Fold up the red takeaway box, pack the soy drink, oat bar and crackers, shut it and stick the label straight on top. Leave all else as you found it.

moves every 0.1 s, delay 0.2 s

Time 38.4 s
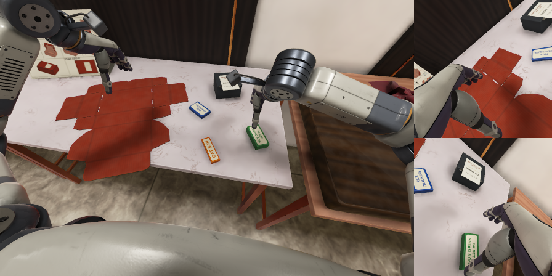C553 R538594346500600500518500598096t515488623i521606624m504606625r487607622l472604602e610566293 L433571360500600500482500402096t515512623i521394624m504394625r487393622l472396602e375572296 E510554

hold
R500498500 L500498500
R500492500e500492500 L500492500e500492500
R500484500e500484500 L500484500e500483500
R500476500e500478500 L500477500e501478501
R500472500e500475501 L500472499e502476503
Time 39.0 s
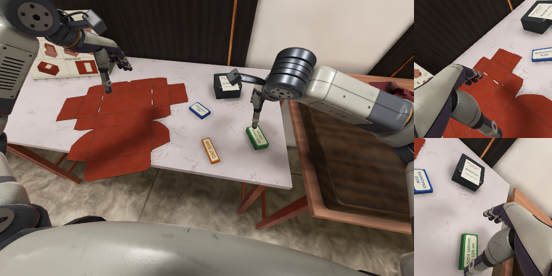C553 R538593345500600500518500598096t515488623i521606624m504606625r487607622l472604602e610567293 L433570360500600500482500402096t515512623i521394624m504394625r487393622l472396602e375573296 E510554

R500475500e500476501 L500474500e501477502
R500479500e500479500 L500479500e500479501
R500482500e500482500 L500483500e500482500
R500482500e500482500 L500482500e500482500
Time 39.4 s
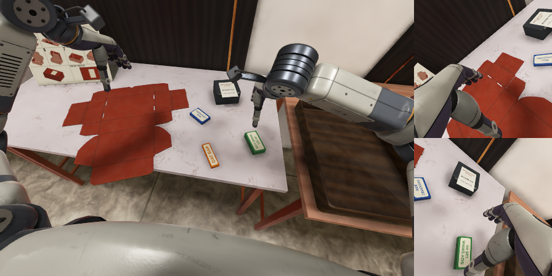C553 R538592346500600500518500598096t515488623i521606624m504606625r487607622l472604602e610566293 L433569360500600500482500402096t515512623i521394624m504394625r487393622l472396602e375572297 E510554

R500482500e500482500 L500482500e500482500
R500483500e500482500 L500483500e500482500
R500484500e500483500 L500484500e500483500
R500485500e500484500 L500484500e500484499
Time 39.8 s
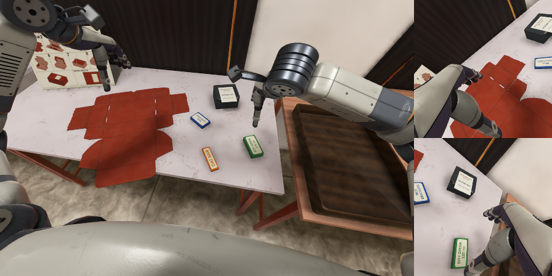C553 R538591346500600500518500598096t515488623i521606624m504606625r487607622l472604602e610565293 L433569360500600500482500402096t515512623i521394624m504394625r487393622l472396602e375572297 E510554

R500487500e500485499 L500487500e499483497
R500493500e500490499 L500493500e498488496
hold
hold
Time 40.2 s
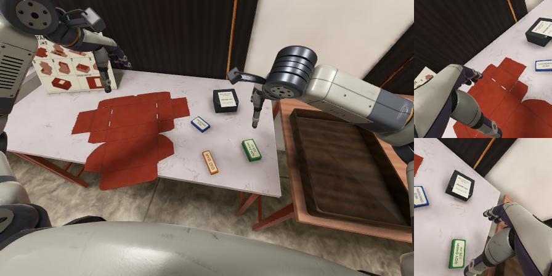C553 R538593346500600500518500598096t515488623i521606624m504606625r487607622l472604602e610566293 L433570360500600500482500402096t515512623i521394624m504394625r487393622l472396602e375572297 E510554

hold
R500499500
hold
B500502503
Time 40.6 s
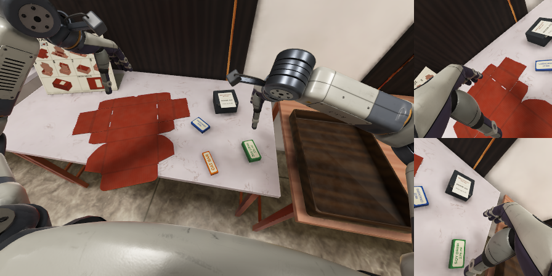C553 R539594346500600500518500598096t515488623i521606624m504606625r487607622l472604602e610566293 L433571360500600500482500402096t515512623i521394624m504394625r487393622l472396602e375572296 E510554

B500509514
B500521531
B501532547
B502540559
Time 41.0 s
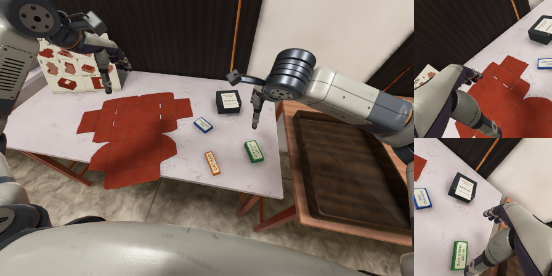C553 R538594346499600500518500598096t515488623i521606624m504606625r487607622l472604602e611566292 L433570360500600500482500402096t515512623i521394624m504394625r487393622l472396602e375572298 E510554

B503543563
B506542561
B507535553
B506525539
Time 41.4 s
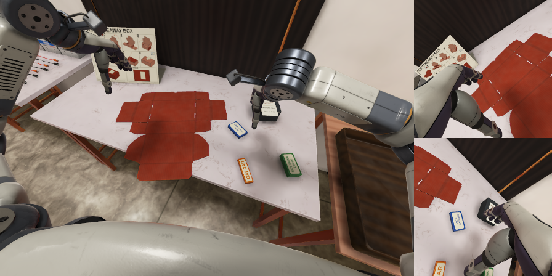C553 R539594345500600500518500598096t515488623i521606624m504606625r487607622l472604602e615566289 L433571360500600500482500402096t515512623i521394624m504394625r487393622l472396602e379572298 E510554

B504514523
hold
hold
L504498499
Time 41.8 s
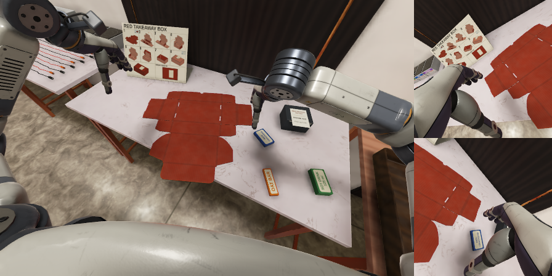C553 R539594345500600500518500598096t515488623i521606624m504606625r487607622l472604602e612566292 L433571360501600500482500402096t515512623i521394624m504394625r487393622l472396602e376572296 E510554

hold
hold
hold
hold
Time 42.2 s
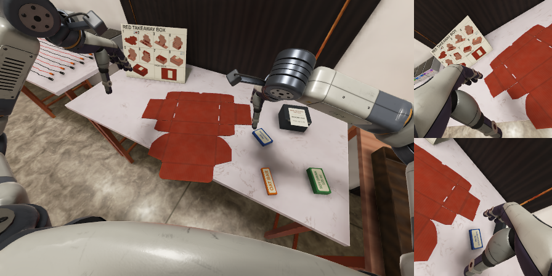C553 R538594346500600500518500598096t515488623i521606624m504606625r487607622l472604602e610566293 L433571360500600500482500402096t515512623i521394624m504394625r487393622l472396602e374572296 E510554

hold
hold
hold
E499500
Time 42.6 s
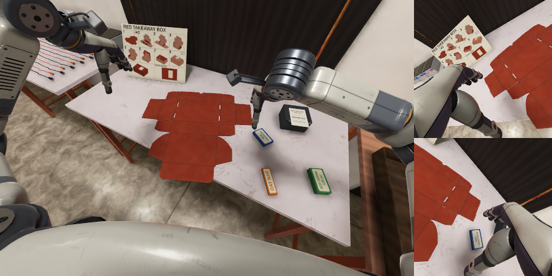C553 R538593346500600500518500598096t515488623i521606624m504606625r487607622l472604602e610566293 L433571360500600500482500402096t515512623i521394624m504394625r487393622l472396602e374572296 E510554

E485500
E464501
E446501
E448501
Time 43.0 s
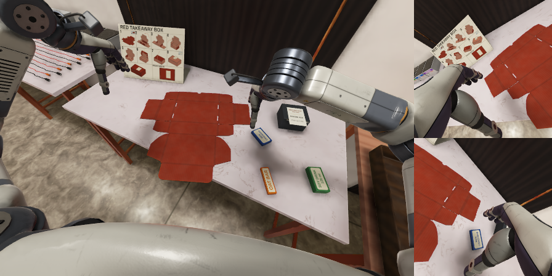C553 R535593347500600500515500599096t515488623i521606624m504606625r487607622l472604602e609566296 L429571358500600500485500401096t515512623i521394624m504394625r487393622l472396602e373572292 E508554

hold
hold
hold
hold
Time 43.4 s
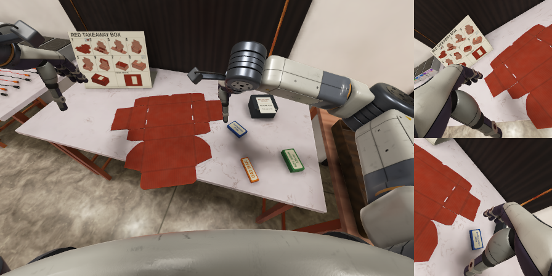C554 R512593352500600500495500600096t515488623i521606624m504606625r487607622l472604602e594566317 L406571342500600500505500400096t515512623i521394624m504394625r487393622l472396602e364572267 E497554

hold
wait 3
R500500500499501501500
R499501499498502503500
R498502499497503505500e501498499
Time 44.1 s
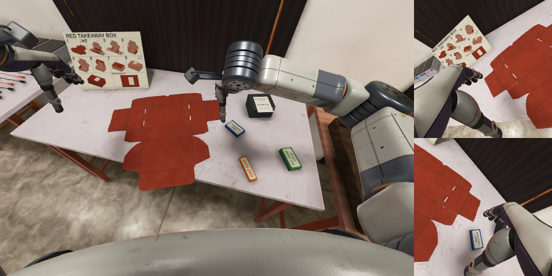C554 R511593352500600500494500600096t515488623i521606624m504606625r487607622l472604602e594566318 L405571341500600500506500400096t515512623i521394624m504394625r487393622l472396602e364572265 E496554

R497502498495505506500
R496502497493507509500e502496499
R494503496491509511500e505498498
R494502496489512513500e504497498
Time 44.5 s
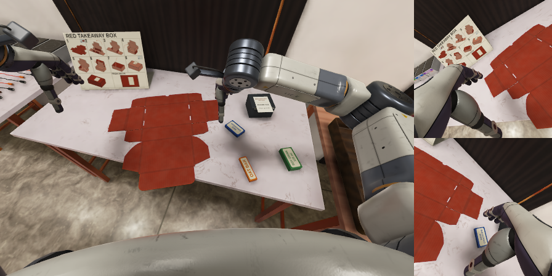C554 R510594351492600495500505600096t515488623i521606624m504606625r487607622l472604602e594566317 L405571341500600500506500400096t515512623i521394624m504394625r487393622l472396602e364572265 E496554

R493501496487514515500e504496498
R492500496485516516500e507497497
R491497496483519518500e506497497
R490495496480522519500e506496497
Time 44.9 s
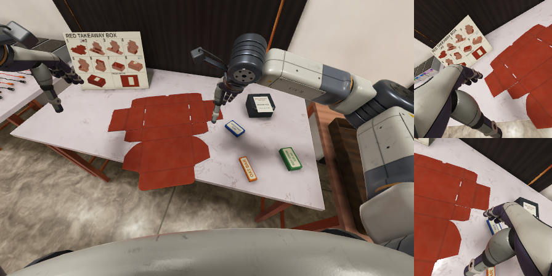C554 R506594349471594482515523596096t515488623i521606624m504606625r487607622l472604602e596564317 L405570341500600500506500400096t515512623i521394624m504394625r487393622l472396602e364571266 E496554

R490493496478524520500e508496496
R491489497476526521500e509495495
R491486499474529521500e509496495
R491482502471531522500e508496495
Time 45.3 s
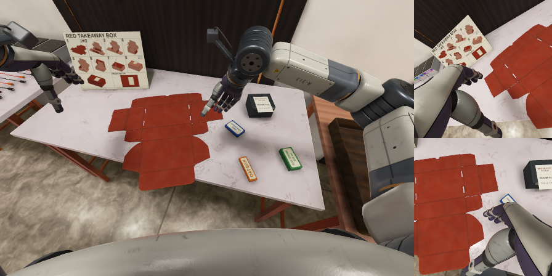C554 R501592347439574472532556577096t515488623i521606624m504606625r487607622l472604602e599563315 L405571341500600500506500400096t515512623i521394624m504394625r487393622l472396602e364572265 E496554

R492478504468532522500e508494495
R492474506464534523500e509496494
R490471508459535525500e509498494
R485468507455532528500e507502495
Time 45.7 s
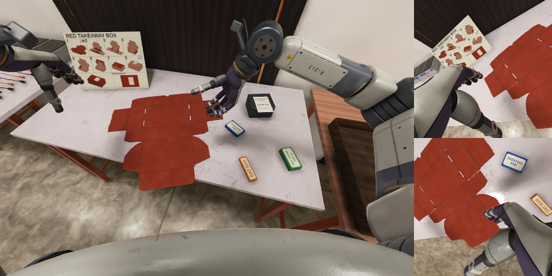C554 R496582348409539482533590529096t515488623i521606624m504606625r487607622l472604602e602561313 L405571341500600500506500400096t515512623i521394624m504394625r487393622l472396602e364572265 E496554

R480466506453528531500e503508497
R474466507454524534500e500516498
R473470510456521536500e497521499
R477477515458520535500e496523499
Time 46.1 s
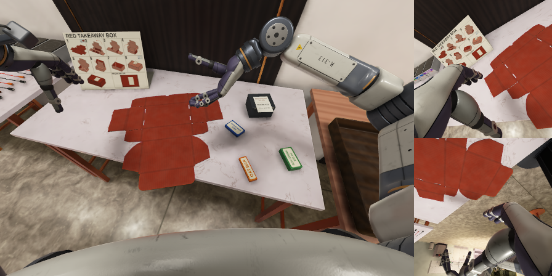C554 R489567352401496515490591460096t515488623i521606624m504606625r487607622l472604602e605561311 L405571341500600500506500400096t515512623i521394624m504394625r487393622l472396602e364572266 E496554

R485485523457521532500e495526498
R492495530456522529500e493528498
R499506535455523527500e493528497
R506519539454524523500e494526496
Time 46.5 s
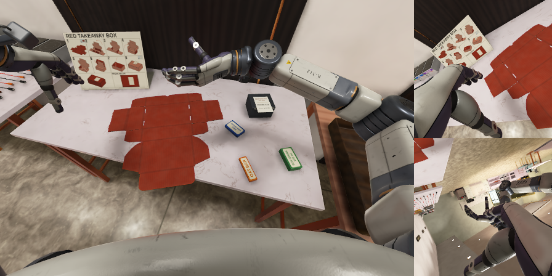C554 R481557362421474555439537430096t515488623i521606624m504606625r487607622l472604602e603570311 L405571341500600500506500400096t515512623i521394624m504394625r487393622l472396602e364572265 E496554

R512531541454524519500e494525495
R517540539456525516500e495524494
R522547536459526512500e495521494
R526554530461525507500e496518494
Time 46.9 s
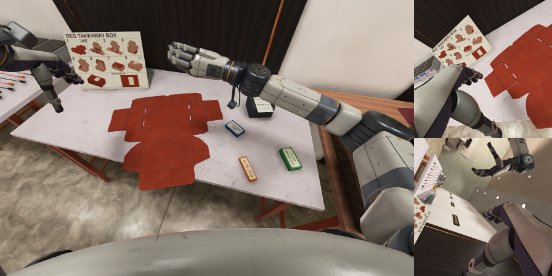C554 R486567380451501587416471453096t515488623i521606624m504606625r487607622l472604602e601580309 L405571341500600500506500400096t515512623i521394624m504394625r487393622l472396602e364572266 E496554

R529557523463524504500e497516494
R530559515465522501500e498514495
R532557507465521500500e499512495
R534553501466519500500e501510494
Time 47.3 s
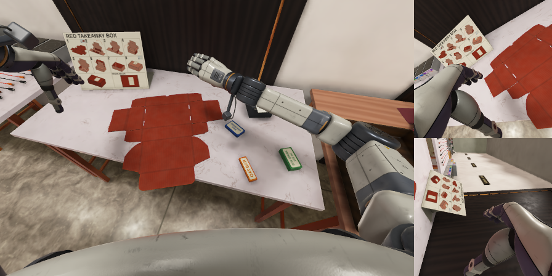C554 R499591392480548586413451508096t515488623i521606624m504606625r487607622l472604602e599587307 L405571341500600500506500400096t515512623i521394624m504394625r487393622l472396602e364572265 E496554

R536546496467517500500e503507493
R538538493469516500500e505505493
R536529490472514501500e506503494
R534522489475512501500e507501494
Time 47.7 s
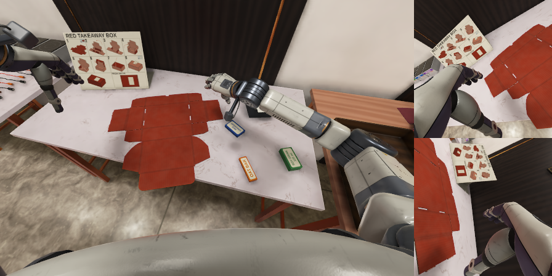C554 R514613391499583556422465551096t515488623i521606624m504606625r487607622l472604602e600591305 L405571341500600500506500400096t515512623i521394624m504394625r487393622l472396602e364572265 E496554

R530516488478509502500e507500494
R525512487480508502500e506500495
R520508488483506502500e505500496
R516505489486505502500e504500497
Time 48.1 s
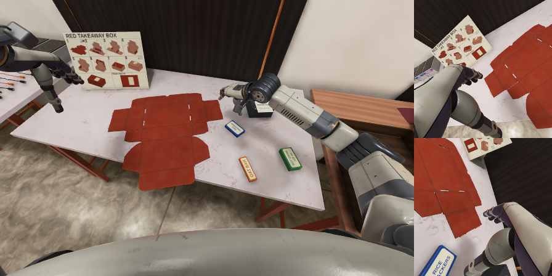C554 R527623384503597524432484572096t515488623i521606624m504606625r487607622l472604602e603592302 L405571341500600500506500400096t515512623i521394624m504394625r487393622l472396602e364572265 E496554

R513504490489503502500e504500497
R510503492491502501500e503499498
R507501495494502501500e502499499
R504500497497501500500e501500499
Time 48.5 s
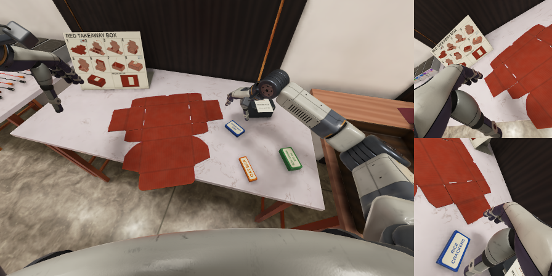C554 R534625379501600505437497578096t515488623i521606624m504606625r487607622l472604602e605592300 L405571341500600500506500400096t515512623i521394624m504394625r487393622l472396602e364572265 E496554

hold
hold
hold
R499522500
R499544500
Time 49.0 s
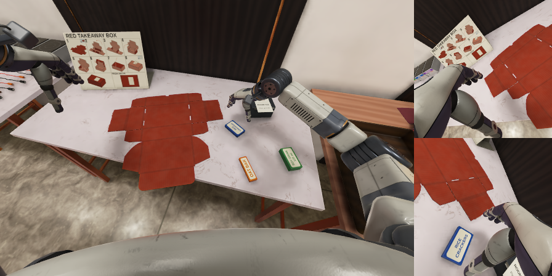C554 R535625378500600500438500579096t515488623i521606624m504606625r487607622l472604602e605592300 L405571341500600500506500400096t515512623i521394624m504394625r487393622l472396602e364572266 E496554

R499555500499500501500
R499549501
R499541500500500500500
R500530499
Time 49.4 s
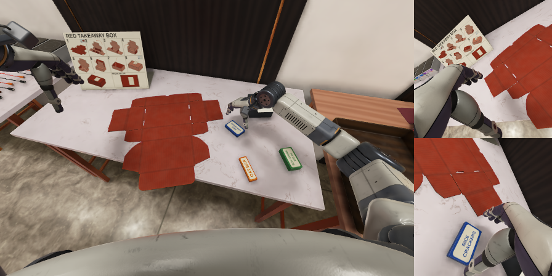C554 R535639378500600500438500579096t515488623i521606624m504606625r487607622l472604602e604597297 L405571341500600500506500400096t515512623i521394624m504394625r487393622l472396602e364572266 E496554

R500516499
R500506500
hold
Rt500505501i500495501m500495500r500495500l500497502
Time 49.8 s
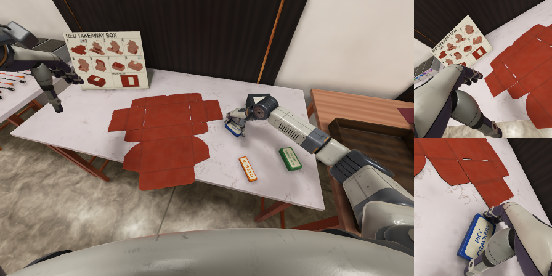C554 R535652378500600499438500579096t515488623i521606624m504606625r487607622l472604602e601602295 L405571341500600500506500400096t515512623i521394624m504394625r487393622l472396602e364572266 E496554

hold
Rt500505501i500493501m500495500r500495500l500497502
Rt500506500i500494500m500494500r500495500l500496502
Rt500506500m500494500r500495500
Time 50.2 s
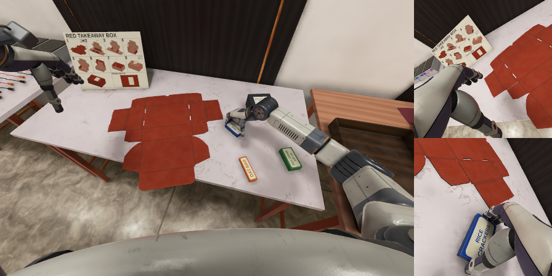C554 R535653378500600500438500579094t515492624i521601625m504603625r488602622l472602604e601602295 L405571341500600500506500400096t515512623i521394624m504394625r487393622l472396602e364572265 E496554

Rt500501500i500501500m500494500r500495500l500497501
Rt500499501m500494501r500495500
Rm500494501r500501500
Rm500494500r500501500l501491503
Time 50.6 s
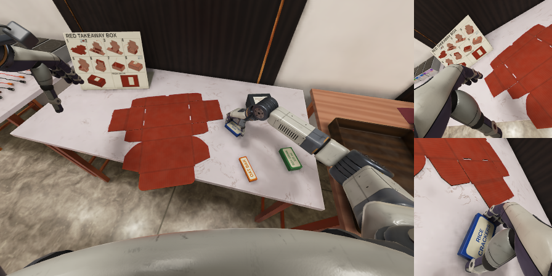C554 R534653378500600500438500579089t515494624i521598625m504598625r487597621l472597606e601602295 L405571341500600500506500400096t515512623i521394624m504394625r487393622l472396602e364572266 E496554

R501501500m500499500r500499500l501489504
Rt500506501i500497500r500499500l500499501
Rt500511502i500495501m500498500r500498500
Rt500513502i500494501m500496500
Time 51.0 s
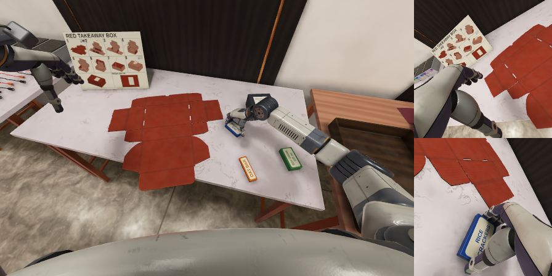C554 R535652378500600500438500579090t515492624i521599625m504596625r487597621l473589609e601602295 L405571341500600500506500400096t515512623i521394624m504394625r487393622l472396602e364572266 E496554

Rt499511502r500497500
Rm500495501l500499500
hold
Ri500495501r500497501
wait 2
R504485499500498500500
R510471498500496500500
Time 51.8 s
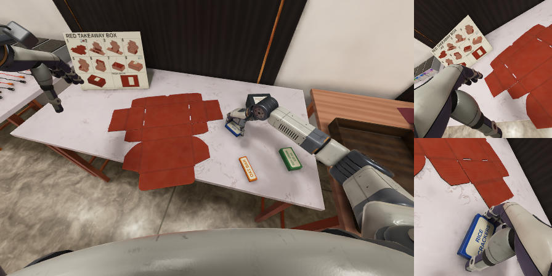C554 R535652378500600500438500579085t515496625i521596626m504596625r487596622l472593608e601602295 L405571341500600500506500400096t515512623i521394624m504394625r487393622l472396602e364572266 E496554

R522473495500491500500r500499500
R534489490499485500500
R542497489500482500500
R543500490500482500500
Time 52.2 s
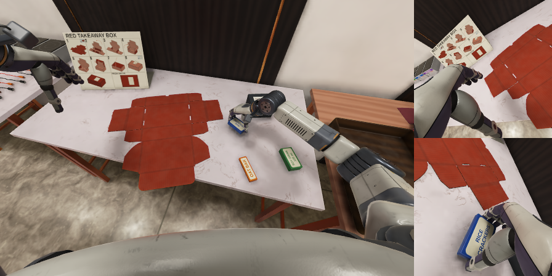C554 R539645376500600500433500574085t515496625i521596626m504596626r487596622l472593608e606598294 L405571341500600500506500400096t515512623i521394624m504394625r487393622l472396602e364572265 E496554

R543500490500482500500
R543500489499481500500
R542500488499482500500
R542500489500482500500
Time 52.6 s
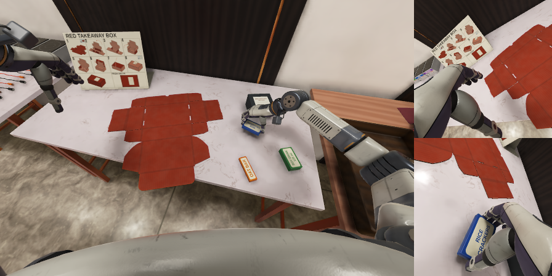C554 R556644372500600500416500555085t515496625i521596626m504596626r487596622l472593608e615593288 L405571341500600500506500400096t515512623i521394624m504394625r487393622l472396602e364572265 E496554

R542500489500482500500
R542501489500482500500
R537508490500484500500
R530515493500487500500e500498502
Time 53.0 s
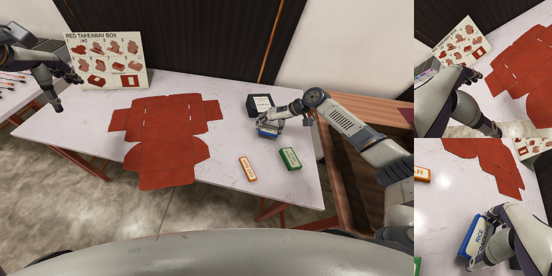C554 R574644367500600500405500531085t515496625i521596626m504596626r487596622l472593608e619590285 L405571341500600500506500400096t515512623i521394624m504394625r487393622l472396602e364572265 E496554

R517521496499492499500
R506522499t500507501i500496501m500497500
R500515500t500502500i500499500m500499500r500499500
Rt500499500i500501500m500501500r500501500l500501500
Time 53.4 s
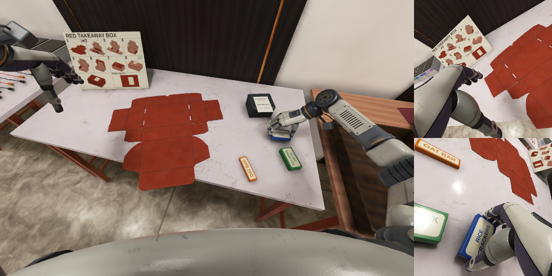C554 R586649364500600500401500513085t515496625i521596626m504596626r487596622l472593608e619590285 L405570341500600500506500400096t515512623i521394624m504394625r487393622l472396602e364572266 E496554

R500502500t500497499i500503500m500504500r500504500l501500500
Rt500497499i500505499m500506500r500506500l500503499
R499502500500500500500t500496499i500507499m500511500r500509500l500512494
Rt500496499m500512500
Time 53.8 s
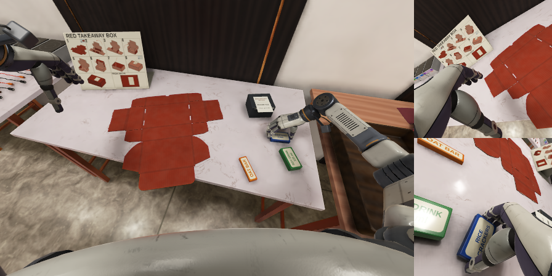C554 R587652364500600500401500513089t515493624i521598626m504596625r487597622l472593608e618591285 L405570341500600500506500400096t515512623i521394624m504394625r487393622l472396602e364572266 E496554

Ri500504499m500511499
Rm500507500l500502499
Rm500504500r500501500
hold
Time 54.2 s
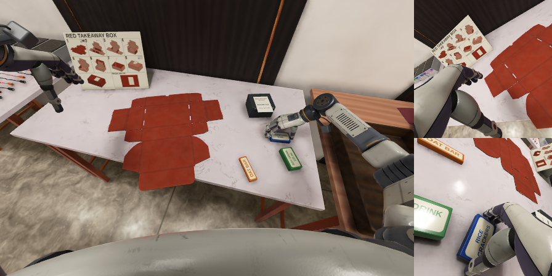C554 R587653364499600500401499513096t515489623i521605624m504608625r487606622l472605602e618591285 L405571341500600500506500400096t515512623i521394624m504394625r487393622l472396602e364572266 E496554

Rm499500500
Rm499499500
Rm500498500
Rm500497500
Rm500496500
Rm500496501
Rm500496501
Rm500495501
hold
Rm500495501
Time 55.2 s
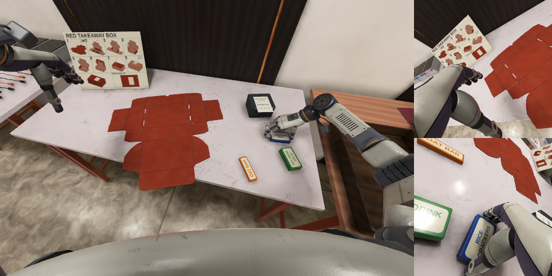C554 R586653363500600500401500513096t515488623i521606624m504608625r487607622l472605602e618591285 L405571341500600500506500400096t515512623i521394624m504394625r487393622l472396602e364572266 E496554

hold
hold
hold
Rm500496501
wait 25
Rm500496500
hold
hold
hold
hold
Rm500498501
hold
hold
hold
Rm501499501
hold
hold
hold
hold
Rm500500501
Rm499500500
hold
hold
hold
hold
Rm500501500
hold
hold
hold
hold
hold
hold
hold
hold
hold
hold
hold
hold
Rm501501500
hold
hold
hold
hold
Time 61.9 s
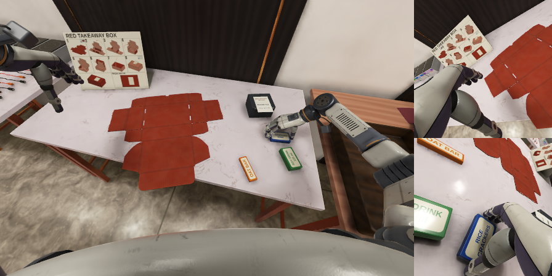C554 R587652364500600500401500513096t515488623i521606624m504606625r487607622l472605602e618591285 L405570341500600500506500400096t515512623i521394624m504394625r487393622l472396602e364572266 E496554

Rm500502500
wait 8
Rm499502500
R499501500 Lt500498501i500502501m500502500r500502500l500502501
R499486500 L503513504501505500500t500489501i500512501m500512500r500512500l500509505
R498466501t500504501i500497501m500498500r500497500l500498501 L506530510501513499500m500512500r500512500l500508504
R487461502500502500500t500516501i500484501m500487500r500488500l500491505 L508542513502518499500t500488500i500511500m500512500r500512500l501507503
R472473502500503501500 L508544513503518499500t500493501i500501500m500501500r500505500l501504502
R458488503501505501500t500507500m500488500r500489500l500493503 L508545513503518499500t500498500i500501500m500501500r500501500l500502501
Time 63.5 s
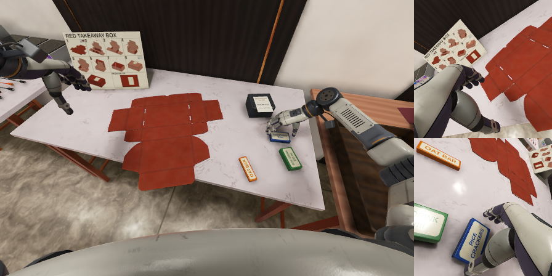C554 R586644364500600500401500513096t515491624i521603625m504606625r487605622l472603603e620589285 L407578344501600501494501400081t515501624i521406625m504405625r488405622l472405607e363574263 E496554

R451496504501506501500t500503500m500495500r500496500 L509544514502519499500t500492500i500504500m500503500r500502500
R447500504500506502500m500495500r500496500l500498501e490507509 L509544515502519499500t501479499i500511500m500507500
R447501504500506502500r500497500l500496502 L509544514503518499500t499500500i500500499m500501500
R446500504501506502500 L509545514503518498500t500507500i500498500m500501500
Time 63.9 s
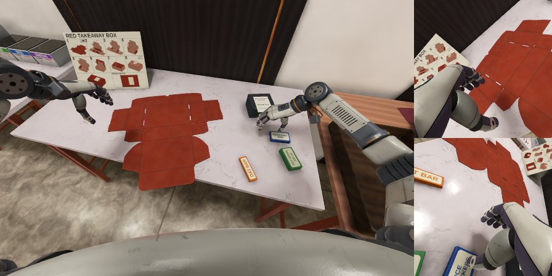C554 R568639365499600500402499520072t515503624i521590625m504592625r487593622l472595607e619589286 L411597349503600504468504405068t515493625i521411626m504409625r488409622l473408608e364580259 E496554

R446500503501506502500l500498501 L508544513503519498500m500499500
R446500503501507503500 L508544514502519499500
R446501503501507502500 L509544514502519500500
R448501504501506502500 L509543514503518499500
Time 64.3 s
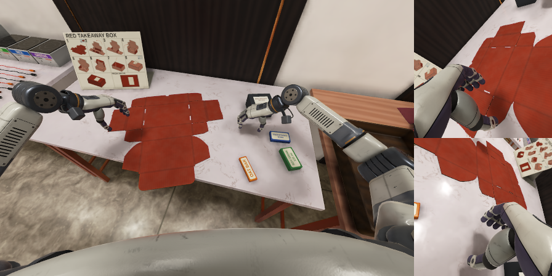C554 R546639367496600501404496529070t515504625i521590625m504590625r487590622l472591609e613593291 L415615355506600506444509418069t515495625i521411625m504411625r488410622l473408608e367589259 E496554

R447500504501506502500 L509544513503517499500
R447500504501506502500 L506547510502513499500
R446500503501506502500e472507516 L503549506501508500500
R447500503501506502500 L501537502
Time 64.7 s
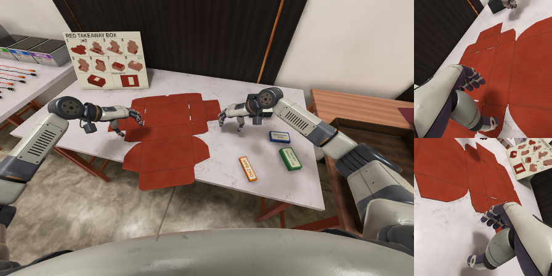C554 R523639369493600503408493538070t515504625i521590625m504590625r487590622l472592608e603598297 L418634361509599507425512435070t515495625i521411626m504411625r488410622l473408608e374598265 E496554

R447500503501507502500 L501518500501501500500
R448500503501507502500
R447500503501506502500
R455508503501505501500
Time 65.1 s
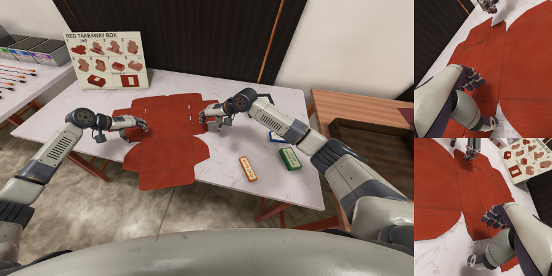C554 R501640370491600504412490546070t515504625i521590625m504590625r487590622l472592608e590601304 L419646362510599508422513438070t515495625i521411626m504411625r488410622l473408608e379603266 E496554

R468521502501504501500
R483520501
R493510500
R499502500
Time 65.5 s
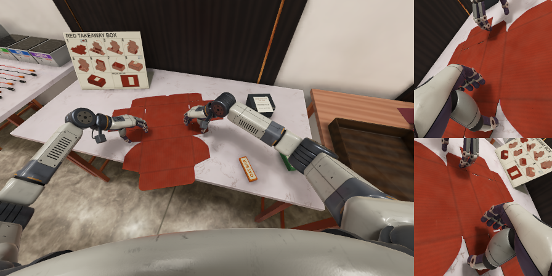C554 R485645371490599505415488552070t515504625i521590625m504590625r487590622l472592608e576605308 L419646362510599508422513438070t515495625i521411626m504411625r488410622l473408608e379603266 E496554

hold
hold
R499506500 L501506501
R497512500 L503512501
R496515500 L505515501
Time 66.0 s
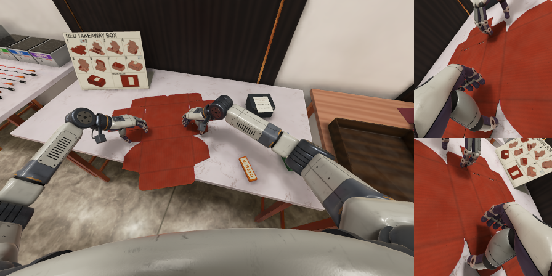C554 R484646372490599506415488552070t515504625i521590625m504590625r487590622l472592608e574606307 L419646362510599508422513438070t515495625i521411626m504411625r488410622l473408608e379603266 E496554

R495513501 L506513502
R491508501 L508508503
R488503501501500501500 L511503504
R486503502 L513503506
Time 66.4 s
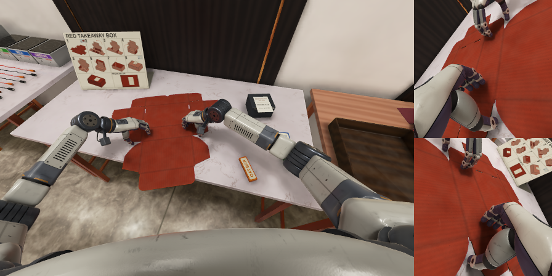C554 R482651372490599506415488552070t515504625i521590625m504590625r487590622l472592608e572608307 L421651362510599508422513438070t515495625i521411626m504411625r488410622l473408608e381606266 E496554

R487503503 L514503505
R495503505500500501500t502505500 L516503493t500496500
R505502508501501502500t502506500 L520503480t501495500
R511502510t501508501 L523503472t504495500
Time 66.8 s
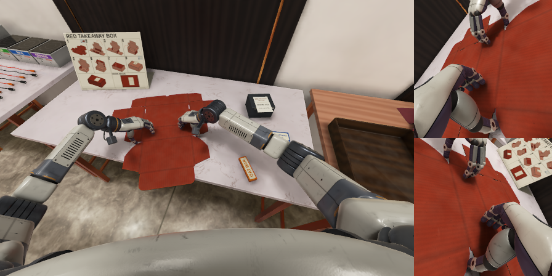C553 R477651373489599507415487552075t514500624i521590625m504590625r487590622l472592608e568608308 L425652364509599508422512438074t514499624i521411626m504411625r488410622l473408608e383607269 E496554

R512502512501500502500 L524503472t506496501
R510502514501500502500t499505501 L525503473t507496501
R509502516502500503500 L526503475t507496501
R507502517502500503500t498503500 L528503476t507497501
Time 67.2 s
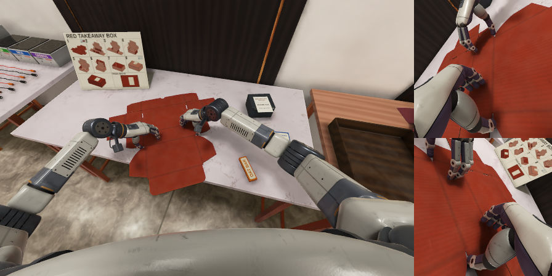C553 R480651376488599507416486552070t517505624i521590625m504590625r487590622l472592608e569607309 L433652355509599508422512439071t511496624i521411626m504411625r488410622l473408608e381608263 E496554

R505502518502500503500t497502500 L530503478t508497501
R502502520503502504500 L531503480
R501502522503504505500t496500500 L532503482
R498502524503507505500 L533503484t505497500
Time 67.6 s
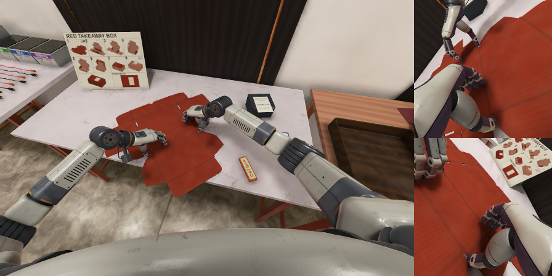C553 R482651383484598509416482552068t517507625i521590625m504590625r487590622l472592608e568606310 L444651346509599508422512439070t514496624i521411626m504411625r488410622l473408608e380609258 E496554

R494501526504509505500 L534503487
R490501526505510505500t496501499 L535503490t503498500
R486501525506510506500 L535503493t502498500
R481501524506511506500 L535503496t502499500
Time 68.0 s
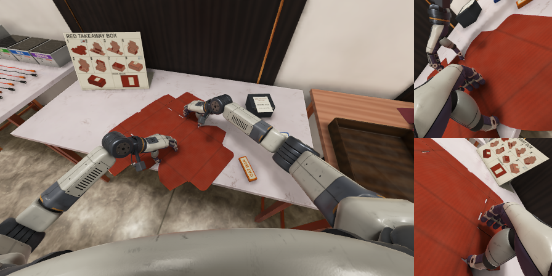C553 R481650392479597515423474558070t516504625i521590625m504590625r487590622l472592608e564606311 L457652339509599508422512438069t517494624i521411626m504411625r488410622l473408608e384613257 E496554

R478501522505510505500 L535503499t502499500
R475502519504507504500 L536503501
R475503514t500502501 L536503503t502499501
R477503509 L536503505
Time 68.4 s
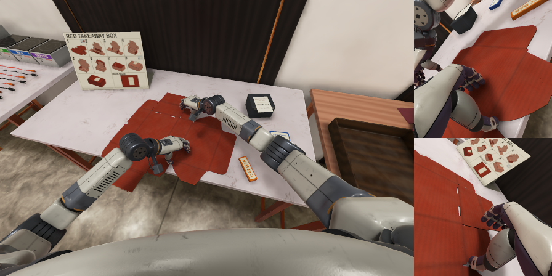C553 R474649402475594524434465567071t513504624i521590625m504590625r487590622l472592608e554605312 L471652337509599508422512438069t516495624i521411626m504411625r488410622l473408608e392619261 E496554

R482502506t502503501e482486507 L534501505t502498501
R490492507t503503501e494484509 L523491500500500500500
R497482509t504503501e500487509 L511481495t502496500
R499482506e502492506 L503482495t500499500
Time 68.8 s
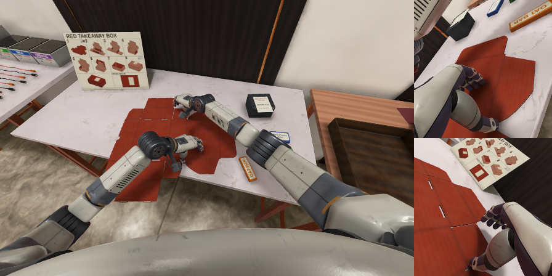C553 R465649406474593526436463568071t511503624i521590625m504590625r487590622l472592608e543601314 L485652339509599508422512439071t515497625i521411626m504411625r488410622l473408608e403624266 E496554

Rt501499500 L500492497t498501499
hold
Lt498502500
Lt499501500
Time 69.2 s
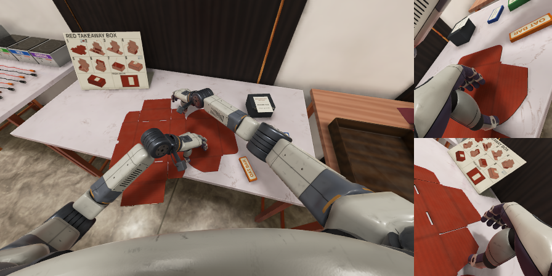C554 R464643408474593527437463568068t515506625i521590625m504590625r487590622l472592608e544597316 L488646337509599508422512439068t517494625i521411626m504411625r488410622l473408608e404624268 E496554

hold
R504499499 L497499501
R521498491499499499500 L479497509501499499500
R540496482498498498500 L460495518501498498500
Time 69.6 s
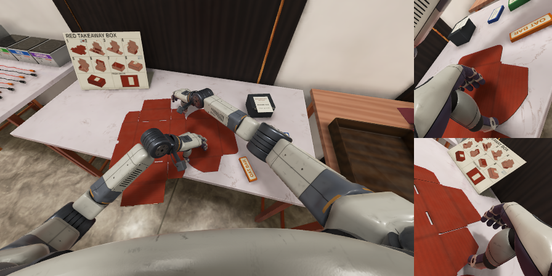C554 R464643408474593527437462568070t515505625i521590625m504590625r487590622l472592608e544597316 L488646337509599508422512438070t515496624i521411626m504411625r488410622l473408608e404624268 E496554

R551495477498497498500 L450493522502497498500
R552494476498497498500 L449492523502497498500
R549495473498497498500 L451493525502497498500
R544496470498497497500 L454494528502497498500
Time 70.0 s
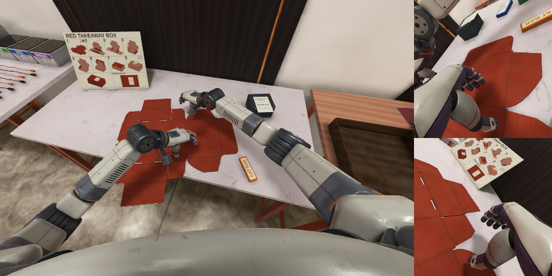C554 R477642402475594525434465567070t515505625i521590625m504590625r487590622l472592608e561602313 L474644343511599510424515437070t515496624i521411626m504411625r488410622l473408608e395619266 E496554

R536497466497496497500 L462495533502497498500
R530498461496495497500 L469495538503496498500
R521499454496495497500 L477496544504495497500
R514501450496495496500 L484497549504495497500
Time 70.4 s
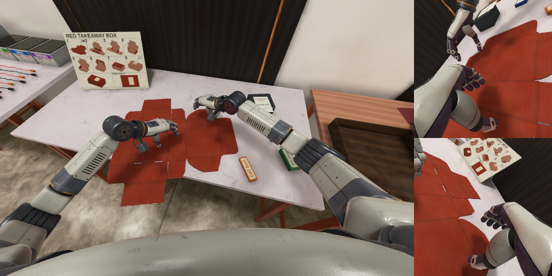C554 R496640389478595522430469565070t515505625i521590625m504590625r487590622l472592608e582604306 L456641355514598513427519434070t515496624i521411626m504411625r488410622l473408608e388613266 E496554

R506502447496495496500e526500483 L491499552504495497500
R500503447496494496500 L497499552504495497500
R492504450496494496500 L506501549504495497500
R484505453496495496500 L514502546504495497500
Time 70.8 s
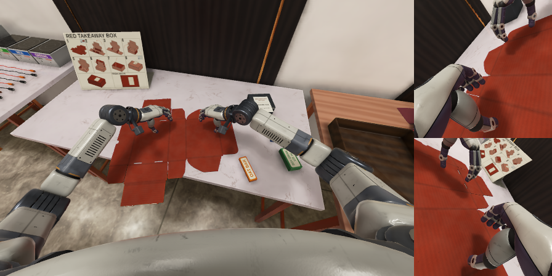C554 R502640369481597516425475561070t515505625i521590625m504590625r487590622l472592608e595605298 L448640375518597519433526430070t515496624i521411626m504411625r488410622l473408608e393611276 E496554

R473505458497496497500 L525504541503496498500
R465507462498497497500 L533505538503496498500
R459508466498497497500 L541506535503497498500
R454508468498497498500 L546506532503497498500
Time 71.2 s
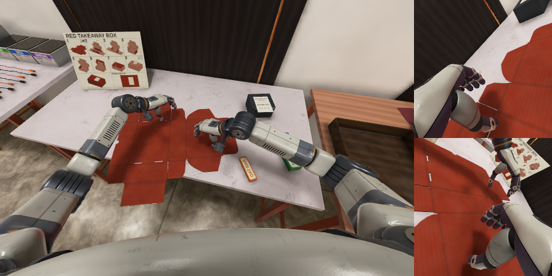C554 R496642349485598510419482556070t515505625i521590625m504589625r487590622l472592608e596608294 L454640394521595524439532428070t515496624i521411626m504411625r488410622l473408608e405610289 E496554

R452508469498497498500 L548506531503497499500
R455507471498497498500 L546506528502497499500
R472504482 L530504518
R489502493 L513502507501499500500
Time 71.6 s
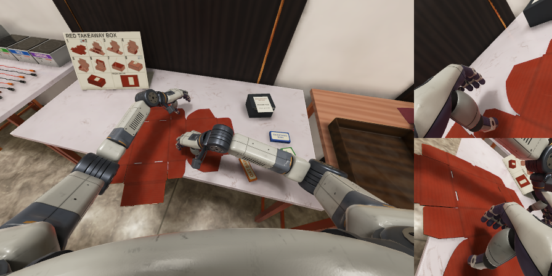C554 R477645336489599507417487553070t515505625i521590625m504589625r487590622l472592608e581615296 L471643408522593528443536426070t515496624i521411626m504411625r488410622l473408608e422607300 E496554

R499501499
hold
hold
R501506501 L501506499
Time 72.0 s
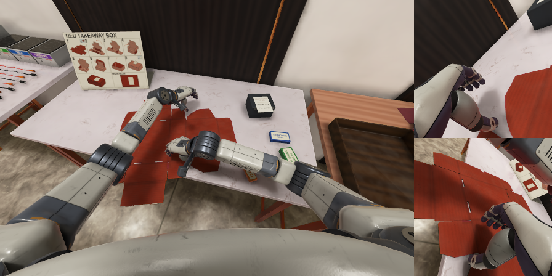C554 R470646331489599506416488552070t515505625i521590625m504589625r487590622l472592608e574618296 L479644413522593530445537426070t515496624i521411626m504411625r488410622l473408608e430605304 E496554

R502511502 L501512499
R502514502 L501514499
R500512503 L501512498
R498508506 L500508494499502501500
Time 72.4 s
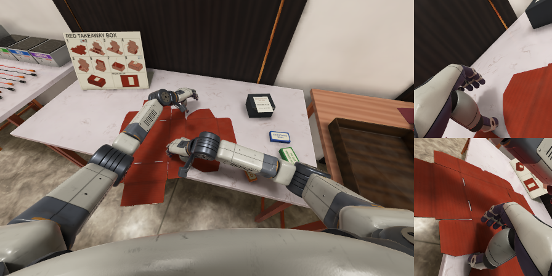C554 R470648331490599506416488552070t515505625i521590625m504589625r487590622l472592608e575618295 L479646413522593530445537426070t515496624i521411626m504411625r488410622l473408608e430605304 E496554

R496504510 L499505489498503501500
R496503514 L498504487498504501500
R498503516 L497504488498504501500
R509503517t498505500 L492503495499502501500t501504500
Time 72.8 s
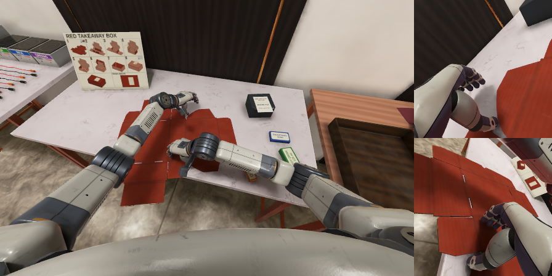C553 R470651334489599506416488552073t516501624i521590625m504589625r487590622l472592608e574618296 L479649411522593528443536426068t514494624i521411626m504411625r488410622l473408608e430607303 E496554

R521503517t496505500 L485502502500500500500
R528503521t495504500 L480502507501498499500t500506500
R528503525t494501500e522487504 L477502509
R525503528t494500499 L474503510501498500500t499506500
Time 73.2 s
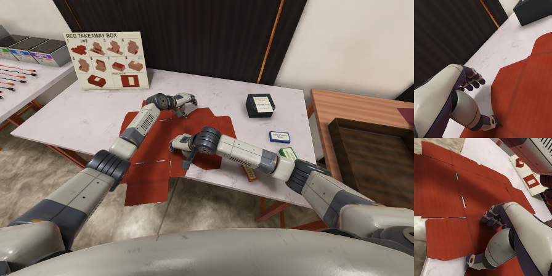C553 R473651339490599505416488552069t519505625i521590625m504589625r487590622l472592608e576616298 L476649408522594527440535428067t516493625i521411626m504411625r488410622l473408608e427608301 E496554

R521503529t493499499 L473503509501498500500
R518503532 L471503506t498506499
R515502533t493498500 L470503504t497506499
R512502535 L469503502
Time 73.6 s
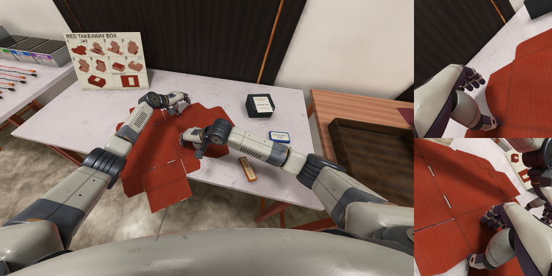C553 R482652349489599505416488553068t517507624i521590625m504589625r487590622l472592608e582612300 L467649412522593529442536427069t517495625i521411626m504411625r488410622l473408608e425606302 E496554

R508503535 L469503501t496505499
R505503535 L469504499499501500500
R502503536 L469504497499502500500
R499502537501500501500 L469504496499502501500t496505500
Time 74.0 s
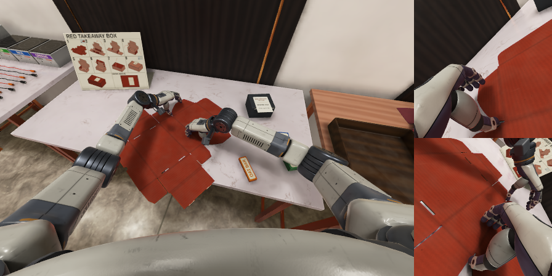C553 R487652363489599505416488553071t514503624i521590625m504589625r487590622l472592608e582607304 L455649412522593529443536426070t517496624i521411626m504411625r488410622l473408608e421605302 E496554

R497502536502500502500t497503500 L470503495499502501500
R495501534504500504500 L471504494499502501500
R494500534505501506500t498504500 L474504493499502501500t498505499
R493500534505504508500t499504501 L476504493499502501500
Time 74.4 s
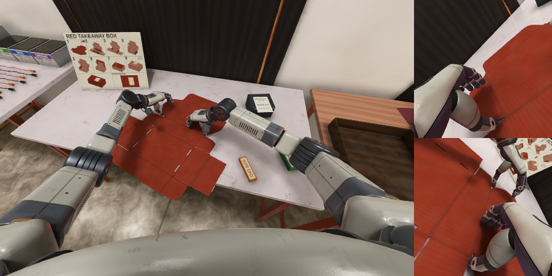C553 R487651376489599506416487553072t513502624i521590625m504589625r487590622l472592608e575604309 L443649411522594527441535427070t514496625i521411626m504411625r488410622l473408608e416603302 E496554

R493500534505507508500t499505501 L478504494499502501500
R493501533506510507500 L480504495t499505499
R494501533506511507500 L483504496499501500500
R496502534506512507500t498505500 L488504497499501500500t500504500
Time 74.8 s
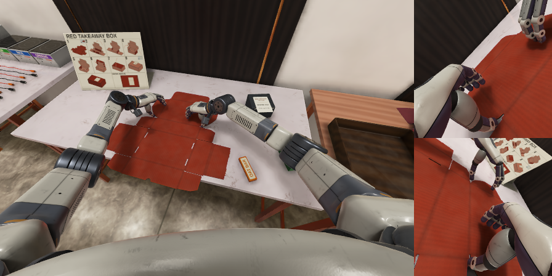C553 R484650390480597512420477556073t514502624i521590625m504589625r487590622l472592608e568603312 L434649408521594525438533429070t514496624i521411626m504411625r488410622l473408608e412602301 E496554

R499502534506511506500t499506500 L493503498t500505500
R506502532505508504500 L502503501t500505500
R514503530503505503500 L511503503t501504500
R522503526t498501500 L521503506500499499500
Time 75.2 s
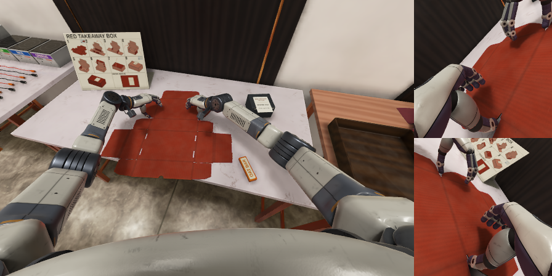C553 R483649404475594523433466566069t515505625i521590625m504589625r487590622l472592608e560603313 L429649407521595524437532429071t514496624i521411626m504411625r488410622l473408608e410601300 E496554

R528503520t498498500 L528504508501498499500t503499500
R532502516 L532504509501498499500t504497500
R531502514501500500500t497495499 L531504509502498498500t505495501
R520502510t498495499 L522504506501498498500t506495501
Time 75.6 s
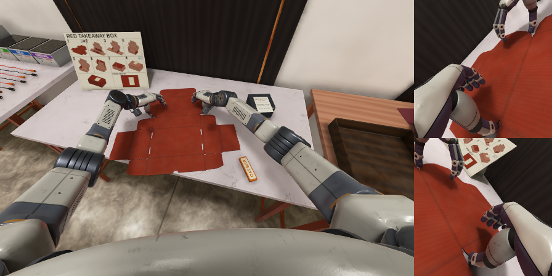C553 R491649414474593526436463568065t516510625i521590625m504589625r487590622l472592608e558600315 L436649408521595525438533428077t512502624i521411626m504411625r488410622l473408608e413602301 E496554

Rt498495499 L510504502t506494501
R501503501t498495500 Lt507494501
Rt498495500 Lt507494501
L503504501t507493501
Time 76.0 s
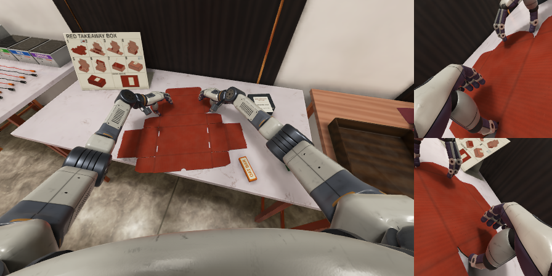C553 R499649417474593527436463568068t515507624i521590625m504589625r487590622l472592608e559599316 L443649411521594526440533427074t512500624i521411626m504411625r488410622l473408608e416603302 E496554

Rt499495500
Lt507493500
Rt500495500
R503504501 L505504501t506493500
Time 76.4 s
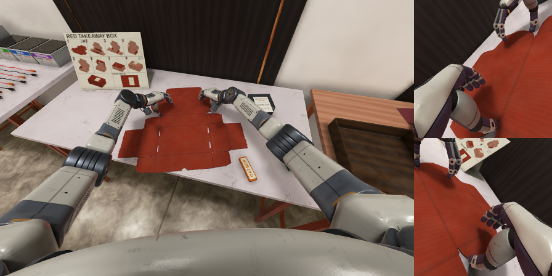C553 R499649417474593527436463568069t514506624i521590625m504589625r487590622l472592608e559599316 L444649411521594526440534427072t514498624i521411626m504411625r488410622l473408608e417603302 E496554

R506504501t501495500 L508504502
R508504502 L511503502t506494501
R509504502 L512503503
R510498499 L508496500e496502497
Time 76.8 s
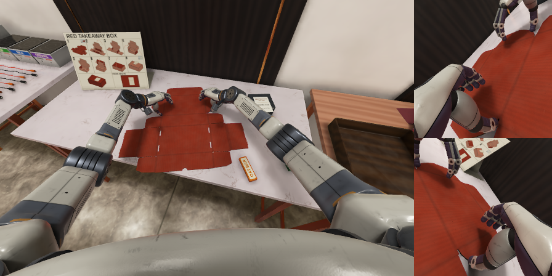C553 R500649418474593527436463567071t514504624i521590625m504589625r487590622l472592608e560599316 L444649411521594526440534427070t515496624i521411626m504411625r488410622l473408608e417603302 E496554

R511485494e530500497 L501485493e483505489
R512474487t501500500e541498495 L493474485
R514468481t501503500e543497492 L490469479t497503500
R511477482 L492476481t495505500
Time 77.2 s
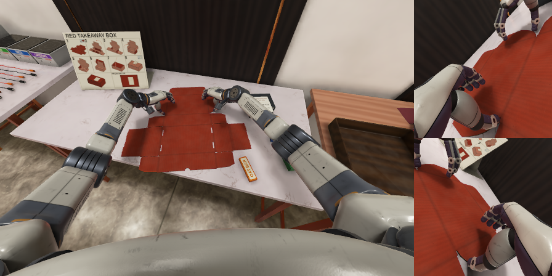C554 R504646416474593526436463568074t514500624i521590625m504589625r487590622l472592608e565598314 L447647409521594526440534427066t520491625i521411626m504411625r488410622l473408608e415603300 E496554

R506489491t500503500 L496488490
R501499498
Rt500501500
hold
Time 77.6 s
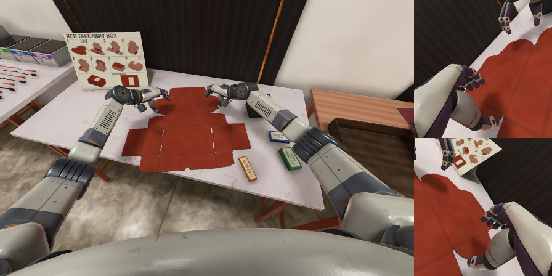C553 R508637411474593527436463567071t515503624i521590625m504589625r487590622l472592608e578598313 L443637403522594527440534427069t516495625i521411626m504411625r488410622l473408608e406606295 E496554

R500499500
hold
Li500499500m500501500
Lt499504500i498495500m500513497r500507499l500502501
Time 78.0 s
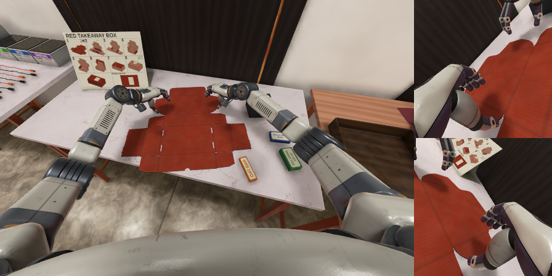C554 R508637410474593527436463567070t515504624i521590625m504589625r487590622l472592608e578598312 L443637403522594526440534427070t516495625i521411626m504411625r488410622l473408608e406605294 E496554

Lt499510500i496489500m501534481r500525491l502519503
Lt499514499i495486499m501540463r501544470l506545490
Lt500512498i496490498m501529460r502538454l507550464
Lm501511473r502521457l503528451
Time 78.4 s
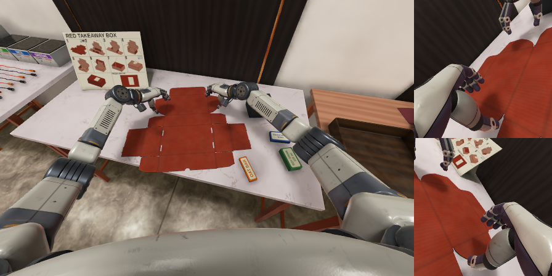C554 R508637410474593527436463567070t515504624i521590625m504589625r487590622l472592608e578598312 L443637403522594526440534427069t515500625i519404626m505428619r488421619l473415610e406605294 E496554

Lr500505477l500505466
Lm501501494r501501492l500498487
Lm500500496
Rm500499500 Lm500500497r501500498l501500498
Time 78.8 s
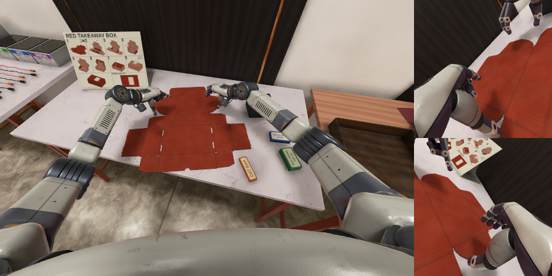C554 R508637410474593527436463567070t515504624i521590625m504589625r487590622l472592608e578598312 L443637403522594526440534427072t515512623i515395624m506456579r490460569l478462564e406605294 E496554

Rt500496501i498505501m500487497r500493499l501498500
Rt500490500i496511500m501466481r501471490l503481502
Rt500487499i495512499m502460463r502454467l506456490 Ll500500499
Rt500488498i496510498m502471460r502462453l507451464
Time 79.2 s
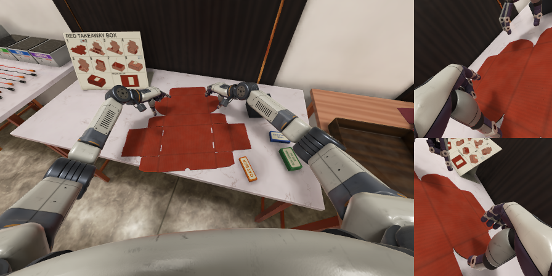C554 R508637410474593527436463567070t515503625i521591626m504585625r487588622l472591609e578598312 L443637403522594526440534427072t515512623i515395624m506456575r490460566l479461561e406605294 E496554

Rm501488473r501484461l503472452
Rr501497481l501493467
Rm500499494
Rm501500496r500500498l501500498
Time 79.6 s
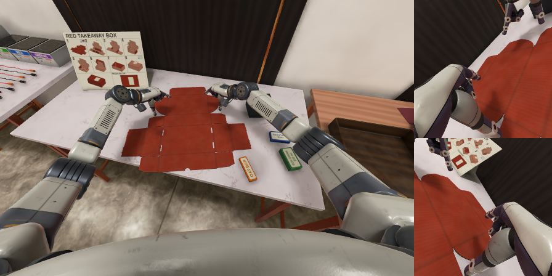C554 R508637410474593527436463567071t515488623i515605624m506544581r489540575l479537575e578598312 L443637403522594526440534427072t515512623i515395624m506456574r490460566l479461560e406605294 E496554

R503501489499498498500t500512501i499488501r500500496l500501496 L497501489499503501500t500488502i500511502
R509503469497493496500l500501497 L492503469498507504500
R514505452496489494500t500513500i500488499 L488504453496510505500t500488500i500513499
R515505446496488493500t500509496i500489489 L488504447495511506500t500491496i500511492
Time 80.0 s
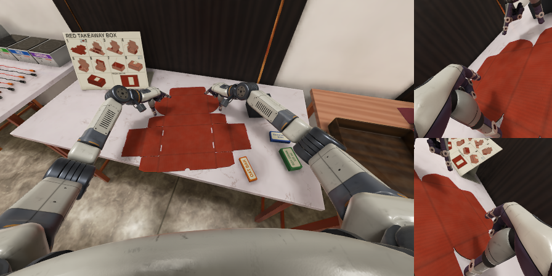C554 R508637409474593526435463567067t515491624i515601625m506543575r490540568l479538562e579598311 L443637401522594526439534428067t515509624i515398625m506456574r490460566l479461560e405606293 E496554

R514505446496488493500t500512489i501487482 L488505447495511506500t500491490i500511486
R515506447495488493500t501512484i501491485 L488506448495512506500t501488483i501510484
R515506446494487493500t501506490i501497493 L487506448495512505500t500492487i500503492
R514505446495487493500t500504493i500499499e529491483 L487505448495511505500t500495492i501503496
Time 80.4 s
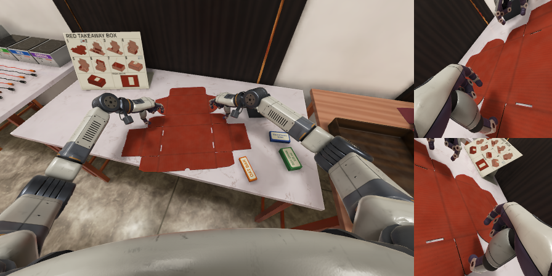C554 R514639389480596518423473557039t515508620i515581615m507543575r490540566l479539560e594599304 L438639381516597518427524436042t515493621i515417618m506456574r490460566l479461560e393608281 E496554

R514506446495487493500t499503499i500497499m500500499r500500499l500500499 L487505447494511506500t499498500i500502500l500500499
R514505447495488493500t500501498i500499500r500500499 L488505447494512506500t500494500i501507498m500500497r500499498l500500498
R514506449495488493500i500501500r501500500 L489506450495511505500t500498500i500501500m500500499r499500500l500500499
R513508452495489493500r500500501 L490507454496510505500t501501498i500498499m500500501l500500501
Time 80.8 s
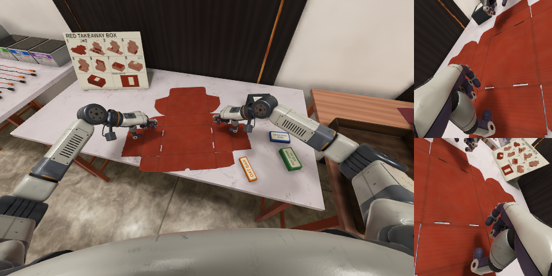C554 R520641366488599509411485544029t516516608i516577608m507543575r490540566l479539560e607596296 L432642359510599509416514448030t516484608i516422608m506456574r490460566l479461560e382606268 E496554

R509510461496491495500i500501500l501500501 L493510464496508504500
R505514475497495497500 L496514478t500501499m500500501r500500501
R502518486 L500517488
R500520492 L501518493499501500500
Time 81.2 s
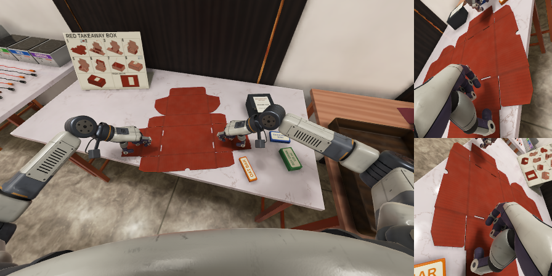C554 R525644346496600502405495531029t516516607i516578607m507543574r490540566l479539559e614594289 L427645341504600503409504459029t516483607i516423607m506456574r490460566l478461560e374602257 E496554

R499515495r500500499 L501515495
R499507498 L500508498500500500500
L500502500
hold
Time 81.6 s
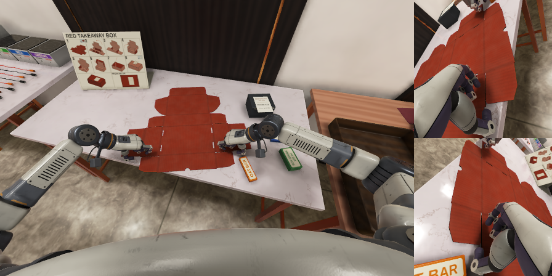C554 R526651342497600500404497529029t516516607i516578607m507543574r490540567l479539560e615596286 L427651336503600501408503461029t516483607i516422607m506456574r490460566l478461560e374603253 E496554

hold
hold
R499511502 L503511502
R498520503500499500500 L505520503
R498517502 L504517502
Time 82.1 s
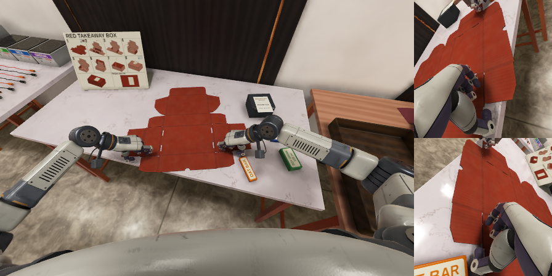C554 R526652342497600501405497530029t516516607i516578607m507543574r490540566l479539560e614596286 L428652336503600501408504461029t516483607i516422607m506456574r490460566l478461560e374603253 E496554

R499507502
hold
Rt500501500 L500503500i500500501
Li500500502
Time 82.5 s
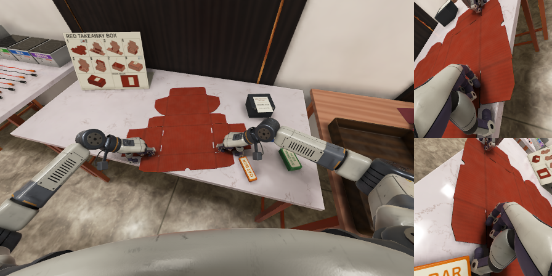C553 R525657343496600501404496529029t516516607i516577607m507543574r490540566l479539560e612598287 L429657338503600502408504461029t516483607i516423606m506456574r490460566l478461560e376606254 E496554

R498503500500500501500i499501502 L502503500500500499500
R494503499501500502500 L506502500501500498500t500501500
R490503498501500504500i499502502 L510502500501500496500i499498502
R488503498501500505500i499503502 L513502500501500496500
R490500498501500505500i499503501 L510500500502500495500
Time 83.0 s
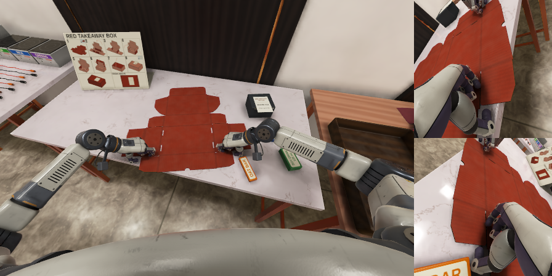C553 R524657343495600502404495529027t516517607i516575607m507543574r490540566l479539560e612599287 L430657338505600503408506461028t516483607i516424607m506456574r490460566l478461560e376606254 E496554

R491495499501500507500i500501499 L508495499502500493500i500500499
R492490499501500506500i500499499 L507490500502500494500t502497499
R491484499t502504498 L508484500t503495498
R488479498499500499500 L512479499499500502500
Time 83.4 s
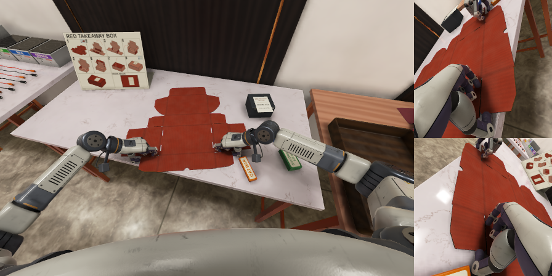C554 R521656343489599504405488528032t514513608i516579608m507543574r490540566l479539560e613600285 L432656337511599505409512461033t514487608i516422609m506456574r490460566l478461560e377607252 E496554

R484477498497500492500t503507496 L517478500496500507500t504493497
R479479498495501487500t505508496e481492530 L521481501493500512500
R475483498495501484500t505508495 L524485501492500515500t505492496
R472487498495500486500t505508496 L528489502493499513500t506492496
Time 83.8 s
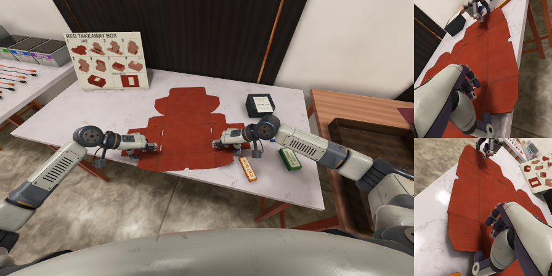C553 R519648343492600503404492528033t513512609i516578608m507543574r490540566l479539560e612598289 L434648338508600504408509461033t513488608i516422608m506456574r490460566l478461560e376605255 E496554

R469492497496500490500t505506496 L531492502495499509500
R469497497499501498500 L531497501498500502500
R470501497502501507500t503500499 L530501501502500493500
R473504497503500514500t502497501 L528504500505500486500t502502501
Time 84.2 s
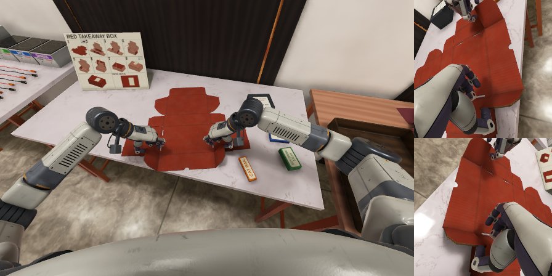C553 R511640343512599497405512528024t516521605i516577608m507543574r490540566l479539560e601595303 L443640339489599496409488461025t516480605i516422608m506456574r490460566l478461560e380604269 E496554

R476506497504500517500t500495501 L525507500507499483500t501504501
R478507496506501519500t499495501 L522508499508499482500t500504501
R481516495506501519500t499495501 L520516497508500482500t499504501
R486522495506500519500t499496501 L515522497508500482500t498504501
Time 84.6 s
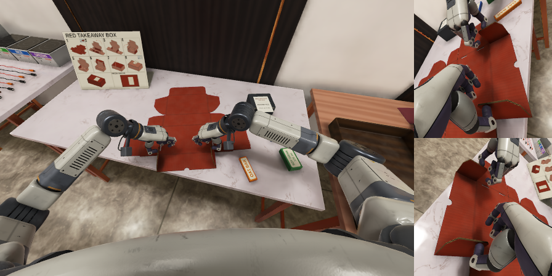C554 R499640341497600500404497528025t519521605i516577608m507543574r490540566l479539560e598600300 L455640338503600501408504461025t519479605i516422608m506456574r490460566l478461560e384609266 E496554

R492522497505500519500t499497500 L509522498508500482500
R496520499505500516500t498498500 L504519499507500485500t498502500
R497517499504500512500 L503517500505500489500
R498512500502500507500 L502513500503499493500
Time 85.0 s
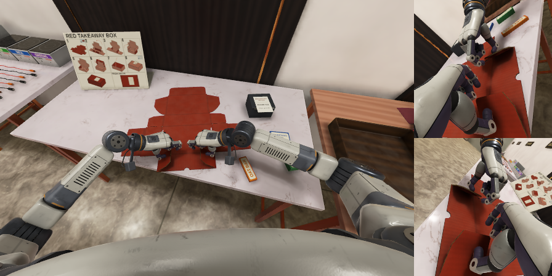C554 R492647339470595508409469527029t517516607i516577608m507543574r490540566l479539560e600608291 L462648338529595512413531463029t517483607i516422608m506456574r490460566l478461560e386616255 E496554

Lt499501500
R502492501 L498492500500500500500
R505473501500500499500 L495472501
R513458502499500496500 L487458501499500503500
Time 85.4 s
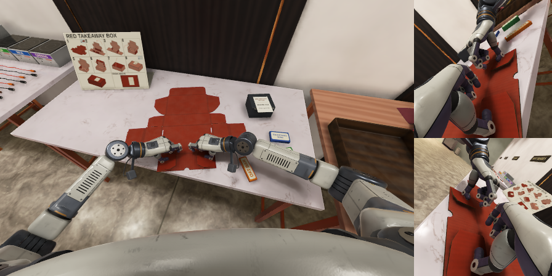C553 R490651340459591512413458526029t516516607i516577608m507543574r490540566l479539560e601610288 L463652338539590517417543464029t516483607i516422608m506456574r490460566l478461560e388619251 E496554

R525456502498500493500 L475456498497500507500
R536465504497499491500t500501500 L464465498496502509500t500499500
R542476507497497490500 L457476502496503509500
R546487510497495491500 L453487505496505509500
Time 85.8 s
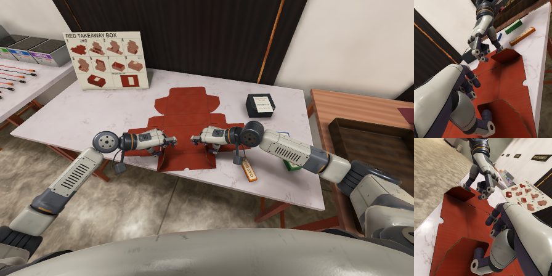C554 R496638340464593511411463527030t516516607i516577608m507543574r490540566l479539560e606604289 L458638338534593515415538463030t516484607i516422608m506456574r490460566l478461560e382612253 E496554

R549496513498494491500 L450496506496506509500
R550501514498493491500 L449501507497507508500
R550503515498492492500 L449504508497508508500
R545509519498492493500 L452509513497508508500
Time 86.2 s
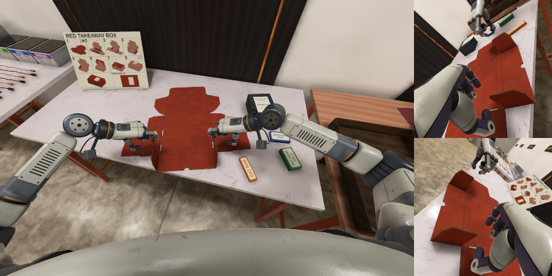C554 R516631343476597506406476523029t516516607i516577608m507543574r490540566l479539560e615593288 L438631339523597509409524467029t515483607i516422608m506456574r490460566l478461560e374602255 E496554

R538518524499493493500 L459517519498507507500
R529525529499493493500 L467525525498507506500
R525532533499494494500 L471532530499506506500
R522534535500494494500 L474534532499506506500
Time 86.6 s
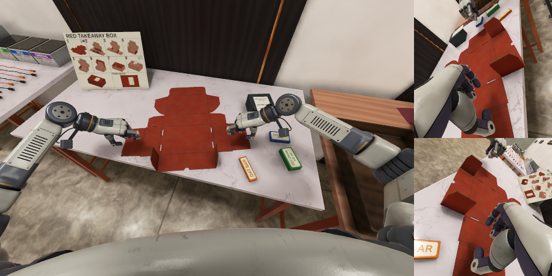C554 R535635351486599502402486512029t516516607i516577608m507543574r490540566l479539560e618589288 L418635344513599503404514477029t515483607i516422608m506456574r490460566l478461560e373598261 E496554

R521535535500494494500e475506523 L474535532499506506500
R516527527500495495500 L480527525499505505500
R509514513 L490514512
hold
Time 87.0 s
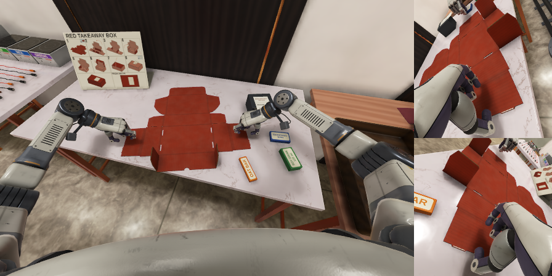C554 R545648364494600500400494503029t516516607i516577608m507543574r490540566l479539560e609592296 L406649357506600501401506485029t515483607i516422608m506456574r490460566l478461560e382600276 E496554

L500499499
hold
L500501501
hold
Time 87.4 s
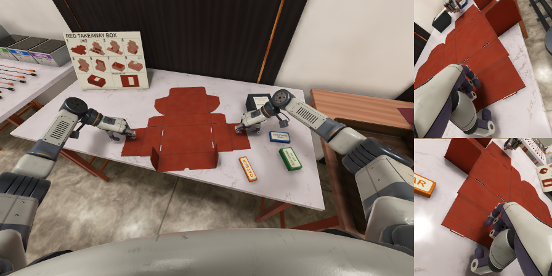C554 R547652368497600500400497501029t516516607i516577608m507543574r490540566l479539560e606593299 L404652360504600500401504488029t515483607i516422608m506456574r490460566l478461560e385599281 E496554

hold
R497511500 L501510500
R493520500 L504520502
R490518500500500502500 L508518503500500498500
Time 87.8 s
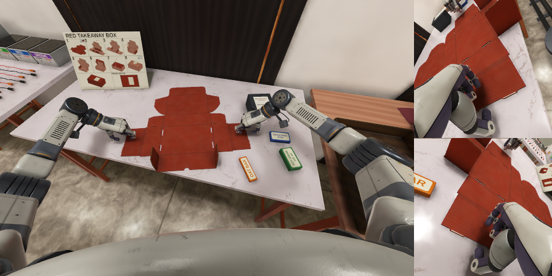C554 R547652368497600499400497501029t516517607i516577608m507543574r490540566l479539560e606593298 L404652360504600500401504488029t515483607i516422608m506456574r490460566l478461560e385599281 E496554

R489506501500500504500 L509506502501500496500
R488503499500500505500 L511503500501500495500
R488502499500500505500 L512502501501500495500t501500500
R492499500500500506500 L508498501500500495500
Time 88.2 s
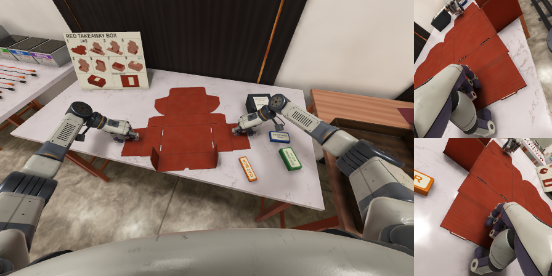C553 R544657368494600500400494501028t516517607i516576607m507543574r490540566l479539560e603596299 L406657361506600501401506487029t515483607i516423607m506456574r490460566l478461560e387601282 E496554

R494495500500500507500 L506494501500501493500
R495490499499500507500 L505490501500501493500
R494485499500500506500t500504498 L506485500501500494500
R491480499500500504500 L509481500501500496500t499495498
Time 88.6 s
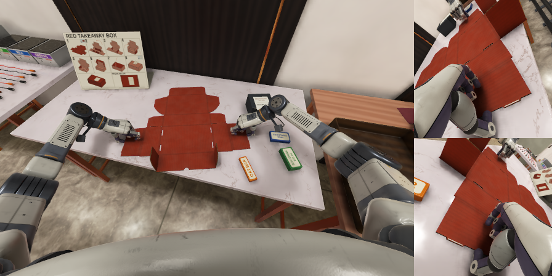C554 R541656368487599500401487502032t516514608i516577608m507543574r490540566l479539560e603597298 L409656361513599502402513488032t516486608i516423608m506456574r490460566l478461560e388602282 E496554

R488479498t499505497 L512479500t499494497e495495498
R482477498500499497500t499506497 L518478501499501503500
R477479498500499493500t499507497 L523480501499501507500t499493496
R472482498499499489500t499507497 L528484502498501511500t499493496
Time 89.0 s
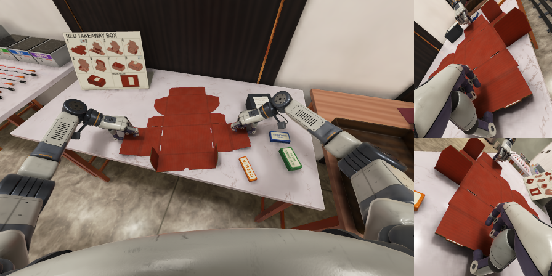C554 R540649368482598500402482502032t516513608i516577608m507543574r490540566l479539560e605596298 L410648361518598503402518487033t517487609i516423608m506456574r490460566l478461560e386601281 E496554

R471487500499500487500t499507497e488485520 L527488504498500512500t499493497
R484488510499503491500 L513489512498497508500
R500486523499506497500t500503498 L496487523498494502500t500499499
R502490536500509501500t500498501 L493490535499491499500t500503501
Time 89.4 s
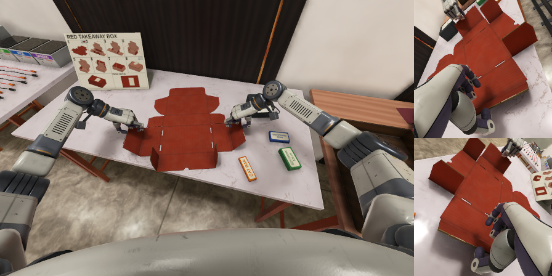C553 R532640368497600500400497502027t516518606i516577608m507543574r490540566l479539560e602590304 L417640362503600501401503488026t516481606i516423608m506456574r490460566l478461560e384598283 E496554

R494498541500510502500t500496502 L502498541501490499500t500504502
R488505544501511502500t500496502 L508505545501489499500t500504502
R486507545501511502500 L508508547501489499500
R486514539501509501500 L508514541501491499500
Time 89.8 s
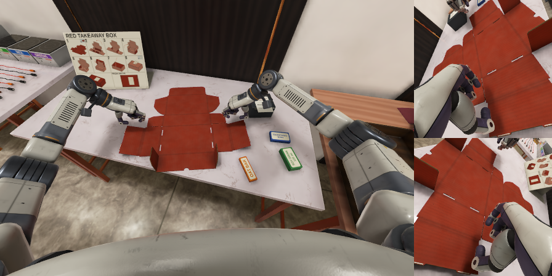C554 R531636380499600499401499513026t516519606i516577608m507543574r490540566l479539560e596587310 L417636374501600500403501477027t516481606i516423608m506456574r490460566l478461560e390594291 E496554

R487521531501508501500t500499500 L509521532501492499500
R487531519501505500500 L511531520501495500500
R488537510501503500500 L511537511501497500500
R492527503 L507527505
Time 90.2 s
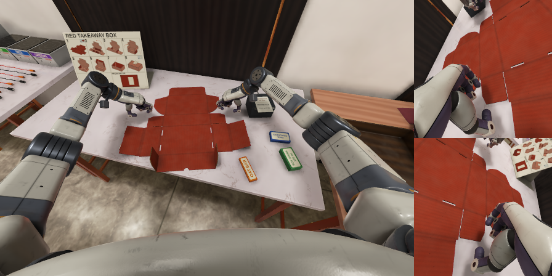C554 R526642396497600500404497526028t516517607i516577608m507543574r490540566l479539560e580587317 L421642390504600500407504464029t516483607i516423608m506456574r490460566l478461560e404589304 E496554

hold
hold
hold
R500500500 L500500500
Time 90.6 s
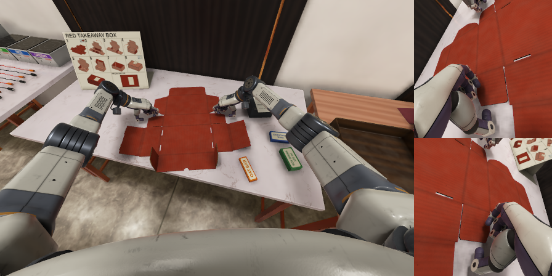C554 R523652398496600500404497529029t516516607i516577608m507543574r490540566l479539560e572590318 L424653393504600501408504461029t516483607i516423608m506456574r490460566l478461560e413588309 E496554

R498507501 L501507501
R495517500 L502517501
R492519498500500501500 L504518500
R491511499501500503500 L509510499501500498500
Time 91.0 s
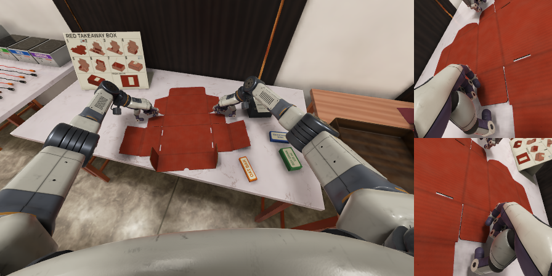C554 R522653398497600501404497529029t516516607i516577608m507543574r490540566l479539560e571590318 L424653393504600501408504461029t516483607i516423608m506456574r490460566l478461560e413588309 E496554

R490503498501500504500 L511503500502500496500
R488503498501500504500t501500500 L511502500502500495500
R489500499501500505500i500501500 L510500501502500495500
R491496500502500507500e508503497 L508495500502500494500
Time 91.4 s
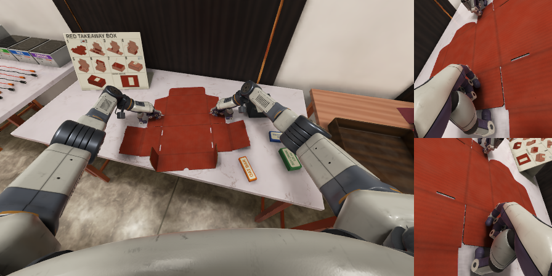C553 R519657399493600502405493529028t515516607i516577608m507543574r490540566l479539560e568593319 L427657394506600503408507461029t515483607i516423608m506456574r490460566l478461560e416588311 E496554

R491490500501500507500 L507489501502500494500t502498499
R490483499t503504499 L508483501t502496498
R487478498499500498500t503505498 L512479501499500502500t503495497
R483477498497500491500t504507497 L516478501496500508500t504494497
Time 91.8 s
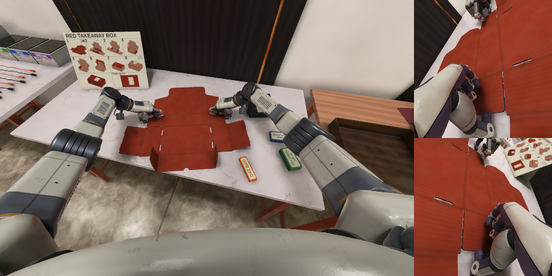C554 R517655398487599504405486529033t514513608i516578608m507543574r490540566l479539560e571593317 L429655393513599506409514461033t514487609i516423608m506456574r490460566l478461560e412592307 E496554

R478479498496500487500 L521481502494500512500t505494497e500492504
R474483498495500484500t505507496 L525485502492500515500t505494497e506489509
R471488498495500486500t505507497 L528489502493500514500t505495497e511491510
R468492498496500489500t505505497 L531493502495500510500
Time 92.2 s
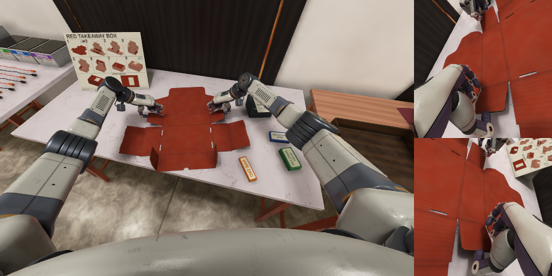C553 R514646399497600501404497529031t514514608i516578608m507543574r490540566l479539560e570588320 L432646394502600502408503461031t514485607i516423608m506456574r490460566l478461560e410591307 E496554

R468497498498500497500 L531498502498499502500
R469501498501500507500t503500499 L529501501502499493500
R473504498504501514500t502497501 L527504501505500486500t502503500
R476507498505501517500t500496501 L525508500507500483500t502504501
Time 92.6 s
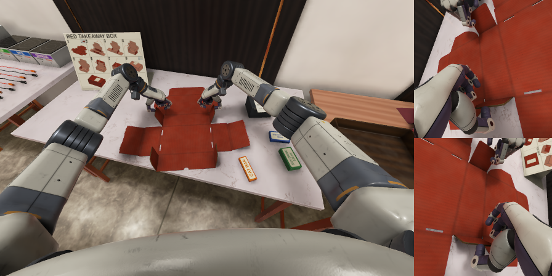C553 R503639398512599496405512528023t517522604i516578608m507543574r490540566l479539560e559580325 L442639395488599496409488461024t517479605i516423608m506456574r490460566l478461560e414587311 E496554

R478508499506500519500t499496501 L523509501508500482500t500504501
R481517498506500519500t498497501 L519517500508500482500t499504501
R485522499505500519500t498497501 L514522501507500482500
R491522500505500518500 L508522502507500482500t499502500
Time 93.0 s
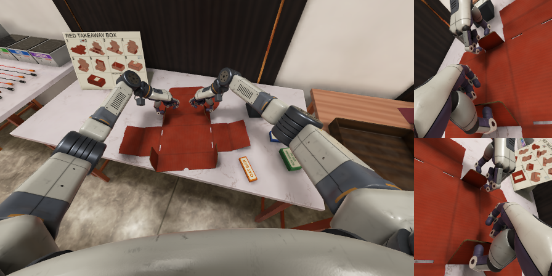C554 R492641397490599503405490529027t519519606i516578608m507543574r490540566l479539560e561588321 L453641395510599504408511461027t519481606i516423608m506456574r490460566l478461560e414595306 E496554

R496520501505500516500t499498500 L505520501507500485500t499501500
R498517500504500512500t499499500 L503517500505499489500t498501500
R498512499502500507500 L502512499503500494500
R499507499 L501506500501500497500
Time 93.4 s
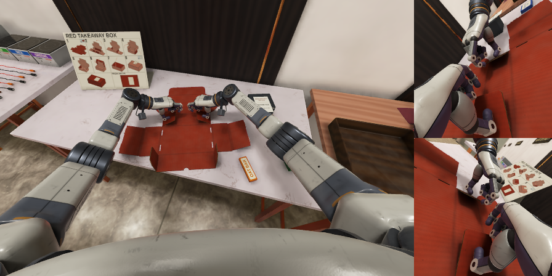C554 R487649397465593510411464527029t517516607i516578608m507543574r490540566l479539560e558598316 L459649395534593514414537464030t518484607i516423608m506456574r490460566l478461560e419601303 E496554

R501492501 L498491500500500500500t499501499
R504473501500500499500e522494503 L494470500499500502500
R513458502499500497500 L485455499498500504500
R525456500498500493500 L476455496497501507500t500500499
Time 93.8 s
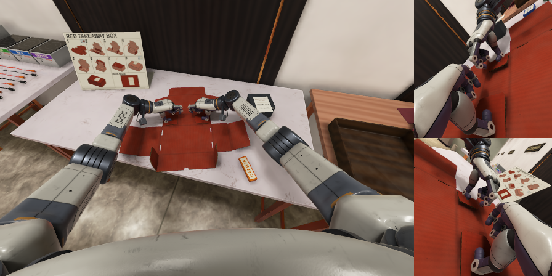C554 R487651397460591512413458526029t516516607i516578608m507543574r490540566l479539560e557600315 L459651396539591517417542464030t516484607i516423608m506456574r490460566l478461560e420603303 E496554

R535465497498499493500t500501500 L479465489497503511500t500506508i499491513e473485498
R541475492498497495500 L495477479497505514500t500510515i499488516
R545487485499495499500 L515491469497508515500t502510514
R547494478500494503500 L528499462497510515500t499505507
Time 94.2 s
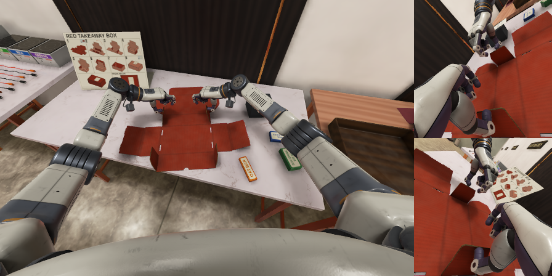C554 R496634397467594510410465527029t516516607i516578608m507543574r490540566l479539560e571594317 L451634394530595513412532465032t516485609i515420612m506456574r490460566l478461560e409599302 E496554

R548499473500493505500 L530511464498510514500t499501502
R548501472500492505500e538506477 L524527473500510512500
R547502474500492505500e534504477 L514541483500509509500t500501501
R546503474500492505500e531504477 L508547490501507507500
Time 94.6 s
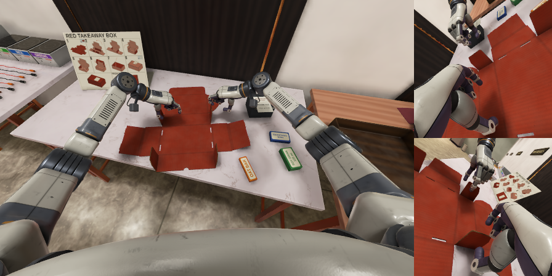C554 R515631388464593507409464520029t516517607i516578608m507543574r490540566l479539560e588596309 L459633379510599508404511475046t515494623i515410624m506456574r490460566l478461560e404600297 E496554

R543509473500492506500e525506477 L504542495501504505500
R539518473500492507500e518509478 L502531498t500501500
R534528473500492507500e511512480 L500517500
R530536473500492508500e505514483 Lt497499500
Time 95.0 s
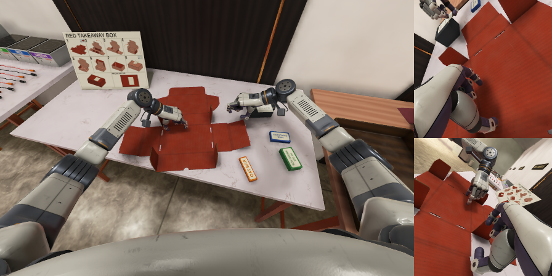C554 R534632376457590504410457509029t516517607i516578608m507543574r490540566l479539560e601598299 L463650374499600509401501485047t515495624i515410624m506456574r490460566l478461560e407605295 E496554

R521531481500493506500e501511489 L498510500499501500500
R510517492
R502505500499499501500 Li501501501
R499501501499500500500 Lt497498500
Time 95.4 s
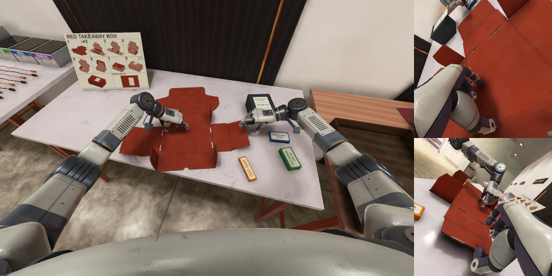C553 R546644366448585500415448499029t516517607i516578608m507543574r490540566l479539560e604603292 L463653375498600509401499486048t515497623i514410623m506456574r490460566l478461560e408606296 E496554

hold
R500501502 Lt496498500
R498503502
R489512502500500503500
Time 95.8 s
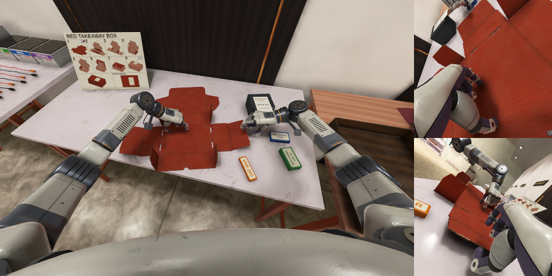C553 R546645365447585499415447498029t516517607i516578608m507543574r490540566l479539560e604603292 L463652375499600509401500486048t515496623i514410624m506456574r490460566l478461560e408606296 E496554

R479521501500500507500 Lt496498499
R472516501499500507500 Li502501501
R471503501499500505500 Lt496497499
R475491500500500504500
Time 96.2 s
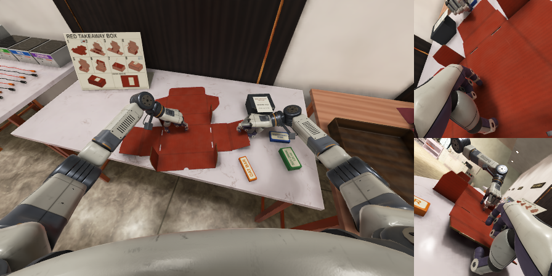C553 R540650365442581499419442498029t516517607i516578608m507543574r490540566l479539560e600606293 L463652375499600509401500486048t514496623i515410624m506456574r490460566l478461560e408606296 E496554

R479484499500500504500
R482478500500500504500 Lt498499500i501502500
R482475501e505496500 L500510499499500501500
R481473501e506493502
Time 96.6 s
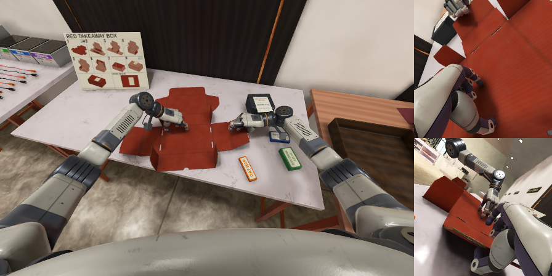C553 R530645365437578498422437498029t516517607i516578608m507543574r490540566l479539560e597609293 L463652375500600509401501486047t512495623i515410624m506456574r490460566l478461560e408606296 E496554

R479473501500500498500
R472473500500500493500 Lt499499501
R464475499500500488500t500501499
R458480499500500485500 L498510500
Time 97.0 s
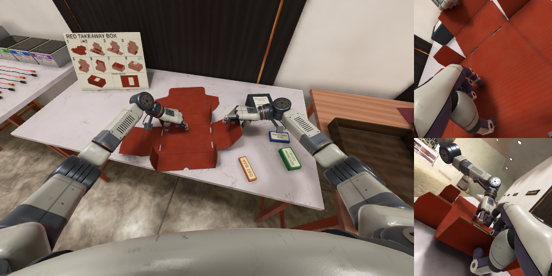C553 R523634364438579499421438498030t516515607i516578608m507543574r490541566l479539560e599607294 L463652375499600510401501486047t512495623i515411624m506456574r490460566l478461560e408606296 E496554

R455487499499500485500t500502499r500499501
R453492499499501485500 Lt499499500
R458494499500501487500t499502499e482485523
R490495501500500497500r500498501e498492507 Li502500501
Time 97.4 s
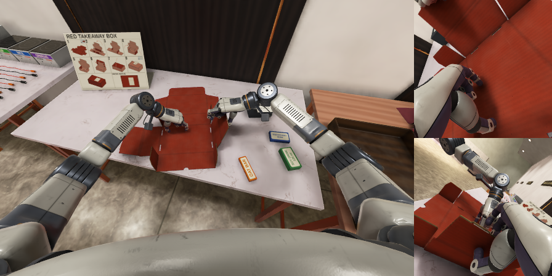C553 R507625364456590499410456498030t516515607i516578608m507543574r490541565l479539560e597600301 L463652375499600510401500486047t512495623i515411624m506456574r490460566l478461560e408606296 E496554

R527493503500500508500
R544492500499501510500t499503499
R539491493499501506500t500501499i501495500 Li501501500
R522488480500502497500t500499500r500501499
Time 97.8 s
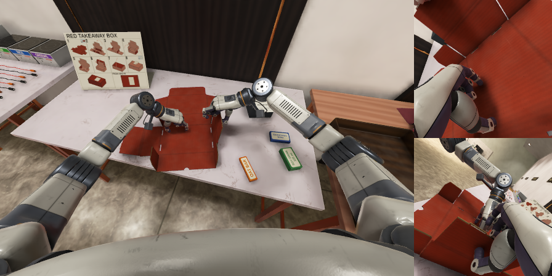C553 R508623363458591499409458498029t516517607i516578608m507543574r490540567l479539560e596597304 L463652375499600510401501486046t512494623i515411624m506456574r490460566l478461560e408606296 E496554

R508488469501503489500i500495500 Lt499500500
R497497465502503485500t501506499i500496498r500501499l500500499
R492510466503503484500t501514497i501491496m500500497r500500497l500500497 Li501500500
R488521467504503484500t502520495i503486494e508492497
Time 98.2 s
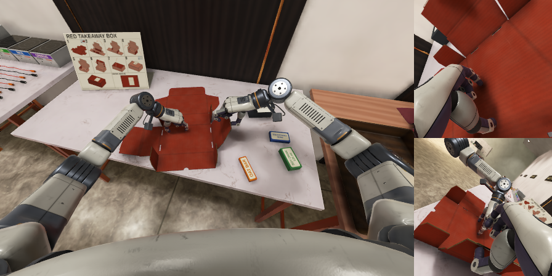C553 R516618353464593502407464501026t516517607i517572608m507543574r490540566l479539560e608595296 L463652375499600509401500485047t512495623i515411624m506456574r490460566l478461560e408606296 E496554

R485528468505503485500t502514496i502490496m500500497r500500497l501500497e503496500
R484531468506503485500t500493503i498508504m499500503r500500502l500500502e497503502
R485529470506503486500t499487504m500500502r500500502l500500502
R491518482504502491500m500500502r500500502
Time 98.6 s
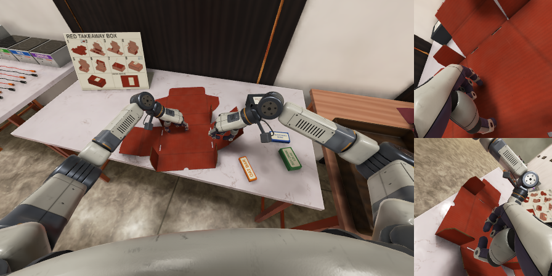C553 R512627339486599509401486504001t518535602i519560602m507543571r490540563l479539557e611591295 L463652375499600509401500486047t512495623i515411624m506456574r490460566l478461560e408606296 E496554

Rm500501501r500500501l500500501 Li501499501
R500502501500500499500 Lt499501501
R499501502m500500501
hold
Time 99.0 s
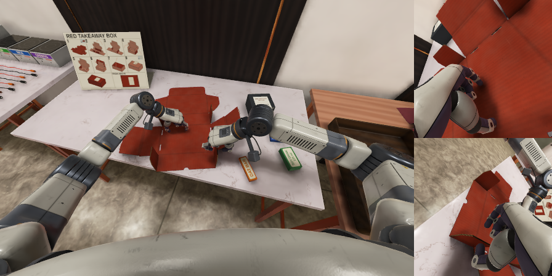C553 R509633333497599514400496506020t516522606i517572608m506544574r490540565l479539559e609593295 L463652375499600510401500486047t512495623i515411624m506456574r490460566l478461560e408606296 E496554

R500507502 L498512499
R500518501 L498515500
R499525501 L498518500i500499500
R498525502 L498521500
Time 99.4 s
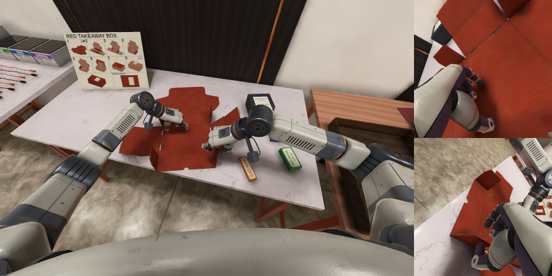C553 R509634333497599514400496506020t516522606i517572608m506543574r490540566l479539560e609594295 L463652375499600510401500486046t512495624i515411624m506456574r490460566l478461560e408606296 E496554

R498518503 L497522500t498501500i500498500
R499510503 Li500497500
L496522500i501496500
Lt499499500i501495500
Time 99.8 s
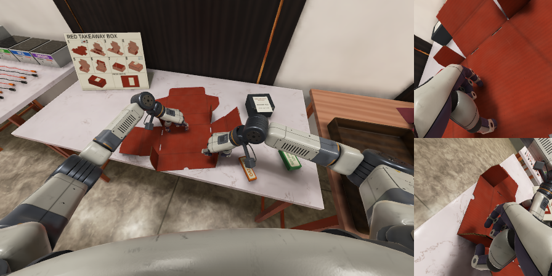C553 R509642333497599514400496506020t516522606i517572608m506543574r490540566l479539560e608597294 L463652376499599510401500486047t512497624i515413624m506456574r490460566l478461560e408606297 E496554

Rt501505500i501495500
hold
Ri501495500 Lt499498500i501494500
Rt500502500i500495500 Li500494500
R499501504499499500500i500495500
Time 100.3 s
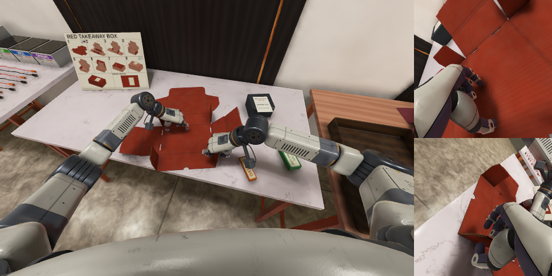C553 R509643333497599514400496506015t517526606i517568608m506543574r490540566l479539560e608597294 L463652376499599510401500486047t512497624i515413624m506456574r490460566l478461560e408606297 E496554

Rt500502500i500495500 L497522500i500494500
Rt500503500i500495500
Rt500504500i500495500 Lt499498500i500494500
Rt500504500i500495500
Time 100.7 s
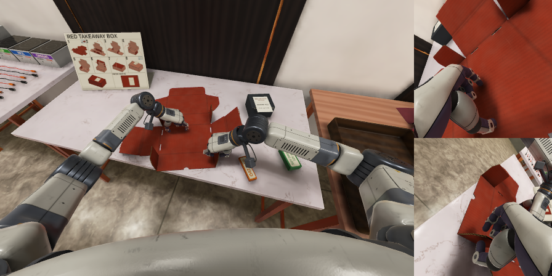C553 R509643333497599514400496505010t517528606i518562608m506543574r490540566l479539560e608597294 L463652376499599510401500486047t512496623i515412624m506456574r490460566l478461560e408606297 E496554

Rt501504500i501495500 Li500493500
Ri501495500
Rt500502500i501495500
Rt500503498i500497498m500500499l500500499
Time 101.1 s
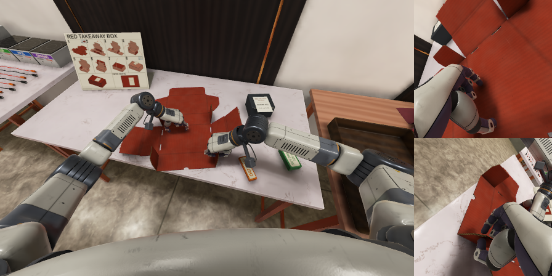C553 R509643333497599514400496505002t517533607i518556608m506543574r490540566l479539560e608597294 L463652376499599510401500486047t512496623i515411624m506456574r490460566l478461560e408606297 E496554

Rt501510494i502492493m500500497r500501498l500501498
Rt502516490i503487489r500500497l501500497
Rt502517489i502488490m500500497r500500497l501501497
Rt502519489i502485491m500500497r500500497 Lt499498501i500493501
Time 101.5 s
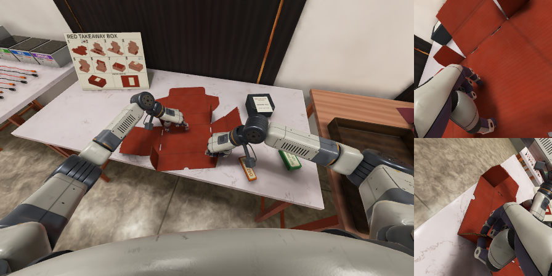C553 R509643333497599514400496505000t518535606i520550606m506544574r490540565l478539559e608597294 L463652376499599510401500486047t512495623i515411624m506456574r490460566l478461560e408606297 E496554

R500502503m500500497r500500497l500500498
Ri503485490m500500497r500500497l500500498 Lt499497500
Rm500500497r500500497l500500498
Rm500500497r500501497l500501498 Li500493499
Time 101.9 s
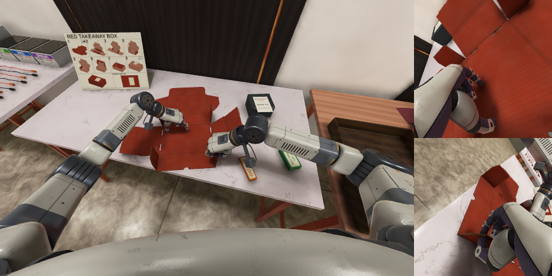C553 R509642333497599514400496505000t517536606i520550606m506545570r490540561l479540555e608597295 L463652376499599510401501486047t512495624i515411625m506456574r490460566l478461560e409606297 E496554

hold
R500500509m500500497l500501498
R498495517m500500497r499501499 Lt499497501
R496493525 Lt500497501
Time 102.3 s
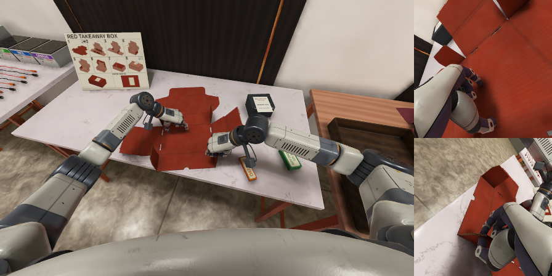C553 R509642333497599514400496505000t517536606i520551606m506545567r491541558l479541553e608597294 L463652376499599510401501486046t512494623i515410625m506456574r490460566l478461560e408606297 E496554

R496494530
R497496532t504518488m500500499r500501499l500501499
R496498532 Lt501496501i502500500
R497503532 Li503501500
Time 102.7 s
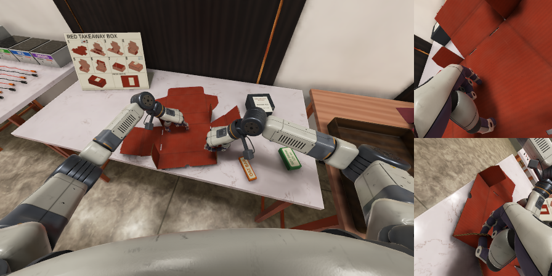C553 R508640339497599513400496505000t517536606i519551607m506545564r490542557l478541551e605596298 L463652376498599510401500485049t511495623i513406624m506456574r490460566l478461560e408606297 E496554

R497508533i504484487r500501500 Li504503500
R498513532 Lt502495501i504504501
R498517530 Li503505501
R498518523500501499500 Li503506501
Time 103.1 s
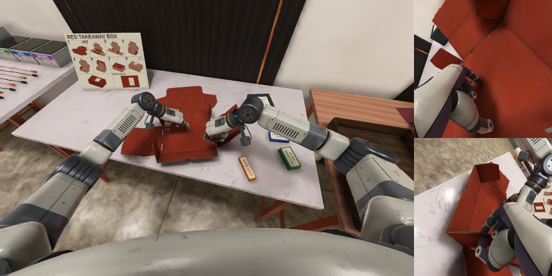C553 R507638350497599514400496504000t517536605i519551607m507545563r490542556l478542551e601596303 L463653376497599511401499485049t510495623i514405623m506456574r490460566l478461560e408606298 E496554

R499516514 Li503507501
Li503508501
Lt502494500i503508501
Li503508501
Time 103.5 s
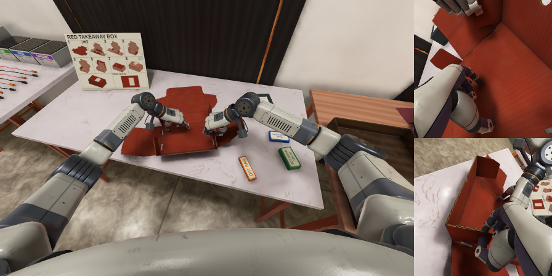C553 R506640358497599514400496505000t518536605i519551607m506545563r490543556l478542551e597596306 L463653376498599511401499485049t510495623i515406623m506456574r490460566l478461560e409606298 E496554

R500512503 Li503507502
R504505494501498500500 Lt503493501i502507502
R507499485500495500500t502514493i503488492 Li502508502
R506499486500496500500t501505498i501496498
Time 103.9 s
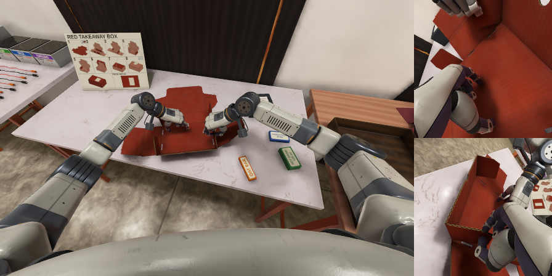C553 R506640358497599513400496505000t518536605i519551607m506545563r490543556l478542551e597596306 L463652376498599511401500485047t510495623i516409623m506456574r490460566l478461560e409606298 E496554

R502500494t500498499i500501500m500501500 Lt502492501
R500501500t500496500i500503500 Li501508501
R499500499499501500500t499494500i499506500
R500495485497505504500t498484502i497520501m500499505r500498503l500498503 Lt503491500i501508500
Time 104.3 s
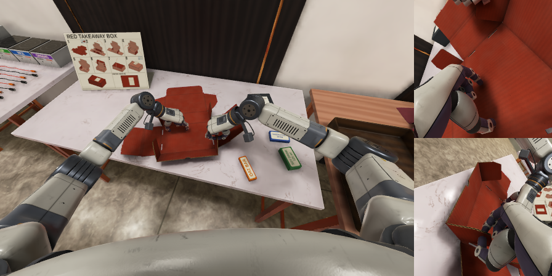C553 R509638351496599514400496500000t518536605i520551607m506545563r490543556l478542551e601595302 L463652376499599511401501486047t511495623i516410624m506456574r490460566l478461560e408606297 E496554

R500491471495509507500t498484503i497523501m500498507r500497504l500499503
R496493468495512510500t499490501m500498507r500498506l501498505 Li500508500
R490499472496513511500t500496500m500500506l501499503 Lt502490501
R482507481497514512500t499498500m500500504l501498503
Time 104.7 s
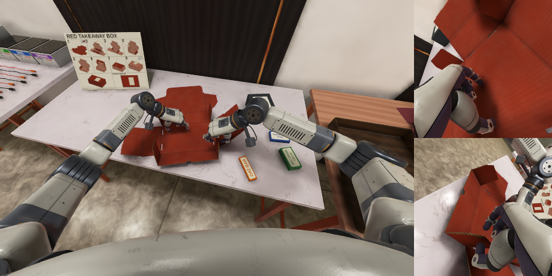C553 R509636344492599511401491506021t516521607i517569608m506544567r490541559l478541553e606595298 L464652376499599510401501486047t511495623i516410624m506456574r490460566l478461560e409606297 E496554

R476513487498514512500t500499500m500500503r500500502l501499503 Li501509501
R474516491499514512500r500500502 Li501509501
R474517491499514512500r500500502l500500502 Lt503489500
R479516493501514511500r500500502
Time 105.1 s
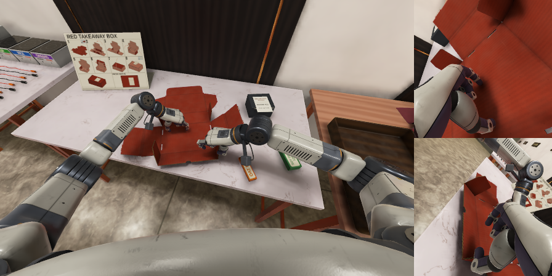C553 R502637334478597511407476526028t516517607i516577608m506543573r490540563l479539557e608602289 L463652376499599510401500486048t510495623i515410624m506456574r490460566l478461560e408606297 E496554

R483516496504514510500 Li500510501
R486516500505515509500
R487516504504515508500
R488515515503514504500
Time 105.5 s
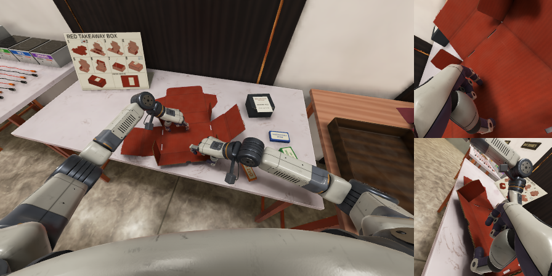C553 R492642330465592518419461543028t516517607i516577608m506543574r490540566l479539559e603615278 L463652376499599510401501486047t510495623i515409624m506456574r490460566l478461560e408606297 E496554

R489513526501513501500 Li501511500
R491500530500509500500
R494487529
R496480530498501497500
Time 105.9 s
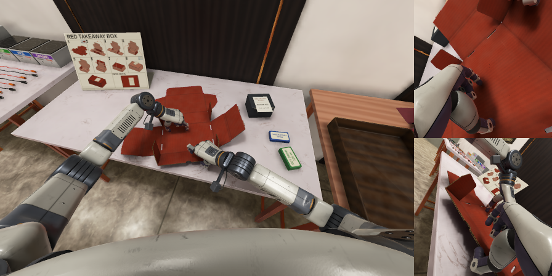C553 R488647335463588530432453556029t517516607i516577608m506543574r490540566l479539559e592627266 L463652376499599511401501486047t510495623i515410624m506456574r490460566l478461560e408606297 E496554

R496481531496500495500t498500499 Li501512501
R496488523t497501499
R498496512
Lt503489500
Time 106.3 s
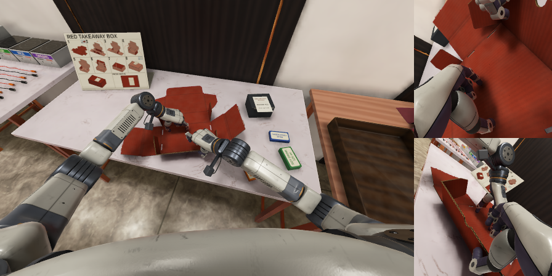C553 R486641345467590529433456560030t518515608i516577608m506543574r490540566l479539559e587626276 L463652376499599511401500486047t510495623i515410624m506456574r490460566l478461560e408606297 E496554

Rt497502498 Li501513500
hold
R501501505499499499500t496495508i499510513
R504500505498498497500t496486517i499520518 Li501513501
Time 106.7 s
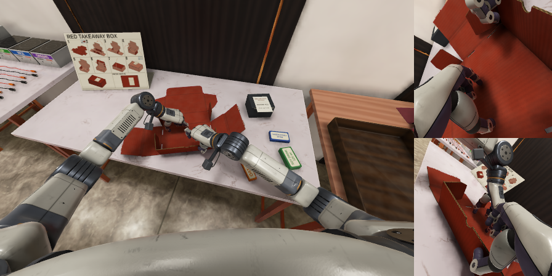C553 R486639347468590528432457560030t517515607i516577608m506543574r490540566l479539559e586625279 L463652376499599511401501486047t510495623i515410624m506456574r490460566l478461560e408606297 E496554

R506500506496498495500t489483515
R506501506496497495500t495489508
R506501506496497495500t496498501
R506501506496496495500t500502500
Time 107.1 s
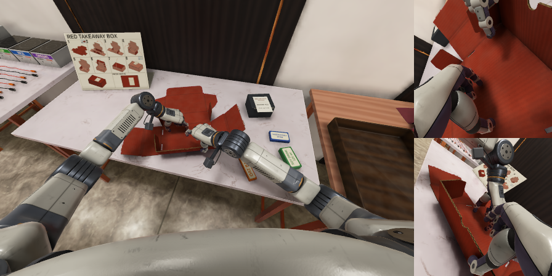C553 R487639348470592526430461560054t514501623i515596625m506543574r490540566l479539559e587624281 L463652376499599511401501486046t510495623i515411624m506456574r490460566l478461560e409606297 E496554

R506502507495496494500t501502500
R505502508494496493500t501501500e503485519 Li501511500
R504503509494496492500
R503503510494496492500
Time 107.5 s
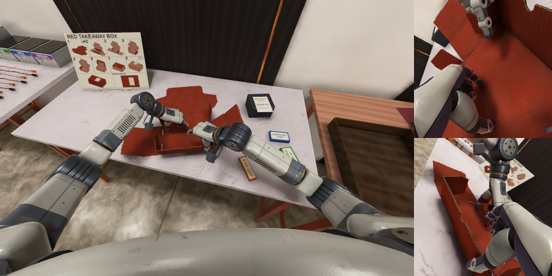C553 R489638348476595519426469559058t514498624i515597626m506543574r490540566l479539559e589620286 L463652376500599511401501486046t510495623i515411624m506456574r490460566l478461560e409606297 E496554

R502503511493496491500
R502503511493495491500
R501506510492496490500t497501499
R501510509491497487500
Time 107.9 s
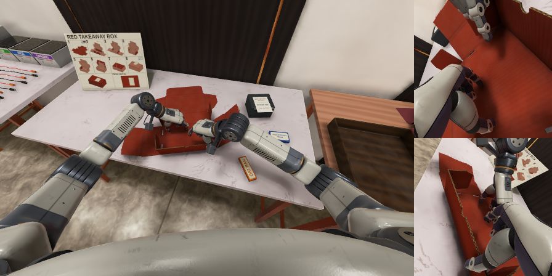C553 R491639350485598511420482558058t517497625i515597626m506543574r490540566l479539559e588615294 L463653376499599511401501486046t510495623i515411624m506456574r490460566l478461560e409606297 E496554

R499514508490498485500
R499517507489499484500t496500500 Li502511501
R498519506489499484500
R498519505491499486500t496501501
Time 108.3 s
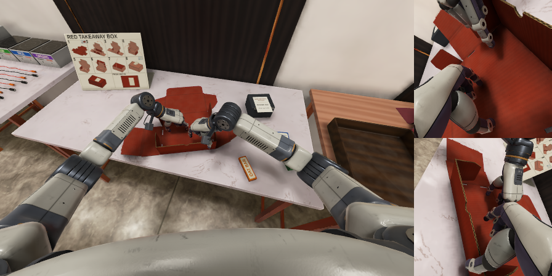C553 R492642352501600499417502556058t517497624i515597626m506543574r490540566l479539559e582611302 L463653376499599511401501486046t510495623i515411624m506456574r490460566l478461560e409606297 E496554

R499520504493499490500t497503501 Lt503495502i501504503
R500522504496499495500 Lt504496503i501502503
R500520504 L497510499i501501503
Rt499504501 L497490500t506497502i501499501
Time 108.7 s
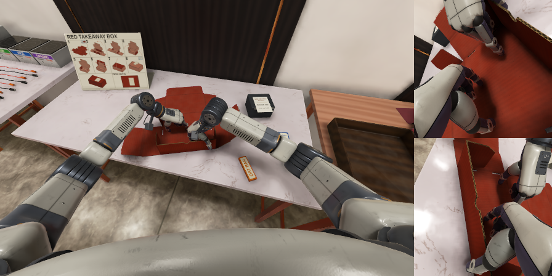C553 R492648352520597487419524554060t514495624i515597626m506543574r490540566l479539559e573608308 L464653376500599511401501486046t510495623i515411625m506456574r490460566l478461560e409606297 E496554

L495472503497497501500t507500501i502498500
Ri499504499 L490460508498493501500t503506500i500495499
Rt499507501i499505499 L484467510497488502500t499509499i499494499
L478477514496484502500t499508498i499496498
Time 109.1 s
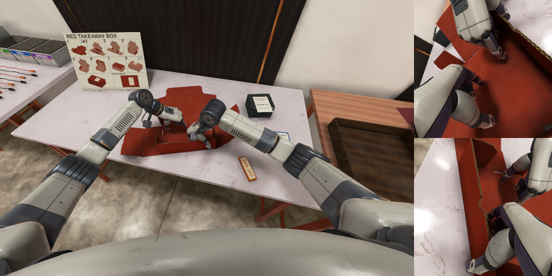C553 R491649352520597487419523554059t514494624i516593626m506543574r490540566l479539559e572609307 L462647375498600509401500485044t516492626i516411627m506456574r490460566l478461560e407604297 E496554

Rt500507501i499505498 L476482516495482502500
Ri499506498 L474484517495481503500i500499499
Ri499507498 L475484516495481503500i500499500
R503513502i499507499 L475484516495482503500
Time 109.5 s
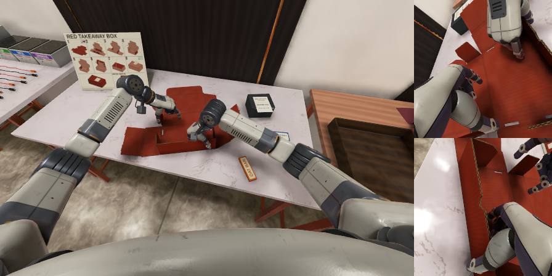C553 R491649352520597487419523554057t514497624i515594626m506543574r490540566l479539559e572609307 L454635379494600503407496465055t515501625i515405625m506456574r490460566l478461560e403599299 E496554

Ri499507499 L474485516495481503500
Rt500505502i499508499 L473489515496481503500
L471495513496481503500
Ri498509498 L469502511496482503500
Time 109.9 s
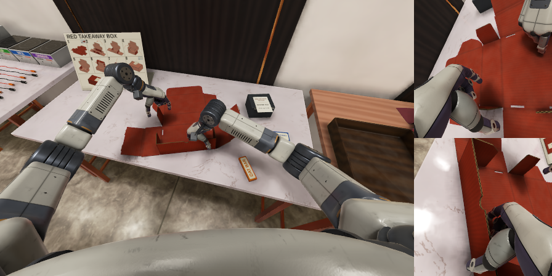C553 R491649352520597487419523553057t515497624i515594626m506543574r490540566l479539559e572609307 L444627384491599494420489441056t515501624i515404625m506456574r490460566l478461560e401594301 E496554

L474506509497486502500
Rt500502500i500502499 L486506506499492501500
Rt499500500i500501500m500500499r500500499l500501499
Ri501500500m500500498r500500498
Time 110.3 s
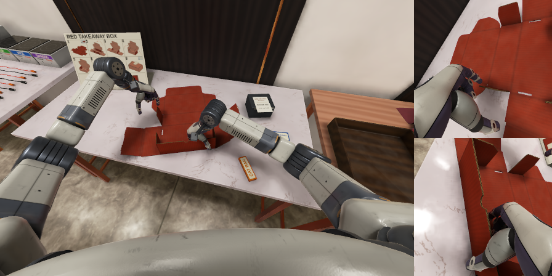C553 R491649352519597488419523554056t515498625i515596626m506543574r490540566l479539559e573609307 L432626388489599487437483424056t515501624i515404625m506456574r490460566l478461560e399591302 E496554

Rt499500500 L500503502
hold
hold
L500503503
L500504504
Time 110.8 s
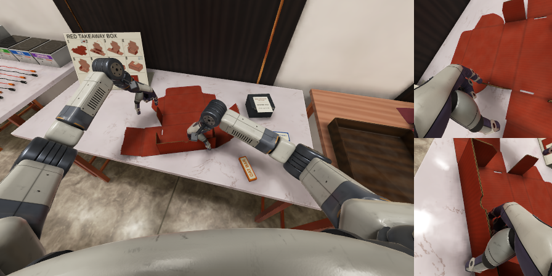C553 R491649352518598488419522554059t516495624i515594626m506543572r490540564l478540558e573609306 L431626388489599487439483422056t515501624i515404625m506456574r490460566l478461560e399591301 E496554

L500504504
hold
L499503503
hold
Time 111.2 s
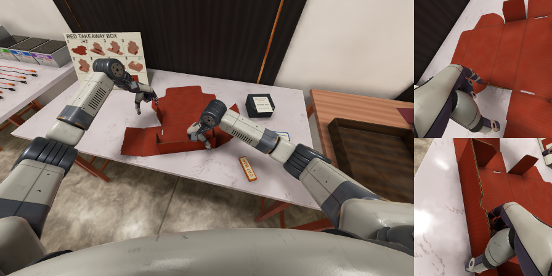C553 R491649352518598488419522554059t516495624i515594626m506543572r490540564l478540558e573609306 L432627388489599487439483423056t515501624i515404625m506456574r490460566l478461560e399591301 E496554

hold
L500502502t500501500i500499500
Lt500507499i501492497m500498507r500500502
Lt497518495i503481492m499485526r499496520l501502507
Lt498526489i504476488m498447539r496467545l498488534
Lt502526484i505478488m498425526r497427540l494450543
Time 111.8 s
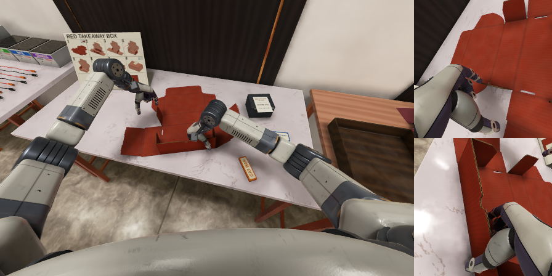C553 R491649352518598488419522554059t516495624i515594626m506543572r490540564l478540558e573609306 L432627388489599487439483423060t515503624i515402625m506456576r490460567l478461560e399591301 E496554

Lt501517487i503484489m499431504r499418515l490420518
Lr501450496l493432491
Lt500502497r501483493l498466482
Lr500491494l500489490
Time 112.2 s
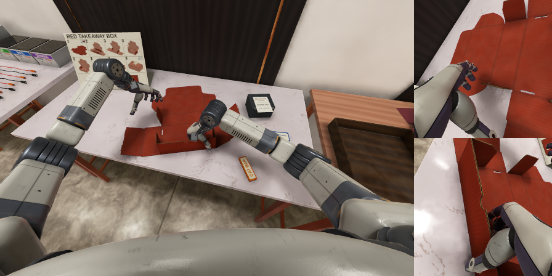C553 R491649352518598488419522554059t516495624i515594626m506543572r490540564l478540558e573609306 L431627388489599487439483423096t515534609i521374610m504383614r486393615l472413606e399591301 E496554

L499507503m500501500r500495498
L498523504t500499501l500498498
L497538505m501500500
L497545506i500501501
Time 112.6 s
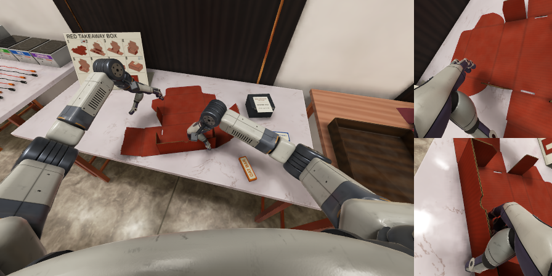C553 R491649352518598488419522554059t516495624i515594626m506543572r490540564l478540558e573609306 L431628388489599487439483423096t515536606i521370607m504370608r487372606l470378587e399591301 E496554

L497540504
L498525495m500500501e496508492
L499509488t500499501i500501501m499501501l500498498
L498502489m499500500l501500500
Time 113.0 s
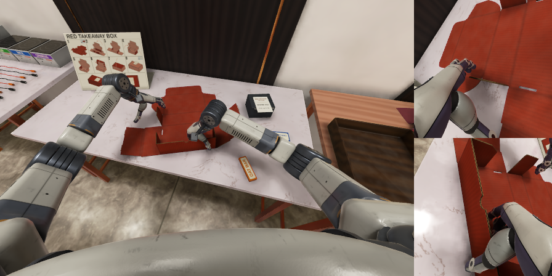C553 R491649352518598488419522554059t516495624i515594626m506543572r490540564l478540558e573609306 L430643389489598486439483423096t515535607i521371608m505370608r487372607l470377586e402596300 E496554

L498502491m500502501l500499499
L498501491t500499501m500501501l500501501
L501498488500500499500
L504492483501500499500r501506505l502505505
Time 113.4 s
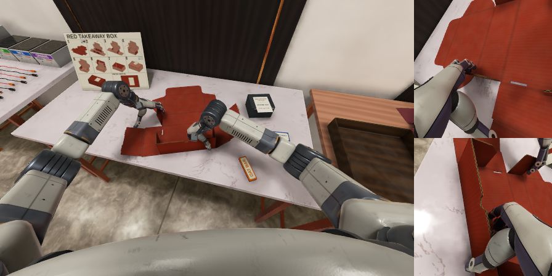C553 R491650352518598488419522554059t516495624i515594626m506543572r490540564l478540558e573609306 L430645385489599487439483423096t515535608i521372608m504371609r487372607l470376585e398598296 E496554

L507488479502499498500
L510489475505497496500
L513493474507493494500i500501501m500503501r502499499l500499500
L516499476508489494500m500503501r501497497l499498498
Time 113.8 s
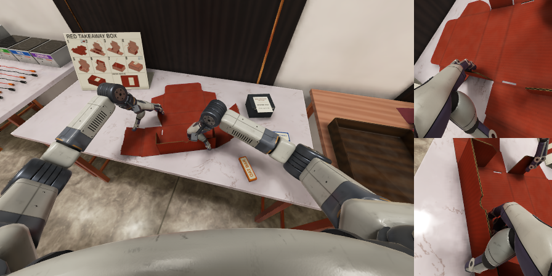C553 R491650352518598488419522554059t516495624i515594626m506543572r490540564l478540558e573609306 L431642377491599489440486422096t515534609i521372609m504370609r486376610l471380589e392600289 E496554

L518503479508486494500m500502501l499497497
L520506481508485495500r501495496
L520507482507484496500m499502501r502495496
L521508482505484497500m499501501r501496497
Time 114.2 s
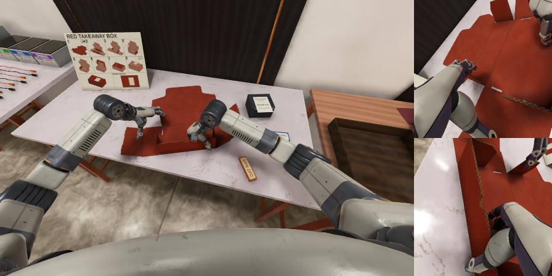C553 R491650352518598488419522554059t516495624i515594626m506543572r490540564l478540558e573609306 L438640367499600500451500413096t516534609i521373609m505372610r487375609l470379588e386605277 E496554

L520508483504485498500m500499500r500500501
L517509483501488499500m500499500
L515510485500490500500
L513510491503489500500
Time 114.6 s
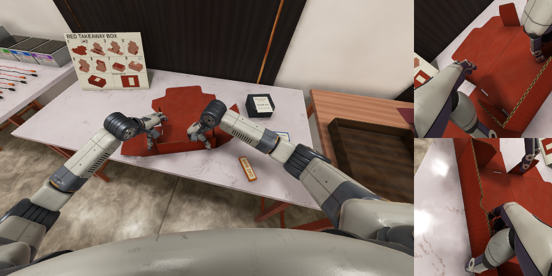C553 R491650352518598488419522554059t516495624i515594626m506543572r490540564l478540558e573609306 L446642359503600509472510404096t516534609i521373609m504373611r488370606l470377586e388613268 E496554

L511512498507488499500
L506515504512491499500t500499501
L502515506513495499500
L499514506509498499500e502506487
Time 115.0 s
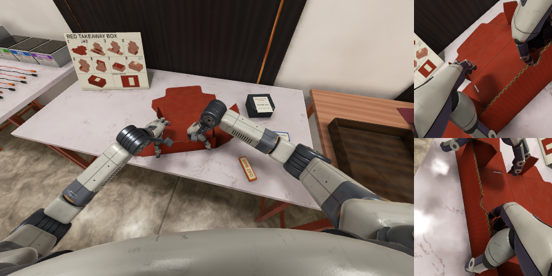C553 R491650352518598488419522554059t516495624i515594626m506543572r490540564l478540558e573609306 L452645354502599515488515402096t515534608i521373609m504373611r488372607l470377586e393620263 E496554

Rm500500499 L499507506t500498501
hold
Lt500497501
hold
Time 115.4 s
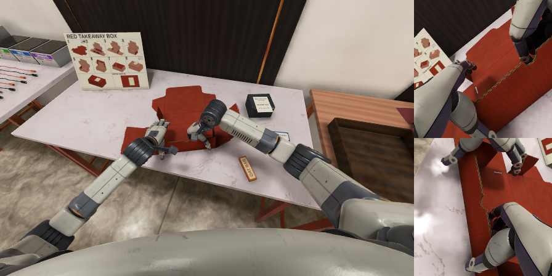C553 R491649352518598488419522554058t516496625i515595626m506543572r490540564l478540558e573609307 L452648356502596529493529404096t515535608i521373609m504373611r488372607l470377586e395623257 E496554

L498490504498501501500t500497502
L496470503497502501500
L492462507494507501500
L486470511490512502500
L483477515487515503500t500501500
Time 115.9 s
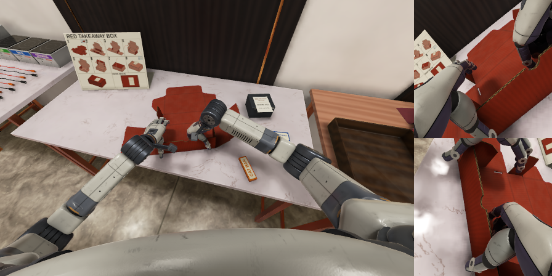C553 R491649352518598488419522554058t516496625i515595626m506543571r490540564l478540558e573609306 L452642355502596528492528404096t515533609i521373609m504373611r488372607l470377586e394621259 E496554

L482479516487515503500t500501499
L481482521487515503500
L480487529488516503500
L479493540489516504500
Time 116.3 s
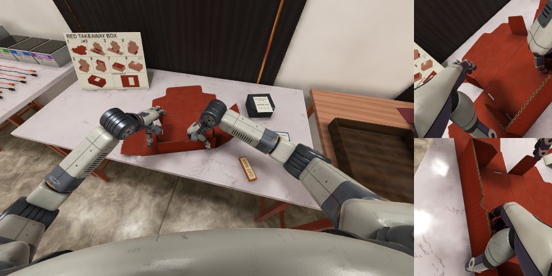C553 R491649352518598488419522554058t516496625i515595626m506543571r490540564l478540558e573609306 L446631359502599512473512404096t515533609i521373609m504373611r488372607l470377586e386609271 E496554

L478498550490516505500
L478503553490515505500
L479506552491514505500
L483518541493511504500
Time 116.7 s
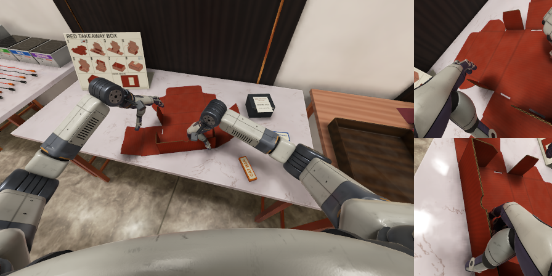C553 R491649352518598488419522554058t516496625i515595626m506543571r490540564l478540558e573609306 L437627374496600496452495412096t515533609i521373609m504373611r488372607l470377586e389599287 E496554

L488535527496507503500
L494545512
L497543504
L499530497
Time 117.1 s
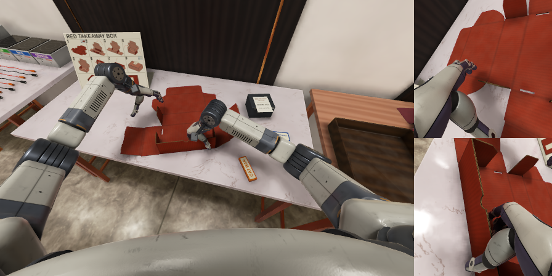C553 R491649352518598488419522554058t516496625i515595626m506543571r490540564l478540558e573609306 L430633389490599486439483423096t515533609i521373609m504373611r488372607l470377586e400592301 E496554

L499516492
L498505491
L495503493
L496503495
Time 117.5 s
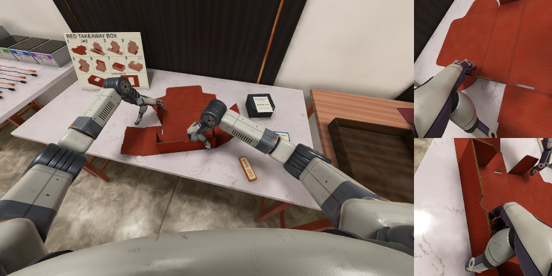C553 R491649352518598488419522554058t516496625i515595626m506543571r490540564l478540558e573609306 L430645388489599487439483423096t515533609i521373609m504373611r488372607l470377586e401597299 E496554

L498503495
L500502495
L500502496
L501502497
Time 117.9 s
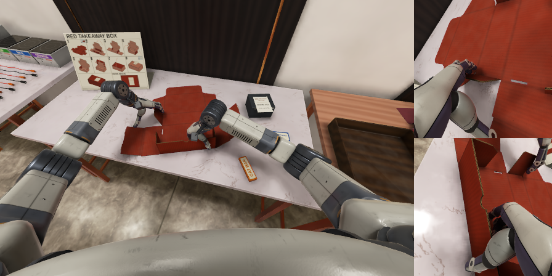C553 R491649352518598488419522554058t516496625i515595626m506543571r490540564l478540558e573609306 L429645385489599487439483423096t515533609i521373609m504372611r488372607l470377586e398598296 E496554

Lr501501500
hold
Lr503503501
Lr503504502
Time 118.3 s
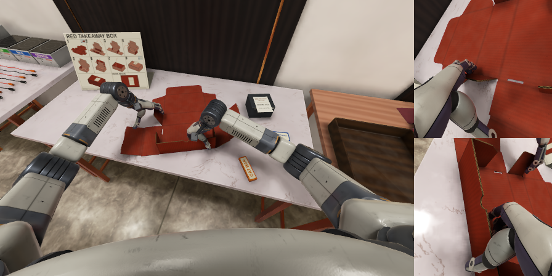C553 R491649352518598488419522554058t516496625i515595626m506543571r490540564l478540558e573609306 L429645383489599487439483422096t515533609i521373609m504372611r486369606l470377586e397599294 E496554

L500502501r503505502
L502501498500498500500
L505499494500495500500r504505503
L507495488500494499500
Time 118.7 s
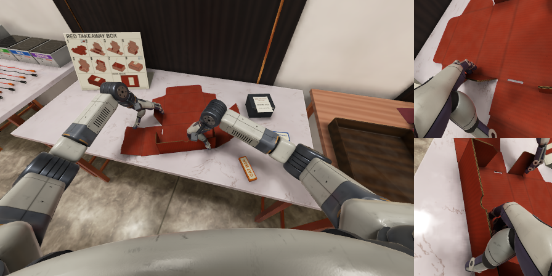C553 R491649352518598488419522554058t516496625i515595626m506543571r490540564l478540558e573609306 L429645383489599487439483422096t515533609i521373609m504372611r486370606l470377586e397599294 E496554

L509491484501494498500
L510490479503496497500r505507504
L511492475505497496500r506508505
L513497472507496495500r506509505
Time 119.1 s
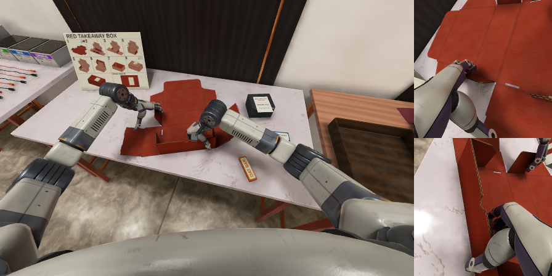C553 R491649352518598488419521554058t516495624i515594626m506543571r490540564l478540558e573609306 L432642379492599488446485417096t515533609i521373609m504372611r485369605l470377586e394601290 E496554

L517502471509494494500
L520507473509491495500r507511506
L522511475507488496500
L522513477505485497500r506512507
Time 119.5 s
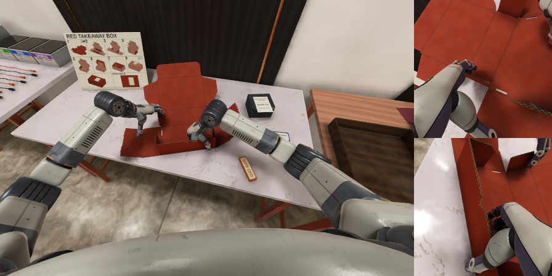C553 R491649352518598488418521554058t516495624i516594626m506543571r490540564l478540558e573609306 L437639369499600500452499412096t515533609i521373609m504372611r486368604l470377586e387605278 E496554

L521514479502485498500r505512507
L519515479499488499500r504513507
L517516481497490500500r503513508
L515517487499489499500r502513508e512514492
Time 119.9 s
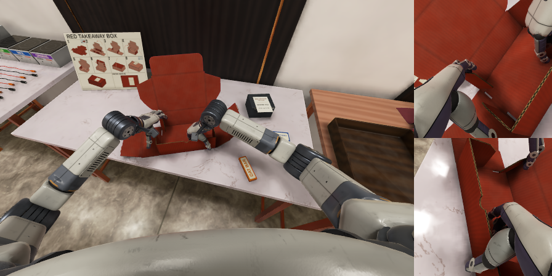C553 R491649352518598488418521554058t516495624i516594626m506543571r490540564l478540558e573609306 L445640361502599512472512405096t515533609i521373609m504372611r489368604l470377586e388613268 E496554

L512518495503488498500t501500500r501513508
L509521502508491498500
L505523506510494499500t503498502r500512508
L501521506506497499500
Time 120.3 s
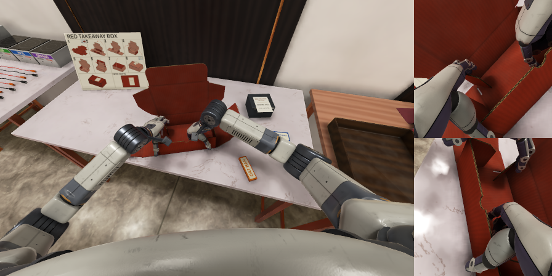C553 R491649353518598488419522554058t515496624i515594626m506543571r490540564l478540558e573609307 L451643355502598518487518402096t513535607i521373609m504373611r491372606l470377586e392619264 E496554

Rt500502500i500499500 Lt504497503r499508505
Lt504497503r499508504
Lr499509504
Rt500501500 Lt501497502r498510506
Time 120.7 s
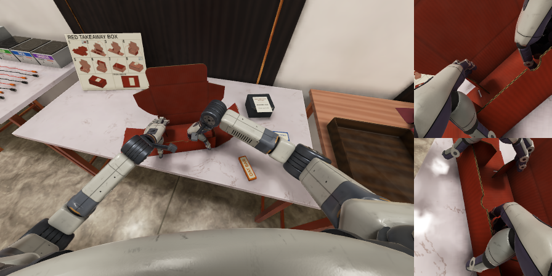C553 R491649353518598488419522554058t515497625i514596625m506543571r490540564l478540558e573609308 L452645357502596529493529405096t515535608i521373609m504373611r490374609l470377586e395622259 E496554

Lt500497502r497510506
Rm500500501
R503506500497500497500t500499500
R502495499498500498500t500496500i501502500m500500502r500500501 Lt499497501r497511506
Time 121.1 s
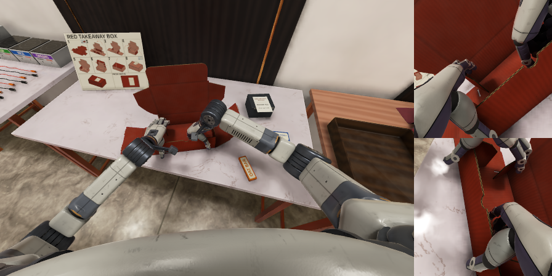C553 R491649353518598488419522554056t515499625i514596625m506543571r490540564l478540558e573609307 L452646357502595532493532405096t517534609i521373609m504373611r489372607l470377586e395623257 E496554

R501479497501499502500t500501500i501496501l501499501
R500461495505497508500
R503453494506495512500m500500499r500500499l501500500 Lt499498501r498513508
R506451497506493513500t499500500m500500501r500500501l500500501 Lr498514509
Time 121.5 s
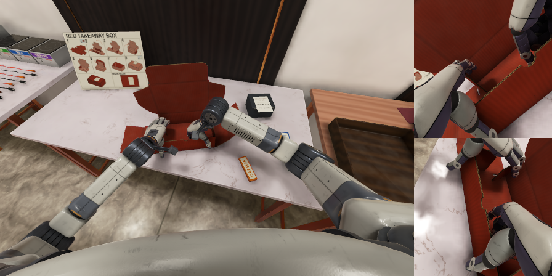C553 R492643350516598490418519554056t515498625i515595626m506543573r490540565l479539559e574608306 L452646356502595532493532406096t516533609i521373609m504373611r488370605l470377586e395623256 E496554

R517459502506491512500m499500500r500501500l500501500 Lt499499500
R531472507505490512500t500501500m500500501r500500501l500500501 Lt499500500r499515509
R544484511503489512500m500500499r500500499l500500499
R552490514503488512500 Lt499500500r500516509
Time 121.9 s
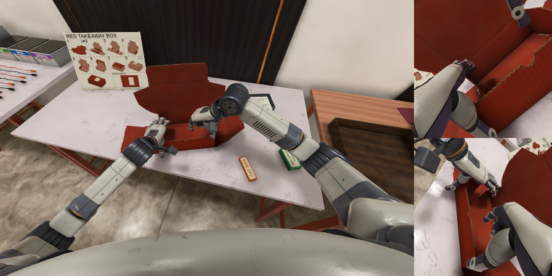C553 R496624350499600501411498545054t515499625i515593626m506543574r490540565l479539559e584605305 L452646356502595532492532406096t515532609i521373609m504373611r487370605l470377586e395623256 E496554

R554493514503487512500
R554494514503487512500m500500499r500500499l500500499 Lr500517510
R554494515503487512500 Lt500501500
R553495517503487511500t500499500i500501500m500500502r500500502l500500501 Lr500517510
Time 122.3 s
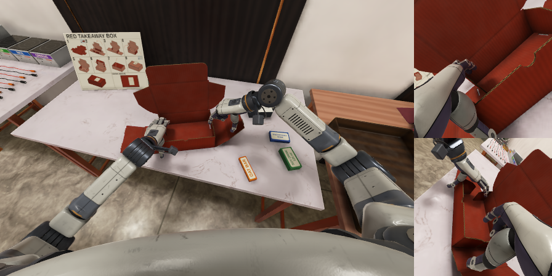C553 R516619354481598504406480528053t515500625i515593626m506543573r490540565l479539558e602602295 L452646356502595532493532406096t515533609i521373609m504373611r487370606l470377586e395623256 E496554

R551499520502488510500 L499511501r500517510
R549504525501488508500 Lr500518509
R547509529500488507500 Lt500499500r500518509
R545511531500488506500 L499511501494500499500
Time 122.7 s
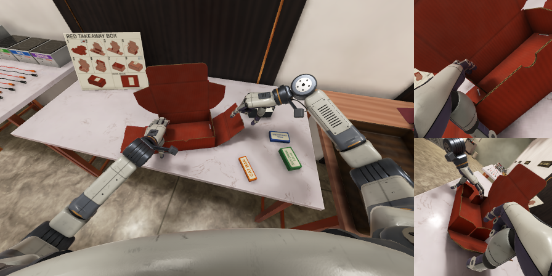C553 R538617361465594504407465511054t515499625i515594626m506543574r490540566l479539559e610600289 L452646357501595532493532406096t515534609i521373609m504373611r487371606l470377586e395623256 E496554

R540517529500489505500
R533525525500491504500
R522537518500494502500 Lt499498501
R510548511 Lr501518509
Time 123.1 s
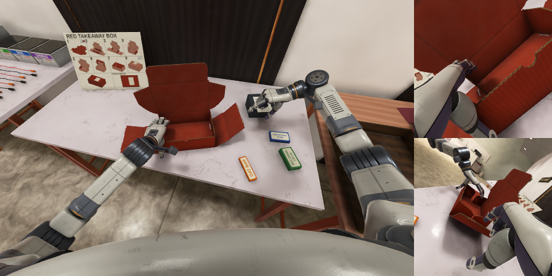C553 R556622372456590498410456496054t515499625i515594626m506543574r490540566l479539559e605597297 L452646357501595533492533406096t515534608i521373609m504373611r487372607l470377586e395623256 E496554

R502543506
R500523503499500499500
R500507502
hold
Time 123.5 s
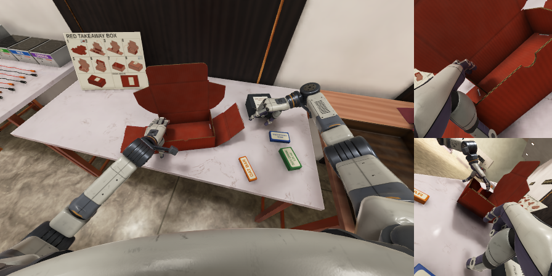C553 R561638375454589496411454493054t515499625i515594626m506543574r490540566l479539559e596597304 L452646357501594533492533406096t515534608i521373609m504373611r488372607l470377586e395623256 E496554

Lt500499501
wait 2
R499502503 Lt499499501
R499503504 Lr500518510
hold
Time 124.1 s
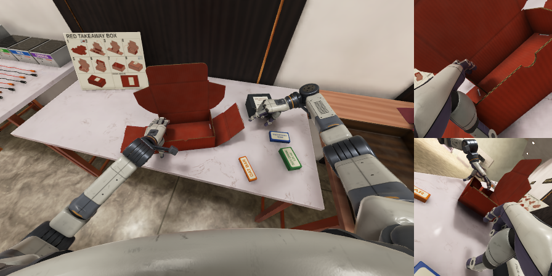C553 R561639375455589496411455493054t515499625i515594626m506543574r490540566l479539559e596597305 L452646357501595533493533406096t515533609i521373609m504373611r488372607l470377586e395623256 E496554

hold
L499512500r500519509
hold
hold
Rt500499500i500501500m500500502
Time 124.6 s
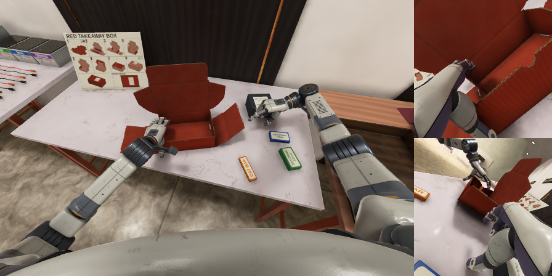C553 R561639376455589496411455493054t515499625i515594626m506543574r490540566l479539559e595597305 L452646357501594533492533406096t515533609i521373609m504373611r488372607l470377586e395623256 E496554

Rt500496500i502505500m499502516r500497507l500500502
Rt500493499i504507499m498519538r499505532l501498520 Lt500500499
Rt501494500i505508499m498552546r497533552l498517544
Rt500495499i504505499m499554532r499561544l494553543
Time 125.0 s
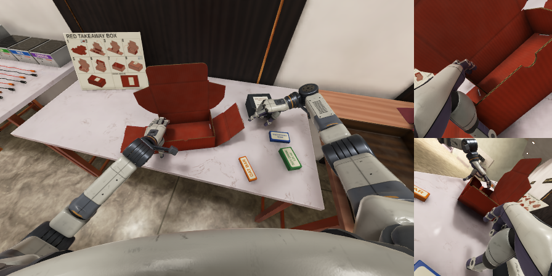C553 R561639376455589496411455493057t515498625i516597626m506543580r490539568l479539560e595597305 L452646357501594533492533406096t515533609i521373609m504373611r487372607l470377586e395623256 E496554

Rt500495499m500537510r500554521l491563520
Ri501502500r498530503l495540500 Lt500499501
Rm500509499r499512498l500517494
Rr499509498l501507496
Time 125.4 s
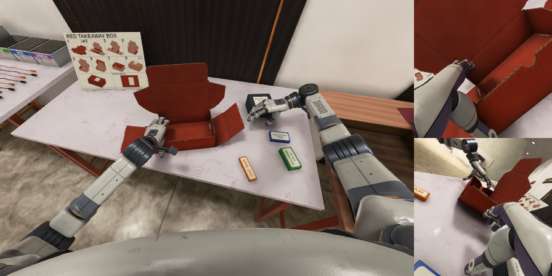C553 R561639376455589496411455493096t515490624i521604625m504597626r489592624l473585609e595597305 L452646357501594533492533406096t515534608i521373609m504373611r487372607l470377586e395623256 E496554

R499501502t500503501i500497501m500496500r500500499l501498501 Lt499499501
R486496505500500502500t500511502i500488501m500489500r500489500l500490505
R471490508500500505500t500511501m500489500l500490504
R463493506499500507500t500512500i500491499m500489500r500489500l500496502e489505503
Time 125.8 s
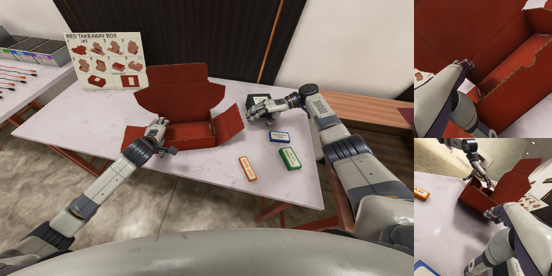C553 R561639376455589496411455493096t515489623i521603625m504604626r488605622l473600605e595597305 L452646357501594533492533406096t515534609i521373609m504373611r487372607l470377586e395623256 E496554

R466502502499500507500t500509499i500499499m500495500r500496500l500497501
R466500498499500505500t500503500i500497500m500495500r500496500 Lr500518509
R462489497t500502500m500499500
R460480497t500506500i500495500m500497499
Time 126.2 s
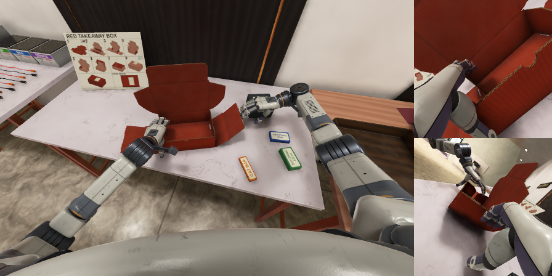C553 R548636377448585495415448493071t515504624i521591625m504590626r488590622l472591608e591599306 L452646357501594533492533406096t515533609i521373609m504373611r487372607l470377586e395623256 E496554

R458478496t500512500i500493500m500497499
R456483496500500498500t499500500i500499500m499500500
R453490496500500495500t500496500m500504501e492503502
R448499495500500492500m500507501e488502505 Lr503518509
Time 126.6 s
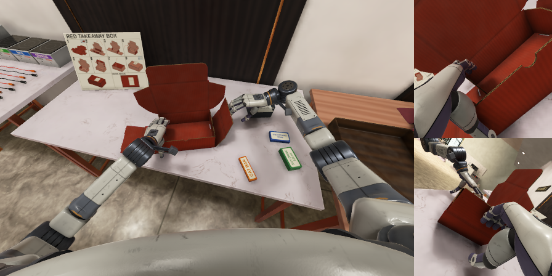C553 R532629376446584495416446493059t515511624i521586625m504584625r488588622l472590609e589603304 L452646357501594533492533406096t515533609i521373609m504373611r487372607l470377586e395623256 E496554

R450504496501500491500m500504501e485500507 Lt501499500r501498499
R456510495502500490500m500503500 Lt501500500r500489495
R461516495503500488500m500500499 Lr500488495
R471521497506502486500 Lr500490495
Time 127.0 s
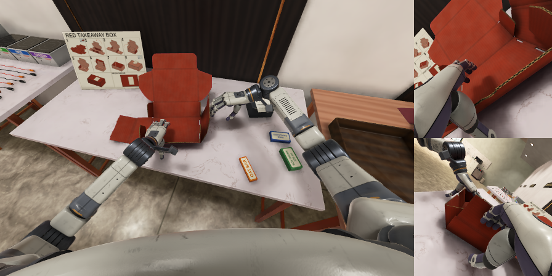C554 R513628373454589495411454493065t515507624i521587626m504588626r488588622l472590609e585603305 L452649356502596528493528404096t514533609i521373609m504373611r488388615l470377586e396623256 E496554

R482524501510503486500t500503500i500497500m500497500r500497500l500497500 Lr500494496
R493521503513503487500t500505500i500496500m500495501r500495500l500494500
R498516503514502488500i500496500l500495500
R500512503515502489500t500504500i500496500m500495500r500495500l500495500
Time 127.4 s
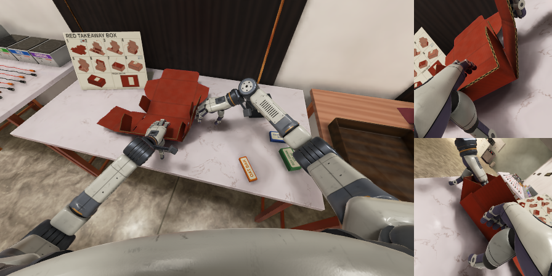C554 R501636373472596504404472492065t515507624i521586626m504588625r488588622l473588609e579604307 L452649356502596527493528404096t515533609i521373609m504373611r488373608l470377586e396623256 E496554

R500511503516502490500t500504500i500495500m500495500r500495500l500495500
R501510504516502492500t500504500i500495500m500494500r500495500l500495500
R501509504515501494500t500504500i500495500m500495500r500495500l500495500
R502508503514501495500t500504500i500495500m500494500r500495500l500495500
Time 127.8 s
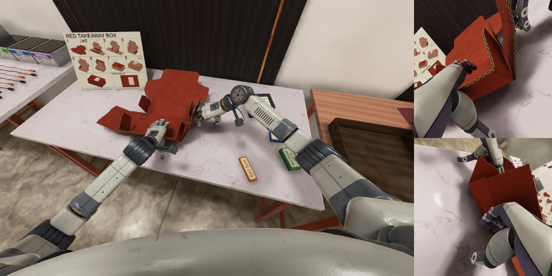C554 R501642375489596525401490492053t515513624i521581626m504581626r488581622l473581609e581605306 L452649356502596527493528404096t515533609i521373609m504373611r488372607l470377586e395623256 E496554

R502508503514500496500t500504500i500494500m500494500r500495500l500495500
R502508503513500498500t500504500i500494500m500494500r500495500l500495500
R502508504512500500500t500504500i500494500m500494500r500495500l500495500
R503507504510500501500t500505500i500494500m500494500r500495500l500495500
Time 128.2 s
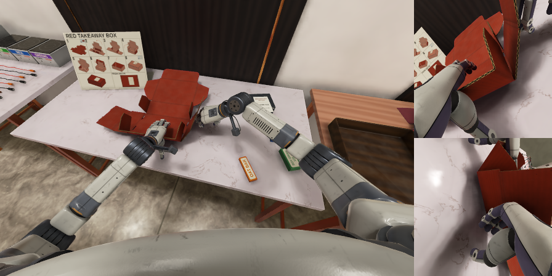C554 R502645377496589545400500492041t515518625i521574626m504573626r488574622l472574609e584607303 L452649356502596527493528404096t515533609i521373609m504373611r488372607l470377586e395623256 E496554

R504506504509500502500t500505500i500494500m500494500r500494500l500495500
R505505503507500503500t500505500i500494500m500494500r499494500l500495500
R506505502505500503500t499505500i500494500m500494500r500494500l500495500
R506505502503500502500t499505500i500494500m500494500r500494500l500495500
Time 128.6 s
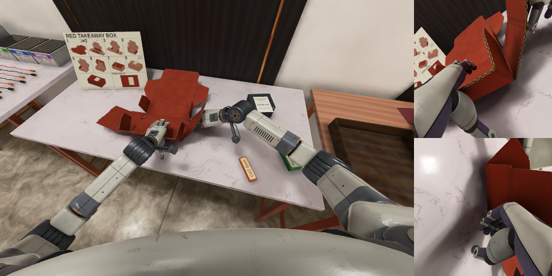C554 R503648379496582558400500492028t516523625i521566626m504566626r488568622l472568609e587610299 L452649356502596527493528404096t515533609i521373609m504373611r488372607l470377586e395623256 E496554

R505505502502500502500t500505500i500494500m500494500r500494500l500495500
R503509501t500505500i500494500m500494500r500494500l500495500
R501513500500500500500t500506500i500493500m500494500r500494500l500495500
R500514500500500499500t500506500i500494500m500494500r500494500l500495500
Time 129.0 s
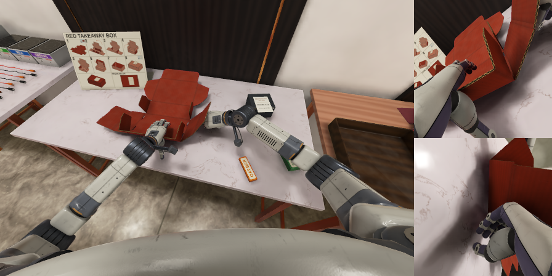C554 R505649380493578562400497492014t515529625i521559626m504558626r488560622l472561609e589611296 L452649356502596527493528404096t515533609i521373609m504373611r488372607l470377586e395623256 E496554

R501514500t500506499i500496499m500496499r500495500l501495500
R503515500499500498500t500506499
R504515501t500505500
Rl500499500
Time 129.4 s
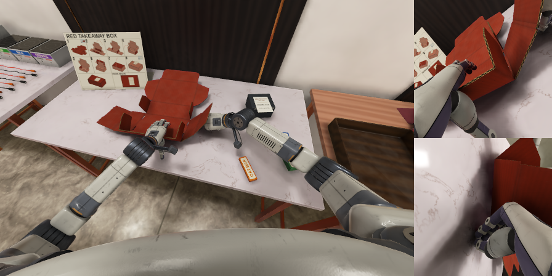C553 R505652381492577563400496492000t515536624i520551626m504551626r488552622l472555609e588612296 L452649356502596528493528404096t515533609i521373609m504373611r488372607l470377586e396623257 E496554

Rt500505500
Rt500504499i501498500m500499500
R510510499t501505498i500497499 L500493502
R524499493 L500472501
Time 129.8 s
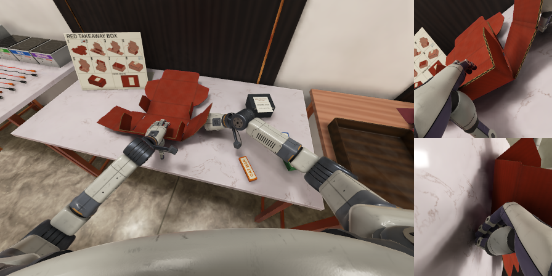C553 R505652381492577563400497492000t515540625i520551625m504550625r488551622l473553609e588612297 L452649356502596528493528404096t515533609i521373609m504373611r488372607l470377586e396623257 E496554

R538489486t500502499i500497499m500501500r500502500l499502500 L500453500
R545483481499501500500t500490501i501509501m500512501r499512501l498511502 L501444499
R537484475498502502500t500476501i501523501m500523501r499524501l498521502 L499450499500502501500t500496505i500509508m500510508r500509507l502507507
R521488470496504505500t500470500i500530500m500532500r500526500l501528500 L495462504499506502500t500489508i500512509m500513509r500512509l502509509
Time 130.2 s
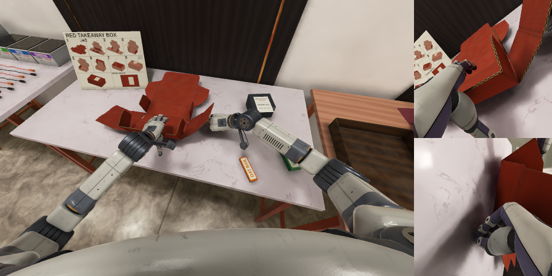C554 R513650377494578562400498492000t515541624i521552626m504550625r488551622l472553609e596610292 L452638355502596528493528404096t515533609i521373609m504373611r488372607l470377586e395621259 E496554

R504491468493506508500i500521499m500522499r501517499 L492478511498511503500t500489508i500514510m500513509r500512509l501509509
R492493466490508510500i500512499m500512499r501510499l501512498 L490492517497515503500t500492504i500514508m500513507r500511508l500510508
R486494464489509511500r500506499l501505499 L489499519497517503500t500496502i500506504m500505503r500510506l500510507
R484494463489510512500 L489501520497518503500t500497502i500506503m500505503r500506503
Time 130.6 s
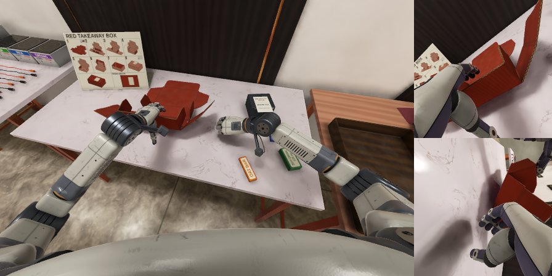C554 R522645365491581558400491498052t515513625i521580626m504581626r487579623l472582611e608607283 L450622357502596526484526405096t515524617i521384619m504385620r488383616l472386595e391615268 E496554

R483494463489510513500 L489501520497518504500t500495503m500503502r500503501
R483495463489509513500r500501500 L488502520498518504500t500494503i500502501m500501500
R484495463489509512500 L489502520498519504500t500494501i500505502m500503501
R484494463489510512500 L488502520497519504500t500501499i501500500m500501500
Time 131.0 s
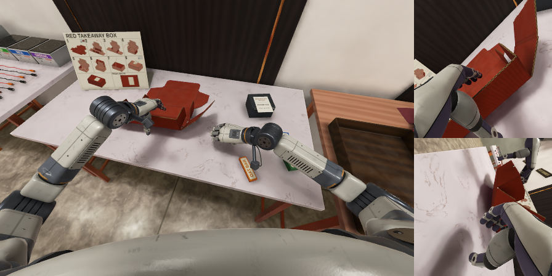C554 R516642350484587547404475514060t515509624i521584626m504584625r487584622l473587610e609612274 L446622365503598521459520411096t515518620i521393624m504392625r488392621l472399604e385606273 E496554

R483494463489510513500 L488501520497518504500t500498501i501500500m500499500
R483495463489509512500 L489502520497518504500t500492503i500503501m500501500
R483495462489509512500 L489502521497518504500t500487504i500507502m500503501r500506500l500501500
R484495463489509512500 L490502521497519504500t500495501i500503501m500502500
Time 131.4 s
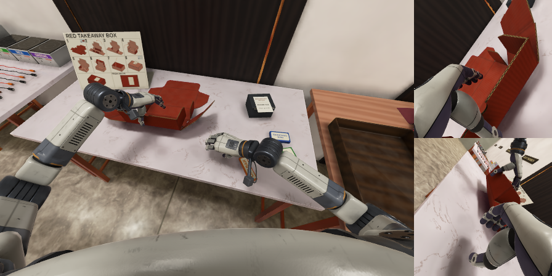C554 R508640334474589536413462531060t515509624i521584626m504584625r487585622l473587610e607618262 L441623373502599516436514424096t515515621i521395624m504394625r488393621l473399604e385600280 E496554

R487496469491508511500 L489502520498519504500t500506499i500495499m500499500r500499500l499496498
R493498482495505506500 L489502520498519504500t500509498l499494497
L489502520497518504500t500508498l499494497
L489502521497518504500r500499500
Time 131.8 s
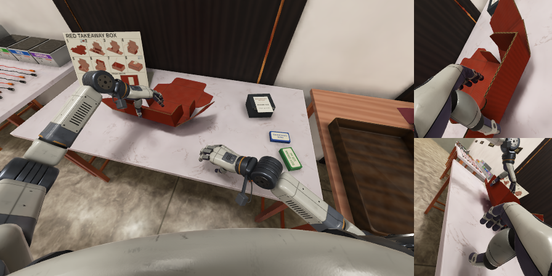C554 R501638319462589527426454548060t515509624i521584626m504584625r487585622l473587610e601625246 L437624382500599512418507443096t515507624i521398625m504395625r488397621l473401605e389595290 E496554

L491502518498516504500
L495501510499509502500
Lt499499500
hold
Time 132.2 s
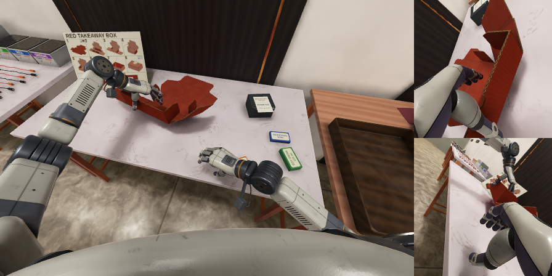C554 R501638317461588527427453550060t515509624i521584626m504584625r487585622l473587610e600626244 L432624389498600508406501466096t515515622i521396625m504394625r488393621l472396602e398588301 E496554

R499500500 Lt499498501
Lt500497501
hold
L500499499
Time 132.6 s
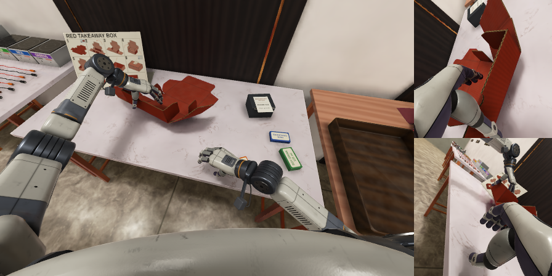C554 R501638318461588527427453550060t515509624i521584626m504584625r487585622l473587610e600626244 L432624390498600508405500468096t514515622i521396625m504394625r488393621l472396602e399587303 E496554

R500499498 L500498498
hold
L500499499
hold
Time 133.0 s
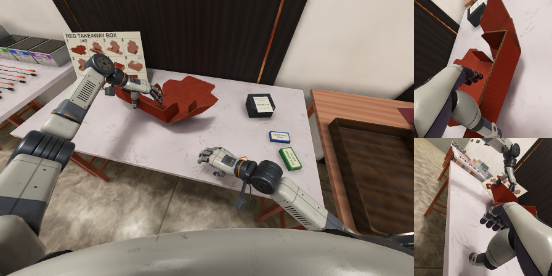C554 R501638317461588527427453550060t515509624i521584626m504584625r487585622l473587610e600626244 L432624390497600508405500468096t515512623i521396625m504394625r488393621l472396602e399587302 E496554

L500500500
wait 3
Li499498499m500506500r500501501
Li497498499m500526495r500522501l501508504
Li496498499m501555473r501554486l503537506
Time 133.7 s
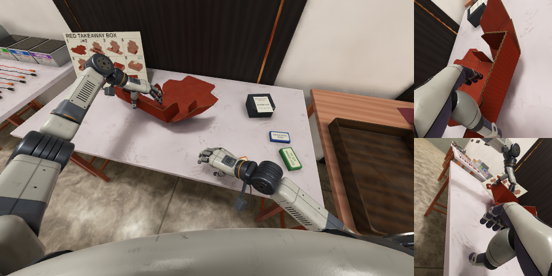C554 R501638317461588527427453550060t515509624i521584626m504584625r487585622l473587610e600626244 L432624390497600508405500468096t515512623i521396625m504394625r488393621l472396602e399587302 E496554

Li496498499m502551455r502559460l507561486
Lm501529461r502538447l506552460
Lm501508481r502512461l504525456
Li499500500m501502493l500503475
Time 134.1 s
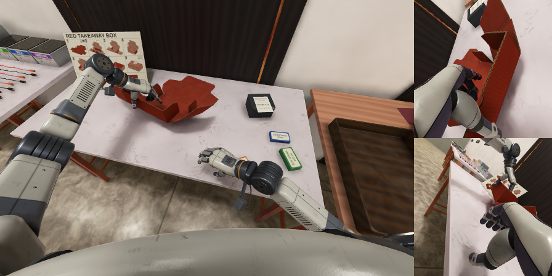C554 R501638317461588526427453550060t515509624i521584626m504584625r487585622l473587610e600626244 L432624390498600508405500468074t515512623i517395624m505453589r489455594l477450599e399587302 E496554

Lm500501495l500500492
Ll501500498
Ll501500498
Rt500498500i499503500m500496499r500499500 Lm500500499
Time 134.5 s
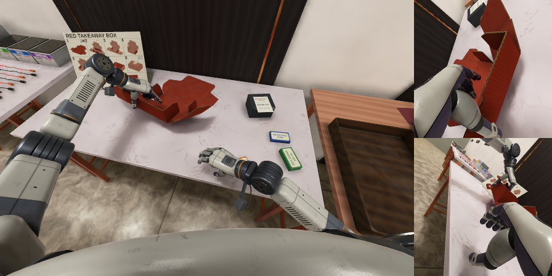C554 R501638317461588527427453550060t515509624i521584626m504584625r487585622l473587610e600626244 L432624390498600508405500468072t515512623i515395624m506457576r490460566l479462563e399587302 E496554

Rt500492501i497510501m500482491r500487497l500497500 Ll500500498
Rt500485500i495515499m501463471r501465481l503472496
Rt500482499i495515498m502468460r502458457l507453475
Ri497511497m502481463r502473453l506461456 Ll500499499
Rm501495479r501492467l503483461
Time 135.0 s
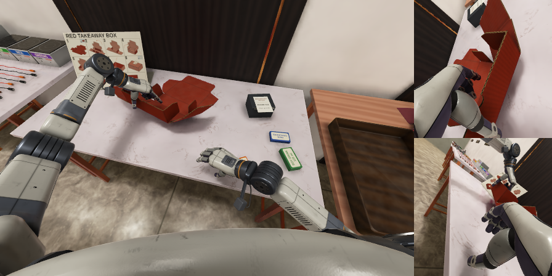C554 R501638317461588527427453550063t515501625i518595626m505562613r487567616l473577610e600626244 L432624390498600508405500468072t515512623i515395624m506457574r490460566l479462561e399587302 E496554

Rl500498479
Rt501499500i500503499m500500497r500501496l500501491
Rr500500499l500501496
Rl500501497
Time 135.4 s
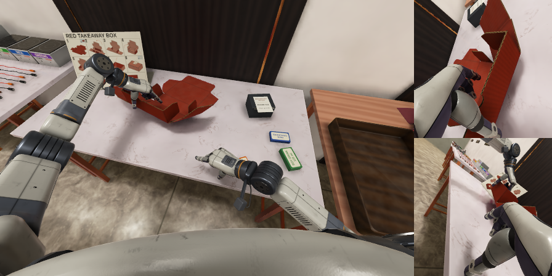C554 R501638317461588527427453550069t515488623i515602625m506544576r490540567l479538565e600626244 L432624390498600508405500468072t515512623i515395624m506457574r490460566l479461560e399587302 E496554

hold
hold
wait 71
R509499497t500503501i500497501 L504495496496500505500
R518499494t500512501i500488501 L508490491492500511500
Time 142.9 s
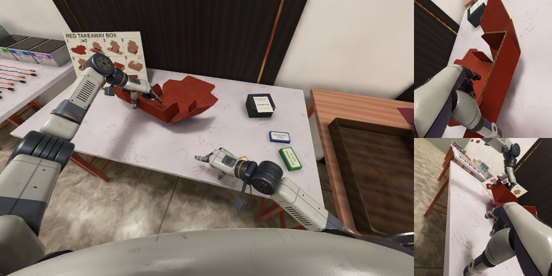C554 R501638317461588527427453550071t515488623i515604624m506544575r490540566l478539560e600626244 L432624390498600508405500468072t515512623i515395624m506457574r490460566l479461560e399587302 E496554

R523500492i500488501 L511486489490500513500
R522501492t500511499i500489496 L511487488490499513500
R513500495t500509495i500490488 L508491485492499511500
R504500498t500511489i501488483 L506496481495500508500
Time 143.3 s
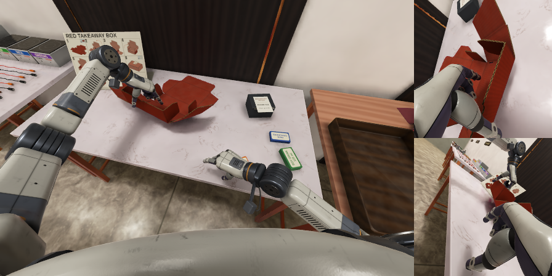C554 R508638314461588526427453550053t516499624i515592626m506544575r490540566l478539560e606621241 L435620386483599498407483468072t515512623i515395624m506457574r490460566l479461560e400583305 E496554

R500500500t500512484i500493488 L505498478497500506500e489499494
Rt499505491i500497494 L506498477497500506500e488500491
Rt500503495i500501500 L506497476498500506500
Rt500503500i501497499m500500499r500500499l501500499 L508499477498500505500
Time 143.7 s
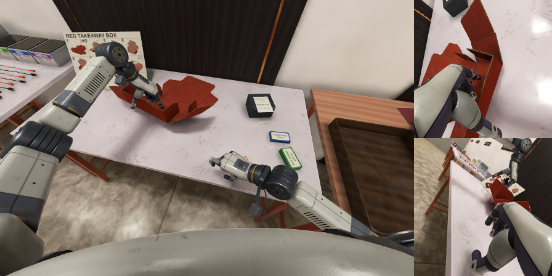C554 R510638313461588526427453550032t516514611i516578609m506544575r490540566l478539560e611618239 L437618377472596491410470469072t515512623i515395624m506457574r490460566l479461560e399582305 E496554

Rt500502497i500499499l501500500 L514500481498498503500
Rt500504500i500495498m500500499l501500499 L521501485499496501500
Rt500500498i499501500m500500501l500501500 L525500488500496500500
Ri500502500m500500501r500500501l500501500 L525500488500496500500
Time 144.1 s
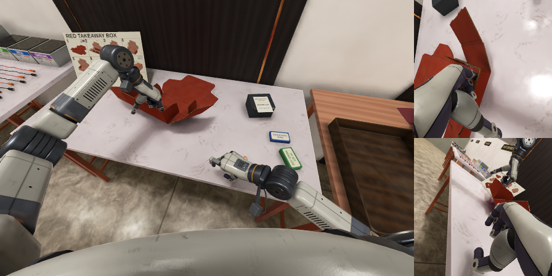C554 R510638314461588526427453550028t516517608i516576608m506544574r490540566l479539560e611618240 L441617369466593488412464469072t515512623i515395624m506457574r490460566l479461560e396583302 E496554

L525500488499495500500
L525501488499495499500
Rl500499500 L525501488500495499500
L525501487500496500500
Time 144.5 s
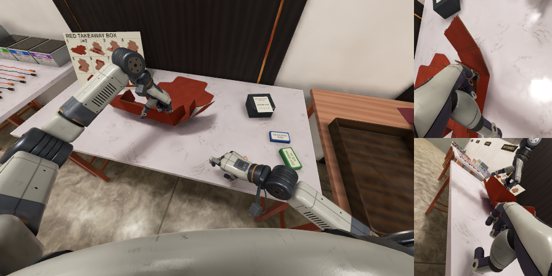C554 R510638314461588526427453550029t516516607i516578608m506544575r490540566l479540559e611618240 L452617363467593486414464463072t515512623i515395624m506457574r490460566l479461560e398585302 E496554

L525500487500496500500
L525500488500495500500
L525501488500495500500
L525501487500496500500
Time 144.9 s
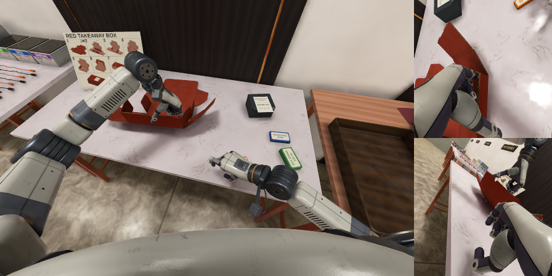C554 R510638314461588526427453550029t516516607i516578607m506544575r490540566l478539560e611618240 L462617358468593484417464457072t515512623i515395624m506457574r490460566l479461560e401588303 E496554

L525501487500496500500
L525500488500495500500i500499500
L525500488500495500500
L525500487500496500500
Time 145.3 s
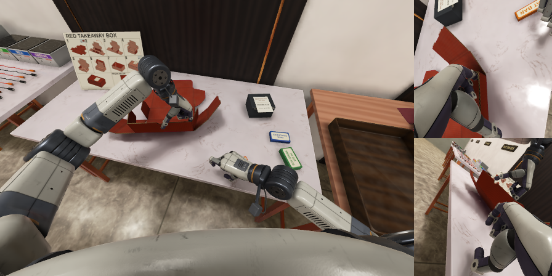C554 R510638314461588526427453550029t516516607i516578607m506544575r490540566l478539560e611618240 L472618353469593482420464452072t515512623i515395624m506457574r490460566l479461560e405590305 E496554

L525500488500496500500
L525500488500495500500
L525501488500495500500
L525501487500495500500
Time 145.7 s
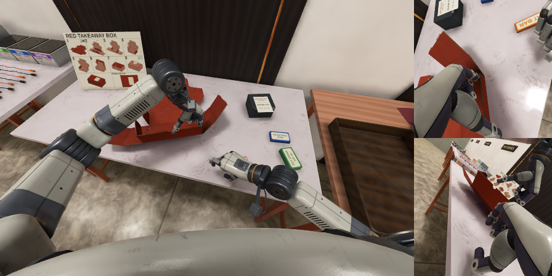C554 R510638314461588526427453550029t516516607i516578607m506544575r490540566l478539560e611618240 L483618347471593480423464447071t515512623i515395624m506457574r490460566l479461560e411592306 E496554

L525500487500496500500
L525500487500496500500i501498499
L524501488500495500500i500498499e516500505
L523501489500496500500e512496506
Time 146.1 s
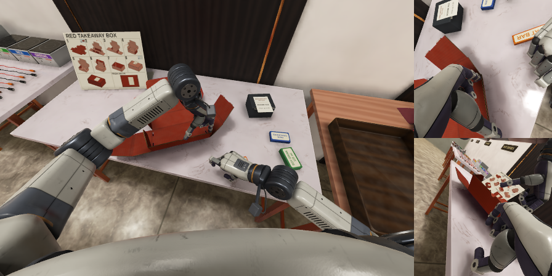C554 R510638314461588526427453550029t516516607i516578607m506544575r490540566l478539560e611618240 L493618342472593478427464441071t515512623i515396624m506457574r490460566l479461560e418593308 E496554

L515500493500498499500i500497499e507495505
Li500497499
hold
hold
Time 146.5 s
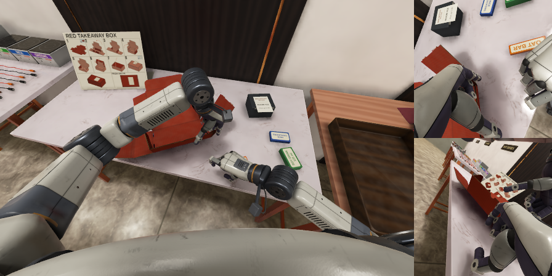C554 R510637314461588526427453550029t516516607i516578607m506544575r490540566l478539560e610618240 L501618338473593477430464438071t515512623i515396624m506457574r490460566l479461560e423592310 E496554

hold
hold
hold
hold
hold
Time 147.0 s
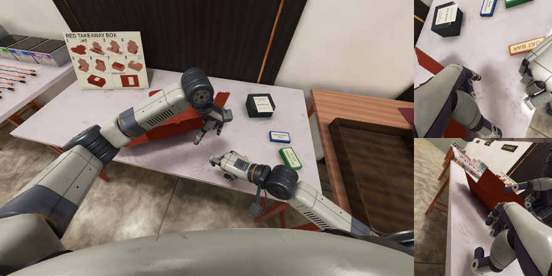C554 R510637314461588527427453550029t516516607i516578607m506544575r490540566l478539560e611618240 L501618338474594476430465438071t515512623i515396624m506457574r490460566l479461560e423592310 E496554

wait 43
L482508511t501485501i500511501
L464515523t501484500i500512501
L454519529t500489500i500512499
L453518529t500490501i500510501m500500499r500500499l500500499
L454518529t501478500i501521500m500500497r500500497l500500497
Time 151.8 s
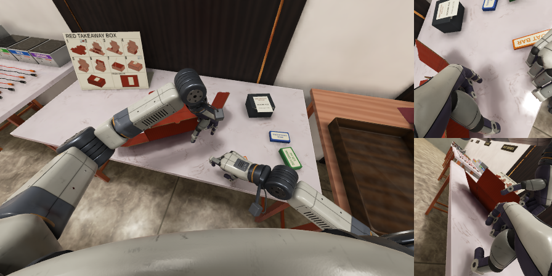C554 R510637314461588527427453550029t516516607i516578607m506544575r490540566l478539560e610618240 L494621342473593476430464438054t516500624i515406626m506457574r490460566l479461560e417593309 E496554

L456518528t498500500i499499499m501500500r499500500l500501500
L455518528t498507499i499493498m500500501l500500501
L455518528r500500502
L456517527t501504499l501500501
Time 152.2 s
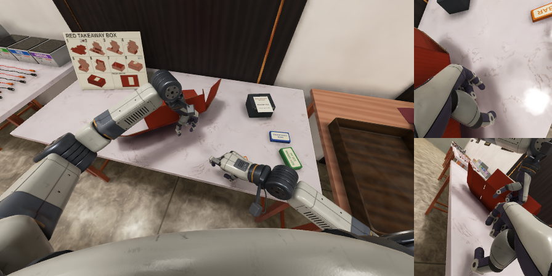C554 R510637314461588527427453550029t516516607i516578607m506544575r490540566l478539560e611618240 L475629355474593476430464438031t515485624i516422626m506457573r490460564l479461558e407593304 E496554

L462513524501499500500
L482495512504498498500
L504475497507497495500
L520461486509496494500
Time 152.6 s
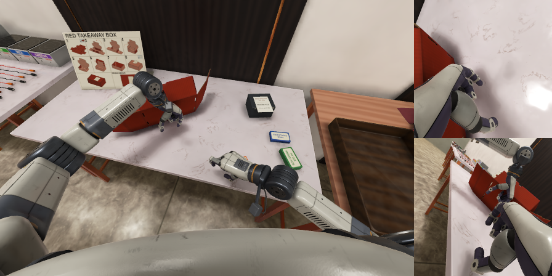C554 R510637314461588527427453550029t516516607i516578607m506544575r490540566l478539560e611618240 L458635366474594477430465438047t515495623i515411624m506457574r490460566l479461560e401592301 E496554

L525456482509495494500
L528455482510495493500l500500499e495493500
L526456483510495493500e496492501
L521459485508496493500
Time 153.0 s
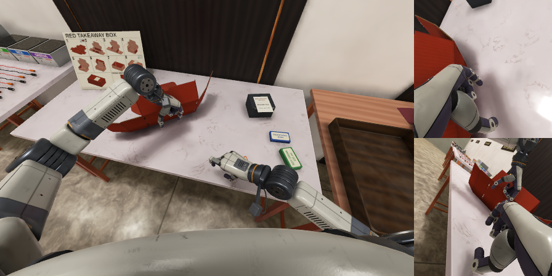C554 R510637314461588527427453550029t516516607i516578607m506544575r490540566l478539560e611618240 L463622362482597487431478431047t515495623i515411624m506457574r490460566l479461560e397591299 E496554

L513465491507497493500
L493478505505499494500
L472492517502500495500
L459502526500501496500
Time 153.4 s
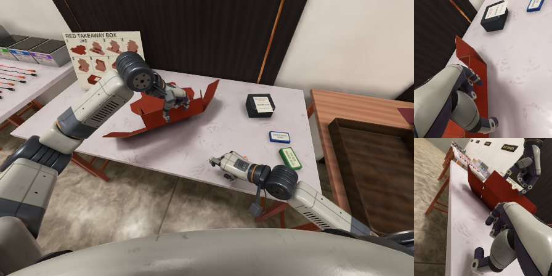C554 R510638314461588527427453550029t516516607i516578607m506544575r490540566l478539560e611618240 L472605357493600499434494425047t515495623i515411624m506457574r490460566l479461559e396589299 E496554

L457508527499502496500
L466519522499502497500
L477533516499501498500
L488546511499500498500
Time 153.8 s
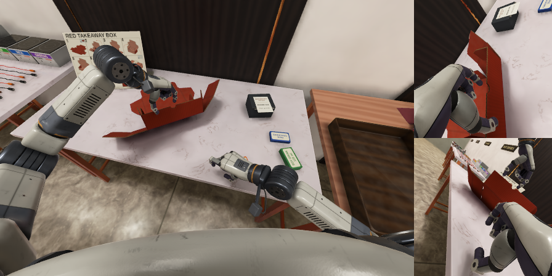C554 R510638314461588526427453550029t516516607i516578607m506544575r490540566l478539560e611618240 L459604366499600500433499426047t515495623i515411624m506457574r490460566l479461559e390588295 E496554

L494554507499500498500t496500500
L498557506499500498500t496500500
L499556505t495500500
L500547502t501500500
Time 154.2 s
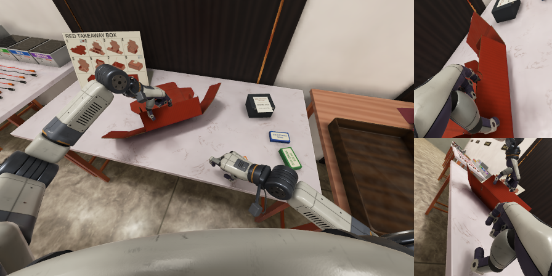C554 R510638314461588527427453550029t516516607i516578607m506544575r490540566l478539560e610618240 L452621371502600498433500426048t517496623i515411624m506457574r490460566l479461559e389594291 E496554

L501536498501500501500t499500500
L501528497503500503500t497498500
L501522498504501504500
L501520497504501504500t497497500
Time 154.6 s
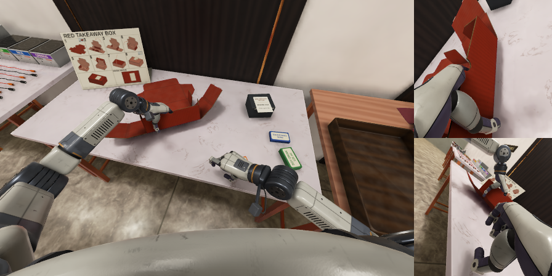C553 R510638314461588527427453550029t516516607i516578607m506544575r490540566l478539560e610618240 L452640372503600497433500426049t519498623i515411624m506457574r490460566l479461559e391601287 E496554

L502517496504501504500
L502517495503500504500t496498500i501500500
L502516496502500504500
L501516497t495499499
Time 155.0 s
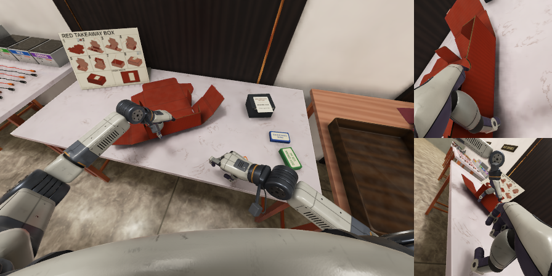C553 R510638314461588527427453550029t516516607i516578607m506544575r490540566l478539560e611618240 L453648370498600504433501426048t519496624i514410624m506457574r490460566l479461559e391604284 E496554

L501514499499501502500t495498499i502502501
L500510500t494499499i502503501
hold
Lt496499500i503503501
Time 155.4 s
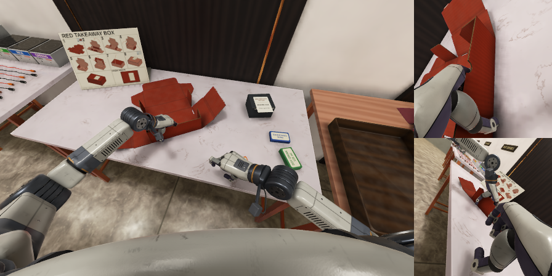C553 R510638314461588527427453550029t516516607i516578607m506544575r490540566l478539560e611618240 L453653369495600508433502426048t517496623i514409623m506457574r490460566l479461559e392607282 E496554

hold
hold
R491493518496499496500t500494508i499509513 Li504503501
R482486534493499491500t500487516i499519518
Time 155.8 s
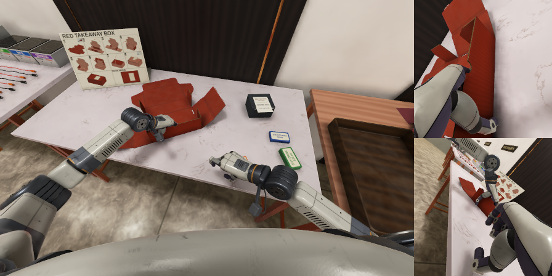C553 R510638314461588527427453550029t516516607i516578607m506544575r490540566l478539560e610618240 L453653369495600508433503426048t516496623i514410624m506457574r490460566l479461559e392607282 E496554

R477482543492499488500t496483515 Li504504501
R477483542492499488500t500487508e458512569
R478483541493498488500t501495502e458503568 Lt496499500i504504501
R478483542493498488500t502498501
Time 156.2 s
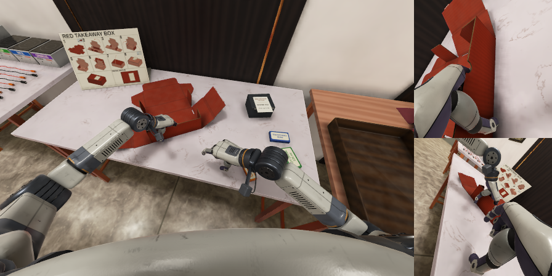C553 R505633324470593520422464552051t515504622i515596625m506544575r490540566l478539560e601624258 L453653369495600508433503426048t516496623i514410624m506457574r490460566l479461559e392607282 E496554

R477483542493499488500t500499500
R477484542492499489500
R478485542493499489500 Li504505502
R479488542493499489500
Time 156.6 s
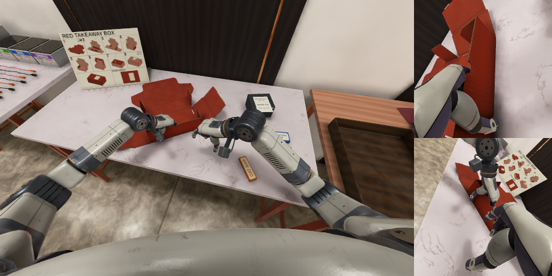C553 R496626340486599509417484553058t516497625i515597625m506544575r490540566l478539560e584622286 L453653369495599509433503425048t517496623i515410624m506457574r490460566l479461559e392607282 E496554

R479494543493500488500 Lt497499501
R480501544493501489500e469463539
R481505545494502489500e469461534 Le500497504
R482507545494502489500 Lt497498500
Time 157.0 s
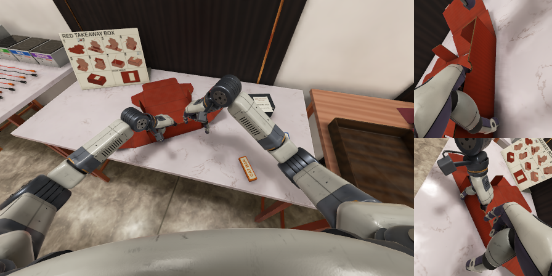C553 R488621357503600498415503553058t515497624i515597625m506544575r490540566l478539560e567610306 L453653370495599509433503425048t517497623i515410625m506457574r490460566l479461559e392607282 E496554

R483512541494502491500 Li504505500
R486519534496501493500 Lt498498500
R492532522498501495500
R497542510 Lt498497500
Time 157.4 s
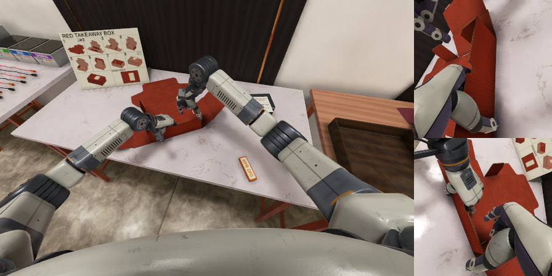C553 R481623374518598487418522553058t515497624i515597625m506544575r490540566l478539560e552595318 L453653370495599509433503425048t517497624i515411625m506457574r490460566l479461559e391606282 E496554

R500544505 Li502504501
R499539505 Li501503501
R498533506
R498527506e496501499
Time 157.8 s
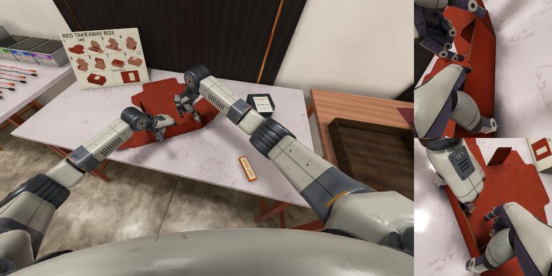C553 R479637379522596485420527553058t515497624i515597625m506544575r490540566l478539560e545595318 L453653370495600509433503426048t517497624i517412624m506457574r490460566l479461559e391606282 E496554

R499523505e499497502 Lt498497500
R499518505 L499510499i501502500
R500512504
Rt499502501 Lt498497500i501502500
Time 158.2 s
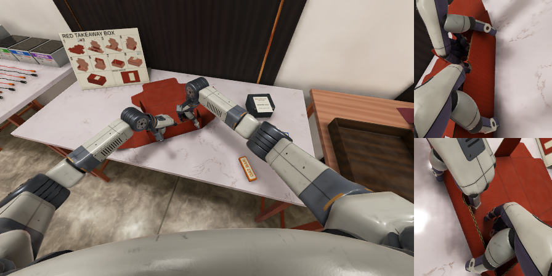C553 R478649381522596486420526553060t516496624i515597625m506544575r490540566l478539560e543596317 L453653370495600509433503426048t517497624i516412624m506457574r490460566l479461559e391606282 E496554

Rt499504501 Lt498498500i501503501
Ri500503499
Rt499506501i499504499 Lt498498500
Rt499506501 L499509501496500503500i501503501
Rt499506501i499504499 L500508502493500505500
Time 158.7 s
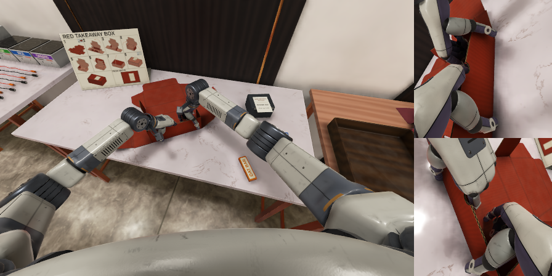C553 R478649382521597487419525554060t515494624i515595626m506544575r490540566l478539560e543596318 L453653370495600508433503426047t515495623i515411624m506457574r490460566l479461559e391606283 E496554

Rt499506502 L500507502491500507500t498499500
R501510503i499505499 L500506502489499508500
R502510499 L501507498491499508500
R505510492t499508502 L503508490i502503501
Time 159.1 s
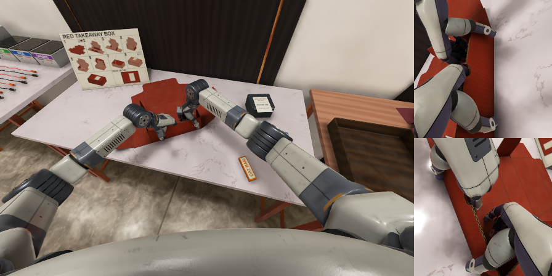C553 R478649382521597487419525554060t515495624i515596625m506544575r490540566l478539560e543596318 L454652370490599503433495426046t515495624i514411624m506457574r490460566l479461559e392605286 E496554

R507510485 L505509483t499500500
R508509480t500502500i502495501m500500499r500500499 L507510478t501501500i504505501
R509509479t500499500i503491503m500500498r500500498l501501499 L508510476
R509508480 L508509476i505507501
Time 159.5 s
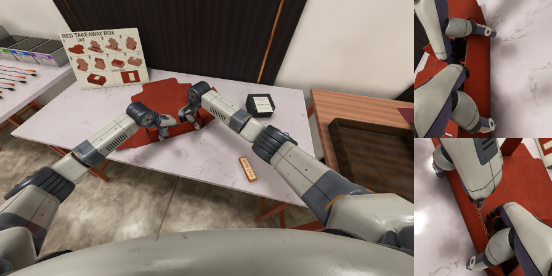C553 R480649377520597488419524554061t515499625i511605623m506544575r490540566l478539560e548599316 L455651365486599499434490425047t514495623i513408624m506456574r490460566l479461559e394604286 E496554

R507508484m500500498l501500499 L506509481t501501500
R505508491 L503509488t498500500i506508501m501500500
Rr500501499l500500499 Lt497500500i506509501
Ri503493502
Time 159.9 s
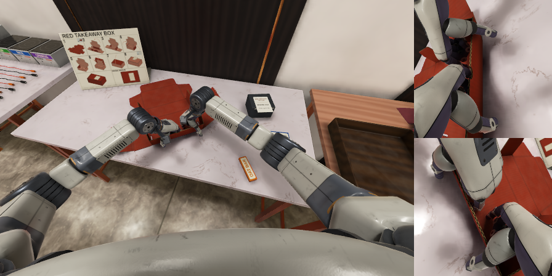C553 R482650370519597488419523554061t515497625i512602624m506544572r490540565l479539558e555604313 L458651359486599499435490425048t516496624i513408624m506456574r490460566l479461559e392606283 E496554

Lt497500499i506510501
R504508498 L501509496495502501500i506510501m500501500
R509507495 L501508496i506511501
R514506492 L501507496t498500500i507511502
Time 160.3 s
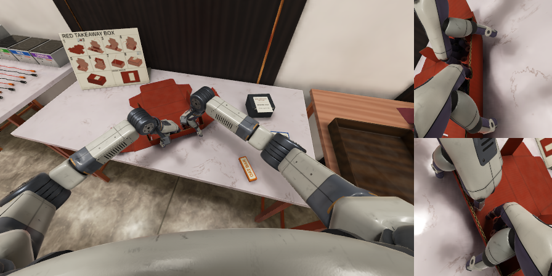C553 R482650370519597488419523554061t515497625i513602624m506544572r490541564l479539558e555604313 L458651359485599499435490425049t513496623i513408623m507456574r490460566l479461559e391606282 E496554

R517506491 L501506496i506511501m499500500
R518505490 L501505495i506512501
R515505489497501498500 L503505492496503502500
R509505492
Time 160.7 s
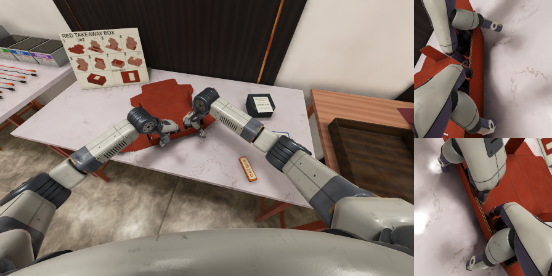C553 R486649367519597488419523554061t515497625i515604624m506544572r490541564l479539558e559606311 L458651358486599498435489425048t512496623i516410624m506457574r490460566l479461559e392606283 E496554

Li503511501
Lt498499500
R500501501500500500500 L500501501500500500500t497499500i502511501
hold
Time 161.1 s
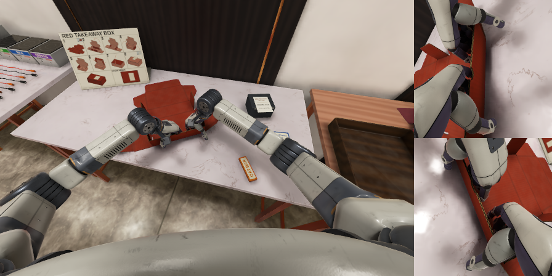C553 R488649365519597486419524554061t515497625i515602624m506544572r490541564l479539558e563607310 L459651357486599498434489426047t512496623i518411624m506457574r490460566l479461559e392606282 E496554

Li500509500
Li499507500
Li499506500
R502502498 L500501497498501501500i500505500
R506504491499502497500 L502504491496503502500i500503500
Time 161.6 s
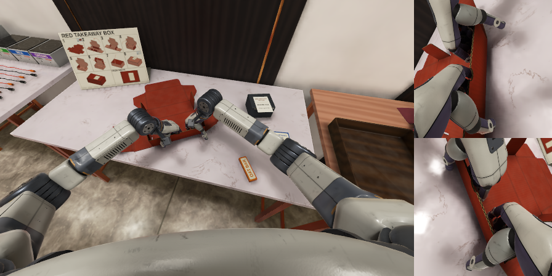C554 R488649365519597487419523554058t515497625i515597626m506544572r490541564l479539558e563607309 L459651357486599499434490426045t510495623i517415625m506457574r490460566l479461559e391606282 E496554

R511506484498503496500 L504505484495504503500i500503500
R514507479498504497500 L507506480496505502500i500503500
R514507477498504498500 L509506479497505501500i501503500
R514507476498505498500 L510506479497506501500
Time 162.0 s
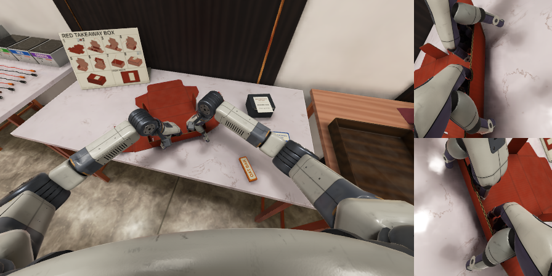C553 R491649361520597486421525556060t515497625i515601625m506544572r490541564l479539558e565608308 L460651354484599497432487428046t510495623i514412624m506457574r490460566l479461559e392606282 E496554

R514506476498505498500 L510505479497506502500i503504500
R514506475498505498500 L510505479497506502500i504504501
R514506476498505498500 L510505479497506501500m501499500
R513506476498505497500 L511505479497506501500i505504501
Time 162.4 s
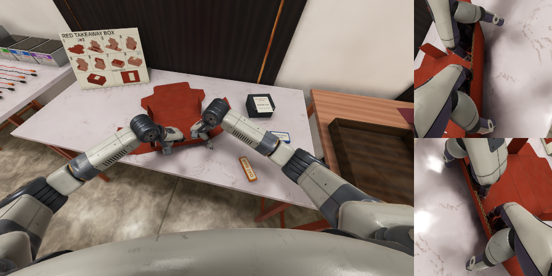C554 R495649352518597485425524561060t515497625i515601625m506544572r490541564l479539558e572612303 L464651347484599499427487433047t511495623i513411623m506457574r490460566l479461559e390607280 E496554

R513506476498504497500 L511505479497506501500
R513506476498504498500 L511505479497506501500i505505501
R513506476498505498500 L510505479497506501500t499499501
R513506476498505498500 L510505479497506501500i505505502m500501500
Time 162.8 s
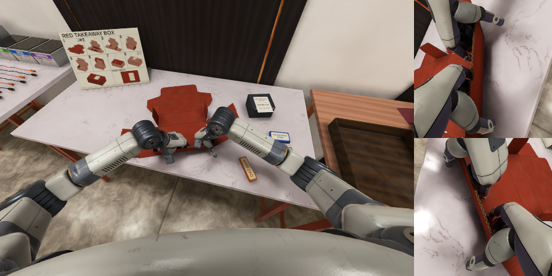C554 R499649342518597484429524566060t515497625i515601625m506544572r490541564l479539558e579615298 L468651339484599500423488438047t511495623i513411623m507456574r490460566l479461559e390608278 E496554

R512506476497505498500 L510505478497506502500
R512506476497505498500 L511505478496506502500i506505501
R511506478497504497500 L510506481496505501500m499500500
R508506487 L506506487497504501500
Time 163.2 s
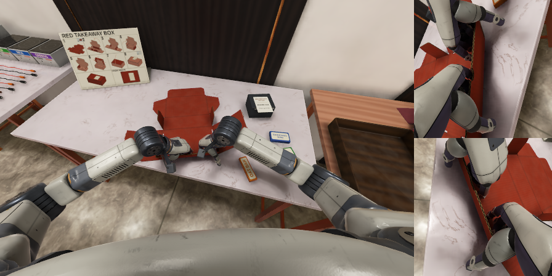C554 R503649333516597483434524571060t515497625i515601625m506544572r490541564l479539558e584617292 L472651332484599501419487442047t511496624i514410624m507456575r490460566l479461559e390609276 E496554

hold
R502506498498500498500 Lt499499499
hold
hold
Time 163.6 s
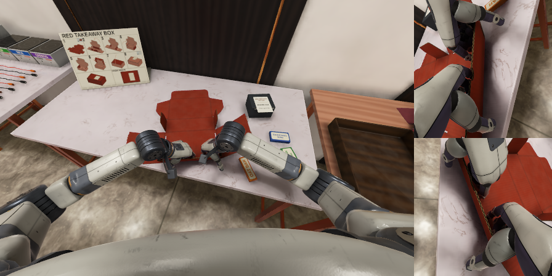C553 R505649329516597482435524572060t515497625i515601625m506544572r490541564l479539558e587618289 L473651329484599502418488445047t511496624i515410624m506456574r490460566l479461559e390609275 E496554

R500504501497502498500 L499506499
R497500504497503498500 L497508502
R493499510498503498500 L496508503
R489500516
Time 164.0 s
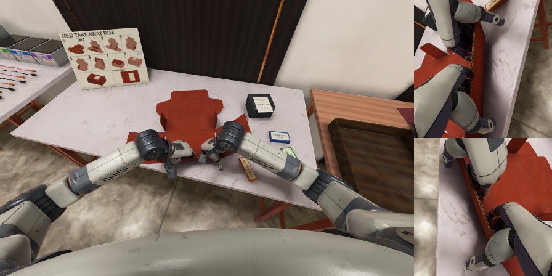C553 R505649330516597481437525573059t515497625i515600625m506544572r490541564l479539558e587618289 L473651329484599501417488445046t511495623i516411624m506456574r490460566l479461559e390609276 E496554

R490505514
R495511507 Li502502501
R499513502 L496504500
L494499502
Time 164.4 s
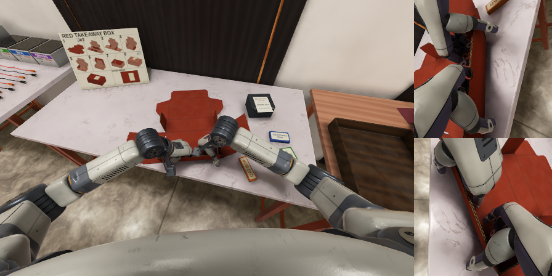C553 R501649334516597480438526574055t515497625i515590627m506544572r490541564l479539558e581618293 L473651330485599501417488446046t510495623i518412624m506456574r490460566l479461559e390609276 E496554

L490498510498498501500i501503501
L485499519500495499500i501504501
R502512499 L487504519501495498500i498501500
L494510511i496498499
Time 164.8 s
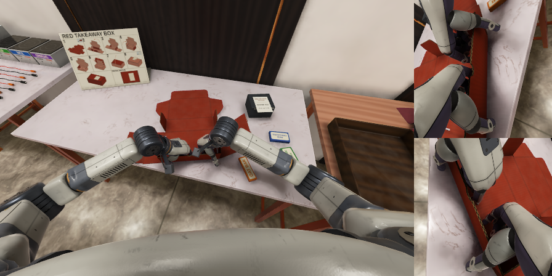C553 R501649335515597482438523575054t515496625i515587627m506544572r490541564l479539558e581618293 L470650332484599500418487444045t510495623i519413625m506456574r490460566l479461559e389608277 E496554

R501507500 L498510504i498497499
R500501503 L498509503i498495499
R497499511 Li497494499
R495499520 Li496493500
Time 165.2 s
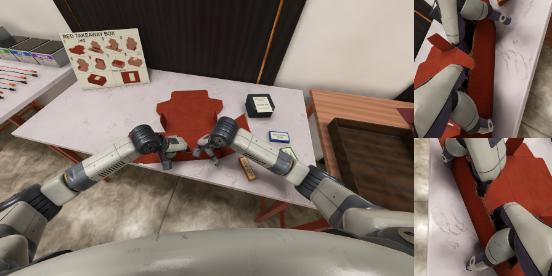C553 R501649335515597482438524575054t515497625i515589627m506544572r490541564l479539558e581618293 L468651336487599501420490441044t510495623i517415624m506456574r490460566l479461559e388608276 E496554

R496502518 L497508501498499502500t500499501i496492500
R498507510 Li497492500
R500511504 Lt504501500i498492500
R500514503 Lt505501500
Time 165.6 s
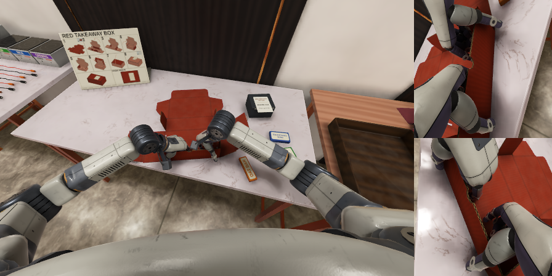C553 R500649340517597480438526574057t515496625i516593626m506544572r490541564l479539558e578617296 L468652336488599501420491441045t510495624i514413624m506456574r490460566l479461559e388608275 E496554

R501515503 Li500493500
L499508503t502501500i500493500
Li500492500m501501500
Li500492500
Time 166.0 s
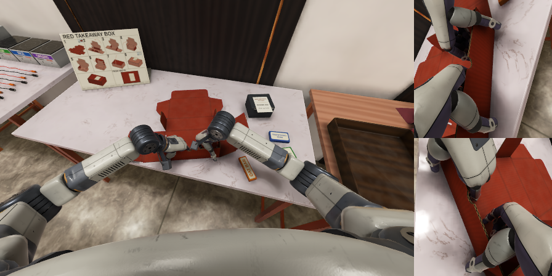C553 R499650342515597482438523575057t515495625i515589627m506544572r490541564l479539558e578617297 L468652337487599501420491441046t515495624i514412624m506456575r490460566l479461559e388608276 E496554

Li500491500
L499506502m500500499
L499498503
L499485504i500490499
L499466504i501498499
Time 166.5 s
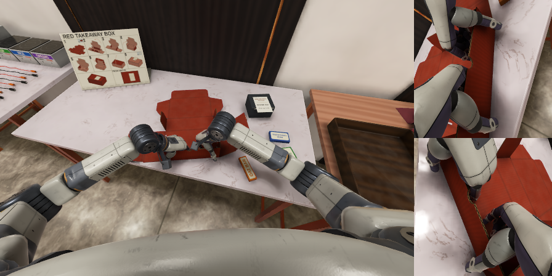C553 R499649342514597483437523575056t515495625i515588627m506544572r490541564l479539558e579617296 L468651337487599501420490441048t515496624i514411625m506456575r490460566l479461559e388608276 E496554

L498453502i501505500
L497448501i501507500
Rt500502500 L495451505t500509501i500496502
L488463515498498500500t500515500i500488501
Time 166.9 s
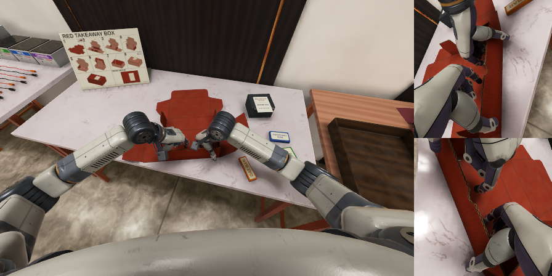C553 R499649342514597483437522575055t515495625i516587627m506544572r490541564l479539558e579617296 L467636337486599500420489441049t515496624i515407624m506456574r490460566l479461559e387604280 E496554

L481477527496496499500
L474491539495495499500
L471500546495494499500i500499500
L470503549496493498500
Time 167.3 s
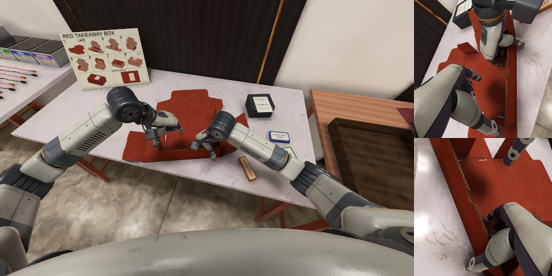C553 R499649342514597483437522575054t516497625i516587627m506544572r490541564l479539558e579617296 L462622343487599497422487438069t515510624i515397624m506456574r490460566l479461559e386597285 E496554

L470505549496492499500
L469507549497490500500
Rt499500500 L470510549498489501500
L470512549498488502500
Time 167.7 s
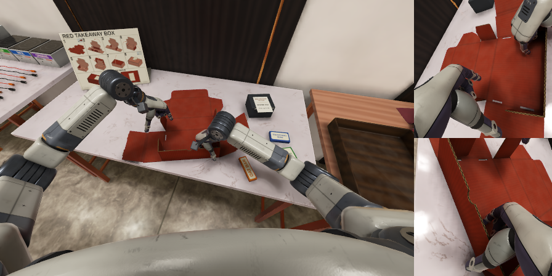C553 R499649342514597483437522575054t516496625i516587627m506544572r490541564l479539558e579617296 L450623362489599489429485432069t515511624i515396624m506456574r490460566l479461559e388594290 E496554

L475511543498489502500
L485508526
L495504510501498501500
hold
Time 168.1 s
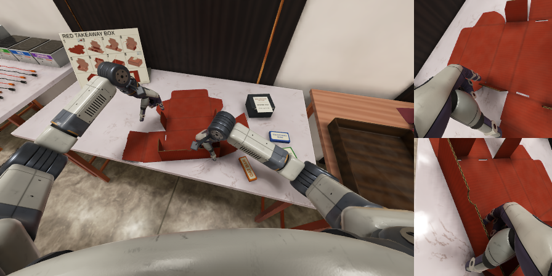C553 R499649341514597483437522575054t515496625i516587627m506544572r490541564l479539558e579617296 L439626379490598484441481422069t515511624i515397624m506456574r490460566l479461559e393591297 E496554

hold
hold
hold
L500503503
L500504504
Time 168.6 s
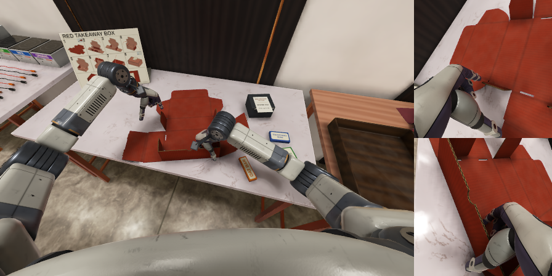C553 R499649342514597483437522575055t515496625i516587627m506544572r490541564l479539558e579617296 L438626380489598485441482421069t515511624i515397624m506456574r490460566l479461559e394591298 E496554

hold
L500503504
hold
hold
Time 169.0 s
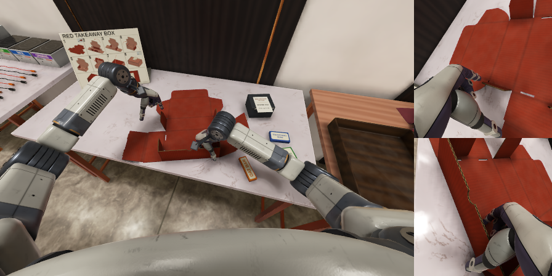C553 R499649342514597483437522575055t515496625i516587627m506544572r490541564l479539558e579617296 L438627380489598485441482421069t515511623i515397624m506456574r490460566l479461559e394591298 E496554

hold
Li500499500m500500501
Lt500505498i501493497m499498509r500500503l500500501
Lt498514494i503487494m498480531r499495523l501502509
Lt499520488i505478486m498443539r495465545l497486536
Lt502520485i505481486m499421522r493424538l493447542
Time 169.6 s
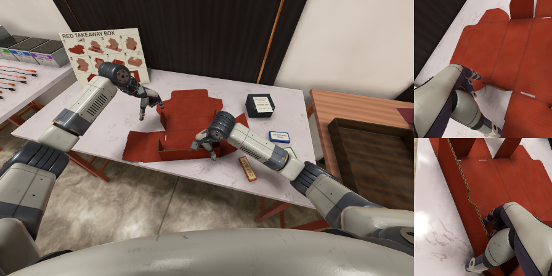C553 R499649342514597483437522575055t515496625i516587627m506544572r490541564l479539558e579617296 L438627381489598485441482421075t515513623i516393623m506455581r490460569l479461560e394591298 E496554

Lt500512489m500440503r497418512l490418515
Lt499505494i501495495m500471494r501448493l492434491
Lt499502498i500498498m500488495r504484493l498469482
Lm500494497r502493496l501491491
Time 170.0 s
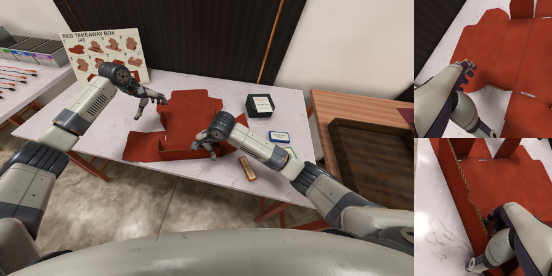C553 R499649342514597483437522575055t515496625i516587627m506544572r490541564l479539558e579617296 L438627381489598485441482421096t515535608i521372608m504378612r485381611l470395601e394591298 E496554

L500510503t501499500i500501500m500499500r501498500
L499530505i500501501
L499546505i500500501m500501500e505512496
L499546503t500499501r500501500
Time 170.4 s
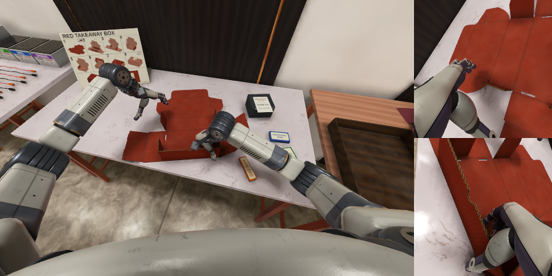C553 R499650342514597483437522575055t515496625i516587627m506544572r490541564l479539558e579617296 L438629381489598485441482421096t515536606i521371607m504371609r487371607l470377586e394591298 E496554

L500532499t500499502i500502502m500501501
L500517493t500500501i500502501m500500501
L499506491
L496503493t500499501m500500501
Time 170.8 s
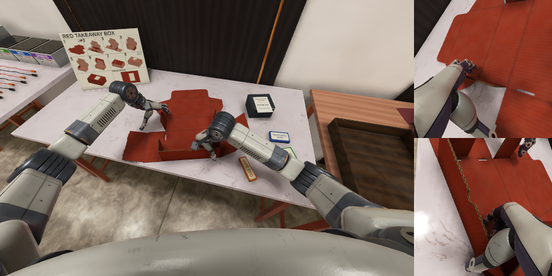C553 R499650342514597483437522575055t515496625i516587627m506544572r490541564l479539558e579617296 L438645380489598485441482421096t515534608i521372609m504372610r487372607l470377586e396596296 E496554

L495502496
L497503496
L500502495m500501500
L500502495i500500501
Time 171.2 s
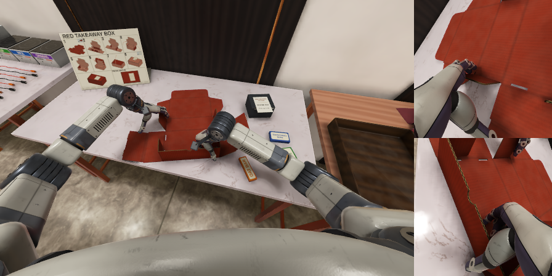C553 R499650342514597483437522575055t515496625i516587627m506544572r490541564l479539558e579617296 L437645377489598485441482421096t515534609i521373609m504372611r487372607l470377586e393597293 E496554

L500502497
hold
hold
Lr502502501
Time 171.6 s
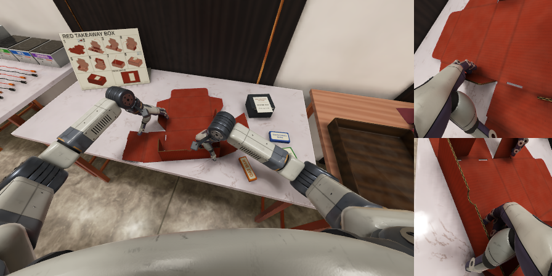C553 R499650342514597483437522575055t515496625i516587627m506544572r490541564l479539558e579617296 L437645375489598486441482421096t515534609i521373610m504372611r486371606l470377586e392598291 E496554

L501502501499500500500
Lr502502502
L500502502r503502502
Lr503503502
L500502500r503503502
L500500497
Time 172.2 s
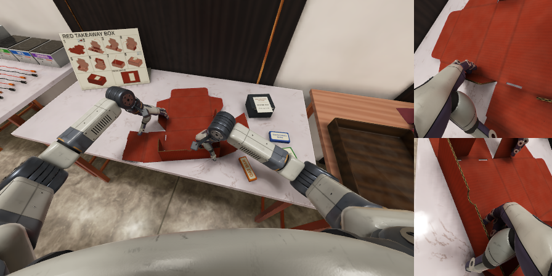C553 R499650342514597483437522575055t515496625i516587627m506544572r490541564l479539558e579617296 L437645374489598485441482421096t515534609i521373610m504372611r487371606l470377586e392598291 E496554

L501496492500500499500r503503502
L503492487501501499500r503504502
L505490481502501498500m499502501r504505503
L507491477504500496500
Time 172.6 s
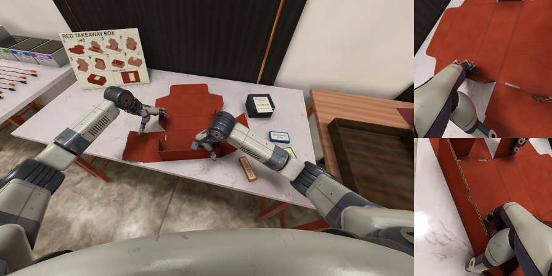C553 R499650341514597483437522575055t515496625i516587627m506544572r490541564l479539558e579617295 L437643372490599486442483421096t515534609i521373610m504371610r486370606l470377586e390598289 E496554

L510495475507497495500
L513499475509493494500m499504502
L517503476509490494500r504499499
L520506478508487494500m499503501
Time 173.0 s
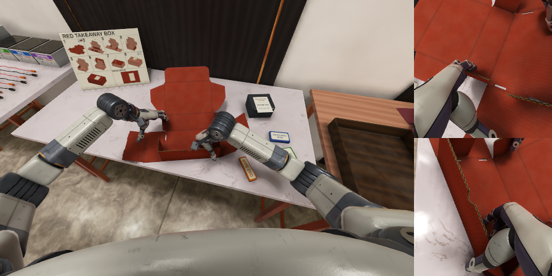C553 R499650342514597483437522575055t515496625i516586627m506544572r490541564l479539558e579617296 L441640362496600495444493418096t515534609i521373610m504372610r487376610l470377586e383599280 E496554

L521507480507485496500r505497498
L522508481505485497500r506496497
L520508481503487498500m498502501r506496497
L517508481500490499500r507495496
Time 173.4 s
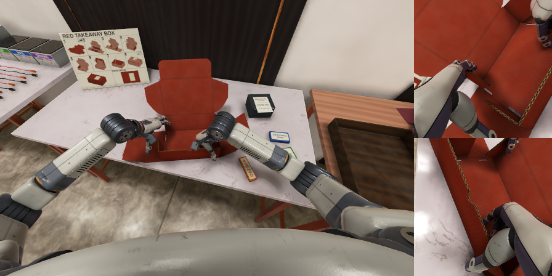C553 R499650342514597483437522575055t515496624i516586627m506544572r490541564l479539558e579617296 L448641353502600506462507408096t515534609i521373610m505373611r486376610l470377586e381604269 E496554

L515509485501491500500r507495496
L514511492504489500500m497504502r507495497
L512513498509490498500r507496497
L507515503514494498500m497505502r508497498e508515480
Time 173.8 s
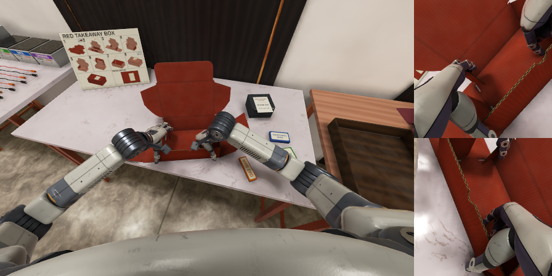C553 R499650342514597483437522575055t515496624i516586627m506544572r490541564l479539558e579617296 L454644346502599510478510403096t515534609i521373610m505371610r486373607l470377586e385611264 E496554

L504513504512497499500m497506502e503509483
Rt500502500 L502509504506500499500e502505491
Lt500498501m497506503e500501498
Ri499508499 Lr509496497
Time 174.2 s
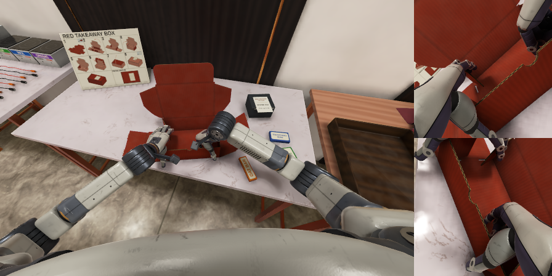C553 R499650342514597483437522575054t515496625i516586627m506544572r490541564l479539558e579617296 L457647346504597526488526404096t515535608i521373610m505371610r486373607l470377586e389618258 E496554

Ri499509499
L501505503498501501500
L502508501494501501500m496506503
Rm500500501r500500501l500500501 L503511499489501502500t499498501m496507503
L501511499483501502500m495507503r509496497
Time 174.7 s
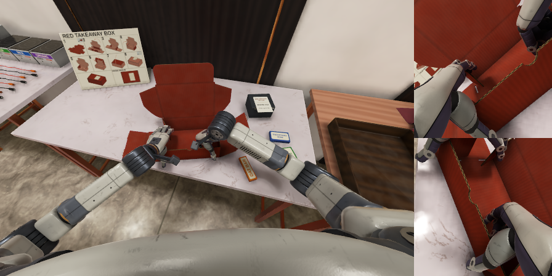C553 R499649342514597483437522575052t515498625i515586627m506544572r490541564l479539558e579617296 L457647346504596526488526404096t515534609i521373610m505372610r487373607l470377586e389618257 E496554

Ri500507499 L500510500481501502500m494508504
L498509502485501502500
L498508504491501501500m493509505
Lm492510505
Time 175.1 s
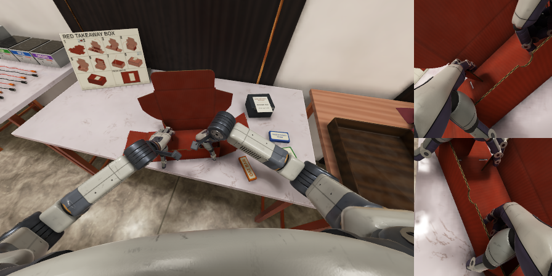C553 R499649342514597483437522575053t515498625i515588627m506544573r490541565l478539558e578617296 L458648344502599511488512401096t515533609i521373610m507371609r487372607l470377586e390617263 E496554

hold
L499509504m491510505
Lt501500500m491510505r509496497
L499510504492500500500m491511505
L499512505486500501500m491511505
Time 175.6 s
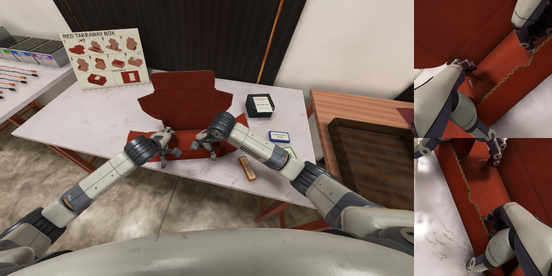C553 R499649342514597483437522575053t515498625i516587627m506544573r490541565l478540558e579617296 L458648344501600508487508401096t515533609i521373610m506371610r487373607l470377586e390617264 E496554

L499513506485501501500m490511505
Ri499508499 Lt499500500r510495496
Rt500499500m500500502r500499501l501500501 Lm491511506r511495496
Ri499509499 L499510504r512495495
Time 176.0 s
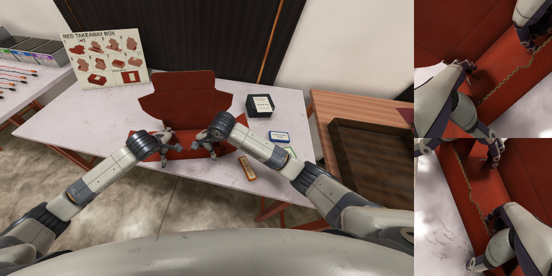C553 R499649342514597483437522575053t515498625i516588627m506544573r490541565l478540558e578617296 L458649344500600499488499401096t516534608i521373610m504372610r485373608l470377586e392617268 E496554

Ri500510499r500500501 Lt500499501r513495495
Ri500512498 Lr513494495
R500503504499500500500 L500503504499500500500r514494495
Ri500513498
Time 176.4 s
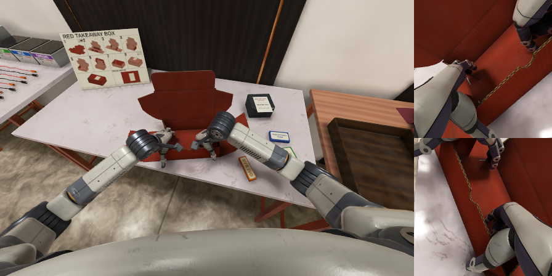C553 R499649342514597483437522575054t515497625i515588627m506544574r490540566l479539559e578617296 L457649344499600499488499401096t515534608i521373610m504373611r485374608l470377586e392617268 E496554

R499503503i500514497 Lt499498501m493509504r515493494
Ri500508498 Lt500499500m494507503
L500503500r515492493
Ri500502499 Lm494507503
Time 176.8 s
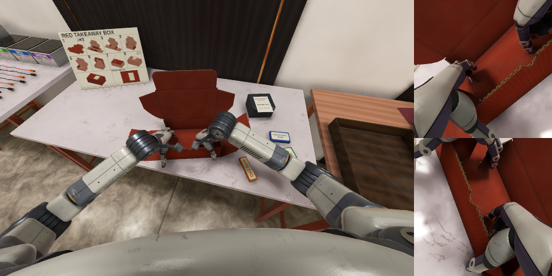C554 R499649341513598483437522575061t515496624i515601625m506544574r490540566l479540559e579617295 L457649343499600500490500401096t515533609i521373610m502374612r486374608l470377586e392617266 E496554

Ri500500499
R500504500499500499500t500501500 L501504501t499500500m495507502r516493493
R501506499499500498500i500499500 L501505501497502499500m495506502
R502508499498500498500i500498501 L502507501496503499500t499501500
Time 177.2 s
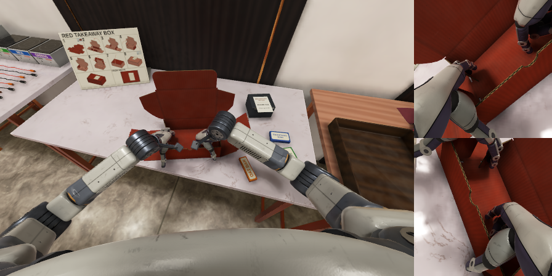C554 R499649342514597482437522575062t515496624i515602624m506544574r490540566l479540559e579617295 L457649343499600500490500401096t515533609i521373610m503374612r486373608l470377586e392617266 E496554

R502510499497500497500i500497501 L502508502496503500500r516494493
R502512499t500501500i501496502 L501509502495503500500
R503514499496500496500i501497501 L501510502495503499500
Ri501495501 L501510502495503499500
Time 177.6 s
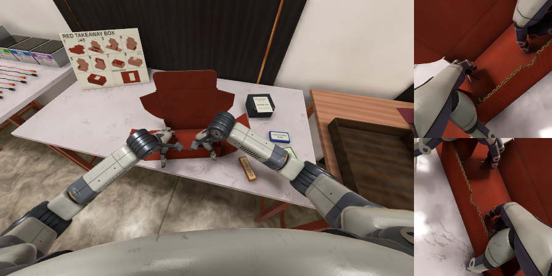C553 R499650342514597483437522575061t515497624i514602624m506544574r490540566l479540559e578617296 L458649344499600499489499401096t515534609i521373610m504372610r487371606l470377586e392617268 E496554

Ri501493502 Lt500499501
Rt499500500 L501510502t501499501m493510505r517496495
Ri502493502
Ri502491502 Lr517496496
Ri502490502 L501511502t500499500m493510506
Ri503489502 L500513502497503499500m493511506
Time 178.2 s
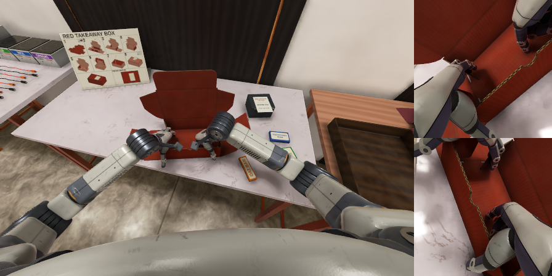C553 R499650342514598484437522575061t515497624i514602624m506544574r490540566l479540559e578617296 L458649344499600499488498401096t515534609i521373610m505371610r487371606l470377586e392617268 E496554

R503511498t500494500i503495503 L500515502499504499500r517496495
R503502497496499497500t500493499 L500516502500504499500
R501493497497495498500t500494499 L500516502499504499500
R497483497501490501500t500498499 Lm492512506r518495494
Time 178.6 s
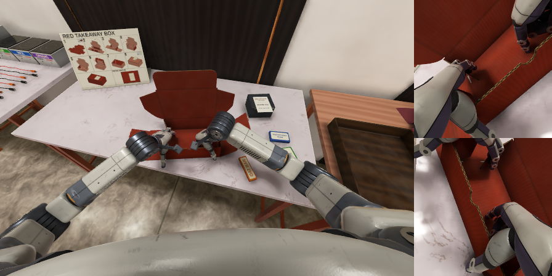C553 R499649342515597483438522575066t515492624i515603625m506544574r490540566l479540559e578617296 L457650344500600503487503401096t515534609i521373610m505371610r487372607l470377586e392617266 E496554

R494473497504486505500t500501500i499499499
R496465497506486508500i498502498 L500513500495503499500
R501460498507487509500i498503498 Lr518494493
R506458499507487511500i499505498 Lm492512506r518493493
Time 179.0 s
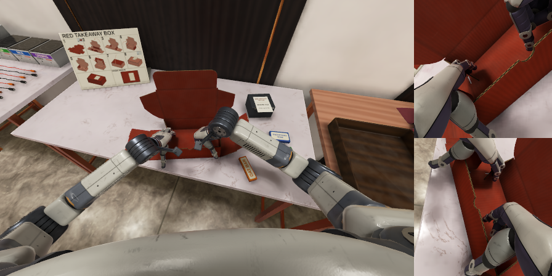C553 R498641340513599489426517565063t515490623i516593627m506544574r490540566l479540559e580616297 L457650344500600505486505401096t515534609i521373610m505372610r487374608l470377586e391617264 E496554

R516464501506487511500
R532475505505488511500i500506498 Lr519493492
R545485508504488511500t500505501i500507498m500500499r500500499
R552491510504487512500t500506501m500499500r500499500
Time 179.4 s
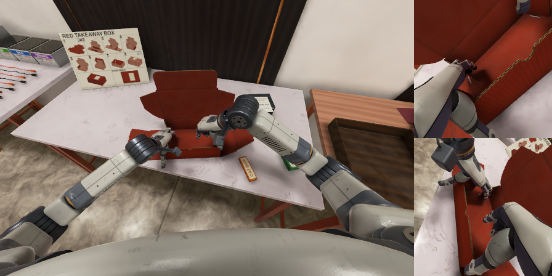C553 R502625339499600501414499551063t515491623i515593627m506544574r490540566l479540559e589611297 L457650344500600506486506401096t515534609i521373610m505372610r487374608l470377586e391617264 E496554

R554493511504487512500t500508501i500503499r500500501 Lr519492492
R555494512503488511500t500505500r500500501 Lm492513506
R554494512503488511500i500503499 Lm491513506
R553495513504488511500i500504498 Lt499499501r520492491
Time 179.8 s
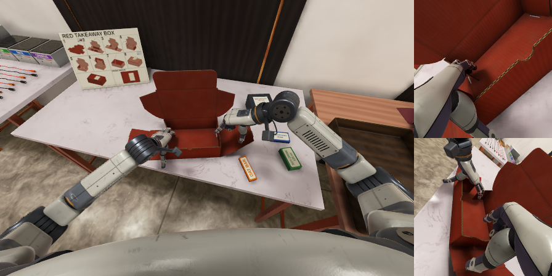C553 R522620343482598506408481534056t515498625i515594627m506543574r490540566l479539559e609605284 L457650344500600506486506401096t515534609i521373610m505372610r487374608l470377586e391617264 E496554

R552499516503488510500i500504498 Lr520491491
R550504521502488508500t500502500i500507498r500500499
R548509525501488507500m500500499r500500498l500500499 Lt499499500r520491490
R546511527500488507500t500499500i500504498m500501500r500500499l500499500 Lm491513507
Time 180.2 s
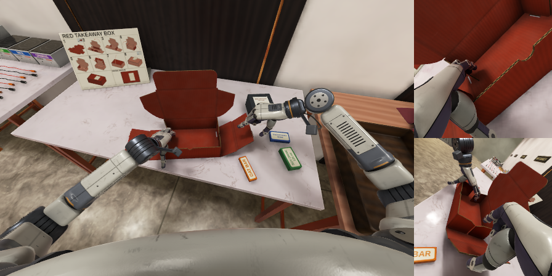C553 R544618348467594507408466518054t515499624i515593627m506543574r490540567l479539559e620599274 L457650344500600506486506401096t515533609i521373610m505372610r487373608l470377586e391617264 E496554

R543515527500489506500 Lr521491490
R535523523500491504500t500499500r500500501l500500501
R524535517500494502500 Lr521490490
R513546512 Lr521490489
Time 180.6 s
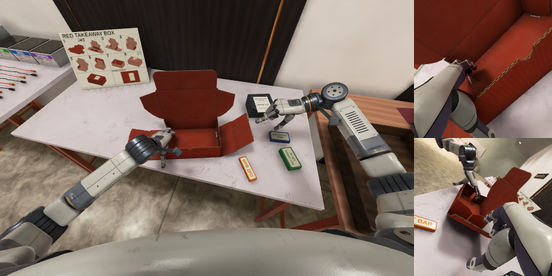C553 R563622357457590502410457503054t515499624i515594627m506544574r490540565l479539559e616600280 L457650344500600506486506401096t515533609i521373610m505372610r487373608l470377586e391617264 E496554

R505545507 Lm491514507
R501528503t500502500i500507498m500500499r500500499l500500499
R500510502m500500498 Lt500501500r522489488
Rr500501498l500500498 Lm490515507
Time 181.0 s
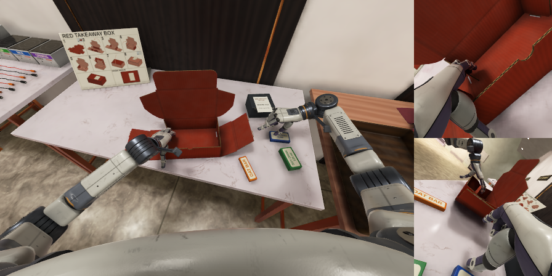C553 R568638361455589500411455499054t515499624i515593627m506544574r490540566l479539560e610603285 L457650344500600506486506401096t515533609i521373610m505372611r487374608l470377586e391617264 E496554

Rt500498500m500500501r500500501l501500500
Rt500498500i500502499r500500501
Lt500499500r522489487
R499502503 Lr523488487
R499502504
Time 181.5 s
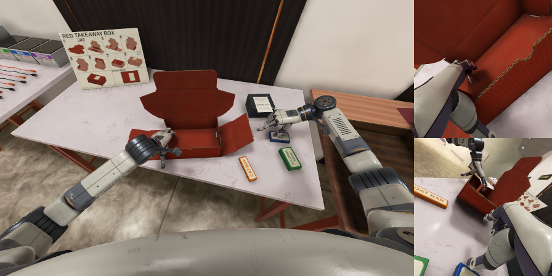C553 R568639361456590500410456499055t515499624i515595627m506544574r490540566l479539559e610604285 L457650344500600506486506401096t515534609i521373610m504372611r487374608l470377586e391617264 E496554

Lr523488487
Rt500502500i499507498
Rm500500499r500500499 Lm490516506r523488486
Rm500500498l500500499
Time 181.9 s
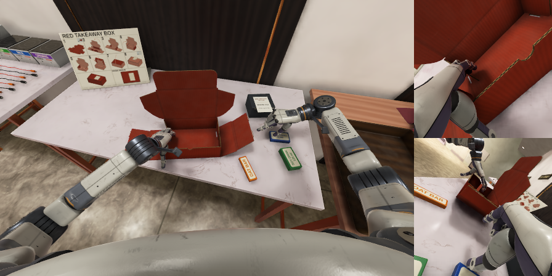C553 R568639361456590500410456499054t515499624i515593627m506544574r490540566l479539559e610604285 L457650344500600506486506401096t515534608i521373610m504372611r487373608l470377586e391617264 E496554

Ri500503499r500500498
Rl500500499
Ri501503499m500499501 Lt500499501r523487486
Rt500496500i502506498m499499514r500499505l500499501
Rt500492500i504509498m498514537r499503531l502496516 Lm490514507r523487485
Rt500490499i505510497m498545548r496533554l499513542
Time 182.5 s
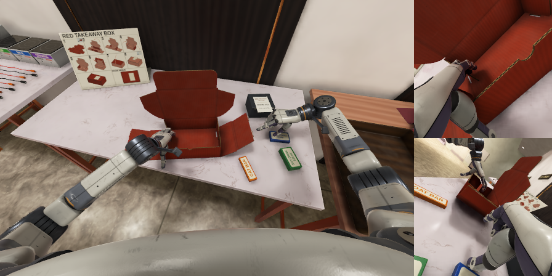C553 R568639361456590501410456499053t515501624i515595627m506544573r490540564l479539558e609604285 L457650344500600506486506401096t515534609i521373610m504373611r487373608l470377586e391617264 E496554

Rt500492499m499556535r496558549l493547547
Rt500494499r498560523l492564525 Lr523486485
Rm500519501l494548502
Rm500511499r501515498l499521494
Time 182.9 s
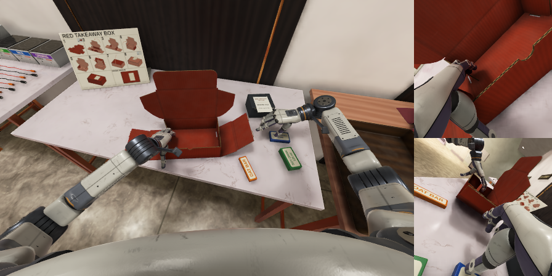C553 R568639361456590500410456499086t515491624i520602625m504582624r487569619l477553603e609604285 L457651344500600506486506401096t515533609i521373610m504372611r487373607l470377586e391617264 E496554

Rt500502501i500501500m500499500r501501499l500501500
R491500503499500502500t500512502i500491500m500489500r500490499l501494503
R479499503499500505500m500489500l500493503 Lt499500500
R471501502500500507500t500513500i501491499m500490499r500489500l500496502 Lr524486484
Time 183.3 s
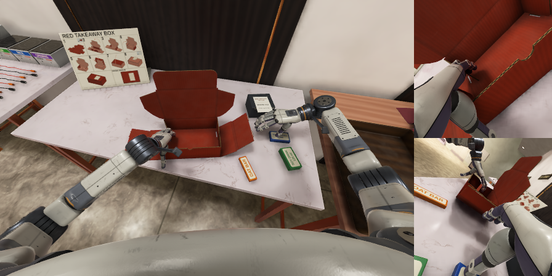C553 R568639361456590501410456499096t515488623i521601626m504603626r487605622l472600605e609604286 L457651344500600506486505401096t515533609i521373610m504372611r487373607l470377586e391617264 E496554

R469505501500500507500t500507500i501498500m500495500r500495500l500497501 Lm489515507
R466500500500500505500t500503498i500496500m500496500r500495500l500497501
R463489500t500498499i500499500m500499500r500497500 Lr524485484
R460479500500500501500t500500501i500495500m500498500e496502502
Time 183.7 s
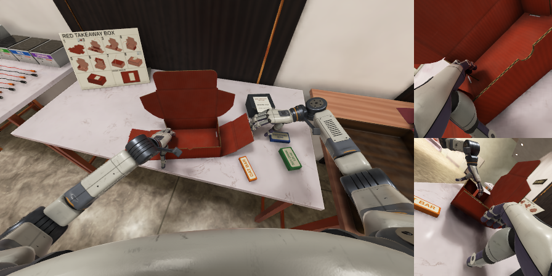C553 R558639361449586500414449499071t515504626i521591626m504589625r487591622l472593608e606608286 L457651344500600506486506401096t515533609i521373610m504372611r487373607l470377586e391617264 E496554

R460475499t500507501i500493500m500497500e496500504 Lm490509503r520498493
R458478498500500499500t501513500i500491500m500497500e493501506 Lt500500499m491509502r519498492
R453486498500500496500e489502509 Lm490508502r519499493
R449493498500500493500t500496499i500505500m500505500e486501513 Lt501500500m488509503r518500495
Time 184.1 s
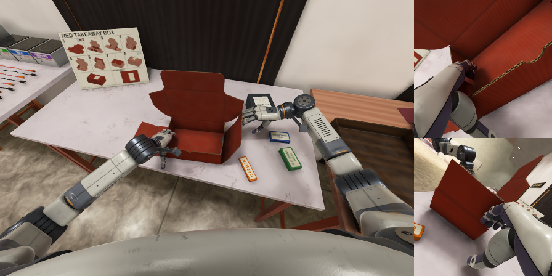C553 R542632361447584500416447500065t515504626i521585626m504584625r487588622l472590609e603609286 L457652344501600504485504401096t514533609i521373610m504377614r491360599l470377586e391617263 E496554

R447498498500500492500t499493499m500507500 Lm486508503r517500496
R449506498500499490500m500508500 Lt501499501m485507503r518502497
R449515497500499488500m500509500 Lm485509503r521503499
R459517498500499489500m500511500r500503500 L504509499m485511504r523504500
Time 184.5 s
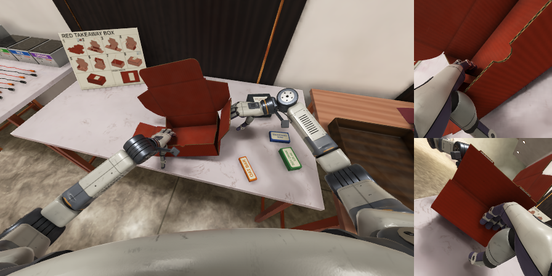C553 R524627360452588501412452500060t515508625i521585626m504582625r487586622l472590609e598610290 L457652344504600504486505401096t515534608i522373610m508374612r485360598l470377586e390617263 E496554

R475511498m500514500r500504500 Lm488515507r524502499
R488506498m501516500r500505500 Lt501499500m490518508r524503500
Ri500502499m501518500 Li500500499m494519509r524504500
Rm502519500r501505500 Lt501500500i501504502m503517507r512507504l501505505
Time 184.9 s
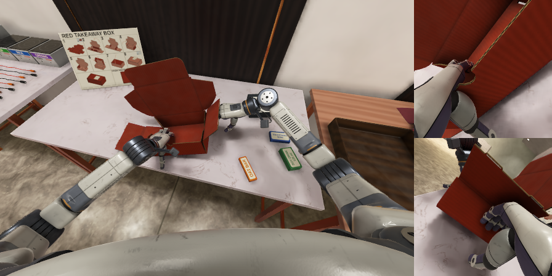C554 R512631360461592502408461502061t515507624i521586626m503579625r487585622l472590609e593611294 L456652344503600505487506401096t515534608i521373610m497361605r482368604l470377586e390617262 E496554

R494503498m502518499 Li501504503m507509504r499504504
R500501499m502516499r500499500 Lt500501500m505503501r494499501
R505502499i500499500m502516499 Lr493498500
R508502500
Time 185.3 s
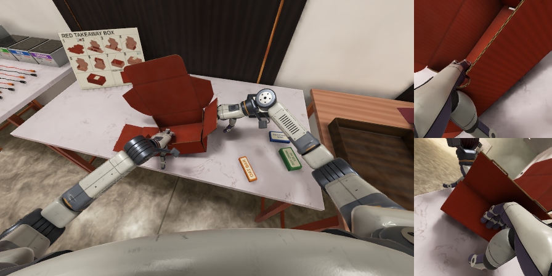C554 R511632360462593501407462502065t515507624i521588625m503585625r488590622l472590609e592611294 L457652344503600504485505401096t516534608i518371608m501370609r494381612l471381590e390617262 E496554

R509503501m502509500r500499500
R510504501m501502500 Lt500499501i501500499m501501501r500498499l500499499
R510505501500499500500i500500501m500495501 Li501498498r500494495l499496496
R509505500m498489501 Lm500501501r500497497
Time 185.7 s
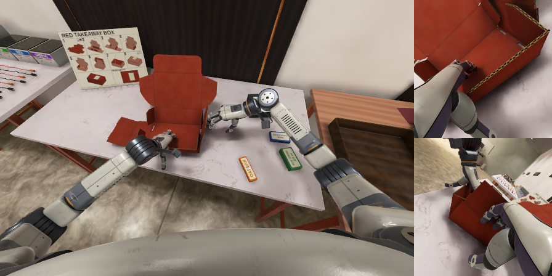C554 R514632359463593501407463500072t515506624i521587625m505600624r488588622l472590609e594610293 L458654343502600502484503401096t515535608i521375612m504371610r487379612l471382591e391617263 E496554

R505504500m498489500 Li500499499r500496496
Rm499493500 Lr500498498l500498498
Lr500498499
R500500500
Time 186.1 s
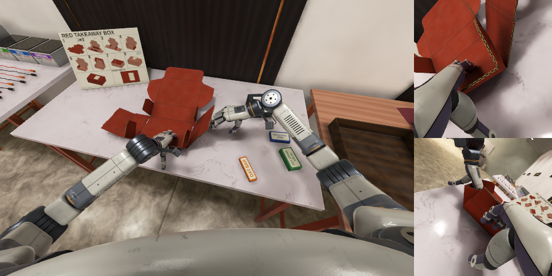C554 R517634359463593500407463499067t515506624i521587626m504590625r488588622l472590609e595610292 L457654343501600501484501401096t516534609i521374610m504372611r487374608l470378587e391617264 E496554

R502500499500500501500 L500499500501499500500
R504500499499500502500 L499498500502498500500
R506502499
R508503500500500501500
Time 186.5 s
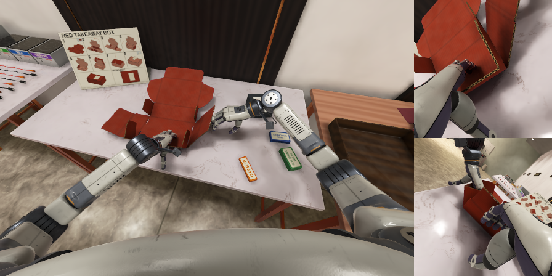C554 R517634359463593500407463499066t515506624i521587626m504588625r488588622l472590609e595610292 L457653343501600502484502401096t516534609i521373609m504372611r487372607l470377586e391617263 E496554

R511503500500500501500 L500500500
R513501501500500502500
R513500501500500502500
R513500501500500502500
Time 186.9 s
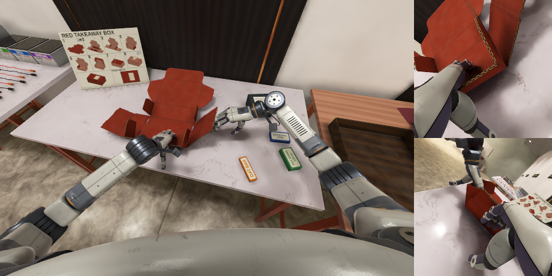C554 R520635359461592500408461500066t515506624i521587626m504588625r488588622l472590609e596611291 L457653343501600503485503401096t516534609i521373609m504372611r487372607l470377586e391617263 E496554

R509500500
R504500500500500501500
R500500500
hold
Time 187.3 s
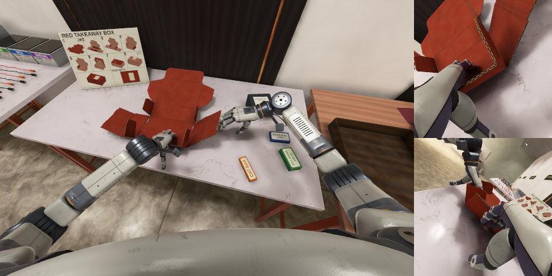C554 R525635359458591500409458500066t515506624i521587626m504588625r488588622l472590609e598611289 L457653343501600503485503401096t516534609i521373609m504372611r487372607l470377586e391617263 E496554

hold
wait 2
R500500499 L500499498
R500499498 L499498497
hold
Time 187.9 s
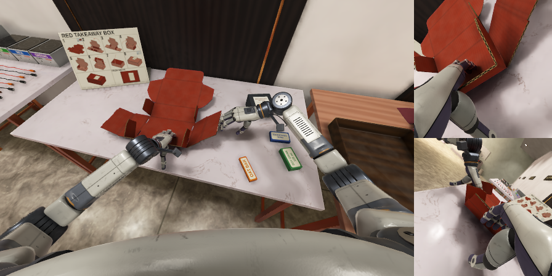C554 R525635359458591500409458500066t515506624i521587626m504588625r488588622l472590609e598611289 L457653343501600503485503401096t516534609i521373609m504372611r487372607l470377586e391617263 E496554

hold
hold
R504480499500502496500t500496500i500504500m500504500r500504500l500502499 L504498494494505500500
R508460498500504493500t500484500i500515500m500515500r500515500l500511495 L507495488488509499500
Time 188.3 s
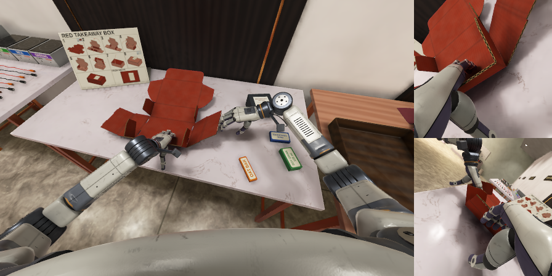C554 R525634359458591500409458500066t515506624i521587626m504588625r488588622l472590609e599611289 L457652343501600503485503401096t516534609i521373609m504372611r487372607l470377586e391617263 E496554

R511451497500506492500i500513500m500516500r500513500l500511495 L509494485486512499500
R515457496499506492500t500490499i500508499r500509500 L511495486486513499500
R526468494499505491500i500503499r500505500 L515496488489514500500
R537480491499504491500r500503500 L519498491493513501500
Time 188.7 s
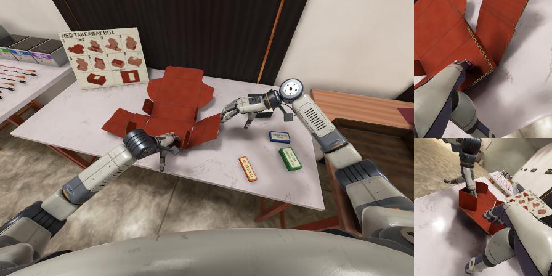C554 R529620358466594502406466505095t515492624i521601626m504602626r487601622l472600604e604605290 L460651337501599488472488405096t516534609i521373609m504372611r487372607l470377586e390615266 E496554

R544488488499503491500 L523499492
R543491488499503491500 L525499492499500500500
R528494492499502494500 L527500492499496500500
L527500492499494500500
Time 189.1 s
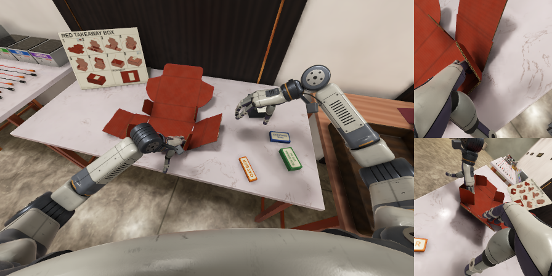C554 R545611354479598503403479511096t515490624i521602625m504604625r487605622l472601604e613597287 L468650333498598479460480411096t516534609i520373609m504372611r487372607l470377586e393614272 E496554

R501501500 L526500493500493500500
L526500493500493500500
L527501493500494500500i501500501
L528500493500494500500
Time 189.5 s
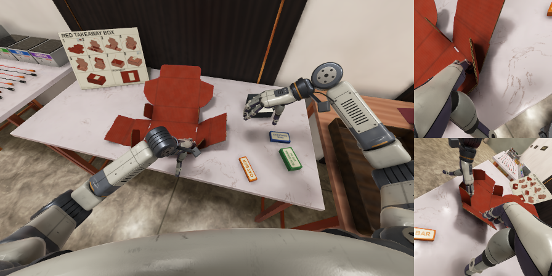C554 R550611352483599502402483513096t515490624i521602625m504604625r487605622l472601604e618594284 L479650330500598478468479408096t516534609i520373609m504372611r487372607l470377586e402619274 E496554

L527500493500494500500
L527500493500495500500
L527501493500495500500
L527500493500495500500
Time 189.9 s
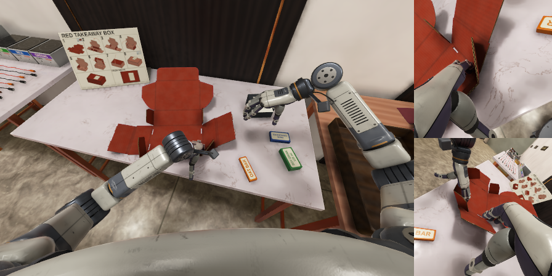C554 R550611352483598502402483513096t515490624i521602625m504604625r487605622l472601604e617594284 L490650327502598478476479405096t516534609i521373610m504372611r487372607l470377586e412623277 E496554

L527500493500495500500i501501500
L527500493500495500500e525504505
L527500494500495500500e525503505
L526500495500495500500e524502504
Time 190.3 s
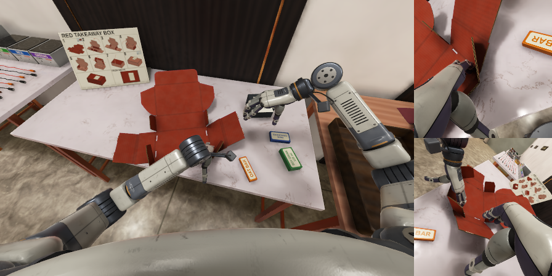C554 R550611352483599502402483513096t515490624i521602625m504604625r487605622l472601604e617594284 L502650324503598478484479404096t515534609i521373610m504372611r487372607l470377586e423626278 E496554

L516500496
hold
L500500500
hold
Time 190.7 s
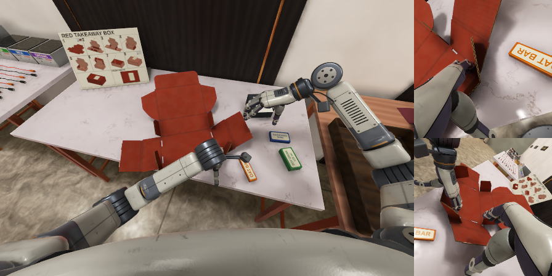C554 R550611352483598502402483513096t515490624i521602625m504604625r487605622l472601604e617594284 L510650322504598479489479403096t515534609i521373610m504372611r487372607l470377586e432627279 E496554

hold
hold
L481497501494498500500i499500500e485494506
L463493503488496501500e472489510
L452490505485495501500e469488508
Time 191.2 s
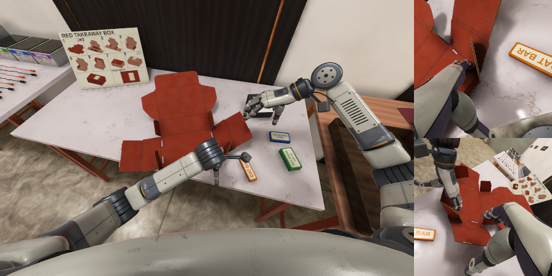C554 R550611352483598502402483513096t515490624i521602625m504604625r487605622l472601604e617594284 L510650322504598478489479403096t515534609i521373610m504372611r487372607l470377586e432627280 E496554

R496500499500501499500 L453490506486496501500
R482505489499505497500 L455493510489497501500
R465509479499509495500 L456495514492497501500
R455512474499511494500 L456497518494497500500
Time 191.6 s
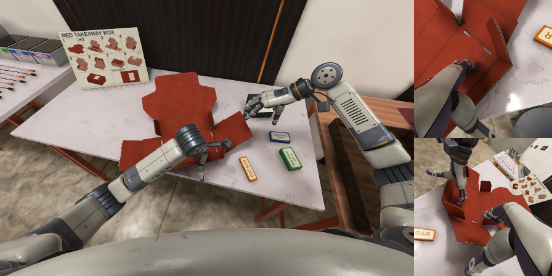C554 R549611352483599502402483513096t515490624i521602625m504604625r487605622l472601604e618594284 L493646323505592461495462408096t515534609i521373610m504372611r487372607l470377586e421623282 E496554

R453511474498511494500 L456498519496498500500
R454512474498511494500 L456499520496498500500
R455511474498511494500 L460499518496498500500
R455511473498512494500 L474504512
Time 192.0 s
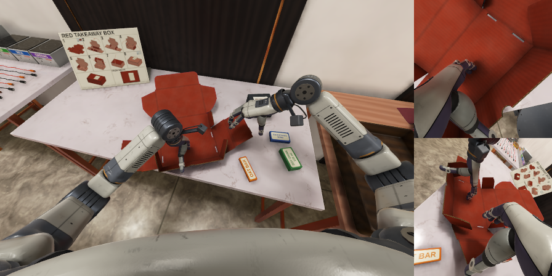C554 R533615343492600501404492527096t515490624i521602625m504604625r487605622l472601604e615597284 L475645330507588453499453412096t515534609i521373610m504372611r487372607l470377586e410619282 E496554

R456512475498512494500 L490510504
R462519480498510495500 L499509500
R470526487498509495500
R478535494497509495500
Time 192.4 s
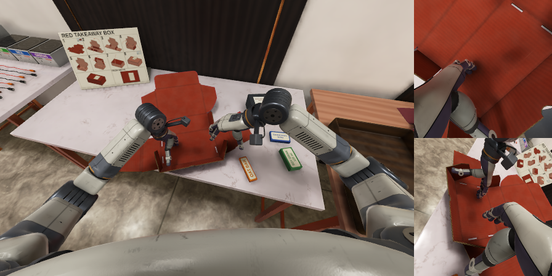C554 R515620332501600499410501543096t515490624i521602625m504604625r487605622l472601604e605604291 L464645335508587451500450413096t515534609i521373610m504374611r487372607l470377586e405617281 E496554

R483540499497508495500
R487542501497507495500
R488539504497507495500t500507501i500497500m500495500r500496500 Lm499497500
R489530513496508494500i500497500 Lm499496500
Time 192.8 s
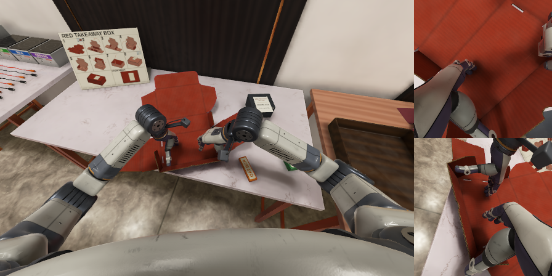C554 R504634328508600495416509554096t515490624i521602625m504604625r487605622l472601604e594611292 L464646335507588452500452412096t515534609i521373610m504375611r487372607l470377586e404617280 E496554

R490520523495508494500m500495500r500496500
R492512529495507494500t500499500m500497500r500496500 L500505499497499500500m499496500
R494510529496506494500i500504498 Lm500496500
R496511521
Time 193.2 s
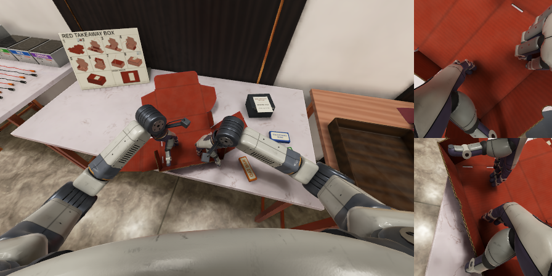C553 R500646333515598488424519562091t516491623i521595627m504599625r487601622l472601604e585615294 L464646335507588452500452412096t516534609i521373610m503374611r487372607l470377586e404617281 E496554

R497512511499501499500t499513504i500508498r500498500l500503499
R499514505r500498500
R498514504 L502502499m504502502
R499513503 L501483499m505503503e495489512
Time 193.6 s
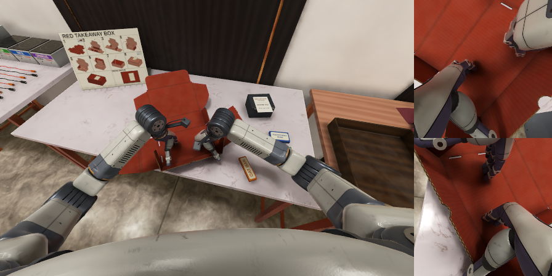C553 R499648340520596482429527565096t516480620i521597627m504598625r488597622l472602603e579614299 L463646336507588453502453412096t516534609i521373610m500369609r487372607l470377586e404617281 E496554

L500462503497502499500m505503503e486473523
L495454510501504499500m501502500e480462528
L492462515503508500500m499501499e480462523
L487473522506512500500e484470515
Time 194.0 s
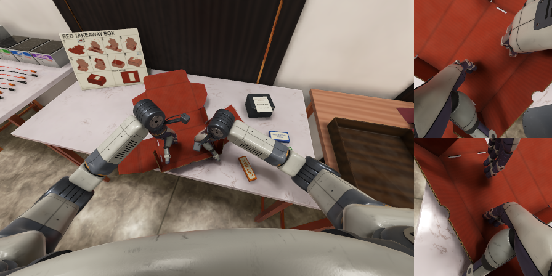C553 R499649341519597484429525566096t516479620i520601626m504598625r488596622l472604602e579615299 L463638335507587451501451413096t515534609i521373610m505371612r487372607l470377586e401612286 E496554

L484481528508515500500
L482486531509516499500
L482487531510517499500
L480489531510516499500
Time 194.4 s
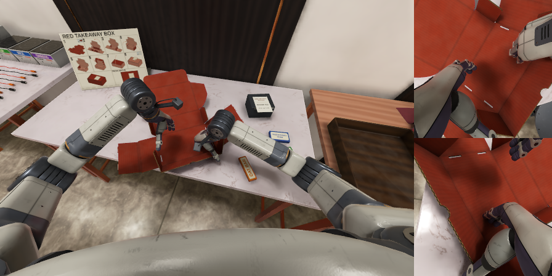C553 R499649341518597484429524566096t517479620i520601626m504598624r488596622l472604602e579615298 L459625343500591459487459410096t516534609i521373610m505372611r487372607l470377586e394600293 E496554

L478493530510515499500
L471506528510513499500
L465520525510510498500e485507479
L460530523510508497500
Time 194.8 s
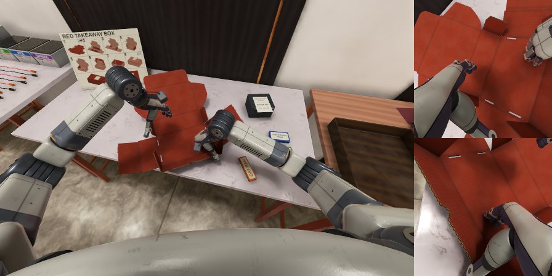C553 R499649341518597484429524566096t517479620i520601626m504598624r488596622l472604602e579615298 L451620355493596473465472410096t516534609i521373610m504372611r487372607l470377586e390595292 E496554

L461532521509507497500
L474523514506504498500
L489511507
hold
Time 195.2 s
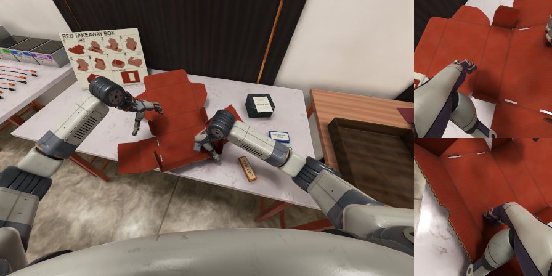C553 R499649341518597484429524566096t517479620i520601626m504598624r488596622l472604602e580615298 L436629364493599488453486413096t516534609i521373610m504372611r487372607l470377586e384597283 E496554

L500502503
hold
hold
hold
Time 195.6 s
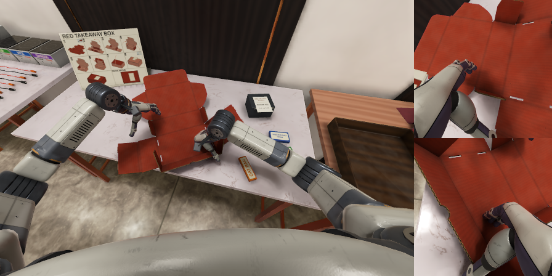C553 R499649341518597484429524566096t517479620i520601626m504598624r488596622l472604602e579615298 L434631366494599490452489413096t516534609i521373610m504372611r487372607l470377586e383598282 E496554

L499503504
L499504505
hold
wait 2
L511494495495495501500
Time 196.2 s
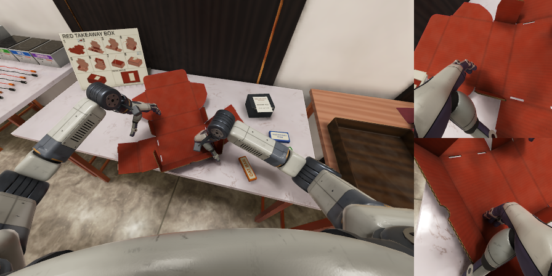C553 R499649341518597484429524566096t517479620i520601626m504598624r488596622l472604602e579615298 L434632366494599490452488413096t516534609i521373610m504372611r487372607l470377586e383598282 E496554

L522485487490489503500
L528480483487487504500
L527482483487487504500
L525488483488486503500
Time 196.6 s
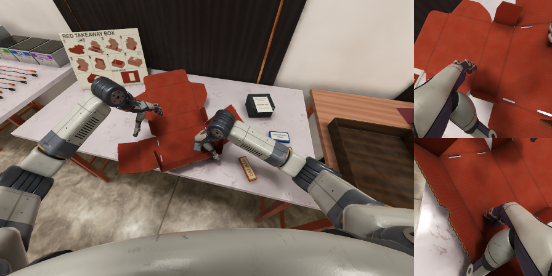C553 R499649341518597484429524566096t517479620i520601626m504598624r488596622l472604602e580615298 L440627362493598481461480410096t515534609i521373610m504372611r487372607l470377586e385598285 E496554

L522496484488485501500
L519506484489485500500
L517514483490485499500
L516518483490485499500e508509499
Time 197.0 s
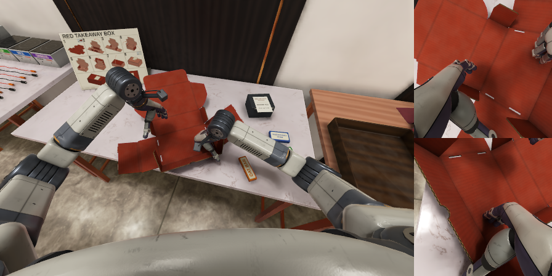C553 R499649341518597484429524566096t517479620i520601626m504598624r488596622l472604602e579615298 L450622353496593464481464409096t515534609i521373610m504372611r487372607l470377586e392597292 E496554

R500511502498499500500 L515519483490484499500e503503500
R501506499502498504500 L515520484491485498500e500500500
R501500495506497508500 L513523485492486498500e498500498
R502493493508497511500 L509533490494490499500e500506494
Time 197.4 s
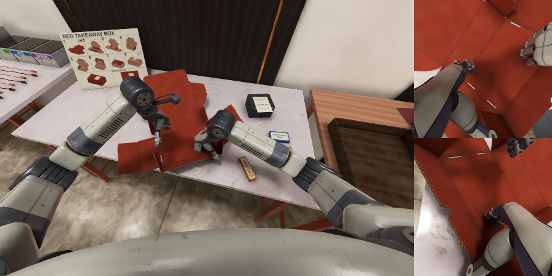C553 R499649341517597485428523566096t517480620i520602625m504599624r488596622l472604602e580615298 L457629344506587452501452412096t515534609i521373610m504372611r487372607l470377586e396600293 E496554

R502487491510496512500 L506541493497494500500e502512491
R503486491510496513500r500501500 L503535496499497500500
R502489493508497510500 L501520499
R501495496504499505500t500502499i500497500l500497502
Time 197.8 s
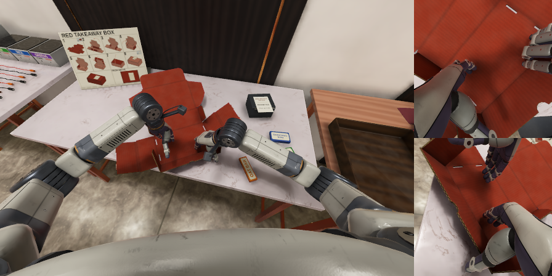C554 R499646337502600498423503564090t515495625i521603625m504597625r488596622l472604602e588616290 L462643338514584447511445417096t515534609i521373610m504372611r487372607l470377586e396602290 E496554

R500501501500500500500 L500500501500500500500
Ri500496500 Lm500498500
R500501502499500499500t500501500i500499500m500499500l500496502 Lm500498500
Rt500502501i500499500
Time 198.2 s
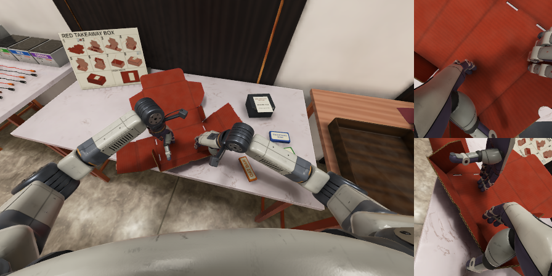C554 R499644337496600503422495563086t515497624i521599625m504597625r488597622l472602604e593617286 L462644339514585448512447416096t515534609i521373610m504373611r487372607l470377586e396604289 E496554

L500501499m500498500
Rt500499500i500499500
R499500500501500501500 L500504500
R499498500503499503500 L500509499498501499500
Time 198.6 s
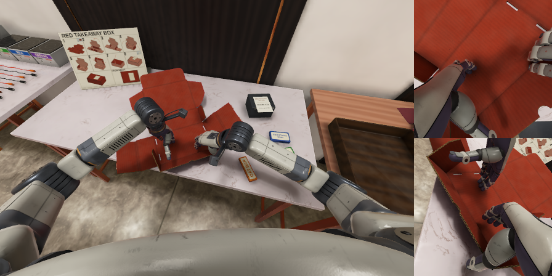C554 R499644337497600503422496563083t515499625i520598626m504597625r488597622l472598605e592617287 L462644339514584448512447416096t516534609i521373610m504372611r487372607l470377586e396604289 E496554

R498494505503497505500 L500510498
R494490513503496505500
R491490521502496503500
R491492525500497500500 L499508498
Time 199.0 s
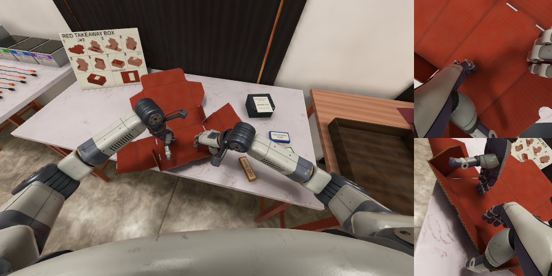C553 R498642338492599506421490560085t515497624i520597626m504597625r488597622l472598606e593617286 L462645340514585449511448415096t516534609i521373610m503374610r487372607l470377586e396604289 E496554

R494498523496499494500
R495505518492500489500t499501500 Lm501497501
R497512512490500486500 Lm501497501
R498516508490500485500t498502500 L499507498495500499500
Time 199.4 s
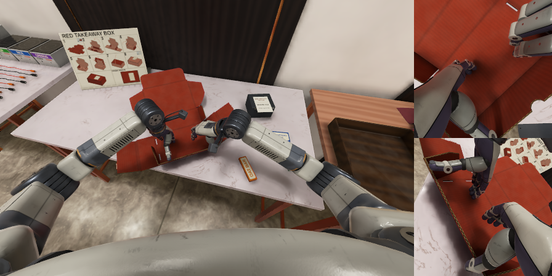C553 R495640347495600503419494558086t516496624i520597626m504597625r488597622l472598606e589614293 L462645340514586450511449415096t516534609i521373610m503374610r487372607l470377586e396604289 E496554

R499519504490500486500
R499519503491500487500t498503501 Lm501496501
R499520503494499491500t498504501
R499520503
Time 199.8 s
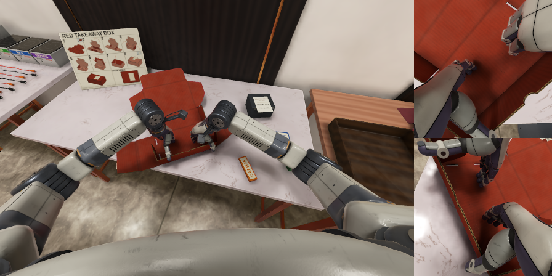C553 R496646348515598489420519557087t516495624i520597626m504597625r488597622l472598606e579611302 L462645340514585450511448415096t516534609i521373610m504374610r487372607l470377586e396604289 E496554

R500515503 L500508498m501495501
R501514501t499504501m500502500
Ri501502499
Rt500505501
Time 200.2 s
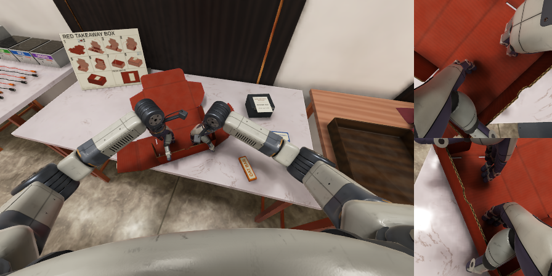C553 R495649350520597487421524556085t514496624i521595626m504595625r488597622l472598606e575611305 L461645340514586450512449415096t516534609i521373610m504372611r487372607l470377586e396604290 E496554

Ri501503499m500503500 Lm502498501
Ri501502500
Ri501504500m500504501 L499503500m502497500
Rm500505501 L499484500
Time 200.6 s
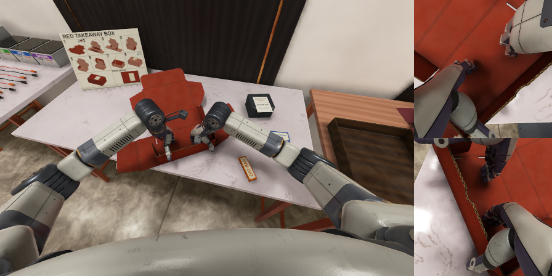C553 R495649350519597488420523556082t514498625i521594625m504595625r488597622l472598606e576611304 L462645340514586450512449415096t516534609i521373610m504372611r487372607l470377586e396604289 E496554

Ri501505500 L498466502496501499500
Rt500502500m499507500 L496458507499503499500m499502500
Rt500501500i500507499 L492464511502506500500m499503500
Rm499508500 L486475518506510500500
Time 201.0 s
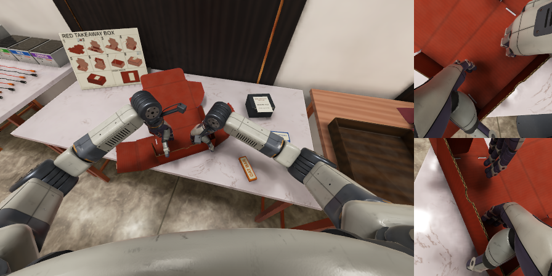C553 R495649349518598488420522556080t514498625i521593626m505594625r488597622l472598606e576611304 L461635339513584448511447416096t516534609i521373610m505369611r487372607l470377586e396602291 E496554

Ri500508498 L482483523508512501500
Rt500499500 L480488525509513501500
Ri501509498m499508500 L479489526510514501500
L478489526511514501500
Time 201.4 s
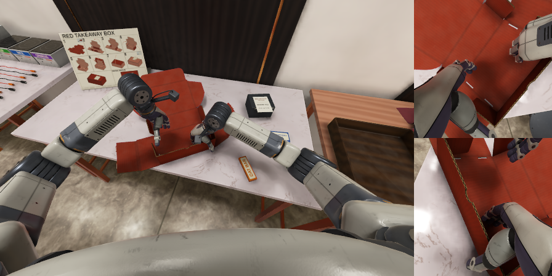C553 R495649349518598488420522556081t515499625i521594626m504595625r488597622l472598606e576611304 L455625346506589455499455411096t515534609i521373610m505372611r487372607l470377586e393596294 E496554

Rm499509500 L478490525511514501500
Ri501510498 L477496524510513500500
L474504522509511500500
Rt499500500 L468515519509509499500
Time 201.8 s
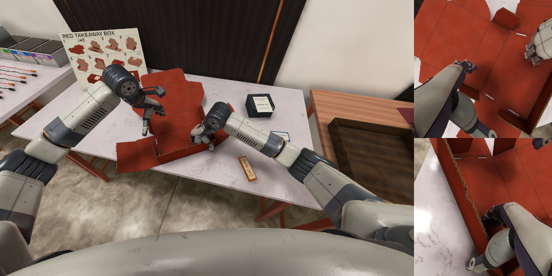C553 R495649349519598488420522556083t515497624i521594626m504595625r488597622l472598606e576611304 L446620357497595469481469407096t515534609i521373610m505372611r487372607l470377586e388591293 E496554

Ri501511498m499509500 L463524516509507499500
L460530515509507498500
Rm499510501 L465528513508506498500
Ri501512498 L479518508505503499500
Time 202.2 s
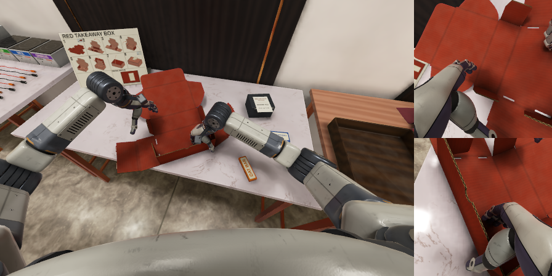C553 R495649349519598488420522556083t515497624i521595626m504596625r488597622l472598606e576611304 L433626364494598482468481407096t515534609i521373610m505372611r487372607l470377586e382591286 E496554

Rt499500500 L493507504
Ri500510497 L499503503
Ri500505498m499511500
Ri500500499m499512500
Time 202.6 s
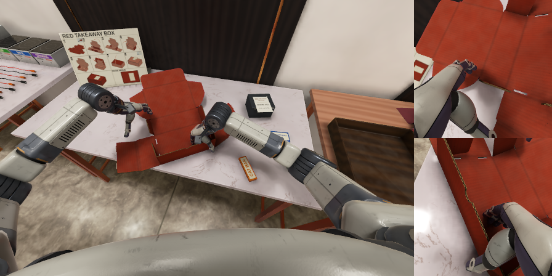C553 R495649349518598488420522556089t515496624i522605624m504595625r488597622l472598606e576611304 L426632366495599489464488407096t515534609i521373610m505372611r487372607l470377586e378593280 E496554

R503512500i500494502m499513500 L501502503 B500500501
R504512501496501497500i499491502 L503502504 B500500502
R506512501496502497500t500502501m499514501 L504502505500501500500 B500499504
R508512501497502497500i499490502m499515500 L506502506500502500500 B500499507
R510512501497502497500 L508502507 B499499510
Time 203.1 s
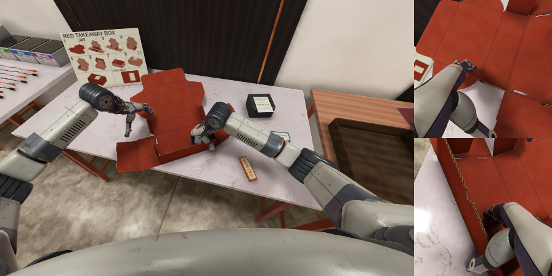C553 R495649349519597488420522556089t515496624i522606624m504594625r488597622l472598606e576611304 L426632367495599489464488407096t515534609i521373610m505372611r487372607l470377586e379593280 E496554

R511512501497503497500i500491502m499516500 L510502508499502500500e505499508 B499499511
R512512500497503497500 L511502509499503500500 B500498513
R514512501497503497500t500503500i500491501 L514501511500504500500 B500498515
R516513501497504497500m499517499 L516502512500504499500 B499498517
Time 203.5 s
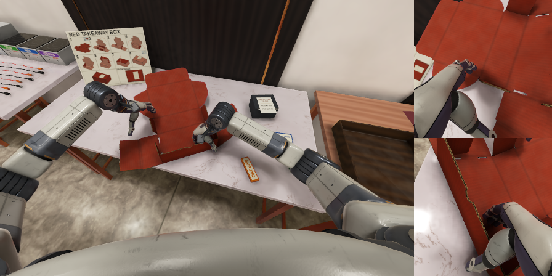C553 R498649350518598487422522559086t515496625i521600625m504595625r488597622l472598606e579611303 L430632369495599489462488408096t515534609i521373610m505372611r487372607l470377586e381593283 E496554

R517512500496504497500m498518499 L517502512500504499500 B499498518
R517512500496504497500i500497501 L518502512500504500500 B499497519
R518512501496505497500i500502500m498518499 L520502513499504500500 B499497520
R520512501497505497500i500505500 L521502513499504500500 B499497522
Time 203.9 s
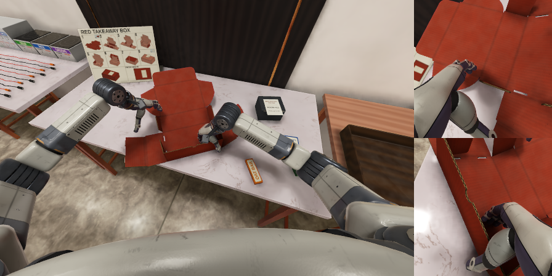C553 R504649350517598486425522563080t515498625i521591626m504595625r488597622l472598606e583611301 L436632372495599489457488411096t515534609i521373610m505372611r487372607l470377586e385594288 E496554

R521513500497505497500i500506499m499519499 L522502513500505500500 B498498523
R521513500497505498500t499500500i500507499 L522503513500505500500 B498498523
R520513499496505498500i501507499 L523502513500505500500 B499497523
R520512500496505498500i501507499m499519499 L524502514500505500500 B499497523
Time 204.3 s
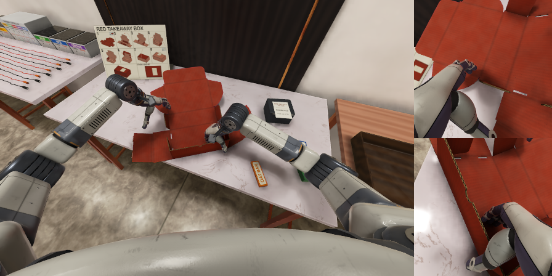C553 R511649350517598486430522567081t515498625i521591626m504596625r488597622l472598606e588611298 L445632376494599489451487414096t515534609i521373610m505372611r487372607l470377586e391594294 E496554

R520512500496505497500t499500500 L524503513500505500500 B499497523
R520512499496505497500i500507498 L523502512500505500500 B498497523
R520513499496505498500t499500500 L523502511500505500500 B498497523
R519513499496505498500i500505499 L523502510500504500500 B499497522
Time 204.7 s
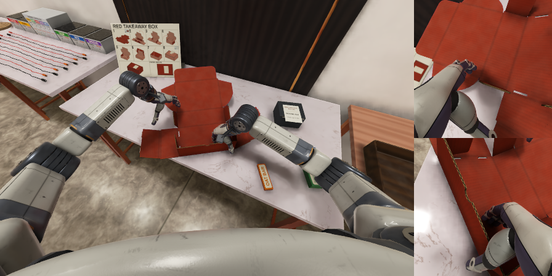C553 R518649349515598484434522572083t515497624i521595626m504596625r488597622l472598606e594610294 L455632381493599490445488417096t515534609i521373610m505372611r487372607l470377586e399594300 E496554

R519513499496505498500t499500500i500499500m499520498 L523503511499504500500 B499498521
R518512499495505498500t499500500i500496501 L521503510499504500500 B498498520
R518512498495504498500m499521498 L520502509500504500500 B498498519
R516512498496504498500i500496501 L519502508500504500500 B499498518
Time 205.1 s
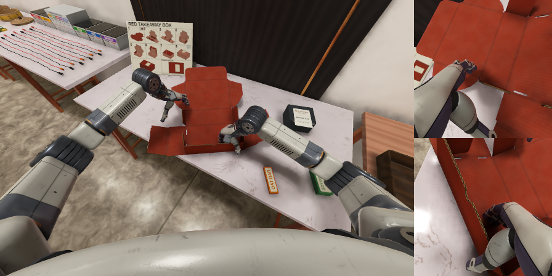C553 R526649348514598484440522577086t515497624i521601624m504595625r488597622l472598606e600609291 L465632384492599490440488421096t515534609i521373610m505372611r487372607l470377586e407594305 E496554

R515512498496503498500m499521498 L517502507500503500500 B499498516
R513512499496503498500i500496501m499521498 L515503507500503500500 B499499514
R512512498496503498500 L513502506500503500500 B499499512
R510512498m499518499 L511502505 B499499510
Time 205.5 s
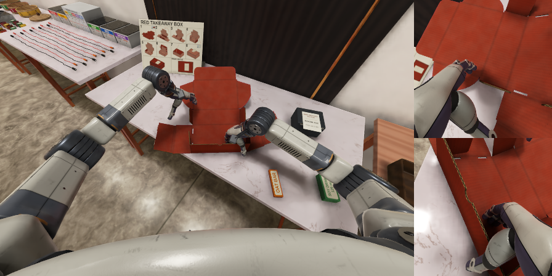C553 R532649347513598483444522580086t515496624i521598625m504597625r488597622l472598606e604608287 L473632386492599491436488425096t515534609i521373610m505372611r487372607l470377586e413593308 E496554

R508513498495502498500 L509502504499501500500 B499499508
R507513498i500501500 L507502504500501500500 B500499506
Rm499514500 L505502504500501500500 B500500504
R504513500m499513500
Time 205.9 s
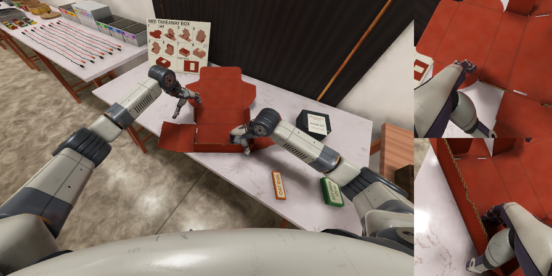C553 R535649347513598483447521582087t515496624i521595626m504602624r488597622l472598606e607607285 L477632387492599491433488426096t515534609i521373610m505372611r487372607l470377586e417592310 E496554

R502513499m499512500
R502513499t500501500m499511500
Rm499510501
Rm499509501
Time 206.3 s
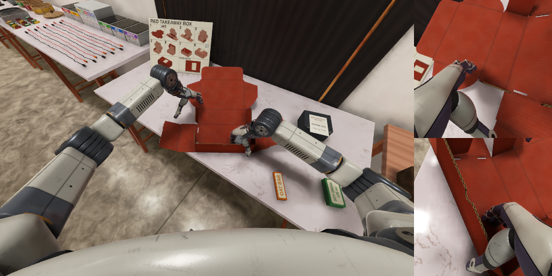C553 R537649347513598483447521582087t515496624i521596626m504602625r488597622l472598606e608607285 L479632388492599491433488427096t515534609i521373610m505372611r487372607l470377586e419592310 E496554

Rm499508501
hold
Rt500501501m500507501
Rm500506501
hold
Rm499505501
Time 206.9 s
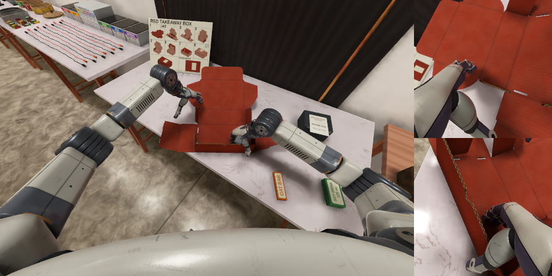C553 R536649347512598483447521582087t515496624i521596626m504601625r488597622l472598606e608607285 L479632388492599491433488427096t515534609i521373610m505372611r487372607l470377586e419592310 E496554

R500502502500500500500m499504502
Rm499503502 L501504500
Rt500501500m499504501 L501508495
L501511488500499499500
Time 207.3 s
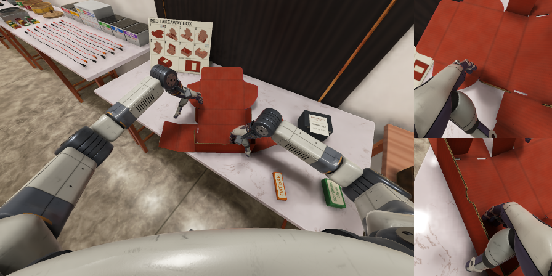C553 R536649346512598484447520582087t515496625i521596626m504601626r488597622l472598606e608607284 L479632388492599491433488427096t515534609i521373610m505372611r487372607l470377586e419592310 E496554

Rm499502500 L499512485
L498510486
Rm500501500 L497508490
Rm500499500 L497506491
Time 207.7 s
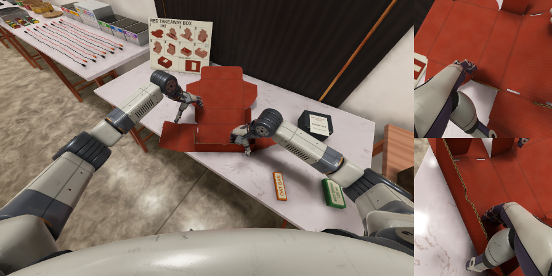C553 R536649347512598484447520582088t515497625i521596626m503603627r488597622l472598606e608607284 L479636383492599491433489426096t515534609i521373610m505372611r487372607l470377586e416595307 E496554

L499506490500500500500
Rm500498500 L504505485502498498500
Rt499502499 L510505477505495496500
Rm500497500 L514506472507492494500r502504503
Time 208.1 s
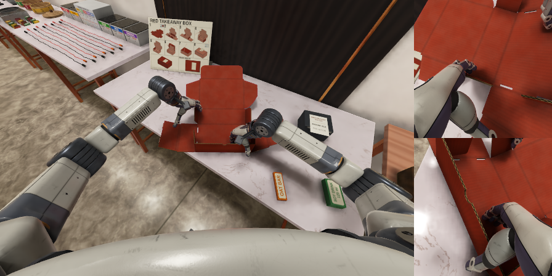C554 R536649347512598484447520582088t515496625i521596626m504602626r488597622l472598606e608607284 L478638379493599492433489426096t515534609i521373610m505372611r486370606l470377586e412598304 E496554

Rm500496500 L518508471508488493500
Rm500495500 L519510472507485494500r503506504
R501502500t500501500m500494499 L520511474505484497500r504507504
Rm500494499 L519512475502484498500m499501500r504508505
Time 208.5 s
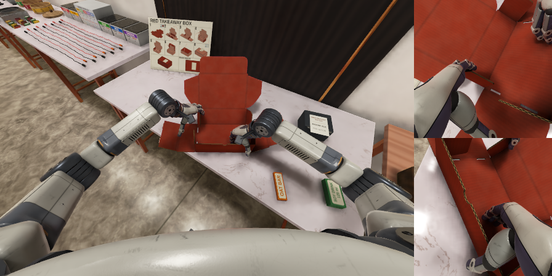C554 R536649347512598484447520582086t515498624i521596626m504601626r488597622l472598606e608607284 L483639369501600503442503418096t515534609i521373610m505372611r485367603l470377586e407606295 E496554

L516512476499487499500r504508505
Rt499501501m501500500 L514513478499489500500m499501499r503508505
Rm500502501 L512514486501488500500r503509506
L512516492505488498500r502509506
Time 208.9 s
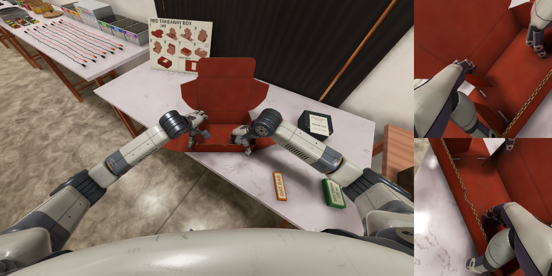C553 R536649346512598483447521582082t516499624i521596626m504595625r488597622l472598606e608607284 L490641359505599511462512408096t515534609i521373610m504372611r487368604l470377586e410615288 E496554

Rt500500501m500501500 L509518498510491497500t502499501
Rt500499500 L506518500510495497500r501510507
Rt500499500 L503514500505498499500t503498501m500499501r500511507
Lt504498501r500512508e500501499
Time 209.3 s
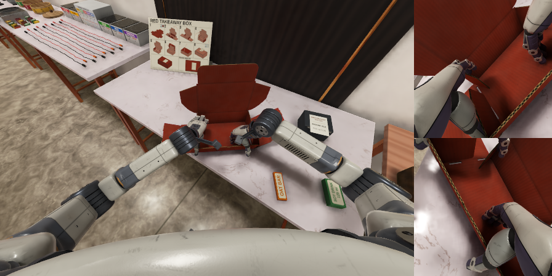C553 R536649346512598483447521582083t515498625i521596626m504597625r488597622l472598606e608607284 L494645357506597522476523406096t513535608i521373610m504373610r489368603l470377586e415622281 E496554

Lr500513508
Lt504498501r501513508
Lr501514509
L501508500496500500500t504498501r501515509
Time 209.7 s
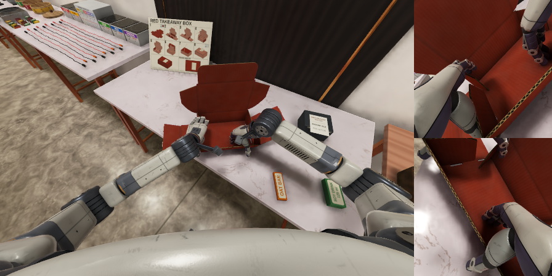C553 R536649346512598483447521582084t515497625i521596626m504597625r488597622l472598606e608607284 L495646357506595529478530407096t514534608i521373610m504372611r488368604l470377586e415623279 E496554

L501504500491499501500t504499501r501515509
L501500500485499502500r501516510
L502497500481500504500r501517510
L501497499479500504500r501518510
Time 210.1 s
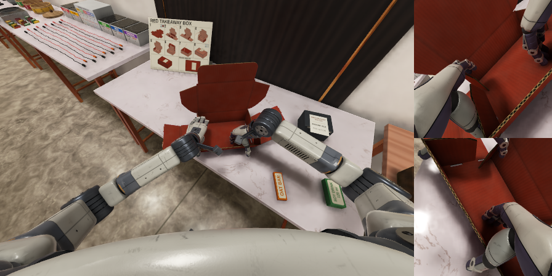C553 R536649346512598483447521582084t515497625i521596626m504597625r488597622l472598606e608607284 L495645357506596527478528406096t516533609i521373610m504372611r488368604l470377586e415622280 E496554

R503501505499497500500 L500497499479500504500t501500500r500518510
R505500510498495499500t501500500 L500499499480500504500t500501500
R507499513497493499500 L500502499484500503500t498501500
R507499514497493499500
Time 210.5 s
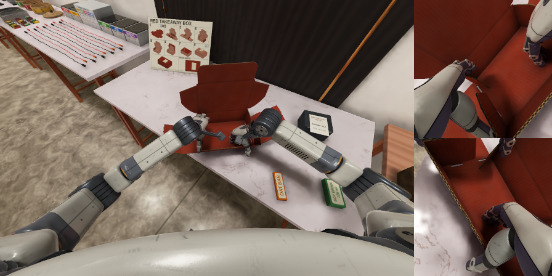C553 R537649347513598483446521581084t515497625i521596626m504596625r488597622l472598606e608606284 L495641356501600507478507403096t518533609i521373610m504372611r488371606l470377586e419618289 E496554

R508500514497493499500t499501500 Lr502515508
R507500512498493499500t498501500 Lt499500500r500494498
R504506507 Lr499492496
R502513504499498500500 Lr499492495
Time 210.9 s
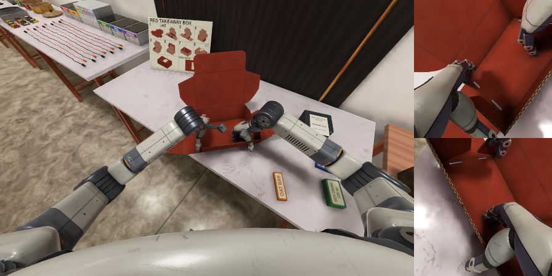C554 R540648351516597481439525575085t516496624i521596626m504597625r488597622l472598606e607604287 L494641355498600495478495403096t516534609i521373610m504372611r489386614l469376584e422616291 E496554

R501514502 Lr499494496l501502502
R502514500i500503499 Lr499495497
Ri500505499m500503501 Lr499495497l501501501
Rt499502500i500506499 Lr499496497
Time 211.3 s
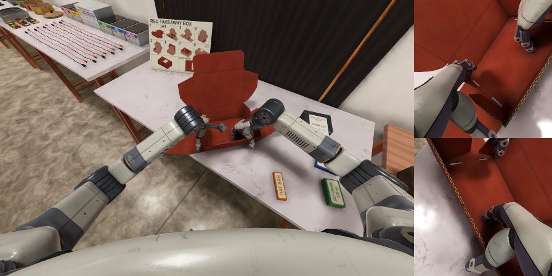C553 R541649355516597482435524572083t515496624i521593626m504595625r488597622l472598606e607604289 L495641355498600494478494403096t515533609i521373610m504372611r488376609l470377586e422616293 E496554

Rt499503500i499506499m499504501 Lr499497498l501501501
Rm499505501 Ll501502502
Ri499507499 L501504503497500500500
Ri499508499m500506501 L501508504491501502500r499500501l501502503
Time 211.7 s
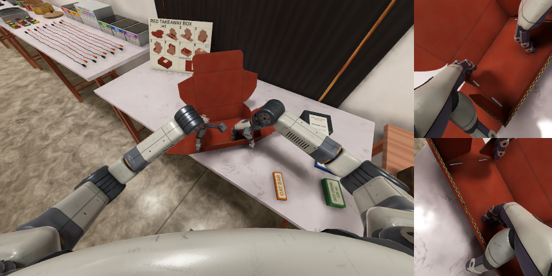C553 R540649355515597483435523572082t515497624i521593626m504594625r488597622l472598606e607604289 L495641355498600494478493403096t515533609i521373610m504372611r487370606l470376585e422616293 E496554

L501512504487501503500l502504504
Rt499501501i500509499m500506501 L501516502486500503500r499502502l502504505
Ri500509498 L502520500485500502500l502504506
L501523500483500502500r497504503l502506508
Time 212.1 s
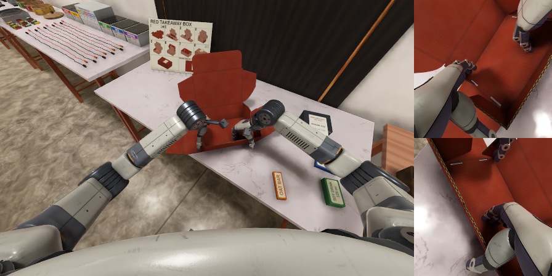C553 R541649355515597483435522572083t515498624i521595626m504596625r488597622l472598606e607604290 L495641356496599487477486404096t515533609i521373610m504372611r489368604l469373580e425615296 E496554

Rt499501500i500507498 L499524500483499501500r496505504
Rt499501500i500499500 L496524501485499501500r495506505l503508512
Ri500495501 Lr495507505l504510514
Ri500494501 Lr495508506l504512516
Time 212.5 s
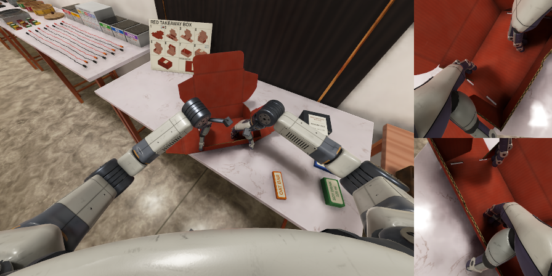C553 R540649356515597484435522573088t515497625i521603624m504597625r488597622l472598606e607604290 L497642356493598482478481404096t515533609i521373610m504372611r491367603l467370575e428614299 E496554

Lr494508506l504513517
Rt500501500i500497501 L495522502r494509506l504514518
Ri500497501 Lr493510507l504515519
Ll505516519
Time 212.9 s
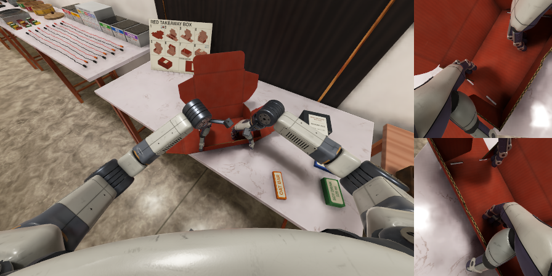C553 R540649356515597484435522573086t514497624i521598625m504597625r488597622l472598606e607604290 L497642355492598483478482404096t515533609i521373610m504372611r491369605l467370576e428614298 E496554

Lr492508505l505516519
Lr492507504l505517519
Lr491506504l505518519
Rm501505501 Ll505519519
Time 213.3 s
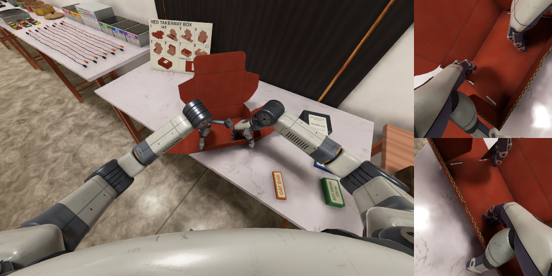C553 R541649356515597484435522573085t515497624i521598625m504597625r488597622l472598606e607604290 L497641355492598484478482404096t515533609i521373610m504372611r490374608l467372579e428614298 E496554

Rt500501500i501497500 Lr490503502l505517516
Lr495502501l502503502
Rm500509501 Lr498499499
Rm499510501 L501499502497500499500r500499500l502497497
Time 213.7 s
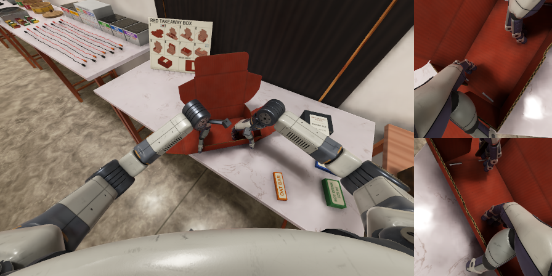C553 R541649355515597483435522572083t515496624i522594626m505593625r488597622l472598606e607604288 L496647353492596473479472406096t515534609i521373610m504372611r482378611l470394601e429614296 E496554

Rt500501501 L500491505501499498500r502499500l503496496
Ri499499501m499510501 L499482507503497498500r502498499l503494495
Rm499511501 L499478508504496498500r502498499l504494495e495491507
Rt500503501i499501501m499511501 L499480511502495499500r500498499l505494495e494484513
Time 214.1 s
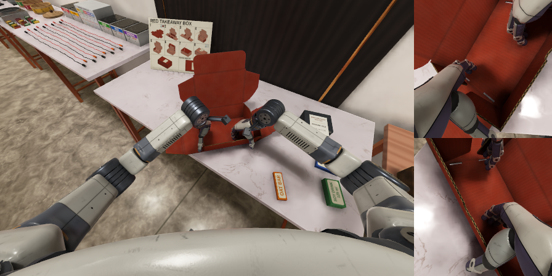C553 R540649355515597483435523572084t515495624i522595625m505594625r488597622l472598606e607604288 L496644354494596473479472406096t515534609i521373610m504372611r483376610l470391598e430613297 E496554

Ri499501500m499511500 L499483518498494500500r500498498l504495495e499477519
Rt500503500m499511500 L498487524493493501500r502498498l500493494e505472523
Ri499502499m499511500 L498490527491493501500r503498498l499494494e510472523
Rt500503500m499512500 L498491528491493501500r503499499l499495495e514475520
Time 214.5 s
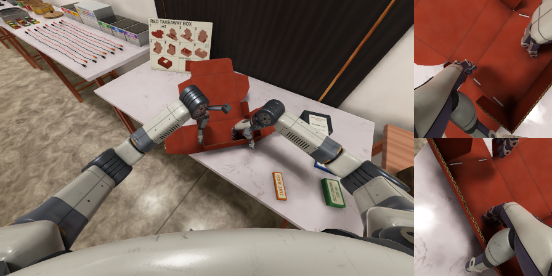C553 R541649355515597483435523572085t515496625i521596626m504595626r488597622l472598606e607604289 L496635359497596473487473405096t515534609i521373610m504372611r484374608l472383592e428608303 E496554

Ri499501499 L498492529492494501500
L498491528493495500500r501500500
Ri499501500m499513500 L497486525494495500500l500499499
Rt500501500i500501500 L495481522495496500500
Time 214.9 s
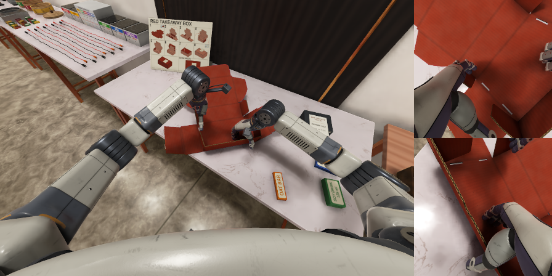C553 R541649355515597483435523572083t515498624i521596625m504595625r488597622l472598606e607604289 L495631369499592461496461408096t515534609i521373610m504372611r487372607l470377587e434597311 E496554

Rm498514500 L489483516496497500500
L486489511
Rt499500500m498514500 L489496507
Rm498515500
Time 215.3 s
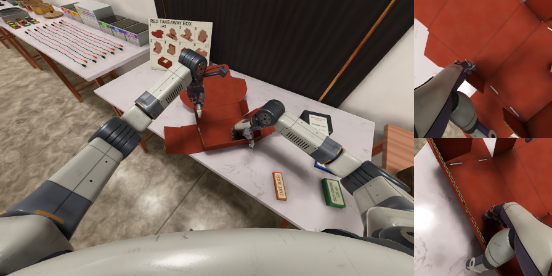C553 R540649355515597483435522572083t516498624i520597625m504595625r488597622l472598606e607604289 L491623376501589455501455411096t515534609i521373610m504372611r488372607l470377586e439588315 E496554

Ri501501500
Rt499500500
Ri501501500m498516499
Rt499500500 L500504504499497499500
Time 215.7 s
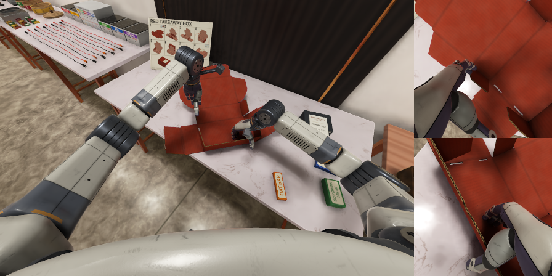C553 R540649355515597483435522572083t515497624i520597625m504595625r488597622l472598606e607604289 L490622377501589455501455411096t515534609i521373610m504372611r488372607l470377586e437587316 E496554

L500505505498494497500
Rm498517499 L500505507498492495500
Rt499500500 L500505507498491494500
Ri502501500 L501507505498494496500
Rm497517499 L501509502
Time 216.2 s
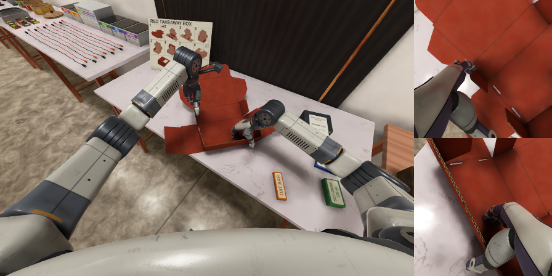C553 R541649355515597483435522572084t515497624i520597625m504596625r488597622l472598606e607604289 L490623378508588454505453412096t515534609i521373610m504372611r488372607l470377586e438588316 E496554

L502510499
Rm497518499 L502510499
L502510499
L502510499
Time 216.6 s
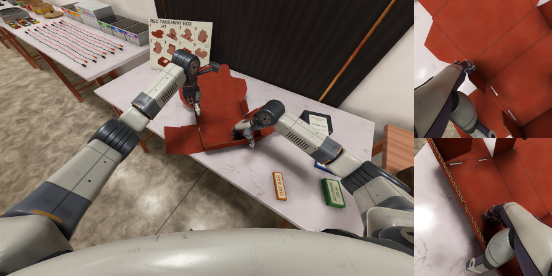C553 R541649355515597483435522572085t515497624i521597625m504596625r488597622l472598606e607604289 L491625378514587453508452413096t515534609i521373610m504372611r488372607l470377586e437590315 E496554

L502511498
Rt500500501m497519499 L501511498
L501511498
Ri500499501 L502510499
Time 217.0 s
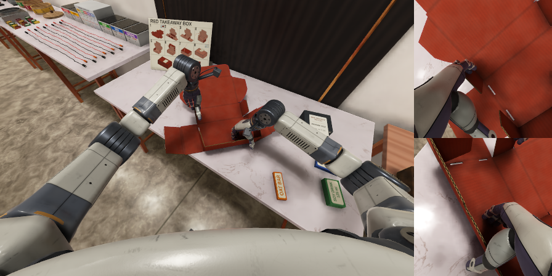C553 R541649355515597483435522572085t515497624i522598625m504596625r488597622l472598606e607604289 L491628376513587453508452413096t515534609i521373610m504372611r488372607l470377586e437592314 E496554

Rt499501500i499499500 L502508500
Lm500501499
Rt499501500i499500500m497519499 L500504502
Rt500502500i499500500
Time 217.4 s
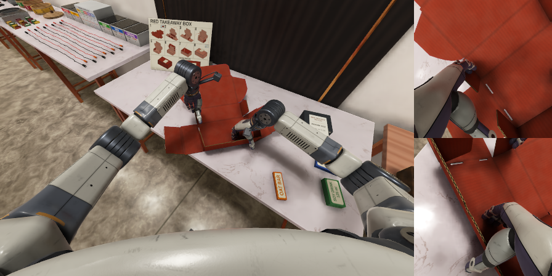C553 R541649355515597483435523572088t515494625i522598626m504596625r488597622l472598606e607604289 L492631375513587453508452413096t515534609i521373610m504372611r487372607l470377586e437595313 E496554

Rt500503500 L500503503499499500500
Rt500503500i500499500
Rt500503500m498520498
L500503502500502500500m499499501r501500501
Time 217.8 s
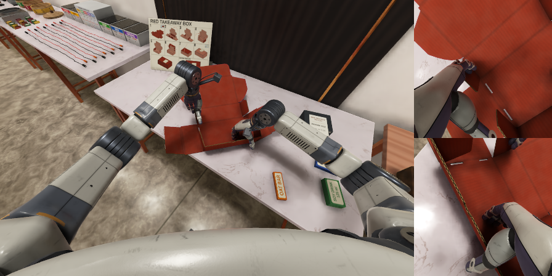C553 R541649355515597483435522572086t515496624i521597625m504596625r488597622l472598606e607604289 L492632374514587453508452413096t515534609i521373610m504373610r487372607l470377586e437595312 E496554

L497507500501508501500
L494511496502513502500
Rt500499500m497521498 L495509489504515502500
L497505483505515502500
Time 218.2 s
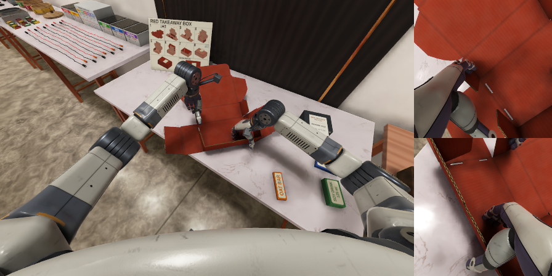C553 R541649355515597484435522572083t515498624i521597625m504596625r488597622l472598606e607604289 L491633374511588453505453412096t515534609i521373610m504372611r487372607l470377586e436595312 E496554

L499504480505513502500
L500505480504511502500m500501500r501500500e483508491
Ri501500500 L502507481504508502500r501500499
Rm498522498 L504509482504506502500m499502501
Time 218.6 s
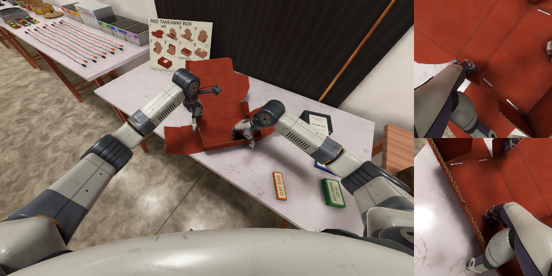C553 R541649355515597484435522572084t515497624i521597625m504596625r488597622l472598606e607604289 L489634367499591459488459410096t515534609i521373610m504371611r487372608l470377586e429600309 E496554

L506511483503504501500m499503501r501501499
Rt499500501 L506511484502502500500
L506512484502501500500m498504501
L506513485502500500500r502500500
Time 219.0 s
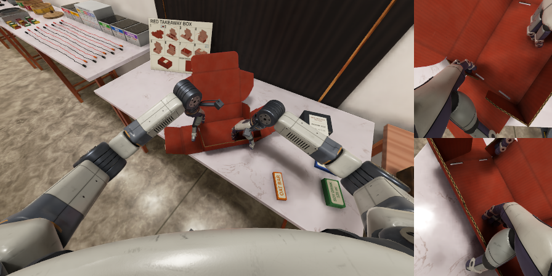C553 R541649355515597484435522572084t515497624i521597625m504596625r488597622l472598606e607604289 L490637359493594466480465408096t515534609i521373610m505371610r487372607l470377586e424604305 E496554

Rt499501500m497522497 L505514489r503500501
Rt499501500i499500500 L503513494
L501509499
Lm498504502r504499500
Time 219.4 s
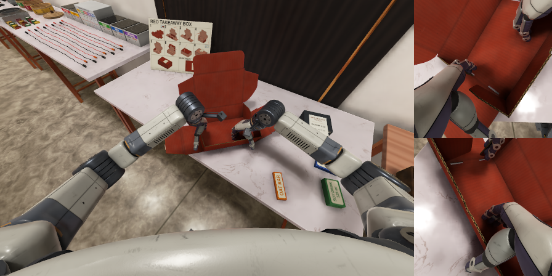C553 R541649355515597483435523572087t515495625i522597625m504597625r488597622l472598606e607604289 L492642352494595469480468407096t515534609i521373610m505372610r486373607l470377586e423608301 E496554

Rt500502500
Lr504499499
Rt500503500m498521498
L500505503500501500500m497505503
L501507504501502500500
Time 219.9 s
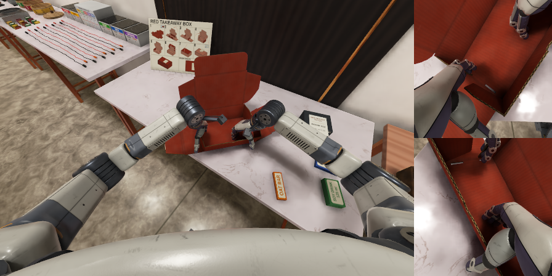C553 R541649355515597483435523572085t515496624i521597625m504597625r488597622l472598606e607604289 L492643351494595469480469407096t515534609i521373610m505372610r487373608l470377586e423609300 E496554

L501510505502502499500r504498498
L501511505
L500512505500501500500r505496497
L500514505m496504502
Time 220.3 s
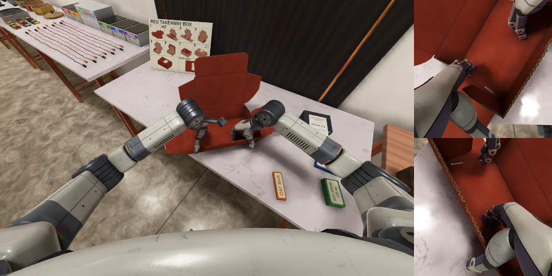C553 R541649355515597484435522572084t515498624i521597625m504597625r488597622l472598606e607604289 L493645352494596473478472406096t515534609i521373610m505373611r487375609l470377586e422610299 E496554

Rt500499500 L499516504497500501500m495504502r505494496
L499516504m494504502
Rm499519499 L499513505
Rm499518499 Lm493505503r506494495
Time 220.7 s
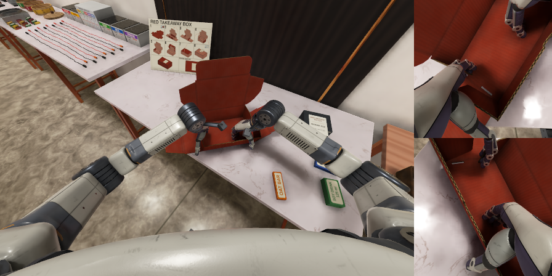C553 R541649355515597484435522572086t515497624i521597625m504599625r488597622l472598606e607604289 L493648352493597475477474406096t515534609i521373610m506372611r486375609l470377586e422611299 E496554

Rm499517499 Lr506493495
Lr507493495
Rm499516499 L498507505m493505502
Rm499515499 Lm492506502r508493494
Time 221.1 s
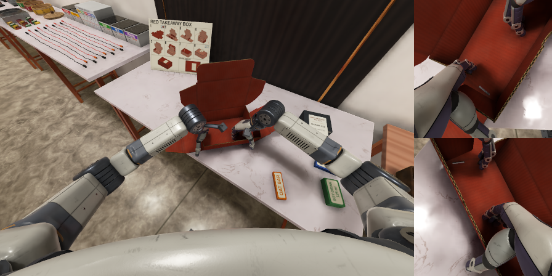C553 R541649355515598484435522573087t515496624i521597625m504600625r488597622l472598606e607604289 L494649352493597475478474406096t515534609i521373610m506372611r486374608l470377586e422612298 E496554

R501514502496498497500 Lr508493494
R502513503495493497500t500501500m499514500 Lr509493494
R504513505495488497500 Lm492506503
R504513506495485497500t499501500m499514500 Lr509492494
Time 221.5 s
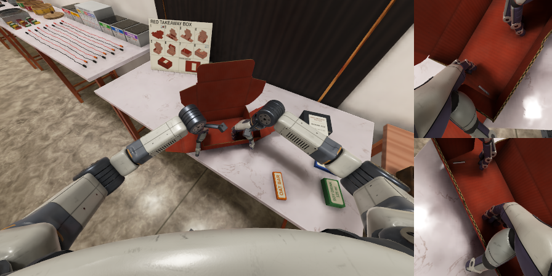C553 R541649355516597485433522571087t515496624i521597625m504599625r488597622l472598606e607604289 L494649352493597475478474406096t515534609i521373610m505372610r486373608l470377586e422612298 E496554

R505513506495484496500 L498506505495500499500m492507503r510493494
R505513505495484496500m500514500 Lm491507503
R505513505495484496500t498501500m500513500
R505514505495484496500 Lm491508504r511493493
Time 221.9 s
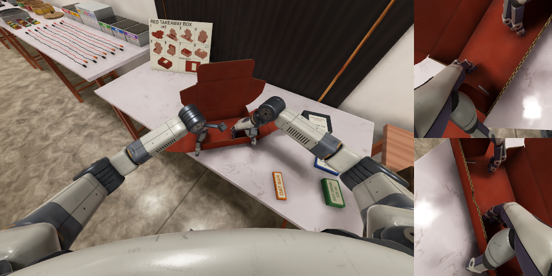C553 R542649357521597488421524556086t516497624i521597625m503599625r488597622l472598606e607603292 L493649352493596474478474406096t515534609i521373610m505371610r486372608l470377586e422612298 E496554

R504514505495486496500
R503514503495491497500m500512500 L499507504496500500500r512493493
Lm491509504
Rt498500500 Lr513492493
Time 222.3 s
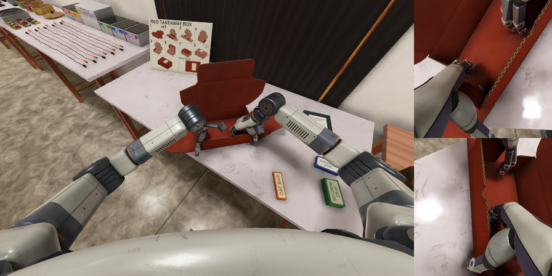C553 R544649359524597492412526539085t516497624i521597625m503598625r488597622l472598606e605601294 L493649352493596475478474406096t515534609i521373610m505371610r486373608l470377586e422612298 E496554

Rm501512500
Lm490509504
Rm501511499 L502506505496498499500r514492493
Rt497501500 L507505507496495499500m490510504
Rm502511500 L510504508495493500500
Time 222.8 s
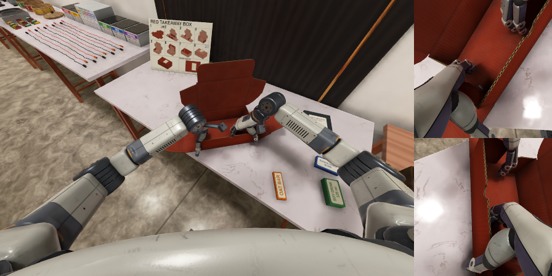C553 R544649359524597492411525538086t516497624i521597625m503598625r488597622l472598606e605601295 L494649352493597475479474406096t515534609i521373610m505371610r486372608l470377586e422612298 E496554

Rm502510500 L511504508495493500500r515493492
L510505508497494499500m490510504
L509506508499494499500r516493492
L507507507502495499500m490511504r516492491
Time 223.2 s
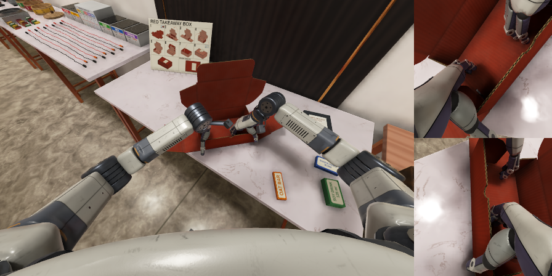C553 R544649359524597491411526538086t514497624i521597625m504598625r488597622l472598606e605601295 L498649353496596473488473404096t515534609i521373610m505372610r486373608l470377586e427612299 E496554

Rm502509501 L506509508504496499500
Rt499500501 L506511508506497499500t500499500m489510504r517491490
L506511508507498499500
Rt502500500 L504509507505499499500m489508504
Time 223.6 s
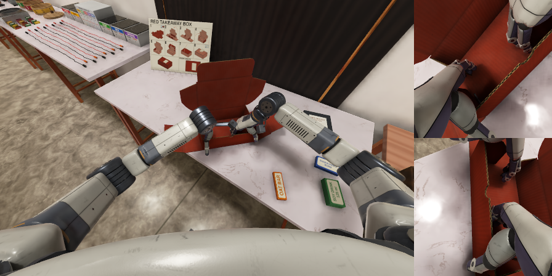C553 R544649359524597491411526538085t513497624i521597625m504598625r488597622l472598606e605601295 L501650355499598480496480402096t515535608i521373610m505374611r486375609l470377586e430613299 E496554

Rt502499500m501508501 Lr518489489
Lt501498501
Rt501500500m501508501 Lm489507504r519487488
hold
R502511498496500497500 Lr520487487
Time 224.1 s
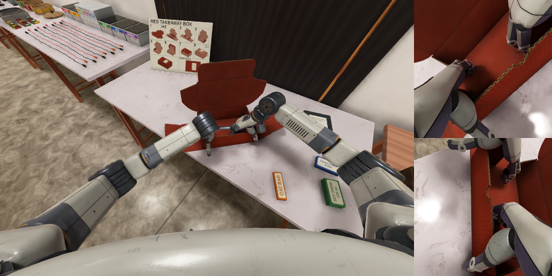C553 R544649360524597491411525538087t515495625i521597625m504598625r488597622l472598606e605601294 L502652356499599486499486401096t515534608i521373610m504374611r486376609l470377586e431614297 E496554

R503504499493501499500m501507502 Lr520486486
R504499500490502501500 L501504503499501499500
R504499498490502501500m501505501 Lr521485485
R505500495491501501500m501505500 Lt501499501
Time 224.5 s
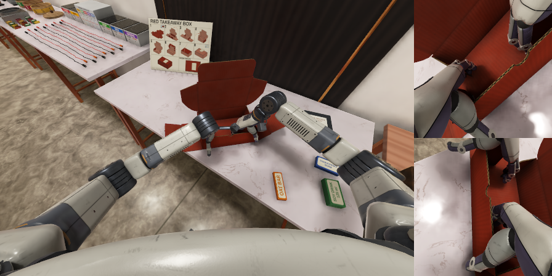C553 R544648359523597487411526538087t515496625i521597625m504601626r488597622l472598606e605600294 L502651356499599486499486401096t515534608i521373610m504373611r486375609l470377586e431614297 E496554

R505501493492501501500m500503500 Lr521486485
R505502493493502502500m500501500 L501504501500502498500m491507504r521487485
R503503492495503501500m500498500 L501504500500503498500t500499501r521487485
R501503489497505500500t499500499m501496500 L500504498500506499500m492507504r521487485
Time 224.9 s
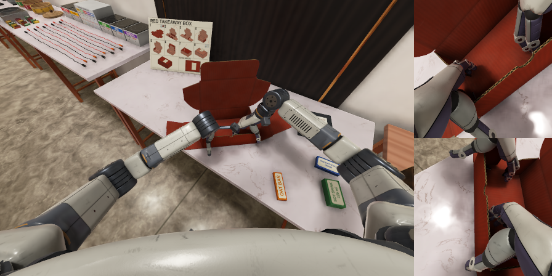C553 R546647356519595476411527537090t516496625i521597625m504606627r488597622l472598606e605600295 L502651356499599485500485401096t516533609i521373610m502373611r487373608l470377586e431614297 E496554

R499503485499507499500m501495500 L499503495500508499500e488499499
R499502482499508499500t498501499m500495500 L499503494500510498500t499500500m493508504
R498502480499508500500m500496500 L499503493500510498500r520490487
R497502482499508500500m500496500 L499502494500509498500t499501500r520491488
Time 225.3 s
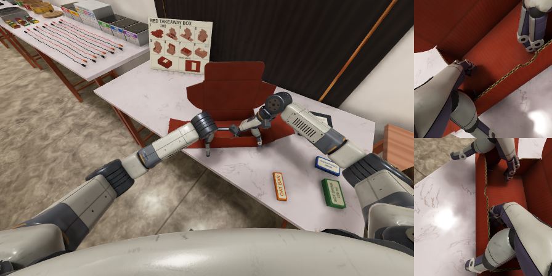C554 R546647351516595473414527543088t516496624i521597625m504603626r488597622l472598606e607600291 L501652354498599485493485401096t516532610i521373610m502371611r488369605l470377586e429614296 E496554

R498501489m500496499 L501501496501506498500m494509505r520493489
Rm500496499 L501501498r519493490l500501501
Rt498501501m500497499 Lm493508504r518494490
Rm500499500 L501501499500502499500t500500499r518494491
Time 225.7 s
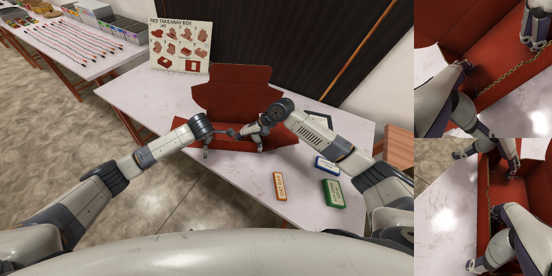C554 R545647344514595471418527550085t515497624i521597625m504597626r488597622l472598606e611601286 L500652352497599485485485402096t515533610i521373610m503373612r489367603l470377586e426613296 E496554

Rm500501500 Lm493507503r517494491
L502500499m493507502r517497494l500499499
R499504500500501499500 Lm493506502r516498495
R499510499501502499500 Lr515499496
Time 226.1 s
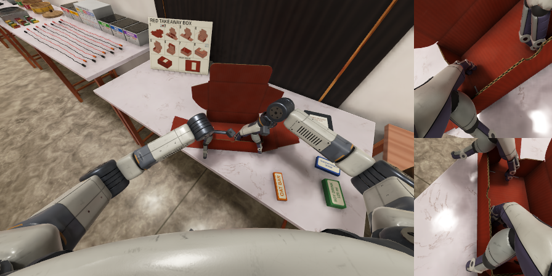C554 R545647344514595471418528550085t514496624i521597625m504596625r488597622l472598606e611601286 L500652352497599485484485402096t515533609i521373610m504374612r490367602l470378586e425613295 E496554

R498511497503507498500t500501500 Lm493504501r515499497
R498512494504512496500 Lr515500498
R499512494502511496500r499503500 L503501502500503498500m493504501r514500499
R501511496499506497500t501499500m499505501 L507500504501505498500m493503501r513501499
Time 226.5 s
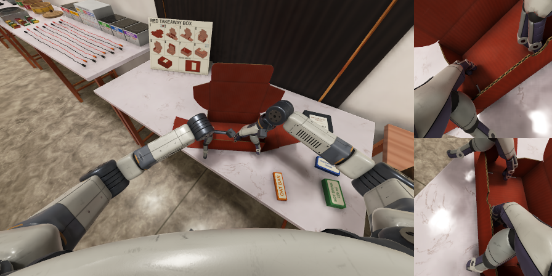C553 R544649345513596474422526557083t514497625i521597625m505593624r488595622l472598606e612601285 L501652352497599485484485402096t515534609i521373610m504375612r490366602l470377586e426613296 E496554

Rm499506502r499503500 L508500507500507497500
L508500509498507497500t501500500m494501500r514501499
Rm499507502r499503500 L506500510496506498500m494500500r515501499
Rm500506502 L506499511494505499500t501500501m494499499
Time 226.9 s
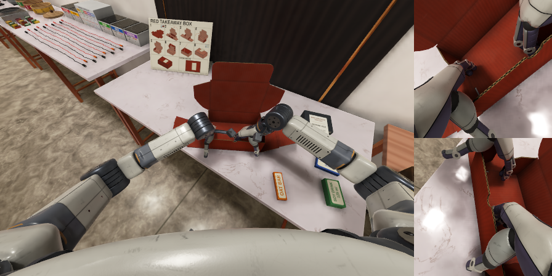C553 R543649344512596477427525564083t515497625i521597625m504594624r488596622l472598606e613602284 L502652354498599486478486403096t515534609i521373610m504377613r487369604l470377586e426613297 E496554

L504502509491504499500m494498499r516502500
Rm501506502 L502506505488503500500m493498498
Rm501506502r500499500 L501508503489502500500m493498498r517503501
Rm502507502 Lm493498498r517505501
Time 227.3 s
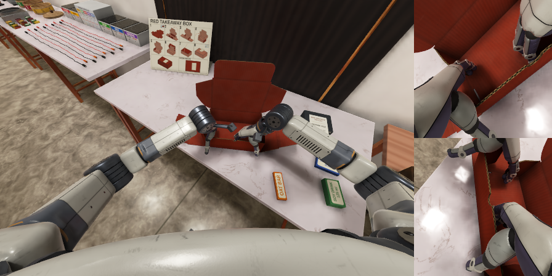C553 R543649345512597477427525564084t515497625i521597625m503595624r487599622l472598606e613602284 L504650356496598480474479406096t516534609i521373610m504375612r486368604l470377586e429611300 E496554

Lt499499500r517506502
L500508504494501499500m493498499
Rm503507502 Lr517507503
Lt500498501m493498499r518508503
L499507504r518509503
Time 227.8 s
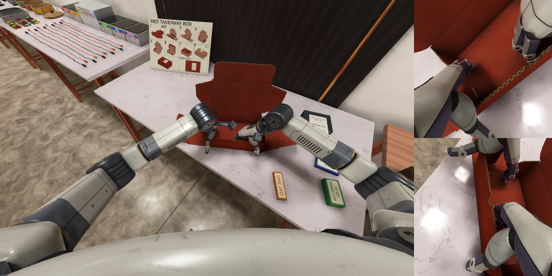C553 R543649345512597477427524564085t515497625i521597625m503596625r487598622l472598606e613602284 L504651356495597476475476406096t515534608i521373610m504373611r486368605l470377586e430610301 E496554

Rm503508501
Rm503508501 Lt500498501r517509503
Lr517509503
Rm503508501 L500507504499501499500
Rm503509501 L500507505504501499500m493499498
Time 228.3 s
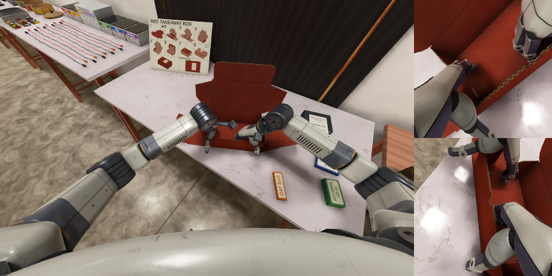C553 R543649345512597478428524565085t515497625i521597625m504596625r487598622l472598606e613602284 L504651356495597476475475406096t515534609i521373610m504373611r487371606l470377586e430610301 E496554

L501507506507501498500
L501506506509500498500
L501505505506500498500
Rm503510501 Lm494500500r515502499
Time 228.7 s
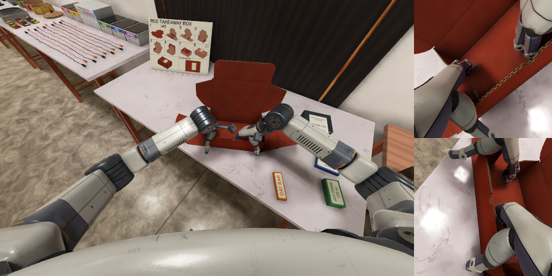C553 R543649345512597478428524565084t515497625i521597625m504595625r487598622l472598606e613602284 L504651357495599484475484405096t515533609i521373610m504372610r488376609l470377586e429611300 E496554

Rm502511501 L501505501m494501501r514498497
Lt501499501r514497496
Rm502511500 Lm494502501r514496496
R501509497m502512500 Lr514495495
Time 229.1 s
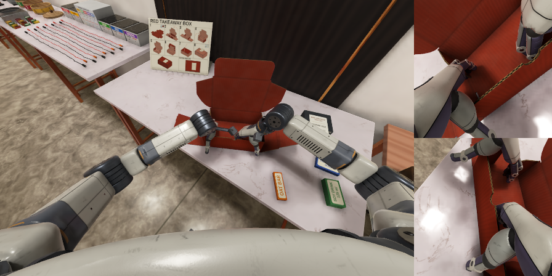C553 R543649345512597477428524565084t515497625i521597625m504595625r487598622l472598606e613602283 L504651358496599490476489404096t515533609i521373610m504371609r489380611l470377586e428612299 E496554

R501502498 L499505502m494503502r514495496
R501491500498499500500 L499506502501500499500
R501477503505500503500 Lr513494495
R503462505511500505500t500509500i500495500m499493500r501491500l501495502 L499506501r512493495
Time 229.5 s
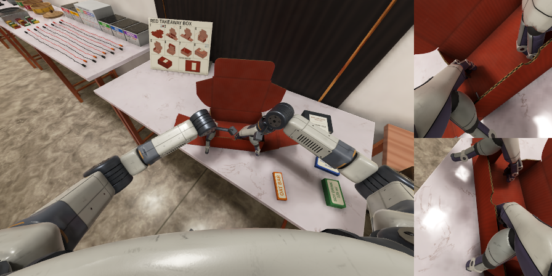C553 R543648344513596476428526564087t515497625i521597625m505601626r487598622l472598606e613601283 L504651358496599490476489404096t515533609i521373610m504372610r489379611l470377586e428612299 E496554

R504452503514498508500t500510500m498489500r501490500l501493503 Lr511492494
R509451501514496510500t500503500i500496500m498489500r500496500l500494503 Lm495503501r511492494
R522460501512494510500t500502500i500496500m499489500r500497500l500496502 Lr511492493
R536472501509491511500i500496500m500495500 Lm495503502r510491493
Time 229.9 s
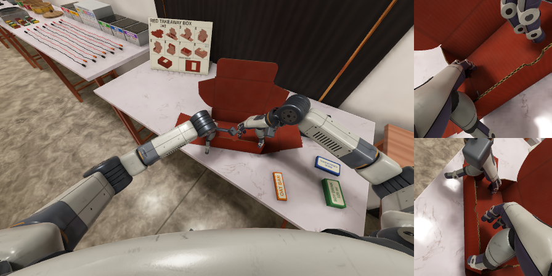C553 R544631346505600492425508566075t515505625i521592625m505597625r488590622l473593608e618597280 L504651358496599490476490403096t515533609i521373610m504372610r490377611l470377586e428612298 E496554

R550484501507489511500i500496500m500495500 Lr509491492
R558491502506489512500i501500500m500500499 Lr509490492
R561493502506489512500i500499500m500498500 Lm495504502r509490491
R560493502507488512500i500499500m500499500 Lr508490491
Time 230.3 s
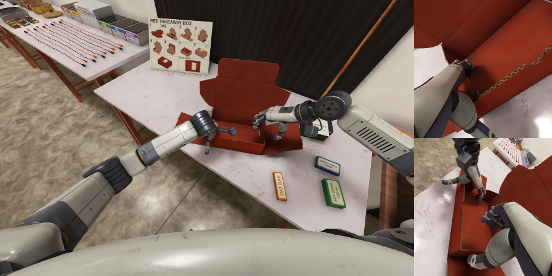C553 R560621346489599505417488555068t515505625i521588625m504589625r488588622l472590609e630584267 L504652358496599490476490404096t516533609i521373610m504371610r490374609l470377586e428612298 E496554

R559494503507488511500m500499500
R558497503506487511500e501500494 Lt499499500r507493493
R558503502504486510500t500501500e495516505 Lm495504502r507494494
R559509502503486509500e490526516 Lr506495495
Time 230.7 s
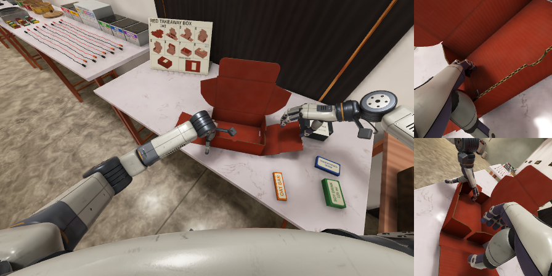C553 R584617347472595512413470539067t515506625i521587625m504588625r488588622l472590609e636573256 L504652358496599490476490404096t516533609i521373610m504372610r490370606l470377586e428612298 E496554

R558512502502485508500m500499500 Lm495505502
R548511501501487507500i500499500 Lt500500501r506496496
R525507501500492504500 Lr506497497
R506504501i500501500 Lr505497497
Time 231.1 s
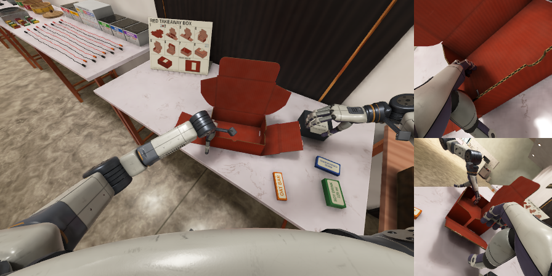C553 R608619347457590510412456520066t515506625i521587625m504588625r488588622l472590609e633581261 L504652358496600491476490404096t515533609i521373610m504373611r489369605l470377586e427612298 E496554

Ri500501500 Lr505497498
R498501501499499499500 Lt500499500m496503502r505498498
R499501501 Lr505498499
R499502501 Lm496502502r505499499
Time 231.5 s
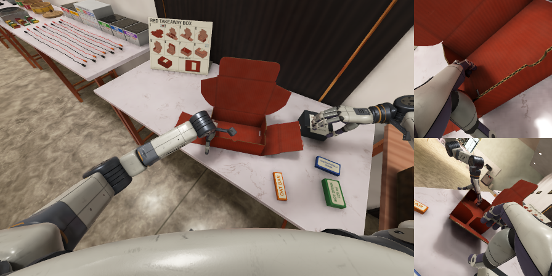C553 R612621346455589509412454516066t515506625i521587625m504588625r488588622l472590609e630585267 L504652358497600491476490404096t515534609i521373610m503374611r489369605l470377586e428612298 E496554

R490509503501502505500 Lt500499500r504500500
R478518506502505512500
R471523507503507516500 Lm497502501r504501500
R469523508504507516500 Lr504501500
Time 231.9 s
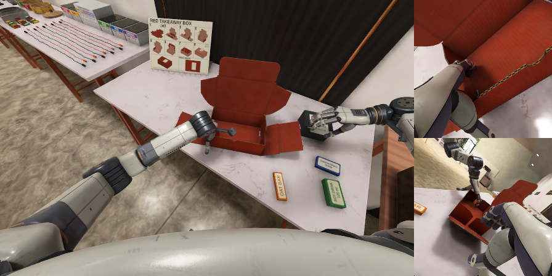C553 R609623347451587510415450517066t515506625i521587625m504587625r488588622l472590609e630586267 L504652358497600491475491404096t515534608i521373610m503373612r488370605l470377586e428612298 E496554

R468518508503505512500 Lt500499500m497501500
R468511509e492514499 Lr504501501
R469500509e497505500 Lr504502501
R472490508e500500499 Lt500500501m498501500
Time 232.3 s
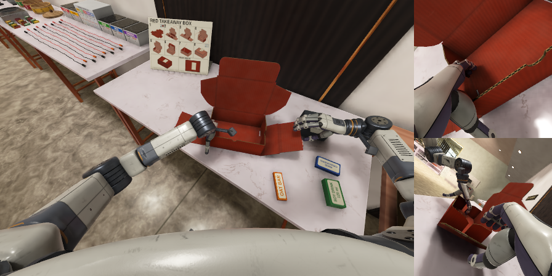C554 R596630351437575518428434521066t515506625i521587625m504587625r488588622l472590609e625597264 L504652358497600491475491404096t515534608i521373610m503374612r488370606l470377586e427612298 E496554

R474482507499500498500
R476476506499500497500 Lr503502501
R472475507499500495500 Lm498500500r503503502
R467477509498500493500 Lm498499499
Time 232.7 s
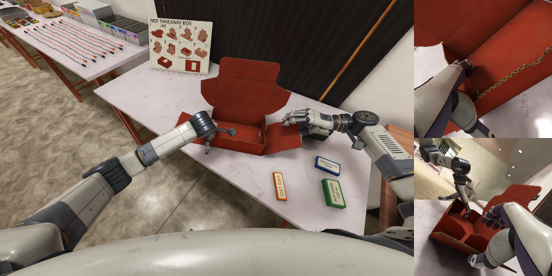C554 R584626354438577517426436521066t515506625i521587625m504587625r488588622l472590609e624597264 L504652358497600491475491404096t515534608i521373610m503374611r488371606l470377586e427612298 E496554

R463481510498500491500
R462484510498500491500e500491515 Lt500499500r503503502
R461490510497500491500e497493518
R460495511497500490500t500500499 Lr503503502
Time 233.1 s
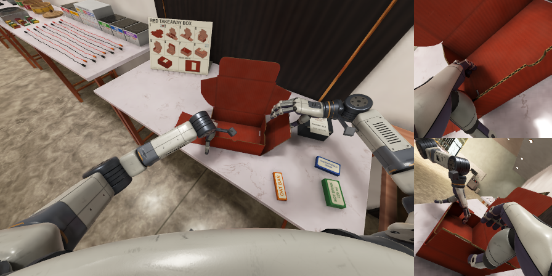C554 R571617357447583515420445523066t515506625i521587625m504587625r488588622l472590609e626594267 L504652358497600491475491404096t515534608i521373610m503373611r488371606l470377586e427612298 E496554

R460500511497500489500 Lm499499500
R461504511497500488500
R466510509497500487500
R470515508497500487500
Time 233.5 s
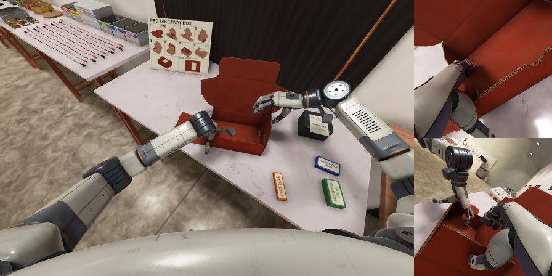C553 R555615361460591511412459525067t515505624i521587625m504587625r488588622l472590609e623592276 L504652358497600491475491404096t515534608i521373610m504373611r488372607l470377586e427612298 E496554

R476519507497501487500t500503501 Lr502502501
R481519505497500488500t500504501
R501504500499500496500
R525485495502500507500t500506500
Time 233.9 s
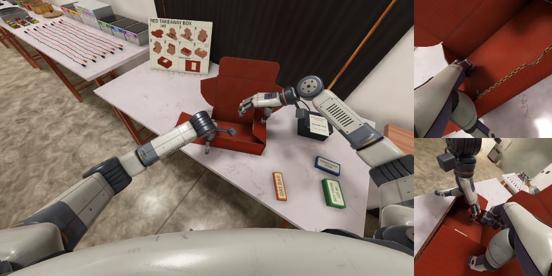C553 R544622364478597506406477527069t515503624i521587625m504587625r488588622l472590609e617593286 L504652358497600491475491404096t515534608i521373610m504372611r488373607l470377586e427612298 E496554

R544480490504500514500t500505500
R552487488504500515500e526491463
R554495488503500513500e523489465
R554498488503500511500 Lr502501500
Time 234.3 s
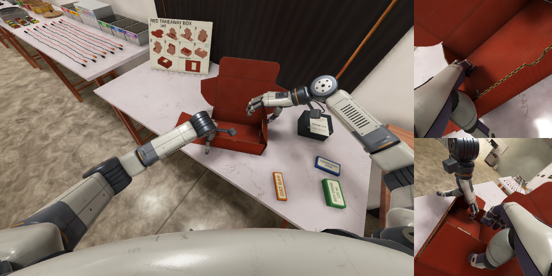C553 R554617361470595509409468526064t515508624i521587625m504587625r488588622l472590609e621591282 L504652358497600491475491404096t515534608i521373610m504372611r488373608l470377586e427612298 E496554

R554499487502500509500t500499500 Lm499501501
R554500487501500506500t500498500
R554501487501500504500
R552503487 Lt499500500r502500500
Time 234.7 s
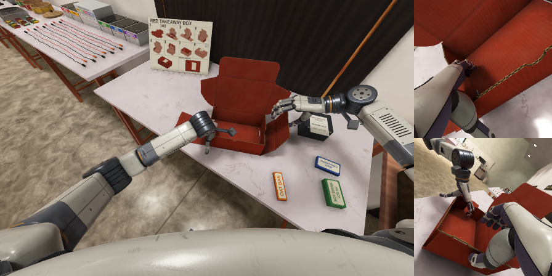C554 R576616355456589513415454524064t515508624i521587625m504587625r488588622l472590609e629587268 L504652358497600491475491404096t515534608i521373610m504372611r488373607l470377586e427612298 E496554

R551506488
R550510488499500499500e505490495
R547516490498500498500 Lm499501500
R541522492498500497500 Lr501500500
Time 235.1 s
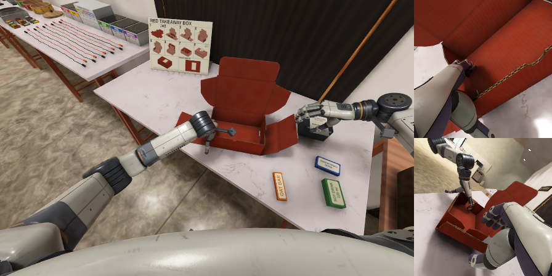C554 R598617350453587514416451524065t515507624i521587625m504587625r488588622l472590609e632583262 L504652358497600491475491404096t514535608i521373610m504372611r488373607l470377586e427612298 E496554

R527534497499500497500
R513545501
R503536503
R500516502 Lt501500500
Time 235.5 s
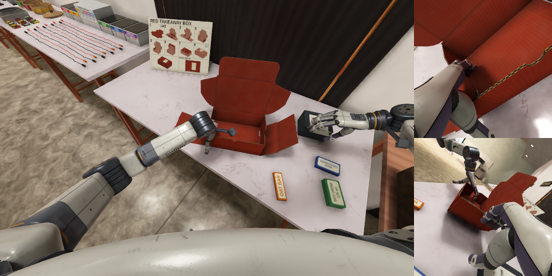C553 R613628347456589513415454525065t515507624i521587625m504587625r488588622l472590609e632584262 L504652358497600491475490404096t514535608i521373610m504373611r487372607l470377586e427612298 E496554

Lr502500501
hold
Lt500499500
Lm500501501
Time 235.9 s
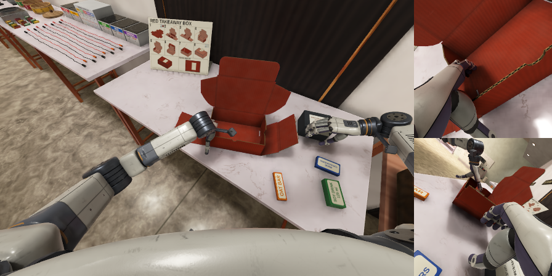C553 R613635347456589513414455525065t515507624i521587625m504587625r488588622l472590609e629588265 L504652358497600491475491404096t515535607i521373610m504373611r487372607l470377586e427612297 E496554

hold
R501501502
hold
Lm499500500
Lr501501500
hold
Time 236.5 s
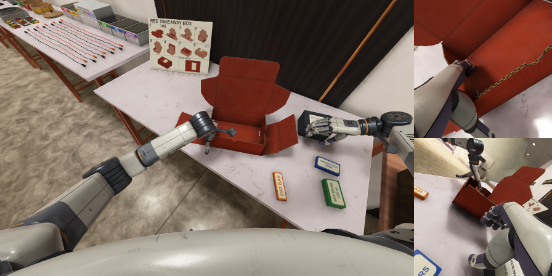C554 R613635347457589513414455525065t515507624i521587625m504587625r488588622l472590609e629589265 L504652358497600491475491404096t515535607i521373610m504373611r488371607l470377586e427612297 E496554

hold
R491496504500499501500 Lr501502500
R482492507501499503500
R477491509501499504500 Lt499499500
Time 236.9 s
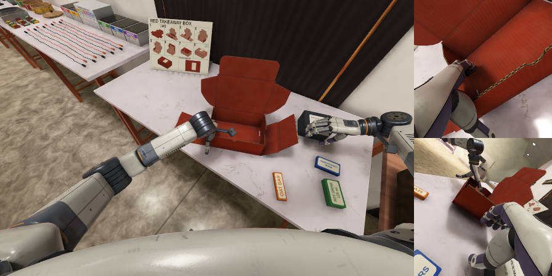C554 R613635347457589513414455525065t515507624i521587625m504587625r488588622l472590609e629589265 L504652358497600491475491404096t515535607i521373610m504373611r487372607l470377586e427612297 E496554

R477493509501500504500e499502502
R477499509501500504500 Lr500499500
R476505507501500505500 Lt500500501
R473502507501500504500 Lr499499500
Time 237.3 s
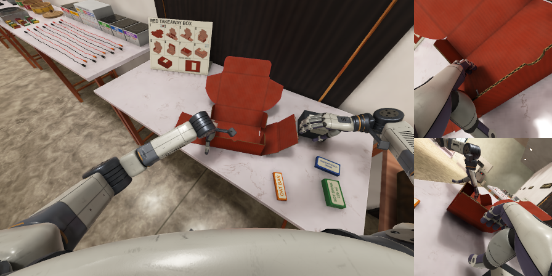C553 R605631350452587513416451523065t515507624i521587625m504587625r488588622l472590609e628590266 L504652358497600491475490404096t514535606i521373610m503373611r488374607l470377586e427612297 E496554

R472495507 Ll500501501
R471488507500500501500
R470487507
R469489508500500499500 Lt501499500
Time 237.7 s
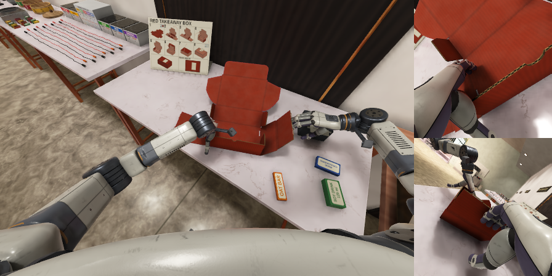C554 R594631353448584514419446523065t515507624i521587625m504587625r488588622l472590609e627593266 L504652358497600491475490404096t514535607i521373610m503373611r488372607l470377586e427612297 E496554

R468492509499500496500e499498506 Ll500499499
R467494509499500495500e499497508
R467497509499500495500
R468503508499500494500
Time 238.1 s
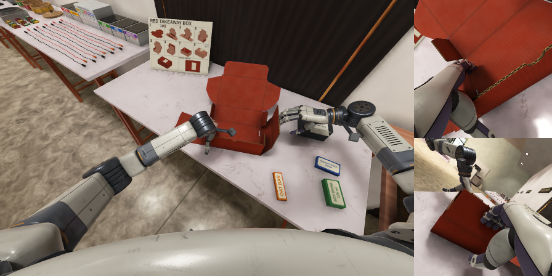C553 R581626356450586513418448523065t515507624i521587625m504587625r488588622l472590609e626593268 L504652358497600491475490404096t515535606i521373610m503373611r487372607l470377586e427612298 E496554

R469509508498500493500
R470513508498500493500
R472515507498500493500
R481511505499500495500i500503500
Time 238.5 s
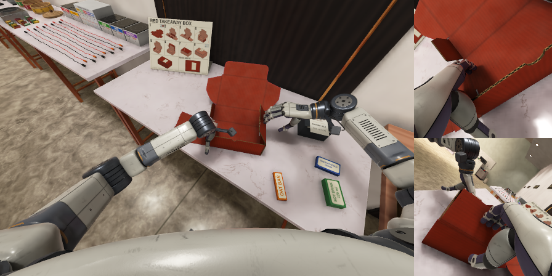C553 R568627360458590511413456524065t515507624i521586625m504587625r488588622l472590609e624594272 L504652358497600491475490404096t515535606i521373610m503373611r487372607l470377586e427612298 E496554

Lt499499501
hold
Rm500502501
Rm500502501
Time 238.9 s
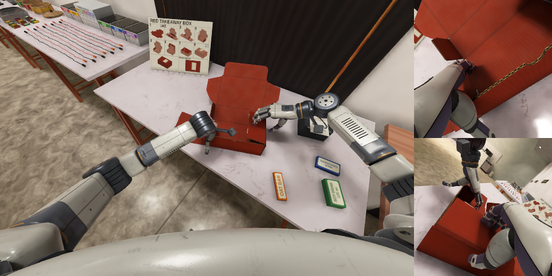C553 R560631361464593510411463524065t515507624i521588625m504586625r488588622l472590609e621595276 L504652358497600491475490404096t515535607i521373610m503373611r487372607l470377586e427612297 E496554

R497508502501501495500i500499500 L498503501498500501500
R493519505502502488500m499503501 L498503501497500501500
R492524506505502484500t500505500i500495500m499496501r500495500l500495500 L499503501497500501500
R495521506508502483500m500495500 L498503500497499501500
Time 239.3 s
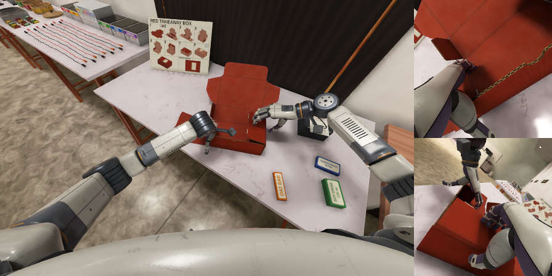C553 R560632362466593511410464525065t515507624i521588625m504586625r488588622l472590609e621595276 L504652358497599490475489404096t514535607i521373610m503373611r487372607l470377586e427612298 E496554

R500518504510503483500t500505500i500495500r500495500l500495500 L498503500497499501500t501500500l500501501
R503520505510503483500t500499500i500495500m500495500r500495500l500495500e505494498
R505523505510503483500r500495500l500495500
R507527506509502484500i500493501r500495500l500495500 L501503504t500499501l500501501
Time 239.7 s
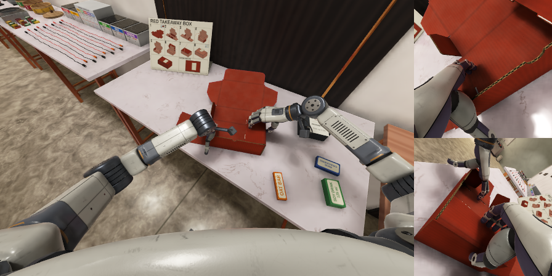C553 R558637364486596522405481525062t515510624i521587625m505586625r488583622l473584609e622594278 L504652357495599486476486404096t514535607i521373610m503373611r487372607l470377586e429612299 E496554

R510531506509502484500i500492501r500495500l500495500
R512534506509503483500i501491501r500495500l500495500 Lt500499502l501501501
R513533506506503485500i501496501r500495500l500495500
Rt500505500i501494501m500499502r500508500l500509500 Lm501499500
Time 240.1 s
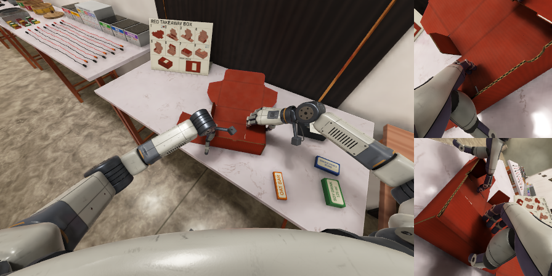C553 R558637367501592540403490524067t515508624i520594624m504586623r488576622l473578609e625592276 L504652358495599486476486404096t515534608i521373610m503373611r487372607l470378587e429612300 E496554

R514532507t500511500i501491502m501497502 Ll500499499
Rt501515499i501487502m501495502
R512531507494503491500t501514499 Ll500499499
Rt500514499i502484503m501492502
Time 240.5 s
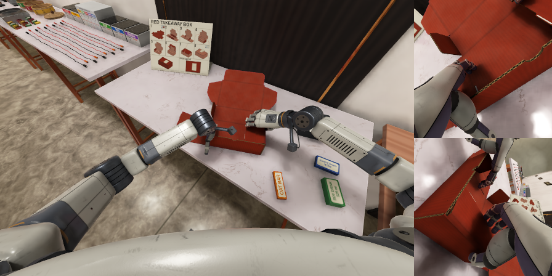C553 R559638368506587549403493524068t515510624i519597623m503589623r488580622l472582610e626592275 L504652358495599486476486404096t515533609i521373610m504372611r487372607l470378587e429612300 E496554

Rr500499500l500499500
hold
Ri502484502
L502504507
L503505508
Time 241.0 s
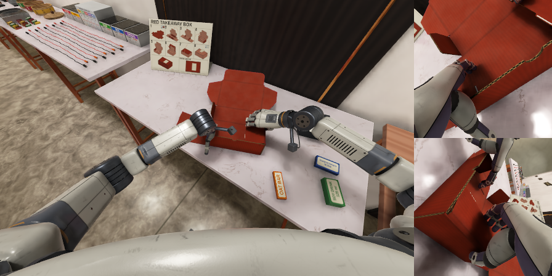C553 R559637368506587549403493524067t515512625i519597624m503589623r488582622l472584609e625592275 L504652358495599486476486404096t515533609i521373610m504372611r487372607l470377586e429612300 E496554

L503505508
L502505507
hold
hold
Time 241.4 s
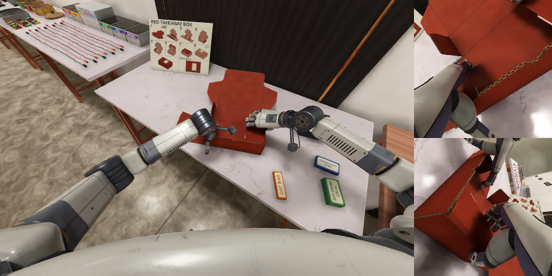C553 R559637368506587549403493524067t515511625i519597623m503589623r488582622l472583609e626592275 L504652359495599486476486404096t515534609i521373610m504372611r487372607l470377586e430612301 E496554

R509521505494503495500t500513499m501493502r500501500l500501500 L502505506498500501500
R507510502493503498500t500503501i502491503m501499502r500507500l500506499 L502505506496500501500
R506500500493503501500t500488501i502496503m502507501r500514500l500514497 L501505505495500501500t500499500
R504489496493502504500t501483500i502504501m502511500r500515499l500515495 L501505503496500501500t500499500
R506478493490501507500t500482498m501512500r500512499l500510496 L500505501496500501500m499501500
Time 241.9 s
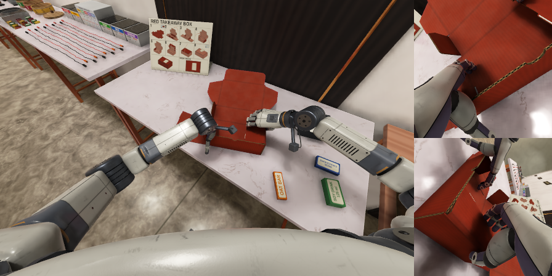C553 R559637366505588547403492525066t515512625i519597624m502589625r488584622l472586609e626591273 L504652358495599485476484404096t515534609i521373610m504372611r487372607l470377586e430611300 E496554

R508472492488501510500i501505499m500506500r500508500
R506472489486504510500t500496499i501503500 Lt500498501
R502471484486507508500t500499500i501502500l500501500 Lm500502502
R496470478487510505500 L499505500t501498501
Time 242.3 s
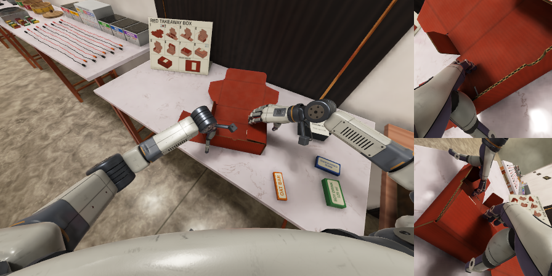C553 R560629362495593536405484528093t515493624i521601625m504601625r488601621l472600604e628587271 L504652358495598483475482405096t515534608i521373610m504371609r487372607l470377586e430611300 E496554

R491472474487512502500i500499500
R486479475487513500500 Lm500503503
R482488480488515499500i500499500
R476502488490516498500 Lm500504503
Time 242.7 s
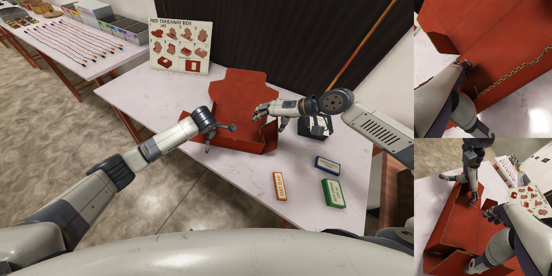C553 R559617352491598519411483543095t515492624i521603625m504602625r488603622l472600604e632579269 L504652358495598483475482405096t515533609i521373610m504371609r487372607l470377586e430611299 E496554

R472514495491517497500
R469520499492517496500 Lm500505503
R471519499493516496500 Lt499500500
R481511500496511498500
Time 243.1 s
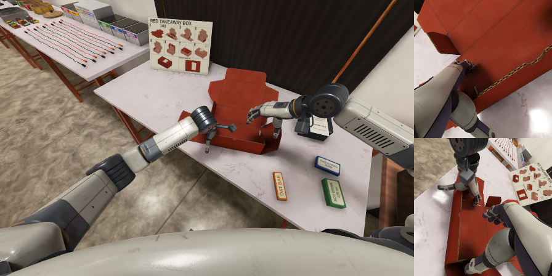C553 R550616346496600506423493563095t515492624i521602625m504602625r488603622l472600605e629581273 L504652358495598483475482405096t515533609i521373610m504371610r487372607l470377586e430611300 E496554

Lm500505503
hold
Lm500506503
Lt501500500
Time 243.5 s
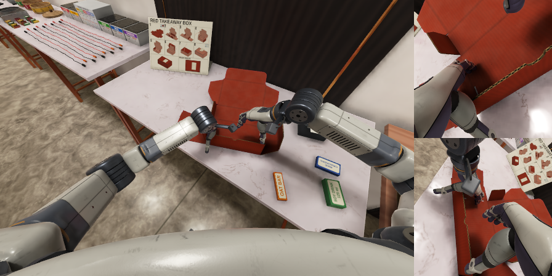C554 R542621345500600500434500575095t515492624i521602625m504602625r488603622l472600605e624588280 L504652358495598483475482405096t515533608i521373610m504371610r487372607l470377586e430611299 E496554

hold
R500510501498500499500t500503501i500498501m500499501r500495500l500498501
R501525502495501496500 Lm500507504
R502536503494501494500m500499500l500498501
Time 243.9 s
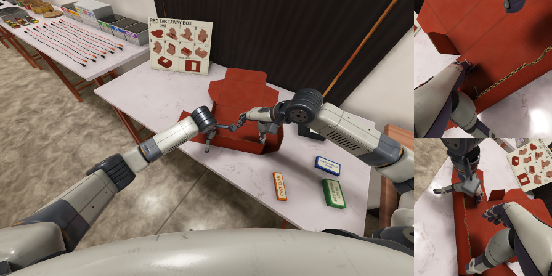C553 R542621345500600500434500575095t515492624i521602625m504602625r488603622l472600605e624588279 L504652358495598483475482405096t515534608i521373610m504371610r487372607l470377586e430611299 E496554

R502540504493502494500
R502539504493502494500 Lt500500501
R501536504493501494500
R501531506493500494500
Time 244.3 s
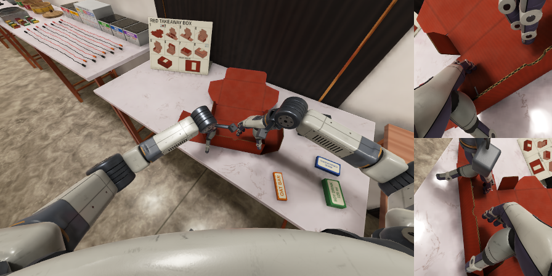C554 R543636346507599490436512576090t515495625i521600626m504600625r488598622l472597606e620593281 L504652358495598483475483405096t515534608i521373610m504372611r487372607l470377586e430611299 E496554

R501526507494500494500 Lt500499501m501507504
R501521507495500495500
R501518505 Lm501508503
R502515503r500497500l500499501 L499499500
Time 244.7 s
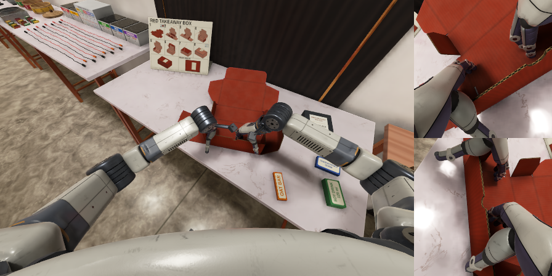C554 R543648347515597481438525574090t515495625i521600626m504600625r488598622l472597606e614598285 L504652358495598483475483405096t515534609i521373610m504372611r487372607l470377586e430611299 E496554

L499487503t500499500m500507503e499491508
R503514502r500498500 L497473508499503500500t500500499m500501501
L492464511501509499500m499495498
L488461511502514498500m499494497
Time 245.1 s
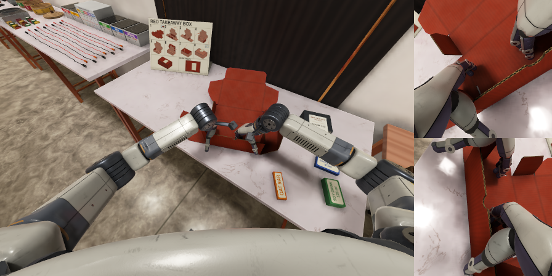C553 R543649349516597482438524575093t517491624i521599626m505598625r488595622l472596607e613599287 L504648359494598482475481405096t515533609i521373610m505379614r487372607l470377586e430609302 E496554

L486460511502517498500
L490469510502514498500m500498499
L495485507501507499500
hold
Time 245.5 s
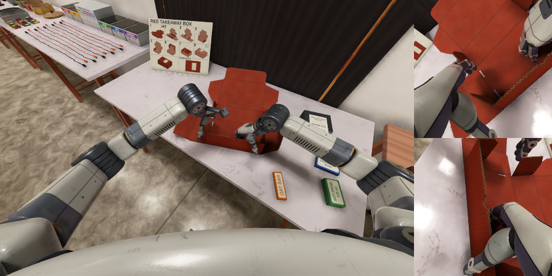C553 R543649349515597483438523575092t517490624i521598626m505597625r488595622l472596607e613599287 L499631363494599487456486411096t515533609i521373610m504373611r487372607l470377586e424603306 E496554

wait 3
L501502503
L501501501
hold
L500502502
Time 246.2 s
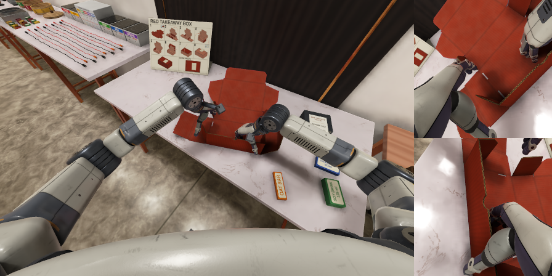C553 R543649349515597483438523575092t517490624i521598626m505597625r488595622l472596607e613599287 L498629363494599488453486413096t515533609i521373610m504373611r487372607l470377586e422601306 E496554

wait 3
Lt500499501i501501501
Lt500495505i501505505m500503503r500501502
Lt500489509i500511509m500506506r500507506l500503504
Lt499485511i500517512m500516511r500510509l501509509
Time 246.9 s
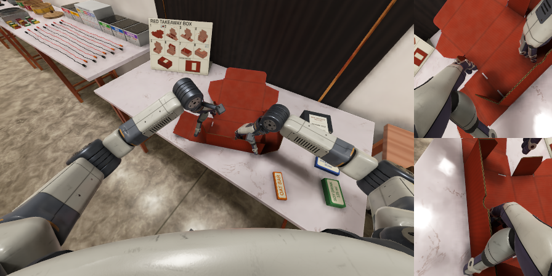C553 R543649349515597483438523575092t517490624i521598626m505597625r488595622l472596607e613599287 L498628362494599488453486413096t515533609i521374610m504373611r487372607l470377586e422601306 E496554

Lt499486508i500514509m500519511r500513509l501512512
Lt501490505m500513508r500515509l501514511
Lt501494502i500505502
Lt502497501
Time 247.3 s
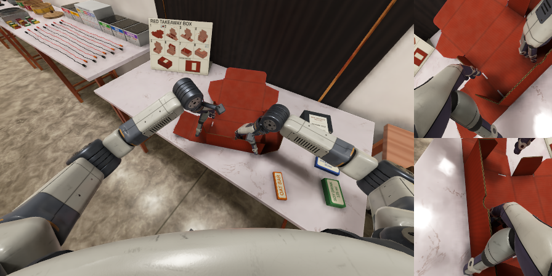C553 R543649349515597483438523575092t517490624i521598626m505597625r488595622l472596607e613599287 L498628362494599488453486413096t515518620i521389622m504388622r487382616l471386595e422601306 E496554

Lt500496501i500503501m500502500r500503501l500502501
R503513501496501498500 L502501506501504501500t499483502i500513502m500513500r500512500l500510505
R502512501496503499500 L503498510503511502500t499483501i500516501m500512500l500511505
R502512500496504499500 L504496513505516503500t499486500i500513500m500512500r500511500l500512503
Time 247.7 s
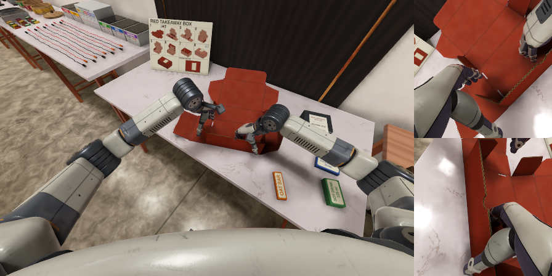C553 R543649349515597483438523575092t517490624i521598626m505597625r488595622l472596607e613599287 L498628362494599488453486413096t516511623i521394624m504394625r488393622l472399604e422601306 E496554

R501511499496505498500 L504495513506517503500t500489500i500510500m500512500r500512500l500512501
R501511499496505498500 L504496512506517503500t500487500i500512500m500512500r500512500l500512500
R501510499496505498500e497500503 L504496513506517503500t500488500i500512500m500512500r500511500l500504500
R501510499i499502499 L504496513506517503500t500496500i500506500m500511500r500511500l500504500
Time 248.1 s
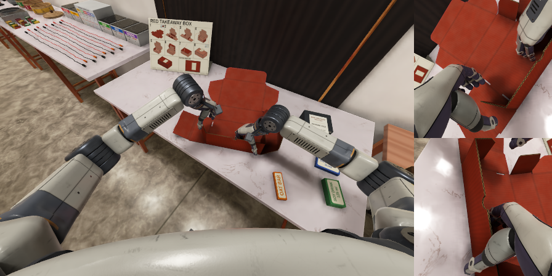C553 R543649349514597482441523578091t516492624i522598627m505598625r488595622l472596607e613599286 L499626366489599496438490422066t515492624i521412625m504410625r488409622l473416609e422598308 E496554

L505498513506517503500t500498500i500505500m500505500r500505500l500502500
L504499513506517502500t500501500i500501500m500500499r500505500
L504500513506516502500t500499500i500502500m500499500
L503502514506516501500t500501500
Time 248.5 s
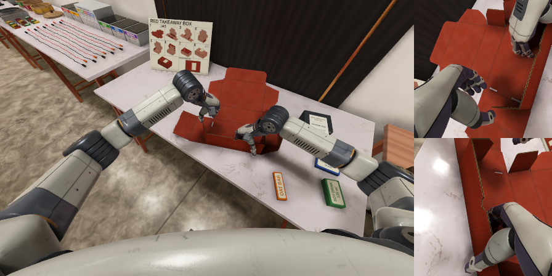C553 R542649348512597481444522580089t515493625i522597626m504598625r488595622l472596607e614599286 L501624371485598509421493439044t515483624i521424626m504424625r488423622l472423609e422595309 E496554

L504503514506517501500t500499500i500502500m500501500
L504504515507517500500m500502500
L504505515507517500500t500498500m500501500
L504506515507517500500t500498500
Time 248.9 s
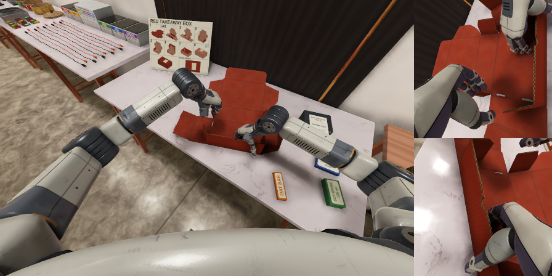C553 R542649348513597481444522580089t515493625i522597626m504598625r488595622l472596607e613599286 L502624376486597521409496460044t515483624i521426626m504423625r488425622l472423609e422593311 E496554

L504506515507517499500t500499500i500499500m500502500
L504507516507517499500
L503507516507517499500
L504507516507517500500
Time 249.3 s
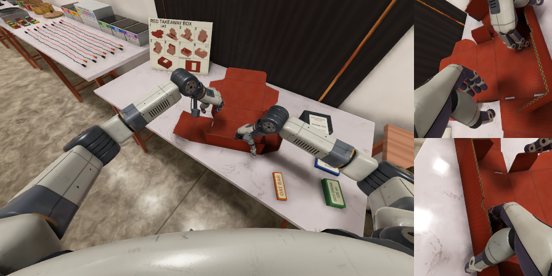C553 R542649348513597481444522580089t515493625i522597626m504598625r488595622l472596607e613599286 L504626382493594534402499483041t515481624i521426626m504424625r488425622l472423609e423592311 E496554

L503507516507516500500
L504507516507517500500
L503507516507517500500
L502506512505513499500
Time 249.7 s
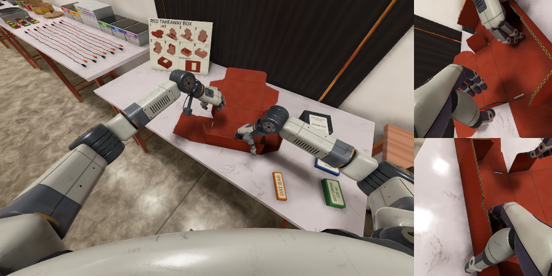C553 R542649348513597481444523580089t515494625i522597626m504598625r488595622l472596607e613599286 L506628388503590543400500507040t515481624i521425626m504426625r488425622l472423609e427592312 E496554

hold
L501502503
hold
hold
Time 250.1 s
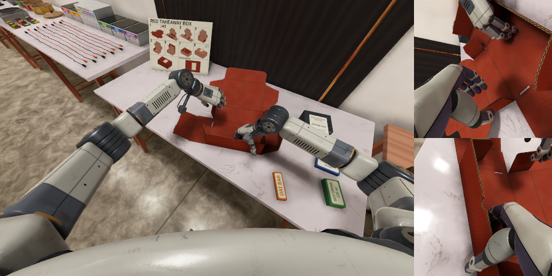C553 R542649348512597481444522580089t515494625i522597626m504598625r488595622l472596607e613599286 L507629392512587548403500524040t515481624i521425626m504426625r488425622l472423609e431591313 E496554

hold
hold
L499501502
L499501501500500501500
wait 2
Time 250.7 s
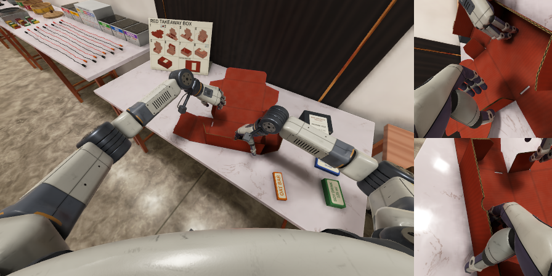C553 R542649348513597481444522580089t515494625i522597626m504598625r488595622l472596607e613599286 L507629392512587549403500524040t515481624i521425626m504426625r488425622l472423609e431591313 E496554

L497502501499500499500
L480503494497500497500
L462505486495501494500e462510486
L452507482494501493500
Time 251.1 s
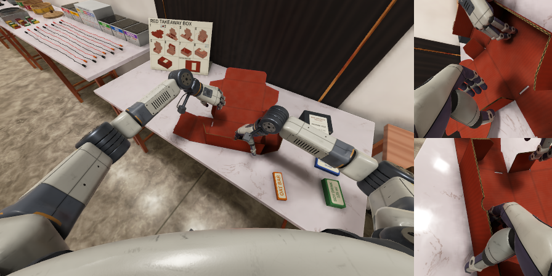C553 R542649348512597481444522580089t515494625i522597626m504598625r488595622l472596607e613599286 L506629391513587548403501524040t515481624i521425626m504426625r488425622l472423609e430591313 E496554

L453508480494501493500
L461516477495500495500
L473524474496500497500
L489525476
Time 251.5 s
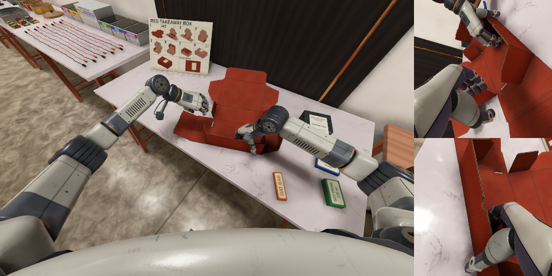C553 R542649348513597481444523580089t515494625i521597626m504598625r488595622l472596607e614599286 L487631383521589542404511525040t515481624i521425626m504426625r488425622l472423609e414596306 E496554

L505520482
L520512489
L529506494
L533503494
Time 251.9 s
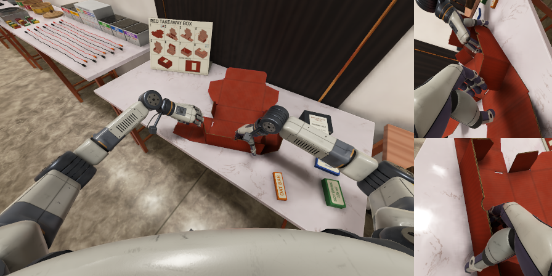C553 R542649348513597481444523580089t515494625i521597626m504598625r488595622l472596607e614599286 L484640373523589539404514524040t515481624i521425626m504426625r488425622l472423609e406603297 E496554

L531503492
L530502490m500499500
L529502489
L518501494e505500503
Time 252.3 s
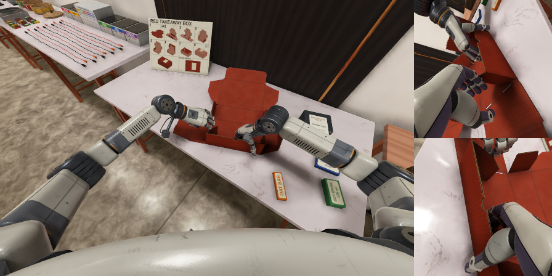C553 R542649348513597481444522580089t515494625i521597626m504598625r488595622l472596607e613599286 L497640369522589539404514524040t515481624i521426626m504426625r488425622l472423609e411605298 E496554

L507499501
L497487515
L495476529500500501500
L500477540503500503500
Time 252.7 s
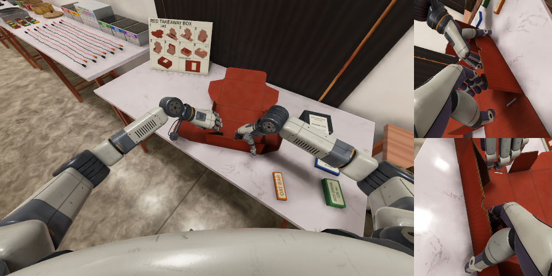C553 R542649348513597481444522580089t515494625i521597626m504598625r488595622l472596607e613599286 L503639367522589539404513524040t515481624i521426626m504425625r488425622l472423609e413605299 E496554

L508487544505500506500
L513493547506500508500
L514496545507500508500
L509499529505499505500
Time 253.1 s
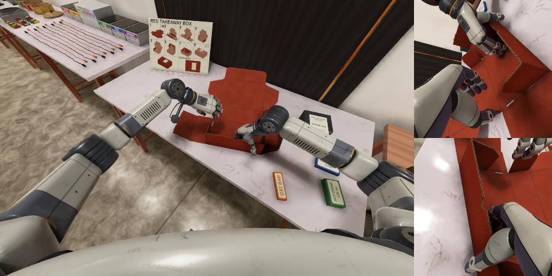C553 R542649348513597481444523580089t515494625i521597626m504598625r488595622l472596607e614599286 L504631383518588543403507525041t515481624i521426626m504425625r488425622l472423609e421598307 E496554

hold
hold
L500502502500500500500
hold
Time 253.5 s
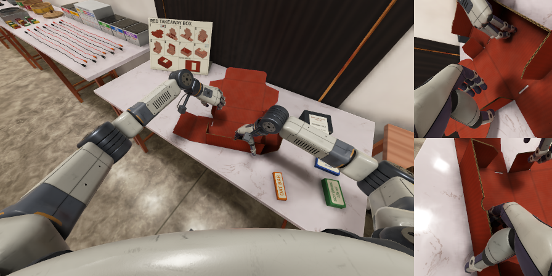C553 R542649348513597481444522580089t515494625i521597626m504598625r488595622l472596607e613599286 L507630393512587548403500524041t515481624i521426626m504425625r488425622l472423609e431591313 E496554

hold
L502510507
L503518512
L504523515
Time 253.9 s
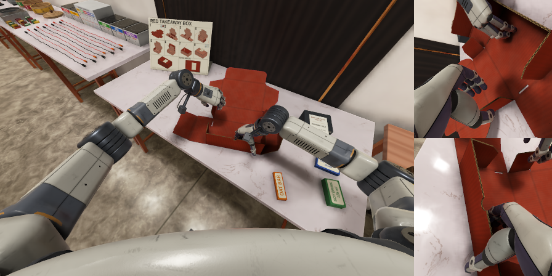C553 R542649348513597481444522580089t515494625i521597626m504598625r488595622l472596607e613599286 L507630393512587549403500524041t515481624i521426626m504425625r488425622l472423609e431591313 E496554

L504521514
L503514509
hold
hold
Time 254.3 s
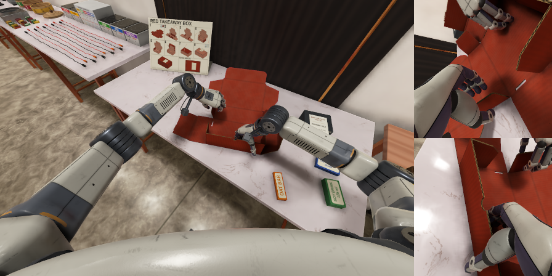C553 R542649348512597481444522580089t515494625i521597626m504598625r488595622l472596607e613599286 L508638397512587548403500524041t515481624i521426626m504425625r488425622l472423609e438591314 E496554

Lt500495500i500506500m500505500r500506500l500505500
hold
Lt500495500i500506500m500505500r500506500l500505500
Lt500496500i500506500m500505500r500506500l500505500
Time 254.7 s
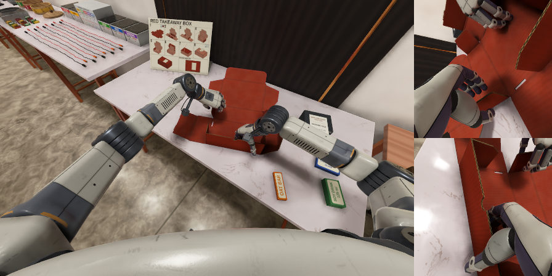C553 R542649348513597481444523580089t515494625i521597626m504598625r488595622l472596607e614599286 L509638398512587548403500524035t515478624i521429626m504428625r488428622l472426609e440591314 E496554

Lt500496500i500506500m500505500r500506500l500505500
L500502502t500496500i500506500m500505500r500506500l500505500
Lt500495500i500506500m500505500r500506500l500505500
Lt500495500i500506500m500505500r500506500l500505500
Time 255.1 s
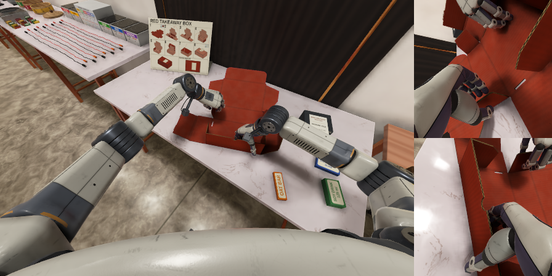C553 R542649348513597481444522580089t515494625i521597626m504598625r488595622l472596607e613599286 L509638398512587548403500524023t515473625i521436626m504434625r488436622l472432609e440591314 E496554

Lt500495500i500506500m500505500r500506500l500505500
Lt500495500i500506500m500505500r500506500l500505500
Lt500495500i500507500m500505500r500506500l500505500
Lt500495500m500505500l501505500
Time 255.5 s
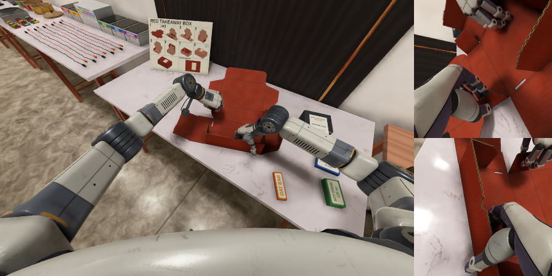C553 R542649348513597481444522580089t515494625i521597626m504598625r488595622l472596607e613599286 L508638398512587548403500524010t515467625i521444626m504440625r488444622l472438609e440591314 E496554

Lt500495500m500505500l501505500
Lt500499500i500503499m500503500r500502499l500506500
Lt500493497i500506498m500501499r500505499l500507500
Lt501486494i499510496m500501498
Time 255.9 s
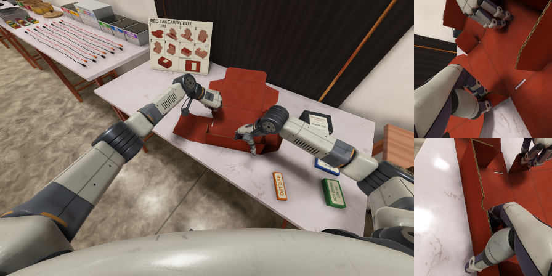C553 R542649348513597481444522580089t515494625i521597626m504598625r488595622l472596607e613599286 L508638398512587548403500524001t515463625i521448626m504447626r488448622l473445609e440591314 E496554

Lt502481493i499511496m500502498r500502499
Lr501503499
hold
Lr501504498
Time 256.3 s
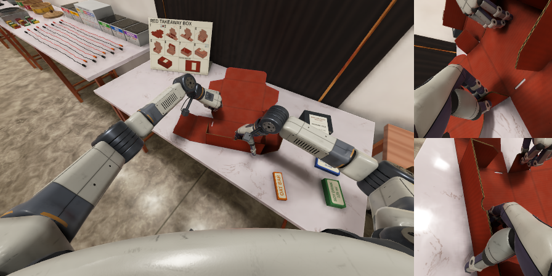C553 R542649348513597481444522580089t515494625i521597626m504598625r488595622l472596607e613599286 L508638398512587549403500524000t516462624i522449626m504448624r487449622l472451609e440591314 E496554

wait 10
L500502501
L499503495501501499500
L497504489502502497500
L495506484503502496500
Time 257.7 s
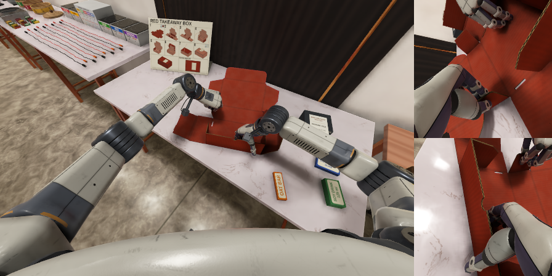C553 R542649348513597481444522580089t515494625i521597626m504598625r488595622l472596607e613599286 L508638398512587548403500524000t516463624i522450626m504448624r487450622l472451609e439591314 E496554

L495508483504502495500e474518486
L495511482504503495500
L495514482505503495500
L495516484506502495500
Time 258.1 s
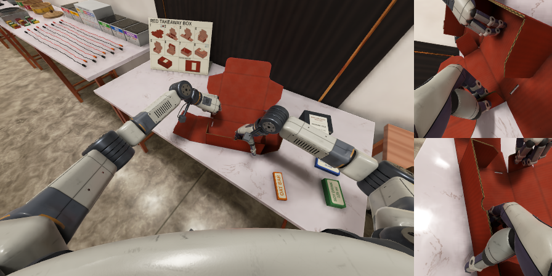C553 R542649348513597481444522580089t515494625i521597626m504598625r488595622l472596607e614599286 L507639392518583553404503527000t515463624i522450626m504448624r487450622l472451609e430598310 E496554

L496517487507501495500t505482493r501502499l501502499
L497517490507501496500
L498516492507500498500
L498513496504500499500
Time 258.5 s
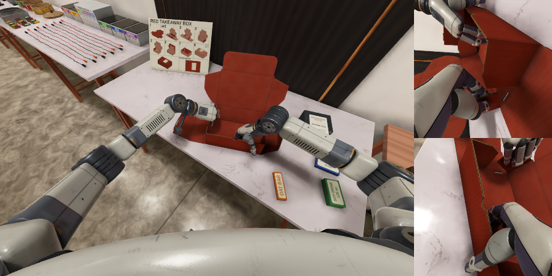C553 R542649348513597481444522580089t515494625i521597626m504598625r488595622l472596607e613599286 L505643386525575561405507531000t513463624i522451625m504449624r488450622l472449610e423606302 E496554

L499509499
Lt507481494r500502499
hold
hold
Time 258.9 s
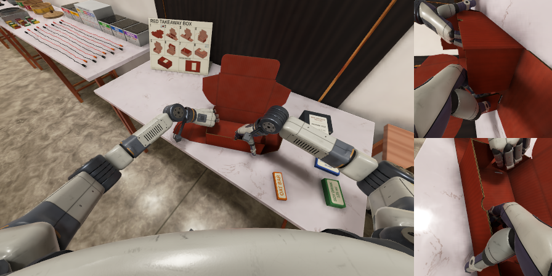C553 R542649348513597481444523580089t515494625i521597626m504598625r488595622l472596607e613599286 L505646383527569566406506532000t513464624i522451625m504449624r488450622l472450610e420610298 E496554

L499508500501499499500t508481493
L499510499504499498500
L498511498506500498500
L498510498506500498500
L499509499
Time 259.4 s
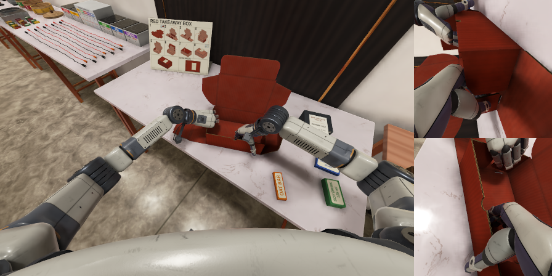C553 R542649348513597481444523580089t515494625i521598626m504598625r488595622l472596607e613599286 L505646383528567569405506532000t513463625i522451625m504449624r488449622l473449610e419611297 E496554

Lt509481493r500502499
hold
L499508500500500500500
hold
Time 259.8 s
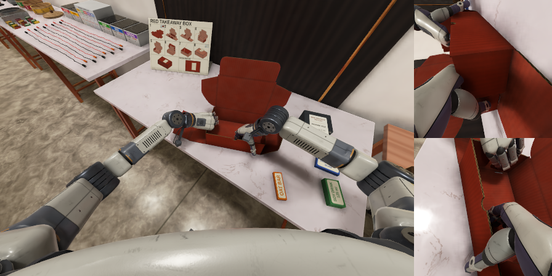C553 R542649348513597481444523580089t515494625i521597626m504598625r488595622l472596607e613599286 L505647383529562573406506532000t514463625i522451625m504449624r488449622l473449610e418613294 E496554

R502504499497501498500r500501500l500501500
R502495499498500499500t499500500i499503500m500503501r500503500l500503499
R502481498501498501500t500498500i500490500m500489501r500496500l500498501
R502465496507496505500r500496500l500496502
R502455494510494508500i500492499r500496500
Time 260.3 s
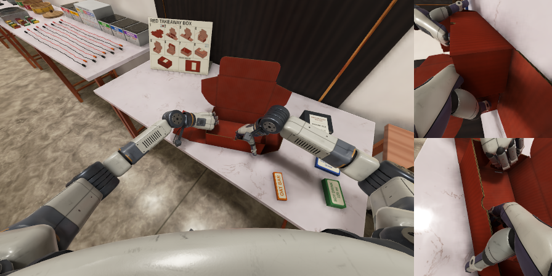C554 R543647347513597481444523580091t515494625i521600626m504600625r488597622l472598606e614599285 L504647382529562573406506533000t515463625i522451625m504449624r487449621l473450609e418613294 E496554

R504451495511492509500i500500499r500496500l500496502
R510456496510491509500t500502500r500495500l500496501 Lt509481493r500501500l499502499
R521465495509490510500l500497501
R532475494508488510500t500510500i500498500
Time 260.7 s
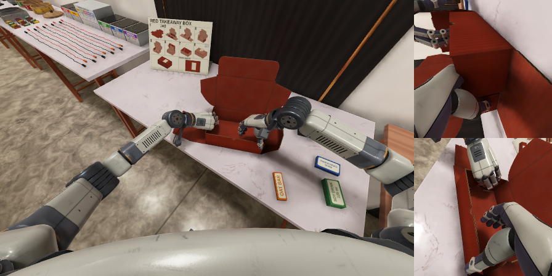C553 R543629345503600496435505576081t515493624i521589625m504588626r488590622l472592608e621591280 L504647382529562573406506532000t515463625i522451625m504449624r487449621l473450609e418613294 E496554

R540482493507487511500t500511500
R542486493507488511500t499500500i500499500m500499499
R541489495507489510500t500498500i500498500 Lr501502499
R539491496507489509500t500500499i500499500
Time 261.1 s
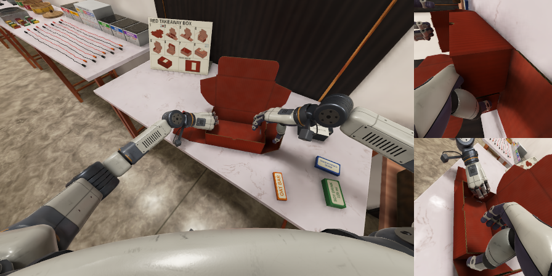C553 R556619343488599507424486563070t515503625i521588625m504588626r488588622l472590609e633576266 L504647382529562573406506532000t516463625i522451625m504449624r487449622l472450609e418613294 E496554

R539494499506489509500t500504500
R541496503505489509500
R544501509505488510500
R548506515505488510500t500501500i500499500e498527505 Le501503498
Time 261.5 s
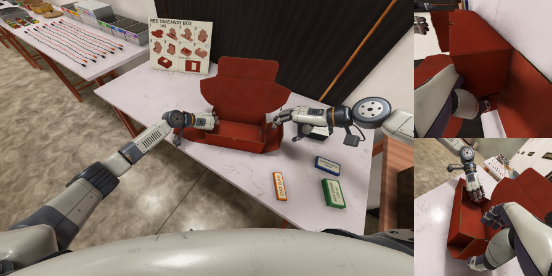C553 R573615341474596514418471549070t515502625i521587625m504587625r488588622l472590609e639558254 L504647382529562573406506532000t516463625i522451625m504449624r488449622l473450609e418613294 E496554

R548511518505488511500t500501500e494548510
R544516518504488511500e488557519
R525526520504490510500t500499500i500501500e481559526
R504539521503493508500t500501500i500500501e476555531
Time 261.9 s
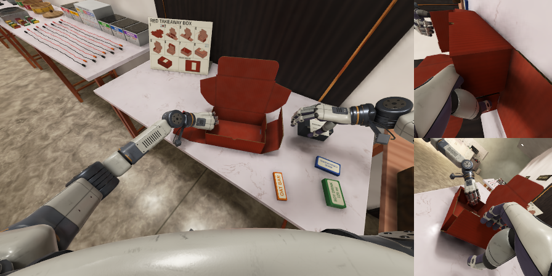C553 R592617347458589516417455532068t515504625i521586625m504587625r488588622l472590609e638565255 L504647382529562573406506532000t516463625i522451625m504449624r488449622l473450609e418613294 E496554

R493533515501496505500i500499500
R494515508t500501500i500499500
hold
hold
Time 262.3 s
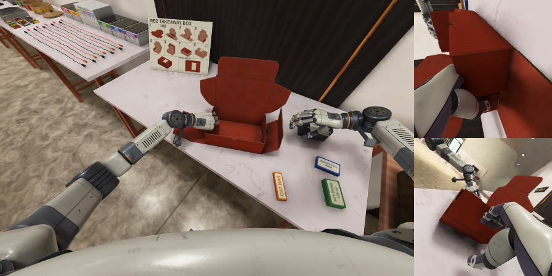C554 R595629353447584515420445523067t515504625i521586626m504587625r488588622l472590609e630586265 L504647382529563573406506532000t516463625i522451625m504449624r488449622l473450609e418613293 E496554

R500501501 L500507500
R495500502t500503500i500499500m500499501
R482496505t500508500i500496500m500498500
R470493507500500499500t500501500i500502500m500500501
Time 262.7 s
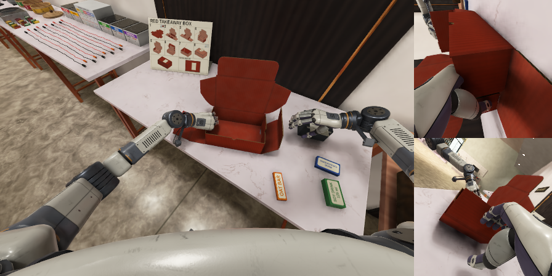C553 R594629353448584515419446523067t515504625i521586626m504587625r488588622l472590609e629587266 L504647382529563572406506532000t516463625i522451625m504449624r488449622l473450609e418613294 E496554

R464491509499500498500m500501500
R462493510499500497500 Lr500501500l501502499
R461497510499500495500
R461503510498500493500e495502513
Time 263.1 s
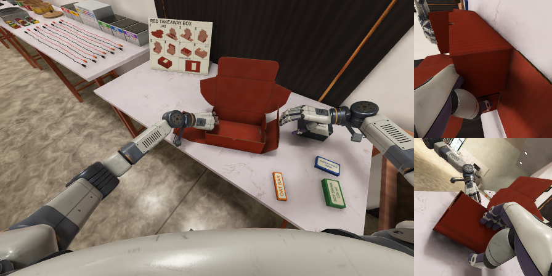C553 R582626356450585514418448524065t515507625i521587626m504587625r488588622l472590609e629587267 L504647382529562573406506532000t516463625i522451625m504449624r488449622l473450609e418613294 E496554

R463508510498500492500e493502516
R465514510498500491500e491504517
R470520510499501488500 Lt507480492m500501499r500502499l499502500
R478524509501502486500t500503500i500497500m500495500r500495500l500495500
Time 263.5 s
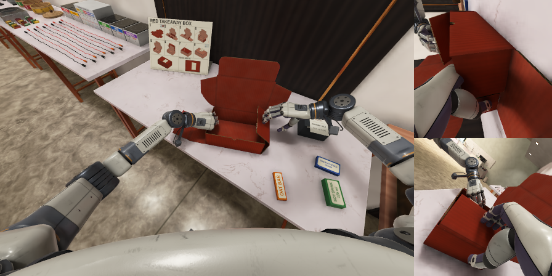C553 R567627360459590512413457525066t515506625i521587626m504587625r488588622l472590609e627589272 L504647382529562573406506532000t516463625i522451625m504449624r488449622l473450609e418613294 E496554

R487524507504503484500
R493522506507503484500t500503500i500496500m500495500r500495500l500495500
R498517505509503484500t500503500i500496500m500495500r500495500l500495500 Li498508497l500504499
R501514504510502485500t500503500i500496500m499500500r500495500l500495500
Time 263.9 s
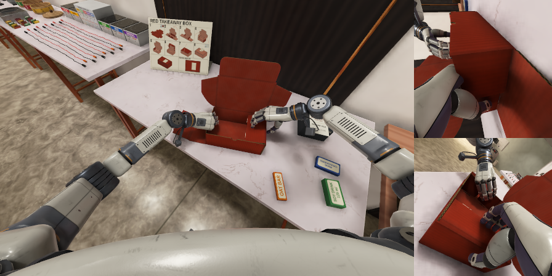C553 R560637363478596515407475527060t515509625i521585626m504583625r488583622l472585609e624590278 L505647382529562573406506532000t516463624i522451625m504449623r487449622l473449610e418613294 E496554

R502512504510502486500t500503500i500501500m500501500r500495500l500495500
R502512504511502487500t500504500m500502500r500495500l500495500
R503510504512501488500t500504500r500495500l500495500
R503510504512501489500t500504500r500495500l500495500
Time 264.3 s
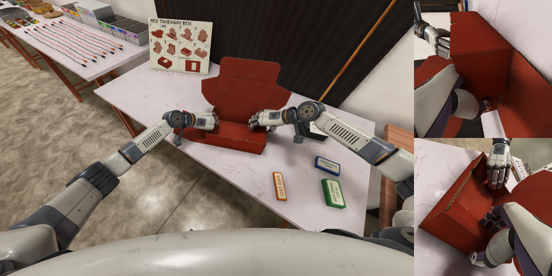C553 R560642365499596529404491528056t515512625i521584626m504582625r488577622l472578609e624588278 L505647382529562573406506533000t516463624i521451625m504449623r487449622l472449610e418613294 E496554

R503509504511501491500t500505500i500501500r500494500l500495500
R503509504511500493500r500494500l500495500
R504508504511500495500t500505500r500498500l500495500
R505508503510500497500t500505500r500500499l500495500 Li499507497m500501500l502504498
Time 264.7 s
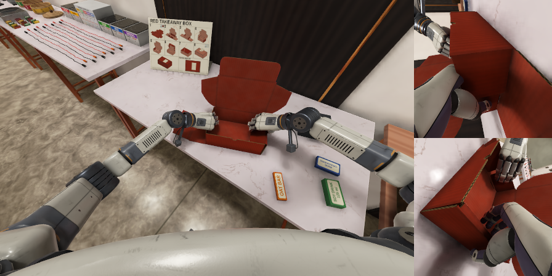C553 R562645367513589545404500528052t515517625i521586626m504583625r488571622l472572609e625588276 L505647382529562573406506533000t516463624i521451625m504449623r487449622l472450610e418613294 E496554

R506507503508500498500t500505500l500495500
R506507502507500499500t500505500l500495500
R506506502505500500500t500505500i500501500r499500500l500495500
R506506501504500501500t500505500i500501500r500500501l500495500
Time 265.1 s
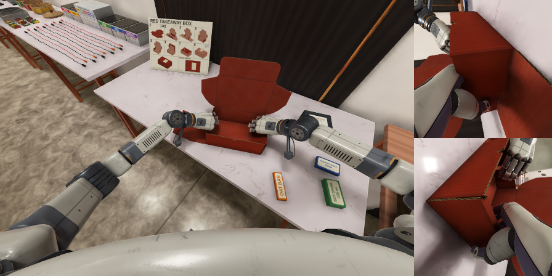C553 R564647368516581556404500528047t515523625i521587626m504583625r488572621l472565609e626589273 L505647382529562573406506533000t516463624i520451625m504449623r487449622l473450610e418613294 E496554

R507507501t500505500l501495500 Li500506498l501504499
R506509501501501501500t500505500r500499500l501499500
R505513501t500504500
R504517501t499505500
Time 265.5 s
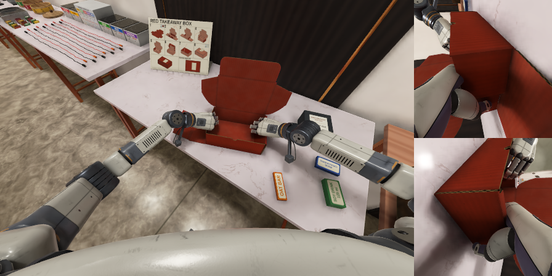C553 R566649368516578561404498527041t516529625i521588626m504583625r488573622l471563610e627589270 L505647382529562573406506533000t516463624i520451625m504449624r487449622l472450610e418613294 E496554

R504522500499500499500t499505500
R505525500499500498500t500505500
Rt501503499i500499500m500499500r500508500l501518499
Rt501508497i500496500m500498500
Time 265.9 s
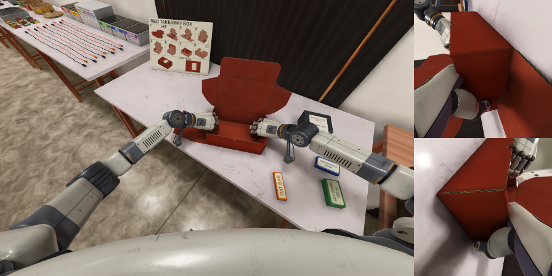C553 R566651369516578560404497528037t514533625i521588626m504583625r487572622l472563610e627591271 L505647383529562573406505533000t516463624i520450625m504449624r487449622l472449610e419613295 E496554

Rt502512495i500493500m500496500
Rt502513495i500494500
Rt502514496i500495500m500496500r500498500l500499500 Lt506481493
Rt502513496i500496500
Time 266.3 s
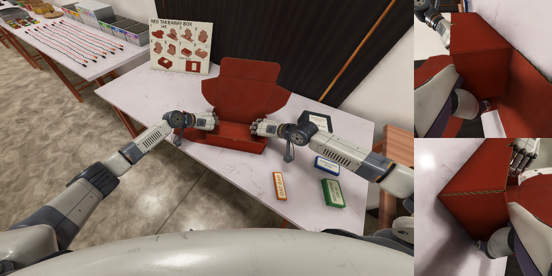C553 R566651369517580558404499529030t514536624i521582626m504580625r487580622l473581609e627591272 L505647382529562573406506533000t516463624i521450625m504449624r487449622l472449610e419613295 E496554

Rt502514496m500497500l500498500
R501503503499500500500r500498500l500498500 L502503503499500500500
Rm500498499
R500504504503499501500t503513495i500495499m500496499r500498500l500498500 L501503503
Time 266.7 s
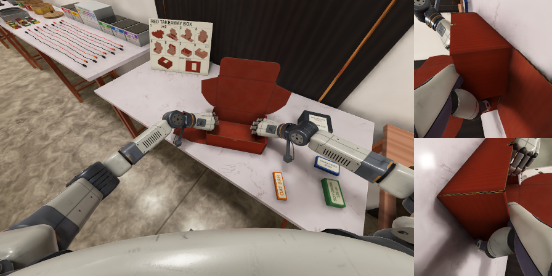C553 R567651369518580557405500530026t514538624i521579626m504577625r487578622l472579609e627591272 L505647382529562573406505533000t516463624i521450625m504449624r487449622l472449610e419613295 E496554

Rr500498499
Rt502513496r500498499
Rr500498500
R500505500i500497500
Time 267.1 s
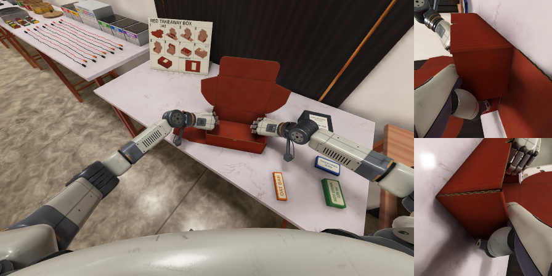C553 R566651369518581556405500531024t515539624i521579625m504577625r487575621l472577609e626591271 L505647382529563572406505533000t516463624i521450626m504449624r487449622l472450610e418613294 E496554

R501509499503498500500 L499505501
R501514499504497500500t501513495 L499507501500499498500t505483494l501504498
R502519498505497500500t501514495r501500500 L499509501i500506498
R503523497505497500500t502514495 L499510502
R503524497r500501500 Lt506484494
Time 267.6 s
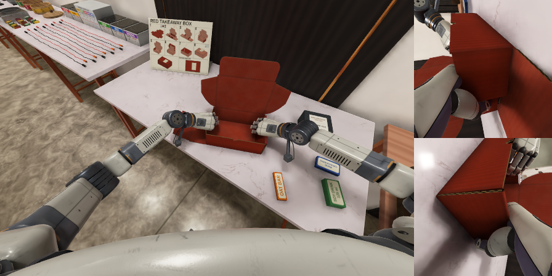C553 R566651369517580558405499530024t515538624i521578625m504577625r487574622l472577609e626591271 L505647382529562573406506533000t516463624i521450625m504449624r487449622l472450610e419613294 E496554

hold
L500510503
Rr500499500
hold
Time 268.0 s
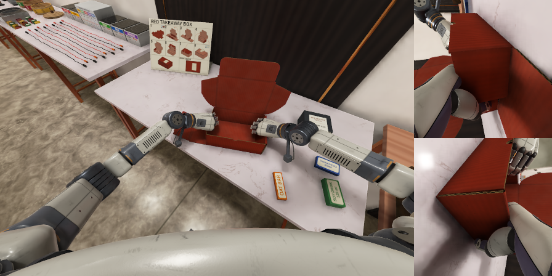C553 R567651370517580558405498530024t515537624i521578625m504576625r488575622l472577609e627591272 L505647382529562573406506533000t515463624i521450625m504449624r487449622l472450610e419613295 E496554

R504518499t503523490i499493499m500496499r500498500
R504508499t505534482i499486497m500492498
R504503499t505534482r500499500
R503503499506497500500t505534482i500485497m501491498r500497499l500498500
R502503499 Lt501485495i499509497l501502499
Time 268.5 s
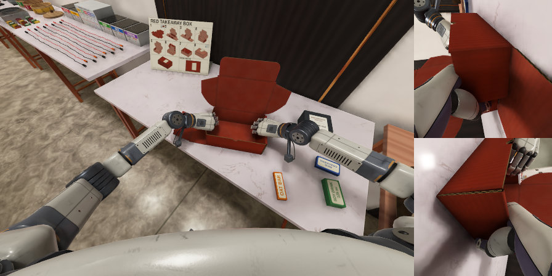C553 R567650369517580557404499530023t515539624i521578625m504576625r488574622l472577609e627590271 L505647382529562573406506533000t515463624i521450625m504449624r487449622l472450610e419613294 E496554

Rl500499500
Rl500501500
L499509503500500499500
hold
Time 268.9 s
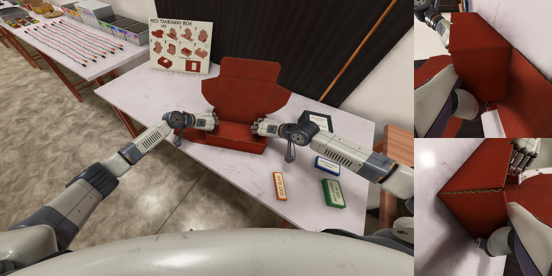C553 R567650368518579559404500529022t516540624i521577625m505576625r488573621l472575609e627590271 L505647382529562573406506533000t514463624i521451625m504449624r487449622l472449610e418613294 E496554

hold
R501508500
R501512500
R502516499 Lt504484495i499508497l500502499
R502520499
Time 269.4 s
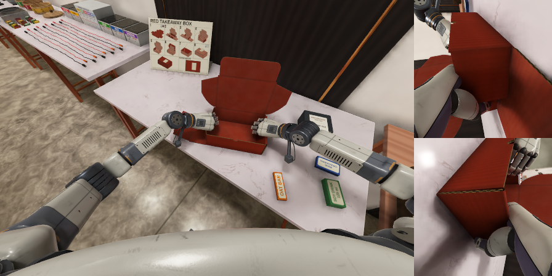C553 R567650369518579559404500529022t517539624i521577625m505576625r488573621l472576609e627590271 L505647382529562573406507533000t514463624i521451625m504449624r487449622l472449610e418613294 E496554

R502524499
R503527499
R503527499
hold
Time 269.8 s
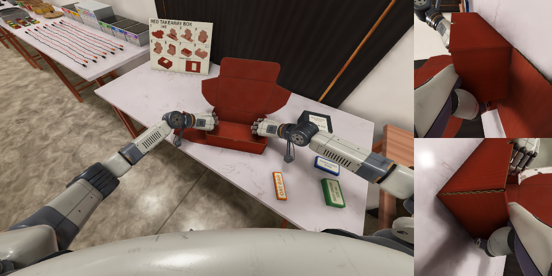C553 R567651370518579559405499530022t516539624i521577625m505575625r487573621l472576609e627591272 L505647383529562573406506532000t515464624i522451625m504449624r487449622l472449610e419613295 E496554

hold
R503527499t504531484i500488498m500493498
R504528499t504528487i500490499
Rt503527488i500491499m500494499r500499500
R505529499t503525489i500492499m500495499
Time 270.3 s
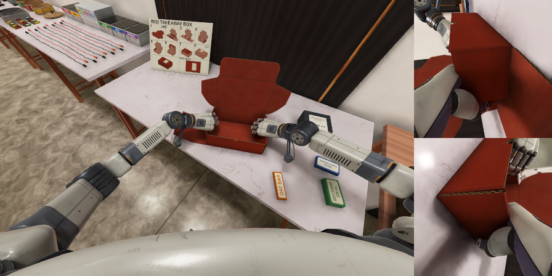C553 R567651370517579558405499530022t515539624i521577625m504575625r487573621l472576609e627591272 L505647383529562573406507532000t515463624i522451625m504449624r487449622l472449610e419614295 E496554

hold
R506530499t503524490i500493499
Rt503523490m500496499
hold
Lt505484494
Rt503522491i500494499
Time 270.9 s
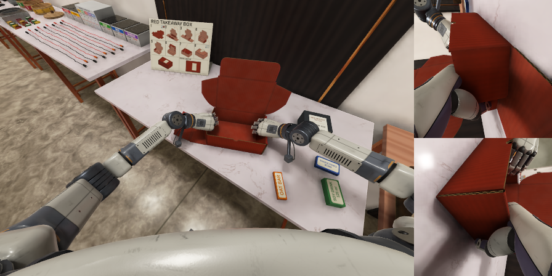C553 R567651370517580558405498530023t514538624i521577625m504575625r487573621l472576609e627591273 L505647383529562573406507532000t515464624i522451625m504449624r487449622l472448610e419614295 E496554

hold
R505527499t505531485i500488498m500493498
R505521499t505535482i500486498m501492498r500498500
R505515499l500499500
R504509500
R503506500m500491498
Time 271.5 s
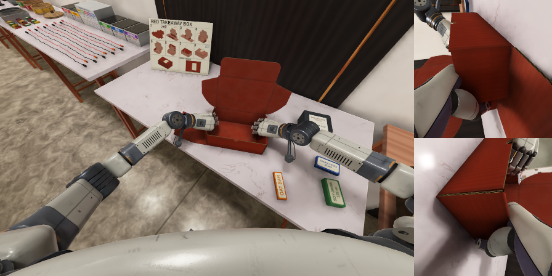C553 R567651369517580558405499530022t515539624i521577625m504576625r487574621l472576609e627590272 L505647382529562573406507532000t515464624i522451625m504449624r487449622l472449610e419614294 E496554

Ri499485497l500501500
hold
hold
hold
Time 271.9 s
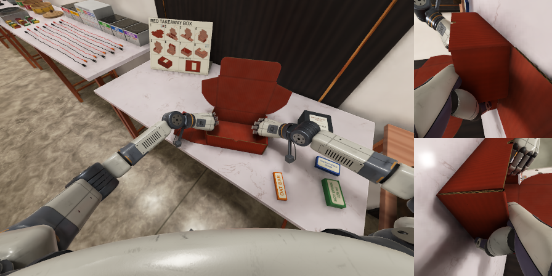C553 R567650368518579559404500529022t516540624i521577625m504576625r487574621l472576609e627590271 L505647382529562573406507532000t515464624i522451625m504449624r487449622l472449610e418613294 E496554

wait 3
R502512500
R502517500
R502522500
R502526500
R503527499
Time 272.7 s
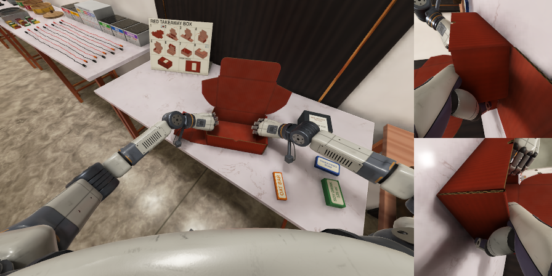C553 R567651369518579559404499530022t516539624i521577625m504575625r487573621l472577609e627590271 L505647382529562573406506532000t515464624i522451625m504449624r487449622l472449610e419614294 E496554

hold
Lt506484495r501503498
Rr501499500l500499500
hold
hold
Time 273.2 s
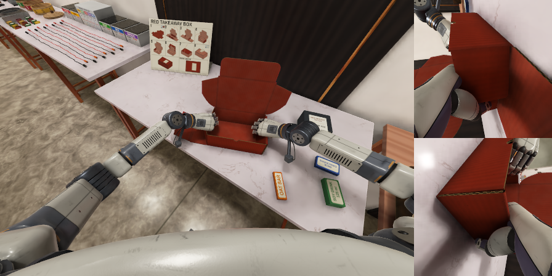C553 R568651370517580558405499530022t514539624i520577625m504575625r487573621l472576609e627590272 L505647382529562573406506532000t515464624i522451625m504449624r488449622l472449610e419614295 E496554

R503527500t505531484i500488498m500493498l501500500 Lr500502499
Rt504528487i500490499m500494499
R504528499t504527488i500491499
R504529499t504525489i500492499m501495499r500499500
R505530499t503524489
Rt503524490i500493499
Rt503523490
Rm500496499
Rt503523491
Ri500494499
Rt503522491
R505527499t505531485i500488499m501493499
R505521499t506535482i500486498m501492498
R505515499t506536481i500485497m500491498r500497499l500499500
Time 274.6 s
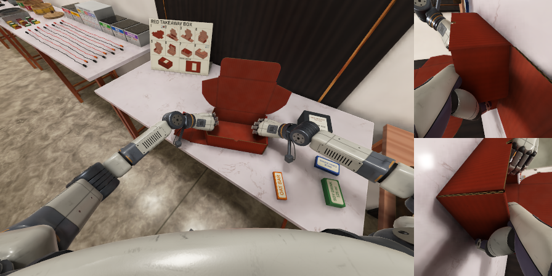C553 R568651370516580558405498530023t514538624i520577625m504575625r488574622l473576609e627590273 L505647383529562573406506532000t515464624i522451625m504449624r488448622l472448610e419614295 E496554

R505510500m500491498
R505507500r500496499
hold
hold
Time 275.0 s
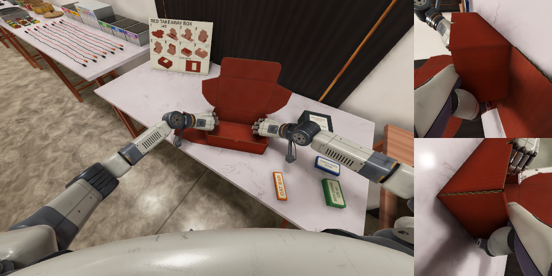C553 R568650368517580558404499529022t515540624i521577625m504576625r488574621l473575609e627589271 L505647382529562573406507532000t515464624i522451625m504449624r488448622l472448610e419613294 E496554

hold
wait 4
R504513499
R504518499 Lt506483494i498507497l501502499
R505523499
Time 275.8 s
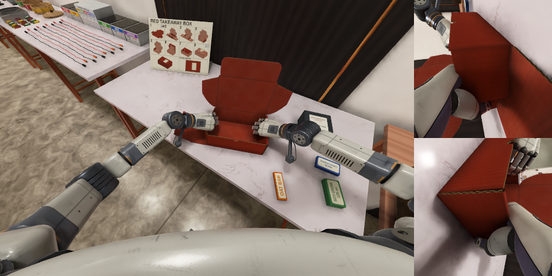C553 R568650368518579559404500529021t516540624i521577625m504576625r488573621l473575609e628590271 L505647382529562573406507532000t515464624i522451625m504449624r488448622l472448610e419613294 E496554

R505528499
Li500505498
R506528499
Ll500501500
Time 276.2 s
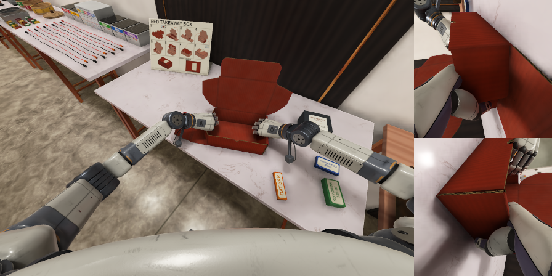C553 R568651369518579559405499530021t515539624i521577625m504575625r487573621l473575609e628590272 L505647383529562573406507532000t515464624i520452625m504449624r487448622l472448609e419614295 E496554

R505528499
R505528499
hold
hold
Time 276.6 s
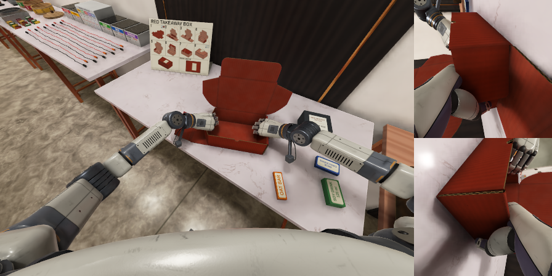C553 R568651369517580558405499530021t515539624i521577625m504575625r487573621l473575609e628590272 L505647383529562573405507532000t515464624i521452625m504449624r487448622l472448610e419614295 E496554

R505528499t504531484i500488498m501492498r500498500
R506529499t504529486i500489498m500493498
Rt504527488i500491499m500494499 Lr500502499l499502499
Rt504525489
R507530499t503524489i500492499
Rt503524490m501495499r501499500
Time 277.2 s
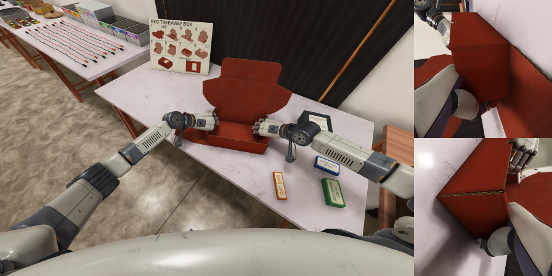C553 R569651369517580558405498530022t514539624i521577625m504575625r487573621l473575609e628590272 L505647383529562573405507532000t515464624i521452625m504449624r487448622l472448610e419614295 E496554

Rt503523490i500493499
hold
Rm500495499r500498500l500501500
Rt503522491
hold
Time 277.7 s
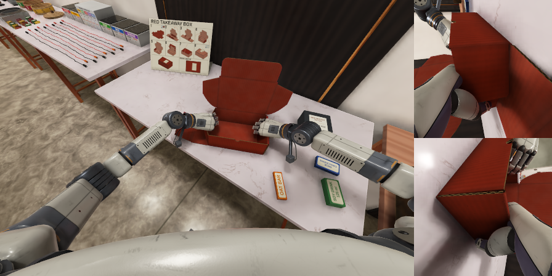C553 R569651370517580558405498530022t514539624i521577625m504575625r488573622l473575609e628589272 L505647383529562573405507532000t515464624i521452625m504449624r487448622l472448610e419614295 E496554

R506527499t505531485i500488498m500492498
R505521499t505535482i499486498m500491498l500499500
R504515499t505535481i499485497
R503509499r500497499
R503507500
R502506500
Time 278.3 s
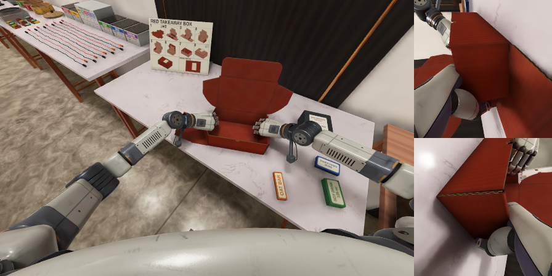C553 R569650369517580558404499530022t514540624i520577625m504576625r487574622l473575609e628589271 L505647382529562573406507532000t515464624i521452625m504449624r487448622l472448610e419613294 E496554

hold
hold
hold
hold
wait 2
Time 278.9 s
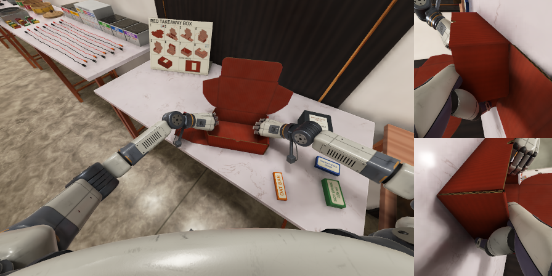C553 R569650368518579559404500529021t515540624i521577625m504575625r487573621l473575609e628589270 L505647382529562573406507532000t515464624i521452625m504449624r487448622l472448609e418613294 E496554

R502512500
R501517500
R501522499
R500527500
hold
R501527499 L500510504500500499500
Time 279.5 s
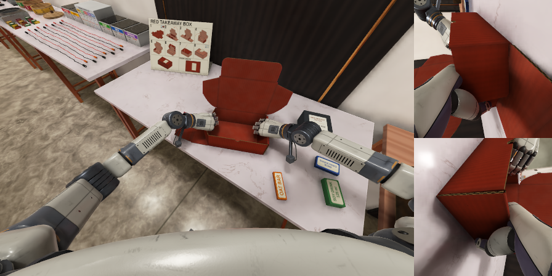C553 R569651369517579559404499530021t515539624i521576625m504575625r487573621l473575609e628589271 L505647382529562573406506532000t515464624i521452625m504449624r487448622l472448610e419614295 E496554

hold
Lt506482494i500504499
hold
hold
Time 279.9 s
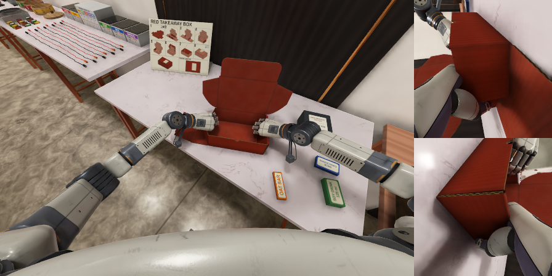C553 R568651369517580558404498529021t514539624i520576625m503575625r487573621l473575609e628589272 L505647382529562573405507532000t515464624i521452625m504449624r487448622l472448610e419614295 E496554

hold
R503527500t505534483i500487498
R503528499t505531485i500489498m501494498l500501500
R504528499t504528487i500491499 Li499506498r501503499
R505529499t504527488i500492499m501495499r500499500
R505530499t504525489
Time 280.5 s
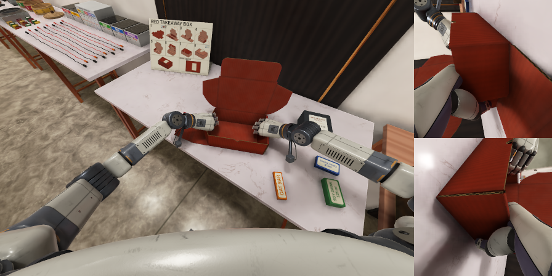C553 R569651369516580558404498529022t514539624i520576625m504575625r487573621l473576609e628589272 L505647382529562573405507532000t515463624i522451625m504448624r487447622l472447610e419614295 E496554

Ri500493499m500495499
R506530499t504524490
Rt504523490
hold
R505530499t503523491i500494499m500496499
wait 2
R506518499t505532484i500488498m501493498r501498500l500499500
R506509499t506535482i500486498m501492498r501497500
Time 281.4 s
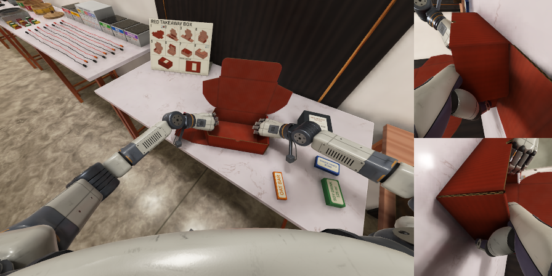C553 R569651370516580558404498530022t514538624i520576625m503575625r487573621l473576609e628589272 L505647382529562573405507532000t515463624i522451625m504448624r488447622l472447610e419614295 E496554

R505507500t506536481i500485497m501490498r501496499l500498500
R504507499 Lt501485495i499508497m500501500r500502499l501503499
hold
Rl500501500
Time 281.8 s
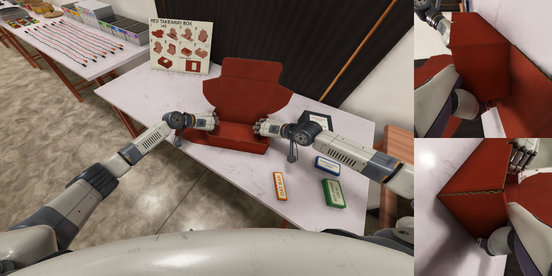C553 R569650368518579558404499529021t515540624i521577625m504576625r488573621l472574609e628588270 L505647382529562573405507532000t515463624i522451625m504448624r488447622l472447610e418613294 E496554

hold
Ll500502499
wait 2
R503513499 Lt503484494
R503518499
R504523499
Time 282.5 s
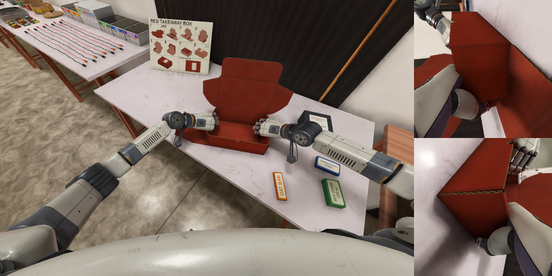C553 R569650368518579559404500529021t516540624i521577625m504575625r488573621l472575609e628589270 L505647382529562573405507532000t514464624i522452625m504448624r487447622l472447609e418613294 E496554

R504528499
R504528499
Lt504484495l499501500
R504528499
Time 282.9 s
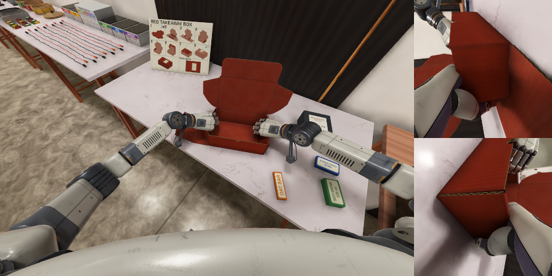C553 R569651369517579559405499530021t515540624i521576625m504575625r488573621l472575609e628589272 L505647383529562573405507532000t514464624i522451625m504448624r487447622l472447609e419614295 E496554

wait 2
R505528499t505532484i500487498m500492498r500497500
R505529499t504529486i500489498m500493498
Rt504527487i500490498
R506530498t504526488i500491499m500494498
Rt504525489i500492499m500494499
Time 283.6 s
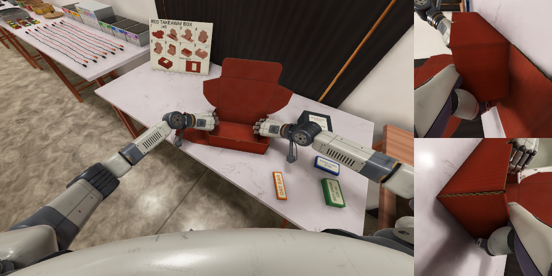C553 R569651369517579558405498530021t514539624i521576625m504575625r488573621l472575609e628589272 L505647382529562573405507532000t514464624i522451625m504448624r487447622l472447610e419614295 E496554

R507531498r500498500
Rt504524490i500493499m501495499
hold
Rt503523490 Lt505484495m500502499l500503499
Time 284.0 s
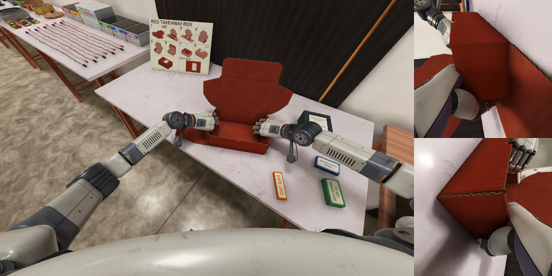C553 R570651369517580558405498530022t514539624i521576625m504575625r487573621l472575609e628589272 L505647383529562573405507532000t514464624i522452625m504448624r487447622l472447610e419614295 E496554

Rm500495499
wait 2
R504518501499496501500t505532484i500488498m500492498r500497499
R501508503493496502500t506535482i500485498m500491498
R501504505489496504500t507536481i500485497r501495499l500499500
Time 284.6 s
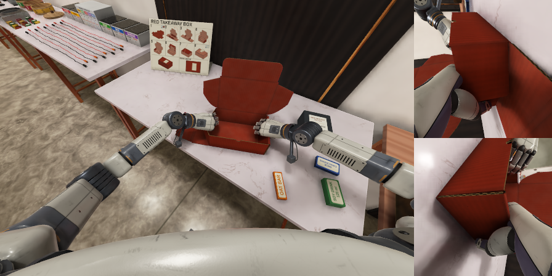C553 R570651369516580558405498530022t513539624i521576625m504575625r487573622l472575609e628589272 L505647383529562573405507532000t515464625i522452625m504448624r487447622l472447610e419614295 E496554

R499502504487497506500i500485497m501490498r501496500
R497502503492498507500t505532482
R497502502498499507500t505531483r500495499
R497502501501499508500
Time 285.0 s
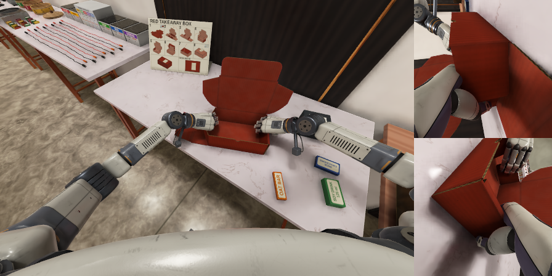C553 R569651368510589544404497527015t514544623i521573625m504573624r488573621l472574609e627585275 L504647382529562573405507532000t515464625i522452625m504449624r487447622l472447609e418614294 E496554

R497502501501499508500
R498502502501499508500i500490498r500495499l500501500
R498502502502499508500i500491498m500494498
R498503502502499507500t505532482
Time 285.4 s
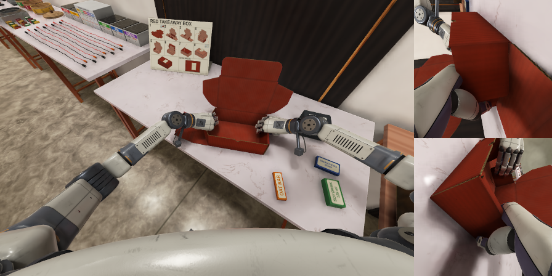C553 R570651368502590544404489527013t514543624i521571624m504572625r488572621l472574609e627586274 L504647382529562573406507532000t515464625i522452625m504449624r487447622l472447609e418613294 E496554

Ri499492498l500499500 Lt506483494i498506497
hold
hold
Rl501500500 Li500504498l500501500
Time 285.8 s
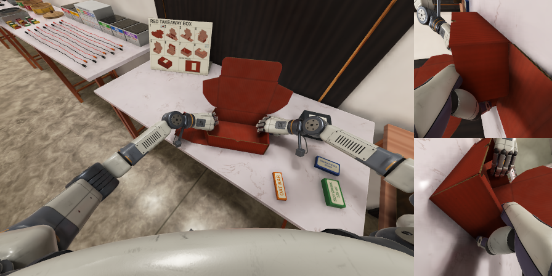C553 R570651368497589545405483527013t514543623i521571624m504572625r488573621l472575609e627587273 L504647382529562573406507532000t515464625i521452625m504449624r487447622l472447609e418614294 E496554

Rt505531483
hold
Rl500499500
hold
R500502502500500500500
Rr500494499
hold
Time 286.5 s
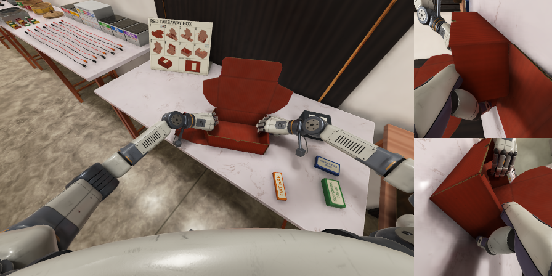C553 R570651368497589545405483526013t514543623i521571624m504572625r488573621l473575609e627588273 L504647382529562573406507532000t515464625i521453625m504449624r487447622l472447610e418614294 E496554

Rm500492498
R500502502500500500500r501493498
Rt504529484
Ri500490498
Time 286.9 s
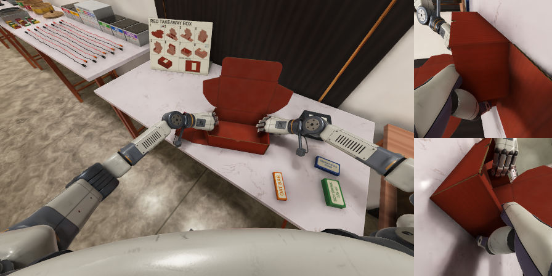C553 R570651368498590544405484527013t514544623i521572625m504573625r487573622l473575609e627587273 L504647382529562573405507532000t515464625i521453625m504449624r487447622l472447610e418614294 E496554

hold
Rt504532483i500488497m501489497l501497500
Rt502517493i500494499m500495499r500497499l500499500
Rt500499500i499500500m499500500r500500501l500501500
Rt500498500i500503500m500503500r500502500l500503500
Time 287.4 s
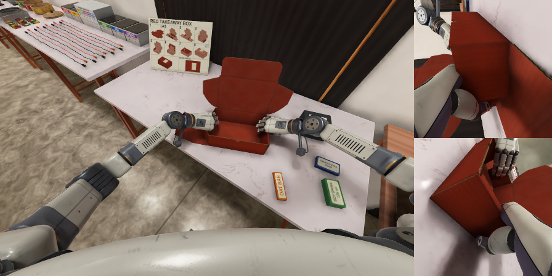C553 R570651368498590544405485526013t514545623i521572625m504573625r488573621l473574609e627587273 L504647382529562573406507532000t515464625i521453625m504449624r487447622l472447610e418614294 E496554

Rt500497500i500504500m500504500r500503500l500504500
Rt500499499l500501500 Lt506482494i500503499r500501500l499502499
Ri500499500m500499500r500501500l500497500
R499502502499500499500t500491500i500496500m500496500r500497500l500493500
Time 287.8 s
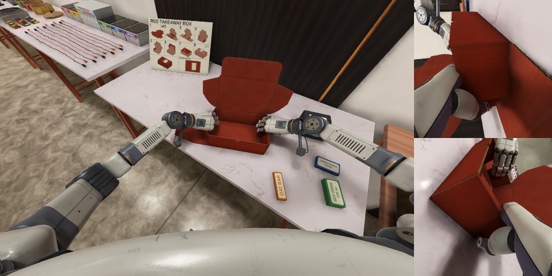C553 R570650368498590544405485527018t514541624i521574625m504575625r488576622l473577609e627587273 L504647382529562573405507532000t515464625i521453625m504449624r487447622l472447610e418614294 E496554

R496502503498499498500t501487501i500494500m500493500r500494500l500494500
R495501504496498496500t501488501i500493500m500493500r500492500l500495500
R496500504494499495500
R497499504493500494500m500497500
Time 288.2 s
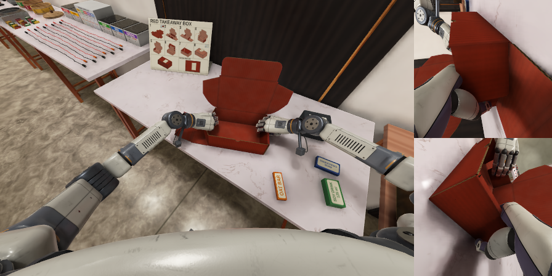C553 R569650368499590543405486526023t514534624i521572625m504573625r488574622l473572609e627587274 L504647382529562573406507532000t515464624i521452625m504449624r487447622l471447609e418614294 E496554

R498499503493499493500i500498500
R500500503495499495500
Rl500501500 Li499505498r501502499
R501501502499500499500i500498500m500499500
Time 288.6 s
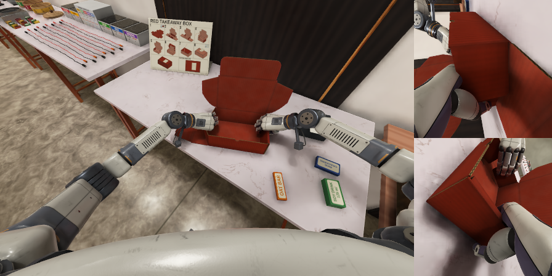C553 R568650368506594535403496526025t515527624i521567625m504568625r488568621l473569609e625586278 L504647382529562573406507532000t515464624i521451625m504449624r487447622l471448609e418613294 E496554

hold
Rt500504500i500501500r500495500l499496500
Rm500499500
Rt500504500r499500500l500495500
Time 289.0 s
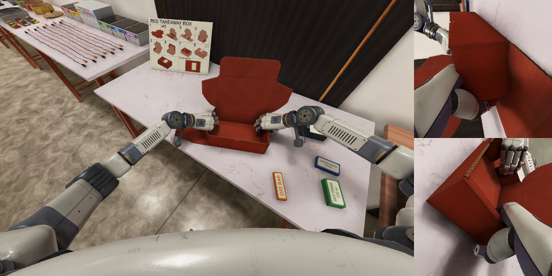C553 R568649369508594533403499525025t515527624i521567625m504568626r488568622l473570609e625586279 L504647382529562573406507532000t515464624i521452625m504449624r488447622l471448609e418614294 E496554

Rt500503500l500495500
Rt500503500l500495500
Rt500503500l500501500
Rt500503500r501500500l500501500
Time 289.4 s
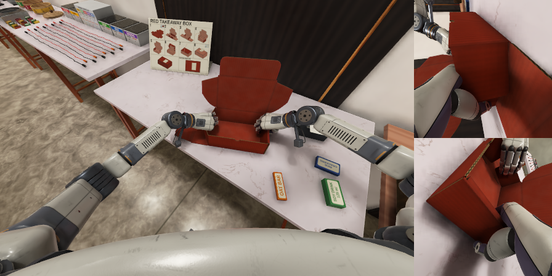C553 R568649369508594533403499525021t515532624i521569625m504568626r487567622l472565609e625586279 L504647382529562573406507532000t515464624i521452625m504449624r488447622l471448609e418614294 E496554

Rt500503500
Rt500503500
Rt500503500 Lr500501500l501501500
Rt500499500l500499500
Rt501512495i500493498m501495498r500498499
Rt503525489i499486496m501491497r500496499l500498500
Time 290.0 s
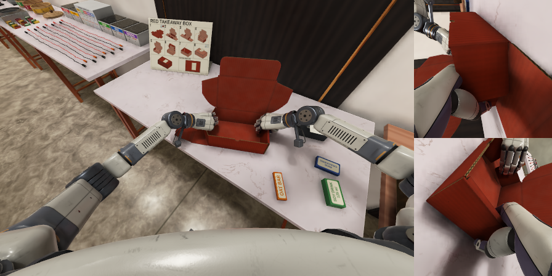C553 R569649369508594533403499525017t515536624i521569625m504568626r488568622l472565609e625586279 L504647382529562573406507532000t515464624i521452625m504449624r488447622l472448610e418614294 E496554

Rt504533483i499482494m501489496r500495499l500497499
Rt504531484m500489496r500495499
Ri500486496l501497499
Rt504526487r500496499l501497500
R498501501
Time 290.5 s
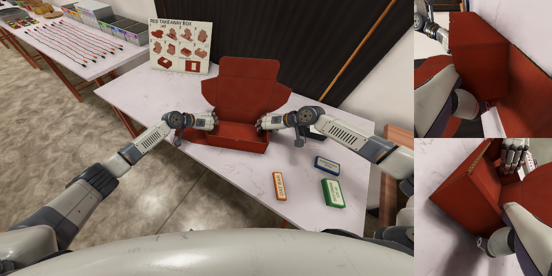C553 R569649369508594533403500525004t515543622i521561623m504563624r488564621l472564609e625586279 L504647382529562573406507532000t515464624i521451625m504449624r488447622l472448609e418614294 E496554

R498502501502501501500t504526486i499489496
R499502501505501501500l500496499
R499502500507500502500 L500509502
R499501500509500502500
R500502500509501502500m500494498
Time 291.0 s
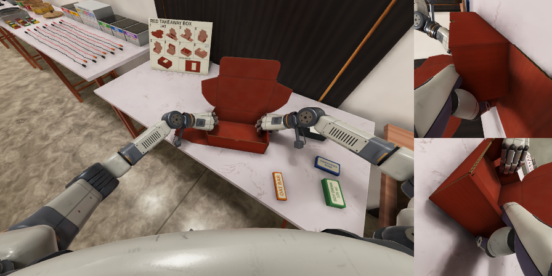C553 R569650368508593536403499526004t515543622i521561624m504563624r487564621l472564609e625586278 L504647382529562572406507532000t515464624i521451625m504449624r488447622l472448610e418614294 E496554

R500501500510500502500
R500501500509500502500r500496499
Ri500491497m500495498
Rl500497500 Lt507482494i500504499r500503499l499502499
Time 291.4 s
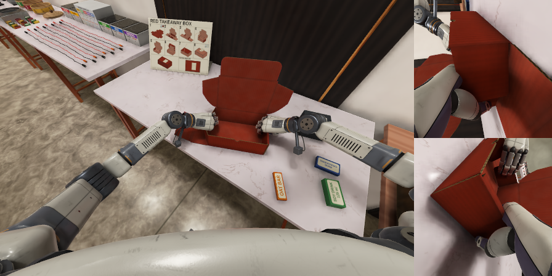C553 R569650368507589545404495526004t517542623i521560624m504562624r488563621l472564609e627585274 L504647382529562572406507532000t515464624i521452625m504449624r488447622l472447610e418613293 E496554

Rt500528485
hold
Rr501496499l500498499
hold
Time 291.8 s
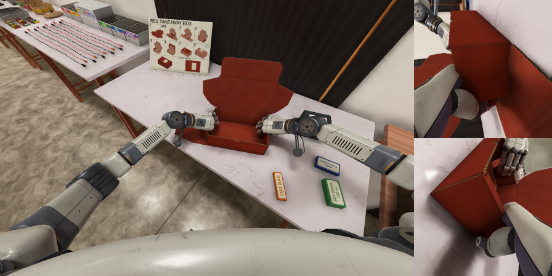C553 R569650368507588547404494526004t518541623i521560624m504562624r487563621l473563609e628585274 L504647382529562573406507532000t515463624i521451625m504448624r487447622l471447610e418613294 E496554

Rl500497499 L500501501500500500500
Rt499527485m500496499l500496499
hold
hold
Rr500495498
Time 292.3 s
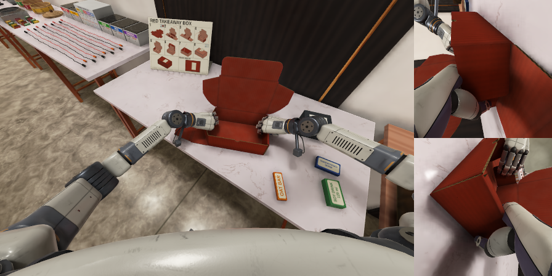C554 R569650368507588547404494526004t518542623i521560624m504562624r488563621l473564609e628585273 L505647381529563572406506533000t515463624i521450626m504448624r487447622l471447609e418613293 E496554

L499504502t506484494i499506498m501503498r501504498l500502500
Rt499527486
L500500500500500500500
Rt498527485i499492497
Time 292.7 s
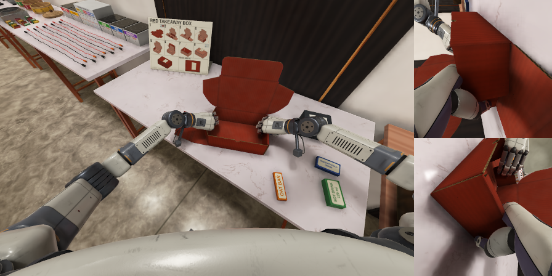C554 R569650368507588548404494526004t517542623i521560624m504562624r488563621l473563609e628585273 L505647381529562573406506533000t515463624i521450626m504448624r487447622l472447610e418613293 E496554

hold
R500500500
L500500500500500500500t505484494r500502499l499503499
Rt498527486
hold
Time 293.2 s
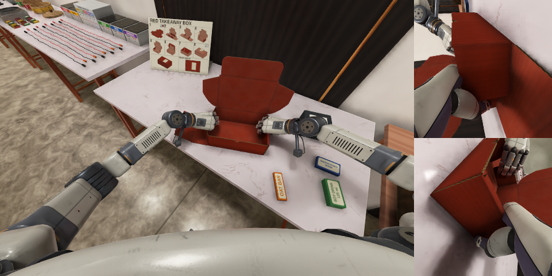C554 R569650368507587548404493526004t517542623i521560624m504562624r488563621l473563609e628585273 L505646381529562573406506533000t516463624i521450626m505448624r488447622l472447610e417613293 E496554

hold
hold
R500503500505500499500t498525487i500493497 Lt503491497i500504499m500501499r500501499l500501500
R500505499507500497500t497521489i500495498m501498499r501496498 Lt500499500i500501500m500501500r500501500l500501500
R500507498509500495500t496519491i500496499 Lt500502500i500498500m500498500r500498500l500498500
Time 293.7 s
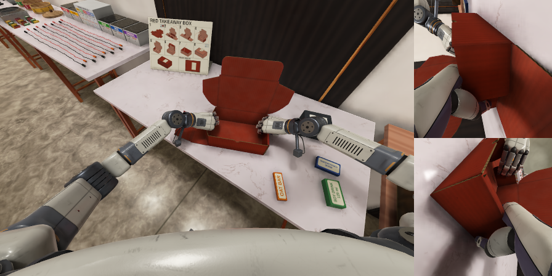C554 R569650368507587548404493526004t516542623i521560624m504562624r488563621l472563609e628585273 L505646381529562573406505534000t516463624i521450626m505448624r487447622l471448610e417613293 E496554

R500509498509500495500t496517492i500497499m500498499 Lt500503499i500493501m500496500r500496500
R500513498509500496500t495516493m500498499r500497499 Lt501508500i500487500m500490501r500489500l499490499
R501517498509499497500t496515493i500497499l501498500 Lt500516500i499481500m500487501r501486500l500477499
R502520497508499498500t503517492i499495498m500497498r499499500l500500501 Lt500511500m500486501l500483500
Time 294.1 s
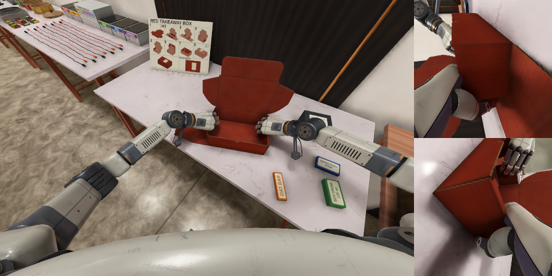C553 R569650368512583554404497526005t516541623i521561624m504562625r488563621l473563609e628585272 L505646381529562573406505533004t515466624i521448626m505446624r487445622l472446610e418613293 E496554

R504524496508499498500t503519492i499494498m500496498 Li500491500m500490501r500491500l501490500
R504524496t503518493m500496499l499499500
Rl500498499
Ri500495499m500497499
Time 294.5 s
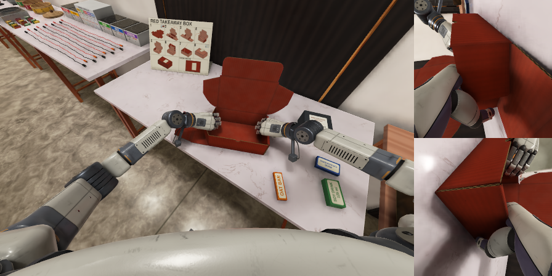C553 R570651369515580558404498528005t515541623i521560623m504562624r487563621l473563610e629587272 L505646381529562573406506533034t515478624i521429626m505430625r488431622l472427610e418613294 E496554

hold
Rl500499500
hold
hold
R502524498506497499500 L499502502500499499500 B500500499
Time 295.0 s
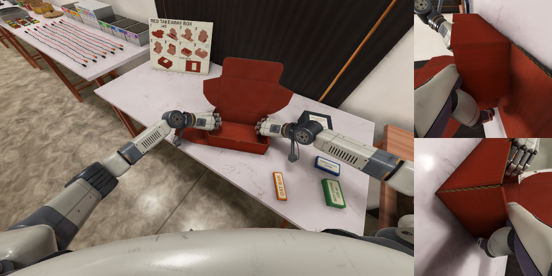C553 R570650369515580558404498528005t515541623i521560624m504561624r487563621l473562609e629587272 L505646381529562573406506533035t515479624i521428626m505429625r487428622l472426610e418613294 E496554

R498524500506496499500 L495502502500498498500 B500500495
R493524502506495498500 L490502502500497499500 B500500489
R489524504506495498500 L486502503500497500500 B500500485
R489524504506495499500 L485503503500497500500 B500500485
R491524503506495499500 L487503502500497500500 B500500487
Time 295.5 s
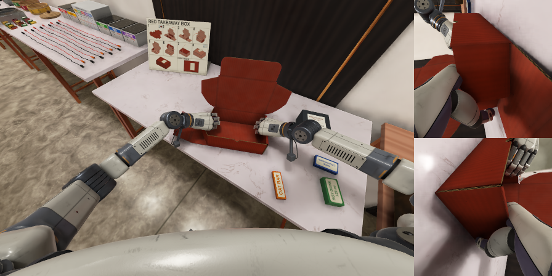C553 R567650370514580558403498526005t515540623i521560624m504561624r487563621l473562609e628588274 L502646381529562573405507531035t515479624i521428626m505429625r487428622l472426610e416614293 E496554

R495524501 L492502502 B500500490
R500524499506496499500 L497502502
hold
hold
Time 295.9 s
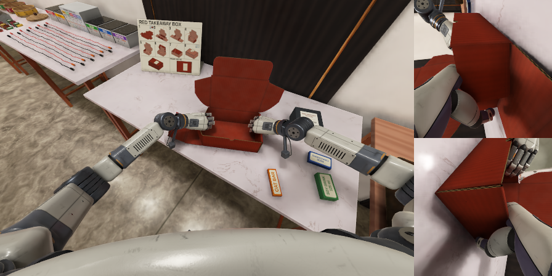C553 R561650373512580559403498523005t515541623i521560624m504562624r487563621l473563609e625590277 L497646381526562574404508527035t515479624i521428626m505429625r487428622l472426610e413614291 E496554

hold
hold
R502502503499500500500 L499486494t500505501i500494500m499494500r500494500l500494500
R502502503499499499500 L496470486498500500500t500515501i500484500m499484500r500484500l501486500
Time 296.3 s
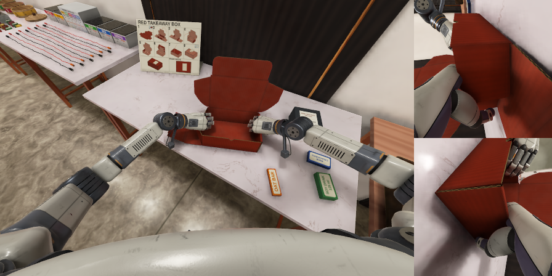C553 R561650373511580559403498522005t515541623i521560624m504562624r487563621l473562609e625590277 L496646381526562574404508527035t515479624i521428626m505429625r487428622l472426610e412614291 E496554

R501502504504498499500i499493498m500495499 L494465485494499500500t500514500r500487500
R500501498t502517493m500496499 L493470486489498499500r500491499
R496501492503498499500 L494477490485497498500l500497499
R492502485 L492482493482497497500r500499500
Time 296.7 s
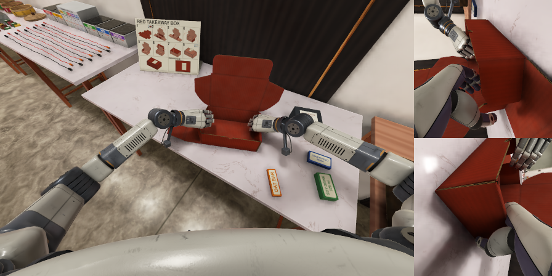C554 R561650373512582556402500522005t516542623i521561624m504562624r487563621l473562609e624589277 L494636376525565572404508526061t515490625i521415626m504415626r487415622l473413610e405611289 E496554

R489503481 L480488493481498496500
R488502480502499499500 L466493491481499495500
R488502480 L453498491482500494500
R488502481501499498500 L446501492483501493500
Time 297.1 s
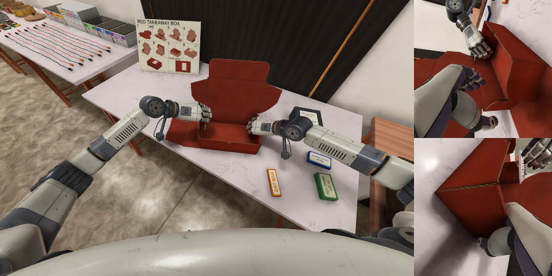C554 R558650368512581557402500521005t515541623i520561624m504562625r487563621l473563609e624589275 L489629371526579556404517520066t515494624i521413626m504413625r487412622l473411609e402606291 E496554

R493506488501499495500 L444504492483501492500
R498509495502499492500 L446505493483501492500
R501512498503499490500 L454511497483503492500
R502514498503498490500 L464518502483505492500
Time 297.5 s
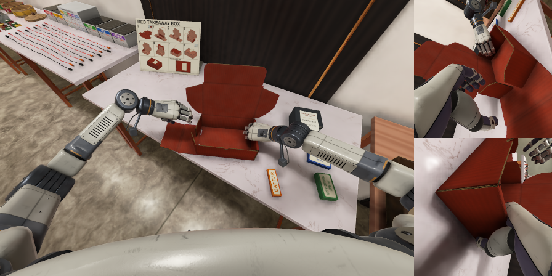C554 R554650362514580558402504519005t515542623i520561624m504562625r487563621l473562609e625591273 L468629367534588534406531514066t515494624i521412626m504413625r487412622l473411609e393603286 E496554

R503515498502499493500 L472525507483506492500
L478526508485506492500
L488518506490504495500
L497508503496502499500
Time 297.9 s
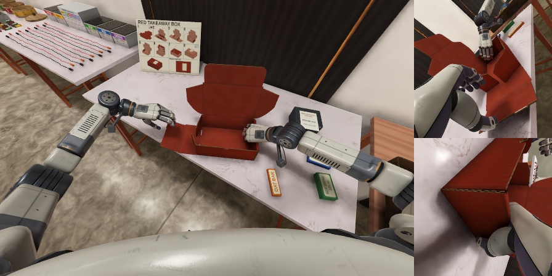C553 R555651362522577560403514518005t515542623i520561624m504561624r487562621l473561609e624593274 L452635366546588510411545510066t515494624i521412626m504413625r487412622l473411609e395602289 E496554

hold
hold
hold
hold
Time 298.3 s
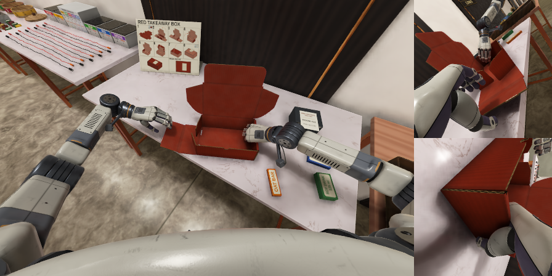C553 R555651362522577560403514518005t514542623i520561624m504561624r487562621l473561609e624593275 L449639367551586501414550510066t515494624i521412626m504413625r487412622l473411609e400602294 E496554

hold
L501500501
hold
hold
L501501502
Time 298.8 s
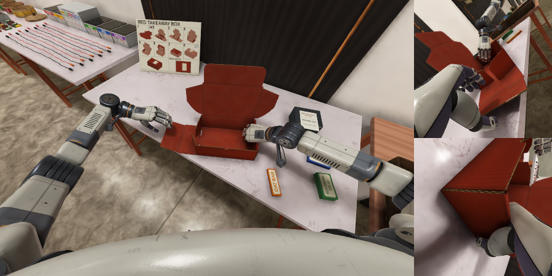C553 R555651362522577560403514518005t514542623i520561624m504561624r487562621l473561609e624593275 L449639367550586501414550510066t515494624i521412626m504413625r487412622l473411609e399601294 E496554

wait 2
L508501498499501507500
L516502494498501513500
L520502492498502516500e493493500
L522504493498502517500
L530506494499501516500
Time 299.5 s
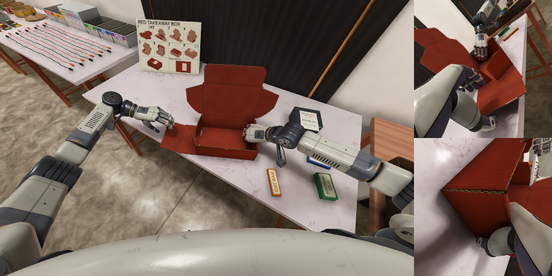C553 R555651362522577560403514518005t514542623i520561624m504561624r487562621l473561609e624593274 L452640365542591500410542510066t515494624i521412626m504413625r487412622l473411609e398601293 E496554

L539509495500500514500
L540508496500500509500
L536506498
L533505498500500501500
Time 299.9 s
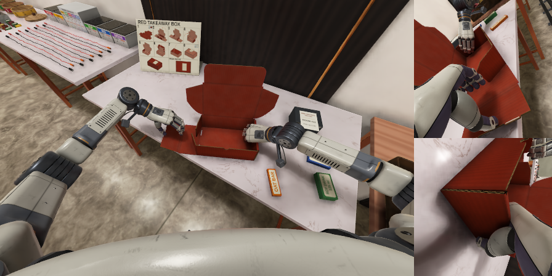C553 R555651362522577560403514518005t514542623i520561624m504561624r487562621l473561609e624593275 L463642362521598498403521511066t515494624i521412626m504413625r487412622l473411609e399599295 E496554

L531505498
L532505497m501500500
L529505497
L519504498i500499499m502502500
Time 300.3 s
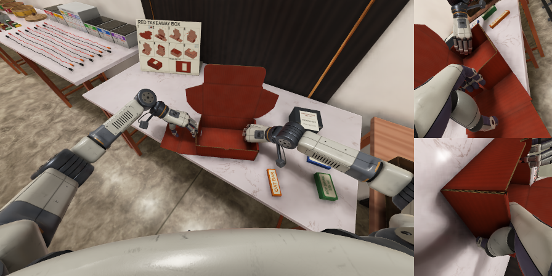C553 R555651362522577560403514518005t514542623i520561624m504561624r487562621l473561609e624593274 L477644361517599498402517511066t515494624i521413626m503412625r487412622l473411609e405601298 E496554

L504501501
L481498504499500498500
L460494506499500496500e478493492
L450491507499500492500m499500500
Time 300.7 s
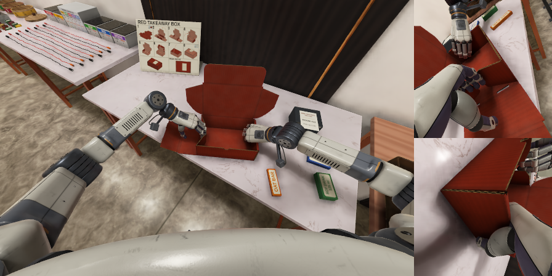C553 R555651362522577560403514518005t514542623i520561624m504562624r487562621l473561609e624593274 L484645359517599498402517511066t515494624i521413625m504413625r487412622l473411609e409603299 E496554

L451490507499500488500
L455491507498500485500
L458493508499499483500
L462500510500497483500
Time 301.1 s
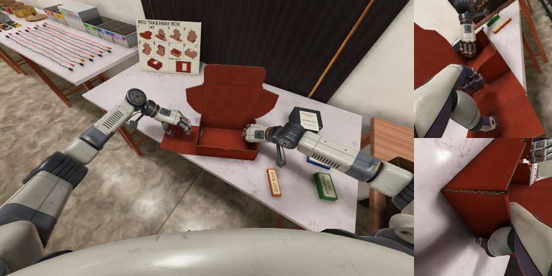C553 R555651362522577560403514518005t514542623i520561624m504562624r487562621l473561609e624593275 L466641361528596497405528511066t515494624i521412625m504413625r487412622l473411609e400601295 E496554

L469506511501496484500
L482506508500497490500
hold
hold
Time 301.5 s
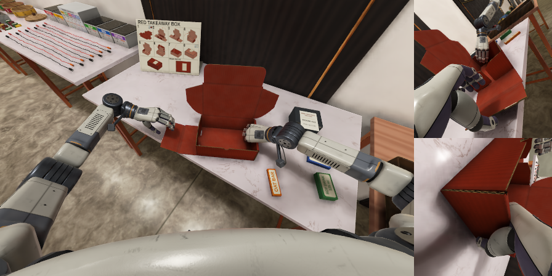C553 R555651362522577560403514518005t514542623i520561624m504562624r487562621l473561609e624593275 L451639365550586499414550508066t515494624i521412625m504413625r487412622l473411609e399602292 E496554

hold
L513513500498501497500
L525522497497501494500
L532517496497501493500
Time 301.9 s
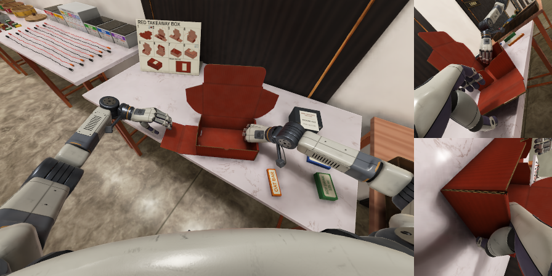C553 R555651362522577560403514518005t514542623i520561624m504562624r487562621l473561609e624593275 L449640365553585499416553507066t515494624i521412625m504413625r487412622l473411609e399603292 E496554

L530502498498500495500
L526490499499500496500e503504498
L522482500500500496500e498501498
L519477500500500497500
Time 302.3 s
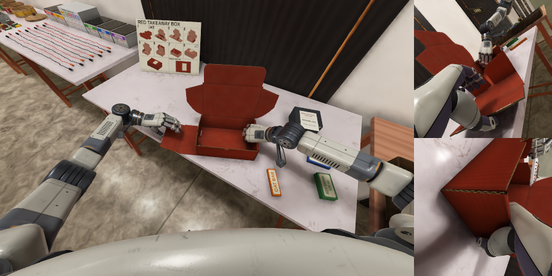C553 R555651362522577560403514518005t514542623i520562624m504562624r487562621l473561609e624593274 L460645363560580495420560506066t515494624i521412625m504413625r487412622l473411609e405607293 E496554

L519475500500500498500
L520474500500500500500
L524473499500500503500
L530473498500500508500t500497500
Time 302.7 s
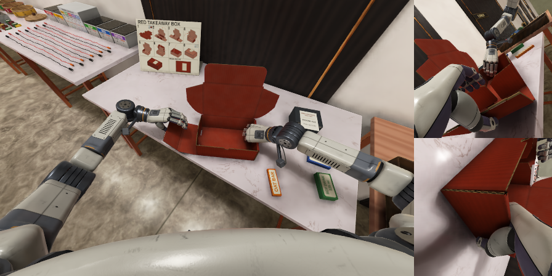C553 R555651362522577560403514518005t514542623i520562624m504561624r487562621l473561609e624593274 L469636363563577495423564506068t515496624i521412625m504413625r487412622l473411609e405607292 E496554

L536475498500500512500t500496500
L541481498501500514500t500495500
L545486498501500515500e509484519
L547490497501500515500t500496501
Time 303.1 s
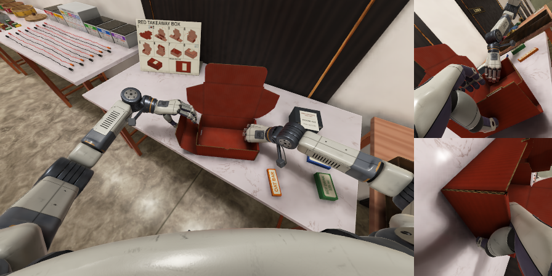C553 R555651362522577560403514518005t514542623i520562624m504562624r487562621l473561609e624593274 L480624361555583495417555506068t515496624i521412625m504413625r487412622l473411609e404604294 E496554

L540492498501500512500t500496501
L506494501500500502500
L469495505499499492500
L446496507499499488500
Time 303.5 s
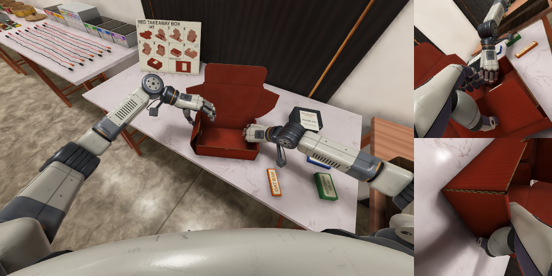C553 R555651362522577560403514518005t514542623i520562624m504562624r487562621l473561609e624593274 L497619359537593497407537507066t515494625i521412625m504413625r487412622l473411609e410598303 E496554

L444497507499500489500
L448498507t500500499e479496487
L450500506t500501499e480491491
L448502506t500502500e481490492
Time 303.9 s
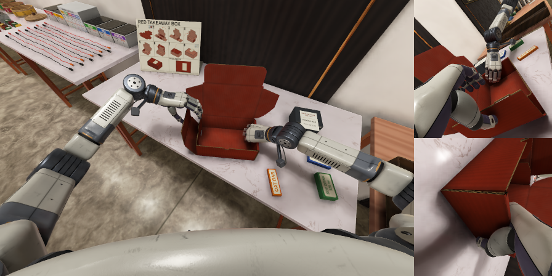C553 R555651362522577560403514518005t514542623i520562624m504562624r487562621l473561609e624593274 L480617361548588497413548506064t515492625i521412625m504413625r487412622l473411609e402600297 E496554

R503513499501500498500 L448505506500500501500t500502500
R503513499501500495500 L448508507500500503500
R503513499501499493500 L451511507500500504500
L460520507
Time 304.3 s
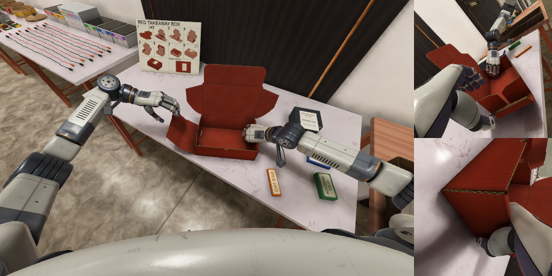C553 R555651362523577560403514518005t514542623i520562624m504562624r487562621l473561609e624593275 L458617363549587497413549506066t515493624i521412625m504413625r487412622l473411609e394597293 E496554

L471530507500500502500
L484542507
L494547506
L500533504499501501500
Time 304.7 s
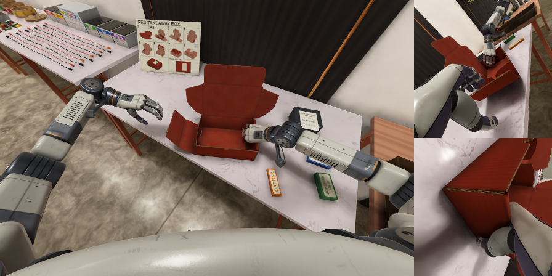C553 R555651362525576560403519517005t514542623i520562624m504562624r487562621l473561609e623593275 L441625365546588497412547507066t515494624i521412625m504413625r487412622l473411609e392595293 E496554

L501513502
L500502502500500501500
hold
hold
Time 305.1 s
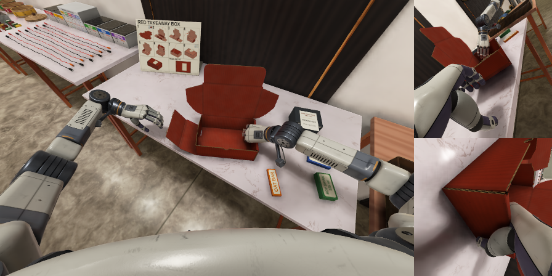C553 R555651362525576560403519517005t514542623i520562624m504562624r487562621l473561609e623593275 L439638366546589496411546507066t515494624i521412625m504413625r487412622l473411609e397598295 E496554

L510497502500500499500e499499500
L518493503500500497500e501500501
L522491503499500497500
L522493503499500496500
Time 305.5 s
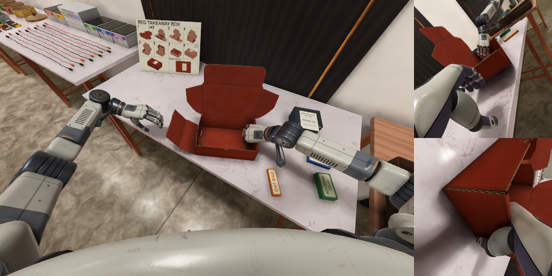C553 R555651362525576560403519517005t514542623i520562624m504562624r487562621l473561609e623593275 L440637367546589497411546507066t515494624i521412625m504413625r487412622l473411609e397597295 E496554

L524499501499500495500
L526505500500500494500
L529501499500500496500
L530494499
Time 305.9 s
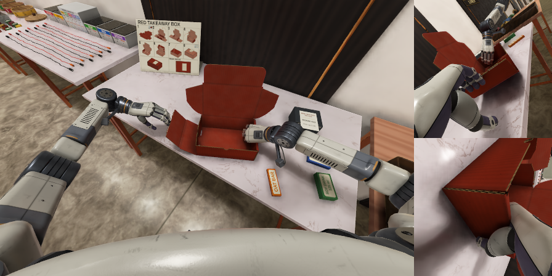C553 R555651362525576560403519517005t514542623i520562624m504562624r487562621l473561609e623593275 L449634367551586496414551506066t515494624i521412625m504413625r487412622l473411609e399599295 E496554

L532488498
L532486498
L532486499e503500503
L532488499500500502500m501500500e503498504
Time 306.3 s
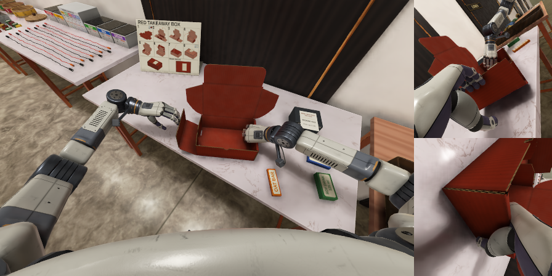C553 R555651362525576560403519517005t514542623i520562624m504562624r487562621l473561609e623593275 L461631366554584496416554507066t515494624i521412625m504412625r487412622l473411609e401602294 E496554

L533491499500500504500
L535495498500500505500
L536500498500500506500i500500501
L535504498500500507500
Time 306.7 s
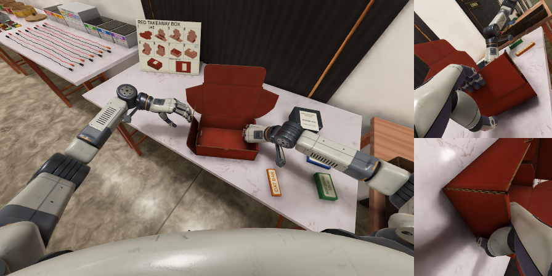C553 R555651362525576560403519517005t514542623i520562624m504562624r487562621l473561609e623593275 L474626364552585496415552507066t515494624i521413625m504413625r487412622l473411609e403602296 E496554

L534510498500500508500
L532516499501500508500
L527521500503499510500i500499500m499500500
L521523502506498512500t500495500i500503500m499505500r500505500l499503500e507498506
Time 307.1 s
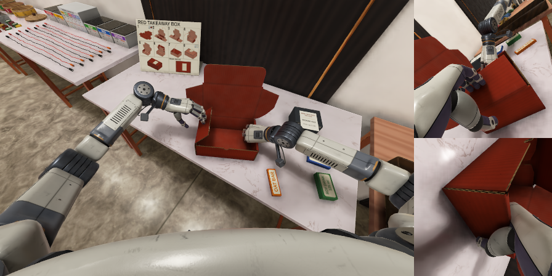C553 R555651362525576560403519517005t514542623i520562624m504562624r487562621l473561609e623593275 L488627363543590496410543507066t515494624i521413626m505413625r487412622l473411609e408602299 E496554

L514523503509498513500l499503500e501496504
L508521504512497513500t500495500m500505500r500505500l499502499
L503517505513497512500t500501500i500504499m500505500r500505500
L502515505514497511500t500499500i500499499m501500500l500501499
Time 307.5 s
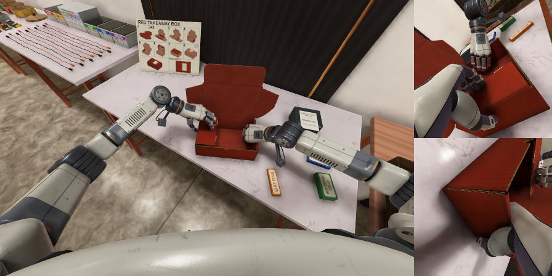C553 R555651362525576560403519517005t514542623i520562624m504562624r487562621l473561609e623593276 L496635363529596504404528508059t515490624i521416626m504416625r487416622l473416611e412601301 E496554

L501513506514498510500t500494500i500501500m501500500r500503500l500504500
L500511505514498509500t500492500i500501500l500504500
L499510505514499507500t500492500i500504500m499502500r500502500l500504500
L499510505514500506500i500505500m499503500r500503500l500503500
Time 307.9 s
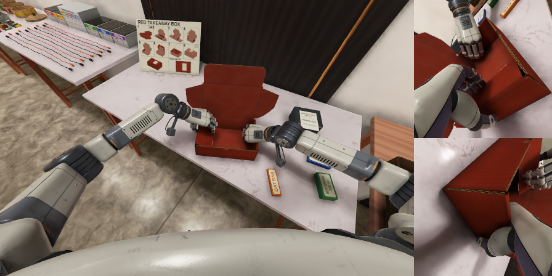C553 R555651362525576560403519517005t514542623i520562624m504562624r487562621l473561609e623593276 L497641365513596525401511508056t515489624i521417625m505418625r487421622l473417610e410601301 E496554

L499510506514500505500t500495500i500506500m500504500r500503500l500503500
L499509505513499503500t500494499i500506500m500504500r500504500l500503500
L498508505511499501500t500492499i500506500m500504500l500503500
L497508505510500499500t500491499i500506500m500504500r500504500l500503500
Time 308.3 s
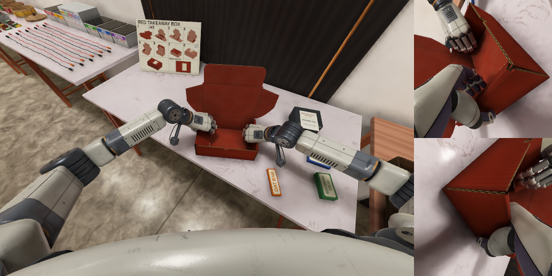C553 R555651362525576560403519517005t514542623i520562624m504562624r487562621l473561609e623593276 L496644367504590544400501508047t515483625i521421625m504421625r488424622l473422609e408602299 E496554

L497508505509500498500t500491498i500507499m500504499r500503500l500504500
L497508505507500498500t500491499i500508499m500504500r500504500l500504500
L496507505505500498500t501491499i499508499m500504500r500503500l500504500
L495506505504500498500t501492499i499508499m500504500r500503500
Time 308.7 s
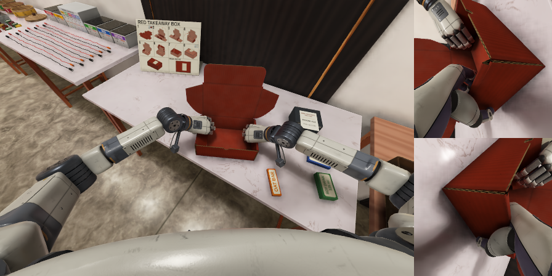C553 R555651362525576560403519517005t514542623i520562624m504562624r487562621l473561609e623593276 L494647369504582557400500507035t515476624i521426625m504427625r488428622l473426609e405605295 E496554

L495507504t501492498i499509498m500504499r500503500l500503500
L495509505501500499500t501493498i500510498m500505499r500503500l500503500
L495513505t501494499i500510498r500503500
L496517504500500501500
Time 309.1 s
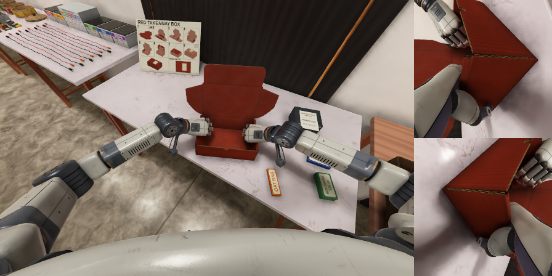C553 R555651362525576560403519517005t514542623i520562624m504562624r487562621l473561609e623593276 L493648370507578562400503508026t515470623i521429625m504431625r488432622l473430609e403607292 E496554

L496520503t501495499m500503500r500502500l500502500
L496524503t501492498i500505500
L495524503500500502500m500502500r500502500l500502500
Lt502491498i500504500m500502500l500502500
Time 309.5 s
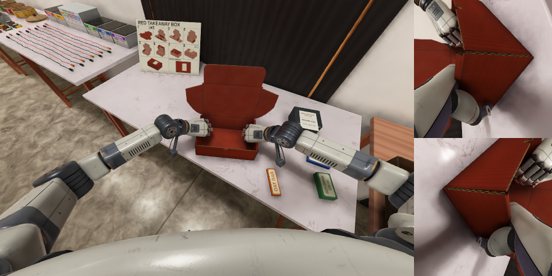C553 R554651363525576560403519517005t514542623i520562625m504562624r487562621l473561609e623594276 L493650371508578563400503508020t515469623i521434624m504434624r488435622l473433609e403607293 E496554

Lt502491498m500502500r500502500l499502500
Lt502491498i500504499m500502500r500502500l499502500
Lt502490498i500504499m500502500l500502500
Li500504499m500502500r500502500l500502500
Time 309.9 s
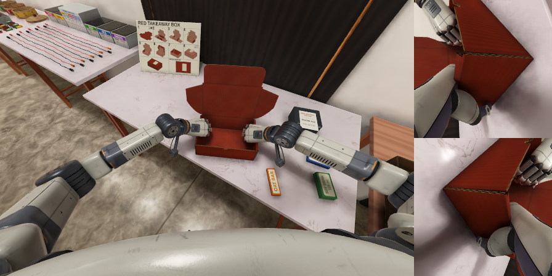C553 R554651363525576560403519517005t514542623i520562625m504562624r487562621l473561609e623594277 L492650371505579561400501506016t514468623i521437624m504436624r488437622l473435609e404607294 E496554

Li500504499m500502499
Lt503490497i500504499m500503499r500502500l500501500
Lr500503499l500501500
Lr500503499
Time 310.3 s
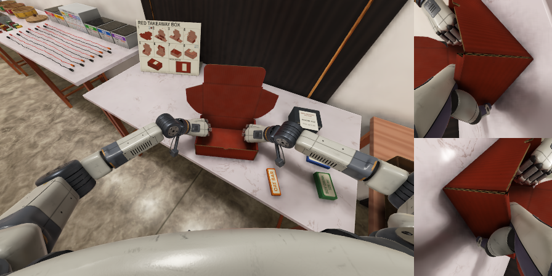C553 R554651363525576560403519517005t514542623i520562625m504562624r487562621l473561609e623594277 L492650371504579561400501506014t514467623i521438624m504438624r488439622l472438609e404607294 E496554

hold
L496520502t502492498i500502500m500501500
L498514502499502499500t501497500i500501500r500501500
L499507503496502499500t500501500i500499500m500499500r500499500l500499500
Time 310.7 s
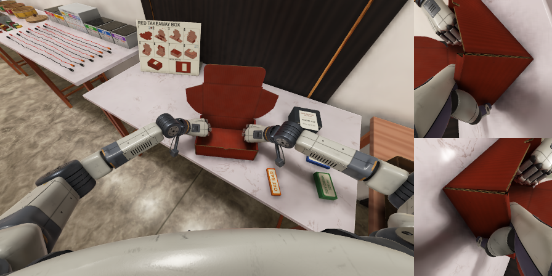C553 R554651363525576560403519517005t514542623i520562625m504562624r487562621l473561609e623594277 L492650371504579561400501506013t514467623i521439624m504439624r487440622l472438609e405607294 E496554

L500502504491502499500t501503500i500497500m500497500r500496500l500496500
L500499506487502500500t501503500i500496500m500496500r500495500l500495500
L501497506484501501500t500503500m500497500r500497500
L501495505483501502500
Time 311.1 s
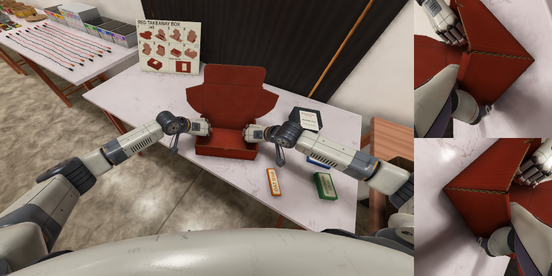C553 R555651362525576560403519517005t514542623i520562624m504562624r487562621l473561609e623593276 L492650370504584555400500507017t513469623i521437624m504437625r487438622l473437609e406605295 E496554

L501497504489500501500
hold
L500502501499500500500i500501499
Lt502498501i500498500m500499500r500507499l500506500
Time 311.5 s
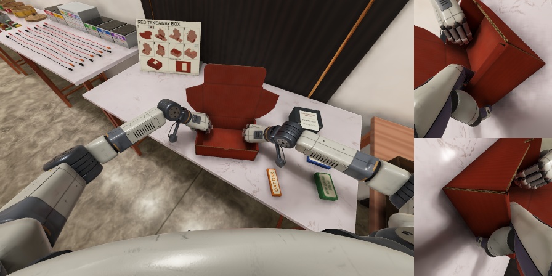C553 R555651362525576560403519517005t514542623i520562624m504562624r487562621l473561609e623593275 L493649370503593537400500508024t513472623i521433625m504433625r487435622l473433609e410601301 E496554

Li500497501
Lt501497501i500497501r500501499l500506500
Lt500496501l500506500
L499501502t500496500i500499500l500506500
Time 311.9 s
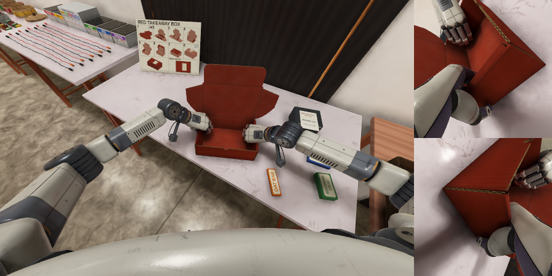C553 R555651362525576560403519517005t514542623i520562624m504562624r487562621l473561609e623593275 L493649370503593536400500508024t515471624i521431625m504433625r487437622l472438610e410601301 E496554

Lt501494498i500503499m500501500l500494499
Lt502481493i499510498m500504499r501502499
L500502502t504470486i499516495m501508497r501504499
Lt504468485i499516496m501509497r501505499
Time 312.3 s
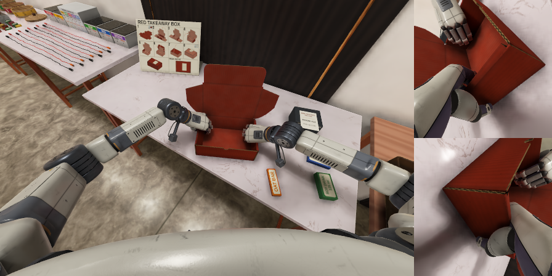C553 R555651362525576560403519517005t514542623i520562624m504562624r487562621l473561609e623593275 L492649370503593536400500508022t515468625i521430625m504433625r487436622l472440610e410601301 E496554

Li500514496m500508498r500505499l500501500
Lm500507498r500506498
hold
L503501501m500507497l500501500
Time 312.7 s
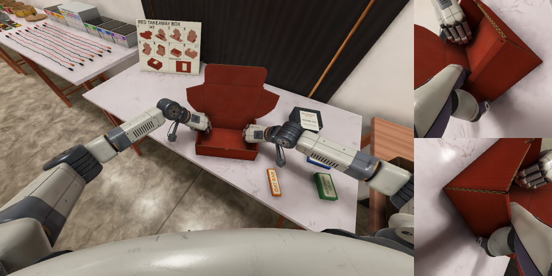C553 R555651362525576560403519517005t514542623i520562624m504561624r487562621l473561609e624593275 L492649371502593536400500508009t515461622i521438624m504437624r488437621l472435609e410601301 E496554

L503501500502500498500l500501500
L503501500505500497500
L503501500507500497500l500501500
L503501499507500497500
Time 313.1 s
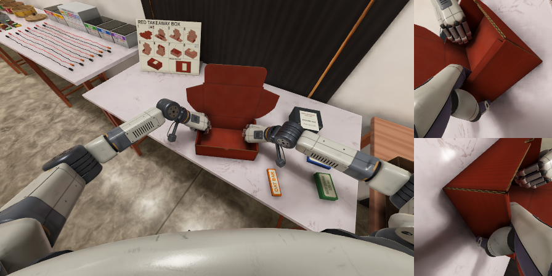C553 R555651362525576560403519517005t514542623i520562624m504561624r487562621l473561609e623593275 L491649371503593537400500508008t515461622i521438624m504437624r487437621l473436609e409601300 E496554

L503501499507499496500r501506498
L503501500507499496500l500501500
L503501500
L503500500502500499500
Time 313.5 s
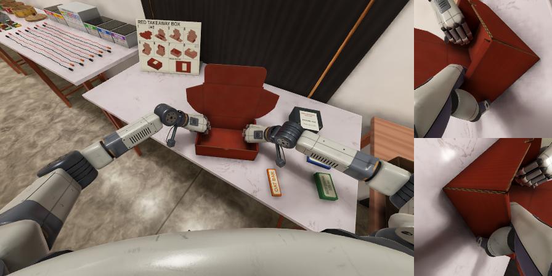C553 R555651362525576560403519517005t514542623i520562624m504561624r487562621l473561609e623593275 L491649370507589546400503508008t515461622i521438624m504437624r487437621l472437609e406603297 E496554

Lt505474487
hold
hold
L503503501503500500500t504477490i499510497m501506498
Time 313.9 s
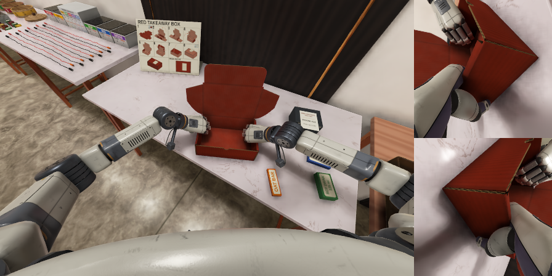C553 R555651362525576560403519517005t514542623i520562624m504561624r487562621l473561609e623593275 L491649370508587549400505508008t515461622i521438624m504437624r488437621l472437609e405604296 E496554

L503505500507500501500t504480492i499508497m500505498r500505498
L502506499508500501500t504482493i499507498m500504498l501500500
L502509499508500501500t504484493i500506498
L501513500507500500500t504484494
L500517499506500500500t503485494i500505498m500503499r500504499l499500500
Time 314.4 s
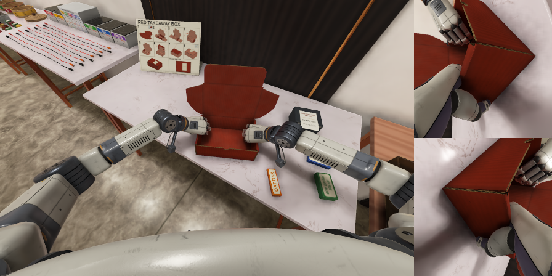C553 R555651362525576560403519517005t514542623i520562624m504562624r487562621l473561609e623593276 L491650370507583555400503508008t515461623i521438624m504437624r487438621l473437609e404605294 E496554

L499523499505500500500t502483493r500501500
L499527499506501500500m500501500
L498528499t501484494r500501500
hold
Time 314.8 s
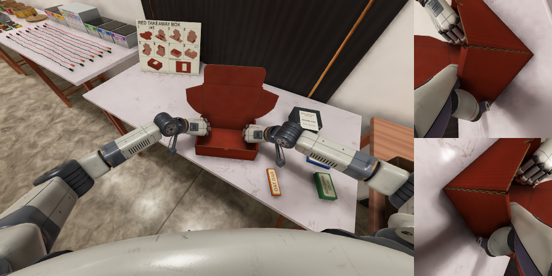C553 R555651362525576560403519517005t514542623i520562625m504562624r487562621l473561609e623594276 L491650371506580560400502507007t516462623i521441623m504439623r487439621l473437609e404607293 E496554

L498526499i500501500
Lt503485494
hold
hold
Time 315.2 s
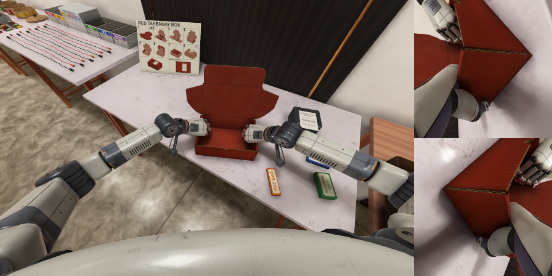C553 R555651363525576560403519517005t514542623i520562624m504562624r487562621l473561609e623594277 L491651372504579561400501505006t514461622i521441623m504439624r487439621l472437609e404607293 E496554

hold
hold
hold
R502508502501500503500t502512495i500495498m500497499 L499517500504503500500t502490497
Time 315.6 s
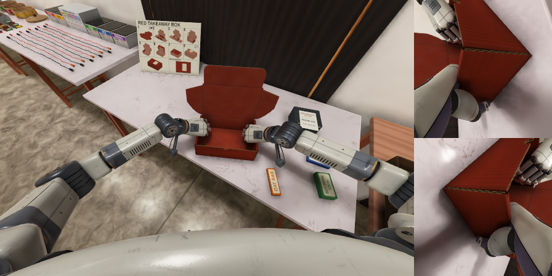C553 R555651363525576560403519517005t514542623i520562624m504562624r487562621l473561609e623594277 L491651372504579561400501505006t514461622i521441623m504439624r487439621l472437609e404607293 E496554

R502504502501500508500t501504499i500498500m500499500 L500509500504504500500t501497499i500501500r500501500
R501499503502500511500t500499500i500502500m500501500r500501500l500501500 L501502501504505500500t500502500i500499500m500499500r500499500l500499500
R501492503502499513500t500498500i500504500m500504500r500504500l500504500 L502492500503504499500t500503500i500497500m500496500r500496500l500496500
R501477498499499511500t500495499i500507500m500506500r500506500l500507500 L501476496500503499500t500506500i500494500m500494500r500493500l500493500
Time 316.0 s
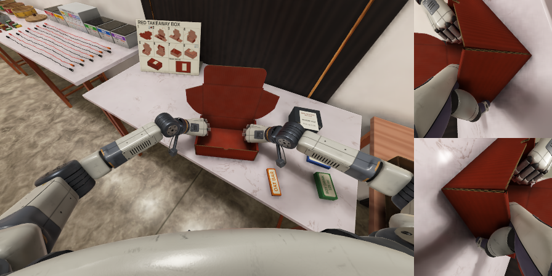C553 R554650362522577559403514518006t514540623i520562624m504561624r487562621l473561609e624593275 L491650371504580560400500506007t513462623i521441623m504439624r487439621l472437609e404607293 E496554

R499463492494499507500t500477500i500518501m500518501r500515501l501513501 L500461491495502499500t500523501i500480502m500482501r500484500l499484501
R497453487491500504500t500466500i500527501m500526501r500521502l499526500 L498452487491501501500t501535500i500473502m500481502r500479501l499479501
R498451486490500502500t500473500i501519500m500519500 L496453485489499501500t501525501i500480501m500482501l500484500
R502451490492500501500t500486500i501508500r500512499l500512498 L487468483490494498500t501511500m500489500r500488500l502493499e484483500
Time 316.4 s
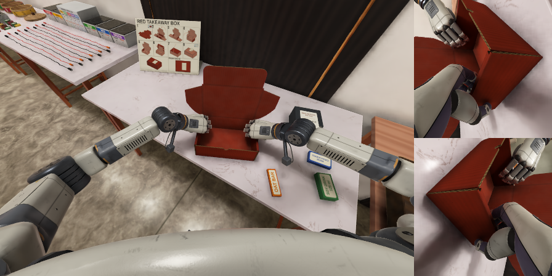C554 R554642360510581557401500517024t515531624i520571625m504570625r487570621l473570610e628586272 L491641368506581558400500510026t514472623i521432624m504430624r487430621l472428610e401603293 E496554

R507456492495500501500t500495500i501501500m500503500r500507499l500503499 L475486480490489495500i500497500m500494500l501496498
R518474485495500501500t500496500i500502500m500504500r500506499l500504498 L468495478490487494500
R530495475493500501500 L466496477491486494500
R539509469490500502500i500502500 L468496478491486495500
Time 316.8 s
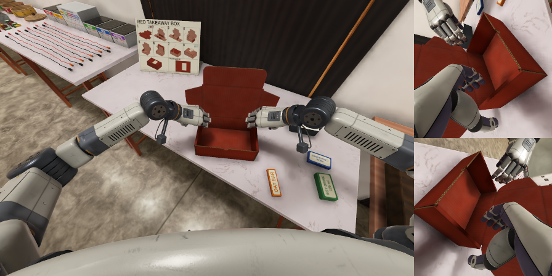C554 R554622355508587548402500517070t515505624i521590626m504589625r487589622l473591609e631576271 L485628360504589546400503502069t515496624i521412625m504412625r487411622l473411609e394596293 E496554

R543514467490500502500 L468496478490486495500
R543515467490500502500 L468496479490486495500
R542515466489500502500 L467496478490486494500
R543515466489500501500 L467496478491486494500
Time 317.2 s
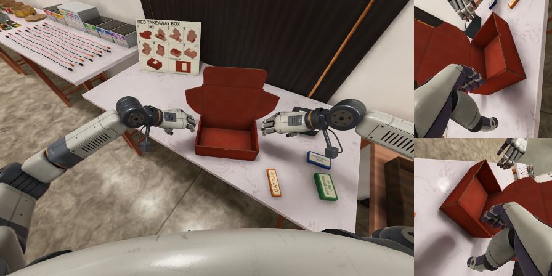C554 R569623342506593537401500517075t515502624i521592625m503592625r487592621l473590609e637563259 L472626351503594534402510481070t515496624i521411625m504411625r487410622l473412610e383595283 E496554

R543515466490500501500 L467496478491486494500
R543516466489500502500 L467496478490486495500
R543516466489500502500 L467496478490486495500
R542515466489500502500 L467496479491486495500
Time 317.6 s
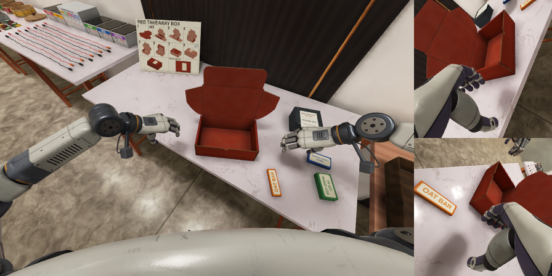C554 R587629328504597524401500517075t515502624i521592625m503592625r487592621l473590609e639548248 L458624341506597522410515460070t515496624i521411625m504411625r487410622l473412610e372590269 E496554

R542515466490500501500 L469496480491487495500
R542515466490500501500 L480498487494492497500
R540514469490500501500 L493500495
R526509481493500501500
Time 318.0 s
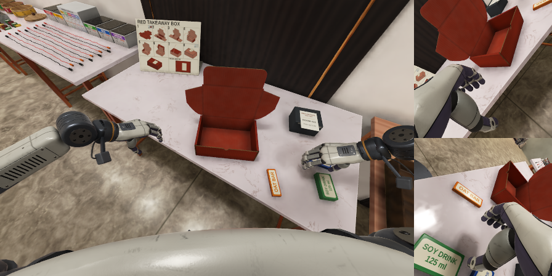C554 R604636313501600509402499517075t515502624i521592625m504592625r487592621l473590609e638541243 L445622332510599510421514441070t515496624i521411625m504411625r487410622l473412610e363580255 E496554

R510504493
L500500501500500500500
hold
L500500500
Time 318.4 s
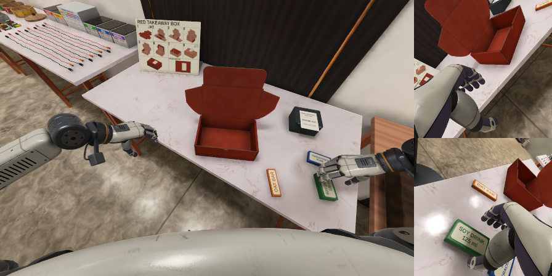C554 R615640303499600500402499518075t515502624i521592625m504592625r487592621l473590609e638539241 L443622330511599509422514439070t515496624i521411625m504411625r487410622l473412610e362578253 E496554

hold
hold
L500500498
hold
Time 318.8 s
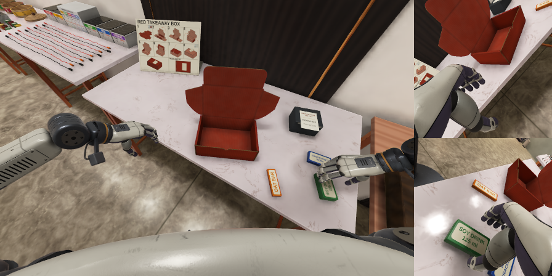C554 R615639303500600500402500517075t515502624i521592625m504592625r487592621l473590609e638539242 L443622331511599509422514439070t515496624i521411625m504411625r487410622l473412610e362578253 E496554

hold
hold
R498515499
R497529498
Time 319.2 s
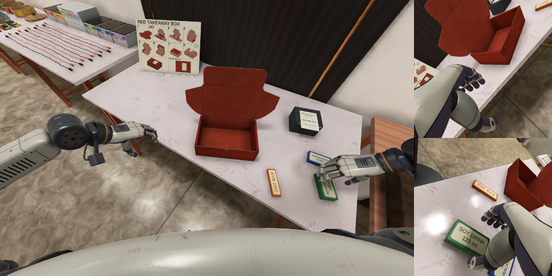C554 R615639304500600500402500517075t515502624i521592625m504592625r487592621l473590609e638539242 L443622330511599509422514439070t515496624i521411625m504411625r487410622l473412610e362578253 E496554

R497532498
R499525499
R500514499
R500505500501501499500
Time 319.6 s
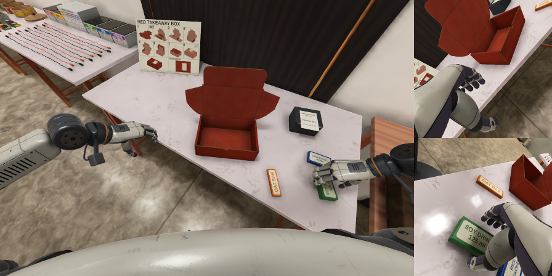C554 R614648303499600500402500517075t515502624i521592625m504592625r487592621l473590609e639544244 L443622330511599509422514439070t515496624i521411625m504411625r487410622l473412610e362578253 E496554

hold
Rt500507500i500495500m500495500r500494500l499496501
hold
Rt500506500i500495500m500495500r500494500l499497500
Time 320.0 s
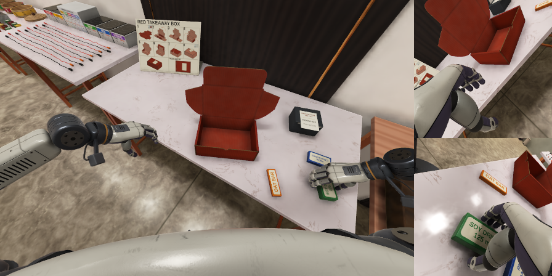C554 R614652303500600500402500518075t515502624i521592625m504592625r487592621l473590609e639546246 L443622330511599509422514439070t515496624i521411625m504411625r487410622l473412610e362578253 E496554

Rt500506500i500495500m500495500r500495500l499501499
Rt500505500i500495500m500495500r500495500l499503498
Rt500505500i500495500m500495500r500495500l499504498
Rt500504500i500495500m500495500r500495500l499508498
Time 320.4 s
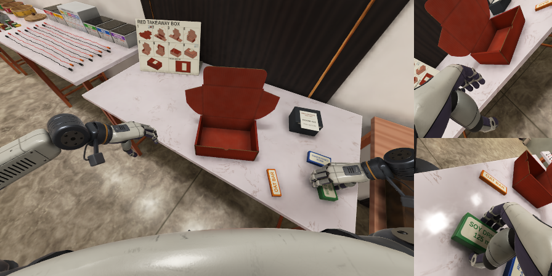C554 R614652303500600500402500518061t515510624i521586625m504586625r487585621l473582611e639546245 L443622330511599509422514439070t515496624i521411625m504411625r487410622l473412610e362578253 E496554

Rt500504500i500495500m500495500r500495500
Rt500504500i500495500m500495500r500495500
Rt500499500i500499500m500495500r500501500
Rt500503500i500499500m501500500r501500500
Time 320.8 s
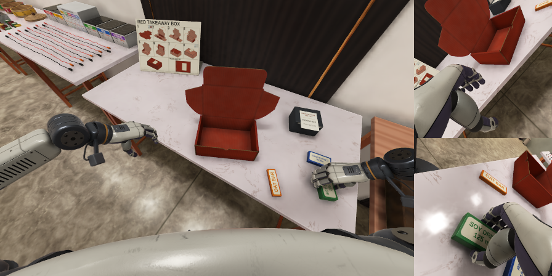C554 R614652303500600500402500518050t515514624i521580625m504580625r487579621l473588610e639546245 L443622330511599509422514439070t515496624i521411625m504411625r487410622l473412610e362578253 E496554

Rt500508500i500497500
Rt501513498i500495499m500499499r500499500
Ri500494499
Ri500493499m500496499r500498500
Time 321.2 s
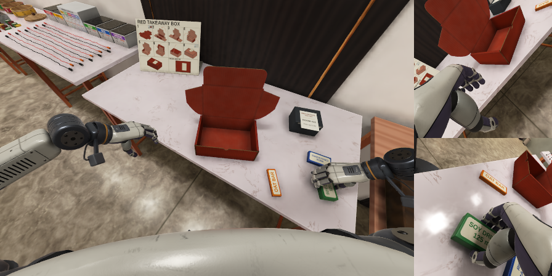C554 R614652303500600500402500518049t515514624i521578626m504579625r488579621l472590609e639546245 L443622330511599509422514439070t515496624i521411625m504411625r487410622l473412610e362578253 E496554

Rt500510499
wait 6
R500499499
hold
hold
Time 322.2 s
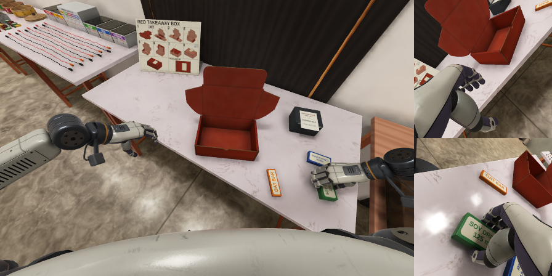C554 R614652303500600500402500518047t516516624i521578625m504578625r488578622l472590609e639546245 L443622330511599509422514439070t515496624i521411625m504411625r487410622l473412610e362578253 E496554

hold
R498480501
R493462504
R481462510500499500500
R467474517
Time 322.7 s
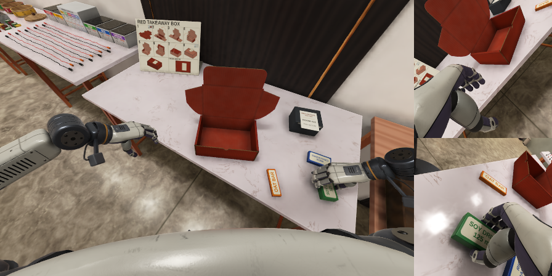C554 R613649303500600500402500518047t516516624i521578625m504578625r488578622l472590609e639544244 L443622330511599509422514439070t515496624i521411625m504411625r487410622l473412610e362578253 E496554

R458485523
R455490525
R453491526
R452490525500499500500
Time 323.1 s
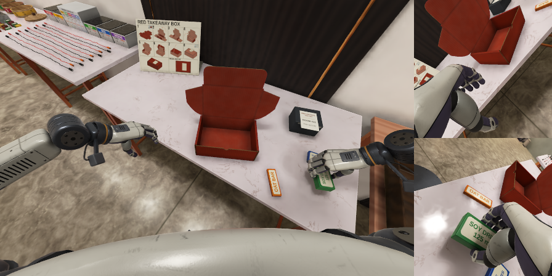C554 R602637309500600500402500517047t516516624i521578625m504578625r488578622l472590609e639542244 L443622330511599509422514439070t515496624i521411625m504411625r487410622l473412610e362578253 E496554

R452490525t499511499m500497500r500498500
R452490526
R453490526500500501500
R452490526
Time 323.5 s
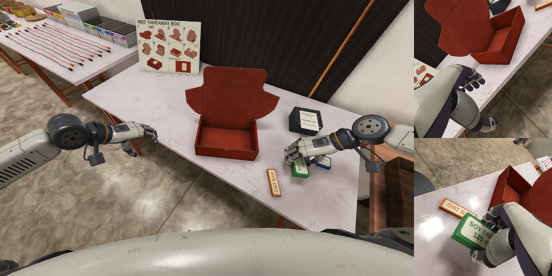C554 R582634320501600500401501516047t515516624i521578625m504578625r488578622l472590609e639555252 L443622330511599509422514439070t515496624i521411625m504411625r487410622l473412610e362578253 E496554

R452491525e485535537
R452490526501499500500
R453490526
R452491525
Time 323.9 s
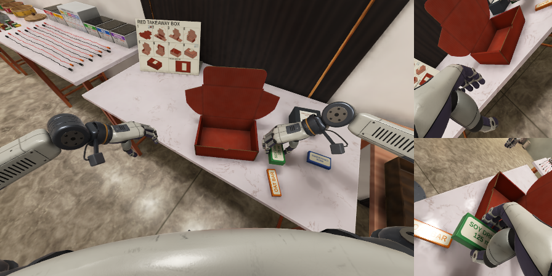C554 R563630331500600500401500516047t515516624i521578625m504578625r488578622l472590609e634571265 L443622330511599509422514439070t515496624i521411625m504411625r487410622l473412610e362578253 E496554

R452491525
R452490525
R453490525500499500500
R453490525
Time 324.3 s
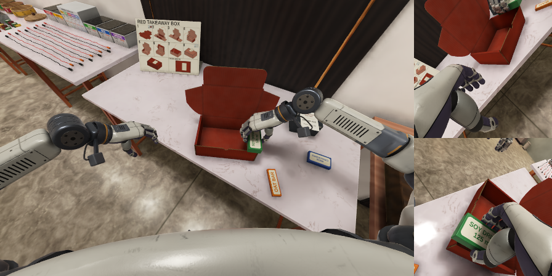C554 R543626342500600500401500515047t515516624i521578625m504578625r488578622l472590609e624583283 L443622330511599509422514439070t515496624i521411625m504411625r487410622l473412610e362578253 E496554

R453491525
R455493524
R463504520
R473517514501499501500
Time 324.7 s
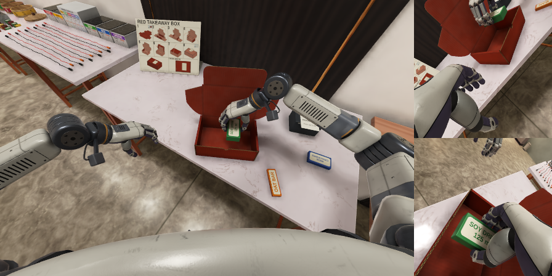C554 R524622352500600499401500514047t515516624i521578625m504578625r488578622l472590609e608588300 L443622330511599509422514439070t515496624i521411625m504411625r487410622l473412610e362578253 E496554

R485534507 L500500500
R495546502e493516495
R500551500e497516492
R501547500
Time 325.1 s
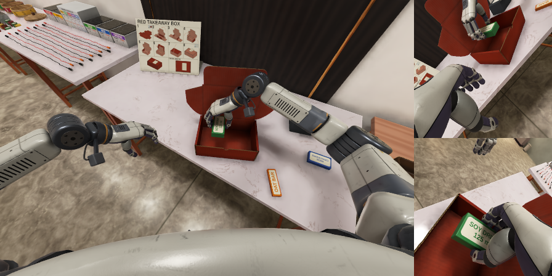C554 R512628359500600500401500513047t515516624i521578625m504578625r488578622l472590609e597592306 L443622330511599509422514439070t515496624i521411625m504411625r487410622l473412610e362578253 E496554

R500538500
R500527500500500499500t500509499i500495500m500498500
R500514499t500503500i500498500m500499500r500499500
R500504499t500499500i500501500m500501500r500501500l500501500
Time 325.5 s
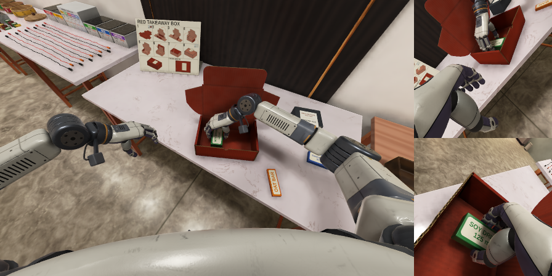C554 R511648359500600500401500513047t515516624i521578625m504578625r488578622l472590609e595598303 L443622330511599509422514439070t515496624i521411625m504411625r487410622l473412610e362578253 E496554

Rt500497500i500503500m500503500r500504500l500503499
Rt500495500i500505500m500505500r500506500l500505498
Rt500492500i500508500m500507500r500507500
Rt500495500i500505500m500505500l500501500
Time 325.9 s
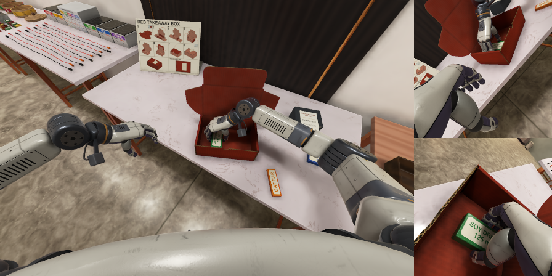C554 R511651359500600500401500513051t515514625i521579625m504580625r488580622l473591609e594600303 L443622330511599509422514439070t515496624i521411625m504411625r487410622l473412610e362578253 E496554

Rl500497501
Rl500496501
Rl500496501
hold
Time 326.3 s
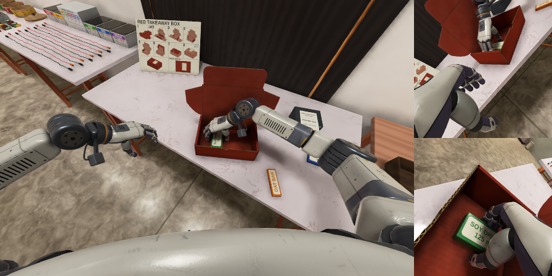C554 R511651359501600500401501513064t515507625i521586626m504586625r488586622l473590609e594600303 L443622330511599509422514439070t515496624i521411625m504411625r487410622l473412610e362578253 E496554

hold
R500477500
R500454500
R500442501
R501445500500501500500
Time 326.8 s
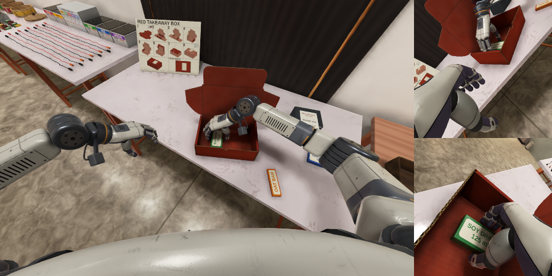C554 R511645359500600500401500513064t515507625i521586626m504586625r488587622l473589609e595599303 L443622330511599509422514439070t515496624i521411625m504411625r487410622l473412610e362578253 E496554

R506453499500503500500
R512464497500506500500t500494500i500507500m500506500r500507500l500503499
R523481494499511500500t500492500i500508500m500508500r500508500l500505499
R533495492499516501500e532492479
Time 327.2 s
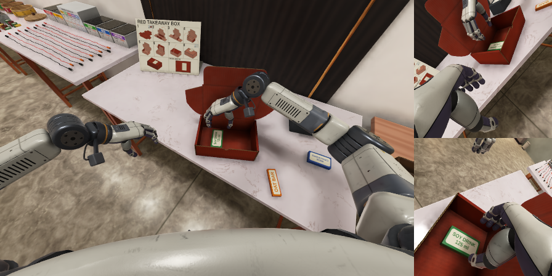C554 R513624359501600501401500516064t515507625i521586626m504586625r488587622l473589609e598590306 L443622330511599509422514439070t515496624i521411625m504411625r487410622l473412610e362578253 E496554

R539505491500519500500l500503499
R540507491500519500500l500502499
R539507491500519500500
R539507491500520500500
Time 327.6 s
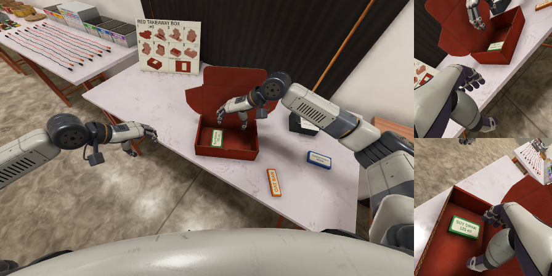C554 R526622355500600500408500538079t515500625i521594626m504594625r488594622l473594607e610587299 L443622330511599509422514439070t515496624i521411625m504411625r487410622l473412610e362578253 E496554

R539507490500520500500
R540508490500519500500
R540507491500519500500l500499500
R539508491500519500500
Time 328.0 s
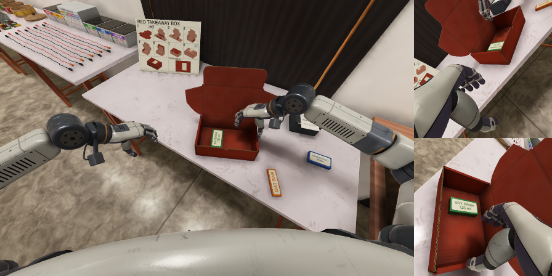C554 R543625351500600500422500563080t515499624i521594626m504594625r488594622l473595607e622583285 L443622330511599509422514439070t515496624i521411625m504411625r487410622l473412610e362578253 E496554

R539507491500520500500l500501500
R539507491499520500500
R540507491499519500500
R540508491500519499500
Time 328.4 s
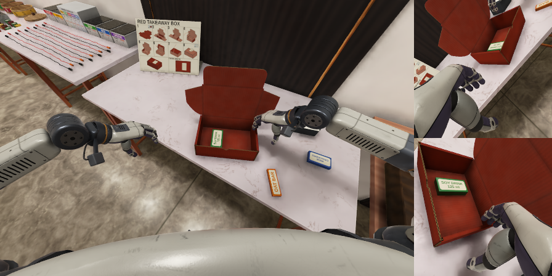C554 R559628347500600500443500582080t515499624i521594626m504594625r488594622l472596607e631577271 L443622330511599509422514439070t515496624i521411625m504411625r487410622l473412610e362578253 E496554

R540508490500519499500
R539507490500520500500
R540507491500520500500
R539508491500520500500
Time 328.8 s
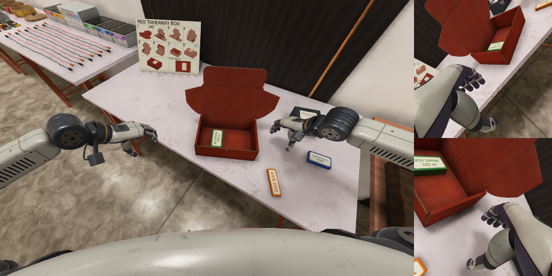C554 R576631343500600500468500595080t515499624i521594626m504594625r488594622l473596607e637567260 L443622330511599509422514439070t515496624i521411625m504411625r487410622l473412610e362578253 E496554

R539508491500519500500
R540507490500519500500
R540507490500519500500
R540507491500520499500
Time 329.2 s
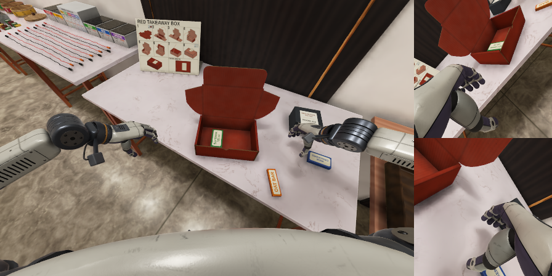C554 R592634339500600500495500600080t515499624i521594626m504594625r488594622l473596607e639556253 L443622330511599509422514439070t515496624i521411625m504411625r487410622l473412610e362578253 E496554

R539507491500520499500
R539507491499520500500
R539508490499520500500
R537507491500518500500
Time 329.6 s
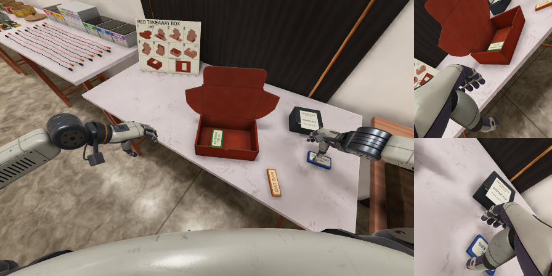C554 R609637335500600500524500597080t515499624i521594626m504594625r488594622l473596607e639548248 L443622330511599509422514439070t515496624i521411625m504411625r487410622l473412610e362578253 E496554

R524504494500511500500
hold
R500501500500501499500
hold
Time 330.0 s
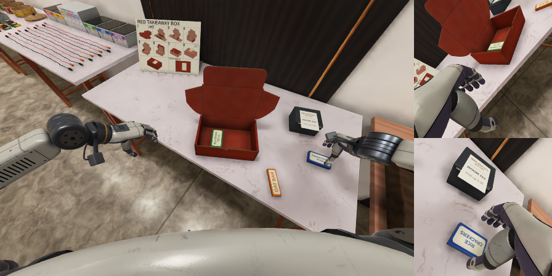C554 R621639332499600500543500590080t515499624i521594626m504594625r488594622l473596607e639545246 L443622330511599509422514439070t515496624i521411625m504411625r487410622l473412610e362578253 E496554

R499500500500500500500
R500508500
R502522500500501500500
R502532500
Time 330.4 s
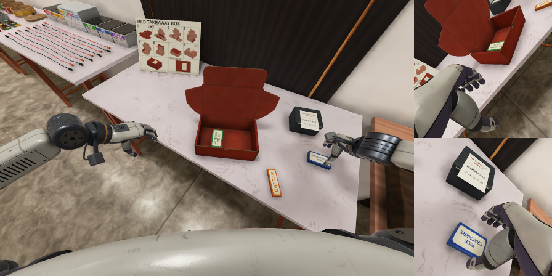C554 R621639332500600500544500590080t515499624i521594626m504594625r488594622l473596607e639545247 L443622330511599509422514439070t515496624i521411625m504411625r487410622l473412610e362578253 E496554

R501530501
R500521500
hold
hold
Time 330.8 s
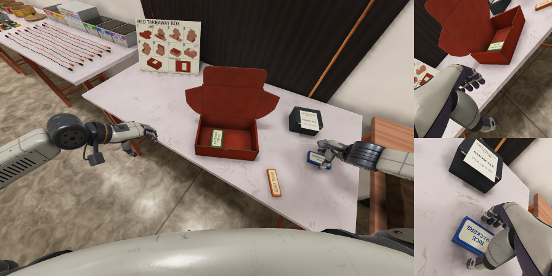C554 R621651332500600500545500590080t515499624i521594626m504594625r488594622l473596607e639552249 L443622330511599509422514439070t515496624i521411625m504411625r487410622l473412610e362578253 E496554

hold
R500500500t500504500i500496500m500495500r500495500l500496502
hold
Rt500504500i500496500m500495500r500495500l500496502
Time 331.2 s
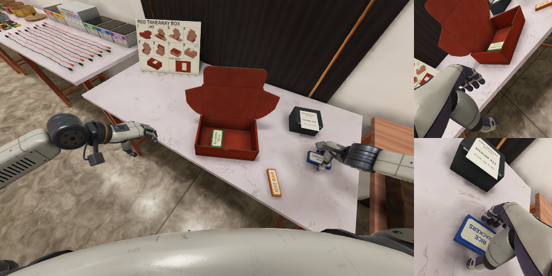C554 R621652332500600500544500590079t515499624i521594626m504594625r488594622l473596607e639553250 L443622330511599509422514439070t515496624i521411625m504411625r487410622l473412610e362578253 E496554

Rt500504500i500496500m500495500r500495500l500494501
Rt500504500i500496500m500495500r500495500l500495501
Rt500504500i500496500m500495500r500495500l500497500
Rt500504500i500496500m500495500r500495500l499501499
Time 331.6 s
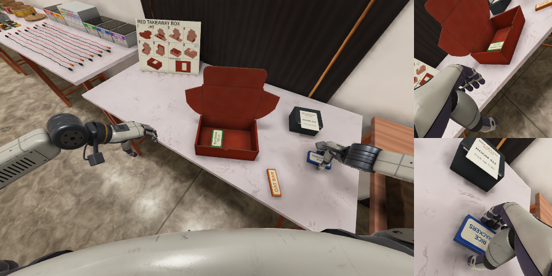C554 R621652332500600500545500590067t515505624i521588626m504587625r488587622l473587610e639553250 L443622330511599509422514439070t515496624i521411625m504411625r487410622l473412610e362578253 E496554

Rt500504500i500496500m500495500r500495500l499502498
Rt500504500i500495500m500495500r500495500l499503498
Rt500504500i500495500m500495500r500495500
Rt500505500i500495500m500495500r500495500l499497500
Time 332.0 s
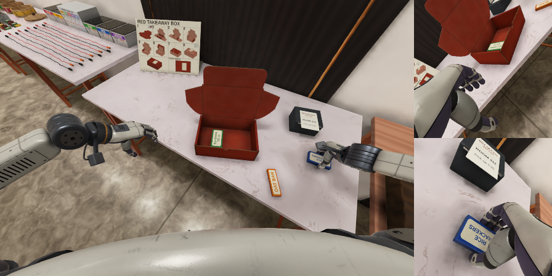C554 R621652332500600500545500590057t515510624i521583626m504581626r488581622l473584610e639553250 L443622330511599509422514439070t515496624i521411625m504411625r487410622l473412610e362578253 E496554

Rt500499500i500495500m500500499r500498500l500495500
Ri500495500r500501500l500495500
Rt500505500i500499500m500498500r500499500l500492500
Rt501512499i500498499m500496500l500494500
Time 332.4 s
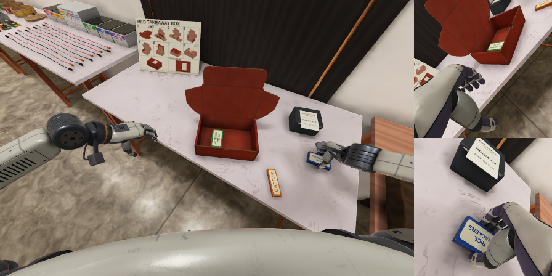C554 R621652332500600500545500590054t515509625i521577626m504578625r488577622l473581609e639553250 L443622330511599509422514439070t515496624i521411625m504411625r487410622l473412610e362578253 E496554

Rt501515499i500496499m500496500
Rr500498499
Ri500493499m500495499r500497499l500499500
hold
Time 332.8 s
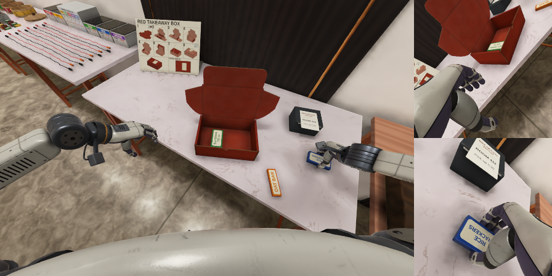C554 R621652332500600500545500590051t516512624i521578625m504577625r488577622l473574609e639553250 L443622330511599509422514439070t515496624i521411625m504411625r487410622l473412610e362578253 E496554

Rt499512499r500498500l500499500
hold
hold
R498479501
R494460502
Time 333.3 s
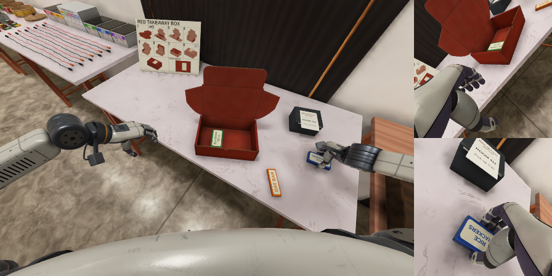C554 R621652332500600500545500590050t515512624i521577625m504577625r488577622l473573609e639553250 L443622330511599509422514439070t515496624i521411625m504411625r487410622l473412610e362578253 E496554

R480459505500498500500
R465473508500496500500
R454482513500495500500
R451486514499495500500
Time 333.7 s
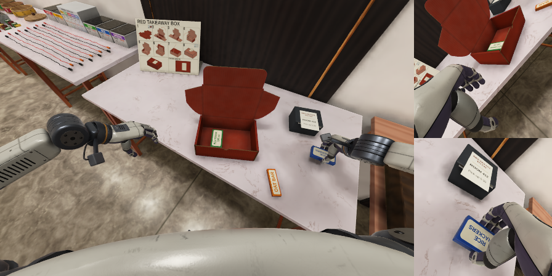C554 R618640333500600500544500590050t515512624i521577625m504577625r488577622l473573609e639548248 L443622330511599509422514439070t515496624i521411625m504411625r487410622l473412610e362578253 E496554

R448488514500494501500
R448487514500494500500
R448487514500494500500e491537529
R447487514500494500500
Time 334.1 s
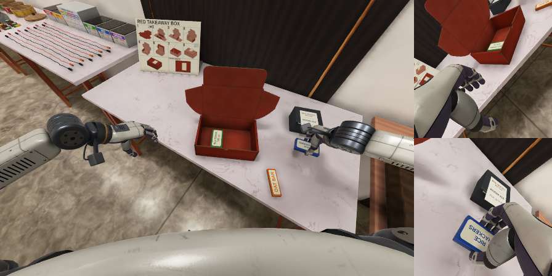C554 R598634338500600500537500593050t515512624i521577625m504577625r488577622l473573609e638558254 L443622330511599509422514439070t515496624i521411625m504411625r487410622l473412610e362578253 E496554

R448487514500495500500
R448488514500495500500
R448487514500494500500
R447487514500494500500
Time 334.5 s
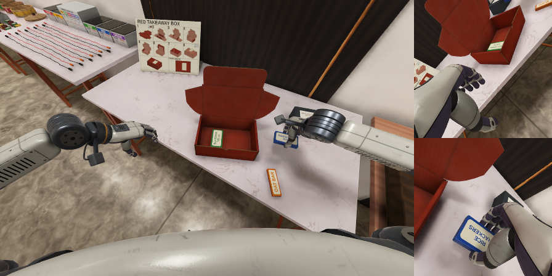C554 R576628344500600500529500596050t515512624i521577625m504577625r488577622l473573609e633574267 L443622330511599509422514439070t515496624i521411625m504411625r487410622l473412610e362578253 E496554

R448487514500494500500e467522542
R448488514500495501500e465517541
R450489513500495500500e463513539
R453493512500495500500
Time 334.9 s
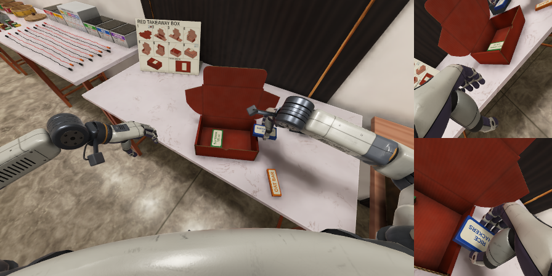C554 R555623350500600500521500598050t515512624i521577625m504577625r488577622l473573609e621587285 L443622330511599509422514439070t515496624i521411625m504411625r487410622l473412610e362578253 E496554

R463507510500496500500
R475523507500497500500
R488539503
R497549500
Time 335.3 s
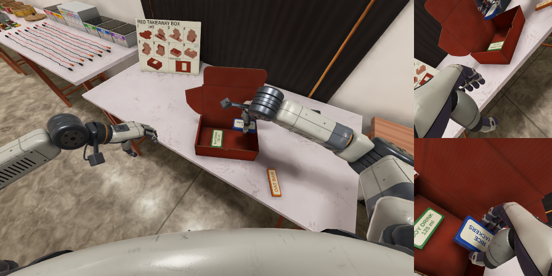C554 R536621356500600500515500599050t515512624i521577625m504577625r488577622l473573609e607592298 L443622330511599509422514439070t515496624i521411625m504411625r487410622l473412610e362578253 E496554

R501553499e501517486
R501549499501500501500e500514488
R500539500
R500527500t499509499i499496500
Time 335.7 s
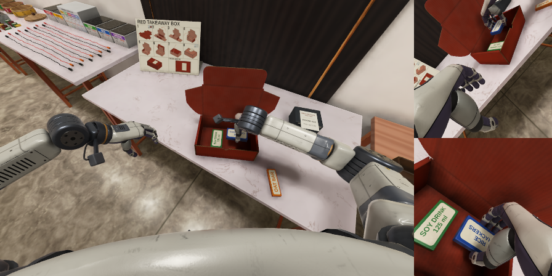C554 R533640357500600499513501599050t515512624i521577625m504577625r488577622l473573609e604599295 L443622330511599509422514439070t515496624i521411625m504411625r487410622l473412610e362578253 E496554

R500514500500500500500t500503500i500499500m500499500r500499500
Rt500499500i500501500m500501500r500501500l500501500
Rt500497500i500503500m500504500r500504500l500504500
Rt500496500i500505500m500505500r500506500l500506500
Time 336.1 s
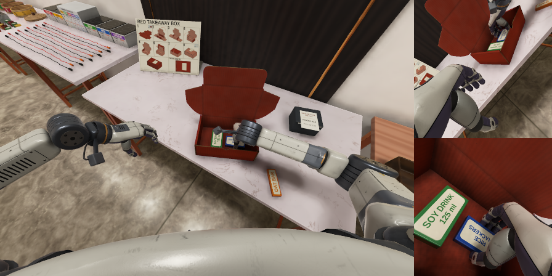C554 R533652357500600500513500599051t515511624i521577625m504577625r487576622l473573609e604603292 L443622330511599509422514439070t515496624i521411625m504411625r487410622l473412610e362578253 E496554

R500501500t500493500i500509500m500511500r500511500l500515500
Rt500496500i500510500m500511500r500508500
Rt500499500i500508500m500510500l500508499
Ri500502500m500507500
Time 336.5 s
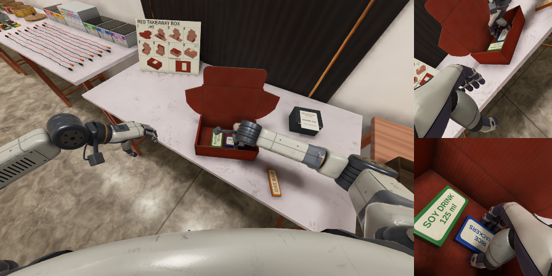C554 R533652357500600500513500599061t515506625i521583625m504582625r487584622l472582610e604603292 L443622330511599509422514439070t515496624i521411625m504411625r487410622l473412610e362578253 E496554

Rt500501500i500499500
Ri500498500
Rm501501500
Ri500499500m501500501
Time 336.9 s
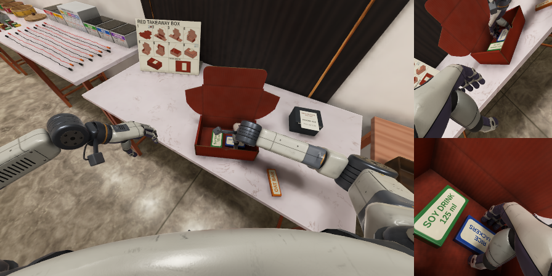C554 R533652357500600500514500599070t515505624i521588625m504592625r487588622l472590609e604603292 L443622330511599509422514439070t515496624i521411625m504411625r487410622l473412610e362578253 E496554

Rm501499501
R500488500m500498501
R500466500m500498500
R500448501m500497500
R500442500e503479515
R501449497500497500500t500505500i500495500m500495500r500496500l500496500e505478512
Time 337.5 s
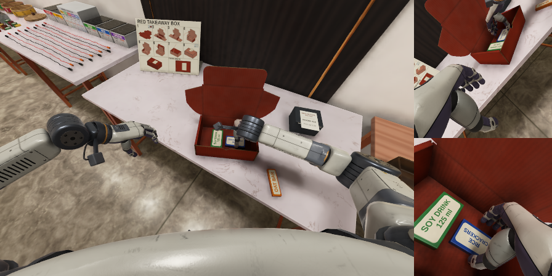C554 R533643357500600500514500599068t515505624i521588625m504590626r487588622l472590609e604601293 L443622330511599509422514439070t515496624i521411625m504411625r487410622l473412610e362578253 E496554

R505461494500494500500m500495500
R509477489499489500500t500503500i500498500m500499500l500497500
R511490484500484500500t500508500i500496500m500498500
R513499481500481500500t500502500i500498500
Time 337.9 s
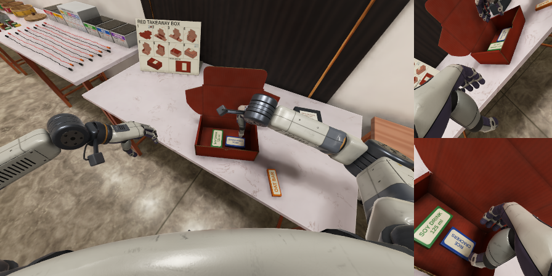C554 R534624355500600500508500600060t515509624i521584625m505585626r487585622l473586609e607593297 L443622330511599509422514439070t515496624i521411625m504411625r487410622l473412610e362578253 E496554

R514502480500481500500t500505500i500496500m500497500
R515502480500481500500t500497500i500502500m499499500
R514503479499480500500
R514502480499480500500
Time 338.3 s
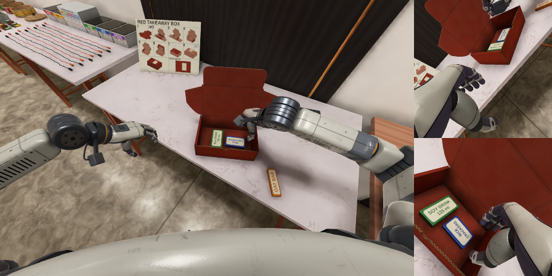C554 R539623347500600500481500598053t515514625i521581625m504583626r487584622l473586609e617588289 L443622330511599509422514439070t515496624i521411625m504411625r487410622l473412610e362578253 E496554

R514502480500480500500m500501500
R514502480500481501500
R514502480500481501500
R514502480500480500500
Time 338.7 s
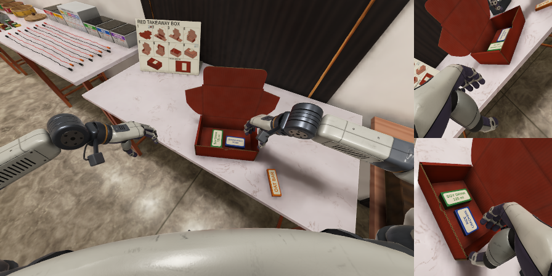C554 R545624338501600500454500589057t515511625i521583625m504583626r487584622l473586609e628580277 L443622330511599509422514439070t515496624i521411625m504411625r487410622l473412610e362578253 E496554

R514502479500480500500
R515502480499480500500
R515502480499480500500
R514503480500480500500
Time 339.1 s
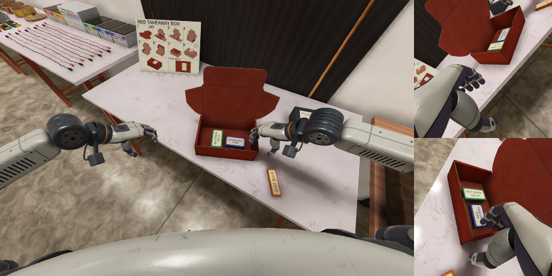C554 R551625330500600500431500572058t515511625i521583625m504584626r487584622l473586609e634570266 L443622330511599509422514439070t515496624i521411625m504411625r487410622l473412610e362578253 E496554

R514503480500480500500
R514503480500480500500
R514502480500480500500
R514502480500480500500
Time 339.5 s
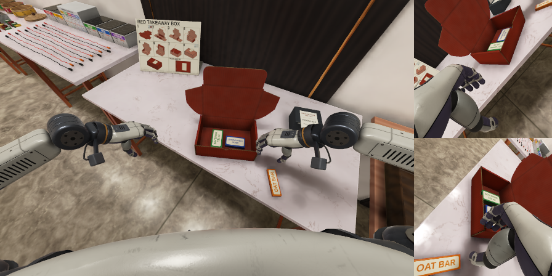C554 R557626321500600500413500549058t515511625i521583625m504584626r487584622l473586609e638562258 L443622330511599509422514439070t515496624i521411625m504411625r487410622l473412610e362578253 E496554

R514502479499480500500
R514504480499481500500
R513508481500482500500
R510519486500486500500
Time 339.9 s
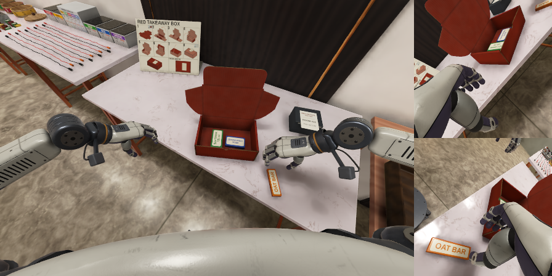C554 R562627313500600500403500523058t515511625i521583625m504584626r487584622l473586609e639556253 L443622330511599509422514439070t515496624i521411625m504411625r487410622l473412610e362578253 E496554

R505536492500492500500
R502537497500496500500
R501521499
hold
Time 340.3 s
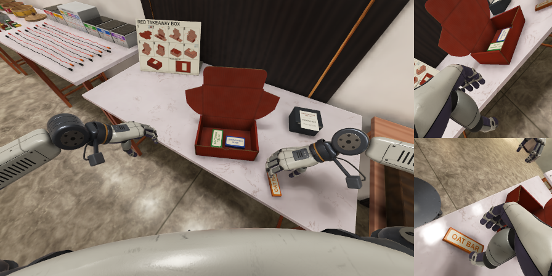C554 R566637308500600500400500507058t515511625i521583625m504584626r487584622l473586609e639556252 L443622330511599509422514439070t515496624i521411625m504411625r487410622l473412610e362578253 E496554

hold
hold
hold
R500515501500499500500
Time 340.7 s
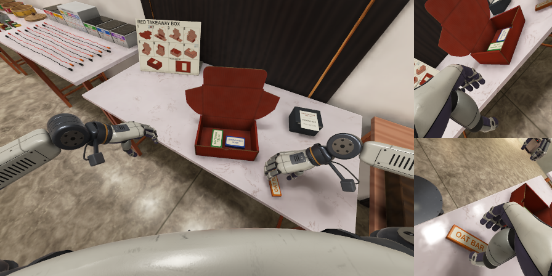C554 R566640307500600500400500506058t515511625i521583625m504584626r487584622l473586609e639558254 L443622330511599509422514439070t515496624i521411625m504411625r487410622l473412610e362578253 E496554

R499529500500498500500
R499532500
R500525500
R500514500
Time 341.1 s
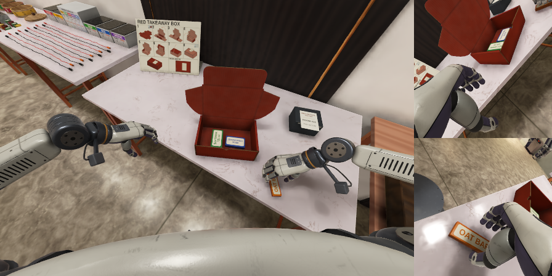C554 R565647308500600500400500504058t515511625i521583625m504584626r487584622l473586609e638562255 L443622330511599509422514439070t515496624i521411625m504411625r487410622l473412610e362578253 E496554

R499505499
hold
Rt500505500i500495500m500495500r500495500l500495500
hold
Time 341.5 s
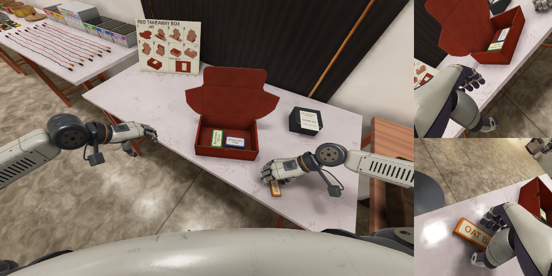C554 R565652307500600500400500504058t515511625i521583625m504584626r487584622l473586609e637565257 L443622330511599509422514439070t515496624i521411625m504411625r487410622l473412610e362578253 E496554

Ri500495500m500495500r500495500l500496500
Rt500504500i500495500m500494500r500495500l500496500
Rt500504500i500495500m500494500r500495500l500495500
Rt500504500i500495500m500494500r500495500
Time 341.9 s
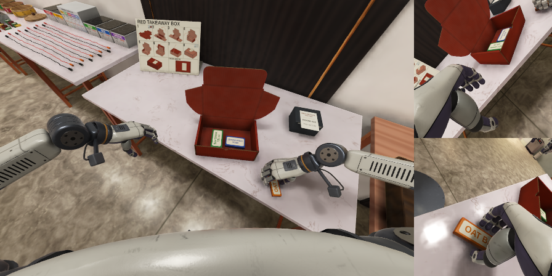C554 R565652307500600500400500504048t515515625i521578625m504578626r487579622l473581609e637565257 L443622330511599509422514439070t515496624i521411625m504411625r487410622l473412610e362578253 E496554

Rt500504500i500495500m500494500r500495500l500495500
Rt500504500i500495500m500494500r500495500l500495500
Rt500504500i500495500m500494500r500495500l500495500
Rt500505500i500495500m500494500r500495500l500495500
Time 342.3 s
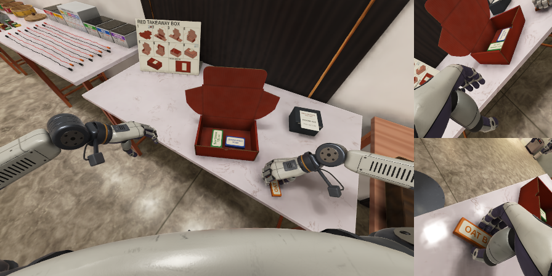C554 R565652307500600500400500504035t515520625i521571625m504570626r487572622l473574609e637565257 L443622330511599509422514439070t515496624i521411625m504411625r487410622l473412610e362578253 E496554

Rt499500500i500495500m500499499r500495500l500495500
Rt500503499i500499500m500498499r500493500l500493500
Rt500508498i500498499m500497498
Rt501514497i500497499m500496499r500498499
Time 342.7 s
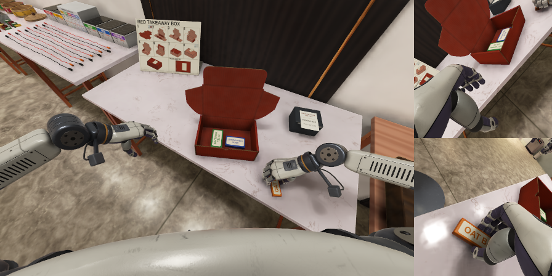C554 R565652307500600500400500504031t515520625i521567626m504567626r487566622l473568609e638565257 L443622330511599509422514439070t515496624i521411625m504411625r487410622l473412610e362578253 E496554

Rt500515497i500495498r500498499
Rt499513497
Rt499512498i500494499
hold
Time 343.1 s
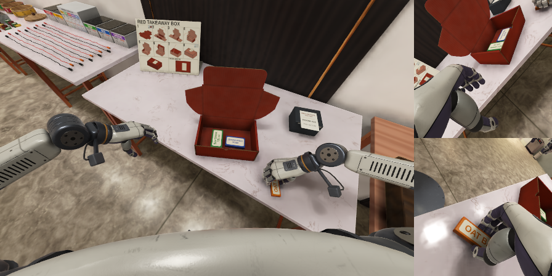C554 R565652307500600500400500504029t516523624i521567625m504566625r487565622l473563609e637565257 L443622330511599509422514439070t515496624i521411625m504411625r487410622l473412610e362578253 E496554

hold
hold
R500477501
R500455501
R498445502
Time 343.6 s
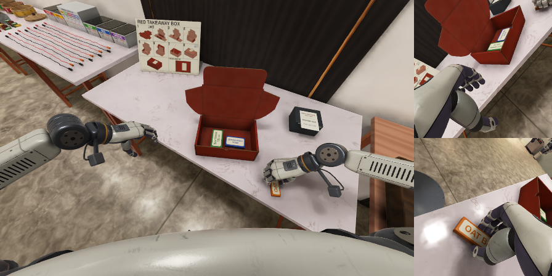C554 R565652307500600500400500504029t516523625i521567626m504566625r487565622l473563609e638565257 L443622330511599509422514439070t515496624i521411625m504411625r487410622l473412610e362578253 E496554

R495450506
R488462518500501500500
R480476530499502500500t498512497
R473487540499502500500e489534539
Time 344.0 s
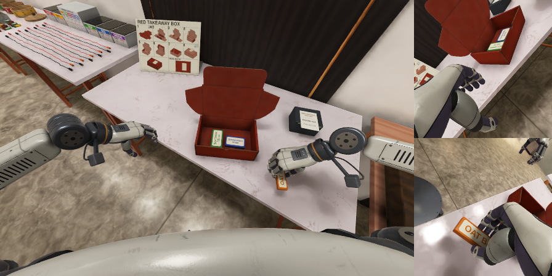C554 R565633309500600501400500504029t516523625i521567626m504566626r487565622l473563609e639557253 L443622330511599509422514439070t515496624i521411625m504411625r487410622l473412610e362578253 E496554

R469493545500502500500
R468495547500503500500
R468495547500503500500
R468495547501502500500
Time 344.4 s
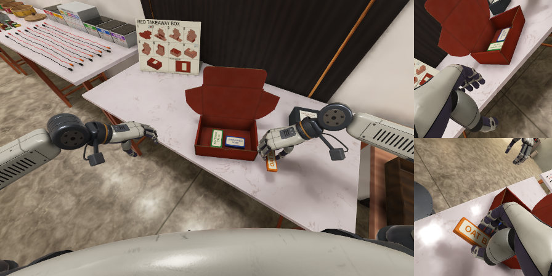C554 R555625323500600500400500507029t516523624i521567626m504566626r487565622l473563609e635568267 L443622330511599509422514439070t515496624i521411625m504411625r487410622l473412610e362578253 E496554

R468496546501502500500
R469498544501503500500
R473503540
R480518529500502500500e477509523
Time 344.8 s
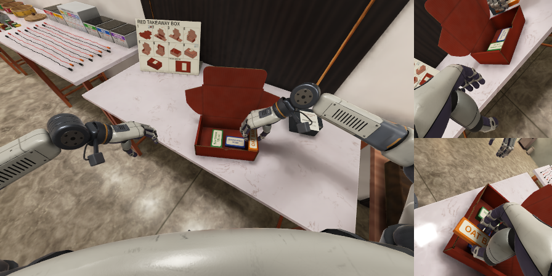C554 R542624343500600500401500510029t516523624i521567626m504566626r487565622l473563609e623580286 L443622330511599509422514439070t515496624i521411625m504411625r487410622l473412610e362578253 E496554

R488533517
R496544507
R500548501
R500542499501500500500
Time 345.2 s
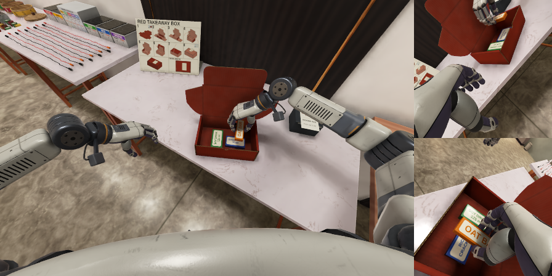C554 R533630356500600499401500513029t516523624i521567626m504566626r487565622l473563609e613585297 L443622330511599509422514439070t515496624i521411625m504411625r487410622l473412610e362578253 E496554

R500529499t498509498i500496498m501497499
R500515500t499503500i500498500m500499500r500499500
Rt500499500i500501500m500501500r500501500l500501500
Rt500497500i500504500m500504500r500504500l500504500
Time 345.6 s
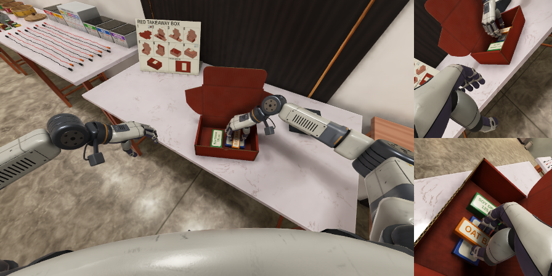C554 R533647356500600500401500513029t516523624i521567625m504566626r487565622l473563609e610591295 L443622330511599509422514439070t515496624i521411625m504411625r487410622l473412610e362578253 E496554

Rt500496500i500506500m500506500r500505500l500506500
Rt500492500i500511500m500512500r500511500l500515500
Ri500511500m500512500r500510500
Ri500509500m500510500
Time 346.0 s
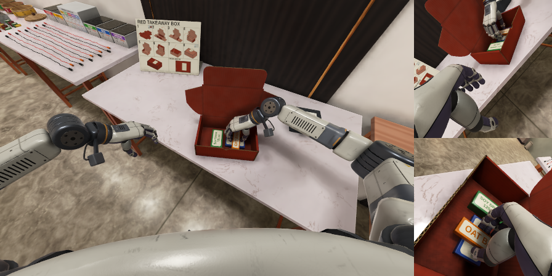C554 R533648357500600500401500513035t516520624i521570625m504569625r487568622l473567609e610592295 L443622330511599509422514439070t515496624i521411625m504411625r487410622l473412610e362578253 E496554

Rt500502500i500505500m500506500
hold
Rt500507499i500499500m501500500
Rt500510499i500495500m500497500
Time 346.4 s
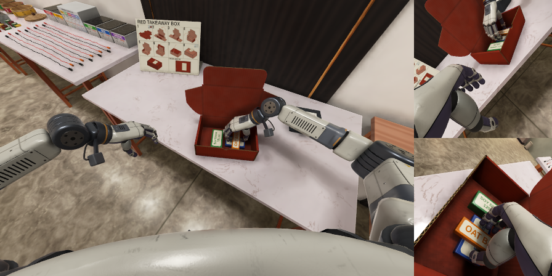C554 R533648357500600500401500513053t515513625i521581625m504581625r487578622l473579609e610592295 L443622330511599509422514439070t515496624i521411625m504411625r487410622l473412610e362578253 E496554

Rt500513498i500493500m500495500
Ri500494500
Rt500493501i500499500m500498500
hold
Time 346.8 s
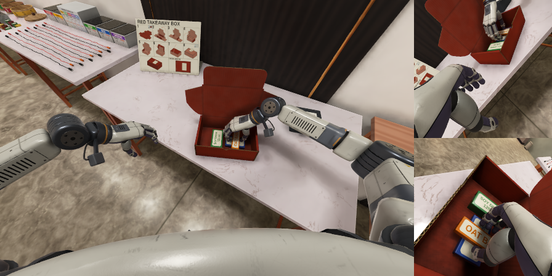C554 R533648357500600500401500513040t515523624i521578625m504579625r487578622l473580609e610592295 L443622330511599509422514439070t515496624i521411625m504411625r487410622l473412610e362578253 E496554

Ri500501500
hold
Rt500498500i500501500
Rt499498500
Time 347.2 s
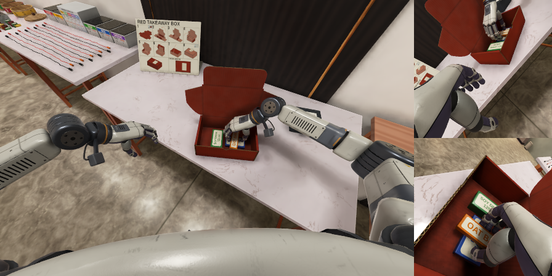C554 R533648357500600500401500513044t515518624i521577625m504577625r487578622l473580609e610592295 L443622330511599509422514439070t515496624i521411625m504411625r487410622l473412610e362578253 E496554

R500489500 L509495505502498498500t500503500i500498500m500497500r501497500l499494498
R500469500 L524486513505496495500
R500453501 L536479519508495493500t500502500i500498500r500498500
R502449500500501500500 L539477521509494493500
R506454500498504501500t500505500i500495500m500496500r501494499l500496500 L540477521510494493500
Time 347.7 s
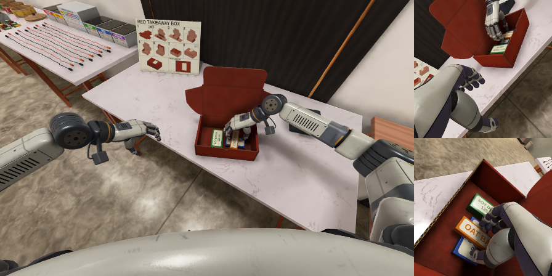C554 R533642356500600500401500513046t515516624i521577625m504577625r487578622l473580609e611590296 L447620333514598512424518437074t515498624i521409625m504409625r488408622l473409608e363580255 E496554

R512461498496508502500e513481496 L540476522510494492500
R518468498495512503500t500505500i500495500m500496500r500494500l500496500 L540476522510494492500
R522473497494515503500t501500500i500501500m500501500l500496500 L540477521509494492500
R524475496493516503500t501509499i500496500m500498500 L540478521509494493500
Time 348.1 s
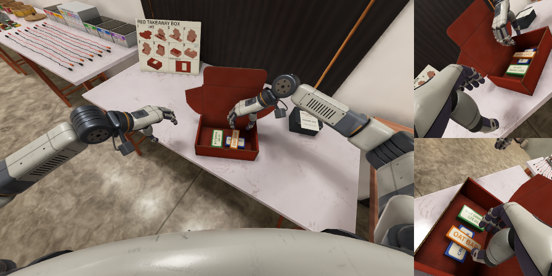C554 R535624356499600498402499519040t515519624i521574625m504574625r488574621l473577609e615583296 L464610342522594526433534435075t515498624i521408625m504408625r487408622l473407608e372591267 E496554

R525475497493516504500t500503500i500498500m500497500 L540477521510493493500
R525476497493516504500t501511498i500494499 L540477521510493493500
R525477497493516504500t500499500i500500501m500501500 L540478521510494492500
R524476496493516503500t500497500i500501500m500500501 L540478522510494492500
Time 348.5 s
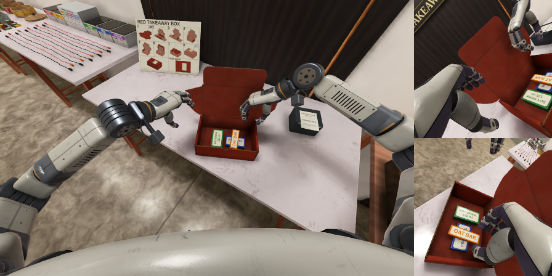C554 R544612354493599490409497540031t515525624i521570625m504572625r487571622l473573609e622577289 L481600351529587540443550434075t515498624i521408625m504408625r487408622l473407608e386603279 E496554

R524476496493516503500t499495501 L539478521509494493500
R525476496493517503500m500499500 L540477521509494493500e549513520
R525476497493517504500 L540478521510494493500e550511517
R523480499494516505500 L541478521510494492500e552510513
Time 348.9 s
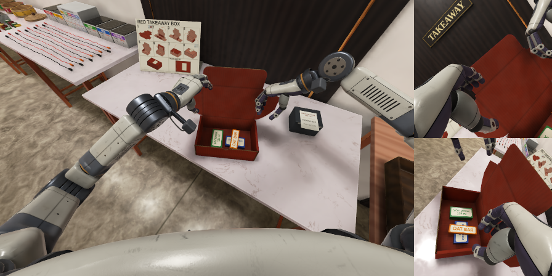C554 R554602352484597483420498561031t515524624i521570625m504571626r487571622l473573609e628571282 L498590361534577554455564437075t515498624i521408625m504408625r487408622l473407608e406612288 E496554

R519487505495516506500 L541478521510494492500e553507510
R515493509496517507500 L531483517508495494500
R513496510496517507500 L515491509
R513496510496517507500
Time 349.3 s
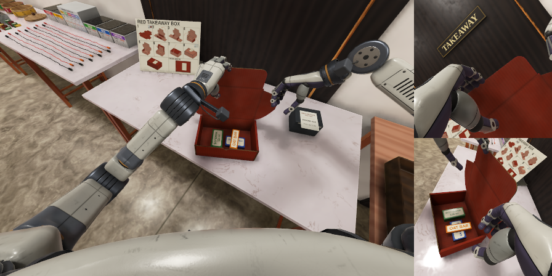C554 R563594352473594480437499578032t515524624i521570625m504571625r487571622l473573609e632566275 L515580370537565566468576443075t515498624i521408625m504408625r487408622l473407608e427615294 E496554

R513495510496517508500
R513495510496517508500
R513497511496517508500
R512499513497517507500
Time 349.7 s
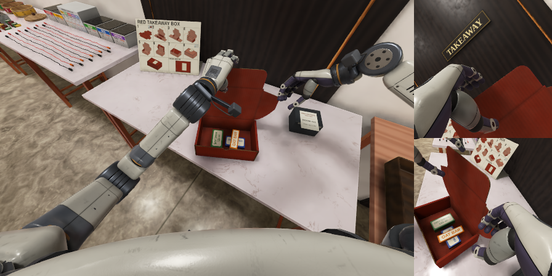C554 R568592356458589483459498591032t515524624i521570625m504571625r487571622l473573609e634564270 L519578372537562569471579445075t515498624i521408625m504408625r487408622l473407608e433615295 E496554

R508502514497517507500
R504506517497517508500
R501510520497517508500
R499512521498517507500
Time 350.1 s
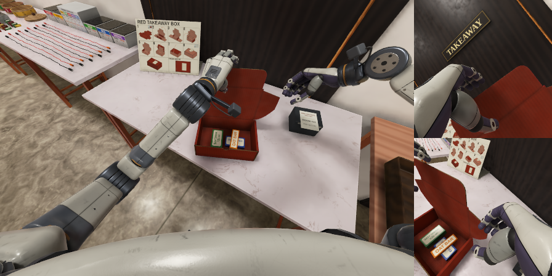C554 R572591362445583490482500598032t515524624i521570625m504571625r487571622l473573609e635563267 L518578372537562569471579445075t515498624i521408625m504408625r487408622l473407608e432615295 E496554

R497513522498518507500
R497511518499514506500
R498506509
R499502502500502501500
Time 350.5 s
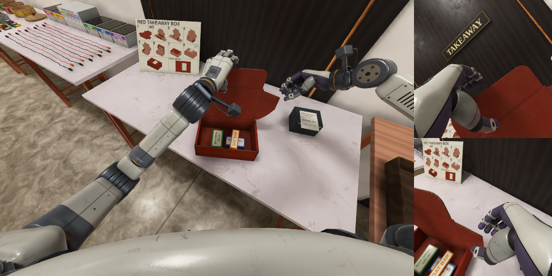C554 R572595371435576502507503600032t515524624i521570625m504571625r487571622l473573609e634566269 L518578372537562569471579445075t515498624i521408625m504408625r487408622l473407608e432615295 E496554

hold
hold
hold
hold
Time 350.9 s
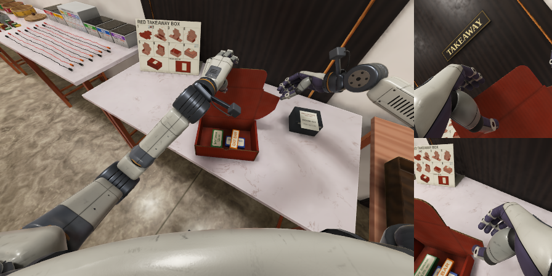C554 R571597374433574506513504599032t515524624i521570625m504571625r487571622l473573609e634567270 L518578372537562569471579445075t515498624i521408625m504408625r487408622l473407608e432615295 E496554

hold
L499500500
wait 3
R492509500501500500500
R483517501502500499500
R478522500503499499500e497506506
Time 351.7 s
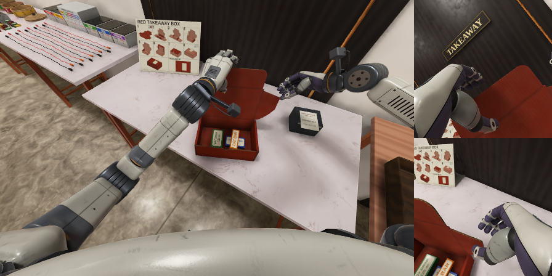C554 R571597374433574507513503599032t515524624i521570625m504571625r487571622l473573609e634567270 L518578372537562569471579445075t515498624i521408625m504408625r487408622l473407608e432615295 E496554

R480520501t500505500i500496500m500495500r500494500l500496500 L503501502
R487513500 L520505511502499499500
R495505500501500500500t500505500i500496500m500495500r500494500l500495500 L536511520504499498500
Rt500504500i500496500m500495500r500494500l500495500 L537521519508499496500e533510490
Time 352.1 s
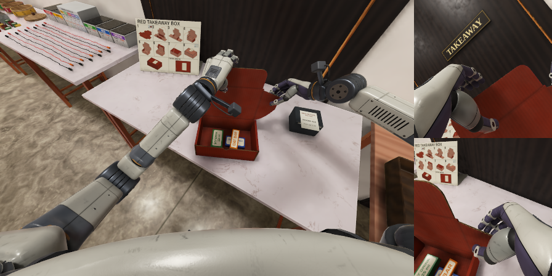C554 R563605374434575508512500599027t515526624i521568625m504568625r487568622l473571609e633569272 L519578373537561570471579446075t515498624i521408625m504408625r487408622l473407608e433615295 E496554

Rt500504500i500496500m500495500r500494500l500495500 L527526511512499494500e521516482
Rt500504500i500496500m500495500r500494500l500495500 L512521501515500492500e510519476
Rt500504500i500496500m500495500r500494500l500495500 L501509495517500491500e507519474
Rt500504500i500496500m500495500r500494500l500495500 L497503494515500492500e510518474
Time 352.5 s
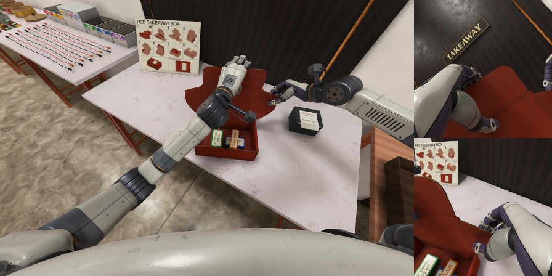C554 R563606374434574509512499599016t515531624i521563625m504562625r487560622l473564609e632570273 L532586380539550577478587456075t515498624i521408625m504408625r487408622l473407608e444619292 E496554

Rt500504500i500496500m500495500r500494500l500495500 L497503495512500494500e515517474
Rt500504500i500496500m500495500l500495500 L497503497511500494500e521515472
Rt500505500i500496500m500495500l500495500 L496504498510500494500e517511477
Rt500505500i500496500m500496500l500496500 L497504498509500495500e501504492
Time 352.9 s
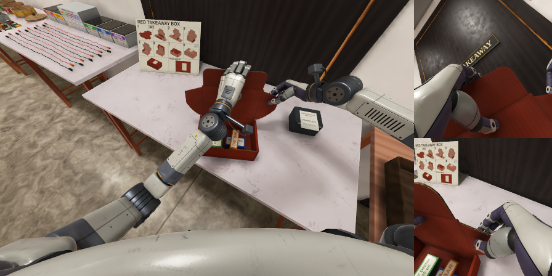C554 R563606374434575509512499599006t515536624i521558625m504555626r487553622l473558609e632570273 L532586377544529585486596475076t515499624i521408625m504408625r487408622l473405607e448626282 E496554

Rt500500499i500495500m500499499 L497504498509499494500
Rt500499499i500495500 L497504497510499493500t501499501l499503501
Rt501510497i500497499m500496498r501497499l500496500 L497506495510500493500l499504502
Rt502525491i499492495m500493497r501496498 L498510491510500494500t501498500
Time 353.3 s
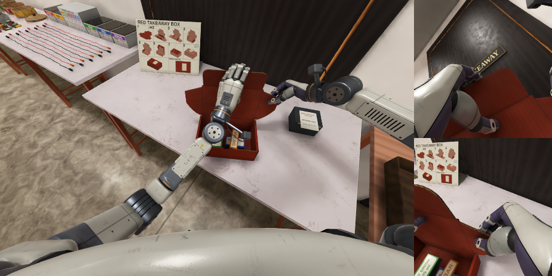C553 R563606374434575509512499599001t515537625i521554626m504553626r487552622l473553609e632570273 L532587376545514588493599488076t515499624i521407625m504408625r487408622l473404607e450628278 E496554

Rt504536483i499486492m501490495r501495498 L500517484504500497500t500499500r500503500
Rt505538481i499485493m501490495r501494497 L500523479497500500500t500495500i500506501m500502500r500505500l499501500
Rm501489495l501498499 L498530479491500503500t500501500i500506501m501500500r500499500l500505502
Rt504536481i494486493l500499499 L495534483487500506500i500508501l499504502
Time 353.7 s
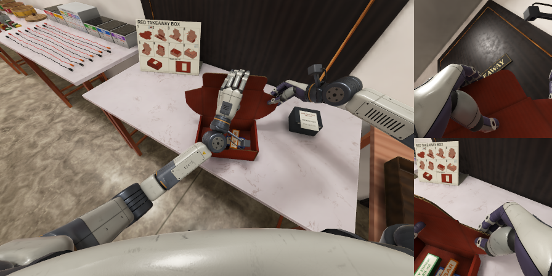C553 R563606374434575509512499599000t515540624i523551624m504552625r487552622l472550610e633570273 L531589371546503589498600497078t515497625i521402624m504408625r487408622l472401605e442626282 E496554

Ri491484491 L492534490484500507500i500510502m500499500l499506503
Ri493481490m501489494 L490530494483500507500i500511502l499507503e511515462
L492525498484500507500i500508501m499502500l499508503e500507482
L495524502484500507500i500508500r500501500l500504501e485498507
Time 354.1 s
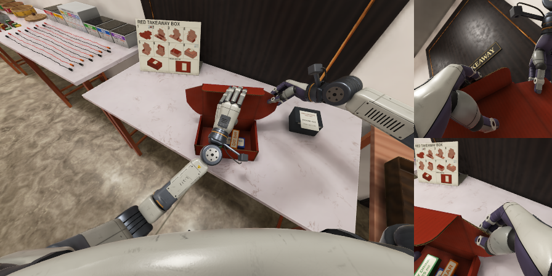C554 R563606374434575509512499599000t516541624i521554625m504552626r488550621l473549609e632570273 L529602363544523587489597480077t515498625i521406625m504406625r487407622l472403606e443634267 E496554

L491510503485500507500t500489500i499500500m499500500r501500500l501507501e466488529
L482488495486499507500i500497500m500499500r501500500l501515501e454480539
L474471489486499506500t500490500i500496500r499500500l500514501e452474540
L469469487485501505500t500491500r499500500l500512500e456472536
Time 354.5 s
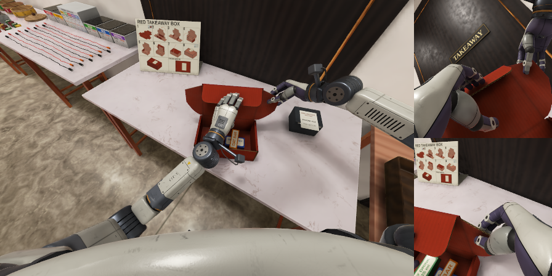C554 R563606374434575509512499599000t517541624i524553625m507552626r488550621l473549609e632570273 L526607362541544580480590461071t515493625i521409626m504405625r488407622l473413609e438634267 E496554

L466472490483501504500t500491500l500496500e459471531
Ri496482491m498488493r501497499 L461479496482501503500t500491500
L459485501481502501500t500502499i500502500m500502500l500487500
L457488503480502500500t500497499i500506500m500505500r500501500l499493500
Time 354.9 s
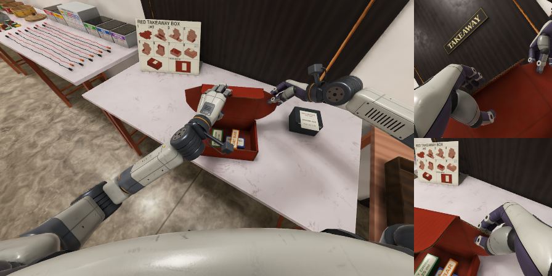C554 R563606374434575509512499599000t517541624i524553625m507552626r488550621l473549609e632570273 L513596357538563568474578443060t515481625i521406626m504405625r487407622l473420610e420623282 E496554

L458488503480501500500
L460489505481501499500e464467508
L463491509481501497500t500496499i500504500m500503500r500501500l500499500
L468494515482501495500m500503500
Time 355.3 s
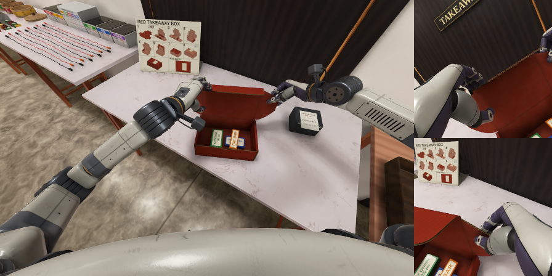C554 R563606374434575509512499599000t517541624i519553625m506552625r488550621l473549609e632570273 L495592358538579548472559424053t516478624i521411626m504409625r487407622l472411609e404610288 E496554

L473497520482500493500t500497500i500503500m500503500
L477499524483499492500t500496500i500503500m500503500r500501500
L479500526483499491500t499501501i500507500m500507500r500507500l500505500
L480501526483499490500i500512500m500512500r500512500l500510500
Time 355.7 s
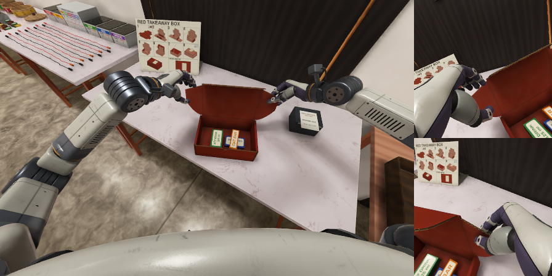C554 R563606374434575509512499599000t517541624i519553625m506552625r488550621l473549609e632570273 L483590364545585526476540412046t516474623i521415625m504413625r487408622l472411609e394599290 E496554

L482502526483499490500i500512500m500512500r500512500
Rt502534481m499487492 L488507527484498490500i500505500m500511500r500512500l500505498
L496512528484497491500i500504500m500505500r500511500l500507499
R500500500 L504518529484496491500t501497499i500504499m500501499
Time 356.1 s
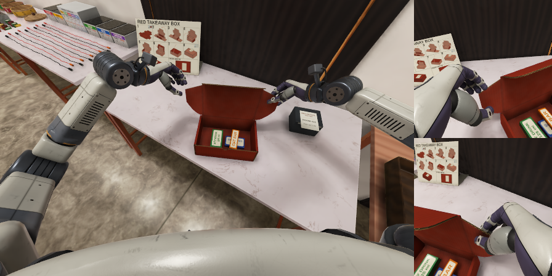C554 R563606374434575509512499599000t517541624i519553625m506552625r488550621l473549609e632570273 L475590374557582506481520404034t515475624i521428626m504426625r487421622l473421610e393595293 E496554

Rm502489494r500498499 L507517526486496492500t502483496i499511498m500503499
L505512515492497495500t500499500i500501500m500501500
Lt500494499i500504500m500504500
L500500500t499510502i500496501m500500501
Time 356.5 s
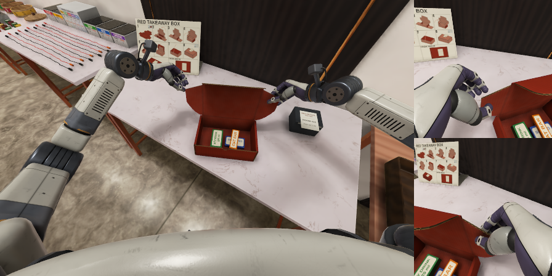C554 R563606374434574509512499599000t516541624i518553625m502551625r488549621l473549609e632570273 L477597384566574491487500401019t516466622i521435624m504430624r487430622l473428609e401595299 E496554

Rt502534482
hold
hold
Rm504488493 L505504504498502501500
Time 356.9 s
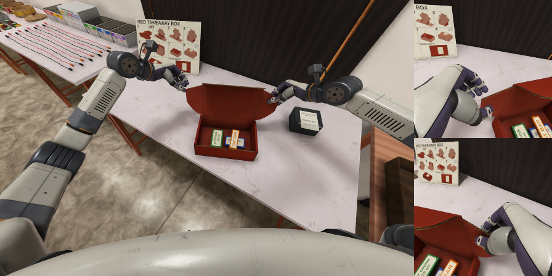C554 R563606374434574509512499599000t516541624i518553625m501551625r488549621l473549609e632570273 L477597385567574492488500401028t515474624i521432625m504431625r487430622l473428609e402595300 E496554

L510508508497503501500
L514512506
L514515501499501500500
L514517498
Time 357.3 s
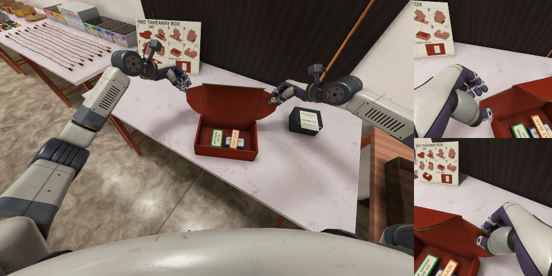C554 R563606374434575509512499599000t515541624i518553625m501551625r488549621l473549609e633570273 L480599387566574488485498401030t515476624i521431625m504431626r487430622l473428609e404594302 E496554

Rt501534482 L513516497
L510510498
hold
hold
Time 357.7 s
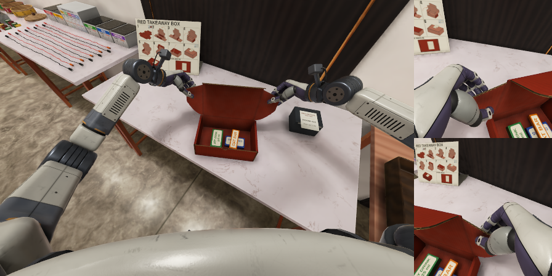C554 R563606374434575509512499599000t515541624i518553625m502551625r488549621l473549609e633570273 L485605386566574487484497401030t515476624i521431625m504431626r487430622l473428609e408597302 E496554

Rm504487492r500499500 Lt500495500i500505500m500506500r500505500l500505500
hold
Lt500495500i500505500m500506500r500505500l500505500
Lt500496500i500505500m500506500r500505500l500505500
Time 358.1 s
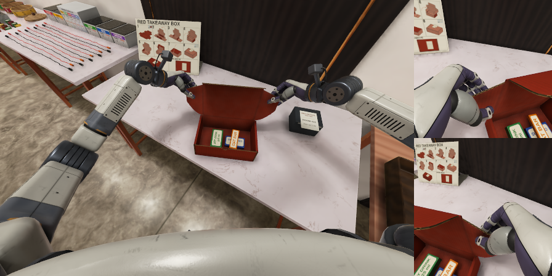C554 R563606374434575509512499599000t515541624i518553625m501551625r488550622l473549609e633570273 L486606386566574487484497401025t515473624i521434625m504434626r487433622l473431609e408597302 E496554

Rt500533482 L500501500t500496500i500505500m500506500r500505500l499505500
Lt500496500i500505500m500506500r500505500l500505500
Lt500496500i500506500m500506500r500505500l500505500
Lt500496500i500506500m500506499r500505500l500505500
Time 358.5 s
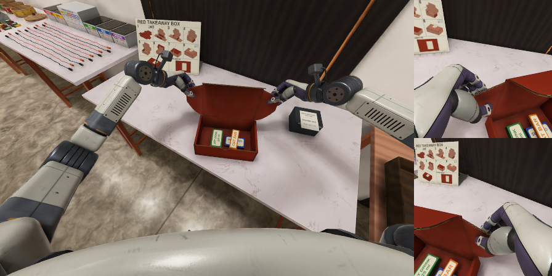C554 R563606374434575509512499599000t515541624i518553625m501551625r488550622l473549609e633570273 L486606386566574488484497401012t515468624i521440626m504441626r487439622l472437609e408597302 E496554

Lt500496500i500506500m500500499r500505500l500505500
Lt500496500i500501499r500505500l500505500
Lt500496500i500500499m500498500r500505500l500505500
Lt500495500l500503500
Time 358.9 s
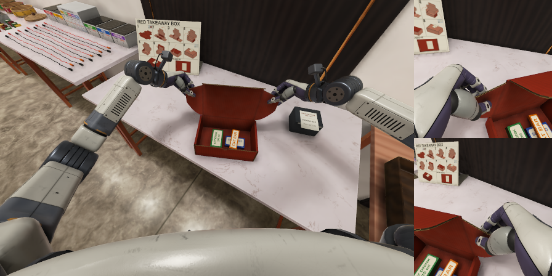C554 R563606374434575509512499599000t515541624i518553624m501551625r488550622l473549609e633570273 L486606386566574488485497401003t515463624i521446626m504445625r487445622l473443609e408597302 E496554

Rt500533482m504486491 Lt501489496i500509498m500503499r500504500l500503500
Lt503476489i499516494m500507497r501505498
Lt504467481i498521490m501509495r502507497l500502500
Lm501507496r502507497
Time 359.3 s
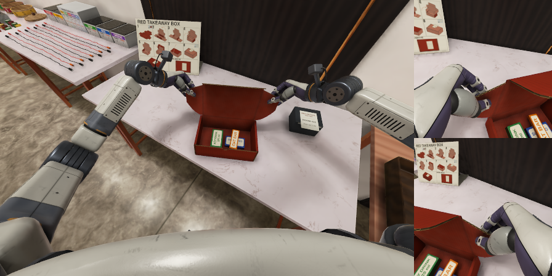C554 R563606374434575509512499599000t515541624i518553625m503551625r488550622l473549609e633570273 L486606386566574488484497401000t515460624i521446626m504446625r487448623l473448609e408597302 E496554

R500500499499501501500 L500499500500499500500t504467482i498521490m501507497l500502500
R499501497498508501500 L500499497499492500500
R498501494497515501500 L501500494498485500500
R497501491496519501500 L501500491497481500500
R497501492496520501500 L502500491497481499500
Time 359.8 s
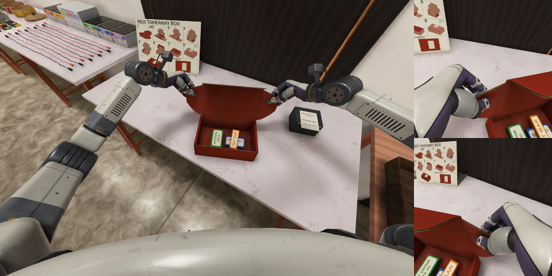C554 R563606373434574511516500599000t515541624i518553624m503551625r488550622l473549609e633569272 L486606386566574490489497401000t516460624i521448625m505448624r488449622l473450609e407598301 E496554

R497502493497520502500 L503501492497481499500
R496502493497520502500t499533482r500497499 L503501492498480499500
R495502492497520502500 L504501491498480498500e506509496
R494503492498520503500 L505502491498480498500
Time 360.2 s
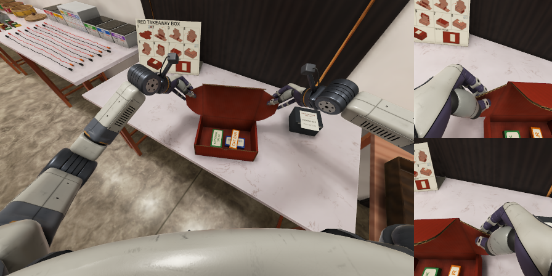C554 R562606371438574525542505590000t515541624i518553624m503552625r487551622l473549609e633570271 L486606383567574506515494401000t515460624i521448625m505448624r488449623l472450609e407602298 E496554

R494503492499520503500 L505503492498481497500
R493504492499520504500 L506503491499481496500i499519491r501508496l501501499
R492504493500520504500 L507504491499480496500
R491505493501519504500i501484493m502486492 L507504492499480496500
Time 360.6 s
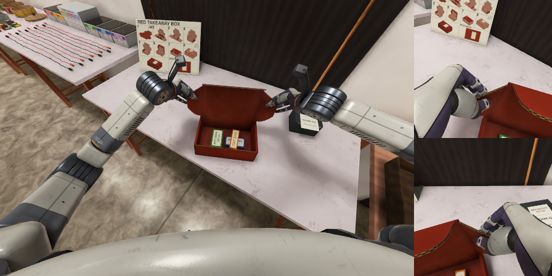C554 R560606369445573541566508575000t514540624i518552624m503552625r487551622l473549609e632573274 L487606380565572523541492409000t515460624i521448625m505448624r488449623l472450609e410606296 E496554

R491505493501519505500 L508505492499481495500m499505498r501506497
R490506493502519506500i499488494e483519518 L508506492500481494500
R489507494503519506500t499535481i496495497e482520518 L508507493501481493500
R488507495503518506500 L509507494502482492500
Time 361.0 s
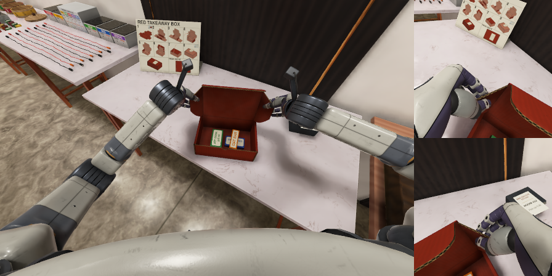C553 R558606366454569556583511554000t514539625i525551624m503551624r487551622l473549609e627581280 L488606377560569540564489424000t515460624i520448625m505448624r487449622l473451609e417611295 E496554

R489509496504518507500t501535482i498489496 L510508494502482492500e522512494
R488509496505518507500 L510509494503482492500e522511494
R488510496506517508500e472533510 L510509494504483491500t505466482r501505498l499499500
R487511496507516508500e468541503 L510510493505484491500
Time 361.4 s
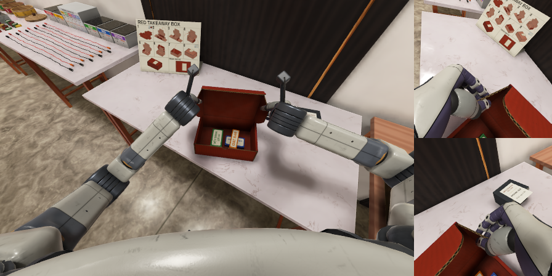C553 R555606364467562571594515531000t513540624i522552624m503553625r487552623l472549609e619589287 L491607374554561558580484443000t515461624i520448625m503448624r487449622l473451609e426616293 E496554

R487511496508516508500i499488494m503483491r501495498e465544498 L510511493506484491500
R487512496510515507500e464543493 L510511493507485490500
R489515494512511506500e473538485 L508514492510490491500
R490517491515506504500e483532477 L506516489513494492500
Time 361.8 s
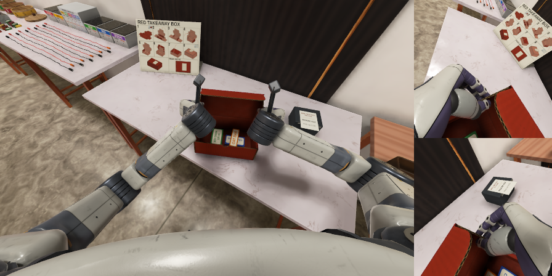C553 R552608362482551584598520508000t513539624i521552625m503554625r486553623l472550609e607603290 L492608371543551575590479462000t515461624i520448625m503447624r487447622l472450609e434621290 E496554

R492519489517501502500e494525469 L503518487516499494500
R494520488517497499500e502520464 L501519487517503497500m501508496r501508496l501500500
R497522488516493496500t504535482i499489495r501493497e508515461 L500520488517506500500
R498521489514491494500e509513459 L499519490515508502500e476509476
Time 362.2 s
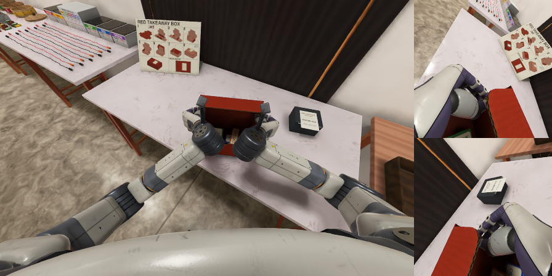C553 R550612358493532594598521500000t512539624i521552624m503554625r486554623l472550609e599616282 L493612367537532587593478469000t514461624i520448625m503446625r487447622l472450609e435626281 E496554

R498516494509493496500e506508470 L500514494510507502500t506467483i499520491r501506497e484506482
Re503503485
hold
R498505503498497502500
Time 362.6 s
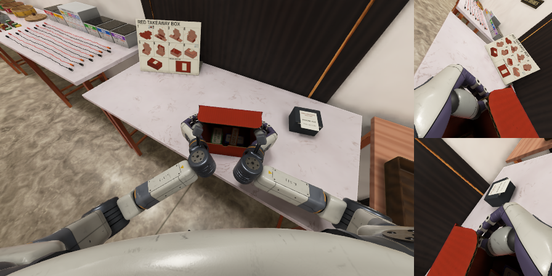C553 R550617353489514598599511510000t512540624i521552624m503554625r486553623l472550609e601621268 L492618363542514590591488460000t514460624i520448626m504446624r487447622l473450609e426630273 E496554

hold
Rt505535482l500499500
hold
R498505503498497500500 L504502502499503501500t503482493i498510496m500504498r501503499
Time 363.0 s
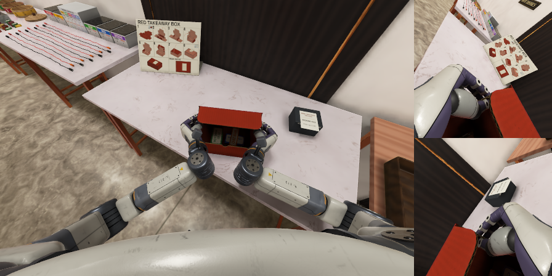C553 R550618353488513598599511510000t512539624i521552624m503554625r486553623l472549609e601621267 L491618362542513590591489459000t515461624i522448626m504446624r487447622l473450609e425630272 E496554

R499505502498495498500e504500495 L502502502499505503500t500499500i500501500m500501500r500501500e495501497
R500505502498495497500e504501491 L501501502499507504500t500502500i500498500m500498500r500498500l500498500e493502494
R500505502497496497500e503501491 L500501502499507505500t500504500i501497500m500495500r500496500l500495500
R500504502497497497500e500502493 L498498495500507504500t500500499i500500499m500499499r500498500l500498500e488500492
R499504502498499498500t506535482i500490496e496505493 L496494482500507502500t500502500i500499499m500498500r500497500l500497500e483501486
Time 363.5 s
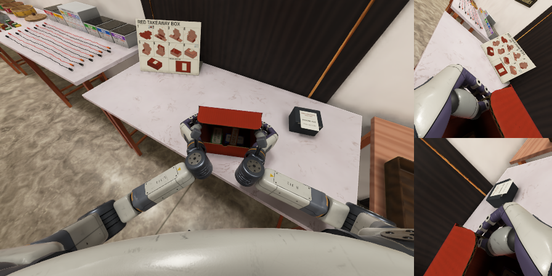C553 R551617353487514598599507512000t513539624i521552624m503553625r486553623l471549609e602621265 L491618362546515588589491455002t515463624i522446627m504445625r487446622l473450609e424630271 E496554

R498504502498501498500e491508494 L490491475500507500500t500511500i500487499m500489500r500492499l499487500e474499483
R498503501498503499500e488509495 L480491477499509499500t500523501i501472498m500476501r500479500l499477501e462492483
R497504501498503499500i498491496l501500500e486510496 L470492486499511499500t500524500i498477499m500480501r500474500l499476501e453486481
R497503502499504499500e485510496 L462491496499513501500i498484500m500485501l499481500e448480480
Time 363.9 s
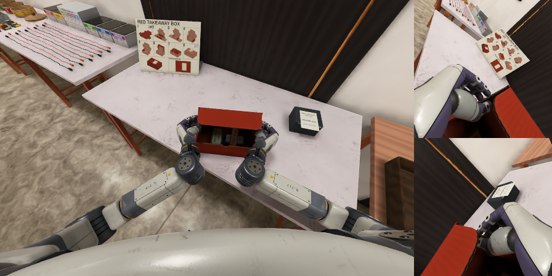C554 R551618353488516598599503512000t514539624i522552624m503552625r486552623l472549609e600623262 L489616356553516583584494447012t515467624i523441626m504440624r487441621l472443609e416630266 E496554

R498503501499503499500 L469488502498513505500i499495501m500493500l501489499
L485483504496511511500i500498500
Ri499489495 L499479505496509516500l501497500
L505479504496509518500
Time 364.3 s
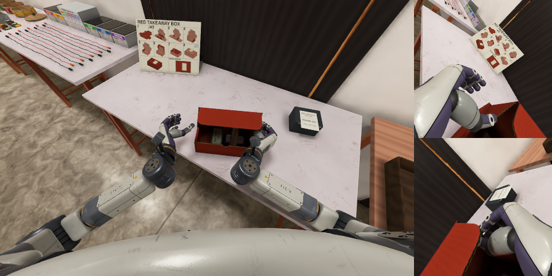C553 R551618353494516598600501506000t514540624i521552625m503552625r486552622l472549609e595627261 L477612352566519572574495433059t515490624i521415626m504417626r487416622l471416609e397622260 E496554

L505479504495509518500
L504479504495509517500e491473532
L504479504496509517500e494472531
L505479504496509518500e496472531
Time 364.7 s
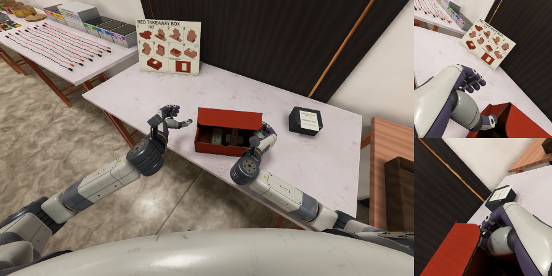C554 R550618352494516598600501506000t514540624i522552624m503552625r486552622l472549609e595627261 L477603353568539562565507424060t515491624i521415625m504416625r487415621l472413609e390613270 E496554

L507480504496509518500e500473530
L509482504496509517500
Rt506534482i498490496r502494497 L514486504497510517500
L519491504499511517500
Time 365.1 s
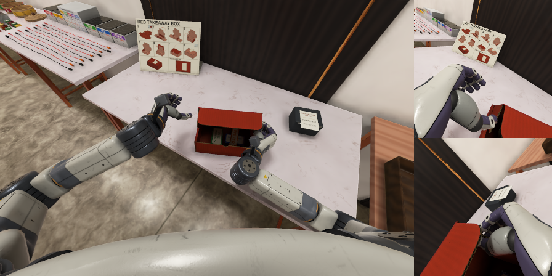C554 R551618352494516598600501506000t514540624i522552624m503552625r486552622l472549609e595627261 L479595354563559550551517416060t515491624i521415625m504416625r487415621l472413609e388601283 E496554

L525496504500511516500
L529500504501511515500
L532501503501512515500e521486526
L532502503501513516500e522484525
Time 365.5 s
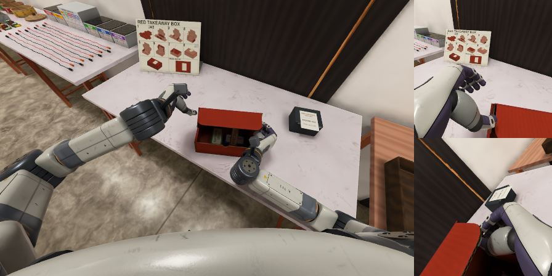C554 R550618352494516598600501506000t514540624i521552625m503552625r487552622l472549609e595627261 L487592355553574540533526409060t515491624i521415625m504416625r487415621l472413609e394594294 E496554

L533502503501513516500e524484524
L533503503502513515500e524485521
L529511502502510513500
L522525500501507509500
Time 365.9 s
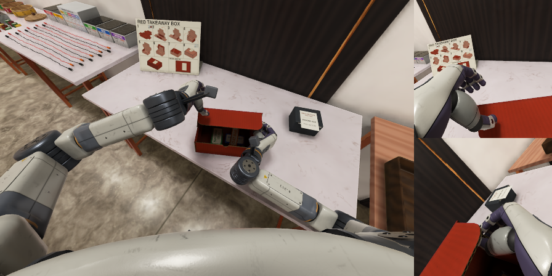C554 R550618352494516598600501506000t514540624i521552625m503552625r487552622l472549609e595627261 L500593355542585533509532406060t515491624i521415625m504416625r487415621l472413609e403588305 E496554

R500503502498498501500t502518493i500494498m502492496r501497498e500502494 L514528499500504505500
R500502502499494502500t501500500i500500501m500499500r500499500e503501486 L506517499
R501501502499491503500t500498500i500502500m499502500r500502500l500502500
R501501502499490503500t500496500i500504500m499504500r500504500l499504500e514495485
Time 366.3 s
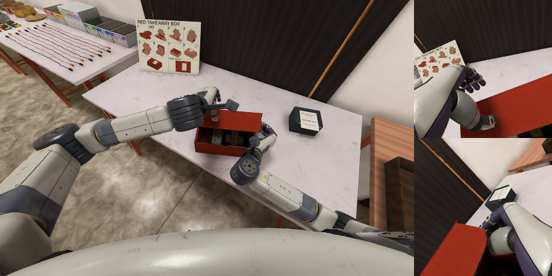C554 R550618352493517598600501507000t514540624i521552625m503552625r487552622l472549609e595627260 L509601355533589530494534406060t515490624i521415625m504416625r487415621l472413609e410588308 E496554

R500498495499490502500t500500499i500501499m500501499r500501500l500502500e509499479 Lt500501501
R498495482500492502500t500499500i500502500m500502500r500502500l500503500e505502470
R500491473500493502500t500493500i500508500m500510500r500511499l500511500e509497466
R506490471500493501500i500510500m500511499r500512499l500511500e515490465
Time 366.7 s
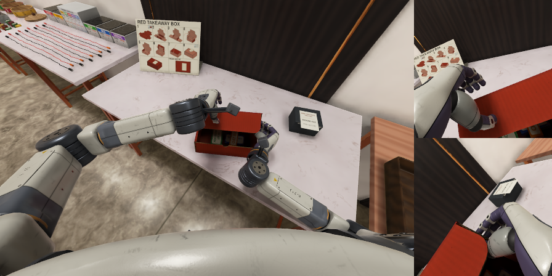C554 R550618352480517596598505519005t514536624i521556625m502556625r487555623l472552609e598626253 L509602355533590530494534406060t515491624i521415625m504416625r487415621l472413609e411589308 E496554

R520492476501491501500t500492500i500510500m502510500r501512499l501510500e529478459 L500506500
R538495483501489502500i500505500m502504500r501505500l500509500e543461452 L500516499
R538495490500489502500l500507500e540458460 L500524499t500500499
R521497495r500499500e522474479 L500527499501500500500
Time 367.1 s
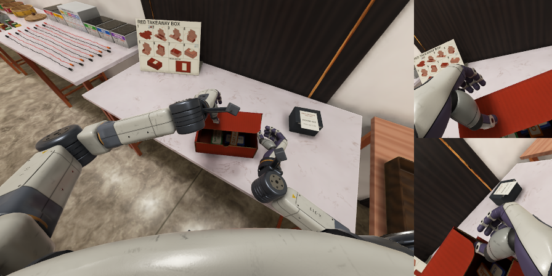C554 R553614341469516594595506530022t514529624i521566625m503567625r487567622l472563609e606622238 L509602355533589530494534406060t515491625i521415625m504416625r487415621l472413609e411589308 E496554

L500527500503500500500
R499500501 L499527501506500499500
L499527499508500499500
L499526497510500499500t499499500e496518486
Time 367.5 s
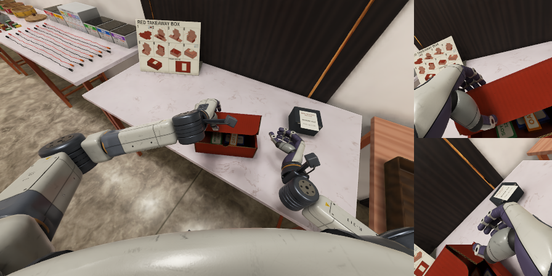C553 R562613338459516590591508540026t514527624i521567625m504568625r488568622l472570609e616611228 L509612355533589532494536407061t516491624i521415625m504415625r487415621l472413609e410594305 E496554

L499525495510500500500m501500500r500501500e496517486
L499523493510500500500t498498500e497517486
L499516492503500500500t498498501
L498508491493499500500t498497501m500501500
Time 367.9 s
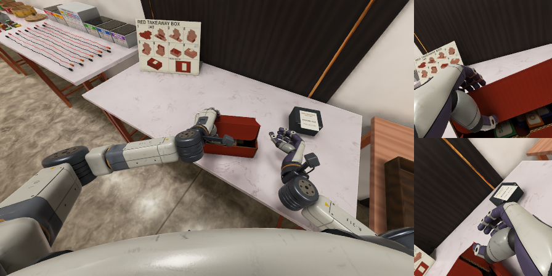C554 R562613338460516590592508539026t514527624i521567625m504568625r488568622l472570609e616611228 L509622354534584543494547412062t516492624i521415625m504415625r487414621l472413609e408601299 E496554

L498503490485499501500r501503501
L498502489482500501500t500493500i500503500r500501500l500505500
L498507488482500501500t502493499i500504500m500504499e500491506
L498516488482500501500t501495499m500503499
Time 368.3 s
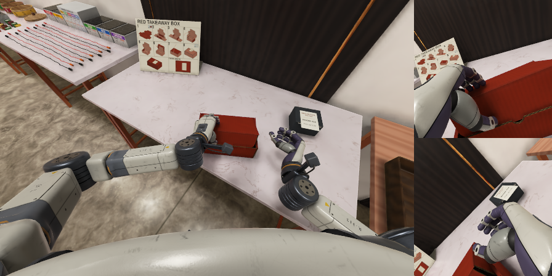C554 R562613338460516590592508539026t514527624i521567625m504568625r488568622l472570609e616611227 L508626350533586538494542409064t514493625i521415625m505413626r488412622l472413609e408603298 E496554

L499521491485500501500t500503500i500498500m499503500r500503500l500496500
L500519496m499503500r500505500
L500513499
Lr500506500
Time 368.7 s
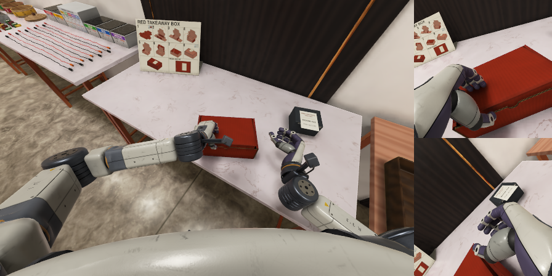C554 R562613338460516590592508539026t514527624i521567625m504568625r488568622l472570609e615611227 L508631344532593516493519402055t515487624i521418625m504415625r488411621l472416610e408601299 E496554

hold
Lm500500501
Lr499507501
R501501501500500499500 L500503499
R508503501499499493500e500498493 L500493500r499508501
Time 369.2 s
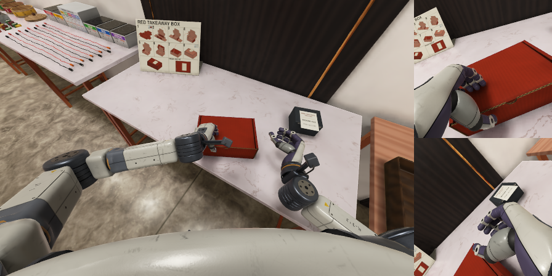C554 R562613338460516590592508539026t514527624i521567625m504568625r488568622l472570609e615611228 L507634344532594516493519402060t515491624i521416625m504416625r488413621l472413610e408602298 E496554

R516504502498499485500e499497486 L500481500
R520505502497499481500e497498483 L501471501r500504500
R521505502497500480500e497498485 L500470501499501500500r500497499
R520506501497500481500e504492492 L494480504499507502500r500495499
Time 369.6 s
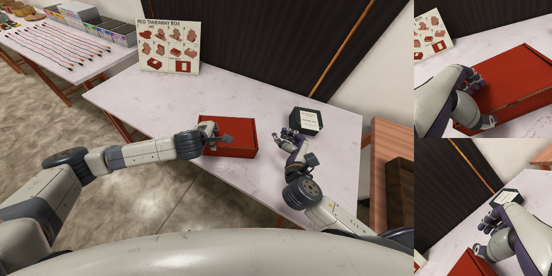C554 R567614338462523589591496540026t514527624i521567625m504568625r488568622l472570609e616610224 L507629344532594514493517402060t515491624i521416625m504415626r487420622l472413610e408601299 E496554

R520506502497500481500 L488490508499514505500
R519506503497499481500 L484497510498518506500
R519506502497499481500 L484498510498518506500e479475501
R520506502497499481500 L484498509499518506500
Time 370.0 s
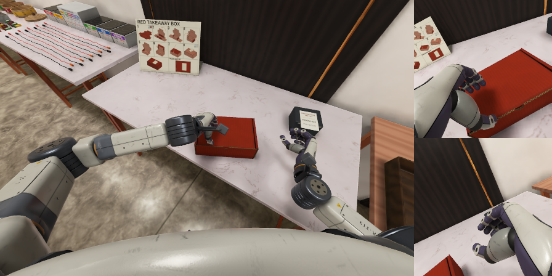C554 R575617339469537588587473542026t514527624i521567625m504568625r488568622l472570609e617607221 L504622346529595509479515403060t515491624i521416625m504416626r487415621l472413610e405594302 E496554

R520506502497500480500e514482505 L485498509499518506500
R520507502497500480500e513483506 L485498509498518505500
R519507502497500481500e512483505 L484498510498518506500
R519506502497499481500e510484505 L484498509498518506500
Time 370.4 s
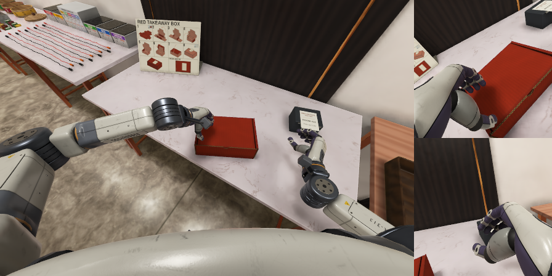C554 R584620340480548585576452544026t514527624i521567625m504568625r488568622l472570609e623599223 L498621349522598501454511412060t515491624i521416625m504416626r487415621l472413610e397584302 E496554

R519506502498499481500e509485505 L485497509498518506500
R519507502497499481500e509485506 L485498509498518506500
R519507502497500481500e508486507 L485498509499518506500
R519507502497500481500 L485499509499518506500
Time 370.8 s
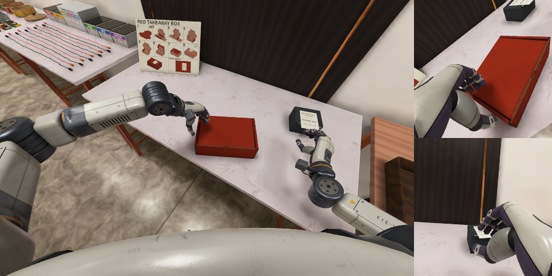C554 R592623340494555583559435547026t514527624i521567625m504568625r488568622l472570609e628592224 L491620353512599493432503427060t515491624i521416625m504416626r487415621l472413610e393576303 E496554

R519507502497499480500 L485498509499518506500
R519507502497499480500 L486498508498518506500
R519508503497500481500e506489507 L486498508498519506500
R519509505497500482500 L486498509498519506500
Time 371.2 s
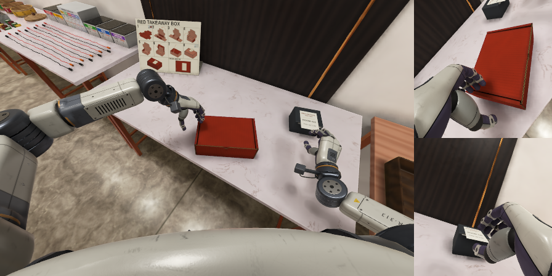C554 R601626341509559580539423551026t514527624i521567625m504568625r488568622l472570609e631587227 L484619356502599490416496446060t515491624i521416625m504416626r487415621l472413610e394572304 E496554

R518512509498499484500 L485498509499518506500
R516520520499499490500 L485498508499518506500
R514525529499500495500 L486498507499517506500
R508518523 L492499505499511504500
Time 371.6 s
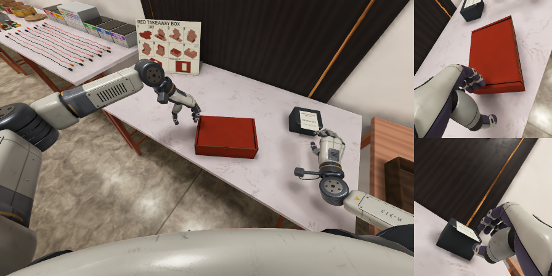C554 R609631344523558579519418555026t514527624i521567625m504568625r488568622l472570609e633584230 L478619360490599489405487470060t515491624i521416625m504416626r487415621l472413610e397570307 E496554

R502507510
L499500500
hold
hold
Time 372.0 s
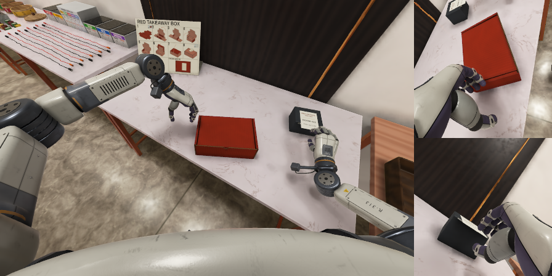C554 R612637351524558578517418555026t514527624i521567625m504568625r488568622l472570609e629593233 L475618361484598489403482483060t515491624i521416625m504416626r487415621l472413610e400569309 E496554

R504499515
R507499528
R507498531e495512518
R506500523e497508515
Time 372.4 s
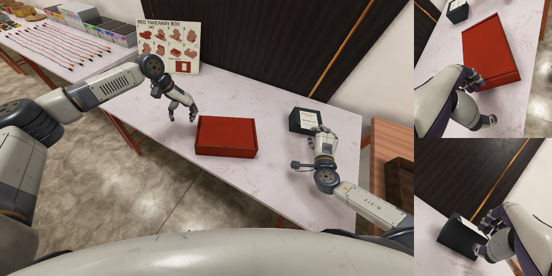C554 R613637355524557578517418555026t514527624i521567625m504568625r488568622l472570609e629594235 L475618362484598489403482483060t515491624i521416625m504416626r487415621l472413610e400569309 E496554

R504499513
R501500504
hold
Rt501506500i500497500m500496500r500495500l500495500
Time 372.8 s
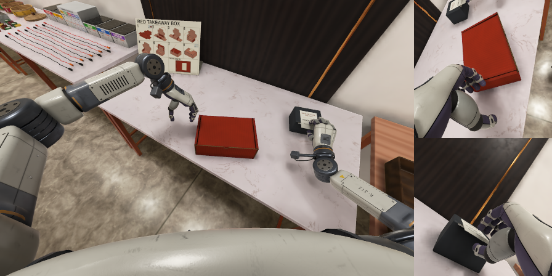C554 R615636363524558578517418555026t514527624i521567625m504568625r488568622l472570609e627598240 L475618361484598489403482483060t515491624i521416625m504416626r487415621l472413610e400569309 E496554

hold
Ri500496501m500496501r500495500l500495500
Rt500505500i500496501m500496501r500495500l500495500
Ri500495500m500495500r500495500l500495500
Rt500504500i500493500m500494500r500495500l500495500
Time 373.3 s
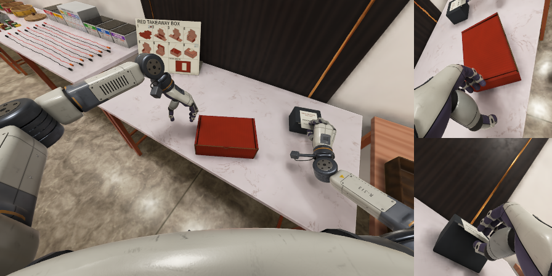C554 R615636363524558578517418555017t515532624i521564625m504564625r488563622l472565609e627598240 L475618362484598489403482483060t515491624i521416625m504416626r487415621l472413610e400569309 E496554

Rt500505500i500493500m500494500r500495500l500495500
Rt500505500i500494500m500494500r500495500l501495500
Rt500505500i500493500m500494500r500495500l501495500
Rt500503499i500496499m500498499r500494500l500494500
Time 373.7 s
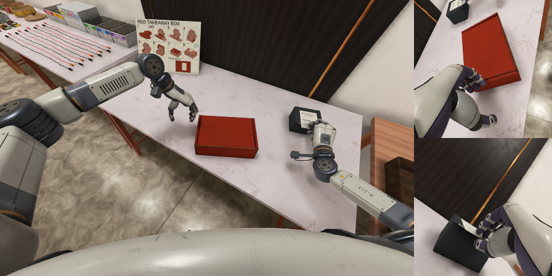C554 R615636363524558578517418555005t515537625i521557626m504557626r487557622l472558609e627598240 L475618362484598489403482483060t515491624i521416625m504416626r487415621l472413610e400569309 E496554

Rt500508497i499495498m500497498
Rt501514495i499493497m500496497r500498499
Rt502517494i499492497r501497499
hold
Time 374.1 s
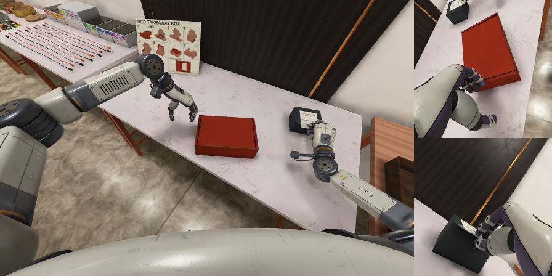C554 R615636363525557578517418555003t515537625i521555626m504555626r487551622l472552609e627598240 L475618362484598489403483483060t515491624i521416625m504416626r487415621l472413610e400569309 E496554

Ri499490496m500495498r501496498l500499500
Rt501513495
hold
hold
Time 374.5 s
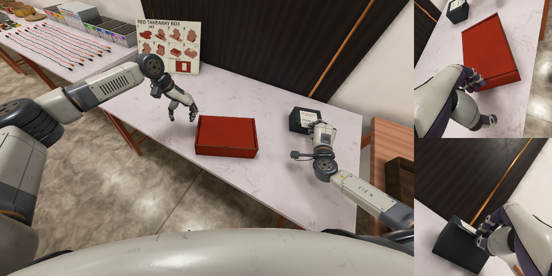C554 R615635363525557578516418555000t515541624i521554626m504555625r488552622l472551609e627598241 L475618362484598489403483483060t515491624i521416625m504416626r487415621l472413610e400569309 E496554

R501492501
R501480502
R501472502
R501469502i500492497r500499500e512476504
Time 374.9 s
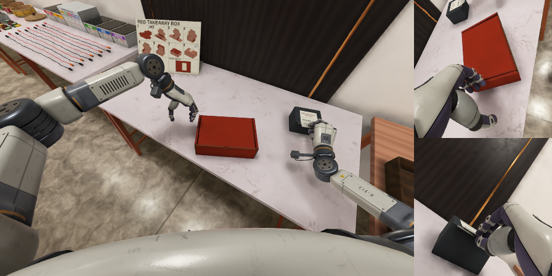C554 R616634363525557578516418555000t515541624i520553625m504554625r488552622l472550609e628597240 L475618362484598489403483483060t515491624i521416625m504416626r487415621l472413610e400569309 E496554

R500462503e514469506
R498459504e513468507
R486467502500499500500e508478507
R472477499500498500500e502494506
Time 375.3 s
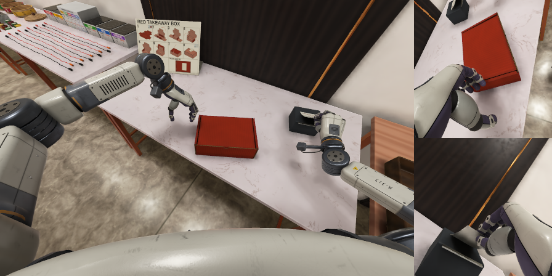C554 R616621365524557578517418555000t515542623i521553625m504554625r488549621l472550609e633587242 L475618362484598489403483483060t515491624i521416625m504416626r487415621l472413610e400569309 E496554

R458487496500497500500e496512505
R448494494500496500500e490526506
R444498494500496500500e485534507
R443498494501496500500t501510496e482536509
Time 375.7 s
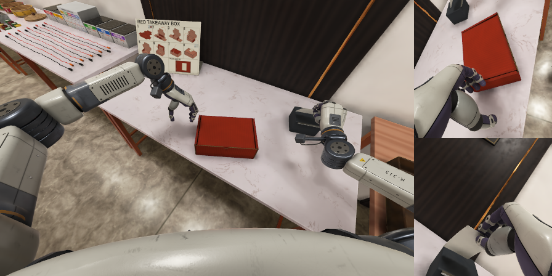C554 R605611364522558579515418556000t515542623i521553625m504554625r488549621l472550609e634583244 L475618362484598489403482483060t515491624i521416625m504416626r487415621l472413610e400569309 E496554

R444498494501496500500e479536511
R444498493500496500500e476537512
R444498493500496500500e473536514
R444498493500496501500e470536515
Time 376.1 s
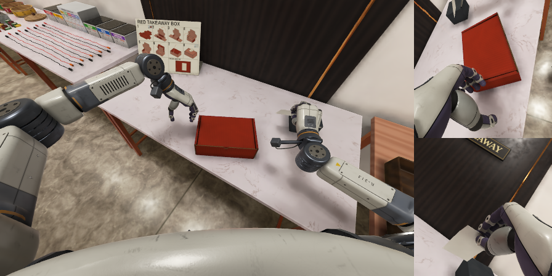C554 R582610362518557580512418556000t515542623i521553625m504554625r488549621l472550609e627598248 L475618362484598489403482483060t515491624i521416625m504416626r487415621l472413610e400569309 E496554

R445498494500496500500e468534516
R444498494500495500500e465532516
R443498494500495500500e462530516
R444498493500496500500e460527516
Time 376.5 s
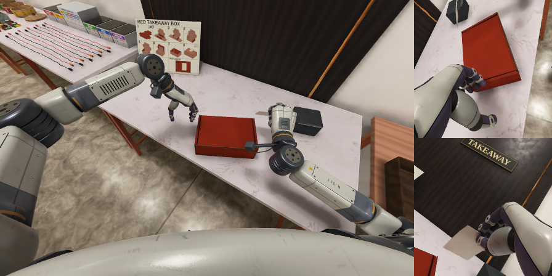C554 R558609359514557581510418557000t515542623i521553625m504554625r488549621l472550609e614613255 L475618362484598489403482483060t515491624i521416625m504416626r487415621l472413610e400569309 E496554

R444498493500496500500e458525516
R448498494500496501500e460521514
R467499496
R488500499500499500500
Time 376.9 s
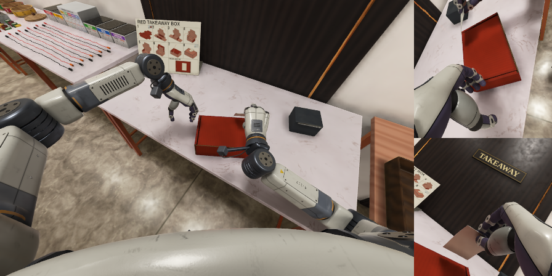C554 R535608357510557581506418557000t515542623i521553625m504554625r488549621l472550609e598625262 L475618362484598489403482483060t515491624i521416625m504416626r487415621l472413610e400569309 E496554

R499501500
R501500500
hold
R500503500
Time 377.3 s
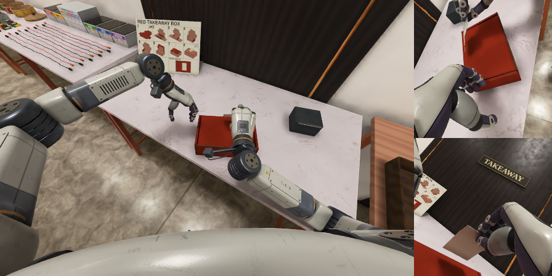C554 R526608356508557581505418557000t515542623i521553625m504554625r488549621l472550609e591628264 L475618362484598489403482483060t515491624i521416625m504416626r487415621l472413610e400569309 E496554

R500508500500501500500
R500512501500502500500t500509497i500491497
R500513501500502500500
R500513501500502500500
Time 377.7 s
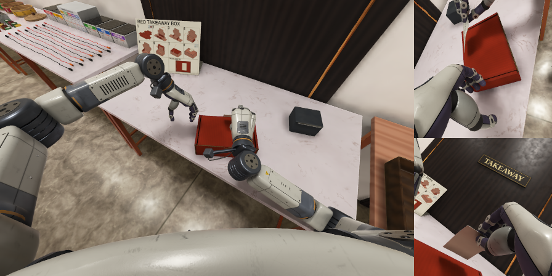C554 R526609356508557581505418557000t515542623i521553625m504554625r488549621l472550609e591628263 L475618362484598489403483483060t515491624i521416625m504416626r487415621l472413610e400569309 E496554

R500511500
R499512496 L510504503
R499515490 L527510509e523501512
R500518487 L541515513e536503517
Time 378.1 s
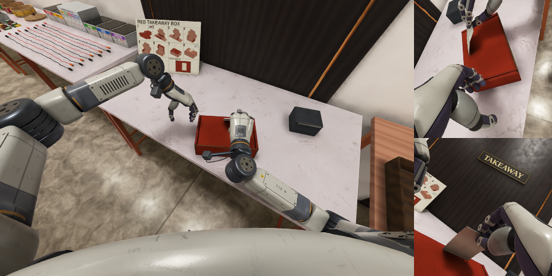C554 R526614356510557581507418557000t515542624i522552626m504554625r488549621l472550609e589630261 L475618362484598489403483483060t515491624i521416625m504416626r487415621l472413610e400569309 E496554

R500520487 L546517514e541504517
R500521488 L537514511e534505512
R499521488 L518507505e517504505
R498516491
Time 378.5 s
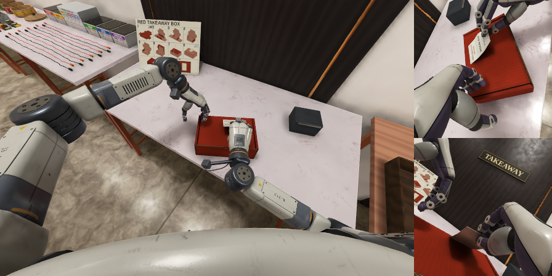C554 R526622351510557581507418557000t515542624i522552626m504554625r488549621l472550609e590630256 L489624366484598489403482483060t515491624i521416625m504416626r487415621l472413610e413570315 E496554

R498508496
hold
hold
R500500501 L522499497499500504500
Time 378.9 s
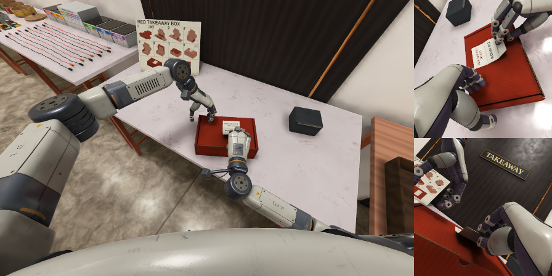C554 R525628348510557581507418557000t515542624i522552626m504554625r488549621l472550609e591631252 L494625367484598489403482483060t515491624i521416625m504416626r487415621l472413610e418571317 E496554

L543498492499500508500
L557498490499500510500
R502500501 L554499491499500510500
L541503492499500508500e546492504
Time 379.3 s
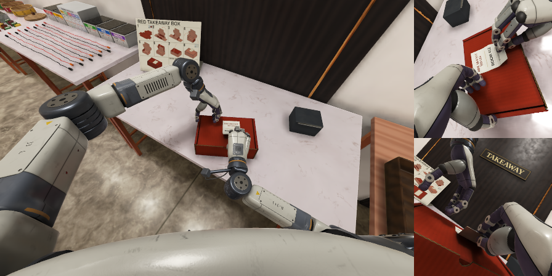C554 R526628348510557581507418557000t515542624i522552626m504554625r488549621l472550609e591631252 L502625366479597488404477483060t515491624i521416625m504416626r487415621l472413610e426570319 E496554

R500500501 L525508494499500505500e531497501
L511514496e516504500
R500500502t501508497i499494497 L504517497
Rt500503499i499498499m500499499 L500512499
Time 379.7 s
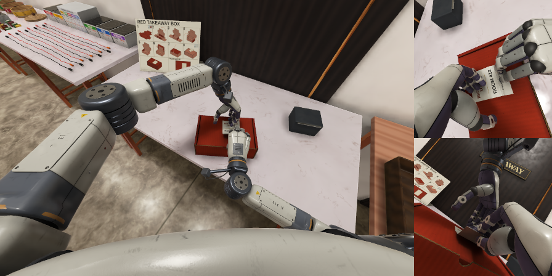C554 R525628349510557581507418557000t515542624i522552626m504554625r488549621l472550609e590631252 L518626362468594486407466483060t515491624i521416625m504416626r487415621l472413610e444567321 E496554

Rt500499500i500501500m500501500r500501500l500501500
Rt500497500i500503500m500504500r500503500l500504500 Li500496501m500497500
Rt500495500i501505500m500506500r500505500l499505500
Rt500485500i500516500m500513500r500513500l500519500 L498506500i500495501m500496501
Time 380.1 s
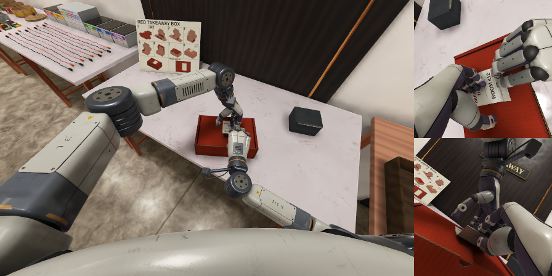C553 R526628349510557581507418557000t515541624i521553625m504554625r488550621l472550609e590631253 L520629362469594487407467483057t515491624i521419625m504418625r487415621l472413610e446569321 E496554

Rt500484499i500513500m500511500l500516500
Rt500486499i499509500r500509500 Li499494500m500495501
Rt500492499r500508501l501505500 Lm500495501
Li499493499m500494501
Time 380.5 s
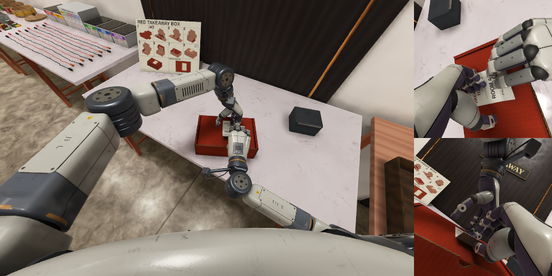C553 R526628349510557581507418557025t515526624i522566625m504566625r488561621l471566609e591631253 L520629362469594487407467483058t515491624i521419626m504418625r487415621l472413610e446569321 E496554

hold
Rt500499500r500501500 Li500492500m500493502
Rt500500501 Li500493500
Rt500501501 Lm500493502
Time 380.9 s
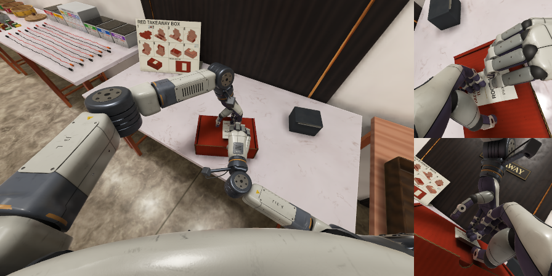C554 R526628349510557581507418557033t515520623i521568625m504568625r488569622l472571609e591631253 L520629362469594487407467483059t515491624i520417625m504418624r487415621l472413610e446569321 E496554

Rt500502501 Lm500492502
hold
Rt500502500 Li501494500
Rt500502500 Lm500492502
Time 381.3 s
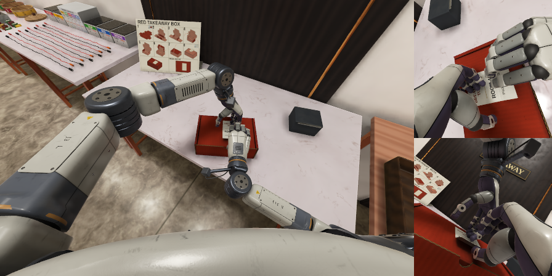C553 R526628349510557581507418557032t515521624i521568625m504568625r488569622l472571609e591631253 L520629362469594487407467483059t515491624i520416625m504417625r487415621l472413610e446569321 E496554

Rt500503500 Lm500491502
hold
hold
Lm500490502
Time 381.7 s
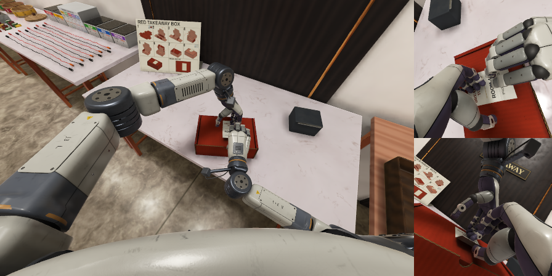C553 R526628349510557581507418557029t515524624i521568625m504568625r488569622l472571609e591631253 L520629362469594487407467483060t515491624i521415625m504417625r487415621l472413610e446569321 E496554

hold
Rt501500500
R501502503 Li501496500
Lm499489501
hold
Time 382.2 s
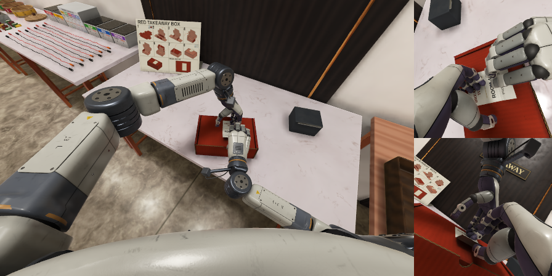C553 R526628349510557581507418557028t515525624i521568625m504568625r488569622l472571609e591631253 L520629362469594487407467483060t515491624i521415625m504417625r487415621l472413610e445569321 E496554

hold
R500500497 Li501497500
R500498492t500499501e503499497
R499497488e503499495 Lm499488502
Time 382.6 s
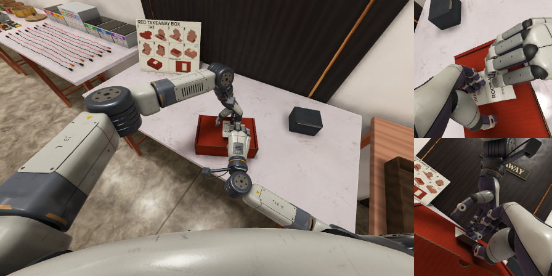C553 R526628349510557581507418557028t515526624i521568625m504568625r488569622l472571609e591631253 L520629362469594487407467483060t515491624i521414625m504417625r487415621l472413610e445569321 E496554

R499495485e503499493
R500495483t499501499
R506497488499499500500t500497499i500505500m500505500r500505500l500505500 Li499498500
R524497493499495500500t500484499i500517500m500516500r500515500l500517500 Lm499488501
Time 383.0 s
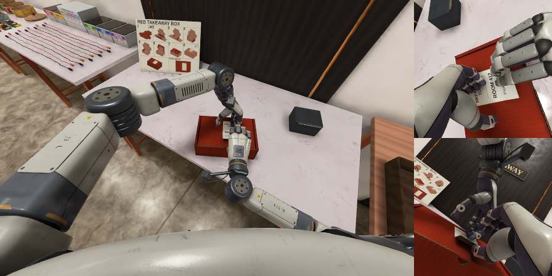C553 R525627345510557581507418557029t515524625i521568625m504568625r488569622l472571609e592630251 L520629362469594487407467483060t515491624i522414625m504416625r487415621l472413610e445569321 E496554

R544495495498492500500t500481500i500520500m500520500r500516500l500519499 L498505499i499500500
R554493496498490500500t500485500r500514500e570446492 L498496487
R555492496498490500500r500508500e569434494 L497487474i499502500
R554492495498490500500e563422495 L497491469i500502500
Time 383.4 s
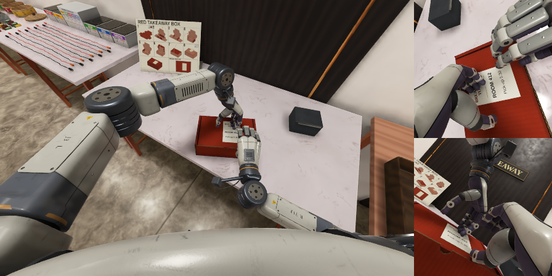C553 R535625341505558581503419558057t515511625i521583626m504583625r488582622l472587609e605623247 L520629361469594487407467483062t515491624i521413625m504415625r487415621l472413610e445569321 E496554

R553491494498491500500e554412499 L496501472i500502500m501506500
R554492494498491500500e543403506 L498513482m501510499
R551493496498491500500e530402515 L499517492m501509499
R532495499499494500500 L500512498m500505499
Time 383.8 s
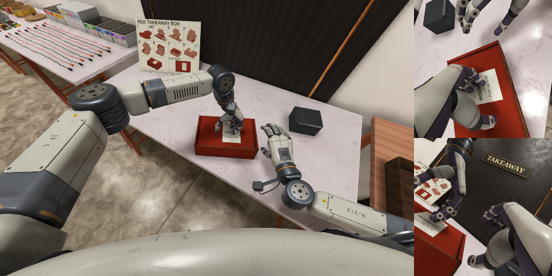C554 R556622338493560579495420560070t515504624i521589625m504589625r488589622l472591608e631592245 L519626350468594487407466483065t515491624i521415625m503406626r487415621l472413610e437568321 E496554

hold
R501500500
Lm501499501
Li501500500
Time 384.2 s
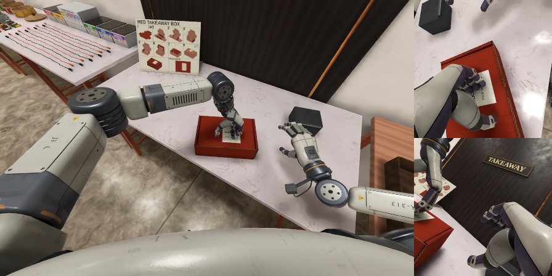C554 R569619337486562578489421561070t515504624i521589625m504589625r488589622l472591608e638564249 L519630348469594487407467483060t515491624i520416625m504416624r487415621l472413610e436569320 E496554

Lm501499502
hold
R499500500 Lm500498502
Lm500497502
R500500500
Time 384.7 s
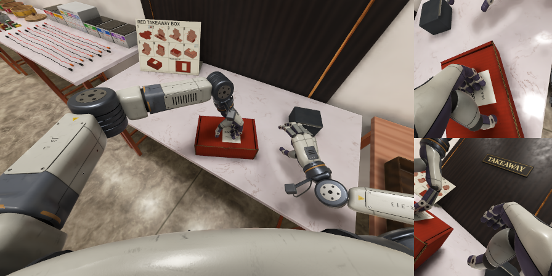C554 R569620336487562578489421561070t515504624i521589625m504589625r488589622l472591608e638565249 L519630348470594487407468483059t515491624i521416625m504417625r487415621l472413610e436570320 E496554

Li500499501m500496502
hold
hold
L496488500m500495502
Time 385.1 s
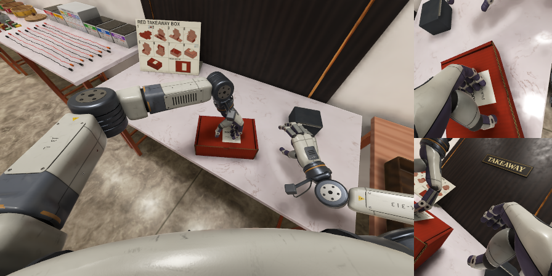C554 R569619336487561578489421561070t515504624i521589625m504589625r488589622l472591608e638565249 L519630348469594487407468483059t515491624i521416625m504417625r487415621l472413610e436570320 E496554

L492472500t500506500i500493500m501489501r500494500l501497499
L482467500500500499500t500510500i500490499m500488499r500490500l501494498
L469476498500500497500m500494499e466488497
L457486498500500496500m500499499l500496499
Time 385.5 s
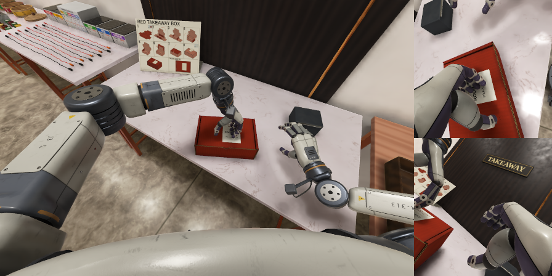C554 R569620336487562578489421561070t515504624i521589625m504589625r488589622l472591608e638564249 L517624348468594487407466483065t515492625i521414626m504411627r487414621l472413609e435567320 E496554

L451491499500500496500i500499500
L450494499500500496500l499497499
L450494499501500495500
L451494498501500495500e454501478
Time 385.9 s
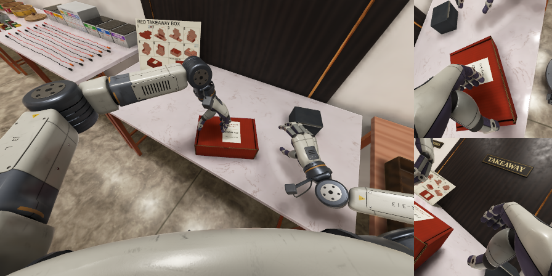C554 R569619336487562578489421561070t515504624i521589625m504589625r488589622l472591608e639564249 L502617348473596487406471483080t515501624i521405625m504406625r487405621l473406607e418564318 E496554

L451494498500500495500e457499476
L450494498500500496500e461499475
L454495499500500496500e464500474
L471497499
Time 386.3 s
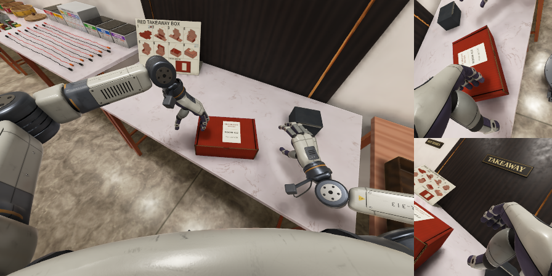C554 R569619336486561578489421561070t515504624i521589625m504589625r488589622l472591608e639564249 L481615347480597489404479483080t515501624i521405625m504406625r487405621l472404607e398565309 E496554

L489499500500500499500
hold
hold
hold
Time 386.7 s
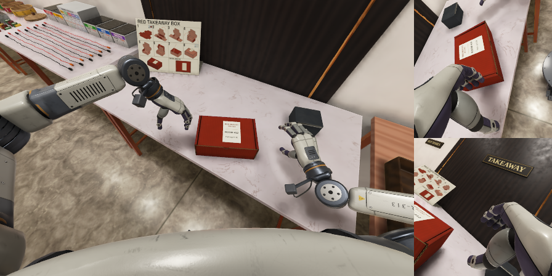C554 R570619336487562578489421561070t515504624i521589625m504589625r488589622l472591608e639564249 L469613347485598489403483483080t515501624i521406625m504406625r487405621l472404607e388565301 E496554

hold
hold
L500500500
hold
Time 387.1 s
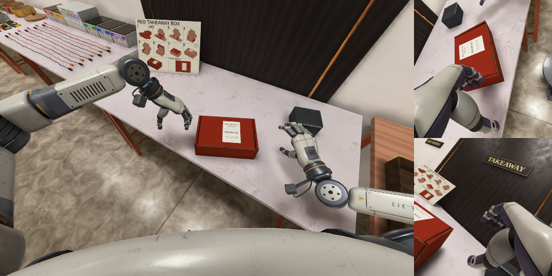C554 R569619336487562578489421561070t515504624i521589625m504589625r488589622l472591608e639564249 L469613347484598489403483483080t515501624i521406625m504406625r487405621l472404607e388565301 E496554

hold
hold
hold
hold
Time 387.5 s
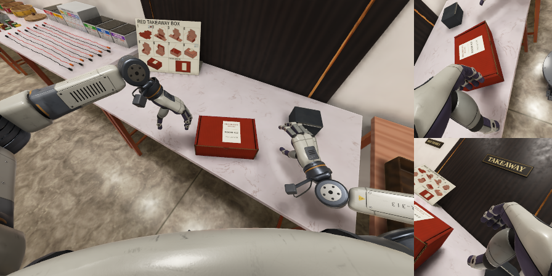C554 R569619336487562578489421561070t515504624i521589625m504589625r488589622l472591608e638564249 L469613347484598489403482483080t515501624i521406625m504406625r487405621l472404607e388565301 E496554

hold
hold
hold
hold
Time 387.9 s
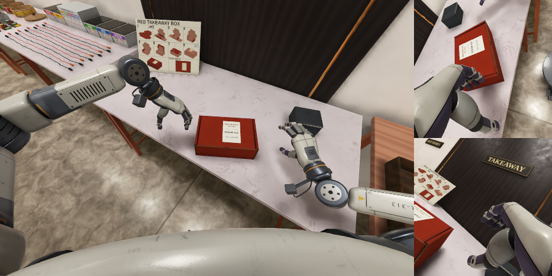C554 R569619336487562578489421561070t515504624i521589625m504589625r488589622l472591608e639564249 L469613347484598489403482483080t515501624i521406625m504406625r487405621l472404607e388565301 E496554

done
